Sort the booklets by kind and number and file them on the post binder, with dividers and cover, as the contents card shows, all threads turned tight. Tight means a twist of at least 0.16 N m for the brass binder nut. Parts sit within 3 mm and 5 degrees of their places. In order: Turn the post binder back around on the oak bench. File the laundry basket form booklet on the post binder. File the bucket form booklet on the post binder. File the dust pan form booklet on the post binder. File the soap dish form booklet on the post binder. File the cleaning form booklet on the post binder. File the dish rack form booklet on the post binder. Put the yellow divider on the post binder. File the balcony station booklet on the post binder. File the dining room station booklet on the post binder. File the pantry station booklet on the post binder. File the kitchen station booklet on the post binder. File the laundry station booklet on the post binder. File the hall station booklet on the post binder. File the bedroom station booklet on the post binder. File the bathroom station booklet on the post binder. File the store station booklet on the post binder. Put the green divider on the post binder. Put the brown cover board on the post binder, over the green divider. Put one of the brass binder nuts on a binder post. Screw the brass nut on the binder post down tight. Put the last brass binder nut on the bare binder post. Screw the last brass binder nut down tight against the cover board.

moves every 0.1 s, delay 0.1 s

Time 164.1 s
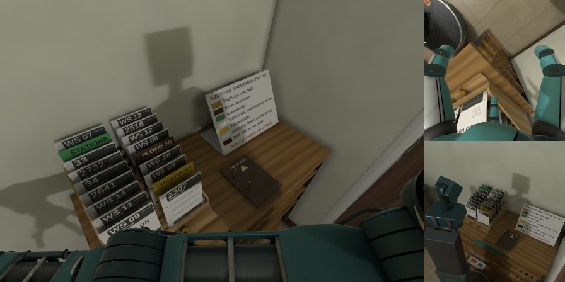C545 R429656261500600500413500549148t500416653i573542653m427542653e477578268

hold
R500497500
R500490500e500490500
R500482500e500482500
R501477500e499473500
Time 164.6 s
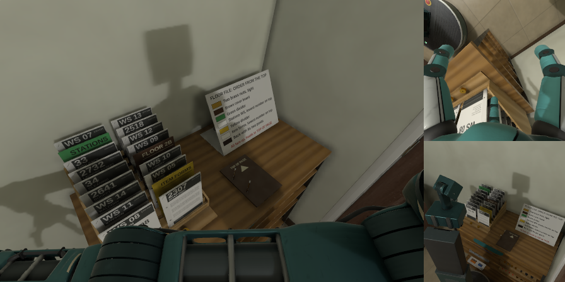C545 R429651261500600500413500549148t500416653i573542653m427542653e476574268

R501476500e499472500
R500479500e500479500
R500487500e502492500
Re503499500
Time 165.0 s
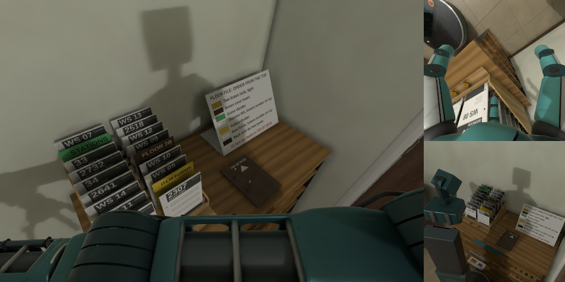C545 R429643261500600500413500549148t500416653i573542653m427542653e476565268

hold
hold
hold
hold
R494505500501501504500t500504500i497498500m503498500
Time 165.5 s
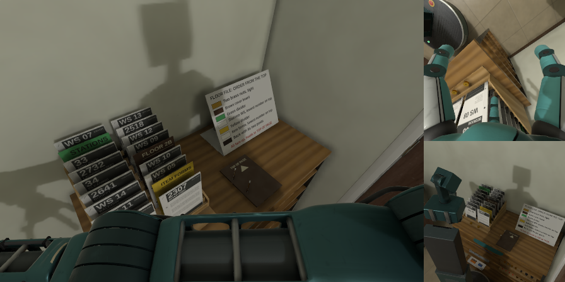C545 R429643261500600500413500549148t500416653i573542653m427542653e477565268

R486511501502503508500t500509500i492495500m508495500
R477516503504504513500t500512500i490494500m510494500
R471519506505504517500t500510500i491495500m509495500
R473512507504503515500t500507500i491495500m509495500
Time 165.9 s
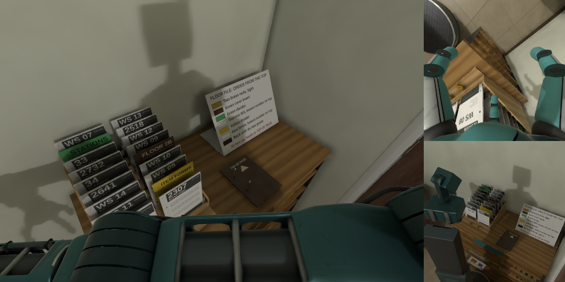C545 R421648262485599505416485552130t500427653i563537653m437537653e477565268

R485504505502502508500t500505500i491495500m509495500
Rt500505500i491495500m509495500
Rt500506500i491495500m509495500
Rt500507500i490495500m510495500
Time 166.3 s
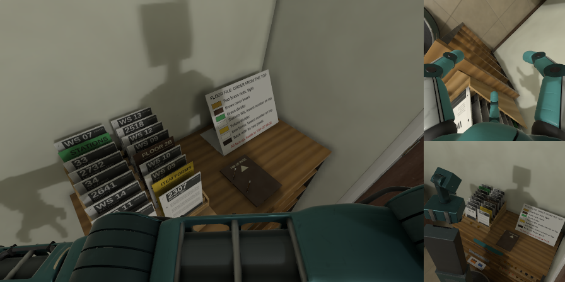C545 R415650264475597508420475554106t500435653i552530653m448530653e477565268

Rt500508500i490494500m510494500
Rt500508500i490494500m510494500
Rt500508500i490494500m510494500
R499500500t500508500i490494500m510494500
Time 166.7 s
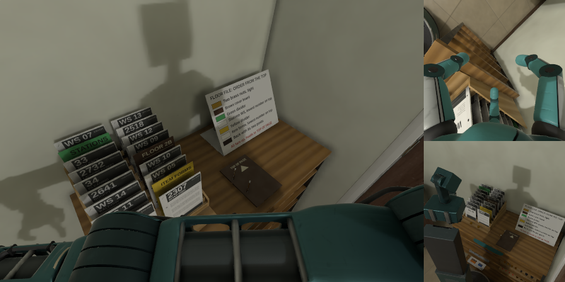C545 R415650264475597508420475554085t500444653i541524653m459524653e477565268

R497499501501500501500t500508500i489494500m511494500
R495499504501500502500t500511500i489494500m511494500
R491498506501499503500t500512500i489493500m511493500
R489498508502499505500t500512500i490494500m510494500
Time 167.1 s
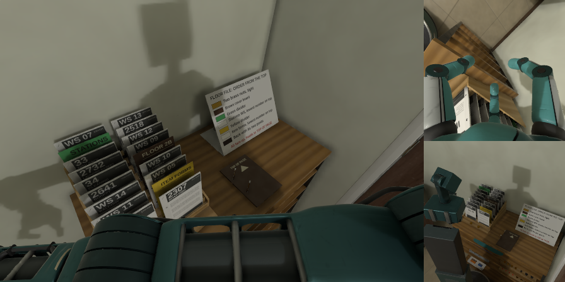C545 R413650265473596509420473553058t500455653i529517653m471517653e478569268

R487496510503499506500t500513499i494497499m506497499e503511502
R486494512503499507500t500513499i496498499m504498499e504518503
R486494513503499507500t500505500i496498499m504498499e508522503
R487492514504499508500t500509496i484491493m516491493e508523503
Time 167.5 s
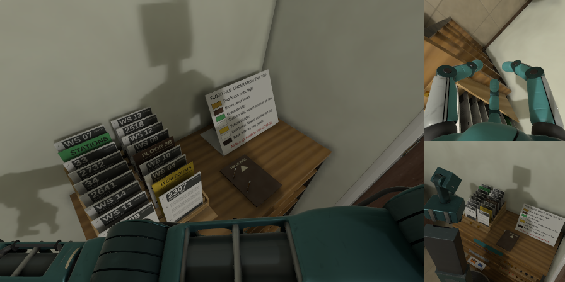C545 R408648269464593512422463551035t500471652i521512652m479512652e479576270

R489490515505500509500t500502500i499500500m501500500
R491488515505500509500t500503501
R495488515504500509500
R498487515504501509500t500503499i497498499m503498499
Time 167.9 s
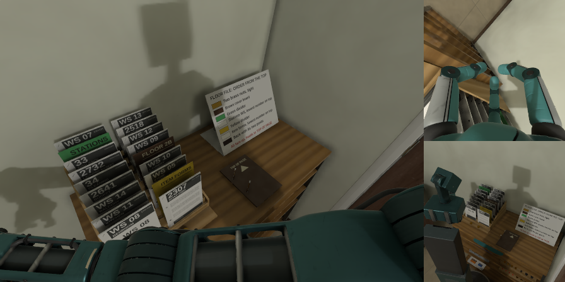C545 R402642277451585518428449547028t500475652i519511652m481511652e484587271

R500487515505501508500t500501500i502501501m498501501
R502487514505501507500i502501501
R504488512504501506500
R505489510503501506500
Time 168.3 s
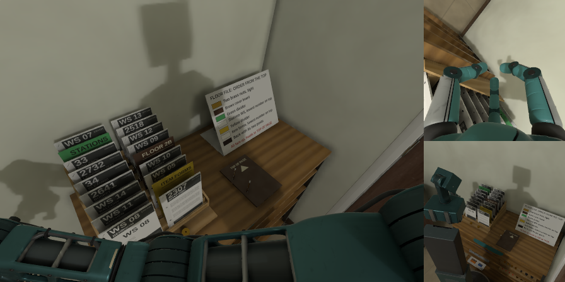C545 R403637282443579524434439545029t500476652i519511652m481511652e489596272

R505491509503501505500
R504493506502501503500
R503495504501501502500
R502498502501501502500
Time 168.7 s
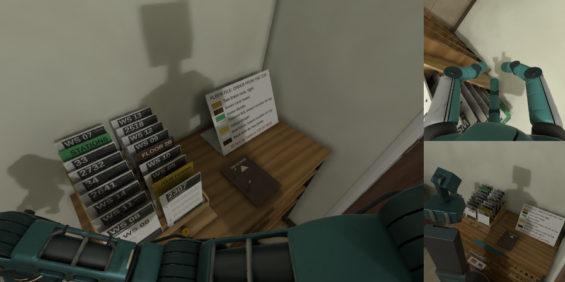C545 R405633286439574527439434543030t500476652i520512653m480512653e492600273

hold
hold
R501495507502500503500
R503489515504500506500
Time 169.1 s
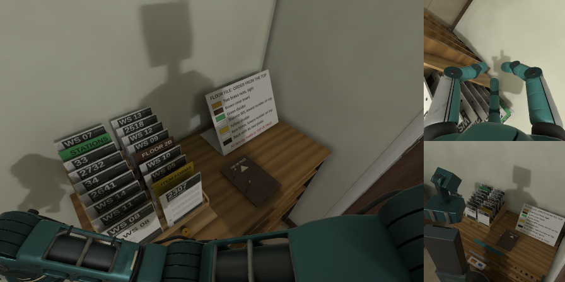C545 R405632286437573528440432543030t500476652i520512653m480512653e493601273

R509481526507500511500
R515473535510500515500
R523469539511500516500
R530469540511500515500
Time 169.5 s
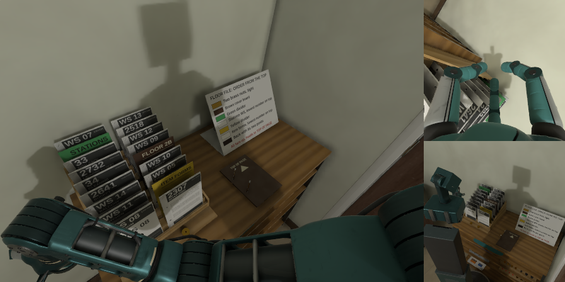C545 R411621301424554537456416532030t500476652i520512653m480512653e502611277

R538476540511500513500
R544484539510500511500
R549489538509500508500
R551492538509500506500
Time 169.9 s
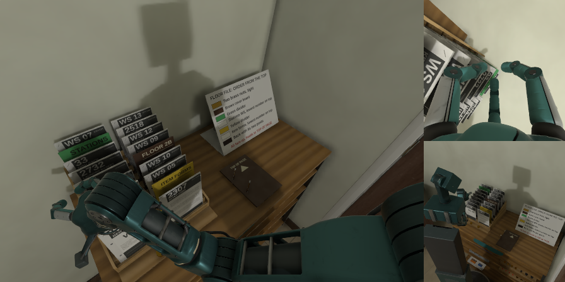C545 R427612317417536542470407520030t500476652i520512653m480512653e517622282

R550493535509500506500
R546494530508501505500
R534496521506501503500
R522498513504501502500
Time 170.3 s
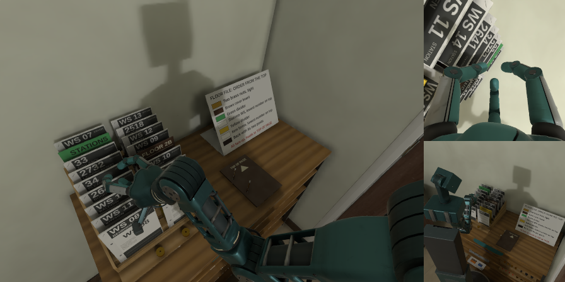C545 R448609331414524546477403509030t500476652i520512653m480512653e532628285

R510499506
hold
hold
hold
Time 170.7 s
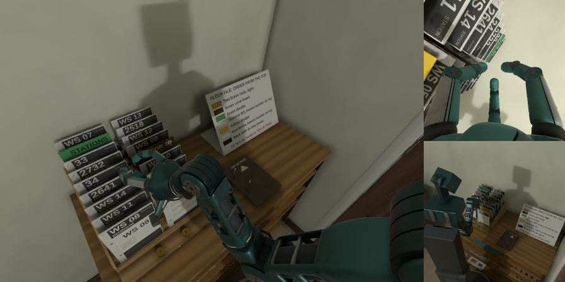C545 R452608333414522547479403506030t500476652i520512653m480512653e534629284

hold
B500500497
B500500488
B500500475
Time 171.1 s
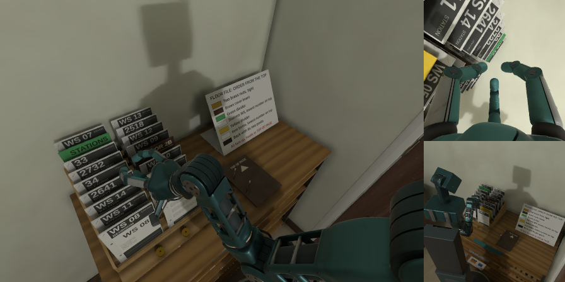C545 R453608335415522548479403507030t500476652i520512653m480512653e534629285

R501500502 B500500462
B500500451
B500500442
B500500435
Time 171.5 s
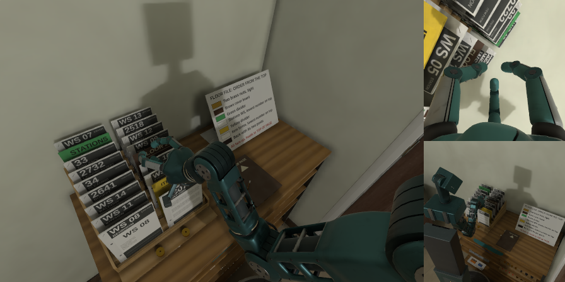C545 R465608352423522560480403510030t500476652i520512653m480512653e538629291

B500500430
R500500500 B500500426
B500500424
R501500501 B500500425
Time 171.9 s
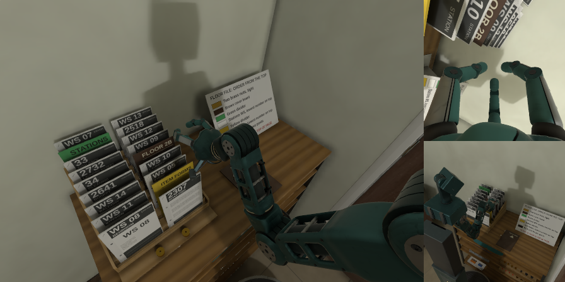C545 R489608375438522575482403514030t500476652i520512653m480512653e547629299

B500500429
B500500435
R499500499 B500500442
B500500451
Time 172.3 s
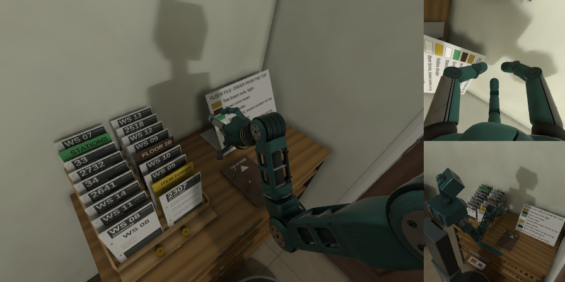C545 R515608391454522586486403517030t500476652i520512653m480512653e556629305

R499500499 B500500463
B500500475
R499500499 B500500488
R498500499
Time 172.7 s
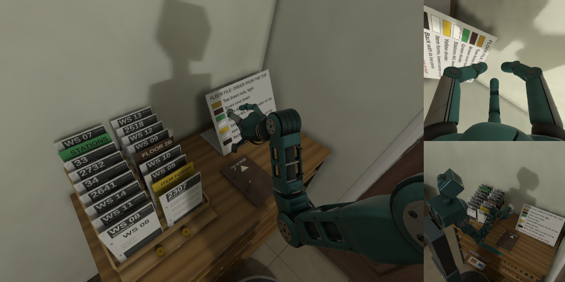C545 R526608395461522590487403518030t500476652i520512653m480512653e560629306

hold
hold
hold
hold
B502500500
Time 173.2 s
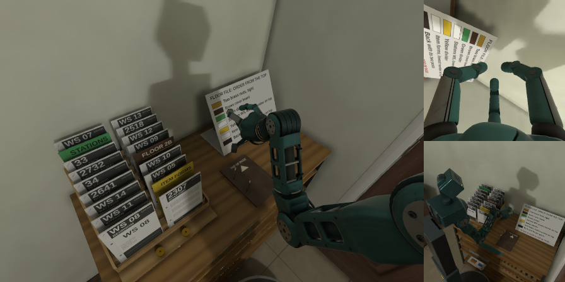C545 R525609395461522590487403518030t500476652i520512653m480512653e560629306

B511500500
B523500500
B528500500
B521500500
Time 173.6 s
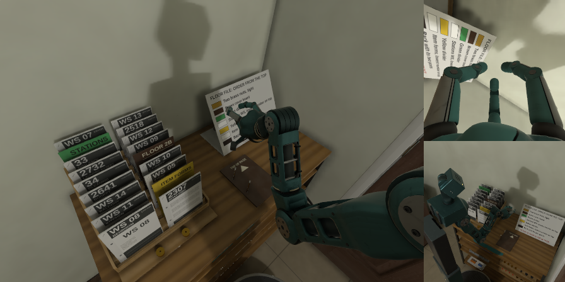C545 R523608400461521590487402518030t500476652i520512653m480512653e557629314

hold
hold
hold
hold
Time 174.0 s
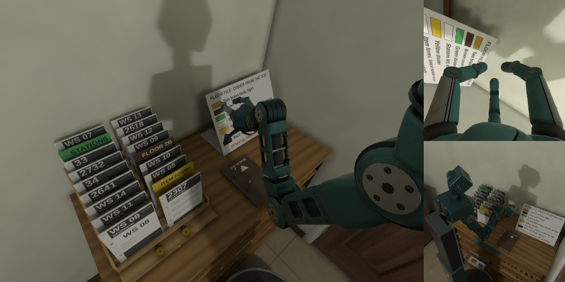C545 R521609405461522589487403518030t500476652i520512653m480512653e556629316

hold
hold
hold
hold
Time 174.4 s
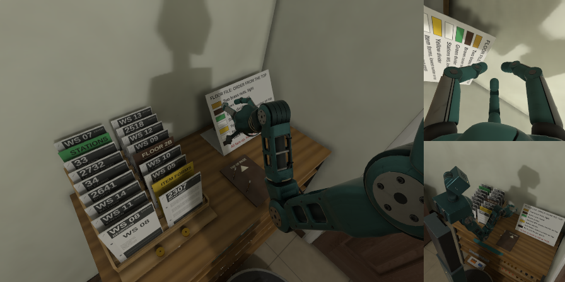C545 R521609405461522589487403519030t500476652i520512653m480512653e556629316

hold
hold
R501511496497500499500
R503524491493500498500
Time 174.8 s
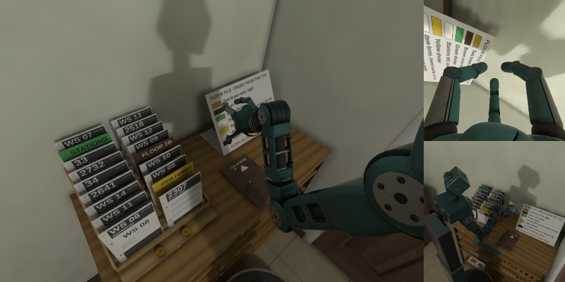C545 R521609404461522589487403519030t500476652i520512653m480512653e556629315

R506540482489500496500
R509551473487500495500
R510558468485499495500
R511561466484499494500
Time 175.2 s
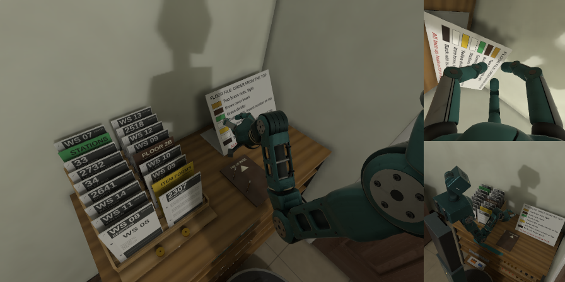C545 R524628395463540584481408535030t500476652i520512653m480512653e560633304

R511560467484500494500
R510557470485500494500
R507547479488500496500
R504537489492500497500
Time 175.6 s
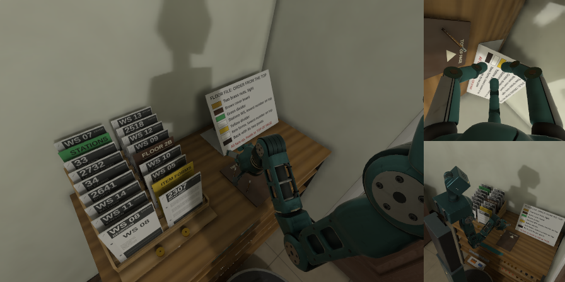C545 R529654381467560573474420554030t500476652i520512653m480512653e564635292

R502532496494500497500
R500529499494500498500
R500525500494500498500
R500521501495500498500
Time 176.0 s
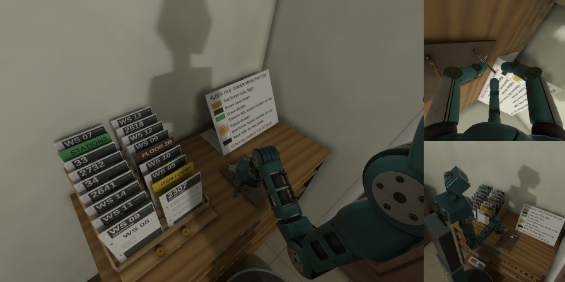C545 R529668378469568566471427562030t500476652i520512653m480512653e564635292

R500512501
hold
hold
hold
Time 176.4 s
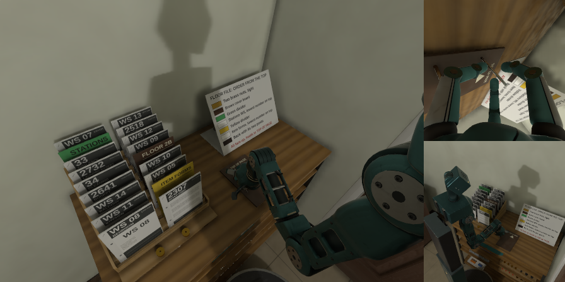C545 R530673379470570564470429564030t500476652i520512653m480512653e564635293

R500501501t500503500i497498500m503498500
R499501503t500505500i495497500m505497500
Rt500505500
Rt500505500i495497500m505497500
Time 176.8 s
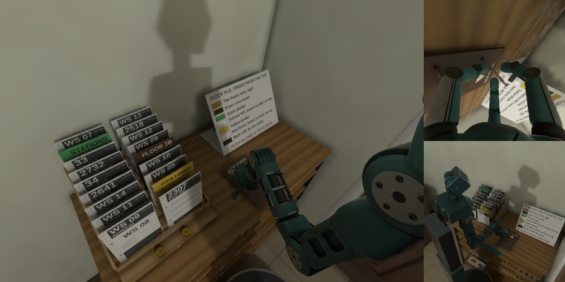C545 R529673379470570564470429564023t500480652i517510653m483510653e564635293

Rt500505500i495497500m505497500
Rt500505500i495497500m505497500
Rt500499500i495497500m505497500
Ri495497500m505497500
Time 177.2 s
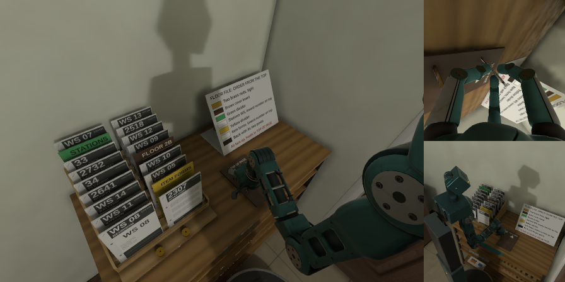C545 R529673379470571564470429564012t500484653i512507653m488507653e564635293

Ri495497500m505497500
Ri494497499m505497499
Rt500506498i492496496m507496496
Rt500515493i483490487m516491488
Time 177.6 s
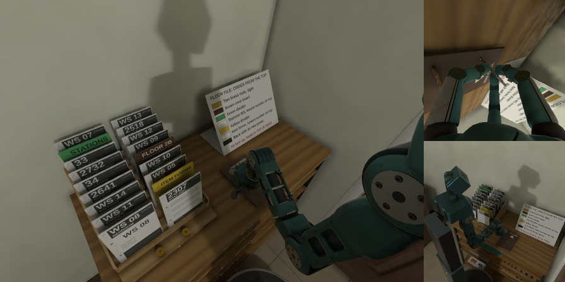C545 R529673379470570564470429564006t500483653i508504654m494504653e564635293

Rt500521488i475486479m523486480
Rt500523486i470483473m528484475
Rt500521488i472484476m526485478
R501496499500499500500
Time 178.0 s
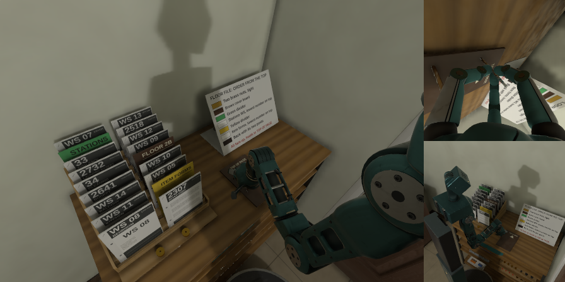C545 R529673380470571564470430565001t500486651i507504652m495503651e563635294

R501494499
R500494500502497501500t500523486i469482471m528484474
R500495501502495501500t500526484i466481467m531482470
R499496501501494501500t500528481i464479462m534481465
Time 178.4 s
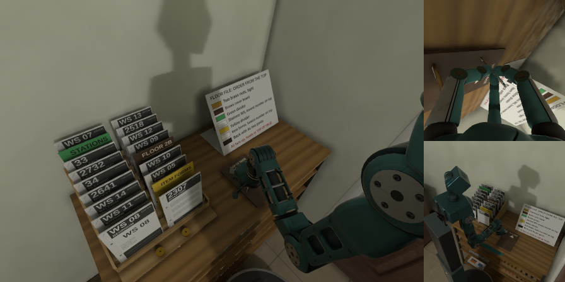C545 R529672379467572561466430563001t500486651i506504652m495503651e563635294

R499497501501493500500
R498498501502493500500
R498498501502494501500t500528482m533481466
R498497502502493502500
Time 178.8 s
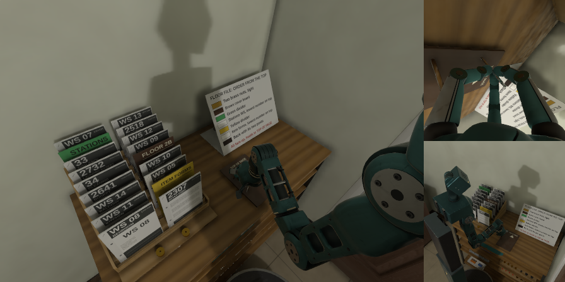C545 R529672379463573558461431561000t500486650i506503652m495503651e563635296

R499497502502492502500
R501498500502490502500
R504499497502487502500
R507498496502483502500
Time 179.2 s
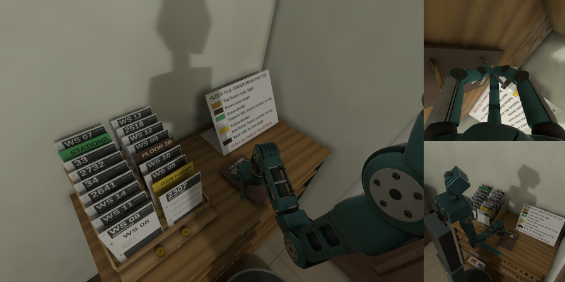C545 R529672378457573553454431556001t500487650i506503652m495503651e564634296

R509498495502481502500
R510498494502481502500
R511499494502480502500
R511499495502480502500
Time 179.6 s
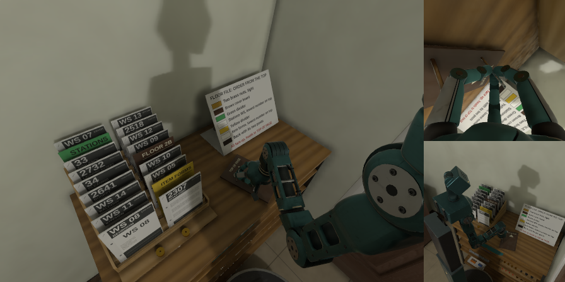C545 R533672375444573540442431543001t500487650i506503652m495503651e565634296

R511499495502480502500
R512499495502480503500
R513499496501480503500
R513498497501480502500
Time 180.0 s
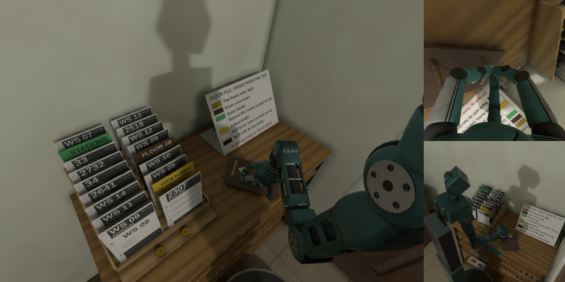C545 R538672372435572525433431526000t500487650i506503652m495503651e566634299

R513498497501481502500
R513499497501481503500i464480462m534482465
R514499498500480503500
R514499498500480502500i464480462m534482465
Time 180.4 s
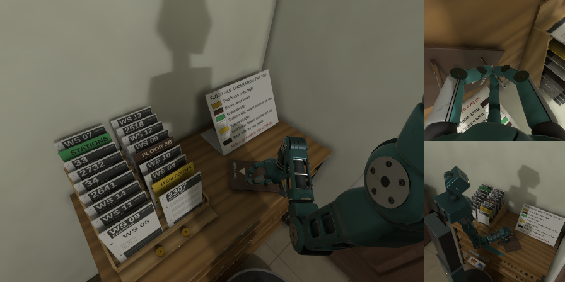C545 R544672370431572508429430508000t500487650i506503652m495503651e568633303

R514499499500480502500i464480462m534482466
R515499499500480502500m534482465
R515498500500480503500i464480461m534482465
R515499500500480503500t500527483i464480462m534482465
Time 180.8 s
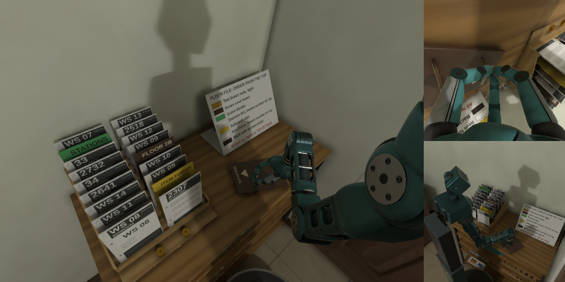C545 R551672369431572489429431489001t500487650i506503652m495503651e570632309

R515499501500481502500i464480462m534482465
R515499501499481502500i464480461m534482465
R515499502499480502500i464480461m534482465
R514499503499480502500i463480461m535482465
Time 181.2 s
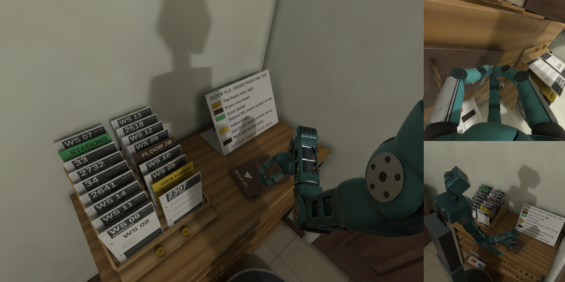C545 R559672369436572472434431472001t500486650i506503652m495503651e572629316

R514499503499480502500i463480462m535482465
R514499503499480502500i463481461m535482465
R514499504499480502500i463481461m535482465
R514499505498480502500i463481461m535482465
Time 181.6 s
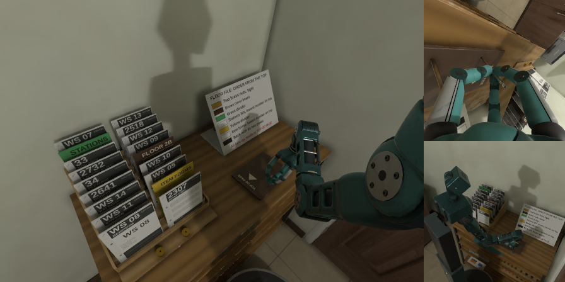C545 R567672371447572456445431453001t500486650i506503652m495503651e574626323

R514498505498481502500i463481461m535482465
R513499506498481502500i463481461m535482465
R513499506498480502500i463481461m535482465
R511499505498481501500i463481461m535482465
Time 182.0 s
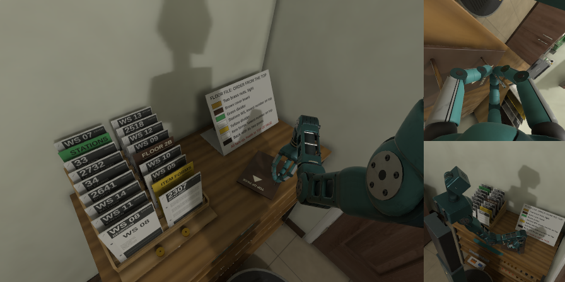C545 R573672373458572445457431442001t500486650i506503652m495503651e576622330

R509499504498484501500i463481461m535482465
R505502502497488502500i463481461m535482465
R501504500497492501500i463481461m535482465
R498503499i463481461m535482465
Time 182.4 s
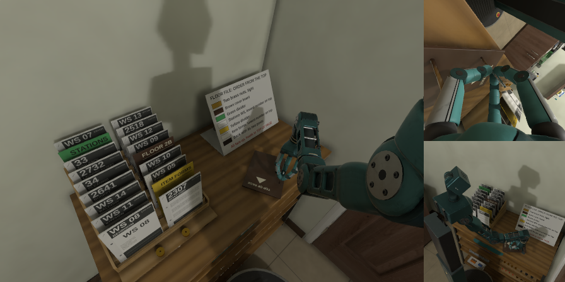C545 R577673375466572440465431437001t500486650i506503652m495503651e577619334

R497501498497496501500i463481461m535482465
Ri463481460m535482465
Ri463481460m535483465
Rt500521488i469484472m528486475
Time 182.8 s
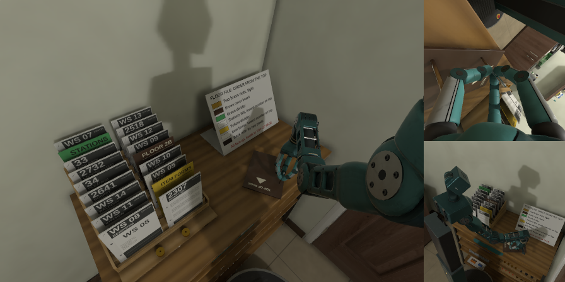C545 R577673375467573440466431436001t500486650i506503652m495503651e577619334

Rt500507497i488494493m511495494
Rt500499500i501500500m499500500
Rt500499500
Rt500498499i502501499m499501499
Rt500499499i502501499m499501499
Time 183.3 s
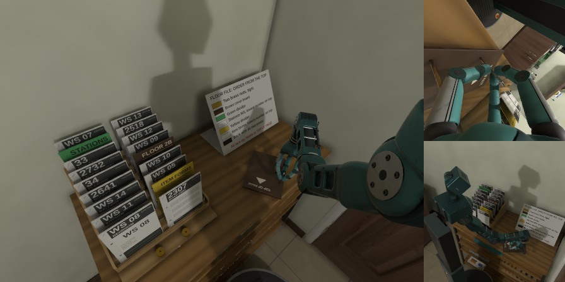C545 R577673375467572439466430437006t500483651i508504652m493504652e577619335

Rt500495500i506504500m494504500
Rt500491501i511506500m487508500
Rt500489502m489506501
Rt500490502
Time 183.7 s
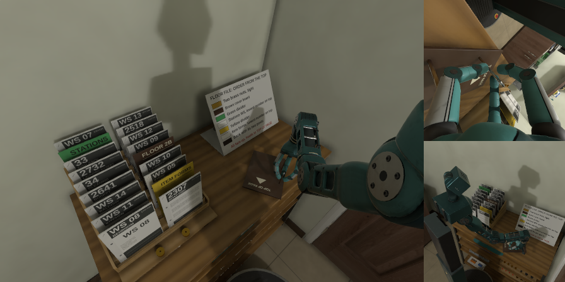C545 R577673375467571438467430437025t500475651i516509652m483510652e577619335

Rt500493502i503502501
R497501501499500500500
R497501501499503500500
R498501501499504500500
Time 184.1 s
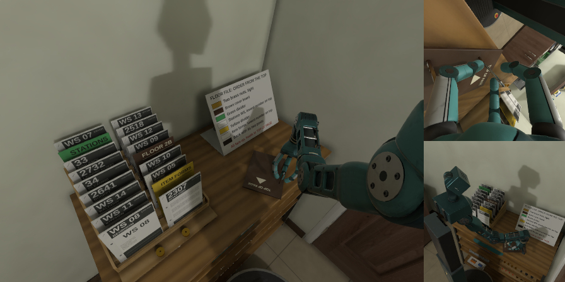C545 R577673375465571439465430438033t500469653i519511653m481511652e577619335

R499501500499504500500t500501499
R500501500499504500500
R500501500500505500500t500502499
R500500500500506500500t500504500
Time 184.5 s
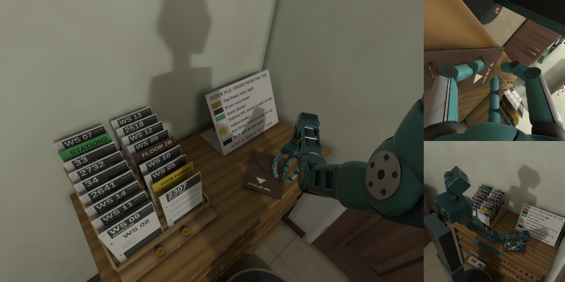C545 R577673375461571441461429441033t500470652i519511653m481511652e578619334

R501499500500505500500t500505500
R501496500501504500500t500506500
R500492499503503500500t500505500
R500486499505501500500
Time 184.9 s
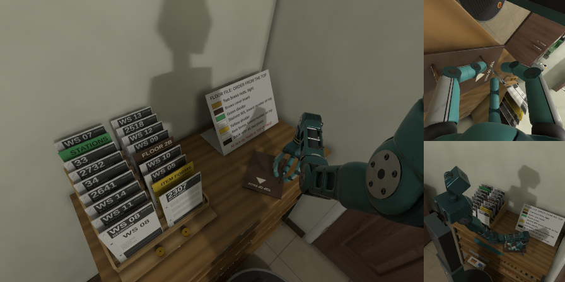C545 R577671375457572445457431442028t500476652i519511653m481511652e578620333

R500481499507500500500t500502500
R500477499508500499500
R499475499508500499500
R494476500508499500500
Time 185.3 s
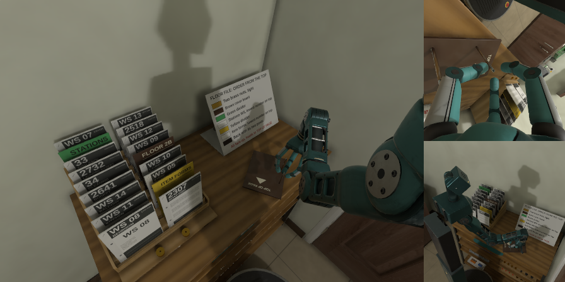C545 R577662375458579455456439434027t500478652i519511653m481511652e578623328

R486478502507497500500
R468480506507493501500
R451481508508488502500
R439480508510486502500
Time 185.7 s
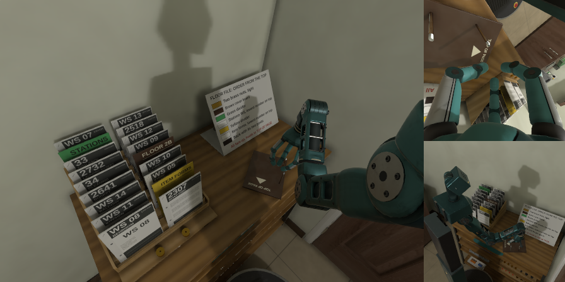C545 R564653378462584461464447423027t500478652i519511653m481511652e572624328

R432478506511485502500
R430476502511484502500
R431474499510485503500
R432472497510485503500
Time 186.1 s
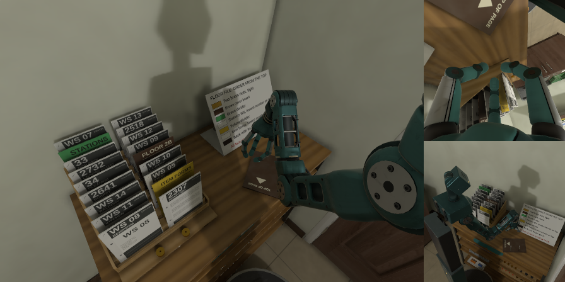C545 R534642379469589467485461409027t500478652i519511653m481511652e559622329

R433471495510485503500
R433470492510486502500
R433470489510486502500
R434471487510486503500
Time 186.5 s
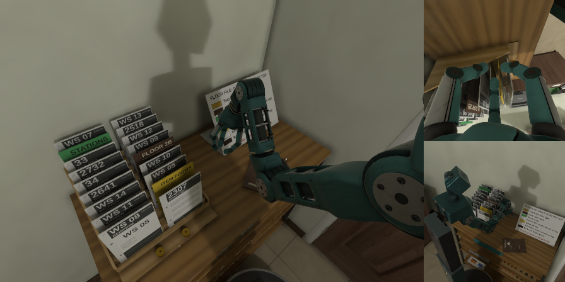C545 R505630376473593474507475403027t500478652i519511653m481511652e543618332

R434472486510486503500
R434475484510486503500
R433477482510486502500
R432481480510487502500
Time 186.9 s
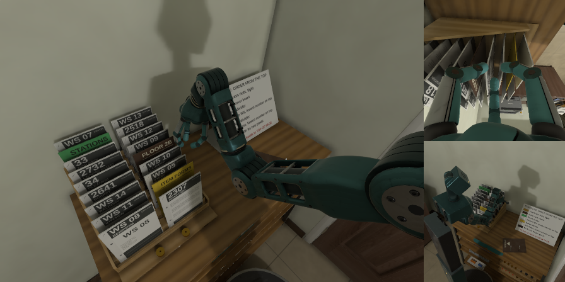C545 R475618370475595483529491405027t500478652i519511653m481511652e525610330

R432485479510487502500
R431488477510487502500
R432491476510487502500
R435495476510487502500
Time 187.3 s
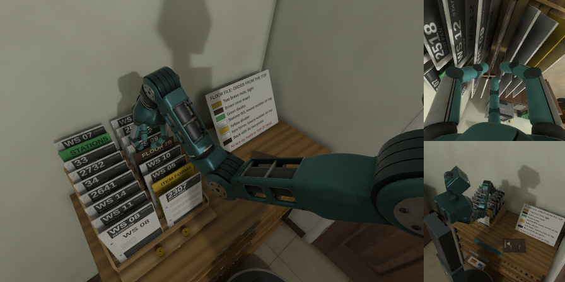C545 R445613360476597492547505412027t500478652i519511653m481511652e509601322

R441498477509488502500
R456503482507491502500
R472506489505495502500
R488505496502498502500
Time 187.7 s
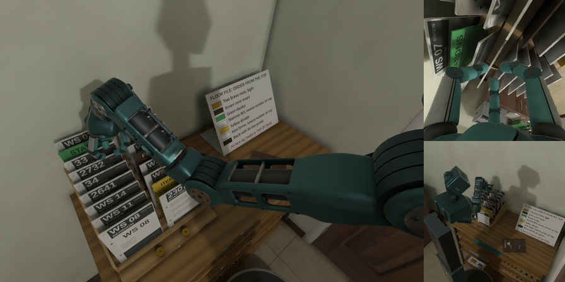C545 R425614352475597499559515421027t500478652i519511653m481511652e501595315

hold
hold
hold
R500500500
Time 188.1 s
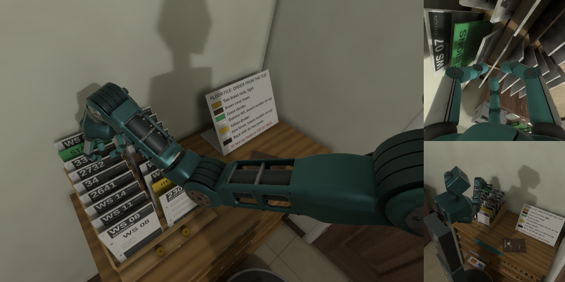C545 R424614352474597499559515421027t500478652i519511653m481511652e501596315

hold
R500505500t500505500i495497500m504498500
R501514502501500500500
R502518502t500505500i495497500m504498500
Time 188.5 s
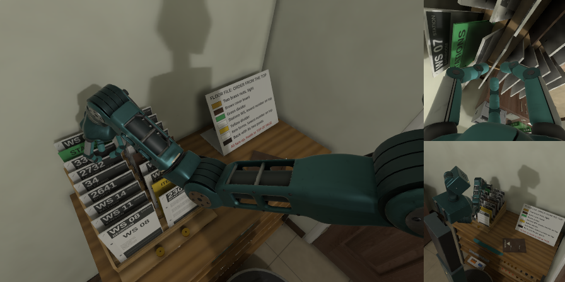C545 R424617352474597500559516421021t500482652i516509653m483510652e502597315

R501516501t500505500i495497499m504498500
R501511500t500505500i495497500m504498500
Rt500505500i495497500m504498500
R500501500t500505500i496497500m504497500
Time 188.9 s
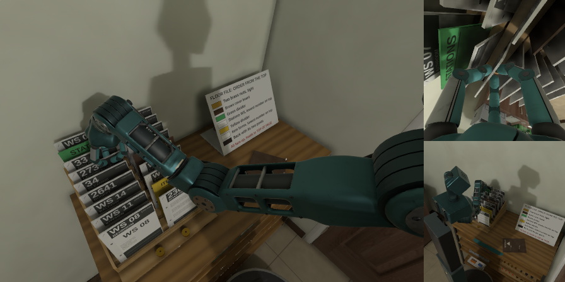C545 R425622352474597500559516421010t500487653i511506653m488507653e503600314

R500501500t500500499i495497500m504497500
Rt500499499i494497499m505497500
Ri494496499m505497500
Rm505497500
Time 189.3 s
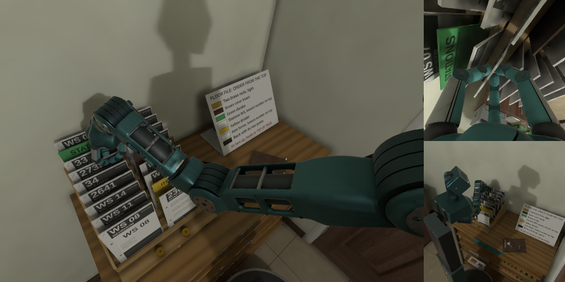C545 R425622352474597500559516421005t500485653i508504654m492505653e503600314

Rt500508497i490494494m508495495
Rt500520489i475486480m523487481
R500495500499500499500t500530480i464479464m534481466
R500487500497499498500t500532477i463478460m535480463
R500480501495499497500t500532477i463479461
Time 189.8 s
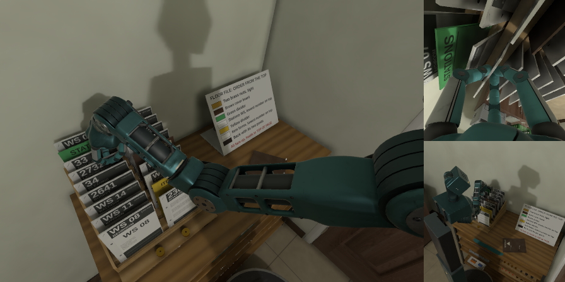C545 R425621352475597499560514421000t500487652i505503652m495503651e502597315

R500477501494498496500t500532478
R500477500494498495500
R501477500494498495500
R501474499495498496500i464479462
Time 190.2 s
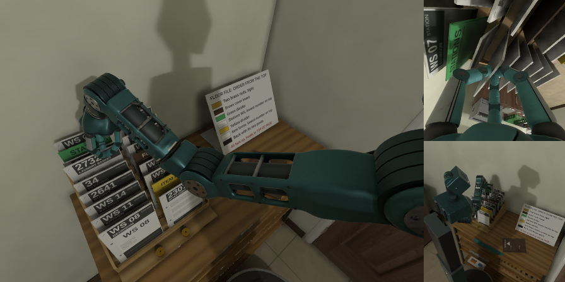C545 R425610352484598488563501422000t500489651i505503652m495503651e497586319

R500469500497499498500t500530479
R500463500499500499500m534480465
R500456500
R500452500
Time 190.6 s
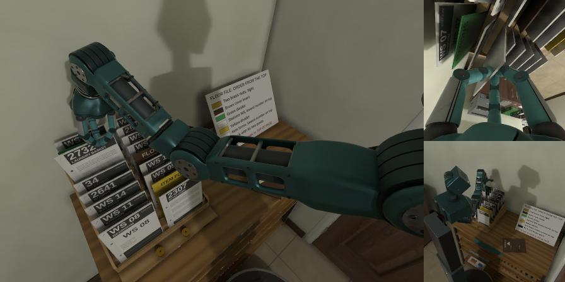C545 R425597351486598485564497423000t500489651i505503652m495503651e493574322

R500451501
R500451501
R500451501499500500500
R500456500499502501500
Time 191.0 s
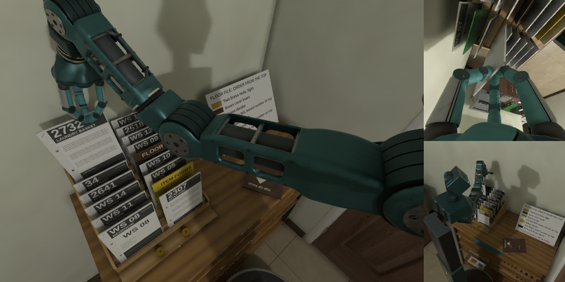C545 R425576352486598485564497423000t500489651i505503652m495503651e490557324

R500465500499505504500
R499475499499509508500
R500483499499513511500
R502491498498516513500
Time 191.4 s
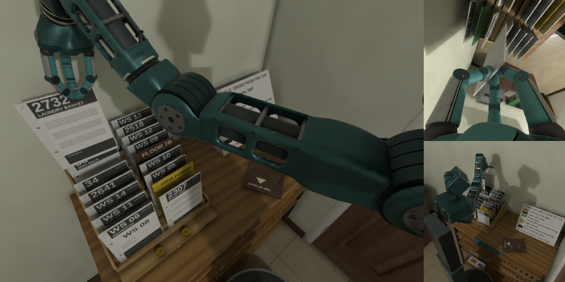C545 R424562352476596485555501417000t500489651i505503652m495503651e490553324

R504496497498518514500
R506500496497519515500
R509502494497519515500
R512503493497519515500
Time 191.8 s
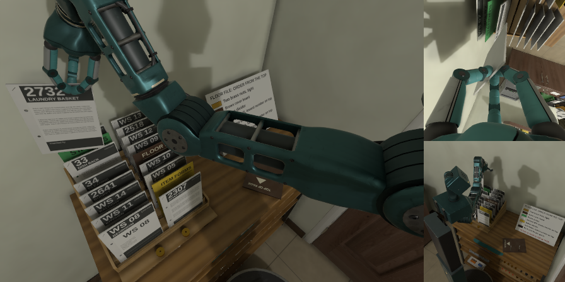C545 R426560350452588492529507405000t500489651i505503652m495503651e491568322

R514505493496518515500
R516507493496518515500
R518509493496518515500
R520511492495518516500
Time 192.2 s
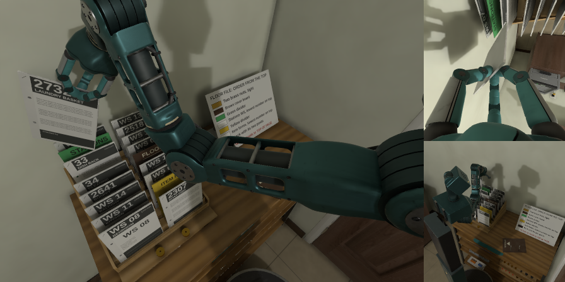C545 R432562348432574504500506400000t500489651i505503652m495503651e494583317

R522512492495518516500
R523513493495518515500
R524514493494518515500
R525515494494518515500
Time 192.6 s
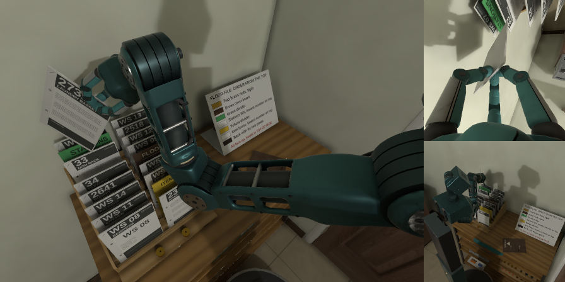C545 R441567345420556520472494404000t500489651i505503652m495503651e501599309

R526516496494517515500
R526516498494517516500
R525516499493517516500
R524516502493517516500
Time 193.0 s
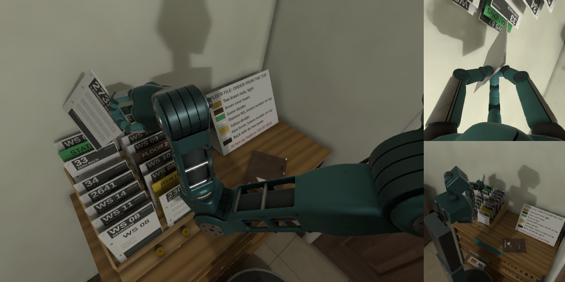C545 R452573344416538537452476416000t500489651i505503652m495503651e510612302

R523516505494518516500
R522515509495518516500
R521514511495517517500
R521514514496517517500
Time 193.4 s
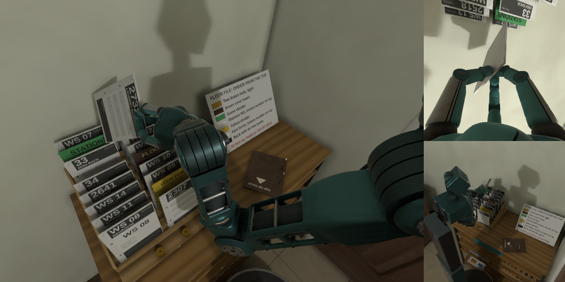C545 R463580347421522557440456433000t500489651i505503652m495503651e522622297

R521514518497518517500
R521515521497518517500
R521515523498518517500
R523516525498518517500
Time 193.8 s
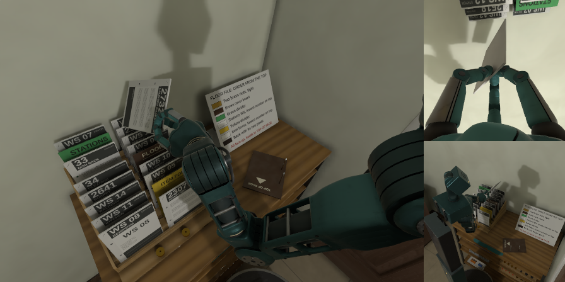C545 R472586356435507575439437452000t500489651i505503652m495503651e533628295

R525516526499519517500
R528518527500519517500
R531520528500519516500
R535521527501519516500
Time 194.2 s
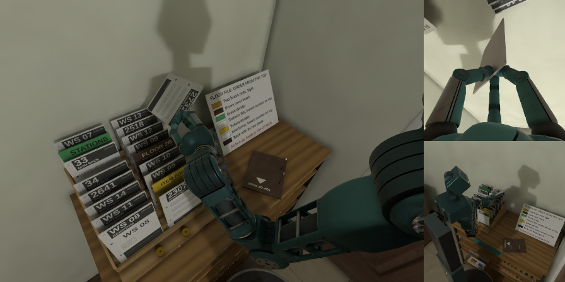C545 R484593368458494591446422470000t500489651i505503652m495503651e542631295

R538523525502520515500
R541527523502520515500
R543530519502520515500
R545535513502520515500
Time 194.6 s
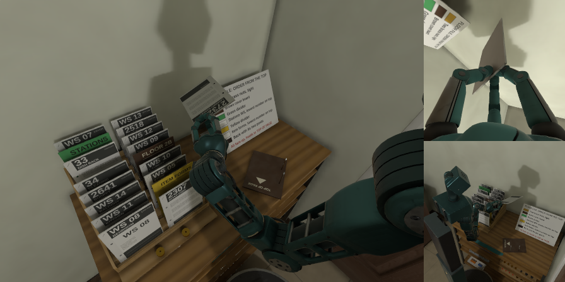C545 R502604379489485598458411482000t500489651i505503652m495503651e551633293

R546542506502520515500
R545548499502519514500
R545551493502519513500
R545552487502518513500
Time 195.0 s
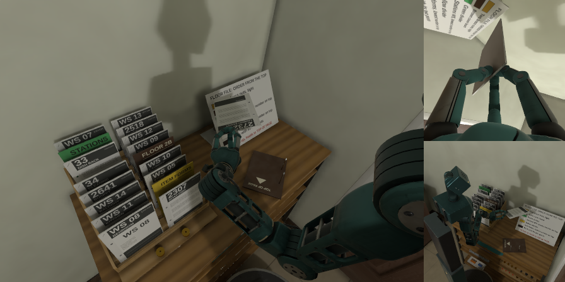C545 R523623381522483596474404489000t500489651i505503652m495503651e561635289

R544552483502516513500
R540551482502514511500
R535549482502513510500
R528543485501510508500
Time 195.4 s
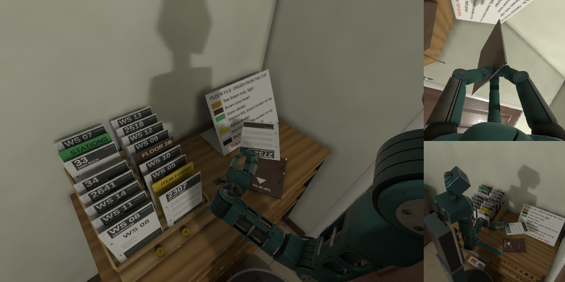C545 R542646373546486588488401490000t500489651i505503652m495503651e569635284

R517532490500506505500
R508519495
R503508498
hold
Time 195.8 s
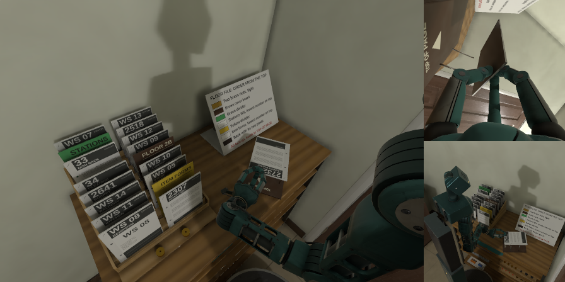C545 R549658369553489584494401491000t500489651i505503652m495503651e571635282

hold
hold
hold
R500504500501501499500
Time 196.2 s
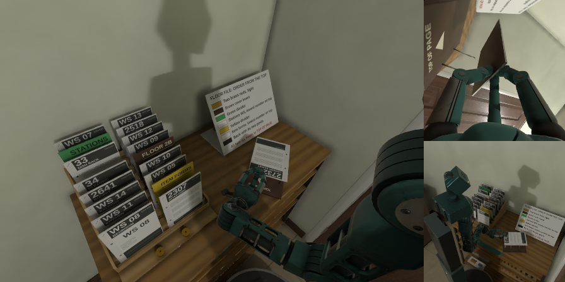C545 R549658369553489584494401491000t500489651i505503652m495503651e571635282

R500508500502502498500
R500510501502502497500
R500510501502502498500
R501509500
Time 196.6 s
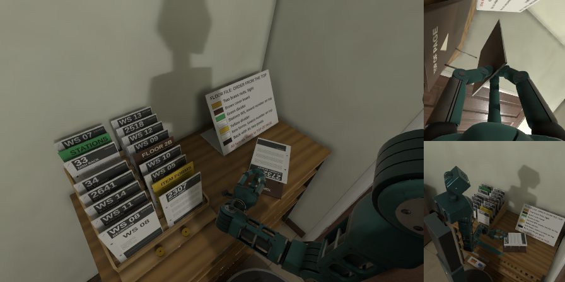C545 R549662370555486582491401489000t500489651i505503652m495503651e568635284

R500507500
R500506500
R500506500
hold
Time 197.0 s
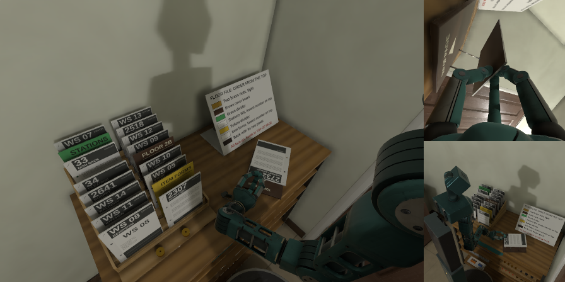C545 R550665370556485582491401488000t500489651i505503652m495503651e567635285

R500501500500500499500
hold
hold
R500502500499500503500
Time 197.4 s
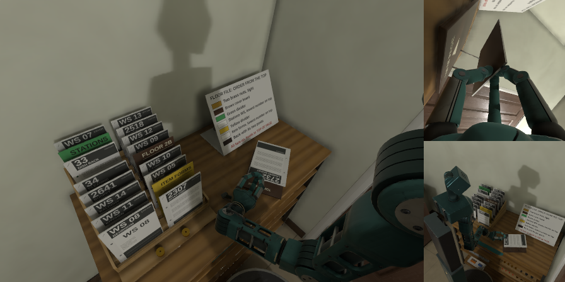C545 R550666370556485582490401488000t500489651i505503652m495503651e567635285

R500504499498500506500
R501505499498500507500
R502507500498499508500
R502507500498499508500
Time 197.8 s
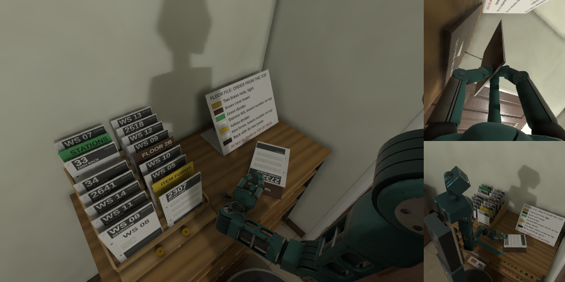C545 R550668369556492582499400491000t500489651i505503652m495503651e569635284

R502505500498500506500
R501503500499500504500
R501502500
hold
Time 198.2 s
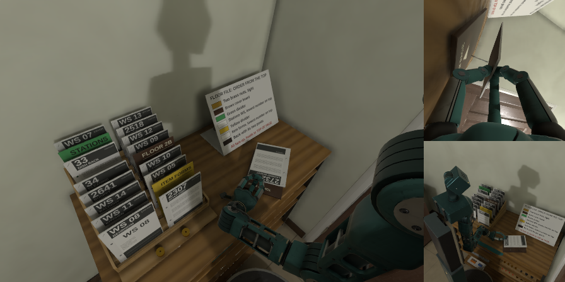C545 R550670369556497583505400493000t500489651i505503652m495503651e570635283

hold
R500500500497500503500t500529480i464479463
R501501500493499505500t500521487i474485476m525486477
R501501500490499507500t500504497i495497493m504497494
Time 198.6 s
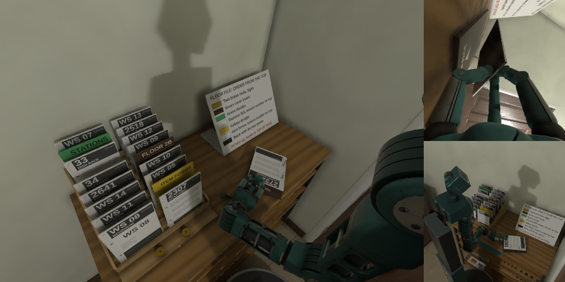C545 R550671370556504583510401498000t500489651i505503652m495503651e571635282

R501502500488499508500t500491501i512507500m488507501
R501502501487499508500t500489501i514508501m487508502
R501501501487499509500t500489502m487507503
R500501500489499508500t500493501
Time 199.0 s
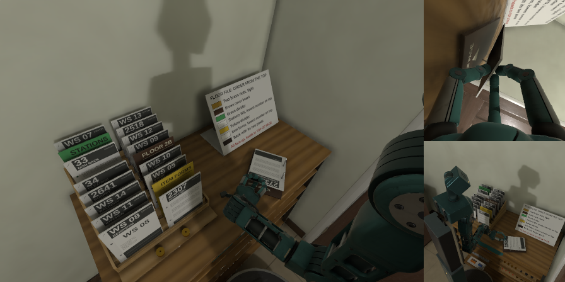C545 R551672370552527581523404517024t500477652i517510652m483510652e572635280

R498501497491498506500m498501500
R493500488494499504500
R487497481t500502500
R484489485501499500500t500503500
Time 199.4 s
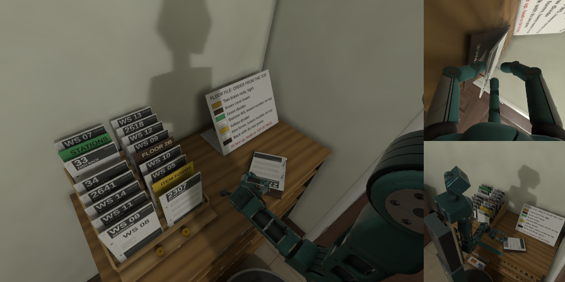C545 R548672366549538579528408526030t500474653i519511652m481511652e573635280

R484480496503497499500t500503500
R481466508505494499500t500502500
R478454516507492500500
R476447521509490500500
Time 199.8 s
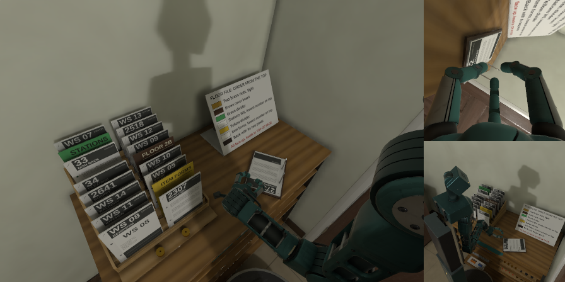C545 R540661366544533584526406523027t500478653i519511652m481511652e570635282

R474442524510488499500
R472440525510487498500
R472442523511486497500
R470447519511484496500
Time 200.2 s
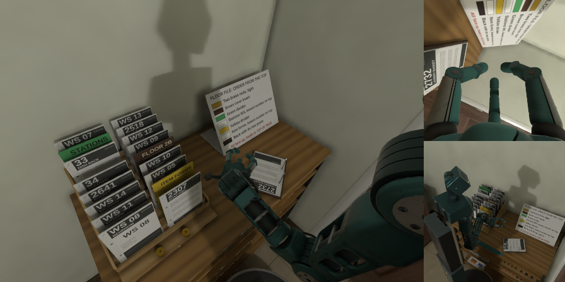C545 R528635377527520594521403514027t500478653i519511652m481511652e562635289

R468454515511484495500
R466464509511483493500
R464471503511482491500
R464478498511482489500
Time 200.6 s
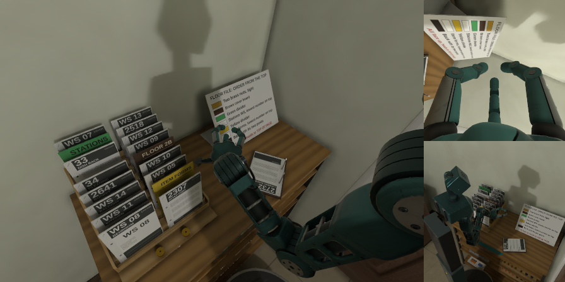C545 R513616382503503600510401502027t500478653i519511652m481511652e556634293

R464483495511481488500
R465487493510481487500
R467490491509482486500
R470492490508482486500
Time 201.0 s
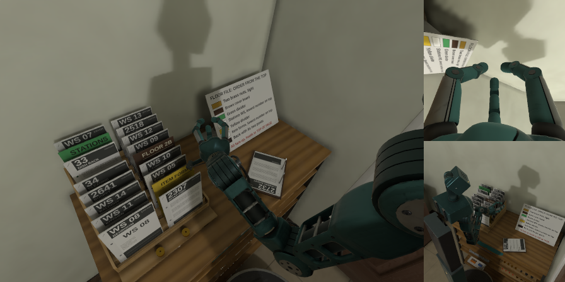C545 R496608380475489596492401487027t500478653i519511652m481511652e555634292

R472494490508482485500
R474495490508482484500
R476496489508483484500
R477496489508484484500
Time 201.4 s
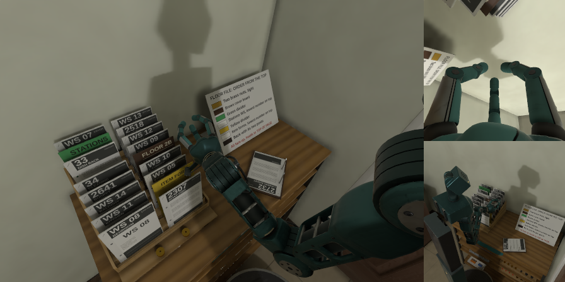C545 R483606375447488584475407471027t500478653i519511652m481511652e555634293

R477497489508484483500
R478498489508483483500
R479498490508483483500
R480499489508484483500
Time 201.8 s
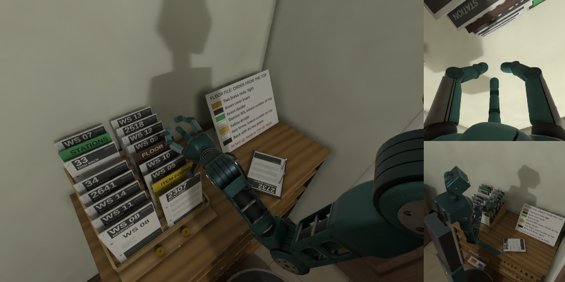C545 R473605370426495567463420453027t500478653i519511652m481511652e552634294

R481500489509484484500
R481500489509484484500
R482500489509484483500
R482500489509484483500
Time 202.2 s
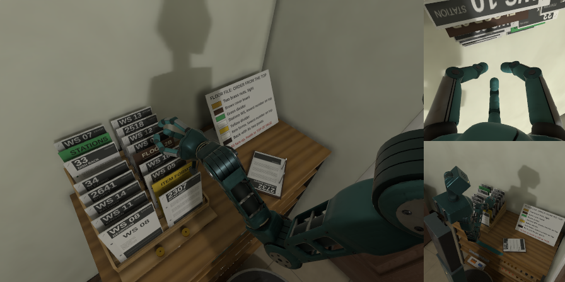C545 R464605364412508548458438434027t500478653i519511652m481511652e548632298

R483501489509484484500
R483500489510484484500
R484500489510484484500
R484501489510484484500
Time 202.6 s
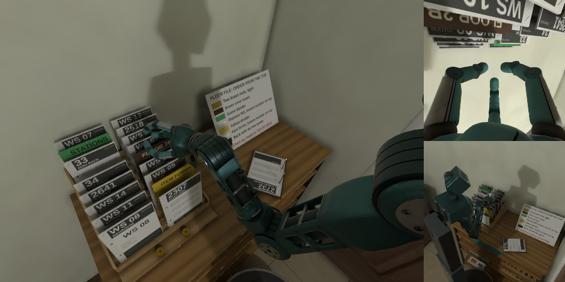C545 R456606359407525528464459416027t500478653i519511652m481511652e541630302

R485501489510484483500
R485501489510484484500
R486501490510484484500
R486502489510484484500
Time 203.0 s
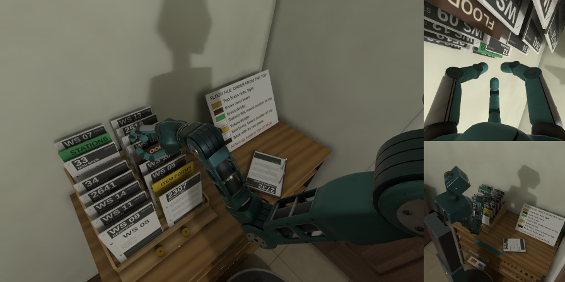C545 R449607354411545511478480405027t500478653i519511652m481511652e533625307

R487502489510484484500
R488502489510484484500
R488502490510484485500
R488503490510484485500
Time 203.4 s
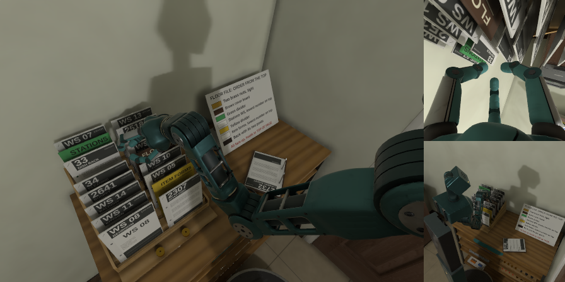C545 R443608348425566498502500400027t500478653i519511652m481511652e524620310

R489503490510484485500
R490504490510484485500
R491505490510484485500
R491506490511484485500
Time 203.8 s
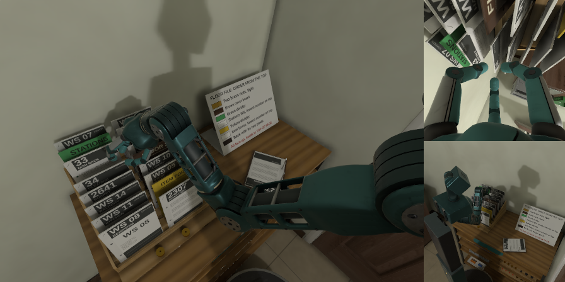C545 R440610344441581493525510404027t500478653i519511652m481511652e516614311

R491507490510484485500
R493511490509485486500
R495514491508487488500
R496515493506490491500
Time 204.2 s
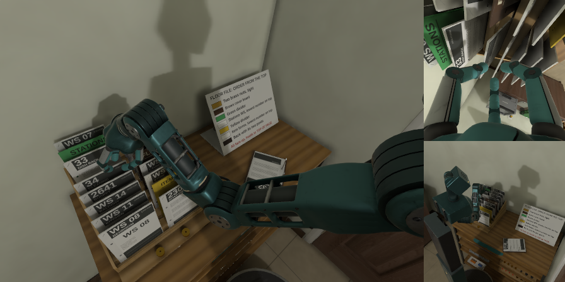C545 R437616339464593495552515416027t500478653i519511652m481511652e511610309

R497513496504493494500
R499507498502496497500
R500502499
hold
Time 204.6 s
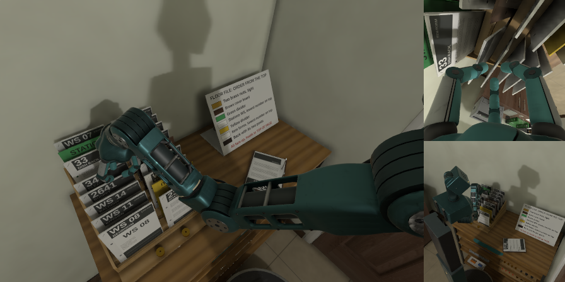C545 R436619338470595497558515420027t500478653i519511652m481511652e510610308

hold
R502509500501501501500t500504500i498499500m502499500
R503517500t500506500i496498500m504498500
R502518499t500506500i496498500
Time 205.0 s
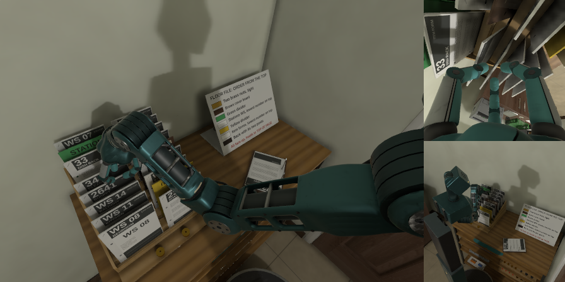C545 R437623338470595498558516420023t500481653i518510653m483510652e512612306

R501514499t500506500i496497500m504498500
R501508499t500506500i496497500m504498500
Rt500506500i496497500m504498500
Rt500506500i495497500m504498500
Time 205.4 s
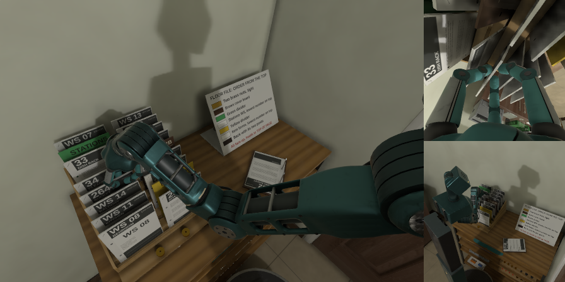C545 R437627338469595498557516420011t500488653i513508653m487508653e514614306

Rt500501499i495497500m505497500
Ri495497500
Ri494496499m506497499
Ri494496499m506497499
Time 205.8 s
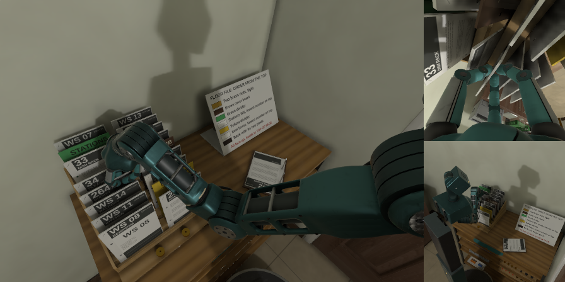C545 R437627338469595498557516420006t500487653i509505654m491505653e514614306

Rm505497499
Rt500514493i484491489m515492490
Rt500526484i471483474m528484476
Rt500535475i463478460m536479462
Ri464479462m535480464
hold
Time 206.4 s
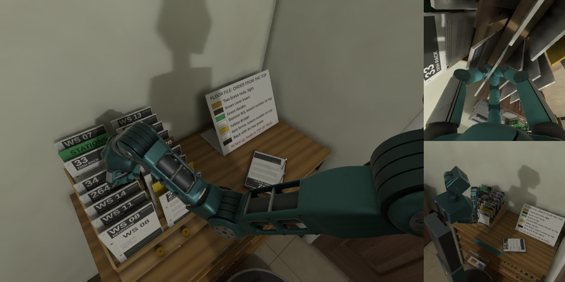C545 R437627337470595497558516420000t500487653i505503652m495503651e514614306

R500498501500500500500
R500492501498500499500
R500485501497499498500
R500480500495498496500
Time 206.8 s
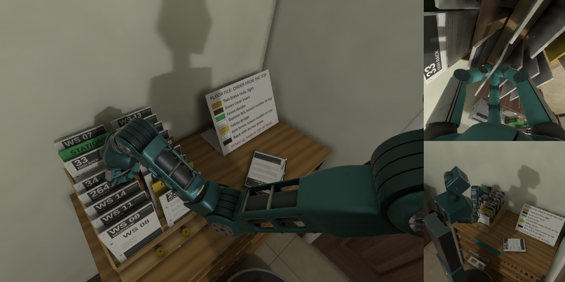C545 R437624337472596494559512420000t500487653i505503652m495503651e512611307

R500477500494497495500
R501476500494497496500
R501476500495498496500t500533477
R501473500496499497500
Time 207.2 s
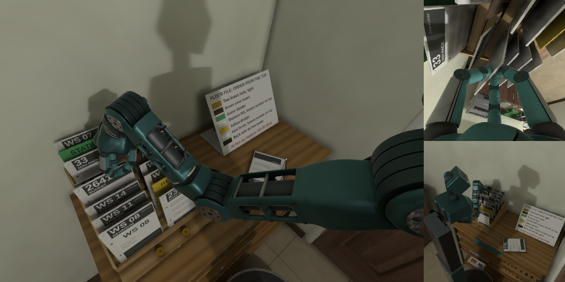C545 R438614337480597484562500422000t500489652i505503652m495503651e505603313

R500468499497499498500
R500461500
R500454500
R499451500
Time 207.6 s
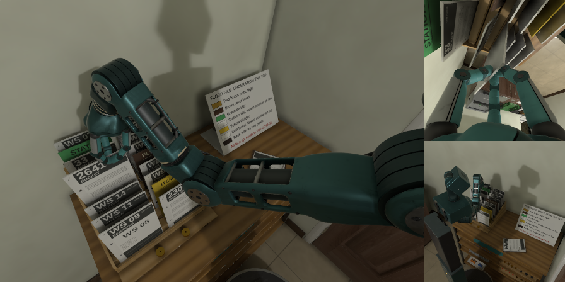C545 R437597337481597481563497422000t500489652i505503652m495503651e498591316

R498451500499500501500
R495452499496503504500
R491454497494506507500
R490461499493510510500
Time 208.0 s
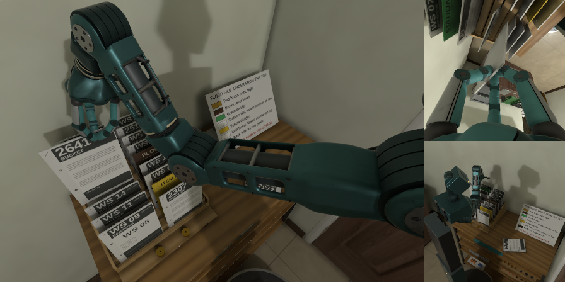C545 R435576336475594478560497420000t500489652i505503652m495503651e493576319

R492470502492514512500
R494479506492516513500
R495485509492518514500
R498491511493519514500
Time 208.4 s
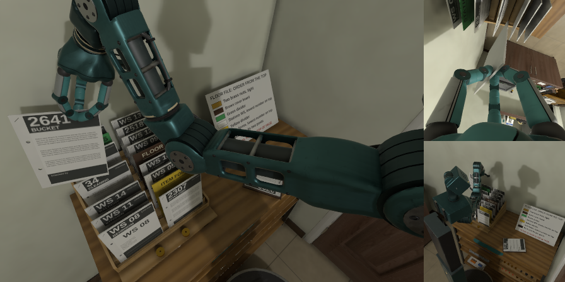C545 R431566338452585476540496408000t500489652i505503652m495503651e493575322

R501496512493519514500
R504500511493519514500
R507503511494519513500
R510506510494520513500
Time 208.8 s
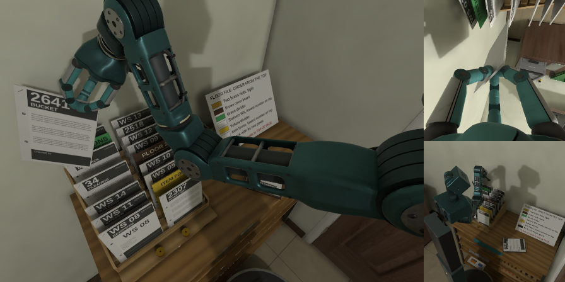C545 R432565344430570486513492401000t500489652i505503652m495503651e497584322

R513508509493520514500
R516509507493519514500
R520510505493518514500
R523512502492518514500
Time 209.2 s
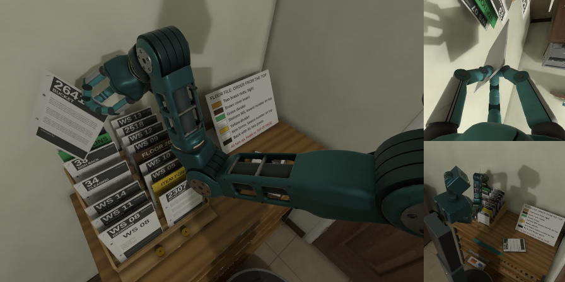C545 R438568348415553502486482403000t500489652i505503652m495503651e504597319

R526513500492519514500
R528514498492518514500
R529515497492518514500
R529516497492518514500
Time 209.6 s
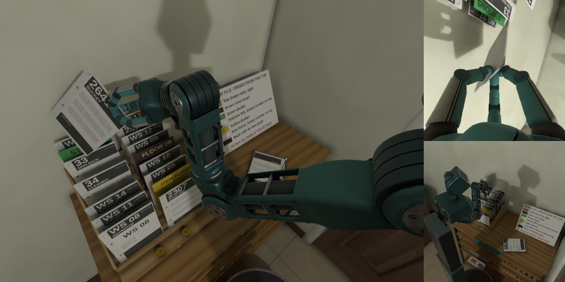C545 R450574348409535522466465413000t500489652i505503652m495503651e513611312

R529516498492518514500
R527516501492518514500
R525515505492519514500
R524513508493519514500
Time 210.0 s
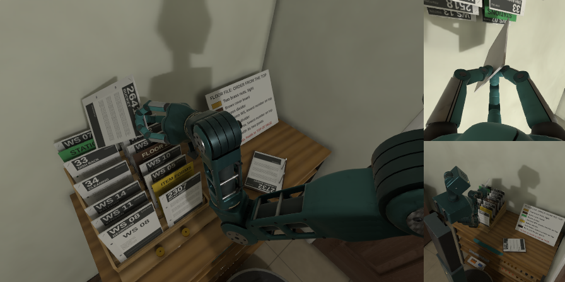C545 R463581349412519544453446430000t500489652i505503652m495503651e525622303

R524512512494519515500
R523512515495519515500
R524512517495520514500
R525511519496520514500
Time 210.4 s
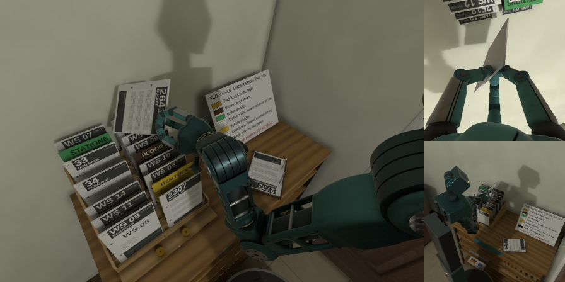C545 R475586357428505570449429452000t500489652i505503652m495503651e535628297

R526512521497520515500
R527514523498520514500
R527515524499521514500
R528517525500521513500
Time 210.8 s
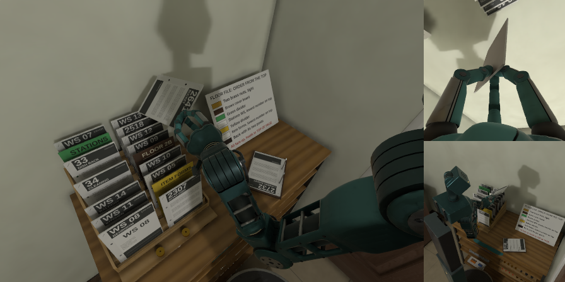C545 R486591366450495586453418468000t500489652i505503652m495503651e544632295

R529520525500522513500
R531523524500522513500
R533525522501522512500
R535527518502521512500
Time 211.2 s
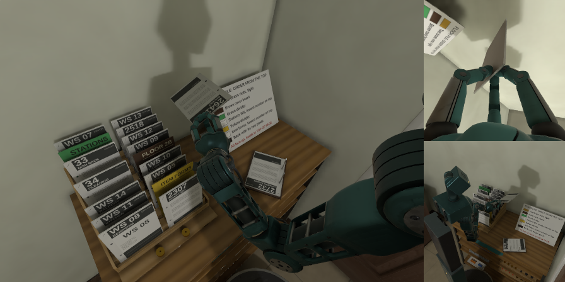C545 R500601377482488598460410481000t500489652i505503652m495503651e550633294

R537532514502521512500
R540537508502522512500
R543542501502522512500
R544547494503522511500
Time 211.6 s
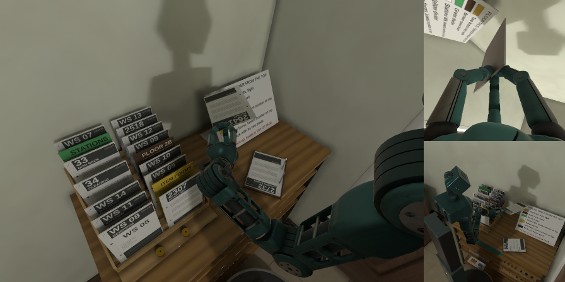C545 R519617381516484597472404489000t500489652i505503652m495503651e557634291

R545550488503521511500
R544552485504519510500
R542552484504518509500
R538553484503516508500
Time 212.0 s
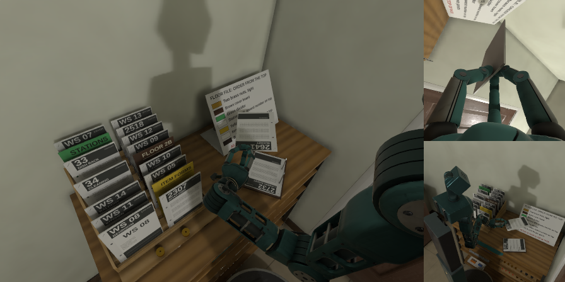C545 R539640375546483587484402490000t500489652i505503652m495503651e564635287

R531551486503513507500
R521540490502509505500
R512528494501505503500
R506515497
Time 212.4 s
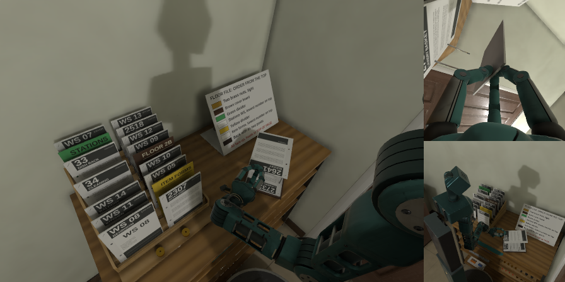C545 R549658370559484579489401488000t500489652i505503652m495503651e566635286

hold
hold
hold
hold
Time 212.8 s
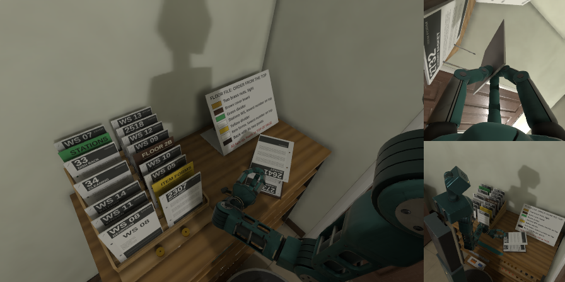C545 R550659370560485579490401489000t500489652i505503652m495503651e566635285

R499504500498501501500
R499508500497501503500
R499509500497500503500
R500509500497499503500
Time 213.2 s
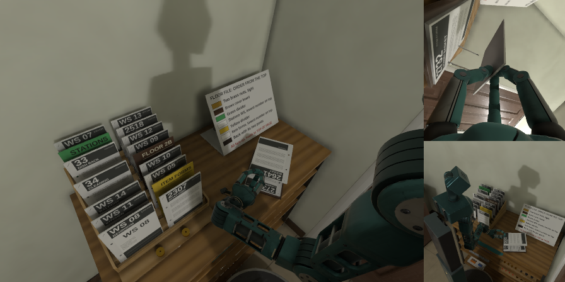C545 R549662370561490579493401492000t500489652i505503652m495503651e566635286

R501508500
R501506500
R500506500500500500500
R499506500
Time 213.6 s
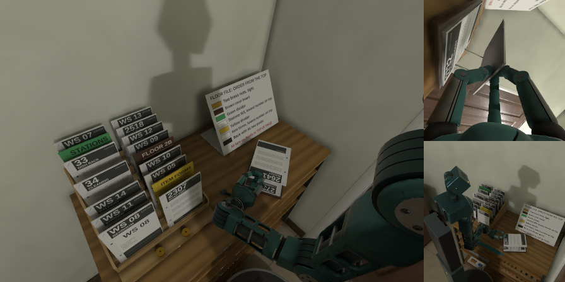C545 R549665370560492579495400494000t500489652i505503652m495503651e566635286

hold
hold
hold
R501503500499500503500
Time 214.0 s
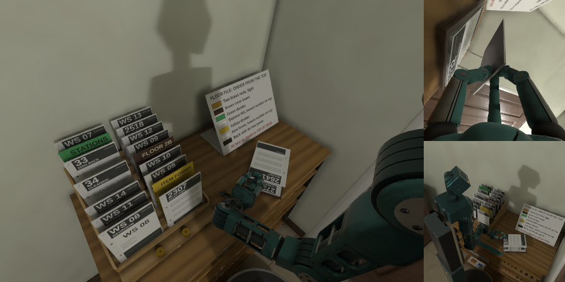C545 R549666370560493579495400494000t500489652i505503652m495503651e566635286

R501506500498500505500
R501507500498500507500
R501507500498500508500
R502507500499499507500
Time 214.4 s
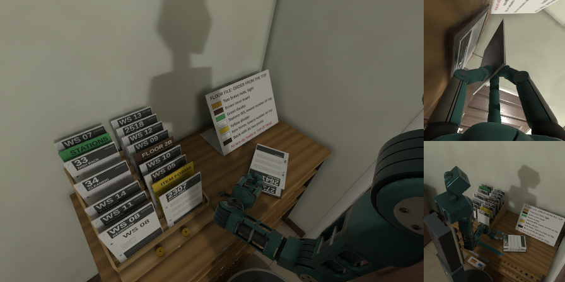C545 R550669370561501579505400498000t500489652i505503652m495503651e567635285

R501506500499499506500
hold
hold
hold
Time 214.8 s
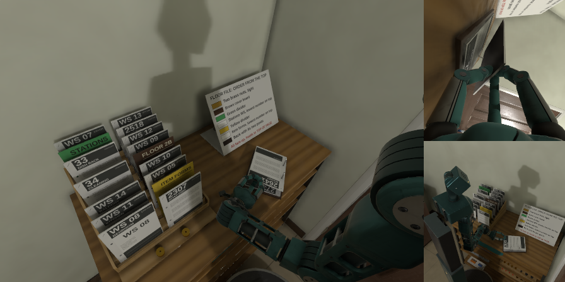C545 R550671370560506580511401499000t500489652i505503652m495503651e568635284

R500501500497500503500t500517490i479488484m520489485
R501502500493499505500t500501500i499500500m501500500
R501502500490499507500t500499500i501500500m499500500
R501502500488499509500t500499500i501501500m499501500
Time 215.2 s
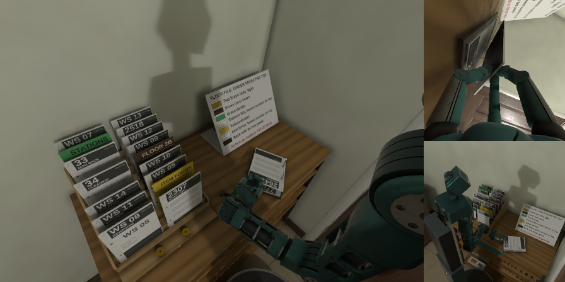C545 R550672370558517579518402508003t500486653i507504653m493504652e569635283

R502503501487499510500t500499499i501501499m499501499
R501502500489499509500t500499499i501501499m498501499
R495501492493499505500t500492499i509505500m490506500
R488499485497499502500t500490499i511506500m487508500
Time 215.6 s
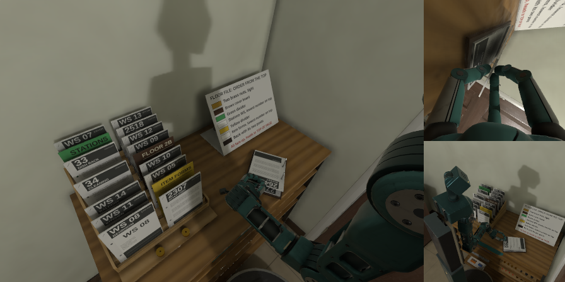C545 R549673368554536576529407524010t500482652i509505652m490506651e570635282

R483495485500498499500t500490499m490506501
R480489492501495497500t500496500m495503501
R476481506502491495500t500502501m499500501
R472473519503486492500t500504501
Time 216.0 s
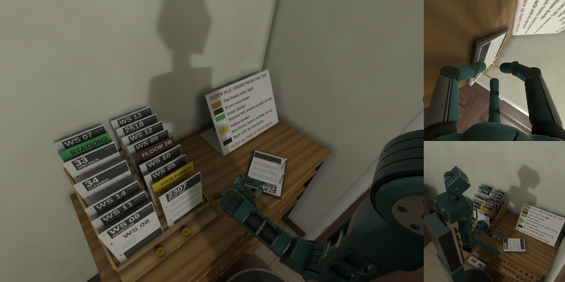C545 R540669366549534581523406525030t500474652i518511652m480511652e569635283

R468467529504482489500t500504500
R465464533504480488500t500502500
R464463532505479488500
R466464530505478488500
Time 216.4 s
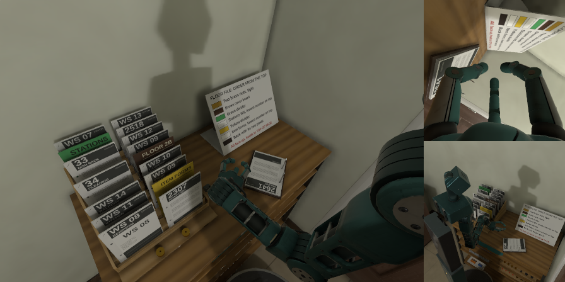C545 R525653379528522594500403523027t500478652i519511652m481511652e561635290

R467466528505478488500
R467468526506478488500
R466471523506478488500
R467472521506479487500
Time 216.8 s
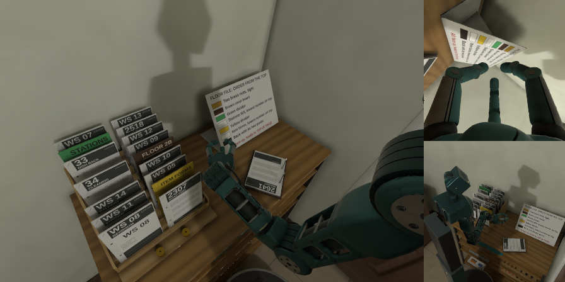C545 R508637392495511599474404509027t500478653i519511652m481511652e555634295

R468474519506479487500
R468477517506479487500
R469478515506479487500
R469479513506479486500
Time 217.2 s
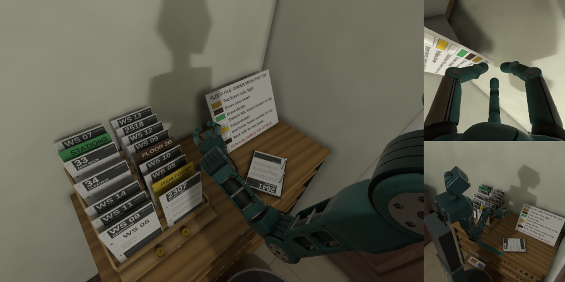C545 R494628399469506595457410491027t500478653i519511652m481511652e550632301

R471481512506480486500
R471483512507480486500
R472483511507480485500
R473484510507480485500
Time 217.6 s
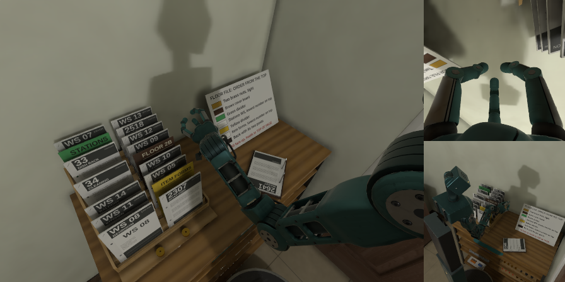C545 R481620404443507582445423468027t500478653i519511652m481511652e545630307

R474486509507481485500
R475486508507481485500
R476487507507481484500
R477487507507482484500
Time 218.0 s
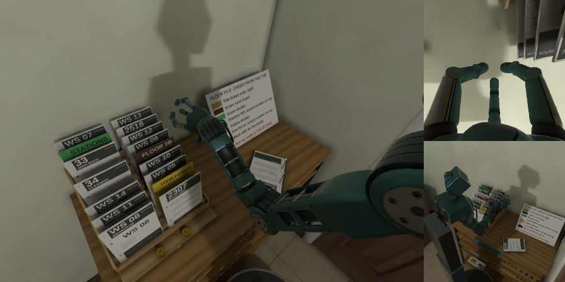C545 R469614407424515563442441444027t500478653i519511652m481511652e541625316

R478488506508482484500
R479489505508482484500
R481490503507482484500
R482490502507482484500
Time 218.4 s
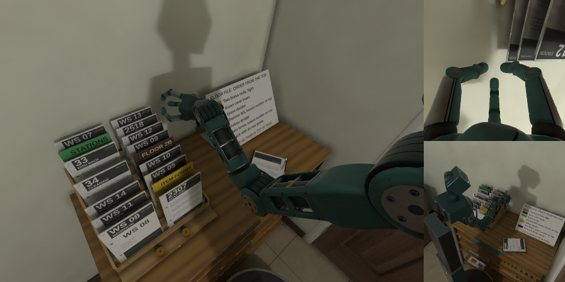C545 R459609409415529543448462423027t500478653i519511652m481511652e535619325

R483491501508482484500
R484492500508482484500
R485492499508482483500
R487493497508483483500
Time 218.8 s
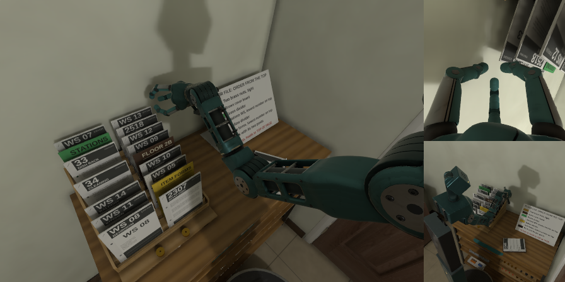C545 R451605408415548522468486406027t500478653i519511652m481511652e530610333

R488494495508483484500
R490494495508482484500
R491495494508482484500
R492496493508483484500
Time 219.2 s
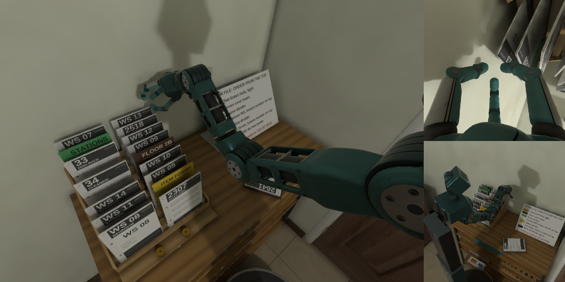C545 R448604406424564509489501401027t500478653i519511652m481511652e525602339

R494497492509483484500
R495496491509482483500
R495497490508482483500
R496499491508483484500
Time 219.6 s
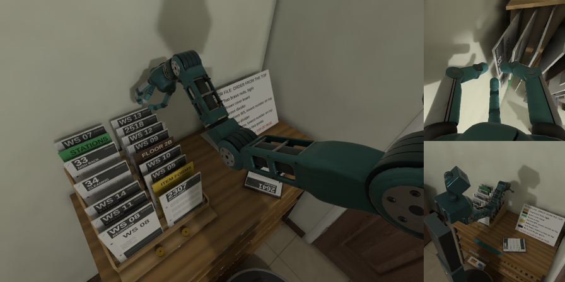C545 R446603402441581500518513402027t500478653i519511652m481511652e519593341

R498501491508483484500
R498502490509482484500
R499506490508483485500
R499510491507485486500
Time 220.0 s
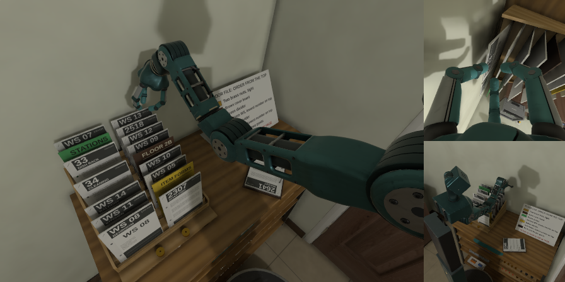C545 R445606397465594499549517414027t500478653i519511652m481511652e514588341

R500512493506489490500
R501511495504492493500
R501507497
hold
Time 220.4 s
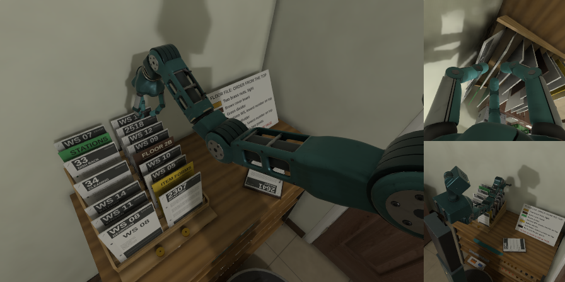C545 R446609395474596500559516421027t500478653i519511652m481511652e512588340

hold
R500500500500500500500
R500502500t500503500i498499500m502499500
R500509500t500505500i496498500m504498500
R500516499t500505500m504498500
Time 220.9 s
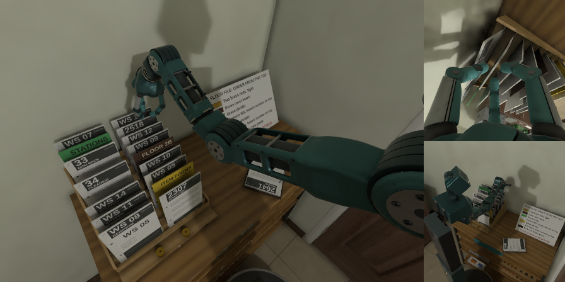C545 R446610395474596500559516421025t500480653i518510652m482511652e513588339

R500517499t500505500i496498500m504497500
R501513499t500505500i496498500m504497500
R501508499t500505500i496498500m504497500
Rt500505500i496498500m505497500
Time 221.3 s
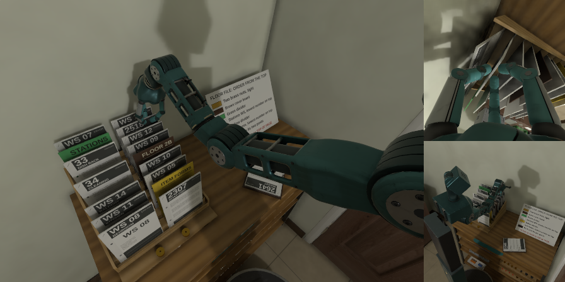C545 R446617394474597500559516421013t500486653i513508652m487508653e514592338

Rt500505500i496498500m505497500
Rt500500499i496498500m505497500
Ri495497500m506497499
Rt500500499i495497500m507496499
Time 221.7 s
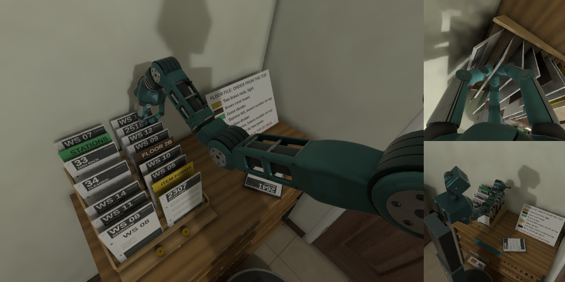C545 R446617394474596500559516421007t500487653i510506653m490506654e514592338

Ri495497500
Rt500508496i492495494m509495494
R500499501t500521488i477487481m524486480
R500492501498499498500t500531479i466481466m535480465
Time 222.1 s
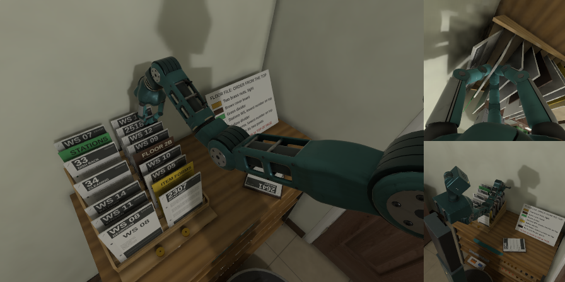C545 R446617394474596500559516421002t500486653i506504653m493504653e514592338

R500483501495498496500t500533477i465480464m537479462
R500477500494498496500
R501476499494498496500
R501477499495498496500
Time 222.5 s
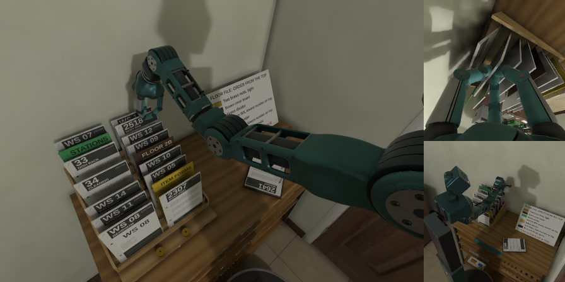C545 R446610394479598492561507421000t500488652i505503651m495503652e511580342

R500477500495498496500
R501475501496499497500
R503469502
R506458503500500503500
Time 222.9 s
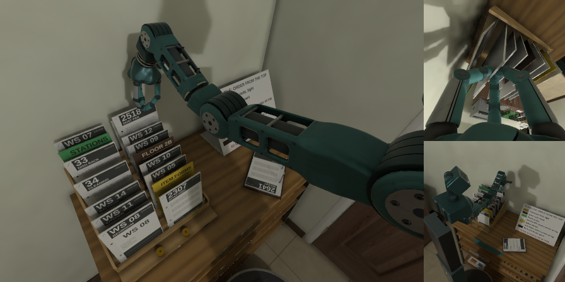C545 R447597394485598485563498423000t500489652i505503651m495503652e509568346

R509445505500501506500
R514437504500501508500
R516435502501502510500
R515445498500504511500
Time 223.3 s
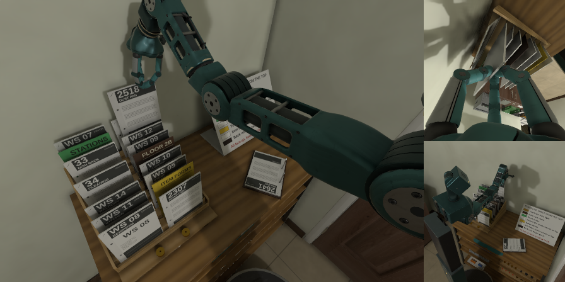C545 R451575396476596486562505422000t500489652i505503651m495503652e512559350

R513459493498507512500
R509472487496510512500
R505482483494512512500
R504492480492514513500
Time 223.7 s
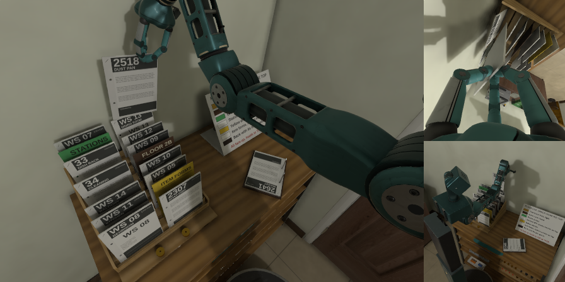C545 R456557391454588488548513413000t500489652i505503651m495503652e514562352

R504499478491516514500
R504506475491517514500
R504511473490518514500
R503514472489518514500
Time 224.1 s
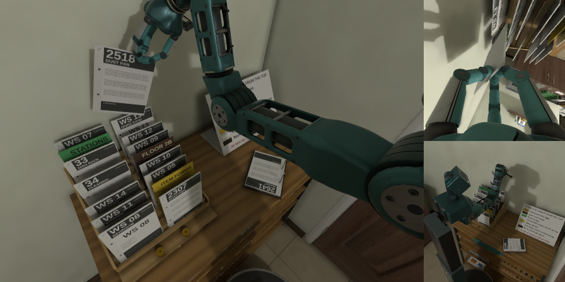C545 R457558382436576491525510404000t500489652i505503651m495503652e515578348

R502516471489518514500
R502518472489517514500
R503520472490517514500
R504520473490517514500
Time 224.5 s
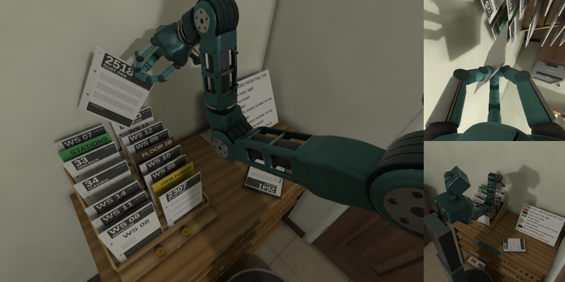C545 R458564370420560500497496400000t500489652i505503651m495503652e516595337

R504519473489517515500
R505519474489517515500
R507519476490517515500
R508519479491517515500
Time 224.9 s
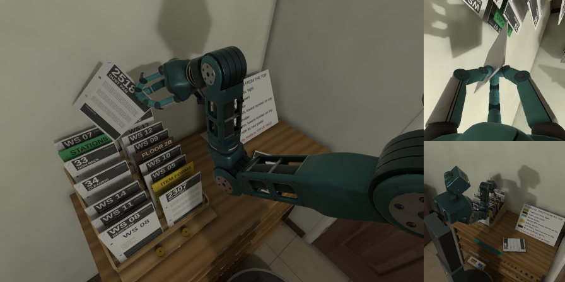C545 R460572359410541515474478406000t500489652i505503651m495503652e519611322

R509518481491517515500
R509519485491517516500
R510519490491518516500
R512517495492518515500
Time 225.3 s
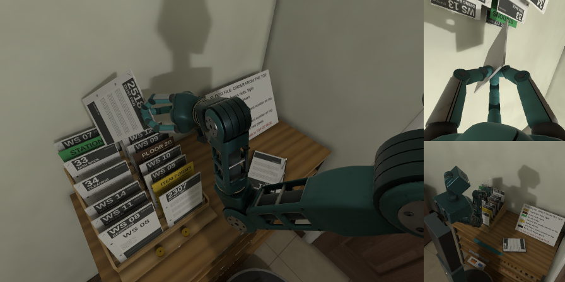C545 R463580352409523535458458420000t500489651i505503651m495503652e528623306

R514516500493518515500
R518516506494518515500
R521515511494519516500
R525515515495519516500
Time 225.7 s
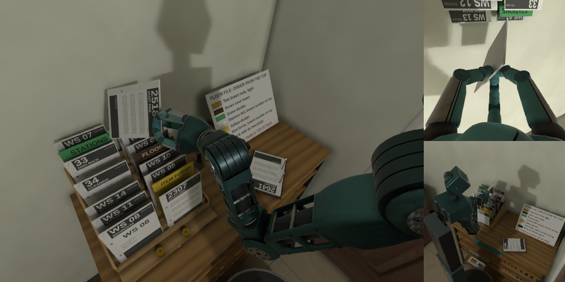C545 R471587354419508558450440438000t500489651i505503651m495503652e540630296

R527515518496519516500
R529516520497520515500
R531516522498521515500
R534518524498521515500
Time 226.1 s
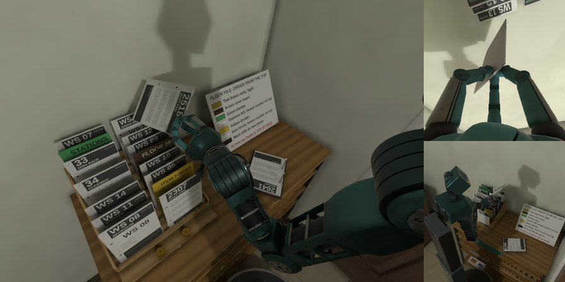C545 R483593362439495579450425457000t500489651i505503651m495503652e551633292

R536519524499521514500
R538521523500521514500
R539523521500521514500
R540527517500522514500
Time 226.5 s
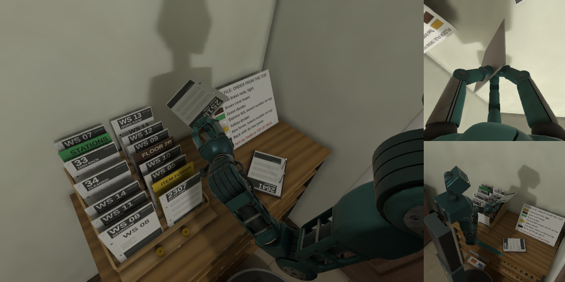C545 R500602373469486594457414472000t500489651i505503651m495503652e559635289

R540530513501522513500
R541535508501521513500
R541539503501521514500
R541543498501522514500
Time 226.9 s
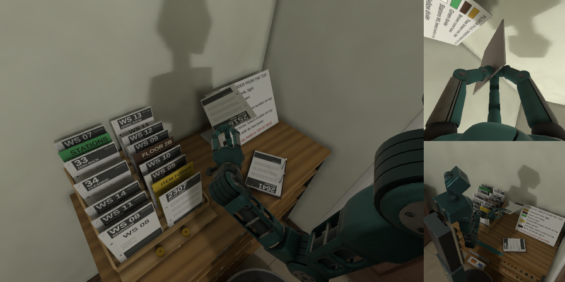C545 R519616378503482598468407484000t500489651i505503651m495503652e565635286

R541547494501522513500
R541552490501521513500
R539555487501520513500
R533556486501517511500
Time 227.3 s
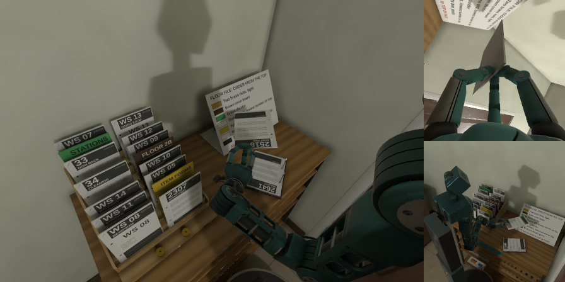C545 R538638375537484591483402490000t500489651i505503651m495503652e569635284

R527554488501514509500
R518542491500509506500
R509528495500505504500
R503514498
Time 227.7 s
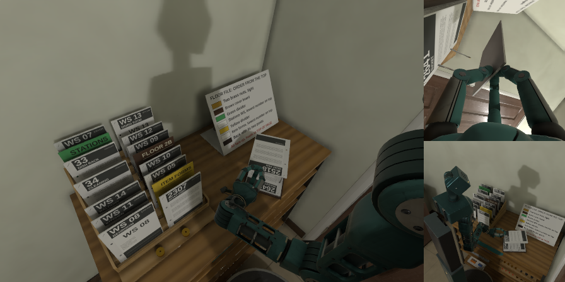C545 R549659370555488583492401491000t500489651i505503651m495503652e569635284

hold
hold
hold
R501504500499501500500
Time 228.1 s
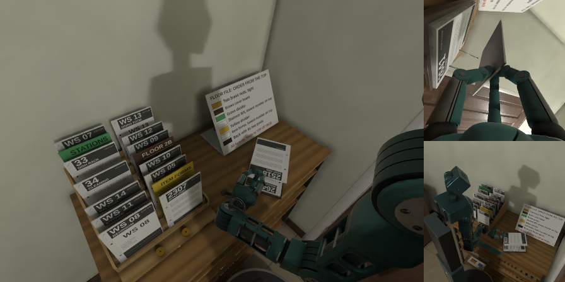C545 R549661370556489582493401491000t500489651i505503651m495503652e568635284

R501508500499502500500
R501508500
R500506500
R500505500
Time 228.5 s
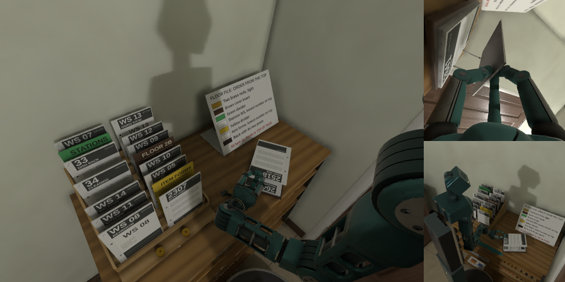C545 R550664370557490581493401492000t500489651i505503651m495503652e567635285

R500505500
hold
hold
hold
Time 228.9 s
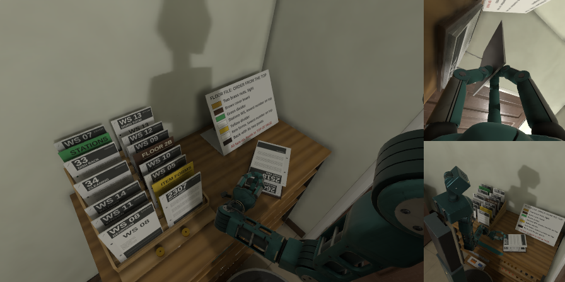C545 R550666370557490581493401492000t500489651i505503651m495503652e567635285

R500495500
R501491499
R501490499
R500490500501500500500
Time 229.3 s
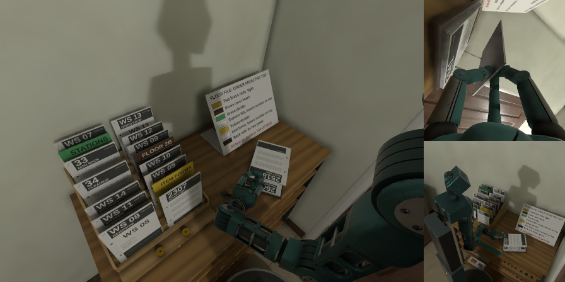C545 R550663370557490581493401492000t500489651i505503651m495503652e568635284

hold
R500498500
hold
hold
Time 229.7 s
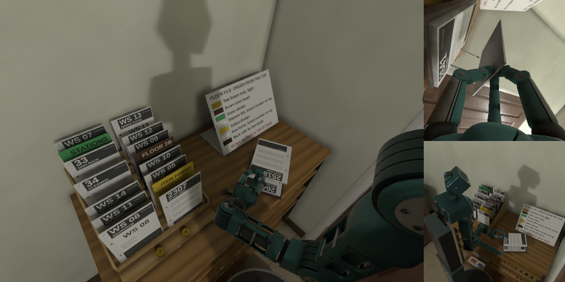C545 R550661370557489581494401492000t500489651i505503651m495503652e568635284

R500504500501500499500
R499507500
R499506500501500499500
R499505500
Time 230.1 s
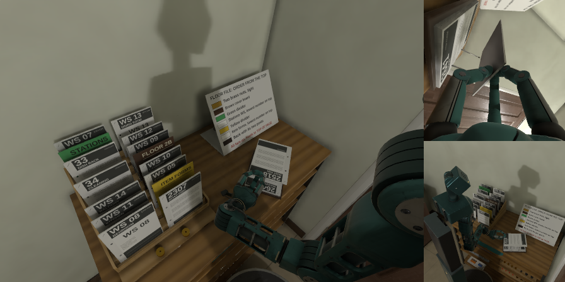C545 R549663370557488581493401491000t500489651i505503651m495503652e567635285

R500504500
R500504500
R500504500
R500503500
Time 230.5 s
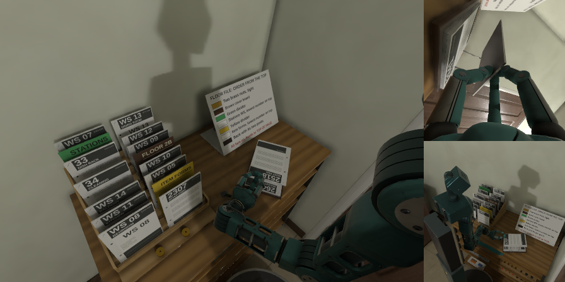C545 R549665370557488581492401491000t500489651i505503651m495503652e567635285

R500502500
hold
hold
hold
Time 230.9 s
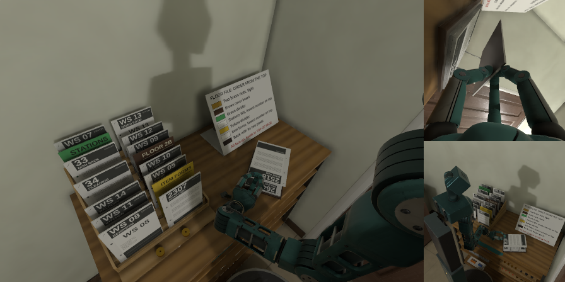C545 R549666370557488581492401491000t500489651i505503651m495503652e567635285

R500502499500500503500
R501505499499500506500
R501506500498500507500
R501506500497500508500
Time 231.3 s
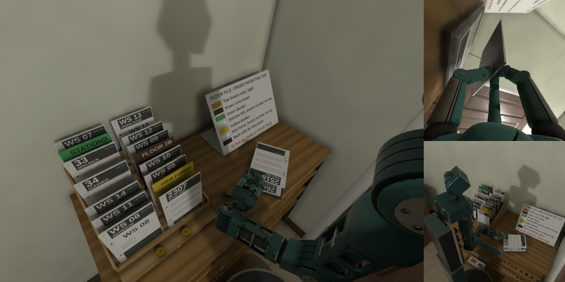C545 R550668369558494581500400492000t500489651i505503651m495503652e568635284

R502506500497499507500
R502505500498499506500
hold
R501501500
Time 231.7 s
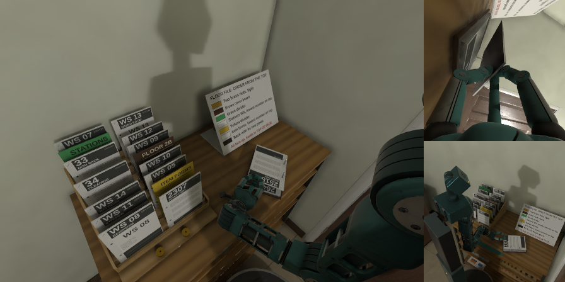C545 R550670369557501582509400496000t500489651i505503651m495503652e569635283

hold
hold
R501501500497500503500t500524485i472484476m529483474
R501501500493500505500t500509496i490494493m511494493
R502501501490499507500t500499500i501500500m499500500
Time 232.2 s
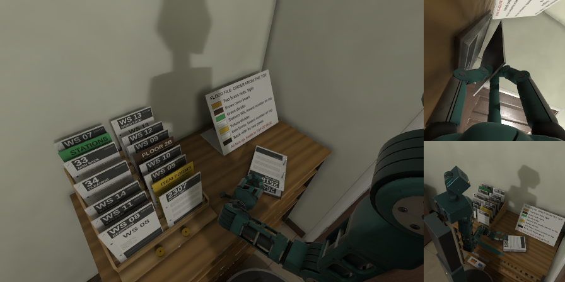C545 R550671370557506582512401499000t500489651i505503651m495503652e570635282

R502502501488499509500t500499500
R502503501487499509500t500499499i501501499m499501499
R501502500487498509500t500499499i501501499m499501499
R498501496491498507500t500496499i506503500m494503499
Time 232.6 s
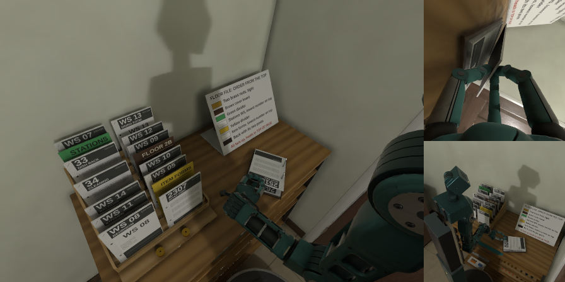C545 R550672370553528580524404517005t500485652i507504651m493504652e571635281

R494500491494499504500t500490500i510506501m487507500
R488498484497499502500t500489500m488507500
R485495481499497499500t500494500i507504501m493504501
R484490486501492496500t500500501
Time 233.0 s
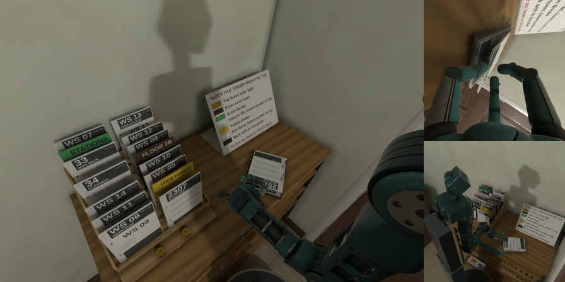C545 R547672364550537579528408526027t500475652i516509652m482511651e573635280

R484484494501487493500t500504501
R484479500501482491500
R484477503501479490500
R484476504502478489500
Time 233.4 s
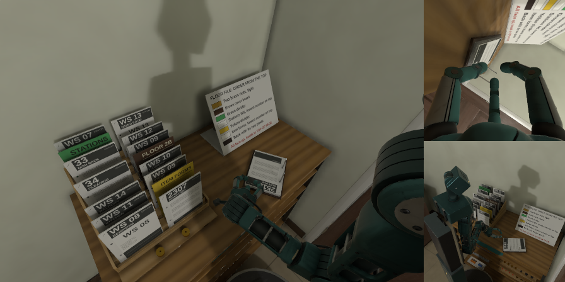C545 R539664363535531588512405529027t500478653i519511652m481511652e576635279

R483475504502478489500
R483475505502478488500
R484476505502478488500
R484477504502478488500
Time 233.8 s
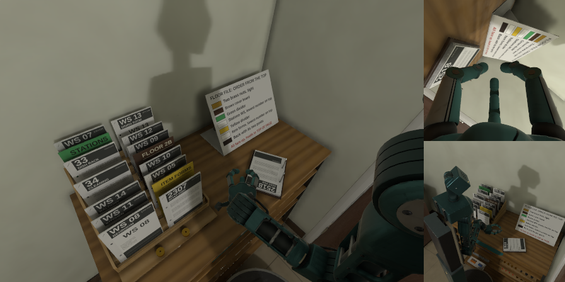C545 R531653365508525596485405526027t500478653i519511652m481511652e578634278

R483478503503478489500
R483479502504478489500
R483480501504478488500
R483481500504478487500
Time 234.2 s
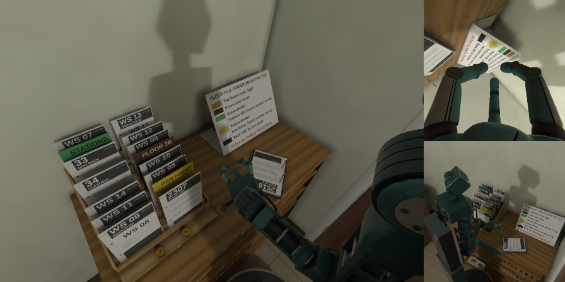C545 R523644366480523595462408514027t500478653i519511652m481511652e579634276

R482482499504478488500
R482484498504479488500
R482485497505479488500
R482486496505479488500
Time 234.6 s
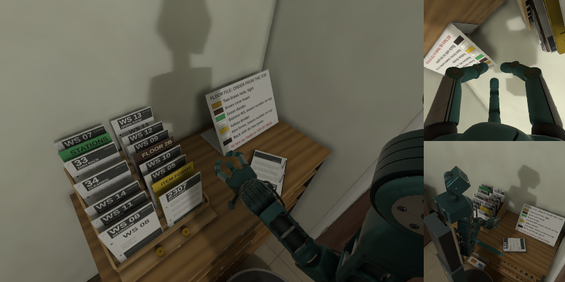C545 R514636365454524586445417493027t500478653i519511652m481511652e578634276

R482487496505479487500
R483487496506479487500
R484488495506479488500
R484490495506479488500
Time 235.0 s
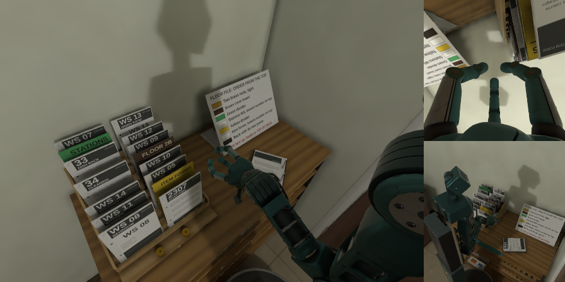C545 R505630362432529567436432464027t500478653i519511652m481511652e574635278

R484490495507479488500
R485491494507479487500
R486491494507479487500
R487492494507479488500
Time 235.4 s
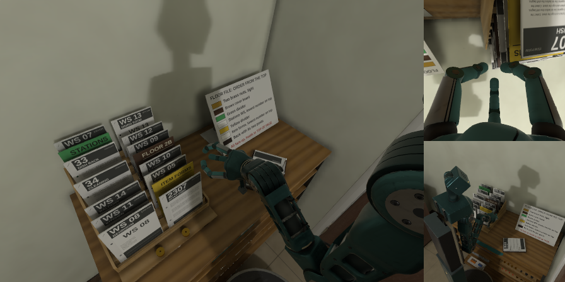C545 R498626359420537547440449438027t500478653i519511652m481511652e569635282

R488494494507479488500
R489495494507479487500
R490495493507480487500
R491495493508480488500
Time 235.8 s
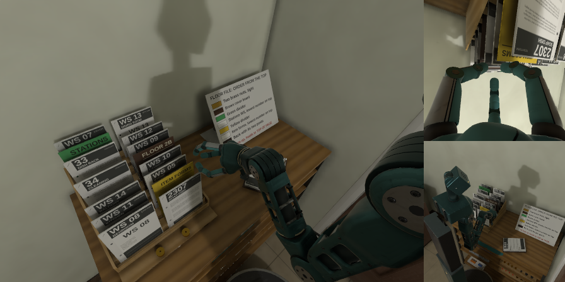C545 R494624356417548528453465419027t500478653i519511652m481511652e563635289

R492495493508479488500
R494496493508479488500
R494496493508479488500
R495497493507480488500
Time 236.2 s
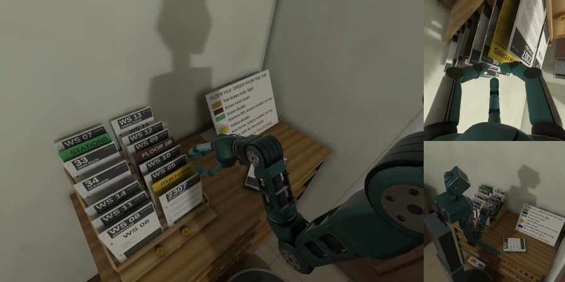C545 R490622352421561509476482405027t500478653i519511652m481511652e557634297

R495497493507480488500
R495497493508479488500
R496498493508479489500
R497499494508479489500
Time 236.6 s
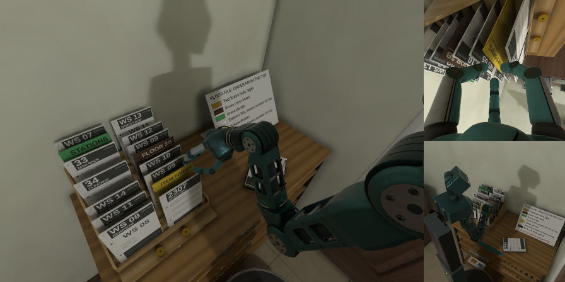C545 R488622349433574494505496400027t500478653i519511652m481511652e551631305

R498500494508479488500
R498501494508479488500
R498503495508480489500
R498505495507481490500
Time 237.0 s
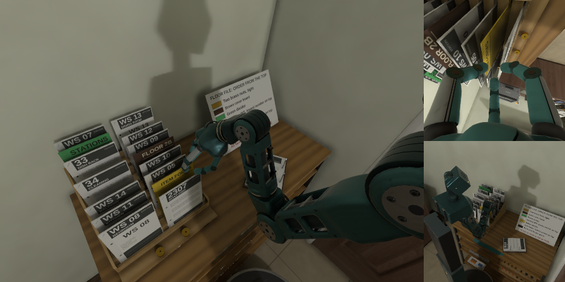C545 R488622346451586485536504407027t500478653i519511652m481511652e545628311

R498508495507482491500
R499510496505486493500
R500510497503491495500
R501506499
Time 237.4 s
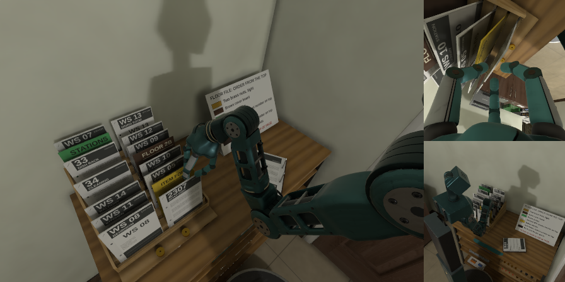C545 R488626344466593483558506419027t500478653i519511652m481511652e543628311

hold
R500500500500500500500
hold
R500502500t500504499i498499500m502499500
R500509499t500506499i496498500m504498500
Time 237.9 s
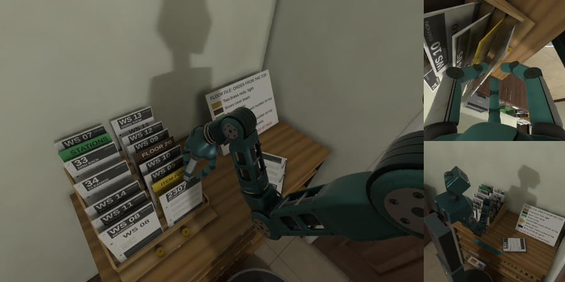C545 R488627344468593483560506420027t500478653i519511652m481511652e543628311

R501516498t500505500
R501517498t500504500i496498500m504498500
R501514499t500504500i496498500m504498500
R501507499t500505500i496498500m504498500
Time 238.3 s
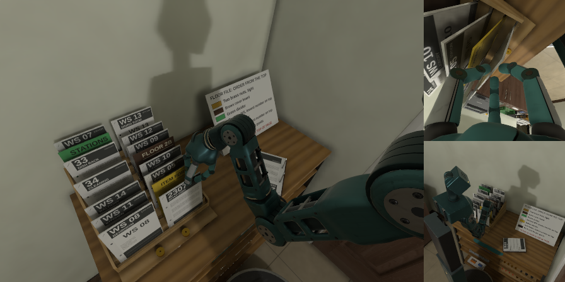C545 R488633343468593483560505420016t500484652i515508652m485509652e547630307

Rt500504500i496498500m504498500
R500500500t500504500i496498500m504498500
Rt500499500i496497500m504497500
Rt500499500i501500500m505497500
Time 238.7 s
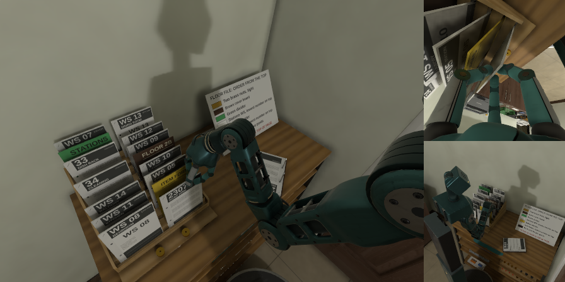C545 R488635343468593483559506420008t500488653i511506653m489507653e548630306

Rm505497499
Rm505497499
Rt500508497i491495496m509495495
Rt500520489i475486484m523487483
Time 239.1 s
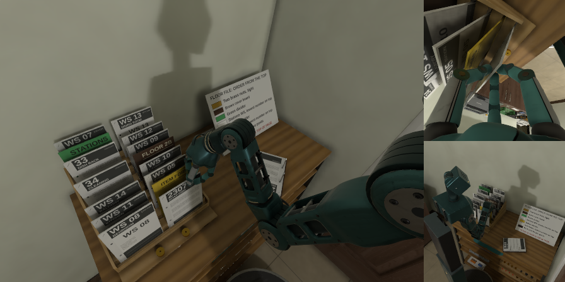C545 R488635343468593483559506420005t500487653i510506652m493504653e548630306

Rt500530479i465480469m533481467
Rt500532477i466481467m535480463
Rt500532477i467481467m535480464
R499499501501500500500
hold
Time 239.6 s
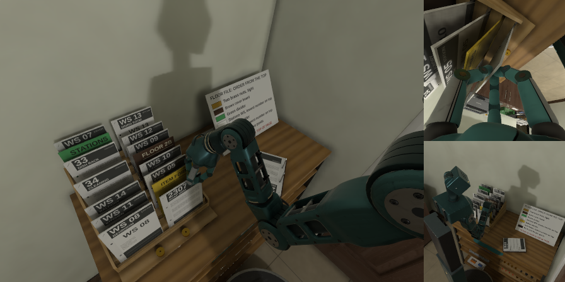C545 R488635343469593482560505420000t500488652i505503650m495503651e547630306

R501492499501499501500
R504484496502499502500
R505479495503499503500
R505478494503498503500
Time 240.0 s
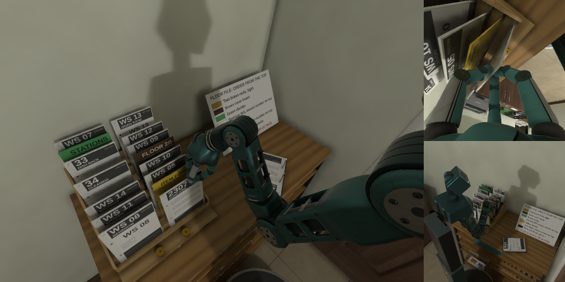C545 R490629342467593484561508421000t500488652i505503650m495503651e546630308

R505477494503498503500
R506476495503498503500
R511477500500498504500
R516478508496499507500
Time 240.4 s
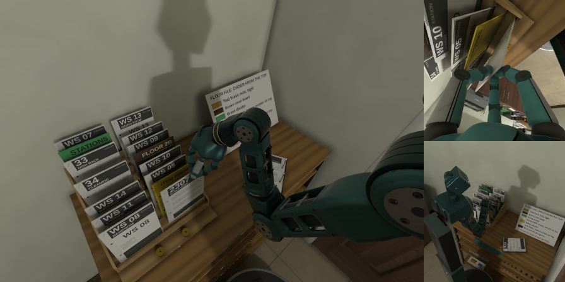C545 R493619340463592486563514423000t500489652i505503650m495503651e544628312

R525474516492502511500
R532466521488504516500
R534460519486506518500
R531458514485508517500
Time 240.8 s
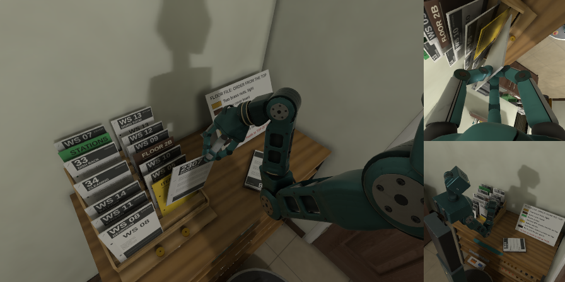C545 R505604347443578476555514418000t500489652i505503650m495503651e554624326

R521459510485509515500
R510462507485510513500
R500466504485511513500
R493471504484511513500
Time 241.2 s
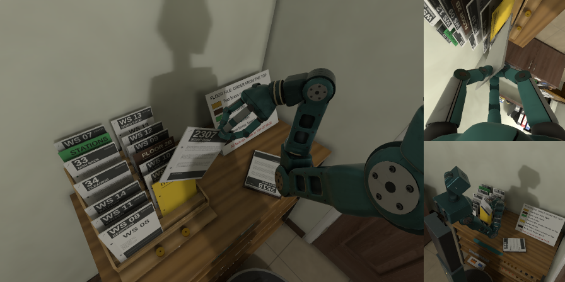C545 R510587351424558471539505408000t500489652i505503650m495503651e562619336

R487478507484513513500
R482484510485515513500
R477492512486516513500
R473498514487516512500
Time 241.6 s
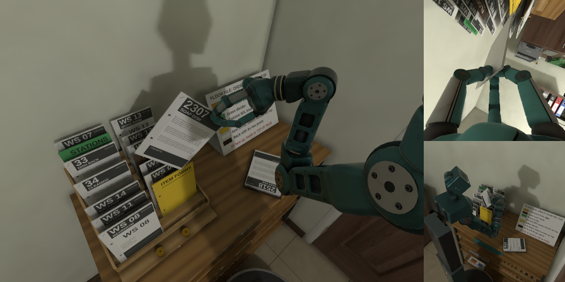C545 R502579355409536478519489402000t500489652i505503650m495503651e560620333

R472503514487517512500
R472507514487518512500
R475509513488519512500
R479510511488519512500
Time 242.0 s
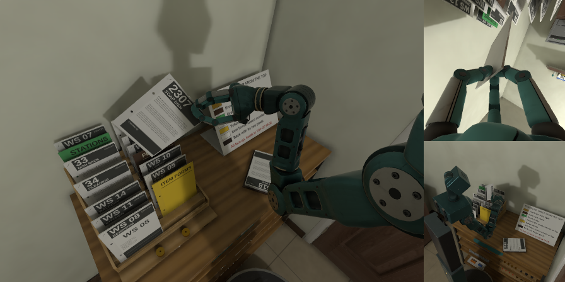C545 R490581362401516498497471404000t500489652i505503650m495503651e555627321

R484511509488519512500
R487512507488519512500
R492512506489519513500
R497512505490519513500
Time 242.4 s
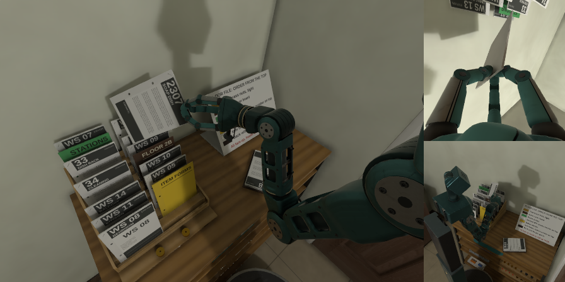C545 R484586366403500524478452415000t500489652i505503650m495503651e555632306

R503512503490519512500
R507512502490519513500
R512513503490519514500
R515514503490519513500
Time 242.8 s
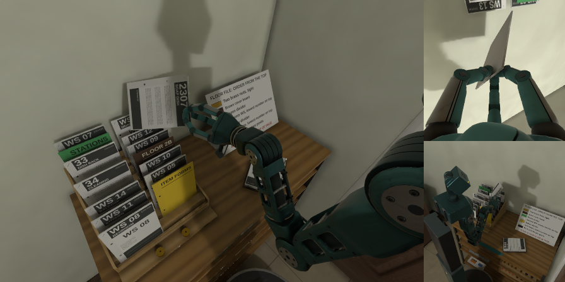C545 R487591369415488552467435431000t500489652i505503650m495503651e560635293

R518515504491520513500
R521517505492520513500
R523518506494520513500
R525520506494521513500
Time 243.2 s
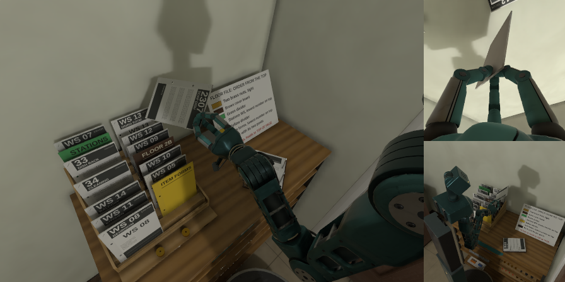C545 R497598371437482576463421450000t500489652i505503650m495503651e566635285

R527523505495521513500
R529525505496522512500
R529527504497522512500
R530529503497522512500
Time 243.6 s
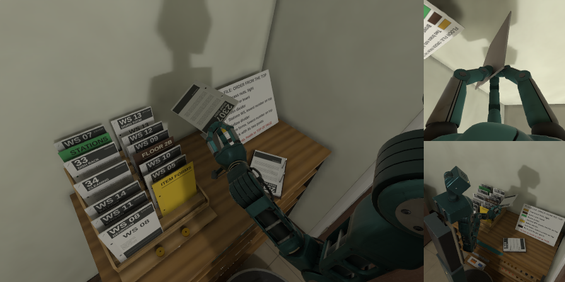C545 R510609374469478592465412468000t500489652i505503650m495503651e571635282

R530531502498522511500
R530532501499522511500
R530533499499522511500
R530534499499523511500
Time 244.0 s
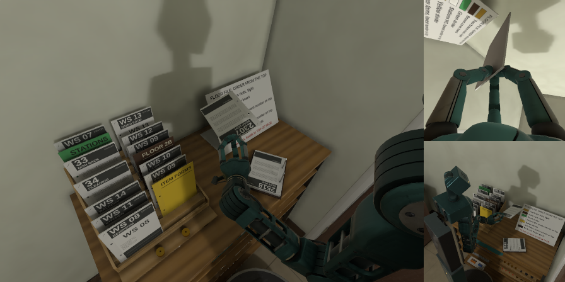C545 R524623374504478598471406480000t500489652i505503650m495503651e572635282

R529534498499523511500
R529535497500523511500
R528537496500523510500
R527539496500523510500
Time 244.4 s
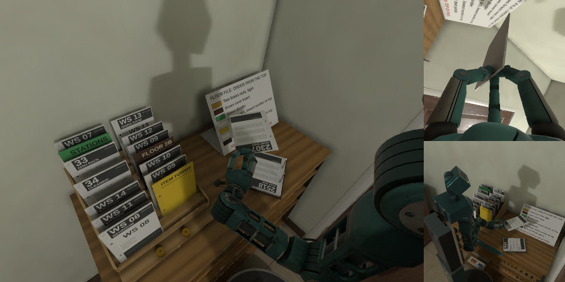C545 R538639373540482590481402489000t500489652i505503650m495503651e568635285

R526542495500522509500
R523543495500520508500
R516537496500514507500
R509527498500508504500
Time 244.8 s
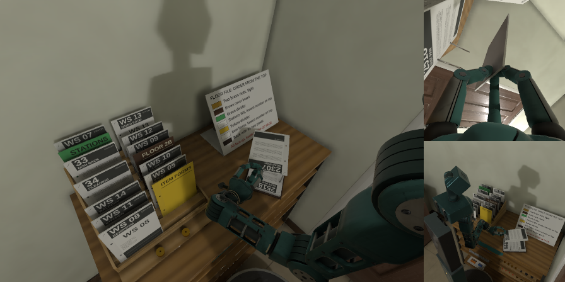C545 R548657370566488574490401492000t500489652i505503650m495503651e562635289

R504515499500504502500
hold
hold
hold
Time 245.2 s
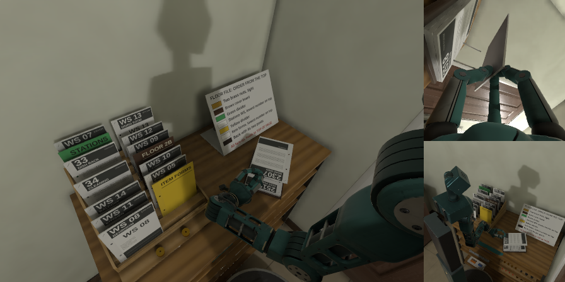C545 R549661370569489572492401493000t500489652i505503650m495503651e560635290

R500502500498500502500
R500505500497499504500
R500506500498499503500
R500507500499500502500
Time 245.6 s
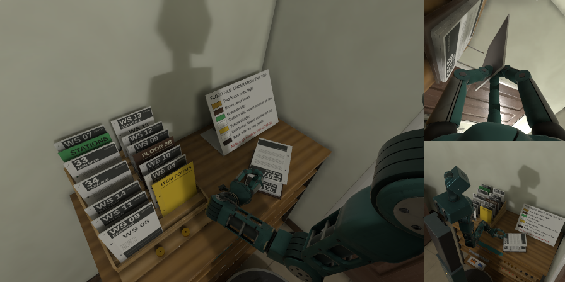C545 R549663370568494573496400496000t500489652i505503650m495503651e561635289

R500507500
R500507500
hold
hold
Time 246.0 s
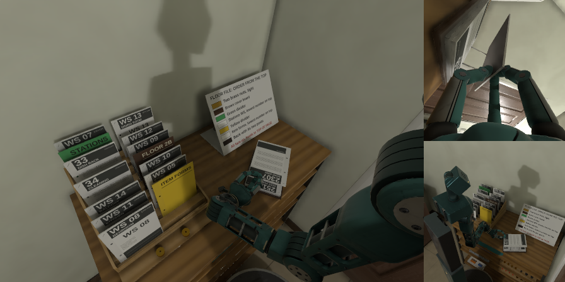C545 R549666370569495572497400496000t500489652i505503650m495503651e561635290

R500500500
R500500500
R500500500
R500502500499499502500
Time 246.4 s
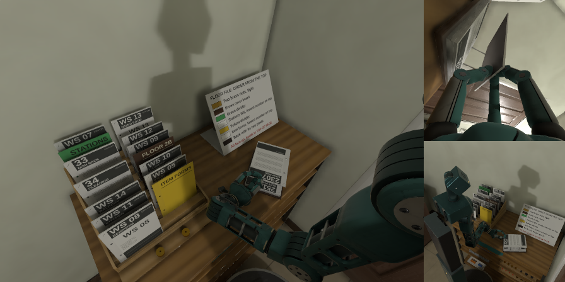C545 R549666370569495572497400496000t500489652i505503650m495503651e561635290

R500506500499499505500
R501508499499500507500
R501508499498500508500
R502508500498500507500
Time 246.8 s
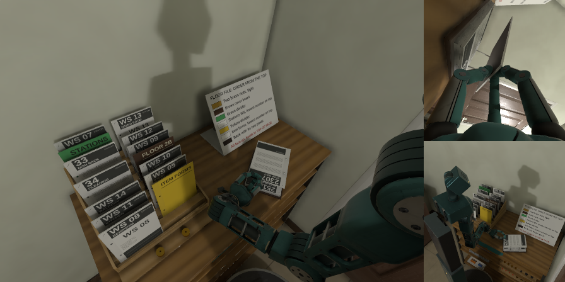C545 R549669370568503573506400499000t500489652i505503650m495503651e562635288

R502506500498500506500
R501504500
R501501500500500501500
hold
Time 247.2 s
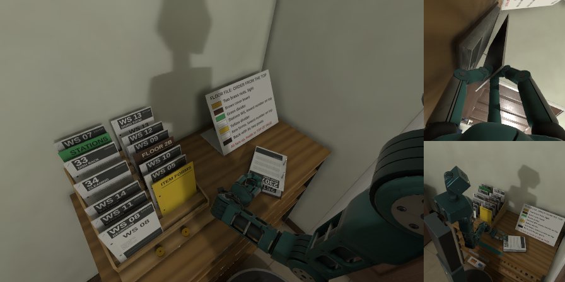C545 R550671370568508573512401500000t500489652i505503650m495503651e563635288

hold
R501501500497500503500t500524484i474485477m528484475
R501502500494499506500t500509496i490494494m511494493
R502503500491499508500t500499500i501500500m499500500
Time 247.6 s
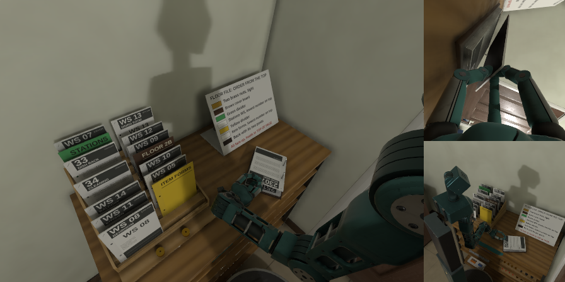C545 R550672370567515573516401505000t500488652i505503650m495503651e564635287

R502503500489499510500t500499500
R502503501489499510500t500499499i501501499m499501499
R500502500491499509500t500499499i501501499m499501499
R492500492494499506500t500496499i505503500m494504500
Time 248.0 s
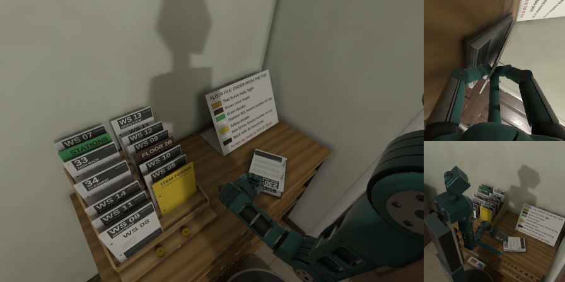C545 R550674370562535570530407520005t500484652i508504650m492504651e566635286

R484498484t500491500i509505502m487507501
R481492486501499500500t500491500i509505502m488507501
R480483495503497500500t500495500i507504502m493504501
R478470508504494501500t500501500
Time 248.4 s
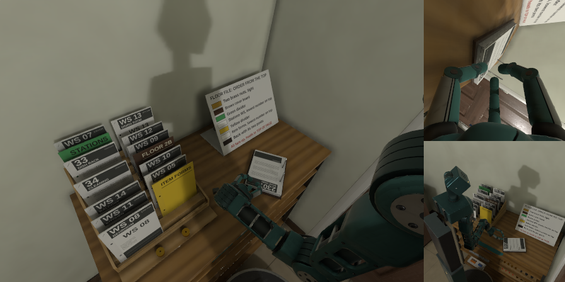C545 R542670365559536572531407521027t500475652i516509652m481511652e565635286

R476459519505492502500
R474450526507490502500
R472445529508488502500i501501500
R471443530508487502500
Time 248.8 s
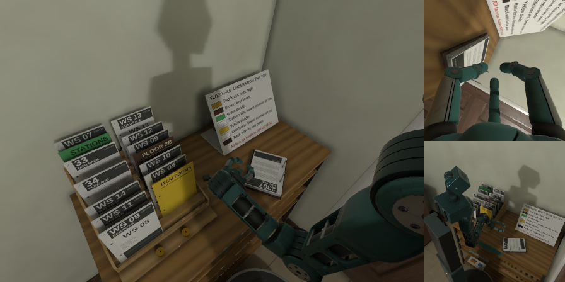C545 R530649376546531583532407517027t500478652i518510652m481511653e558635292

R470443530509486501500
R468445527510484500500
R466449523510483499500
R467459516509483497500
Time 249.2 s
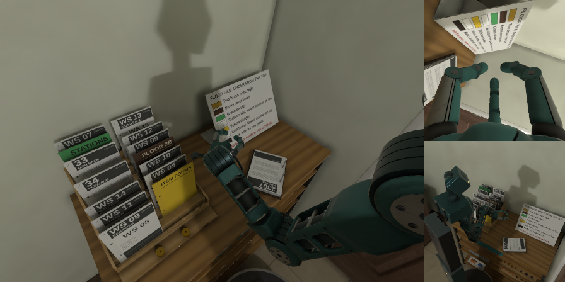C545 R516625388525519595529405512028t500478652i519511652m481511653e549632300

R467469508509483495500
R466479501509482494500
R465485495509480492500
R467487491509479490500
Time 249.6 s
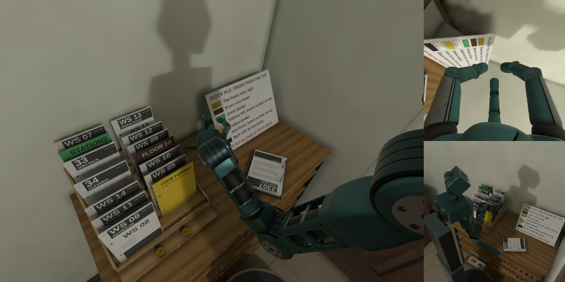C545 R500614389499505600517402505028t500478652i519511652m481511653e547631300

R469487489509480489500
R472488489509480488500
R474489489508480487500
R475490488508480487500
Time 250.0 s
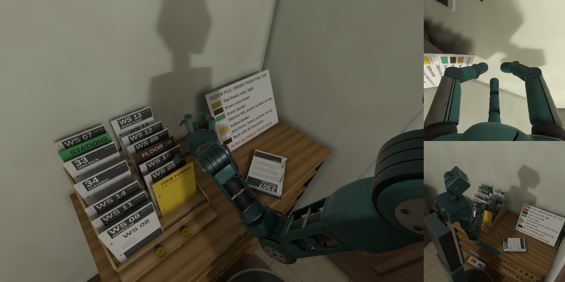C545 R486608384469496595499400495028t500478652i519511652m481511653e548632298

R475491489509480487500
R476493489509480487500
R478495490508481487500
R479495490508481486500
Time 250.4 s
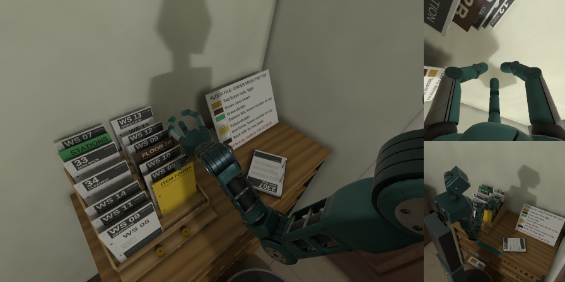C545 R475605379441494581483404480028t500478652i519511652m481511653e548632299

R478495490509481486500
R478496490509481486500
R479497490509481486500
R480497490510481486500
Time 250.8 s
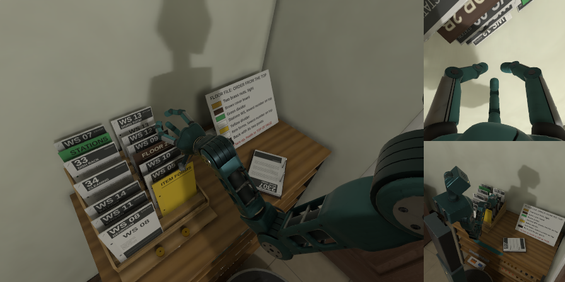C545 R465603374420499560472413460028t500478652i519511652m481511653e545631302

R480498490510481486500
R480499490509481487500
R481499491510481487500
R482498491510481486500
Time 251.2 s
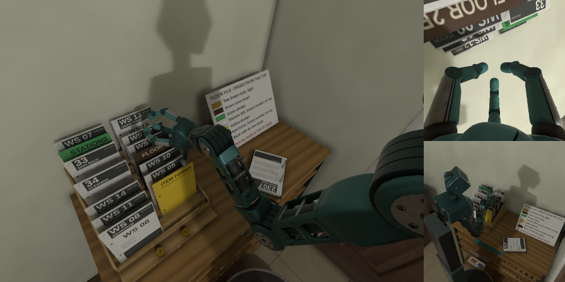C545 R456602369407509535470426439028t500478652i519511652m481511653e541628307

R482499490510481486500
R482499490510482487500
R483500491511482487500
R484500491511481487500
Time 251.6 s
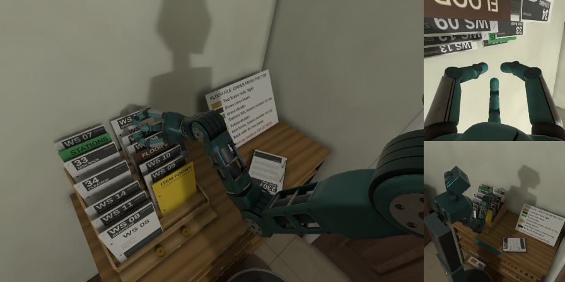C545 R448603364404525511476443421028t500478652i519511652m481511653e534624313

R485500491511481487500
R486500491511482487500
R486501491511482487500
R487501491511481487500
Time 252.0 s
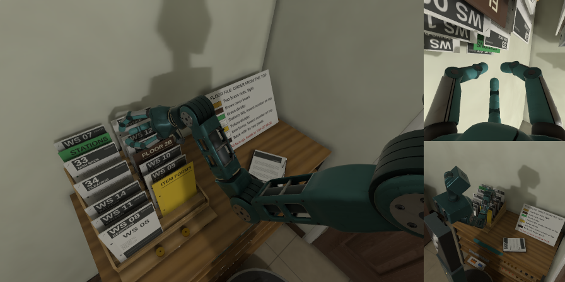C545 R441604359412547488493463407028t500478652i519511652m481511653e527618319

R487501490511481487500
R488502490511482488500
R489502490511481488500
R490502491511481488500
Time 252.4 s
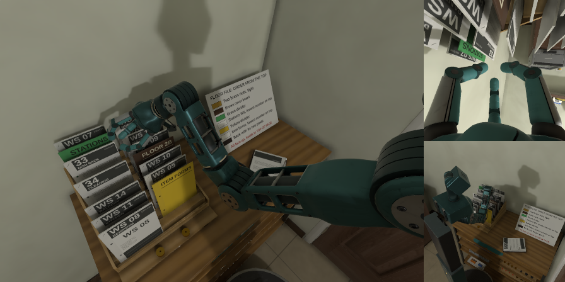C545 R436605355426563475512477404028t500478652i519511652m481511653e519610323

R490503491511482488500
R491505491512482488500
R491506491512482488500
R492506491511482488500
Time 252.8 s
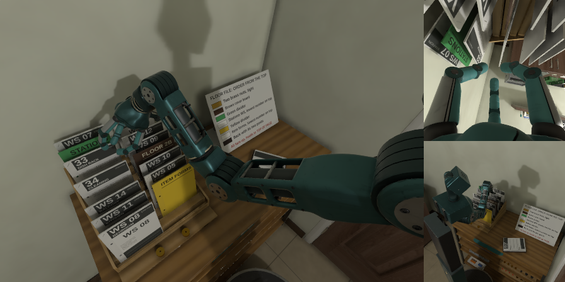C545 R433607351447580470536489407028t500478652i519511652m481511653e511602323

R492507491511482489500
R494513491510484490500
R497519491509486491500
R498518494507489493500
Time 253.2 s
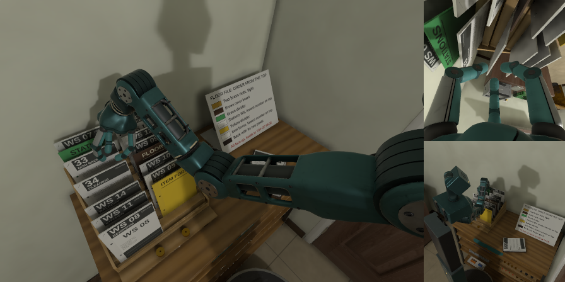C545 R431613347469591472557495418028t500478652i519511652m481511653e506598321

R497513496505492495500
R498507498
R500502499501499500500
R501500500
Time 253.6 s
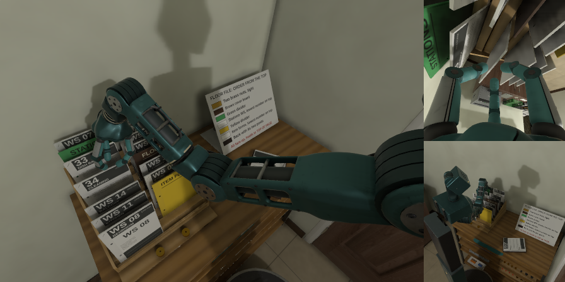C545 R430617346475593474563496422028t500478652i519511652m481511653e505598320

hold
R500502500t500502500i498499500m503499500
R501509500t500505500i496498500m504497500
R502516499
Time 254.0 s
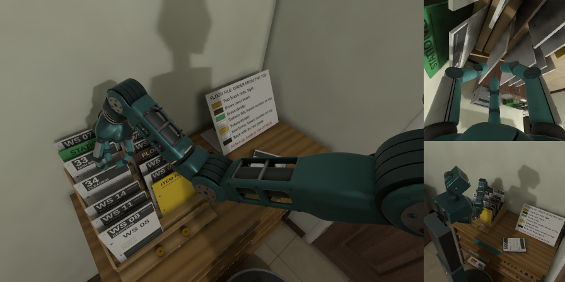C545 R430619346475593475563496422024t500480652i517510652m482510653e505599319

R502516499499500500500t500505500i496498500m505497500
R501513499t500504500i496498500m505497500
R500508500t500504500i496498500m505497500
R500503500t500505500i496498500m505497500
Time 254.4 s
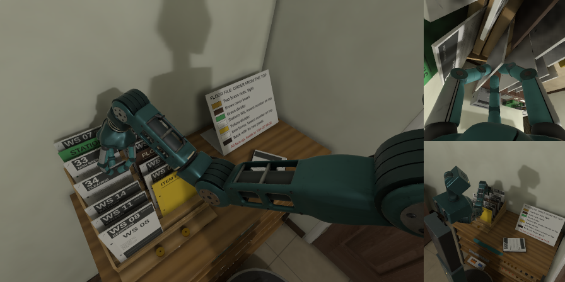C545 R431624345475593474563495422012t500486652i513508653m488507653e507601319

Rt500505500i496497500m505497500
Rt500505500i496497500m505497500
Rt500499500i495497500m506497499
Rt500507496i492495495m509495494
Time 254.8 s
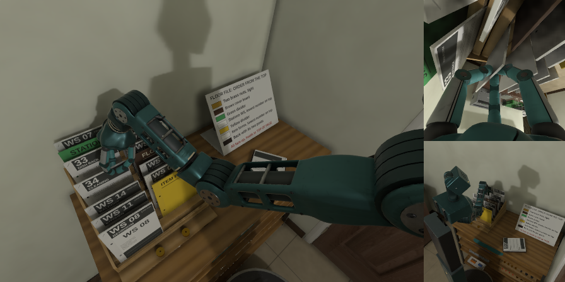C545 R431624345475593474563495422006t500488654i510505653m491505654e507601318

Rt500520488i478487483m523486482
Rt500531479i468481469m533481467
R500498500t500533477i466481466m535480464
R501490499t500532477
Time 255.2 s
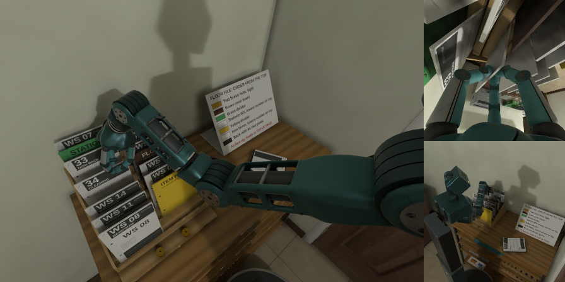C545 R431625345475593474563495422000t500489652i505503650m495503651e507601318

R501481499
R502477499501500501500
R502475498
R502475498500499500500
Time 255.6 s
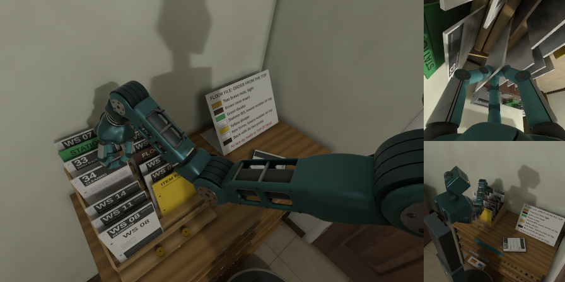C545 R432616345474593475563496422000t500489652i505503650m495503651e505599319

R501473498500499500500
R501467500
R500460500
R500455501
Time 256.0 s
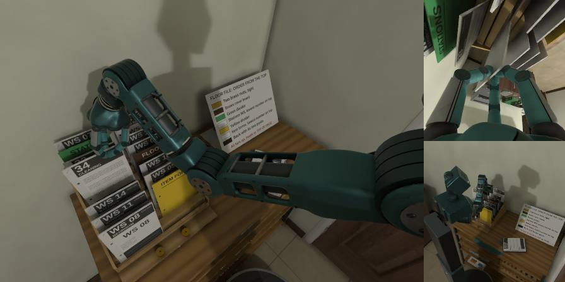C545 R432601344474593475563497423000t500489652i505503650m495503651e501591322

R500451500
R500450501
R500450501
R500452501
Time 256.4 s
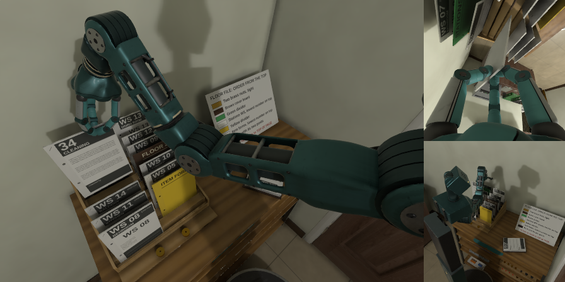C545 R432580345474593474563496423000t500489652i505503650m495503651e495575325

R500455500500501501500
R500467499499506504500
R500481498497512507500
R501493498496516510500
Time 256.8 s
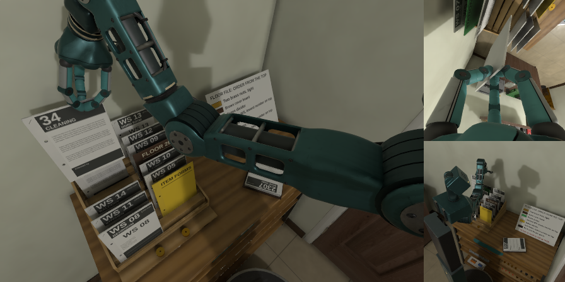C545 R431565344467591475556498417000t500489652i505503650m495503651e493567326

R502499497495519511500
R503503496495520512500
R504505496495520513500
R505506496494521513500
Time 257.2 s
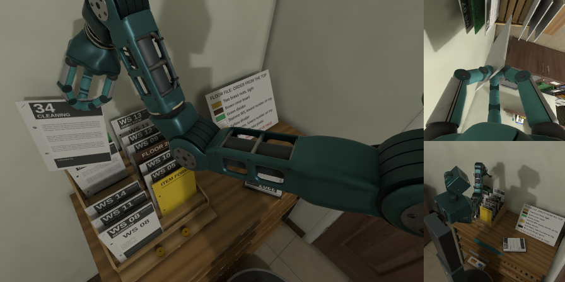C545 R432566343444581483529500404000t500489652i505503650m495503651e495578323

R506506496494521513500
R508507495494520513500
R510508496494520513500
R511508496494520514500
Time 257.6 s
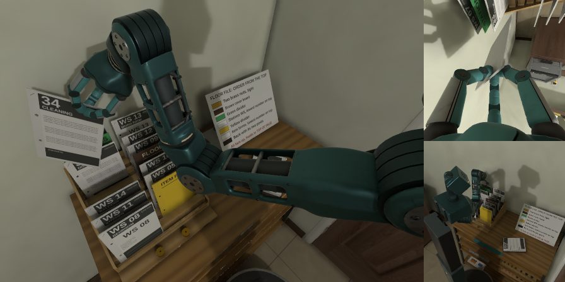C545 R435568342425566497498493400000t500489652i505503650m495503651e498591317

R512508496494519514500
R514509496494519514500
R515509497493519514500
R517508498493519515500
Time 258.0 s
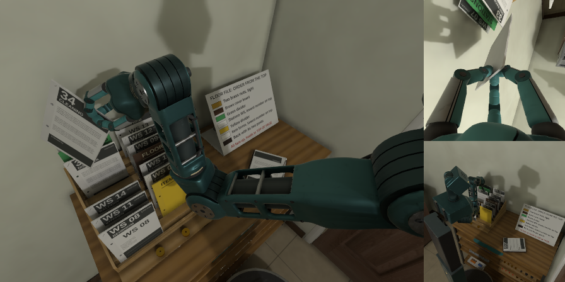C545 R440572341414549515472480406000t500489652i505503650m495503651e504603309

R518507499494519515500
R519508500494519515500
R520509500494519516500
R521509502494519516500
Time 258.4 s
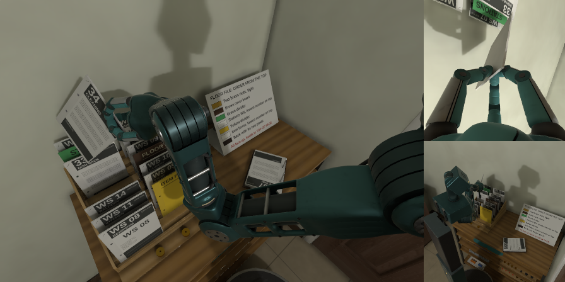C545 R449575341412531537453463420000t500489652i505503650m495503651e511613300

R522509504494518516500
R523511507494518516500
R524512509495519516500
R526513512495519516500
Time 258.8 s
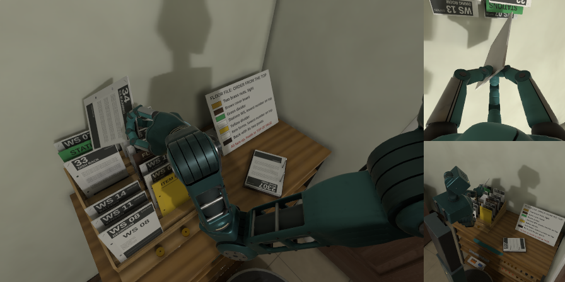C545 R459579345420514559444444438000t500489652i505503650m495503651e521621295

R526514513496519516500
R527516515497520516500
R528517517497520516500
R530518519498520516500
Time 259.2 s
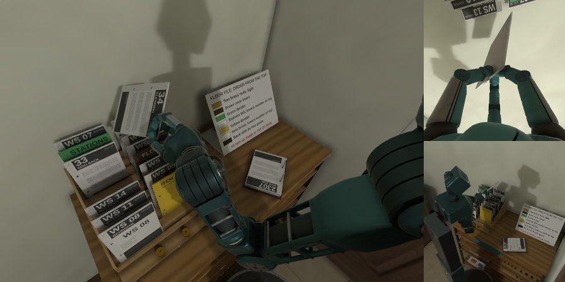C545 R471586352439501579445428458000t500489652i505503650m495503651e532628292

R531520521499521515500
R532522521499521514500
R533524520500521514500
R535528519501522514500
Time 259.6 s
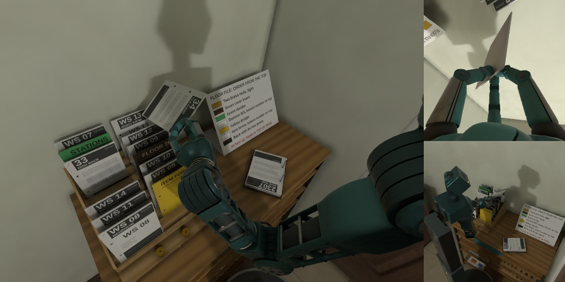C545 R486595361467491594451416476000t500489652i505503650m495503651e542631291

R537532518501522514500
R539536517501522513500
R541539515501523512500
R543542512502523512500
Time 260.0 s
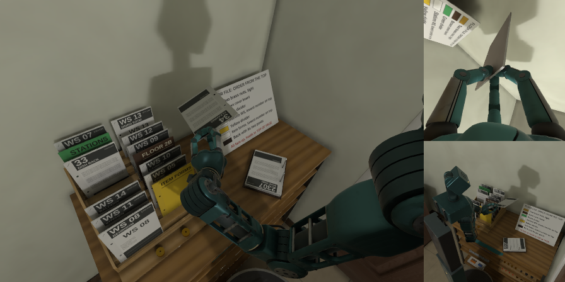C545 R504610369503486599462408488000t500489652i505503650m495503651e551634291

R545544509502522512500
R547546507502522512500
R548548504503522512500
R549550501504522512500
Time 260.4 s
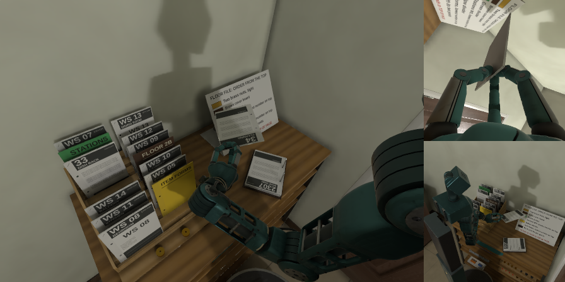C545 R526631372538486592476403495000t500489652i505503650m495503651e558635289

R548551499504521512500
R544551498503519511500
R536549497502516509500
R525539496502511506500
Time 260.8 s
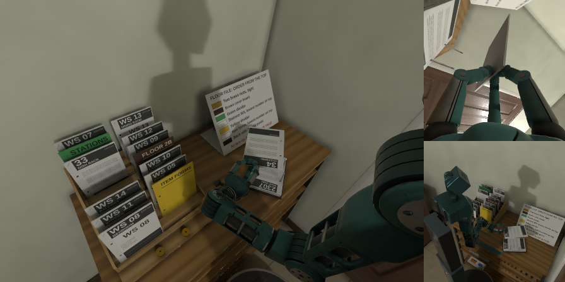C545 R546653371564489576490401494000t500489652i505503650m495503651e561635289

R514527497501506503500
R505514499500502502500
hold
R500499500
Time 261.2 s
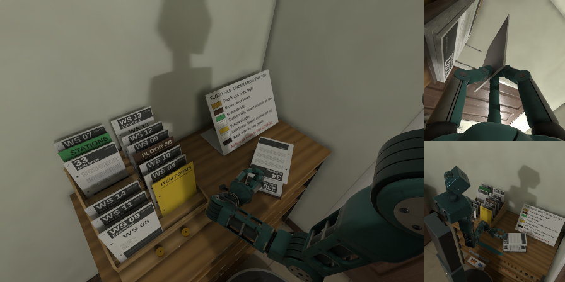C545 R549661370568491572493400494000t500489652i505503650m495503651e561635289

hold
hold
R500500500
R500502500500500500500
R500505500498500502500
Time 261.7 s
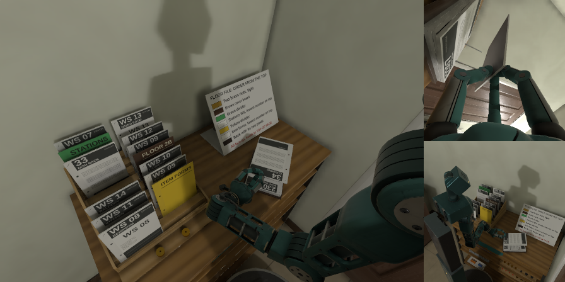C545 R550661370568491572493400494000t500489652i505503650m495503651e561635289

R500506500498499503500
R500507500499499502500
R500507500499500501500
R500507500
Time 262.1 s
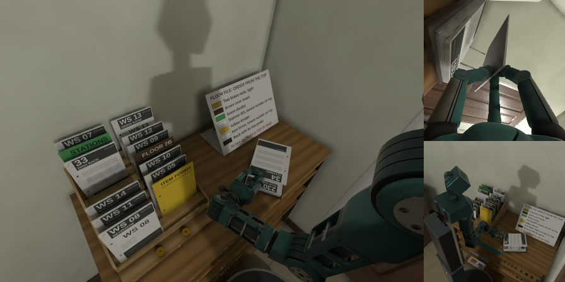C545 R550664370568495573497400496000t500489652i505503650m495503651e561635289

R500505500
hold
R500500500
hold
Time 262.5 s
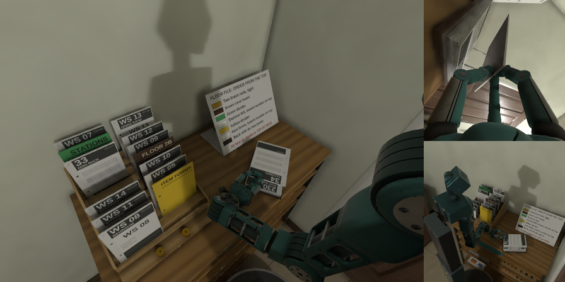C545 R550666370568496573497400497000t500489652i505503650m495503651e561635289

hold
R500502500500500503500
R500505500499500506500
R501506500498500507500
R502507500497499507500
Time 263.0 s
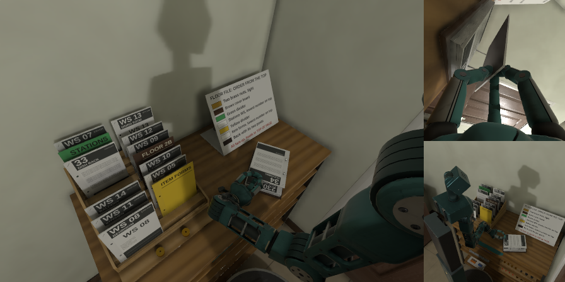C545 R550668370568504573506400499000t500489652i505503650m495503651e562635288

R502506500498499507500
R501505500499500506500
R501503500499500504500
hold
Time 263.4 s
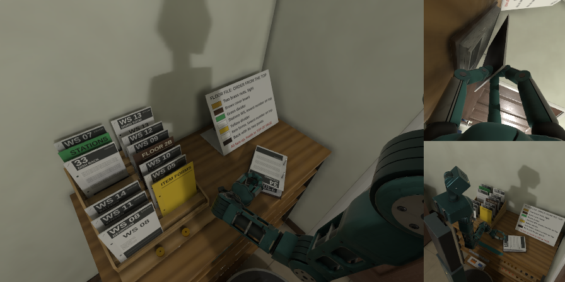C545 R550670370567510573513401502000t500489652i505503650m495503651e564635287

R500500500
hold
R500500500500500500500t500525484i474485477m528484476
R500501500497500502500t500509496i490494494m510494494
R501502500494499505500t500499500i501500500m499500500
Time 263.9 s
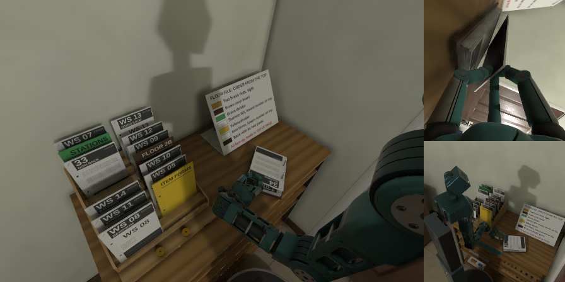C545 R550671370567512573514401502000t500489652i505503650m495503651e564635287

R502502500491499508500t500499500
R502503500490499510500t500499499i501501499m499501499
R500502500490499509500t500499499i501501499m499501499
R498502497492499508500t500496499i505503500m494504500
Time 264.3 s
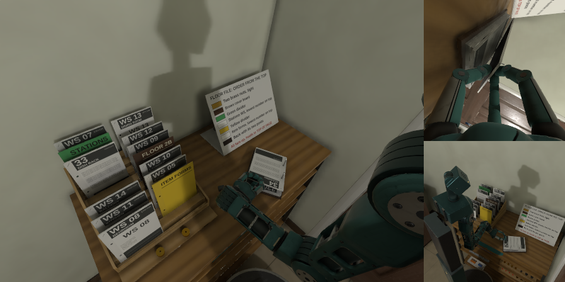C545 R550672370563529572526405516005t500485653i508504651m493504651e566635286

R490500489495499505500t500491499i509505501m488507500
R484497483t500491500i509505502m488507501
R481490489501498499500t500492500i507504502m493504501
R481481500502495498500t500499500
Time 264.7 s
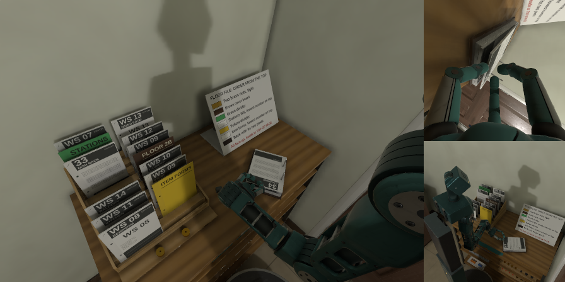C545 R545672365560537571531408522025t500476652i516509652m482510651e566635286

R479468513502490497500t500503501
R475456523502486496500t500504500
R473449530503483495500
R471446532504482494500
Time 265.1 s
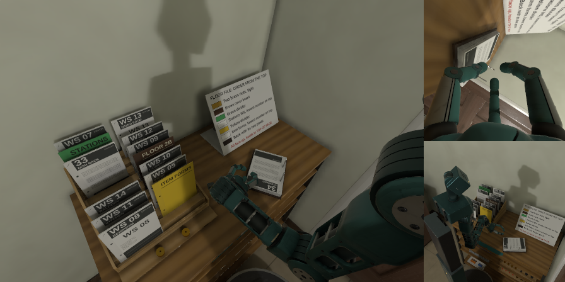C545 R535656372549532581523406524027t500477653i518510652m481511652e560635290

R470446532505481493500
R468446531505480493500
R467449528506479492500
R464452524506478491500
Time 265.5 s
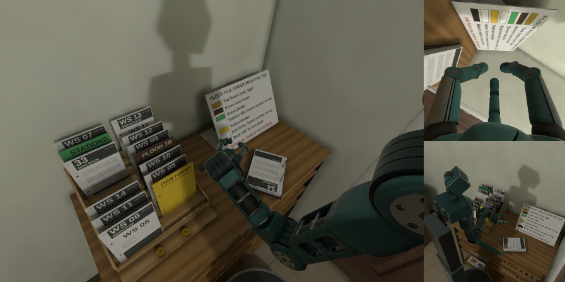C545 R521632386525523594506403522027t500478652i518510652m481511652e550632299

R462457519506478490500
R461463514506478489500
R459471508506478488500
R458476505506478488500
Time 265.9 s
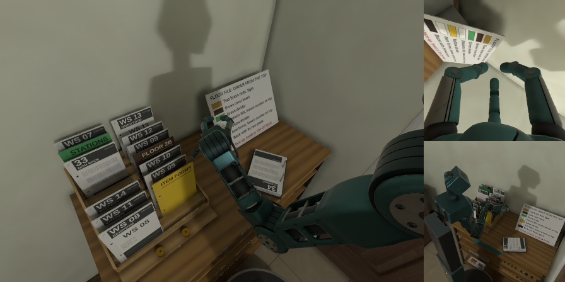C545 R503614394495513599485402512027t500478652i518510652m481511652e542629306

R459481502505479488500
R459485501506479488500
R460489499506479487500
R460491498506480487500
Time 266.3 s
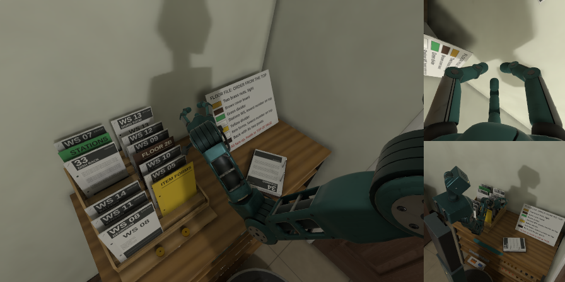C545 R484606395466508594466406496027t500478652i518510652m481511652e537626309

R461493497505480487500
R463495497505480486500
R465495497506480486500
R466496496506480486500
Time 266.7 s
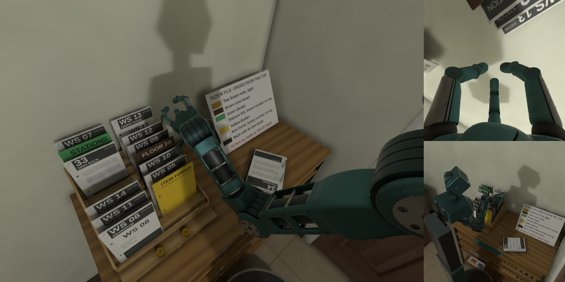C545 R466603394441511580451416476027t500478652i518510652m481511652e532623312

R467497495506481486500
R468499495506481486500
R469500495506481485500
R471499496506481485500
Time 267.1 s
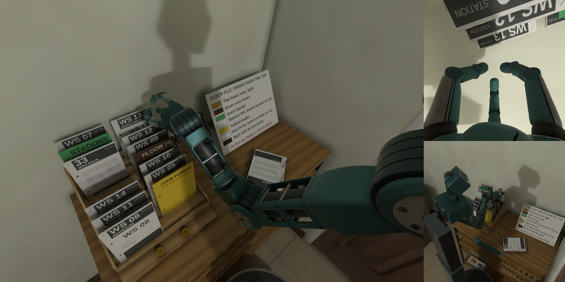C545 R451602391424519562445431453027t500478652i518510652m481511652e526619316

R472499495507481485500
R474500495507481485500
R475500494506481485500
R477500493506482485500
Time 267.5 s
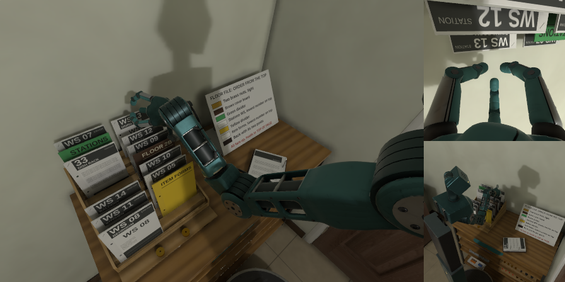C545 R439603388415533541448450431027t500478652i518510652m481511652e520612321

R478500493507482485500
R479500492507481485500
R481499491507481485500
R483499491507482485500
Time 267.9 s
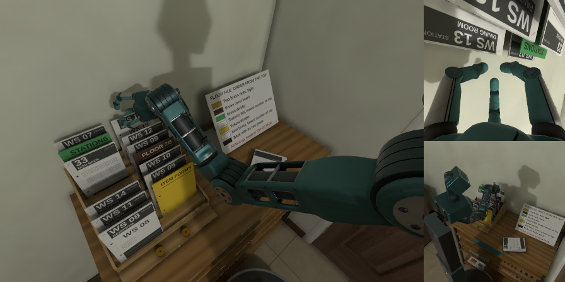C545 R429603384416550521460468414027t500478652i518510652m481511652e514604325

R484499490507482485500
R485499490508482485500
R487499489508482486500
R489499489507482486500
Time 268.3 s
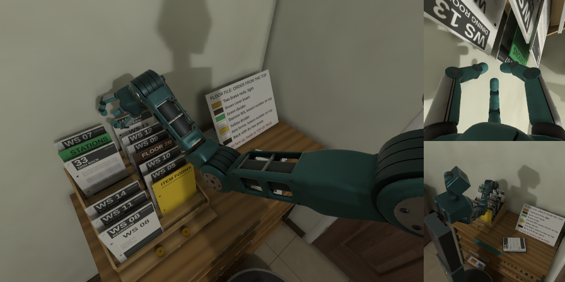C545 R422603380426567505481486403027t500478652i518510652m481511652e507595327

R491499488507482485500
R492499487508482485500
R493500487508482485500
R494500486508481486500
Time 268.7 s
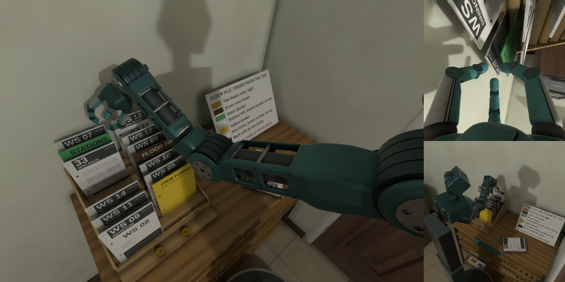C545 R419604374443582495507498400027t500478652i518510652m481511652e501586327

R496500485508481486500
R497501486508482486500
R498503486508482486500
R499506485508482486500
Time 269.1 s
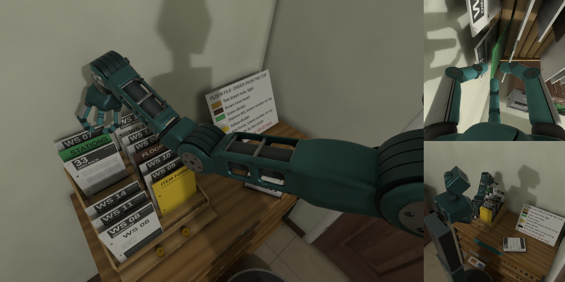C545 R417605368464593492535506406027t500478652i518510652m481511652e496578325

R500509485508483487500
R500512486507485488500
R501513489506488491500
R501512494504492494500
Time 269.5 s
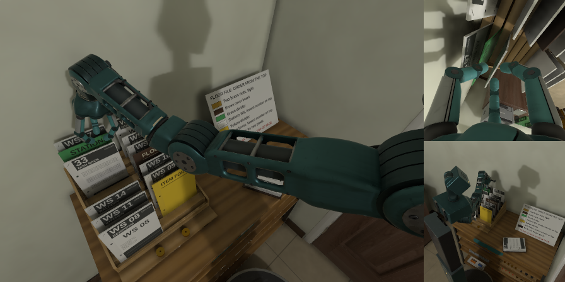C545 R418609361484599496558506419027t500478652i518510652m481511652e493575321

R501508497
R500502499500499499500
hold
hold
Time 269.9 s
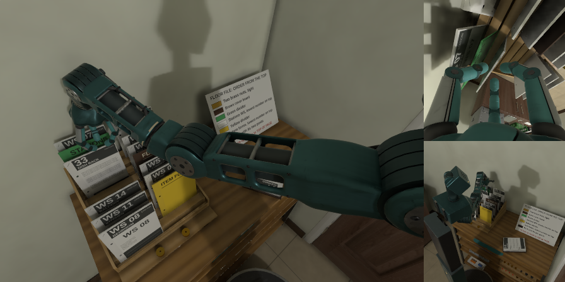C545 R418612360488599498562506422027t500478652i518510652m481511652e493575320

R501509500t500502500i498499500m501499500
R502517499500500501500t500504500i496498500m503498500
R502518499t500504500i496497500
R500513500t500504500i495497500m503498500
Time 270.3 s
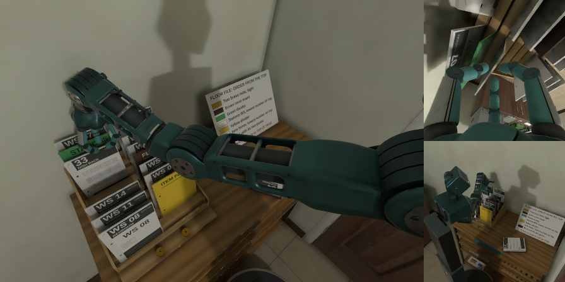C545 R419617360488599498562506422022t500481652i516509653m482510652e494579320

R500507500t500504500i495497500m504498500
Rt500504500i495497500
Rt500504500i495497499m504498500
Rt500504500i495497499m504498500
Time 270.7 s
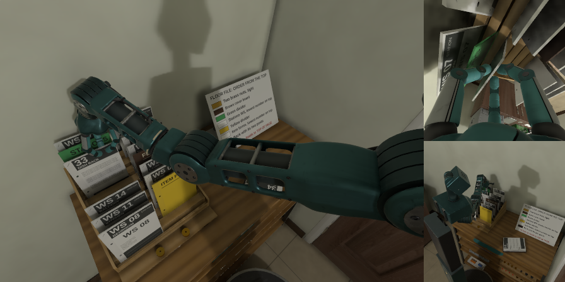C545 R419619360487599498562506422011t500486652i510506653m487508652e494580320

Rt500504500i495497500m504498500
Rt500499500m504498500
Ri495497499m504498500
R500501500m504498500
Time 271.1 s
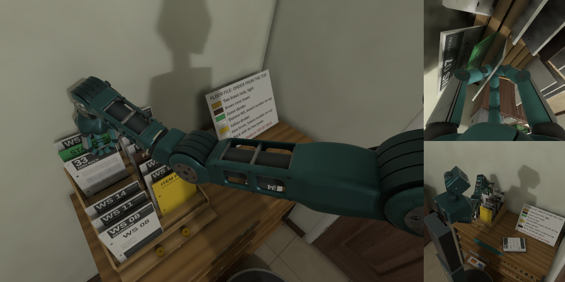C545 R419619360487599498562506422006t500486653i508504654m490506652e494580320

Rm504498500
Rm505497500
Rt500512494i485491490m513492491
Rt500523487i471483476m527484477
Rt500532477i461478459m536479461
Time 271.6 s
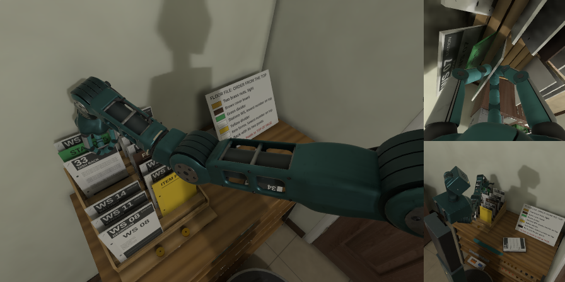C545 R419619360488599498562506422001t500487652i506503653m494503653e494580320

Rt500531478i462478460m535480463
hold
R500495500500500500500
R500487500499500499500
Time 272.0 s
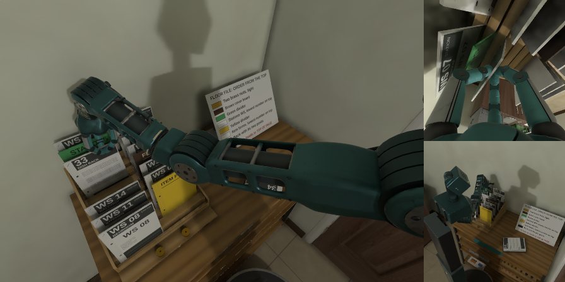C545 R419619360488599497562505422000t500488651i505503652m495503651e494580320

R500479500498500498500
R501476500497499498500
R501475499497499498500t500530479
R501474499497500498500
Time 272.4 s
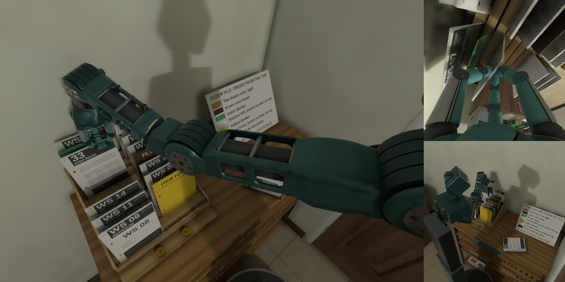C545 R419611359491599493563500423000t500488651i505503652m495503651e492570322

R501471499497500498500
R501465500i463478461m534480464
R500458500
R500454500
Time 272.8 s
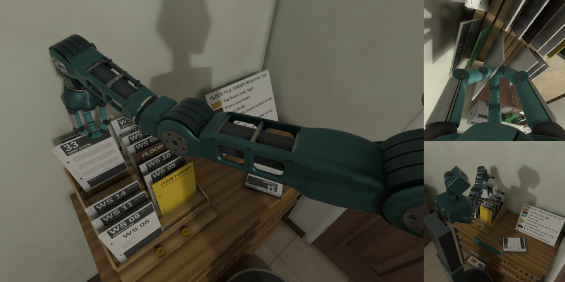C545 R419597359494599490563496423000t500489651i505503652m495503651e490558323

R499456499500501501500
R498466496499505503500
R495477492497510505500
R492486488495514507500
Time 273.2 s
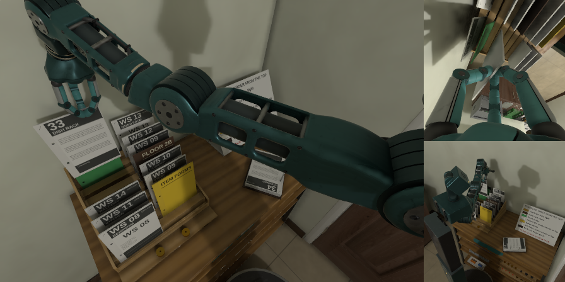C545 R419580358490599490559497419000t500489651i505503652m495503651e490547323

R491491484495517509500
R492497481495519511500
R495501480494521512500
R498503479494521513500
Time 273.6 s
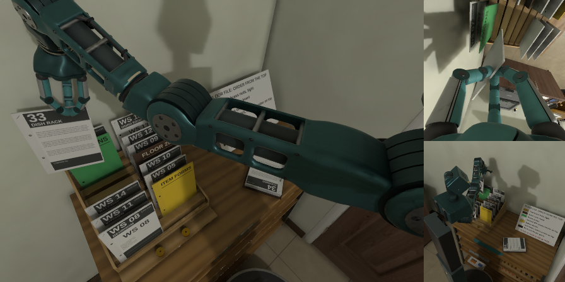C545 R414577351472595487536498407000t500489651i505503652m495503651e488559319

R501503479494520513500
R503504478494520513500
R506505478494520514500
R508506478495520514500
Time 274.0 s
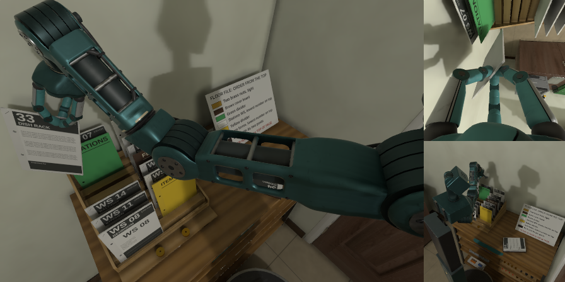C545 R414578342450586492506494400000t500489651i505503652m495503651e489576312

R510507479495519514500
R512507479495519515500
R514507481495519515500
R515507482495518515500
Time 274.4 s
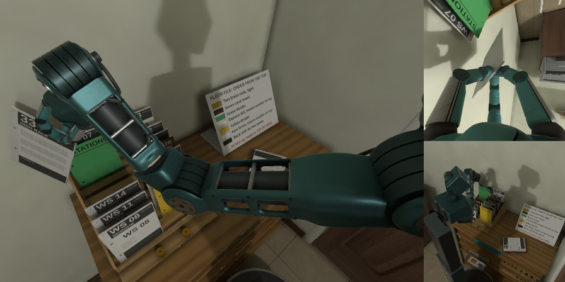C545 R418581333431572504479484404000t500489651i505503652m495503651e494591303

R516507484495518516500
R517506486495518516500
R517506488496518517500
R518506490496518517500
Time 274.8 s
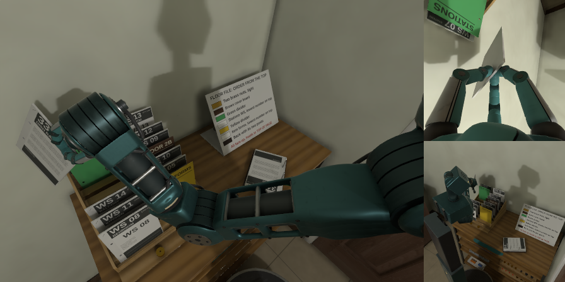C545 R425583326418554520459470414000t500489651i505503652m495503651e501604293

R519506494496517517500
R519506497496517517500
R519506501497517518500
R519505504497517518500
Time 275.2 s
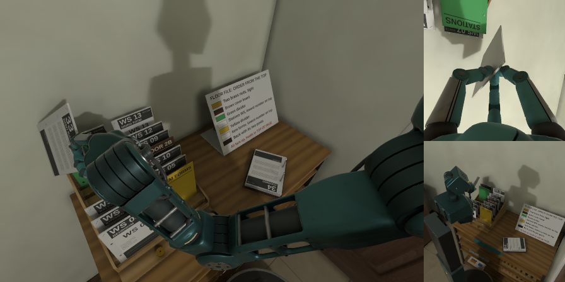C545 R434585325415533540448453429000t500489651i505503652m495503651e511614287

R520506508497517518500
R521508513498518518500
R522510518498518518500
R523511521498518518500
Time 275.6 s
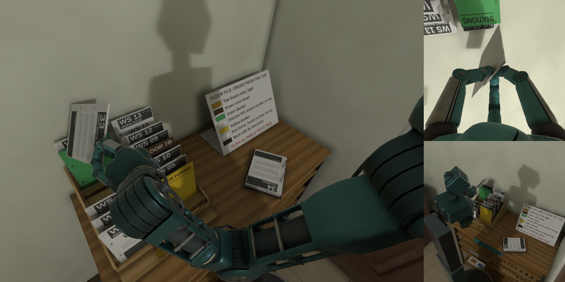C545 R443588330422513561446436445000t500489651i505503652m495503651e521622285

R525512525499518518500
R527513529499518518500
R531515532499519517500
R535516535499520516500
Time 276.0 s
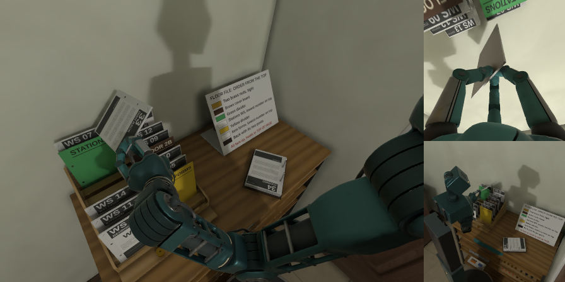C545 R455593342440496580453421461000t500489651i505503652m495503651e530627287

R539517536499520516500
R545518536499520515500
R550519534499520514500
R556521531498521514500
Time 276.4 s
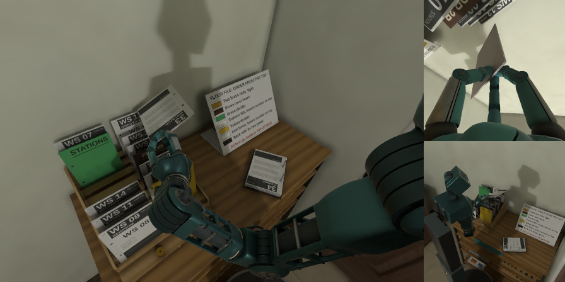C545 R474601358469486594463411475000t500489651i505503652m495503651e540631290

R560524526498520513500
R562527520498519512500
R561530515498519511500
R560534510498518510500
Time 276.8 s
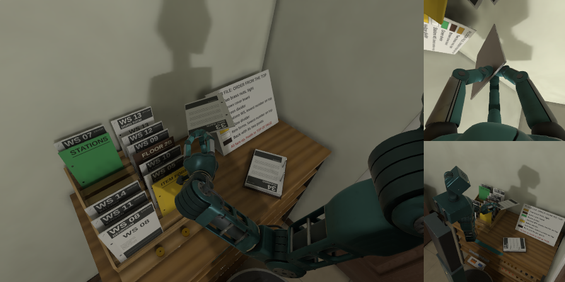C545 R501612369500486599475404487000t500489651i505503652m495503651e553634290

R559538506499517509500
R556542503499516508500
R554546500500515508500
R550550499501514508500
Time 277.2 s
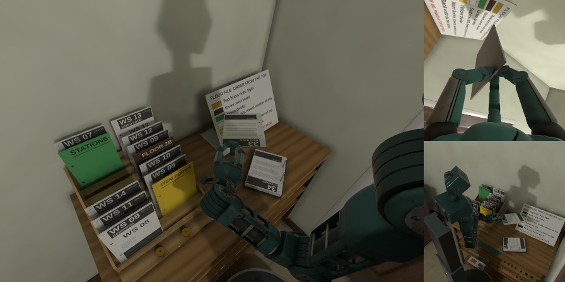C545 R527630371527490596486401493000t500489650i505503652m495503651e568635285

R545552498500513507500
R537553498500511506500
R528548498501508505500
R518537499500505503500
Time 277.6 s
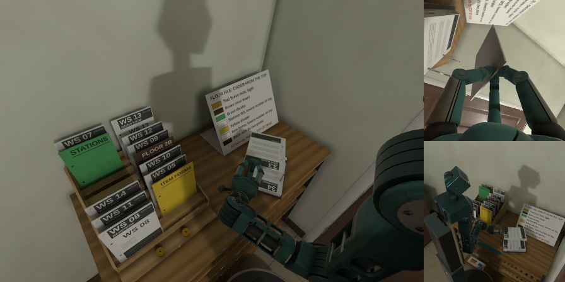C545 R546653370545492589495400494000t500489650i505503652m495503651e574635280

R509522499
R503509499
hold
hold
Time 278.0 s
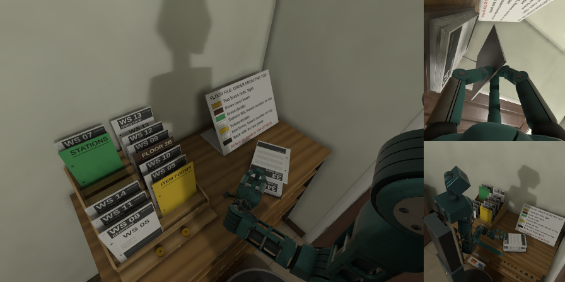C545 R550661370547493588496400494000t500489650i505503652m495503651e574635280

hold
hold
R500495500
R500490500
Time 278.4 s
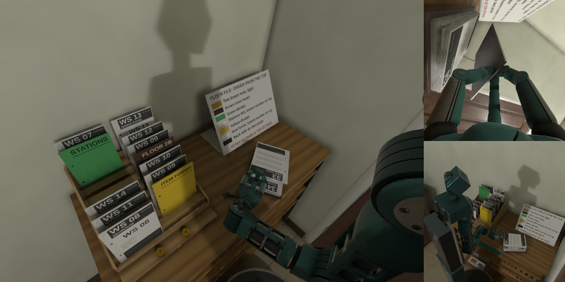C545 R550661370547493588497400494000t500489650i505503652m495503651e574635279

R500488500
R500489500
R499493500502501498500
R499496500504501497500
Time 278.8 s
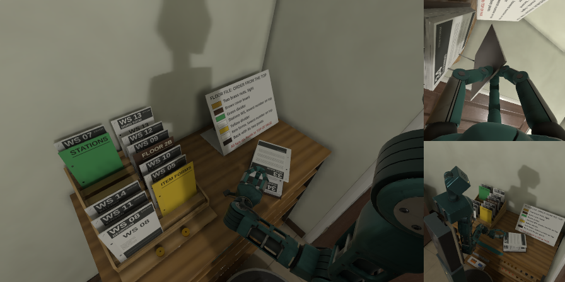C545 R550656370547493588496400494000t500489650i505503652m495503651e574635279

R499499501505500496500
R499501501505500495500
R498502500505500495500
R498501500504500497500
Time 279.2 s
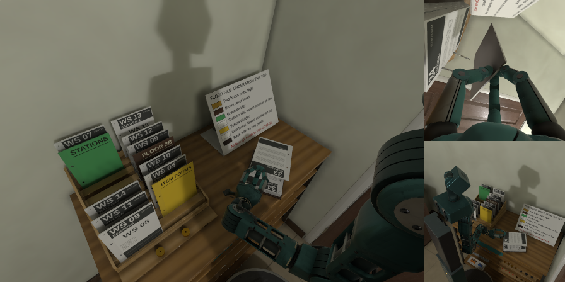C545 R549656370547484587490401488000t500489650i505503652m495503651e573635281

R499500500502500498500
hold
hold
R501507499
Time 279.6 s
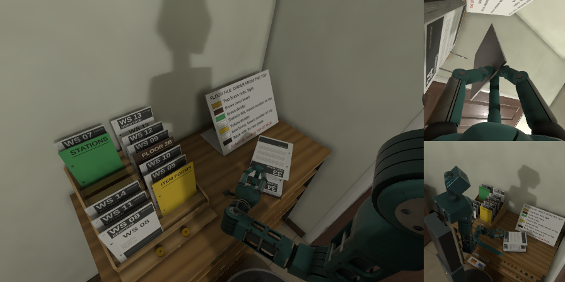C545 R549656370547481586488402485000t500489650i505503652m495503651e573635281

R502514499499500501500
R501515500
R501512500499499501500
R500510500
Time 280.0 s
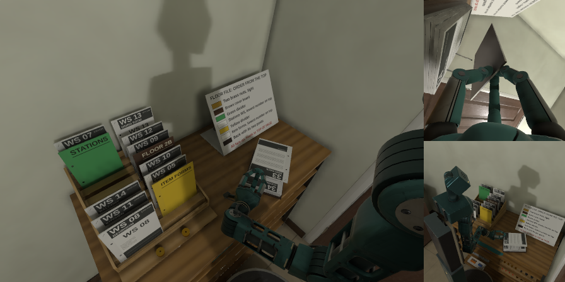C545 R549661370547482587489402486000t500489650i505503652m495503651e572635281

R500508499
R500506500
R500506500
hold
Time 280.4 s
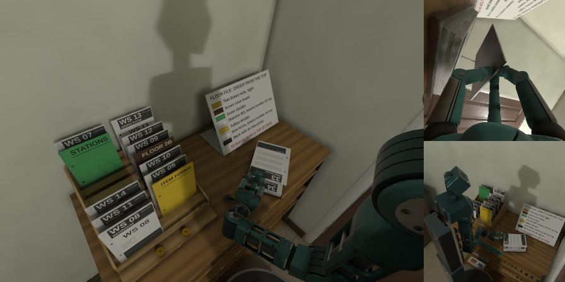C545 R549665370546483587489402486000t500489650i505503652m495503651e572635282

hold
hold
hold
R501503500500500502500
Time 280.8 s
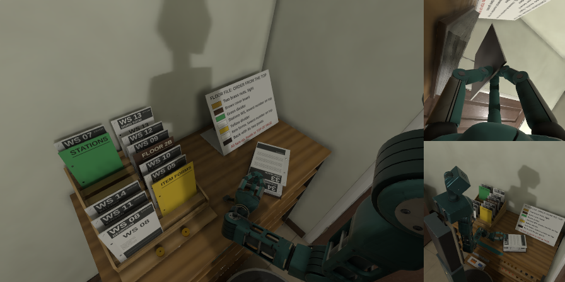C545 R549665370546483587489401487000t500489650i505503652m495503651e572635282

R501505500500500505500
R501506500501501506500
R501506500501501507500
R502506500500500507500
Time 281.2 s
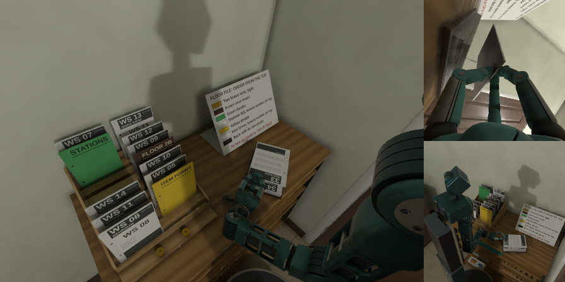C545 R549667369548486587496401486000t500489650i505503652m495503651e572635281

R502505500500500506500
R502503500500500504500
hold
R502501500
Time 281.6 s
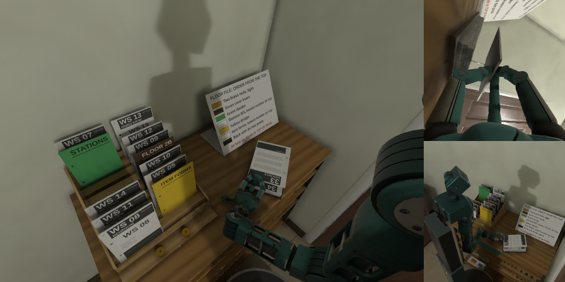C545 R549669369548489587503401486000t500489651i504503652m495503651e573635281

hold
R502501500499500501500t500523486i470483473m528484475
R502501500496500503500t500508496i488493493m511494493
R502501500493500505500t500499500i501500500m499500500
R503501500490499506500
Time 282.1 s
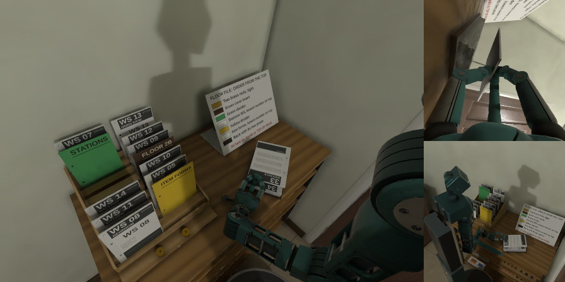C545 R549669369548494587505401490000t500487651i505503653m494503652e574635280

R502501501487499507500t500499499i501501499m499501499
R502501501486499508500t500500499i501501499m499501499
R501501501486498508500t500496499i505503499m494504500
R501500501486498508500t500491500i511506500m487508501
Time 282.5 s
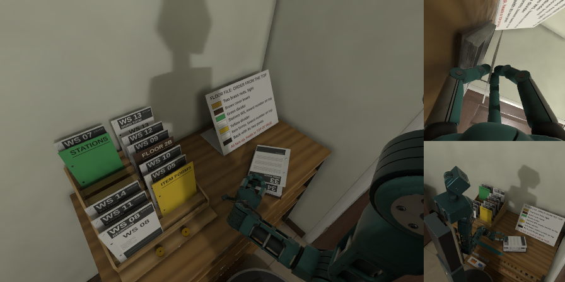C545 R550671369546516587516402509006t500483652i508504652m492504651e575634277

R500500501486498507500t500490500m485508501
R498500497489499506500m492505501
R495499491493499504500t500496500i504502500m498501500
R491499484m501499500
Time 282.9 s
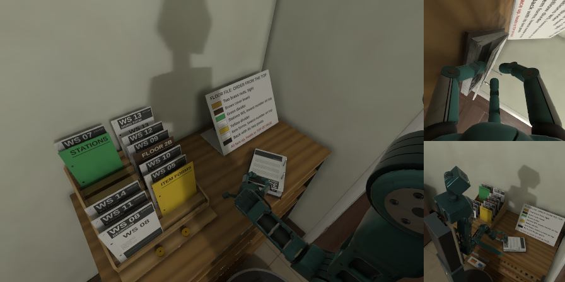C545 R550671369542536583525407527031t500472652i518510652m479512652e575634276

R488498479499498499500
R487494483501493495500t500503500
R488491490502488491500t500505500
R487489496501484488500t500506500
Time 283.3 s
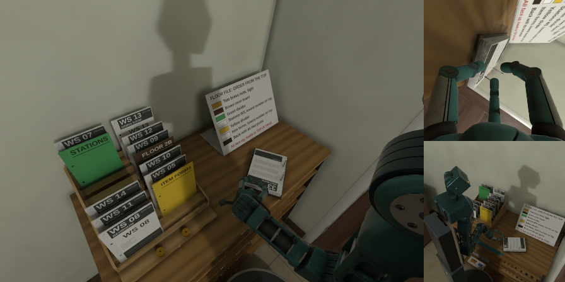C545 R544669361537535586519406530031t500473652i519511652m481511652e579634276

R487487499501481486500
R486486501502480486500
R486485502502480485500
R486485503502481485500
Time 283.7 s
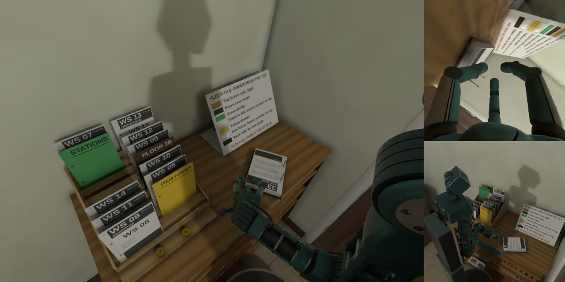C545 R538664361517527595491405529028t500478652i519511652m481511652e582633275

R485486503503481485500
R485486503503481485500
R485485503502481485500
R484484502502481485500
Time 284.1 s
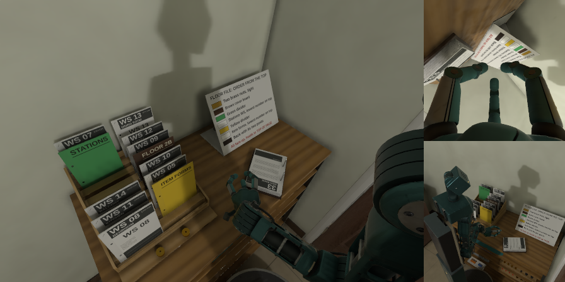C545 R531657362494523597462410519028t500478652i519511652m481511652e583633275

R483484502503481485500
R483485502503480484500
R484485501503481484500
R484485500503481485500
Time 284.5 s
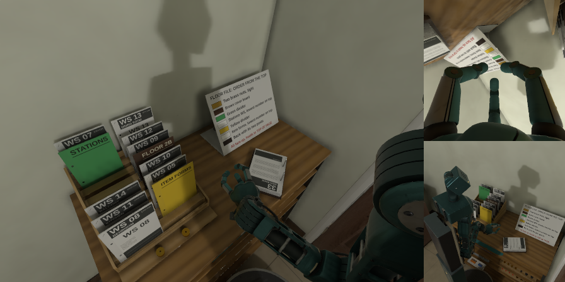C545 R523650363471523593438421501028t500478652i519511652m481511652e583633274

R484485500503481485500
R485486499503481484500
R485486499504481484500
R485486498504481484500
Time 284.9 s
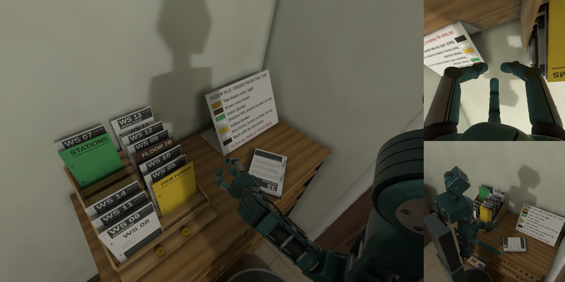C545 R515644363452529583425438478028t500478652i519511652m481511652e582633274

R485486498504481485500
R485487497504482485500
R484486497505482484500
R484487497505481484500
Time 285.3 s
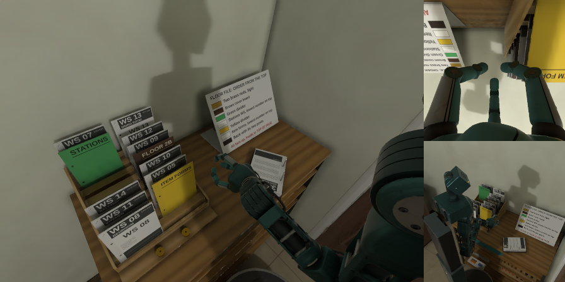C545 R508638361438537569422459453028t500478652i519511652m481511652e578634276

R485488497505481484500
R485488497505482484500
R485488497505482485500
R486488497505481485500
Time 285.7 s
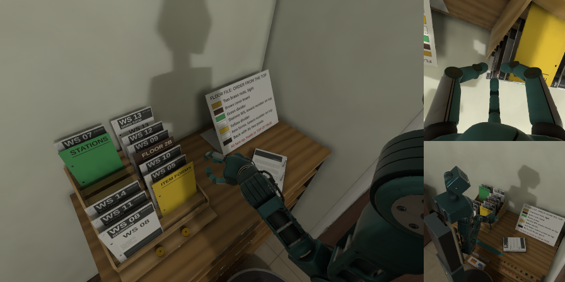C545 R501633359431549554432481430028t500478652i519511652m481511652e572635281

R486489496505481484500
R486490496505481484500
R487491496506481485500
R487491497506482485500
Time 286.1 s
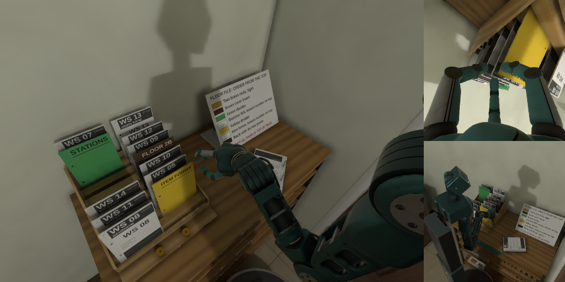C545 R495628357431562538453501412028t500478652i519511652m481511652e564635288

R487491497506482485500
R488492496506481485500
R489492497506481485500
R489493497506481485500
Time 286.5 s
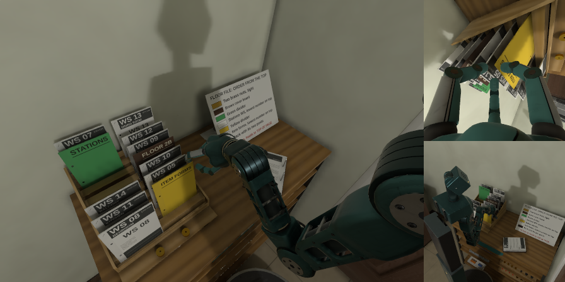C545 R490625356438574526481518403028t500478652i519511652m481511652e555634296

R489494497506481485500
R490494497506481486500
R491495497506481486500
R491496497506481485500
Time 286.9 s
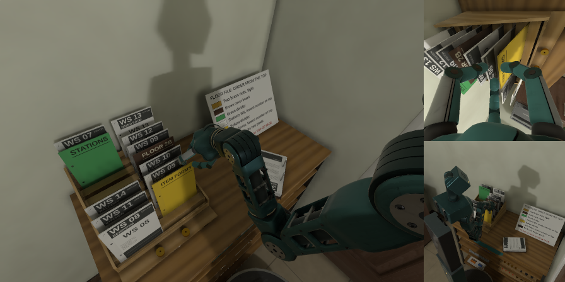C545 R485622354452586516518528406028t500478652i519511652m481511652e546631303

R491497496506481486500
R492500496506482487500
R494503497505484488500
R495506498504488491500
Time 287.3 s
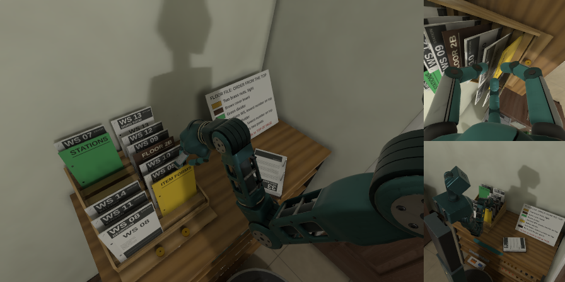C545 R482623352467593513548529417028t500478652i519511652m481511652e539628307

R497507499502492494500
R499505499501496497500
hold
hold
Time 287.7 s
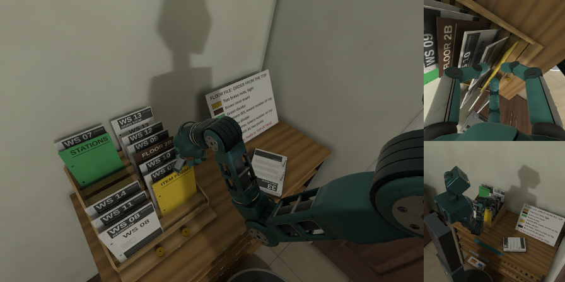C545 R481625352471595513556528422028t500478652i519511652m481511652e539628307

hold
R502508499t500504500i496498500m503498500
R503517499500499500500
R502518499i496498500m503498500
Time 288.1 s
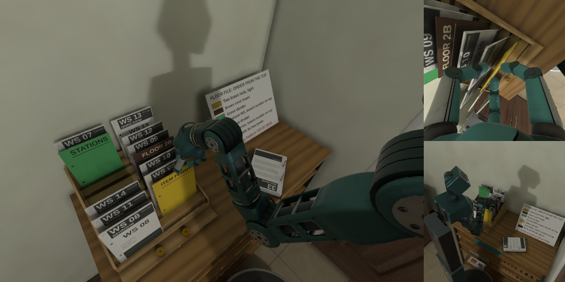C545 R482627352471595513556528422024t500480652i518510652m482510652e542629305

R501514499t500504500i496498500m504498500
R500507499i496498500
R500502499t500504500i496498500m504498500
Rt500504500i496498500m504498500
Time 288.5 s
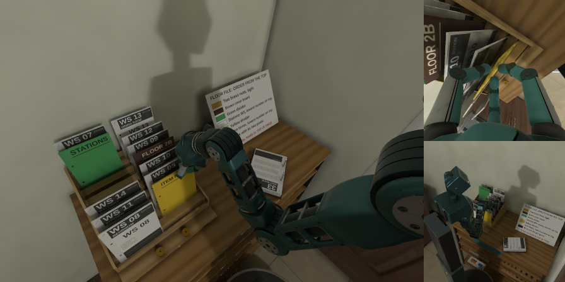C545 R482632351471595512557528422015t500484652i513508652m486508652e544630303

R500500500t500504500i496498500m504498500
Rt500504500i496497500m504498500
Rt500499500i495497500m504498500
Ri494497499m504498500
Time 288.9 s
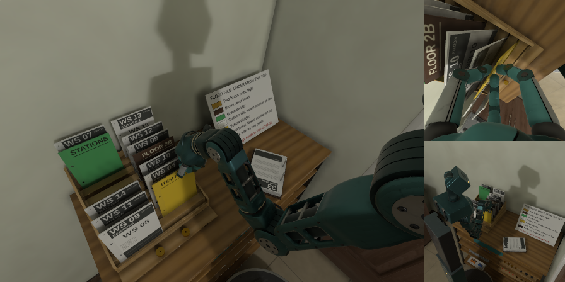C545 R482632351471595512557528422008t500487653i510506653m490506652e544630303

Ri494496499m504498500
Rm504498500
Rt500508497i490494494m507496495
Rt500520489i476486480m522487482
Rt500530480i464479464m533481467
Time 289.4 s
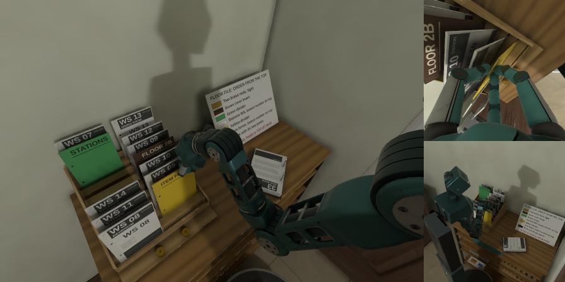C545 R482632351471595512557527422001t500486652i506503653m495503651e544630303

Rt500533477i463478460m535480464
R499499501500500501500i463479462m534480466
hold
R500496500
R502490498500499500500
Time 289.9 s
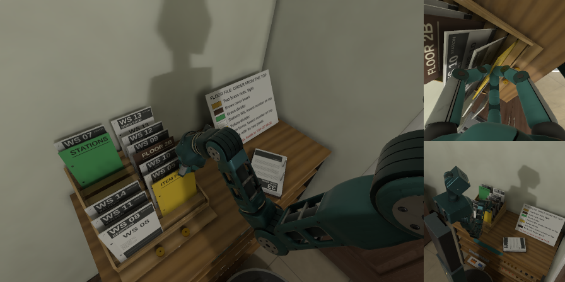C545 R482632351471595511557526422000t500486652i505503652m495503650e544630303

R504484496499498499500
R505482495498498498500
R505481494498498498500t500531478
R505480493498498498500
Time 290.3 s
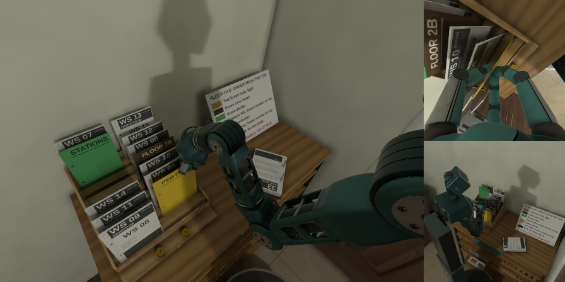C545 R484626349474596508560523423000t500488652i505503652m495503650e539628307

R505480494497498499500
R506480494497498499500
R510481498498499502500
R517483504498499506500t500528480
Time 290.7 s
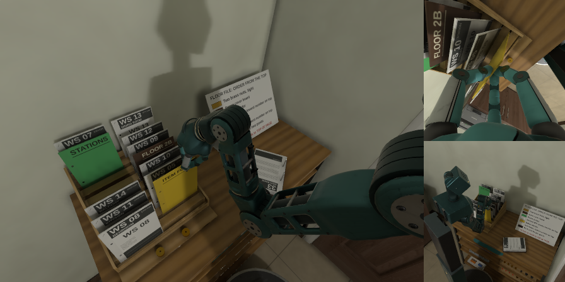C545 R487617346475597503563519424000t500490650i505503652m495503650e534624313

R528488511496500509500
R541493521494503510500
R553499528492507509500
R561504529491511508500
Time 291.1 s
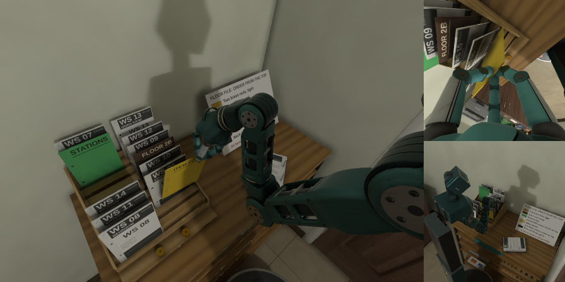C545 R504613354461592497556521420000t500490650i505503652m495503650e547625321

R564507526491515506500
R562508521491518505500
R553507516491519505500
R541505513492520504500
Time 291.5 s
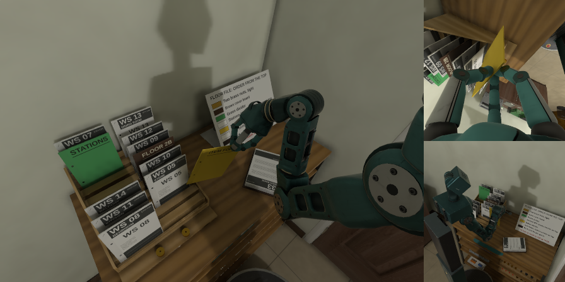C545 R527616363453588496535514408000t500490650i505503652m495503650e565627321

R527503512492520504500
R515500510492519506500
R506498509492519507500
R501498509492520507500
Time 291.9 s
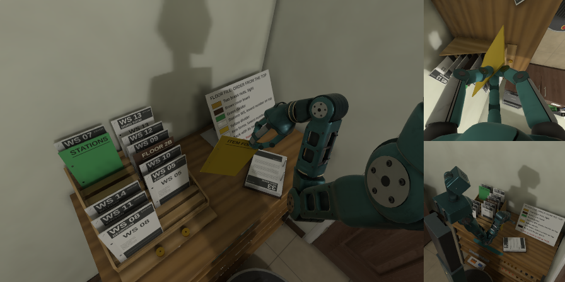C545 R538616368444583500506504400000t500490650i505503652m495503650e569628320

R497497509492521508500
R492496509492521509500
R487496509493522510500
R483496509493521510500
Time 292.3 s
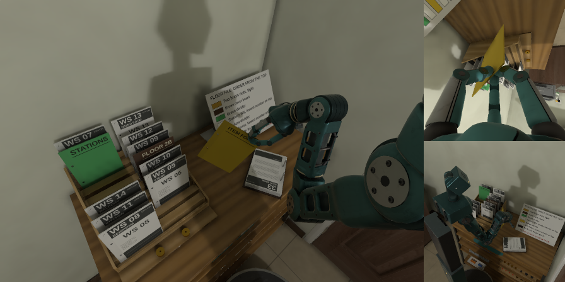C545 R535615372435576509475490404000t500490650i505503652m495503650e567628319

R481496508494521511500
R480496508494521512500
R479496508494520513500
R480496507495520514500
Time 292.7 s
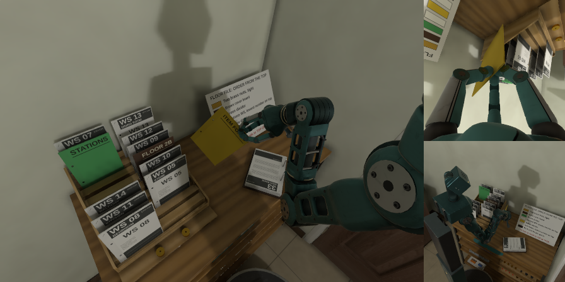C545 R527613376428565524449475418000t500490650i505503652m495503650e562629317

R481497507495520514500
R481497507496519514500
R482497506497519515500
R484497505498520516500
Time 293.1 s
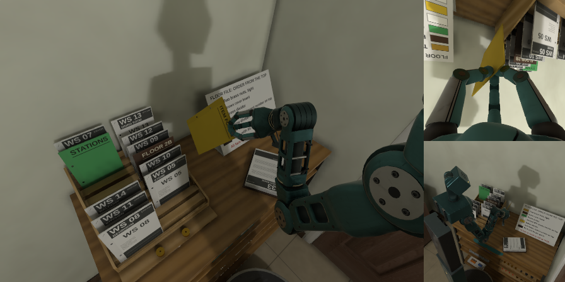C545 R518611380426552542435457438000t500490650i505503652m495503650e558631312

R486497504499520516500
R489496503500519516500
R492496502501518516500
R495497500502518517500
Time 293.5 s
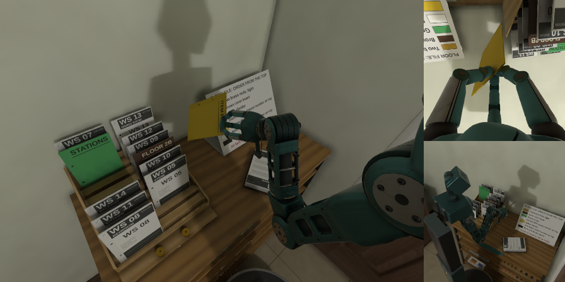C545 R512609382431535563432440458000t500490650i505503652m495503650e557633304

R499498499502519517500
R504499497503519516500
R507501496503519515500
R511505496503519515500
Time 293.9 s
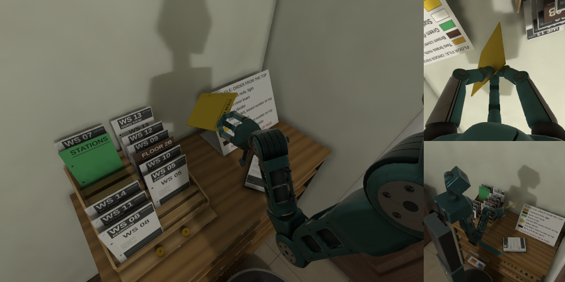C545 R513608382445517582438425475000t500490650i505503652m495503650e560635294

R514510496503520515500
R516514496503520515500
R519517496503520514500
R521521496503521513500
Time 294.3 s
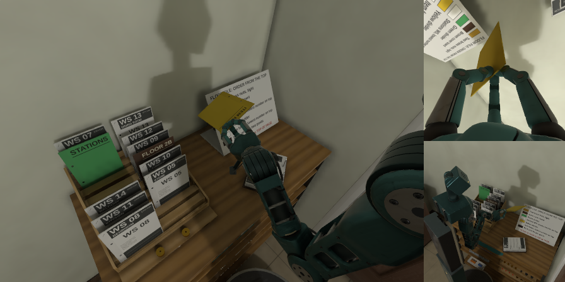C545 R521614381473503596452413489000t500490650i505503652m495503650e566635285

R521525495504521513500
R522527494505521513500
R523530492504521513500
R524533491505521513500
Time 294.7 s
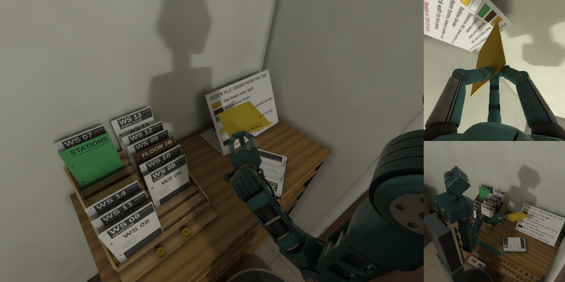C545 R531624378501495600466406496000t500490650i505503652m495503650e572635281

R525535490506521513500
R525538489506520513500
R524543488505520513500
R522547489505518511500
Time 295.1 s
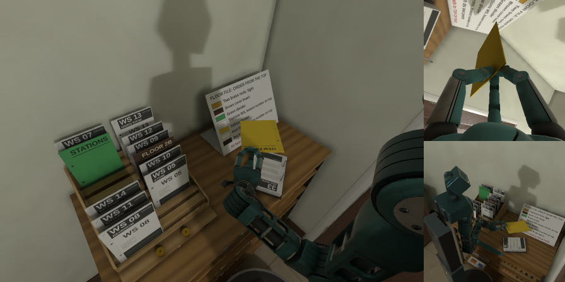C545 R542640374533490594483402495000t500490650i505503652m495503650e573635280

R518544491505515509500
R511534494503510506500
R505521496501505504500
R502509498
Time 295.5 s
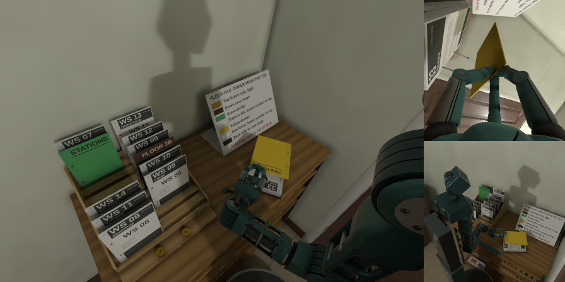C545 R549657370552489585493401491000t500490650i505503652m495503650e571635282

hold
hold
hold
R499504501501500498500
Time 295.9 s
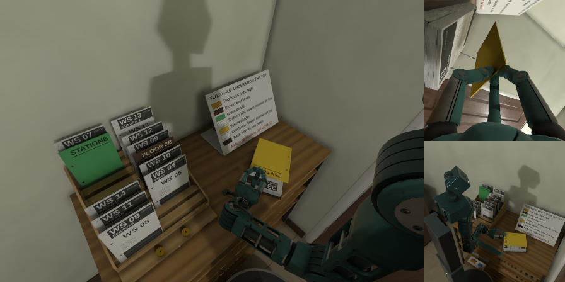C545 R550658370552490585494401492000t500490650i505503652m495503650e572635282

R498509500502500496500
R498511500503500495500
R498510500503500495500
R499509500
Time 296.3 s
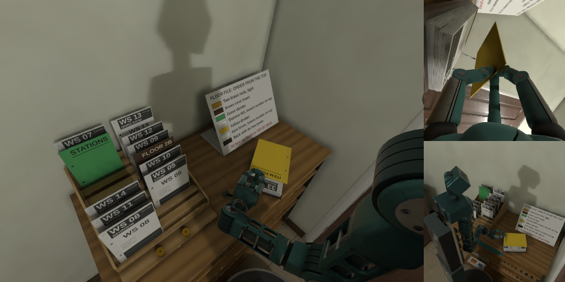C545 R549662370552484584489401488000t500490650i505503652m495503650e569635283

R500508500t500527481
R500507500
R500507500
hold
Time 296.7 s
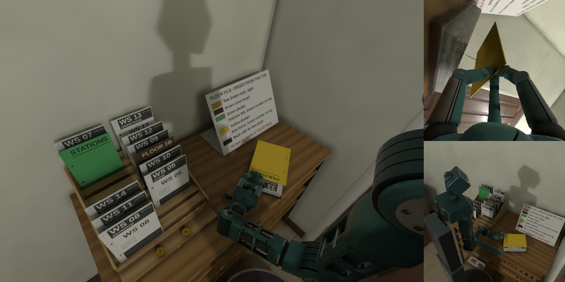C545 R549665370551483584487402488000t500490650i505503652m495503650e568635284

hold
hold
R500502500500500502500
R500504500500500504500
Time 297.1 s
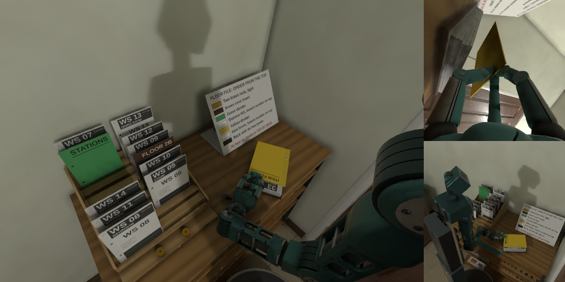C545 R549666370551483584488402488000t500490650i505503652m495503650e568635284

R501505499500500506500
R501505499499500507500
R501505500499499507500
R501504500500500506500
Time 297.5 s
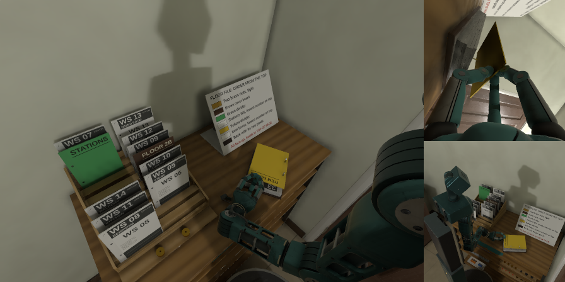C545 R549668370553489584497401489000t500490650i505503652m495503650e569635283

R500502500500500503500
hold
R500500500
hold
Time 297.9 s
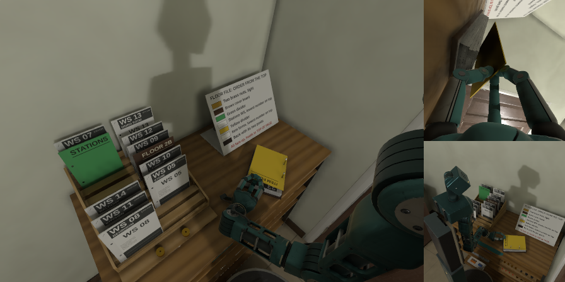C545 R549669370553491584501401489000t500490650i505503652m495503650e570635283

R500500500500500500500t500521487i471483474m527484477
R500500500497500502500t500508496i489493493m510494493
R500500500493499504500t500499500i501500500m499500500
R501500500490499506500t500499500
R502500500488499508500t500499499i501501499m499501499
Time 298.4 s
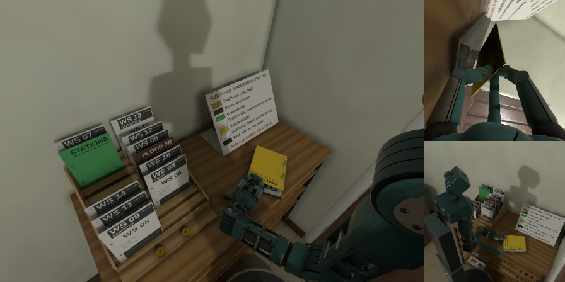C545 R549670370552500585505400496002t500487651i507504653m494504651e571635282

R501500500486499508500t500499499i501501499m499501499
R501500501486499508500t500495500i505503499m494503500
R501500501487499508500t500489501i511506500m490506501
R500500500488499508500t500487502m489506502
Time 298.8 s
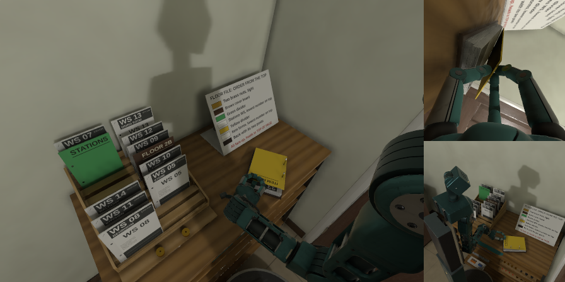C545 R549670370550523584518403517010t500483651i510506652m490506651e572635280

R497500495491500506500t500489501
R493499489494500503500t500493501
R488497482497498501500t500495501
R484495479500496499500t500501500
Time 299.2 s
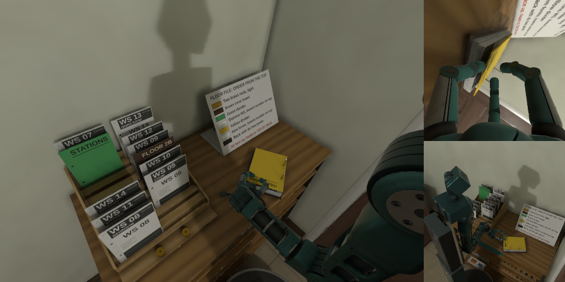C545 R547671366546537581525407529032t500470652i518511652m481511652e573635279

R481489482501491495500t500506500
R479483488502486492500t500508500
R477480492502482490500t500507500
R476478495502479489500
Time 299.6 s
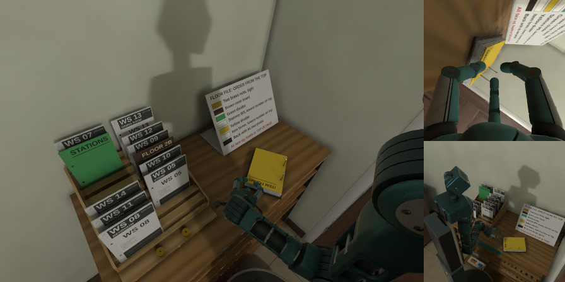C545 R538665359535532588512405530028t500476653i519511652m481511652e576635280

R475477497503478488500
R475477498503479488500
R475477499503479488500
R476477499503479488500
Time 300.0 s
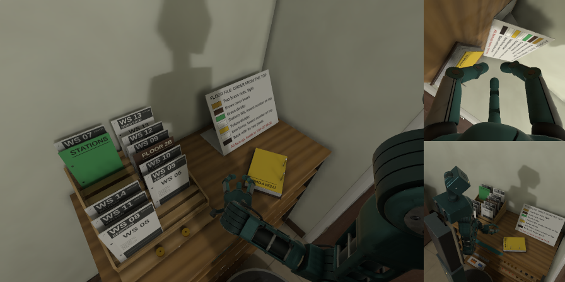C545 R526655358510525596485405526026t500479652i519511652m481511652e577634280

R476477499503478488500
R475478499503478488500
R475479498504479488500
R475478498504479488500
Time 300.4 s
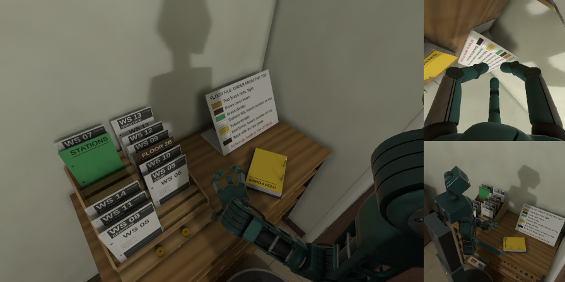C545 R515645358482522596461409513026t500479652i519511652m481511652e577635281

R475480497503479488500
R475481496504478488500
R475482496504478488500
R476482496504479488500
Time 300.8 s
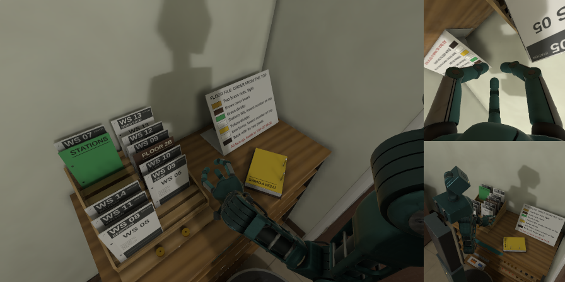C545 R503636356456522587444417493026t500479652i519511652m481511652e574635282

R475483496505479488500
R475485495505479488500
R475486494505479488500
R476487494505479488500
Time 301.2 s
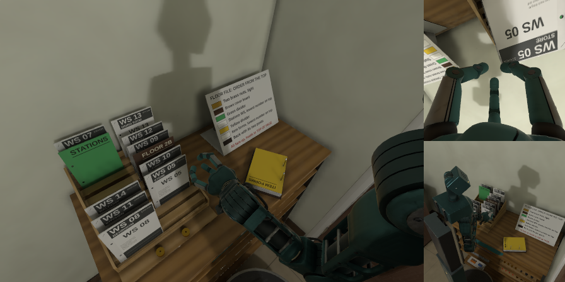C545 R491629354435527571436430468026t500479652i519511652m481511652e568635285

R476488494505479489500
R476489494505478489500
R476490493506478488500
R477491493506479488500
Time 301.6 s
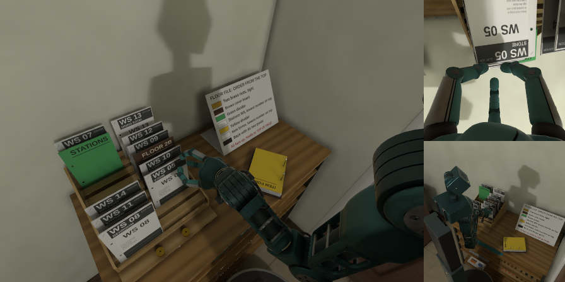C545 R480624350421536549440445443026t500479652i519511652m481511652e560635289

R478492493506479489500
R478493493506479489500
R479494492507479489500
R479494492507479489500
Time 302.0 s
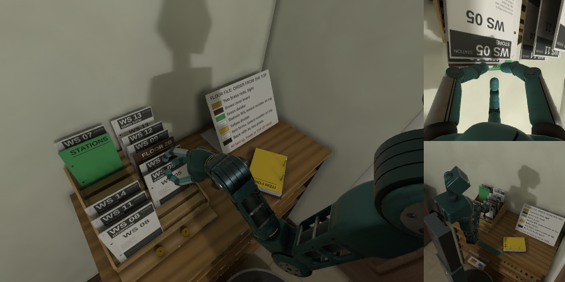C545 R470621346416546527453461421026t500479652i519511652m481511652e550633294

R480494493506479489500
R480495493506479489500
R481496493507479489500
R481496492507479489500
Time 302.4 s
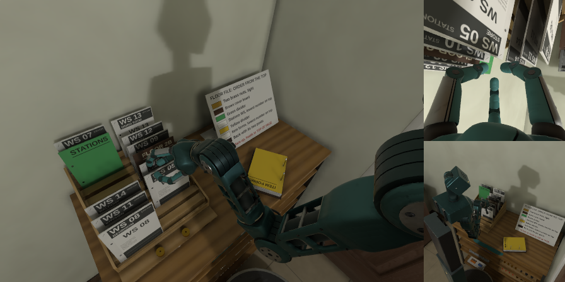C545 R461619342419559505476475406026t500479652i519511652m481511652e540629301

R482495492507479489500
R483496493507478489500
R483497493507478489500
R484497493507479489500
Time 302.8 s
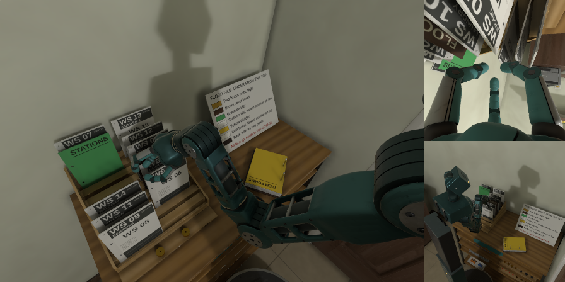C545 R454618339432572488505488401026t500479652i519511652m481511652e529623307

R484498492507480489500
R485499492507479489500
R486500492506479489500
R487501493506480490500
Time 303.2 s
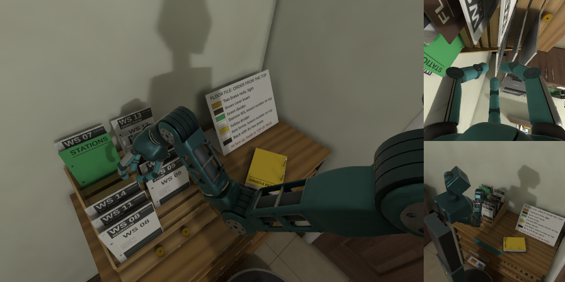C545 R447617335452584477535494406026t500479652i519511652m481511652e519616311

R488504494506481491500
R490507494506483492500
R493509494505487494500
R496509496503492496500
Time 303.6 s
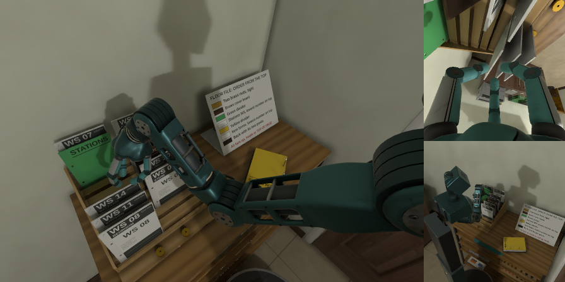C545 R443620332471592474558496419026t500479652i519511652m481511652e513611311

R498506498501496498500
hold
hold
R500509499t500503500i498499500m502499500
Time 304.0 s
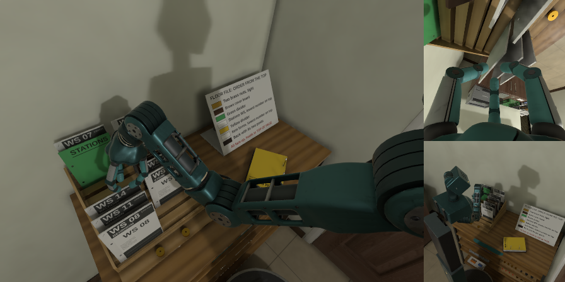C545 R442622331475593474563495422026t500479652i519511652m481511652e513611311

R501517498t500505500i496498500m504498500
R501518498t500505500i496498500
R501514499t500505500i496497500m504498500
R501508500t500505500i496497500m504498500
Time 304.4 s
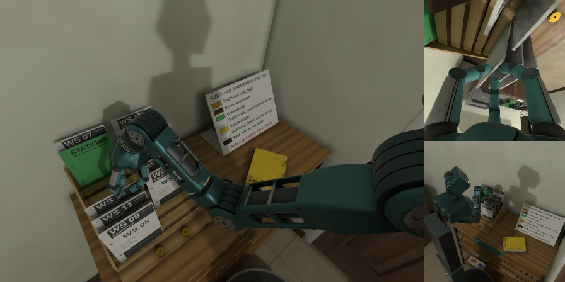C545 R443628331475593474562495422018t500483652i515509653m484509652e516614309

Rt500505500i496497500m504498500
R500500500t500505500i495497500m504497500
R500500500t500505500i495497500m505497500
Rt500500499i500500499m505497500
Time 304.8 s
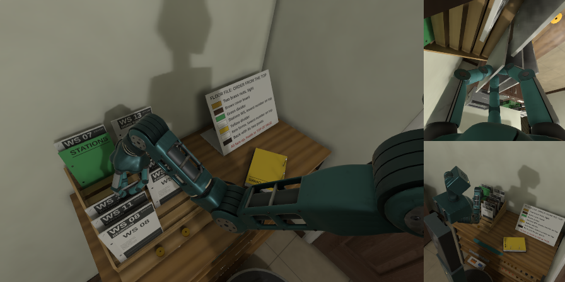C545 R443630331475593474562495422009t500488653i511506653m488507653e516614309

Rm505497499
Rt500500499m506496499
Rt500508497i492495496m509495495
Rt500521489i477486485m523487483
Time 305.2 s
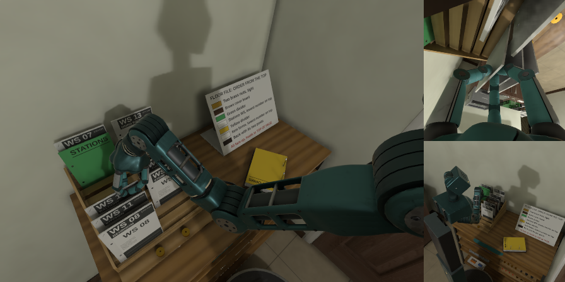C545 R443630331475593474562495422007t500487653i511506652m492505653e516614309

Rt500531480i466480471m534481467
Rt500533476i467481469m535480463
Ri467481468m534480465
hold
R500498500
R500491500
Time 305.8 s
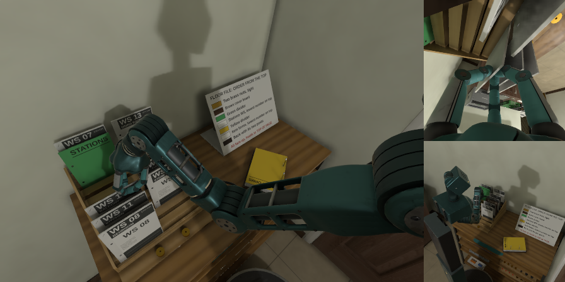C545 R443630331475593474562495422000t500489652i505503650m495503651e516614309

R501483499501500501500
R502478499
R502477498
R502476498500499500500
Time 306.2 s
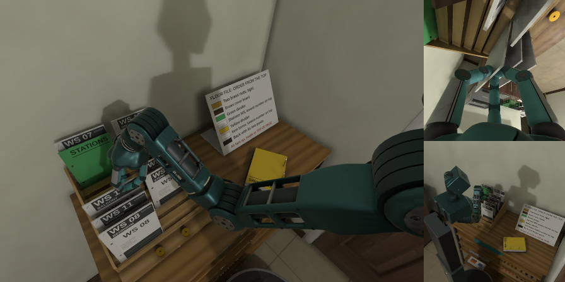C545 R443622330474593475562496422000t500489652i505503650m495503651e513612310

R501474498
R501469499
R500464500
R500460502500501501500
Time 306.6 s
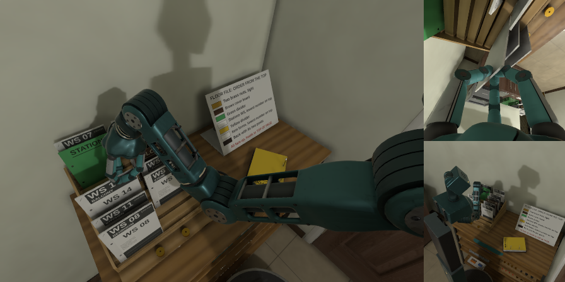C545 R444610330474593475563496422000t500489652i505503649m495503651e507605313

R500460503499504503500
R500468504497509505500
R501477506496513508500
R502484507495517510500
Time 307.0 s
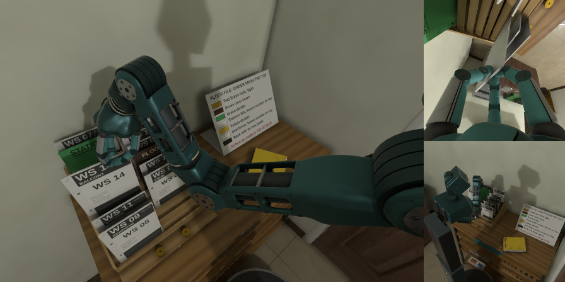C545 R443594331464590475553498415000t500489652i505503649m495503651e503598316

R502487508494519512500
R503489508494520512500
R504491508494520512500
R505492507494520513500
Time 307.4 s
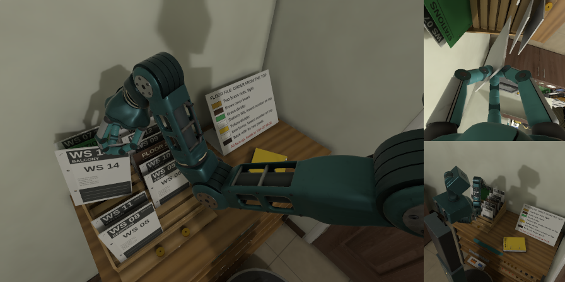C545 R444589335444581481530498405000t500489652i505503649m495503651e506602316

R506493508493520513500
R507494508493520512500
R508494507494520512500
R509495507494520513500
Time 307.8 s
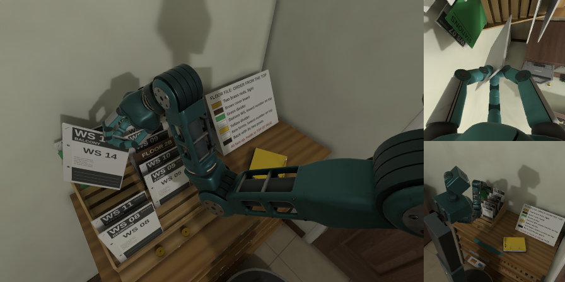C545 R446586339426567494500491400000t500489652i505503649m495503651e510608313

R510495507494520514500
R512495507494519513500
R513495507494519513500
R514496508493519514500
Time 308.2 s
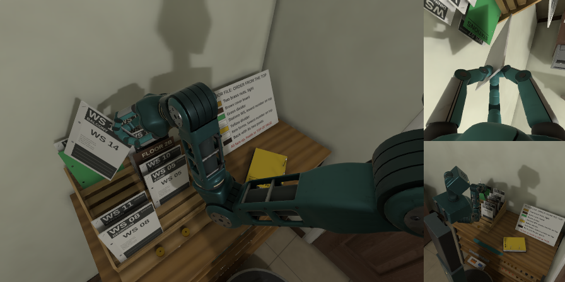C545 R450583342415551512474479406000t500489652i505503649m495503651e514613309

R515496508494519515500
R516497508494519515500
R518497508494519515500
R519498509494519515500
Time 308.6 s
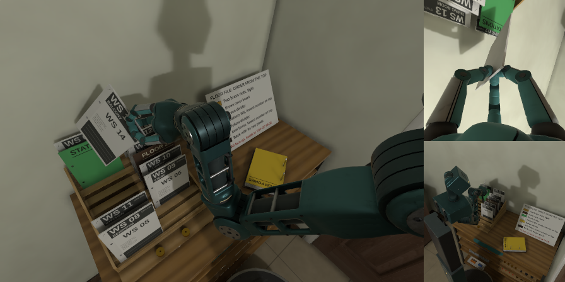C545 R457581347412533534455462419000t500489652i505503649m495503651e519618304

R520498509495519515500
R521500510496519515500
R523502511496519516500
R524506512496518516500
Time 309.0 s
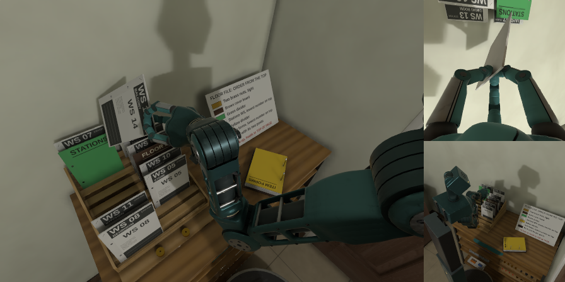C545 R466580351419517557445445437000t500489652i505503649m495503651e526623300

R526509513497519515500
R527512513497520515500
R528515514498520515500
R529519514499520515500
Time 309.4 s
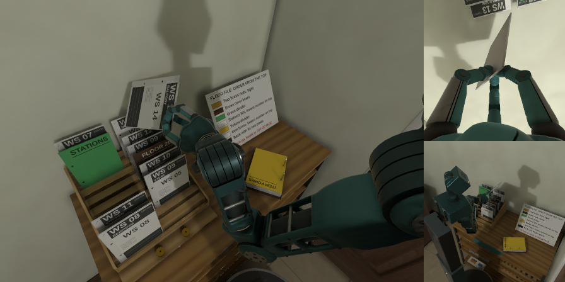C545 R479584358437503577444429457000t500489652i505503649m495503651e536629295

R531521514499520514500
R532524514500520514500
R533527514500521514500
R535531513501522513500
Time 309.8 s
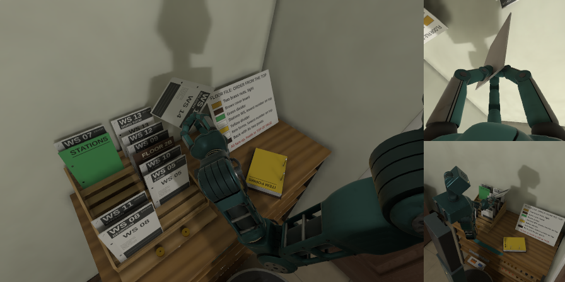C545 R493594364463493593450418474000t500489652i505503649m495503651e548633292

R537533511501522513500
R538535509502521513500
R538538508502521512500
R538539507502522512500
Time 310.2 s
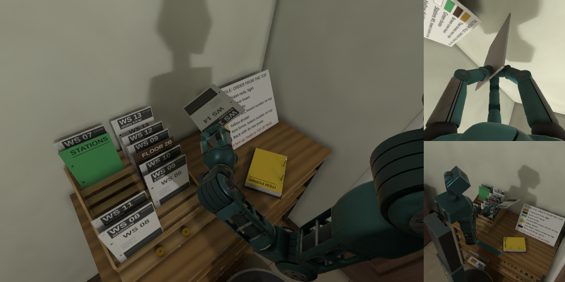C545 R510609369497487599460409487000t500489652i505503649m495503651e558635288

R538539505503522512500
R538541503503522512500
R538543502503522512500
R539546501504522512500
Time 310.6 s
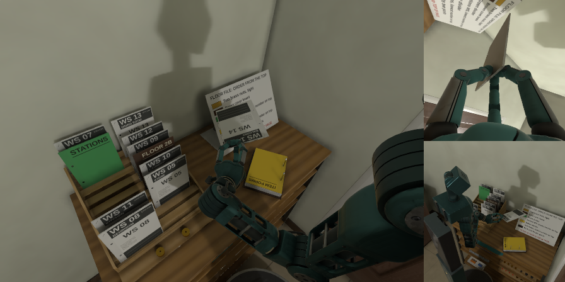C545 R528627371531485594474404494000t500489652i505503649m495503651e562635287

R538548500504521512500
R535550499503520511500
R530550498503518509500
R520541498502513507500
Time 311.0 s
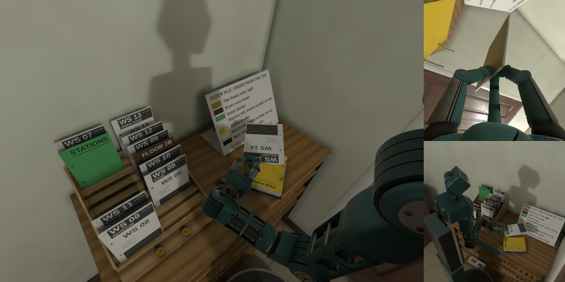C545 R545648371561487578487401494000t500489652i505503649m495503651e562635288

R511529499501507504500
R505515499
R501504500500500501500
R500500500
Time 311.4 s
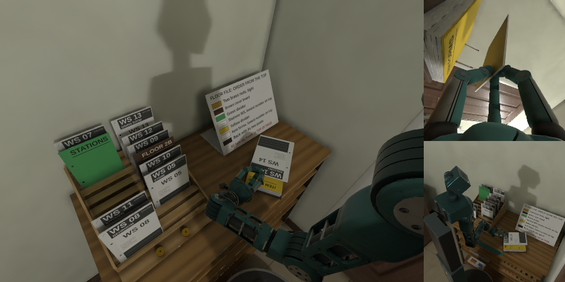C545 R549659370569489572492401493000t500489652i505503649m495503651e561635289

R500499500
R500500500t500532477
R500503500499500501500
R500506500498500503500
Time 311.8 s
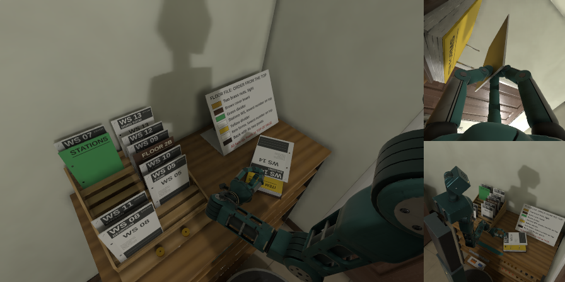C545 R549660370569490572493401493000t500489652i505503649m495503651e561635289

R500507500498499504500
R500508499498499504500
R500507499
R500507500
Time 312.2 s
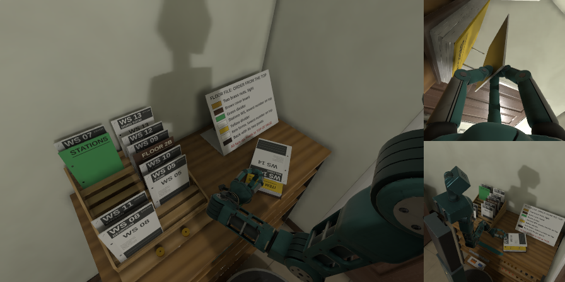C545 R549663370568496573498400496000t500489652i505503649m495503651e562635289

R500506500
R500505500
R500503500
hold
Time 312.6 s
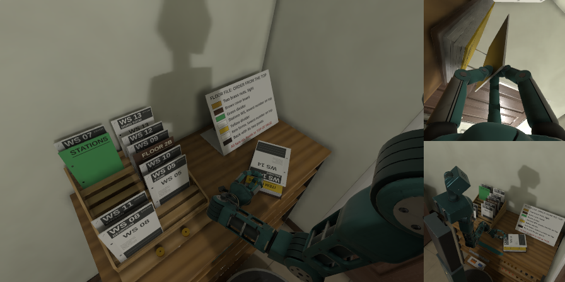C545 R549666370568496573498400496000t500489652i505503649m495503651e561635289

R500500500
hold
hold
R500501500500500502500
R500502500499500505500
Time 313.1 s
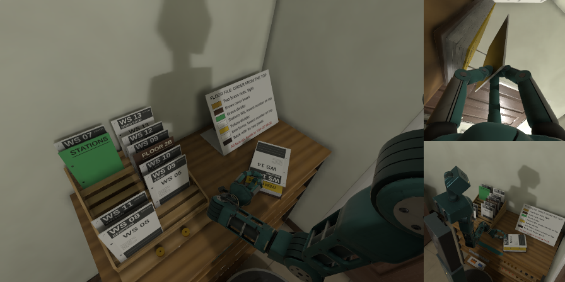C545 R549666370568497573499400497000t500489652i505503649m495503651e561635289

R501503499499499507500
R502504499499499508500
R502504500499500507500
R501503500499500506500
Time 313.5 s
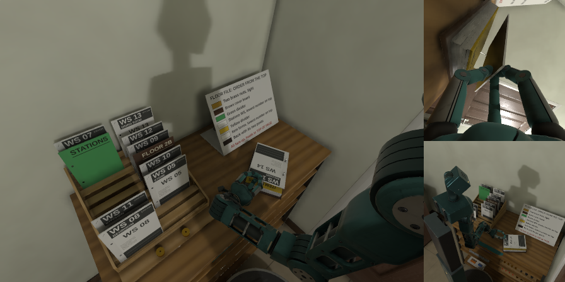C545 R550668370568505573510400499000t500489652i505503649m495503651e564635287

R501502500500500504500
hold
hold
R500500500497500502500t500527483i473484477m529483474
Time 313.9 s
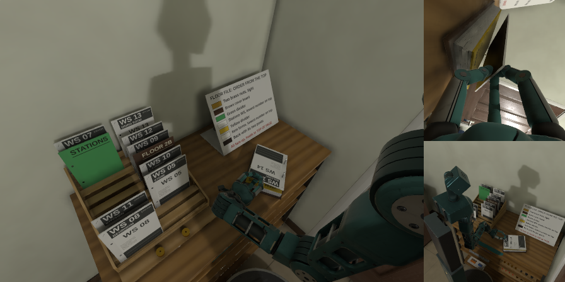C545 R550669370567509573514401499000t500489652i505503649m495503651e565635287

R501501500494499506500t500511495i489493493m512493492
R501501500491499508500t500499500i500500501m499500500
R501501500489499510500i501500500
R502501501489498510500t500499499i501501499m499501499
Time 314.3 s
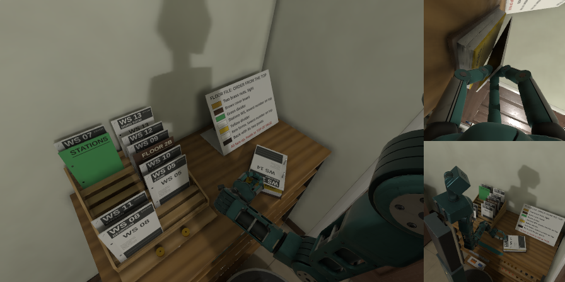C545 R550670370564526572526404512003t500486653i506504651m493504652e566635286

R500501500491498509500t500499499i502501499m499501499
R493500491495499505500t500497499i504502500m495503500
R484498483t500492499i509505502m489507501
R479494487500497499500t500491499i509505502m488507501
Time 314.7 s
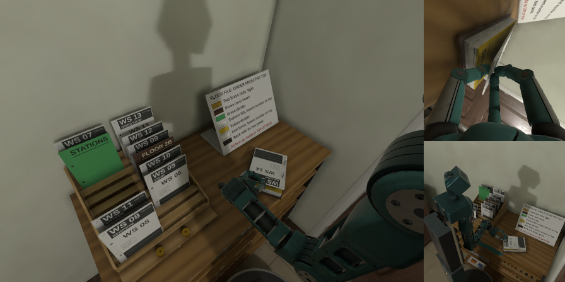C545 R548670367560538570533408521010t500483653i509505650m490506651e567635285

R476489497500494497500t500494500i508504502m493504501
R471483511500489493500t500500501
R467477524500485491500t500502500
R463472532500482490500t500502500
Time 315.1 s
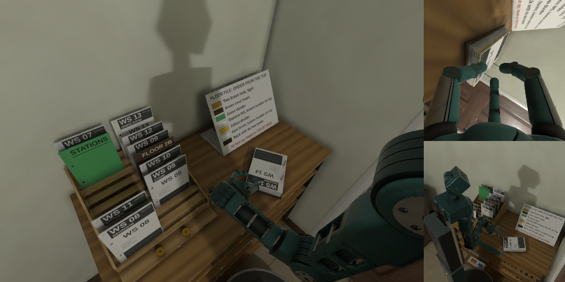C545 R536664369553533578524406524027t500477653i518510652m481511653e561635290

R461470535500479488500
R462470535501478487500
R465471534501479487500
R467471532501479488500
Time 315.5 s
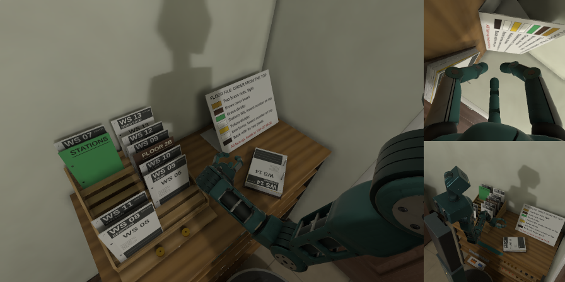C545 R519651384532525591498404527027t500478652i518510652m481511653e550633298

R468473530502479488500
R468474527502478487500
R468475524503479487500
R469476520503479487500
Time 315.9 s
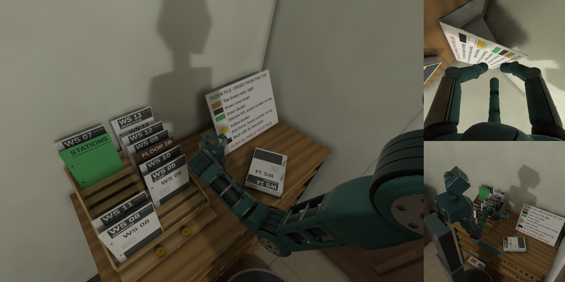C545 R504639397506519598472406520027t500478652i518510652m481511653e544630304

R469477518503479486500
R470478515504480486500
R470479513505480487500
R471479511505480486500
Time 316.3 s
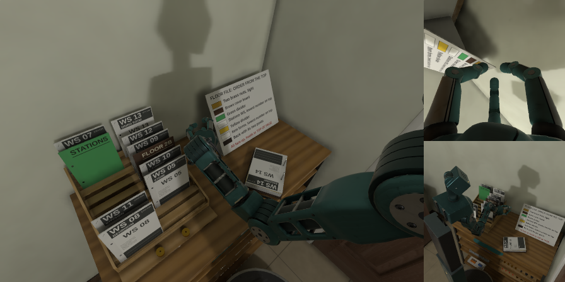C545 R490629405479516597449414503027t500478652i518510652m481511653e539627309

R472479510505480486500
R473480508505480486500
R474481506505481485500
R475482505505481485500
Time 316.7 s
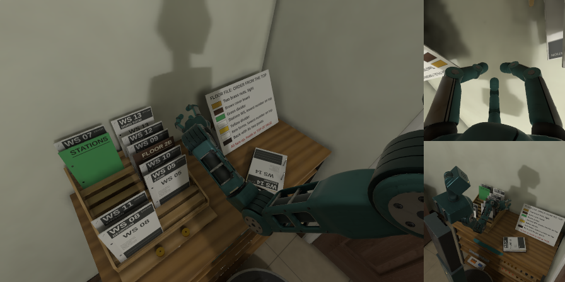C545 R477620409454516588435427479027t500478652i518510652m481511653e535624314

R477483504506481486500
R479484503506481485500
R479485502506481485500
R480486501506481485500
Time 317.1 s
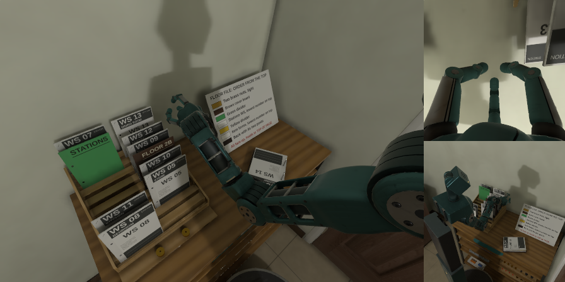C545 R466613410435522573430446454027t500478652i518510652m481511653e532620319

R481486500507481485500
R482488500507482485500
R483489499507482485500
R484489499507482485500
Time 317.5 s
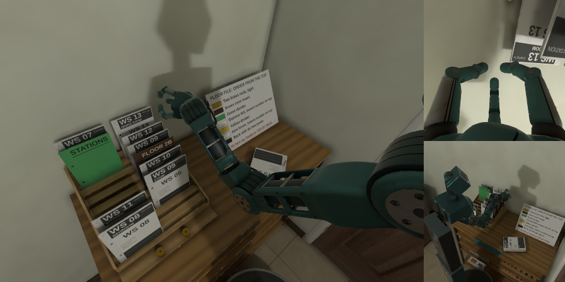C545 R457607410423532556436467431027t500478652i518510652m481511653e529616325

R486491499507482485500
R487492498508482485500
R487492497508482485500
R488492497508482485500
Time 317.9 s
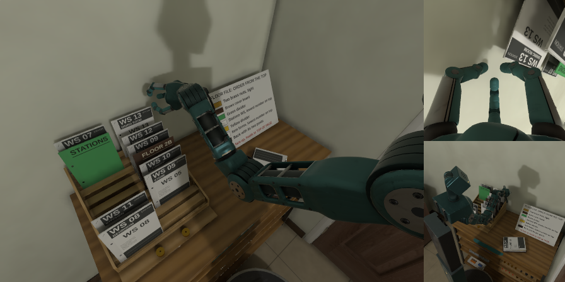C545 R451604408419545538453489413027t500478652i518510652m481511653e526610330

R489493497508482485500
R490494497508482485500
R491495496508482485500
R492496496508482485500
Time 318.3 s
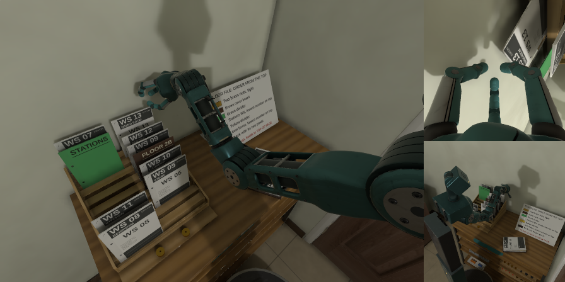C545 R446601407423560523478508403027t500478652i518510652m481511653e523603335

R492497496509482486500
R492498496509482486500
R493499496509482486500
R494501497509482486500
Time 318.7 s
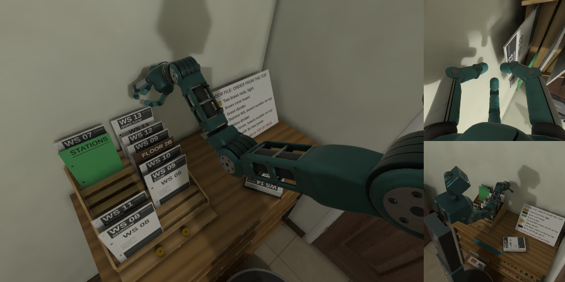C545 R443600404433573511509523403027t500478652i518510652m481511653e519596339

R494503497508483486500
R495507496508484487500
R497512496507485489500
R498514498505489492500
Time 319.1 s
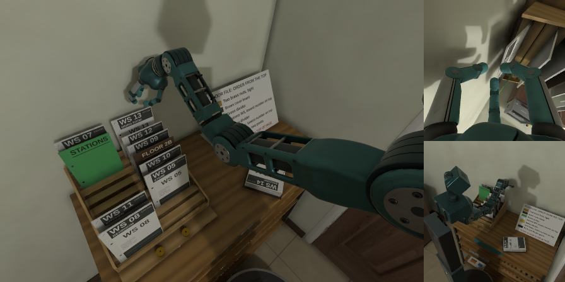C545 R441603403447585506538530412027t500478652i518510652m481511653e516591341

R498511499504493495500
R499506500502496497500
hold
R500500500
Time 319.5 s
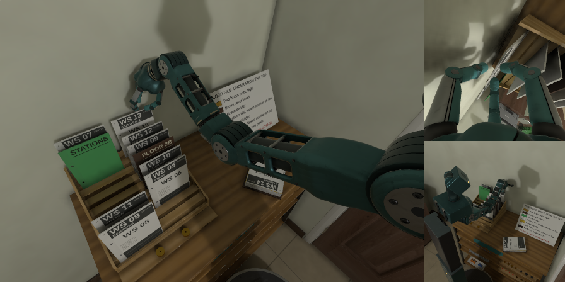C545 R440607402453588505549530418027t500478652i518510652m481511653e516590341

hold
R500501499t500503500i498499500m503498500
R500508499t500505500i496498500m505497500
R500516498t500505500
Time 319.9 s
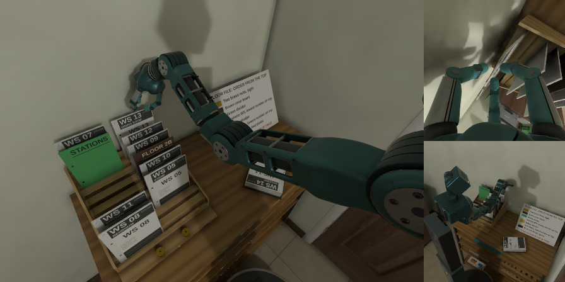C545 R440609402453588505548530418022t500480652i517510652m483510653e516591341

R501518498501500500500t500505500i496498500m505497500
R501514499t500505500i496498500m505497500
R501508499t500505500i496498500m505497500
R500502500t500503500i496498500m505497500
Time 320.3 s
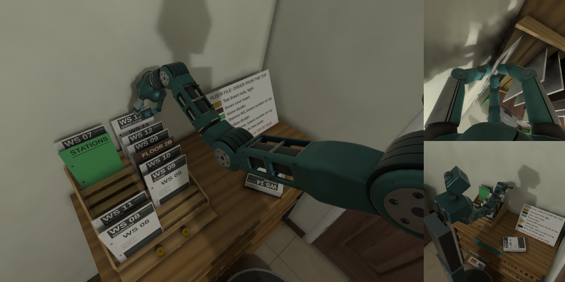C545 R440615402453588506548531418011t500485653i512507652m488507653e517594339

Rt500500499i496498500m506497499
Rt500500499i496498500m507496499
Ri496497500
Ri495497500
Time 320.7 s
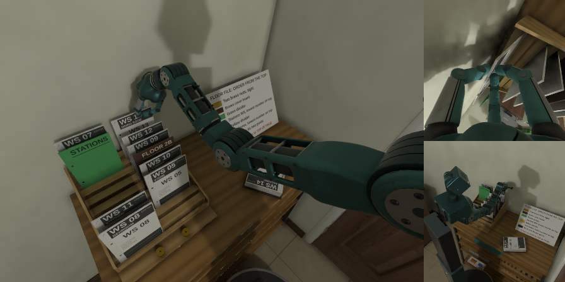C545 R440615401453588506548531418007t500484653i508505653m491505654e517594339

Rt500502499i499499499
Rt500515493i484491489m519489487
Rt500526484i471483474m532482472
Rt500534477i464479463m539477459
Ri466480465
Rm537478461
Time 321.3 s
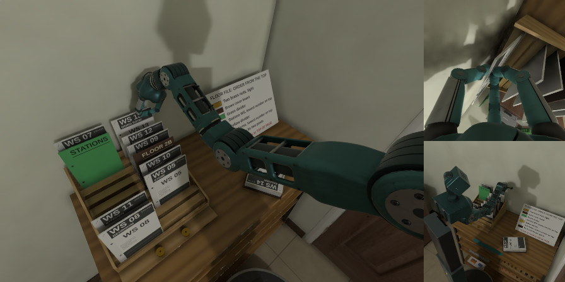C545 R441615401453588505549530418001t500485653i504503650m495503652e517594339

hold
R499499502
R501494500499499499500
R502488499497498498500
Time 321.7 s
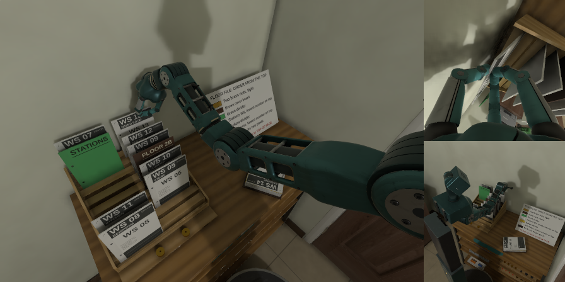C545 R441614401455589503550528418001t500485653i505503650m495503652e517593340

R503484498496497497500
R504483496496496496500
R505482496496496496500
R505482496495496497500
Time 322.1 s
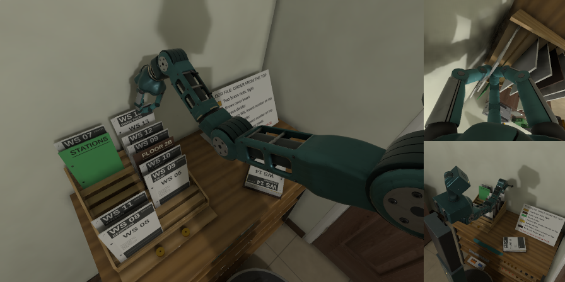C545 R443608399460592494556519420000t500487652i505503650m495503652e515586343

R504482496495496497500
R504483496495496496500t500530479
R503481496496496496500
R503477497497497497500
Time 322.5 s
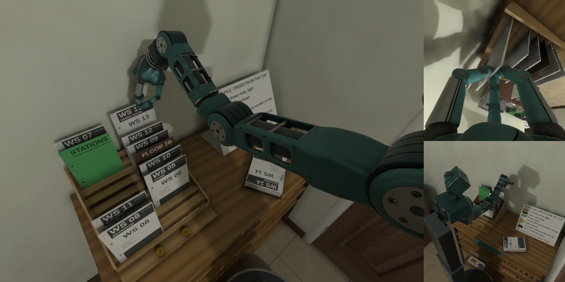C545 R445599397467593484563509423000t500489651i505503650m495503652e514577347

R502467497498499499500
R502457498t500528480
R502452498
R502451499
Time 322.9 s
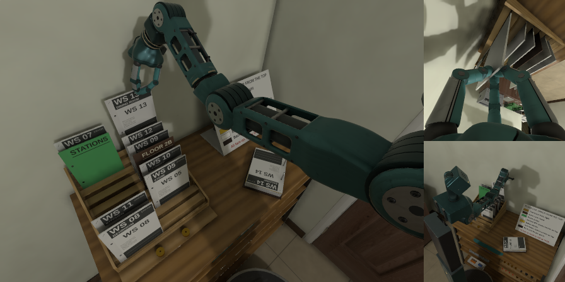C545 R445583396468593483563508423000t500489650i505503650m495503652e512565349

R501451499
R501451499
R502458499
R504466500500502500500
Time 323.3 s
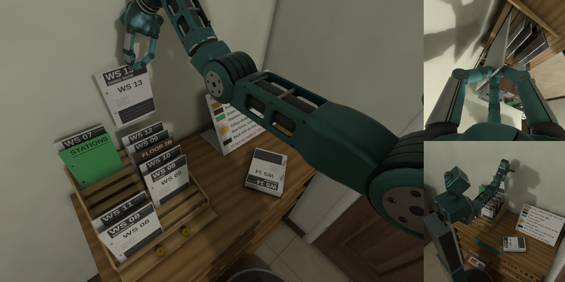C545 R446563396468593483563507423000t500489650i505503650m495503652e511547350

R510481502500506501500
R517495505501511502500
R525507507501517503500
R532513506501521504500
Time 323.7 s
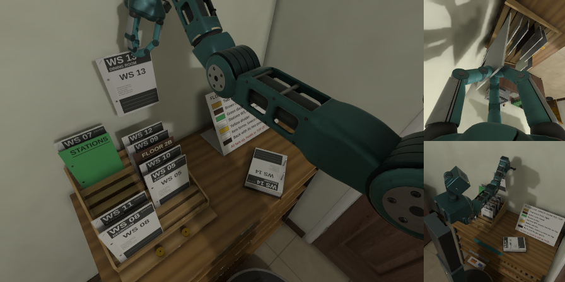C545 R453559397463592490549510414000t500489650i505503650m495503652e513553352

R537517502501523505500
R539519497501524506500
R538520494501524506500
R536521491500523507500
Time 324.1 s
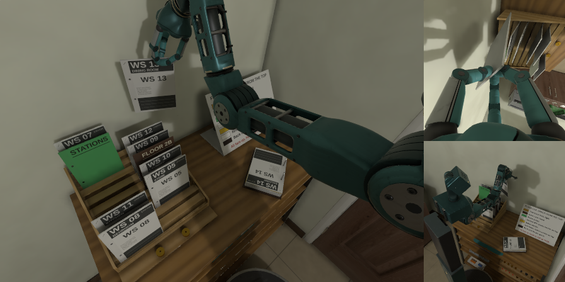C545 R469567397454588507514515402000t500489650i505503650m495503652e518576350

R533521489500523508500
R530522488500523508500
R527521487500522509500
R525521486500522510500
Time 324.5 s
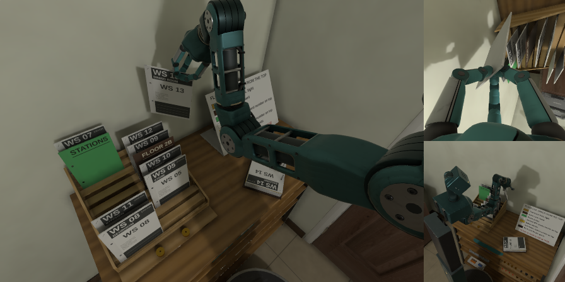C545 R482575393447581525478515404000t500489650i505503650m495503652e522593344

R523520486500522511500
R521519487500522511500
R519518488500521512500
R517516489500521513500
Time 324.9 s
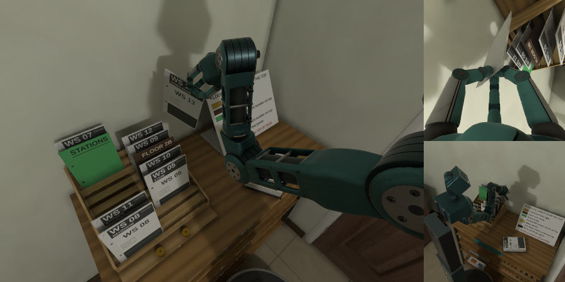C545 R491583388444571543446508416000t500489650i505503650m495503652e526607334

R516514491500521513500
R515513492500520513500
R514512494500519514500
R512510495501519515500
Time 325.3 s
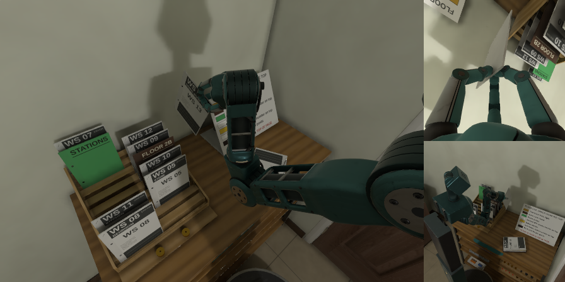C545 R498589385446559560423494436000t500489650i505503650m495503652e530616324

R510509497501520515500
R509508499501519515500
R509508500502518516500
R509508499503518516500
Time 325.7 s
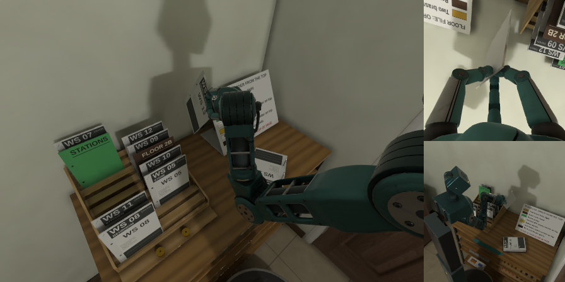C545 R503592384453546576412476460000t500489650i505503650m495503652e533622316

R509508499504519516500
R510509499504519516500
R511510499505518516500
R512511498506518516500t500528481
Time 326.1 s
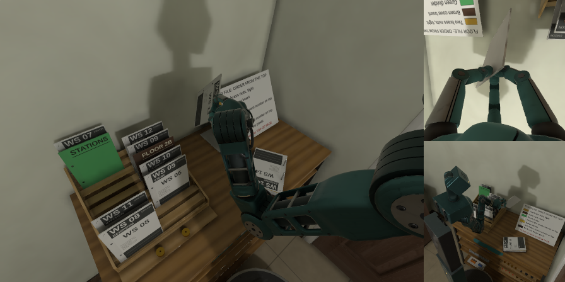C545 R507596384468531590412456483000t500489650i505503650m495503652e537627308

R513513498506518516500
R514515497506517516500
R516517496507518516500
R517518496508518516500
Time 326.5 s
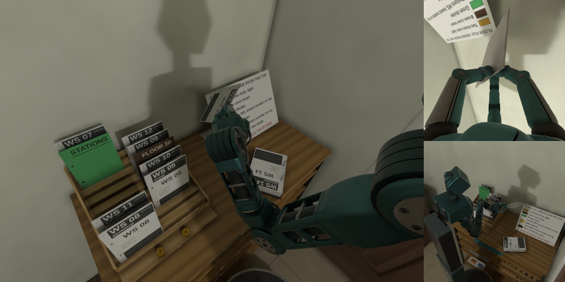C545 R514602383488516598423436501000t500489650i505503650m495503652e544631301

R518521495508518516500
R519523494508518516500
R521525494509517515500
R522527493509517515500
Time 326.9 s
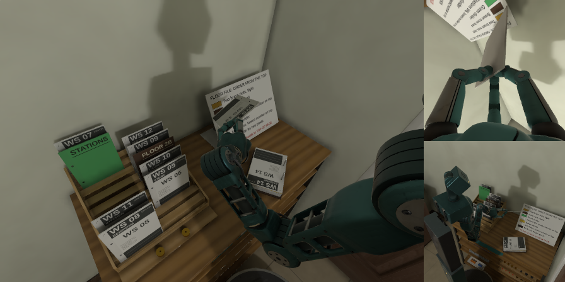C545 R523612381512503599441420510000t500489650i505503650m495503652e551633295

R523530492509517515500
R524532491510518515500
R524535490510517515500
R524538490511517515500
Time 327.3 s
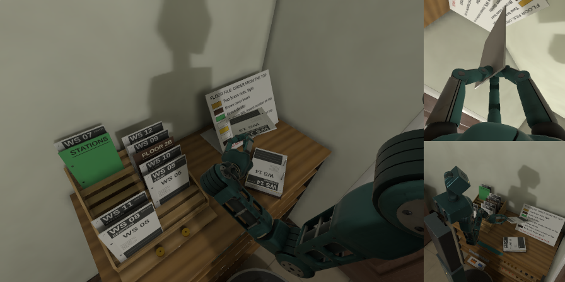C545 R534626377538495593463407509000t500489650i505503650m495503652e558635291

R525541490511517515500
R525545490511516515500
R522549490510514514500
R519550491509513512500
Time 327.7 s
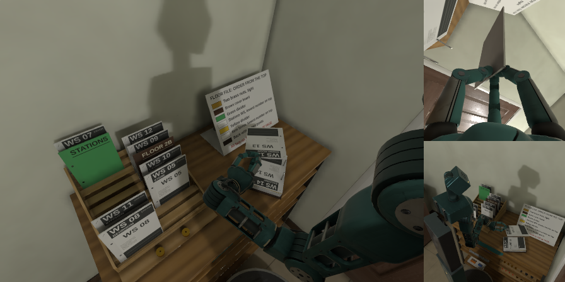C545 R545646372560491579485401500000t500489650i505503650m495503652e562635289

R513541493506509508500
R508529496504505505500
R504515498502502503500
hold
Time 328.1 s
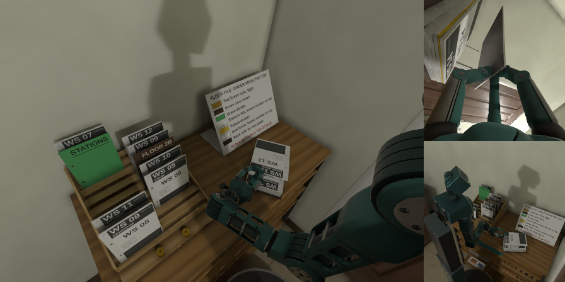C545 R549659370568491573493400493000t500489650i505503650m495503652e561635289

hold
hold
R499503499502501499500
R499507499504501498500
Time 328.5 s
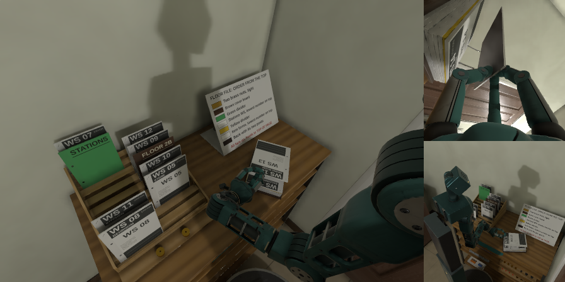C545 R549660370569490572493400493000t500489650i505503650m495503652e561635289

R499507499505501497500
R499507500505501497500
R499507500
R500507499501500499500
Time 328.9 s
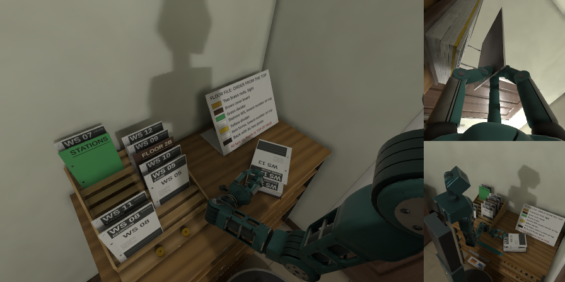C545 R549663370569483570490401487000t500489650i505503650m495503652e559635291

R500507500
R500507500
hold
hold
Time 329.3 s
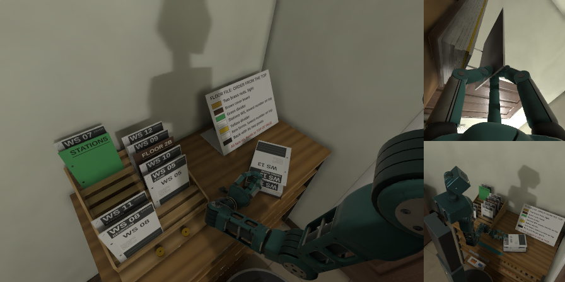C545 R549666369569483570489402487000t500489650i505503650m495503652e558635291

hold
R500500500
hold
hold
R500501500501500502500
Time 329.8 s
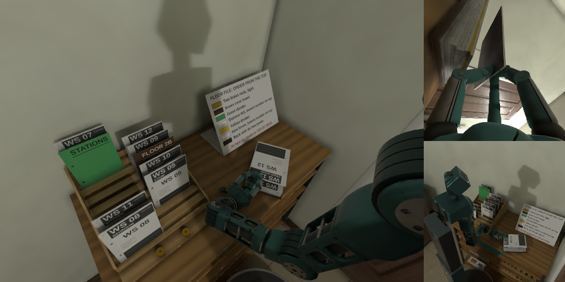C545 R549666370569483570489401487000t500489650i505503650m495503652e558635291

R500502500501500505500
R501503500501500507500
R501503500500500507500
R501503499500500507500
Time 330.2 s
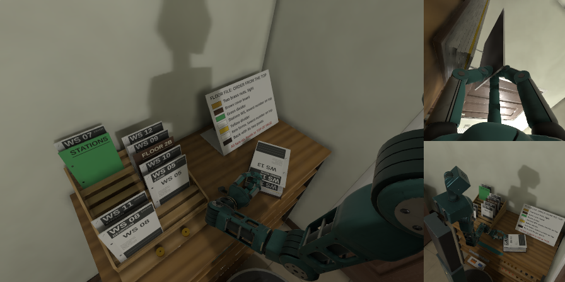C545 R549667370570488570497401486000t500489650i505503650m495503652e559635290

R502503500500500506500
R502502500
hold
hold
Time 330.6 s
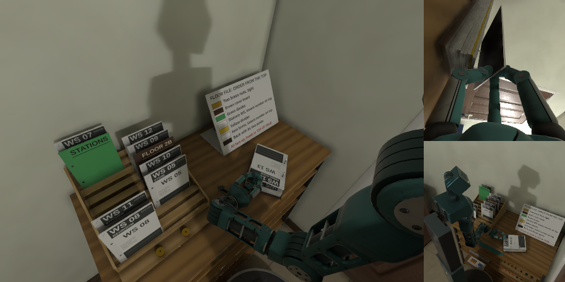C545 R549668369571493570504401486000t500489650i505503650m495503652e561635289

hold
hold
R500500500498500503500t500522486i473484476m530483473
R501500500494499506500t500508496i490494494m511493493
R501500500491498509500t500499500i501500500m499500500
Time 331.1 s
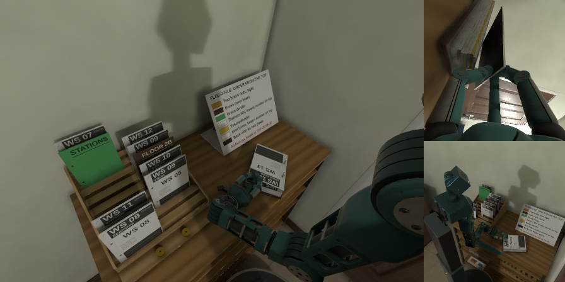C545 R549668370570499571509401490000t500488650i505503651m495503652e562635289

R502500500490498510500t500499500
R502500501489498511500t500499499i501501499m499501499
R502500501489498511500t500499499i501501499m499501499
R502500501489498511500t500495500i506503500m495503499
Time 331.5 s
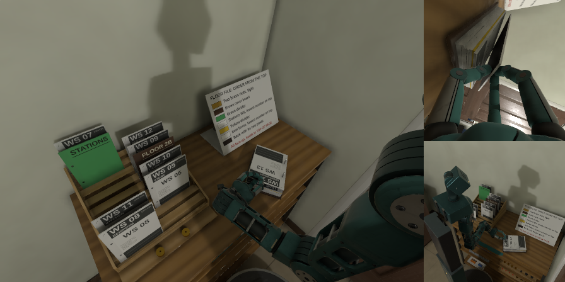C545 R550669370566522572525403507005t500485651i507504651m492505653e566635286

R500499500490498510500t500490501i510506501m488507500
R495499494493499507500t500488501i510506502
R489499488496499503500t500490501m493504500
R484497485499498500500t500494501
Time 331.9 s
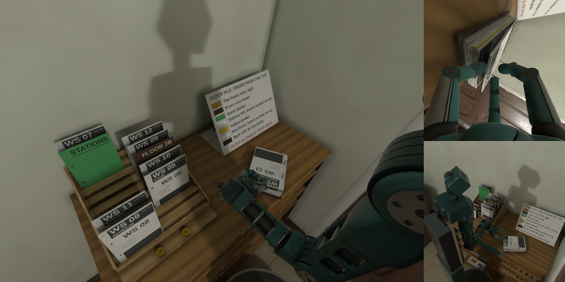C545 R548669367561537570535408518029t500472652i517510652m482511652e567635285

R481495486500496498500t500499500
R479493493501491495500t500505500i501501500
R479489502502485492500t500507500
R479487509502481489500t500507500
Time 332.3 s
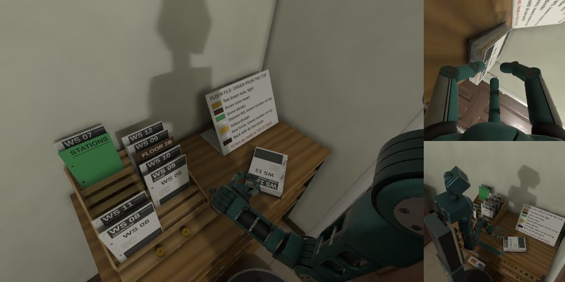C545 R539666364554532578525406521029t500474652i518511652m481511652e566635285

R478486512502480488500
R478485514503479488500
R477484515503479487500
R477484515503479487500
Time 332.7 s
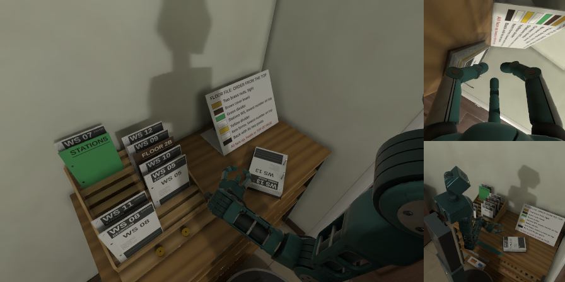C545 R528659371531520593500402522027t500478652i519511652m481511652e566635286

R477484516503479488500
R478483516503479487500
R477483515503479487500
R476483515503479487500
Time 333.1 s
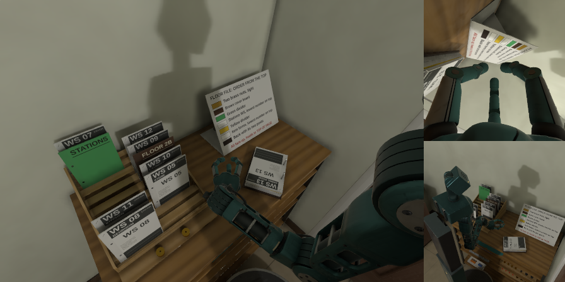C545 R517651378504513599475404513027t500478652i519511652m481511652e565635286

R476483515503479487500
R476483515504479487500
R477483515504479486500
R477483514504480486500
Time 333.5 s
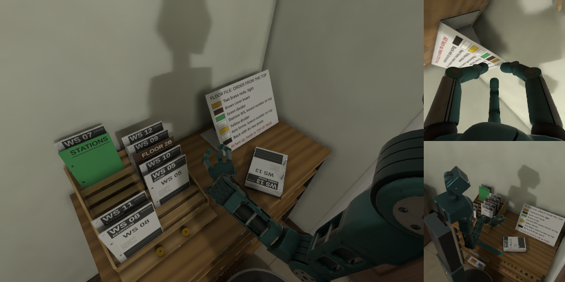C545 R506644384475510596454411497027t500478652i519511652m481511652e563635288

R476483513504480486500
R476484513504480486500
R476484513504479486500
R477483512504479486500
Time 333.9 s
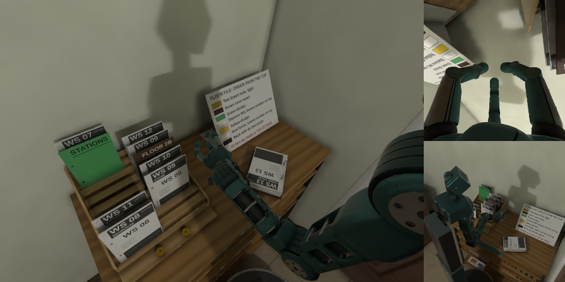C545 R495636390449513585441423476027t500478652i519511652m481511652e559635293

R478483511505480487500
R478484511505480487500
R478484511505480486500
R480484510505480486500
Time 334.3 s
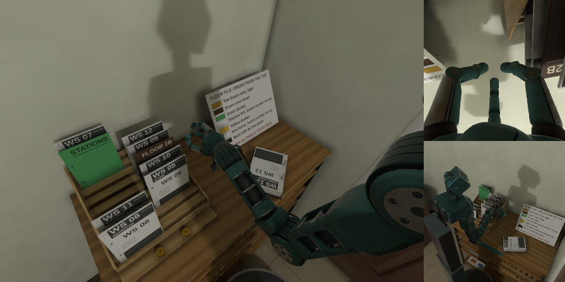C545 R484629394429520567437438452027t500478652i519511652m481511652e553633301

R480485509505480486500
R481485508505480486500
R482485507506480487500
R483485507506480487500
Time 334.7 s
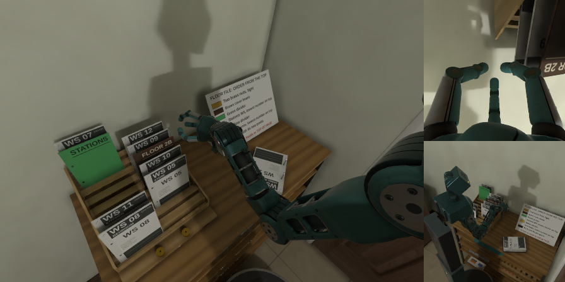C545 R474622398416533543446458427027t500478652i519511652m481511652e547629312

R484485507506480486500
R484486505506479486500
R485486504506480487500
R486486503506480487500
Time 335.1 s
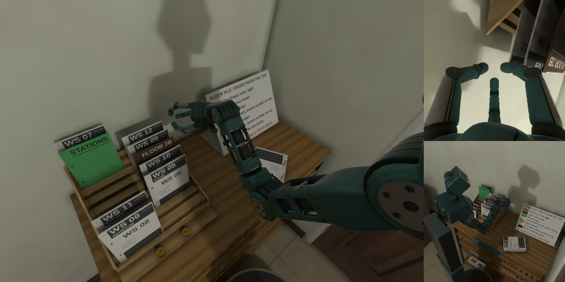C545 R468617399414546523462472412027t500478652i519511652m481511652e541622324

R487486502506480487500
R488488501505480487500
R488489500505479487500
R488489498506479487500
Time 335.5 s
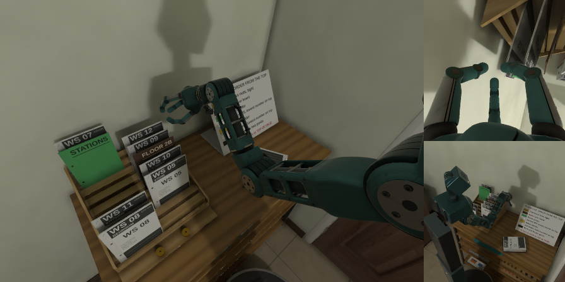C545 R463612399421561501487485402027t500478652i519511652m481511652e535611335

R488490497506480488500
R488492495506480488500
R489493493506479488500
R489494492506479488500
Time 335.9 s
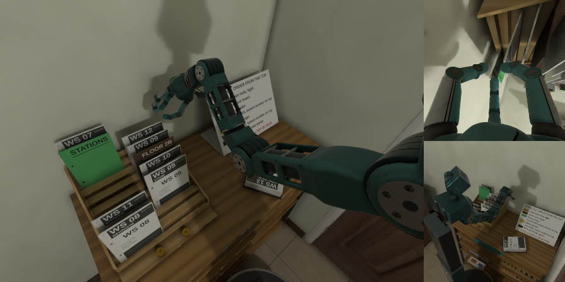C545 R458609397436575484517494402027t500478652i519511652m481511652e528600342

R489496491506480487500
R489497490507480488500
R489499489506480488500
R491503489505482489500
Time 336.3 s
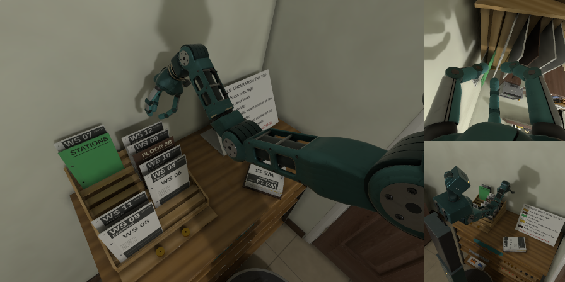C545 R454608392458587475545497411027t500478652i519511652m481511652e521590345

R493507489505484490500
R496509492504487493500
R497509494503491496500
R499506498501496498500
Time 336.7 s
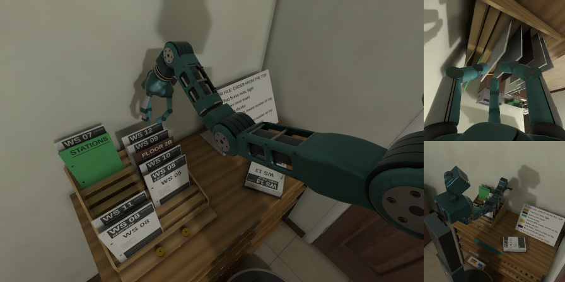C545 R452612388474593474562496422027t500478652i519511652m481511652e517586344

hold
hold
hold
R500508498t500502500i498499500m502499500
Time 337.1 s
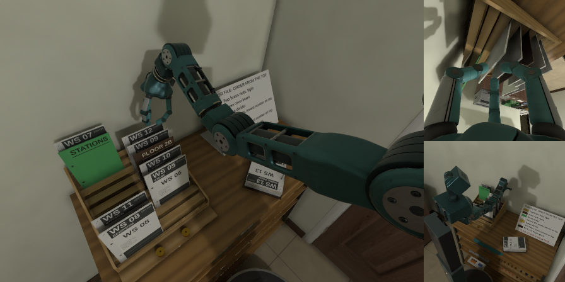C545 R452612388474593474562495422027t500478652i519511652m481511652e516586344

R500516498501500500500t500505500i496498500m503498500
R500518498
R500514499t500505500i496498500m504498500
R500507499t500505500i496498500m504498500
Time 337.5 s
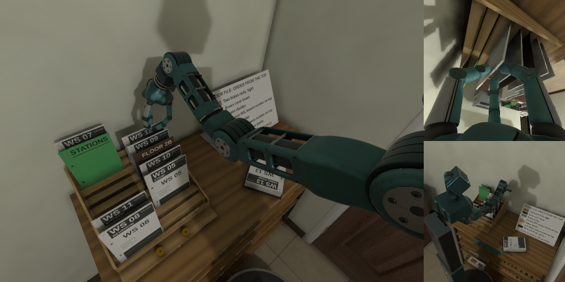C545 R452619388474593474562496422018t500484652i515509652m484509652e517590342

R500502500t500505500i496498500
Rt500505500i496498500m504498500
Rt500505500i496498500m504498500
Rt500499500i499500500m504498500
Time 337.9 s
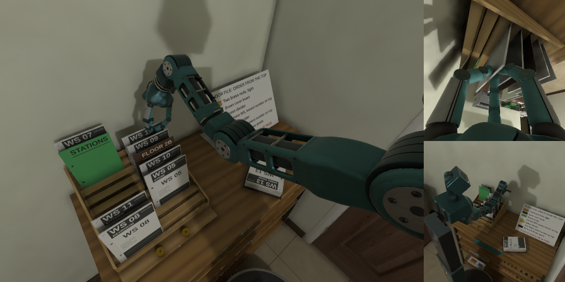C545 R452619388474593474562496422009t500489653i512507653m488507653e517590342

Rt500499500m504497500
Rm505497499
Rm505497500
Rt500502499i499499499m502499499
Rt500514493i485491491m514492490
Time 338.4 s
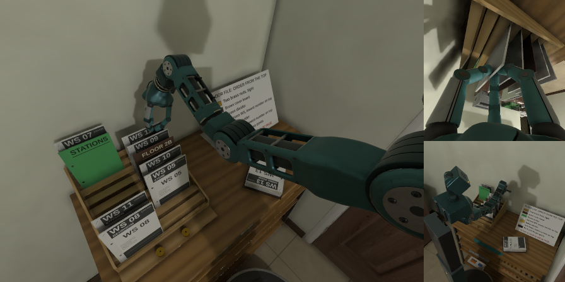C545 R452619388474593474562496422007t500487653i511506652m492505653e517590342

Rt500525484i472484478m528484476
Rt500533476i466480467m535479464
Ri469482470m534480466
R501498500i468482469
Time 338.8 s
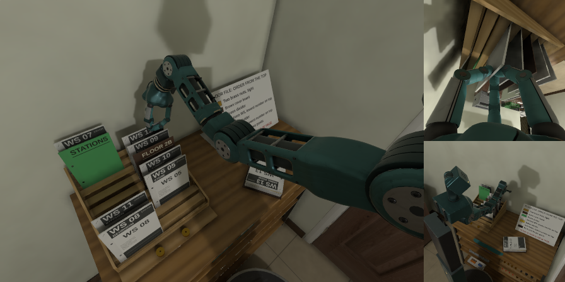C545 R452620387475593474563496422000t500489652i506503649m495503651e517590342

R501491500t500531477
R501484499
R501478499
R501475498
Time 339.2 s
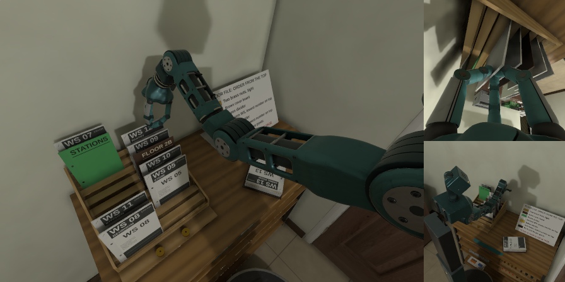C545 R452614387475593474562496422000t500489652i505503649m495503651e517588343

R502474498501499500500
R502474498
R501469499
R500463500
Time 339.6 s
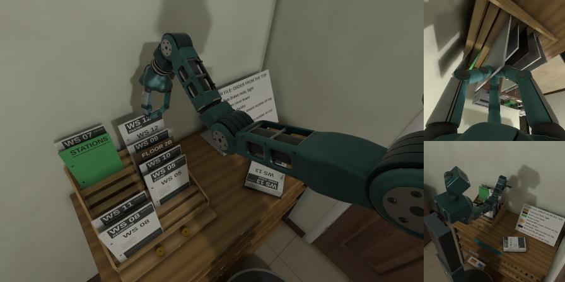C545 R453602387475594475563497422000t500489652i505503649m495503651e515583345

R500456501
R500452501
R500451500
R500450500
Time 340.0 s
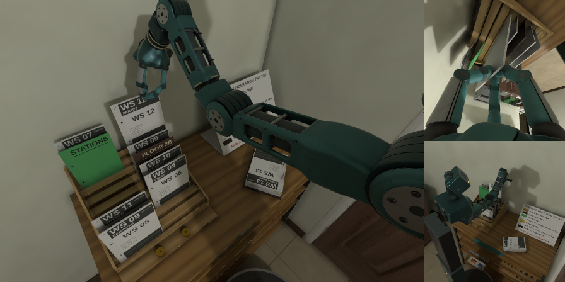C545 R453582387475594475563496422000t500489652i505503649m495503651e512568349

R499452501
R500455501500500501500
R503469503500503502500
R507484506500508504500
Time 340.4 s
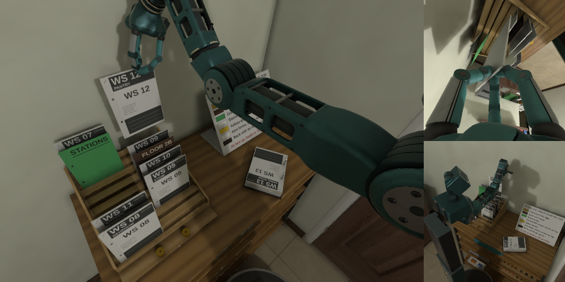C545 R453563387473593476562497421000t500489652i505503649m495503651e511553350

R513499510500514506500t500531478
R518508513499518508500
R522514512499521509500
R525516510499522510500
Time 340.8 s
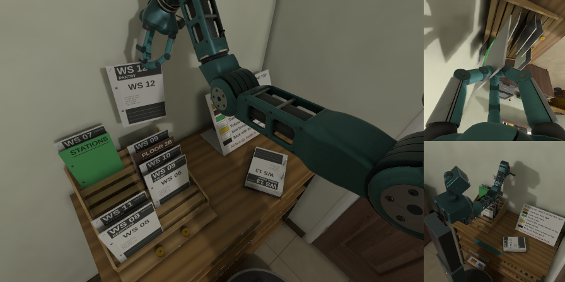C545 R460566393458589484540503408000t500489652i505503649m495503651e516566352

R528518506499522510500
R529520502498522510500
R530521499497522510500
R531522497496522510500
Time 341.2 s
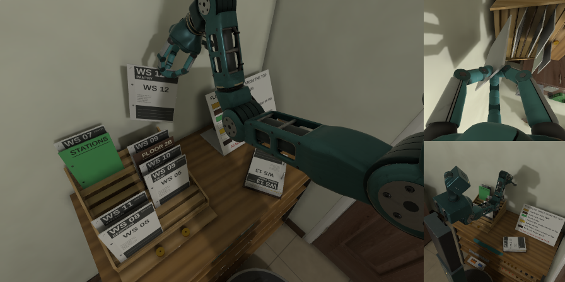C545 R472574394441581500506504400000t500489652i505503649m495503651e524586350

R531522495496522510500
R531522493496522510500
R530521491495521511500
R528520489495521512500
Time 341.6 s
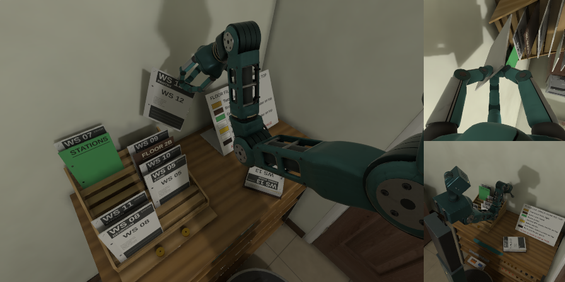C545 R485583392431570517473496404000t500489652i505503649m495503651e533603343

R525520488494521512500
R522519488494520512500
R519518488495520513500
R517516489495520513500
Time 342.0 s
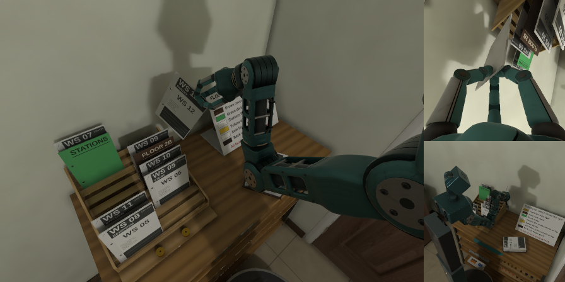C545 R496592387426556537444479420000t500489652i505503649m495503650e540616332

R515514490495519514500
R513512491495519514500
R512510492496519515500
R510509494497519515500
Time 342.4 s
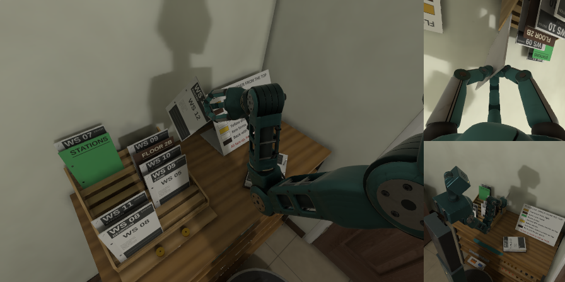C545 R501596384428545553431462438000t500489652i505503649m495503650e544624321

R508508495497519515500
R507507497497520516500
R506506498499519516500
R505504500500519516500
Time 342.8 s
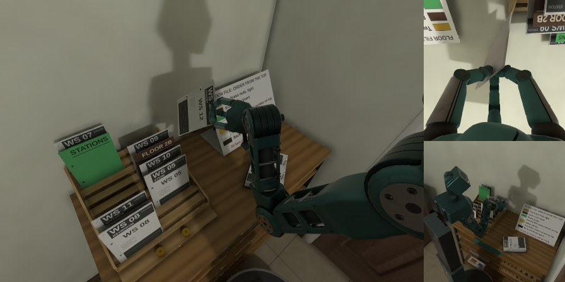C545 R505599383437531572427443461000t500489652i505503649m495503650e547629310

R504503501501519516500
R503505502502519516500
R504506502503519516500
R506507501504519516500
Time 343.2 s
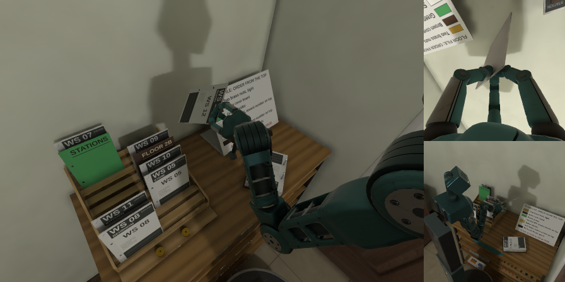C545 R508601384458514590436426481000t500489652i505503649m495503650e549632302

R508508499505520515500
R510510498505520515500
R513514497505520514500
R516518496505520513500
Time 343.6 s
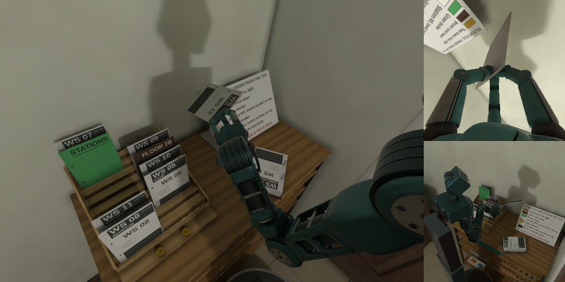C545 R512605384482502598447415492000t500489652i505503649m495503650e552633296

R518522494506521513500
R521525492506521513500
R524528491505521513500
R527532490505521513500
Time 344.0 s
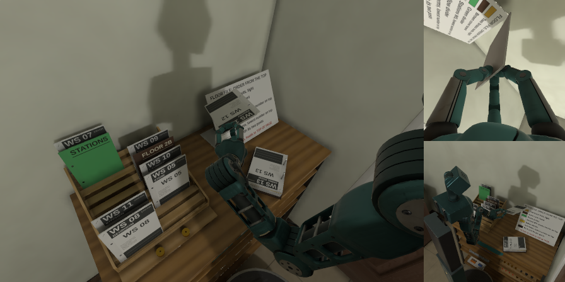C545 R522616381514493599463407499000t500489652i505503649m495503650e557634292

R529536489506521513500
R532540489506521513500
R533544488505521513500
R534549487505521512500
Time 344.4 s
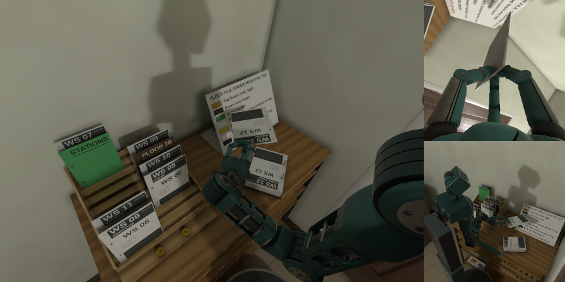C545 R537633375545491589481402499000t500489652i505503649m495503650e561635289

R530552489505519511500
R526554490504516510500
R518543493502511507500
R511530496501507504500
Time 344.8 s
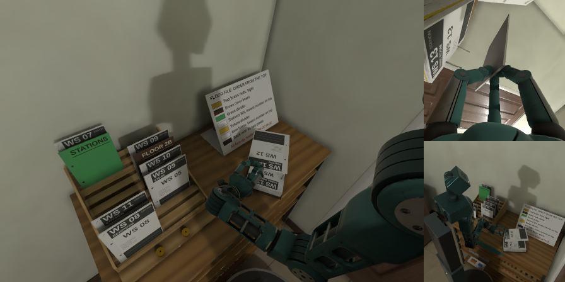C545 R548655371566493575494400496000t500489652i505503649m495503650e562635288

R504515498
R501505499
hold
hold
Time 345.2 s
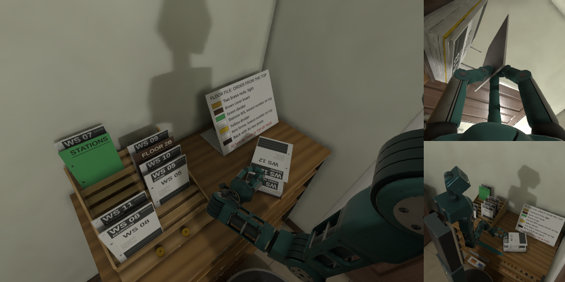C545 R550659370568494573496400496000t500489652i505503649m495503650e562635289

R500506499500500501500
R499512499500500502500
R499512499
R500509499
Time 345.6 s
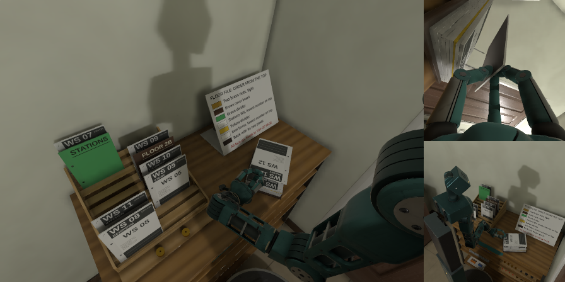C545 R549663370568496573498400496000t500489652i505503649m495503650e562635289

R500507500
R500506500
hold
R500501500
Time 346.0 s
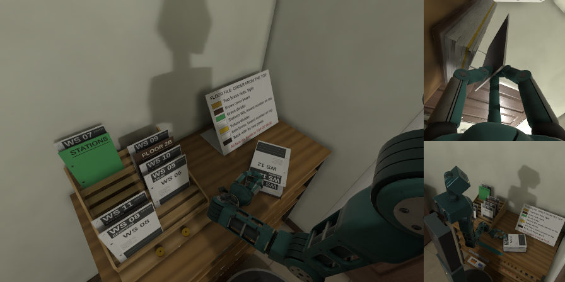C545 R549666370568496573498400496000t500489652i505503649m495503650e561635289

hold
hold
R500500500500500503500
R500501500500500506500
R501501500500500507500
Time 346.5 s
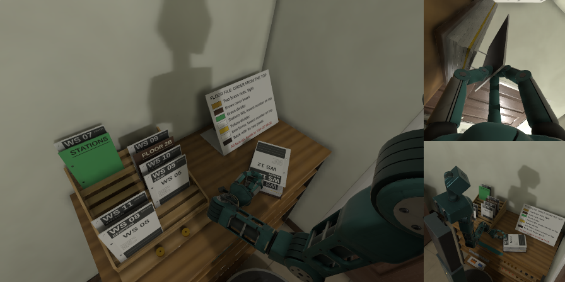C545 R549666370568498573501400496000t500489652i505503649m495503650e562635289

R501502499500500507500
R501502500500499507500
R501501500499500507500
R501500500
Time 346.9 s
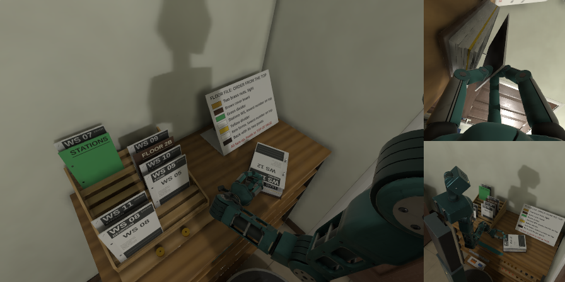C545 R550667370568506573512401497000t500489652i505503649m495503650e564635287

R501500500500500501500
R500500500
hold
R500500500500500500500t500524485i475486479m527484477
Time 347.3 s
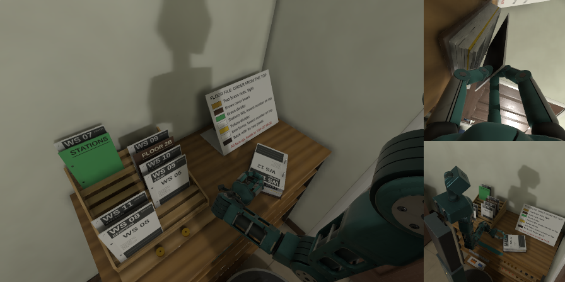C545 R550667370568508573514401497000t500489652i505503649m495503650e565635287

R500500500497499502500t500509496i491495494m510494494
R501500500494499505500t500499500i501500500m499500500
R501500500492499509500t500499500
R501500500490499510500t500499499i501501499m499501499
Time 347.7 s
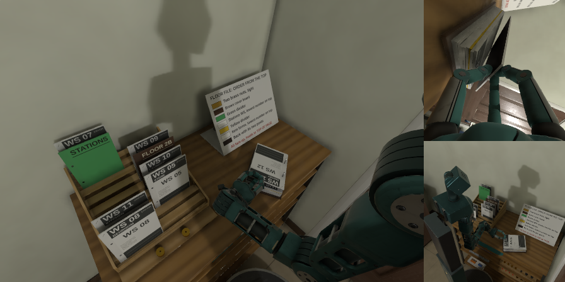C545 R550668370566519573522403506003t500486653i507504650m493504651e566635286

R502500501489498510500t500499499i501501499m499501499
R500500500490498509500t500496499i505503500m494503500
R493499491494499506500t500492499i509505502m489506501
R484498483498499502500t500491500i509505503m489506502
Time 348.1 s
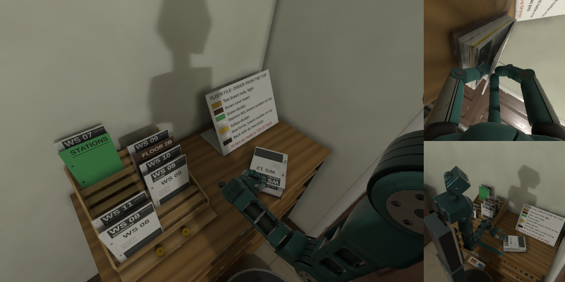C545 R549668368560537571534408519014t500481652i511507650m488507651e567635285

R479496479500496498500t500493500i507504502
R477493481500491495500t500498500
R478491485501486492500t500502500i502501501
R479490490502482489500t500503500
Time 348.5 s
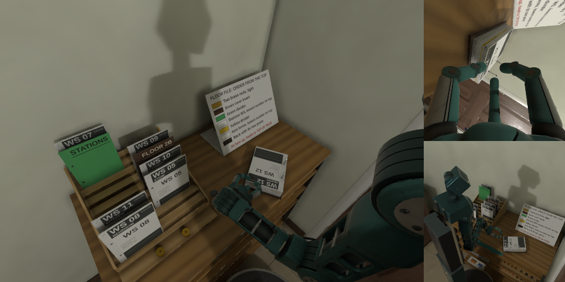C545 R539665360553533578525406523028t500475652i518510652m481511652e568635284

R479489493502480488500
R479488495501479487500
R479487496501478487500t500501500
R480488497502478487500
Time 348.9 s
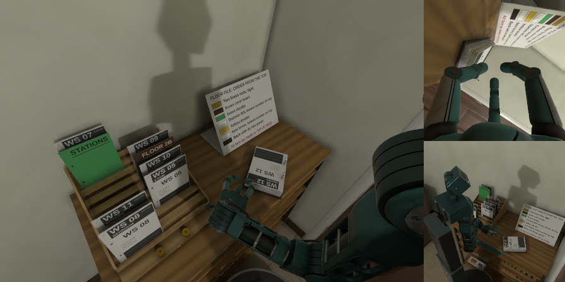C545 R529660358531523592498403525027t500478652i519511653m481511652e571635283

R480487497503479487500
R480487497502479487500
R480487497502479487500
R479487497503478487500
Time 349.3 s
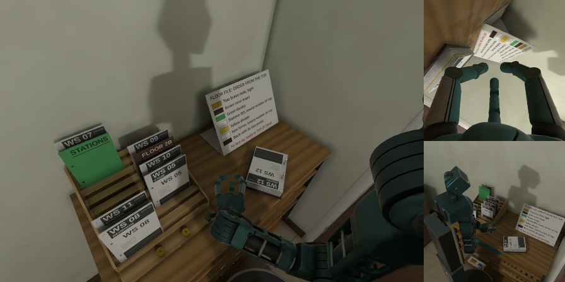C545 R519654357503517599472405517027t500478652i519511653m481511652e575635282

R478487496503478487500
R479487495503479486500
R479487495503479486500
R478487495503479487500
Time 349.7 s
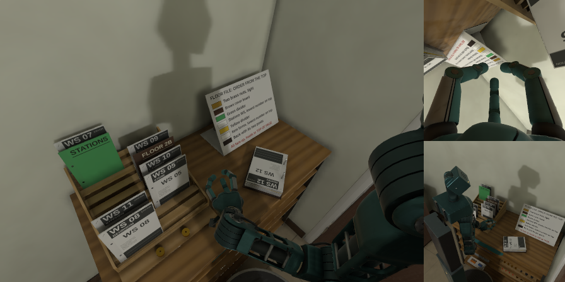C545 R509648355474515595450413500027t500478652i519511653m481511652e578634282

R478487495503479487500
R477487494503479486500
R478488493503479486500
R478488492504479486500
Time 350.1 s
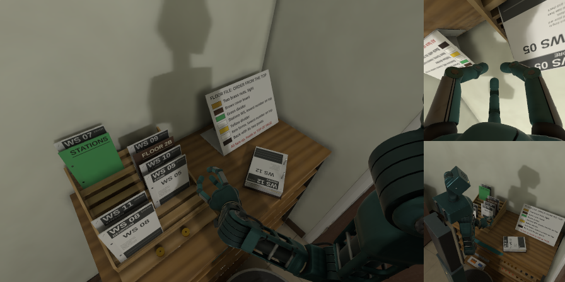C545 R498642352449519584437425479027t500478652i519511653m481511652e578634282

R478487492504479486500
R478487492504479487500
R477488491504479487500
R478489491504479486500
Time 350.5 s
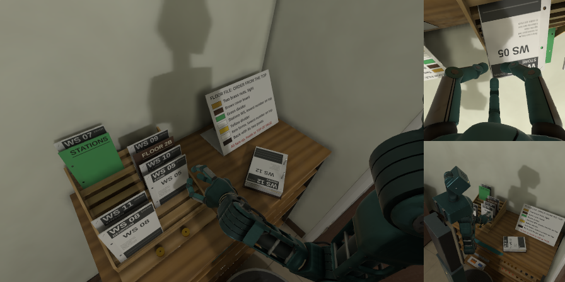C545 R488637348430528565434441454027t500478652i519511653m481511652e575635282

R478489490505479487500
R478489490505479487500
R479489490505479487500
R479489490505479487500
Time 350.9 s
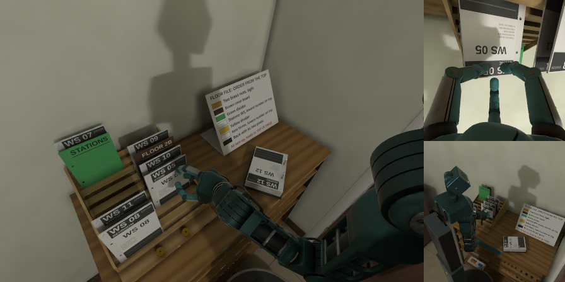C545 R478633343419539543442458430027t500478652i519511653m481511652e568635285

R480491490505479487500
R480492490506478487500
R481491490506478487500
R481490490506479487500
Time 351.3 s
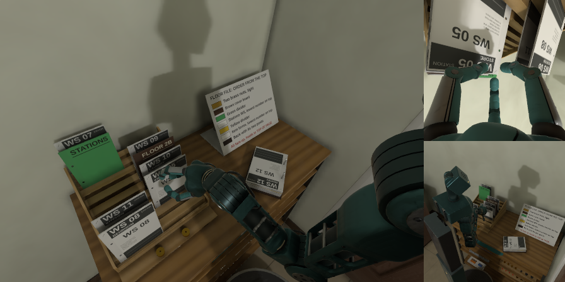C545 R469629338418553520462474411027t500478652i518511653m481511652e557635289

R482491490506479488500
R482492491505478488500
R483493492505478488500
R484492492506478488500
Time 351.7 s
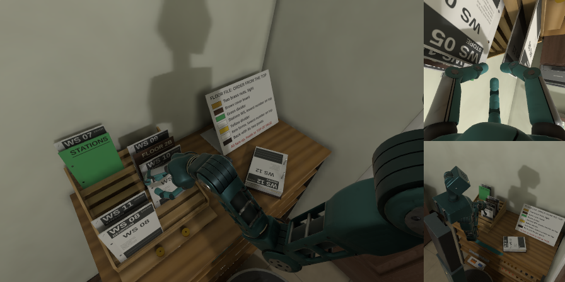C545 R462626333426567499489487401027t500478652i518511653m481511652e544632296

R485493491506478488500
R485493492506479488500
R485493492506478488500
R486494492505478489500
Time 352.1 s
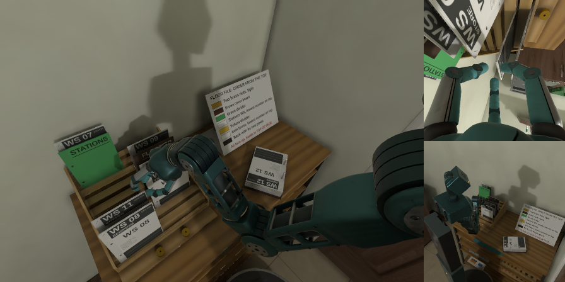C545 R455623329442580484521495402027t500478652i518511653m481511652e531626302

R487495493505478489500
R488497493505479489500
R489499493505480489500
R491502494505482491500
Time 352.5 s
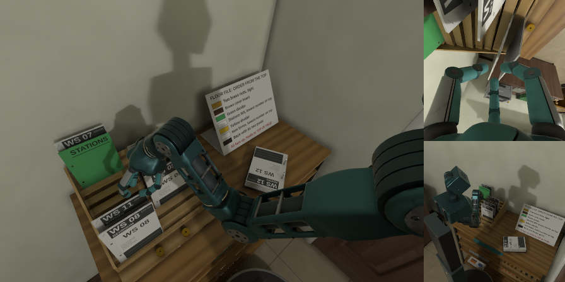C545 R450622326464590475550496413027t500478652i518511653m481511652e520619306

R493505495504486493500
R496506497502491496500
R498504498501496498500
R500501500
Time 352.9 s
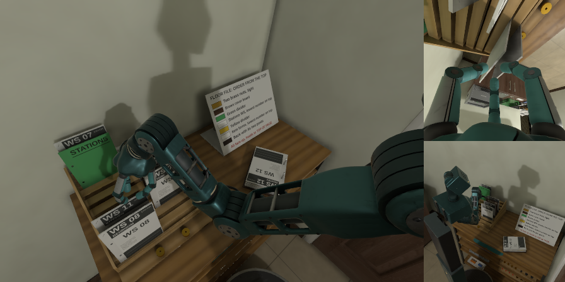C545 R449624324475593474562495422027t500478652i518511653m481511652e517616307

hold
hold
R501509500t500502501i497498500m502499500
R501518499500499501500t500504501i495497500m504497500
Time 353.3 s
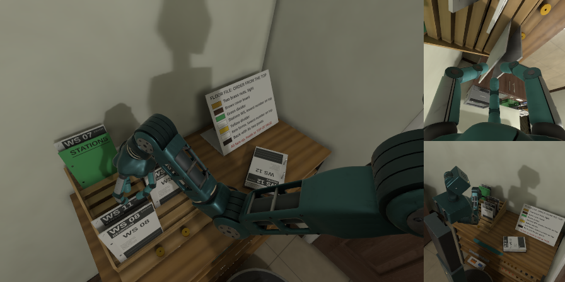C545 R449626324475593474562495422026t500479652i518510653m481511653e518617306

R501519499t500505500
R501514499t500506500i495497500m505497500
R501508499t500506500i495497500m505497500
Rt500505500i495497500m505497500
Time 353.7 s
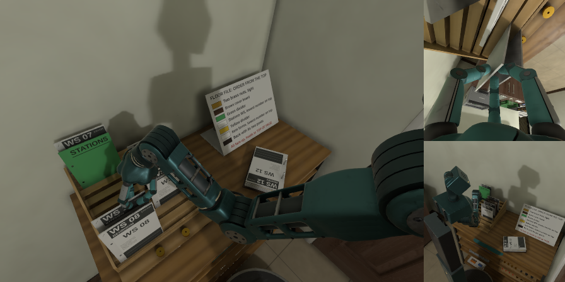C545 R449632324474593474563496422011t500486653i511507653m487507653e522620305

Rt500506500i495497500m505497500
Rt500502500i495497500m505497500
Rt500500499i494497499m505497499
Ri494497499m506497499
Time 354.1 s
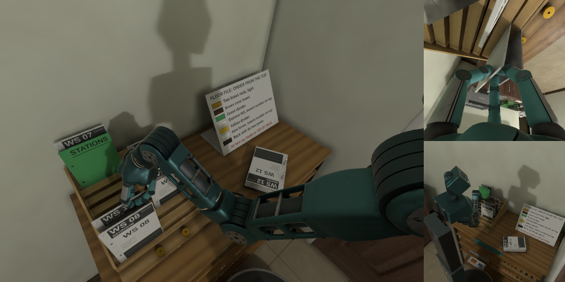C545 R449632324474593474563496422005t500487654i508505654m491505653e522620305

Rt500510495i491495494m508495495
Rt500524488i477487482m521487484
R500498501t500533478i466480466m533481467
R501491500t500534476i464479463m535480464
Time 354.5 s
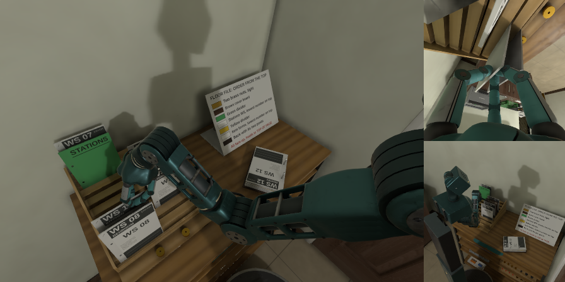C545 R449632324474593474563495422000t500489653i505503652m494503651e522620305

R501482499i465479464
R501477498i464479463
R502475498
R502474498501499500500
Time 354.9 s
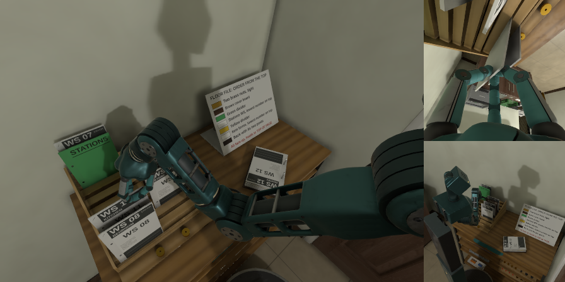C545 R450622323474593474563496422000t500489652i505503652m495503651e517616306

R501474499
R500469500500500501500
R500465501499502502500
R499469503497507505500
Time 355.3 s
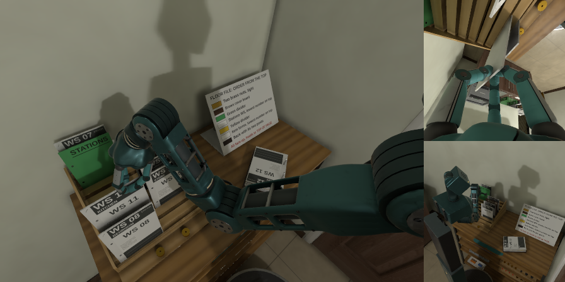C545 R450610323472593475562497422000t500489652i505503652m495503651e511610309

R499477505495513508500
R500482506493517510500
R500485506492519512500
R500488506492520512500
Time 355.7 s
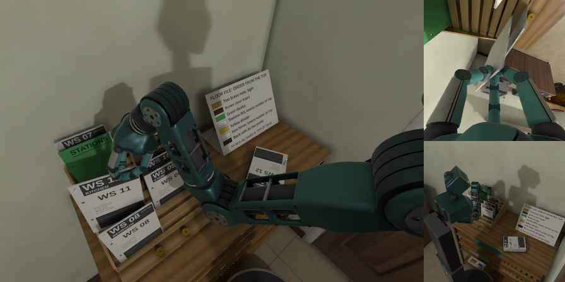C545 R449601325453585475543497410000t500489652i505503652m495503651e511610311

R501489506492520512500
R501490507492520513500
R502492507492520513500
R503492507491520513500
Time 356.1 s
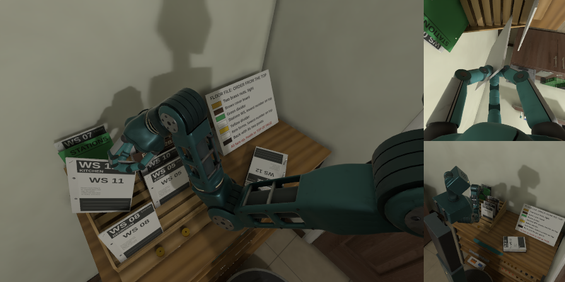C545 R449596328432571483514491401000t500489652i505503652m495503651e515614309

R503493507491520513500
R503494507492520513500
R504495507492520513500
R504495507491520514500
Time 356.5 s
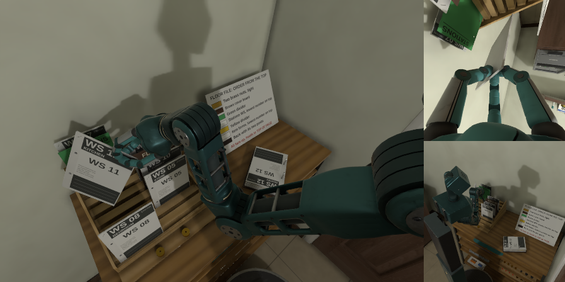C545 R450593333415552501484476404000t500489652i505503652m495503651e520618305

R505495508492519514500
R506496508492519514500
R507497509492520514500
R508498509492520515500
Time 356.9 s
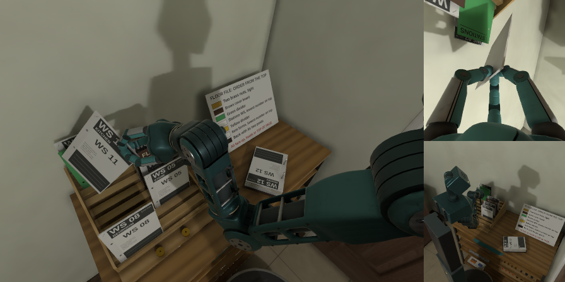C545 R452591336409537520466462414000t500489652i505503652m495503651e525623300

R509499509493519515500
R511500510494519515500
R513500510494519516500
R515501510494519516500
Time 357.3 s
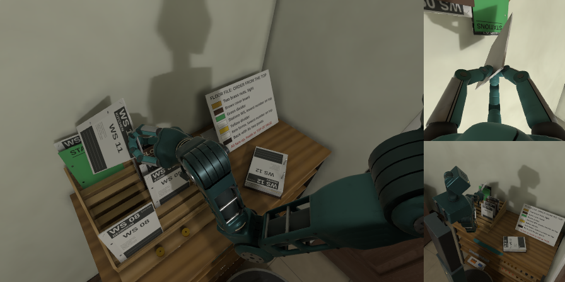C545 R458590342413517546454442433000t500489652i505503652m495503651e531627295

R516501511495519516500
R518503512495520515500
R519505513496520515500
R521508514497520515500
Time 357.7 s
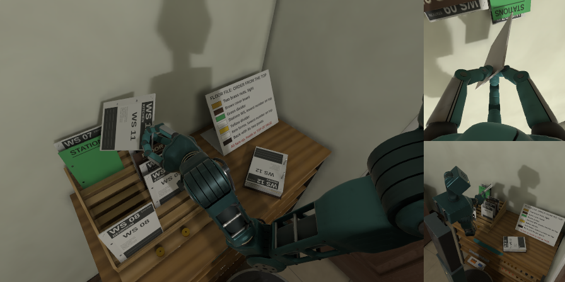C545 R465591347426504567451429450000t500489652i505503652m495503651e537630292

R523510516497520515500
R525512518497521515500
R527515519498521515500
R530518519498522514500
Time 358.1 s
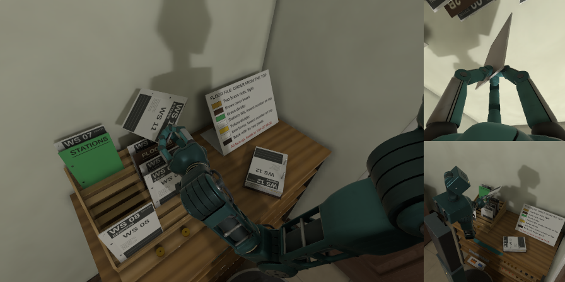C545 R478598356454492588457415469000t500489652i505503652m495503651e544632290

R532520519498522513500
R536522519499522513500
R539524518499522513500
R542526516499522513500
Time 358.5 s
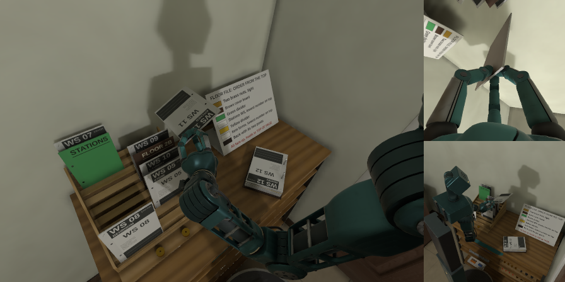C545 R493606364483488598465408483000t500489652i505503652m495503651e550633290

R545528515499523512500
R548532512500523511500
R549534510500523511500
R550538507500523511500
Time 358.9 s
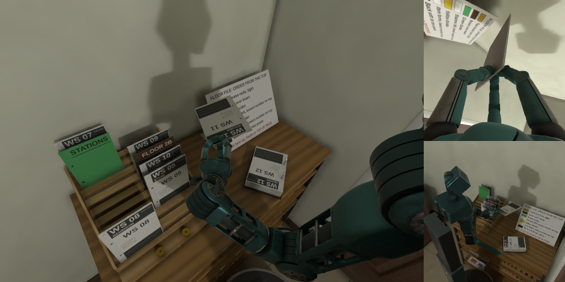C545 R515620370519488597477403493000t500489652i505503652m495503651e556635289

R551542505501524511500
R550546503502523510500
R549549501502522509500
R543552500501520508500
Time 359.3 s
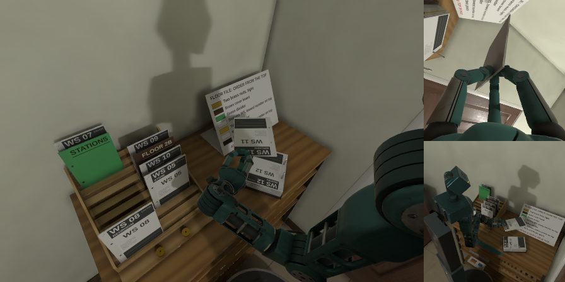C545 R538640371553491585490401496000t500489652i505503652m495503651e562635288

R535551499501517506500
R523541499501511504500
R512528499501506503500
R505514499500503502500
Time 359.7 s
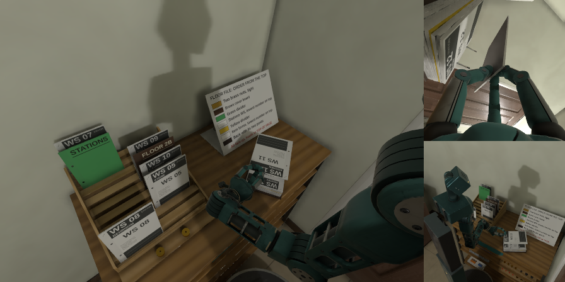C545 R549659370568494573496400495000t500489652i505503652m495503651e562635288

hold
hold
hold
R499506500499499500500
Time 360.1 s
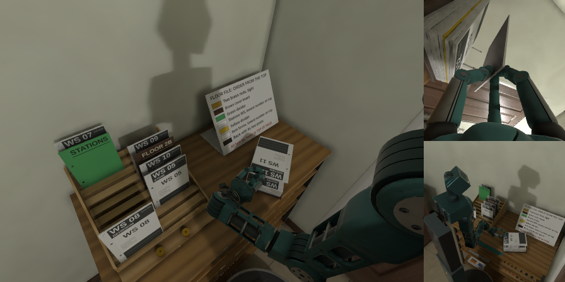C545 R550659370569495573497400496000t500489652i505503652m495503651e562635289

R498512501
R498512500499499500500
R499509500
R500507500
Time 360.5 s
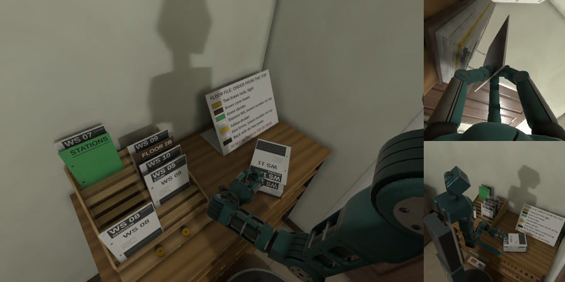C545 R549664370568496574497400497000t500489652i505503652m495503651e562635289

R500506500
hold
R500501500
hold
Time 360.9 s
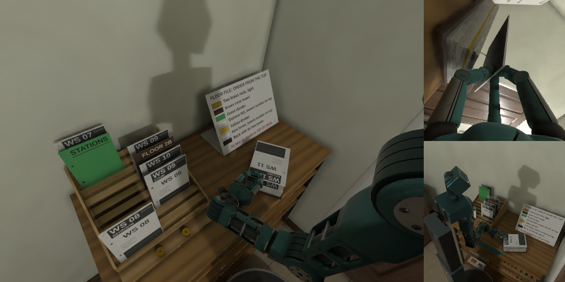C545 R549666370568496574497400498000t500489652i505503652m495503651e561635289

hold
R500500500500500503500
R500500500500500506500
R501500500500500507500
R501501500500500507500
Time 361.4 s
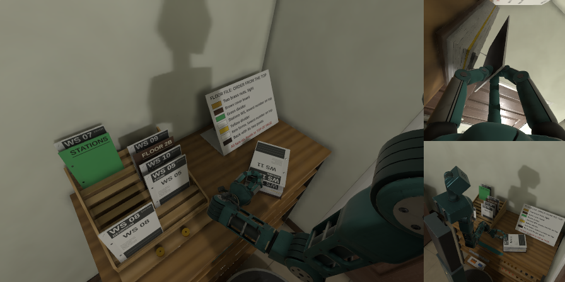C545 R549666370568500574503400498000t500489652i505503652m495503651e563635288

R501501500500500507500
R502500500500500506500
hold
R500500500501500501500
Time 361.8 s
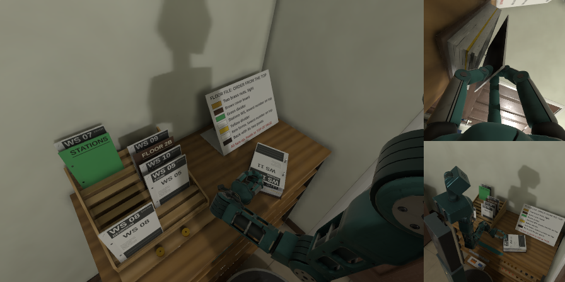C545 R550666370567507573513401498000t500489652i505503652m495503651e564635287

hold
hold
R500500500497499503500t500526484i471483475m528484476
R501500500493499506500t500509495i489494493m511494493
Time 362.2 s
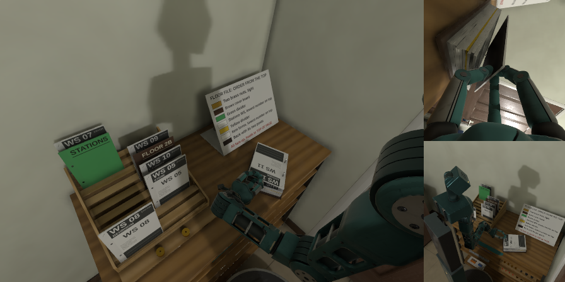C545 R549667370567508574514401498000t500489652i505503652m495503651e565635287

R501500500491499508500t500499500i501500500m499500500
R501499501490498510500t500499500
R501499501489498510500t500499499i501501499m499501499
R500500499490499509500t500499499i501501499m499501499
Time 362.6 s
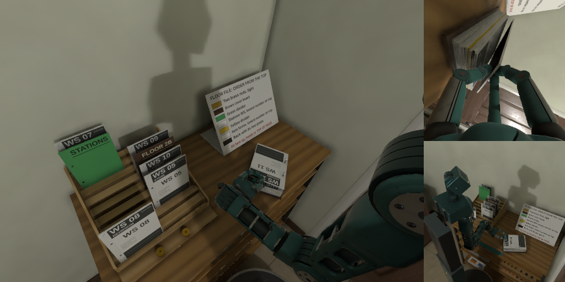C545 R550667370563527573527405513004t500486653i507504653m493504652e566635285

R493499491494499506500t500496499i506503500m495503500
R486498483498499502500t500491499i511506500m488507501
R482496482500496498500t500490499
R481493486500493495500t500494500m493504501
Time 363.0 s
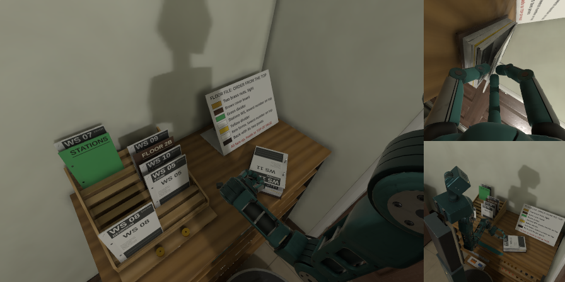C545 R546667366559537572533408521019t500479652i514508652m486508652e567635285

R482490493501487492500t500501501i503502501
R483487500502482490500t500503500
R484485504501480488500t500503500
R484484505501479487500
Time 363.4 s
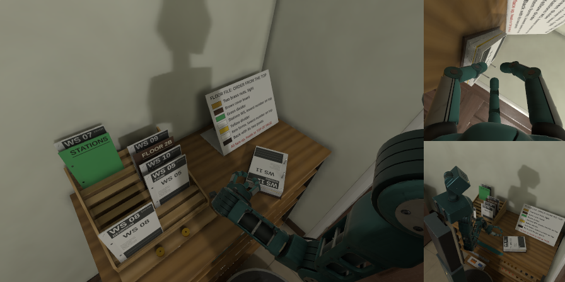C545 R537662364546529584516404525027t500477652i519511653m481511652e569635284

R483484506502479487500
R483484506502479487500
R483483506502479487500
R483483507502478487500
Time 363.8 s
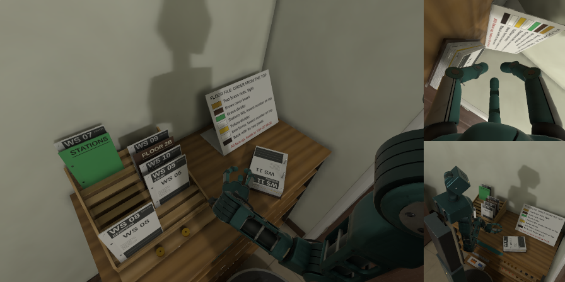C545 R529654367522520595488403523027t500478652i519511653m481511652e571635282

R483483507502478487500
R483483506503479487500
R483484505503480487500
R482483505503479486500
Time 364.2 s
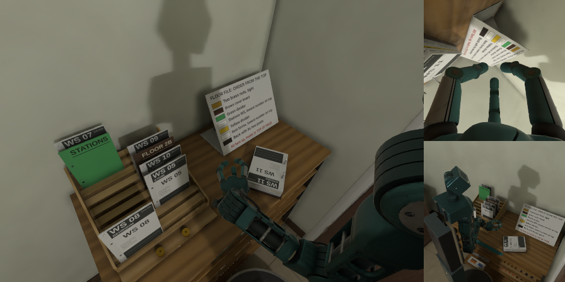C545 R521647370493515599464408512027t500478652i519511653m481511652e573635281

R482483505503479486500
R482483505503480486500
R481484504503480486500
R481484503503479486500
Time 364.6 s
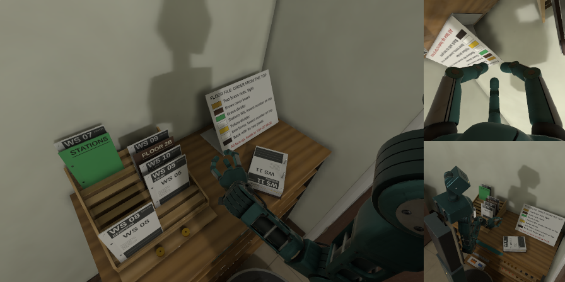C545 R512639372467516593444417494027t500478652i519511653m481511652e573635281

R481484503504479486500
R481484502504480486500
R481484502504480486500
R482485502505480486500
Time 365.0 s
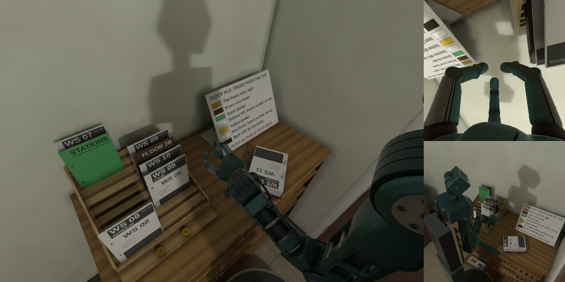C545 R503632372443521580433432471027t500478652i519511653m481511652e569635283

R482486501505480485500
R482486501505480485500
R483487501505480486500
R483488500506479486500
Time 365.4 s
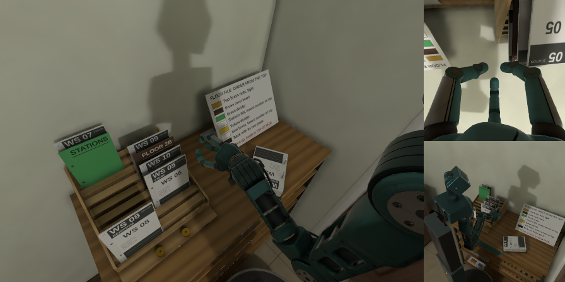C545 R495626372427530562433450445027t500478652i519511653m481511652e563635289

R484488500506479486500
R485488500506480486500
R485489499506480487500
R485491499506480487500
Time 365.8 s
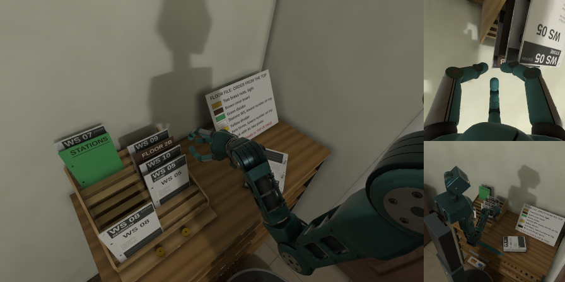C545 R486621372418543538447471420027t500478652i519511653m481511652e556634297

R486492499506480486500
R487492499507480486500
R488493499507479487500
R488493498506479487500
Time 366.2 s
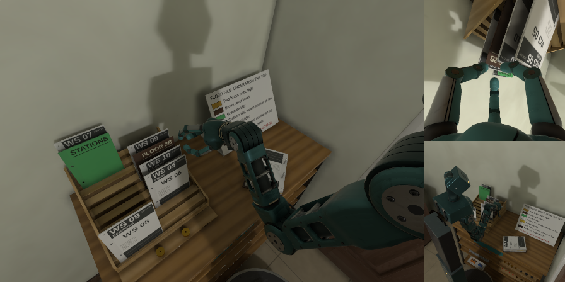C545 R481618371420556520467486407027t500478652i519511653m481511652e549630308

R488493498506480487500
R488494498507480487500
R489496498507480487500
R490496497506480487500
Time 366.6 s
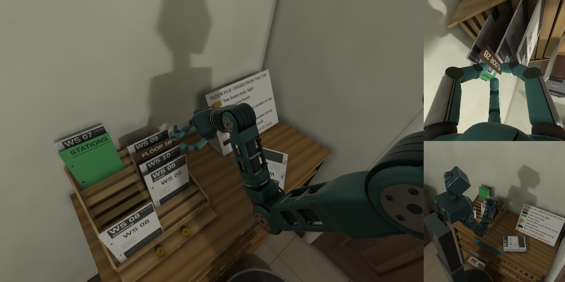C545 R476616369429570503496500400027t500478652i519511653m481511652e542625317

R491496497506479487500
R491497498507479488500
R491499498507480488500
R492501497507480488500
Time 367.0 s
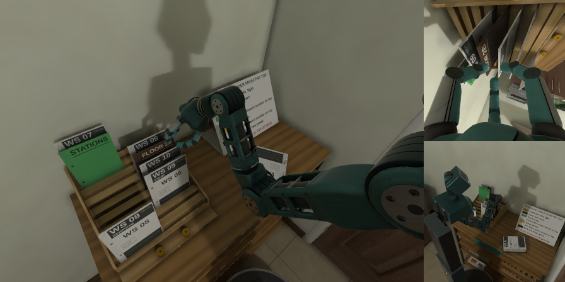C545 R473615368445583490528507404027t500478652i519511653m481511652e535619324

R493504496506481489500
R495507496505484490500
R497509497504488492500
R497509498503492495500
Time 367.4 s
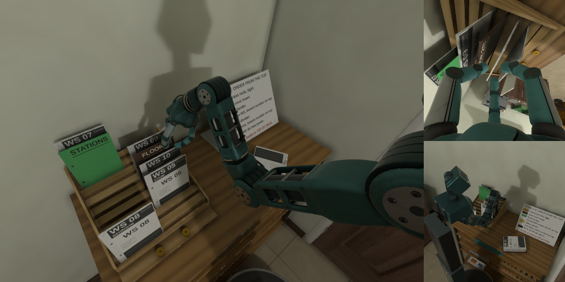C545 R470618366463592485553508416027t500478652i519511653m481511652e530615326

R499505500501496498500
R500502500
hold
hold
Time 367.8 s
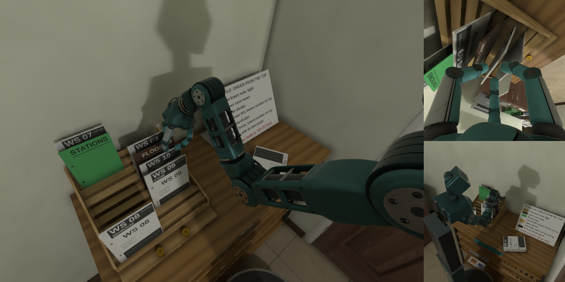C545 R470620366466593485558508419027t500478652i519511653m481511652e530615326

R501508500t500503500i497498500m502499500
R501517499t500505500i495497500m504498500
R501518499t500505500
R501514499t500505500i495497500m504498500
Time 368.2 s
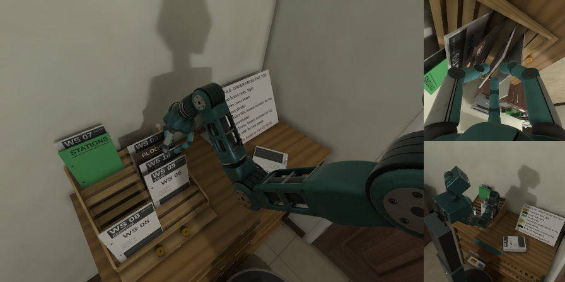C545 R470625366466593485558508419019t500482652i515509653m484509652e532618324

R501508499t500505500i495497500m504498500
Rt500505500i495497500m504498500
Rt500505500i495497499m504498500
Rt500503500m504498500
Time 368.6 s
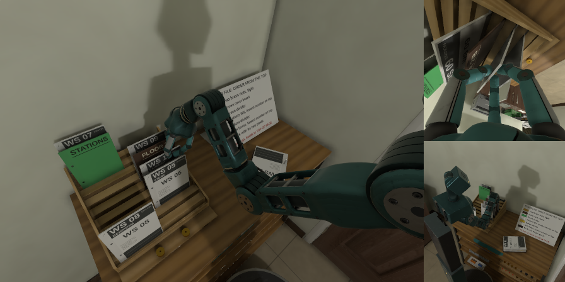C545 R470627365466593485558508419009t500488653i510506653m488507652e533619323

Rt500500499i499500499m504498500
Rm505497500
Rt500500499m505497499
Rm505497500
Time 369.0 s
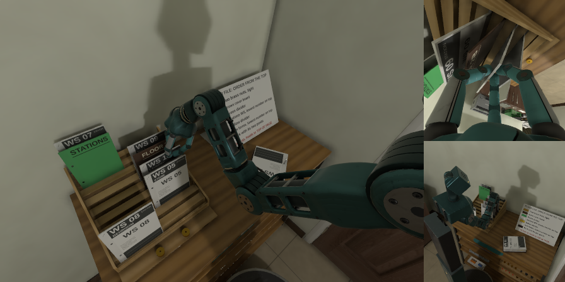C545 R470627365466593485558508419006t500486653i510506652m492505653e533619323

Rt500513494i485492491m515491490
Rt500524486i472484478m528484476
Rt500533477i465480466m536479462
Rm535480463
R500500501501500501500i467481467m535480463
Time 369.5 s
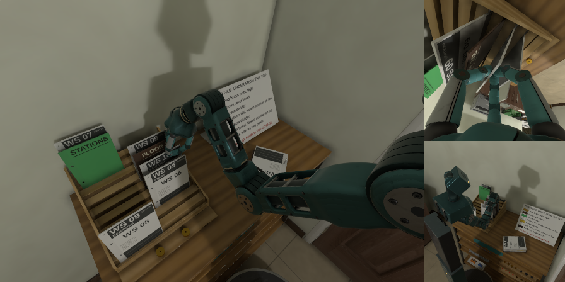C545 R470627365467593484558507419000t500488652i505503650m495503652e533619323

R500499501
R500491500499499499500
R500483500498498498500
R500478500497498498500
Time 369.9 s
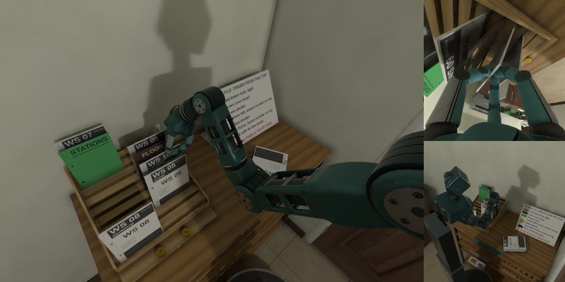C545 R471623365469593482560505420000t500488652i505503650m495503652e531616325

R501476500496497497500
R501474499496497497500
R501474499496498497500
R501469499497498498500
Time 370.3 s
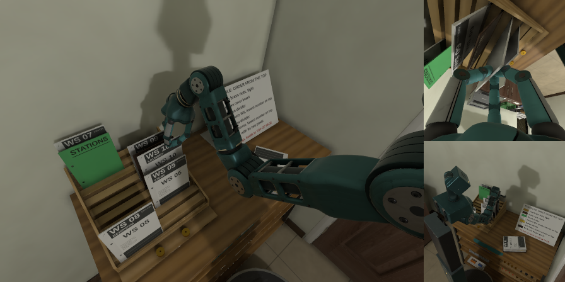C545 R471613365473593476563498422000t500489652i505503650m495503651e526609332

R500463500
R495462498498501503500
R490464494497504506500
R486468489494507510500
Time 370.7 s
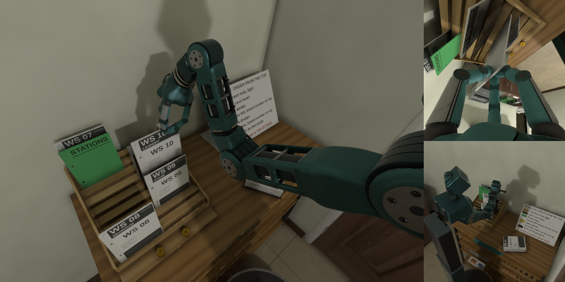C545 R469597364469591473562498421000t500489651i505503650m495503651e521599338

R483472484491510514500
R483475483490513516500
R484478485489515516500
R489483489489517514500
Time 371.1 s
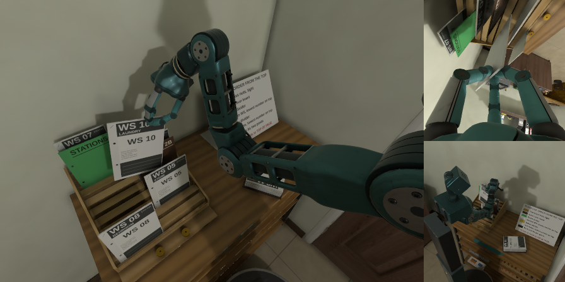C545 R461586357445578470546498411000t500489651i505503650m495503651e520600337

R493488492489519513500
R497491493489519512500
R499494494489519511500
R501496495489520510500
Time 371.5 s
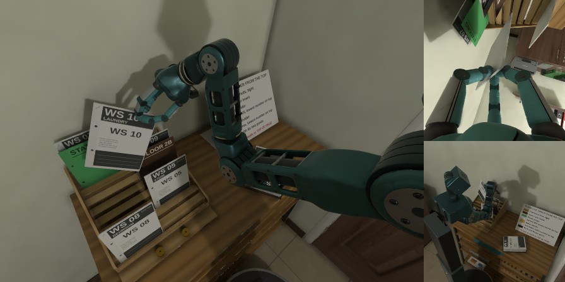C545 R458581354424561477520489403000t500489651i505503650m495503651e522605332

R502498495489520510500
R503500496489520510500
R503502496489520510500
R504503497490520510500
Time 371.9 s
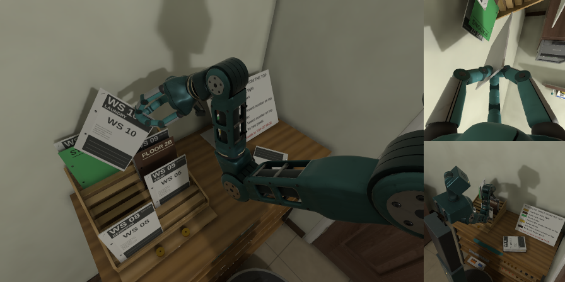C545 R459580352412546494492474404000t500489651i505503650m495503651e524612325

R505504497490520510500
R506505497490520510500
R506505497491520511500
R507505498492520511500
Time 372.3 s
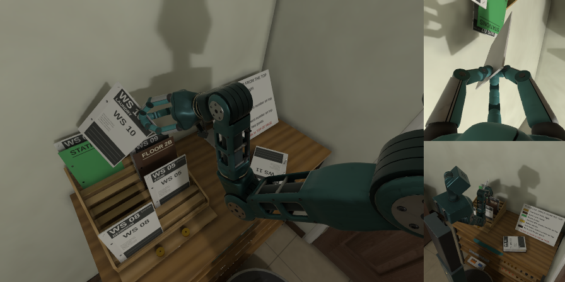C545 R461582352407532517470457415000t500489651i505503650m495503651e526619315

R509504499492521511500
R511505500492521511500
R512506501492521512500
R514507503493520512500
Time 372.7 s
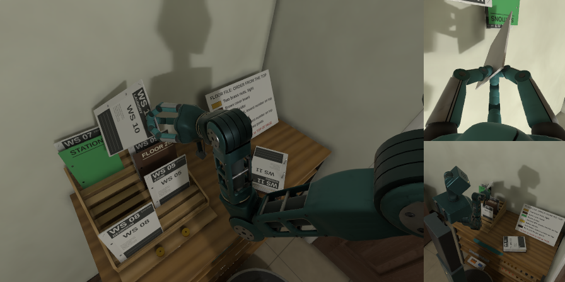C545 R466584353412520543454441434000t500489651i505503650m495503651e529624305

R516508505494521512500
R517509507495521512500
R518512509495521512500
R519514512496521511500
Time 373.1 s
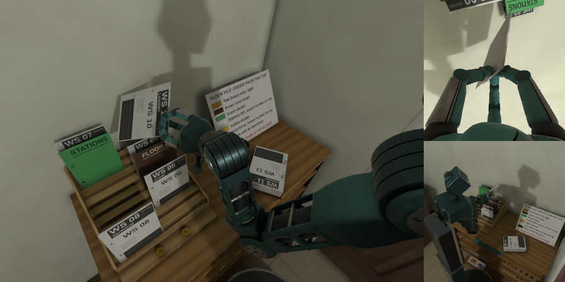C545 R474588356427510567448427455000t500489651i505503650m495503651e535628298

R519516515497522511500
R520518518498522511500
R522520519498523511500
R524522519499523511500
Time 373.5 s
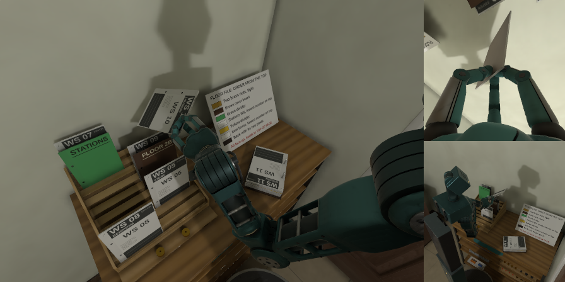C545 R484596364452503588449417475000t500489651i505503650m495503651e541631295

R526524518500523511500
R529527516501523511500
R531529514502523511500
R534531511503523510500
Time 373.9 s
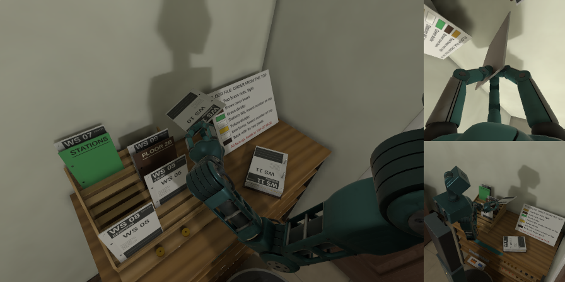C545 R499609373489496599459409492000t500489651i505503650m495503651e547633293

R537533509503522510500
R540534506504522510500
R542536503504522511500
R544538500505522511500
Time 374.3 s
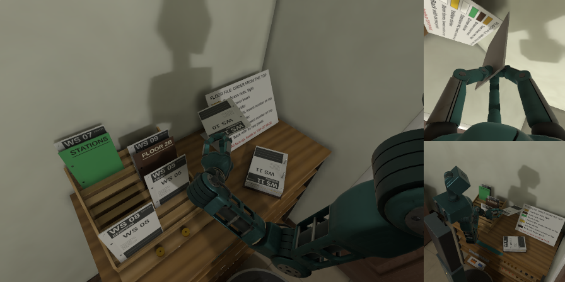C545 R515622375519491598470405497000t500489651i505503650m495503651e554634291

R545539498505523510500
R546541496506523510500
R546544494506521510500
R543548493506519510500
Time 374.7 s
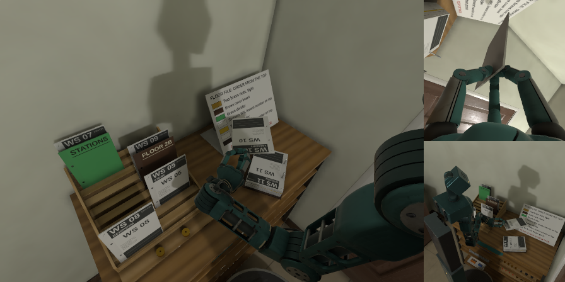C545 R536641373552488585483401496000t500489651i505503650m495503651e560635289

R538548493505517508500
R527539494504512506500
R515527496502507504500
R506515498
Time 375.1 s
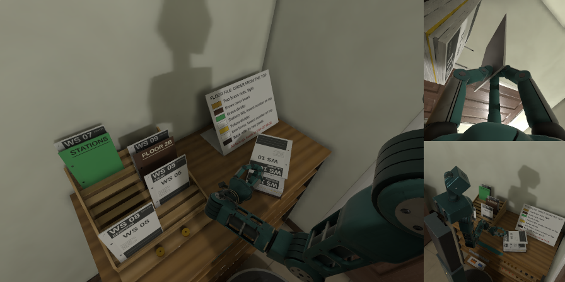C545 R549658370568489573491401493000t500489651i505503650m495503651e561635289

hold
R500500500500500500500
hold
R500500500
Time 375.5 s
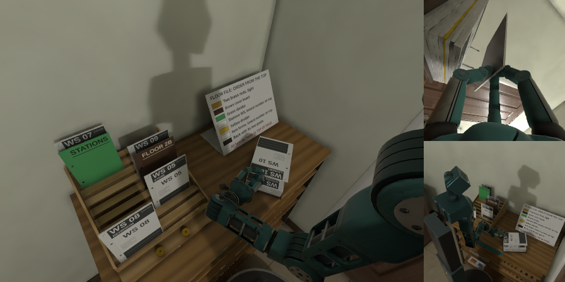C545 R549659370568489572492401493000t500489651i505503650m495503651e561635289

R499505500500500501500
R499511500500500503500
R499512500
R500509500500500501500
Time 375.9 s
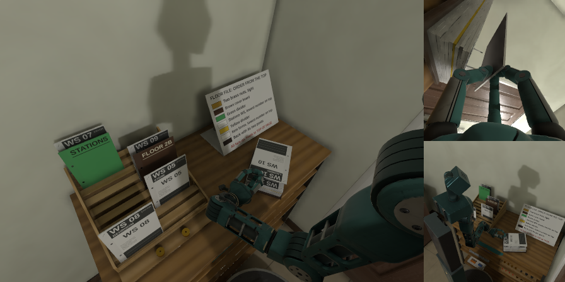C545 R549663370569491572495400493000t500489651i505503650m495503651e561635289

R500507500
R500506500
R500504499
hold
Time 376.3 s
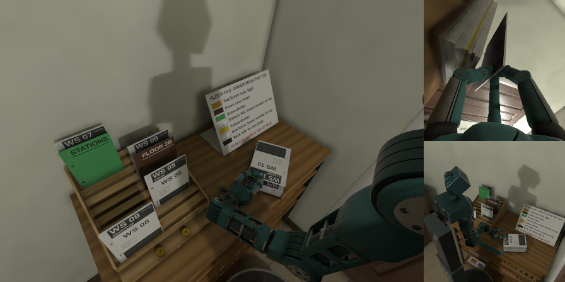C545 R549666370569492572495400493000t500489651i505503650m495503651e560635290

R500500500
hold
R500500500
R500501500499500501500
R500503500497500503500
R501504500496500504500
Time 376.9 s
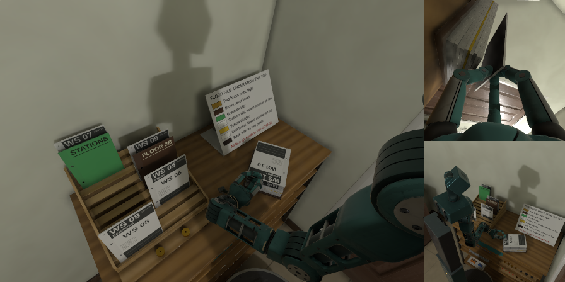C545 R549666370569494572497400495000t500489651i505503650m495503651e560635290

R501503500497500504500
R500502501498500502500
R500501501
R500501501500500500500
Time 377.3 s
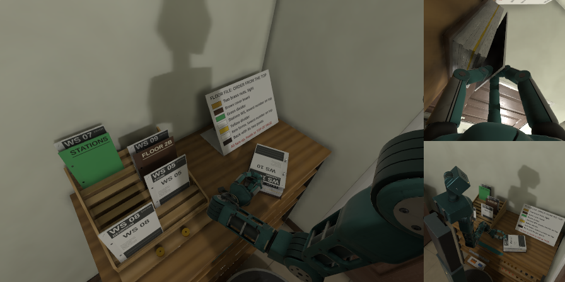C545 R549668370569500573501400499000t500489651i505503650m495503651e561635289

R500500500
hold
R500500500500500501500t500520489i478487483m523486481
R500499500498500502500t500504499i496498498m505497498
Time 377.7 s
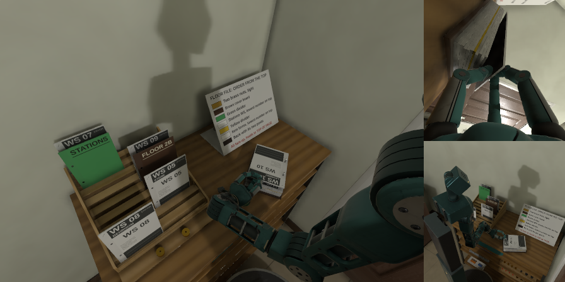C545 R549668370569501573502400499000t500489651i505503650m495503652e561635289

R501498500496500504500t500499500i501500500m499500500
R501498500494500505500t500499499m499501499
R501498501494500505500t500499499i501501499m499501499
R501498501494500506500t500499499i502501499m499501499
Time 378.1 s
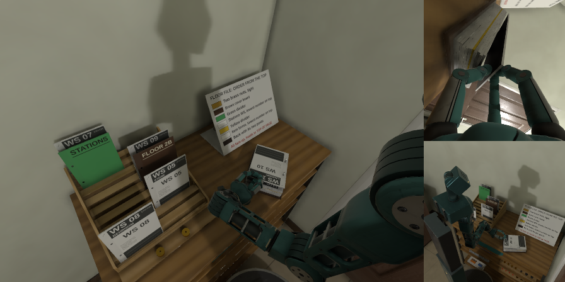C545 R549667370568510572508401506004t500486652i507504651m493504652e562635289

R499498499495500505500t500493500i508504501m492505500
R496498496496500504500t500490500i510506502m490506500
R493499493497500503500t500490500i509505502
R491499490t500492500
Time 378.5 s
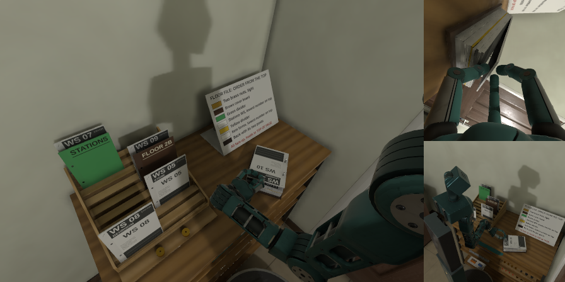C545 R548667369567520571515402513021t500478652i515508651m485509652e563635288

R491499491t500494501i503502501m497502501
R495499497t500498501
R500499503t500504500
R502499504t500506500
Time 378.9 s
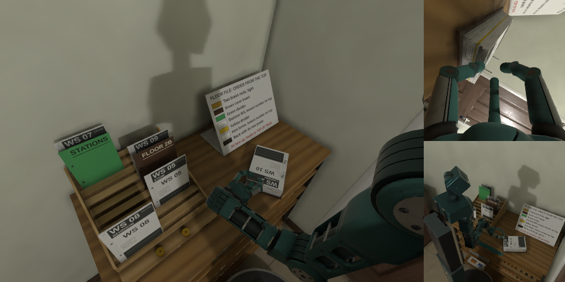C545 R545667366567521571516402514031t500472653i518511652m481511653e562635288

R502500503t500506500
R501500502
R499499499500499500500
R494496493
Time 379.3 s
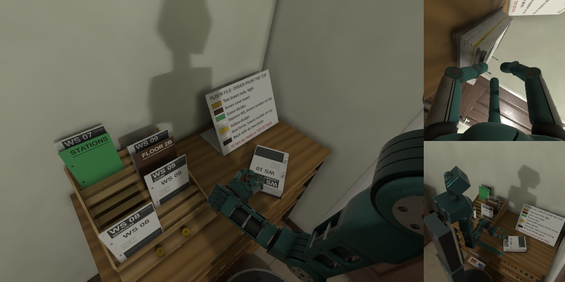C545 R546666368567521571516402514027t500478653i519511653m481511653e562635288

R487491493500497500500
R480480504500494499500
R475470518500491499500
R469461529500487499500
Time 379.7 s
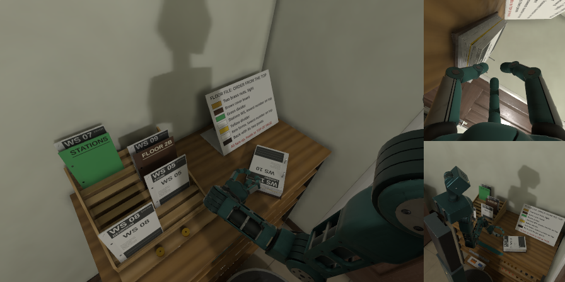C545 R539660368562521576514402515026t500478653i519511653m481511653e559635290

R465456536500485499500
R463454538501483498500
R463454538502482498500
R462454536502480497500
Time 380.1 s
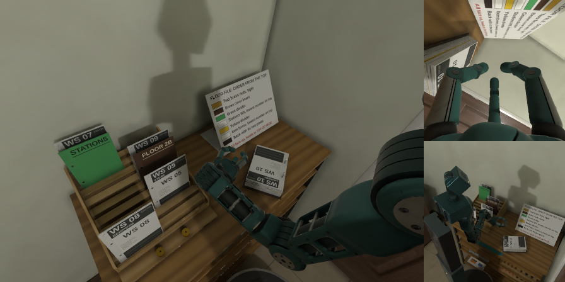C545 R523641384543519588508402517027t500478653i519511653m481511653e549632299

R461456534503478496500
R460460529504477495500
R460465523505477494500
R462471515506476493500
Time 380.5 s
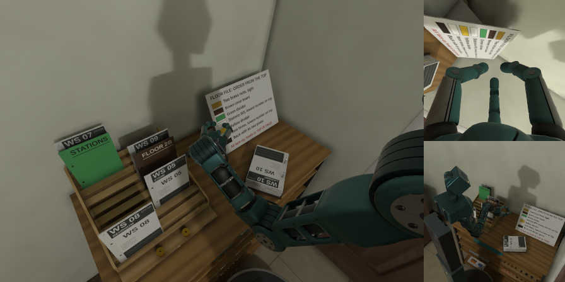C545 R505622398513513598497401514027t500478653i519511653m481511653e541628307

R465476508506476493500
R467479503506477492500
R469483500506477491500
R471486498506477491500
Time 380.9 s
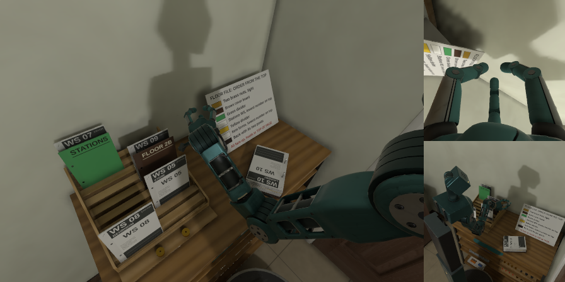C545 R489612401479505598482402502027t500478653i519511653m481511653e539627309

R473488497506478490500
R475490495506478490500
R476491494506478489500
R478492494506479488500
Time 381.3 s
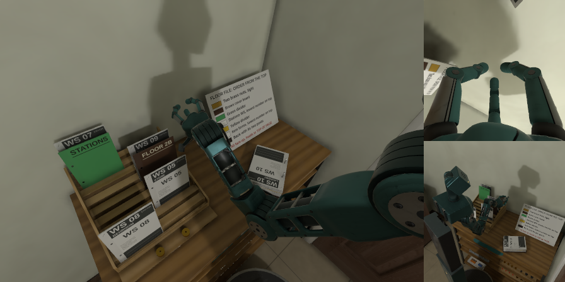C545 R476607399448503586470406485027t500478653i519511653m481511653e540627311

R479492494506479488500
R480493494506479489500
R482493494507479488500
R484494494508479488500
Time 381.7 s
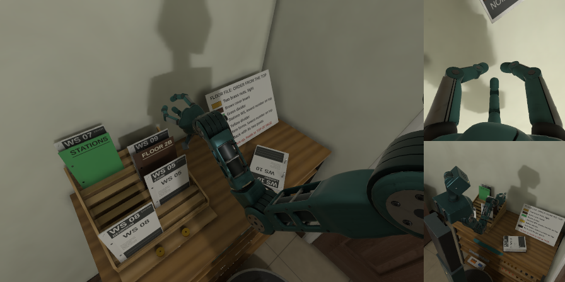C545 R466604396425507566462414465027t500478653i519511653m481511653e538625315

R486495494508479488500
R487496494508480488500
R489495495508480488500
R490495495509480487500
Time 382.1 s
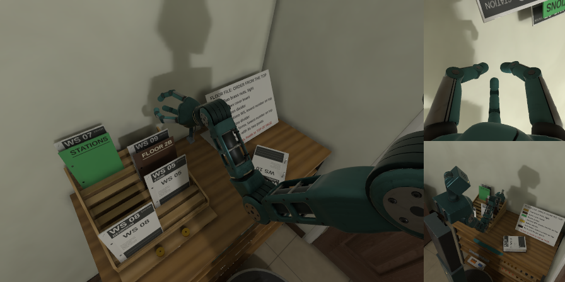C545 R459601392409517538462429441027t500478653i519511653m481511653e537621321

R492496495509480487500
R493497495509481488500
R494497495509481488500
R495497495510480487500
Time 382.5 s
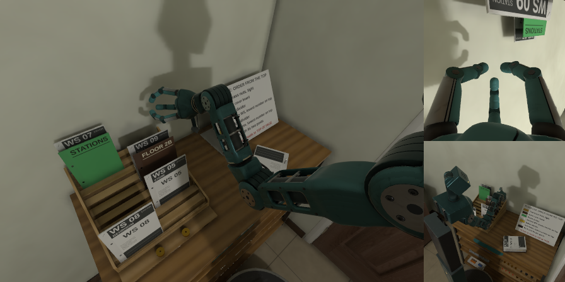C545 R456600390406529517469443424027t500478653i519511653m481511653e534616328

R496498495510480488500
R497499496510481488500
R498499496510481488500
R499499495510481488500
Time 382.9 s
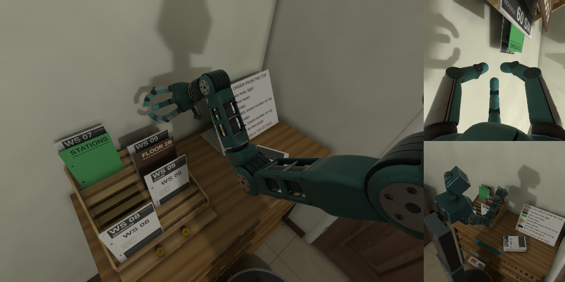C545 R454600387411546495485460409027t500478653i519511653m481511653e531609335

R499500495510481488500
R499501495510481488500
R500502496511481488500
R501503496511481488500
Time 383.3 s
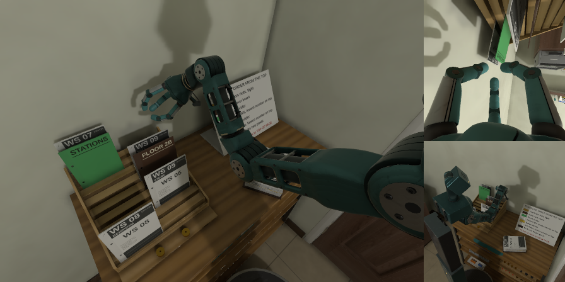C545 R454601385425563479507476403027t500478653i519511653m481511653e527602340

R501504496510481489500
R502505496510481489500
R502507497511481488500
R502509497511481488500
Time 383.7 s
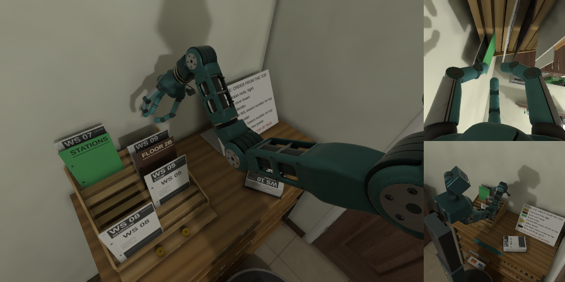C545 R456604383448581471535489407027t500478653i519511653m481511653e523597342

R502512496511481489500
R502516496510482490500
R502519496508484491500
R502518498506489493500
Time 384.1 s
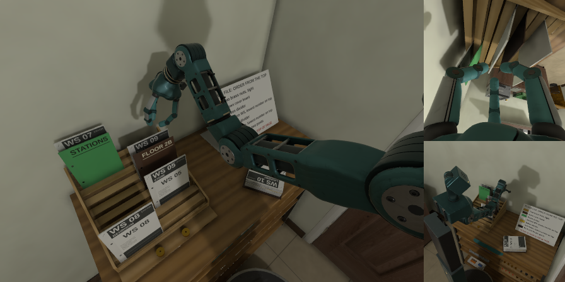C545 R457611381470591472558494419027t500478653i519511653m481511653e520595341

R502515499504493496500
R501508499
hold
hold
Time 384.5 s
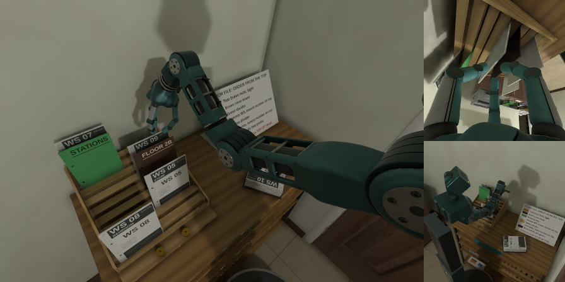C545 R458615381475593474563495422027t500478653i519511653m481511653e520596340

R500508499t500505500i496498500m504498500
R500516499m505497500
R500517499501500500500t500505500i495497500
R501514499t500505500i495497500m505497500
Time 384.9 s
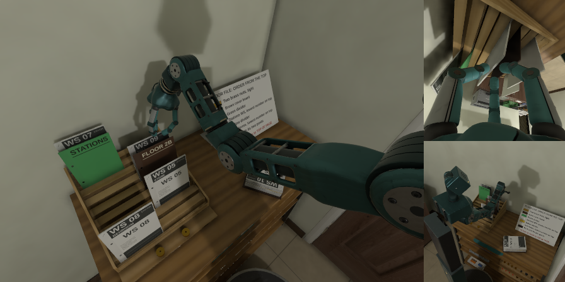C545 R458619380475593474562495422019t500483653i516509653m484509653e521599338

R500507499t500505500i495497500m505497500
Rt500505500i495497500m505497500
R500500500t500505500i495497500m505497500
Rt500500499i495497500m506497500
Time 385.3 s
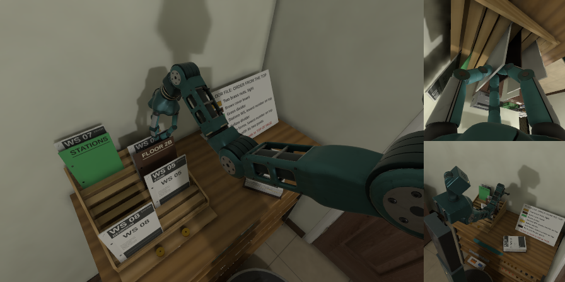C545 R458622380475593475563496422008t500488653i511506653m489506653e521600338

Rt500500499i499500499m506496499
Rt500509496i491495494m509495494
Rt500522489i477487483m522487483
Rt500532479i467480470m533481468
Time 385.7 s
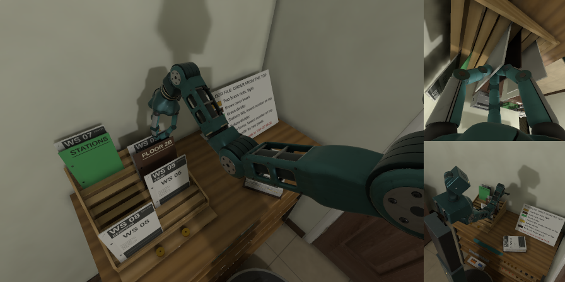C545 R458622380475593475563496422002t500488653i507504652m493504653e521600338

R501499500t500534475i466480466m535480464
R501491500i467480467m534480465
R501482499t500533476i466480465m535480464
R501477498
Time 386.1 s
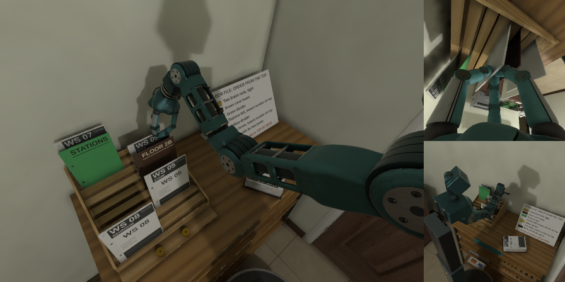C545 R458618380475593475563496422000t500489652i505503651m495503651e521598338

R502476498500500501500
R502475498500499501500i466480466
R502474499
R501469500
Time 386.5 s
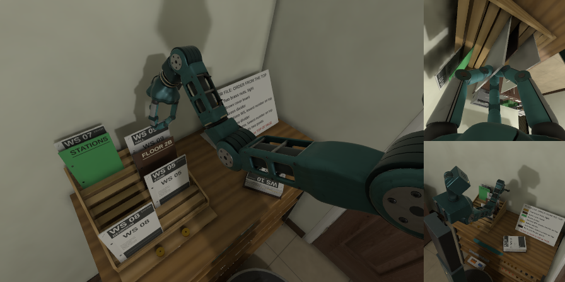C545 R459608379474593475563497423000t500489652i505503651m495503651e519594341

R500463500
R499457500
R499453500500500500500
R500451500
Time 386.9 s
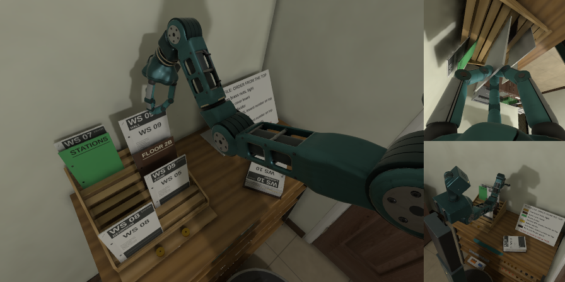C545 R459589379474593475563497422000t500489652i505503651m495503651e515582345

R500451500
R500452501
R500456501
R502469502500504502500
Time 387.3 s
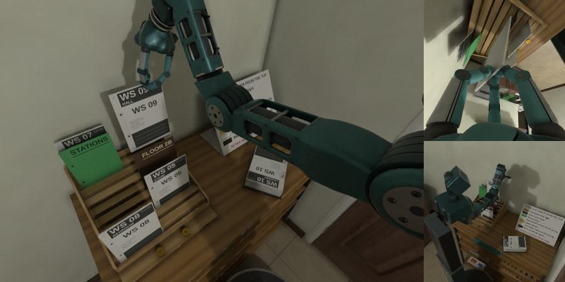C545 R458569380474593475563497423000t500489652i505503651m495503651e512566349

R504483503500508504500
R506497506500514507500
R509506507500518509500
R513512507500521509500
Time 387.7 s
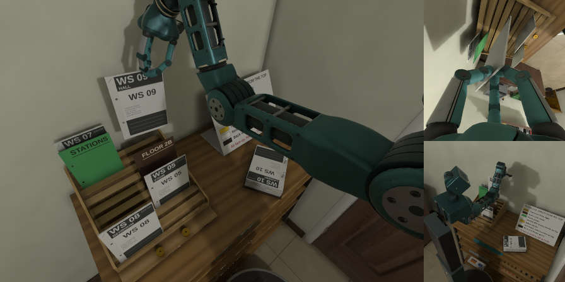C545 R461566382461590482547502412000t500489652i505503651m495503651e514570350

R514514506500522510500
R516516504500522510500
R518517503500522510500
R520518502499522510500
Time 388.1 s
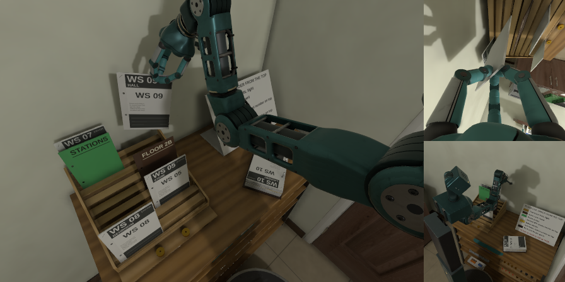C545 R467572385444583498514507401000t500489652i505503651m495503651e519586346

R521518501499522511500
R522518499499522511500
R524517496498521510500
R525517494497521510500
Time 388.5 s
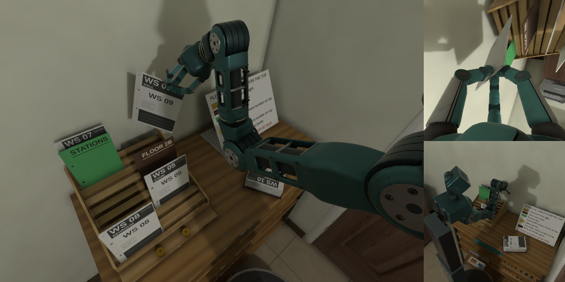C545 R478581385433571520475504403000t500489652i505503651m495503651e525601340

R525517494497521511500
R524517493497521512500
R523517491496521512500
R521516491496520512500
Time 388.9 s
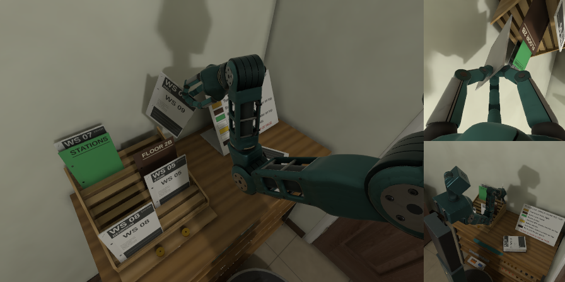C545 R488587382430561537449494414000t500489652i505503651m495503651e532614330

R518515492496520513500
R516514493496520513500
R515514494496520514500
R514513495497519514500
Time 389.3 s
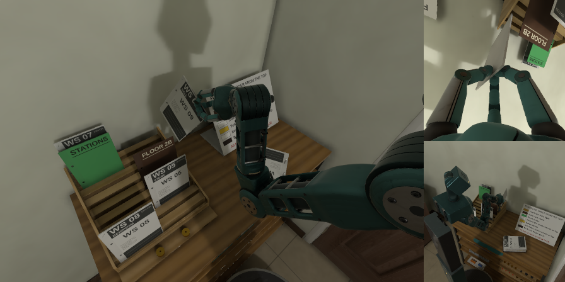C545 R495593380433549555429476434000t500489652i505503651m495503651e537622319

R513512496497519514500
R513512496498520515500
R514512496499520515500
R514512497500519515500
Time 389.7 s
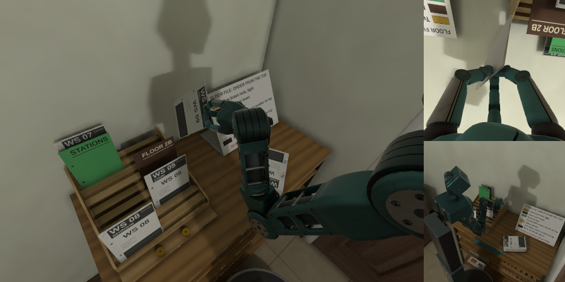C545 R502598378442537573420457458000t500489652i505503651m495503651e542628308

R515512497500519516500
R516512497501519516500
R517513497502519516500
R517515498503519515500
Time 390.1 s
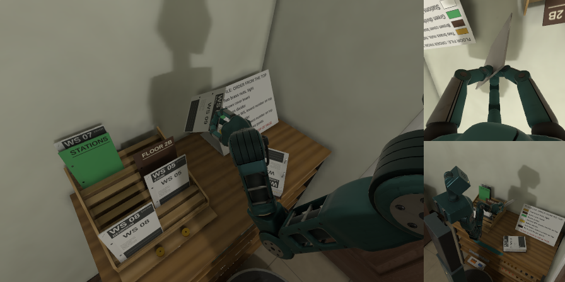C545 R509604377458524588423439480000t500489652i505503651m495503651e550632299

R518516499503519515500
R518518500504519515500
R519520501504519515500
R520523500505519515500
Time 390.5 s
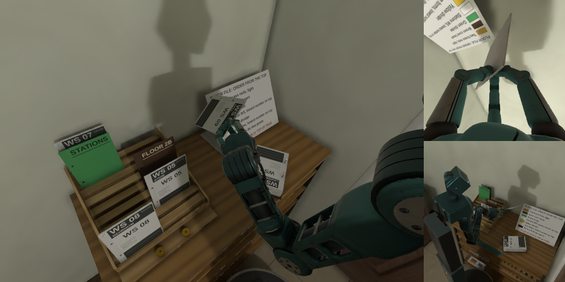C545 R518611378481512597435424497000t500489652i505503651m495503651e557634292

R521524500506520515500
R521525499506520514500
R521526498506519514500
R521528497507519514500
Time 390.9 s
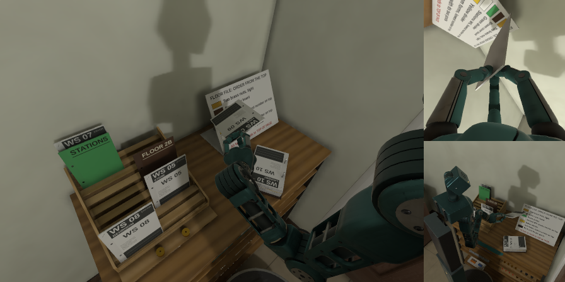C545 R528622377509502600454412506000t500489652i505503651m495503651e563635288

R521529496507520514500
R522530494507520513500
R522532494508520513500
R522534493508519513500
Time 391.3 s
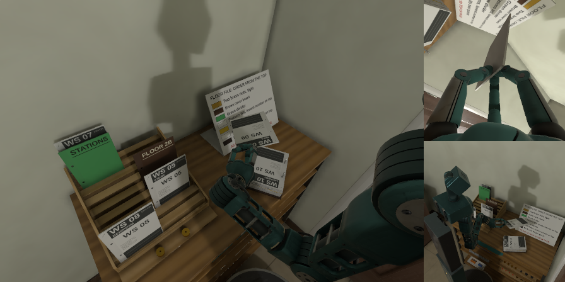C545 R538636375539495592474404506000t500489652i505503651m495503651e564635287

R522535492508519513500
R520538492508518512500
R517539493507516511500
R512534494505512508500
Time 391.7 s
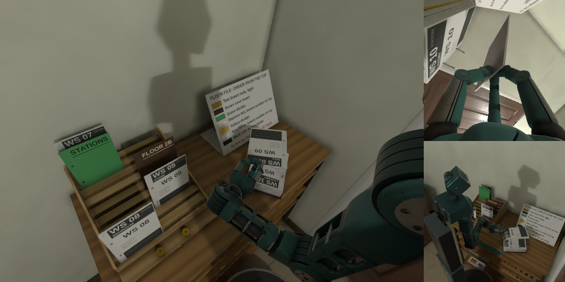C545 R548654371565494576494400498000t500489652i505503651m495503651e563635288

R508525496503507505500
R504513498
R501504499
R500500500500500500500
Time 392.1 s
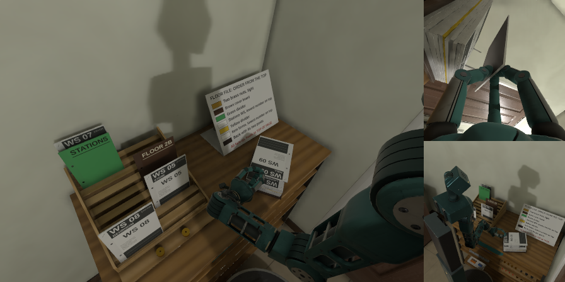C545 R549659370568495573497400496000t500489652i505503651m495503651e562635288

hold
R500500500
R499506499499500501500
R499512498
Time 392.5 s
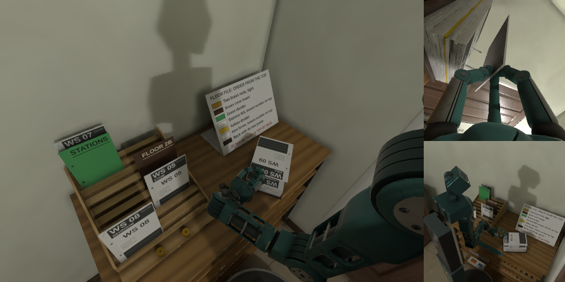C545 R549660370568496573497400497000t500489652i505503651m495503651e562635288

R499512499500499501500
R500509500
R501507500
R500506500
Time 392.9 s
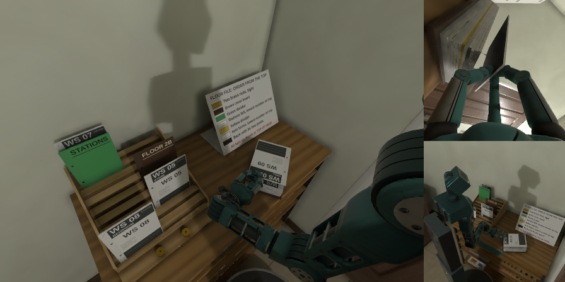C545 R549665370568497574498400497000t500489652i505503651m495503651e562635288

hold
hold
hold
R500501500498500501500
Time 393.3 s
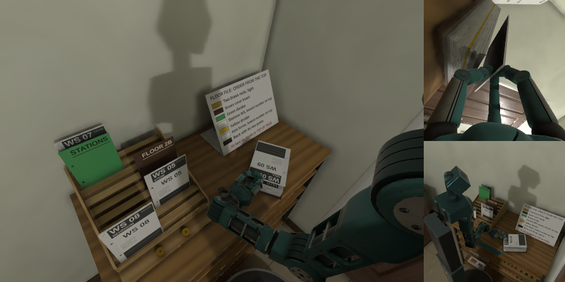C545 R549666370567497574498400497000t500489652i505503651m495503651e562635289

R500503500496500502500
R500503500496500502500
R500503500496500502500
hold
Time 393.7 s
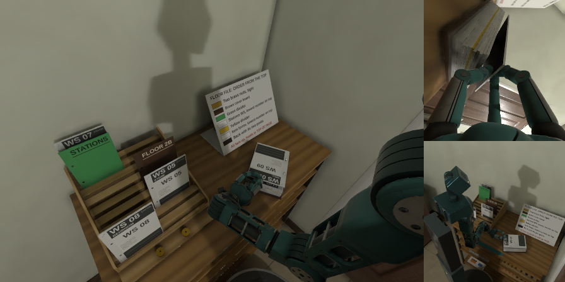C545 R549667370568504574502400504000t500489652i505503651m495503651e562635289

hold
R500499500498500502500t500526484i473484476m528484475
R500498500495500504500t500509495i490494493m511494493
R500498501494500505500t500499500i501500500m499500500
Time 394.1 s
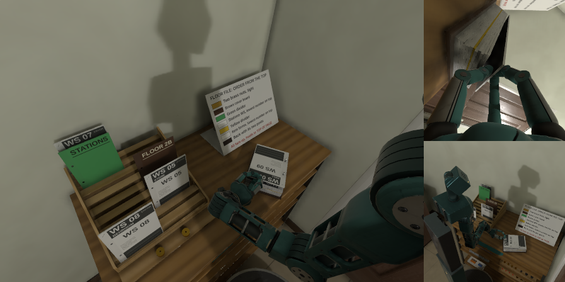C545 R549667370567509574505400508000t500489653i506503651m494503652e563635288

R500498500494500506500t500499500
R498497498495500505500t500499500i501501500m499501500
R496497496496500504500t500499499i501501499m499501499
R492498492t500496499i505503500m494503500
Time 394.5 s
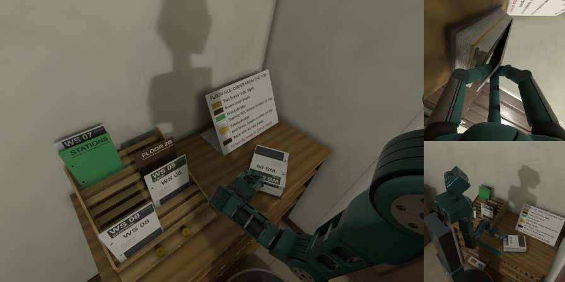C545 R548666369566520572513402515005t500485653i508504651m492505652e563635288

R490498489499501501500t500491499i510506501m490506500
R494498494t500490499
R499498501t500494499i507504501m493504500
R502499504t500501500
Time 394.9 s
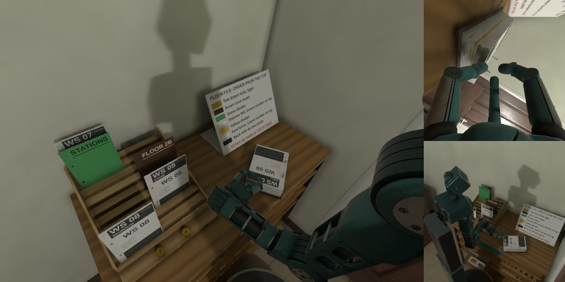C545 R546666367566521572514402516026t500475652i517510652m483510652e563635288

R502499504
R501500503m499500501
R499500500
R495498492500499499500
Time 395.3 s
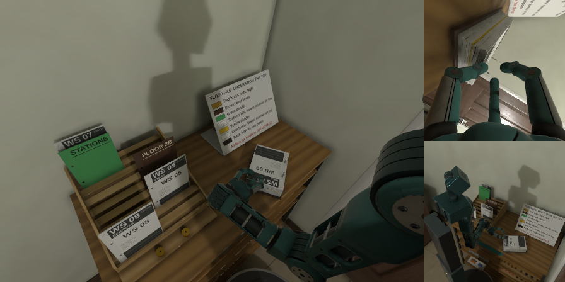C545 R546666368566521572514402516027t500478652i518511652m481511653e562635289

R489494486500498500500
R477486490499495501500
R465477497499492501500
R453469504499490502500
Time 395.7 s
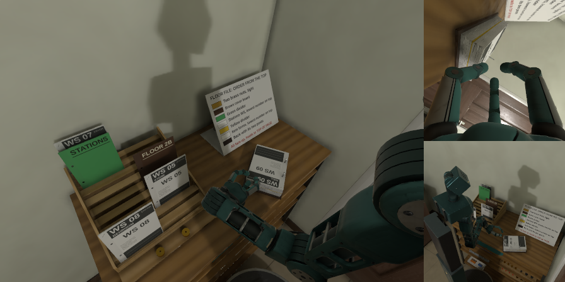C545 R536660364561522576513403518027t500478652i518511652m481511653e560635289

R445463508499487503500
R443461509499485503500
R444459509499483502500
R446459506499480502500
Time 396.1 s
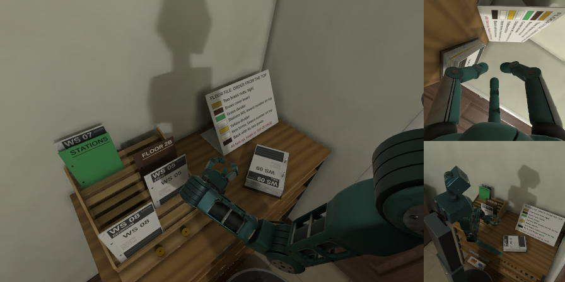C545 R511643368541526587513403523027t500478652i518511652m481511653e546632295

R449462501500478502500
R457469497501478501500
R466476493501478499500
R477482488501479498500
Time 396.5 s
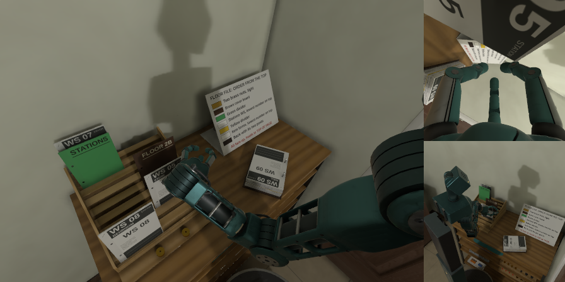C545 R491629367510526596505404526027t500478652i518511652m481511653e539630296

R486486484502479498500
R489487480502478497500
R489487479502477496500
R485487480503476496500
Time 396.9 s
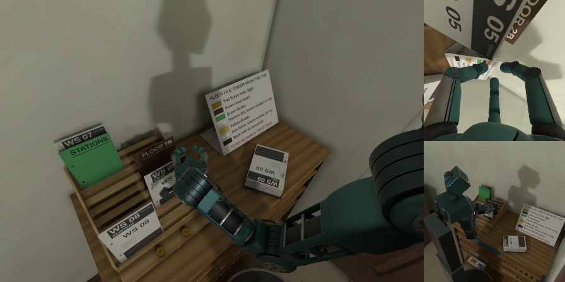C545 R484623359479524595493403523027t500478652i518511652m481511653e544632292

R481486482503476496500
R481485484504476495500
R482485487505476494500
R485487490506477493500
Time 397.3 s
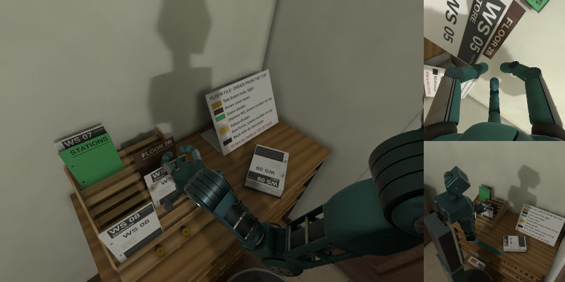C545 R475616351448522582478403512027t500478652i518511652m481511653e546633292

R486488492507478493500
R486490492508478492500
R487491491508478492500
R487492490509478491500
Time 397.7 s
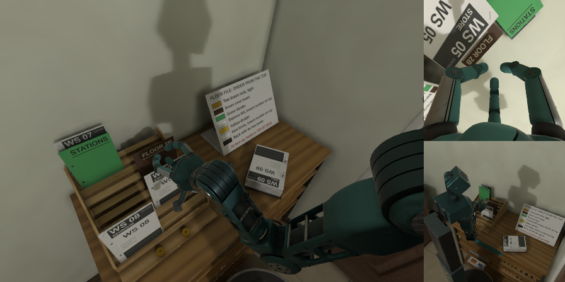C545 R468611346423522560465407489027t500478652i518511652m481511653e546632293

R487493490509479491500
R488495490509479491500
R489496490510479491500
R490497489510479491500
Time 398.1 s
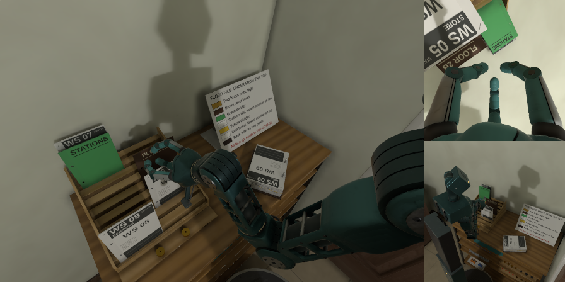C545 R463609342412526540460414467027t500478652i518511652m481511653e543631296

R490496489511479491500
R491497489511480491500
R492499489511480491500
R493500489511480490500
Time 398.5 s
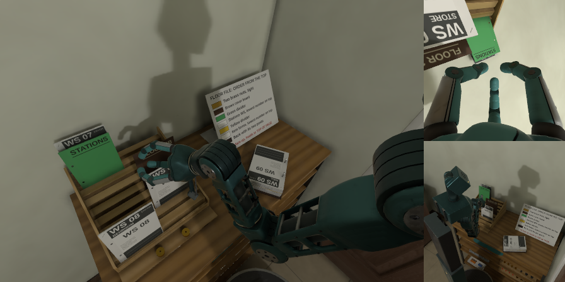C545 R458608336407534516463427442027t500478652i518511652m481511653e540630299

R493500488511480490500
R493500488511480491500
R494501488511479491500
R495502489511480491500
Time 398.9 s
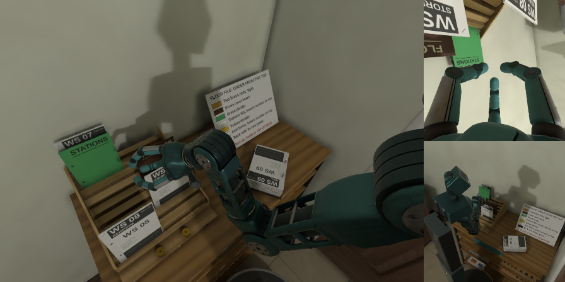C545 R456609330411546495475444421027t500478652i518511652m481511653e535627302

R496502490511480491500
R497503491512480491500
R498504492512480491500
R498505492512480491500
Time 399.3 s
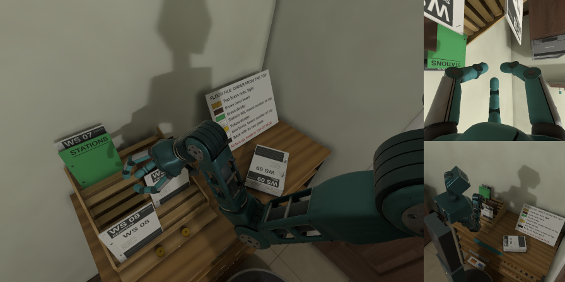C545 R455611326423560479495461408027t500478652i518511652m481511653e530624305

R498504492512480491500
R498505492512481491500
R499506492512480491500
R500507493512480491500
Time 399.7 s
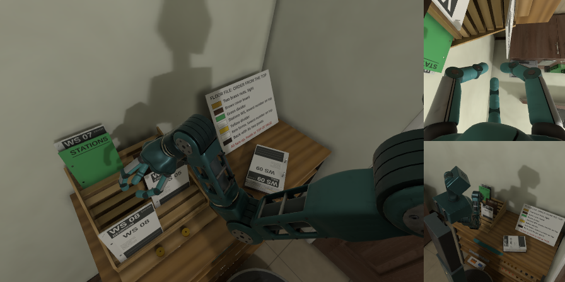C545 R454614322441575470519477405027t500478652i518511652m481511653e525621306

R500508494512481492500
R500509494512480492500
R500510494512480491500
R499515494511482492500
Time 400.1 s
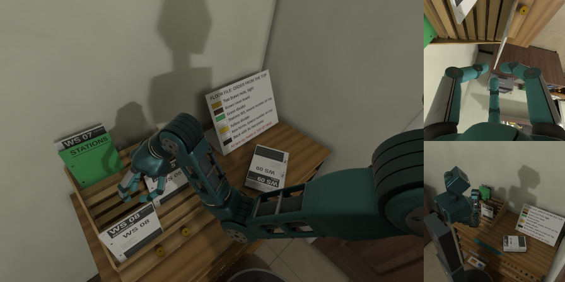C545 R455618319461587470545490411027t500478652i518511652m481511653e521619305

R499519494510484493500
R500519495507487495500
R500517496505491497500
R500510498503496498500
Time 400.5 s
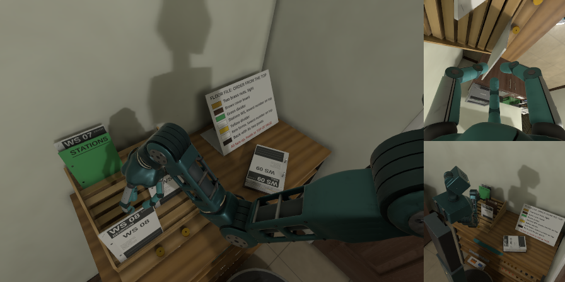C545 R455626317474593474562495421027t500478652i518511652m481511653e522621302

R500503499
hold
R500500500
R500501500t500502500i498499500m503498499
R501509500499500500500t500504500i496498500m505497499
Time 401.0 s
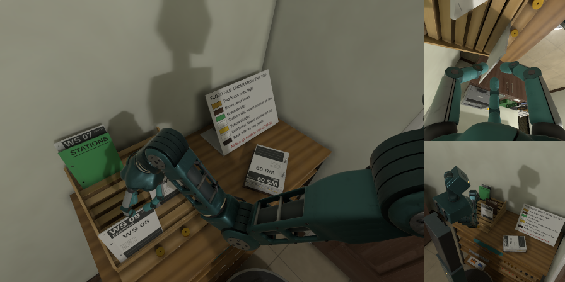C545 R455627317475593475562496422026t500479652i518511652m481511653e522621302

R501517499t500504500m505497500
R502518499t500504500i496498500m504498500
R501514499t500504500i496498500m504498500
R501508499t500504500i496498500m504497500
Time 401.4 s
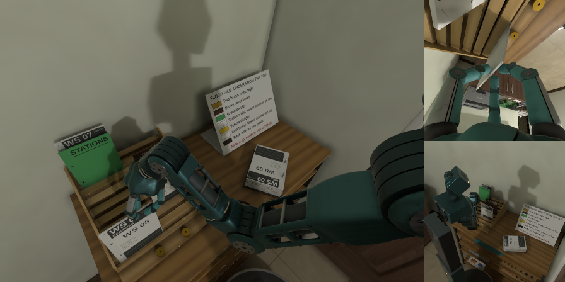C545 R455634316475593474562495422015t500484652i514508652m487508652e526624300

Rt500504500i496498500m504498500
Rt500504500i496498500m504498500
Rt500505500i496498500m505497500
Rt500499500i496497500
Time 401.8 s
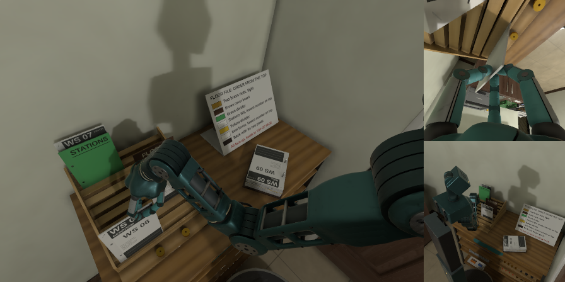C545 R455635316475593474562495422007t500488653i510506653m490506653e527624300

Ri500500499m506497500
Rt500509496i492495495m509495494
Rt500522488i477487482m523487481
R500498500t500532479i466481469m533481466
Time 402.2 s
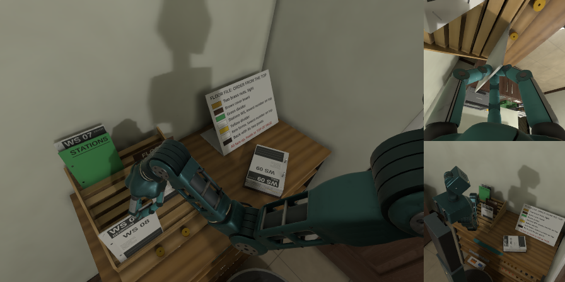C545 R455635316475593474562495422001t500488652i506504651m494503652e527624300

R500491500t500533477i466480466m535480463
R501482499500499501500
R502477498
R502475498
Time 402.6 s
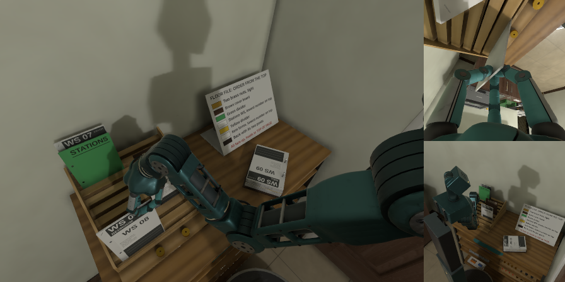C545 R456628316474593474563496422000t500489652i505503650m495503651e524622301

R501475498501499500500
R501475499501500501500
R501475502499505503500
R501476505497510506500
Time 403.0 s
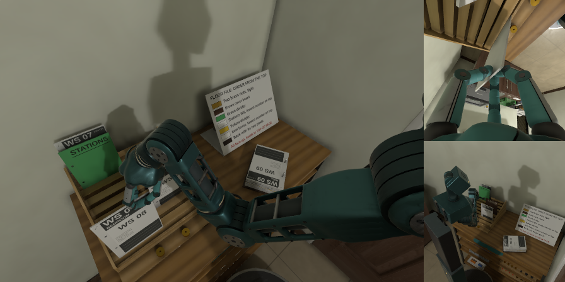C545 R456617316471592475561497421000t500489652i505503650m495503651e518618303

R502478508495515509500
R502479511494518511500
R502482512494520512500
R503485512494521512500
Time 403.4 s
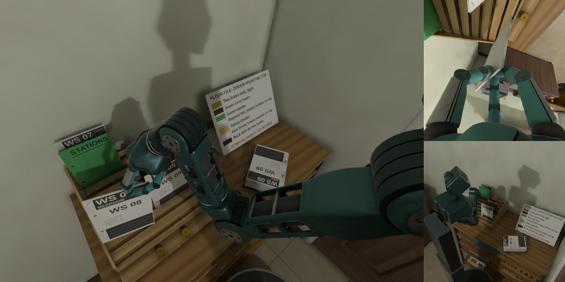C545 R456608320451584478539498408000t500489652i505503650m495503651e519618305

R503486512494521512500
R504487512493520513500
R504488512493520513500i467481467
R505489512493520513500
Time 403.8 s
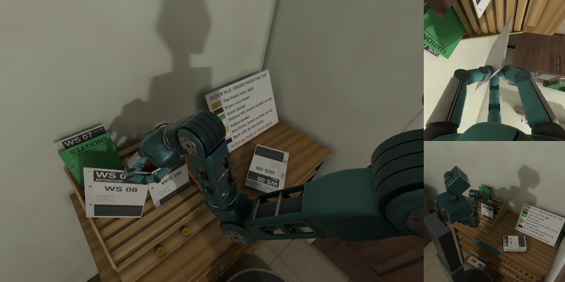C545 R457602326431571489509493401000t500489652i505503650m495503651e523620304

R505490512493520514500
R505491513493519514500
R505492513493519514500
R506493513493519515500
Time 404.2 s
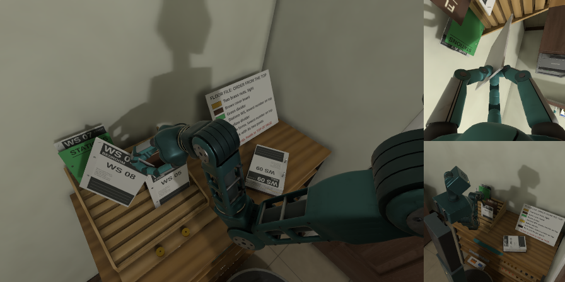C545 R459597332416554505482481403000t500489652i505503650m495503651e527624302

R507493513493519516500
R507494513493519516500
R508496513493518516500
R508497513493518516500
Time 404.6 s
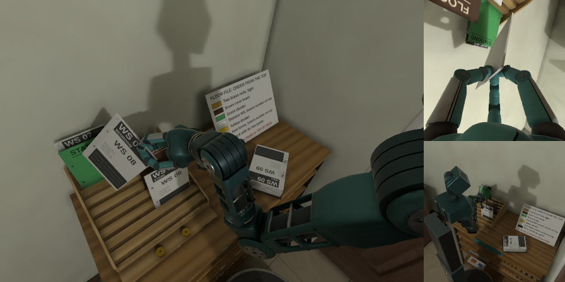C545 R462595338410535525463465414000t500489652i505503650m495503651e534628298

R509497514494518517500
R511498514495518517500
R513501514495518517500
R514503515495518518500
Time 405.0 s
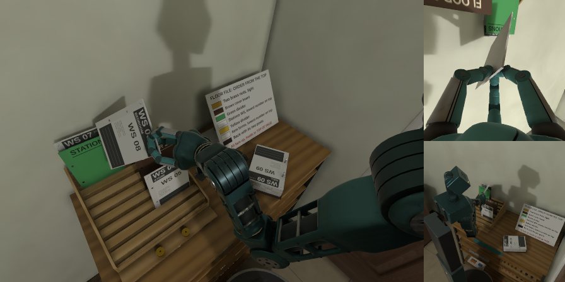C545 R467593345413515547452447430000t500489652i505503650m495503651e542631294

R516506515496518518500
R519509515496518517500
R521512515497518517500
R523515515497519517500
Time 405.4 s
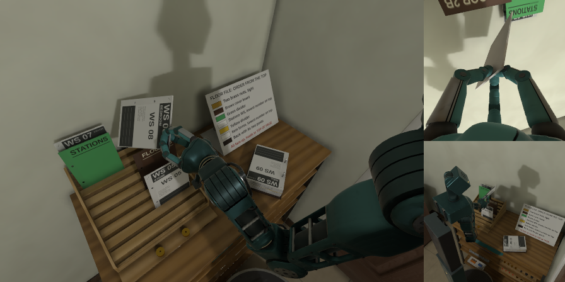C545 R475597353428498569452431447000t500489652i505503650m495503651e552634290

R526517515497520517500
R528519515498520517500
R530521515499520516500
R532523514499520515500
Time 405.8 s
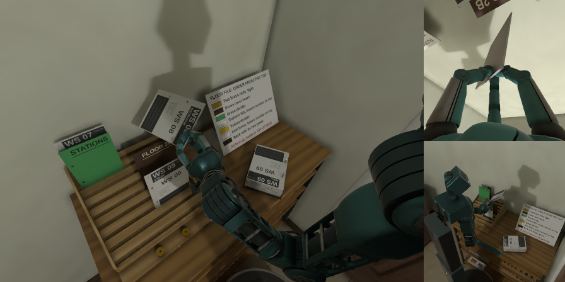C545 R488605360453485587457418463000t500489652i505503650m495503651e560635287

R533525513499521515500
R535528512499521515500
R537529511499521514500
R539531509499522513500
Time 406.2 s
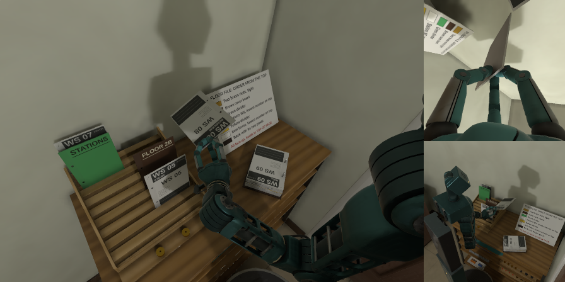C545 R504617365487480597466409476000t500489652i505503650m495503651e565635286

R539531508499522513500
R540532507498522513500
R541533506498523512500
R541534505498523512500
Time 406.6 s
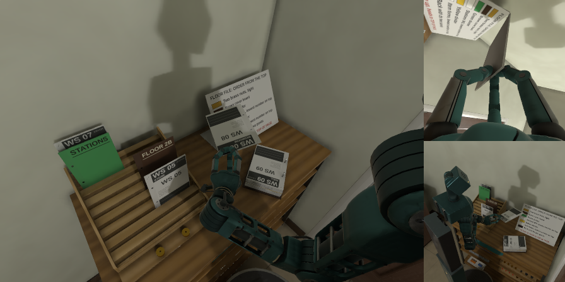C545 R523631368523482596478403487000t500489652i505503650m495503651e566635286

R541535505498522511500
R540535505498522511500
R538537504498522510500
R534538502498520509500
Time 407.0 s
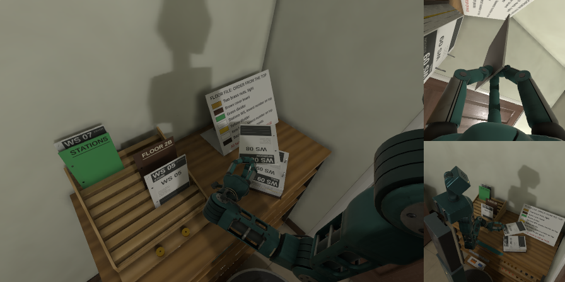C545 R542647370556491582491401495000t500489652i505503650m495503651e564635287

R524533501499514507500
R513525501499508504500
R506513500
R502504500500501501500
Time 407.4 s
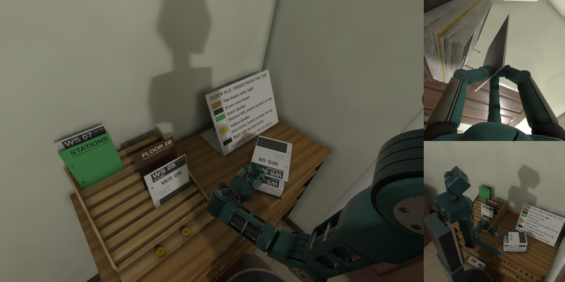C545 R549659370568496573497400497000t500489652i505503650m495503651e562635288

R500500499
hold
R499501500
R499506500
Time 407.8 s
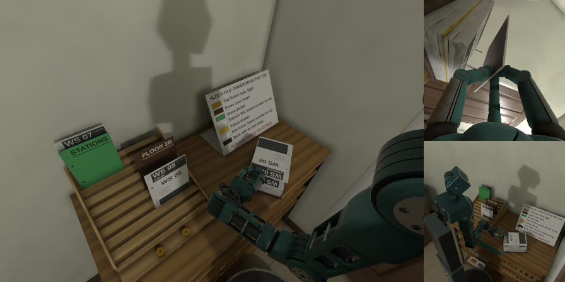C545 R549659370568497573498400497000t500489652i505503650m495503651e562635288

R499512500499500499500
R499512500
R499509500500500500500
R499507500
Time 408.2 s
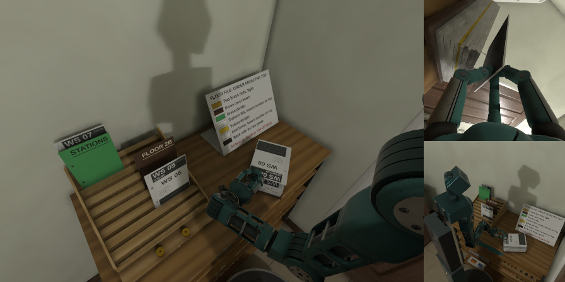C545 R549664370568497573497400498000t500489652i505503650m495503651e561635289

R500506500
hold
hold
R500500500
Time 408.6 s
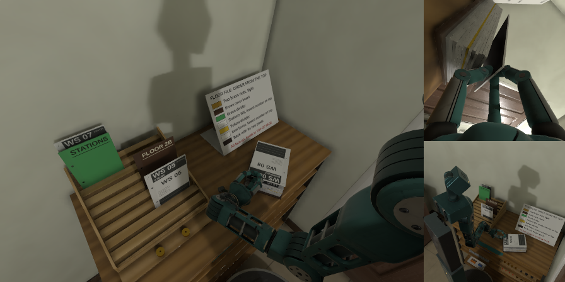C545 R549665370568497573498400498000t500489652i505503650m495503651e561635289

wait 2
R500500500499500501500
R500500501497500503500
R501500501497500504500
R501500500497500503500
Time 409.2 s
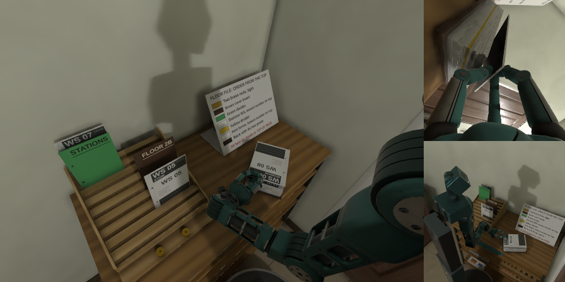C545 R549666370568502573502400501000t500489652i505503650m495503651e561635289

R500500500
hold
hold
R500499500498500502500t500517490i481489486m520489485
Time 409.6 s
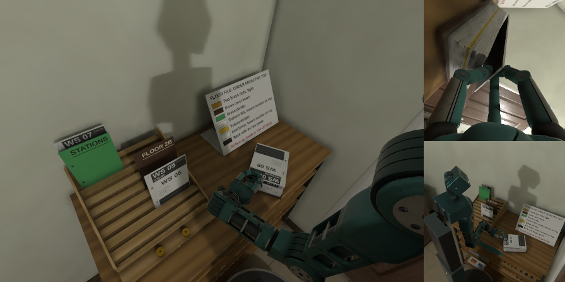C545 R549666370568504573503400503000t500489652i505503650m495503651e562635289

R501498500496500505500t500499500i499500500m501500500
R501498500494500506500i501500500m499500500
R500497500494500506500t500499500i501501500m499501500
R497497498495500505500t500500499i501501499m499501499
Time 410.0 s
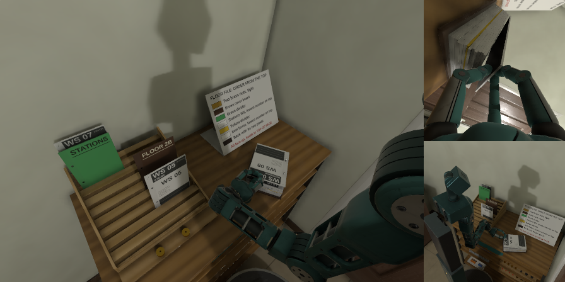C545 R549665370567514572510401510003t500486653i507504651m493504652e563635288

R494498494496500503500t500499499i502501499m499501499
R491499491t500492499i508505500m490506499
R490499490499500501500t500490500i510506502m487508500
R494499494t500490500m490506501
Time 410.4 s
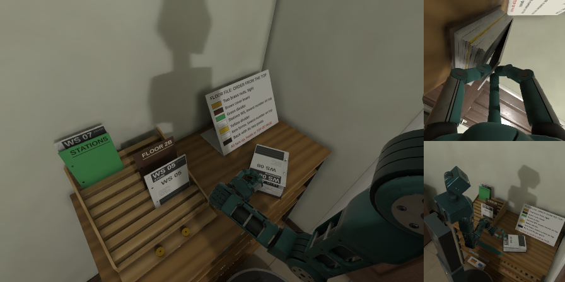C545 R546665367567520572514402515014t500481652i511507650m488507651e562635288

R499499501m496503501
R501500504t500502500i503502501
R502501504t500504500
Rt500504500
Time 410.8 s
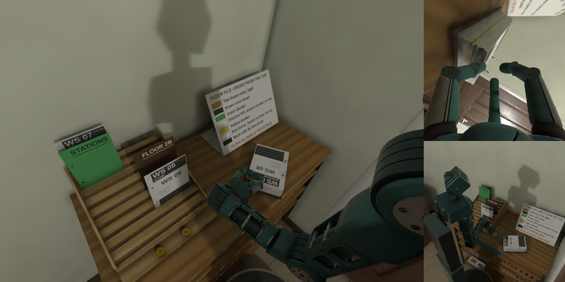C545 R545665367567521572514402515028t500475652i518510652m481511652e562635289

R500499500t500502500
R496497496500499499500t500502500
R490493492500498498500
R484482500499495497500
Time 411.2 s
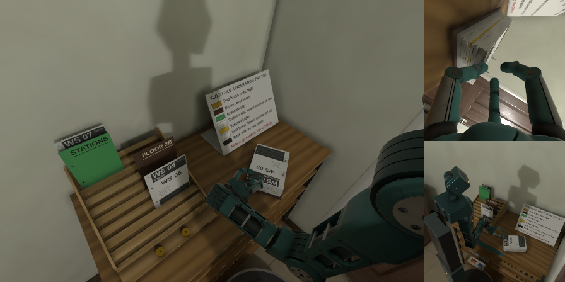C545 R544664366566521572513402516027t500478652i519511653m481511652e562635289

R478471514498492495500
R471461527497489492500
R467454534497487490500
R465451537497485490500
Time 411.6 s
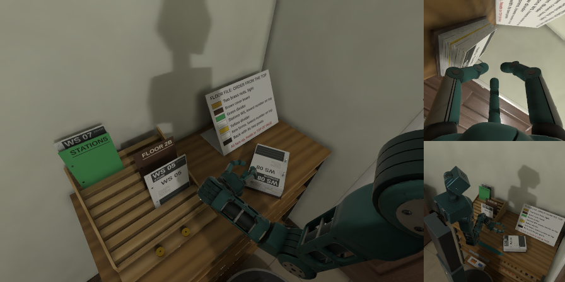C545 R531647376555517582499402521027t500479652i519511653m481511652e552633295

R465451537497484489500
R463451535497483488500
R460453532498482487500
R458458529498481486500
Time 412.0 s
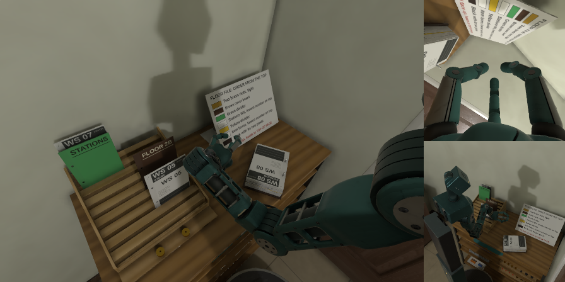C545 R517628390538514591480405523027t500479652i519511653m481511652e538628306

R456463524498480485500
R455470517499480485500
R454476510500480485500
R454481504500480484500
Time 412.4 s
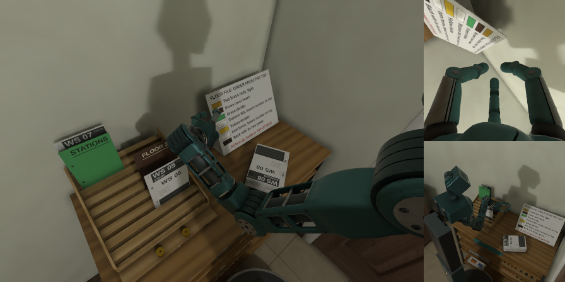C545 R497613400513510599454413515027t500479652i519511653m481511652e528621312

R455486500500481484500
R457490497500481484500
R458491494500481484500
R460493493500481483500
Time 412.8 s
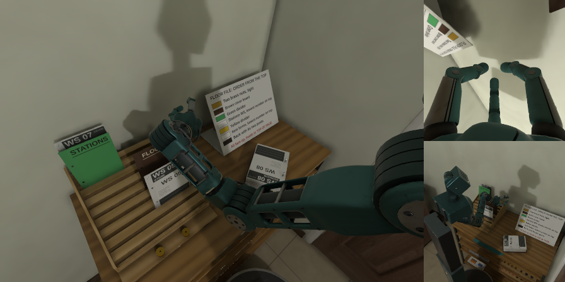C545 R476607400487511598432427499027t500479652i519511653m481511652e522617312

R461494492501481483500
R462495492501481483500
R463496492500481483500
R465496493500482483500
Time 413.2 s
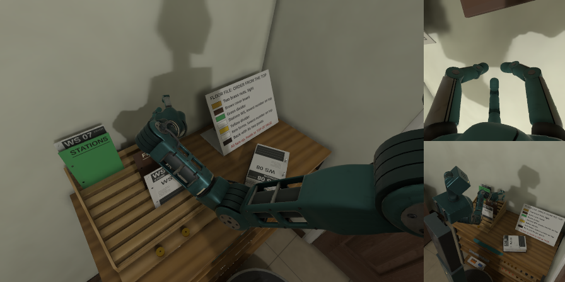C545 R458605396463517591418447477027t500479652i519511653m481511652e517614311

R466496493501482483500
R467496493501482483500
R469496493501482483500
R471497494501482483500
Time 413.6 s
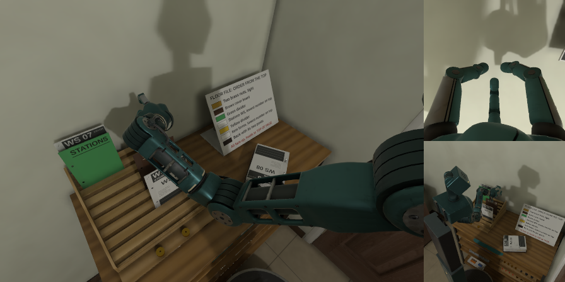C545 R441603392444530577417472451027t500479652i519511653m481511652e512610313

R472497494502482483500
R473496494502482483500
R474497493502482482500
R476496493503482483500
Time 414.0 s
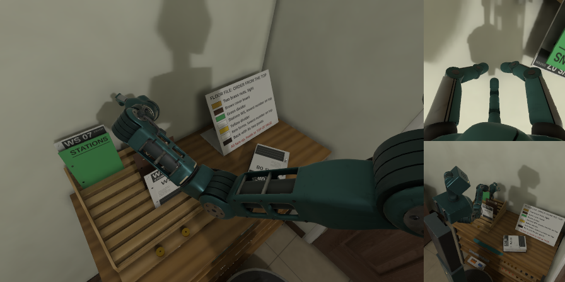C545 R430602390436543564427492432027t500479652i519511653m481511652e507604315

R478496493503482483500
R480496493503482483500
R481497493503482483500
R482497492503482483500
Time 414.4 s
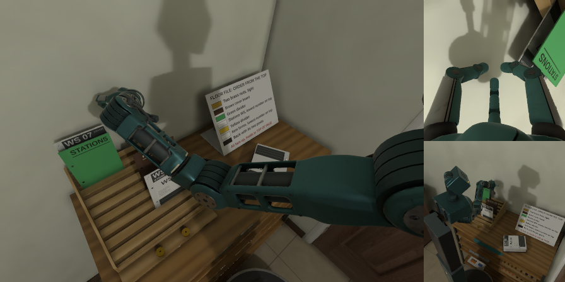C545 R420601386434558548449512415027t500479652i519511653m481511652e503597317

R484497492504482483500
R485497492504482483500
R486497492504482484500
R488497491504482484500
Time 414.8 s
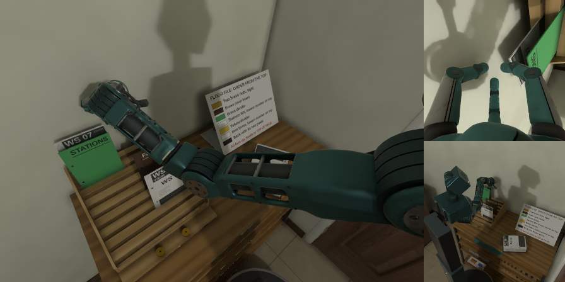C545 R413601382440572534479527406027t500479652i519511653m481511652e498588319

R489498491505482484500
R490499492505482484500
R491500492505481484500
R492501492505481484500
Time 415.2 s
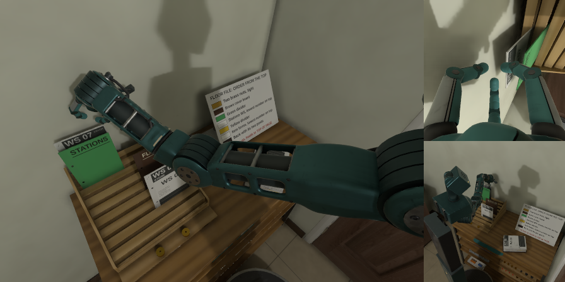C545 R409600378452584525513534407027t500479652i519511653m481511652e494579320

R493503493505482484500
R495507494505482486500
R496510496505483488500
R498512499504487491500
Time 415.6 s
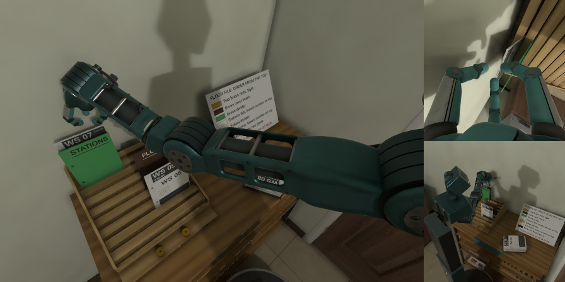C545 R406603375466592520545535418027t500479652i519511653m481511652e492570321

R499511501502492494500
R500508501501496497500
hold
hold
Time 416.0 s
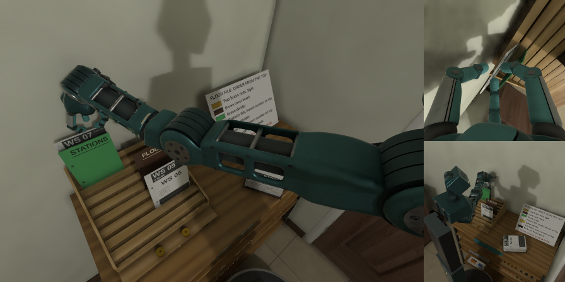C545 R406607375471594520557533425027t500479652i519511653m481511652e491568322

hold
R500509499t500505500i495497500m504498500
R501517498
R501518498t500505500i495497500
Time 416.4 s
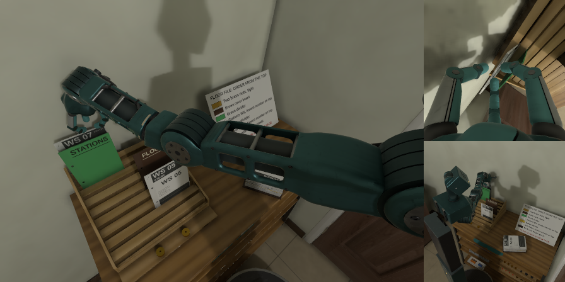C545 R406610375471594519557533424022t500481652i517510653m482510652e492570321

R500514499t500505500i495497500m504498500
R500508499t500505500i495497500m504498500
Rt500505500i495497499m504498500
Rt500500499i494496499m504498500
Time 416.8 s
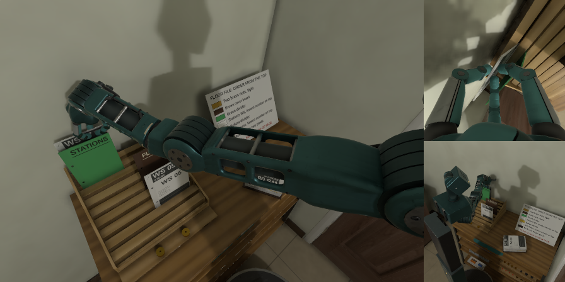C545 R406614374471594520557533424012t500486653i513507654m487507652e492572321

Rt500500499i493496499m504498500
Rm504497500
Ri492496499m505497500
Ri493496498m505497500
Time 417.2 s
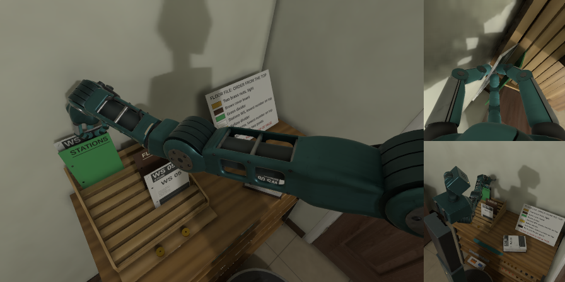C545 R407614374471594519557533424009t500485653i511506655m490506653e492572321

Rm506497499
Rt500509496i486492491m511494493
Rt500522488i472484478m525485480
Rt500532478i461478461m536479464
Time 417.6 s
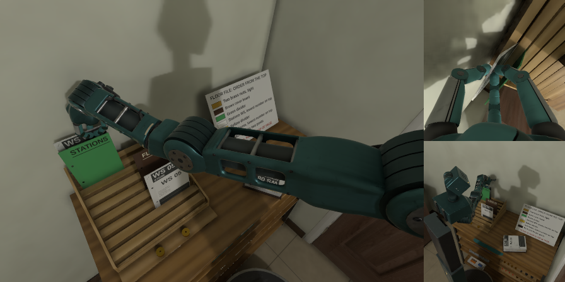C545 R407615374472594519557532424003t500484653i507504653m494503652e492572321

Rt500534476i461478459m535480463
Ri462478461
R498499503m534480465
R500492500499500500500
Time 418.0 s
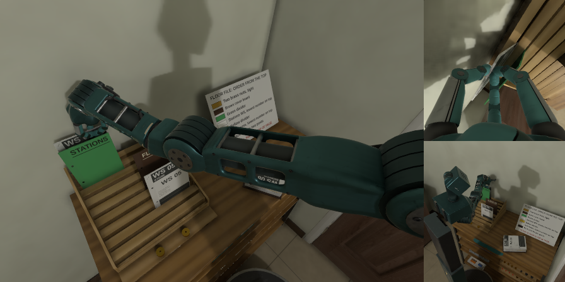C545 R407615373472594519557532424001t500485653i505503652m495503650e492572321

R502484498497499498500
R504477496497498497500t500533477
R506475495496498497500
R506473494496498497500
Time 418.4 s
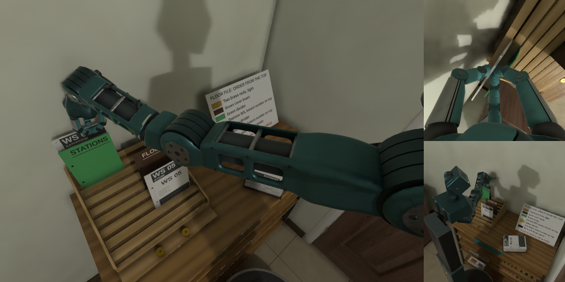C545 R409606371477597511561523424000t500487652i505503652m495503651e491567322

R506473494496499497500
R505470495497499498500t500531479
R503465497498499499500
R503459497
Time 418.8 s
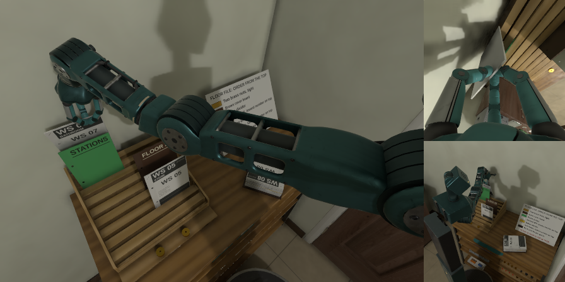C545 R411594369480598507563518424000t500489651i505503652m495503651e490559323

R504452497t500529480
R504449496500501500500
R503449495499502502500
R503452492498505505500
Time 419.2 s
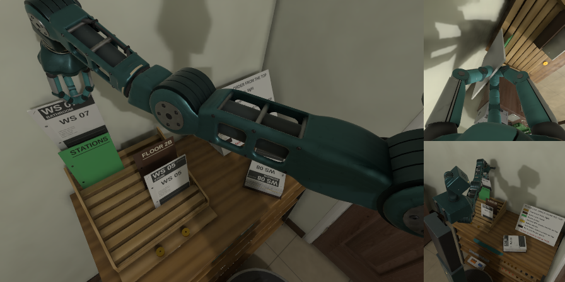C545 R412573367479598506561518423000t500489651i505503652m495503651e490545323

R503458490496508508500
R504467486494511510500
R505478483492513511500
R507489481491515511500
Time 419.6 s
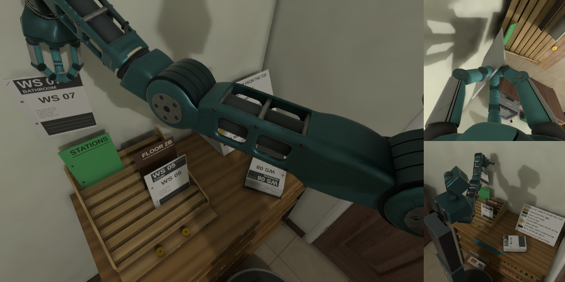C545 R413558361466594503546519413000t500489651i505503652m495503651e489547322

R510498480490517512500
R513506479489518513500
R514512479489518513500
R515517480488518514500
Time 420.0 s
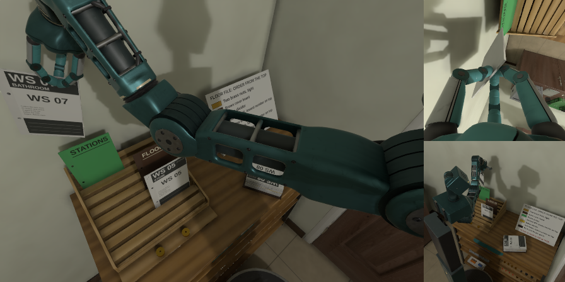C545 R418559352448586501518511402000t500489651i505503652m495503651e489563318

R516521481488518514500
R518524481489517514500
R520526481489517514500
R521526483489517515500
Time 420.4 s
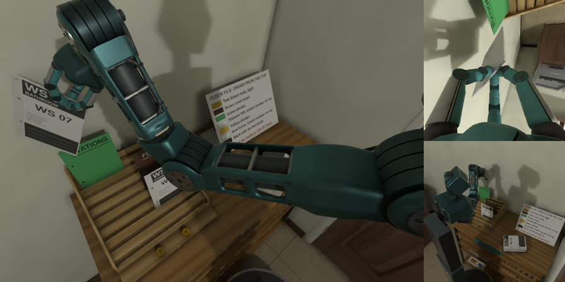C545 R425568344431572503490495401000t500489651i505503652m495503651e493584313

R521527484489517515500
R522526486489516515500
R523525489489516516500
R524524491490517516500
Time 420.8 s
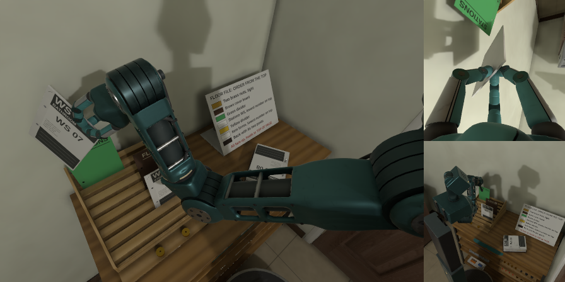C545 R434579338417555512470475408000t500489651i505503652m495503651e503603306

R525522493491517516500
R526519496491517515500
R527518498491517515500
R528517500492518516500
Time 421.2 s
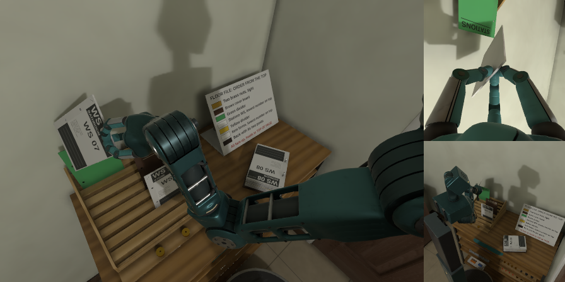C545 R446587336412537529456454423000t500489651i505503652m495503651e516617299

R528516502493518516500
R530515505493518516500
R531515507494519516500
R532514508495519516500
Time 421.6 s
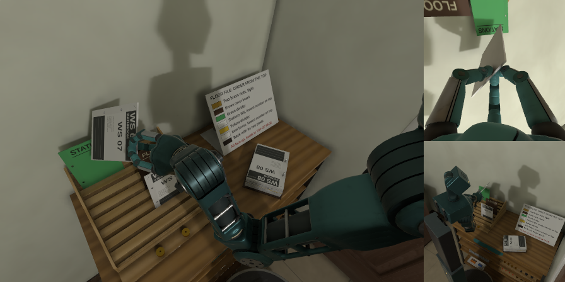C545 R459594339416520550450435442000t500489650i505503652m495503651e532628292

R534514510496519516500
R535515512497520516500
R536515514498520515500
R538516515499520515500
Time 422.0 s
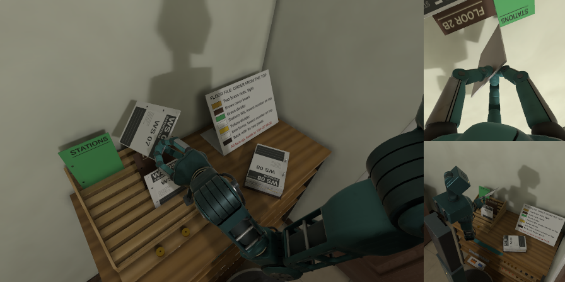C545 R475600345431504573453421460000t500489650i505503652m495503651e549633288

R540517516499521515500
R542519517500521515500
R542521517501521514500
R544525518501522514500
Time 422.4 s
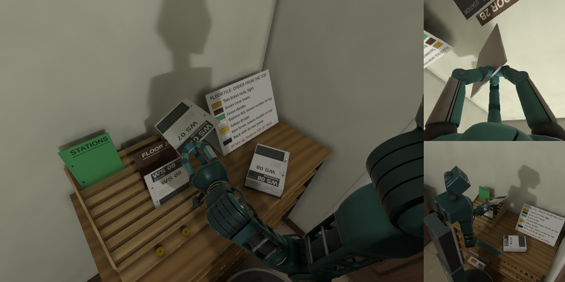C545 R493608352457492590461412474000t500489650i505503652m495503651e564635286

R545527518500522513500
R546530517500522513500
R547533517501522513500
R547535516501522512500
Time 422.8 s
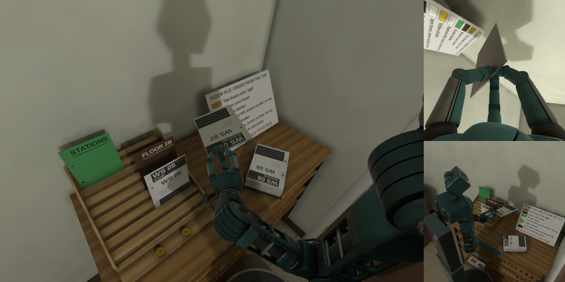C545 R515621360491486599473405484000t500489650i505503652m495503651e574635283

R547536515501523512500
R547540514501523513500
R547543513501522513500
R543546511501520511500
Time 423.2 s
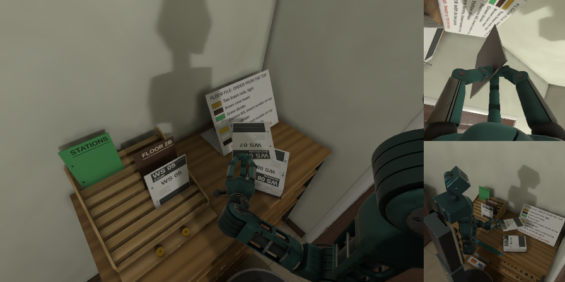C545 R536638367527486595486402489000t500489650i505503652m495503651e577634280

R538547509500518510500
R526539506500513507500
R515528503500508504500
R506515501
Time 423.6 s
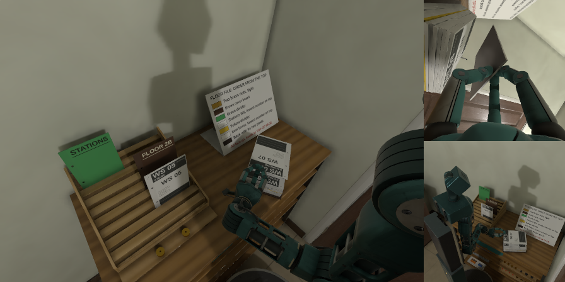C545 R549655369548489587495401490000t500489650i505503652m495503651e574635280

hold
R500500500
hold
R500500500
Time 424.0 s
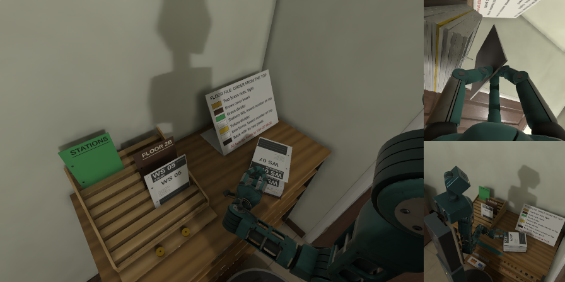C545 R550657369548489587495401490000t500489650i505503652m495503651e574635280

R499505500500500499500
R499510500500500497500
R499511500501500496500
R499510500
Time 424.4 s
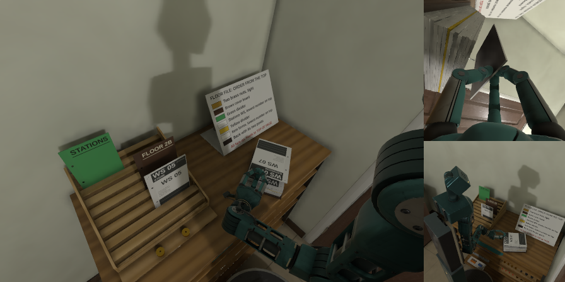C545 R549660369548487587492401490000t500489650i505503652m495503651e573635280

R500509500500500499500
R501508500
R500507500
R500506500
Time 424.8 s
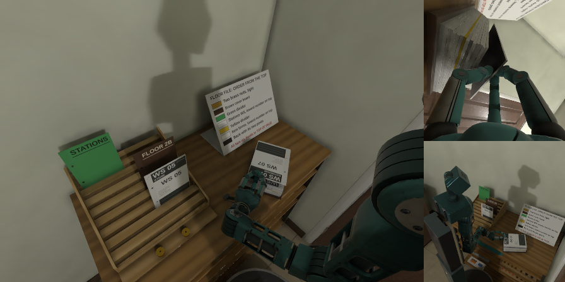C545 R549664369548487587491401490000t500489650i505503652m495503651e572635281

hold
R500501500
hold
hold
R500500500500500501500
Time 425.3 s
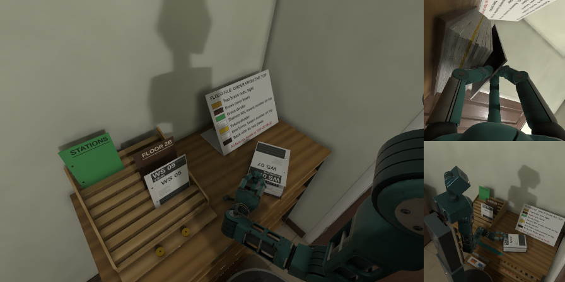C545 R549665369548487587491401490000t500489650i505503652m495503651e572635281

R500500500500500503500
R501499500499500503500
R501500500499499503500
hold
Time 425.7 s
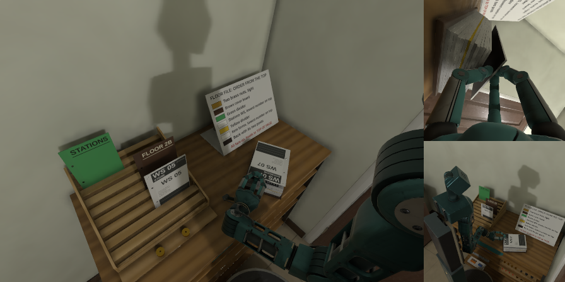C545 R549665369547490587495400491000t500489650i505503652m495503651e573635281

hold
hold
R500499500497501501500t500515492i478488484m519489486
R500498500494501503500t500499500i499500500m501500500
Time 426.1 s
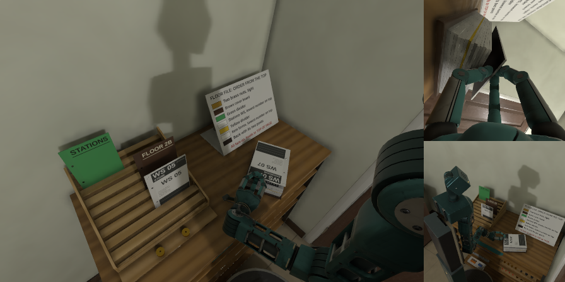C545 R550665369548492587496400493000t500489650i505503652m495503651e573635280

R500498500493500504500i501500500m499500500
R501499500493500504500t500499499i501501499m499501499
R501498501493500504500t500499499i501500499m499501499
R501498501492500504500t500499499i501501499m499501499
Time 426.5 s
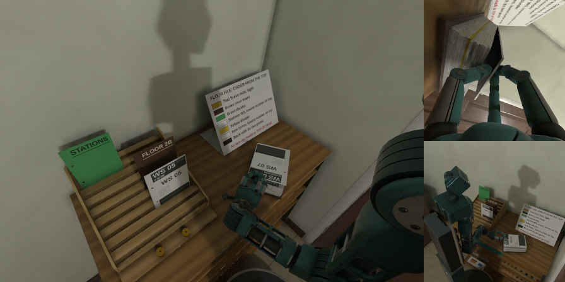C545 R550664369548505588502400504005t500485651i508504653m493504651e574635279

R500498501492500504500t500491501i510506500m489506501
R500498500492500505500t500488501i511506500m486508501
R499498499493500504500t500488501m489506501
R498499496494500503500t500489502m496503501
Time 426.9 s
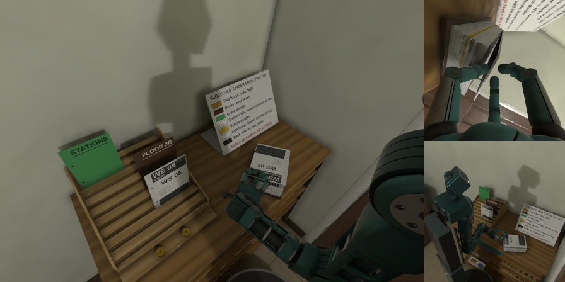C545 R550664369547518586509402516026t500477650i517510652m481511652e574635279

R495500491t500490503
R494501488
R496500493500500500500t500494502
R499500501t500503500
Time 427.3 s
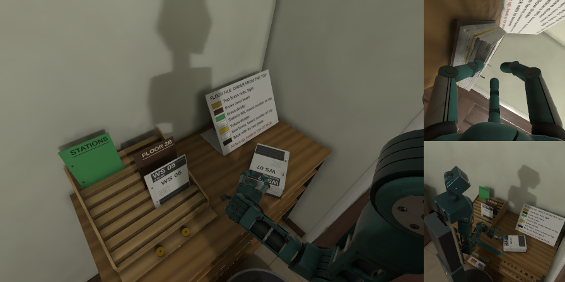C545 R548664366547521586510402518034t500468653i519511653m481511652e575635279

R501500504t500508499
R502500504t500509499
Rt500507500
R500500500t500504500
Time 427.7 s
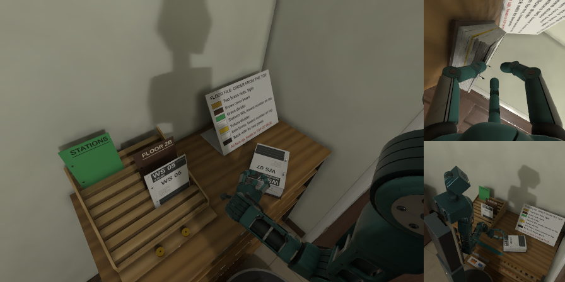C545 R548664367547521586511402519028t500476653i519511653m481511652e574635279

R496499493500499499500t500503500
R493497486500497498500t500503499
R489494487500492495500t500501499
R486491493500486492500
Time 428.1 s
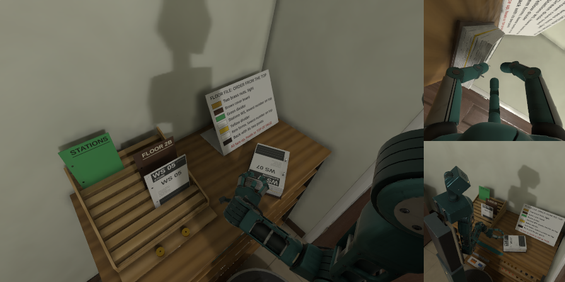C545 R545663363542520588506402519026t500479652i519511653m481511652e577634279

R484487499501482490500t500499500
R483486503501480488500
R481485504501478487500
R481484504500478487500
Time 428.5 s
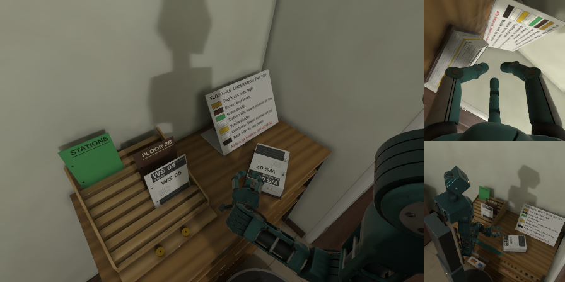C545 R536656364517514598483403517027t500479652i519511653m481511652e581634277

R481483504501479487500
R480484505501479487500
R479484504501478487500
R479484504502479487500
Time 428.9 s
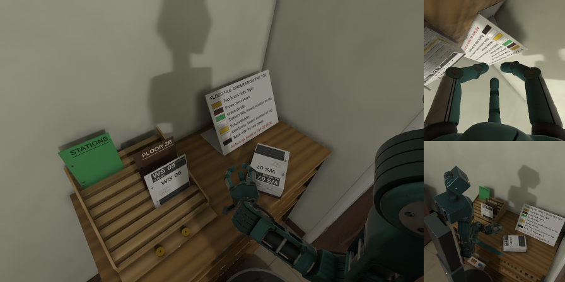C545 R527649365487513598460408507027t500479652i519511653m481511652e583633275

R479484503502479486500
R479483502502479486500
R479484502503479486500
R479485501503479486500
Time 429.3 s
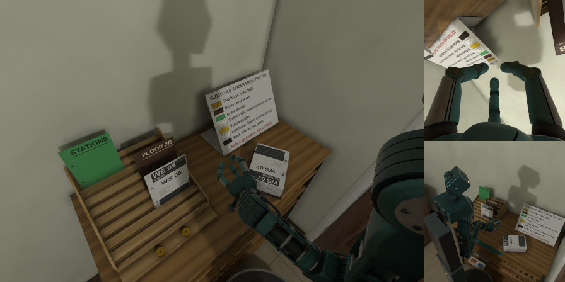C545 R516641366457516589441420485027t500479652i519511653m481511652e582633274

R478485500503478486500
R479485500504479486500
R480486500504479486500
R479486499504479486500
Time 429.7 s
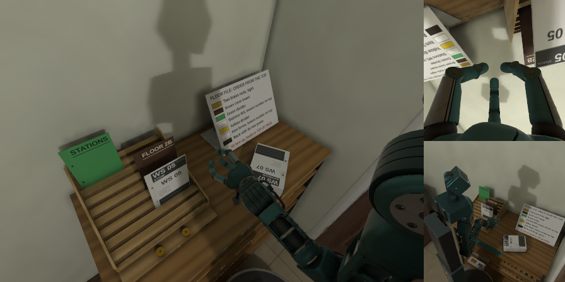C545 R507636366437522574435433464027t500479652i519511653m481511652e578634275

R480486499504479487500
R481487499505479487500
R481488499505479486500
R481489498505479486500
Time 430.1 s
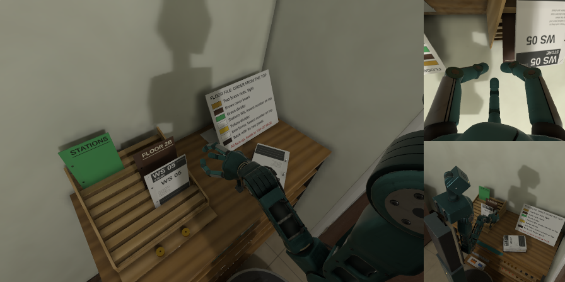C545 R498630365422532553438450440027t500479652i519511653m481511652e570635281

R483489498506479487500
R484489499506479487500
R484490499506479487500
R485490499506479487500
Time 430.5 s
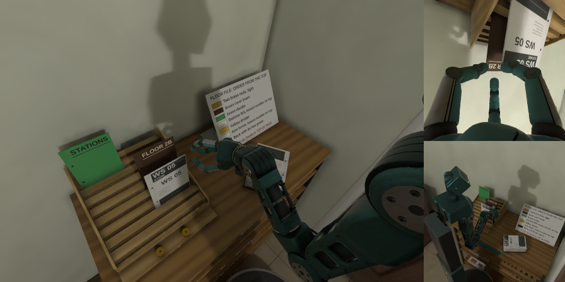C545 R490626364416545531452467419027t500479652i519511653m481511652e562635291

R486491498506479487500
R487491498506479487500
R488492498506479488500
R488492498505479488500
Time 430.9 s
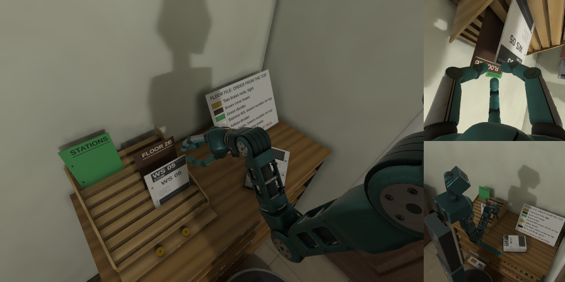C545 R484622362420559509476482405027t500479652i519511653m481511652e554632303

R489493498505478488500
R490493498506478488500
R490494498506479488500
R490495498506479488500
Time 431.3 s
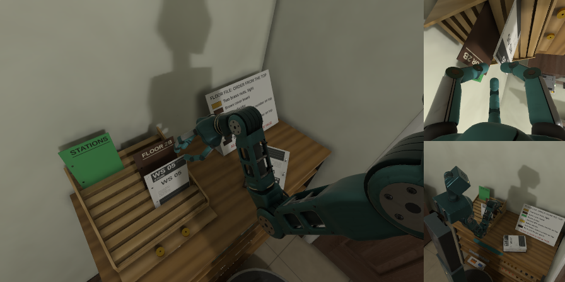C545 R480620361432573490506492400027t500479652i519511653m481511652e545627315

R491495498506478488500
R492496497506478488500
R492497497506479488500
R493499497506479489500
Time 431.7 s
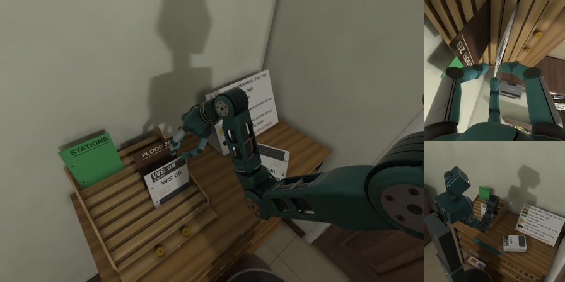C545 R476618359455587478541497409027t500479652i519511653m481511652e537620323

R494502497505480490500
R495505497504483491500
R497507498504487493500
R498508498503491495500
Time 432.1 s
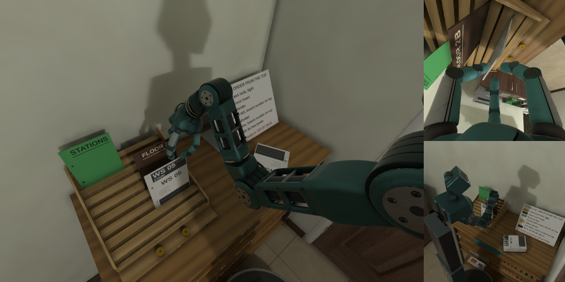C545 R475621358471592474560496420027t500479652i519511653m481511652e531616326

R499505499
hold
R500500500500500500500
hold
R500501500t500502500i497498500m502499500
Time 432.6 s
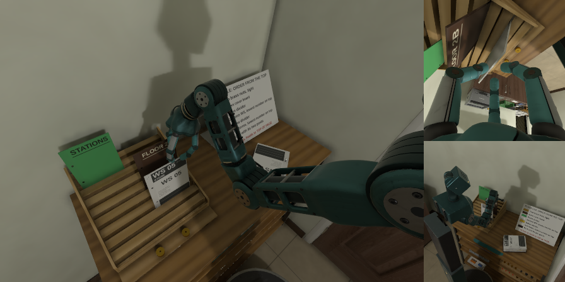C545 R475622358474593474563496422027t500479652i519511653m481511652e531616325

R499508499t500504500i495497500m504498500
R499516498t500504500m504498500
R500518498t500504500i495497500m504497500
R501514499t500504500i495497500m504497500
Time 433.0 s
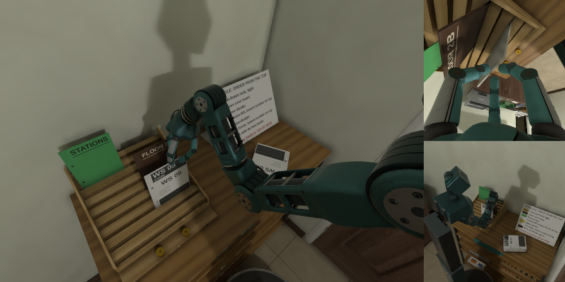C545 R475627357474593474563496422017t500483652i514508653m485509653e533619323

R501508499t500504500i495497500m504497500
Rt500504501i495497500m505497500
Rt500504501i495497500m505497500
Rt500501500i499499499m505497500
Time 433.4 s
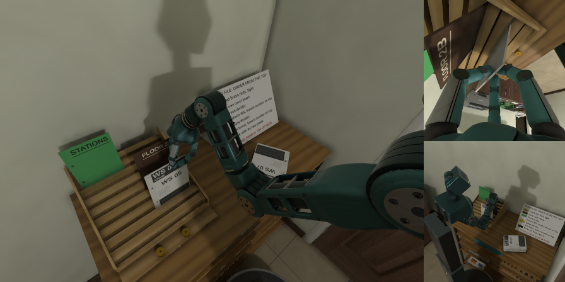C545 R475629357474593474562496422007t500487653i509505653m490506653e534620322

Rt500500499m505497500
Rm505497499
Rt500515493i483490490m515491489
Rt500527484i470483476m528484475
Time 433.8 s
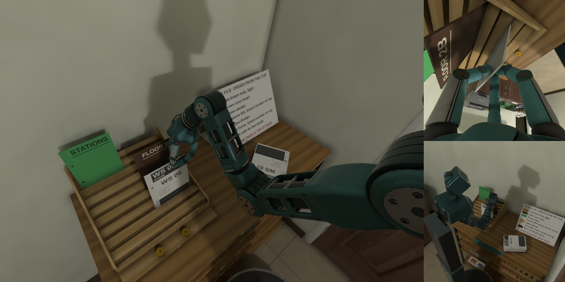C545 R475629357474593474562496422002t500487653i507504652m494504653e534620322

R500498500t500535476i463478463m535480462
R500491500i464479464
R501483499500499500500t500533477m534480465
R502478498
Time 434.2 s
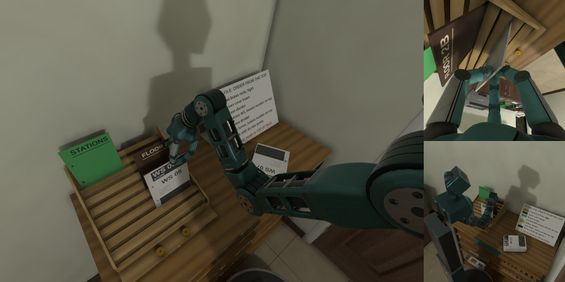C545 R475626357474593474563496422000t500489652i505503651m495503651e532618323

R502476498
R501475499501499500500
R501475499500500501500i465480465
R499474498498504503500
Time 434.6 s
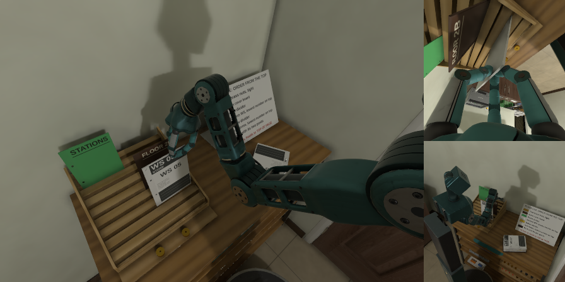C545 R475614356473593474563497422000t500489652i505503651m495503651e529614327

R495474498497508505500
R492475497495513508500
R490477496493516511500
R489478496492518512500
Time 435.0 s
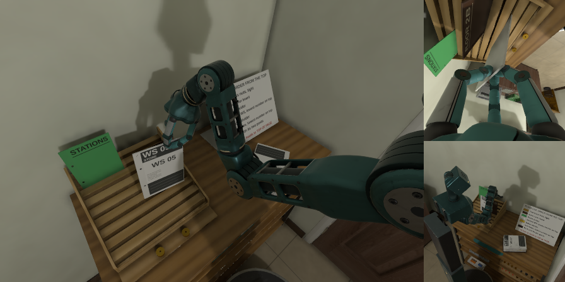C545 R472604355459587474549497413000t500489652i505503651m495503651e526611330

R490480495491519512500
R490482494491519513500
R491484494491519513500
R492486495491519512500
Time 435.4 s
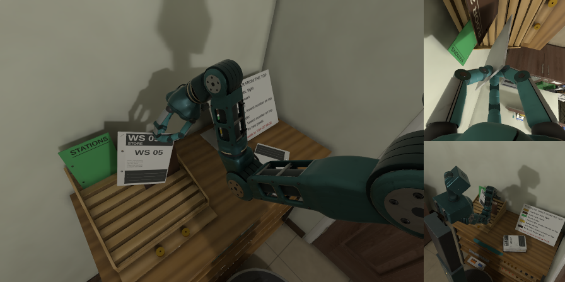C545 R467596353436574479523492403000t500489652i505503651m495503651e526612328

R493487495491519512500
R494488496491519513500
R496489496491519513500
R497491498491519513500
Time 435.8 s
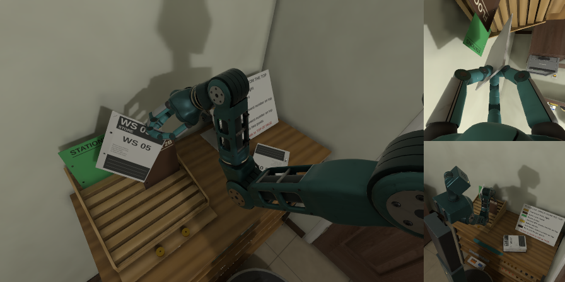C545 R464590351419558491496480402000t500489652i505503651m495503651e527615323

R498492498491519513500
R500494499491519512500
R501496500491519512500
R502498502491519512500
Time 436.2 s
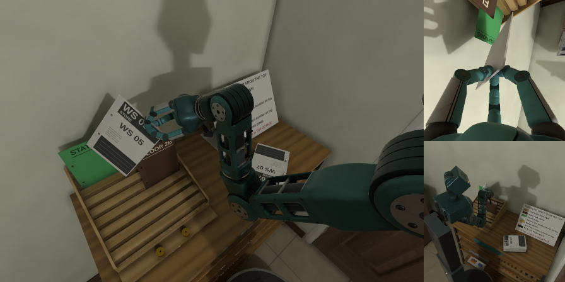C545 R463587351410542510474464410000t500489652i505503651m495503651e527619316

R504499503491519512500
R507501503492520512500
R509503503492520512500
R512505504493520513500
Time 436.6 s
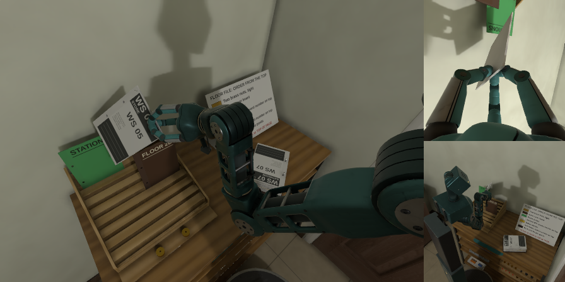C545 R466587353410528533457447427000t500489652i505503651m495503651e530623309

R514507506493520513500
R517510507494520512500
R519512508494520512500
R522513509495521512500
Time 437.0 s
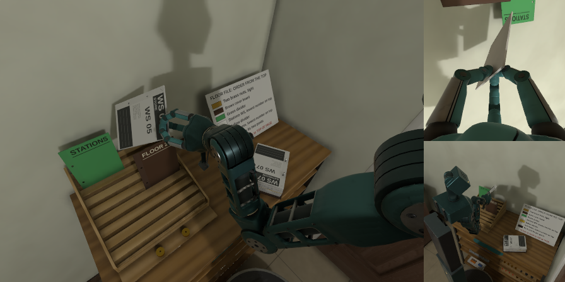C545 R474591357420516557449432447000t500489652i505503651m495503651e537629301

R524514510496521512500
R526515511497521512500
R528516512497522512500
R529518511498522512500
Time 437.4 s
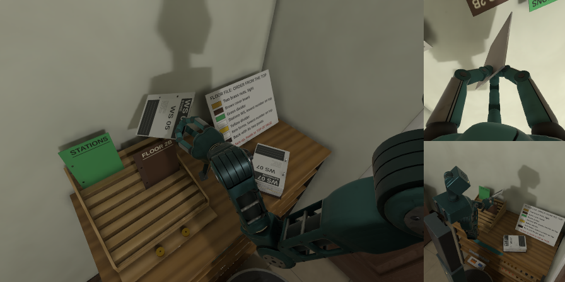C545 R486597363440507580448421468000t500489652i505503651m495503651e547632294

R530519511499522512500
R532521510499522512500
R532522509500522512500
R533525508500522512500
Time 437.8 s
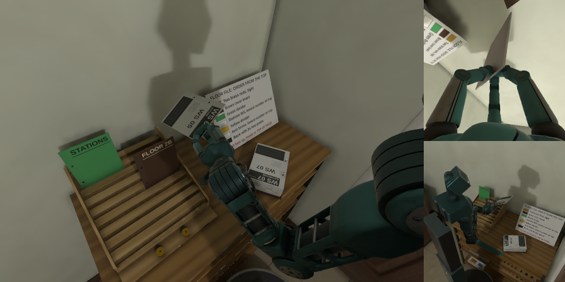C545 R500606367469500595455412485000t500489652i505503651m495503651e556634290

R534526507500522511500
R534527506501522511500
R534528505501522511500
R534528504501522511500
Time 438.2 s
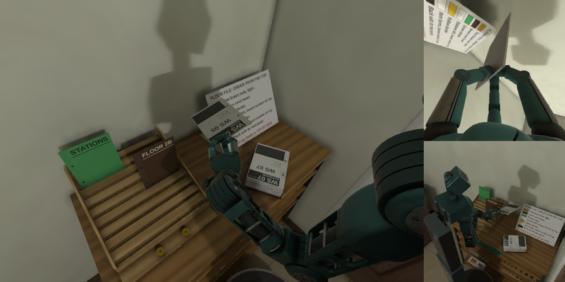C545 R516618370502496600468405497000t500489652i505503651m495503651e562635287

R535530503501523511500
R535531502502523511500
R534532502502522511500
R534535501502522511500
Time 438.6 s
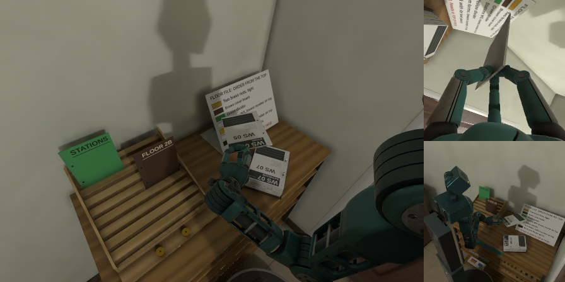C545 R532632371536497593484401503000t500489652i505503651m495503651e564635287

R533537500502522510500
R531539499502521510500
R527539498502518509500
R519534498502513506500
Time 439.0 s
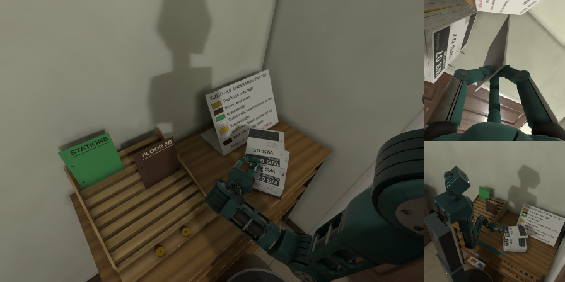C545 R546649371563501578499400502000t500489652i505503651m495503651e564635287

R510525499501508504500
R504513500
R501504500
hold
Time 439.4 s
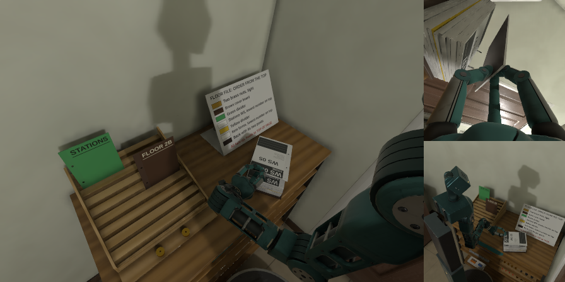C545 R549656370568502573503400501000t500489652i505503651m495503651e563635288

hold
R500505499
R501511499499500500500
R501511499
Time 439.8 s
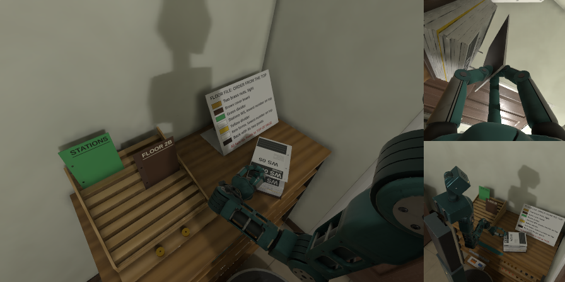C545 R550659370568503573503400501000t500489652i505503651m495503651e563635288

R501508500
R500507500
R500507500
R500506500
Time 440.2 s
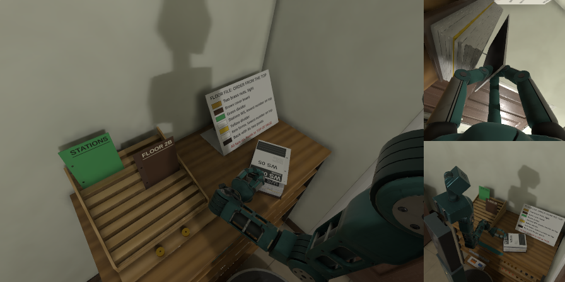C545 R550662370568503573503400502000t500489652i505503651m495503651e563635288

R500505500
R500503500
hold
hold
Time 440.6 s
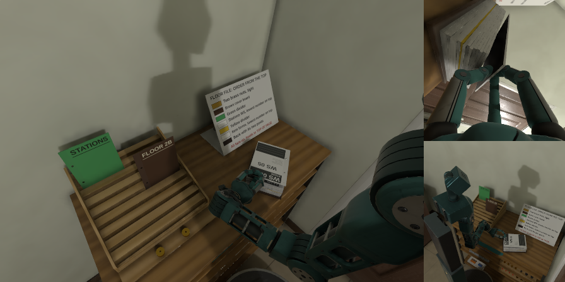C545 R550664370568503573503400502000t500489652i505503651m495503651e563635288

R500500500501500502500
R500500500502500503500
R500500499503500503500
R500499499503500503500
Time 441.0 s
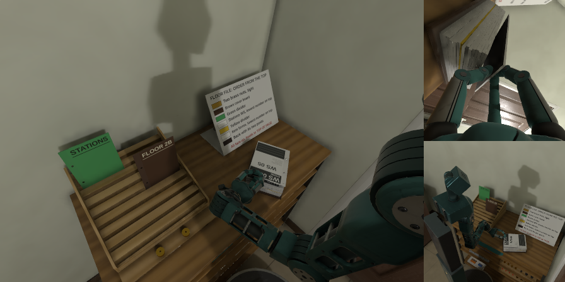C545 R550664370568504573507400499000t500489652i505503651m495503651e564635287

hold
hold
hold
R501499500498500502500t500518490i480488485m520489485
R501498500495500505500t500501500i499500500m501500500
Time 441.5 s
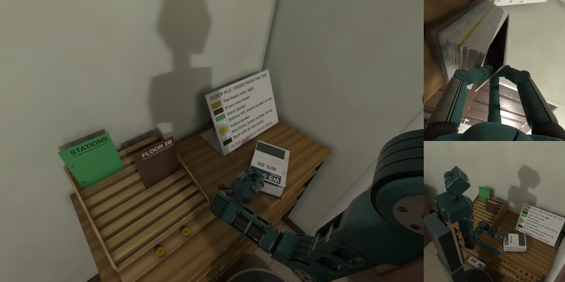C545 R550664370568505573509400499000t500489652i505503651m495503651e564635287

R501498500494499506500t500499500i501500500m499500500
R500498500494499505500t500499499i501501499m499501499
R498498498495500505500t500499499i501501499m499501499
R494498495496500504500t500499499i502501499m498501499
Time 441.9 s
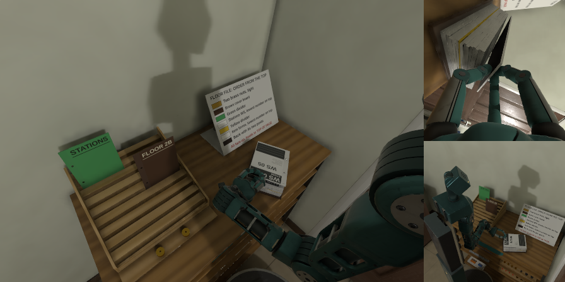C545 R550663370566517573517402507004t500485653i507504651m492504652e565635286

R491498491t500493499i508505501m490506500
R490498489t500490499i510506501m487507500
R494500494500500500500t500490499m491505501
R499501501t500495500i505503501
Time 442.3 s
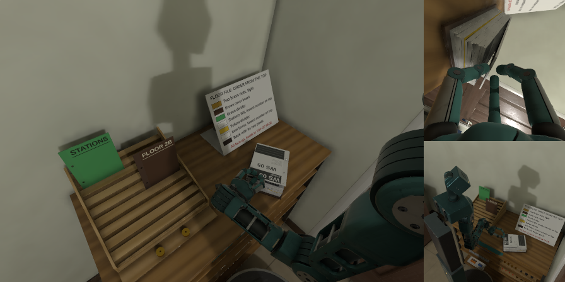C545 R546663366565521573520402510023t500477652i515509652m483510651e565635286

R501501504t500502501
R501501504t500504501
R501500503i501501500
R501499500t500502500
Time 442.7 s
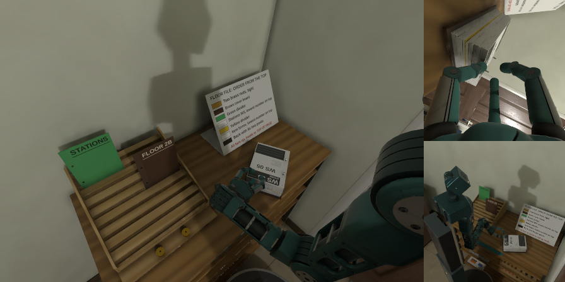C545 R546663367565521573520403510027t500477653i518510652m481511652e564635287

R496498494500499500500t500502500
R490497488500497498500
R481490490501493495500
R473483497501488492500
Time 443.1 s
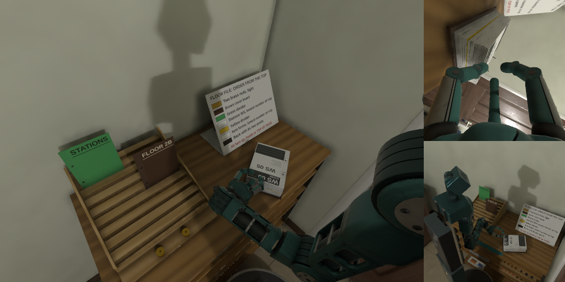C545 R543662364563520575517402511027t500479653i519511652m481511652e565635286

R464476505500484490500t500499500
R459472510500481488500
R456469513501479486500
R456468514501479486500
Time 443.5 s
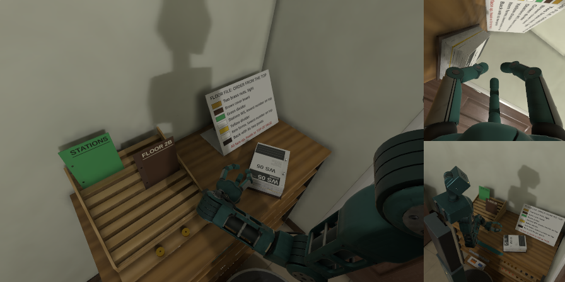C545 R526651367544510589498401512027t500478653i519511652m481511652e558635289

R456468514501480486500
R456468514501480486500
R456468514501479486500
R456468514502479485500
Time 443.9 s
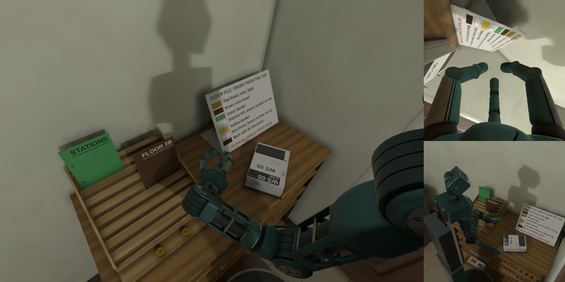C545 R506636373516503599474404507027t500478653i519511652m481511652e550633292

R456469513502479485500
R457471511501480485500
R458471510501480485500
R459472510502480485500
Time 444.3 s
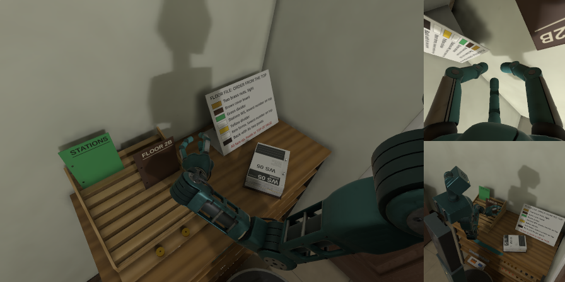C545 R486623379486501599453412494027t500478653i519511652m481511652e541631296

R460476509502480485500
R460479508502480485500
R461481507502480485500
R461484505502480485500
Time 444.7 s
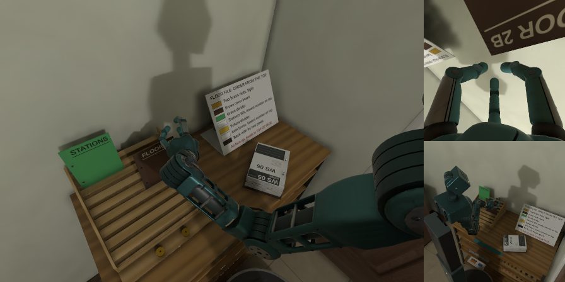C545 R467612382457505590439425475027t500478653i519511652m481511652e533627301

R462487503503480484500
R464489502503480484500
R465490502503480485500
R466492501503480485500
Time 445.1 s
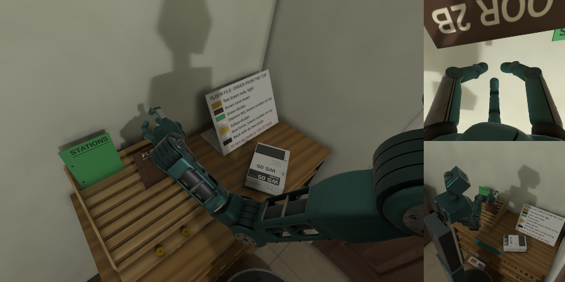C545 R450607384435515574434442453027t500478653i519511652m481511652e526622307

R468494499503480485500
R469494498503480485500
R471495498503480486500
R473495497504480486500
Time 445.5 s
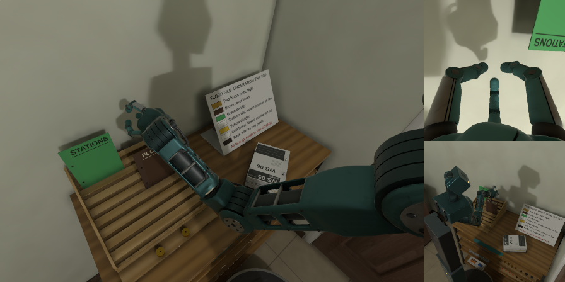C545 R435604383420528553440459431027t500478653i519511652m481511652e519615313

R475496497504480485500
R477496496504480486500
R479496495504480486500
R481497495505480486500
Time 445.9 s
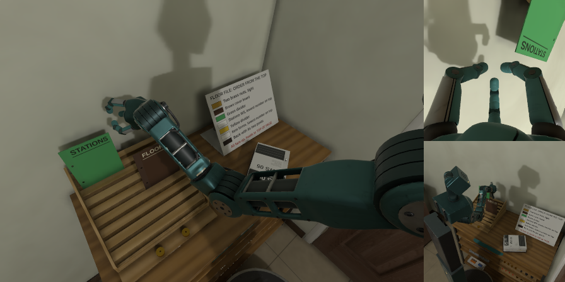C545 R424603380415544530457475413027t500478653i519511652m481511652e513607319

R483498494505480486500
R485498494505480486500
R486498493505479487500
R488498493505479487500
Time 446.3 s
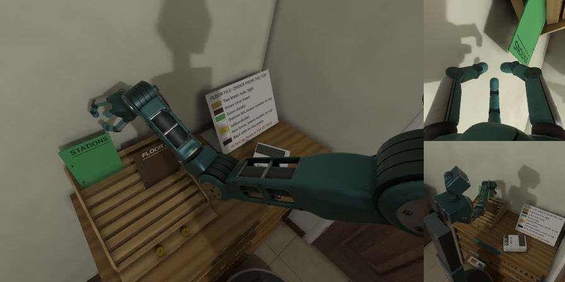C545 R417603377421560508481489402027t500478653i519511652m481511652e507597324

R490498492506480487500
R491499492506480488500
R493500492506479488500
R495501493506479488500
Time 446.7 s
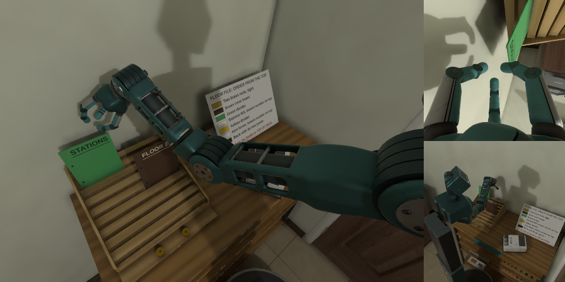C545 R413603373434575491512498401027t500478653i519511652m481511652e502586328

R496502493506479488500
R497503493506479488500
R498506493506480490500
R500509494506482491500
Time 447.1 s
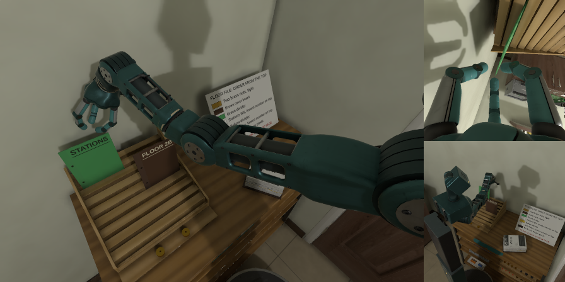C545 R411605369456587479546502411027t500478653i519511652m481511652e498573331

R501511497505486494500
R501511500504491496500
R501508501502496498500
hold
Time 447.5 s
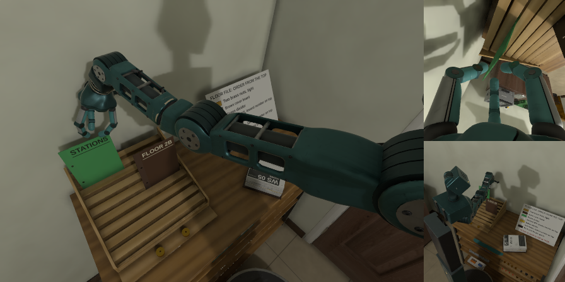C545 R412609369466591478559503419027t500478653i519511652m481511652e497568331

hold
R500509499t500503500i498499500m502499500
R500518499t500506499i496498500m504498500
R500519499t500506500
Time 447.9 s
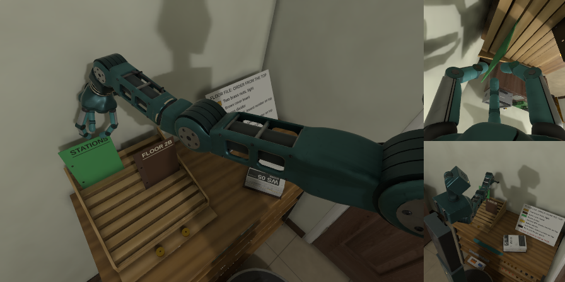C545 R412612368466591478559503419025t500479653i518511652m482511652e497570331

R501514499t500505500i496498500m504498500
R501508499t500504500i496498500m504498500
Rt500505500i496498500m504498500
Rt500505500i496498500m504498500
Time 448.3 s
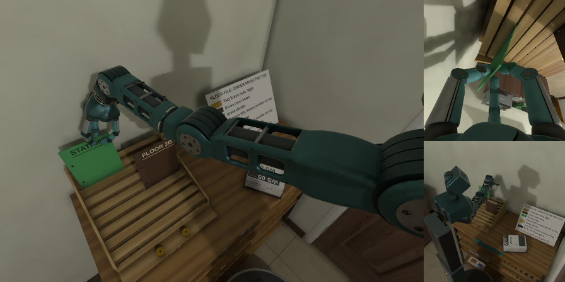C545 R412617368465591478559503419014t500486652i514508652m486508652e498573330

Rt500505500i496498500m504498500
Ri496498500m504497500
Rt500500499i495497500m505497500
Ri495497499m505497499
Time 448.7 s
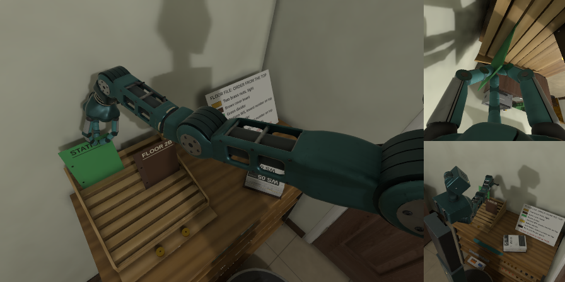C545 R412617368465591478559503419007t500489653i511506653m489506653e498573330

Rt500500499i494497499m506497499
Rt500510496i490494494m510494494
Rt500522488i477486481m524486481
Rt500532478i466480466m534480466
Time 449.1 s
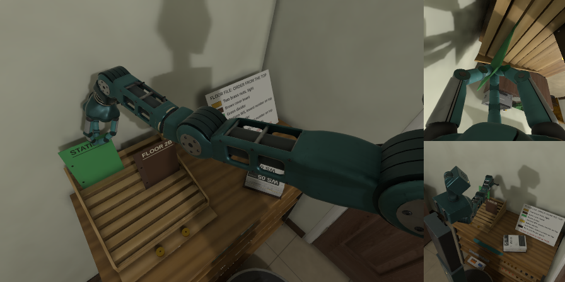C545 R412617368465591478559503419001t500488653i506504652m494504653e498573330

Rt500533476i465480463m535480463
Ri465480464m535480464
R500498501
R500492500499499500500
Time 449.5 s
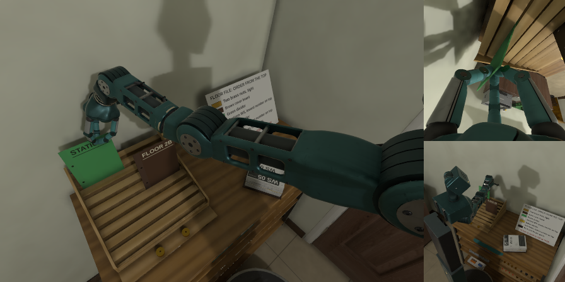C545 R412617368466591478559502419000t500489652i505503651m495503651e498572330

R501483499499498499500
R502477499499498499500
R503476497498498499500
R503475497498498499500
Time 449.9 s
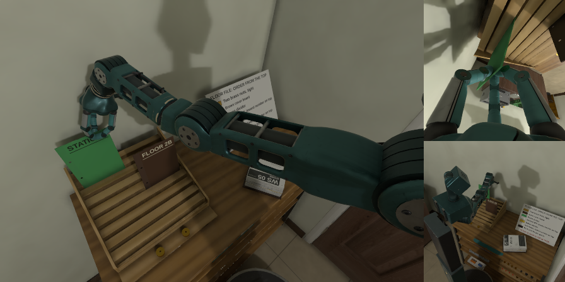C545 R413609367468591474562499421000t500490652i505503651m495503651e497567332

R503475498498498499500i466480465
R506475501497502500500
R510477504495508502500
R513482504493513504500
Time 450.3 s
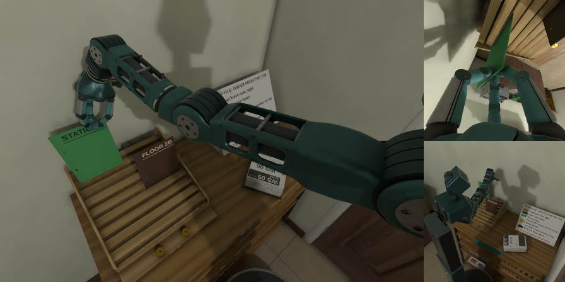C545 R416598367467590471558496419000t500490652i505503651m495503651e497565333

R514486501492517506500
R516490498491519508500
R518493496491520509500
R520494494491521510500
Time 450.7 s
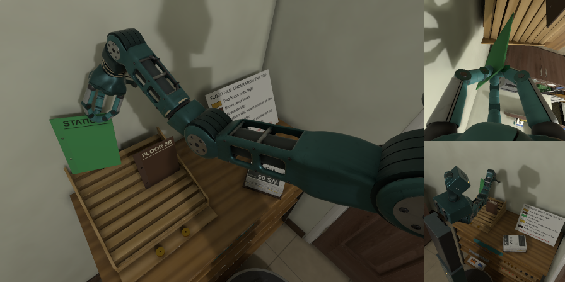C545 R422593367448581473534491407000t500490652i505503651m495503651e502580333

R521495491490521510500
R522497490490520510500
R523498490490520511500
R524498490491520511500
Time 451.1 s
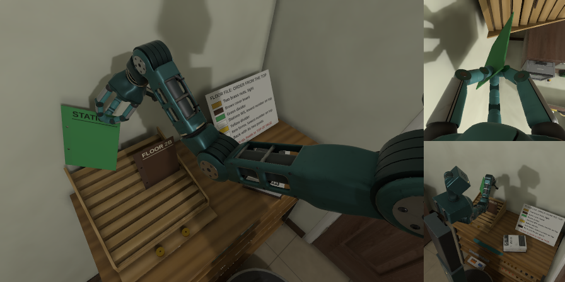C545 R431591363429568482506480402000t500490652i505503651m495503651e510596329

R525498490491520511500
R526499489491520511500
R526500488491520511500
R526500488491520511500
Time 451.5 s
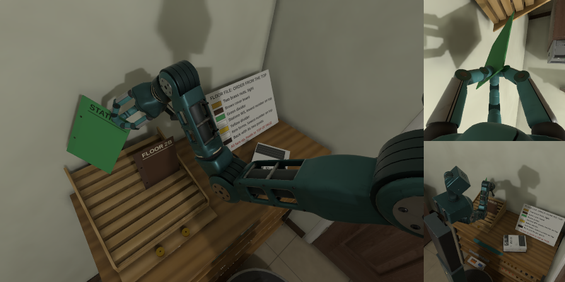C545 R442590359415553499481467408000t500490652i505503651m495503651e517609322

R526500489491520512500
R527500490492520512500
R527501492493520512500
R526501493493520513500
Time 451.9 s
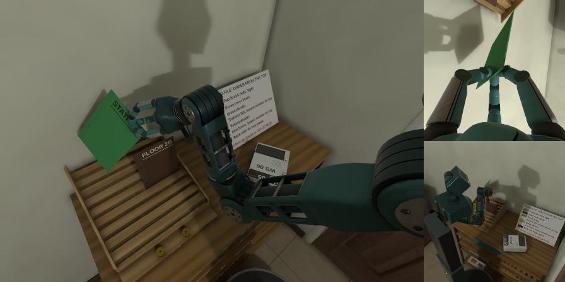C545 R454589355410538521462451422000t500490652i505503651m495503651e524618313

R527501495493520513500
R526502498494520513500
R526503501495521513500
R526505503495521513500
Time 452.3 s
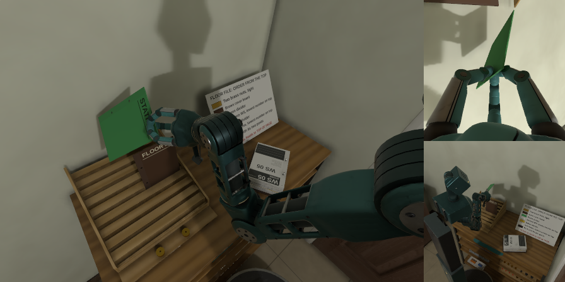C545 R466590355414523546451436441000t500490652i505503651m495503651e531625305

R527507505495521512500
R528509508496521512500
R529511509497522512500
R530514509498522512500
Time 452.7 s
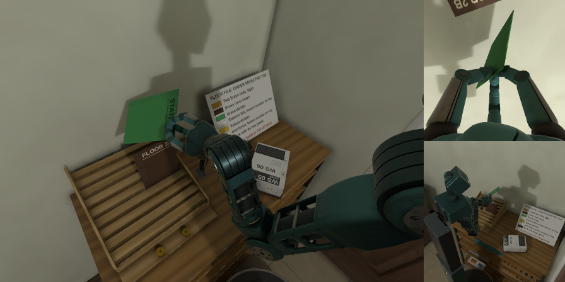C545 R479593359430512570449423462000t500490652i505503651m495503651e540630297

R530515510499522512500
R531517510499522511500
R532518511499522511500
R532520511500522512500
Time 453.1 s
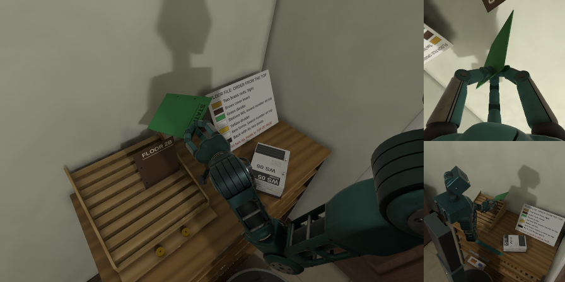C545 R493600364456503590453414480000t500490652i505503651m495503651e550633292

R533522510500523512500
R533523508501523511500
R533524508501522511500
R534525507501522511500
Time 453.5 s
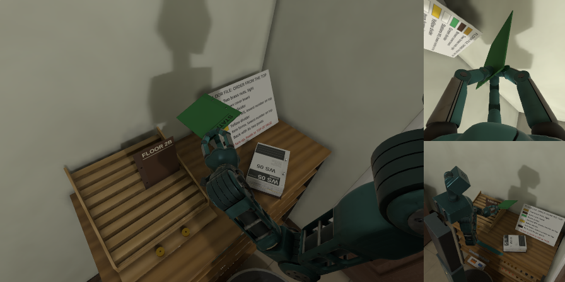C545 R509610368488497599464407493000t500490652i505503651m495503651e558635289

R534526506502523511500
R534528505502523511500
R534529504502522511500
R533531504503522511500
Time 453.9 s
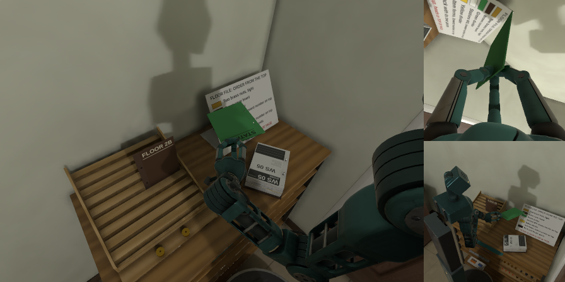C545 R525622370523495597478402500000t500490652i505503651m495503651e562635287

R532531503503523511500
R532533502503523512500
R532535501503522511500
R530539500503521510500
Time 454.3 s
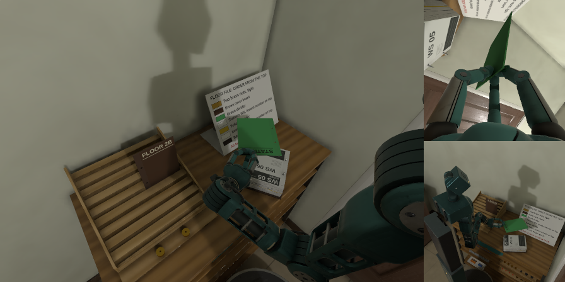C545 R540637371555496584495400499000t500490652i505503651m495503651e562635288

R526540500502519509500
R519535500502514507500
R511527499501508505500
R504515499
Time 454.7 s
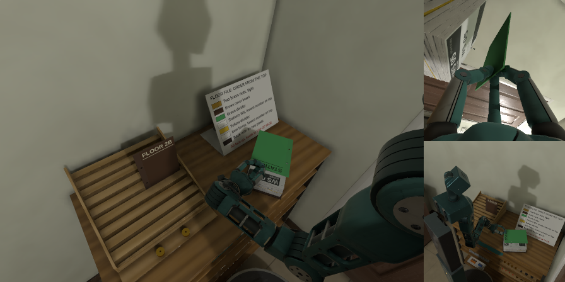C545 R549653370572500570504400496000t500490652i505503651m495503651e561635289

R501505499500501501500
hold
hold
hold
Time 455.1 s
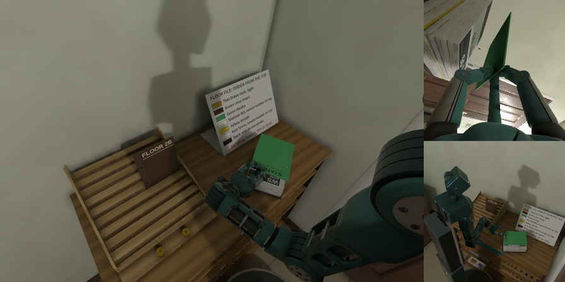C545 R550654370572501569505400496000t500490652i505503651m495503651e561635289

hold
R500506500499499501500
R500513500498498502500
R501514500498498501500
R501511500498499501500
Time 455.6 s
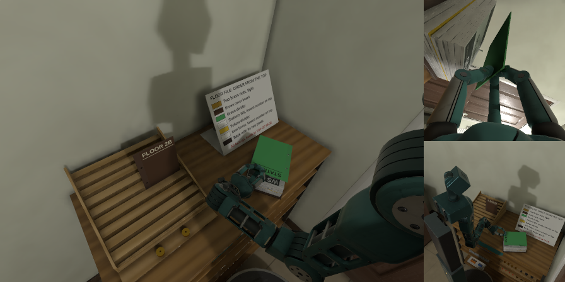C545 R549658370571504570507400498000t500490652i505503651m495503651e562635289

R500509500
R500508500
R500507500
R500506500
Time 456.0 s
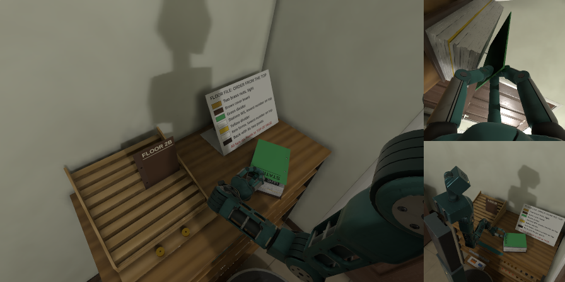C545 R550662370571505570508400499000t500490652i505503651m495503651e562635289

R500503500
R500501500
hold
hold
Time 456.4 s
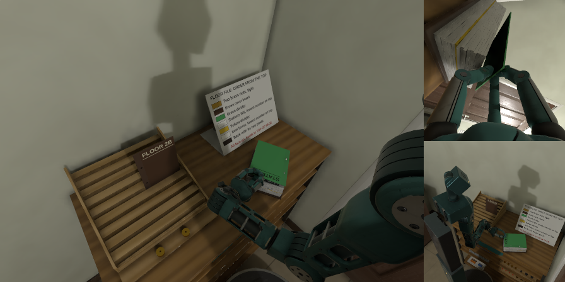C545 R550663370571505570508400500000t500490652i505503651m495503651e562635289

R500500500502500501500
R500500500504500503500
R501500499504500504500
R501499499504500504500
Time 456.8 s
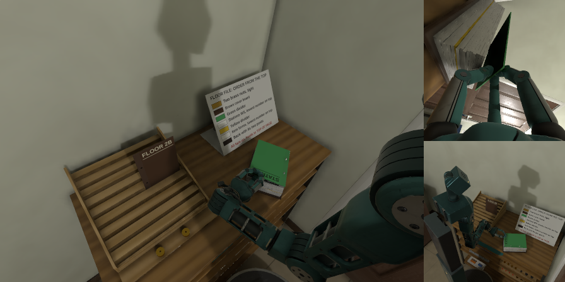C545 R550663370571505571512401496000t500490652i505503651m495503651e563635288

hold
hold
hold
R500499501498499502500t500517490i480489485m520489485
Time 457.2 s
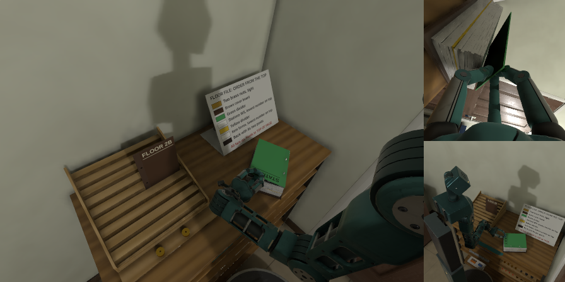C545 R550663370571505571514401494000t500490652i505503651m495503651e563635288

R500498500496499504500t500499500i499500500m501500500
R501498500494499505500i501500500m499500500
R501498500494499506500t500499500i501501500m499501500
R498498497495499505500t500499499i501501499m499501499
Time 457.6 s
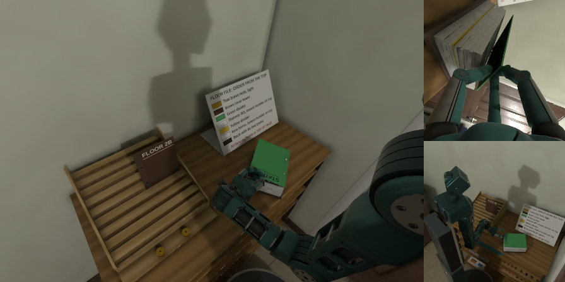C545 R550662370569516571521402501003t500487653i507504652m493504652e565635287

R494498493497499504500t500499499i501501499m499501499
R490499490t500492499i508505500m491505500
R489499489t500489499i510506501m487508500
R493501495t500490500i509505501m489506501
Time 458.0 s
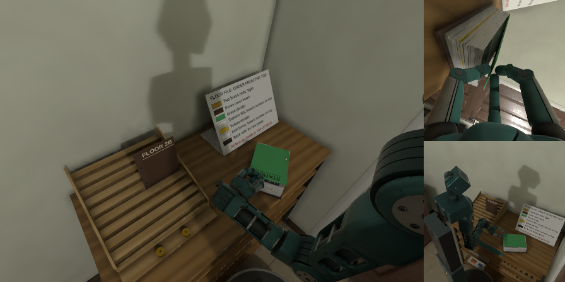C545 R546662366567520571525403504023t500477652i515509652m484510652e565635286

R499503501t500496501m495503501
R502503504t500502501
R502501504499500500500i502501500
R501500503t500503500
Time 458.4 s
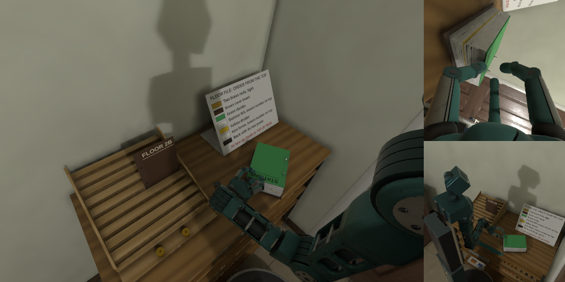C545 R546663367567521571525403505028t500476653i518510652m481511652e564635287

R501499501
R498499495501499499500
R494498488500497498500t500502499
R489494488500493495500
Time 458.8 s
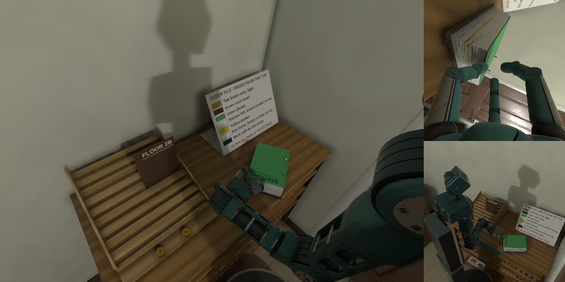C545 R544662364565520573522403506027t500478652i519511652m481511652e565635286

R486491493500488492500
R484488499500483490500
R484486504500481488500
R483485507500480486500
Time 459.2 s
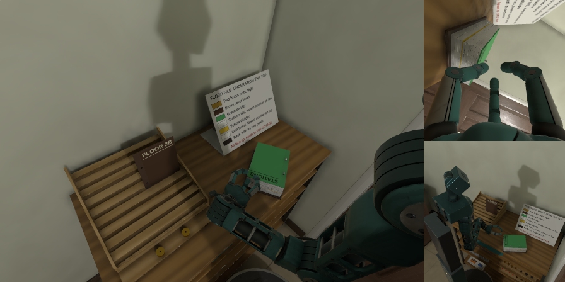C545 R538657364550512586507401509027t500479652i519511652m481511652e568635284

R483485508500479486500
R483485508500479486500
R482484508500480486500
R481485508500480486500
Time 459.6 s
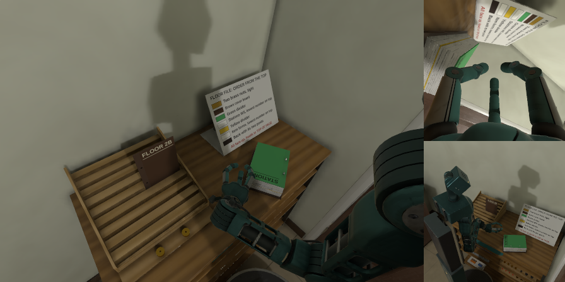C545 R529650368522504597483402508027t500479652i519511652m481511652e571635283

R480485509500480486500
R480485508501480486500
R480484508501480485500
R480484507501480485500
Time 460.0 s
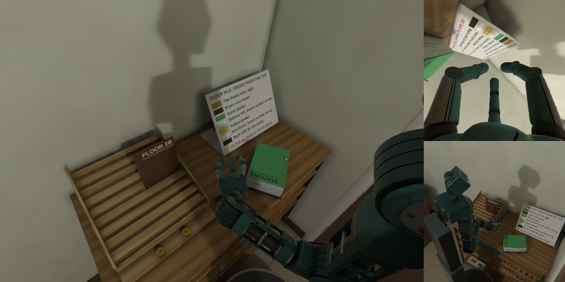C545 R518642372489502599458409498027t500479652i519511652m481511652e573635281

R479484507501480485500
R479485506501480485500
R479485506502480485500
R478485506502480485500
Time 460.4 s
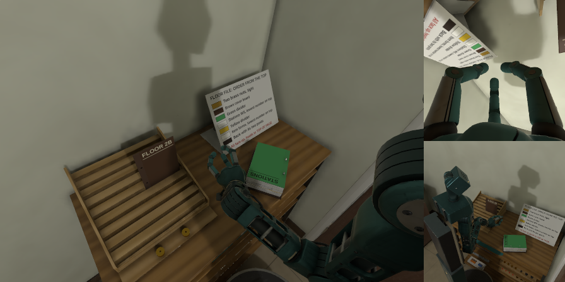C545 R509637374464506593444419483027t500479652i519511652m481511652e573635281

R478486505502480485500
R479486504503480486500
R479486504503481486500
R479487504503481485500
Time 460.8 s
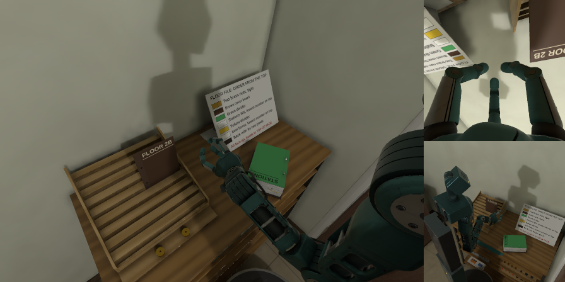C545 R499631376440513579436433462027t500479652i519511652m481511652e569635283

R479487504504480485500
R480488503504480485500
R481489502504480485500
R481489502504480486500
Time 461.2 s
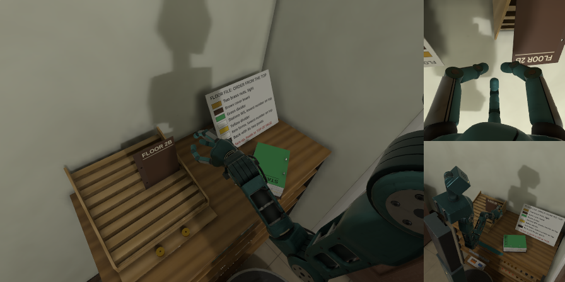C545 R490626377423525559437451440027t500479652i519511652m481511652e562635290

R481489503504480486500
R482490503505480486500
R483490502505480486500
R484490502505480486500
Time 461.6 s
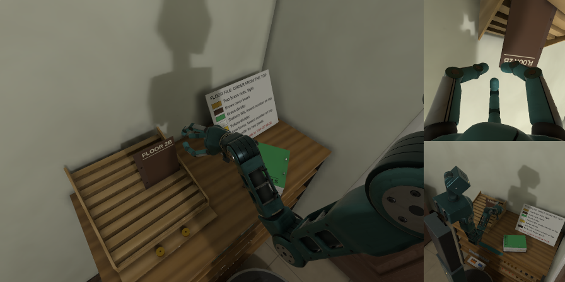C545 R481621377415539537450468419027t500479652i519511652m481511652e554633301

R485491502505480486500
R486492501505480486500
R486492501504480487500
R487492501504479487500
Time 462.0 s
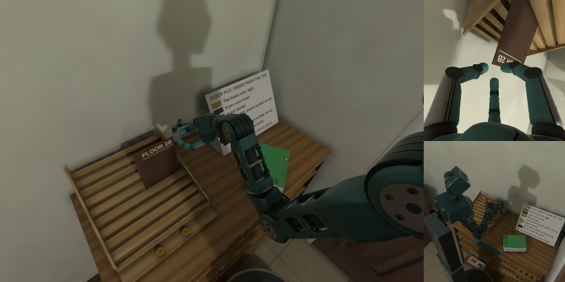C545 R475618377417554514472482406027t500479652i519511652m481511652e546628313

R488492501505479487500
R488493500505480487500
R488493500505480487500
R489493500505479488500
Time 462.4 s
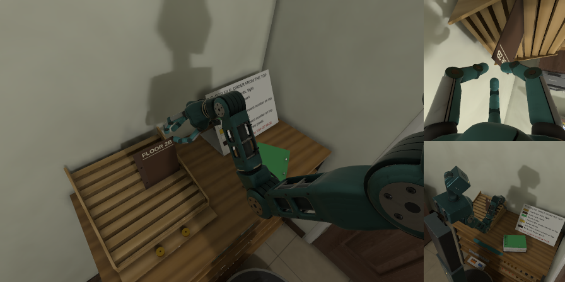C545 R470615377428570494500492400027t500479652i519511652m481511652e538620325

R490494499505479488500
R490495499505479487500
R490496499505480487500
R491497498505480488500
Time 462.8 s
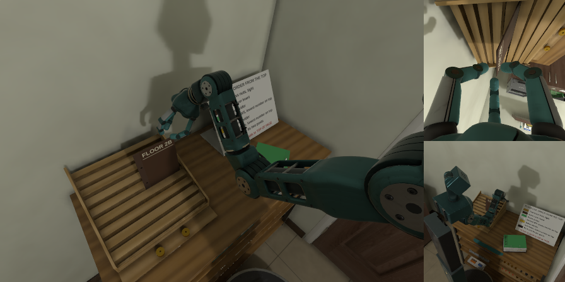C545 R466613376450584479534496406027t500479652i519511652m481511652e530611333

R492499497505480488500
R493502497504481489500
R495505498503483490500
R496507498503487493500
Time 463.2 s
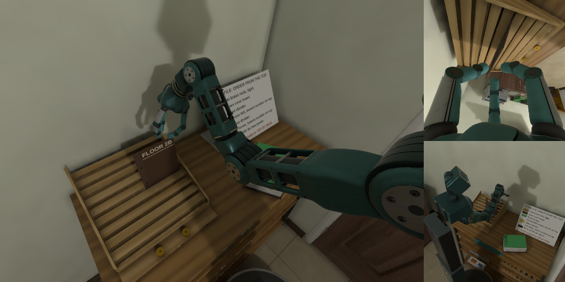C545 R464615375470591473556494417027t500479652i519511652m481511652e524603337

R498508498502491496500
R499506499501496498500
R500502500
hold
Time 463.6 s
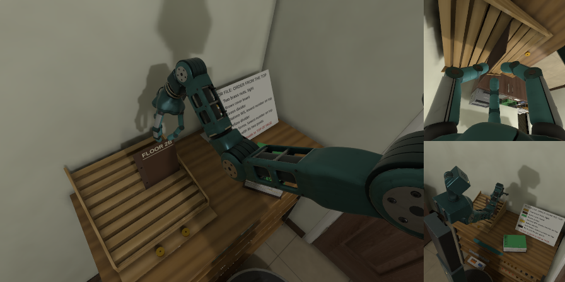C545 R463617374476593472562493422027t500479652i519511652m481511652e522602337

hold
R501509499t500502500i498499500m502499500
R501517498501500500500t500504500i496498500m504497500
R501518498
R501514499t500504500i496498500m505497500
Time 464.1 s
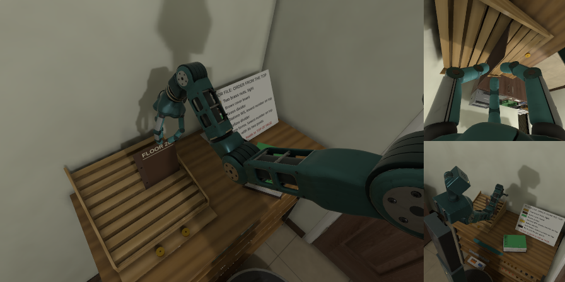C545 R463622374476593473562494422022t500481652i517510652m483510653e524605334

R501507499t500504500i496498500m505497500
Rt500504500i496498500m505497500
R500500500t500504501i496498500m505497500
Rt500504501i496498500m505497500
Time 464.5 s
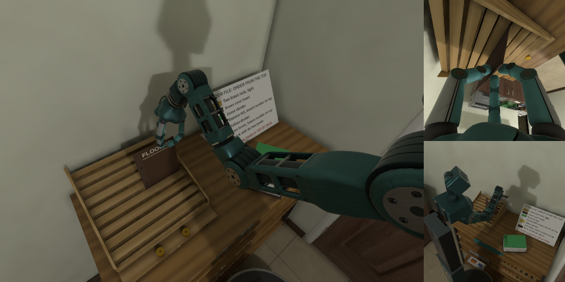C545 R464624374476593473562494422011t500486652i513507652m489507653e525606334

Rt500504500i496498500m505497500
Rt500501499i496498500m505497499
Rt500500499i496497500m505497499
Ri495497500
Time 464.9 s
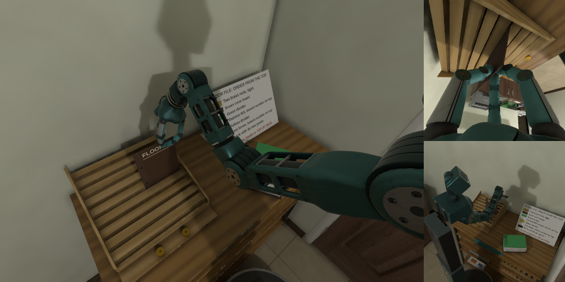C545 R464624374476593473562494422004t500487653i509505653m492504653e525606334

Rt500502499i499499499m502499498
Rt500513494i486492490m516491489
Rt500525485i472484476m529483475
Rt500532477i464479463m538478461
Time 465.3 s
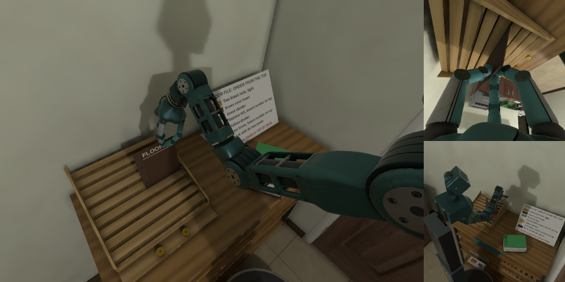C545 R464625374476593473562494422000t500489652i506503651m495503652e525606334

Ri465480464m537479462
R500499500
R501492499i466480465
R502483499
R502478498501499501500
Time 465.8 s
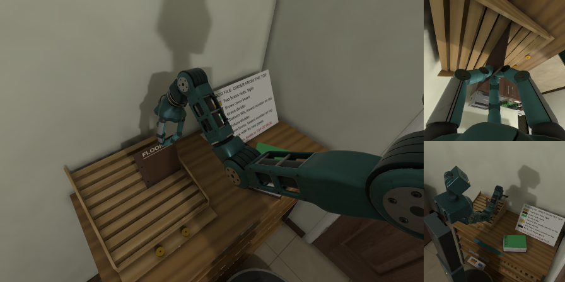C545 R464621373476593473562494422000t500490652i505503651m495503652e524605335

R502476497
R502475497501499501500
R503476497501500501500
R503478498500505503500
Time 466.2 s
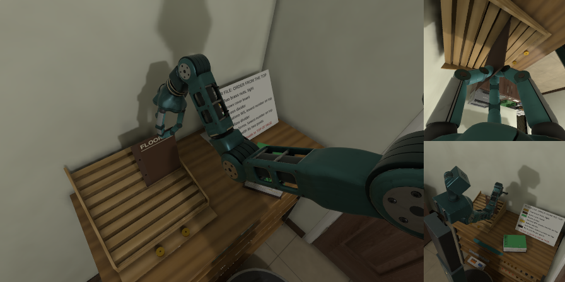C545 R465611372474593475563496423000t500490651i505503651m495503652e522602337

R504482500498510505500
R505487500496515506500
R507493499494518507500
R508496499494521508500
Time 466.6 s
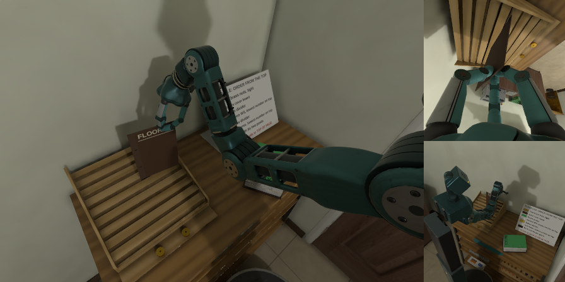C545 R467605372461589477546497411000t500490651i505503651m495503652e524603337

R508498499494522509500
R508500499494522510500
R508501498494522510500
R509502498494522509500
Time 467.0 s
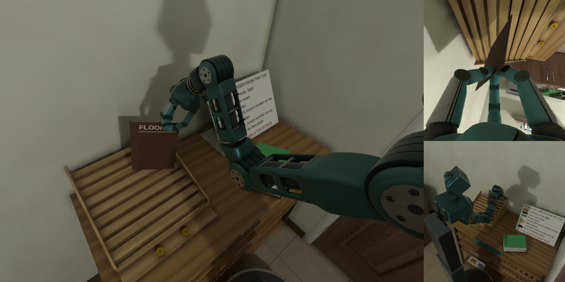C545 R470604372442580486514493401000t500490651i505503651m495503652e529611332

R510503498494521509500
R510503498494521510500
R510503498494522510500
R511503498494522510500
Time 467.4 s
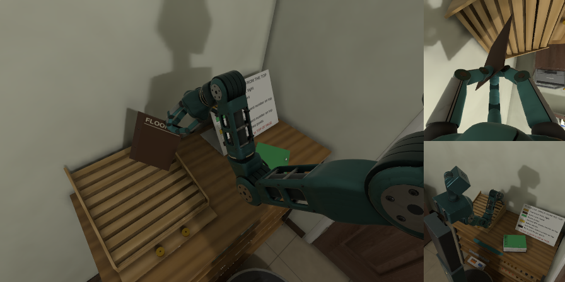C545 R474605371428570501483484403000t500490651i505503651m495503652e534618326

R512504498495522510500
R512505498495521511500
R513505497494521511500
R514504497495521511500
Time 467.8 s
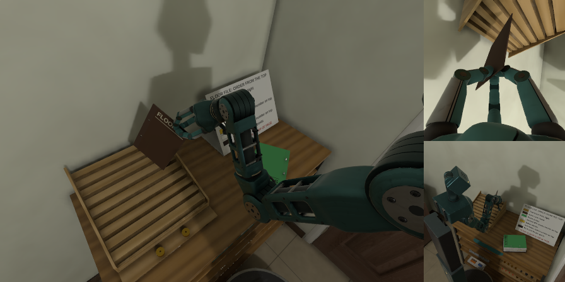C545 R479607371421558521456471415000t500490651i505503651m495503652e539624317

R514504497495521512500
R515505498495521512500
R516505498496522512500
R516505498497521512500
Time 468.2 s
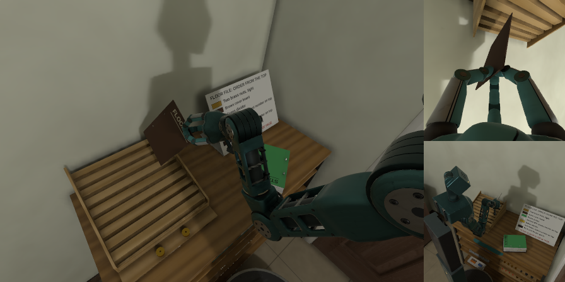C545 R486608371422546543438456435000t500490651i505503651m495503652e545629308

R517506498497521513500
R518506498497521513500
R519506498498521513500
R520507499499521513500
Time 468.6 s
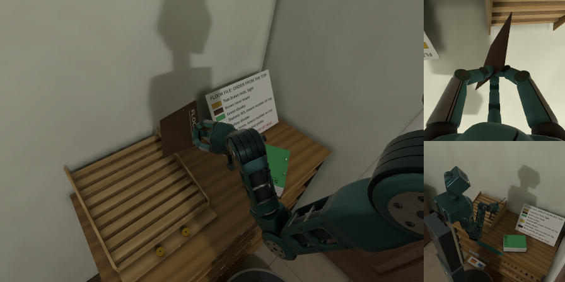C545 R494611370432534565431441458000t500490651i505503651m495503652e551633299

R521508499499521514500
R522508499500521514500
R522508499501521514500
R522510500501521514500
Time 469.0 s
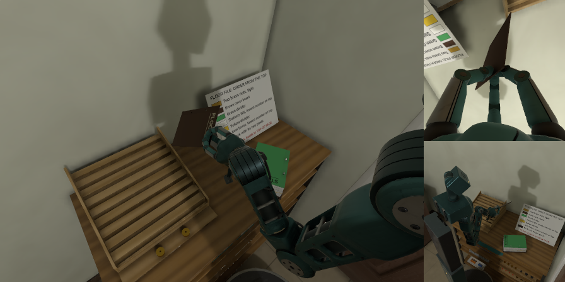C545 R505614370453520586436425482000t500490651i505503651m495503652e559635291

R523512500501521514500
R523513500502521513500
R523513501503521513500
R524514501504521513500
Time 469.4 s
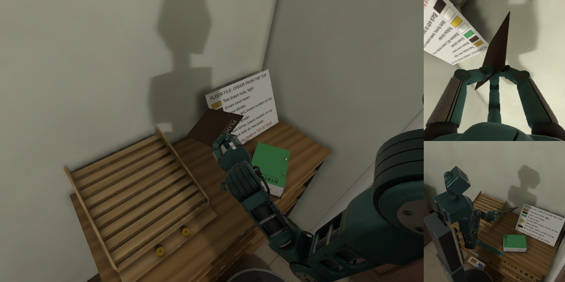C545 R515619371476511596447415497000t500490651i505503651m495503652e565635286

R524516501504521514500
R524517501504521514500
R524517501504521513500
R524518501504521513500
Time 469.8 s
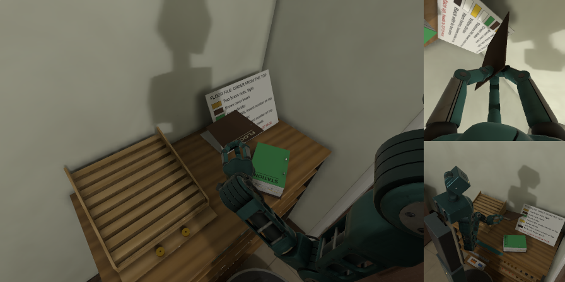C545 R526626371506503600466406505000t500490651i505503651m495503652e568635284

R523520500504520514500
R523521500505520513500
R524522499505521513500
R523522499505521513500
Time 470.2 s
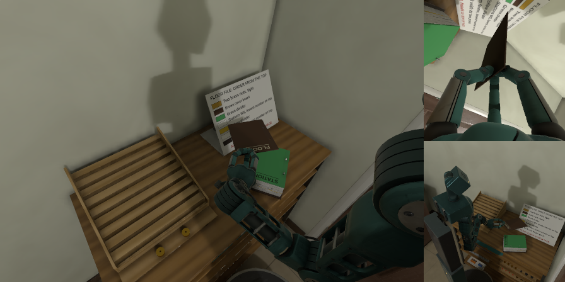C545 R537635371536500593487401505000t500490651i505503651m495503652e568635284

R522524499506521513500
R520527499506519512500
R518529499505517511500
R513527499503513509500
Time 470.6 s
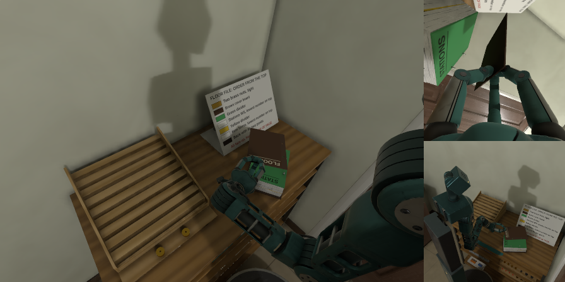C545 R548649370564502577507400497000t500490651i505503651m495503652e566635286

R509523499502509506500
R504514500
R501505500500501501500
hold
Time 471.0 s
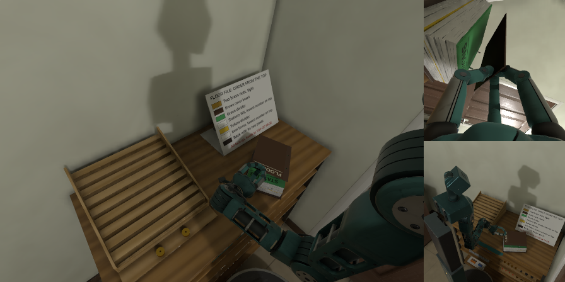C545 R550654370568504573511401495000t500490651i505503651m495503652e565635287

hold
R500499500
hold
R500499500
hold
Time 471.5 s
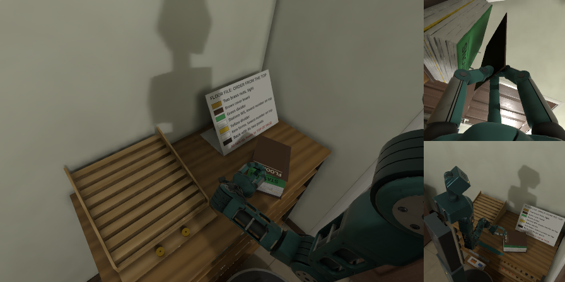C545 R550654370568504573511401496000t500490651i505503651m495503652e565635287

hold
R500505500502500499500
R500511499504500498500
R500513499503500498500
R500511500502500499500
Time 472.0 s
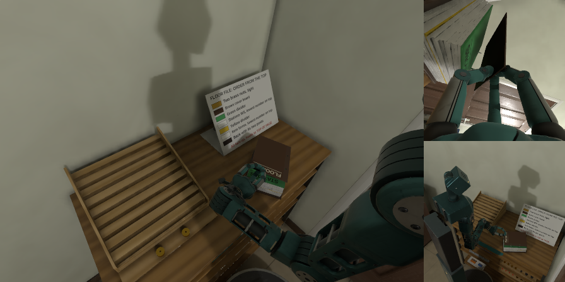C545 R550657370568500573509401492000t500490651i505503651m495503652e565635287

R500509500
R500507500
R500506500
R500506500
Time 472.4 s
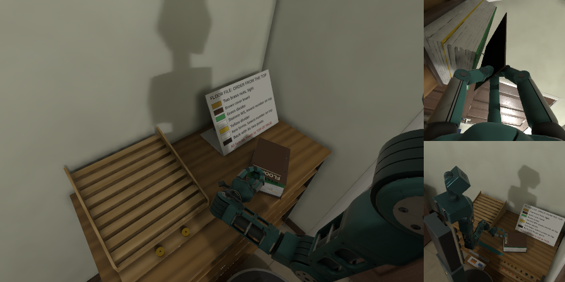C545 R550660370568499573509401491000t500490651i505503651m495503652e564635287

R500504500
hold
hold
R500500499502500501500
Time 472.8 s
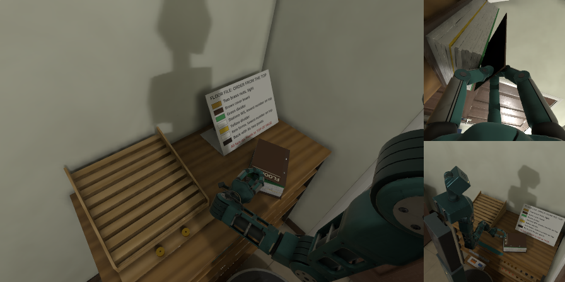C545 R550662370568499573509401491000t500490651i505503651m495503652e564635287

R500500499504500503500
R500500500504501503500
R500499500504501503500
hold
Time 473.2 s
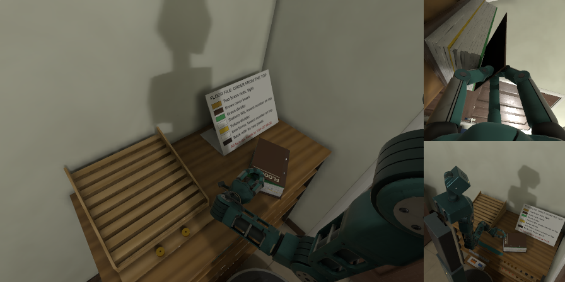C545 R550662370569498573513402486000t500490651i505503651m495503652e565635287

hold
hold
R501500500498499502500t500526482i469482470m533481468
R501499500496499504500t500510492i487492487m515492486
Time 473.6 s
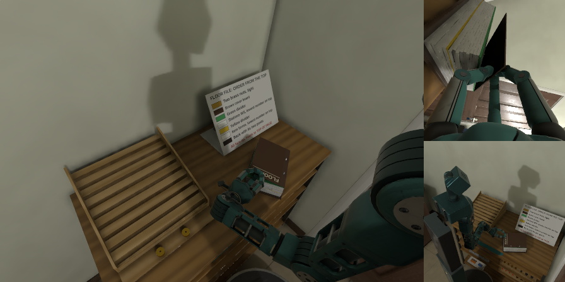C545 R550662370568500573515402486000t500490651i505503651m495503652e565635286

R501498500495499505500t500490499i509505499m491505498
R501498500494498506500t500483502i518510502m482511501
R500499500494498506500t500482502
R499500500494498506500t500484503
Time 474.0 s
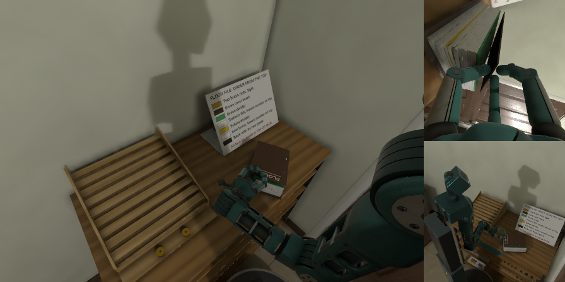C545 R550661370566514574525403496029t500479650i520512652m480512652e567635285

R497501498494498504500t500486503i505503501
R495501494496499503500t500486503
R491502491
R490502489t500489503
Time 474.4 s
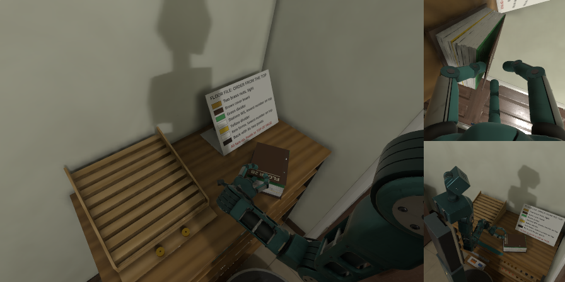C545 R548661367564520574529404501038t500471652i523513653m477513653e568635284

R494503494
R499504501t500500501
R501503504t500507499
R501501504t500508499
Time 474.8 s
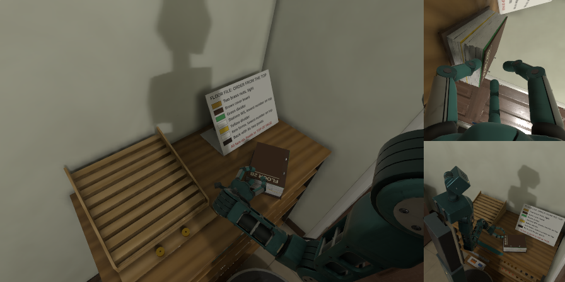C545 R546662366564520574528404501041t500467654i523513653m477513653e568635284

R501500503t500506499
R500499501500500500500t500505499
R497499493500500501500t500505499
R492501484499501502500
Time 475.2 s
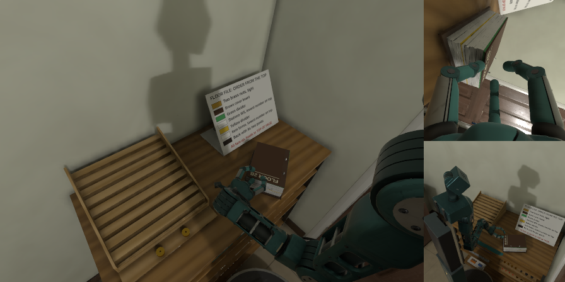C545 R546662365564521574529404501037t500473653i523513653m477513653e568635284

R483504477496502506500t500500499
R474505475493504512500t500499500
R468507475490506516500
R465508477488507519500
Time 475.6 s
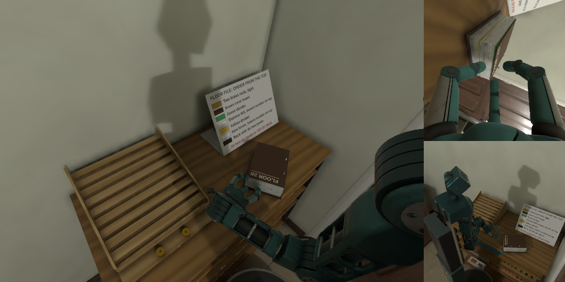C545 R536665355563537568544411508037t500473652i523513653m477513653e565635286

R465508479487507520500
R466507479487507519500
R466506479487507519500
R465506479487507520500
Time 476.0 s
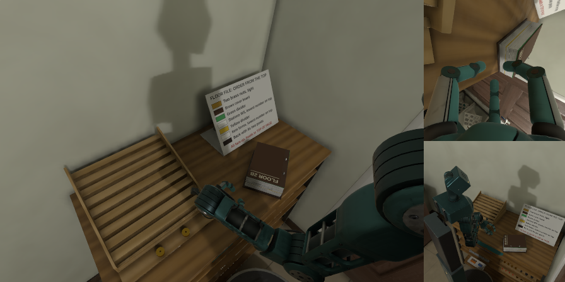C545 R520669345554566552569430518037t500473652i523513653m477513653e558635289

R465505480487508520500
R466504480487508519500
R467504480487507519500
R467503479486507519500
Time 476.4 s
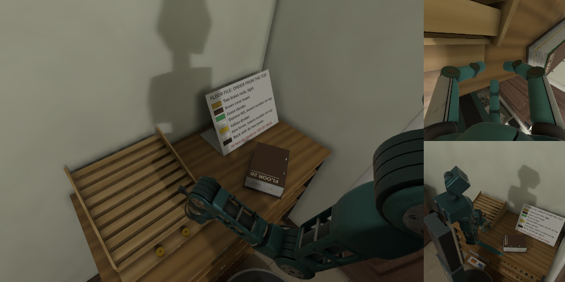C545 R503672334534589529589460520037t500473652i523514653m477513653e555634291

R467503479486507519500
R467503479487507519500
R469503481487506518500
R473504483488506516500
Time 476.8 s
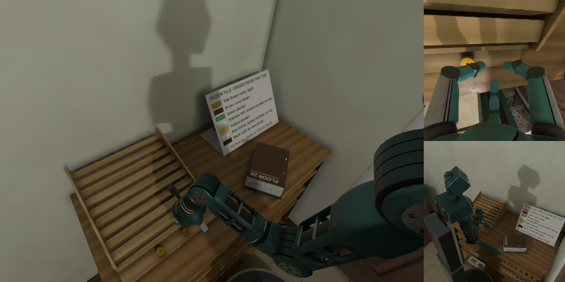C545 R489673326513599510598486516037t500473652i523513653m477513653e554634292

R480506487491505512500
R488508491494503508500
R494505496
hold
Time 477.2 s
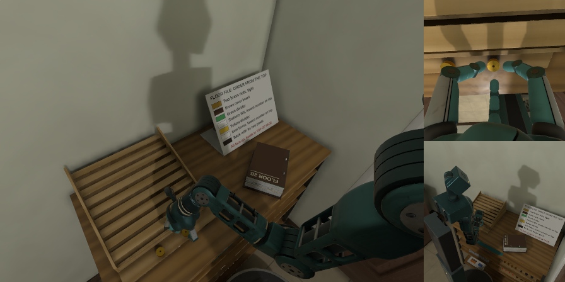C545 R483676321501600500599499512037t500473652i523513653m477513653e556634291

hold
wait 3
R501501500
hold
hold
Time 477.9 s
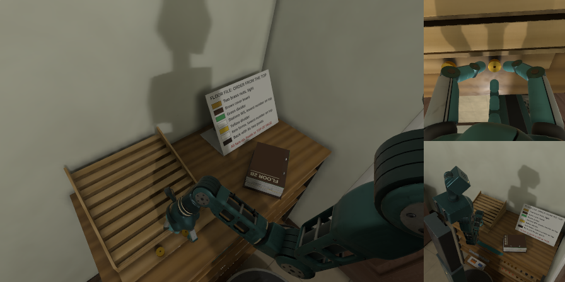C545 R483676321500600501599500512037t500473652i523514653m477513653e556634291

hold
R499506500
R499512501
R500514501
R500513501499500501500
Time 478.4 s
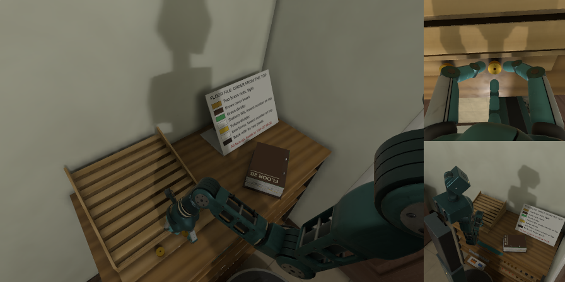C545 R483680321501600500599499512037t500473652i523514653m477513653e556634291

R500508500
hold
hold
Rt500505500i496498500m505497500
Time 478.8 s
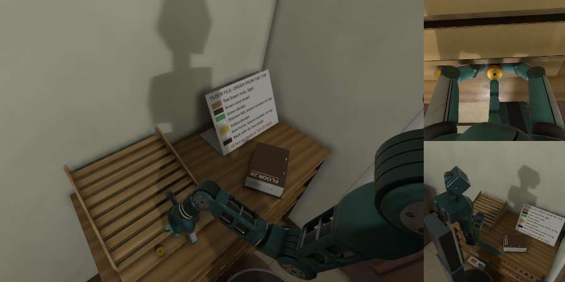C545 R482682322500600500599500512037t500473652i523513652m477513653e557634291

hold
Rt500505500i496497500
Rt500505500i496497500m505497500
Rt500505500i496498500m505497500
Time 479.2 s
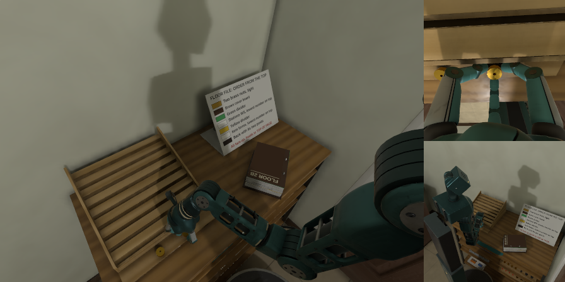C545 R483682321500600500599500512027t500479652i519511652m481511653e557634291

Rt500505500i496498500m501500500
Rt500501499i498499499m503498498
Rt500505498i493496497m509495496
Rt500508496i488493494m514492493
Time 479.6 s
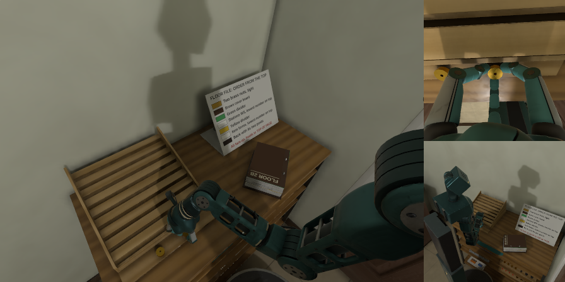C545 R483682321500600500599500512023t500482652i518510652m482510653e557634291

Rt500510496i487493494m515491493
R499496501t500510495i486492493m516491491
R499487501m515491492
R503481504500501500500t500508496i488494494m512493494
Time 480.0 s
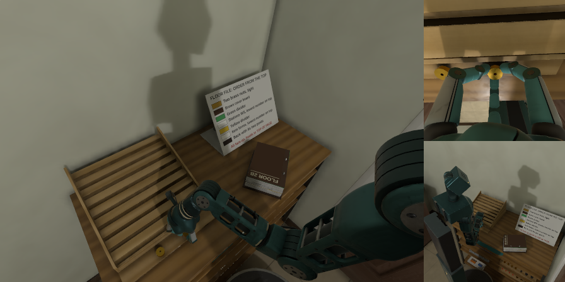C545 R483679321500600500599500512021t500482652i518510652m484509652e556634291

R512481510500502500500t500506498i491495496m510495496
R524482518500504500500i490495495
R537484527499506499500t500506497m510495495
R547486533499508499500t500507497i489494495m511494495
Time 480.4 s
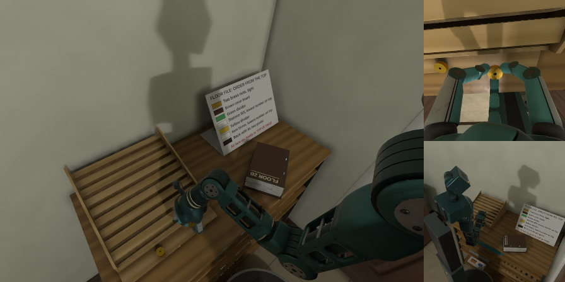C545 R493672329500600499600500506022t500482652i518510652m484509653e559635291

R553488537499509499500t500508496i488493494m512493493
R555489537500509498500t500509496i487493494m514493493
R557490537500509498500i486492493m514493492
R558491536500510499500m514493493
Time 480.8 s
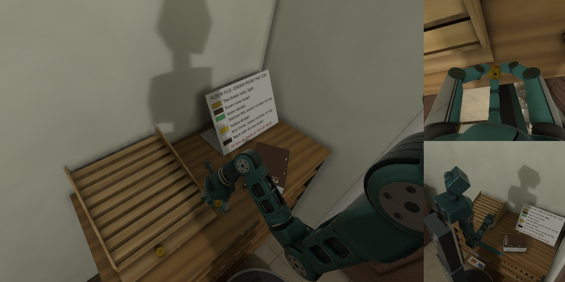C545 R517667345500600498600500492021t500482652i518510652m484509652e563635291

R558490535500510499500t500509496m514493493
R559490534501509498500m514493493
R560491533501509498500
R561492532501510499500
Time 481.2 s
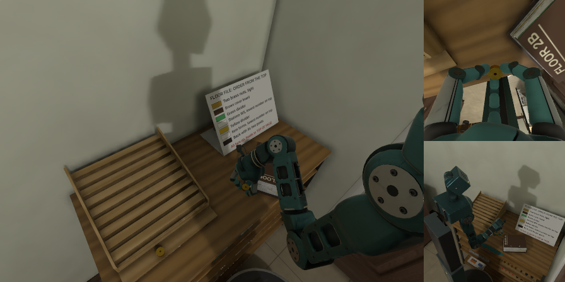C545 R542662359500600499598500478021t500482652i518510652m484509652e565634297

R561492531501510499500
R560492529501509499500
R556494526501508500500
R547498520501506500500
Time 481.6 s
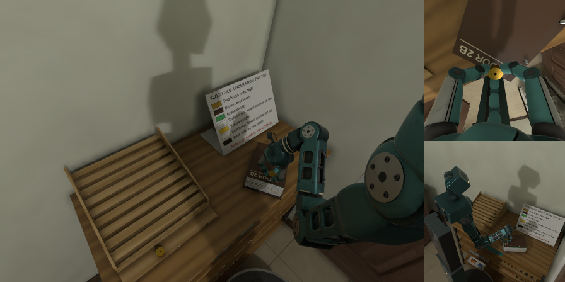C545 R568659371499600500594501465021t500482652i518510652m484509652e572632308

R533501513500504499500m514494493
R519502507m514494494
R507502503500501499500m514494494
Rm514494493
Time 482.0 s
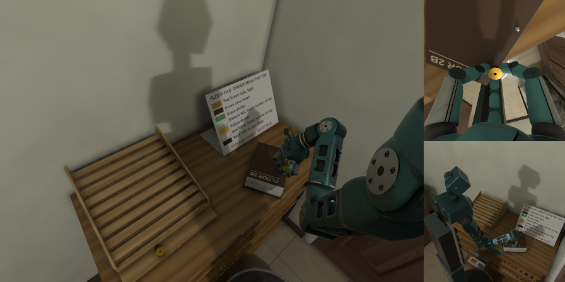C545 R578660375499600500592500461021t500482652i518510652m484509653e576631312

Rt500508496i488493494m512495494
Rt500506497i490494495m510496495
R499501500m510496495
R498504499m510496495
R497507499m510496495
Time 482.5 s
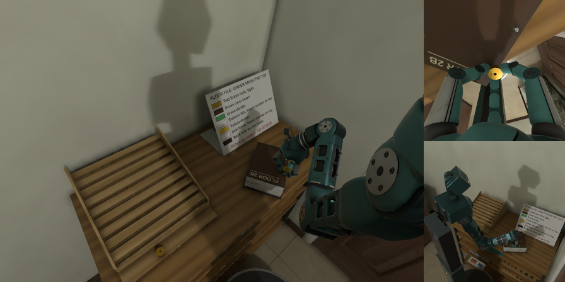C545 R578661375500600500592500461021t500482652i518510652m484509653e575631311

R498508499m510496495
R499506500501502500500m510496495
R500503500501506500500m510496495
R500500500500511500500m510496496
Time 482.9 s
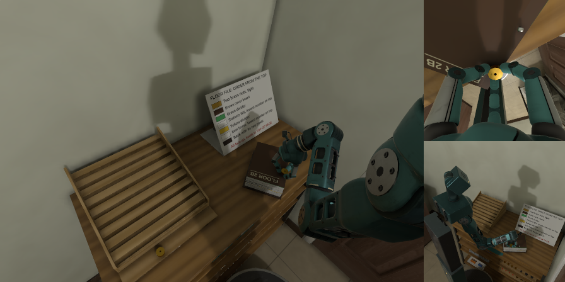C545 R577664375500600500591500459021t500482652i518510652m484510652e574631309

R500499500500516500500m510496496
R500500500500516500500m510496496
R500500500500513500500m511496496
R500499500500508500500m510496496
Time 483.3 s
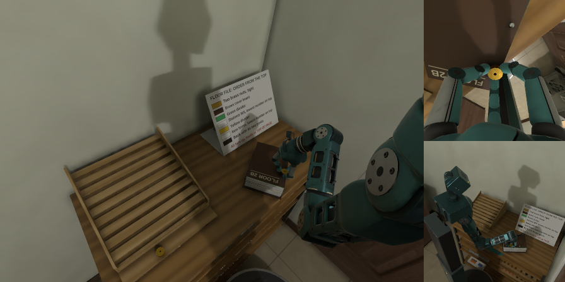C545 R577664375500600500580500440022t500482652i518510652m484510652e573632306

Rm511496496
Ri489493495m511496495
Ri490494495m510497496
Rm510497496
Rt500503499i495497498m505498498
Rt500501500i499500500m501500500
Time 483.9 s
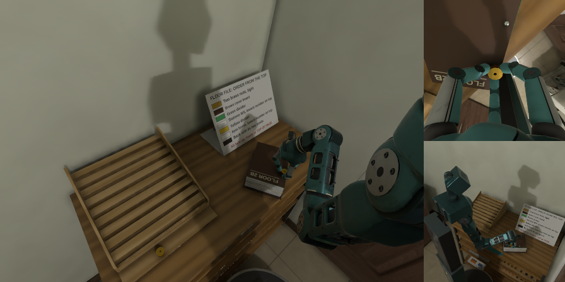C545 R577664375500600500577500437024t500481652i519511653m482510653e573632306

R500500500t500499500i501500500m499500500
Rt500498500i501501500m499501500
Rt500498500i502501500m498501500
Rt500497500i502501500m498501500
Rt500493500i506503500m493504500
Ri504502500m494503499
Rt500495500
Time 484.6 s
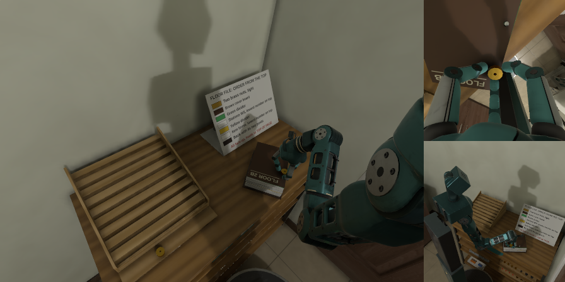C545 R577664375500600500577500437036t500474652i523514652m477513653e573632306

hold
hold
hold
R502500484
R504501472
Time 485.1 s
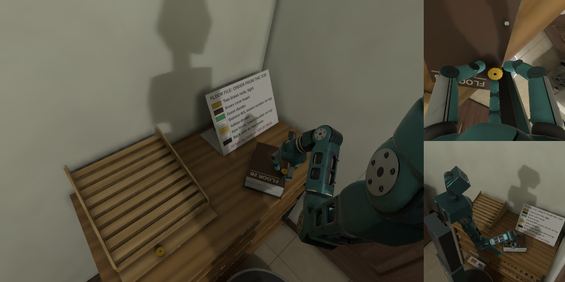C545 R577664372500600500577500437039t500472652i524514653m475514652e573633304

R505500486
R504500507
R507500517
R512501517
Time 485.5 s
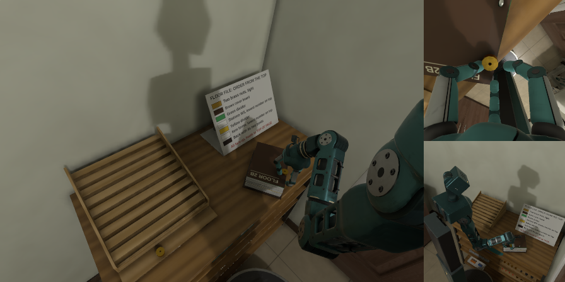C545 R579664371499600500578501437041t500469653i524514653m475514652e573633304

R518501512500501499500
R517500506t500505499
R499499506t500506499
R481499506t500506499
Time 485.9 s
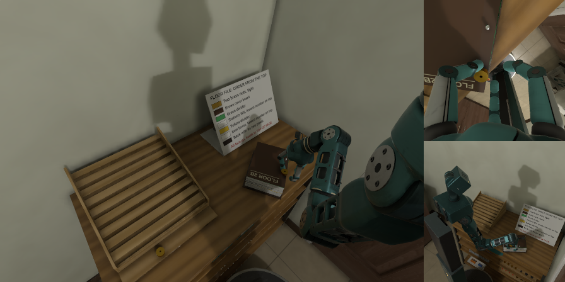C545 R583664376500600500577500436040t500471653i524514653m475514652e575632307

R481499487t500504499
R492500468t500500499
R500500480t500499500
R505500503
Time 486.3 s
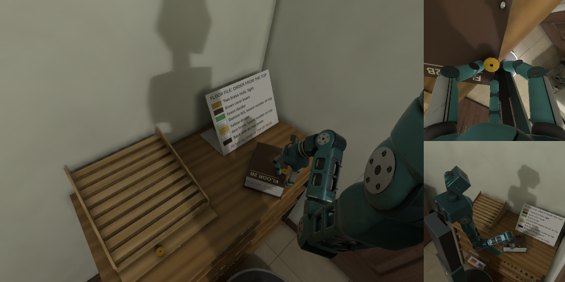C545 R578664368501600500577500436039t500472652i524514653m475514652e572634300

R509500516
R512501517
R517501512
R517500506
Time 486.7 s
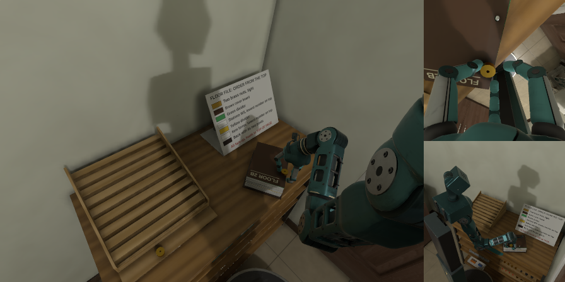C545 R582664374500600500577500437042t500467654i524514653m475514652e575632306

R500500507t500506498
R482500506t500507498
R482499486t500503499
R492499468t500499500
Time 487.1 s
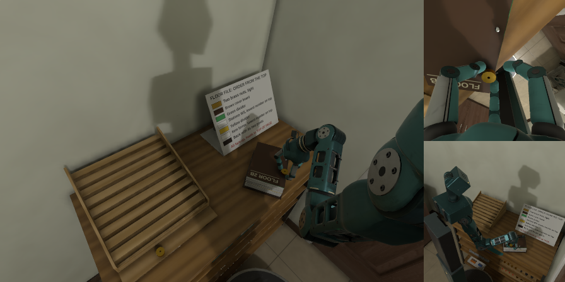C545 R579664374500600500577500436039t500473652i524514653m475514652e573633305

R500500481
R504500504t500501500
R508500515
R513501516
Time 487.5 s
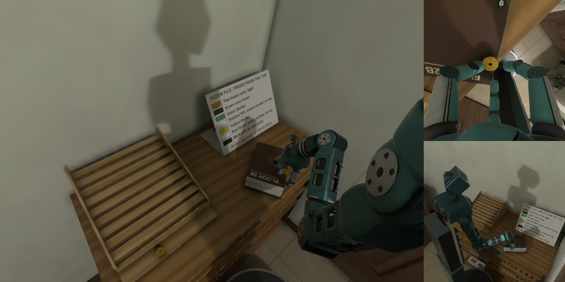C545 R579664371500600500577500437042t500469653i524514653m475514652e573633303

R517501512
R516500507t500506499
R499500507t500507498
R482500506t500506498
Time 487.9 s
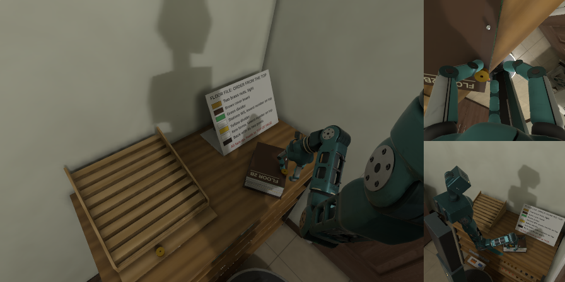C545 R583664376500600500577500436040t500472653i524514653m475514652e575632307

R482499486
R492499468t500499500
R500500481
R505500504
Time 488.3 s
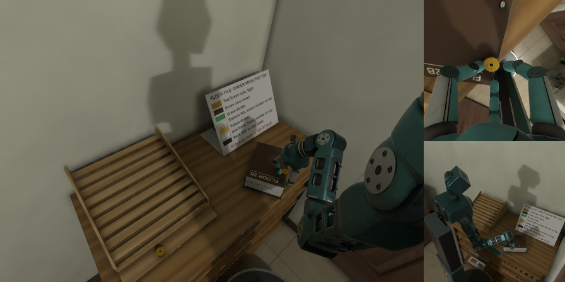C545 R578664369501600500577500436039t500472652i524514653m475514652e572634300

R509500516
R512501517
R517501512
R517500506t500505499
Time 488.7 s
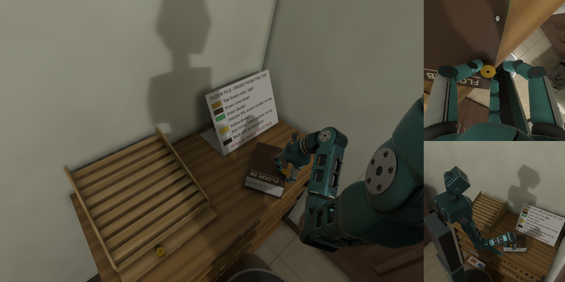C545 R582664374500600500577500437042t500468653i524514653m475514652e575632306

R499499506t500506499
R482499506t500506499
R482500487
R492500468t500499500
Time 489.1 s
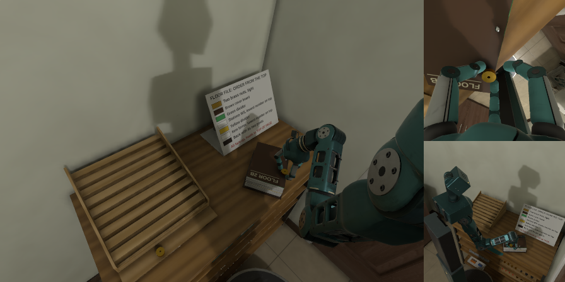C545 R579664374500600500577500436039t500473652i524514653m475514652e573633305

R500500481
R504500504
R508500515
R512500516
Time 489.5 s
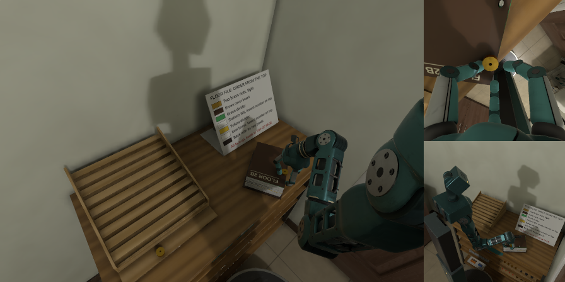C545 R579664371500600500577500437042t500469653i524514653m475514652e573633303

R517501512
R517500507t500505499
R500500507t500506498
R482500506t500507498
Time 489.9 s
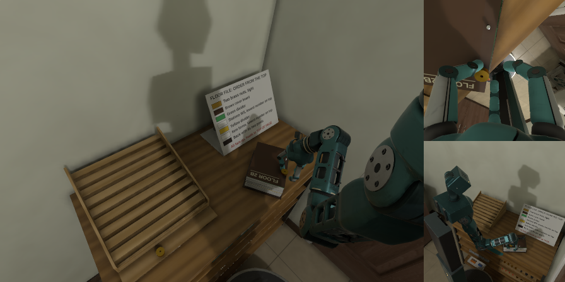C545 R583664376500600500577500436040t500471653i524514653m475514652e575632307

R482499486t500503499
R492500468t500499500
R500500481
R504500504t500501500
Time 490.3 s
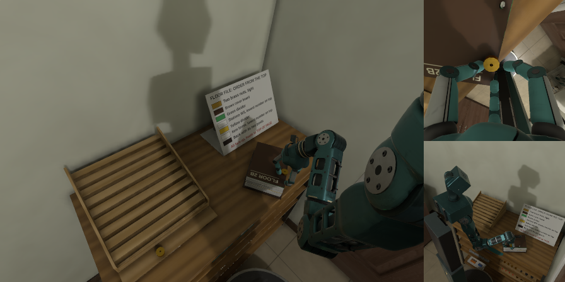C545 R578664369501600500577500436040t500472652i524514653m475514652e572634300

R508500516
R512501516
R517501511
R517500506t500505499
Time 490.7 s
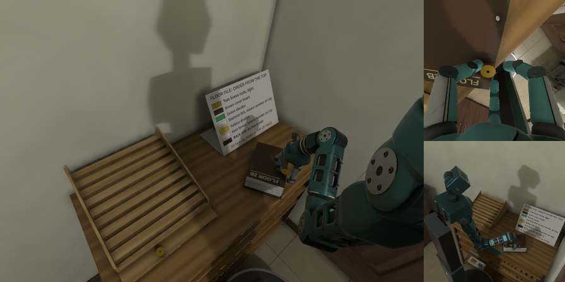C545 R583664375500600500577500437042t500468654i524514653m475514652e574632306

R500499507t500506498
R482499506t500506498
R482500486t500503499
R492500468t500499500
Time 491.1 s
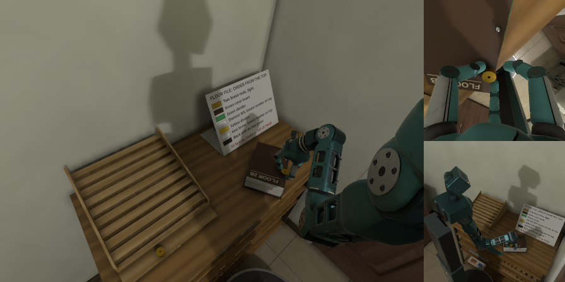C545 R579664374500600500577500436039t500473652i524514653m475514652e573633305

R500500481t500499501
R504500504t500501500
R508500516
R512501516
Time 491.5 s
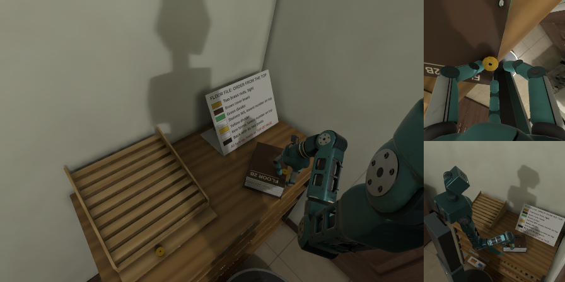C545 R579664371500600500577500437041t500469653i524514653m475514652e573633303

R517501512
R517500507t500505499
R500499507t500506498
R482499506t500506498
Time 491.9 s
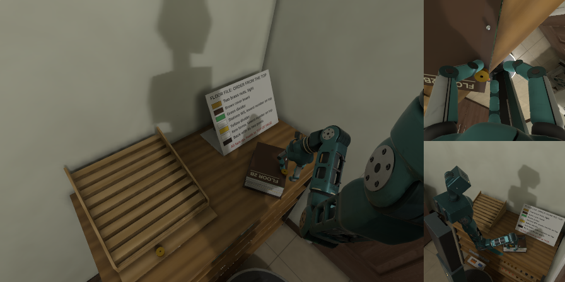C545 R583664376500600500577500436040t500472653i524514653m475514652e575632308

R482500486t500502499
R492500468t500499500
R499500481t500499501
R504500504t500501500
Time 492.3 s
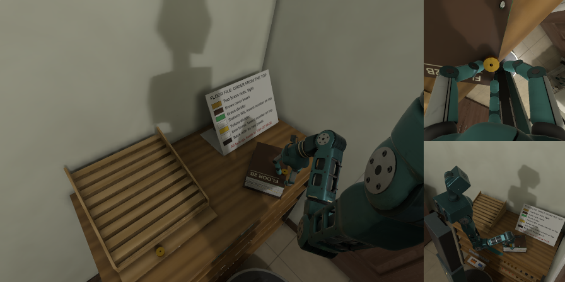C545 R578664369501600500577500436040t500472652i524514653m475514652e572634300

R508500515
R512500516
R517501512
R516500506t500505499
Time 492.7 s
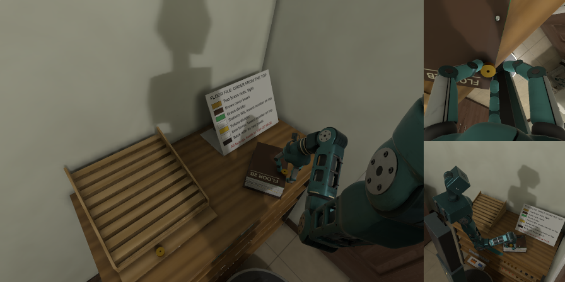C545 R582664374500600500577500437042t500468653i524514653m475514652e575632306

R498500501t500506498
R479499500t500506498
R479500499t500505499
Rt500501500
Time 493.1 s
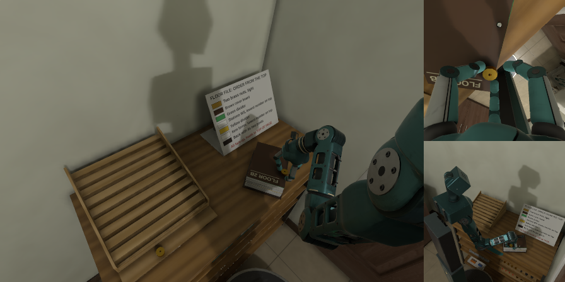C545 R578664375500600500577500436038t500474652i524514653m475514652e573632306

Rt500499501
R501500501t500498501
hold
Rt500499500
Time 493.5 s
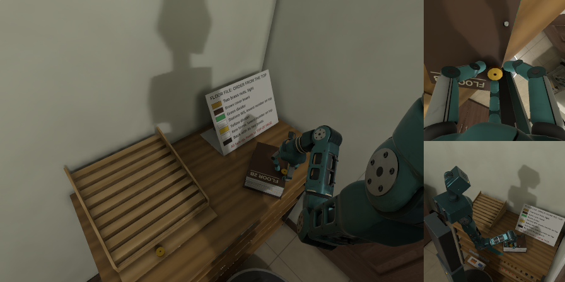C545 R577664375500600500577500436039t500472653i524514653m475514652e573632306

R500500491
R502500476
R504500479
R504500499
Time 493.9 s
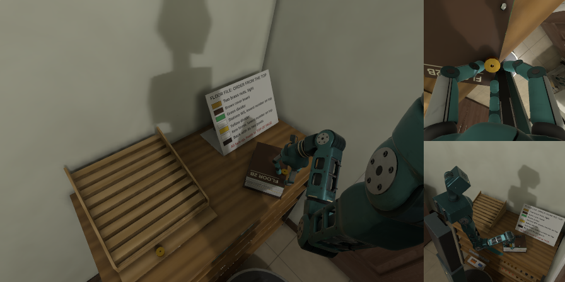C545 R578664368500600500577500436040t500472653i524514653m475514652e572634300

R505500513
R509500517
R515500514
R519500508t500504499
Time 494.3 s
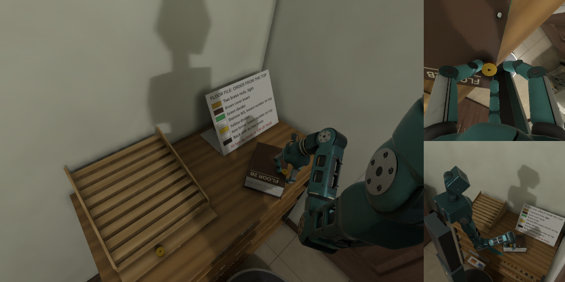C545 R581664374500600500577500437042t500468654i524514653m475514652e574632306

R509500506t500506498
R488500509
R480499498t500505498
R487499474t500501500
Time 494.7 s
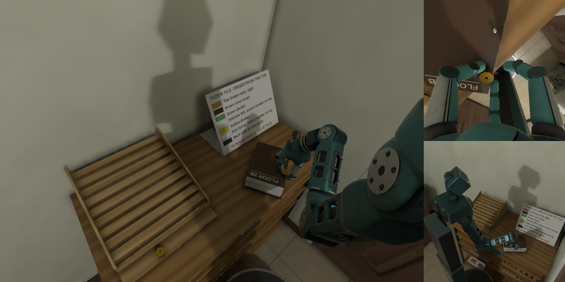C545 R579664374500600500577500436039t500473652i524514653m475514652e574632307

R496500471t500499501
R502500493
R506500511
R510501517
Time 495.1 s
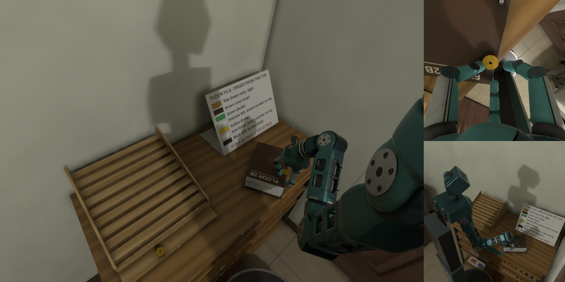C545 R578664370500600500577500437040t500471653i524514653m475514652e573633303

R515501515
R519500508
R509500506t500505498
R489500509t500506498
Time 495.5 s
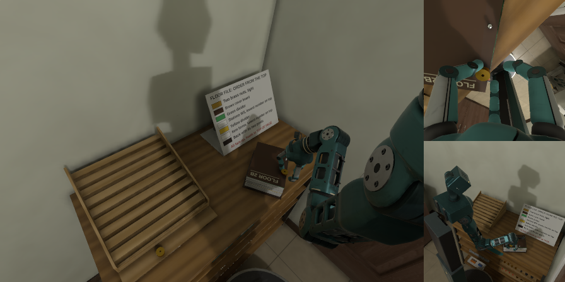C545 R583664376500600500577500436041t500470653i524514653m475514652e575632307

R480499498
R487499473t500501500
R496500471t500499500
R502500493
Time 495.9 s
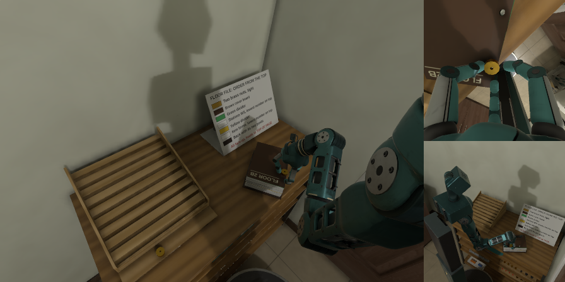C545 R578664369501600500577500436040t500472652i524514653m475514652e572634301

R506500512
R510501517
R515501514t500501500
R519500508t500504500
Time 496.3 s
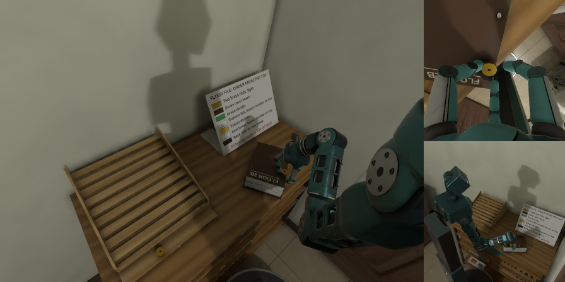C545 R581664374500600500577500437042t500468653i524514653m475514652e574632305

R508500503t500505499
R485500500t500507499
R476500499t500505499
R485499500
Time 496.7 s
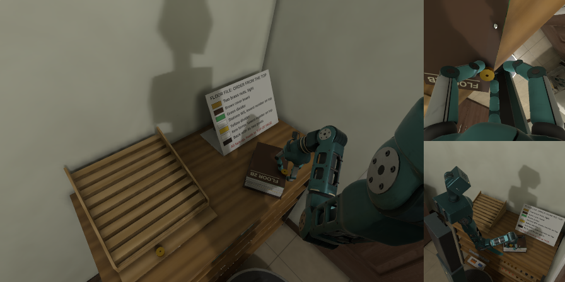C545 R578664375500600500577500436039t500473653i524514653m475514652e573632306

Rt500499500
R500500501t500498500
hold
Rt500505500i495497500m504498500
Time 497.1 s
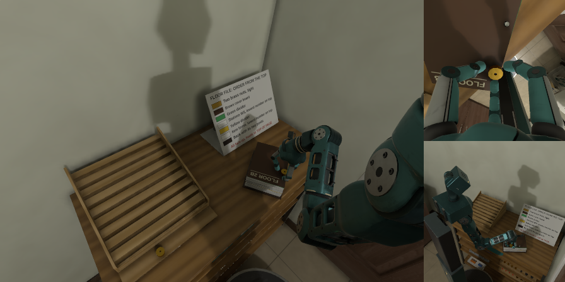C545 R577664375500600500577500436039t500472652i524514653m475514652e573632306

Rt500505500
Rt500505500m504498500
Rt500505500i495497500m504498500
Rt500505500i495497500m504498500
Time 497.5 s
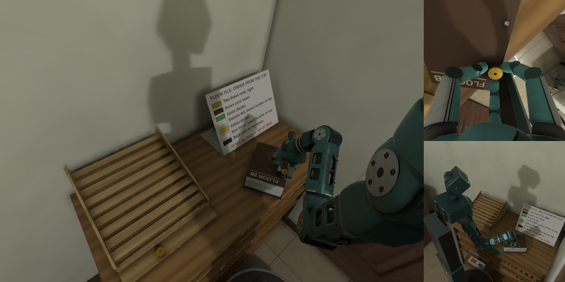C545 R577664375500600500577500436028t500478652i519511653m480512652e573632306

Rt500505500i499500500m504498500
Rt500501500m504498500
Rt500501499i498499499m501500500
Rt500513494i481489491m515492492
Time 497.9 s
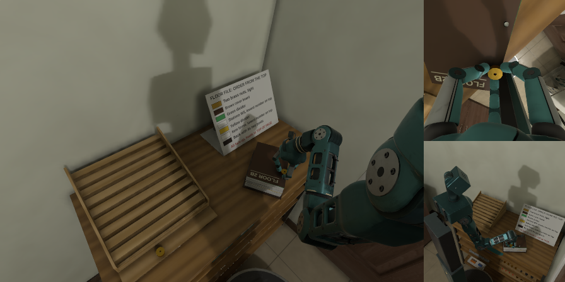C545 R577664375500600500577500436025t500480653i519511653m482510653e573632306

Rt500523487i470483480m526485482
R500500500500507500500t500524486i469482478m528484480
R500500499500520500500
R500499499500528500500
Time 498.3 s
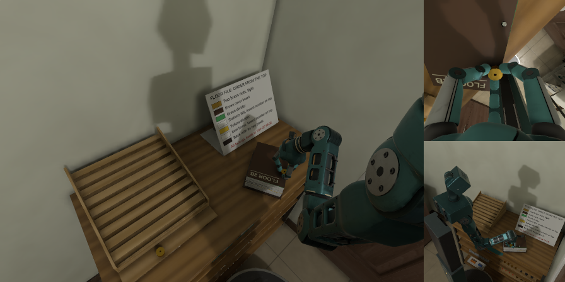C545 R577664375500600500568500426020t500483651i516509652m484509652e572633304

R500499499500531500500t500525485i467481475m531482477
R500499499501524500500t500528483i464479471m534481473
R499499499501512500500t500531480i462478467m537479469
hold
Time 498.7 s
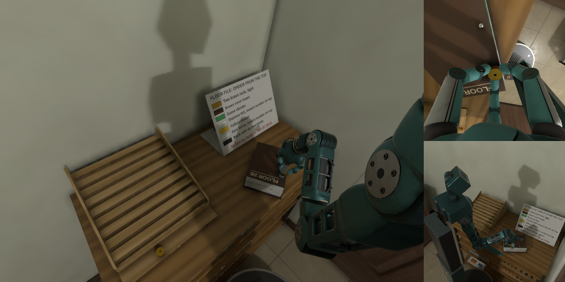C545 R577664375500600500540500408019t500483651i516509652m484509651e570634300

Ri462478468
hold
R499499498500504500500
R499499498500511500500
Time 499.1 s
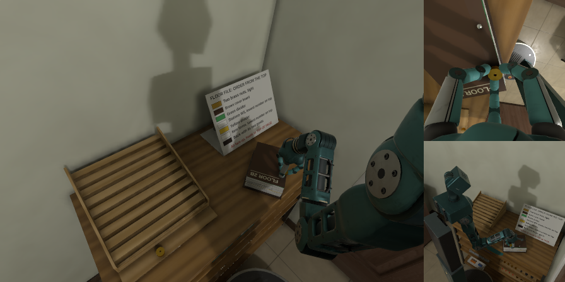C545 R577664375500600500537500407019t500484651i516509652m483510651e570634300

R499499498500515500500
R499499498500517501500
R498499498500514501500
hold
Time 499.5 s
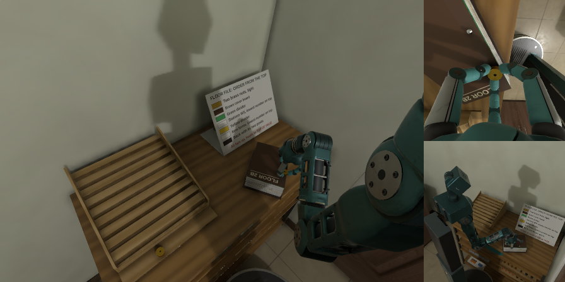C545 R578664375500600500516500401019t500484651i516509652m483510651e569634299

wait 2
Rt500516492i478488487m521488487
R498499499500500500500t500499500i499500500m501500500
Ri501500500m499500500
Rt500499500i501500500m499501500
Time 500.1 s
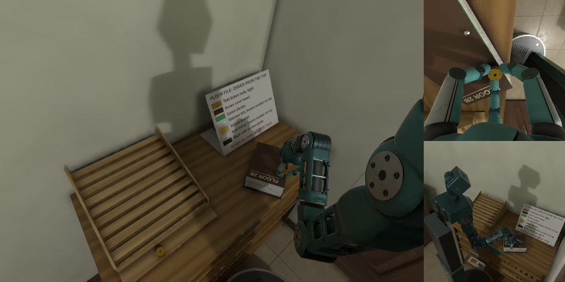C545 R578664375500600501515501401022t500482652i517510653m482510652e569634299

R499500499t500499499i501500499
Rt500498499i501500499m498501500
Rt500492500i506503499m494504500
Rt500491500i507504499
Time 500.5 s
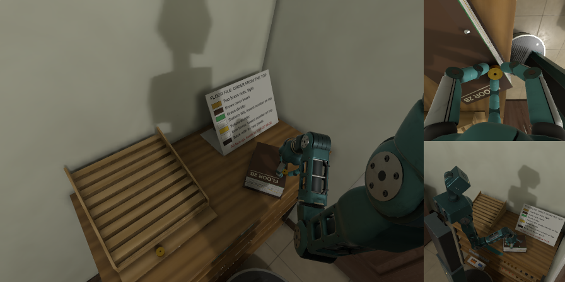C545 R577664375500600500515500401029t500478651i520512652m480512652e569634298

Rt500494501i506503500
Ri502501501
R500500500500489500500
R500500500500470500500
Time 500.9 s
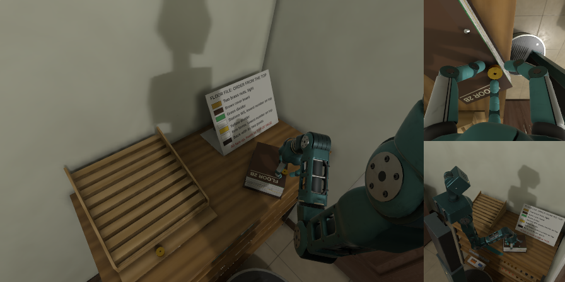C545 R577664375500600500521500402040t500472652i525515653m476514652e569634299

R500500500500457500500
R500500500500452500500
R501500501500462500500
R501499501500482500500
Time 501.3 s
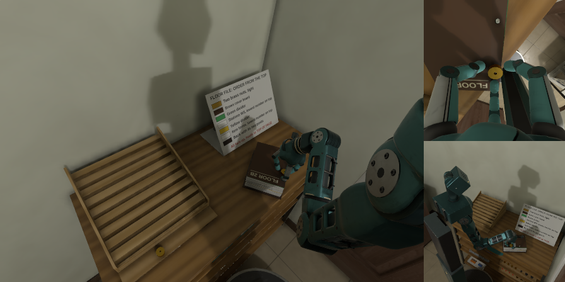C545 R577664375500600501575500434040t500472652i525514653m476514652e573633305

hold
hold
hold
hold
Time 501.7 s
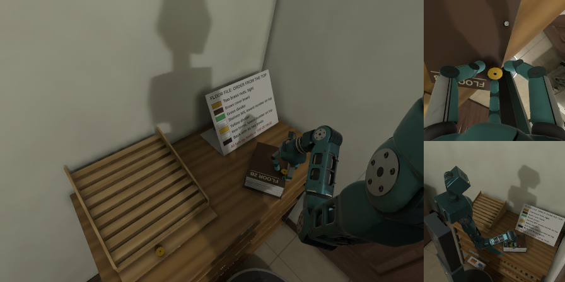C545 R577664375500600500577500436040t500472652i525514653m476514652e573633306

R502501485
R504500473
R504500486
R503500507
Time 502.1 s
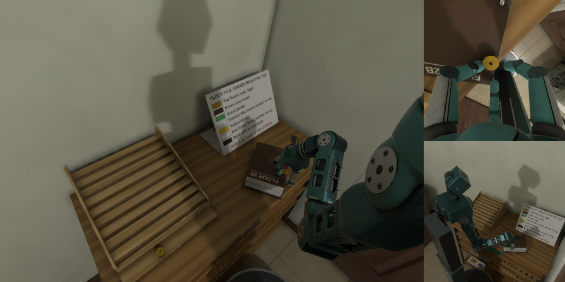C545 R578664369500600500577500436040t500471653i525514653m476514652e572634300

R507500516
R512500516
R517500512t500503499
R517500507t500505499
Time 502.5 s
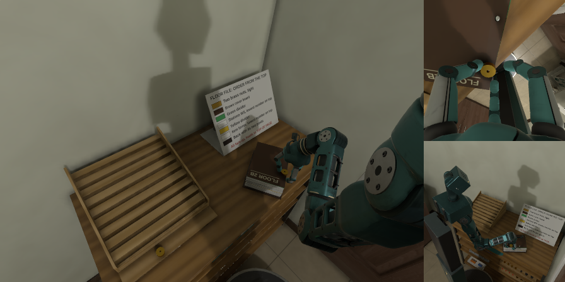C545 R582664375500600500577500437043t500468653i525514653m476514652e575632306

R499500507t500506499
R481499506t500505499
R481499486t500501500
R492500468t500499500
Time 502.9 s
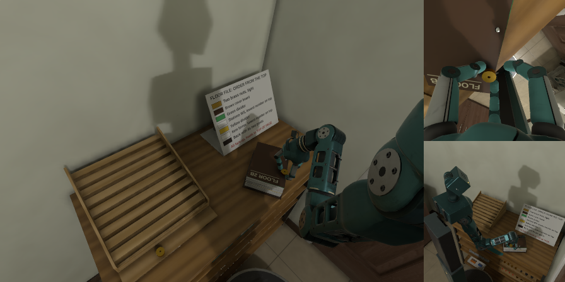C545 R578664374500600500577500436039t500473652i525514653m476514652e573633305

R500500481
R504500504
R508500516
R512501517
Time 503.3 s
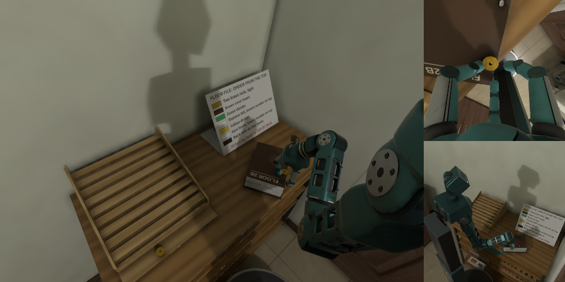C545 R579664371500600500577500437042t500469653i525514653m475514652e573633303

R517501512
R516500506t500505499
R499499507t500506498
R482500506
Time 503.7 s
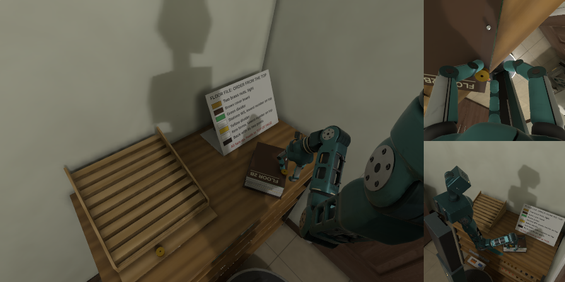C545 R583664376500600500577500436040t500472653i525514653m475514652e575632307

R482500486
R492500468t500499500
R500500481
R504500504
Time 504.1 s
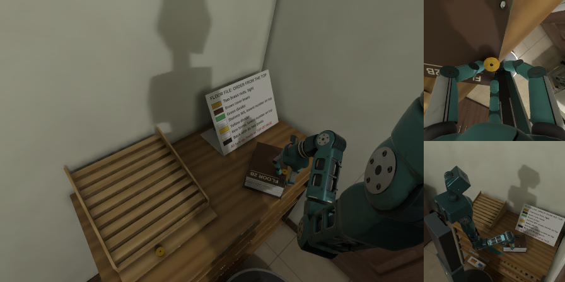C545 R578664369500600501577500436040t500472652i525514653m475514652e572634300

R508500516
R512500517t500500501
R517500512
R516500506t500505499
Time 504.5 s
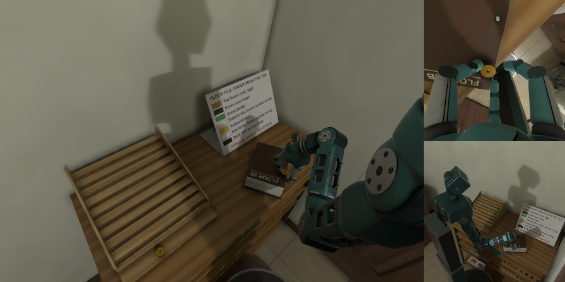C545 R582664375500600500577500436043t500468654i525514653m475514652e575632306

R497500501t500506499
R478500500t500505499
R479500500t500504499
R490500500t500502499
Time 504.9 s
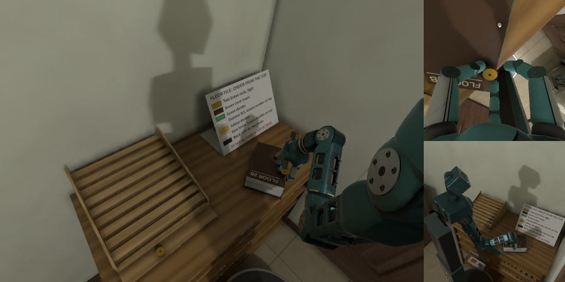C545 R578664375500600500577500436039t500473653i525514653m475514652e573632306

Rt500499500
Rt500498500
hold
hold
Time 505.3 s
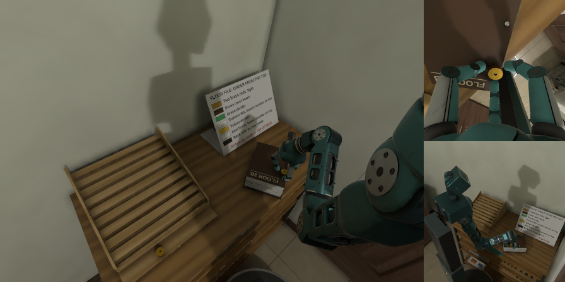C545 R577664375500600500577500436040t500472652i525514653m475514652e573633306

Rt500505500i495497499m503498500
Rt500505500
Rt500505500i495497500m503498500
Rt500505500i496498500m503498500
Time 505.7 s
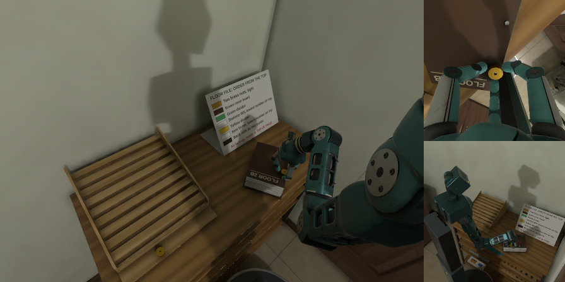C545 R577664375500600500577500436031t500477652i520512652m478513652e573633306

Rt500505500i496498500m503498500
Rt500505500i495497500m503498500
Rt500505500i500500499m503498500
Rt500499500i501500500m504498501
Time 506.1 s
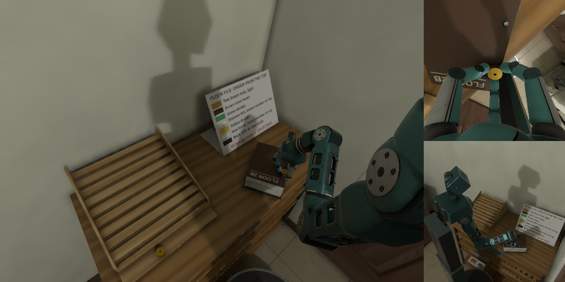C545 R577664375500600500577500436024t500482653i519511653m481511652e573633306

Rt500506497i491495496m506496497
R500500500t500518491i475486487m520488488
Rt500525486i468481478m528484480
Ri469482479
R500499500500507500500m526485482
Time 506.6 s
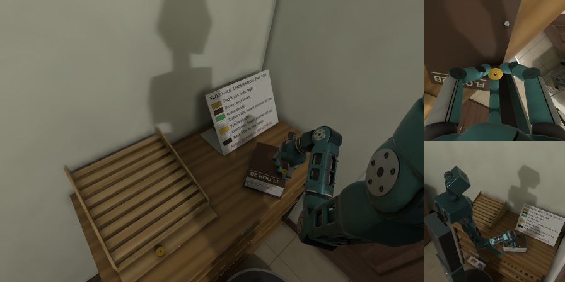C545 R577664375500600500577500436020t500484652i517510652m484509651e573633306

R500499500500519500500t500522487
R501499500500528500500
R501499500500531500500
R500499500500524500500
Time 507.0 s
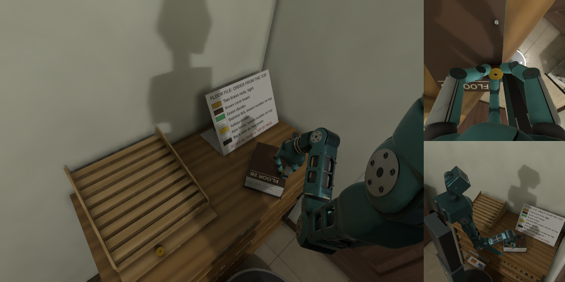C545 R577664375500600500554500416020t500484651i518510652m484509651e571634302

R500499499501511500500t500524486i466480475m529484479
R500499499501503500500t500521488i469482479m525486483
Rt500523487i468481477m527485481
Rt500522487i468481478m526486482
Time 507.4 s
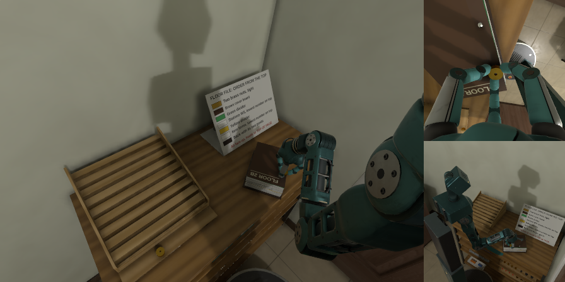C545 R577664375500600501540500408019t500484651i518510652m484509651e570634300

Rt500521488i469482479m525487483
R501499499500501500500m525487483
R501499499500507500500m526487483
R500499499500514500500t500523487i468481477m527486481
R500499499500517500500t500526484i465479472m531484477
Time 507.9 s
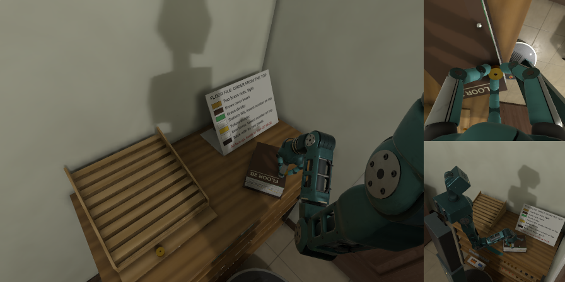C545 R577664375500600500533500406020t500484651i518510652m484509651e570634299

R501499499500516501500t501528482i462477468m534482473
R500499499500510501500t501530480i460476466m535482471
R500499499500504500500i460476466m535482472
Rt501529481i461476467m535482472
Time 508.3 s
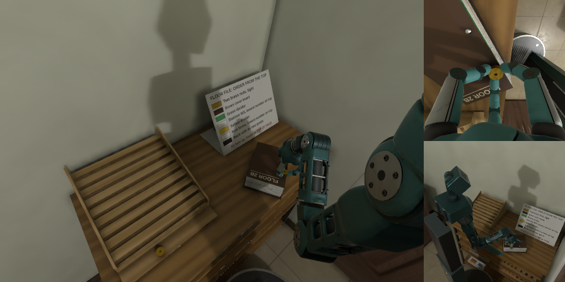C545 R577664376500600500515500401019t500485651i518510652m485509651e569634299

Rt501529481m534482472
Rt501523487i468481478m528486481
Rt500508496i488493494m510495495
Rt500499500i500500501m499500500
Rt500499500i501500500
Rt500499500i501501500m499501500
Rt500499499i501501499m499501499
Rt500494499i504502499m495503500
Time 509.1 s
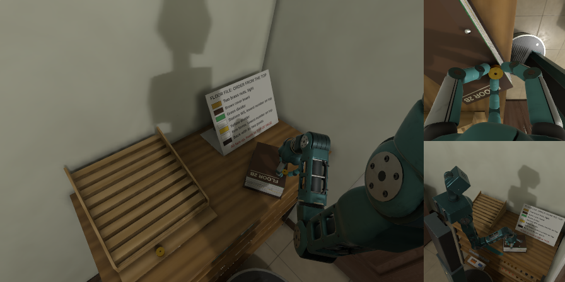C545 R577664375500600500515500401025t500481652i520512653m483510651e569634299

Rt500490500i505503500m492505501
Ri504502500m494504501
Rm497502501
R500500500500497500500t500499501
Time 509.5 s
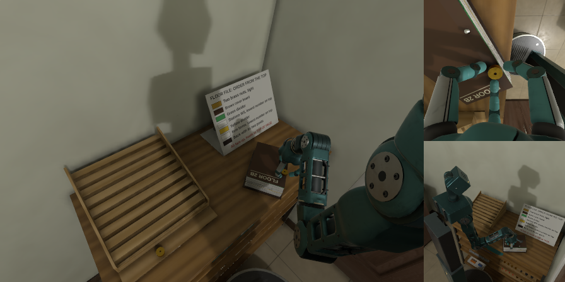C545 R577664375500600500515500401039t500472652i524514653m476514652e569634298

R500500500500480500500
R500500500500462500500
R500500500500453500500
R500499501500455500500
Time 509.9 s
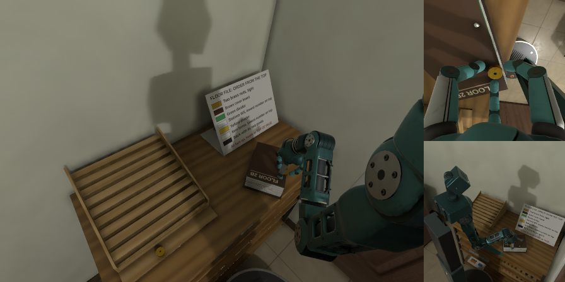C545 R577664375500600500551500414040t500472653i525514653m476514652e571633302

R500499501500472500500
R501500500500490500500
hold
hold
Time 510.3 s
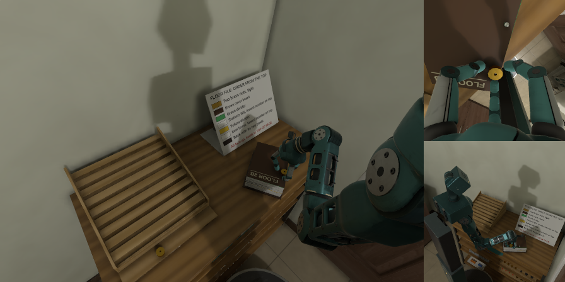C545 R577664375500600501578500437040t500472653i525514653m476514652e573633306

hold
hold
Rt500506500i495497500m504498500
hold
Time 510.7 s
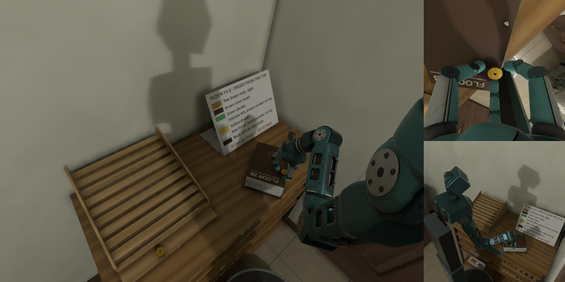C545 R577664375500600501577500437040t500472653i525514653m476514652e573633306

Rt500506500m504498500
Rt500506500i495497500m504498500
Rt500506500i495497500m504498500
Rt500506500i495497500m504498500
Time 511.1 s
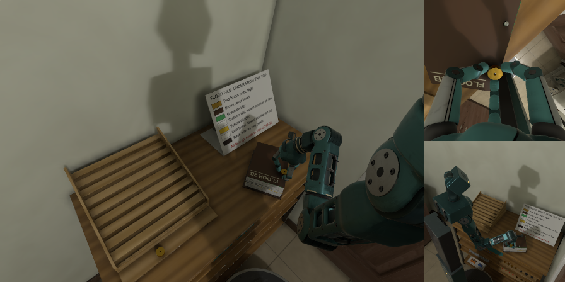C545 R577664375500600501577500436026t500480653i519511653m480511652e573633306

Rt500501499i499500499m504498500
Rt500507497i491495496m507496497
R500500500t500520489i476486484m522487486
Rt500526485i469482478m529483479
R500500500500505500500t500525486m528484481
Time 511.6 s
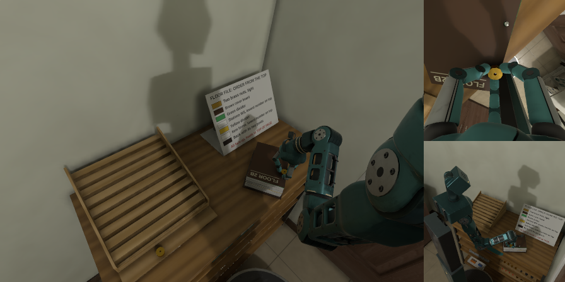C545 R577664375500600500577500436020t500483652i517510652m484509652e573633306

R500499500500515500500
R500499500500516500500t500523487m526485482
R500499500500508500500
hold
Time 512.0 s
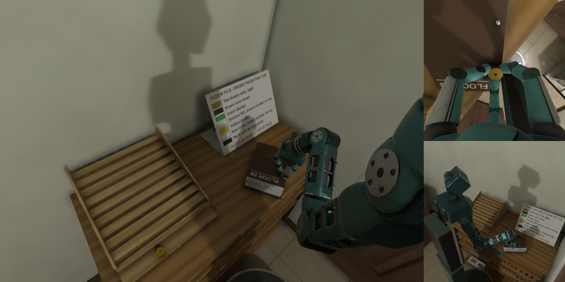C545 R577664375500600500565500424020t500484652i517510652m484509651e572633304

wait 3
R500498499
hold
hold
R500498499500508501500t500524487i469482478m528485481
R500498499500515500500t500523487i470482479m527486482
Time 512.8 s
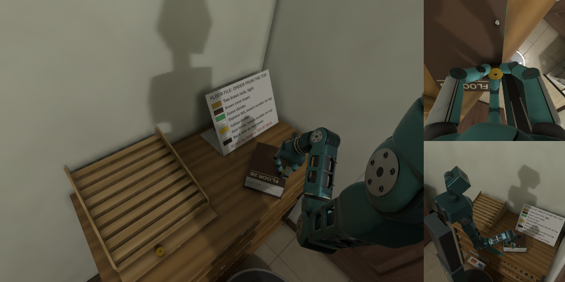C545 R577664375500600500564500423020t500484652i517510652m484509651e572633303

R500498499500517500500m527486482
R500498499500516500500t500526485i466480475m530484478
R500498499500510500500t500529482i463478470m533482474
Rt500531479i461477466m536480470
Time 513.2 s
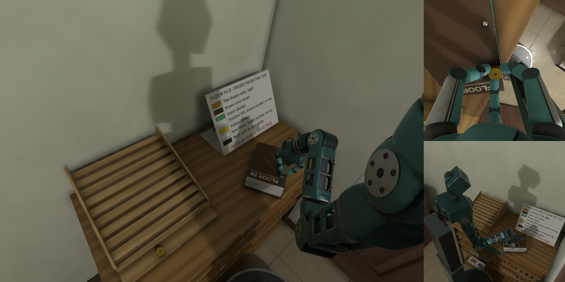C545 R577664375500600500544500410019t500484652i517510652m484509651e571634301

Ri461477466m536480470
Ri461477466m536481470
Rt500524486i468481477m529485480
Rt500509496i488493494m511494495
Rt500499500i500500501m499500500
Rt500499500i501500500
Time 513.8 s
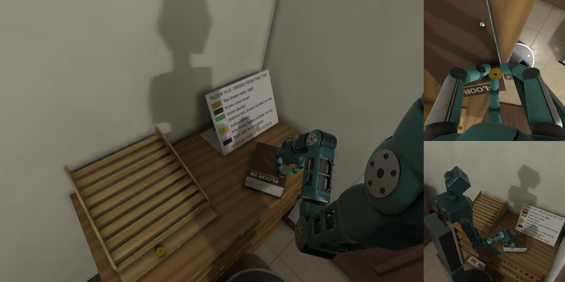C545 R577664375500600500543500410022t500483652i518511653m484509652e570634301

Rt500499499i501501499m499501499
Rt500499499i501501499m499501499
Rt500494499i504502499m495503500
Rt500490500i506504500m493504501
Ri504503500
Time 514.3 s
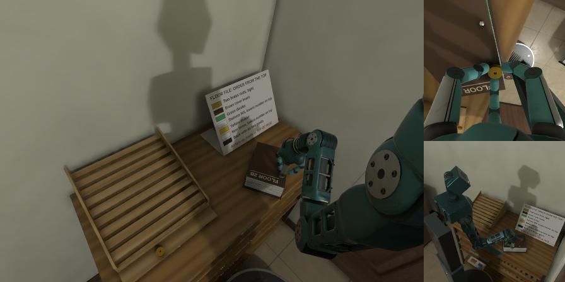C545 R577664375500600500543500410030t500478652i521512652m480511651e571634301

Rt500496501
R500500500500499500500
R500500500500488500500
R500500500500477500500
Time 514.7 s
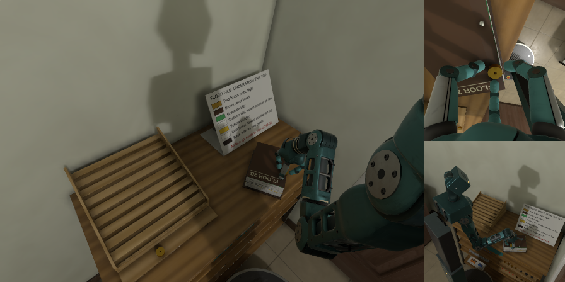C545 R577664375500600500546500411040t500471653i525514652m476514652e571634302

R500500500500472500500
R500500500500473500500
R500500500500484500500
hold
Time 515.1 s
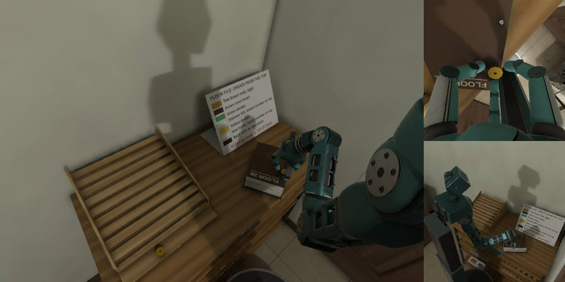C545 R577664375500600500576500435040t500471653i525514652m476514652e573633305

hold
R500500500500500500500
hold
R501500491
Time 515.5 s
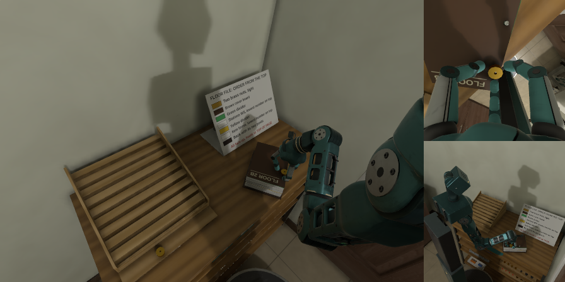C545 R577664375500600500577500436040t500471653i525514652m476514652e573633306

R503500476
R504500478
R503500498
R505500513
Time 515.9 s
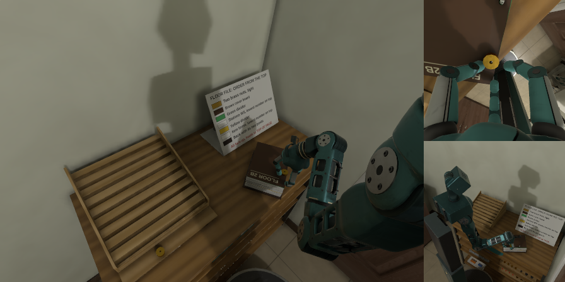C545 R578664368500600501577500436040t500471653i525514652m476514652e572634301

R509500517
R514500514t500502499
R518500508t500504499
R509500505t500506498
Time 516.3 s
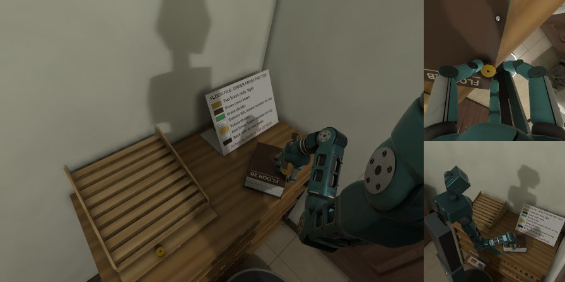C545 R583664375500600500577500436043t500467654i525514652m476514652e575632306

R488500508t500507498
R479499498500500500500
R487499474t500501500
R497500471t500499501
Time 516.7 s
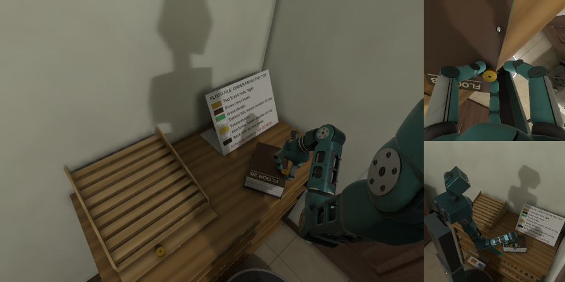C545 R578664374500600500577500436038t500474652i525514652m476514652e573633303

R502500493t500499500
R506500512
R510501517
R514501514
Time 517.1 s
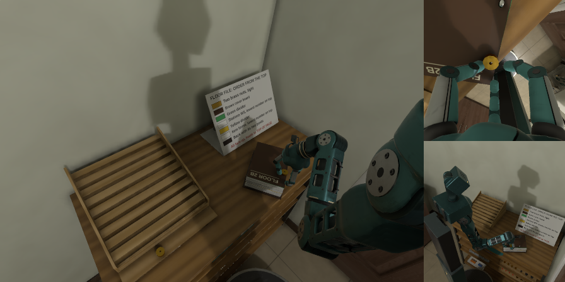C545 R579664371500600500577500437042t500469653i525514652m476514652e573633304

R518500508t500504499
R509500505t500506499
R488499508t500506499
R480499498t500506499
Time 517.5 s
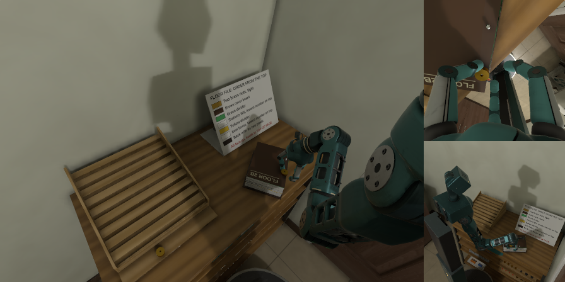C545 R583664376500600500577500436041t500471653i525514652m476514652e575632307

R487500474t500501500
R496500472t500499500
R502500493
R506500511t500499500
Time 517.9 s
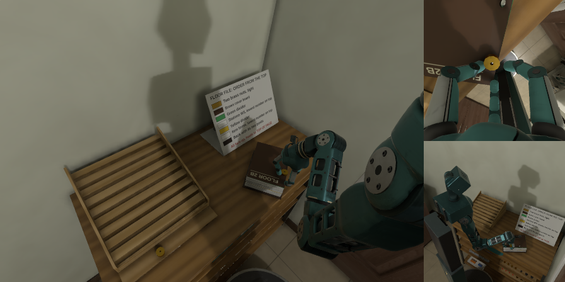C545 R578664368500600501577500436039t500473652i525514652m476514652e572634301

R510501516
R515500515
R518500508t500504499
R509500506t500506498
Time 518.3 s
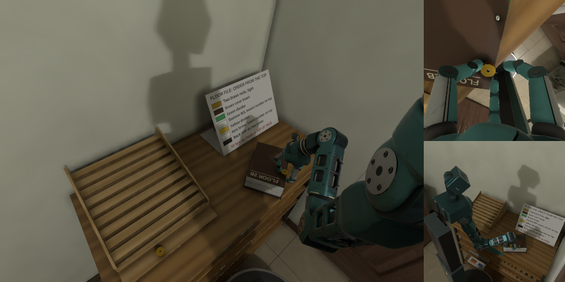C545 R582664374500600500577500437043t500467654i525514652m476514652e575632306

R488500508t500506498
R480499498t500505498
R487499474t500501500
R496500471t500499501
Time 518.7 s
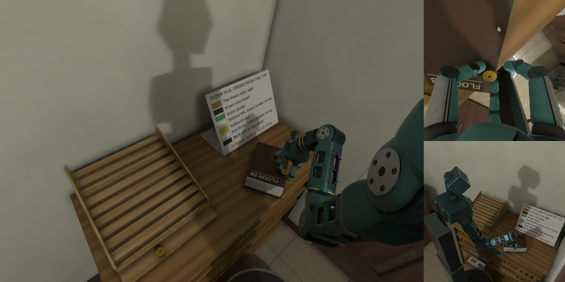C545 R578664374500600500577500436039t500474651i525514652m476514652e573633303

R502500493
R506500512t500499500
R510501516
R514500514
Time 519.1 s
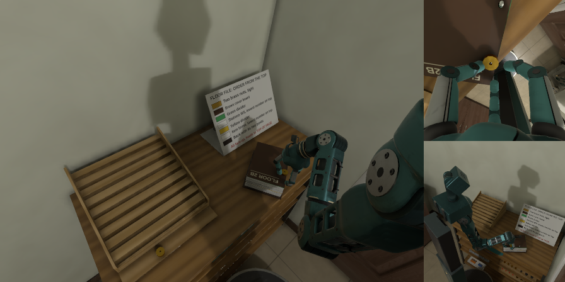C545 R579664372500600501577500437042t500468653i525514652m476514652e573633304

R518500508t500504499
R509500506t500506499
R488500509t500506499
R480499498t500505499
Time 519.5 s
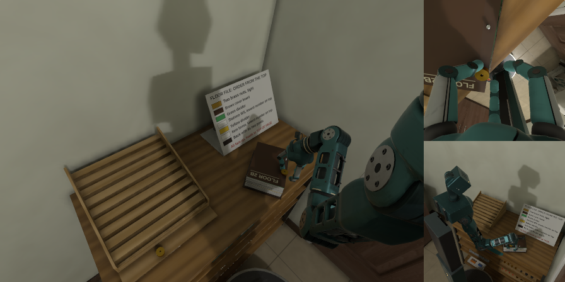C545 R583664376500600500577500436040t500471653i525514652m476514652e575632308

R487499474t500501500
R496500471t500499500
R502501493
R506500511t500499500
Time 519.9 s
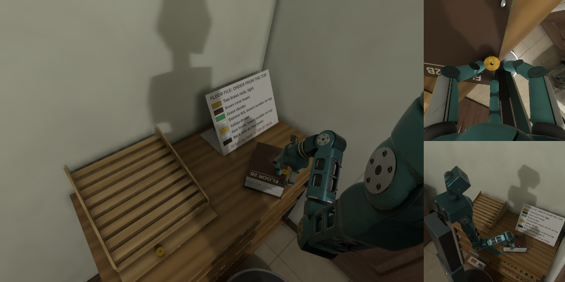C545 R578664368500600501577500436039t500472652i525514652m476514652e572634301

R510500516
R514500514
R518501508t500504499
R508500503t500506498
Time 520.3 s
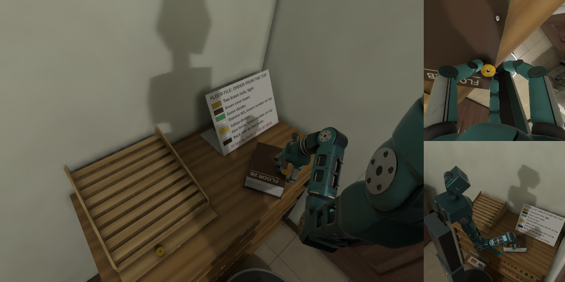C545 R582664374500600500577500437043t500467654i525514652m476514652e575632306

R485499500t500506498
R476499500t500506498
R485500500t500504499
Rt500500501
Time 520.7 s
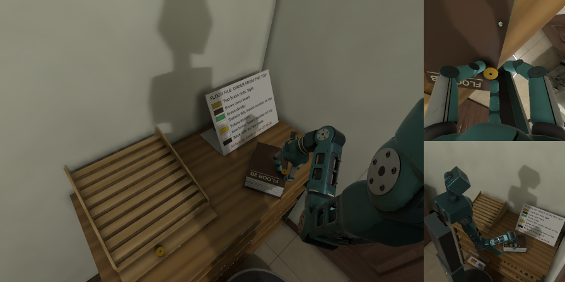C545 R577664375500600500577500436039t500474651i525514652m476514652e573633306

Rt500498501
R501500500
Rt500505500i496498500m504498500
Rt500505500
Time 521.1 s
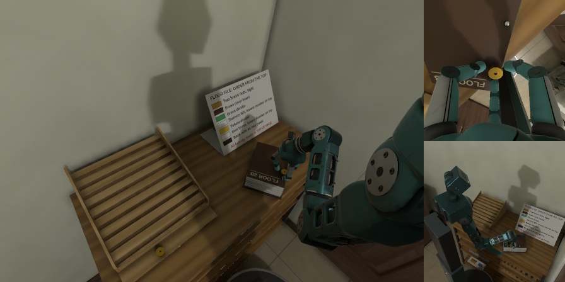C545 R577664375500600500577500436039t500473652i525514652m476514652e573633305

Rt500505500i496498500m504498500
Rt500505500i496497500m504498500
Rt500505500i496498500m504498500
Rt500505500i499500500m504498500
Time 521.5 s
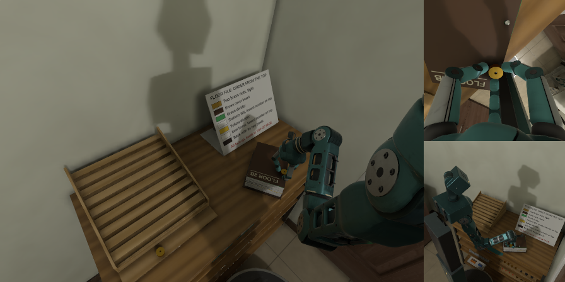C545 R577664375500600500577500436027t500480652i520512653m480511652e573633305

Rt500505500m504498500
Rt500499500m504498500
Rt500512494i483490492m514492492
Rt500521488i471483482m525485483
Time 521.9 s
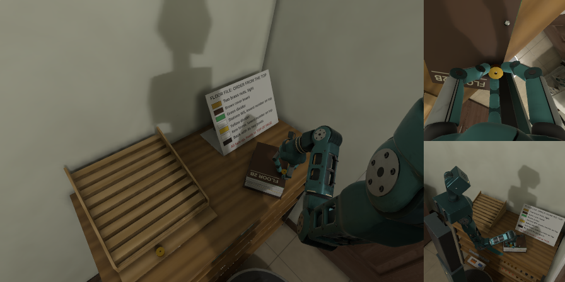C545 R577664375500600500577500436024t500482653i520512653m483510653e573633305

R501500500500507500500t500524486i469482479m527484480
R501500500500519500500t500524486i469482478m528484480
R500499500500528500500t500526484i466480474m531483476
R501499500500531500500t500529481i463478470m533481472
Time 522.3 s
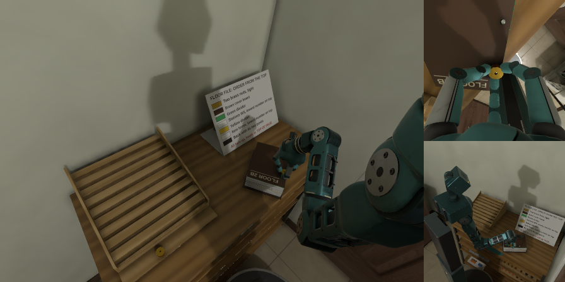C545 R577664375500600500560500420019t500485651i519511652m486508651e571633303

R501499500500525500500t500529480i461477467m534481470
R501499499501513500500m534481471
Ri461477468m534481472
hold
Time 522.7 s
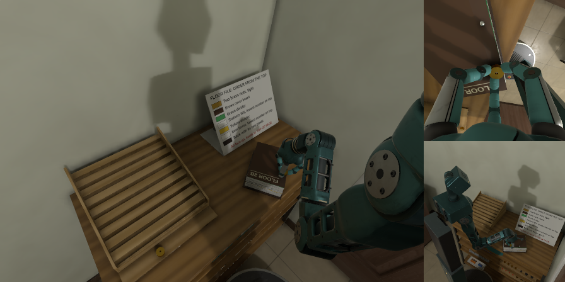C545 R576664375500600501541500409018t500485651i519511652m486508651e570634300

hold
R502499499500508500500
R502499499500516500500
R502499498500518500500
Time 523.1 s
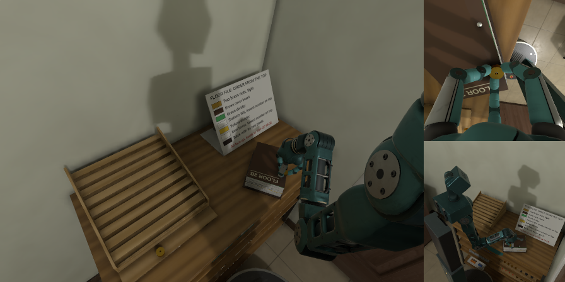C545 R577664375500600501531500405018t500485651i519511652m486508651e570634299

R502499498500517500500t500528481i461477468m534482472
R502499498500512500500i461477468m534482472
Rm534482473
Rt501528482m534482473
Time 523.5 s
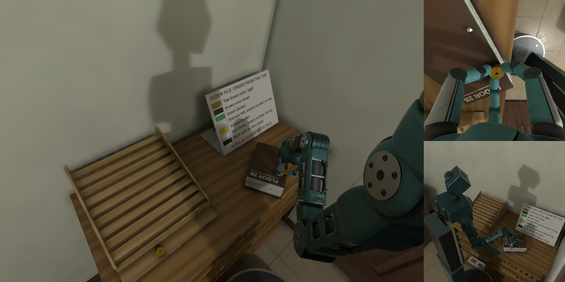C545 R576664376501600501517501401019t500485651i520511652m486508651e569634298

Rt501528482i461476467m534483472
Rt501522487i468481478m527486481
Rt500508496i488493495m510495495
Rt500499500i500500501m500500501
Rt500499500i501500500m499501500
Rt500499499i501501499m499501499
Rt500499499i501501499m498501499
Rt500495499i504502499m495503500
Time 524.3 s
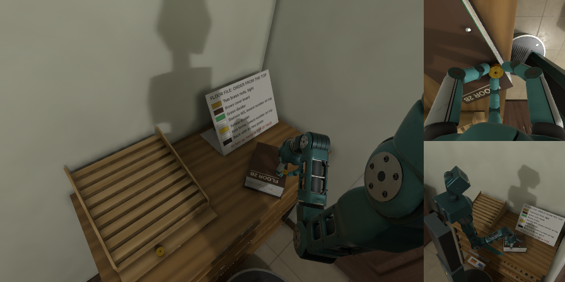C545 R577664375500600501515501401025t500481652i521512653m484509651e569634298

Rt500492500i505503500m491505501
Rt500490501i503502500m493504501
Rt500495501i501500500
R499500500500497500500
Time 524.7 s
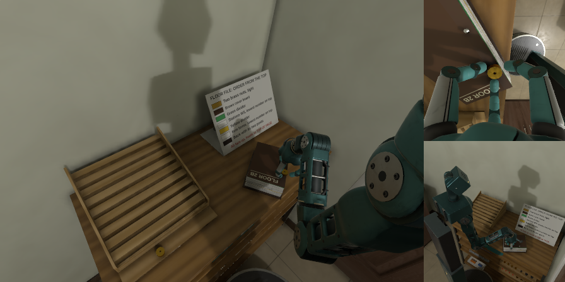C545 R577664375500600501515500401040t500472652i525515652m477513652e569634298

R499500500499480500500
R500500500499461500500
R501500500500453500500
R501499501500456501500
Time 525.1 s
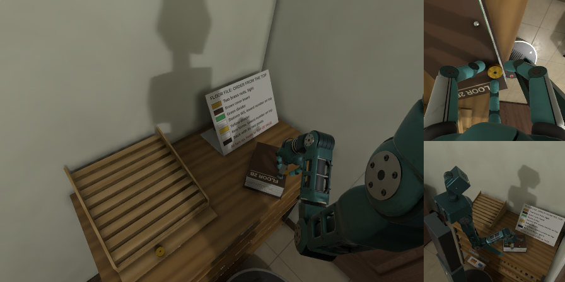C545 R577664375501600500551499414040t500472652i525515652m476514652e571633302

R500499501500472501500
hold
R500500500500499500500
R500500499500500500500
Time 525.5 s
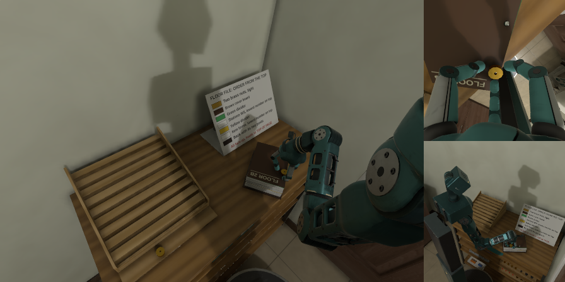C545 R577664375500600500577500436040t500472652i525515652m476514652e573633306

hold
hold
hold
R500501501
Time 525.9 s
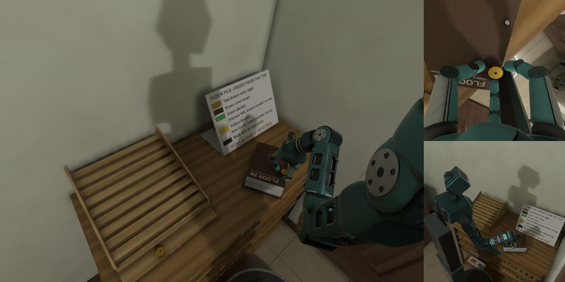C545 R577664375500600500577500436040t500472652i525515652m476514652e573633305

hold
hold
R500500500
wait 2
Rt500504500i496498500m503498500
hold
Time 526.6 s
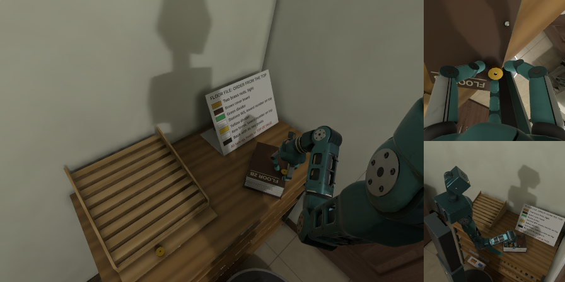C545 R577664375500600500577500436040t500472652i525514652m476514652e573633306

Rt500504500i496498500
Rt500504500i496498500m503498500
Rt500504500i496498500
Rt500504500i496498500m503498500
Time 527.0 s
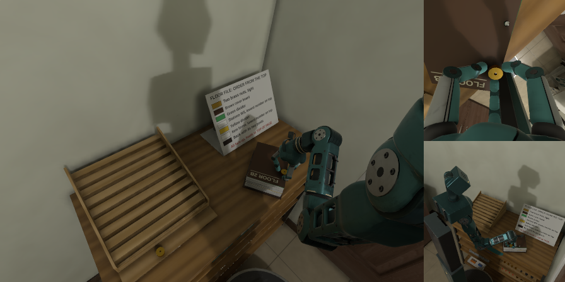C545 R577664375500600500577500436029t500478652i520511652m480511652e573633306

Rt500504500i498499500m503498500
Rt500504501i501500500m503498501
Rt500499501m503498501
Rt500505498i492495497m506497498
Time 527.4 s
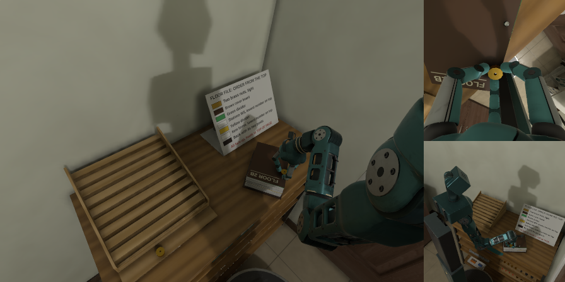C545 R577664375500600500577500436025t500480653i520512653m483510653e573633306

Rt500517491i476486487m520488487
Rt500520489i474485484m523487484
R500500500500505500500t500521488i473484482m525485482
R500499500500514500500t500522488i472484481m527484481
R500499499500516500500t500521488
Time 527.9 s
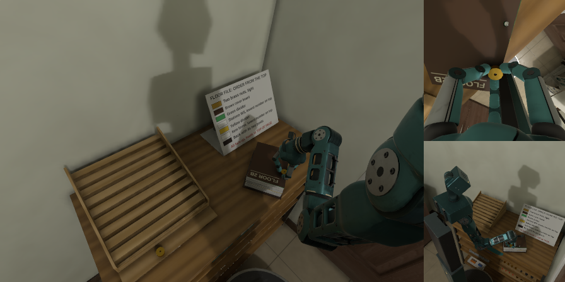C545 R577664375500600500573500432020t500483651i517510652m484509652e572633304

R499499499500509500500t500523486i469482477m531482476
Rt500526484i466481474m535480472
Rt500529482i463479470m537478468
Rt500528482
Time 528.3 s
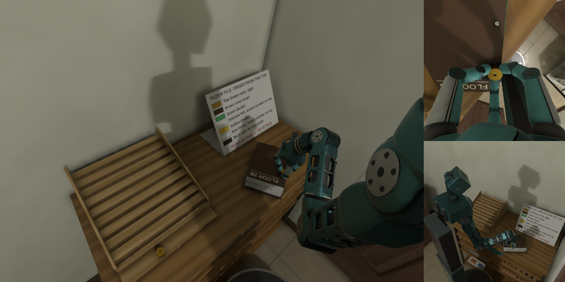C545 R577664375500600500566500425019t500484651i516509652m483510652e572633304

R499499498500505500500i464480470m537479469
R499499498500512500500i464480470
R498499498500517501500
R498499498500519501500
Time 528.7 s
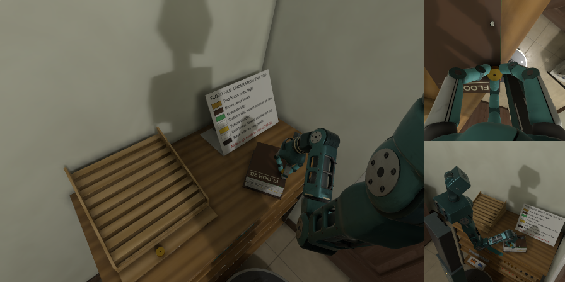C545 R577664375500600500555500417020t500483651i516509651m484509652e571633302

R498499500501515500500i464481470m536479468
R498499501501508500500t500531480i464481471m535479470
R499499501500503500500
Ri463480470m534480471
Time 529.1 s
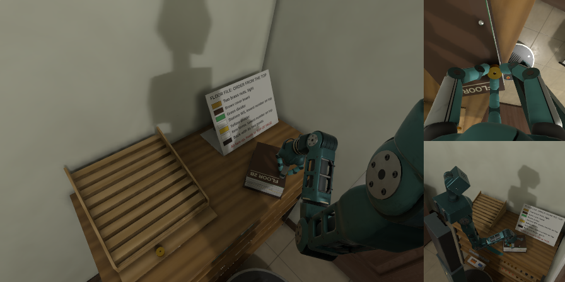C545 R577664375500600500544500410019t500482651i517510651m485508651e570634300

hold
Rt500516492i479489488m519488488
Rt500499500i499500500m501500500
Ri501500500m499500500
R500500501t500498500m499501500
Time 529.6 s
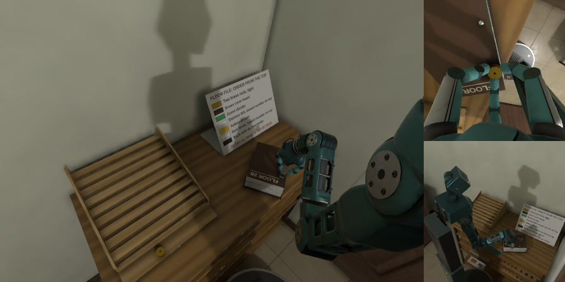C545 R577664375500600500543500410023t500481652i519511652m484509652e570634300

Rt500498499i500500499m499501499
Rt500497500i501501500
Rt500495501i504502500m495503500
Rt500495501i505503500m493504501
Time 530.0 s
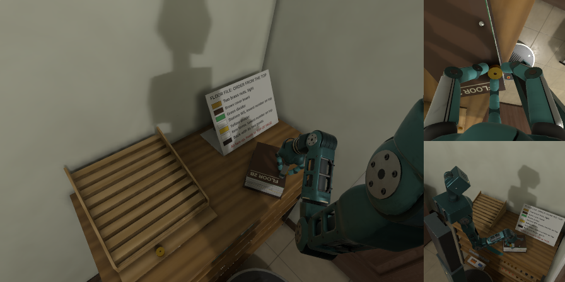C545 R577664375500600500543500410028t500477651i520512652m481511651e570634300

Rt500496501i503502500m495503501
hold
R500494500
R500484500t500499500
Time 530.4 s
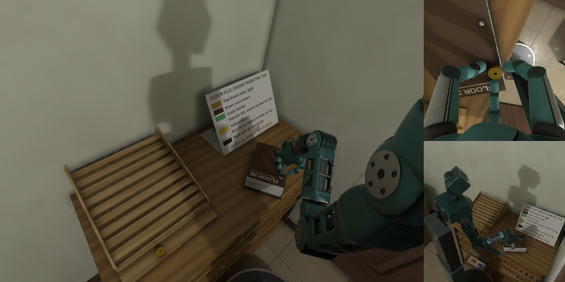C545 R577663375500600500543500410037t500474652i523514652m477513652e571634301

R493482497500498500500
R481489492499495500500
R466497485499490499500
R451503478499485499500
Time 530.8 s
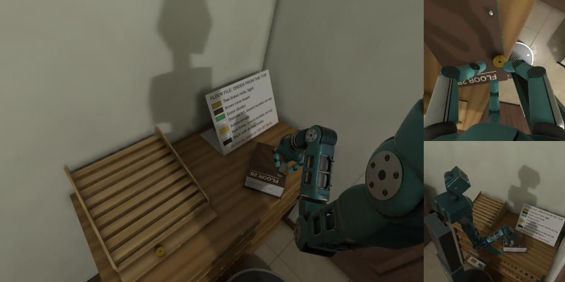C545 R569658372501600500550500414037t500473652i523514652m477514652e569634300

R441507472498482500500
R437509469498481501500
R437509468498480501500
R437509467499480501500
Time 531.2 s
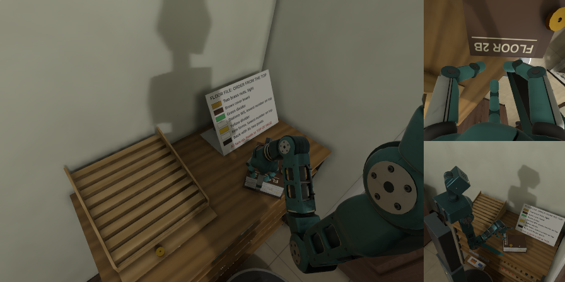C545 R542662359502600498573497431037t500473652i523514652m477514652e565635291

R437509466499480501500
R438509465499480502500
R438510463499479502500
R439510462499479502500
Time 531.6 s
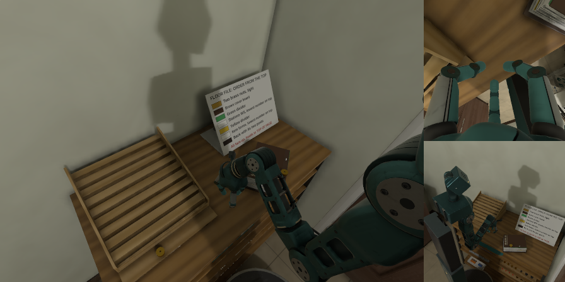C545 R515666343503600498590497457037t500473652i523514652m477514652e564635288

R439508461499480502500
R440508460500481502500
R440508458500481502500
R441508458500480502500
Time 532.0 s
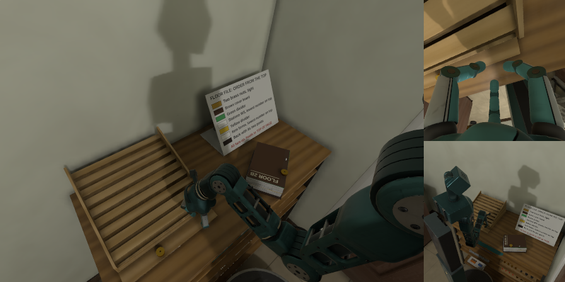C545 R489669326502600499599498485037t500473652i523514652m477514652e558635291

R443508458500481502500
R447509460500483502500
R457511466500486502500
R471512477500491502500
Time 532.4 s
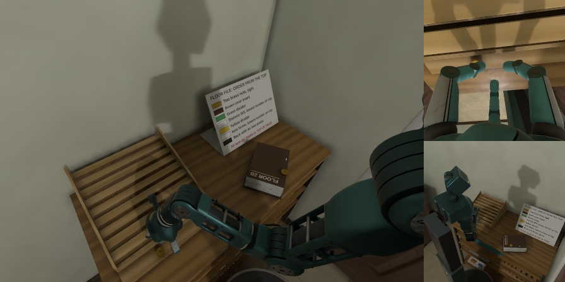C545 R467674309502600500599498511037t500473652i523514652m477514652e545632292

R484509488500495502500
R494503496
hold
hold
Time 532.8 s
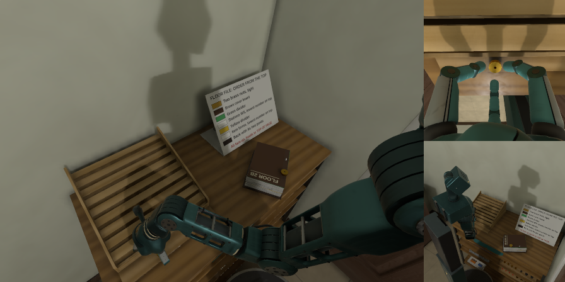C545 R463676305500600500599500516037t500473652i523514652m477514652e543632291

hold
R500507500
R500513500
R501514500
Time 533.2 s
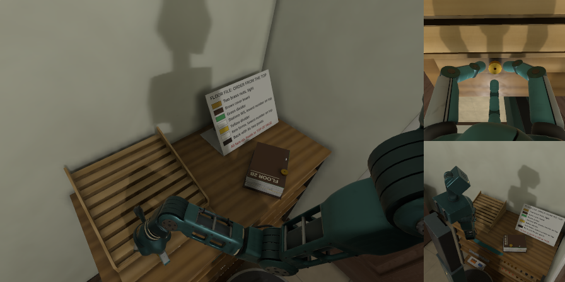C545 R463679305500600500599500515037t500473652i523514652m477514652e543632291

R501512501
R501507501
R500502500
hold
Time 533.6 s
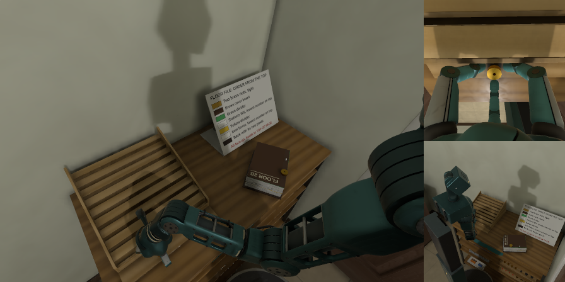C545 R463682306500600500599500515037t500473652i523514652m477514652e544632291

hold
Rt500504500i497498500m504498500
hold
Rt500505500i497498500
Rt500504500i497498500m504498500
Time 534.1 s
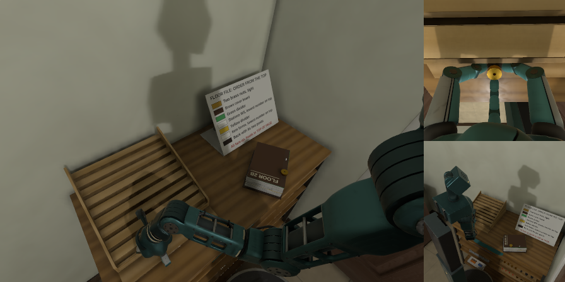C545 R463682306500600500599500515030t500477652i521512652m480512652e544632291

Rt500504500i497498500m504498500
Rt500504500i497498500
Rt500505500i496498500m499500500
Rt500501500i499500500m501499500
Rt500504498i495497497m507496497
Rt500508496i490494494m513493494
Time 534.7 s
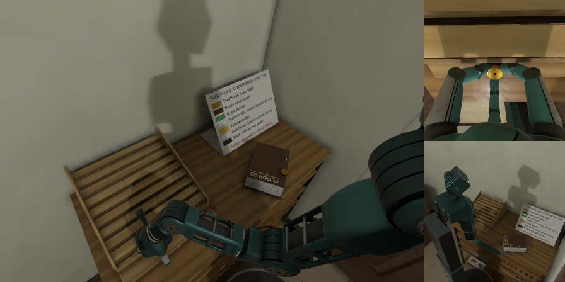C545 R463682306500600500599500515024t500481653i518511653m481511653e544632291

Rt500507496i491495495m511494495
Ri491495496m509495496
R500496500t500506497
R500487500
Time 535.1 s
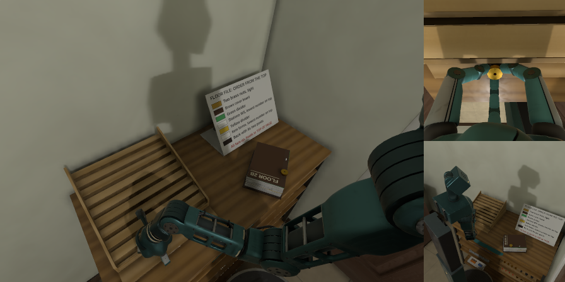C545 R463682306500600500599500515022t500482652i518510652m483510652e544632291

R503480504
R509478511499501499500
R518479522498502498500
R527480536498503497500
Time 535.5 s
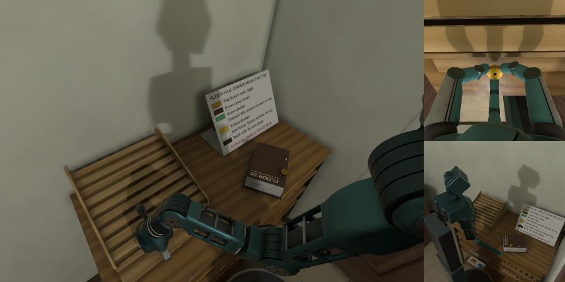C545 R466674309501600499599500514022t500482652i518510652m483510652e545632293

R535484546498504496500t500507497i490494495m510495495
R539487551499505496500t500508496i488493494m512494494
R542491553499505496500t500509496i487493493m513493493
R543493552499505496500i487493494
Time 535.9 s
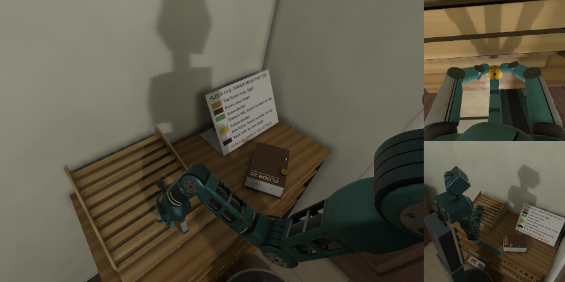C545 R482667329505600497600496508022t500482651i517510652m483510652e548632299

R545494551499505497500
R546495550499505498500
R548495549500505498500
R551495547500505498500
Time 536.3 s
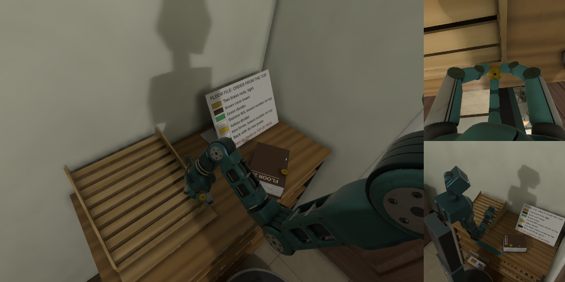C545 R502664351507600494600493501021t500482651i517510652m484509652e552631307

R552495545501505499500
R553496542501505500500
R555496540501505500500
R558495537501505500500
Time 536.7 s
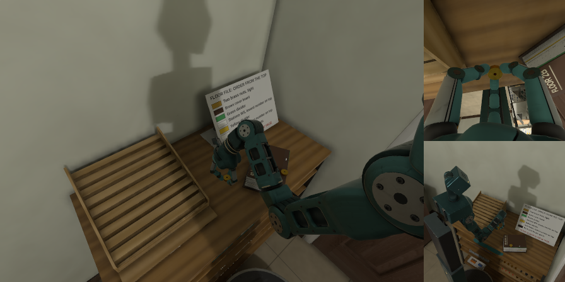C545 R525662370507600494599493493021t500482651i517510652m484509652e558629316

R559495534502504501500
R561496531502504501500
R561496528502504501500
R563496526503504501500m512494494
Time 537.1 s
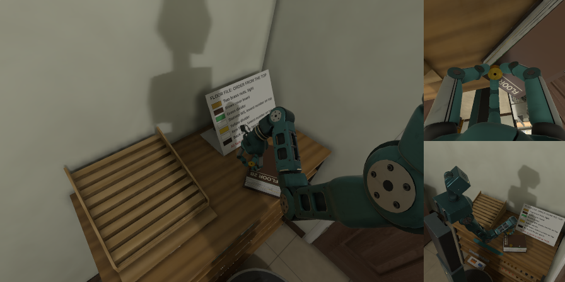C545 R551661384504600496599495486021t500482651i517510652m484509652e568626324

R562497522503504502500
R559498517503503502500
R549499511502502501500
R534502505501501501500
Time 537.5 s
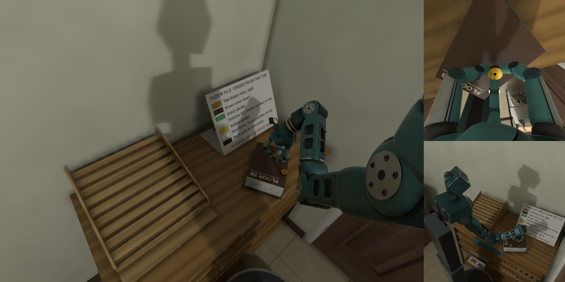C545 R578660393500600499598500481021t500482651i517510652m484509652e580622330

R519502502t500507497i489493494m511495495
R507501500t500505498i491495496m508497497
Rm509497497
R499500500m509497496
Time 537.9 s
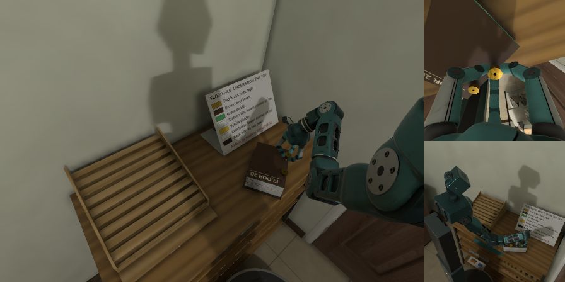C545 R585660394499600500598501481022t500482652i517510652m483510652e582621330

Rm509496496
R499501500m509496496
R499504500m509496496
R499507500m509496496
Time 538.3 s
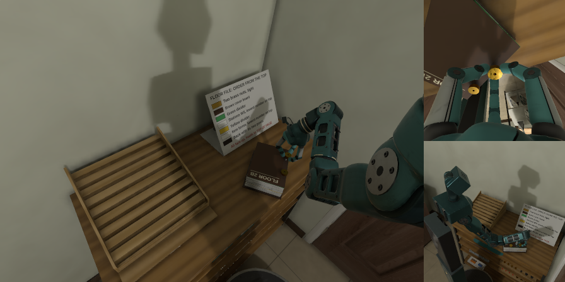C545 R585661394500600500598500481022t500481652i517510652m483510652e582621330

R499507500m509496496
R499505500500501500500m509496496
R499505499500503500500t500507498i489494495m510496496
R499505499500507500500t500508497i488493494m512495495
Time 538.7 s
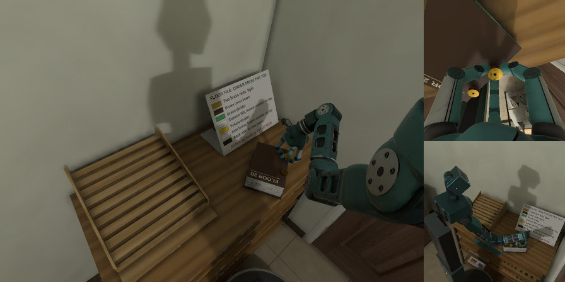C545 R584662394500600500598500479022t500482651i518510652m484509652e582621330

R500504500500512500500i486492493m513495494
R500504499499512500500m513495494
R500504499499510500500m513495494
R500504499500507500500i487492493m512495494
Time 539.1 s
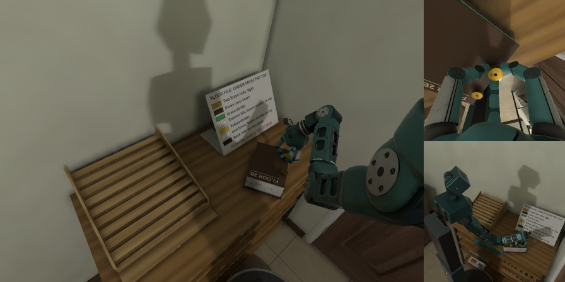C545 R584663394500600500594500465021t500482652i518510652m484509651e581623327

Rm512495494
Rm512495495
Rm512496495
Rm512496495
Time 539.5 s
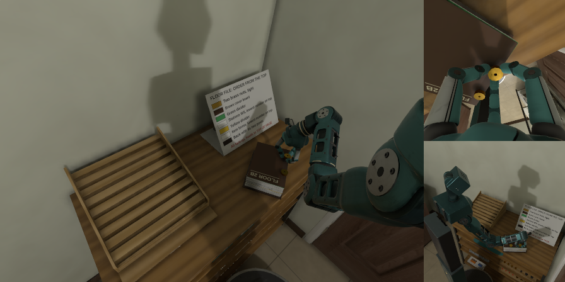C545 R584663394500600501592500461021t500482652i518510651m484509651e581623327

R500500499m512496495
R499494499m512496495
R499491499499498500500m513496494
R500492500500496500500t500505498i490494495m508498497
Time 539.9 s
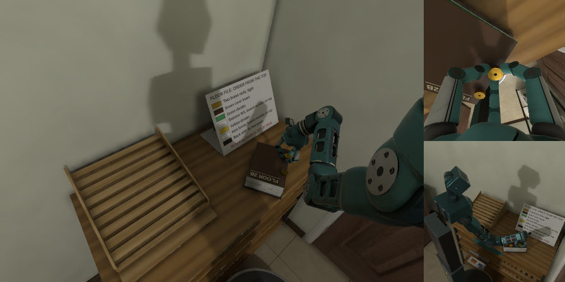C545 R584661394500600500592500461021t500482652i518510651m484509651e581623327

R500496500500492500500m508498497
R500499500500488500500m508498497
R500500500500488500500m509498497
R500500500500491500500m509498497
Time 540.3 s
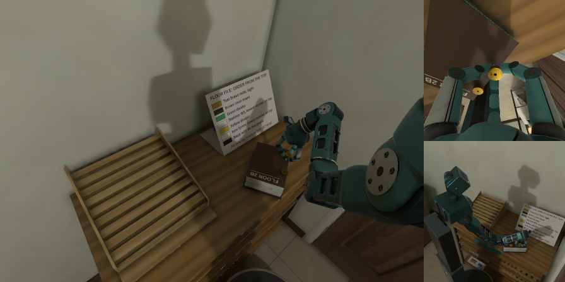C545 R584660394500600500597500474022t500482652i518510651m483510652e581621330

R500500500500494500500m509498497
R500499500m509498496
Rm509498496
Rm509498496
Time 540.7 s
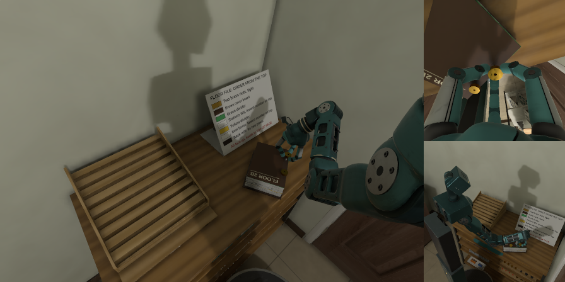C545 R584660394500600500598500481022t500482652i518510651m483510652e582621330

Ri489494495m509498497
R500502500m509498497
R500506500499501500500m509498497
R500508500m509498496
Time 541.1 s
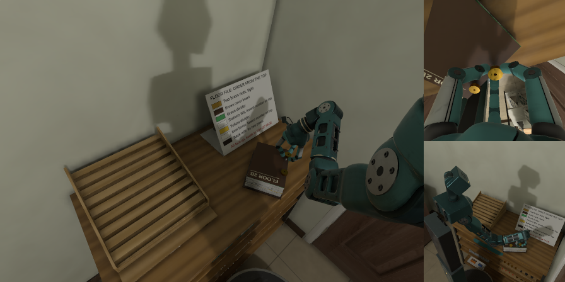C545 R584660394500600500598500481022t500482652i518510651m483510652e582621330

R500507500m509498496
R500506500500501500500m509498496
R500504500500503500500m509498496
R500503501500507500500m509498497
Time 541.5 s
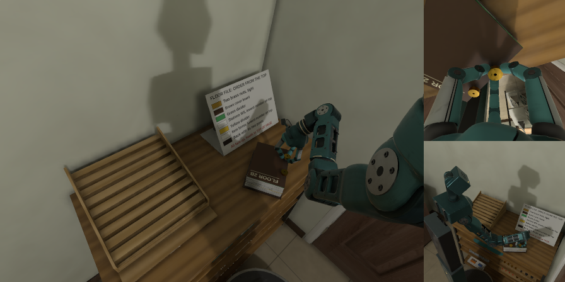C545 R584663394500600499598500479022t500482652i518510651m483510652e581621330

R500501501501511500500m509499497
R500500501501512500500i489493495m510498496
R500499501500511500500i489494495m510498496
R500499501500507500500i488493494m512497495
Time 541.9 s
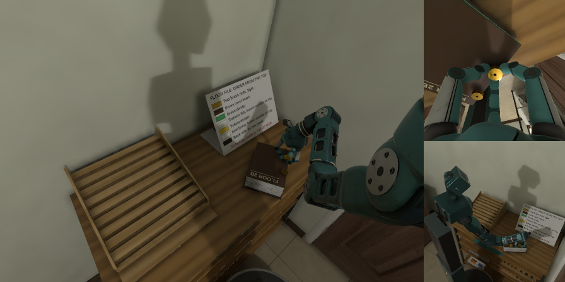C545 R584664394500600499593500464022t500482652i517510651m483510652e581623327

Rt501507497i487493494m513496494
Rt501508496i486492493m515496493
Rm515496493
Rm515496493
Rt500504498i493496497m507498497
Rt500500501i499500500m500500501
Rt500499500i501500500m499501500
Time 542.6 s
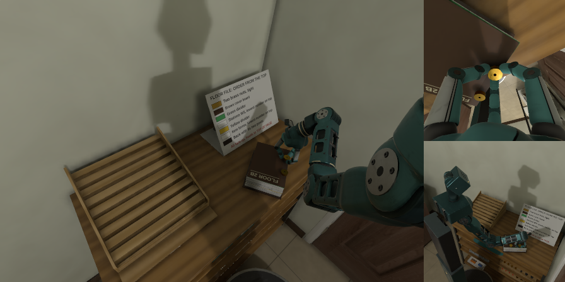C545 R584664394500600500592500461022t500482652i517510651m483510652e580623327

Rt500498500i501501500m499501500
Rt500498499i502501499m499501499
Rt500497500i502501500m498501500
Rt500493500i506503500m495503499
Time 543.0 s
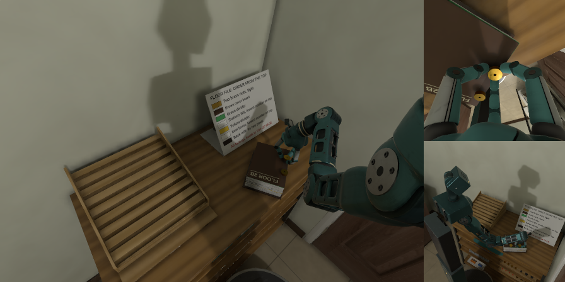C545 R584664394500600500592500461027t500479652i519511651m480511653e581623327

Ri505503501
hold
Rt500498500
hold
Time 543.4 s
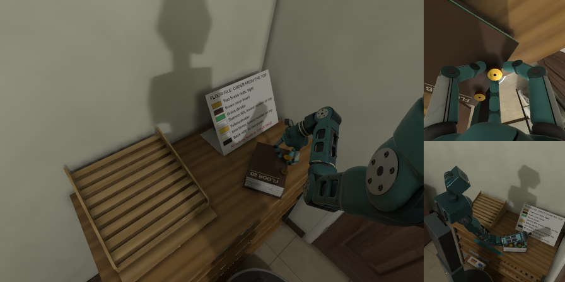C545 R584664394500600500592500461039t500472652i524514652m476514652e581623327

hold
R507500485
R513501474
R509500487
R502499508t500501500
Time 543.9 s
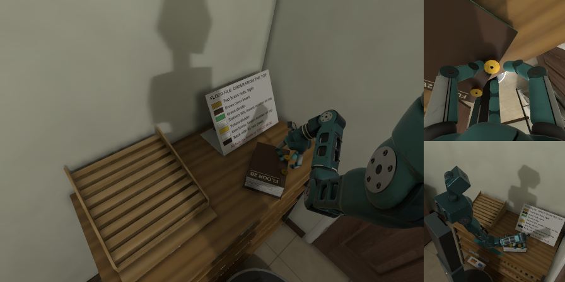C545 R587664388500600500592500461040t500471652i524514652m475514652e581625322

R502500518
R507500520
R514501516t500504499
R515500510t500506499
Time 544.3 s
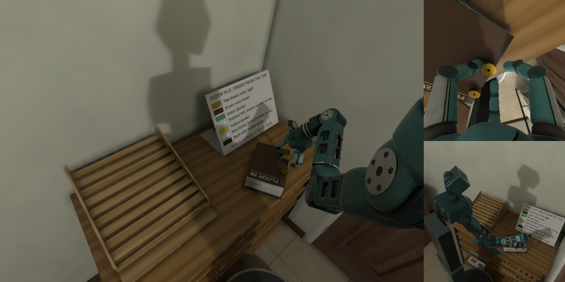C545 R588664394500600499592500461042t500468653i524514652m475514652e583622328

R498499506
R480499500t500506499
R485499482t500503499
R501500467t500499500
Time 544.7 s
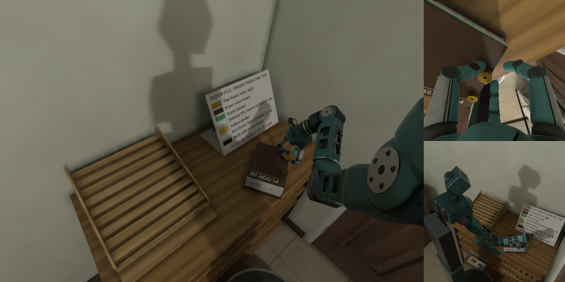C545 R586664395500600500592500461038t500474652i524514652m475514652e581623326

R506501481
R504501505
R504500517
R508500520
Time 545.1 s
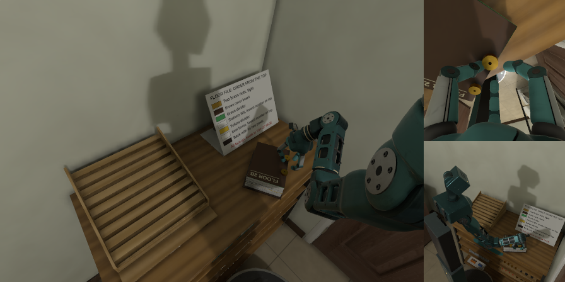C545 R587664390499600499592500461041t500470653i524514652m475514652e582624325

R514501517
R515500511t500506498
R498499506
R481499500t500505498
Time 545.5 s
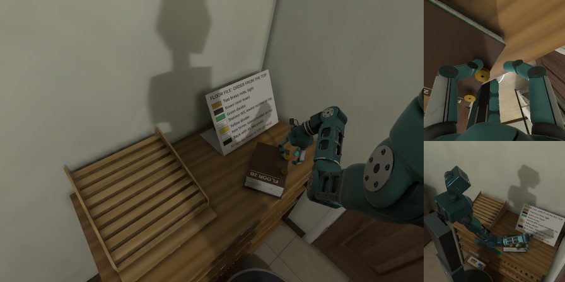C545 R591664396500600499592500461040t500471653i524514652m475514652e583621329

R486499482t500502499
R501500467t500499500
R505500481t500499501
R504500505
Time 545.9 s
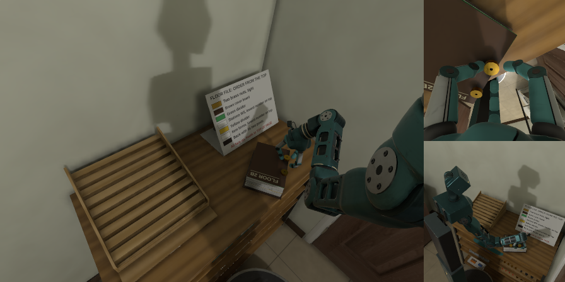C545 R587664388500600500592500461040t500471652i524514652m475514652e581626322

R505501517
R508500520
R513501516t500504499
R514500511t500506498
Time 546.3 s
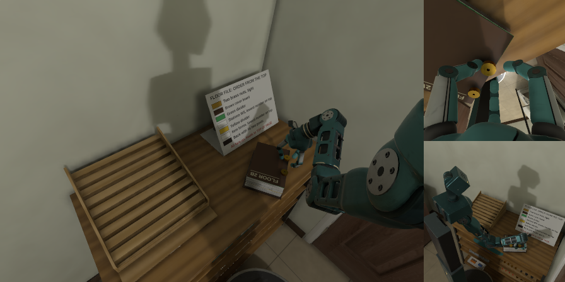C545 R588664394499600500592500461043t500467654i524514652m475514652e583622328

R498500507t500507498
R481499501t500506498
R487499482t500501500
R502500466t500499500
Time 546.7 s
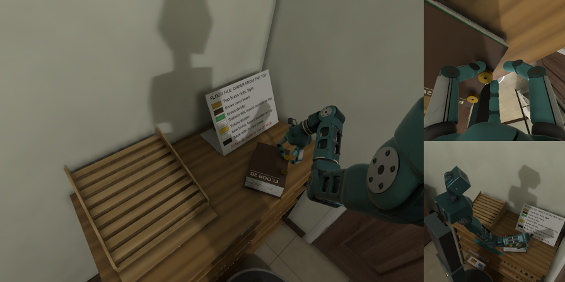C545 R586664395500600500592500461038t500474652i524514652m475514652e581623326

R505500481t500499500
R503500505
R504500517
R508500519
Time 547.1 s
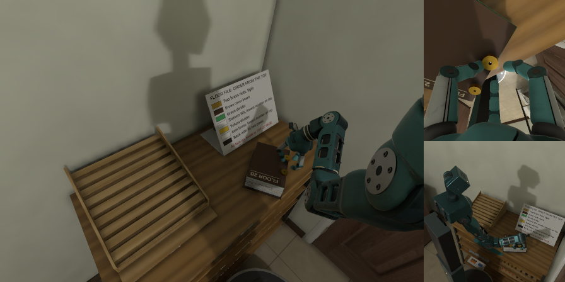C545 R587664390499600499592500461041t500470653i524514652m475514652e582624325

R514501516
R514500511t500506499
R498499506t500507499
R481500500t500506499
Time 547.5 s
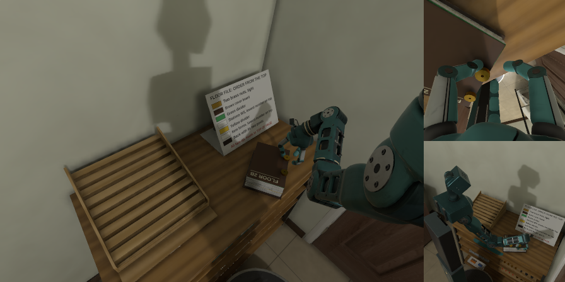C545 R591664396500600499592500461040t500471653i524514652m475514652e583621329

R487500482
R501500467t500499500
R505500481t500499500
R504500505
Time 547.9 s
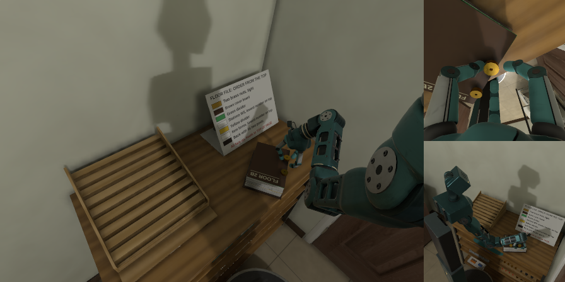C545 R587664388500600500592500461040t500472653i524514652m475514652e581626322

R505500517
R508500519
R513501516
R514500511t500506498
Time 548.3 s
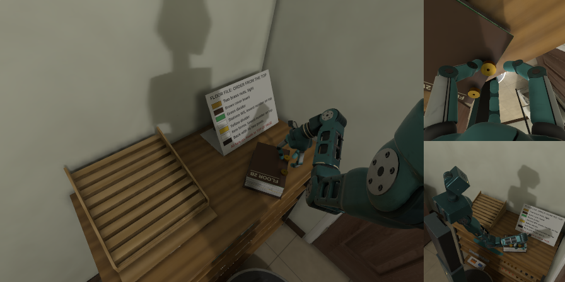C545 R588664394499600499592500461043t500467654i524514652m475514652e583622328

R498499507t500507498
R481499501t500506498
R487499482t500502499
R502500467t500499500
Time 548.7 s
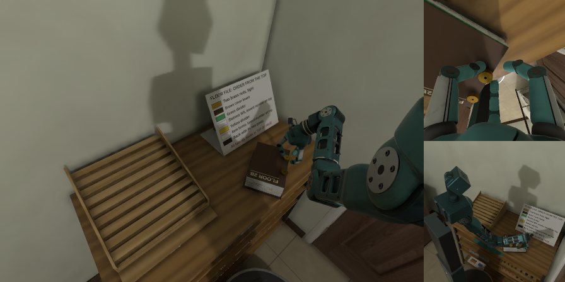C545 R586664395500600500592500461038t500474652i524514652m475514652e581623326

R505501481t500499501
R504500505
R505500517
R508500519
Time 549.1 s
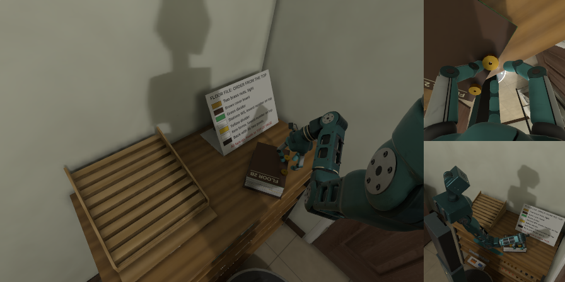C545 R587664390499600500592500461041t500469653i524514652m475514652e582624325

R513500515t500505498
R514500510t500507498
R498500507t500507498
R481500501t500507498
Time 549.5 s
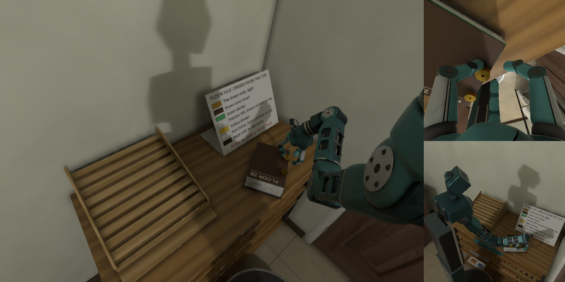C545 R591664396500600499592500461040t500471653i524514652m475514652e583621329

R487499482
R502499467t500499500
R506500481t500499500
R504500505
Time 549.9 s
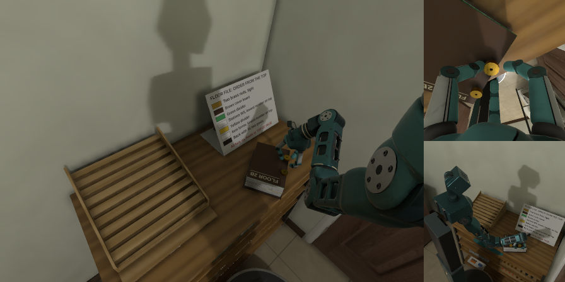C545 R587664388500600500592500461039t500472652i524514652m475514652e581625322

R505501517
R508500519t500501500
R513500516
R514500511t500506499
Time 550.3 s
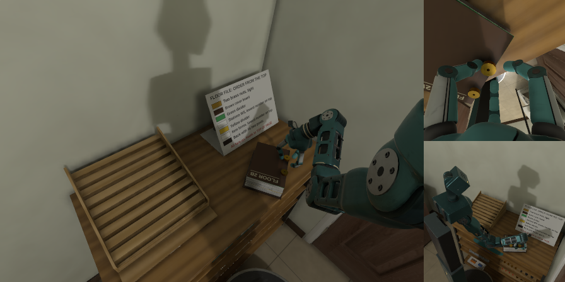C545 R588664394499600499592500461043t500467653i524514652m475514652e583622328

R498500507t500507498
R481500501t500506498
R487499482t500502499
R502500467t500499500
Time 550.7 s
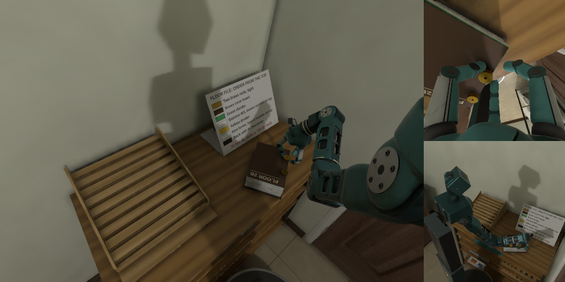C545 R586664395500600500592500461038t500474652i524514652m475514652e581623326

R505500481
R504500505t500501500
R505500517
R508500519t500502500
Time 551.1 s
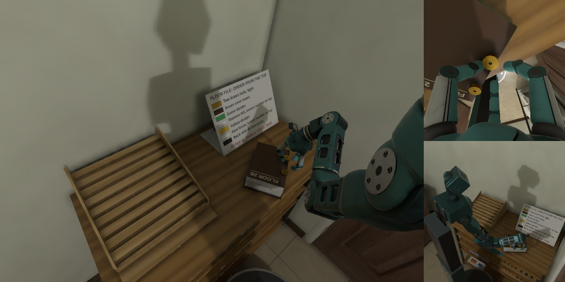C545 R587664390499600500592500461041t500469653i524514652m475514652e582624325

R513500516t500505499
R514500510t500507498
R498499500t500507498
R480500493t500507498
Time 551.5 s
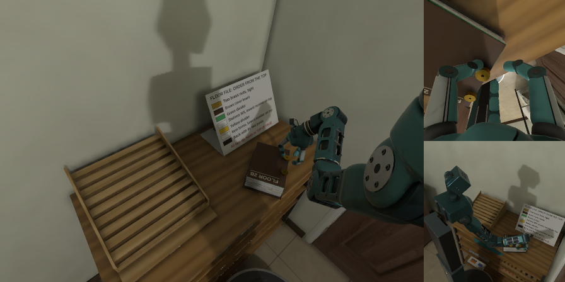C545 R591664396500600499592500461041t500470653i524514652m475514652e583622328

R479500493
hold
Rt500498500
Rt500497501
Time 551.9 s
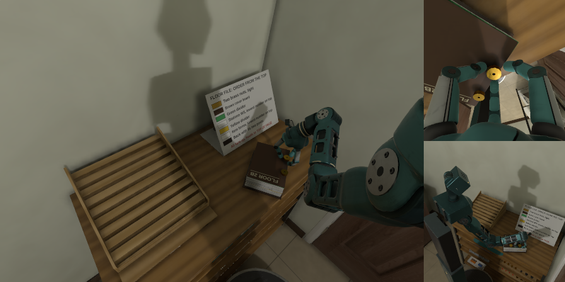C545 R584664394500600500592500461037t500475651i524514652m475514652e581623327

Rt500497501
hold
R503500492
R509500478
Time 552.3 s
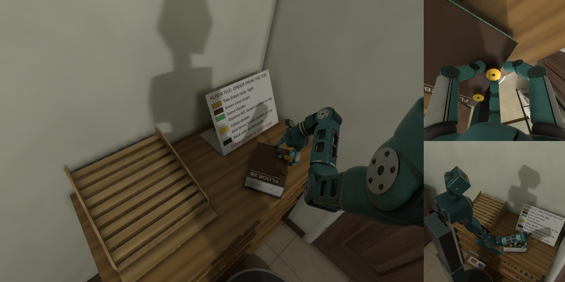C545 R585664394500600500592500461039t500472652i524514652m475514652e581624326

R510500481
R505500500
R503500514
R505500519
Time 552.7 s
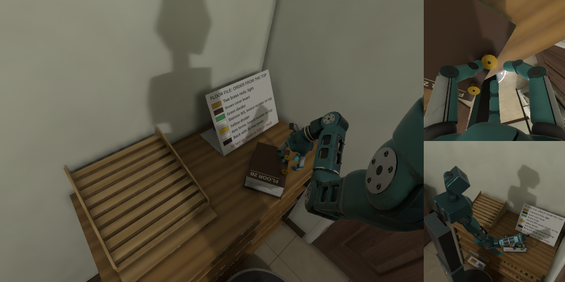C545 R587664389499600500592500461041t500469653i524514652m475514652e582624324

R511500518t500504499
R516500513t500506498
R507500508t500507498
R487499505t500508498
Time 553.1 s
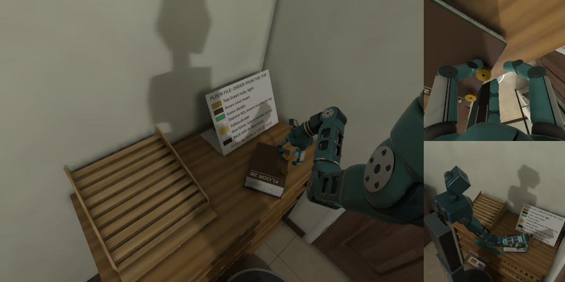C545 R591664396500600499592500461041t500470653i524514652m475514652e584621329

R481499493
R494500471t500499500
R504500471t500497501
R505500493
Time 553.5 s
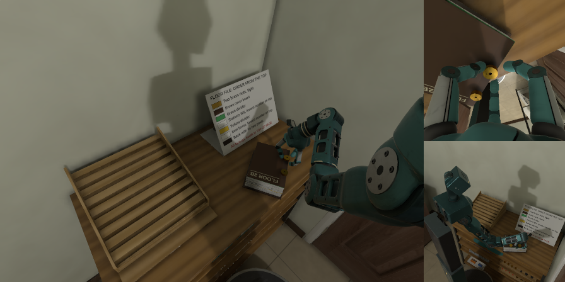C545 R587664389500600500592500461041t500470653i524514652m475514652e581625322

R505500512
R506500519t500502499
R511500518
R516501514t500507498
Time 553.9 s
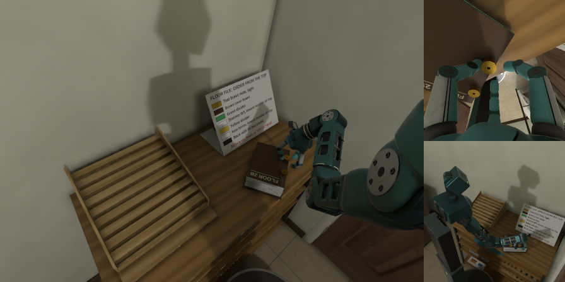C545 R588664393499600500592500461043t500467654i524514652m475514652e583622327

R507500509t500508498
R487499505t500508498
R481499492t500502499
R495500471t500498500
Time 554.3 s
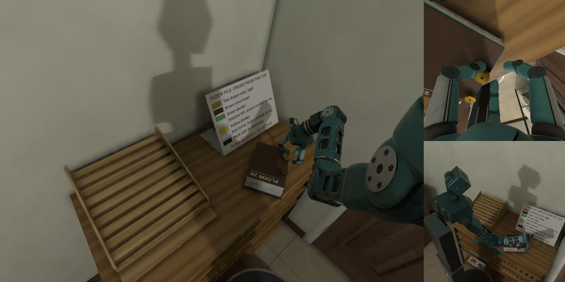C545 R587664396499600500592500461038t500475651i524514652m475514652e582622328

R505500472t500497501
R505501493
R504500512
R506500518
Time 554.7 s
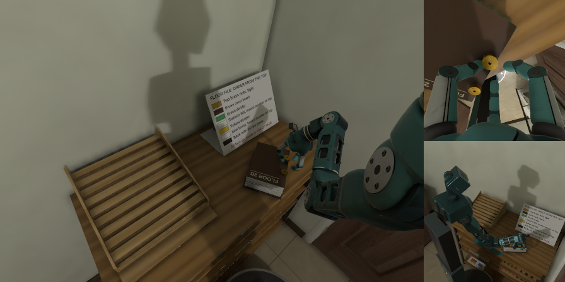C545 R587664389500600500592500461041t500469653i524514652m475514652e581624324

R511500518t500505499
R516500513t500507498
R507500508t500508498
R487500505t500507498
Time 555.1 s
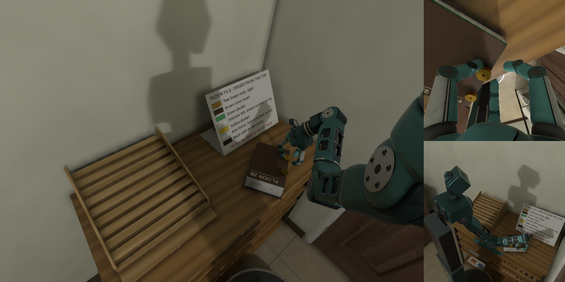C545 R591664396500600499592500461040t500470653i524514652m475514652e584621329

R481499493t500504499
R494499471t500499500
R505500471t500497501
R505501492
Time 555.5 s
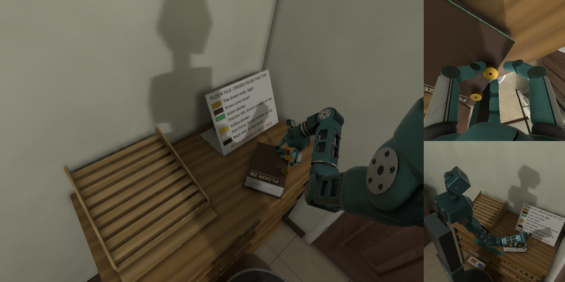C545 R587664390500600500592500461041t500470653i524514652m475514652e581625322

R504500512
R507500519
R512500519t500504499
R516500514t500507498
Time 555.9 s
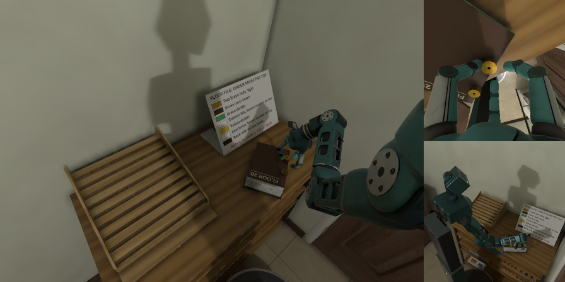C545 R588664393499600500592500461043t500467654i524514652m475514652e583622328

R507500508t500508498
R487500505
R481499492t500503499
R494499471t500499500
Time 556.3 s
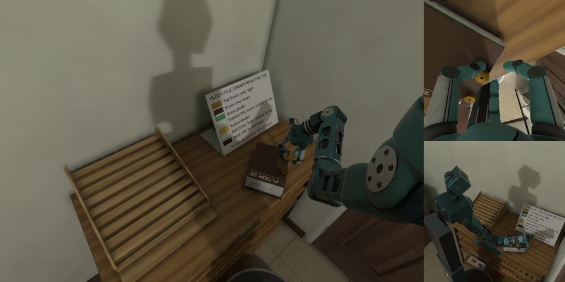C545 R587664396500600500592500461038t500474652i524514652m475514652e582622328

R504500472t500498500
R505501493t500501500
R505500512
R507500519t500502500
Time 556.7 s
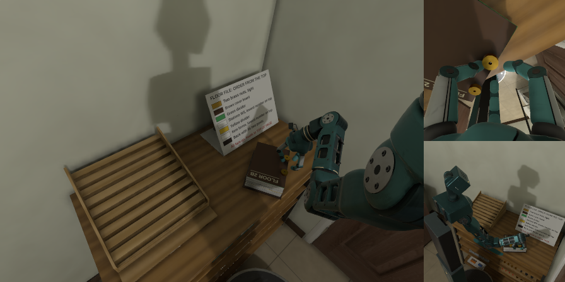C545 R587664389499600500592500461041t500470653i524514652m475514652e581624324

R511501518
R516501514t500507498
R507500508t500508498
R487500505t500507498
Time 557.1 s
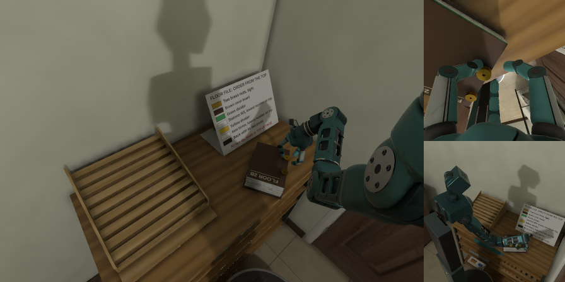C545 R591664396500600499592500461040t500471653i524514652m475514652e584621329

R481499493
R495499471t500499500
R505500471t500497500
R505501492
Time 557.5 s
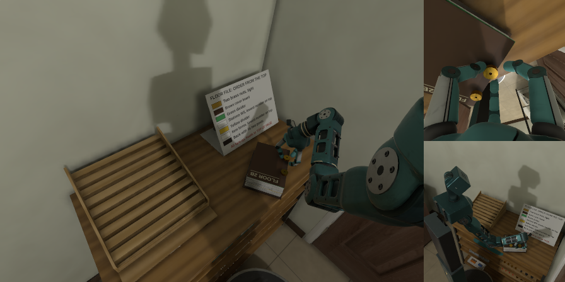C545 R587664389500600500592500461041t500470653i524514652m475514652e581625322

R504500512t500502499
R507500519t500502500
R511500519
R516500514t500507499
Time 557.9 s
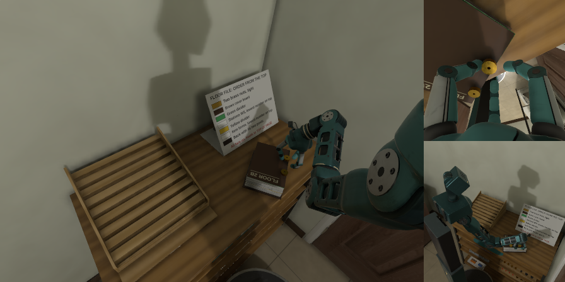C545 R588664393499600500592500461043t500466653i524514652m475514652e583622327

R507500508t500508498
R487500505t500507498
R481499493
R495499471t500499500
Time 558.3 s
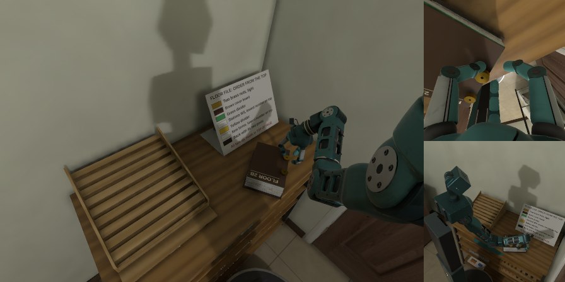C545 R587664395500600500592500461037t500475652i524514652m475514652e582622328

R505500471t500497501
R505501493
R504500513
R507500519
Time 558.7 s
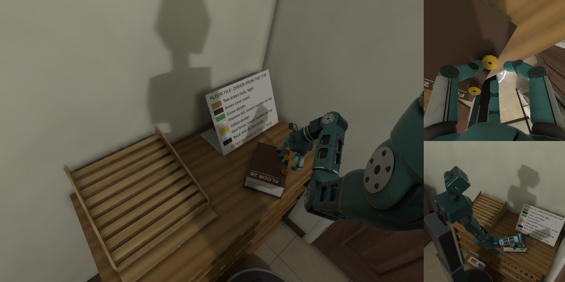C545 R587664389499600500592500461041t500470653i524514652m475514652e581624324

R511500518t500504499
R516500513t500507498
R507500508t500508498
R487500505t500507498
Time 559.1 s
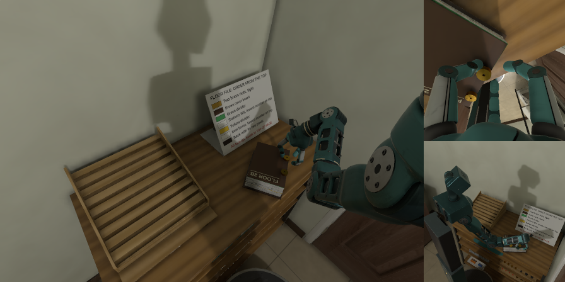C545 R591664396500600499592500461040t500470653i524514652m475514652e584621329

R481499493
R495499471t500499500
R505500472t500497501
R505501493
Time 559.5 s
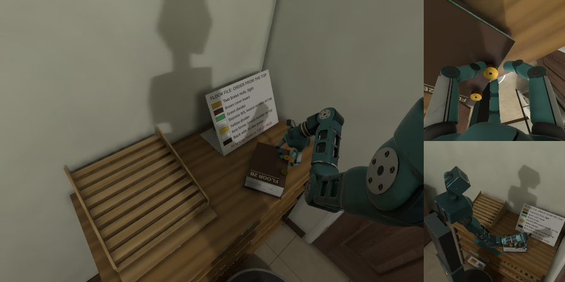C545 R587664389500600500592500461041t500470653i524514652m475514652e581625322

R504500512
R507500519t500503499
R511500518
R516500513t500507498
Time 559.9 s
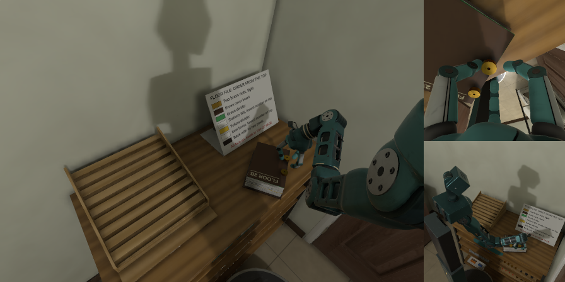C545 R588664393499600500592500461043t500467654i524514652m475514652e583622328

R507500505t500508498
R486500496
R477499493t500505499
R485500494t500503499
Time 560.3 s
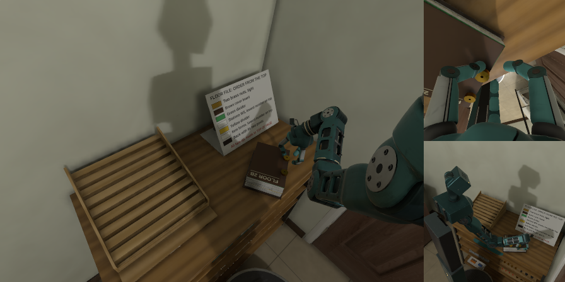C545 R587664395500600500592500461039t500473652i524514652m475514652e581623327

Rt500501500
Rt500497501
Rt500496501
hold
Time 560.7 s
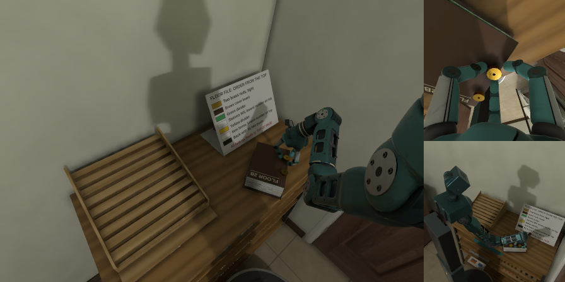C545 R585664394500600500592500461038t500474652i524514652m475514652e581623327

R500500497
R505500485
R510500476
R508499489
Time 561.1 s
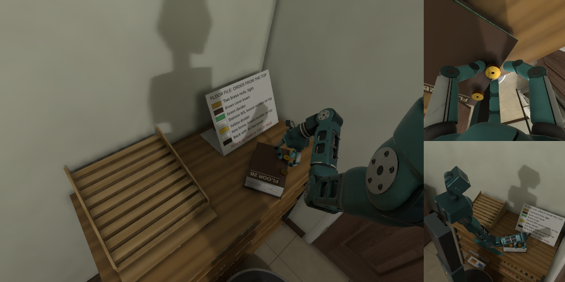C545 R586664390500600500592500461040t500470653i524514652m475514652e581625322

R504500509
R504500518
R508500519t500504499
R513500515t500507498
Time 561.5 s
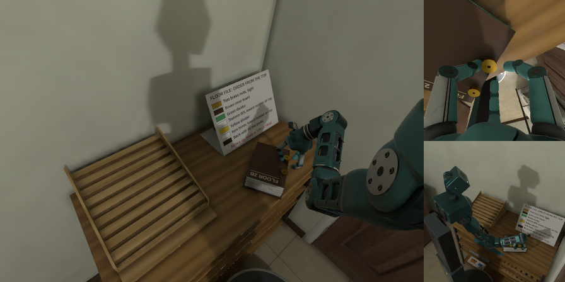C545 R588664392499600499592500461043t500467654i524514652m475514652e582623327

R514500510t500508498
R498500507t500508498
R481500502t500508498
R486499482
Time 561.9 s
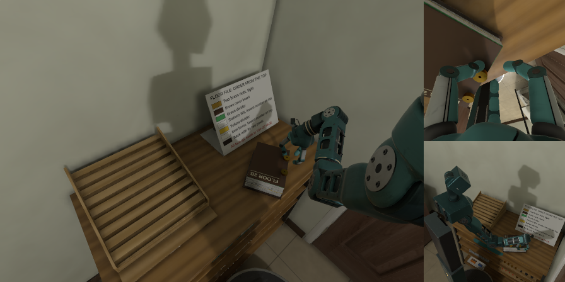C545 R589664396499600499592500461038t500474652i524514652m475514652e582622329

R501500467t500499500
R506501480t500499500
R505500504
R506500517
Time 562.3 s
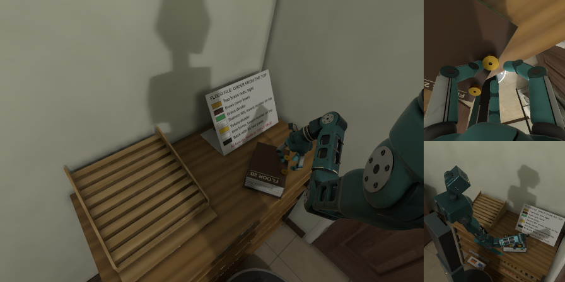C545 R587664388500600500592500461040t500470653i524514652m475514652e581625323

R509500519t500503499
R514500516t500506498
R514500511t500508498
R498500507t500509498
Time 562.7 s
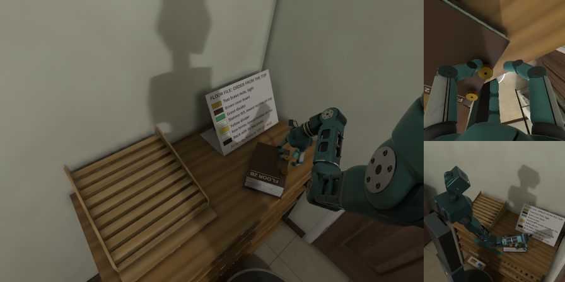C545 R590664395499600500592500461042t500467653i524514652m475514652e584621329

R481500502
R487499483t500504499
R502500467t500499500
R506501480t500499500
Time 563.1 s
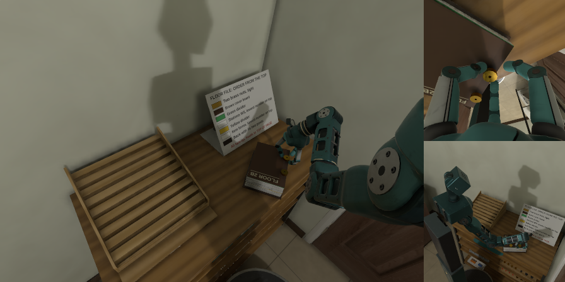C545 R586664392500600500592500461040t500472653i524514652m475514652e581625323

R505500504
R506500517
R509500519
R514500516t500506498
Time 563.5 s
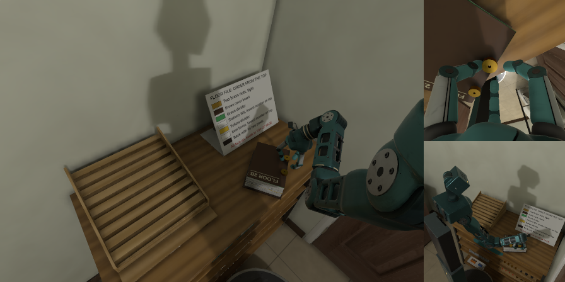C545 R588664392499600499592501461043t500467653i524514652m475514652e582623327

R514500511t500508498
R498500507t500508498
R481500501t500507498
R487499483
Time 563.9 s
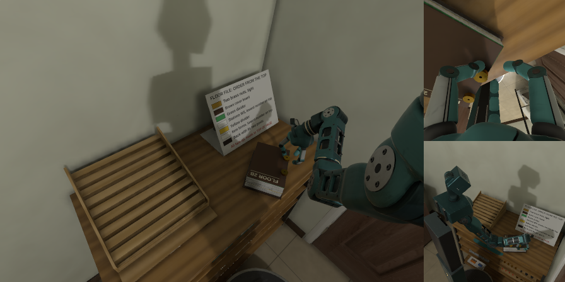C545 R589664396499600499592500461038t500474652i524514652m475514652e582622329

R502500467t500499500
R506501481t500499500
R505500504t500502500
R506500517
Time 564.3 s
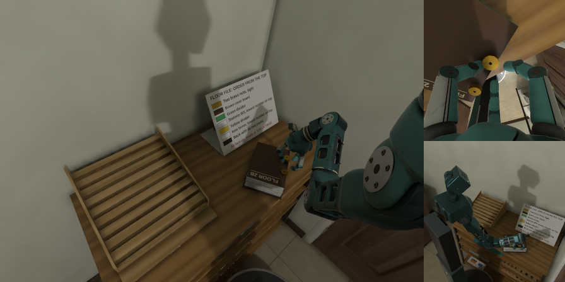C545 R587664388500600500592500461040t500471652i524514652m475514652e581625324

R510500519
R514500516t500506499
R514501511
R498500507t500508498
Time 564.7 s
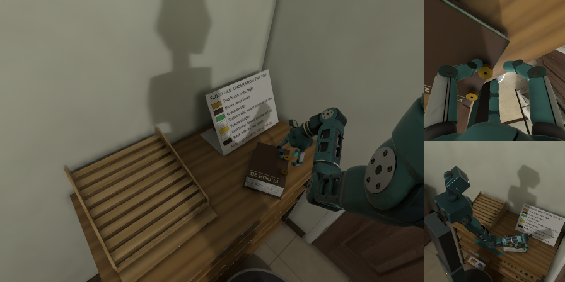C545 R590664395499600500592500461042t500468654i524514652m475514652e584621329

R482500501t500507498
R487500483
R502500468t500499500
R506500481t500499500
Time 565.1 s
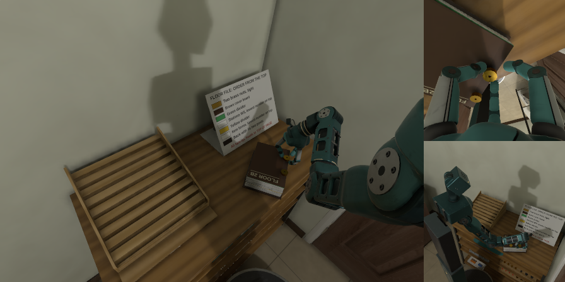C545 R586664392500600500592500461040t500471653i524514652m475514652e581625323

R505501504
R506500516
R509500518t500503499
R514500516t500506498
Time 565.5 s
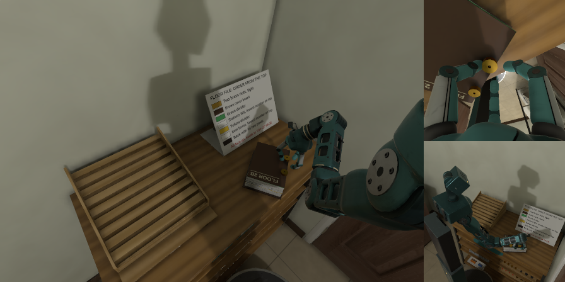C545 R588664392499600499592501461043t500467654i524514652m475514652e582623327

R514500511t500508498
R498500507t500508497
R482500502t500508498
R487500483
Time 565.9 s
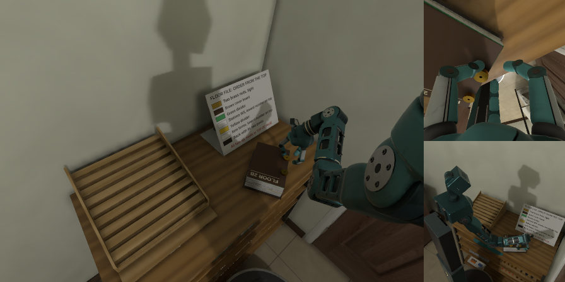C545 R589664396499600499592500461038t500474651i524514652m475514652e582622329

R502500467t500499501
R506500480t500498500
R505500504
R506500517
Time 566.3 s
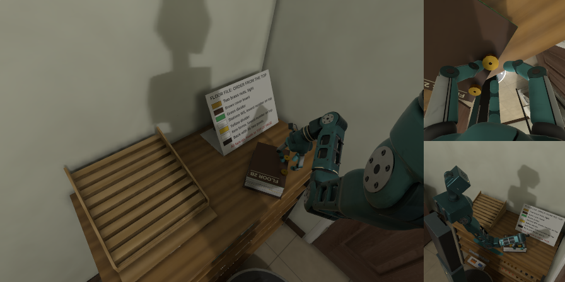C545 R587664388500600500592500461041t500470653i524514652m475514652e581625324

R509500518t500503499
R514500515t500506499
R514500511t500508499
R497500507t500509498
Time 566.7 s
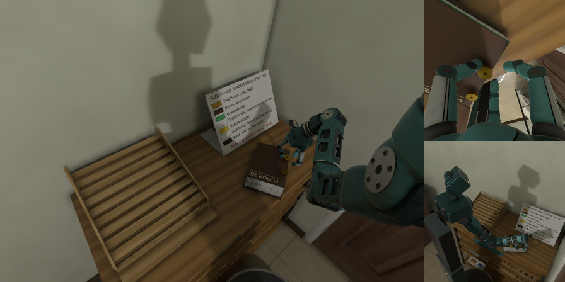C545 R590664395500600499592500461043t500467653i524514652m475514652e584621329

R481500501t500508498
R487500483
R502500468t500498500
R506500480t500498500
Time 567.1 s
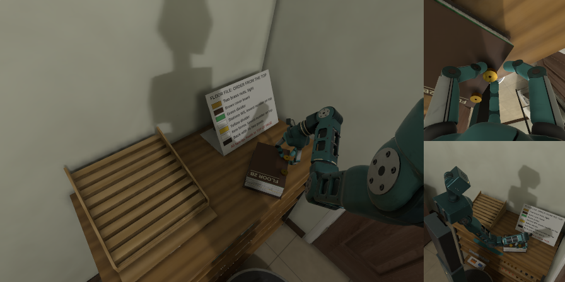C545 R586664392500600500592500461039t500472652i524514652m475514652e581625323

R505500503
R506500516t500502500
R509500518
R514500516t500506499
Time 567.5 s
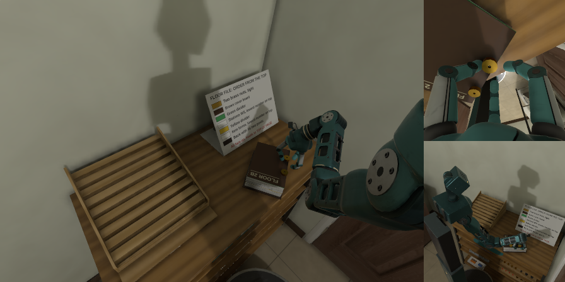C545 R588664392499600499592501461043t500467653i524514652m475514652e582623327

R514501511t500508498
R498501507t500509498
R482500502
R487500483t500503499
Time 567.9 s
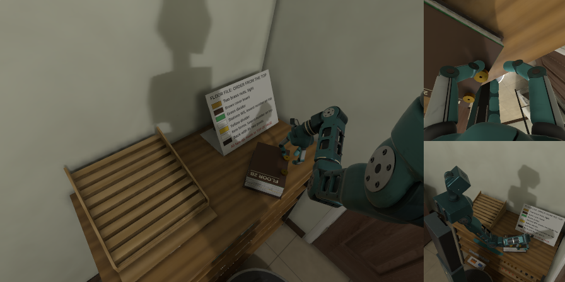C545 R589665396499600499592500461038t500474652i524514652m475514652e582622329

R502500467t500499500
R506500480t500499500
R505500504
R506500517
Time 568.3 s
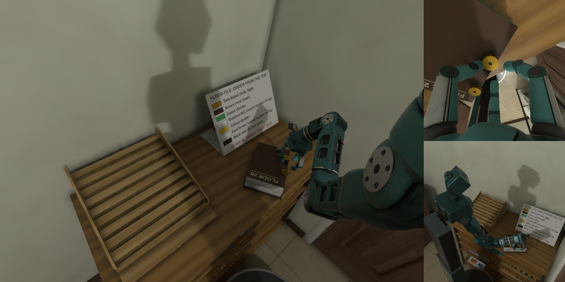C545 R587664388500600500592500461040t500470653i524514652m475514652e581625323

R509500519
R514501516t500506498
R514501510t500508498
R498500501t500508498
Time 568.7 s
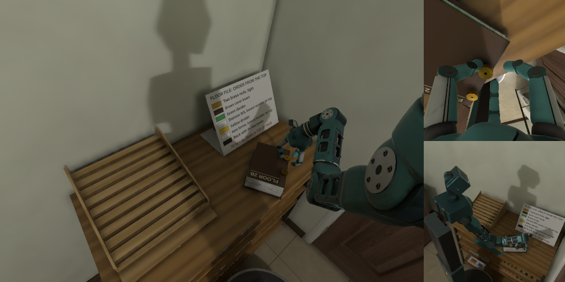C545 R590664395499600500592500461042t500468653i524514652m475514652e584621329

R481500495t500508498
R481500495
R491500497
Rt500498500
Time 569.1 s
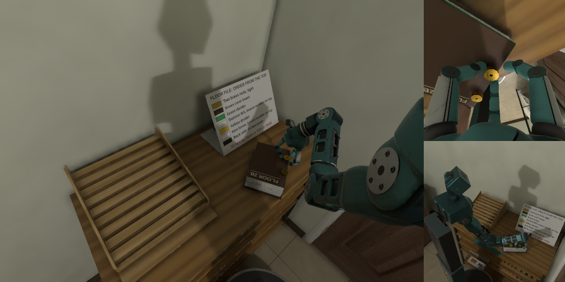C545 R585664394500600500592500461037t500476651i524514652m475514652e581623327

Rt500496501
hold
hold
R506500486
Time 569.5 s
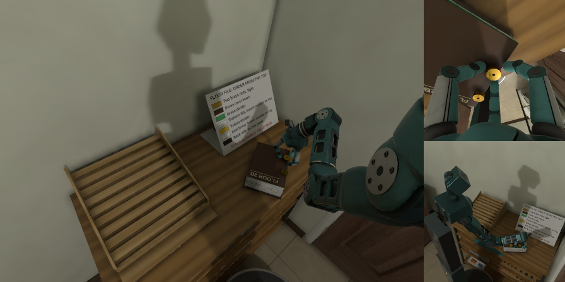C545 R585664394500600500592500461039t500472652i524514652m475514652e581623327

R511500475i501501501
R508500488
R504500508
R504500517
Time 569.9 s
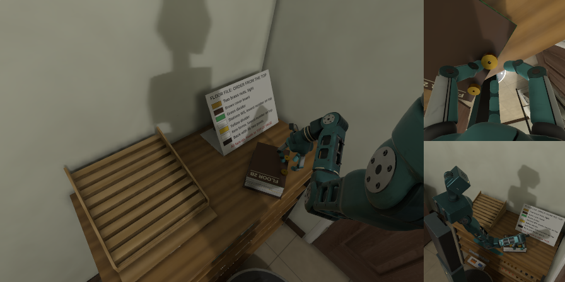C545 R587664388499600500592500461041t500470653i525514653m475514652e581625324

R508500519t500503500
R513501516t500506499
R514501511t500507499
R498501507t500508498
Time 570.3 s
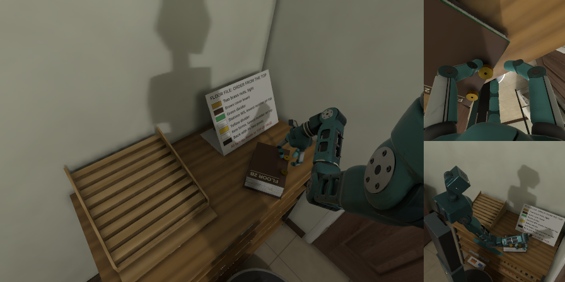C545 R590664395499600500592501461043t500468654i525514653m475514652e584621329

R481501502t500507498
R487500483t500503499
R502500467t500499500
R506500480t500499500
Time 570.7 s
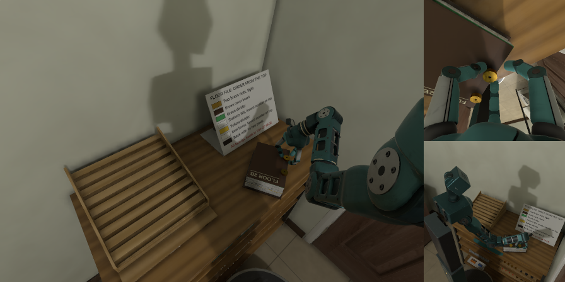C545 R586664392500600500592500461041t500471653i525514653m475514652e581625323

R505500503
R506500516t500503499
R509500519
R514501517t500506498
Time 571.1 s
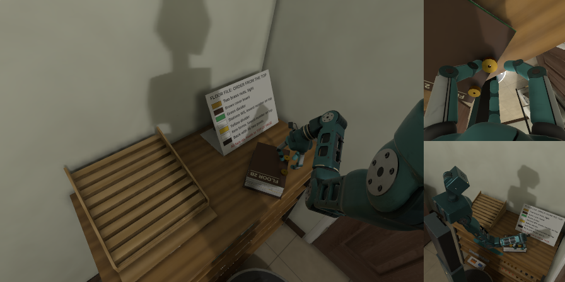C545 R588664392499600499592501461043t500467653i525514653m475514652e582623326

R514501512t500508498
R498500507t500509498
R482500501
R487500483
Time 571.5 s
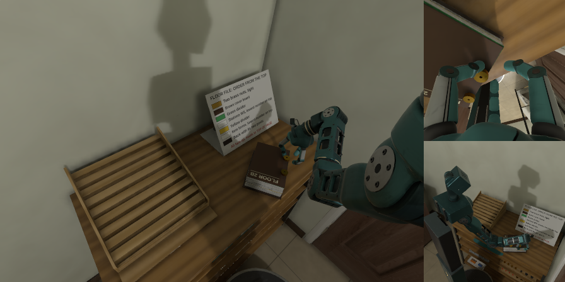C545 R589664396499600499592500461039t500474652i525514653m475514652e582622329

R502500468t500499500
R506500480t500499500
R505500503
R506500516
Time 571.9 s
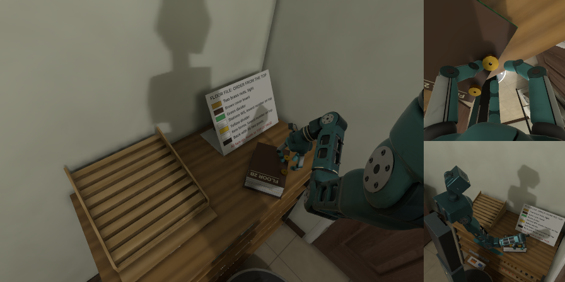C545 R587664388500600500592500461041t500471653i525514653m475514652e581625323

R509500519
R514501517t500505499
R515501512t500507498
R499501507t500508498
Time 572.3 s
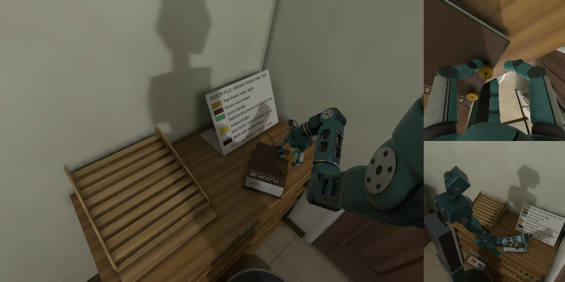C545 R590664395499600500592500461043t500468653i525514653m475514652e584621329

R482501502t500508498
R487500483
R502499467t500500501
R506500480t500499500
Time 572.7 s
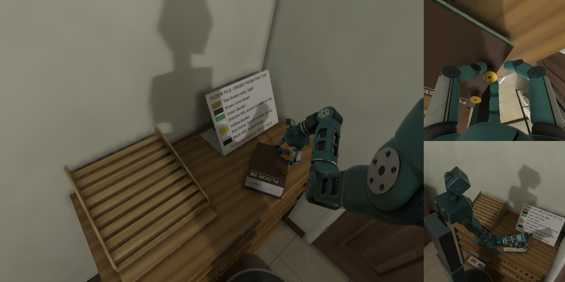C545 R586664392500600500592500461040t500472653i525514653m475514652e581625323

R505500504
R506500517
R510501519t500503499
R514501516
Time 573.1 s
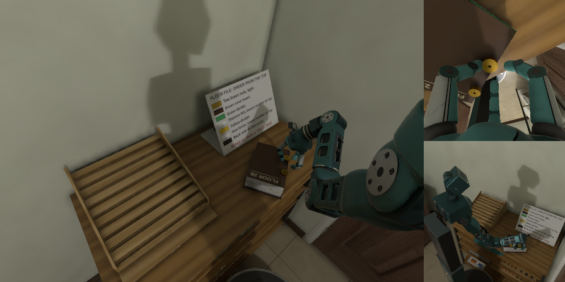C545 R588664393499600500592501461044t500467653i525514653m475514652e582623326

R514501512t500508498
R499501508
R483501502t500508498
R488500483
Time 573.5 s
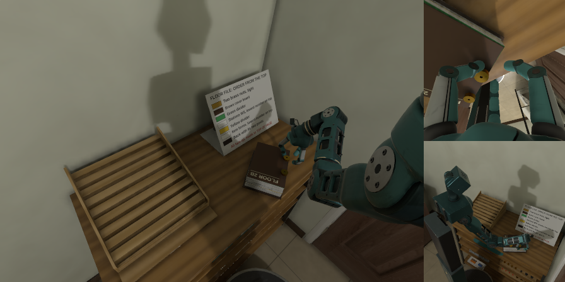C545 R589665396499600499592500461039t500474651i525514653m475514652e582622329

R502499467t500501500
R506500480t500500501
R505500504t500503499
R506500517
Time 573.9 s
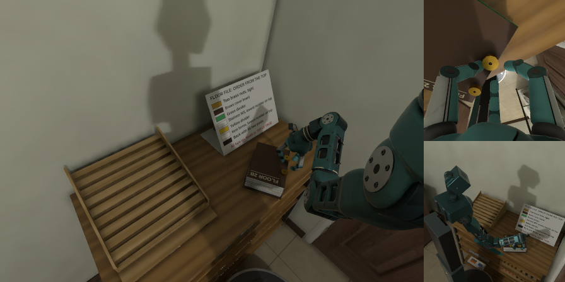C545 R587664389499600500592500461041t500471653i525514653m475514652e581625323

R510501519t500503499
R515501517
R515501512t500508498
R499501508t500509498
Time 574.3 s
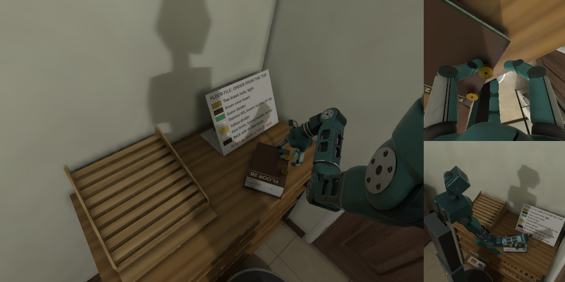C545 R590664395499600500592501461043t500468653i525514653m475514652e584621329

R482501502t500508498
R488500483
R502500467
R506500480t500499500
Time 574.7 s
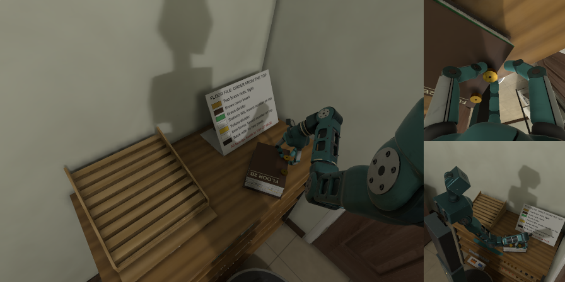C545 R586664392500600500592500461040t500472653i525514653m475514652e581625323

R505500504t500503499
R507500517
R510500520
R514501517
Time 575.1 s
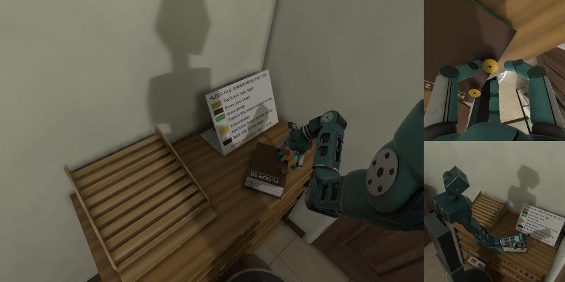C545 R587664391499600499592501461043t500468653i525514653m475514652e582623327

R515501512t500507498
R499501507t500508498
R483501502t500508498
R488500483
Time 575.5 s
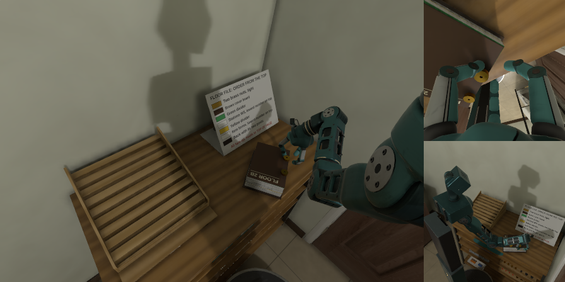C545 R589665396499600499592500461039t500474652i525514653m475514652e582622329

R502500468t500501500
R506500480t500499500
R505501503t500503499
R507501516
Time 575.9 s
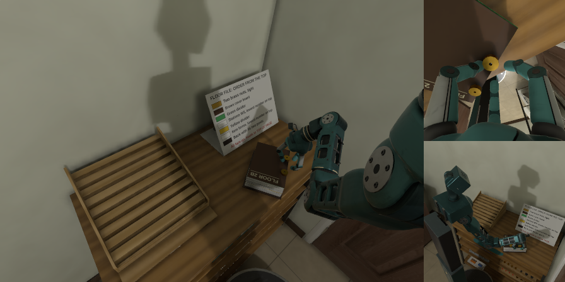C545 R587664388500600500592500461041t500471653i525514653m475514652e581625323

R510501519
R514501517t500505499
R515501513t500508498
R499501509
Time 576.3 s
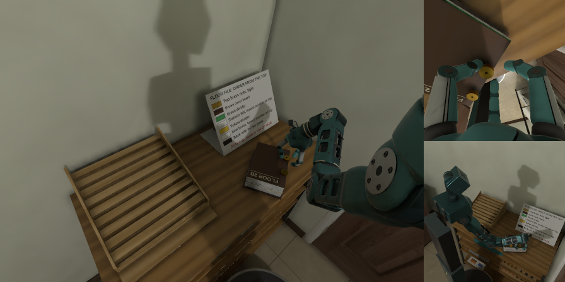C545 R590664395499600500592501461043t500468653i525514653m475514652e584621329

R483501502t500508498
R488500482
R502500467
R506500481t500499500
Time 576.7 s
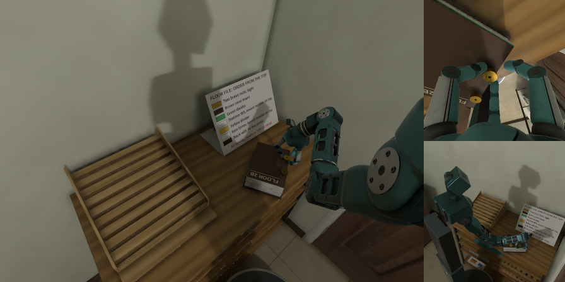C545 R586664392500600500592500461040t500472653i525514653m475514652e581625323

R505500505t500503499
R507500517
R510500519
R515501517
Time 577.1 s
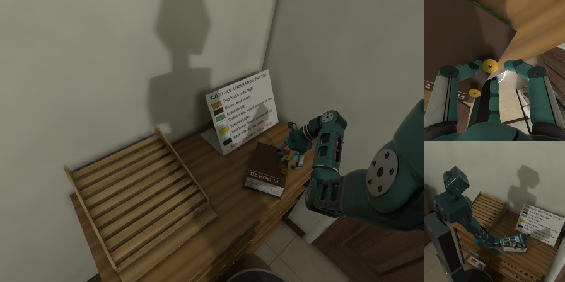C545 R587664391499600499592501461043t500468653i525514653m475514652e582623326

R515501512t500507498
R499501502t500508498
R481501495t500508498
R481501494t500506499
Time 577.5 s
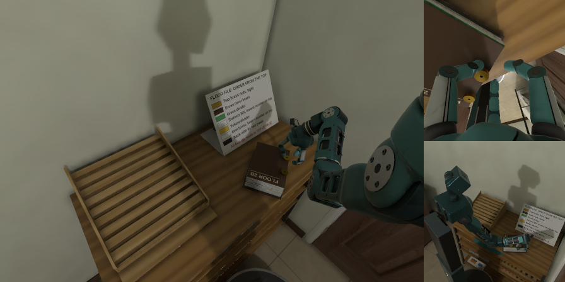C545 R588665395499600500592501461040t500472652i525514653m475514652e582623327

hold
Rt500501500
R499500501t500499500m501500500
Rt500498500
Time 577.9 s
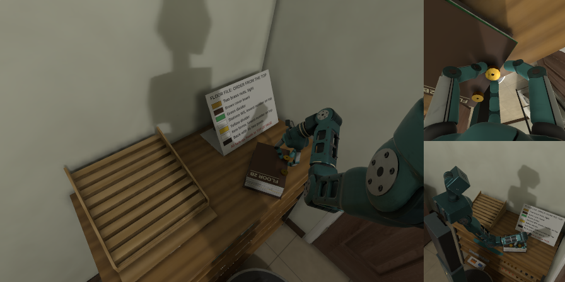C545 R585665394500600500592500461038t500476651i525514653m475515652e581623327

Rt500498501m501499501
Rt500497501
hold
Rt500497501m502499500
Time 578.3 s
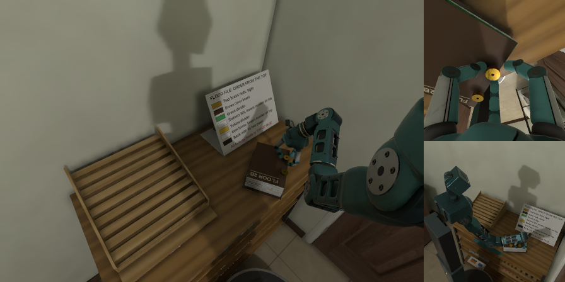C545 R585664394500600500592500461040t500473652i525514653m475515653e581623327

Rm502499499
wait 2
Rt500497501
Rm503498499
Rt500497500
R503501489
R509501476t500497500m503498498
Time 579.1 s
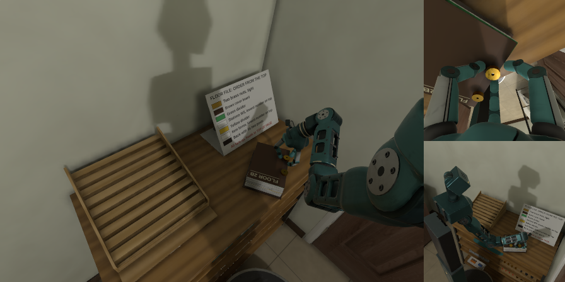C545 R586665392500600500592500461040t500471652i525514653m476514653e581624325

R509500485m500500499
R504500505m499501500
R504501516t500501500m498501501
R507501518t500502500
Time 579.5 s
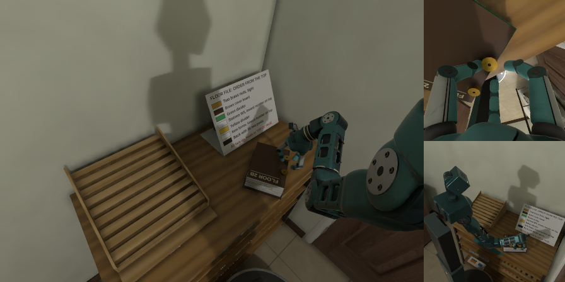C545 R587664391499600499592501461043t500467653i525514653m476514652e582624325

R512501516t500504500
R515501512t500506499
R502501508t500507499
R483501504t500507499
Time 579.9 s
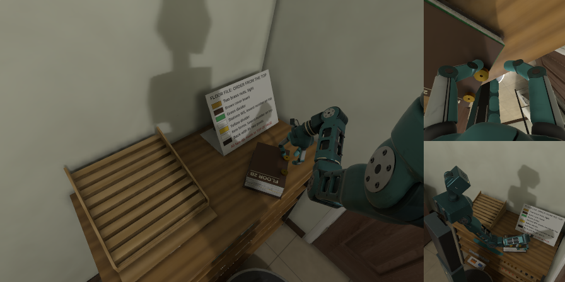C545 R589665396499600500592501461039t500473652i525514653m476514652e584621329

R484501487
R499500468
R506500477t500499500
R506501499
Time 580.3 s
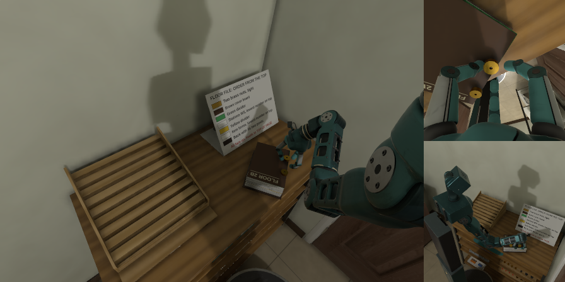C545 R587664389500600500592500461041t500471653i525514653m476514652e581625322

R506501514
R509501518
R513501516t500505498
R516501512t500507498
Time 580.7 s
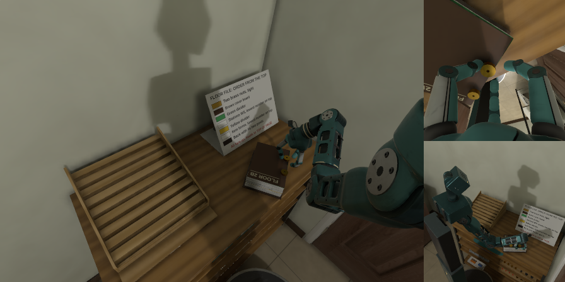C545 R589664394499600500592501461043t500468653i525514653m476514652e583622328

R503501508t500508498
R484501504t500508498
R486501487
R500500468t500501500
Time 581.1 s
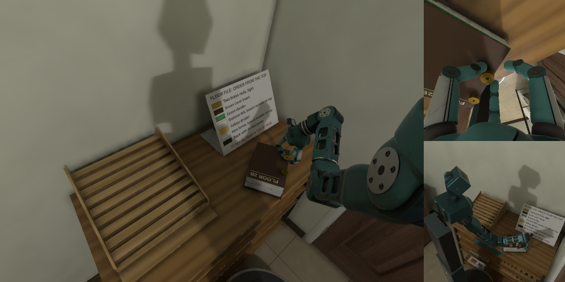C545 R586665394500600500592500461038t500475651i525514653m476514652e581623327

R506500476t500498501
R505501499
R506501514
R509501518
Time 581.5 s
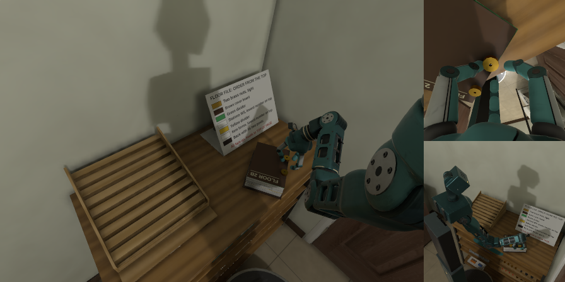C545 R587664390499600499592501461042t500469653i525514653m476514652e582624325

R514501517t500504499
R517502513t500507498
R503502509t500508498
R484501504t500508498
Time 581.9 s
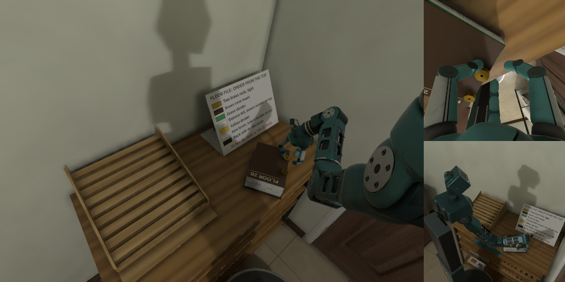C545 R590665396499600500592501461040t500472652i525514653m476514652e584621329

R486501487
R500500468
Rt500499500
R505501499t500503499
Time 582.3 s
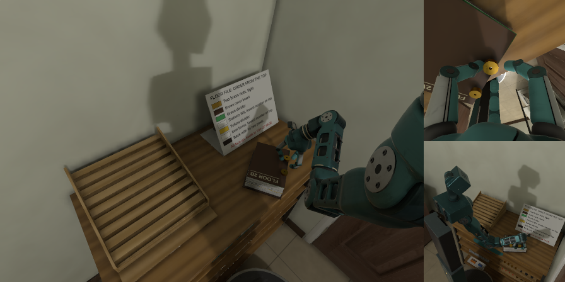C545 R587664388500600500592500461040t500471653i525514653m476514652e581625322

R506501514
R509501519
R514501517
R517501513t500507498
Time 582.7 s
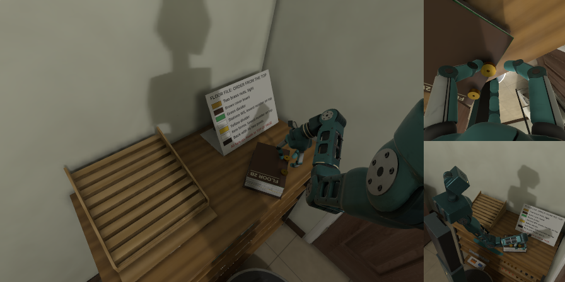C545 R589664394499600500592501461043t500467653i525514653m476514652e583622328

R503501508t500508498
R484501505t500508498
R485501487
R500500467
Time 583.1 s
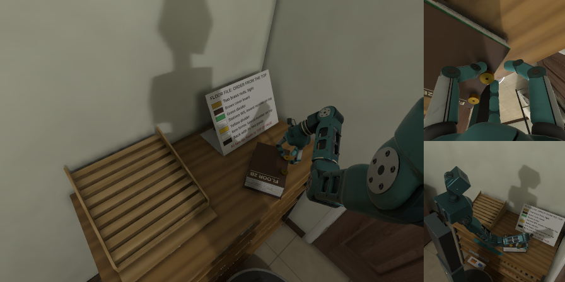C545 R586665394500600500592500461038t500475651i525514653m476514652e581623327

R506500476t500498501
R505501499
R506501515
R509501519
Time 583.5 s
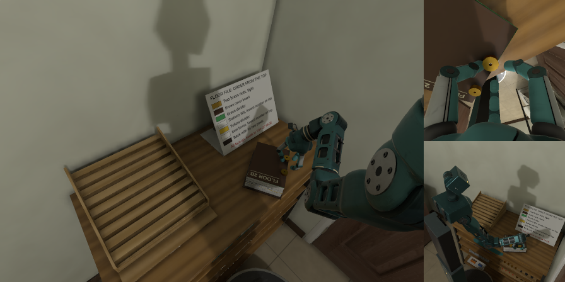C545 R587664390499600499592501461042t500470653i525514653m476514652e582624325

R514501518t500504499
R517502513t500507498
R503502509t500508498
R484502505t500508498
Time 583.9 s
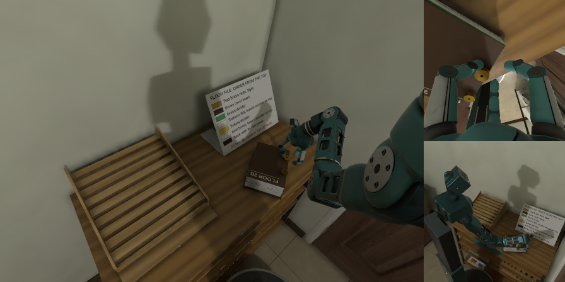C545 R590665396499600500592501461040t500472652i525514653m476514652e584621329

R486501487
R500500467
R506500476t500500501
R505501499t500505499
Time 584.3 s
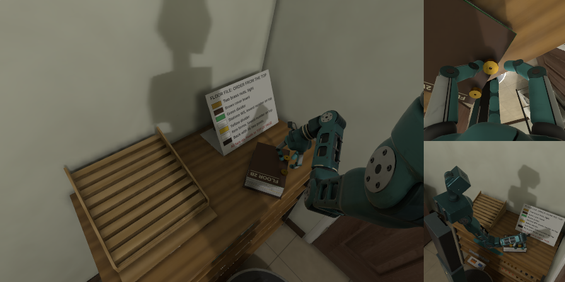C545 R587664388500600500592501461040t500471653i525514653m476514652e581625322

R506501514
R509501519
R514502518
R518502514t500507498
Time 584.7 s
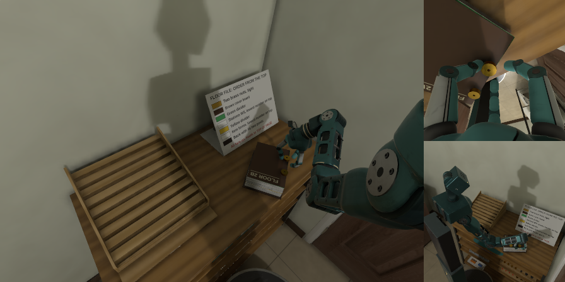C545 R588664394499600500592501462042t500468654i525514653m476514652e583622327

R504502509t500508497
R485502505t500508497
R486501487
R500500468
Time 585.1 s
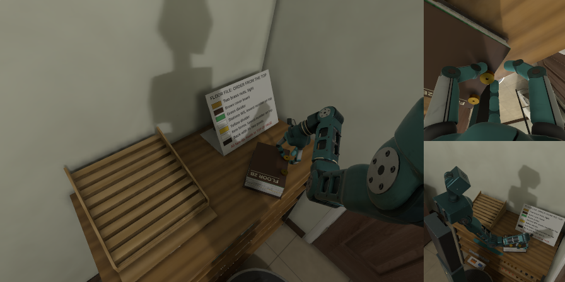C545 R586665394499600500592500461038t500475651i525514653m476514652e581623327

R506500476t500499501
R505501499t500503500
R506501514
R509501519
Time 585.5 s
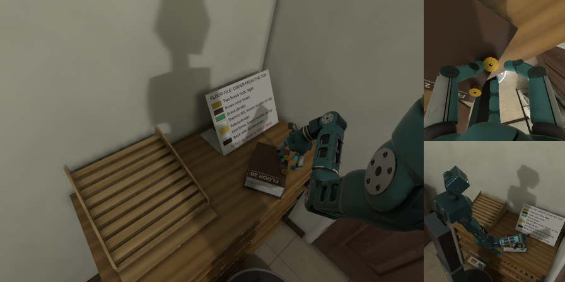C545 R587664390499600499592501461041t500470653i525514653m476514652e582624325

R514501518
R517502514
R504502509t500508498
R485502505
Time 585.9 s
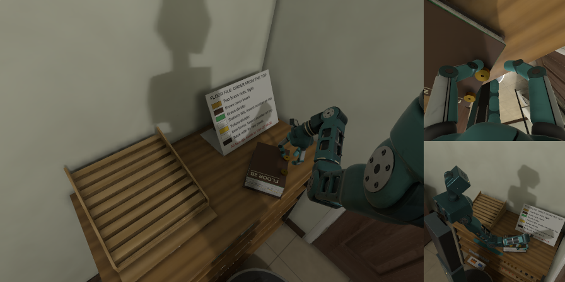C545 R590665396499600500592501461040t500472653i525514653m476514652e584621329

R486501487t500505499
R500500468
Rt500500501
R505502499t500504499
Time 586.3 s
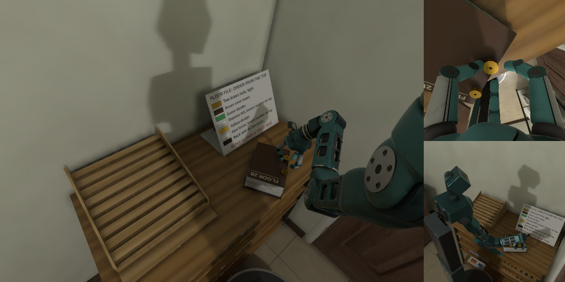C545 R587664388500600500592501461040t500472653i525514653m476514652e581625322

R507502514
R510502519t500503499
R514502519t500504498
R517502514t500507498
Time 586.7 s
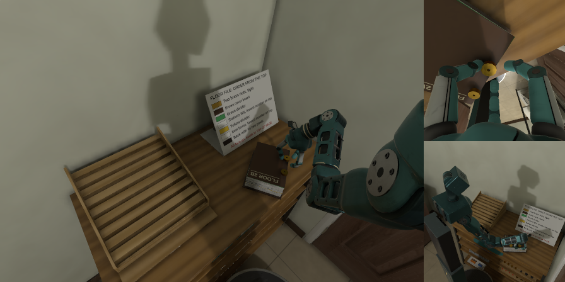C545 R588664394499600500592501462042t500468653i525514653m476514652e583622327

R504502505t500508497
R484501496t500508498
R480501493
hold
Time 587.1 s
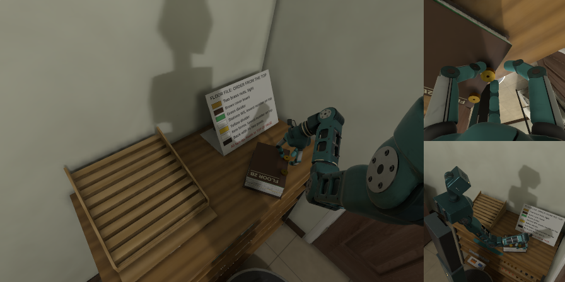C545 R586665394500600500592500461038t500476651i525514653m476514653e581623327

hold
Rt500499501
Rt500498501
R498500502t500497501
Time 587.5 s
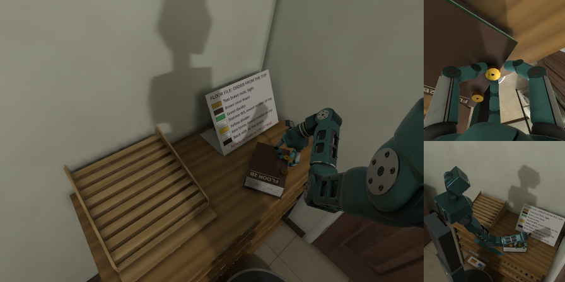C545 R585665394500600500592500461038t500476651i525514653m475515653e581623326

Rt500496501
Rt500496501
Rt500496501m502499499
Rt500495501
Rt500495502
Rm503498499
Rt500496502
R498501501t500496502
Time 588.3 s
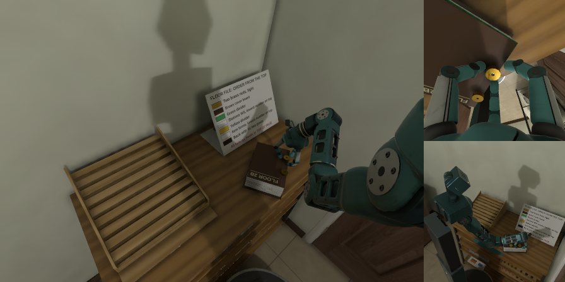C545 R585664394500600500592500461041t500472652i525514653m474515653e581623327

hold
R502501492t500496501
R508501477m504498498
R509502481m501499500
R504502501m499501500
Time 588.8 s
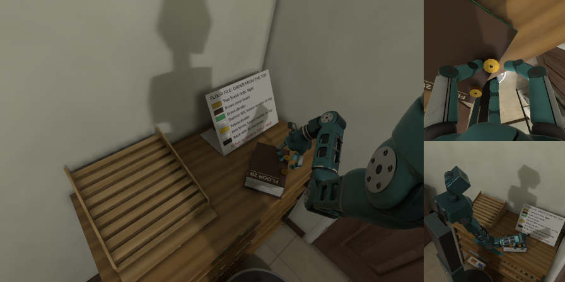C545 R587664388499600500592501461041t500468653i525514653m477513652e581626322

R503502514t500501500m498501501
R506502518t500501500
R511502517t500502500
R516502514t500504499
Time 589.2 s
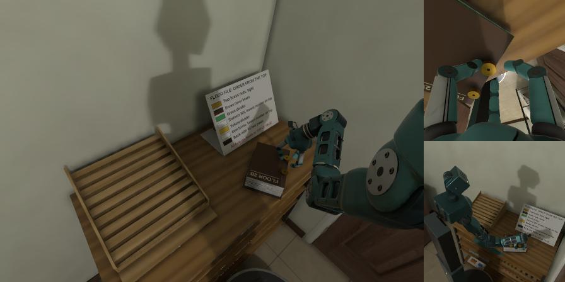C545 R588664393499600500592501461044t500466654i525514653m476514652e583623327

R506502510t500506499
R487502508t500508498
R484502493t500506499
R497501470
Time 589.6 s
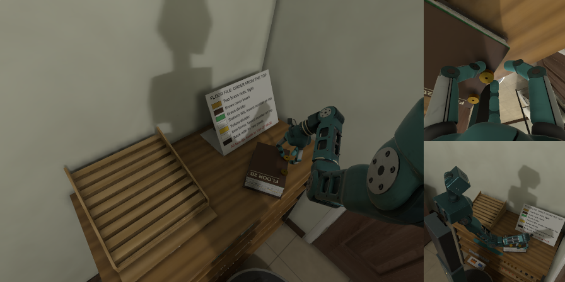C545 R586665393499600500592501461039t500473652i525514653m476514652e581623328

R505501472
R505502495
R505502513
R508501519
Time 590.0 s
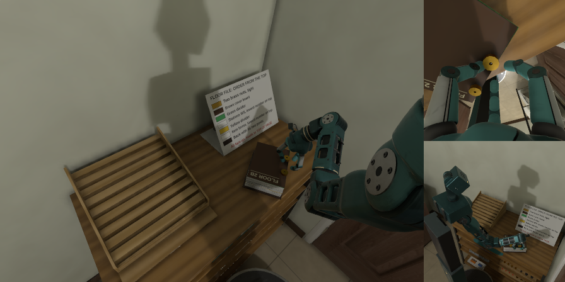C545 R587664389499600499592501461040t500472653i525514653m476514652e581624324

R513501519
R517502515
R507502510t500507498
R488502506t500507498
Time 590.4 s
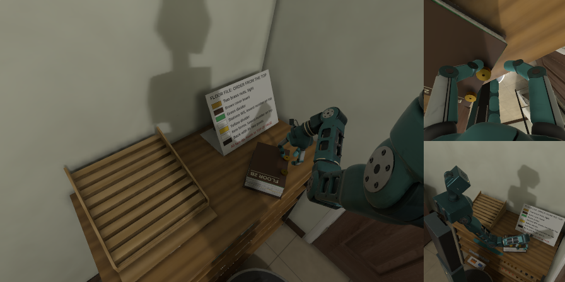C545 R590664396499600500592501461041t500471653i525514653m476514652e584621329

R485502492t500505498
R497501470t500501500
R505500473
R505501495t500503500
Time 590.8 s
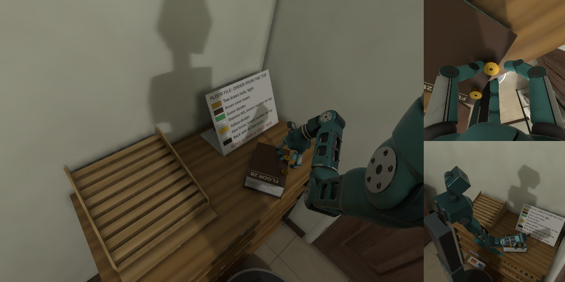C545 R587664388500600500592500461040t500472652i525514653m476514652e581626322

R506502513
R508501519
R513501520t500502499
R518502517
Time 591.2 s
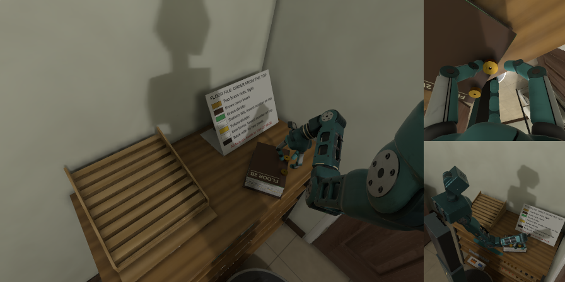C545 R588664393499600500592501462043t500468654i525514653m476514652e583623327

R508503511t500507498
R488502507t500508498
R484501491
R497500469
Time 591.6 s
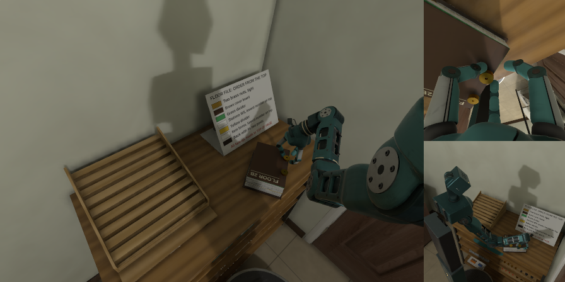C545 R586665393499600500592501461039t500474652i525514653m476514652e581623327

R505500473t500499501
R505502496
R505502513
R508501519t500501500
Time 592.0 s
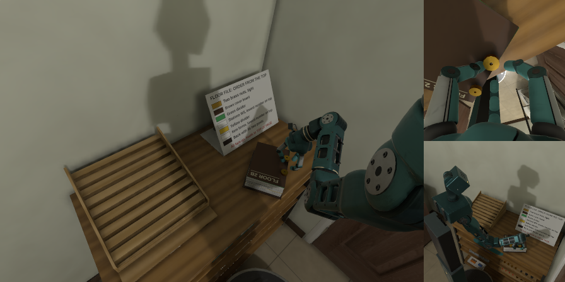C545 R587665389499600499592501461040t500472652i525514653m476514652e581624324

R513501519
R518502517
R507503511
R488502506t500508498
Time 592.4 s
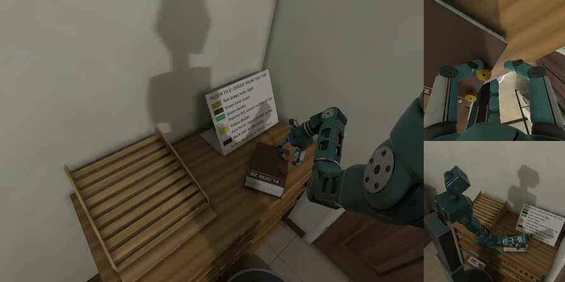C545 R590665396499600500592501461040t500472652i525514653m476514652e584621329

R485501491
R497501470
R505501473t500499500
R505502494
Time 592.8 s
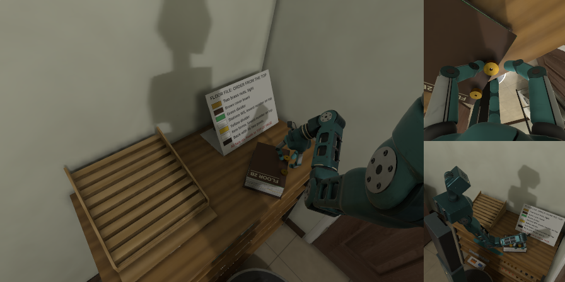C545 R587664388500600500592501461040t500472652i525514653m476514652e581626322

R505502513
R508501519
R513501518t500502500
R518502516t500505499
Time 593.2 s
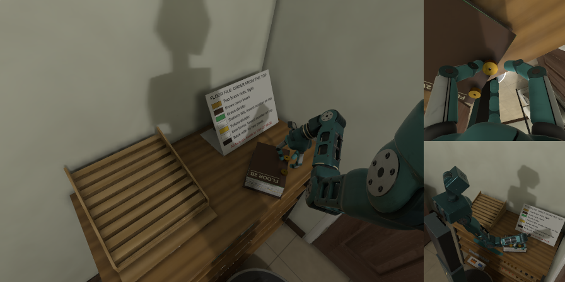C545 R589664394499600500592501462043t500468653i525514653m476514652e583623327

R507502510t500507498
R488502507t500508498
R485501492t500505499
R497501470
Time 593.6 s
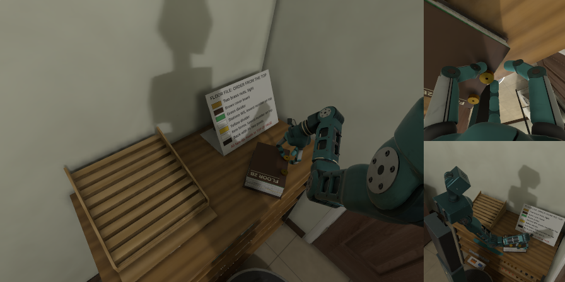C545 R586665395499600500592500461038t500476651i525514653m476514652e581623327

R505501473t500499501
R505502494
R506502512
R508502518
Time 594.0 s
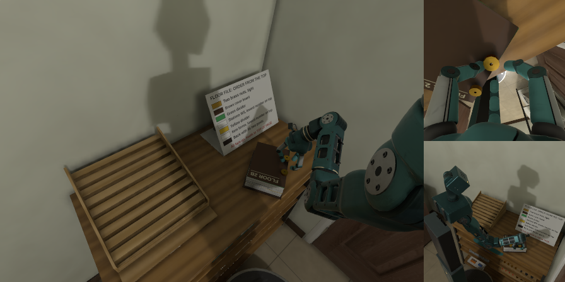C545 R587665390499600499592501461040t500472652i525514653m476514652e581624324

R513502519
R518502517
R508503511t500507498
R489503507t500508498
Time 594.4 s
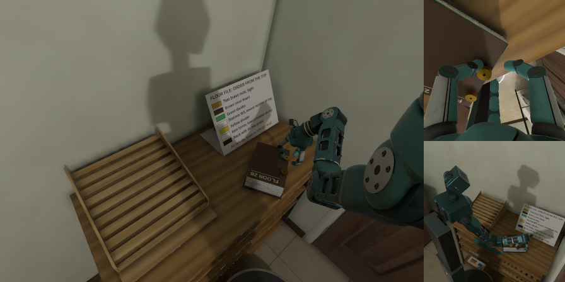C545 R590665396499600500592501461040t500472653i525514653m476514652e584621329

R485502491
R497501470
R505501473t500499501
R505502494t500504499
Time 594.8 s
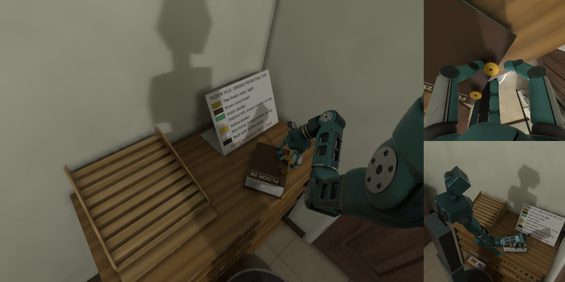C545 R587664389499600500592501461040t500472653i525514653m476514652e581625322

R505502512
R508502518
R513502518t500502499
R518502516
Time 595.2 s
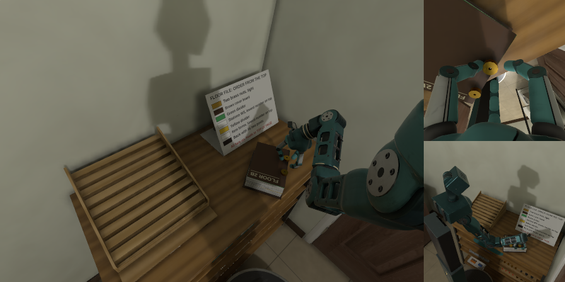C545 R588664393499600500592501462043t500468653i525514653m476514652e583623327

R508502511t500507498
R489502508t500509498
R485502492
R497501470
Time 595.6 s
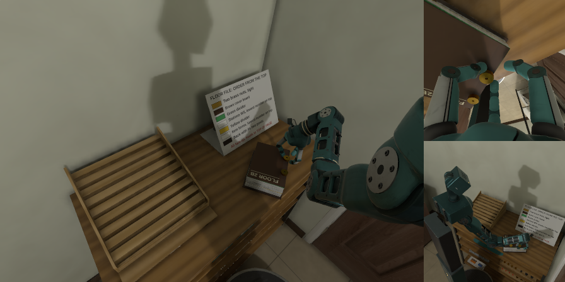C545 R586665395499600500592501461037t500476651i525514653m476514652e581623327

R505501472t500499501
R505502494
R505502512
R508502518
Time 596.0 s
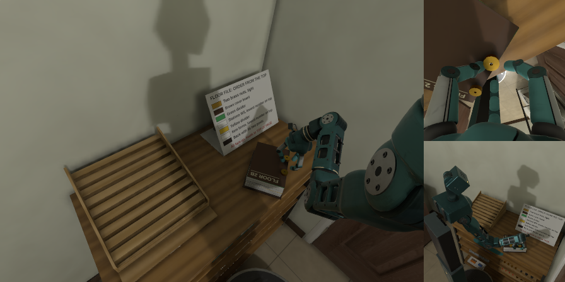C545 R587665390499600499592501461040t500473652i525514653m476514652e581624324

R513502519t500502500
R519502517t500504499
R508503508t500507498
R488503498
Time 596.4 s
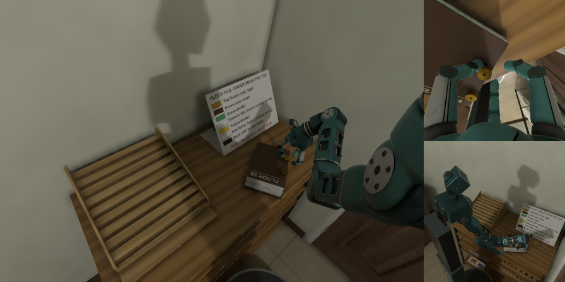C545 R590665396499600500592501461041t500471653i525514653m476514652e584622328

R480502494t500506499
R487501494t500502500
Rt500499501
Rt500498501
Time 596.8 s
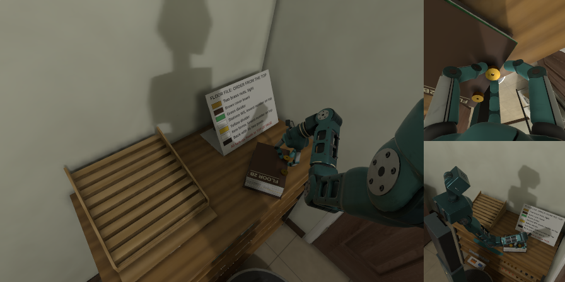C545 R585665394500600500592500461038t500477651i525514653m475515653e581623326

Rt500497501
Rt500496501
R497501501t500495501m502499499
R498501501t500494501
Rt500494501
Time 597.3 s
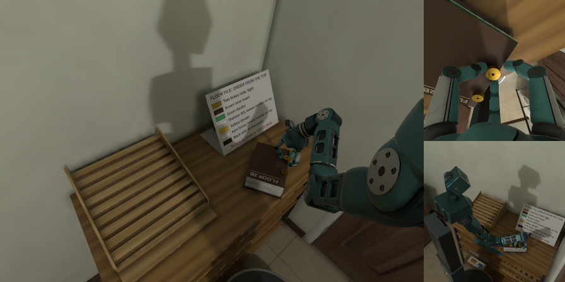C545 R585665394500600500592500461039t500474651i525514653m475515653e581623326

Rt500494502
Rt500494502
Rm503498499
Rt500494502
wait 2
R504501487t500494502
R509501476m504498499
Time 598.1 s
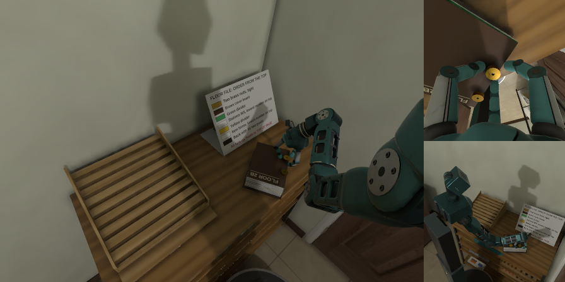C545 R586664392500600500592500461041t500469653i525514653m476514652e581624325

R507502488t500498502m501500500
R503503507t500501501m499501501
R504503516t500502501
R508503518t500501500
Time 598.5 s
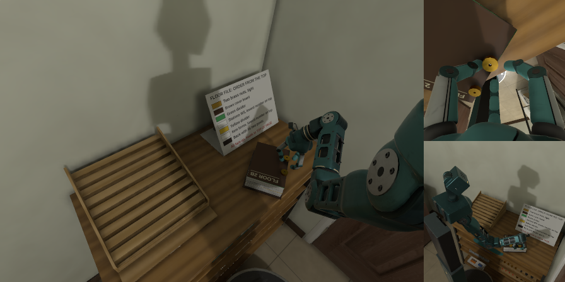C545 R587664391499600500592501461042t500468654i525514653m476514653e582624325

R513503516t500502500
R514503513t500504499
R499503509t500506499
R483503503
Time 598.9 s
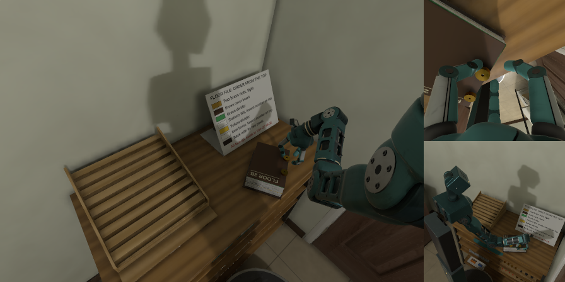C545 R589664396499600500592501461040t500471653i525514653m476514653e583621329

R488502484t500502500
R501502467t500499500
R505502480t500499500
R504503503
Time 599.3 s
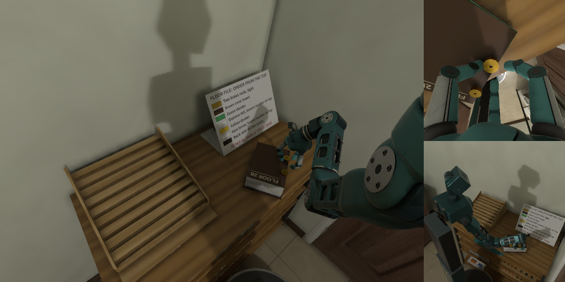C545 R587664388499600501592501461040t500471653i525514653m476514653e581626322

R506503516
R510502519
R515502517
R516503514
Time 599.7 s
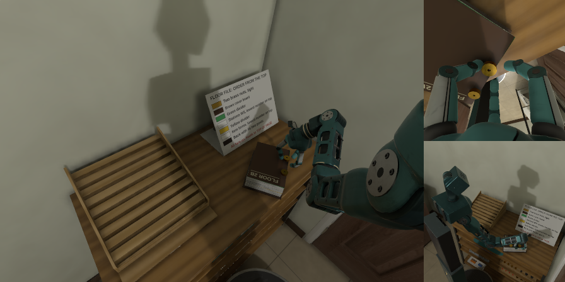C545 R589664394499600500592501462043t500467654i525514653m476514653e583622328

R500503509t500507498
R484503503t500507498
R488502483t500503499
R501501467
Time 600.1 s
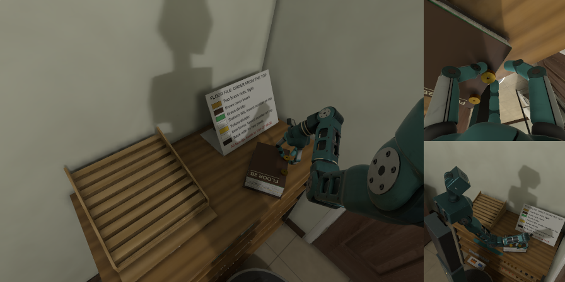C545 R586665394499600500592501461038t500475651i525514653m476514653e581623326

R506501480t500500501
R505502504
R506502516t500502500
R510502519t500501500
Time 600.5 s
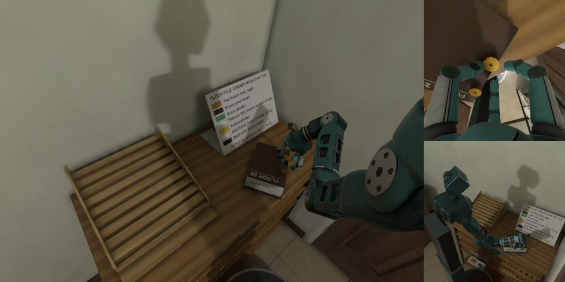C545 R587664390499600499592501461040t500471653i525514653m476514653e582624325

R515502518
R517503516
R500503510t500507498
R484503502t500507498
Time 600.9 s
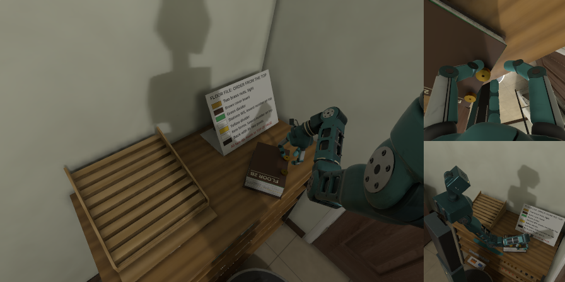C545 R589665396499600500592501461039t500473652i525514653m476514653e583621329

R489502483
R501501467t500498501
R505501480t500499501
R505502503
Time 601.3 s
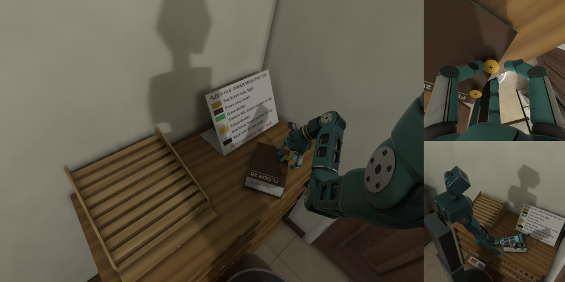C545 R587665388499600500592501461040t500472652i525514653m476514653e581626322

R507502515
R510502518
R515503518
R517503516
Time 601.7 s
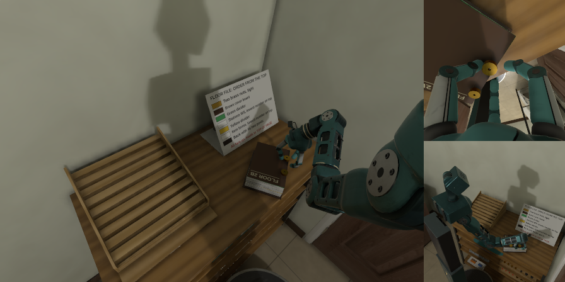C545 R588664394499600500592501462042t500468654i525514653m476514653e583622328

R500503510t500507498
R484503503t500507498
R489502483
R501501467
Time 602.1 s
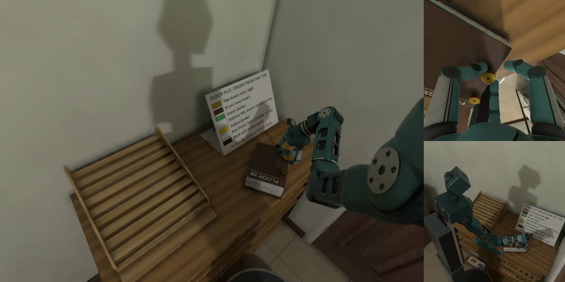C545 R586665394499600500592501461038t500475651i525514653m476514653e581623326

R505501479t500500501
R505502502
R506502516
R510502519
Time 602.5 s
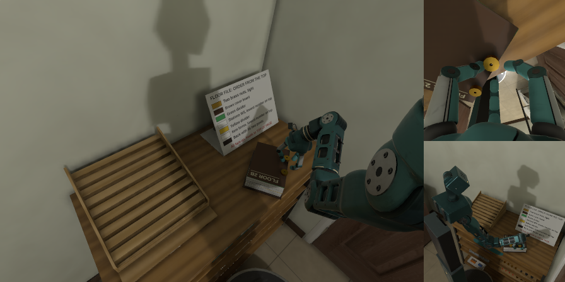C545 R587664390499600499592501461040t500471653i525514653m476514653e582624325

R515503518t500503499
R517503516
R501503510t500507498
R484503503
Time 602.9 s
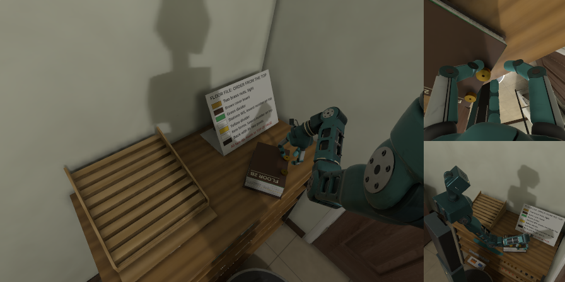C545 R589665396499600500592501461039t500474652i525514653m476514653e583621329

R489502483
R501501466
R505502479t500499500
R505503503t500503499
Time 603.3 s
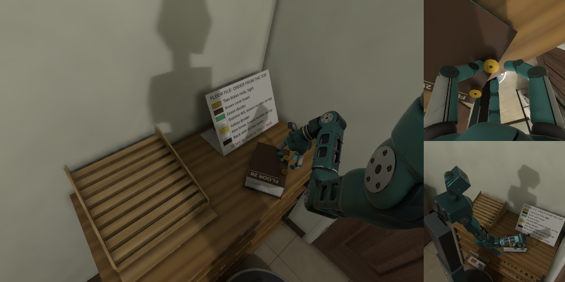C545 R587665388499600501592501461040t500472652i525514653m476514653e581626322

R506502516
R510502519
R515502517t500503500
R517502515
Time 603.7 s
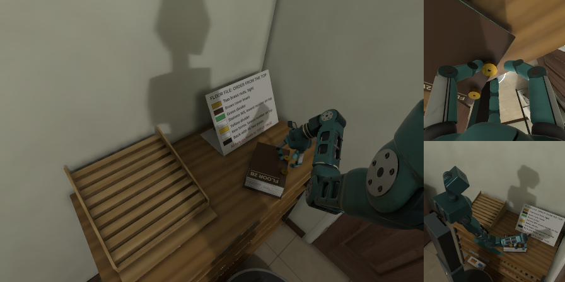C545 R588664394499600500592501462043t500468653i525514653m476514653e583622327

R500503509t500507499
R484503503t500507499
R488502483
R501501467t500498501
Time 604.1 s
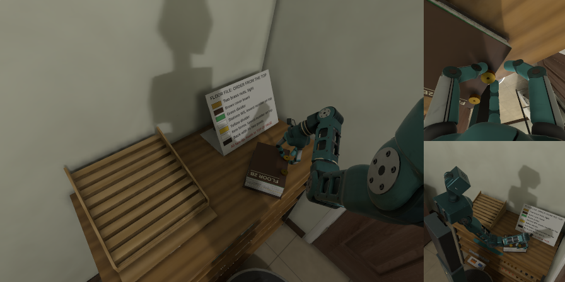C545 R586664392499600501592501461040t500472653i525514653m476514653e581623326

R505502479t500499500
R505503503
R506503515
R510502518
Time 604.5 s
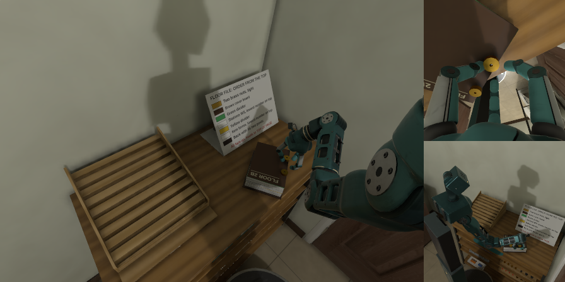C545 R587665390499600499592501461040t500471652i525514653m476514653e582624325

R515502518
R517503516
R500503510
R484503502t500507499
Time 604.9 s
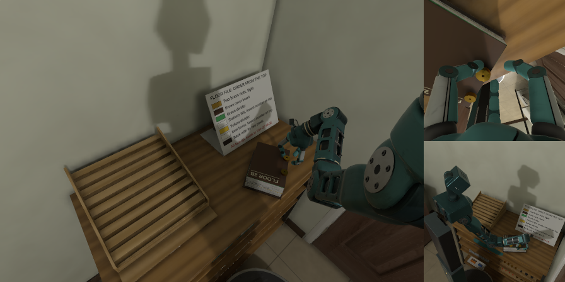C545 R589665396499600500592501461039t500473652i525514653m476514653e583621329

R489502483t500502500
R501501467
R505502480t500499500
R505503503
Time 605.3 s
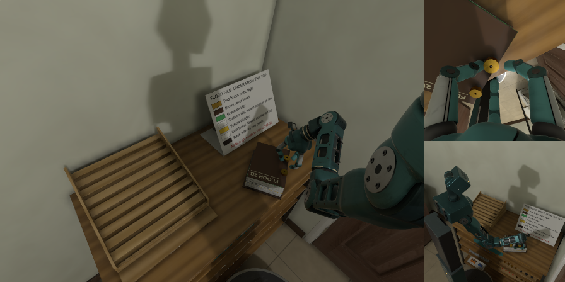C545 R587665388499600501592501461040t500472652i525514653m476514653e581626322

R507503515
R510502518
R515502518t500503500
R517503515
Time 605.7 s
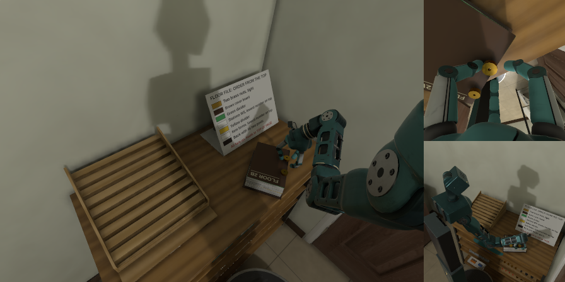C545 R588664394499600500592501462043t500467653i525514653m476514653e583622327

R500503504t500507499
R482503496t500508499
R481503494t500505499
Rt500501500
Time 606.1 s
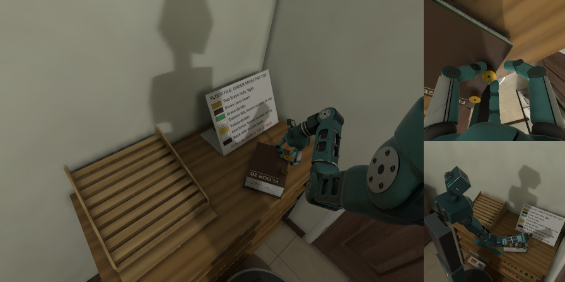C545 R586665394500600500592500460037t500477651i525514653m475514653e581623327

R496502498t500498500
Rt500497501
R497502500t500496501m501500499
Rt500495502
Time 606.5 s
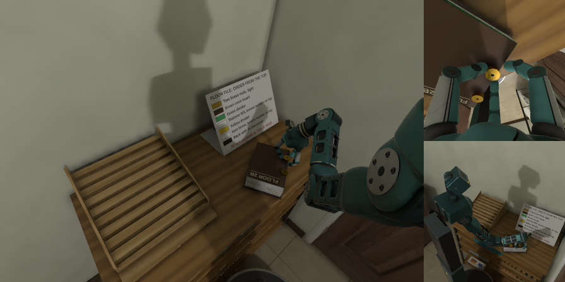C545 R585665394500600500592500461037t500477651i525514653m475514653e581623326

Rt500494502
Rt500493502
Rt500492502
Rt500492502m502499499
Rt500492503
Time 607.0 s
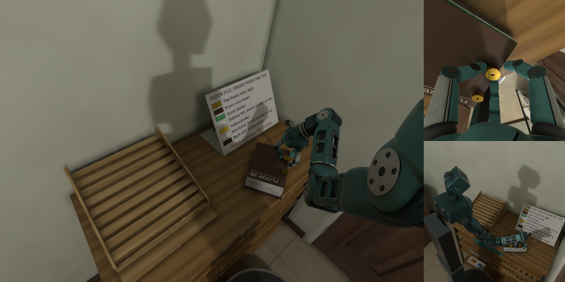C545 R585665394500600500592500461040t500473652i525514653m474515653e581623326

hold
Rt500492503
hold
R498502500m503498499
R502502489t500492503
R508503476
R508503484t500496501m501500500
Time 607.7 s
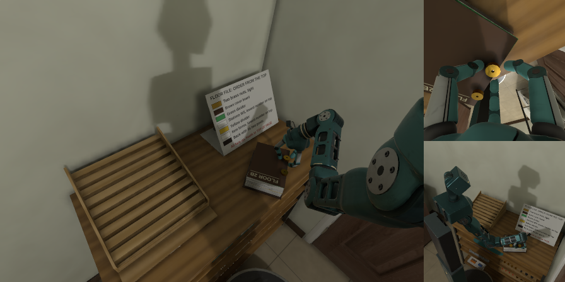C545 R586664389499600501592501461043t500466654i525514653m477513652e581625323

R504504503t500500499m499501501
R504504515t500503499
R507504518t500503500
R511503515t500503500
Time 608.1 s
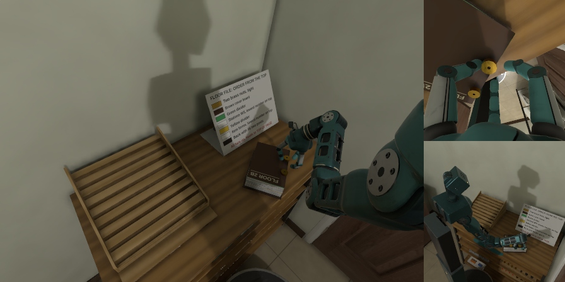C545 R588664392499600500592501461044t500466653i525514653m476514653e582623326

R515503512t500505500
R502503509t500506499
R484504506t500507499
R486503489t500504499
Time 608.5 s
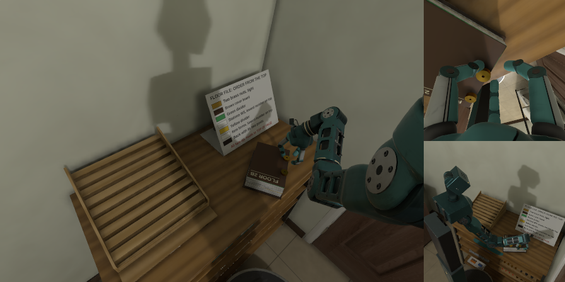C545 R587665396499600500592501461038t500475652i525514653m476514653e582622329

R499502468
R505502476t500498501
R504503498
R505503513
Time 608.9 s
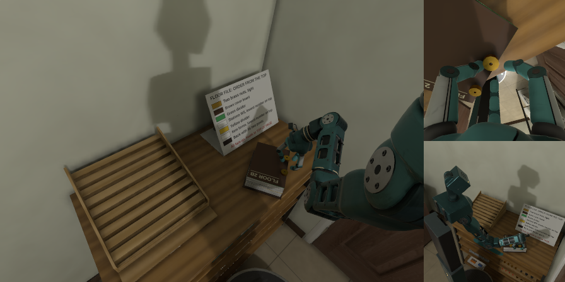C545 R587665389499600500592501461040t500472653i525514653m476514653e581625323

R509503518
R514503518
R518503516t500504499
R504504510t500506499
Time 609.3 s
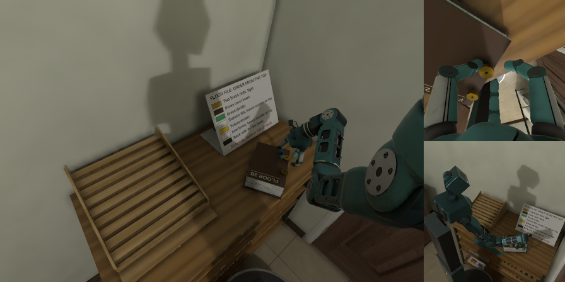C545 R590664395499600500592501462043t500467654i525514653m476514653e584622328

R485504506t500508498
R486503488
R500502467
R506502476t500498501
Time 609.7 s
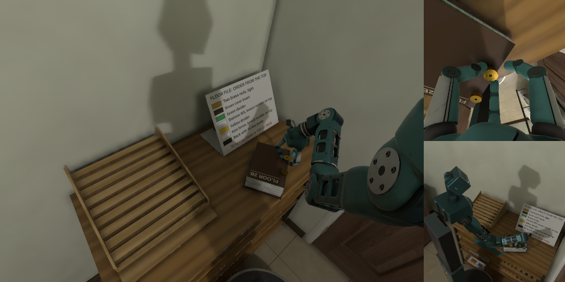C545 R586665391499600501592501461041t500471653i525514653m476514653e581625323

R505503499
R505503514
R509503518
R514503518
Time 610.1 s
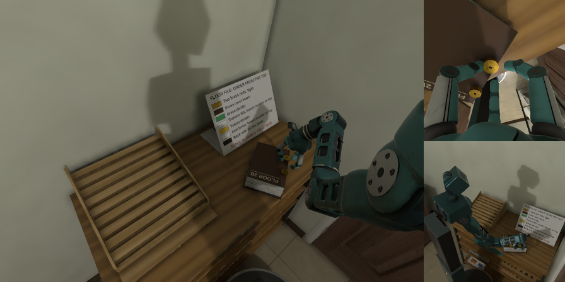C545 R587665391498600499592501462041t500470653i525514653m476514653e582623326

R518503516
R504504510
R486504506t500507498
R487503488
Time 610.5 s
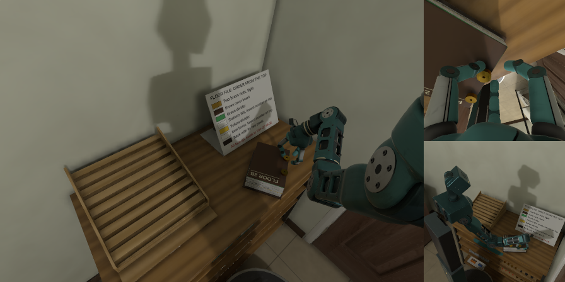C545 R587665396499600500592501461037t500476651i525514653m476514653e582622329

R500502467
R505502475t500498501
R504503498
R506503514
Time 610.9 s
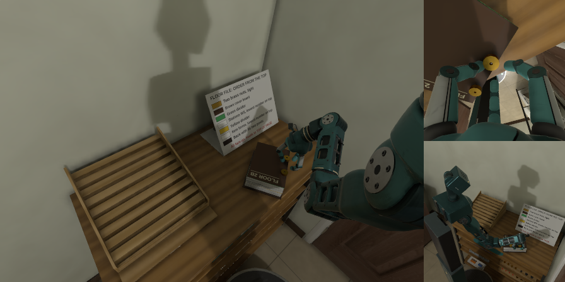C545 R586665389499600500592501461040t500473652i525514653m476514653e581625323

R509503519
R514503518
R518503516
R504503511t500507499
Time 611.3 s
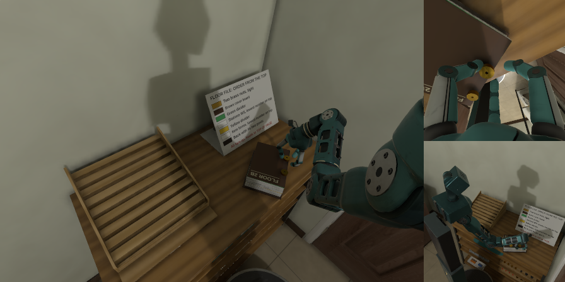C545 R590665396499600500592501461042t500469653i525514653m476514653e584622328

R486503506t500508499
R487503487
R500502467
R505502475t500498501
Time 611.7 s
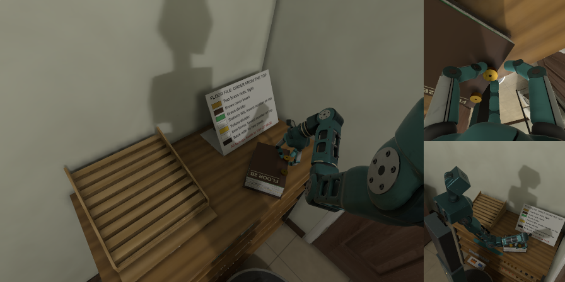C545 R586664391499600501592501461041t500471653i525514653m476514653e581625324

R504504498
R506504514
R509503518
R514503518
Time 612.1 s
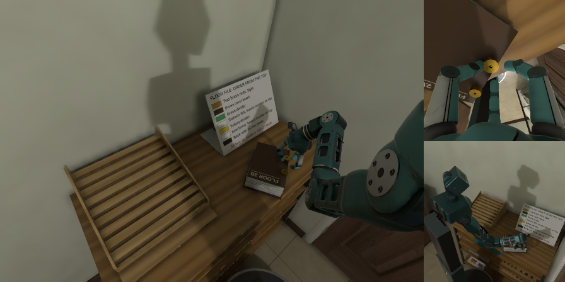C545 R587664391498600499592501462041t500470653i525514653m476514653e582623326

R518504517t500504499
R504504512t500506498
R486504506t500507498
R487503487t500503499
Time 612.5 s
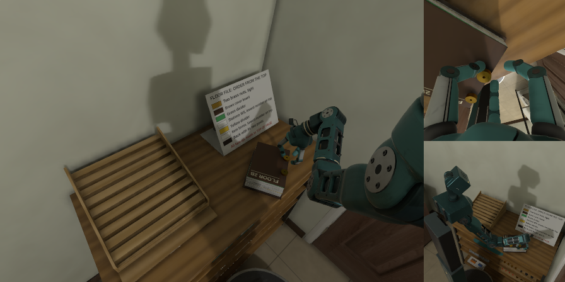C545 R587665396499600500592501461037t500476651i525514653m476514653e582622329

R500502467
R505502476t500498501
R505503499
R506503514
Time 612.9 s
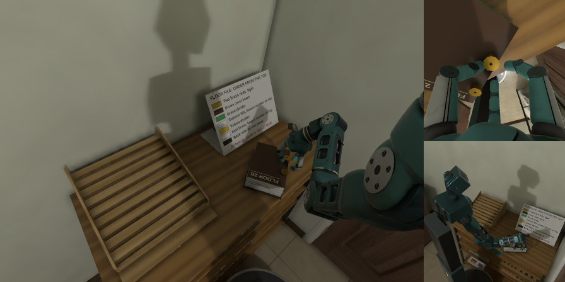C545 R586665389499600500592501461040t500472652i525514653m476514653e581625323

R509503518
R514503518
R518503516t500504500
R504504511t500507499
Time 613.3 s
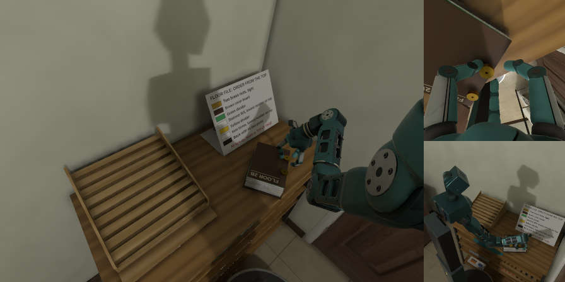C545 R589664395499600500592501462043t500468653i525514653m476514653e584622328

R486504506t500508499
R487503487
R500502467t500498501
R505503476t500498501
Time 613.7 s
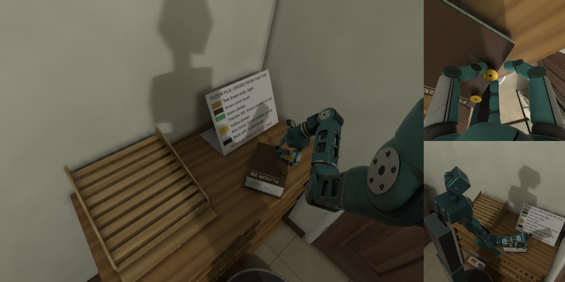C545 R586664391499600501592501461041t500471653i525514653m476514653e581625323

R504504498t500503499
R506504513
R509503518
R514503518
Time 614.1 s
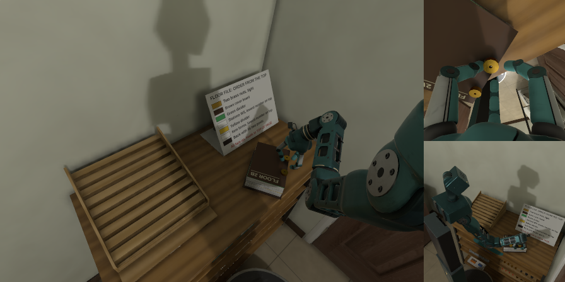C545 R587665391498600499592501462042t500469653i525514653m476514653e582623326

R518503516
R504504511t500507499
R486504506
R487503487t500504500
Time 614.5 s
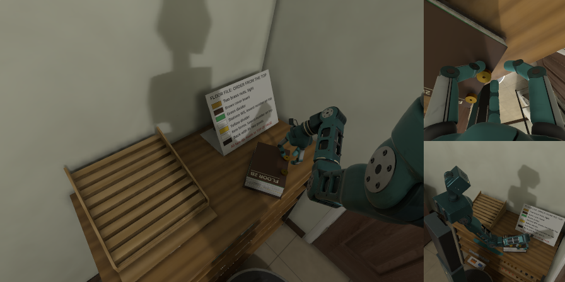C545 R587665396499600500592501461037t500477651i525514653m476514653e582622329

R500502467t500498501
R505503476t500498501
R505504498t500503499
R506504513t500502499
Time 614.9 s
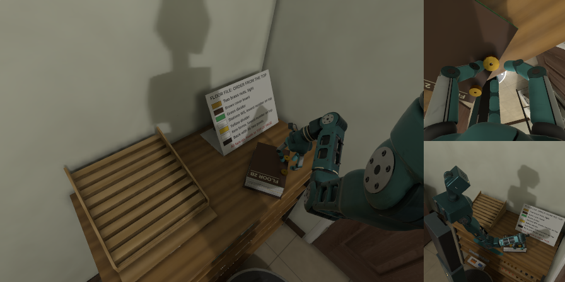C545 R586665389499600500592501461040t500472653i525514653m476514653e581625323

R509504518
R514503518
R518503516
R504504506t500507499
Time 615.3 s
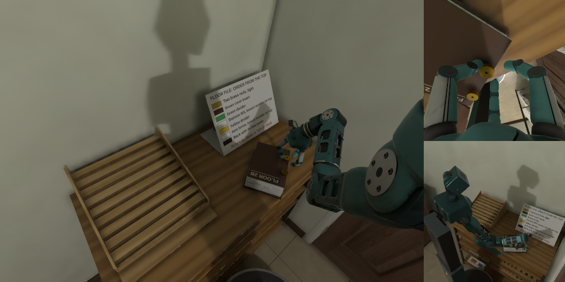C545 R589664395499600500592501462043t500467653i525514653m476514653e584622328

R485504497t500508498
R481503494t500505499
R488502494
R495502498t500498501
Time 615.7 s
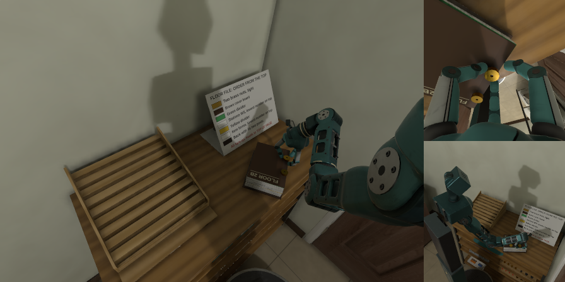C545 R585665394500600500592500460037t500477651i525514653m475514653e581623326

Rt500497501
Rt500499501i498499499m503498499
Rt500501502i495497500m506497500
hold
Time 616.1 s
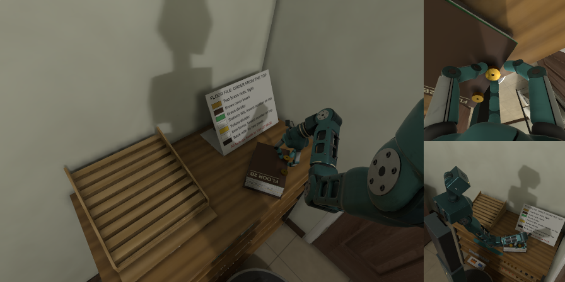C545 R585665394500600500592500461036t500477651i523513653m475515653e581623326

Rt500497501i496497500m506496499
Ri499500499m508495498
Rm509495498
R497503501
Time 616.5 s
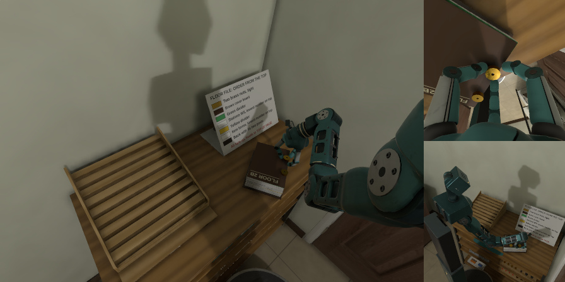C545 R585665393500600500592500461034t500476651i521512652m476514654e581623326

hold
Rm509495498
Rt500498501
Rm509495498
Rm509495498
Rm510494498
hold
Rm510494497
Rm511494497
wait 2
Rm511494497
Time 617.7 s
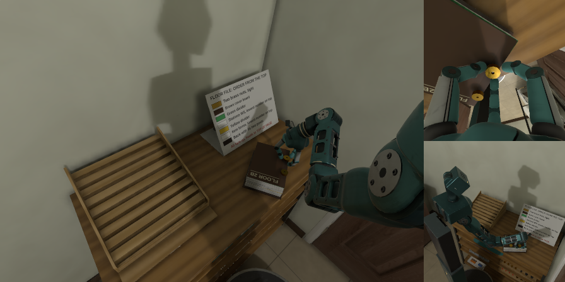C545 R585664393500600498592499461033t500474652i521512652m479512656e581623327

hold
Rm511493497
Rm512493497
hold
hold
Rm513493496
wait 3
Rm513492496
hold
Rt500504499i496498499m514492494
Rt500517493i480488490m530483482
Rt500529485i467481477m542476466
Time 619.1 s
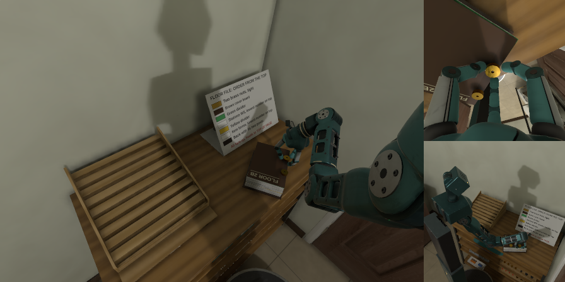C545 R585664393500600498592499461027t500475652i516509650m481511656e581623327

Rt500532481i467481473m547473457
R495504505502501501500t500532481i470483476m546474459
R494503504502511501500t500533481
R494503504502524500500m543474460
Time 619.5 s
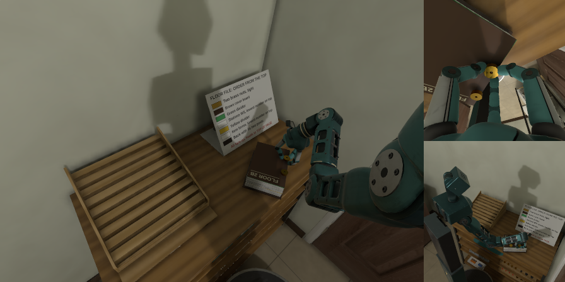C545 R586665393500600498590499456021t500474652i511507648m484509655e581624326

R493503504501531500500i472484476m544475459
R492504505501533501500
R490504506501524501500i477486480
R489504507501512501500
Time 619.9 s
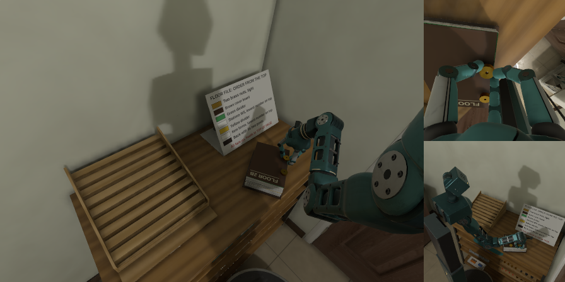C545 R588664392501600499567498426017t500469653i504502644m487507654e578627321

R488504508
Rt500539480i480488482m534480466
hold
hold
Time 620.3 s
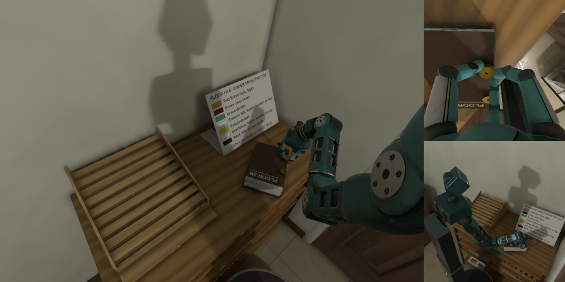C545 R587664393501600500565500424013t500469653i505503645m493504651e578627320

R491504505500508501500
R491504505500516501500
R491504506499519500500
R490504505499517500500
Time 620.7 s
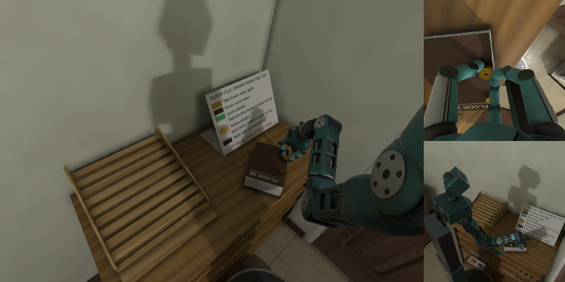C545 R587665393501600500547500412009t500474652i502501643m491505651e577628318

R489503503500510501500
R489503504500504501500
hold
R488503504
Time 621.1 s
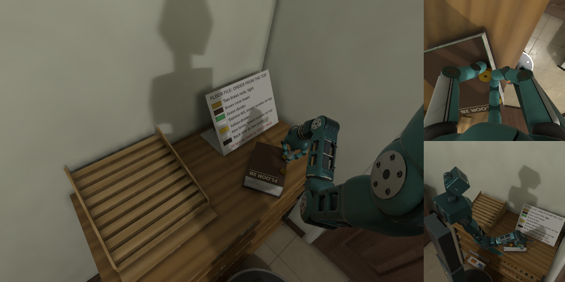C545 R587665393501600500542500409009t500475652i502501643m491505651e576628317

Rt500526487i487492489m529483476
Rt500509497i495497497m511494494
Rt500499500i501500500m500500501
Rt500499500m499500500
Rt500499500i502501500m499501500
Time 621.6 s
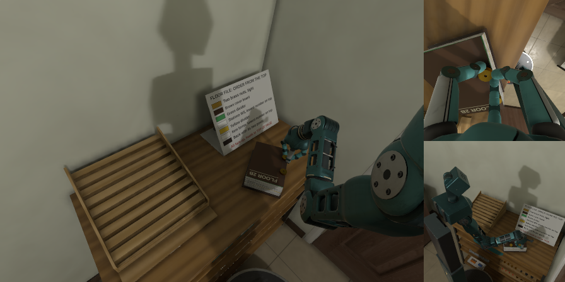C545 R587664393501600500542500409012t500472652i503502644m491505652e576628317

Rt500499500m498501500
Rt500495500i508504502m493504500
Rt500493500i514508505m486508500
Rt500492500i515509506m482510500
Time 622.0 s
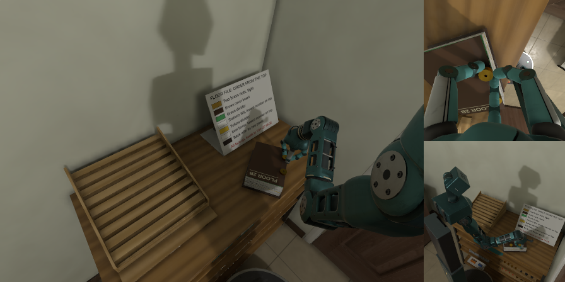C545 R585665393500600500542500409024t500469652i511506646m485509651e576629317

Rt500494501i513508506m484509501
R500502501t500498501i509505504m491505501
R503500500t500502501m498501502
R503498500m501499502
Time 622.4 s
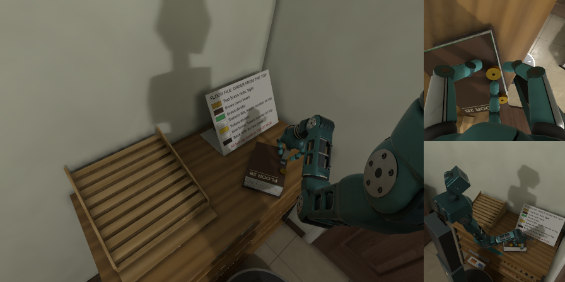C545 R584665394500600500542500409045t500466652i524514652m473516651e575628318

Rt500504500
R500499501t500504500m502499500
Rt500504499i494497498m506496498
Rt500510497i486492494m514492494
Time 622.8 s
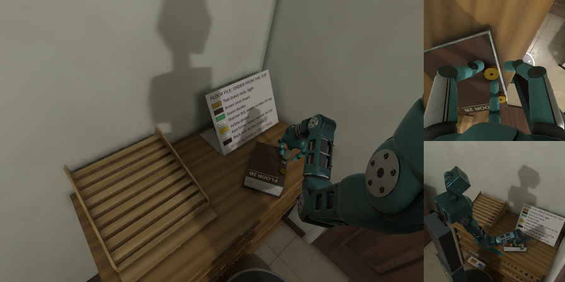C545 R585664394500600500542500409039t500471652i524514652m476514652e576628318

R500500500t500514495i481489491m520489491
Rt500498502i505503502m496503502
R499500501500497500500i512507505m491505504
R499499501500491500500t500495502i514508505m490506503
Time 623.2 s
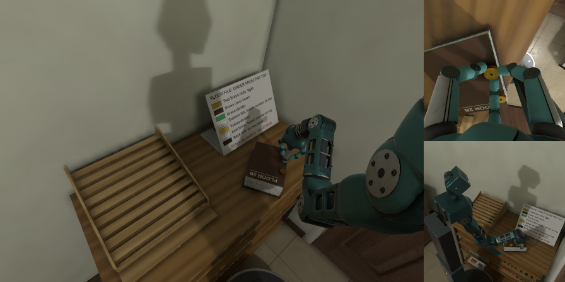C545 R584664394500600500544500410032t500473652i519511651m479512652e576628318

R499500501500486500500t500498501i506503502m495503502
R499500501500483500500m499500500
R499500501500483500500t500501500
R500499500500486500500
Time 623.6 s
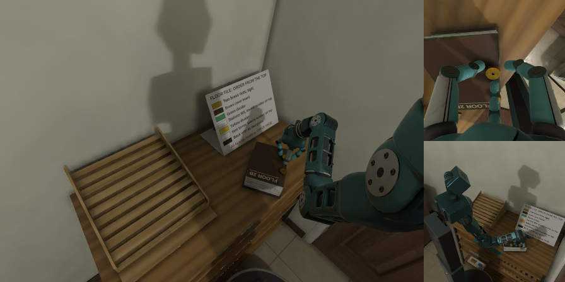C545 R584664394500600500564500423041t500471653i525515653m475515653e577627321

R499500500499489500500i499500500
R499500501499489500500
R499500501500487501500
R499499501500485501500
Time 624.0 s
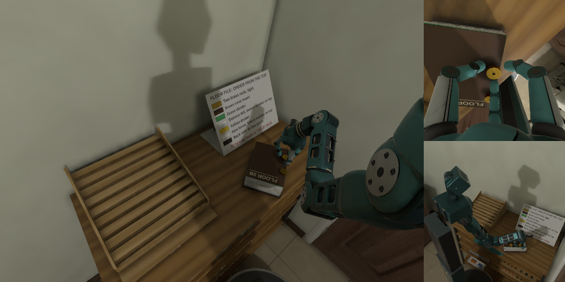C545 R584664395500600500577500436040t500472653i525514653m475515653e579625323

R499499500500487500500
hold
hold
R500500500500500500500t500504500i497498500m503498500
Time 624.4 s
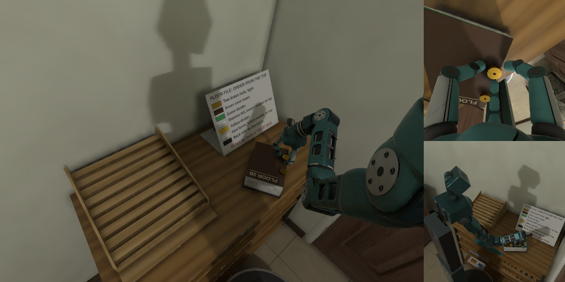C545 R583664395500600500584500445040t500472653i525514653m475515653e579625325

Rt500506500i495497500m505497500
Rt500506500i495497500
Rt500506500i495497500m505497500
Rt500506500i495497500m505497500
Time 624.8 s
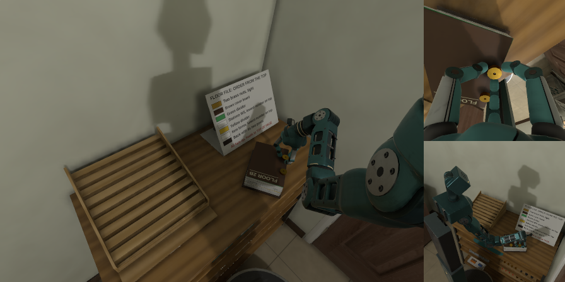C545 R583664395500600500584500445028t500479653i520511653m480512653e579624325

Rt500506500i495497500m505497500
Rt500501499i495497499m501499499
Rt500508496i491495495m509495495
Rt500520489i476486484m524486484
Rt500526485i470483478m530482479
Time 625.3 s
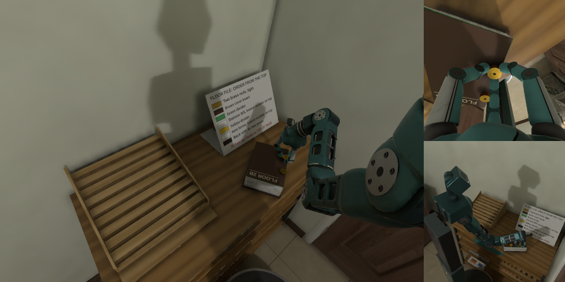C545 R583664395500600500584500445022t500481653i516509653m482510652e579625325

R500500499500502500500t500525486i472484480
R500499499500512500500i472484479m530482479
R500499499500523500500i471483479m531482478
R500499499500528500500t500527484i468482475m534480474
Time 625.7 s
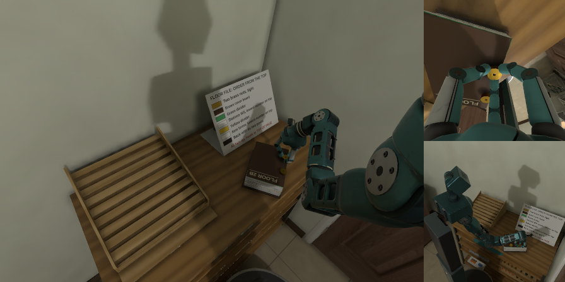C545 R584664395500600500576500436019t500483652i515509652m482510652e578626323

R499499498500527500500t500529481i465480471m538478469
R498499498500518500500t500531479i464479469m540477466
Rt500533479m539477468
Ri465480470m536478469
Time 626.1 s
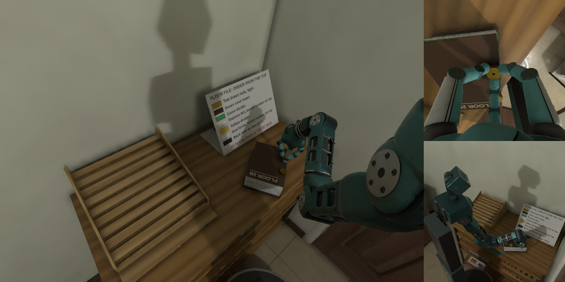C545 R584664394500600499554500416019t500481652i514508651m484509652e576627320

hold
R499500502500502500500
R499500502500509500500
R498499502500516500500
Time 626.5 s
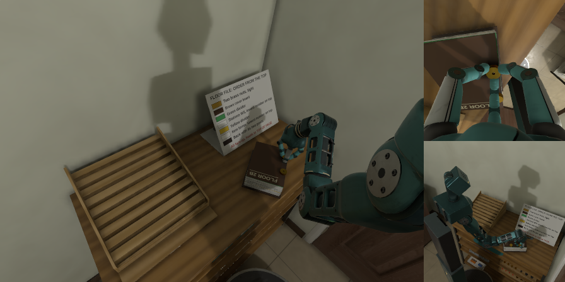C545 R584664394500600500552500415019t500481652i514508651m484509652e576628319

R499500502500518500500
R500500501500517500500i463478468m536478469
R501500500500511500500i461477468m535478470
R502500499500505500500
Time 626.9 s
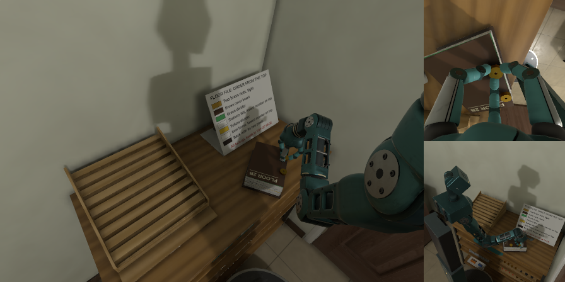C545 R583664395500600500531500405019t500485651i518510652m485509651e574628318

hold
R502500499
Rt500523486i468481478m528483480
Rt500508496i488493495m511494495
Rt500499500i500500501m500500501
Rt500499500i501500500m499500500
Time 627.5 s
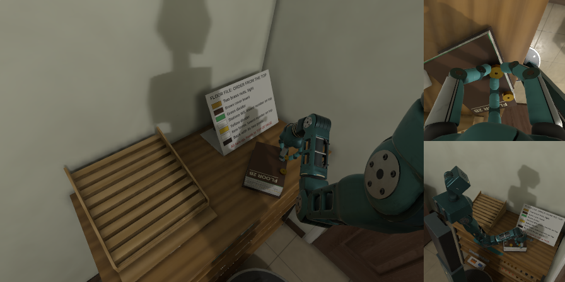C545 R583664395500600500530500405021t500483652i519511653m484509652e574628318

Rt500499499i501501499m499501499
Rt500499499i501501499m499501499
Rt500495499i504503499m496502499
Rt500487500i509505500m489506500
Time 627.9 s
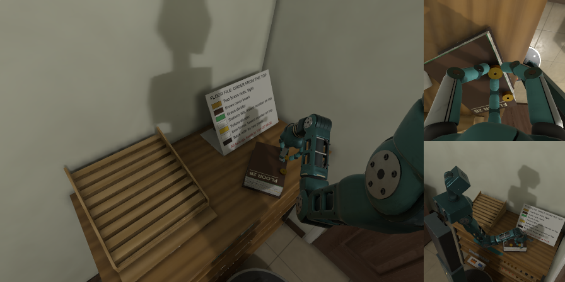C545 R583664395500600500529500404027t500479652i521512652m481511652e574628318

Rt500485500m487508500
Rt500491501m492505501
hold
Rm500500501
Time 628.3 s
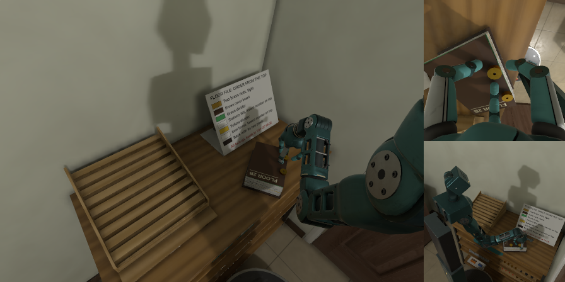C545 R583664395500600500529500404050t500466652i528516653m470517652e574628318

R500498500
R500490500
R500479498
R500469491
R499463482
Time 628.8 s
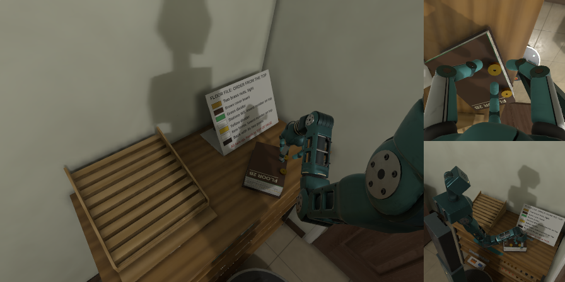C545 R583657394500600500529500404050t500467653i529516653m471517653e575628319

R498460478
R498460477
R499467481
R500477487
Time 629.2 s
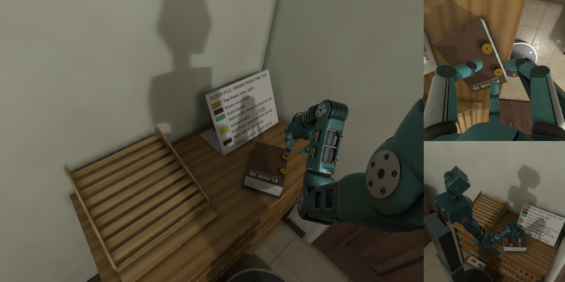C545 R583640385500600501529501404050t500467653i529517653m471517653e576627321

R500488493
hold
hold
hold
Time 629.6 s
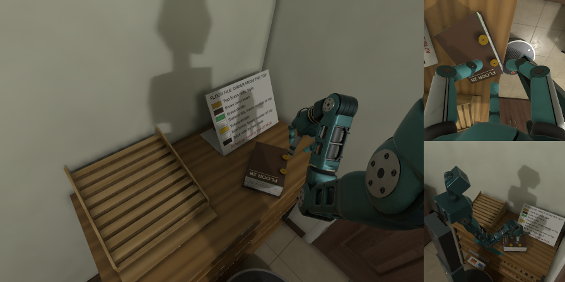C545 R583636382500600500529500404050t500467653i529517653m471517653e576626322

hold
hold
hold
hold
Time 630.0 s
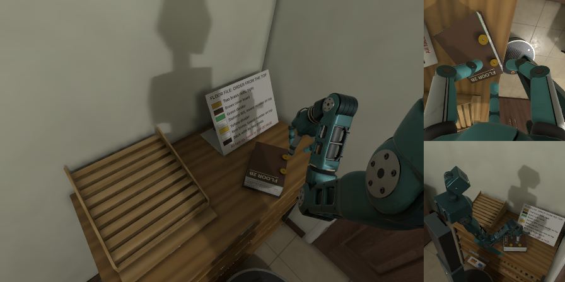C545 R583636382500600500529500404050t500467653i529517653m471517653e576626322

hold
hold
hold
hold
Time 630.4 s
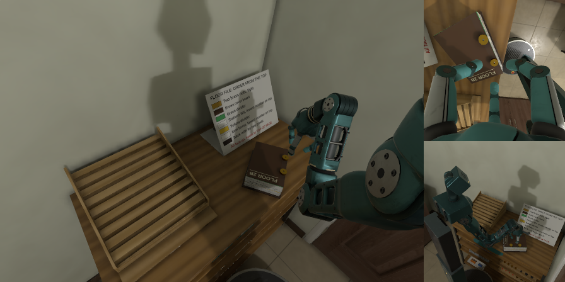C545 R583636382500600500529500404050t500467653i529517653m471517653e576626322

done
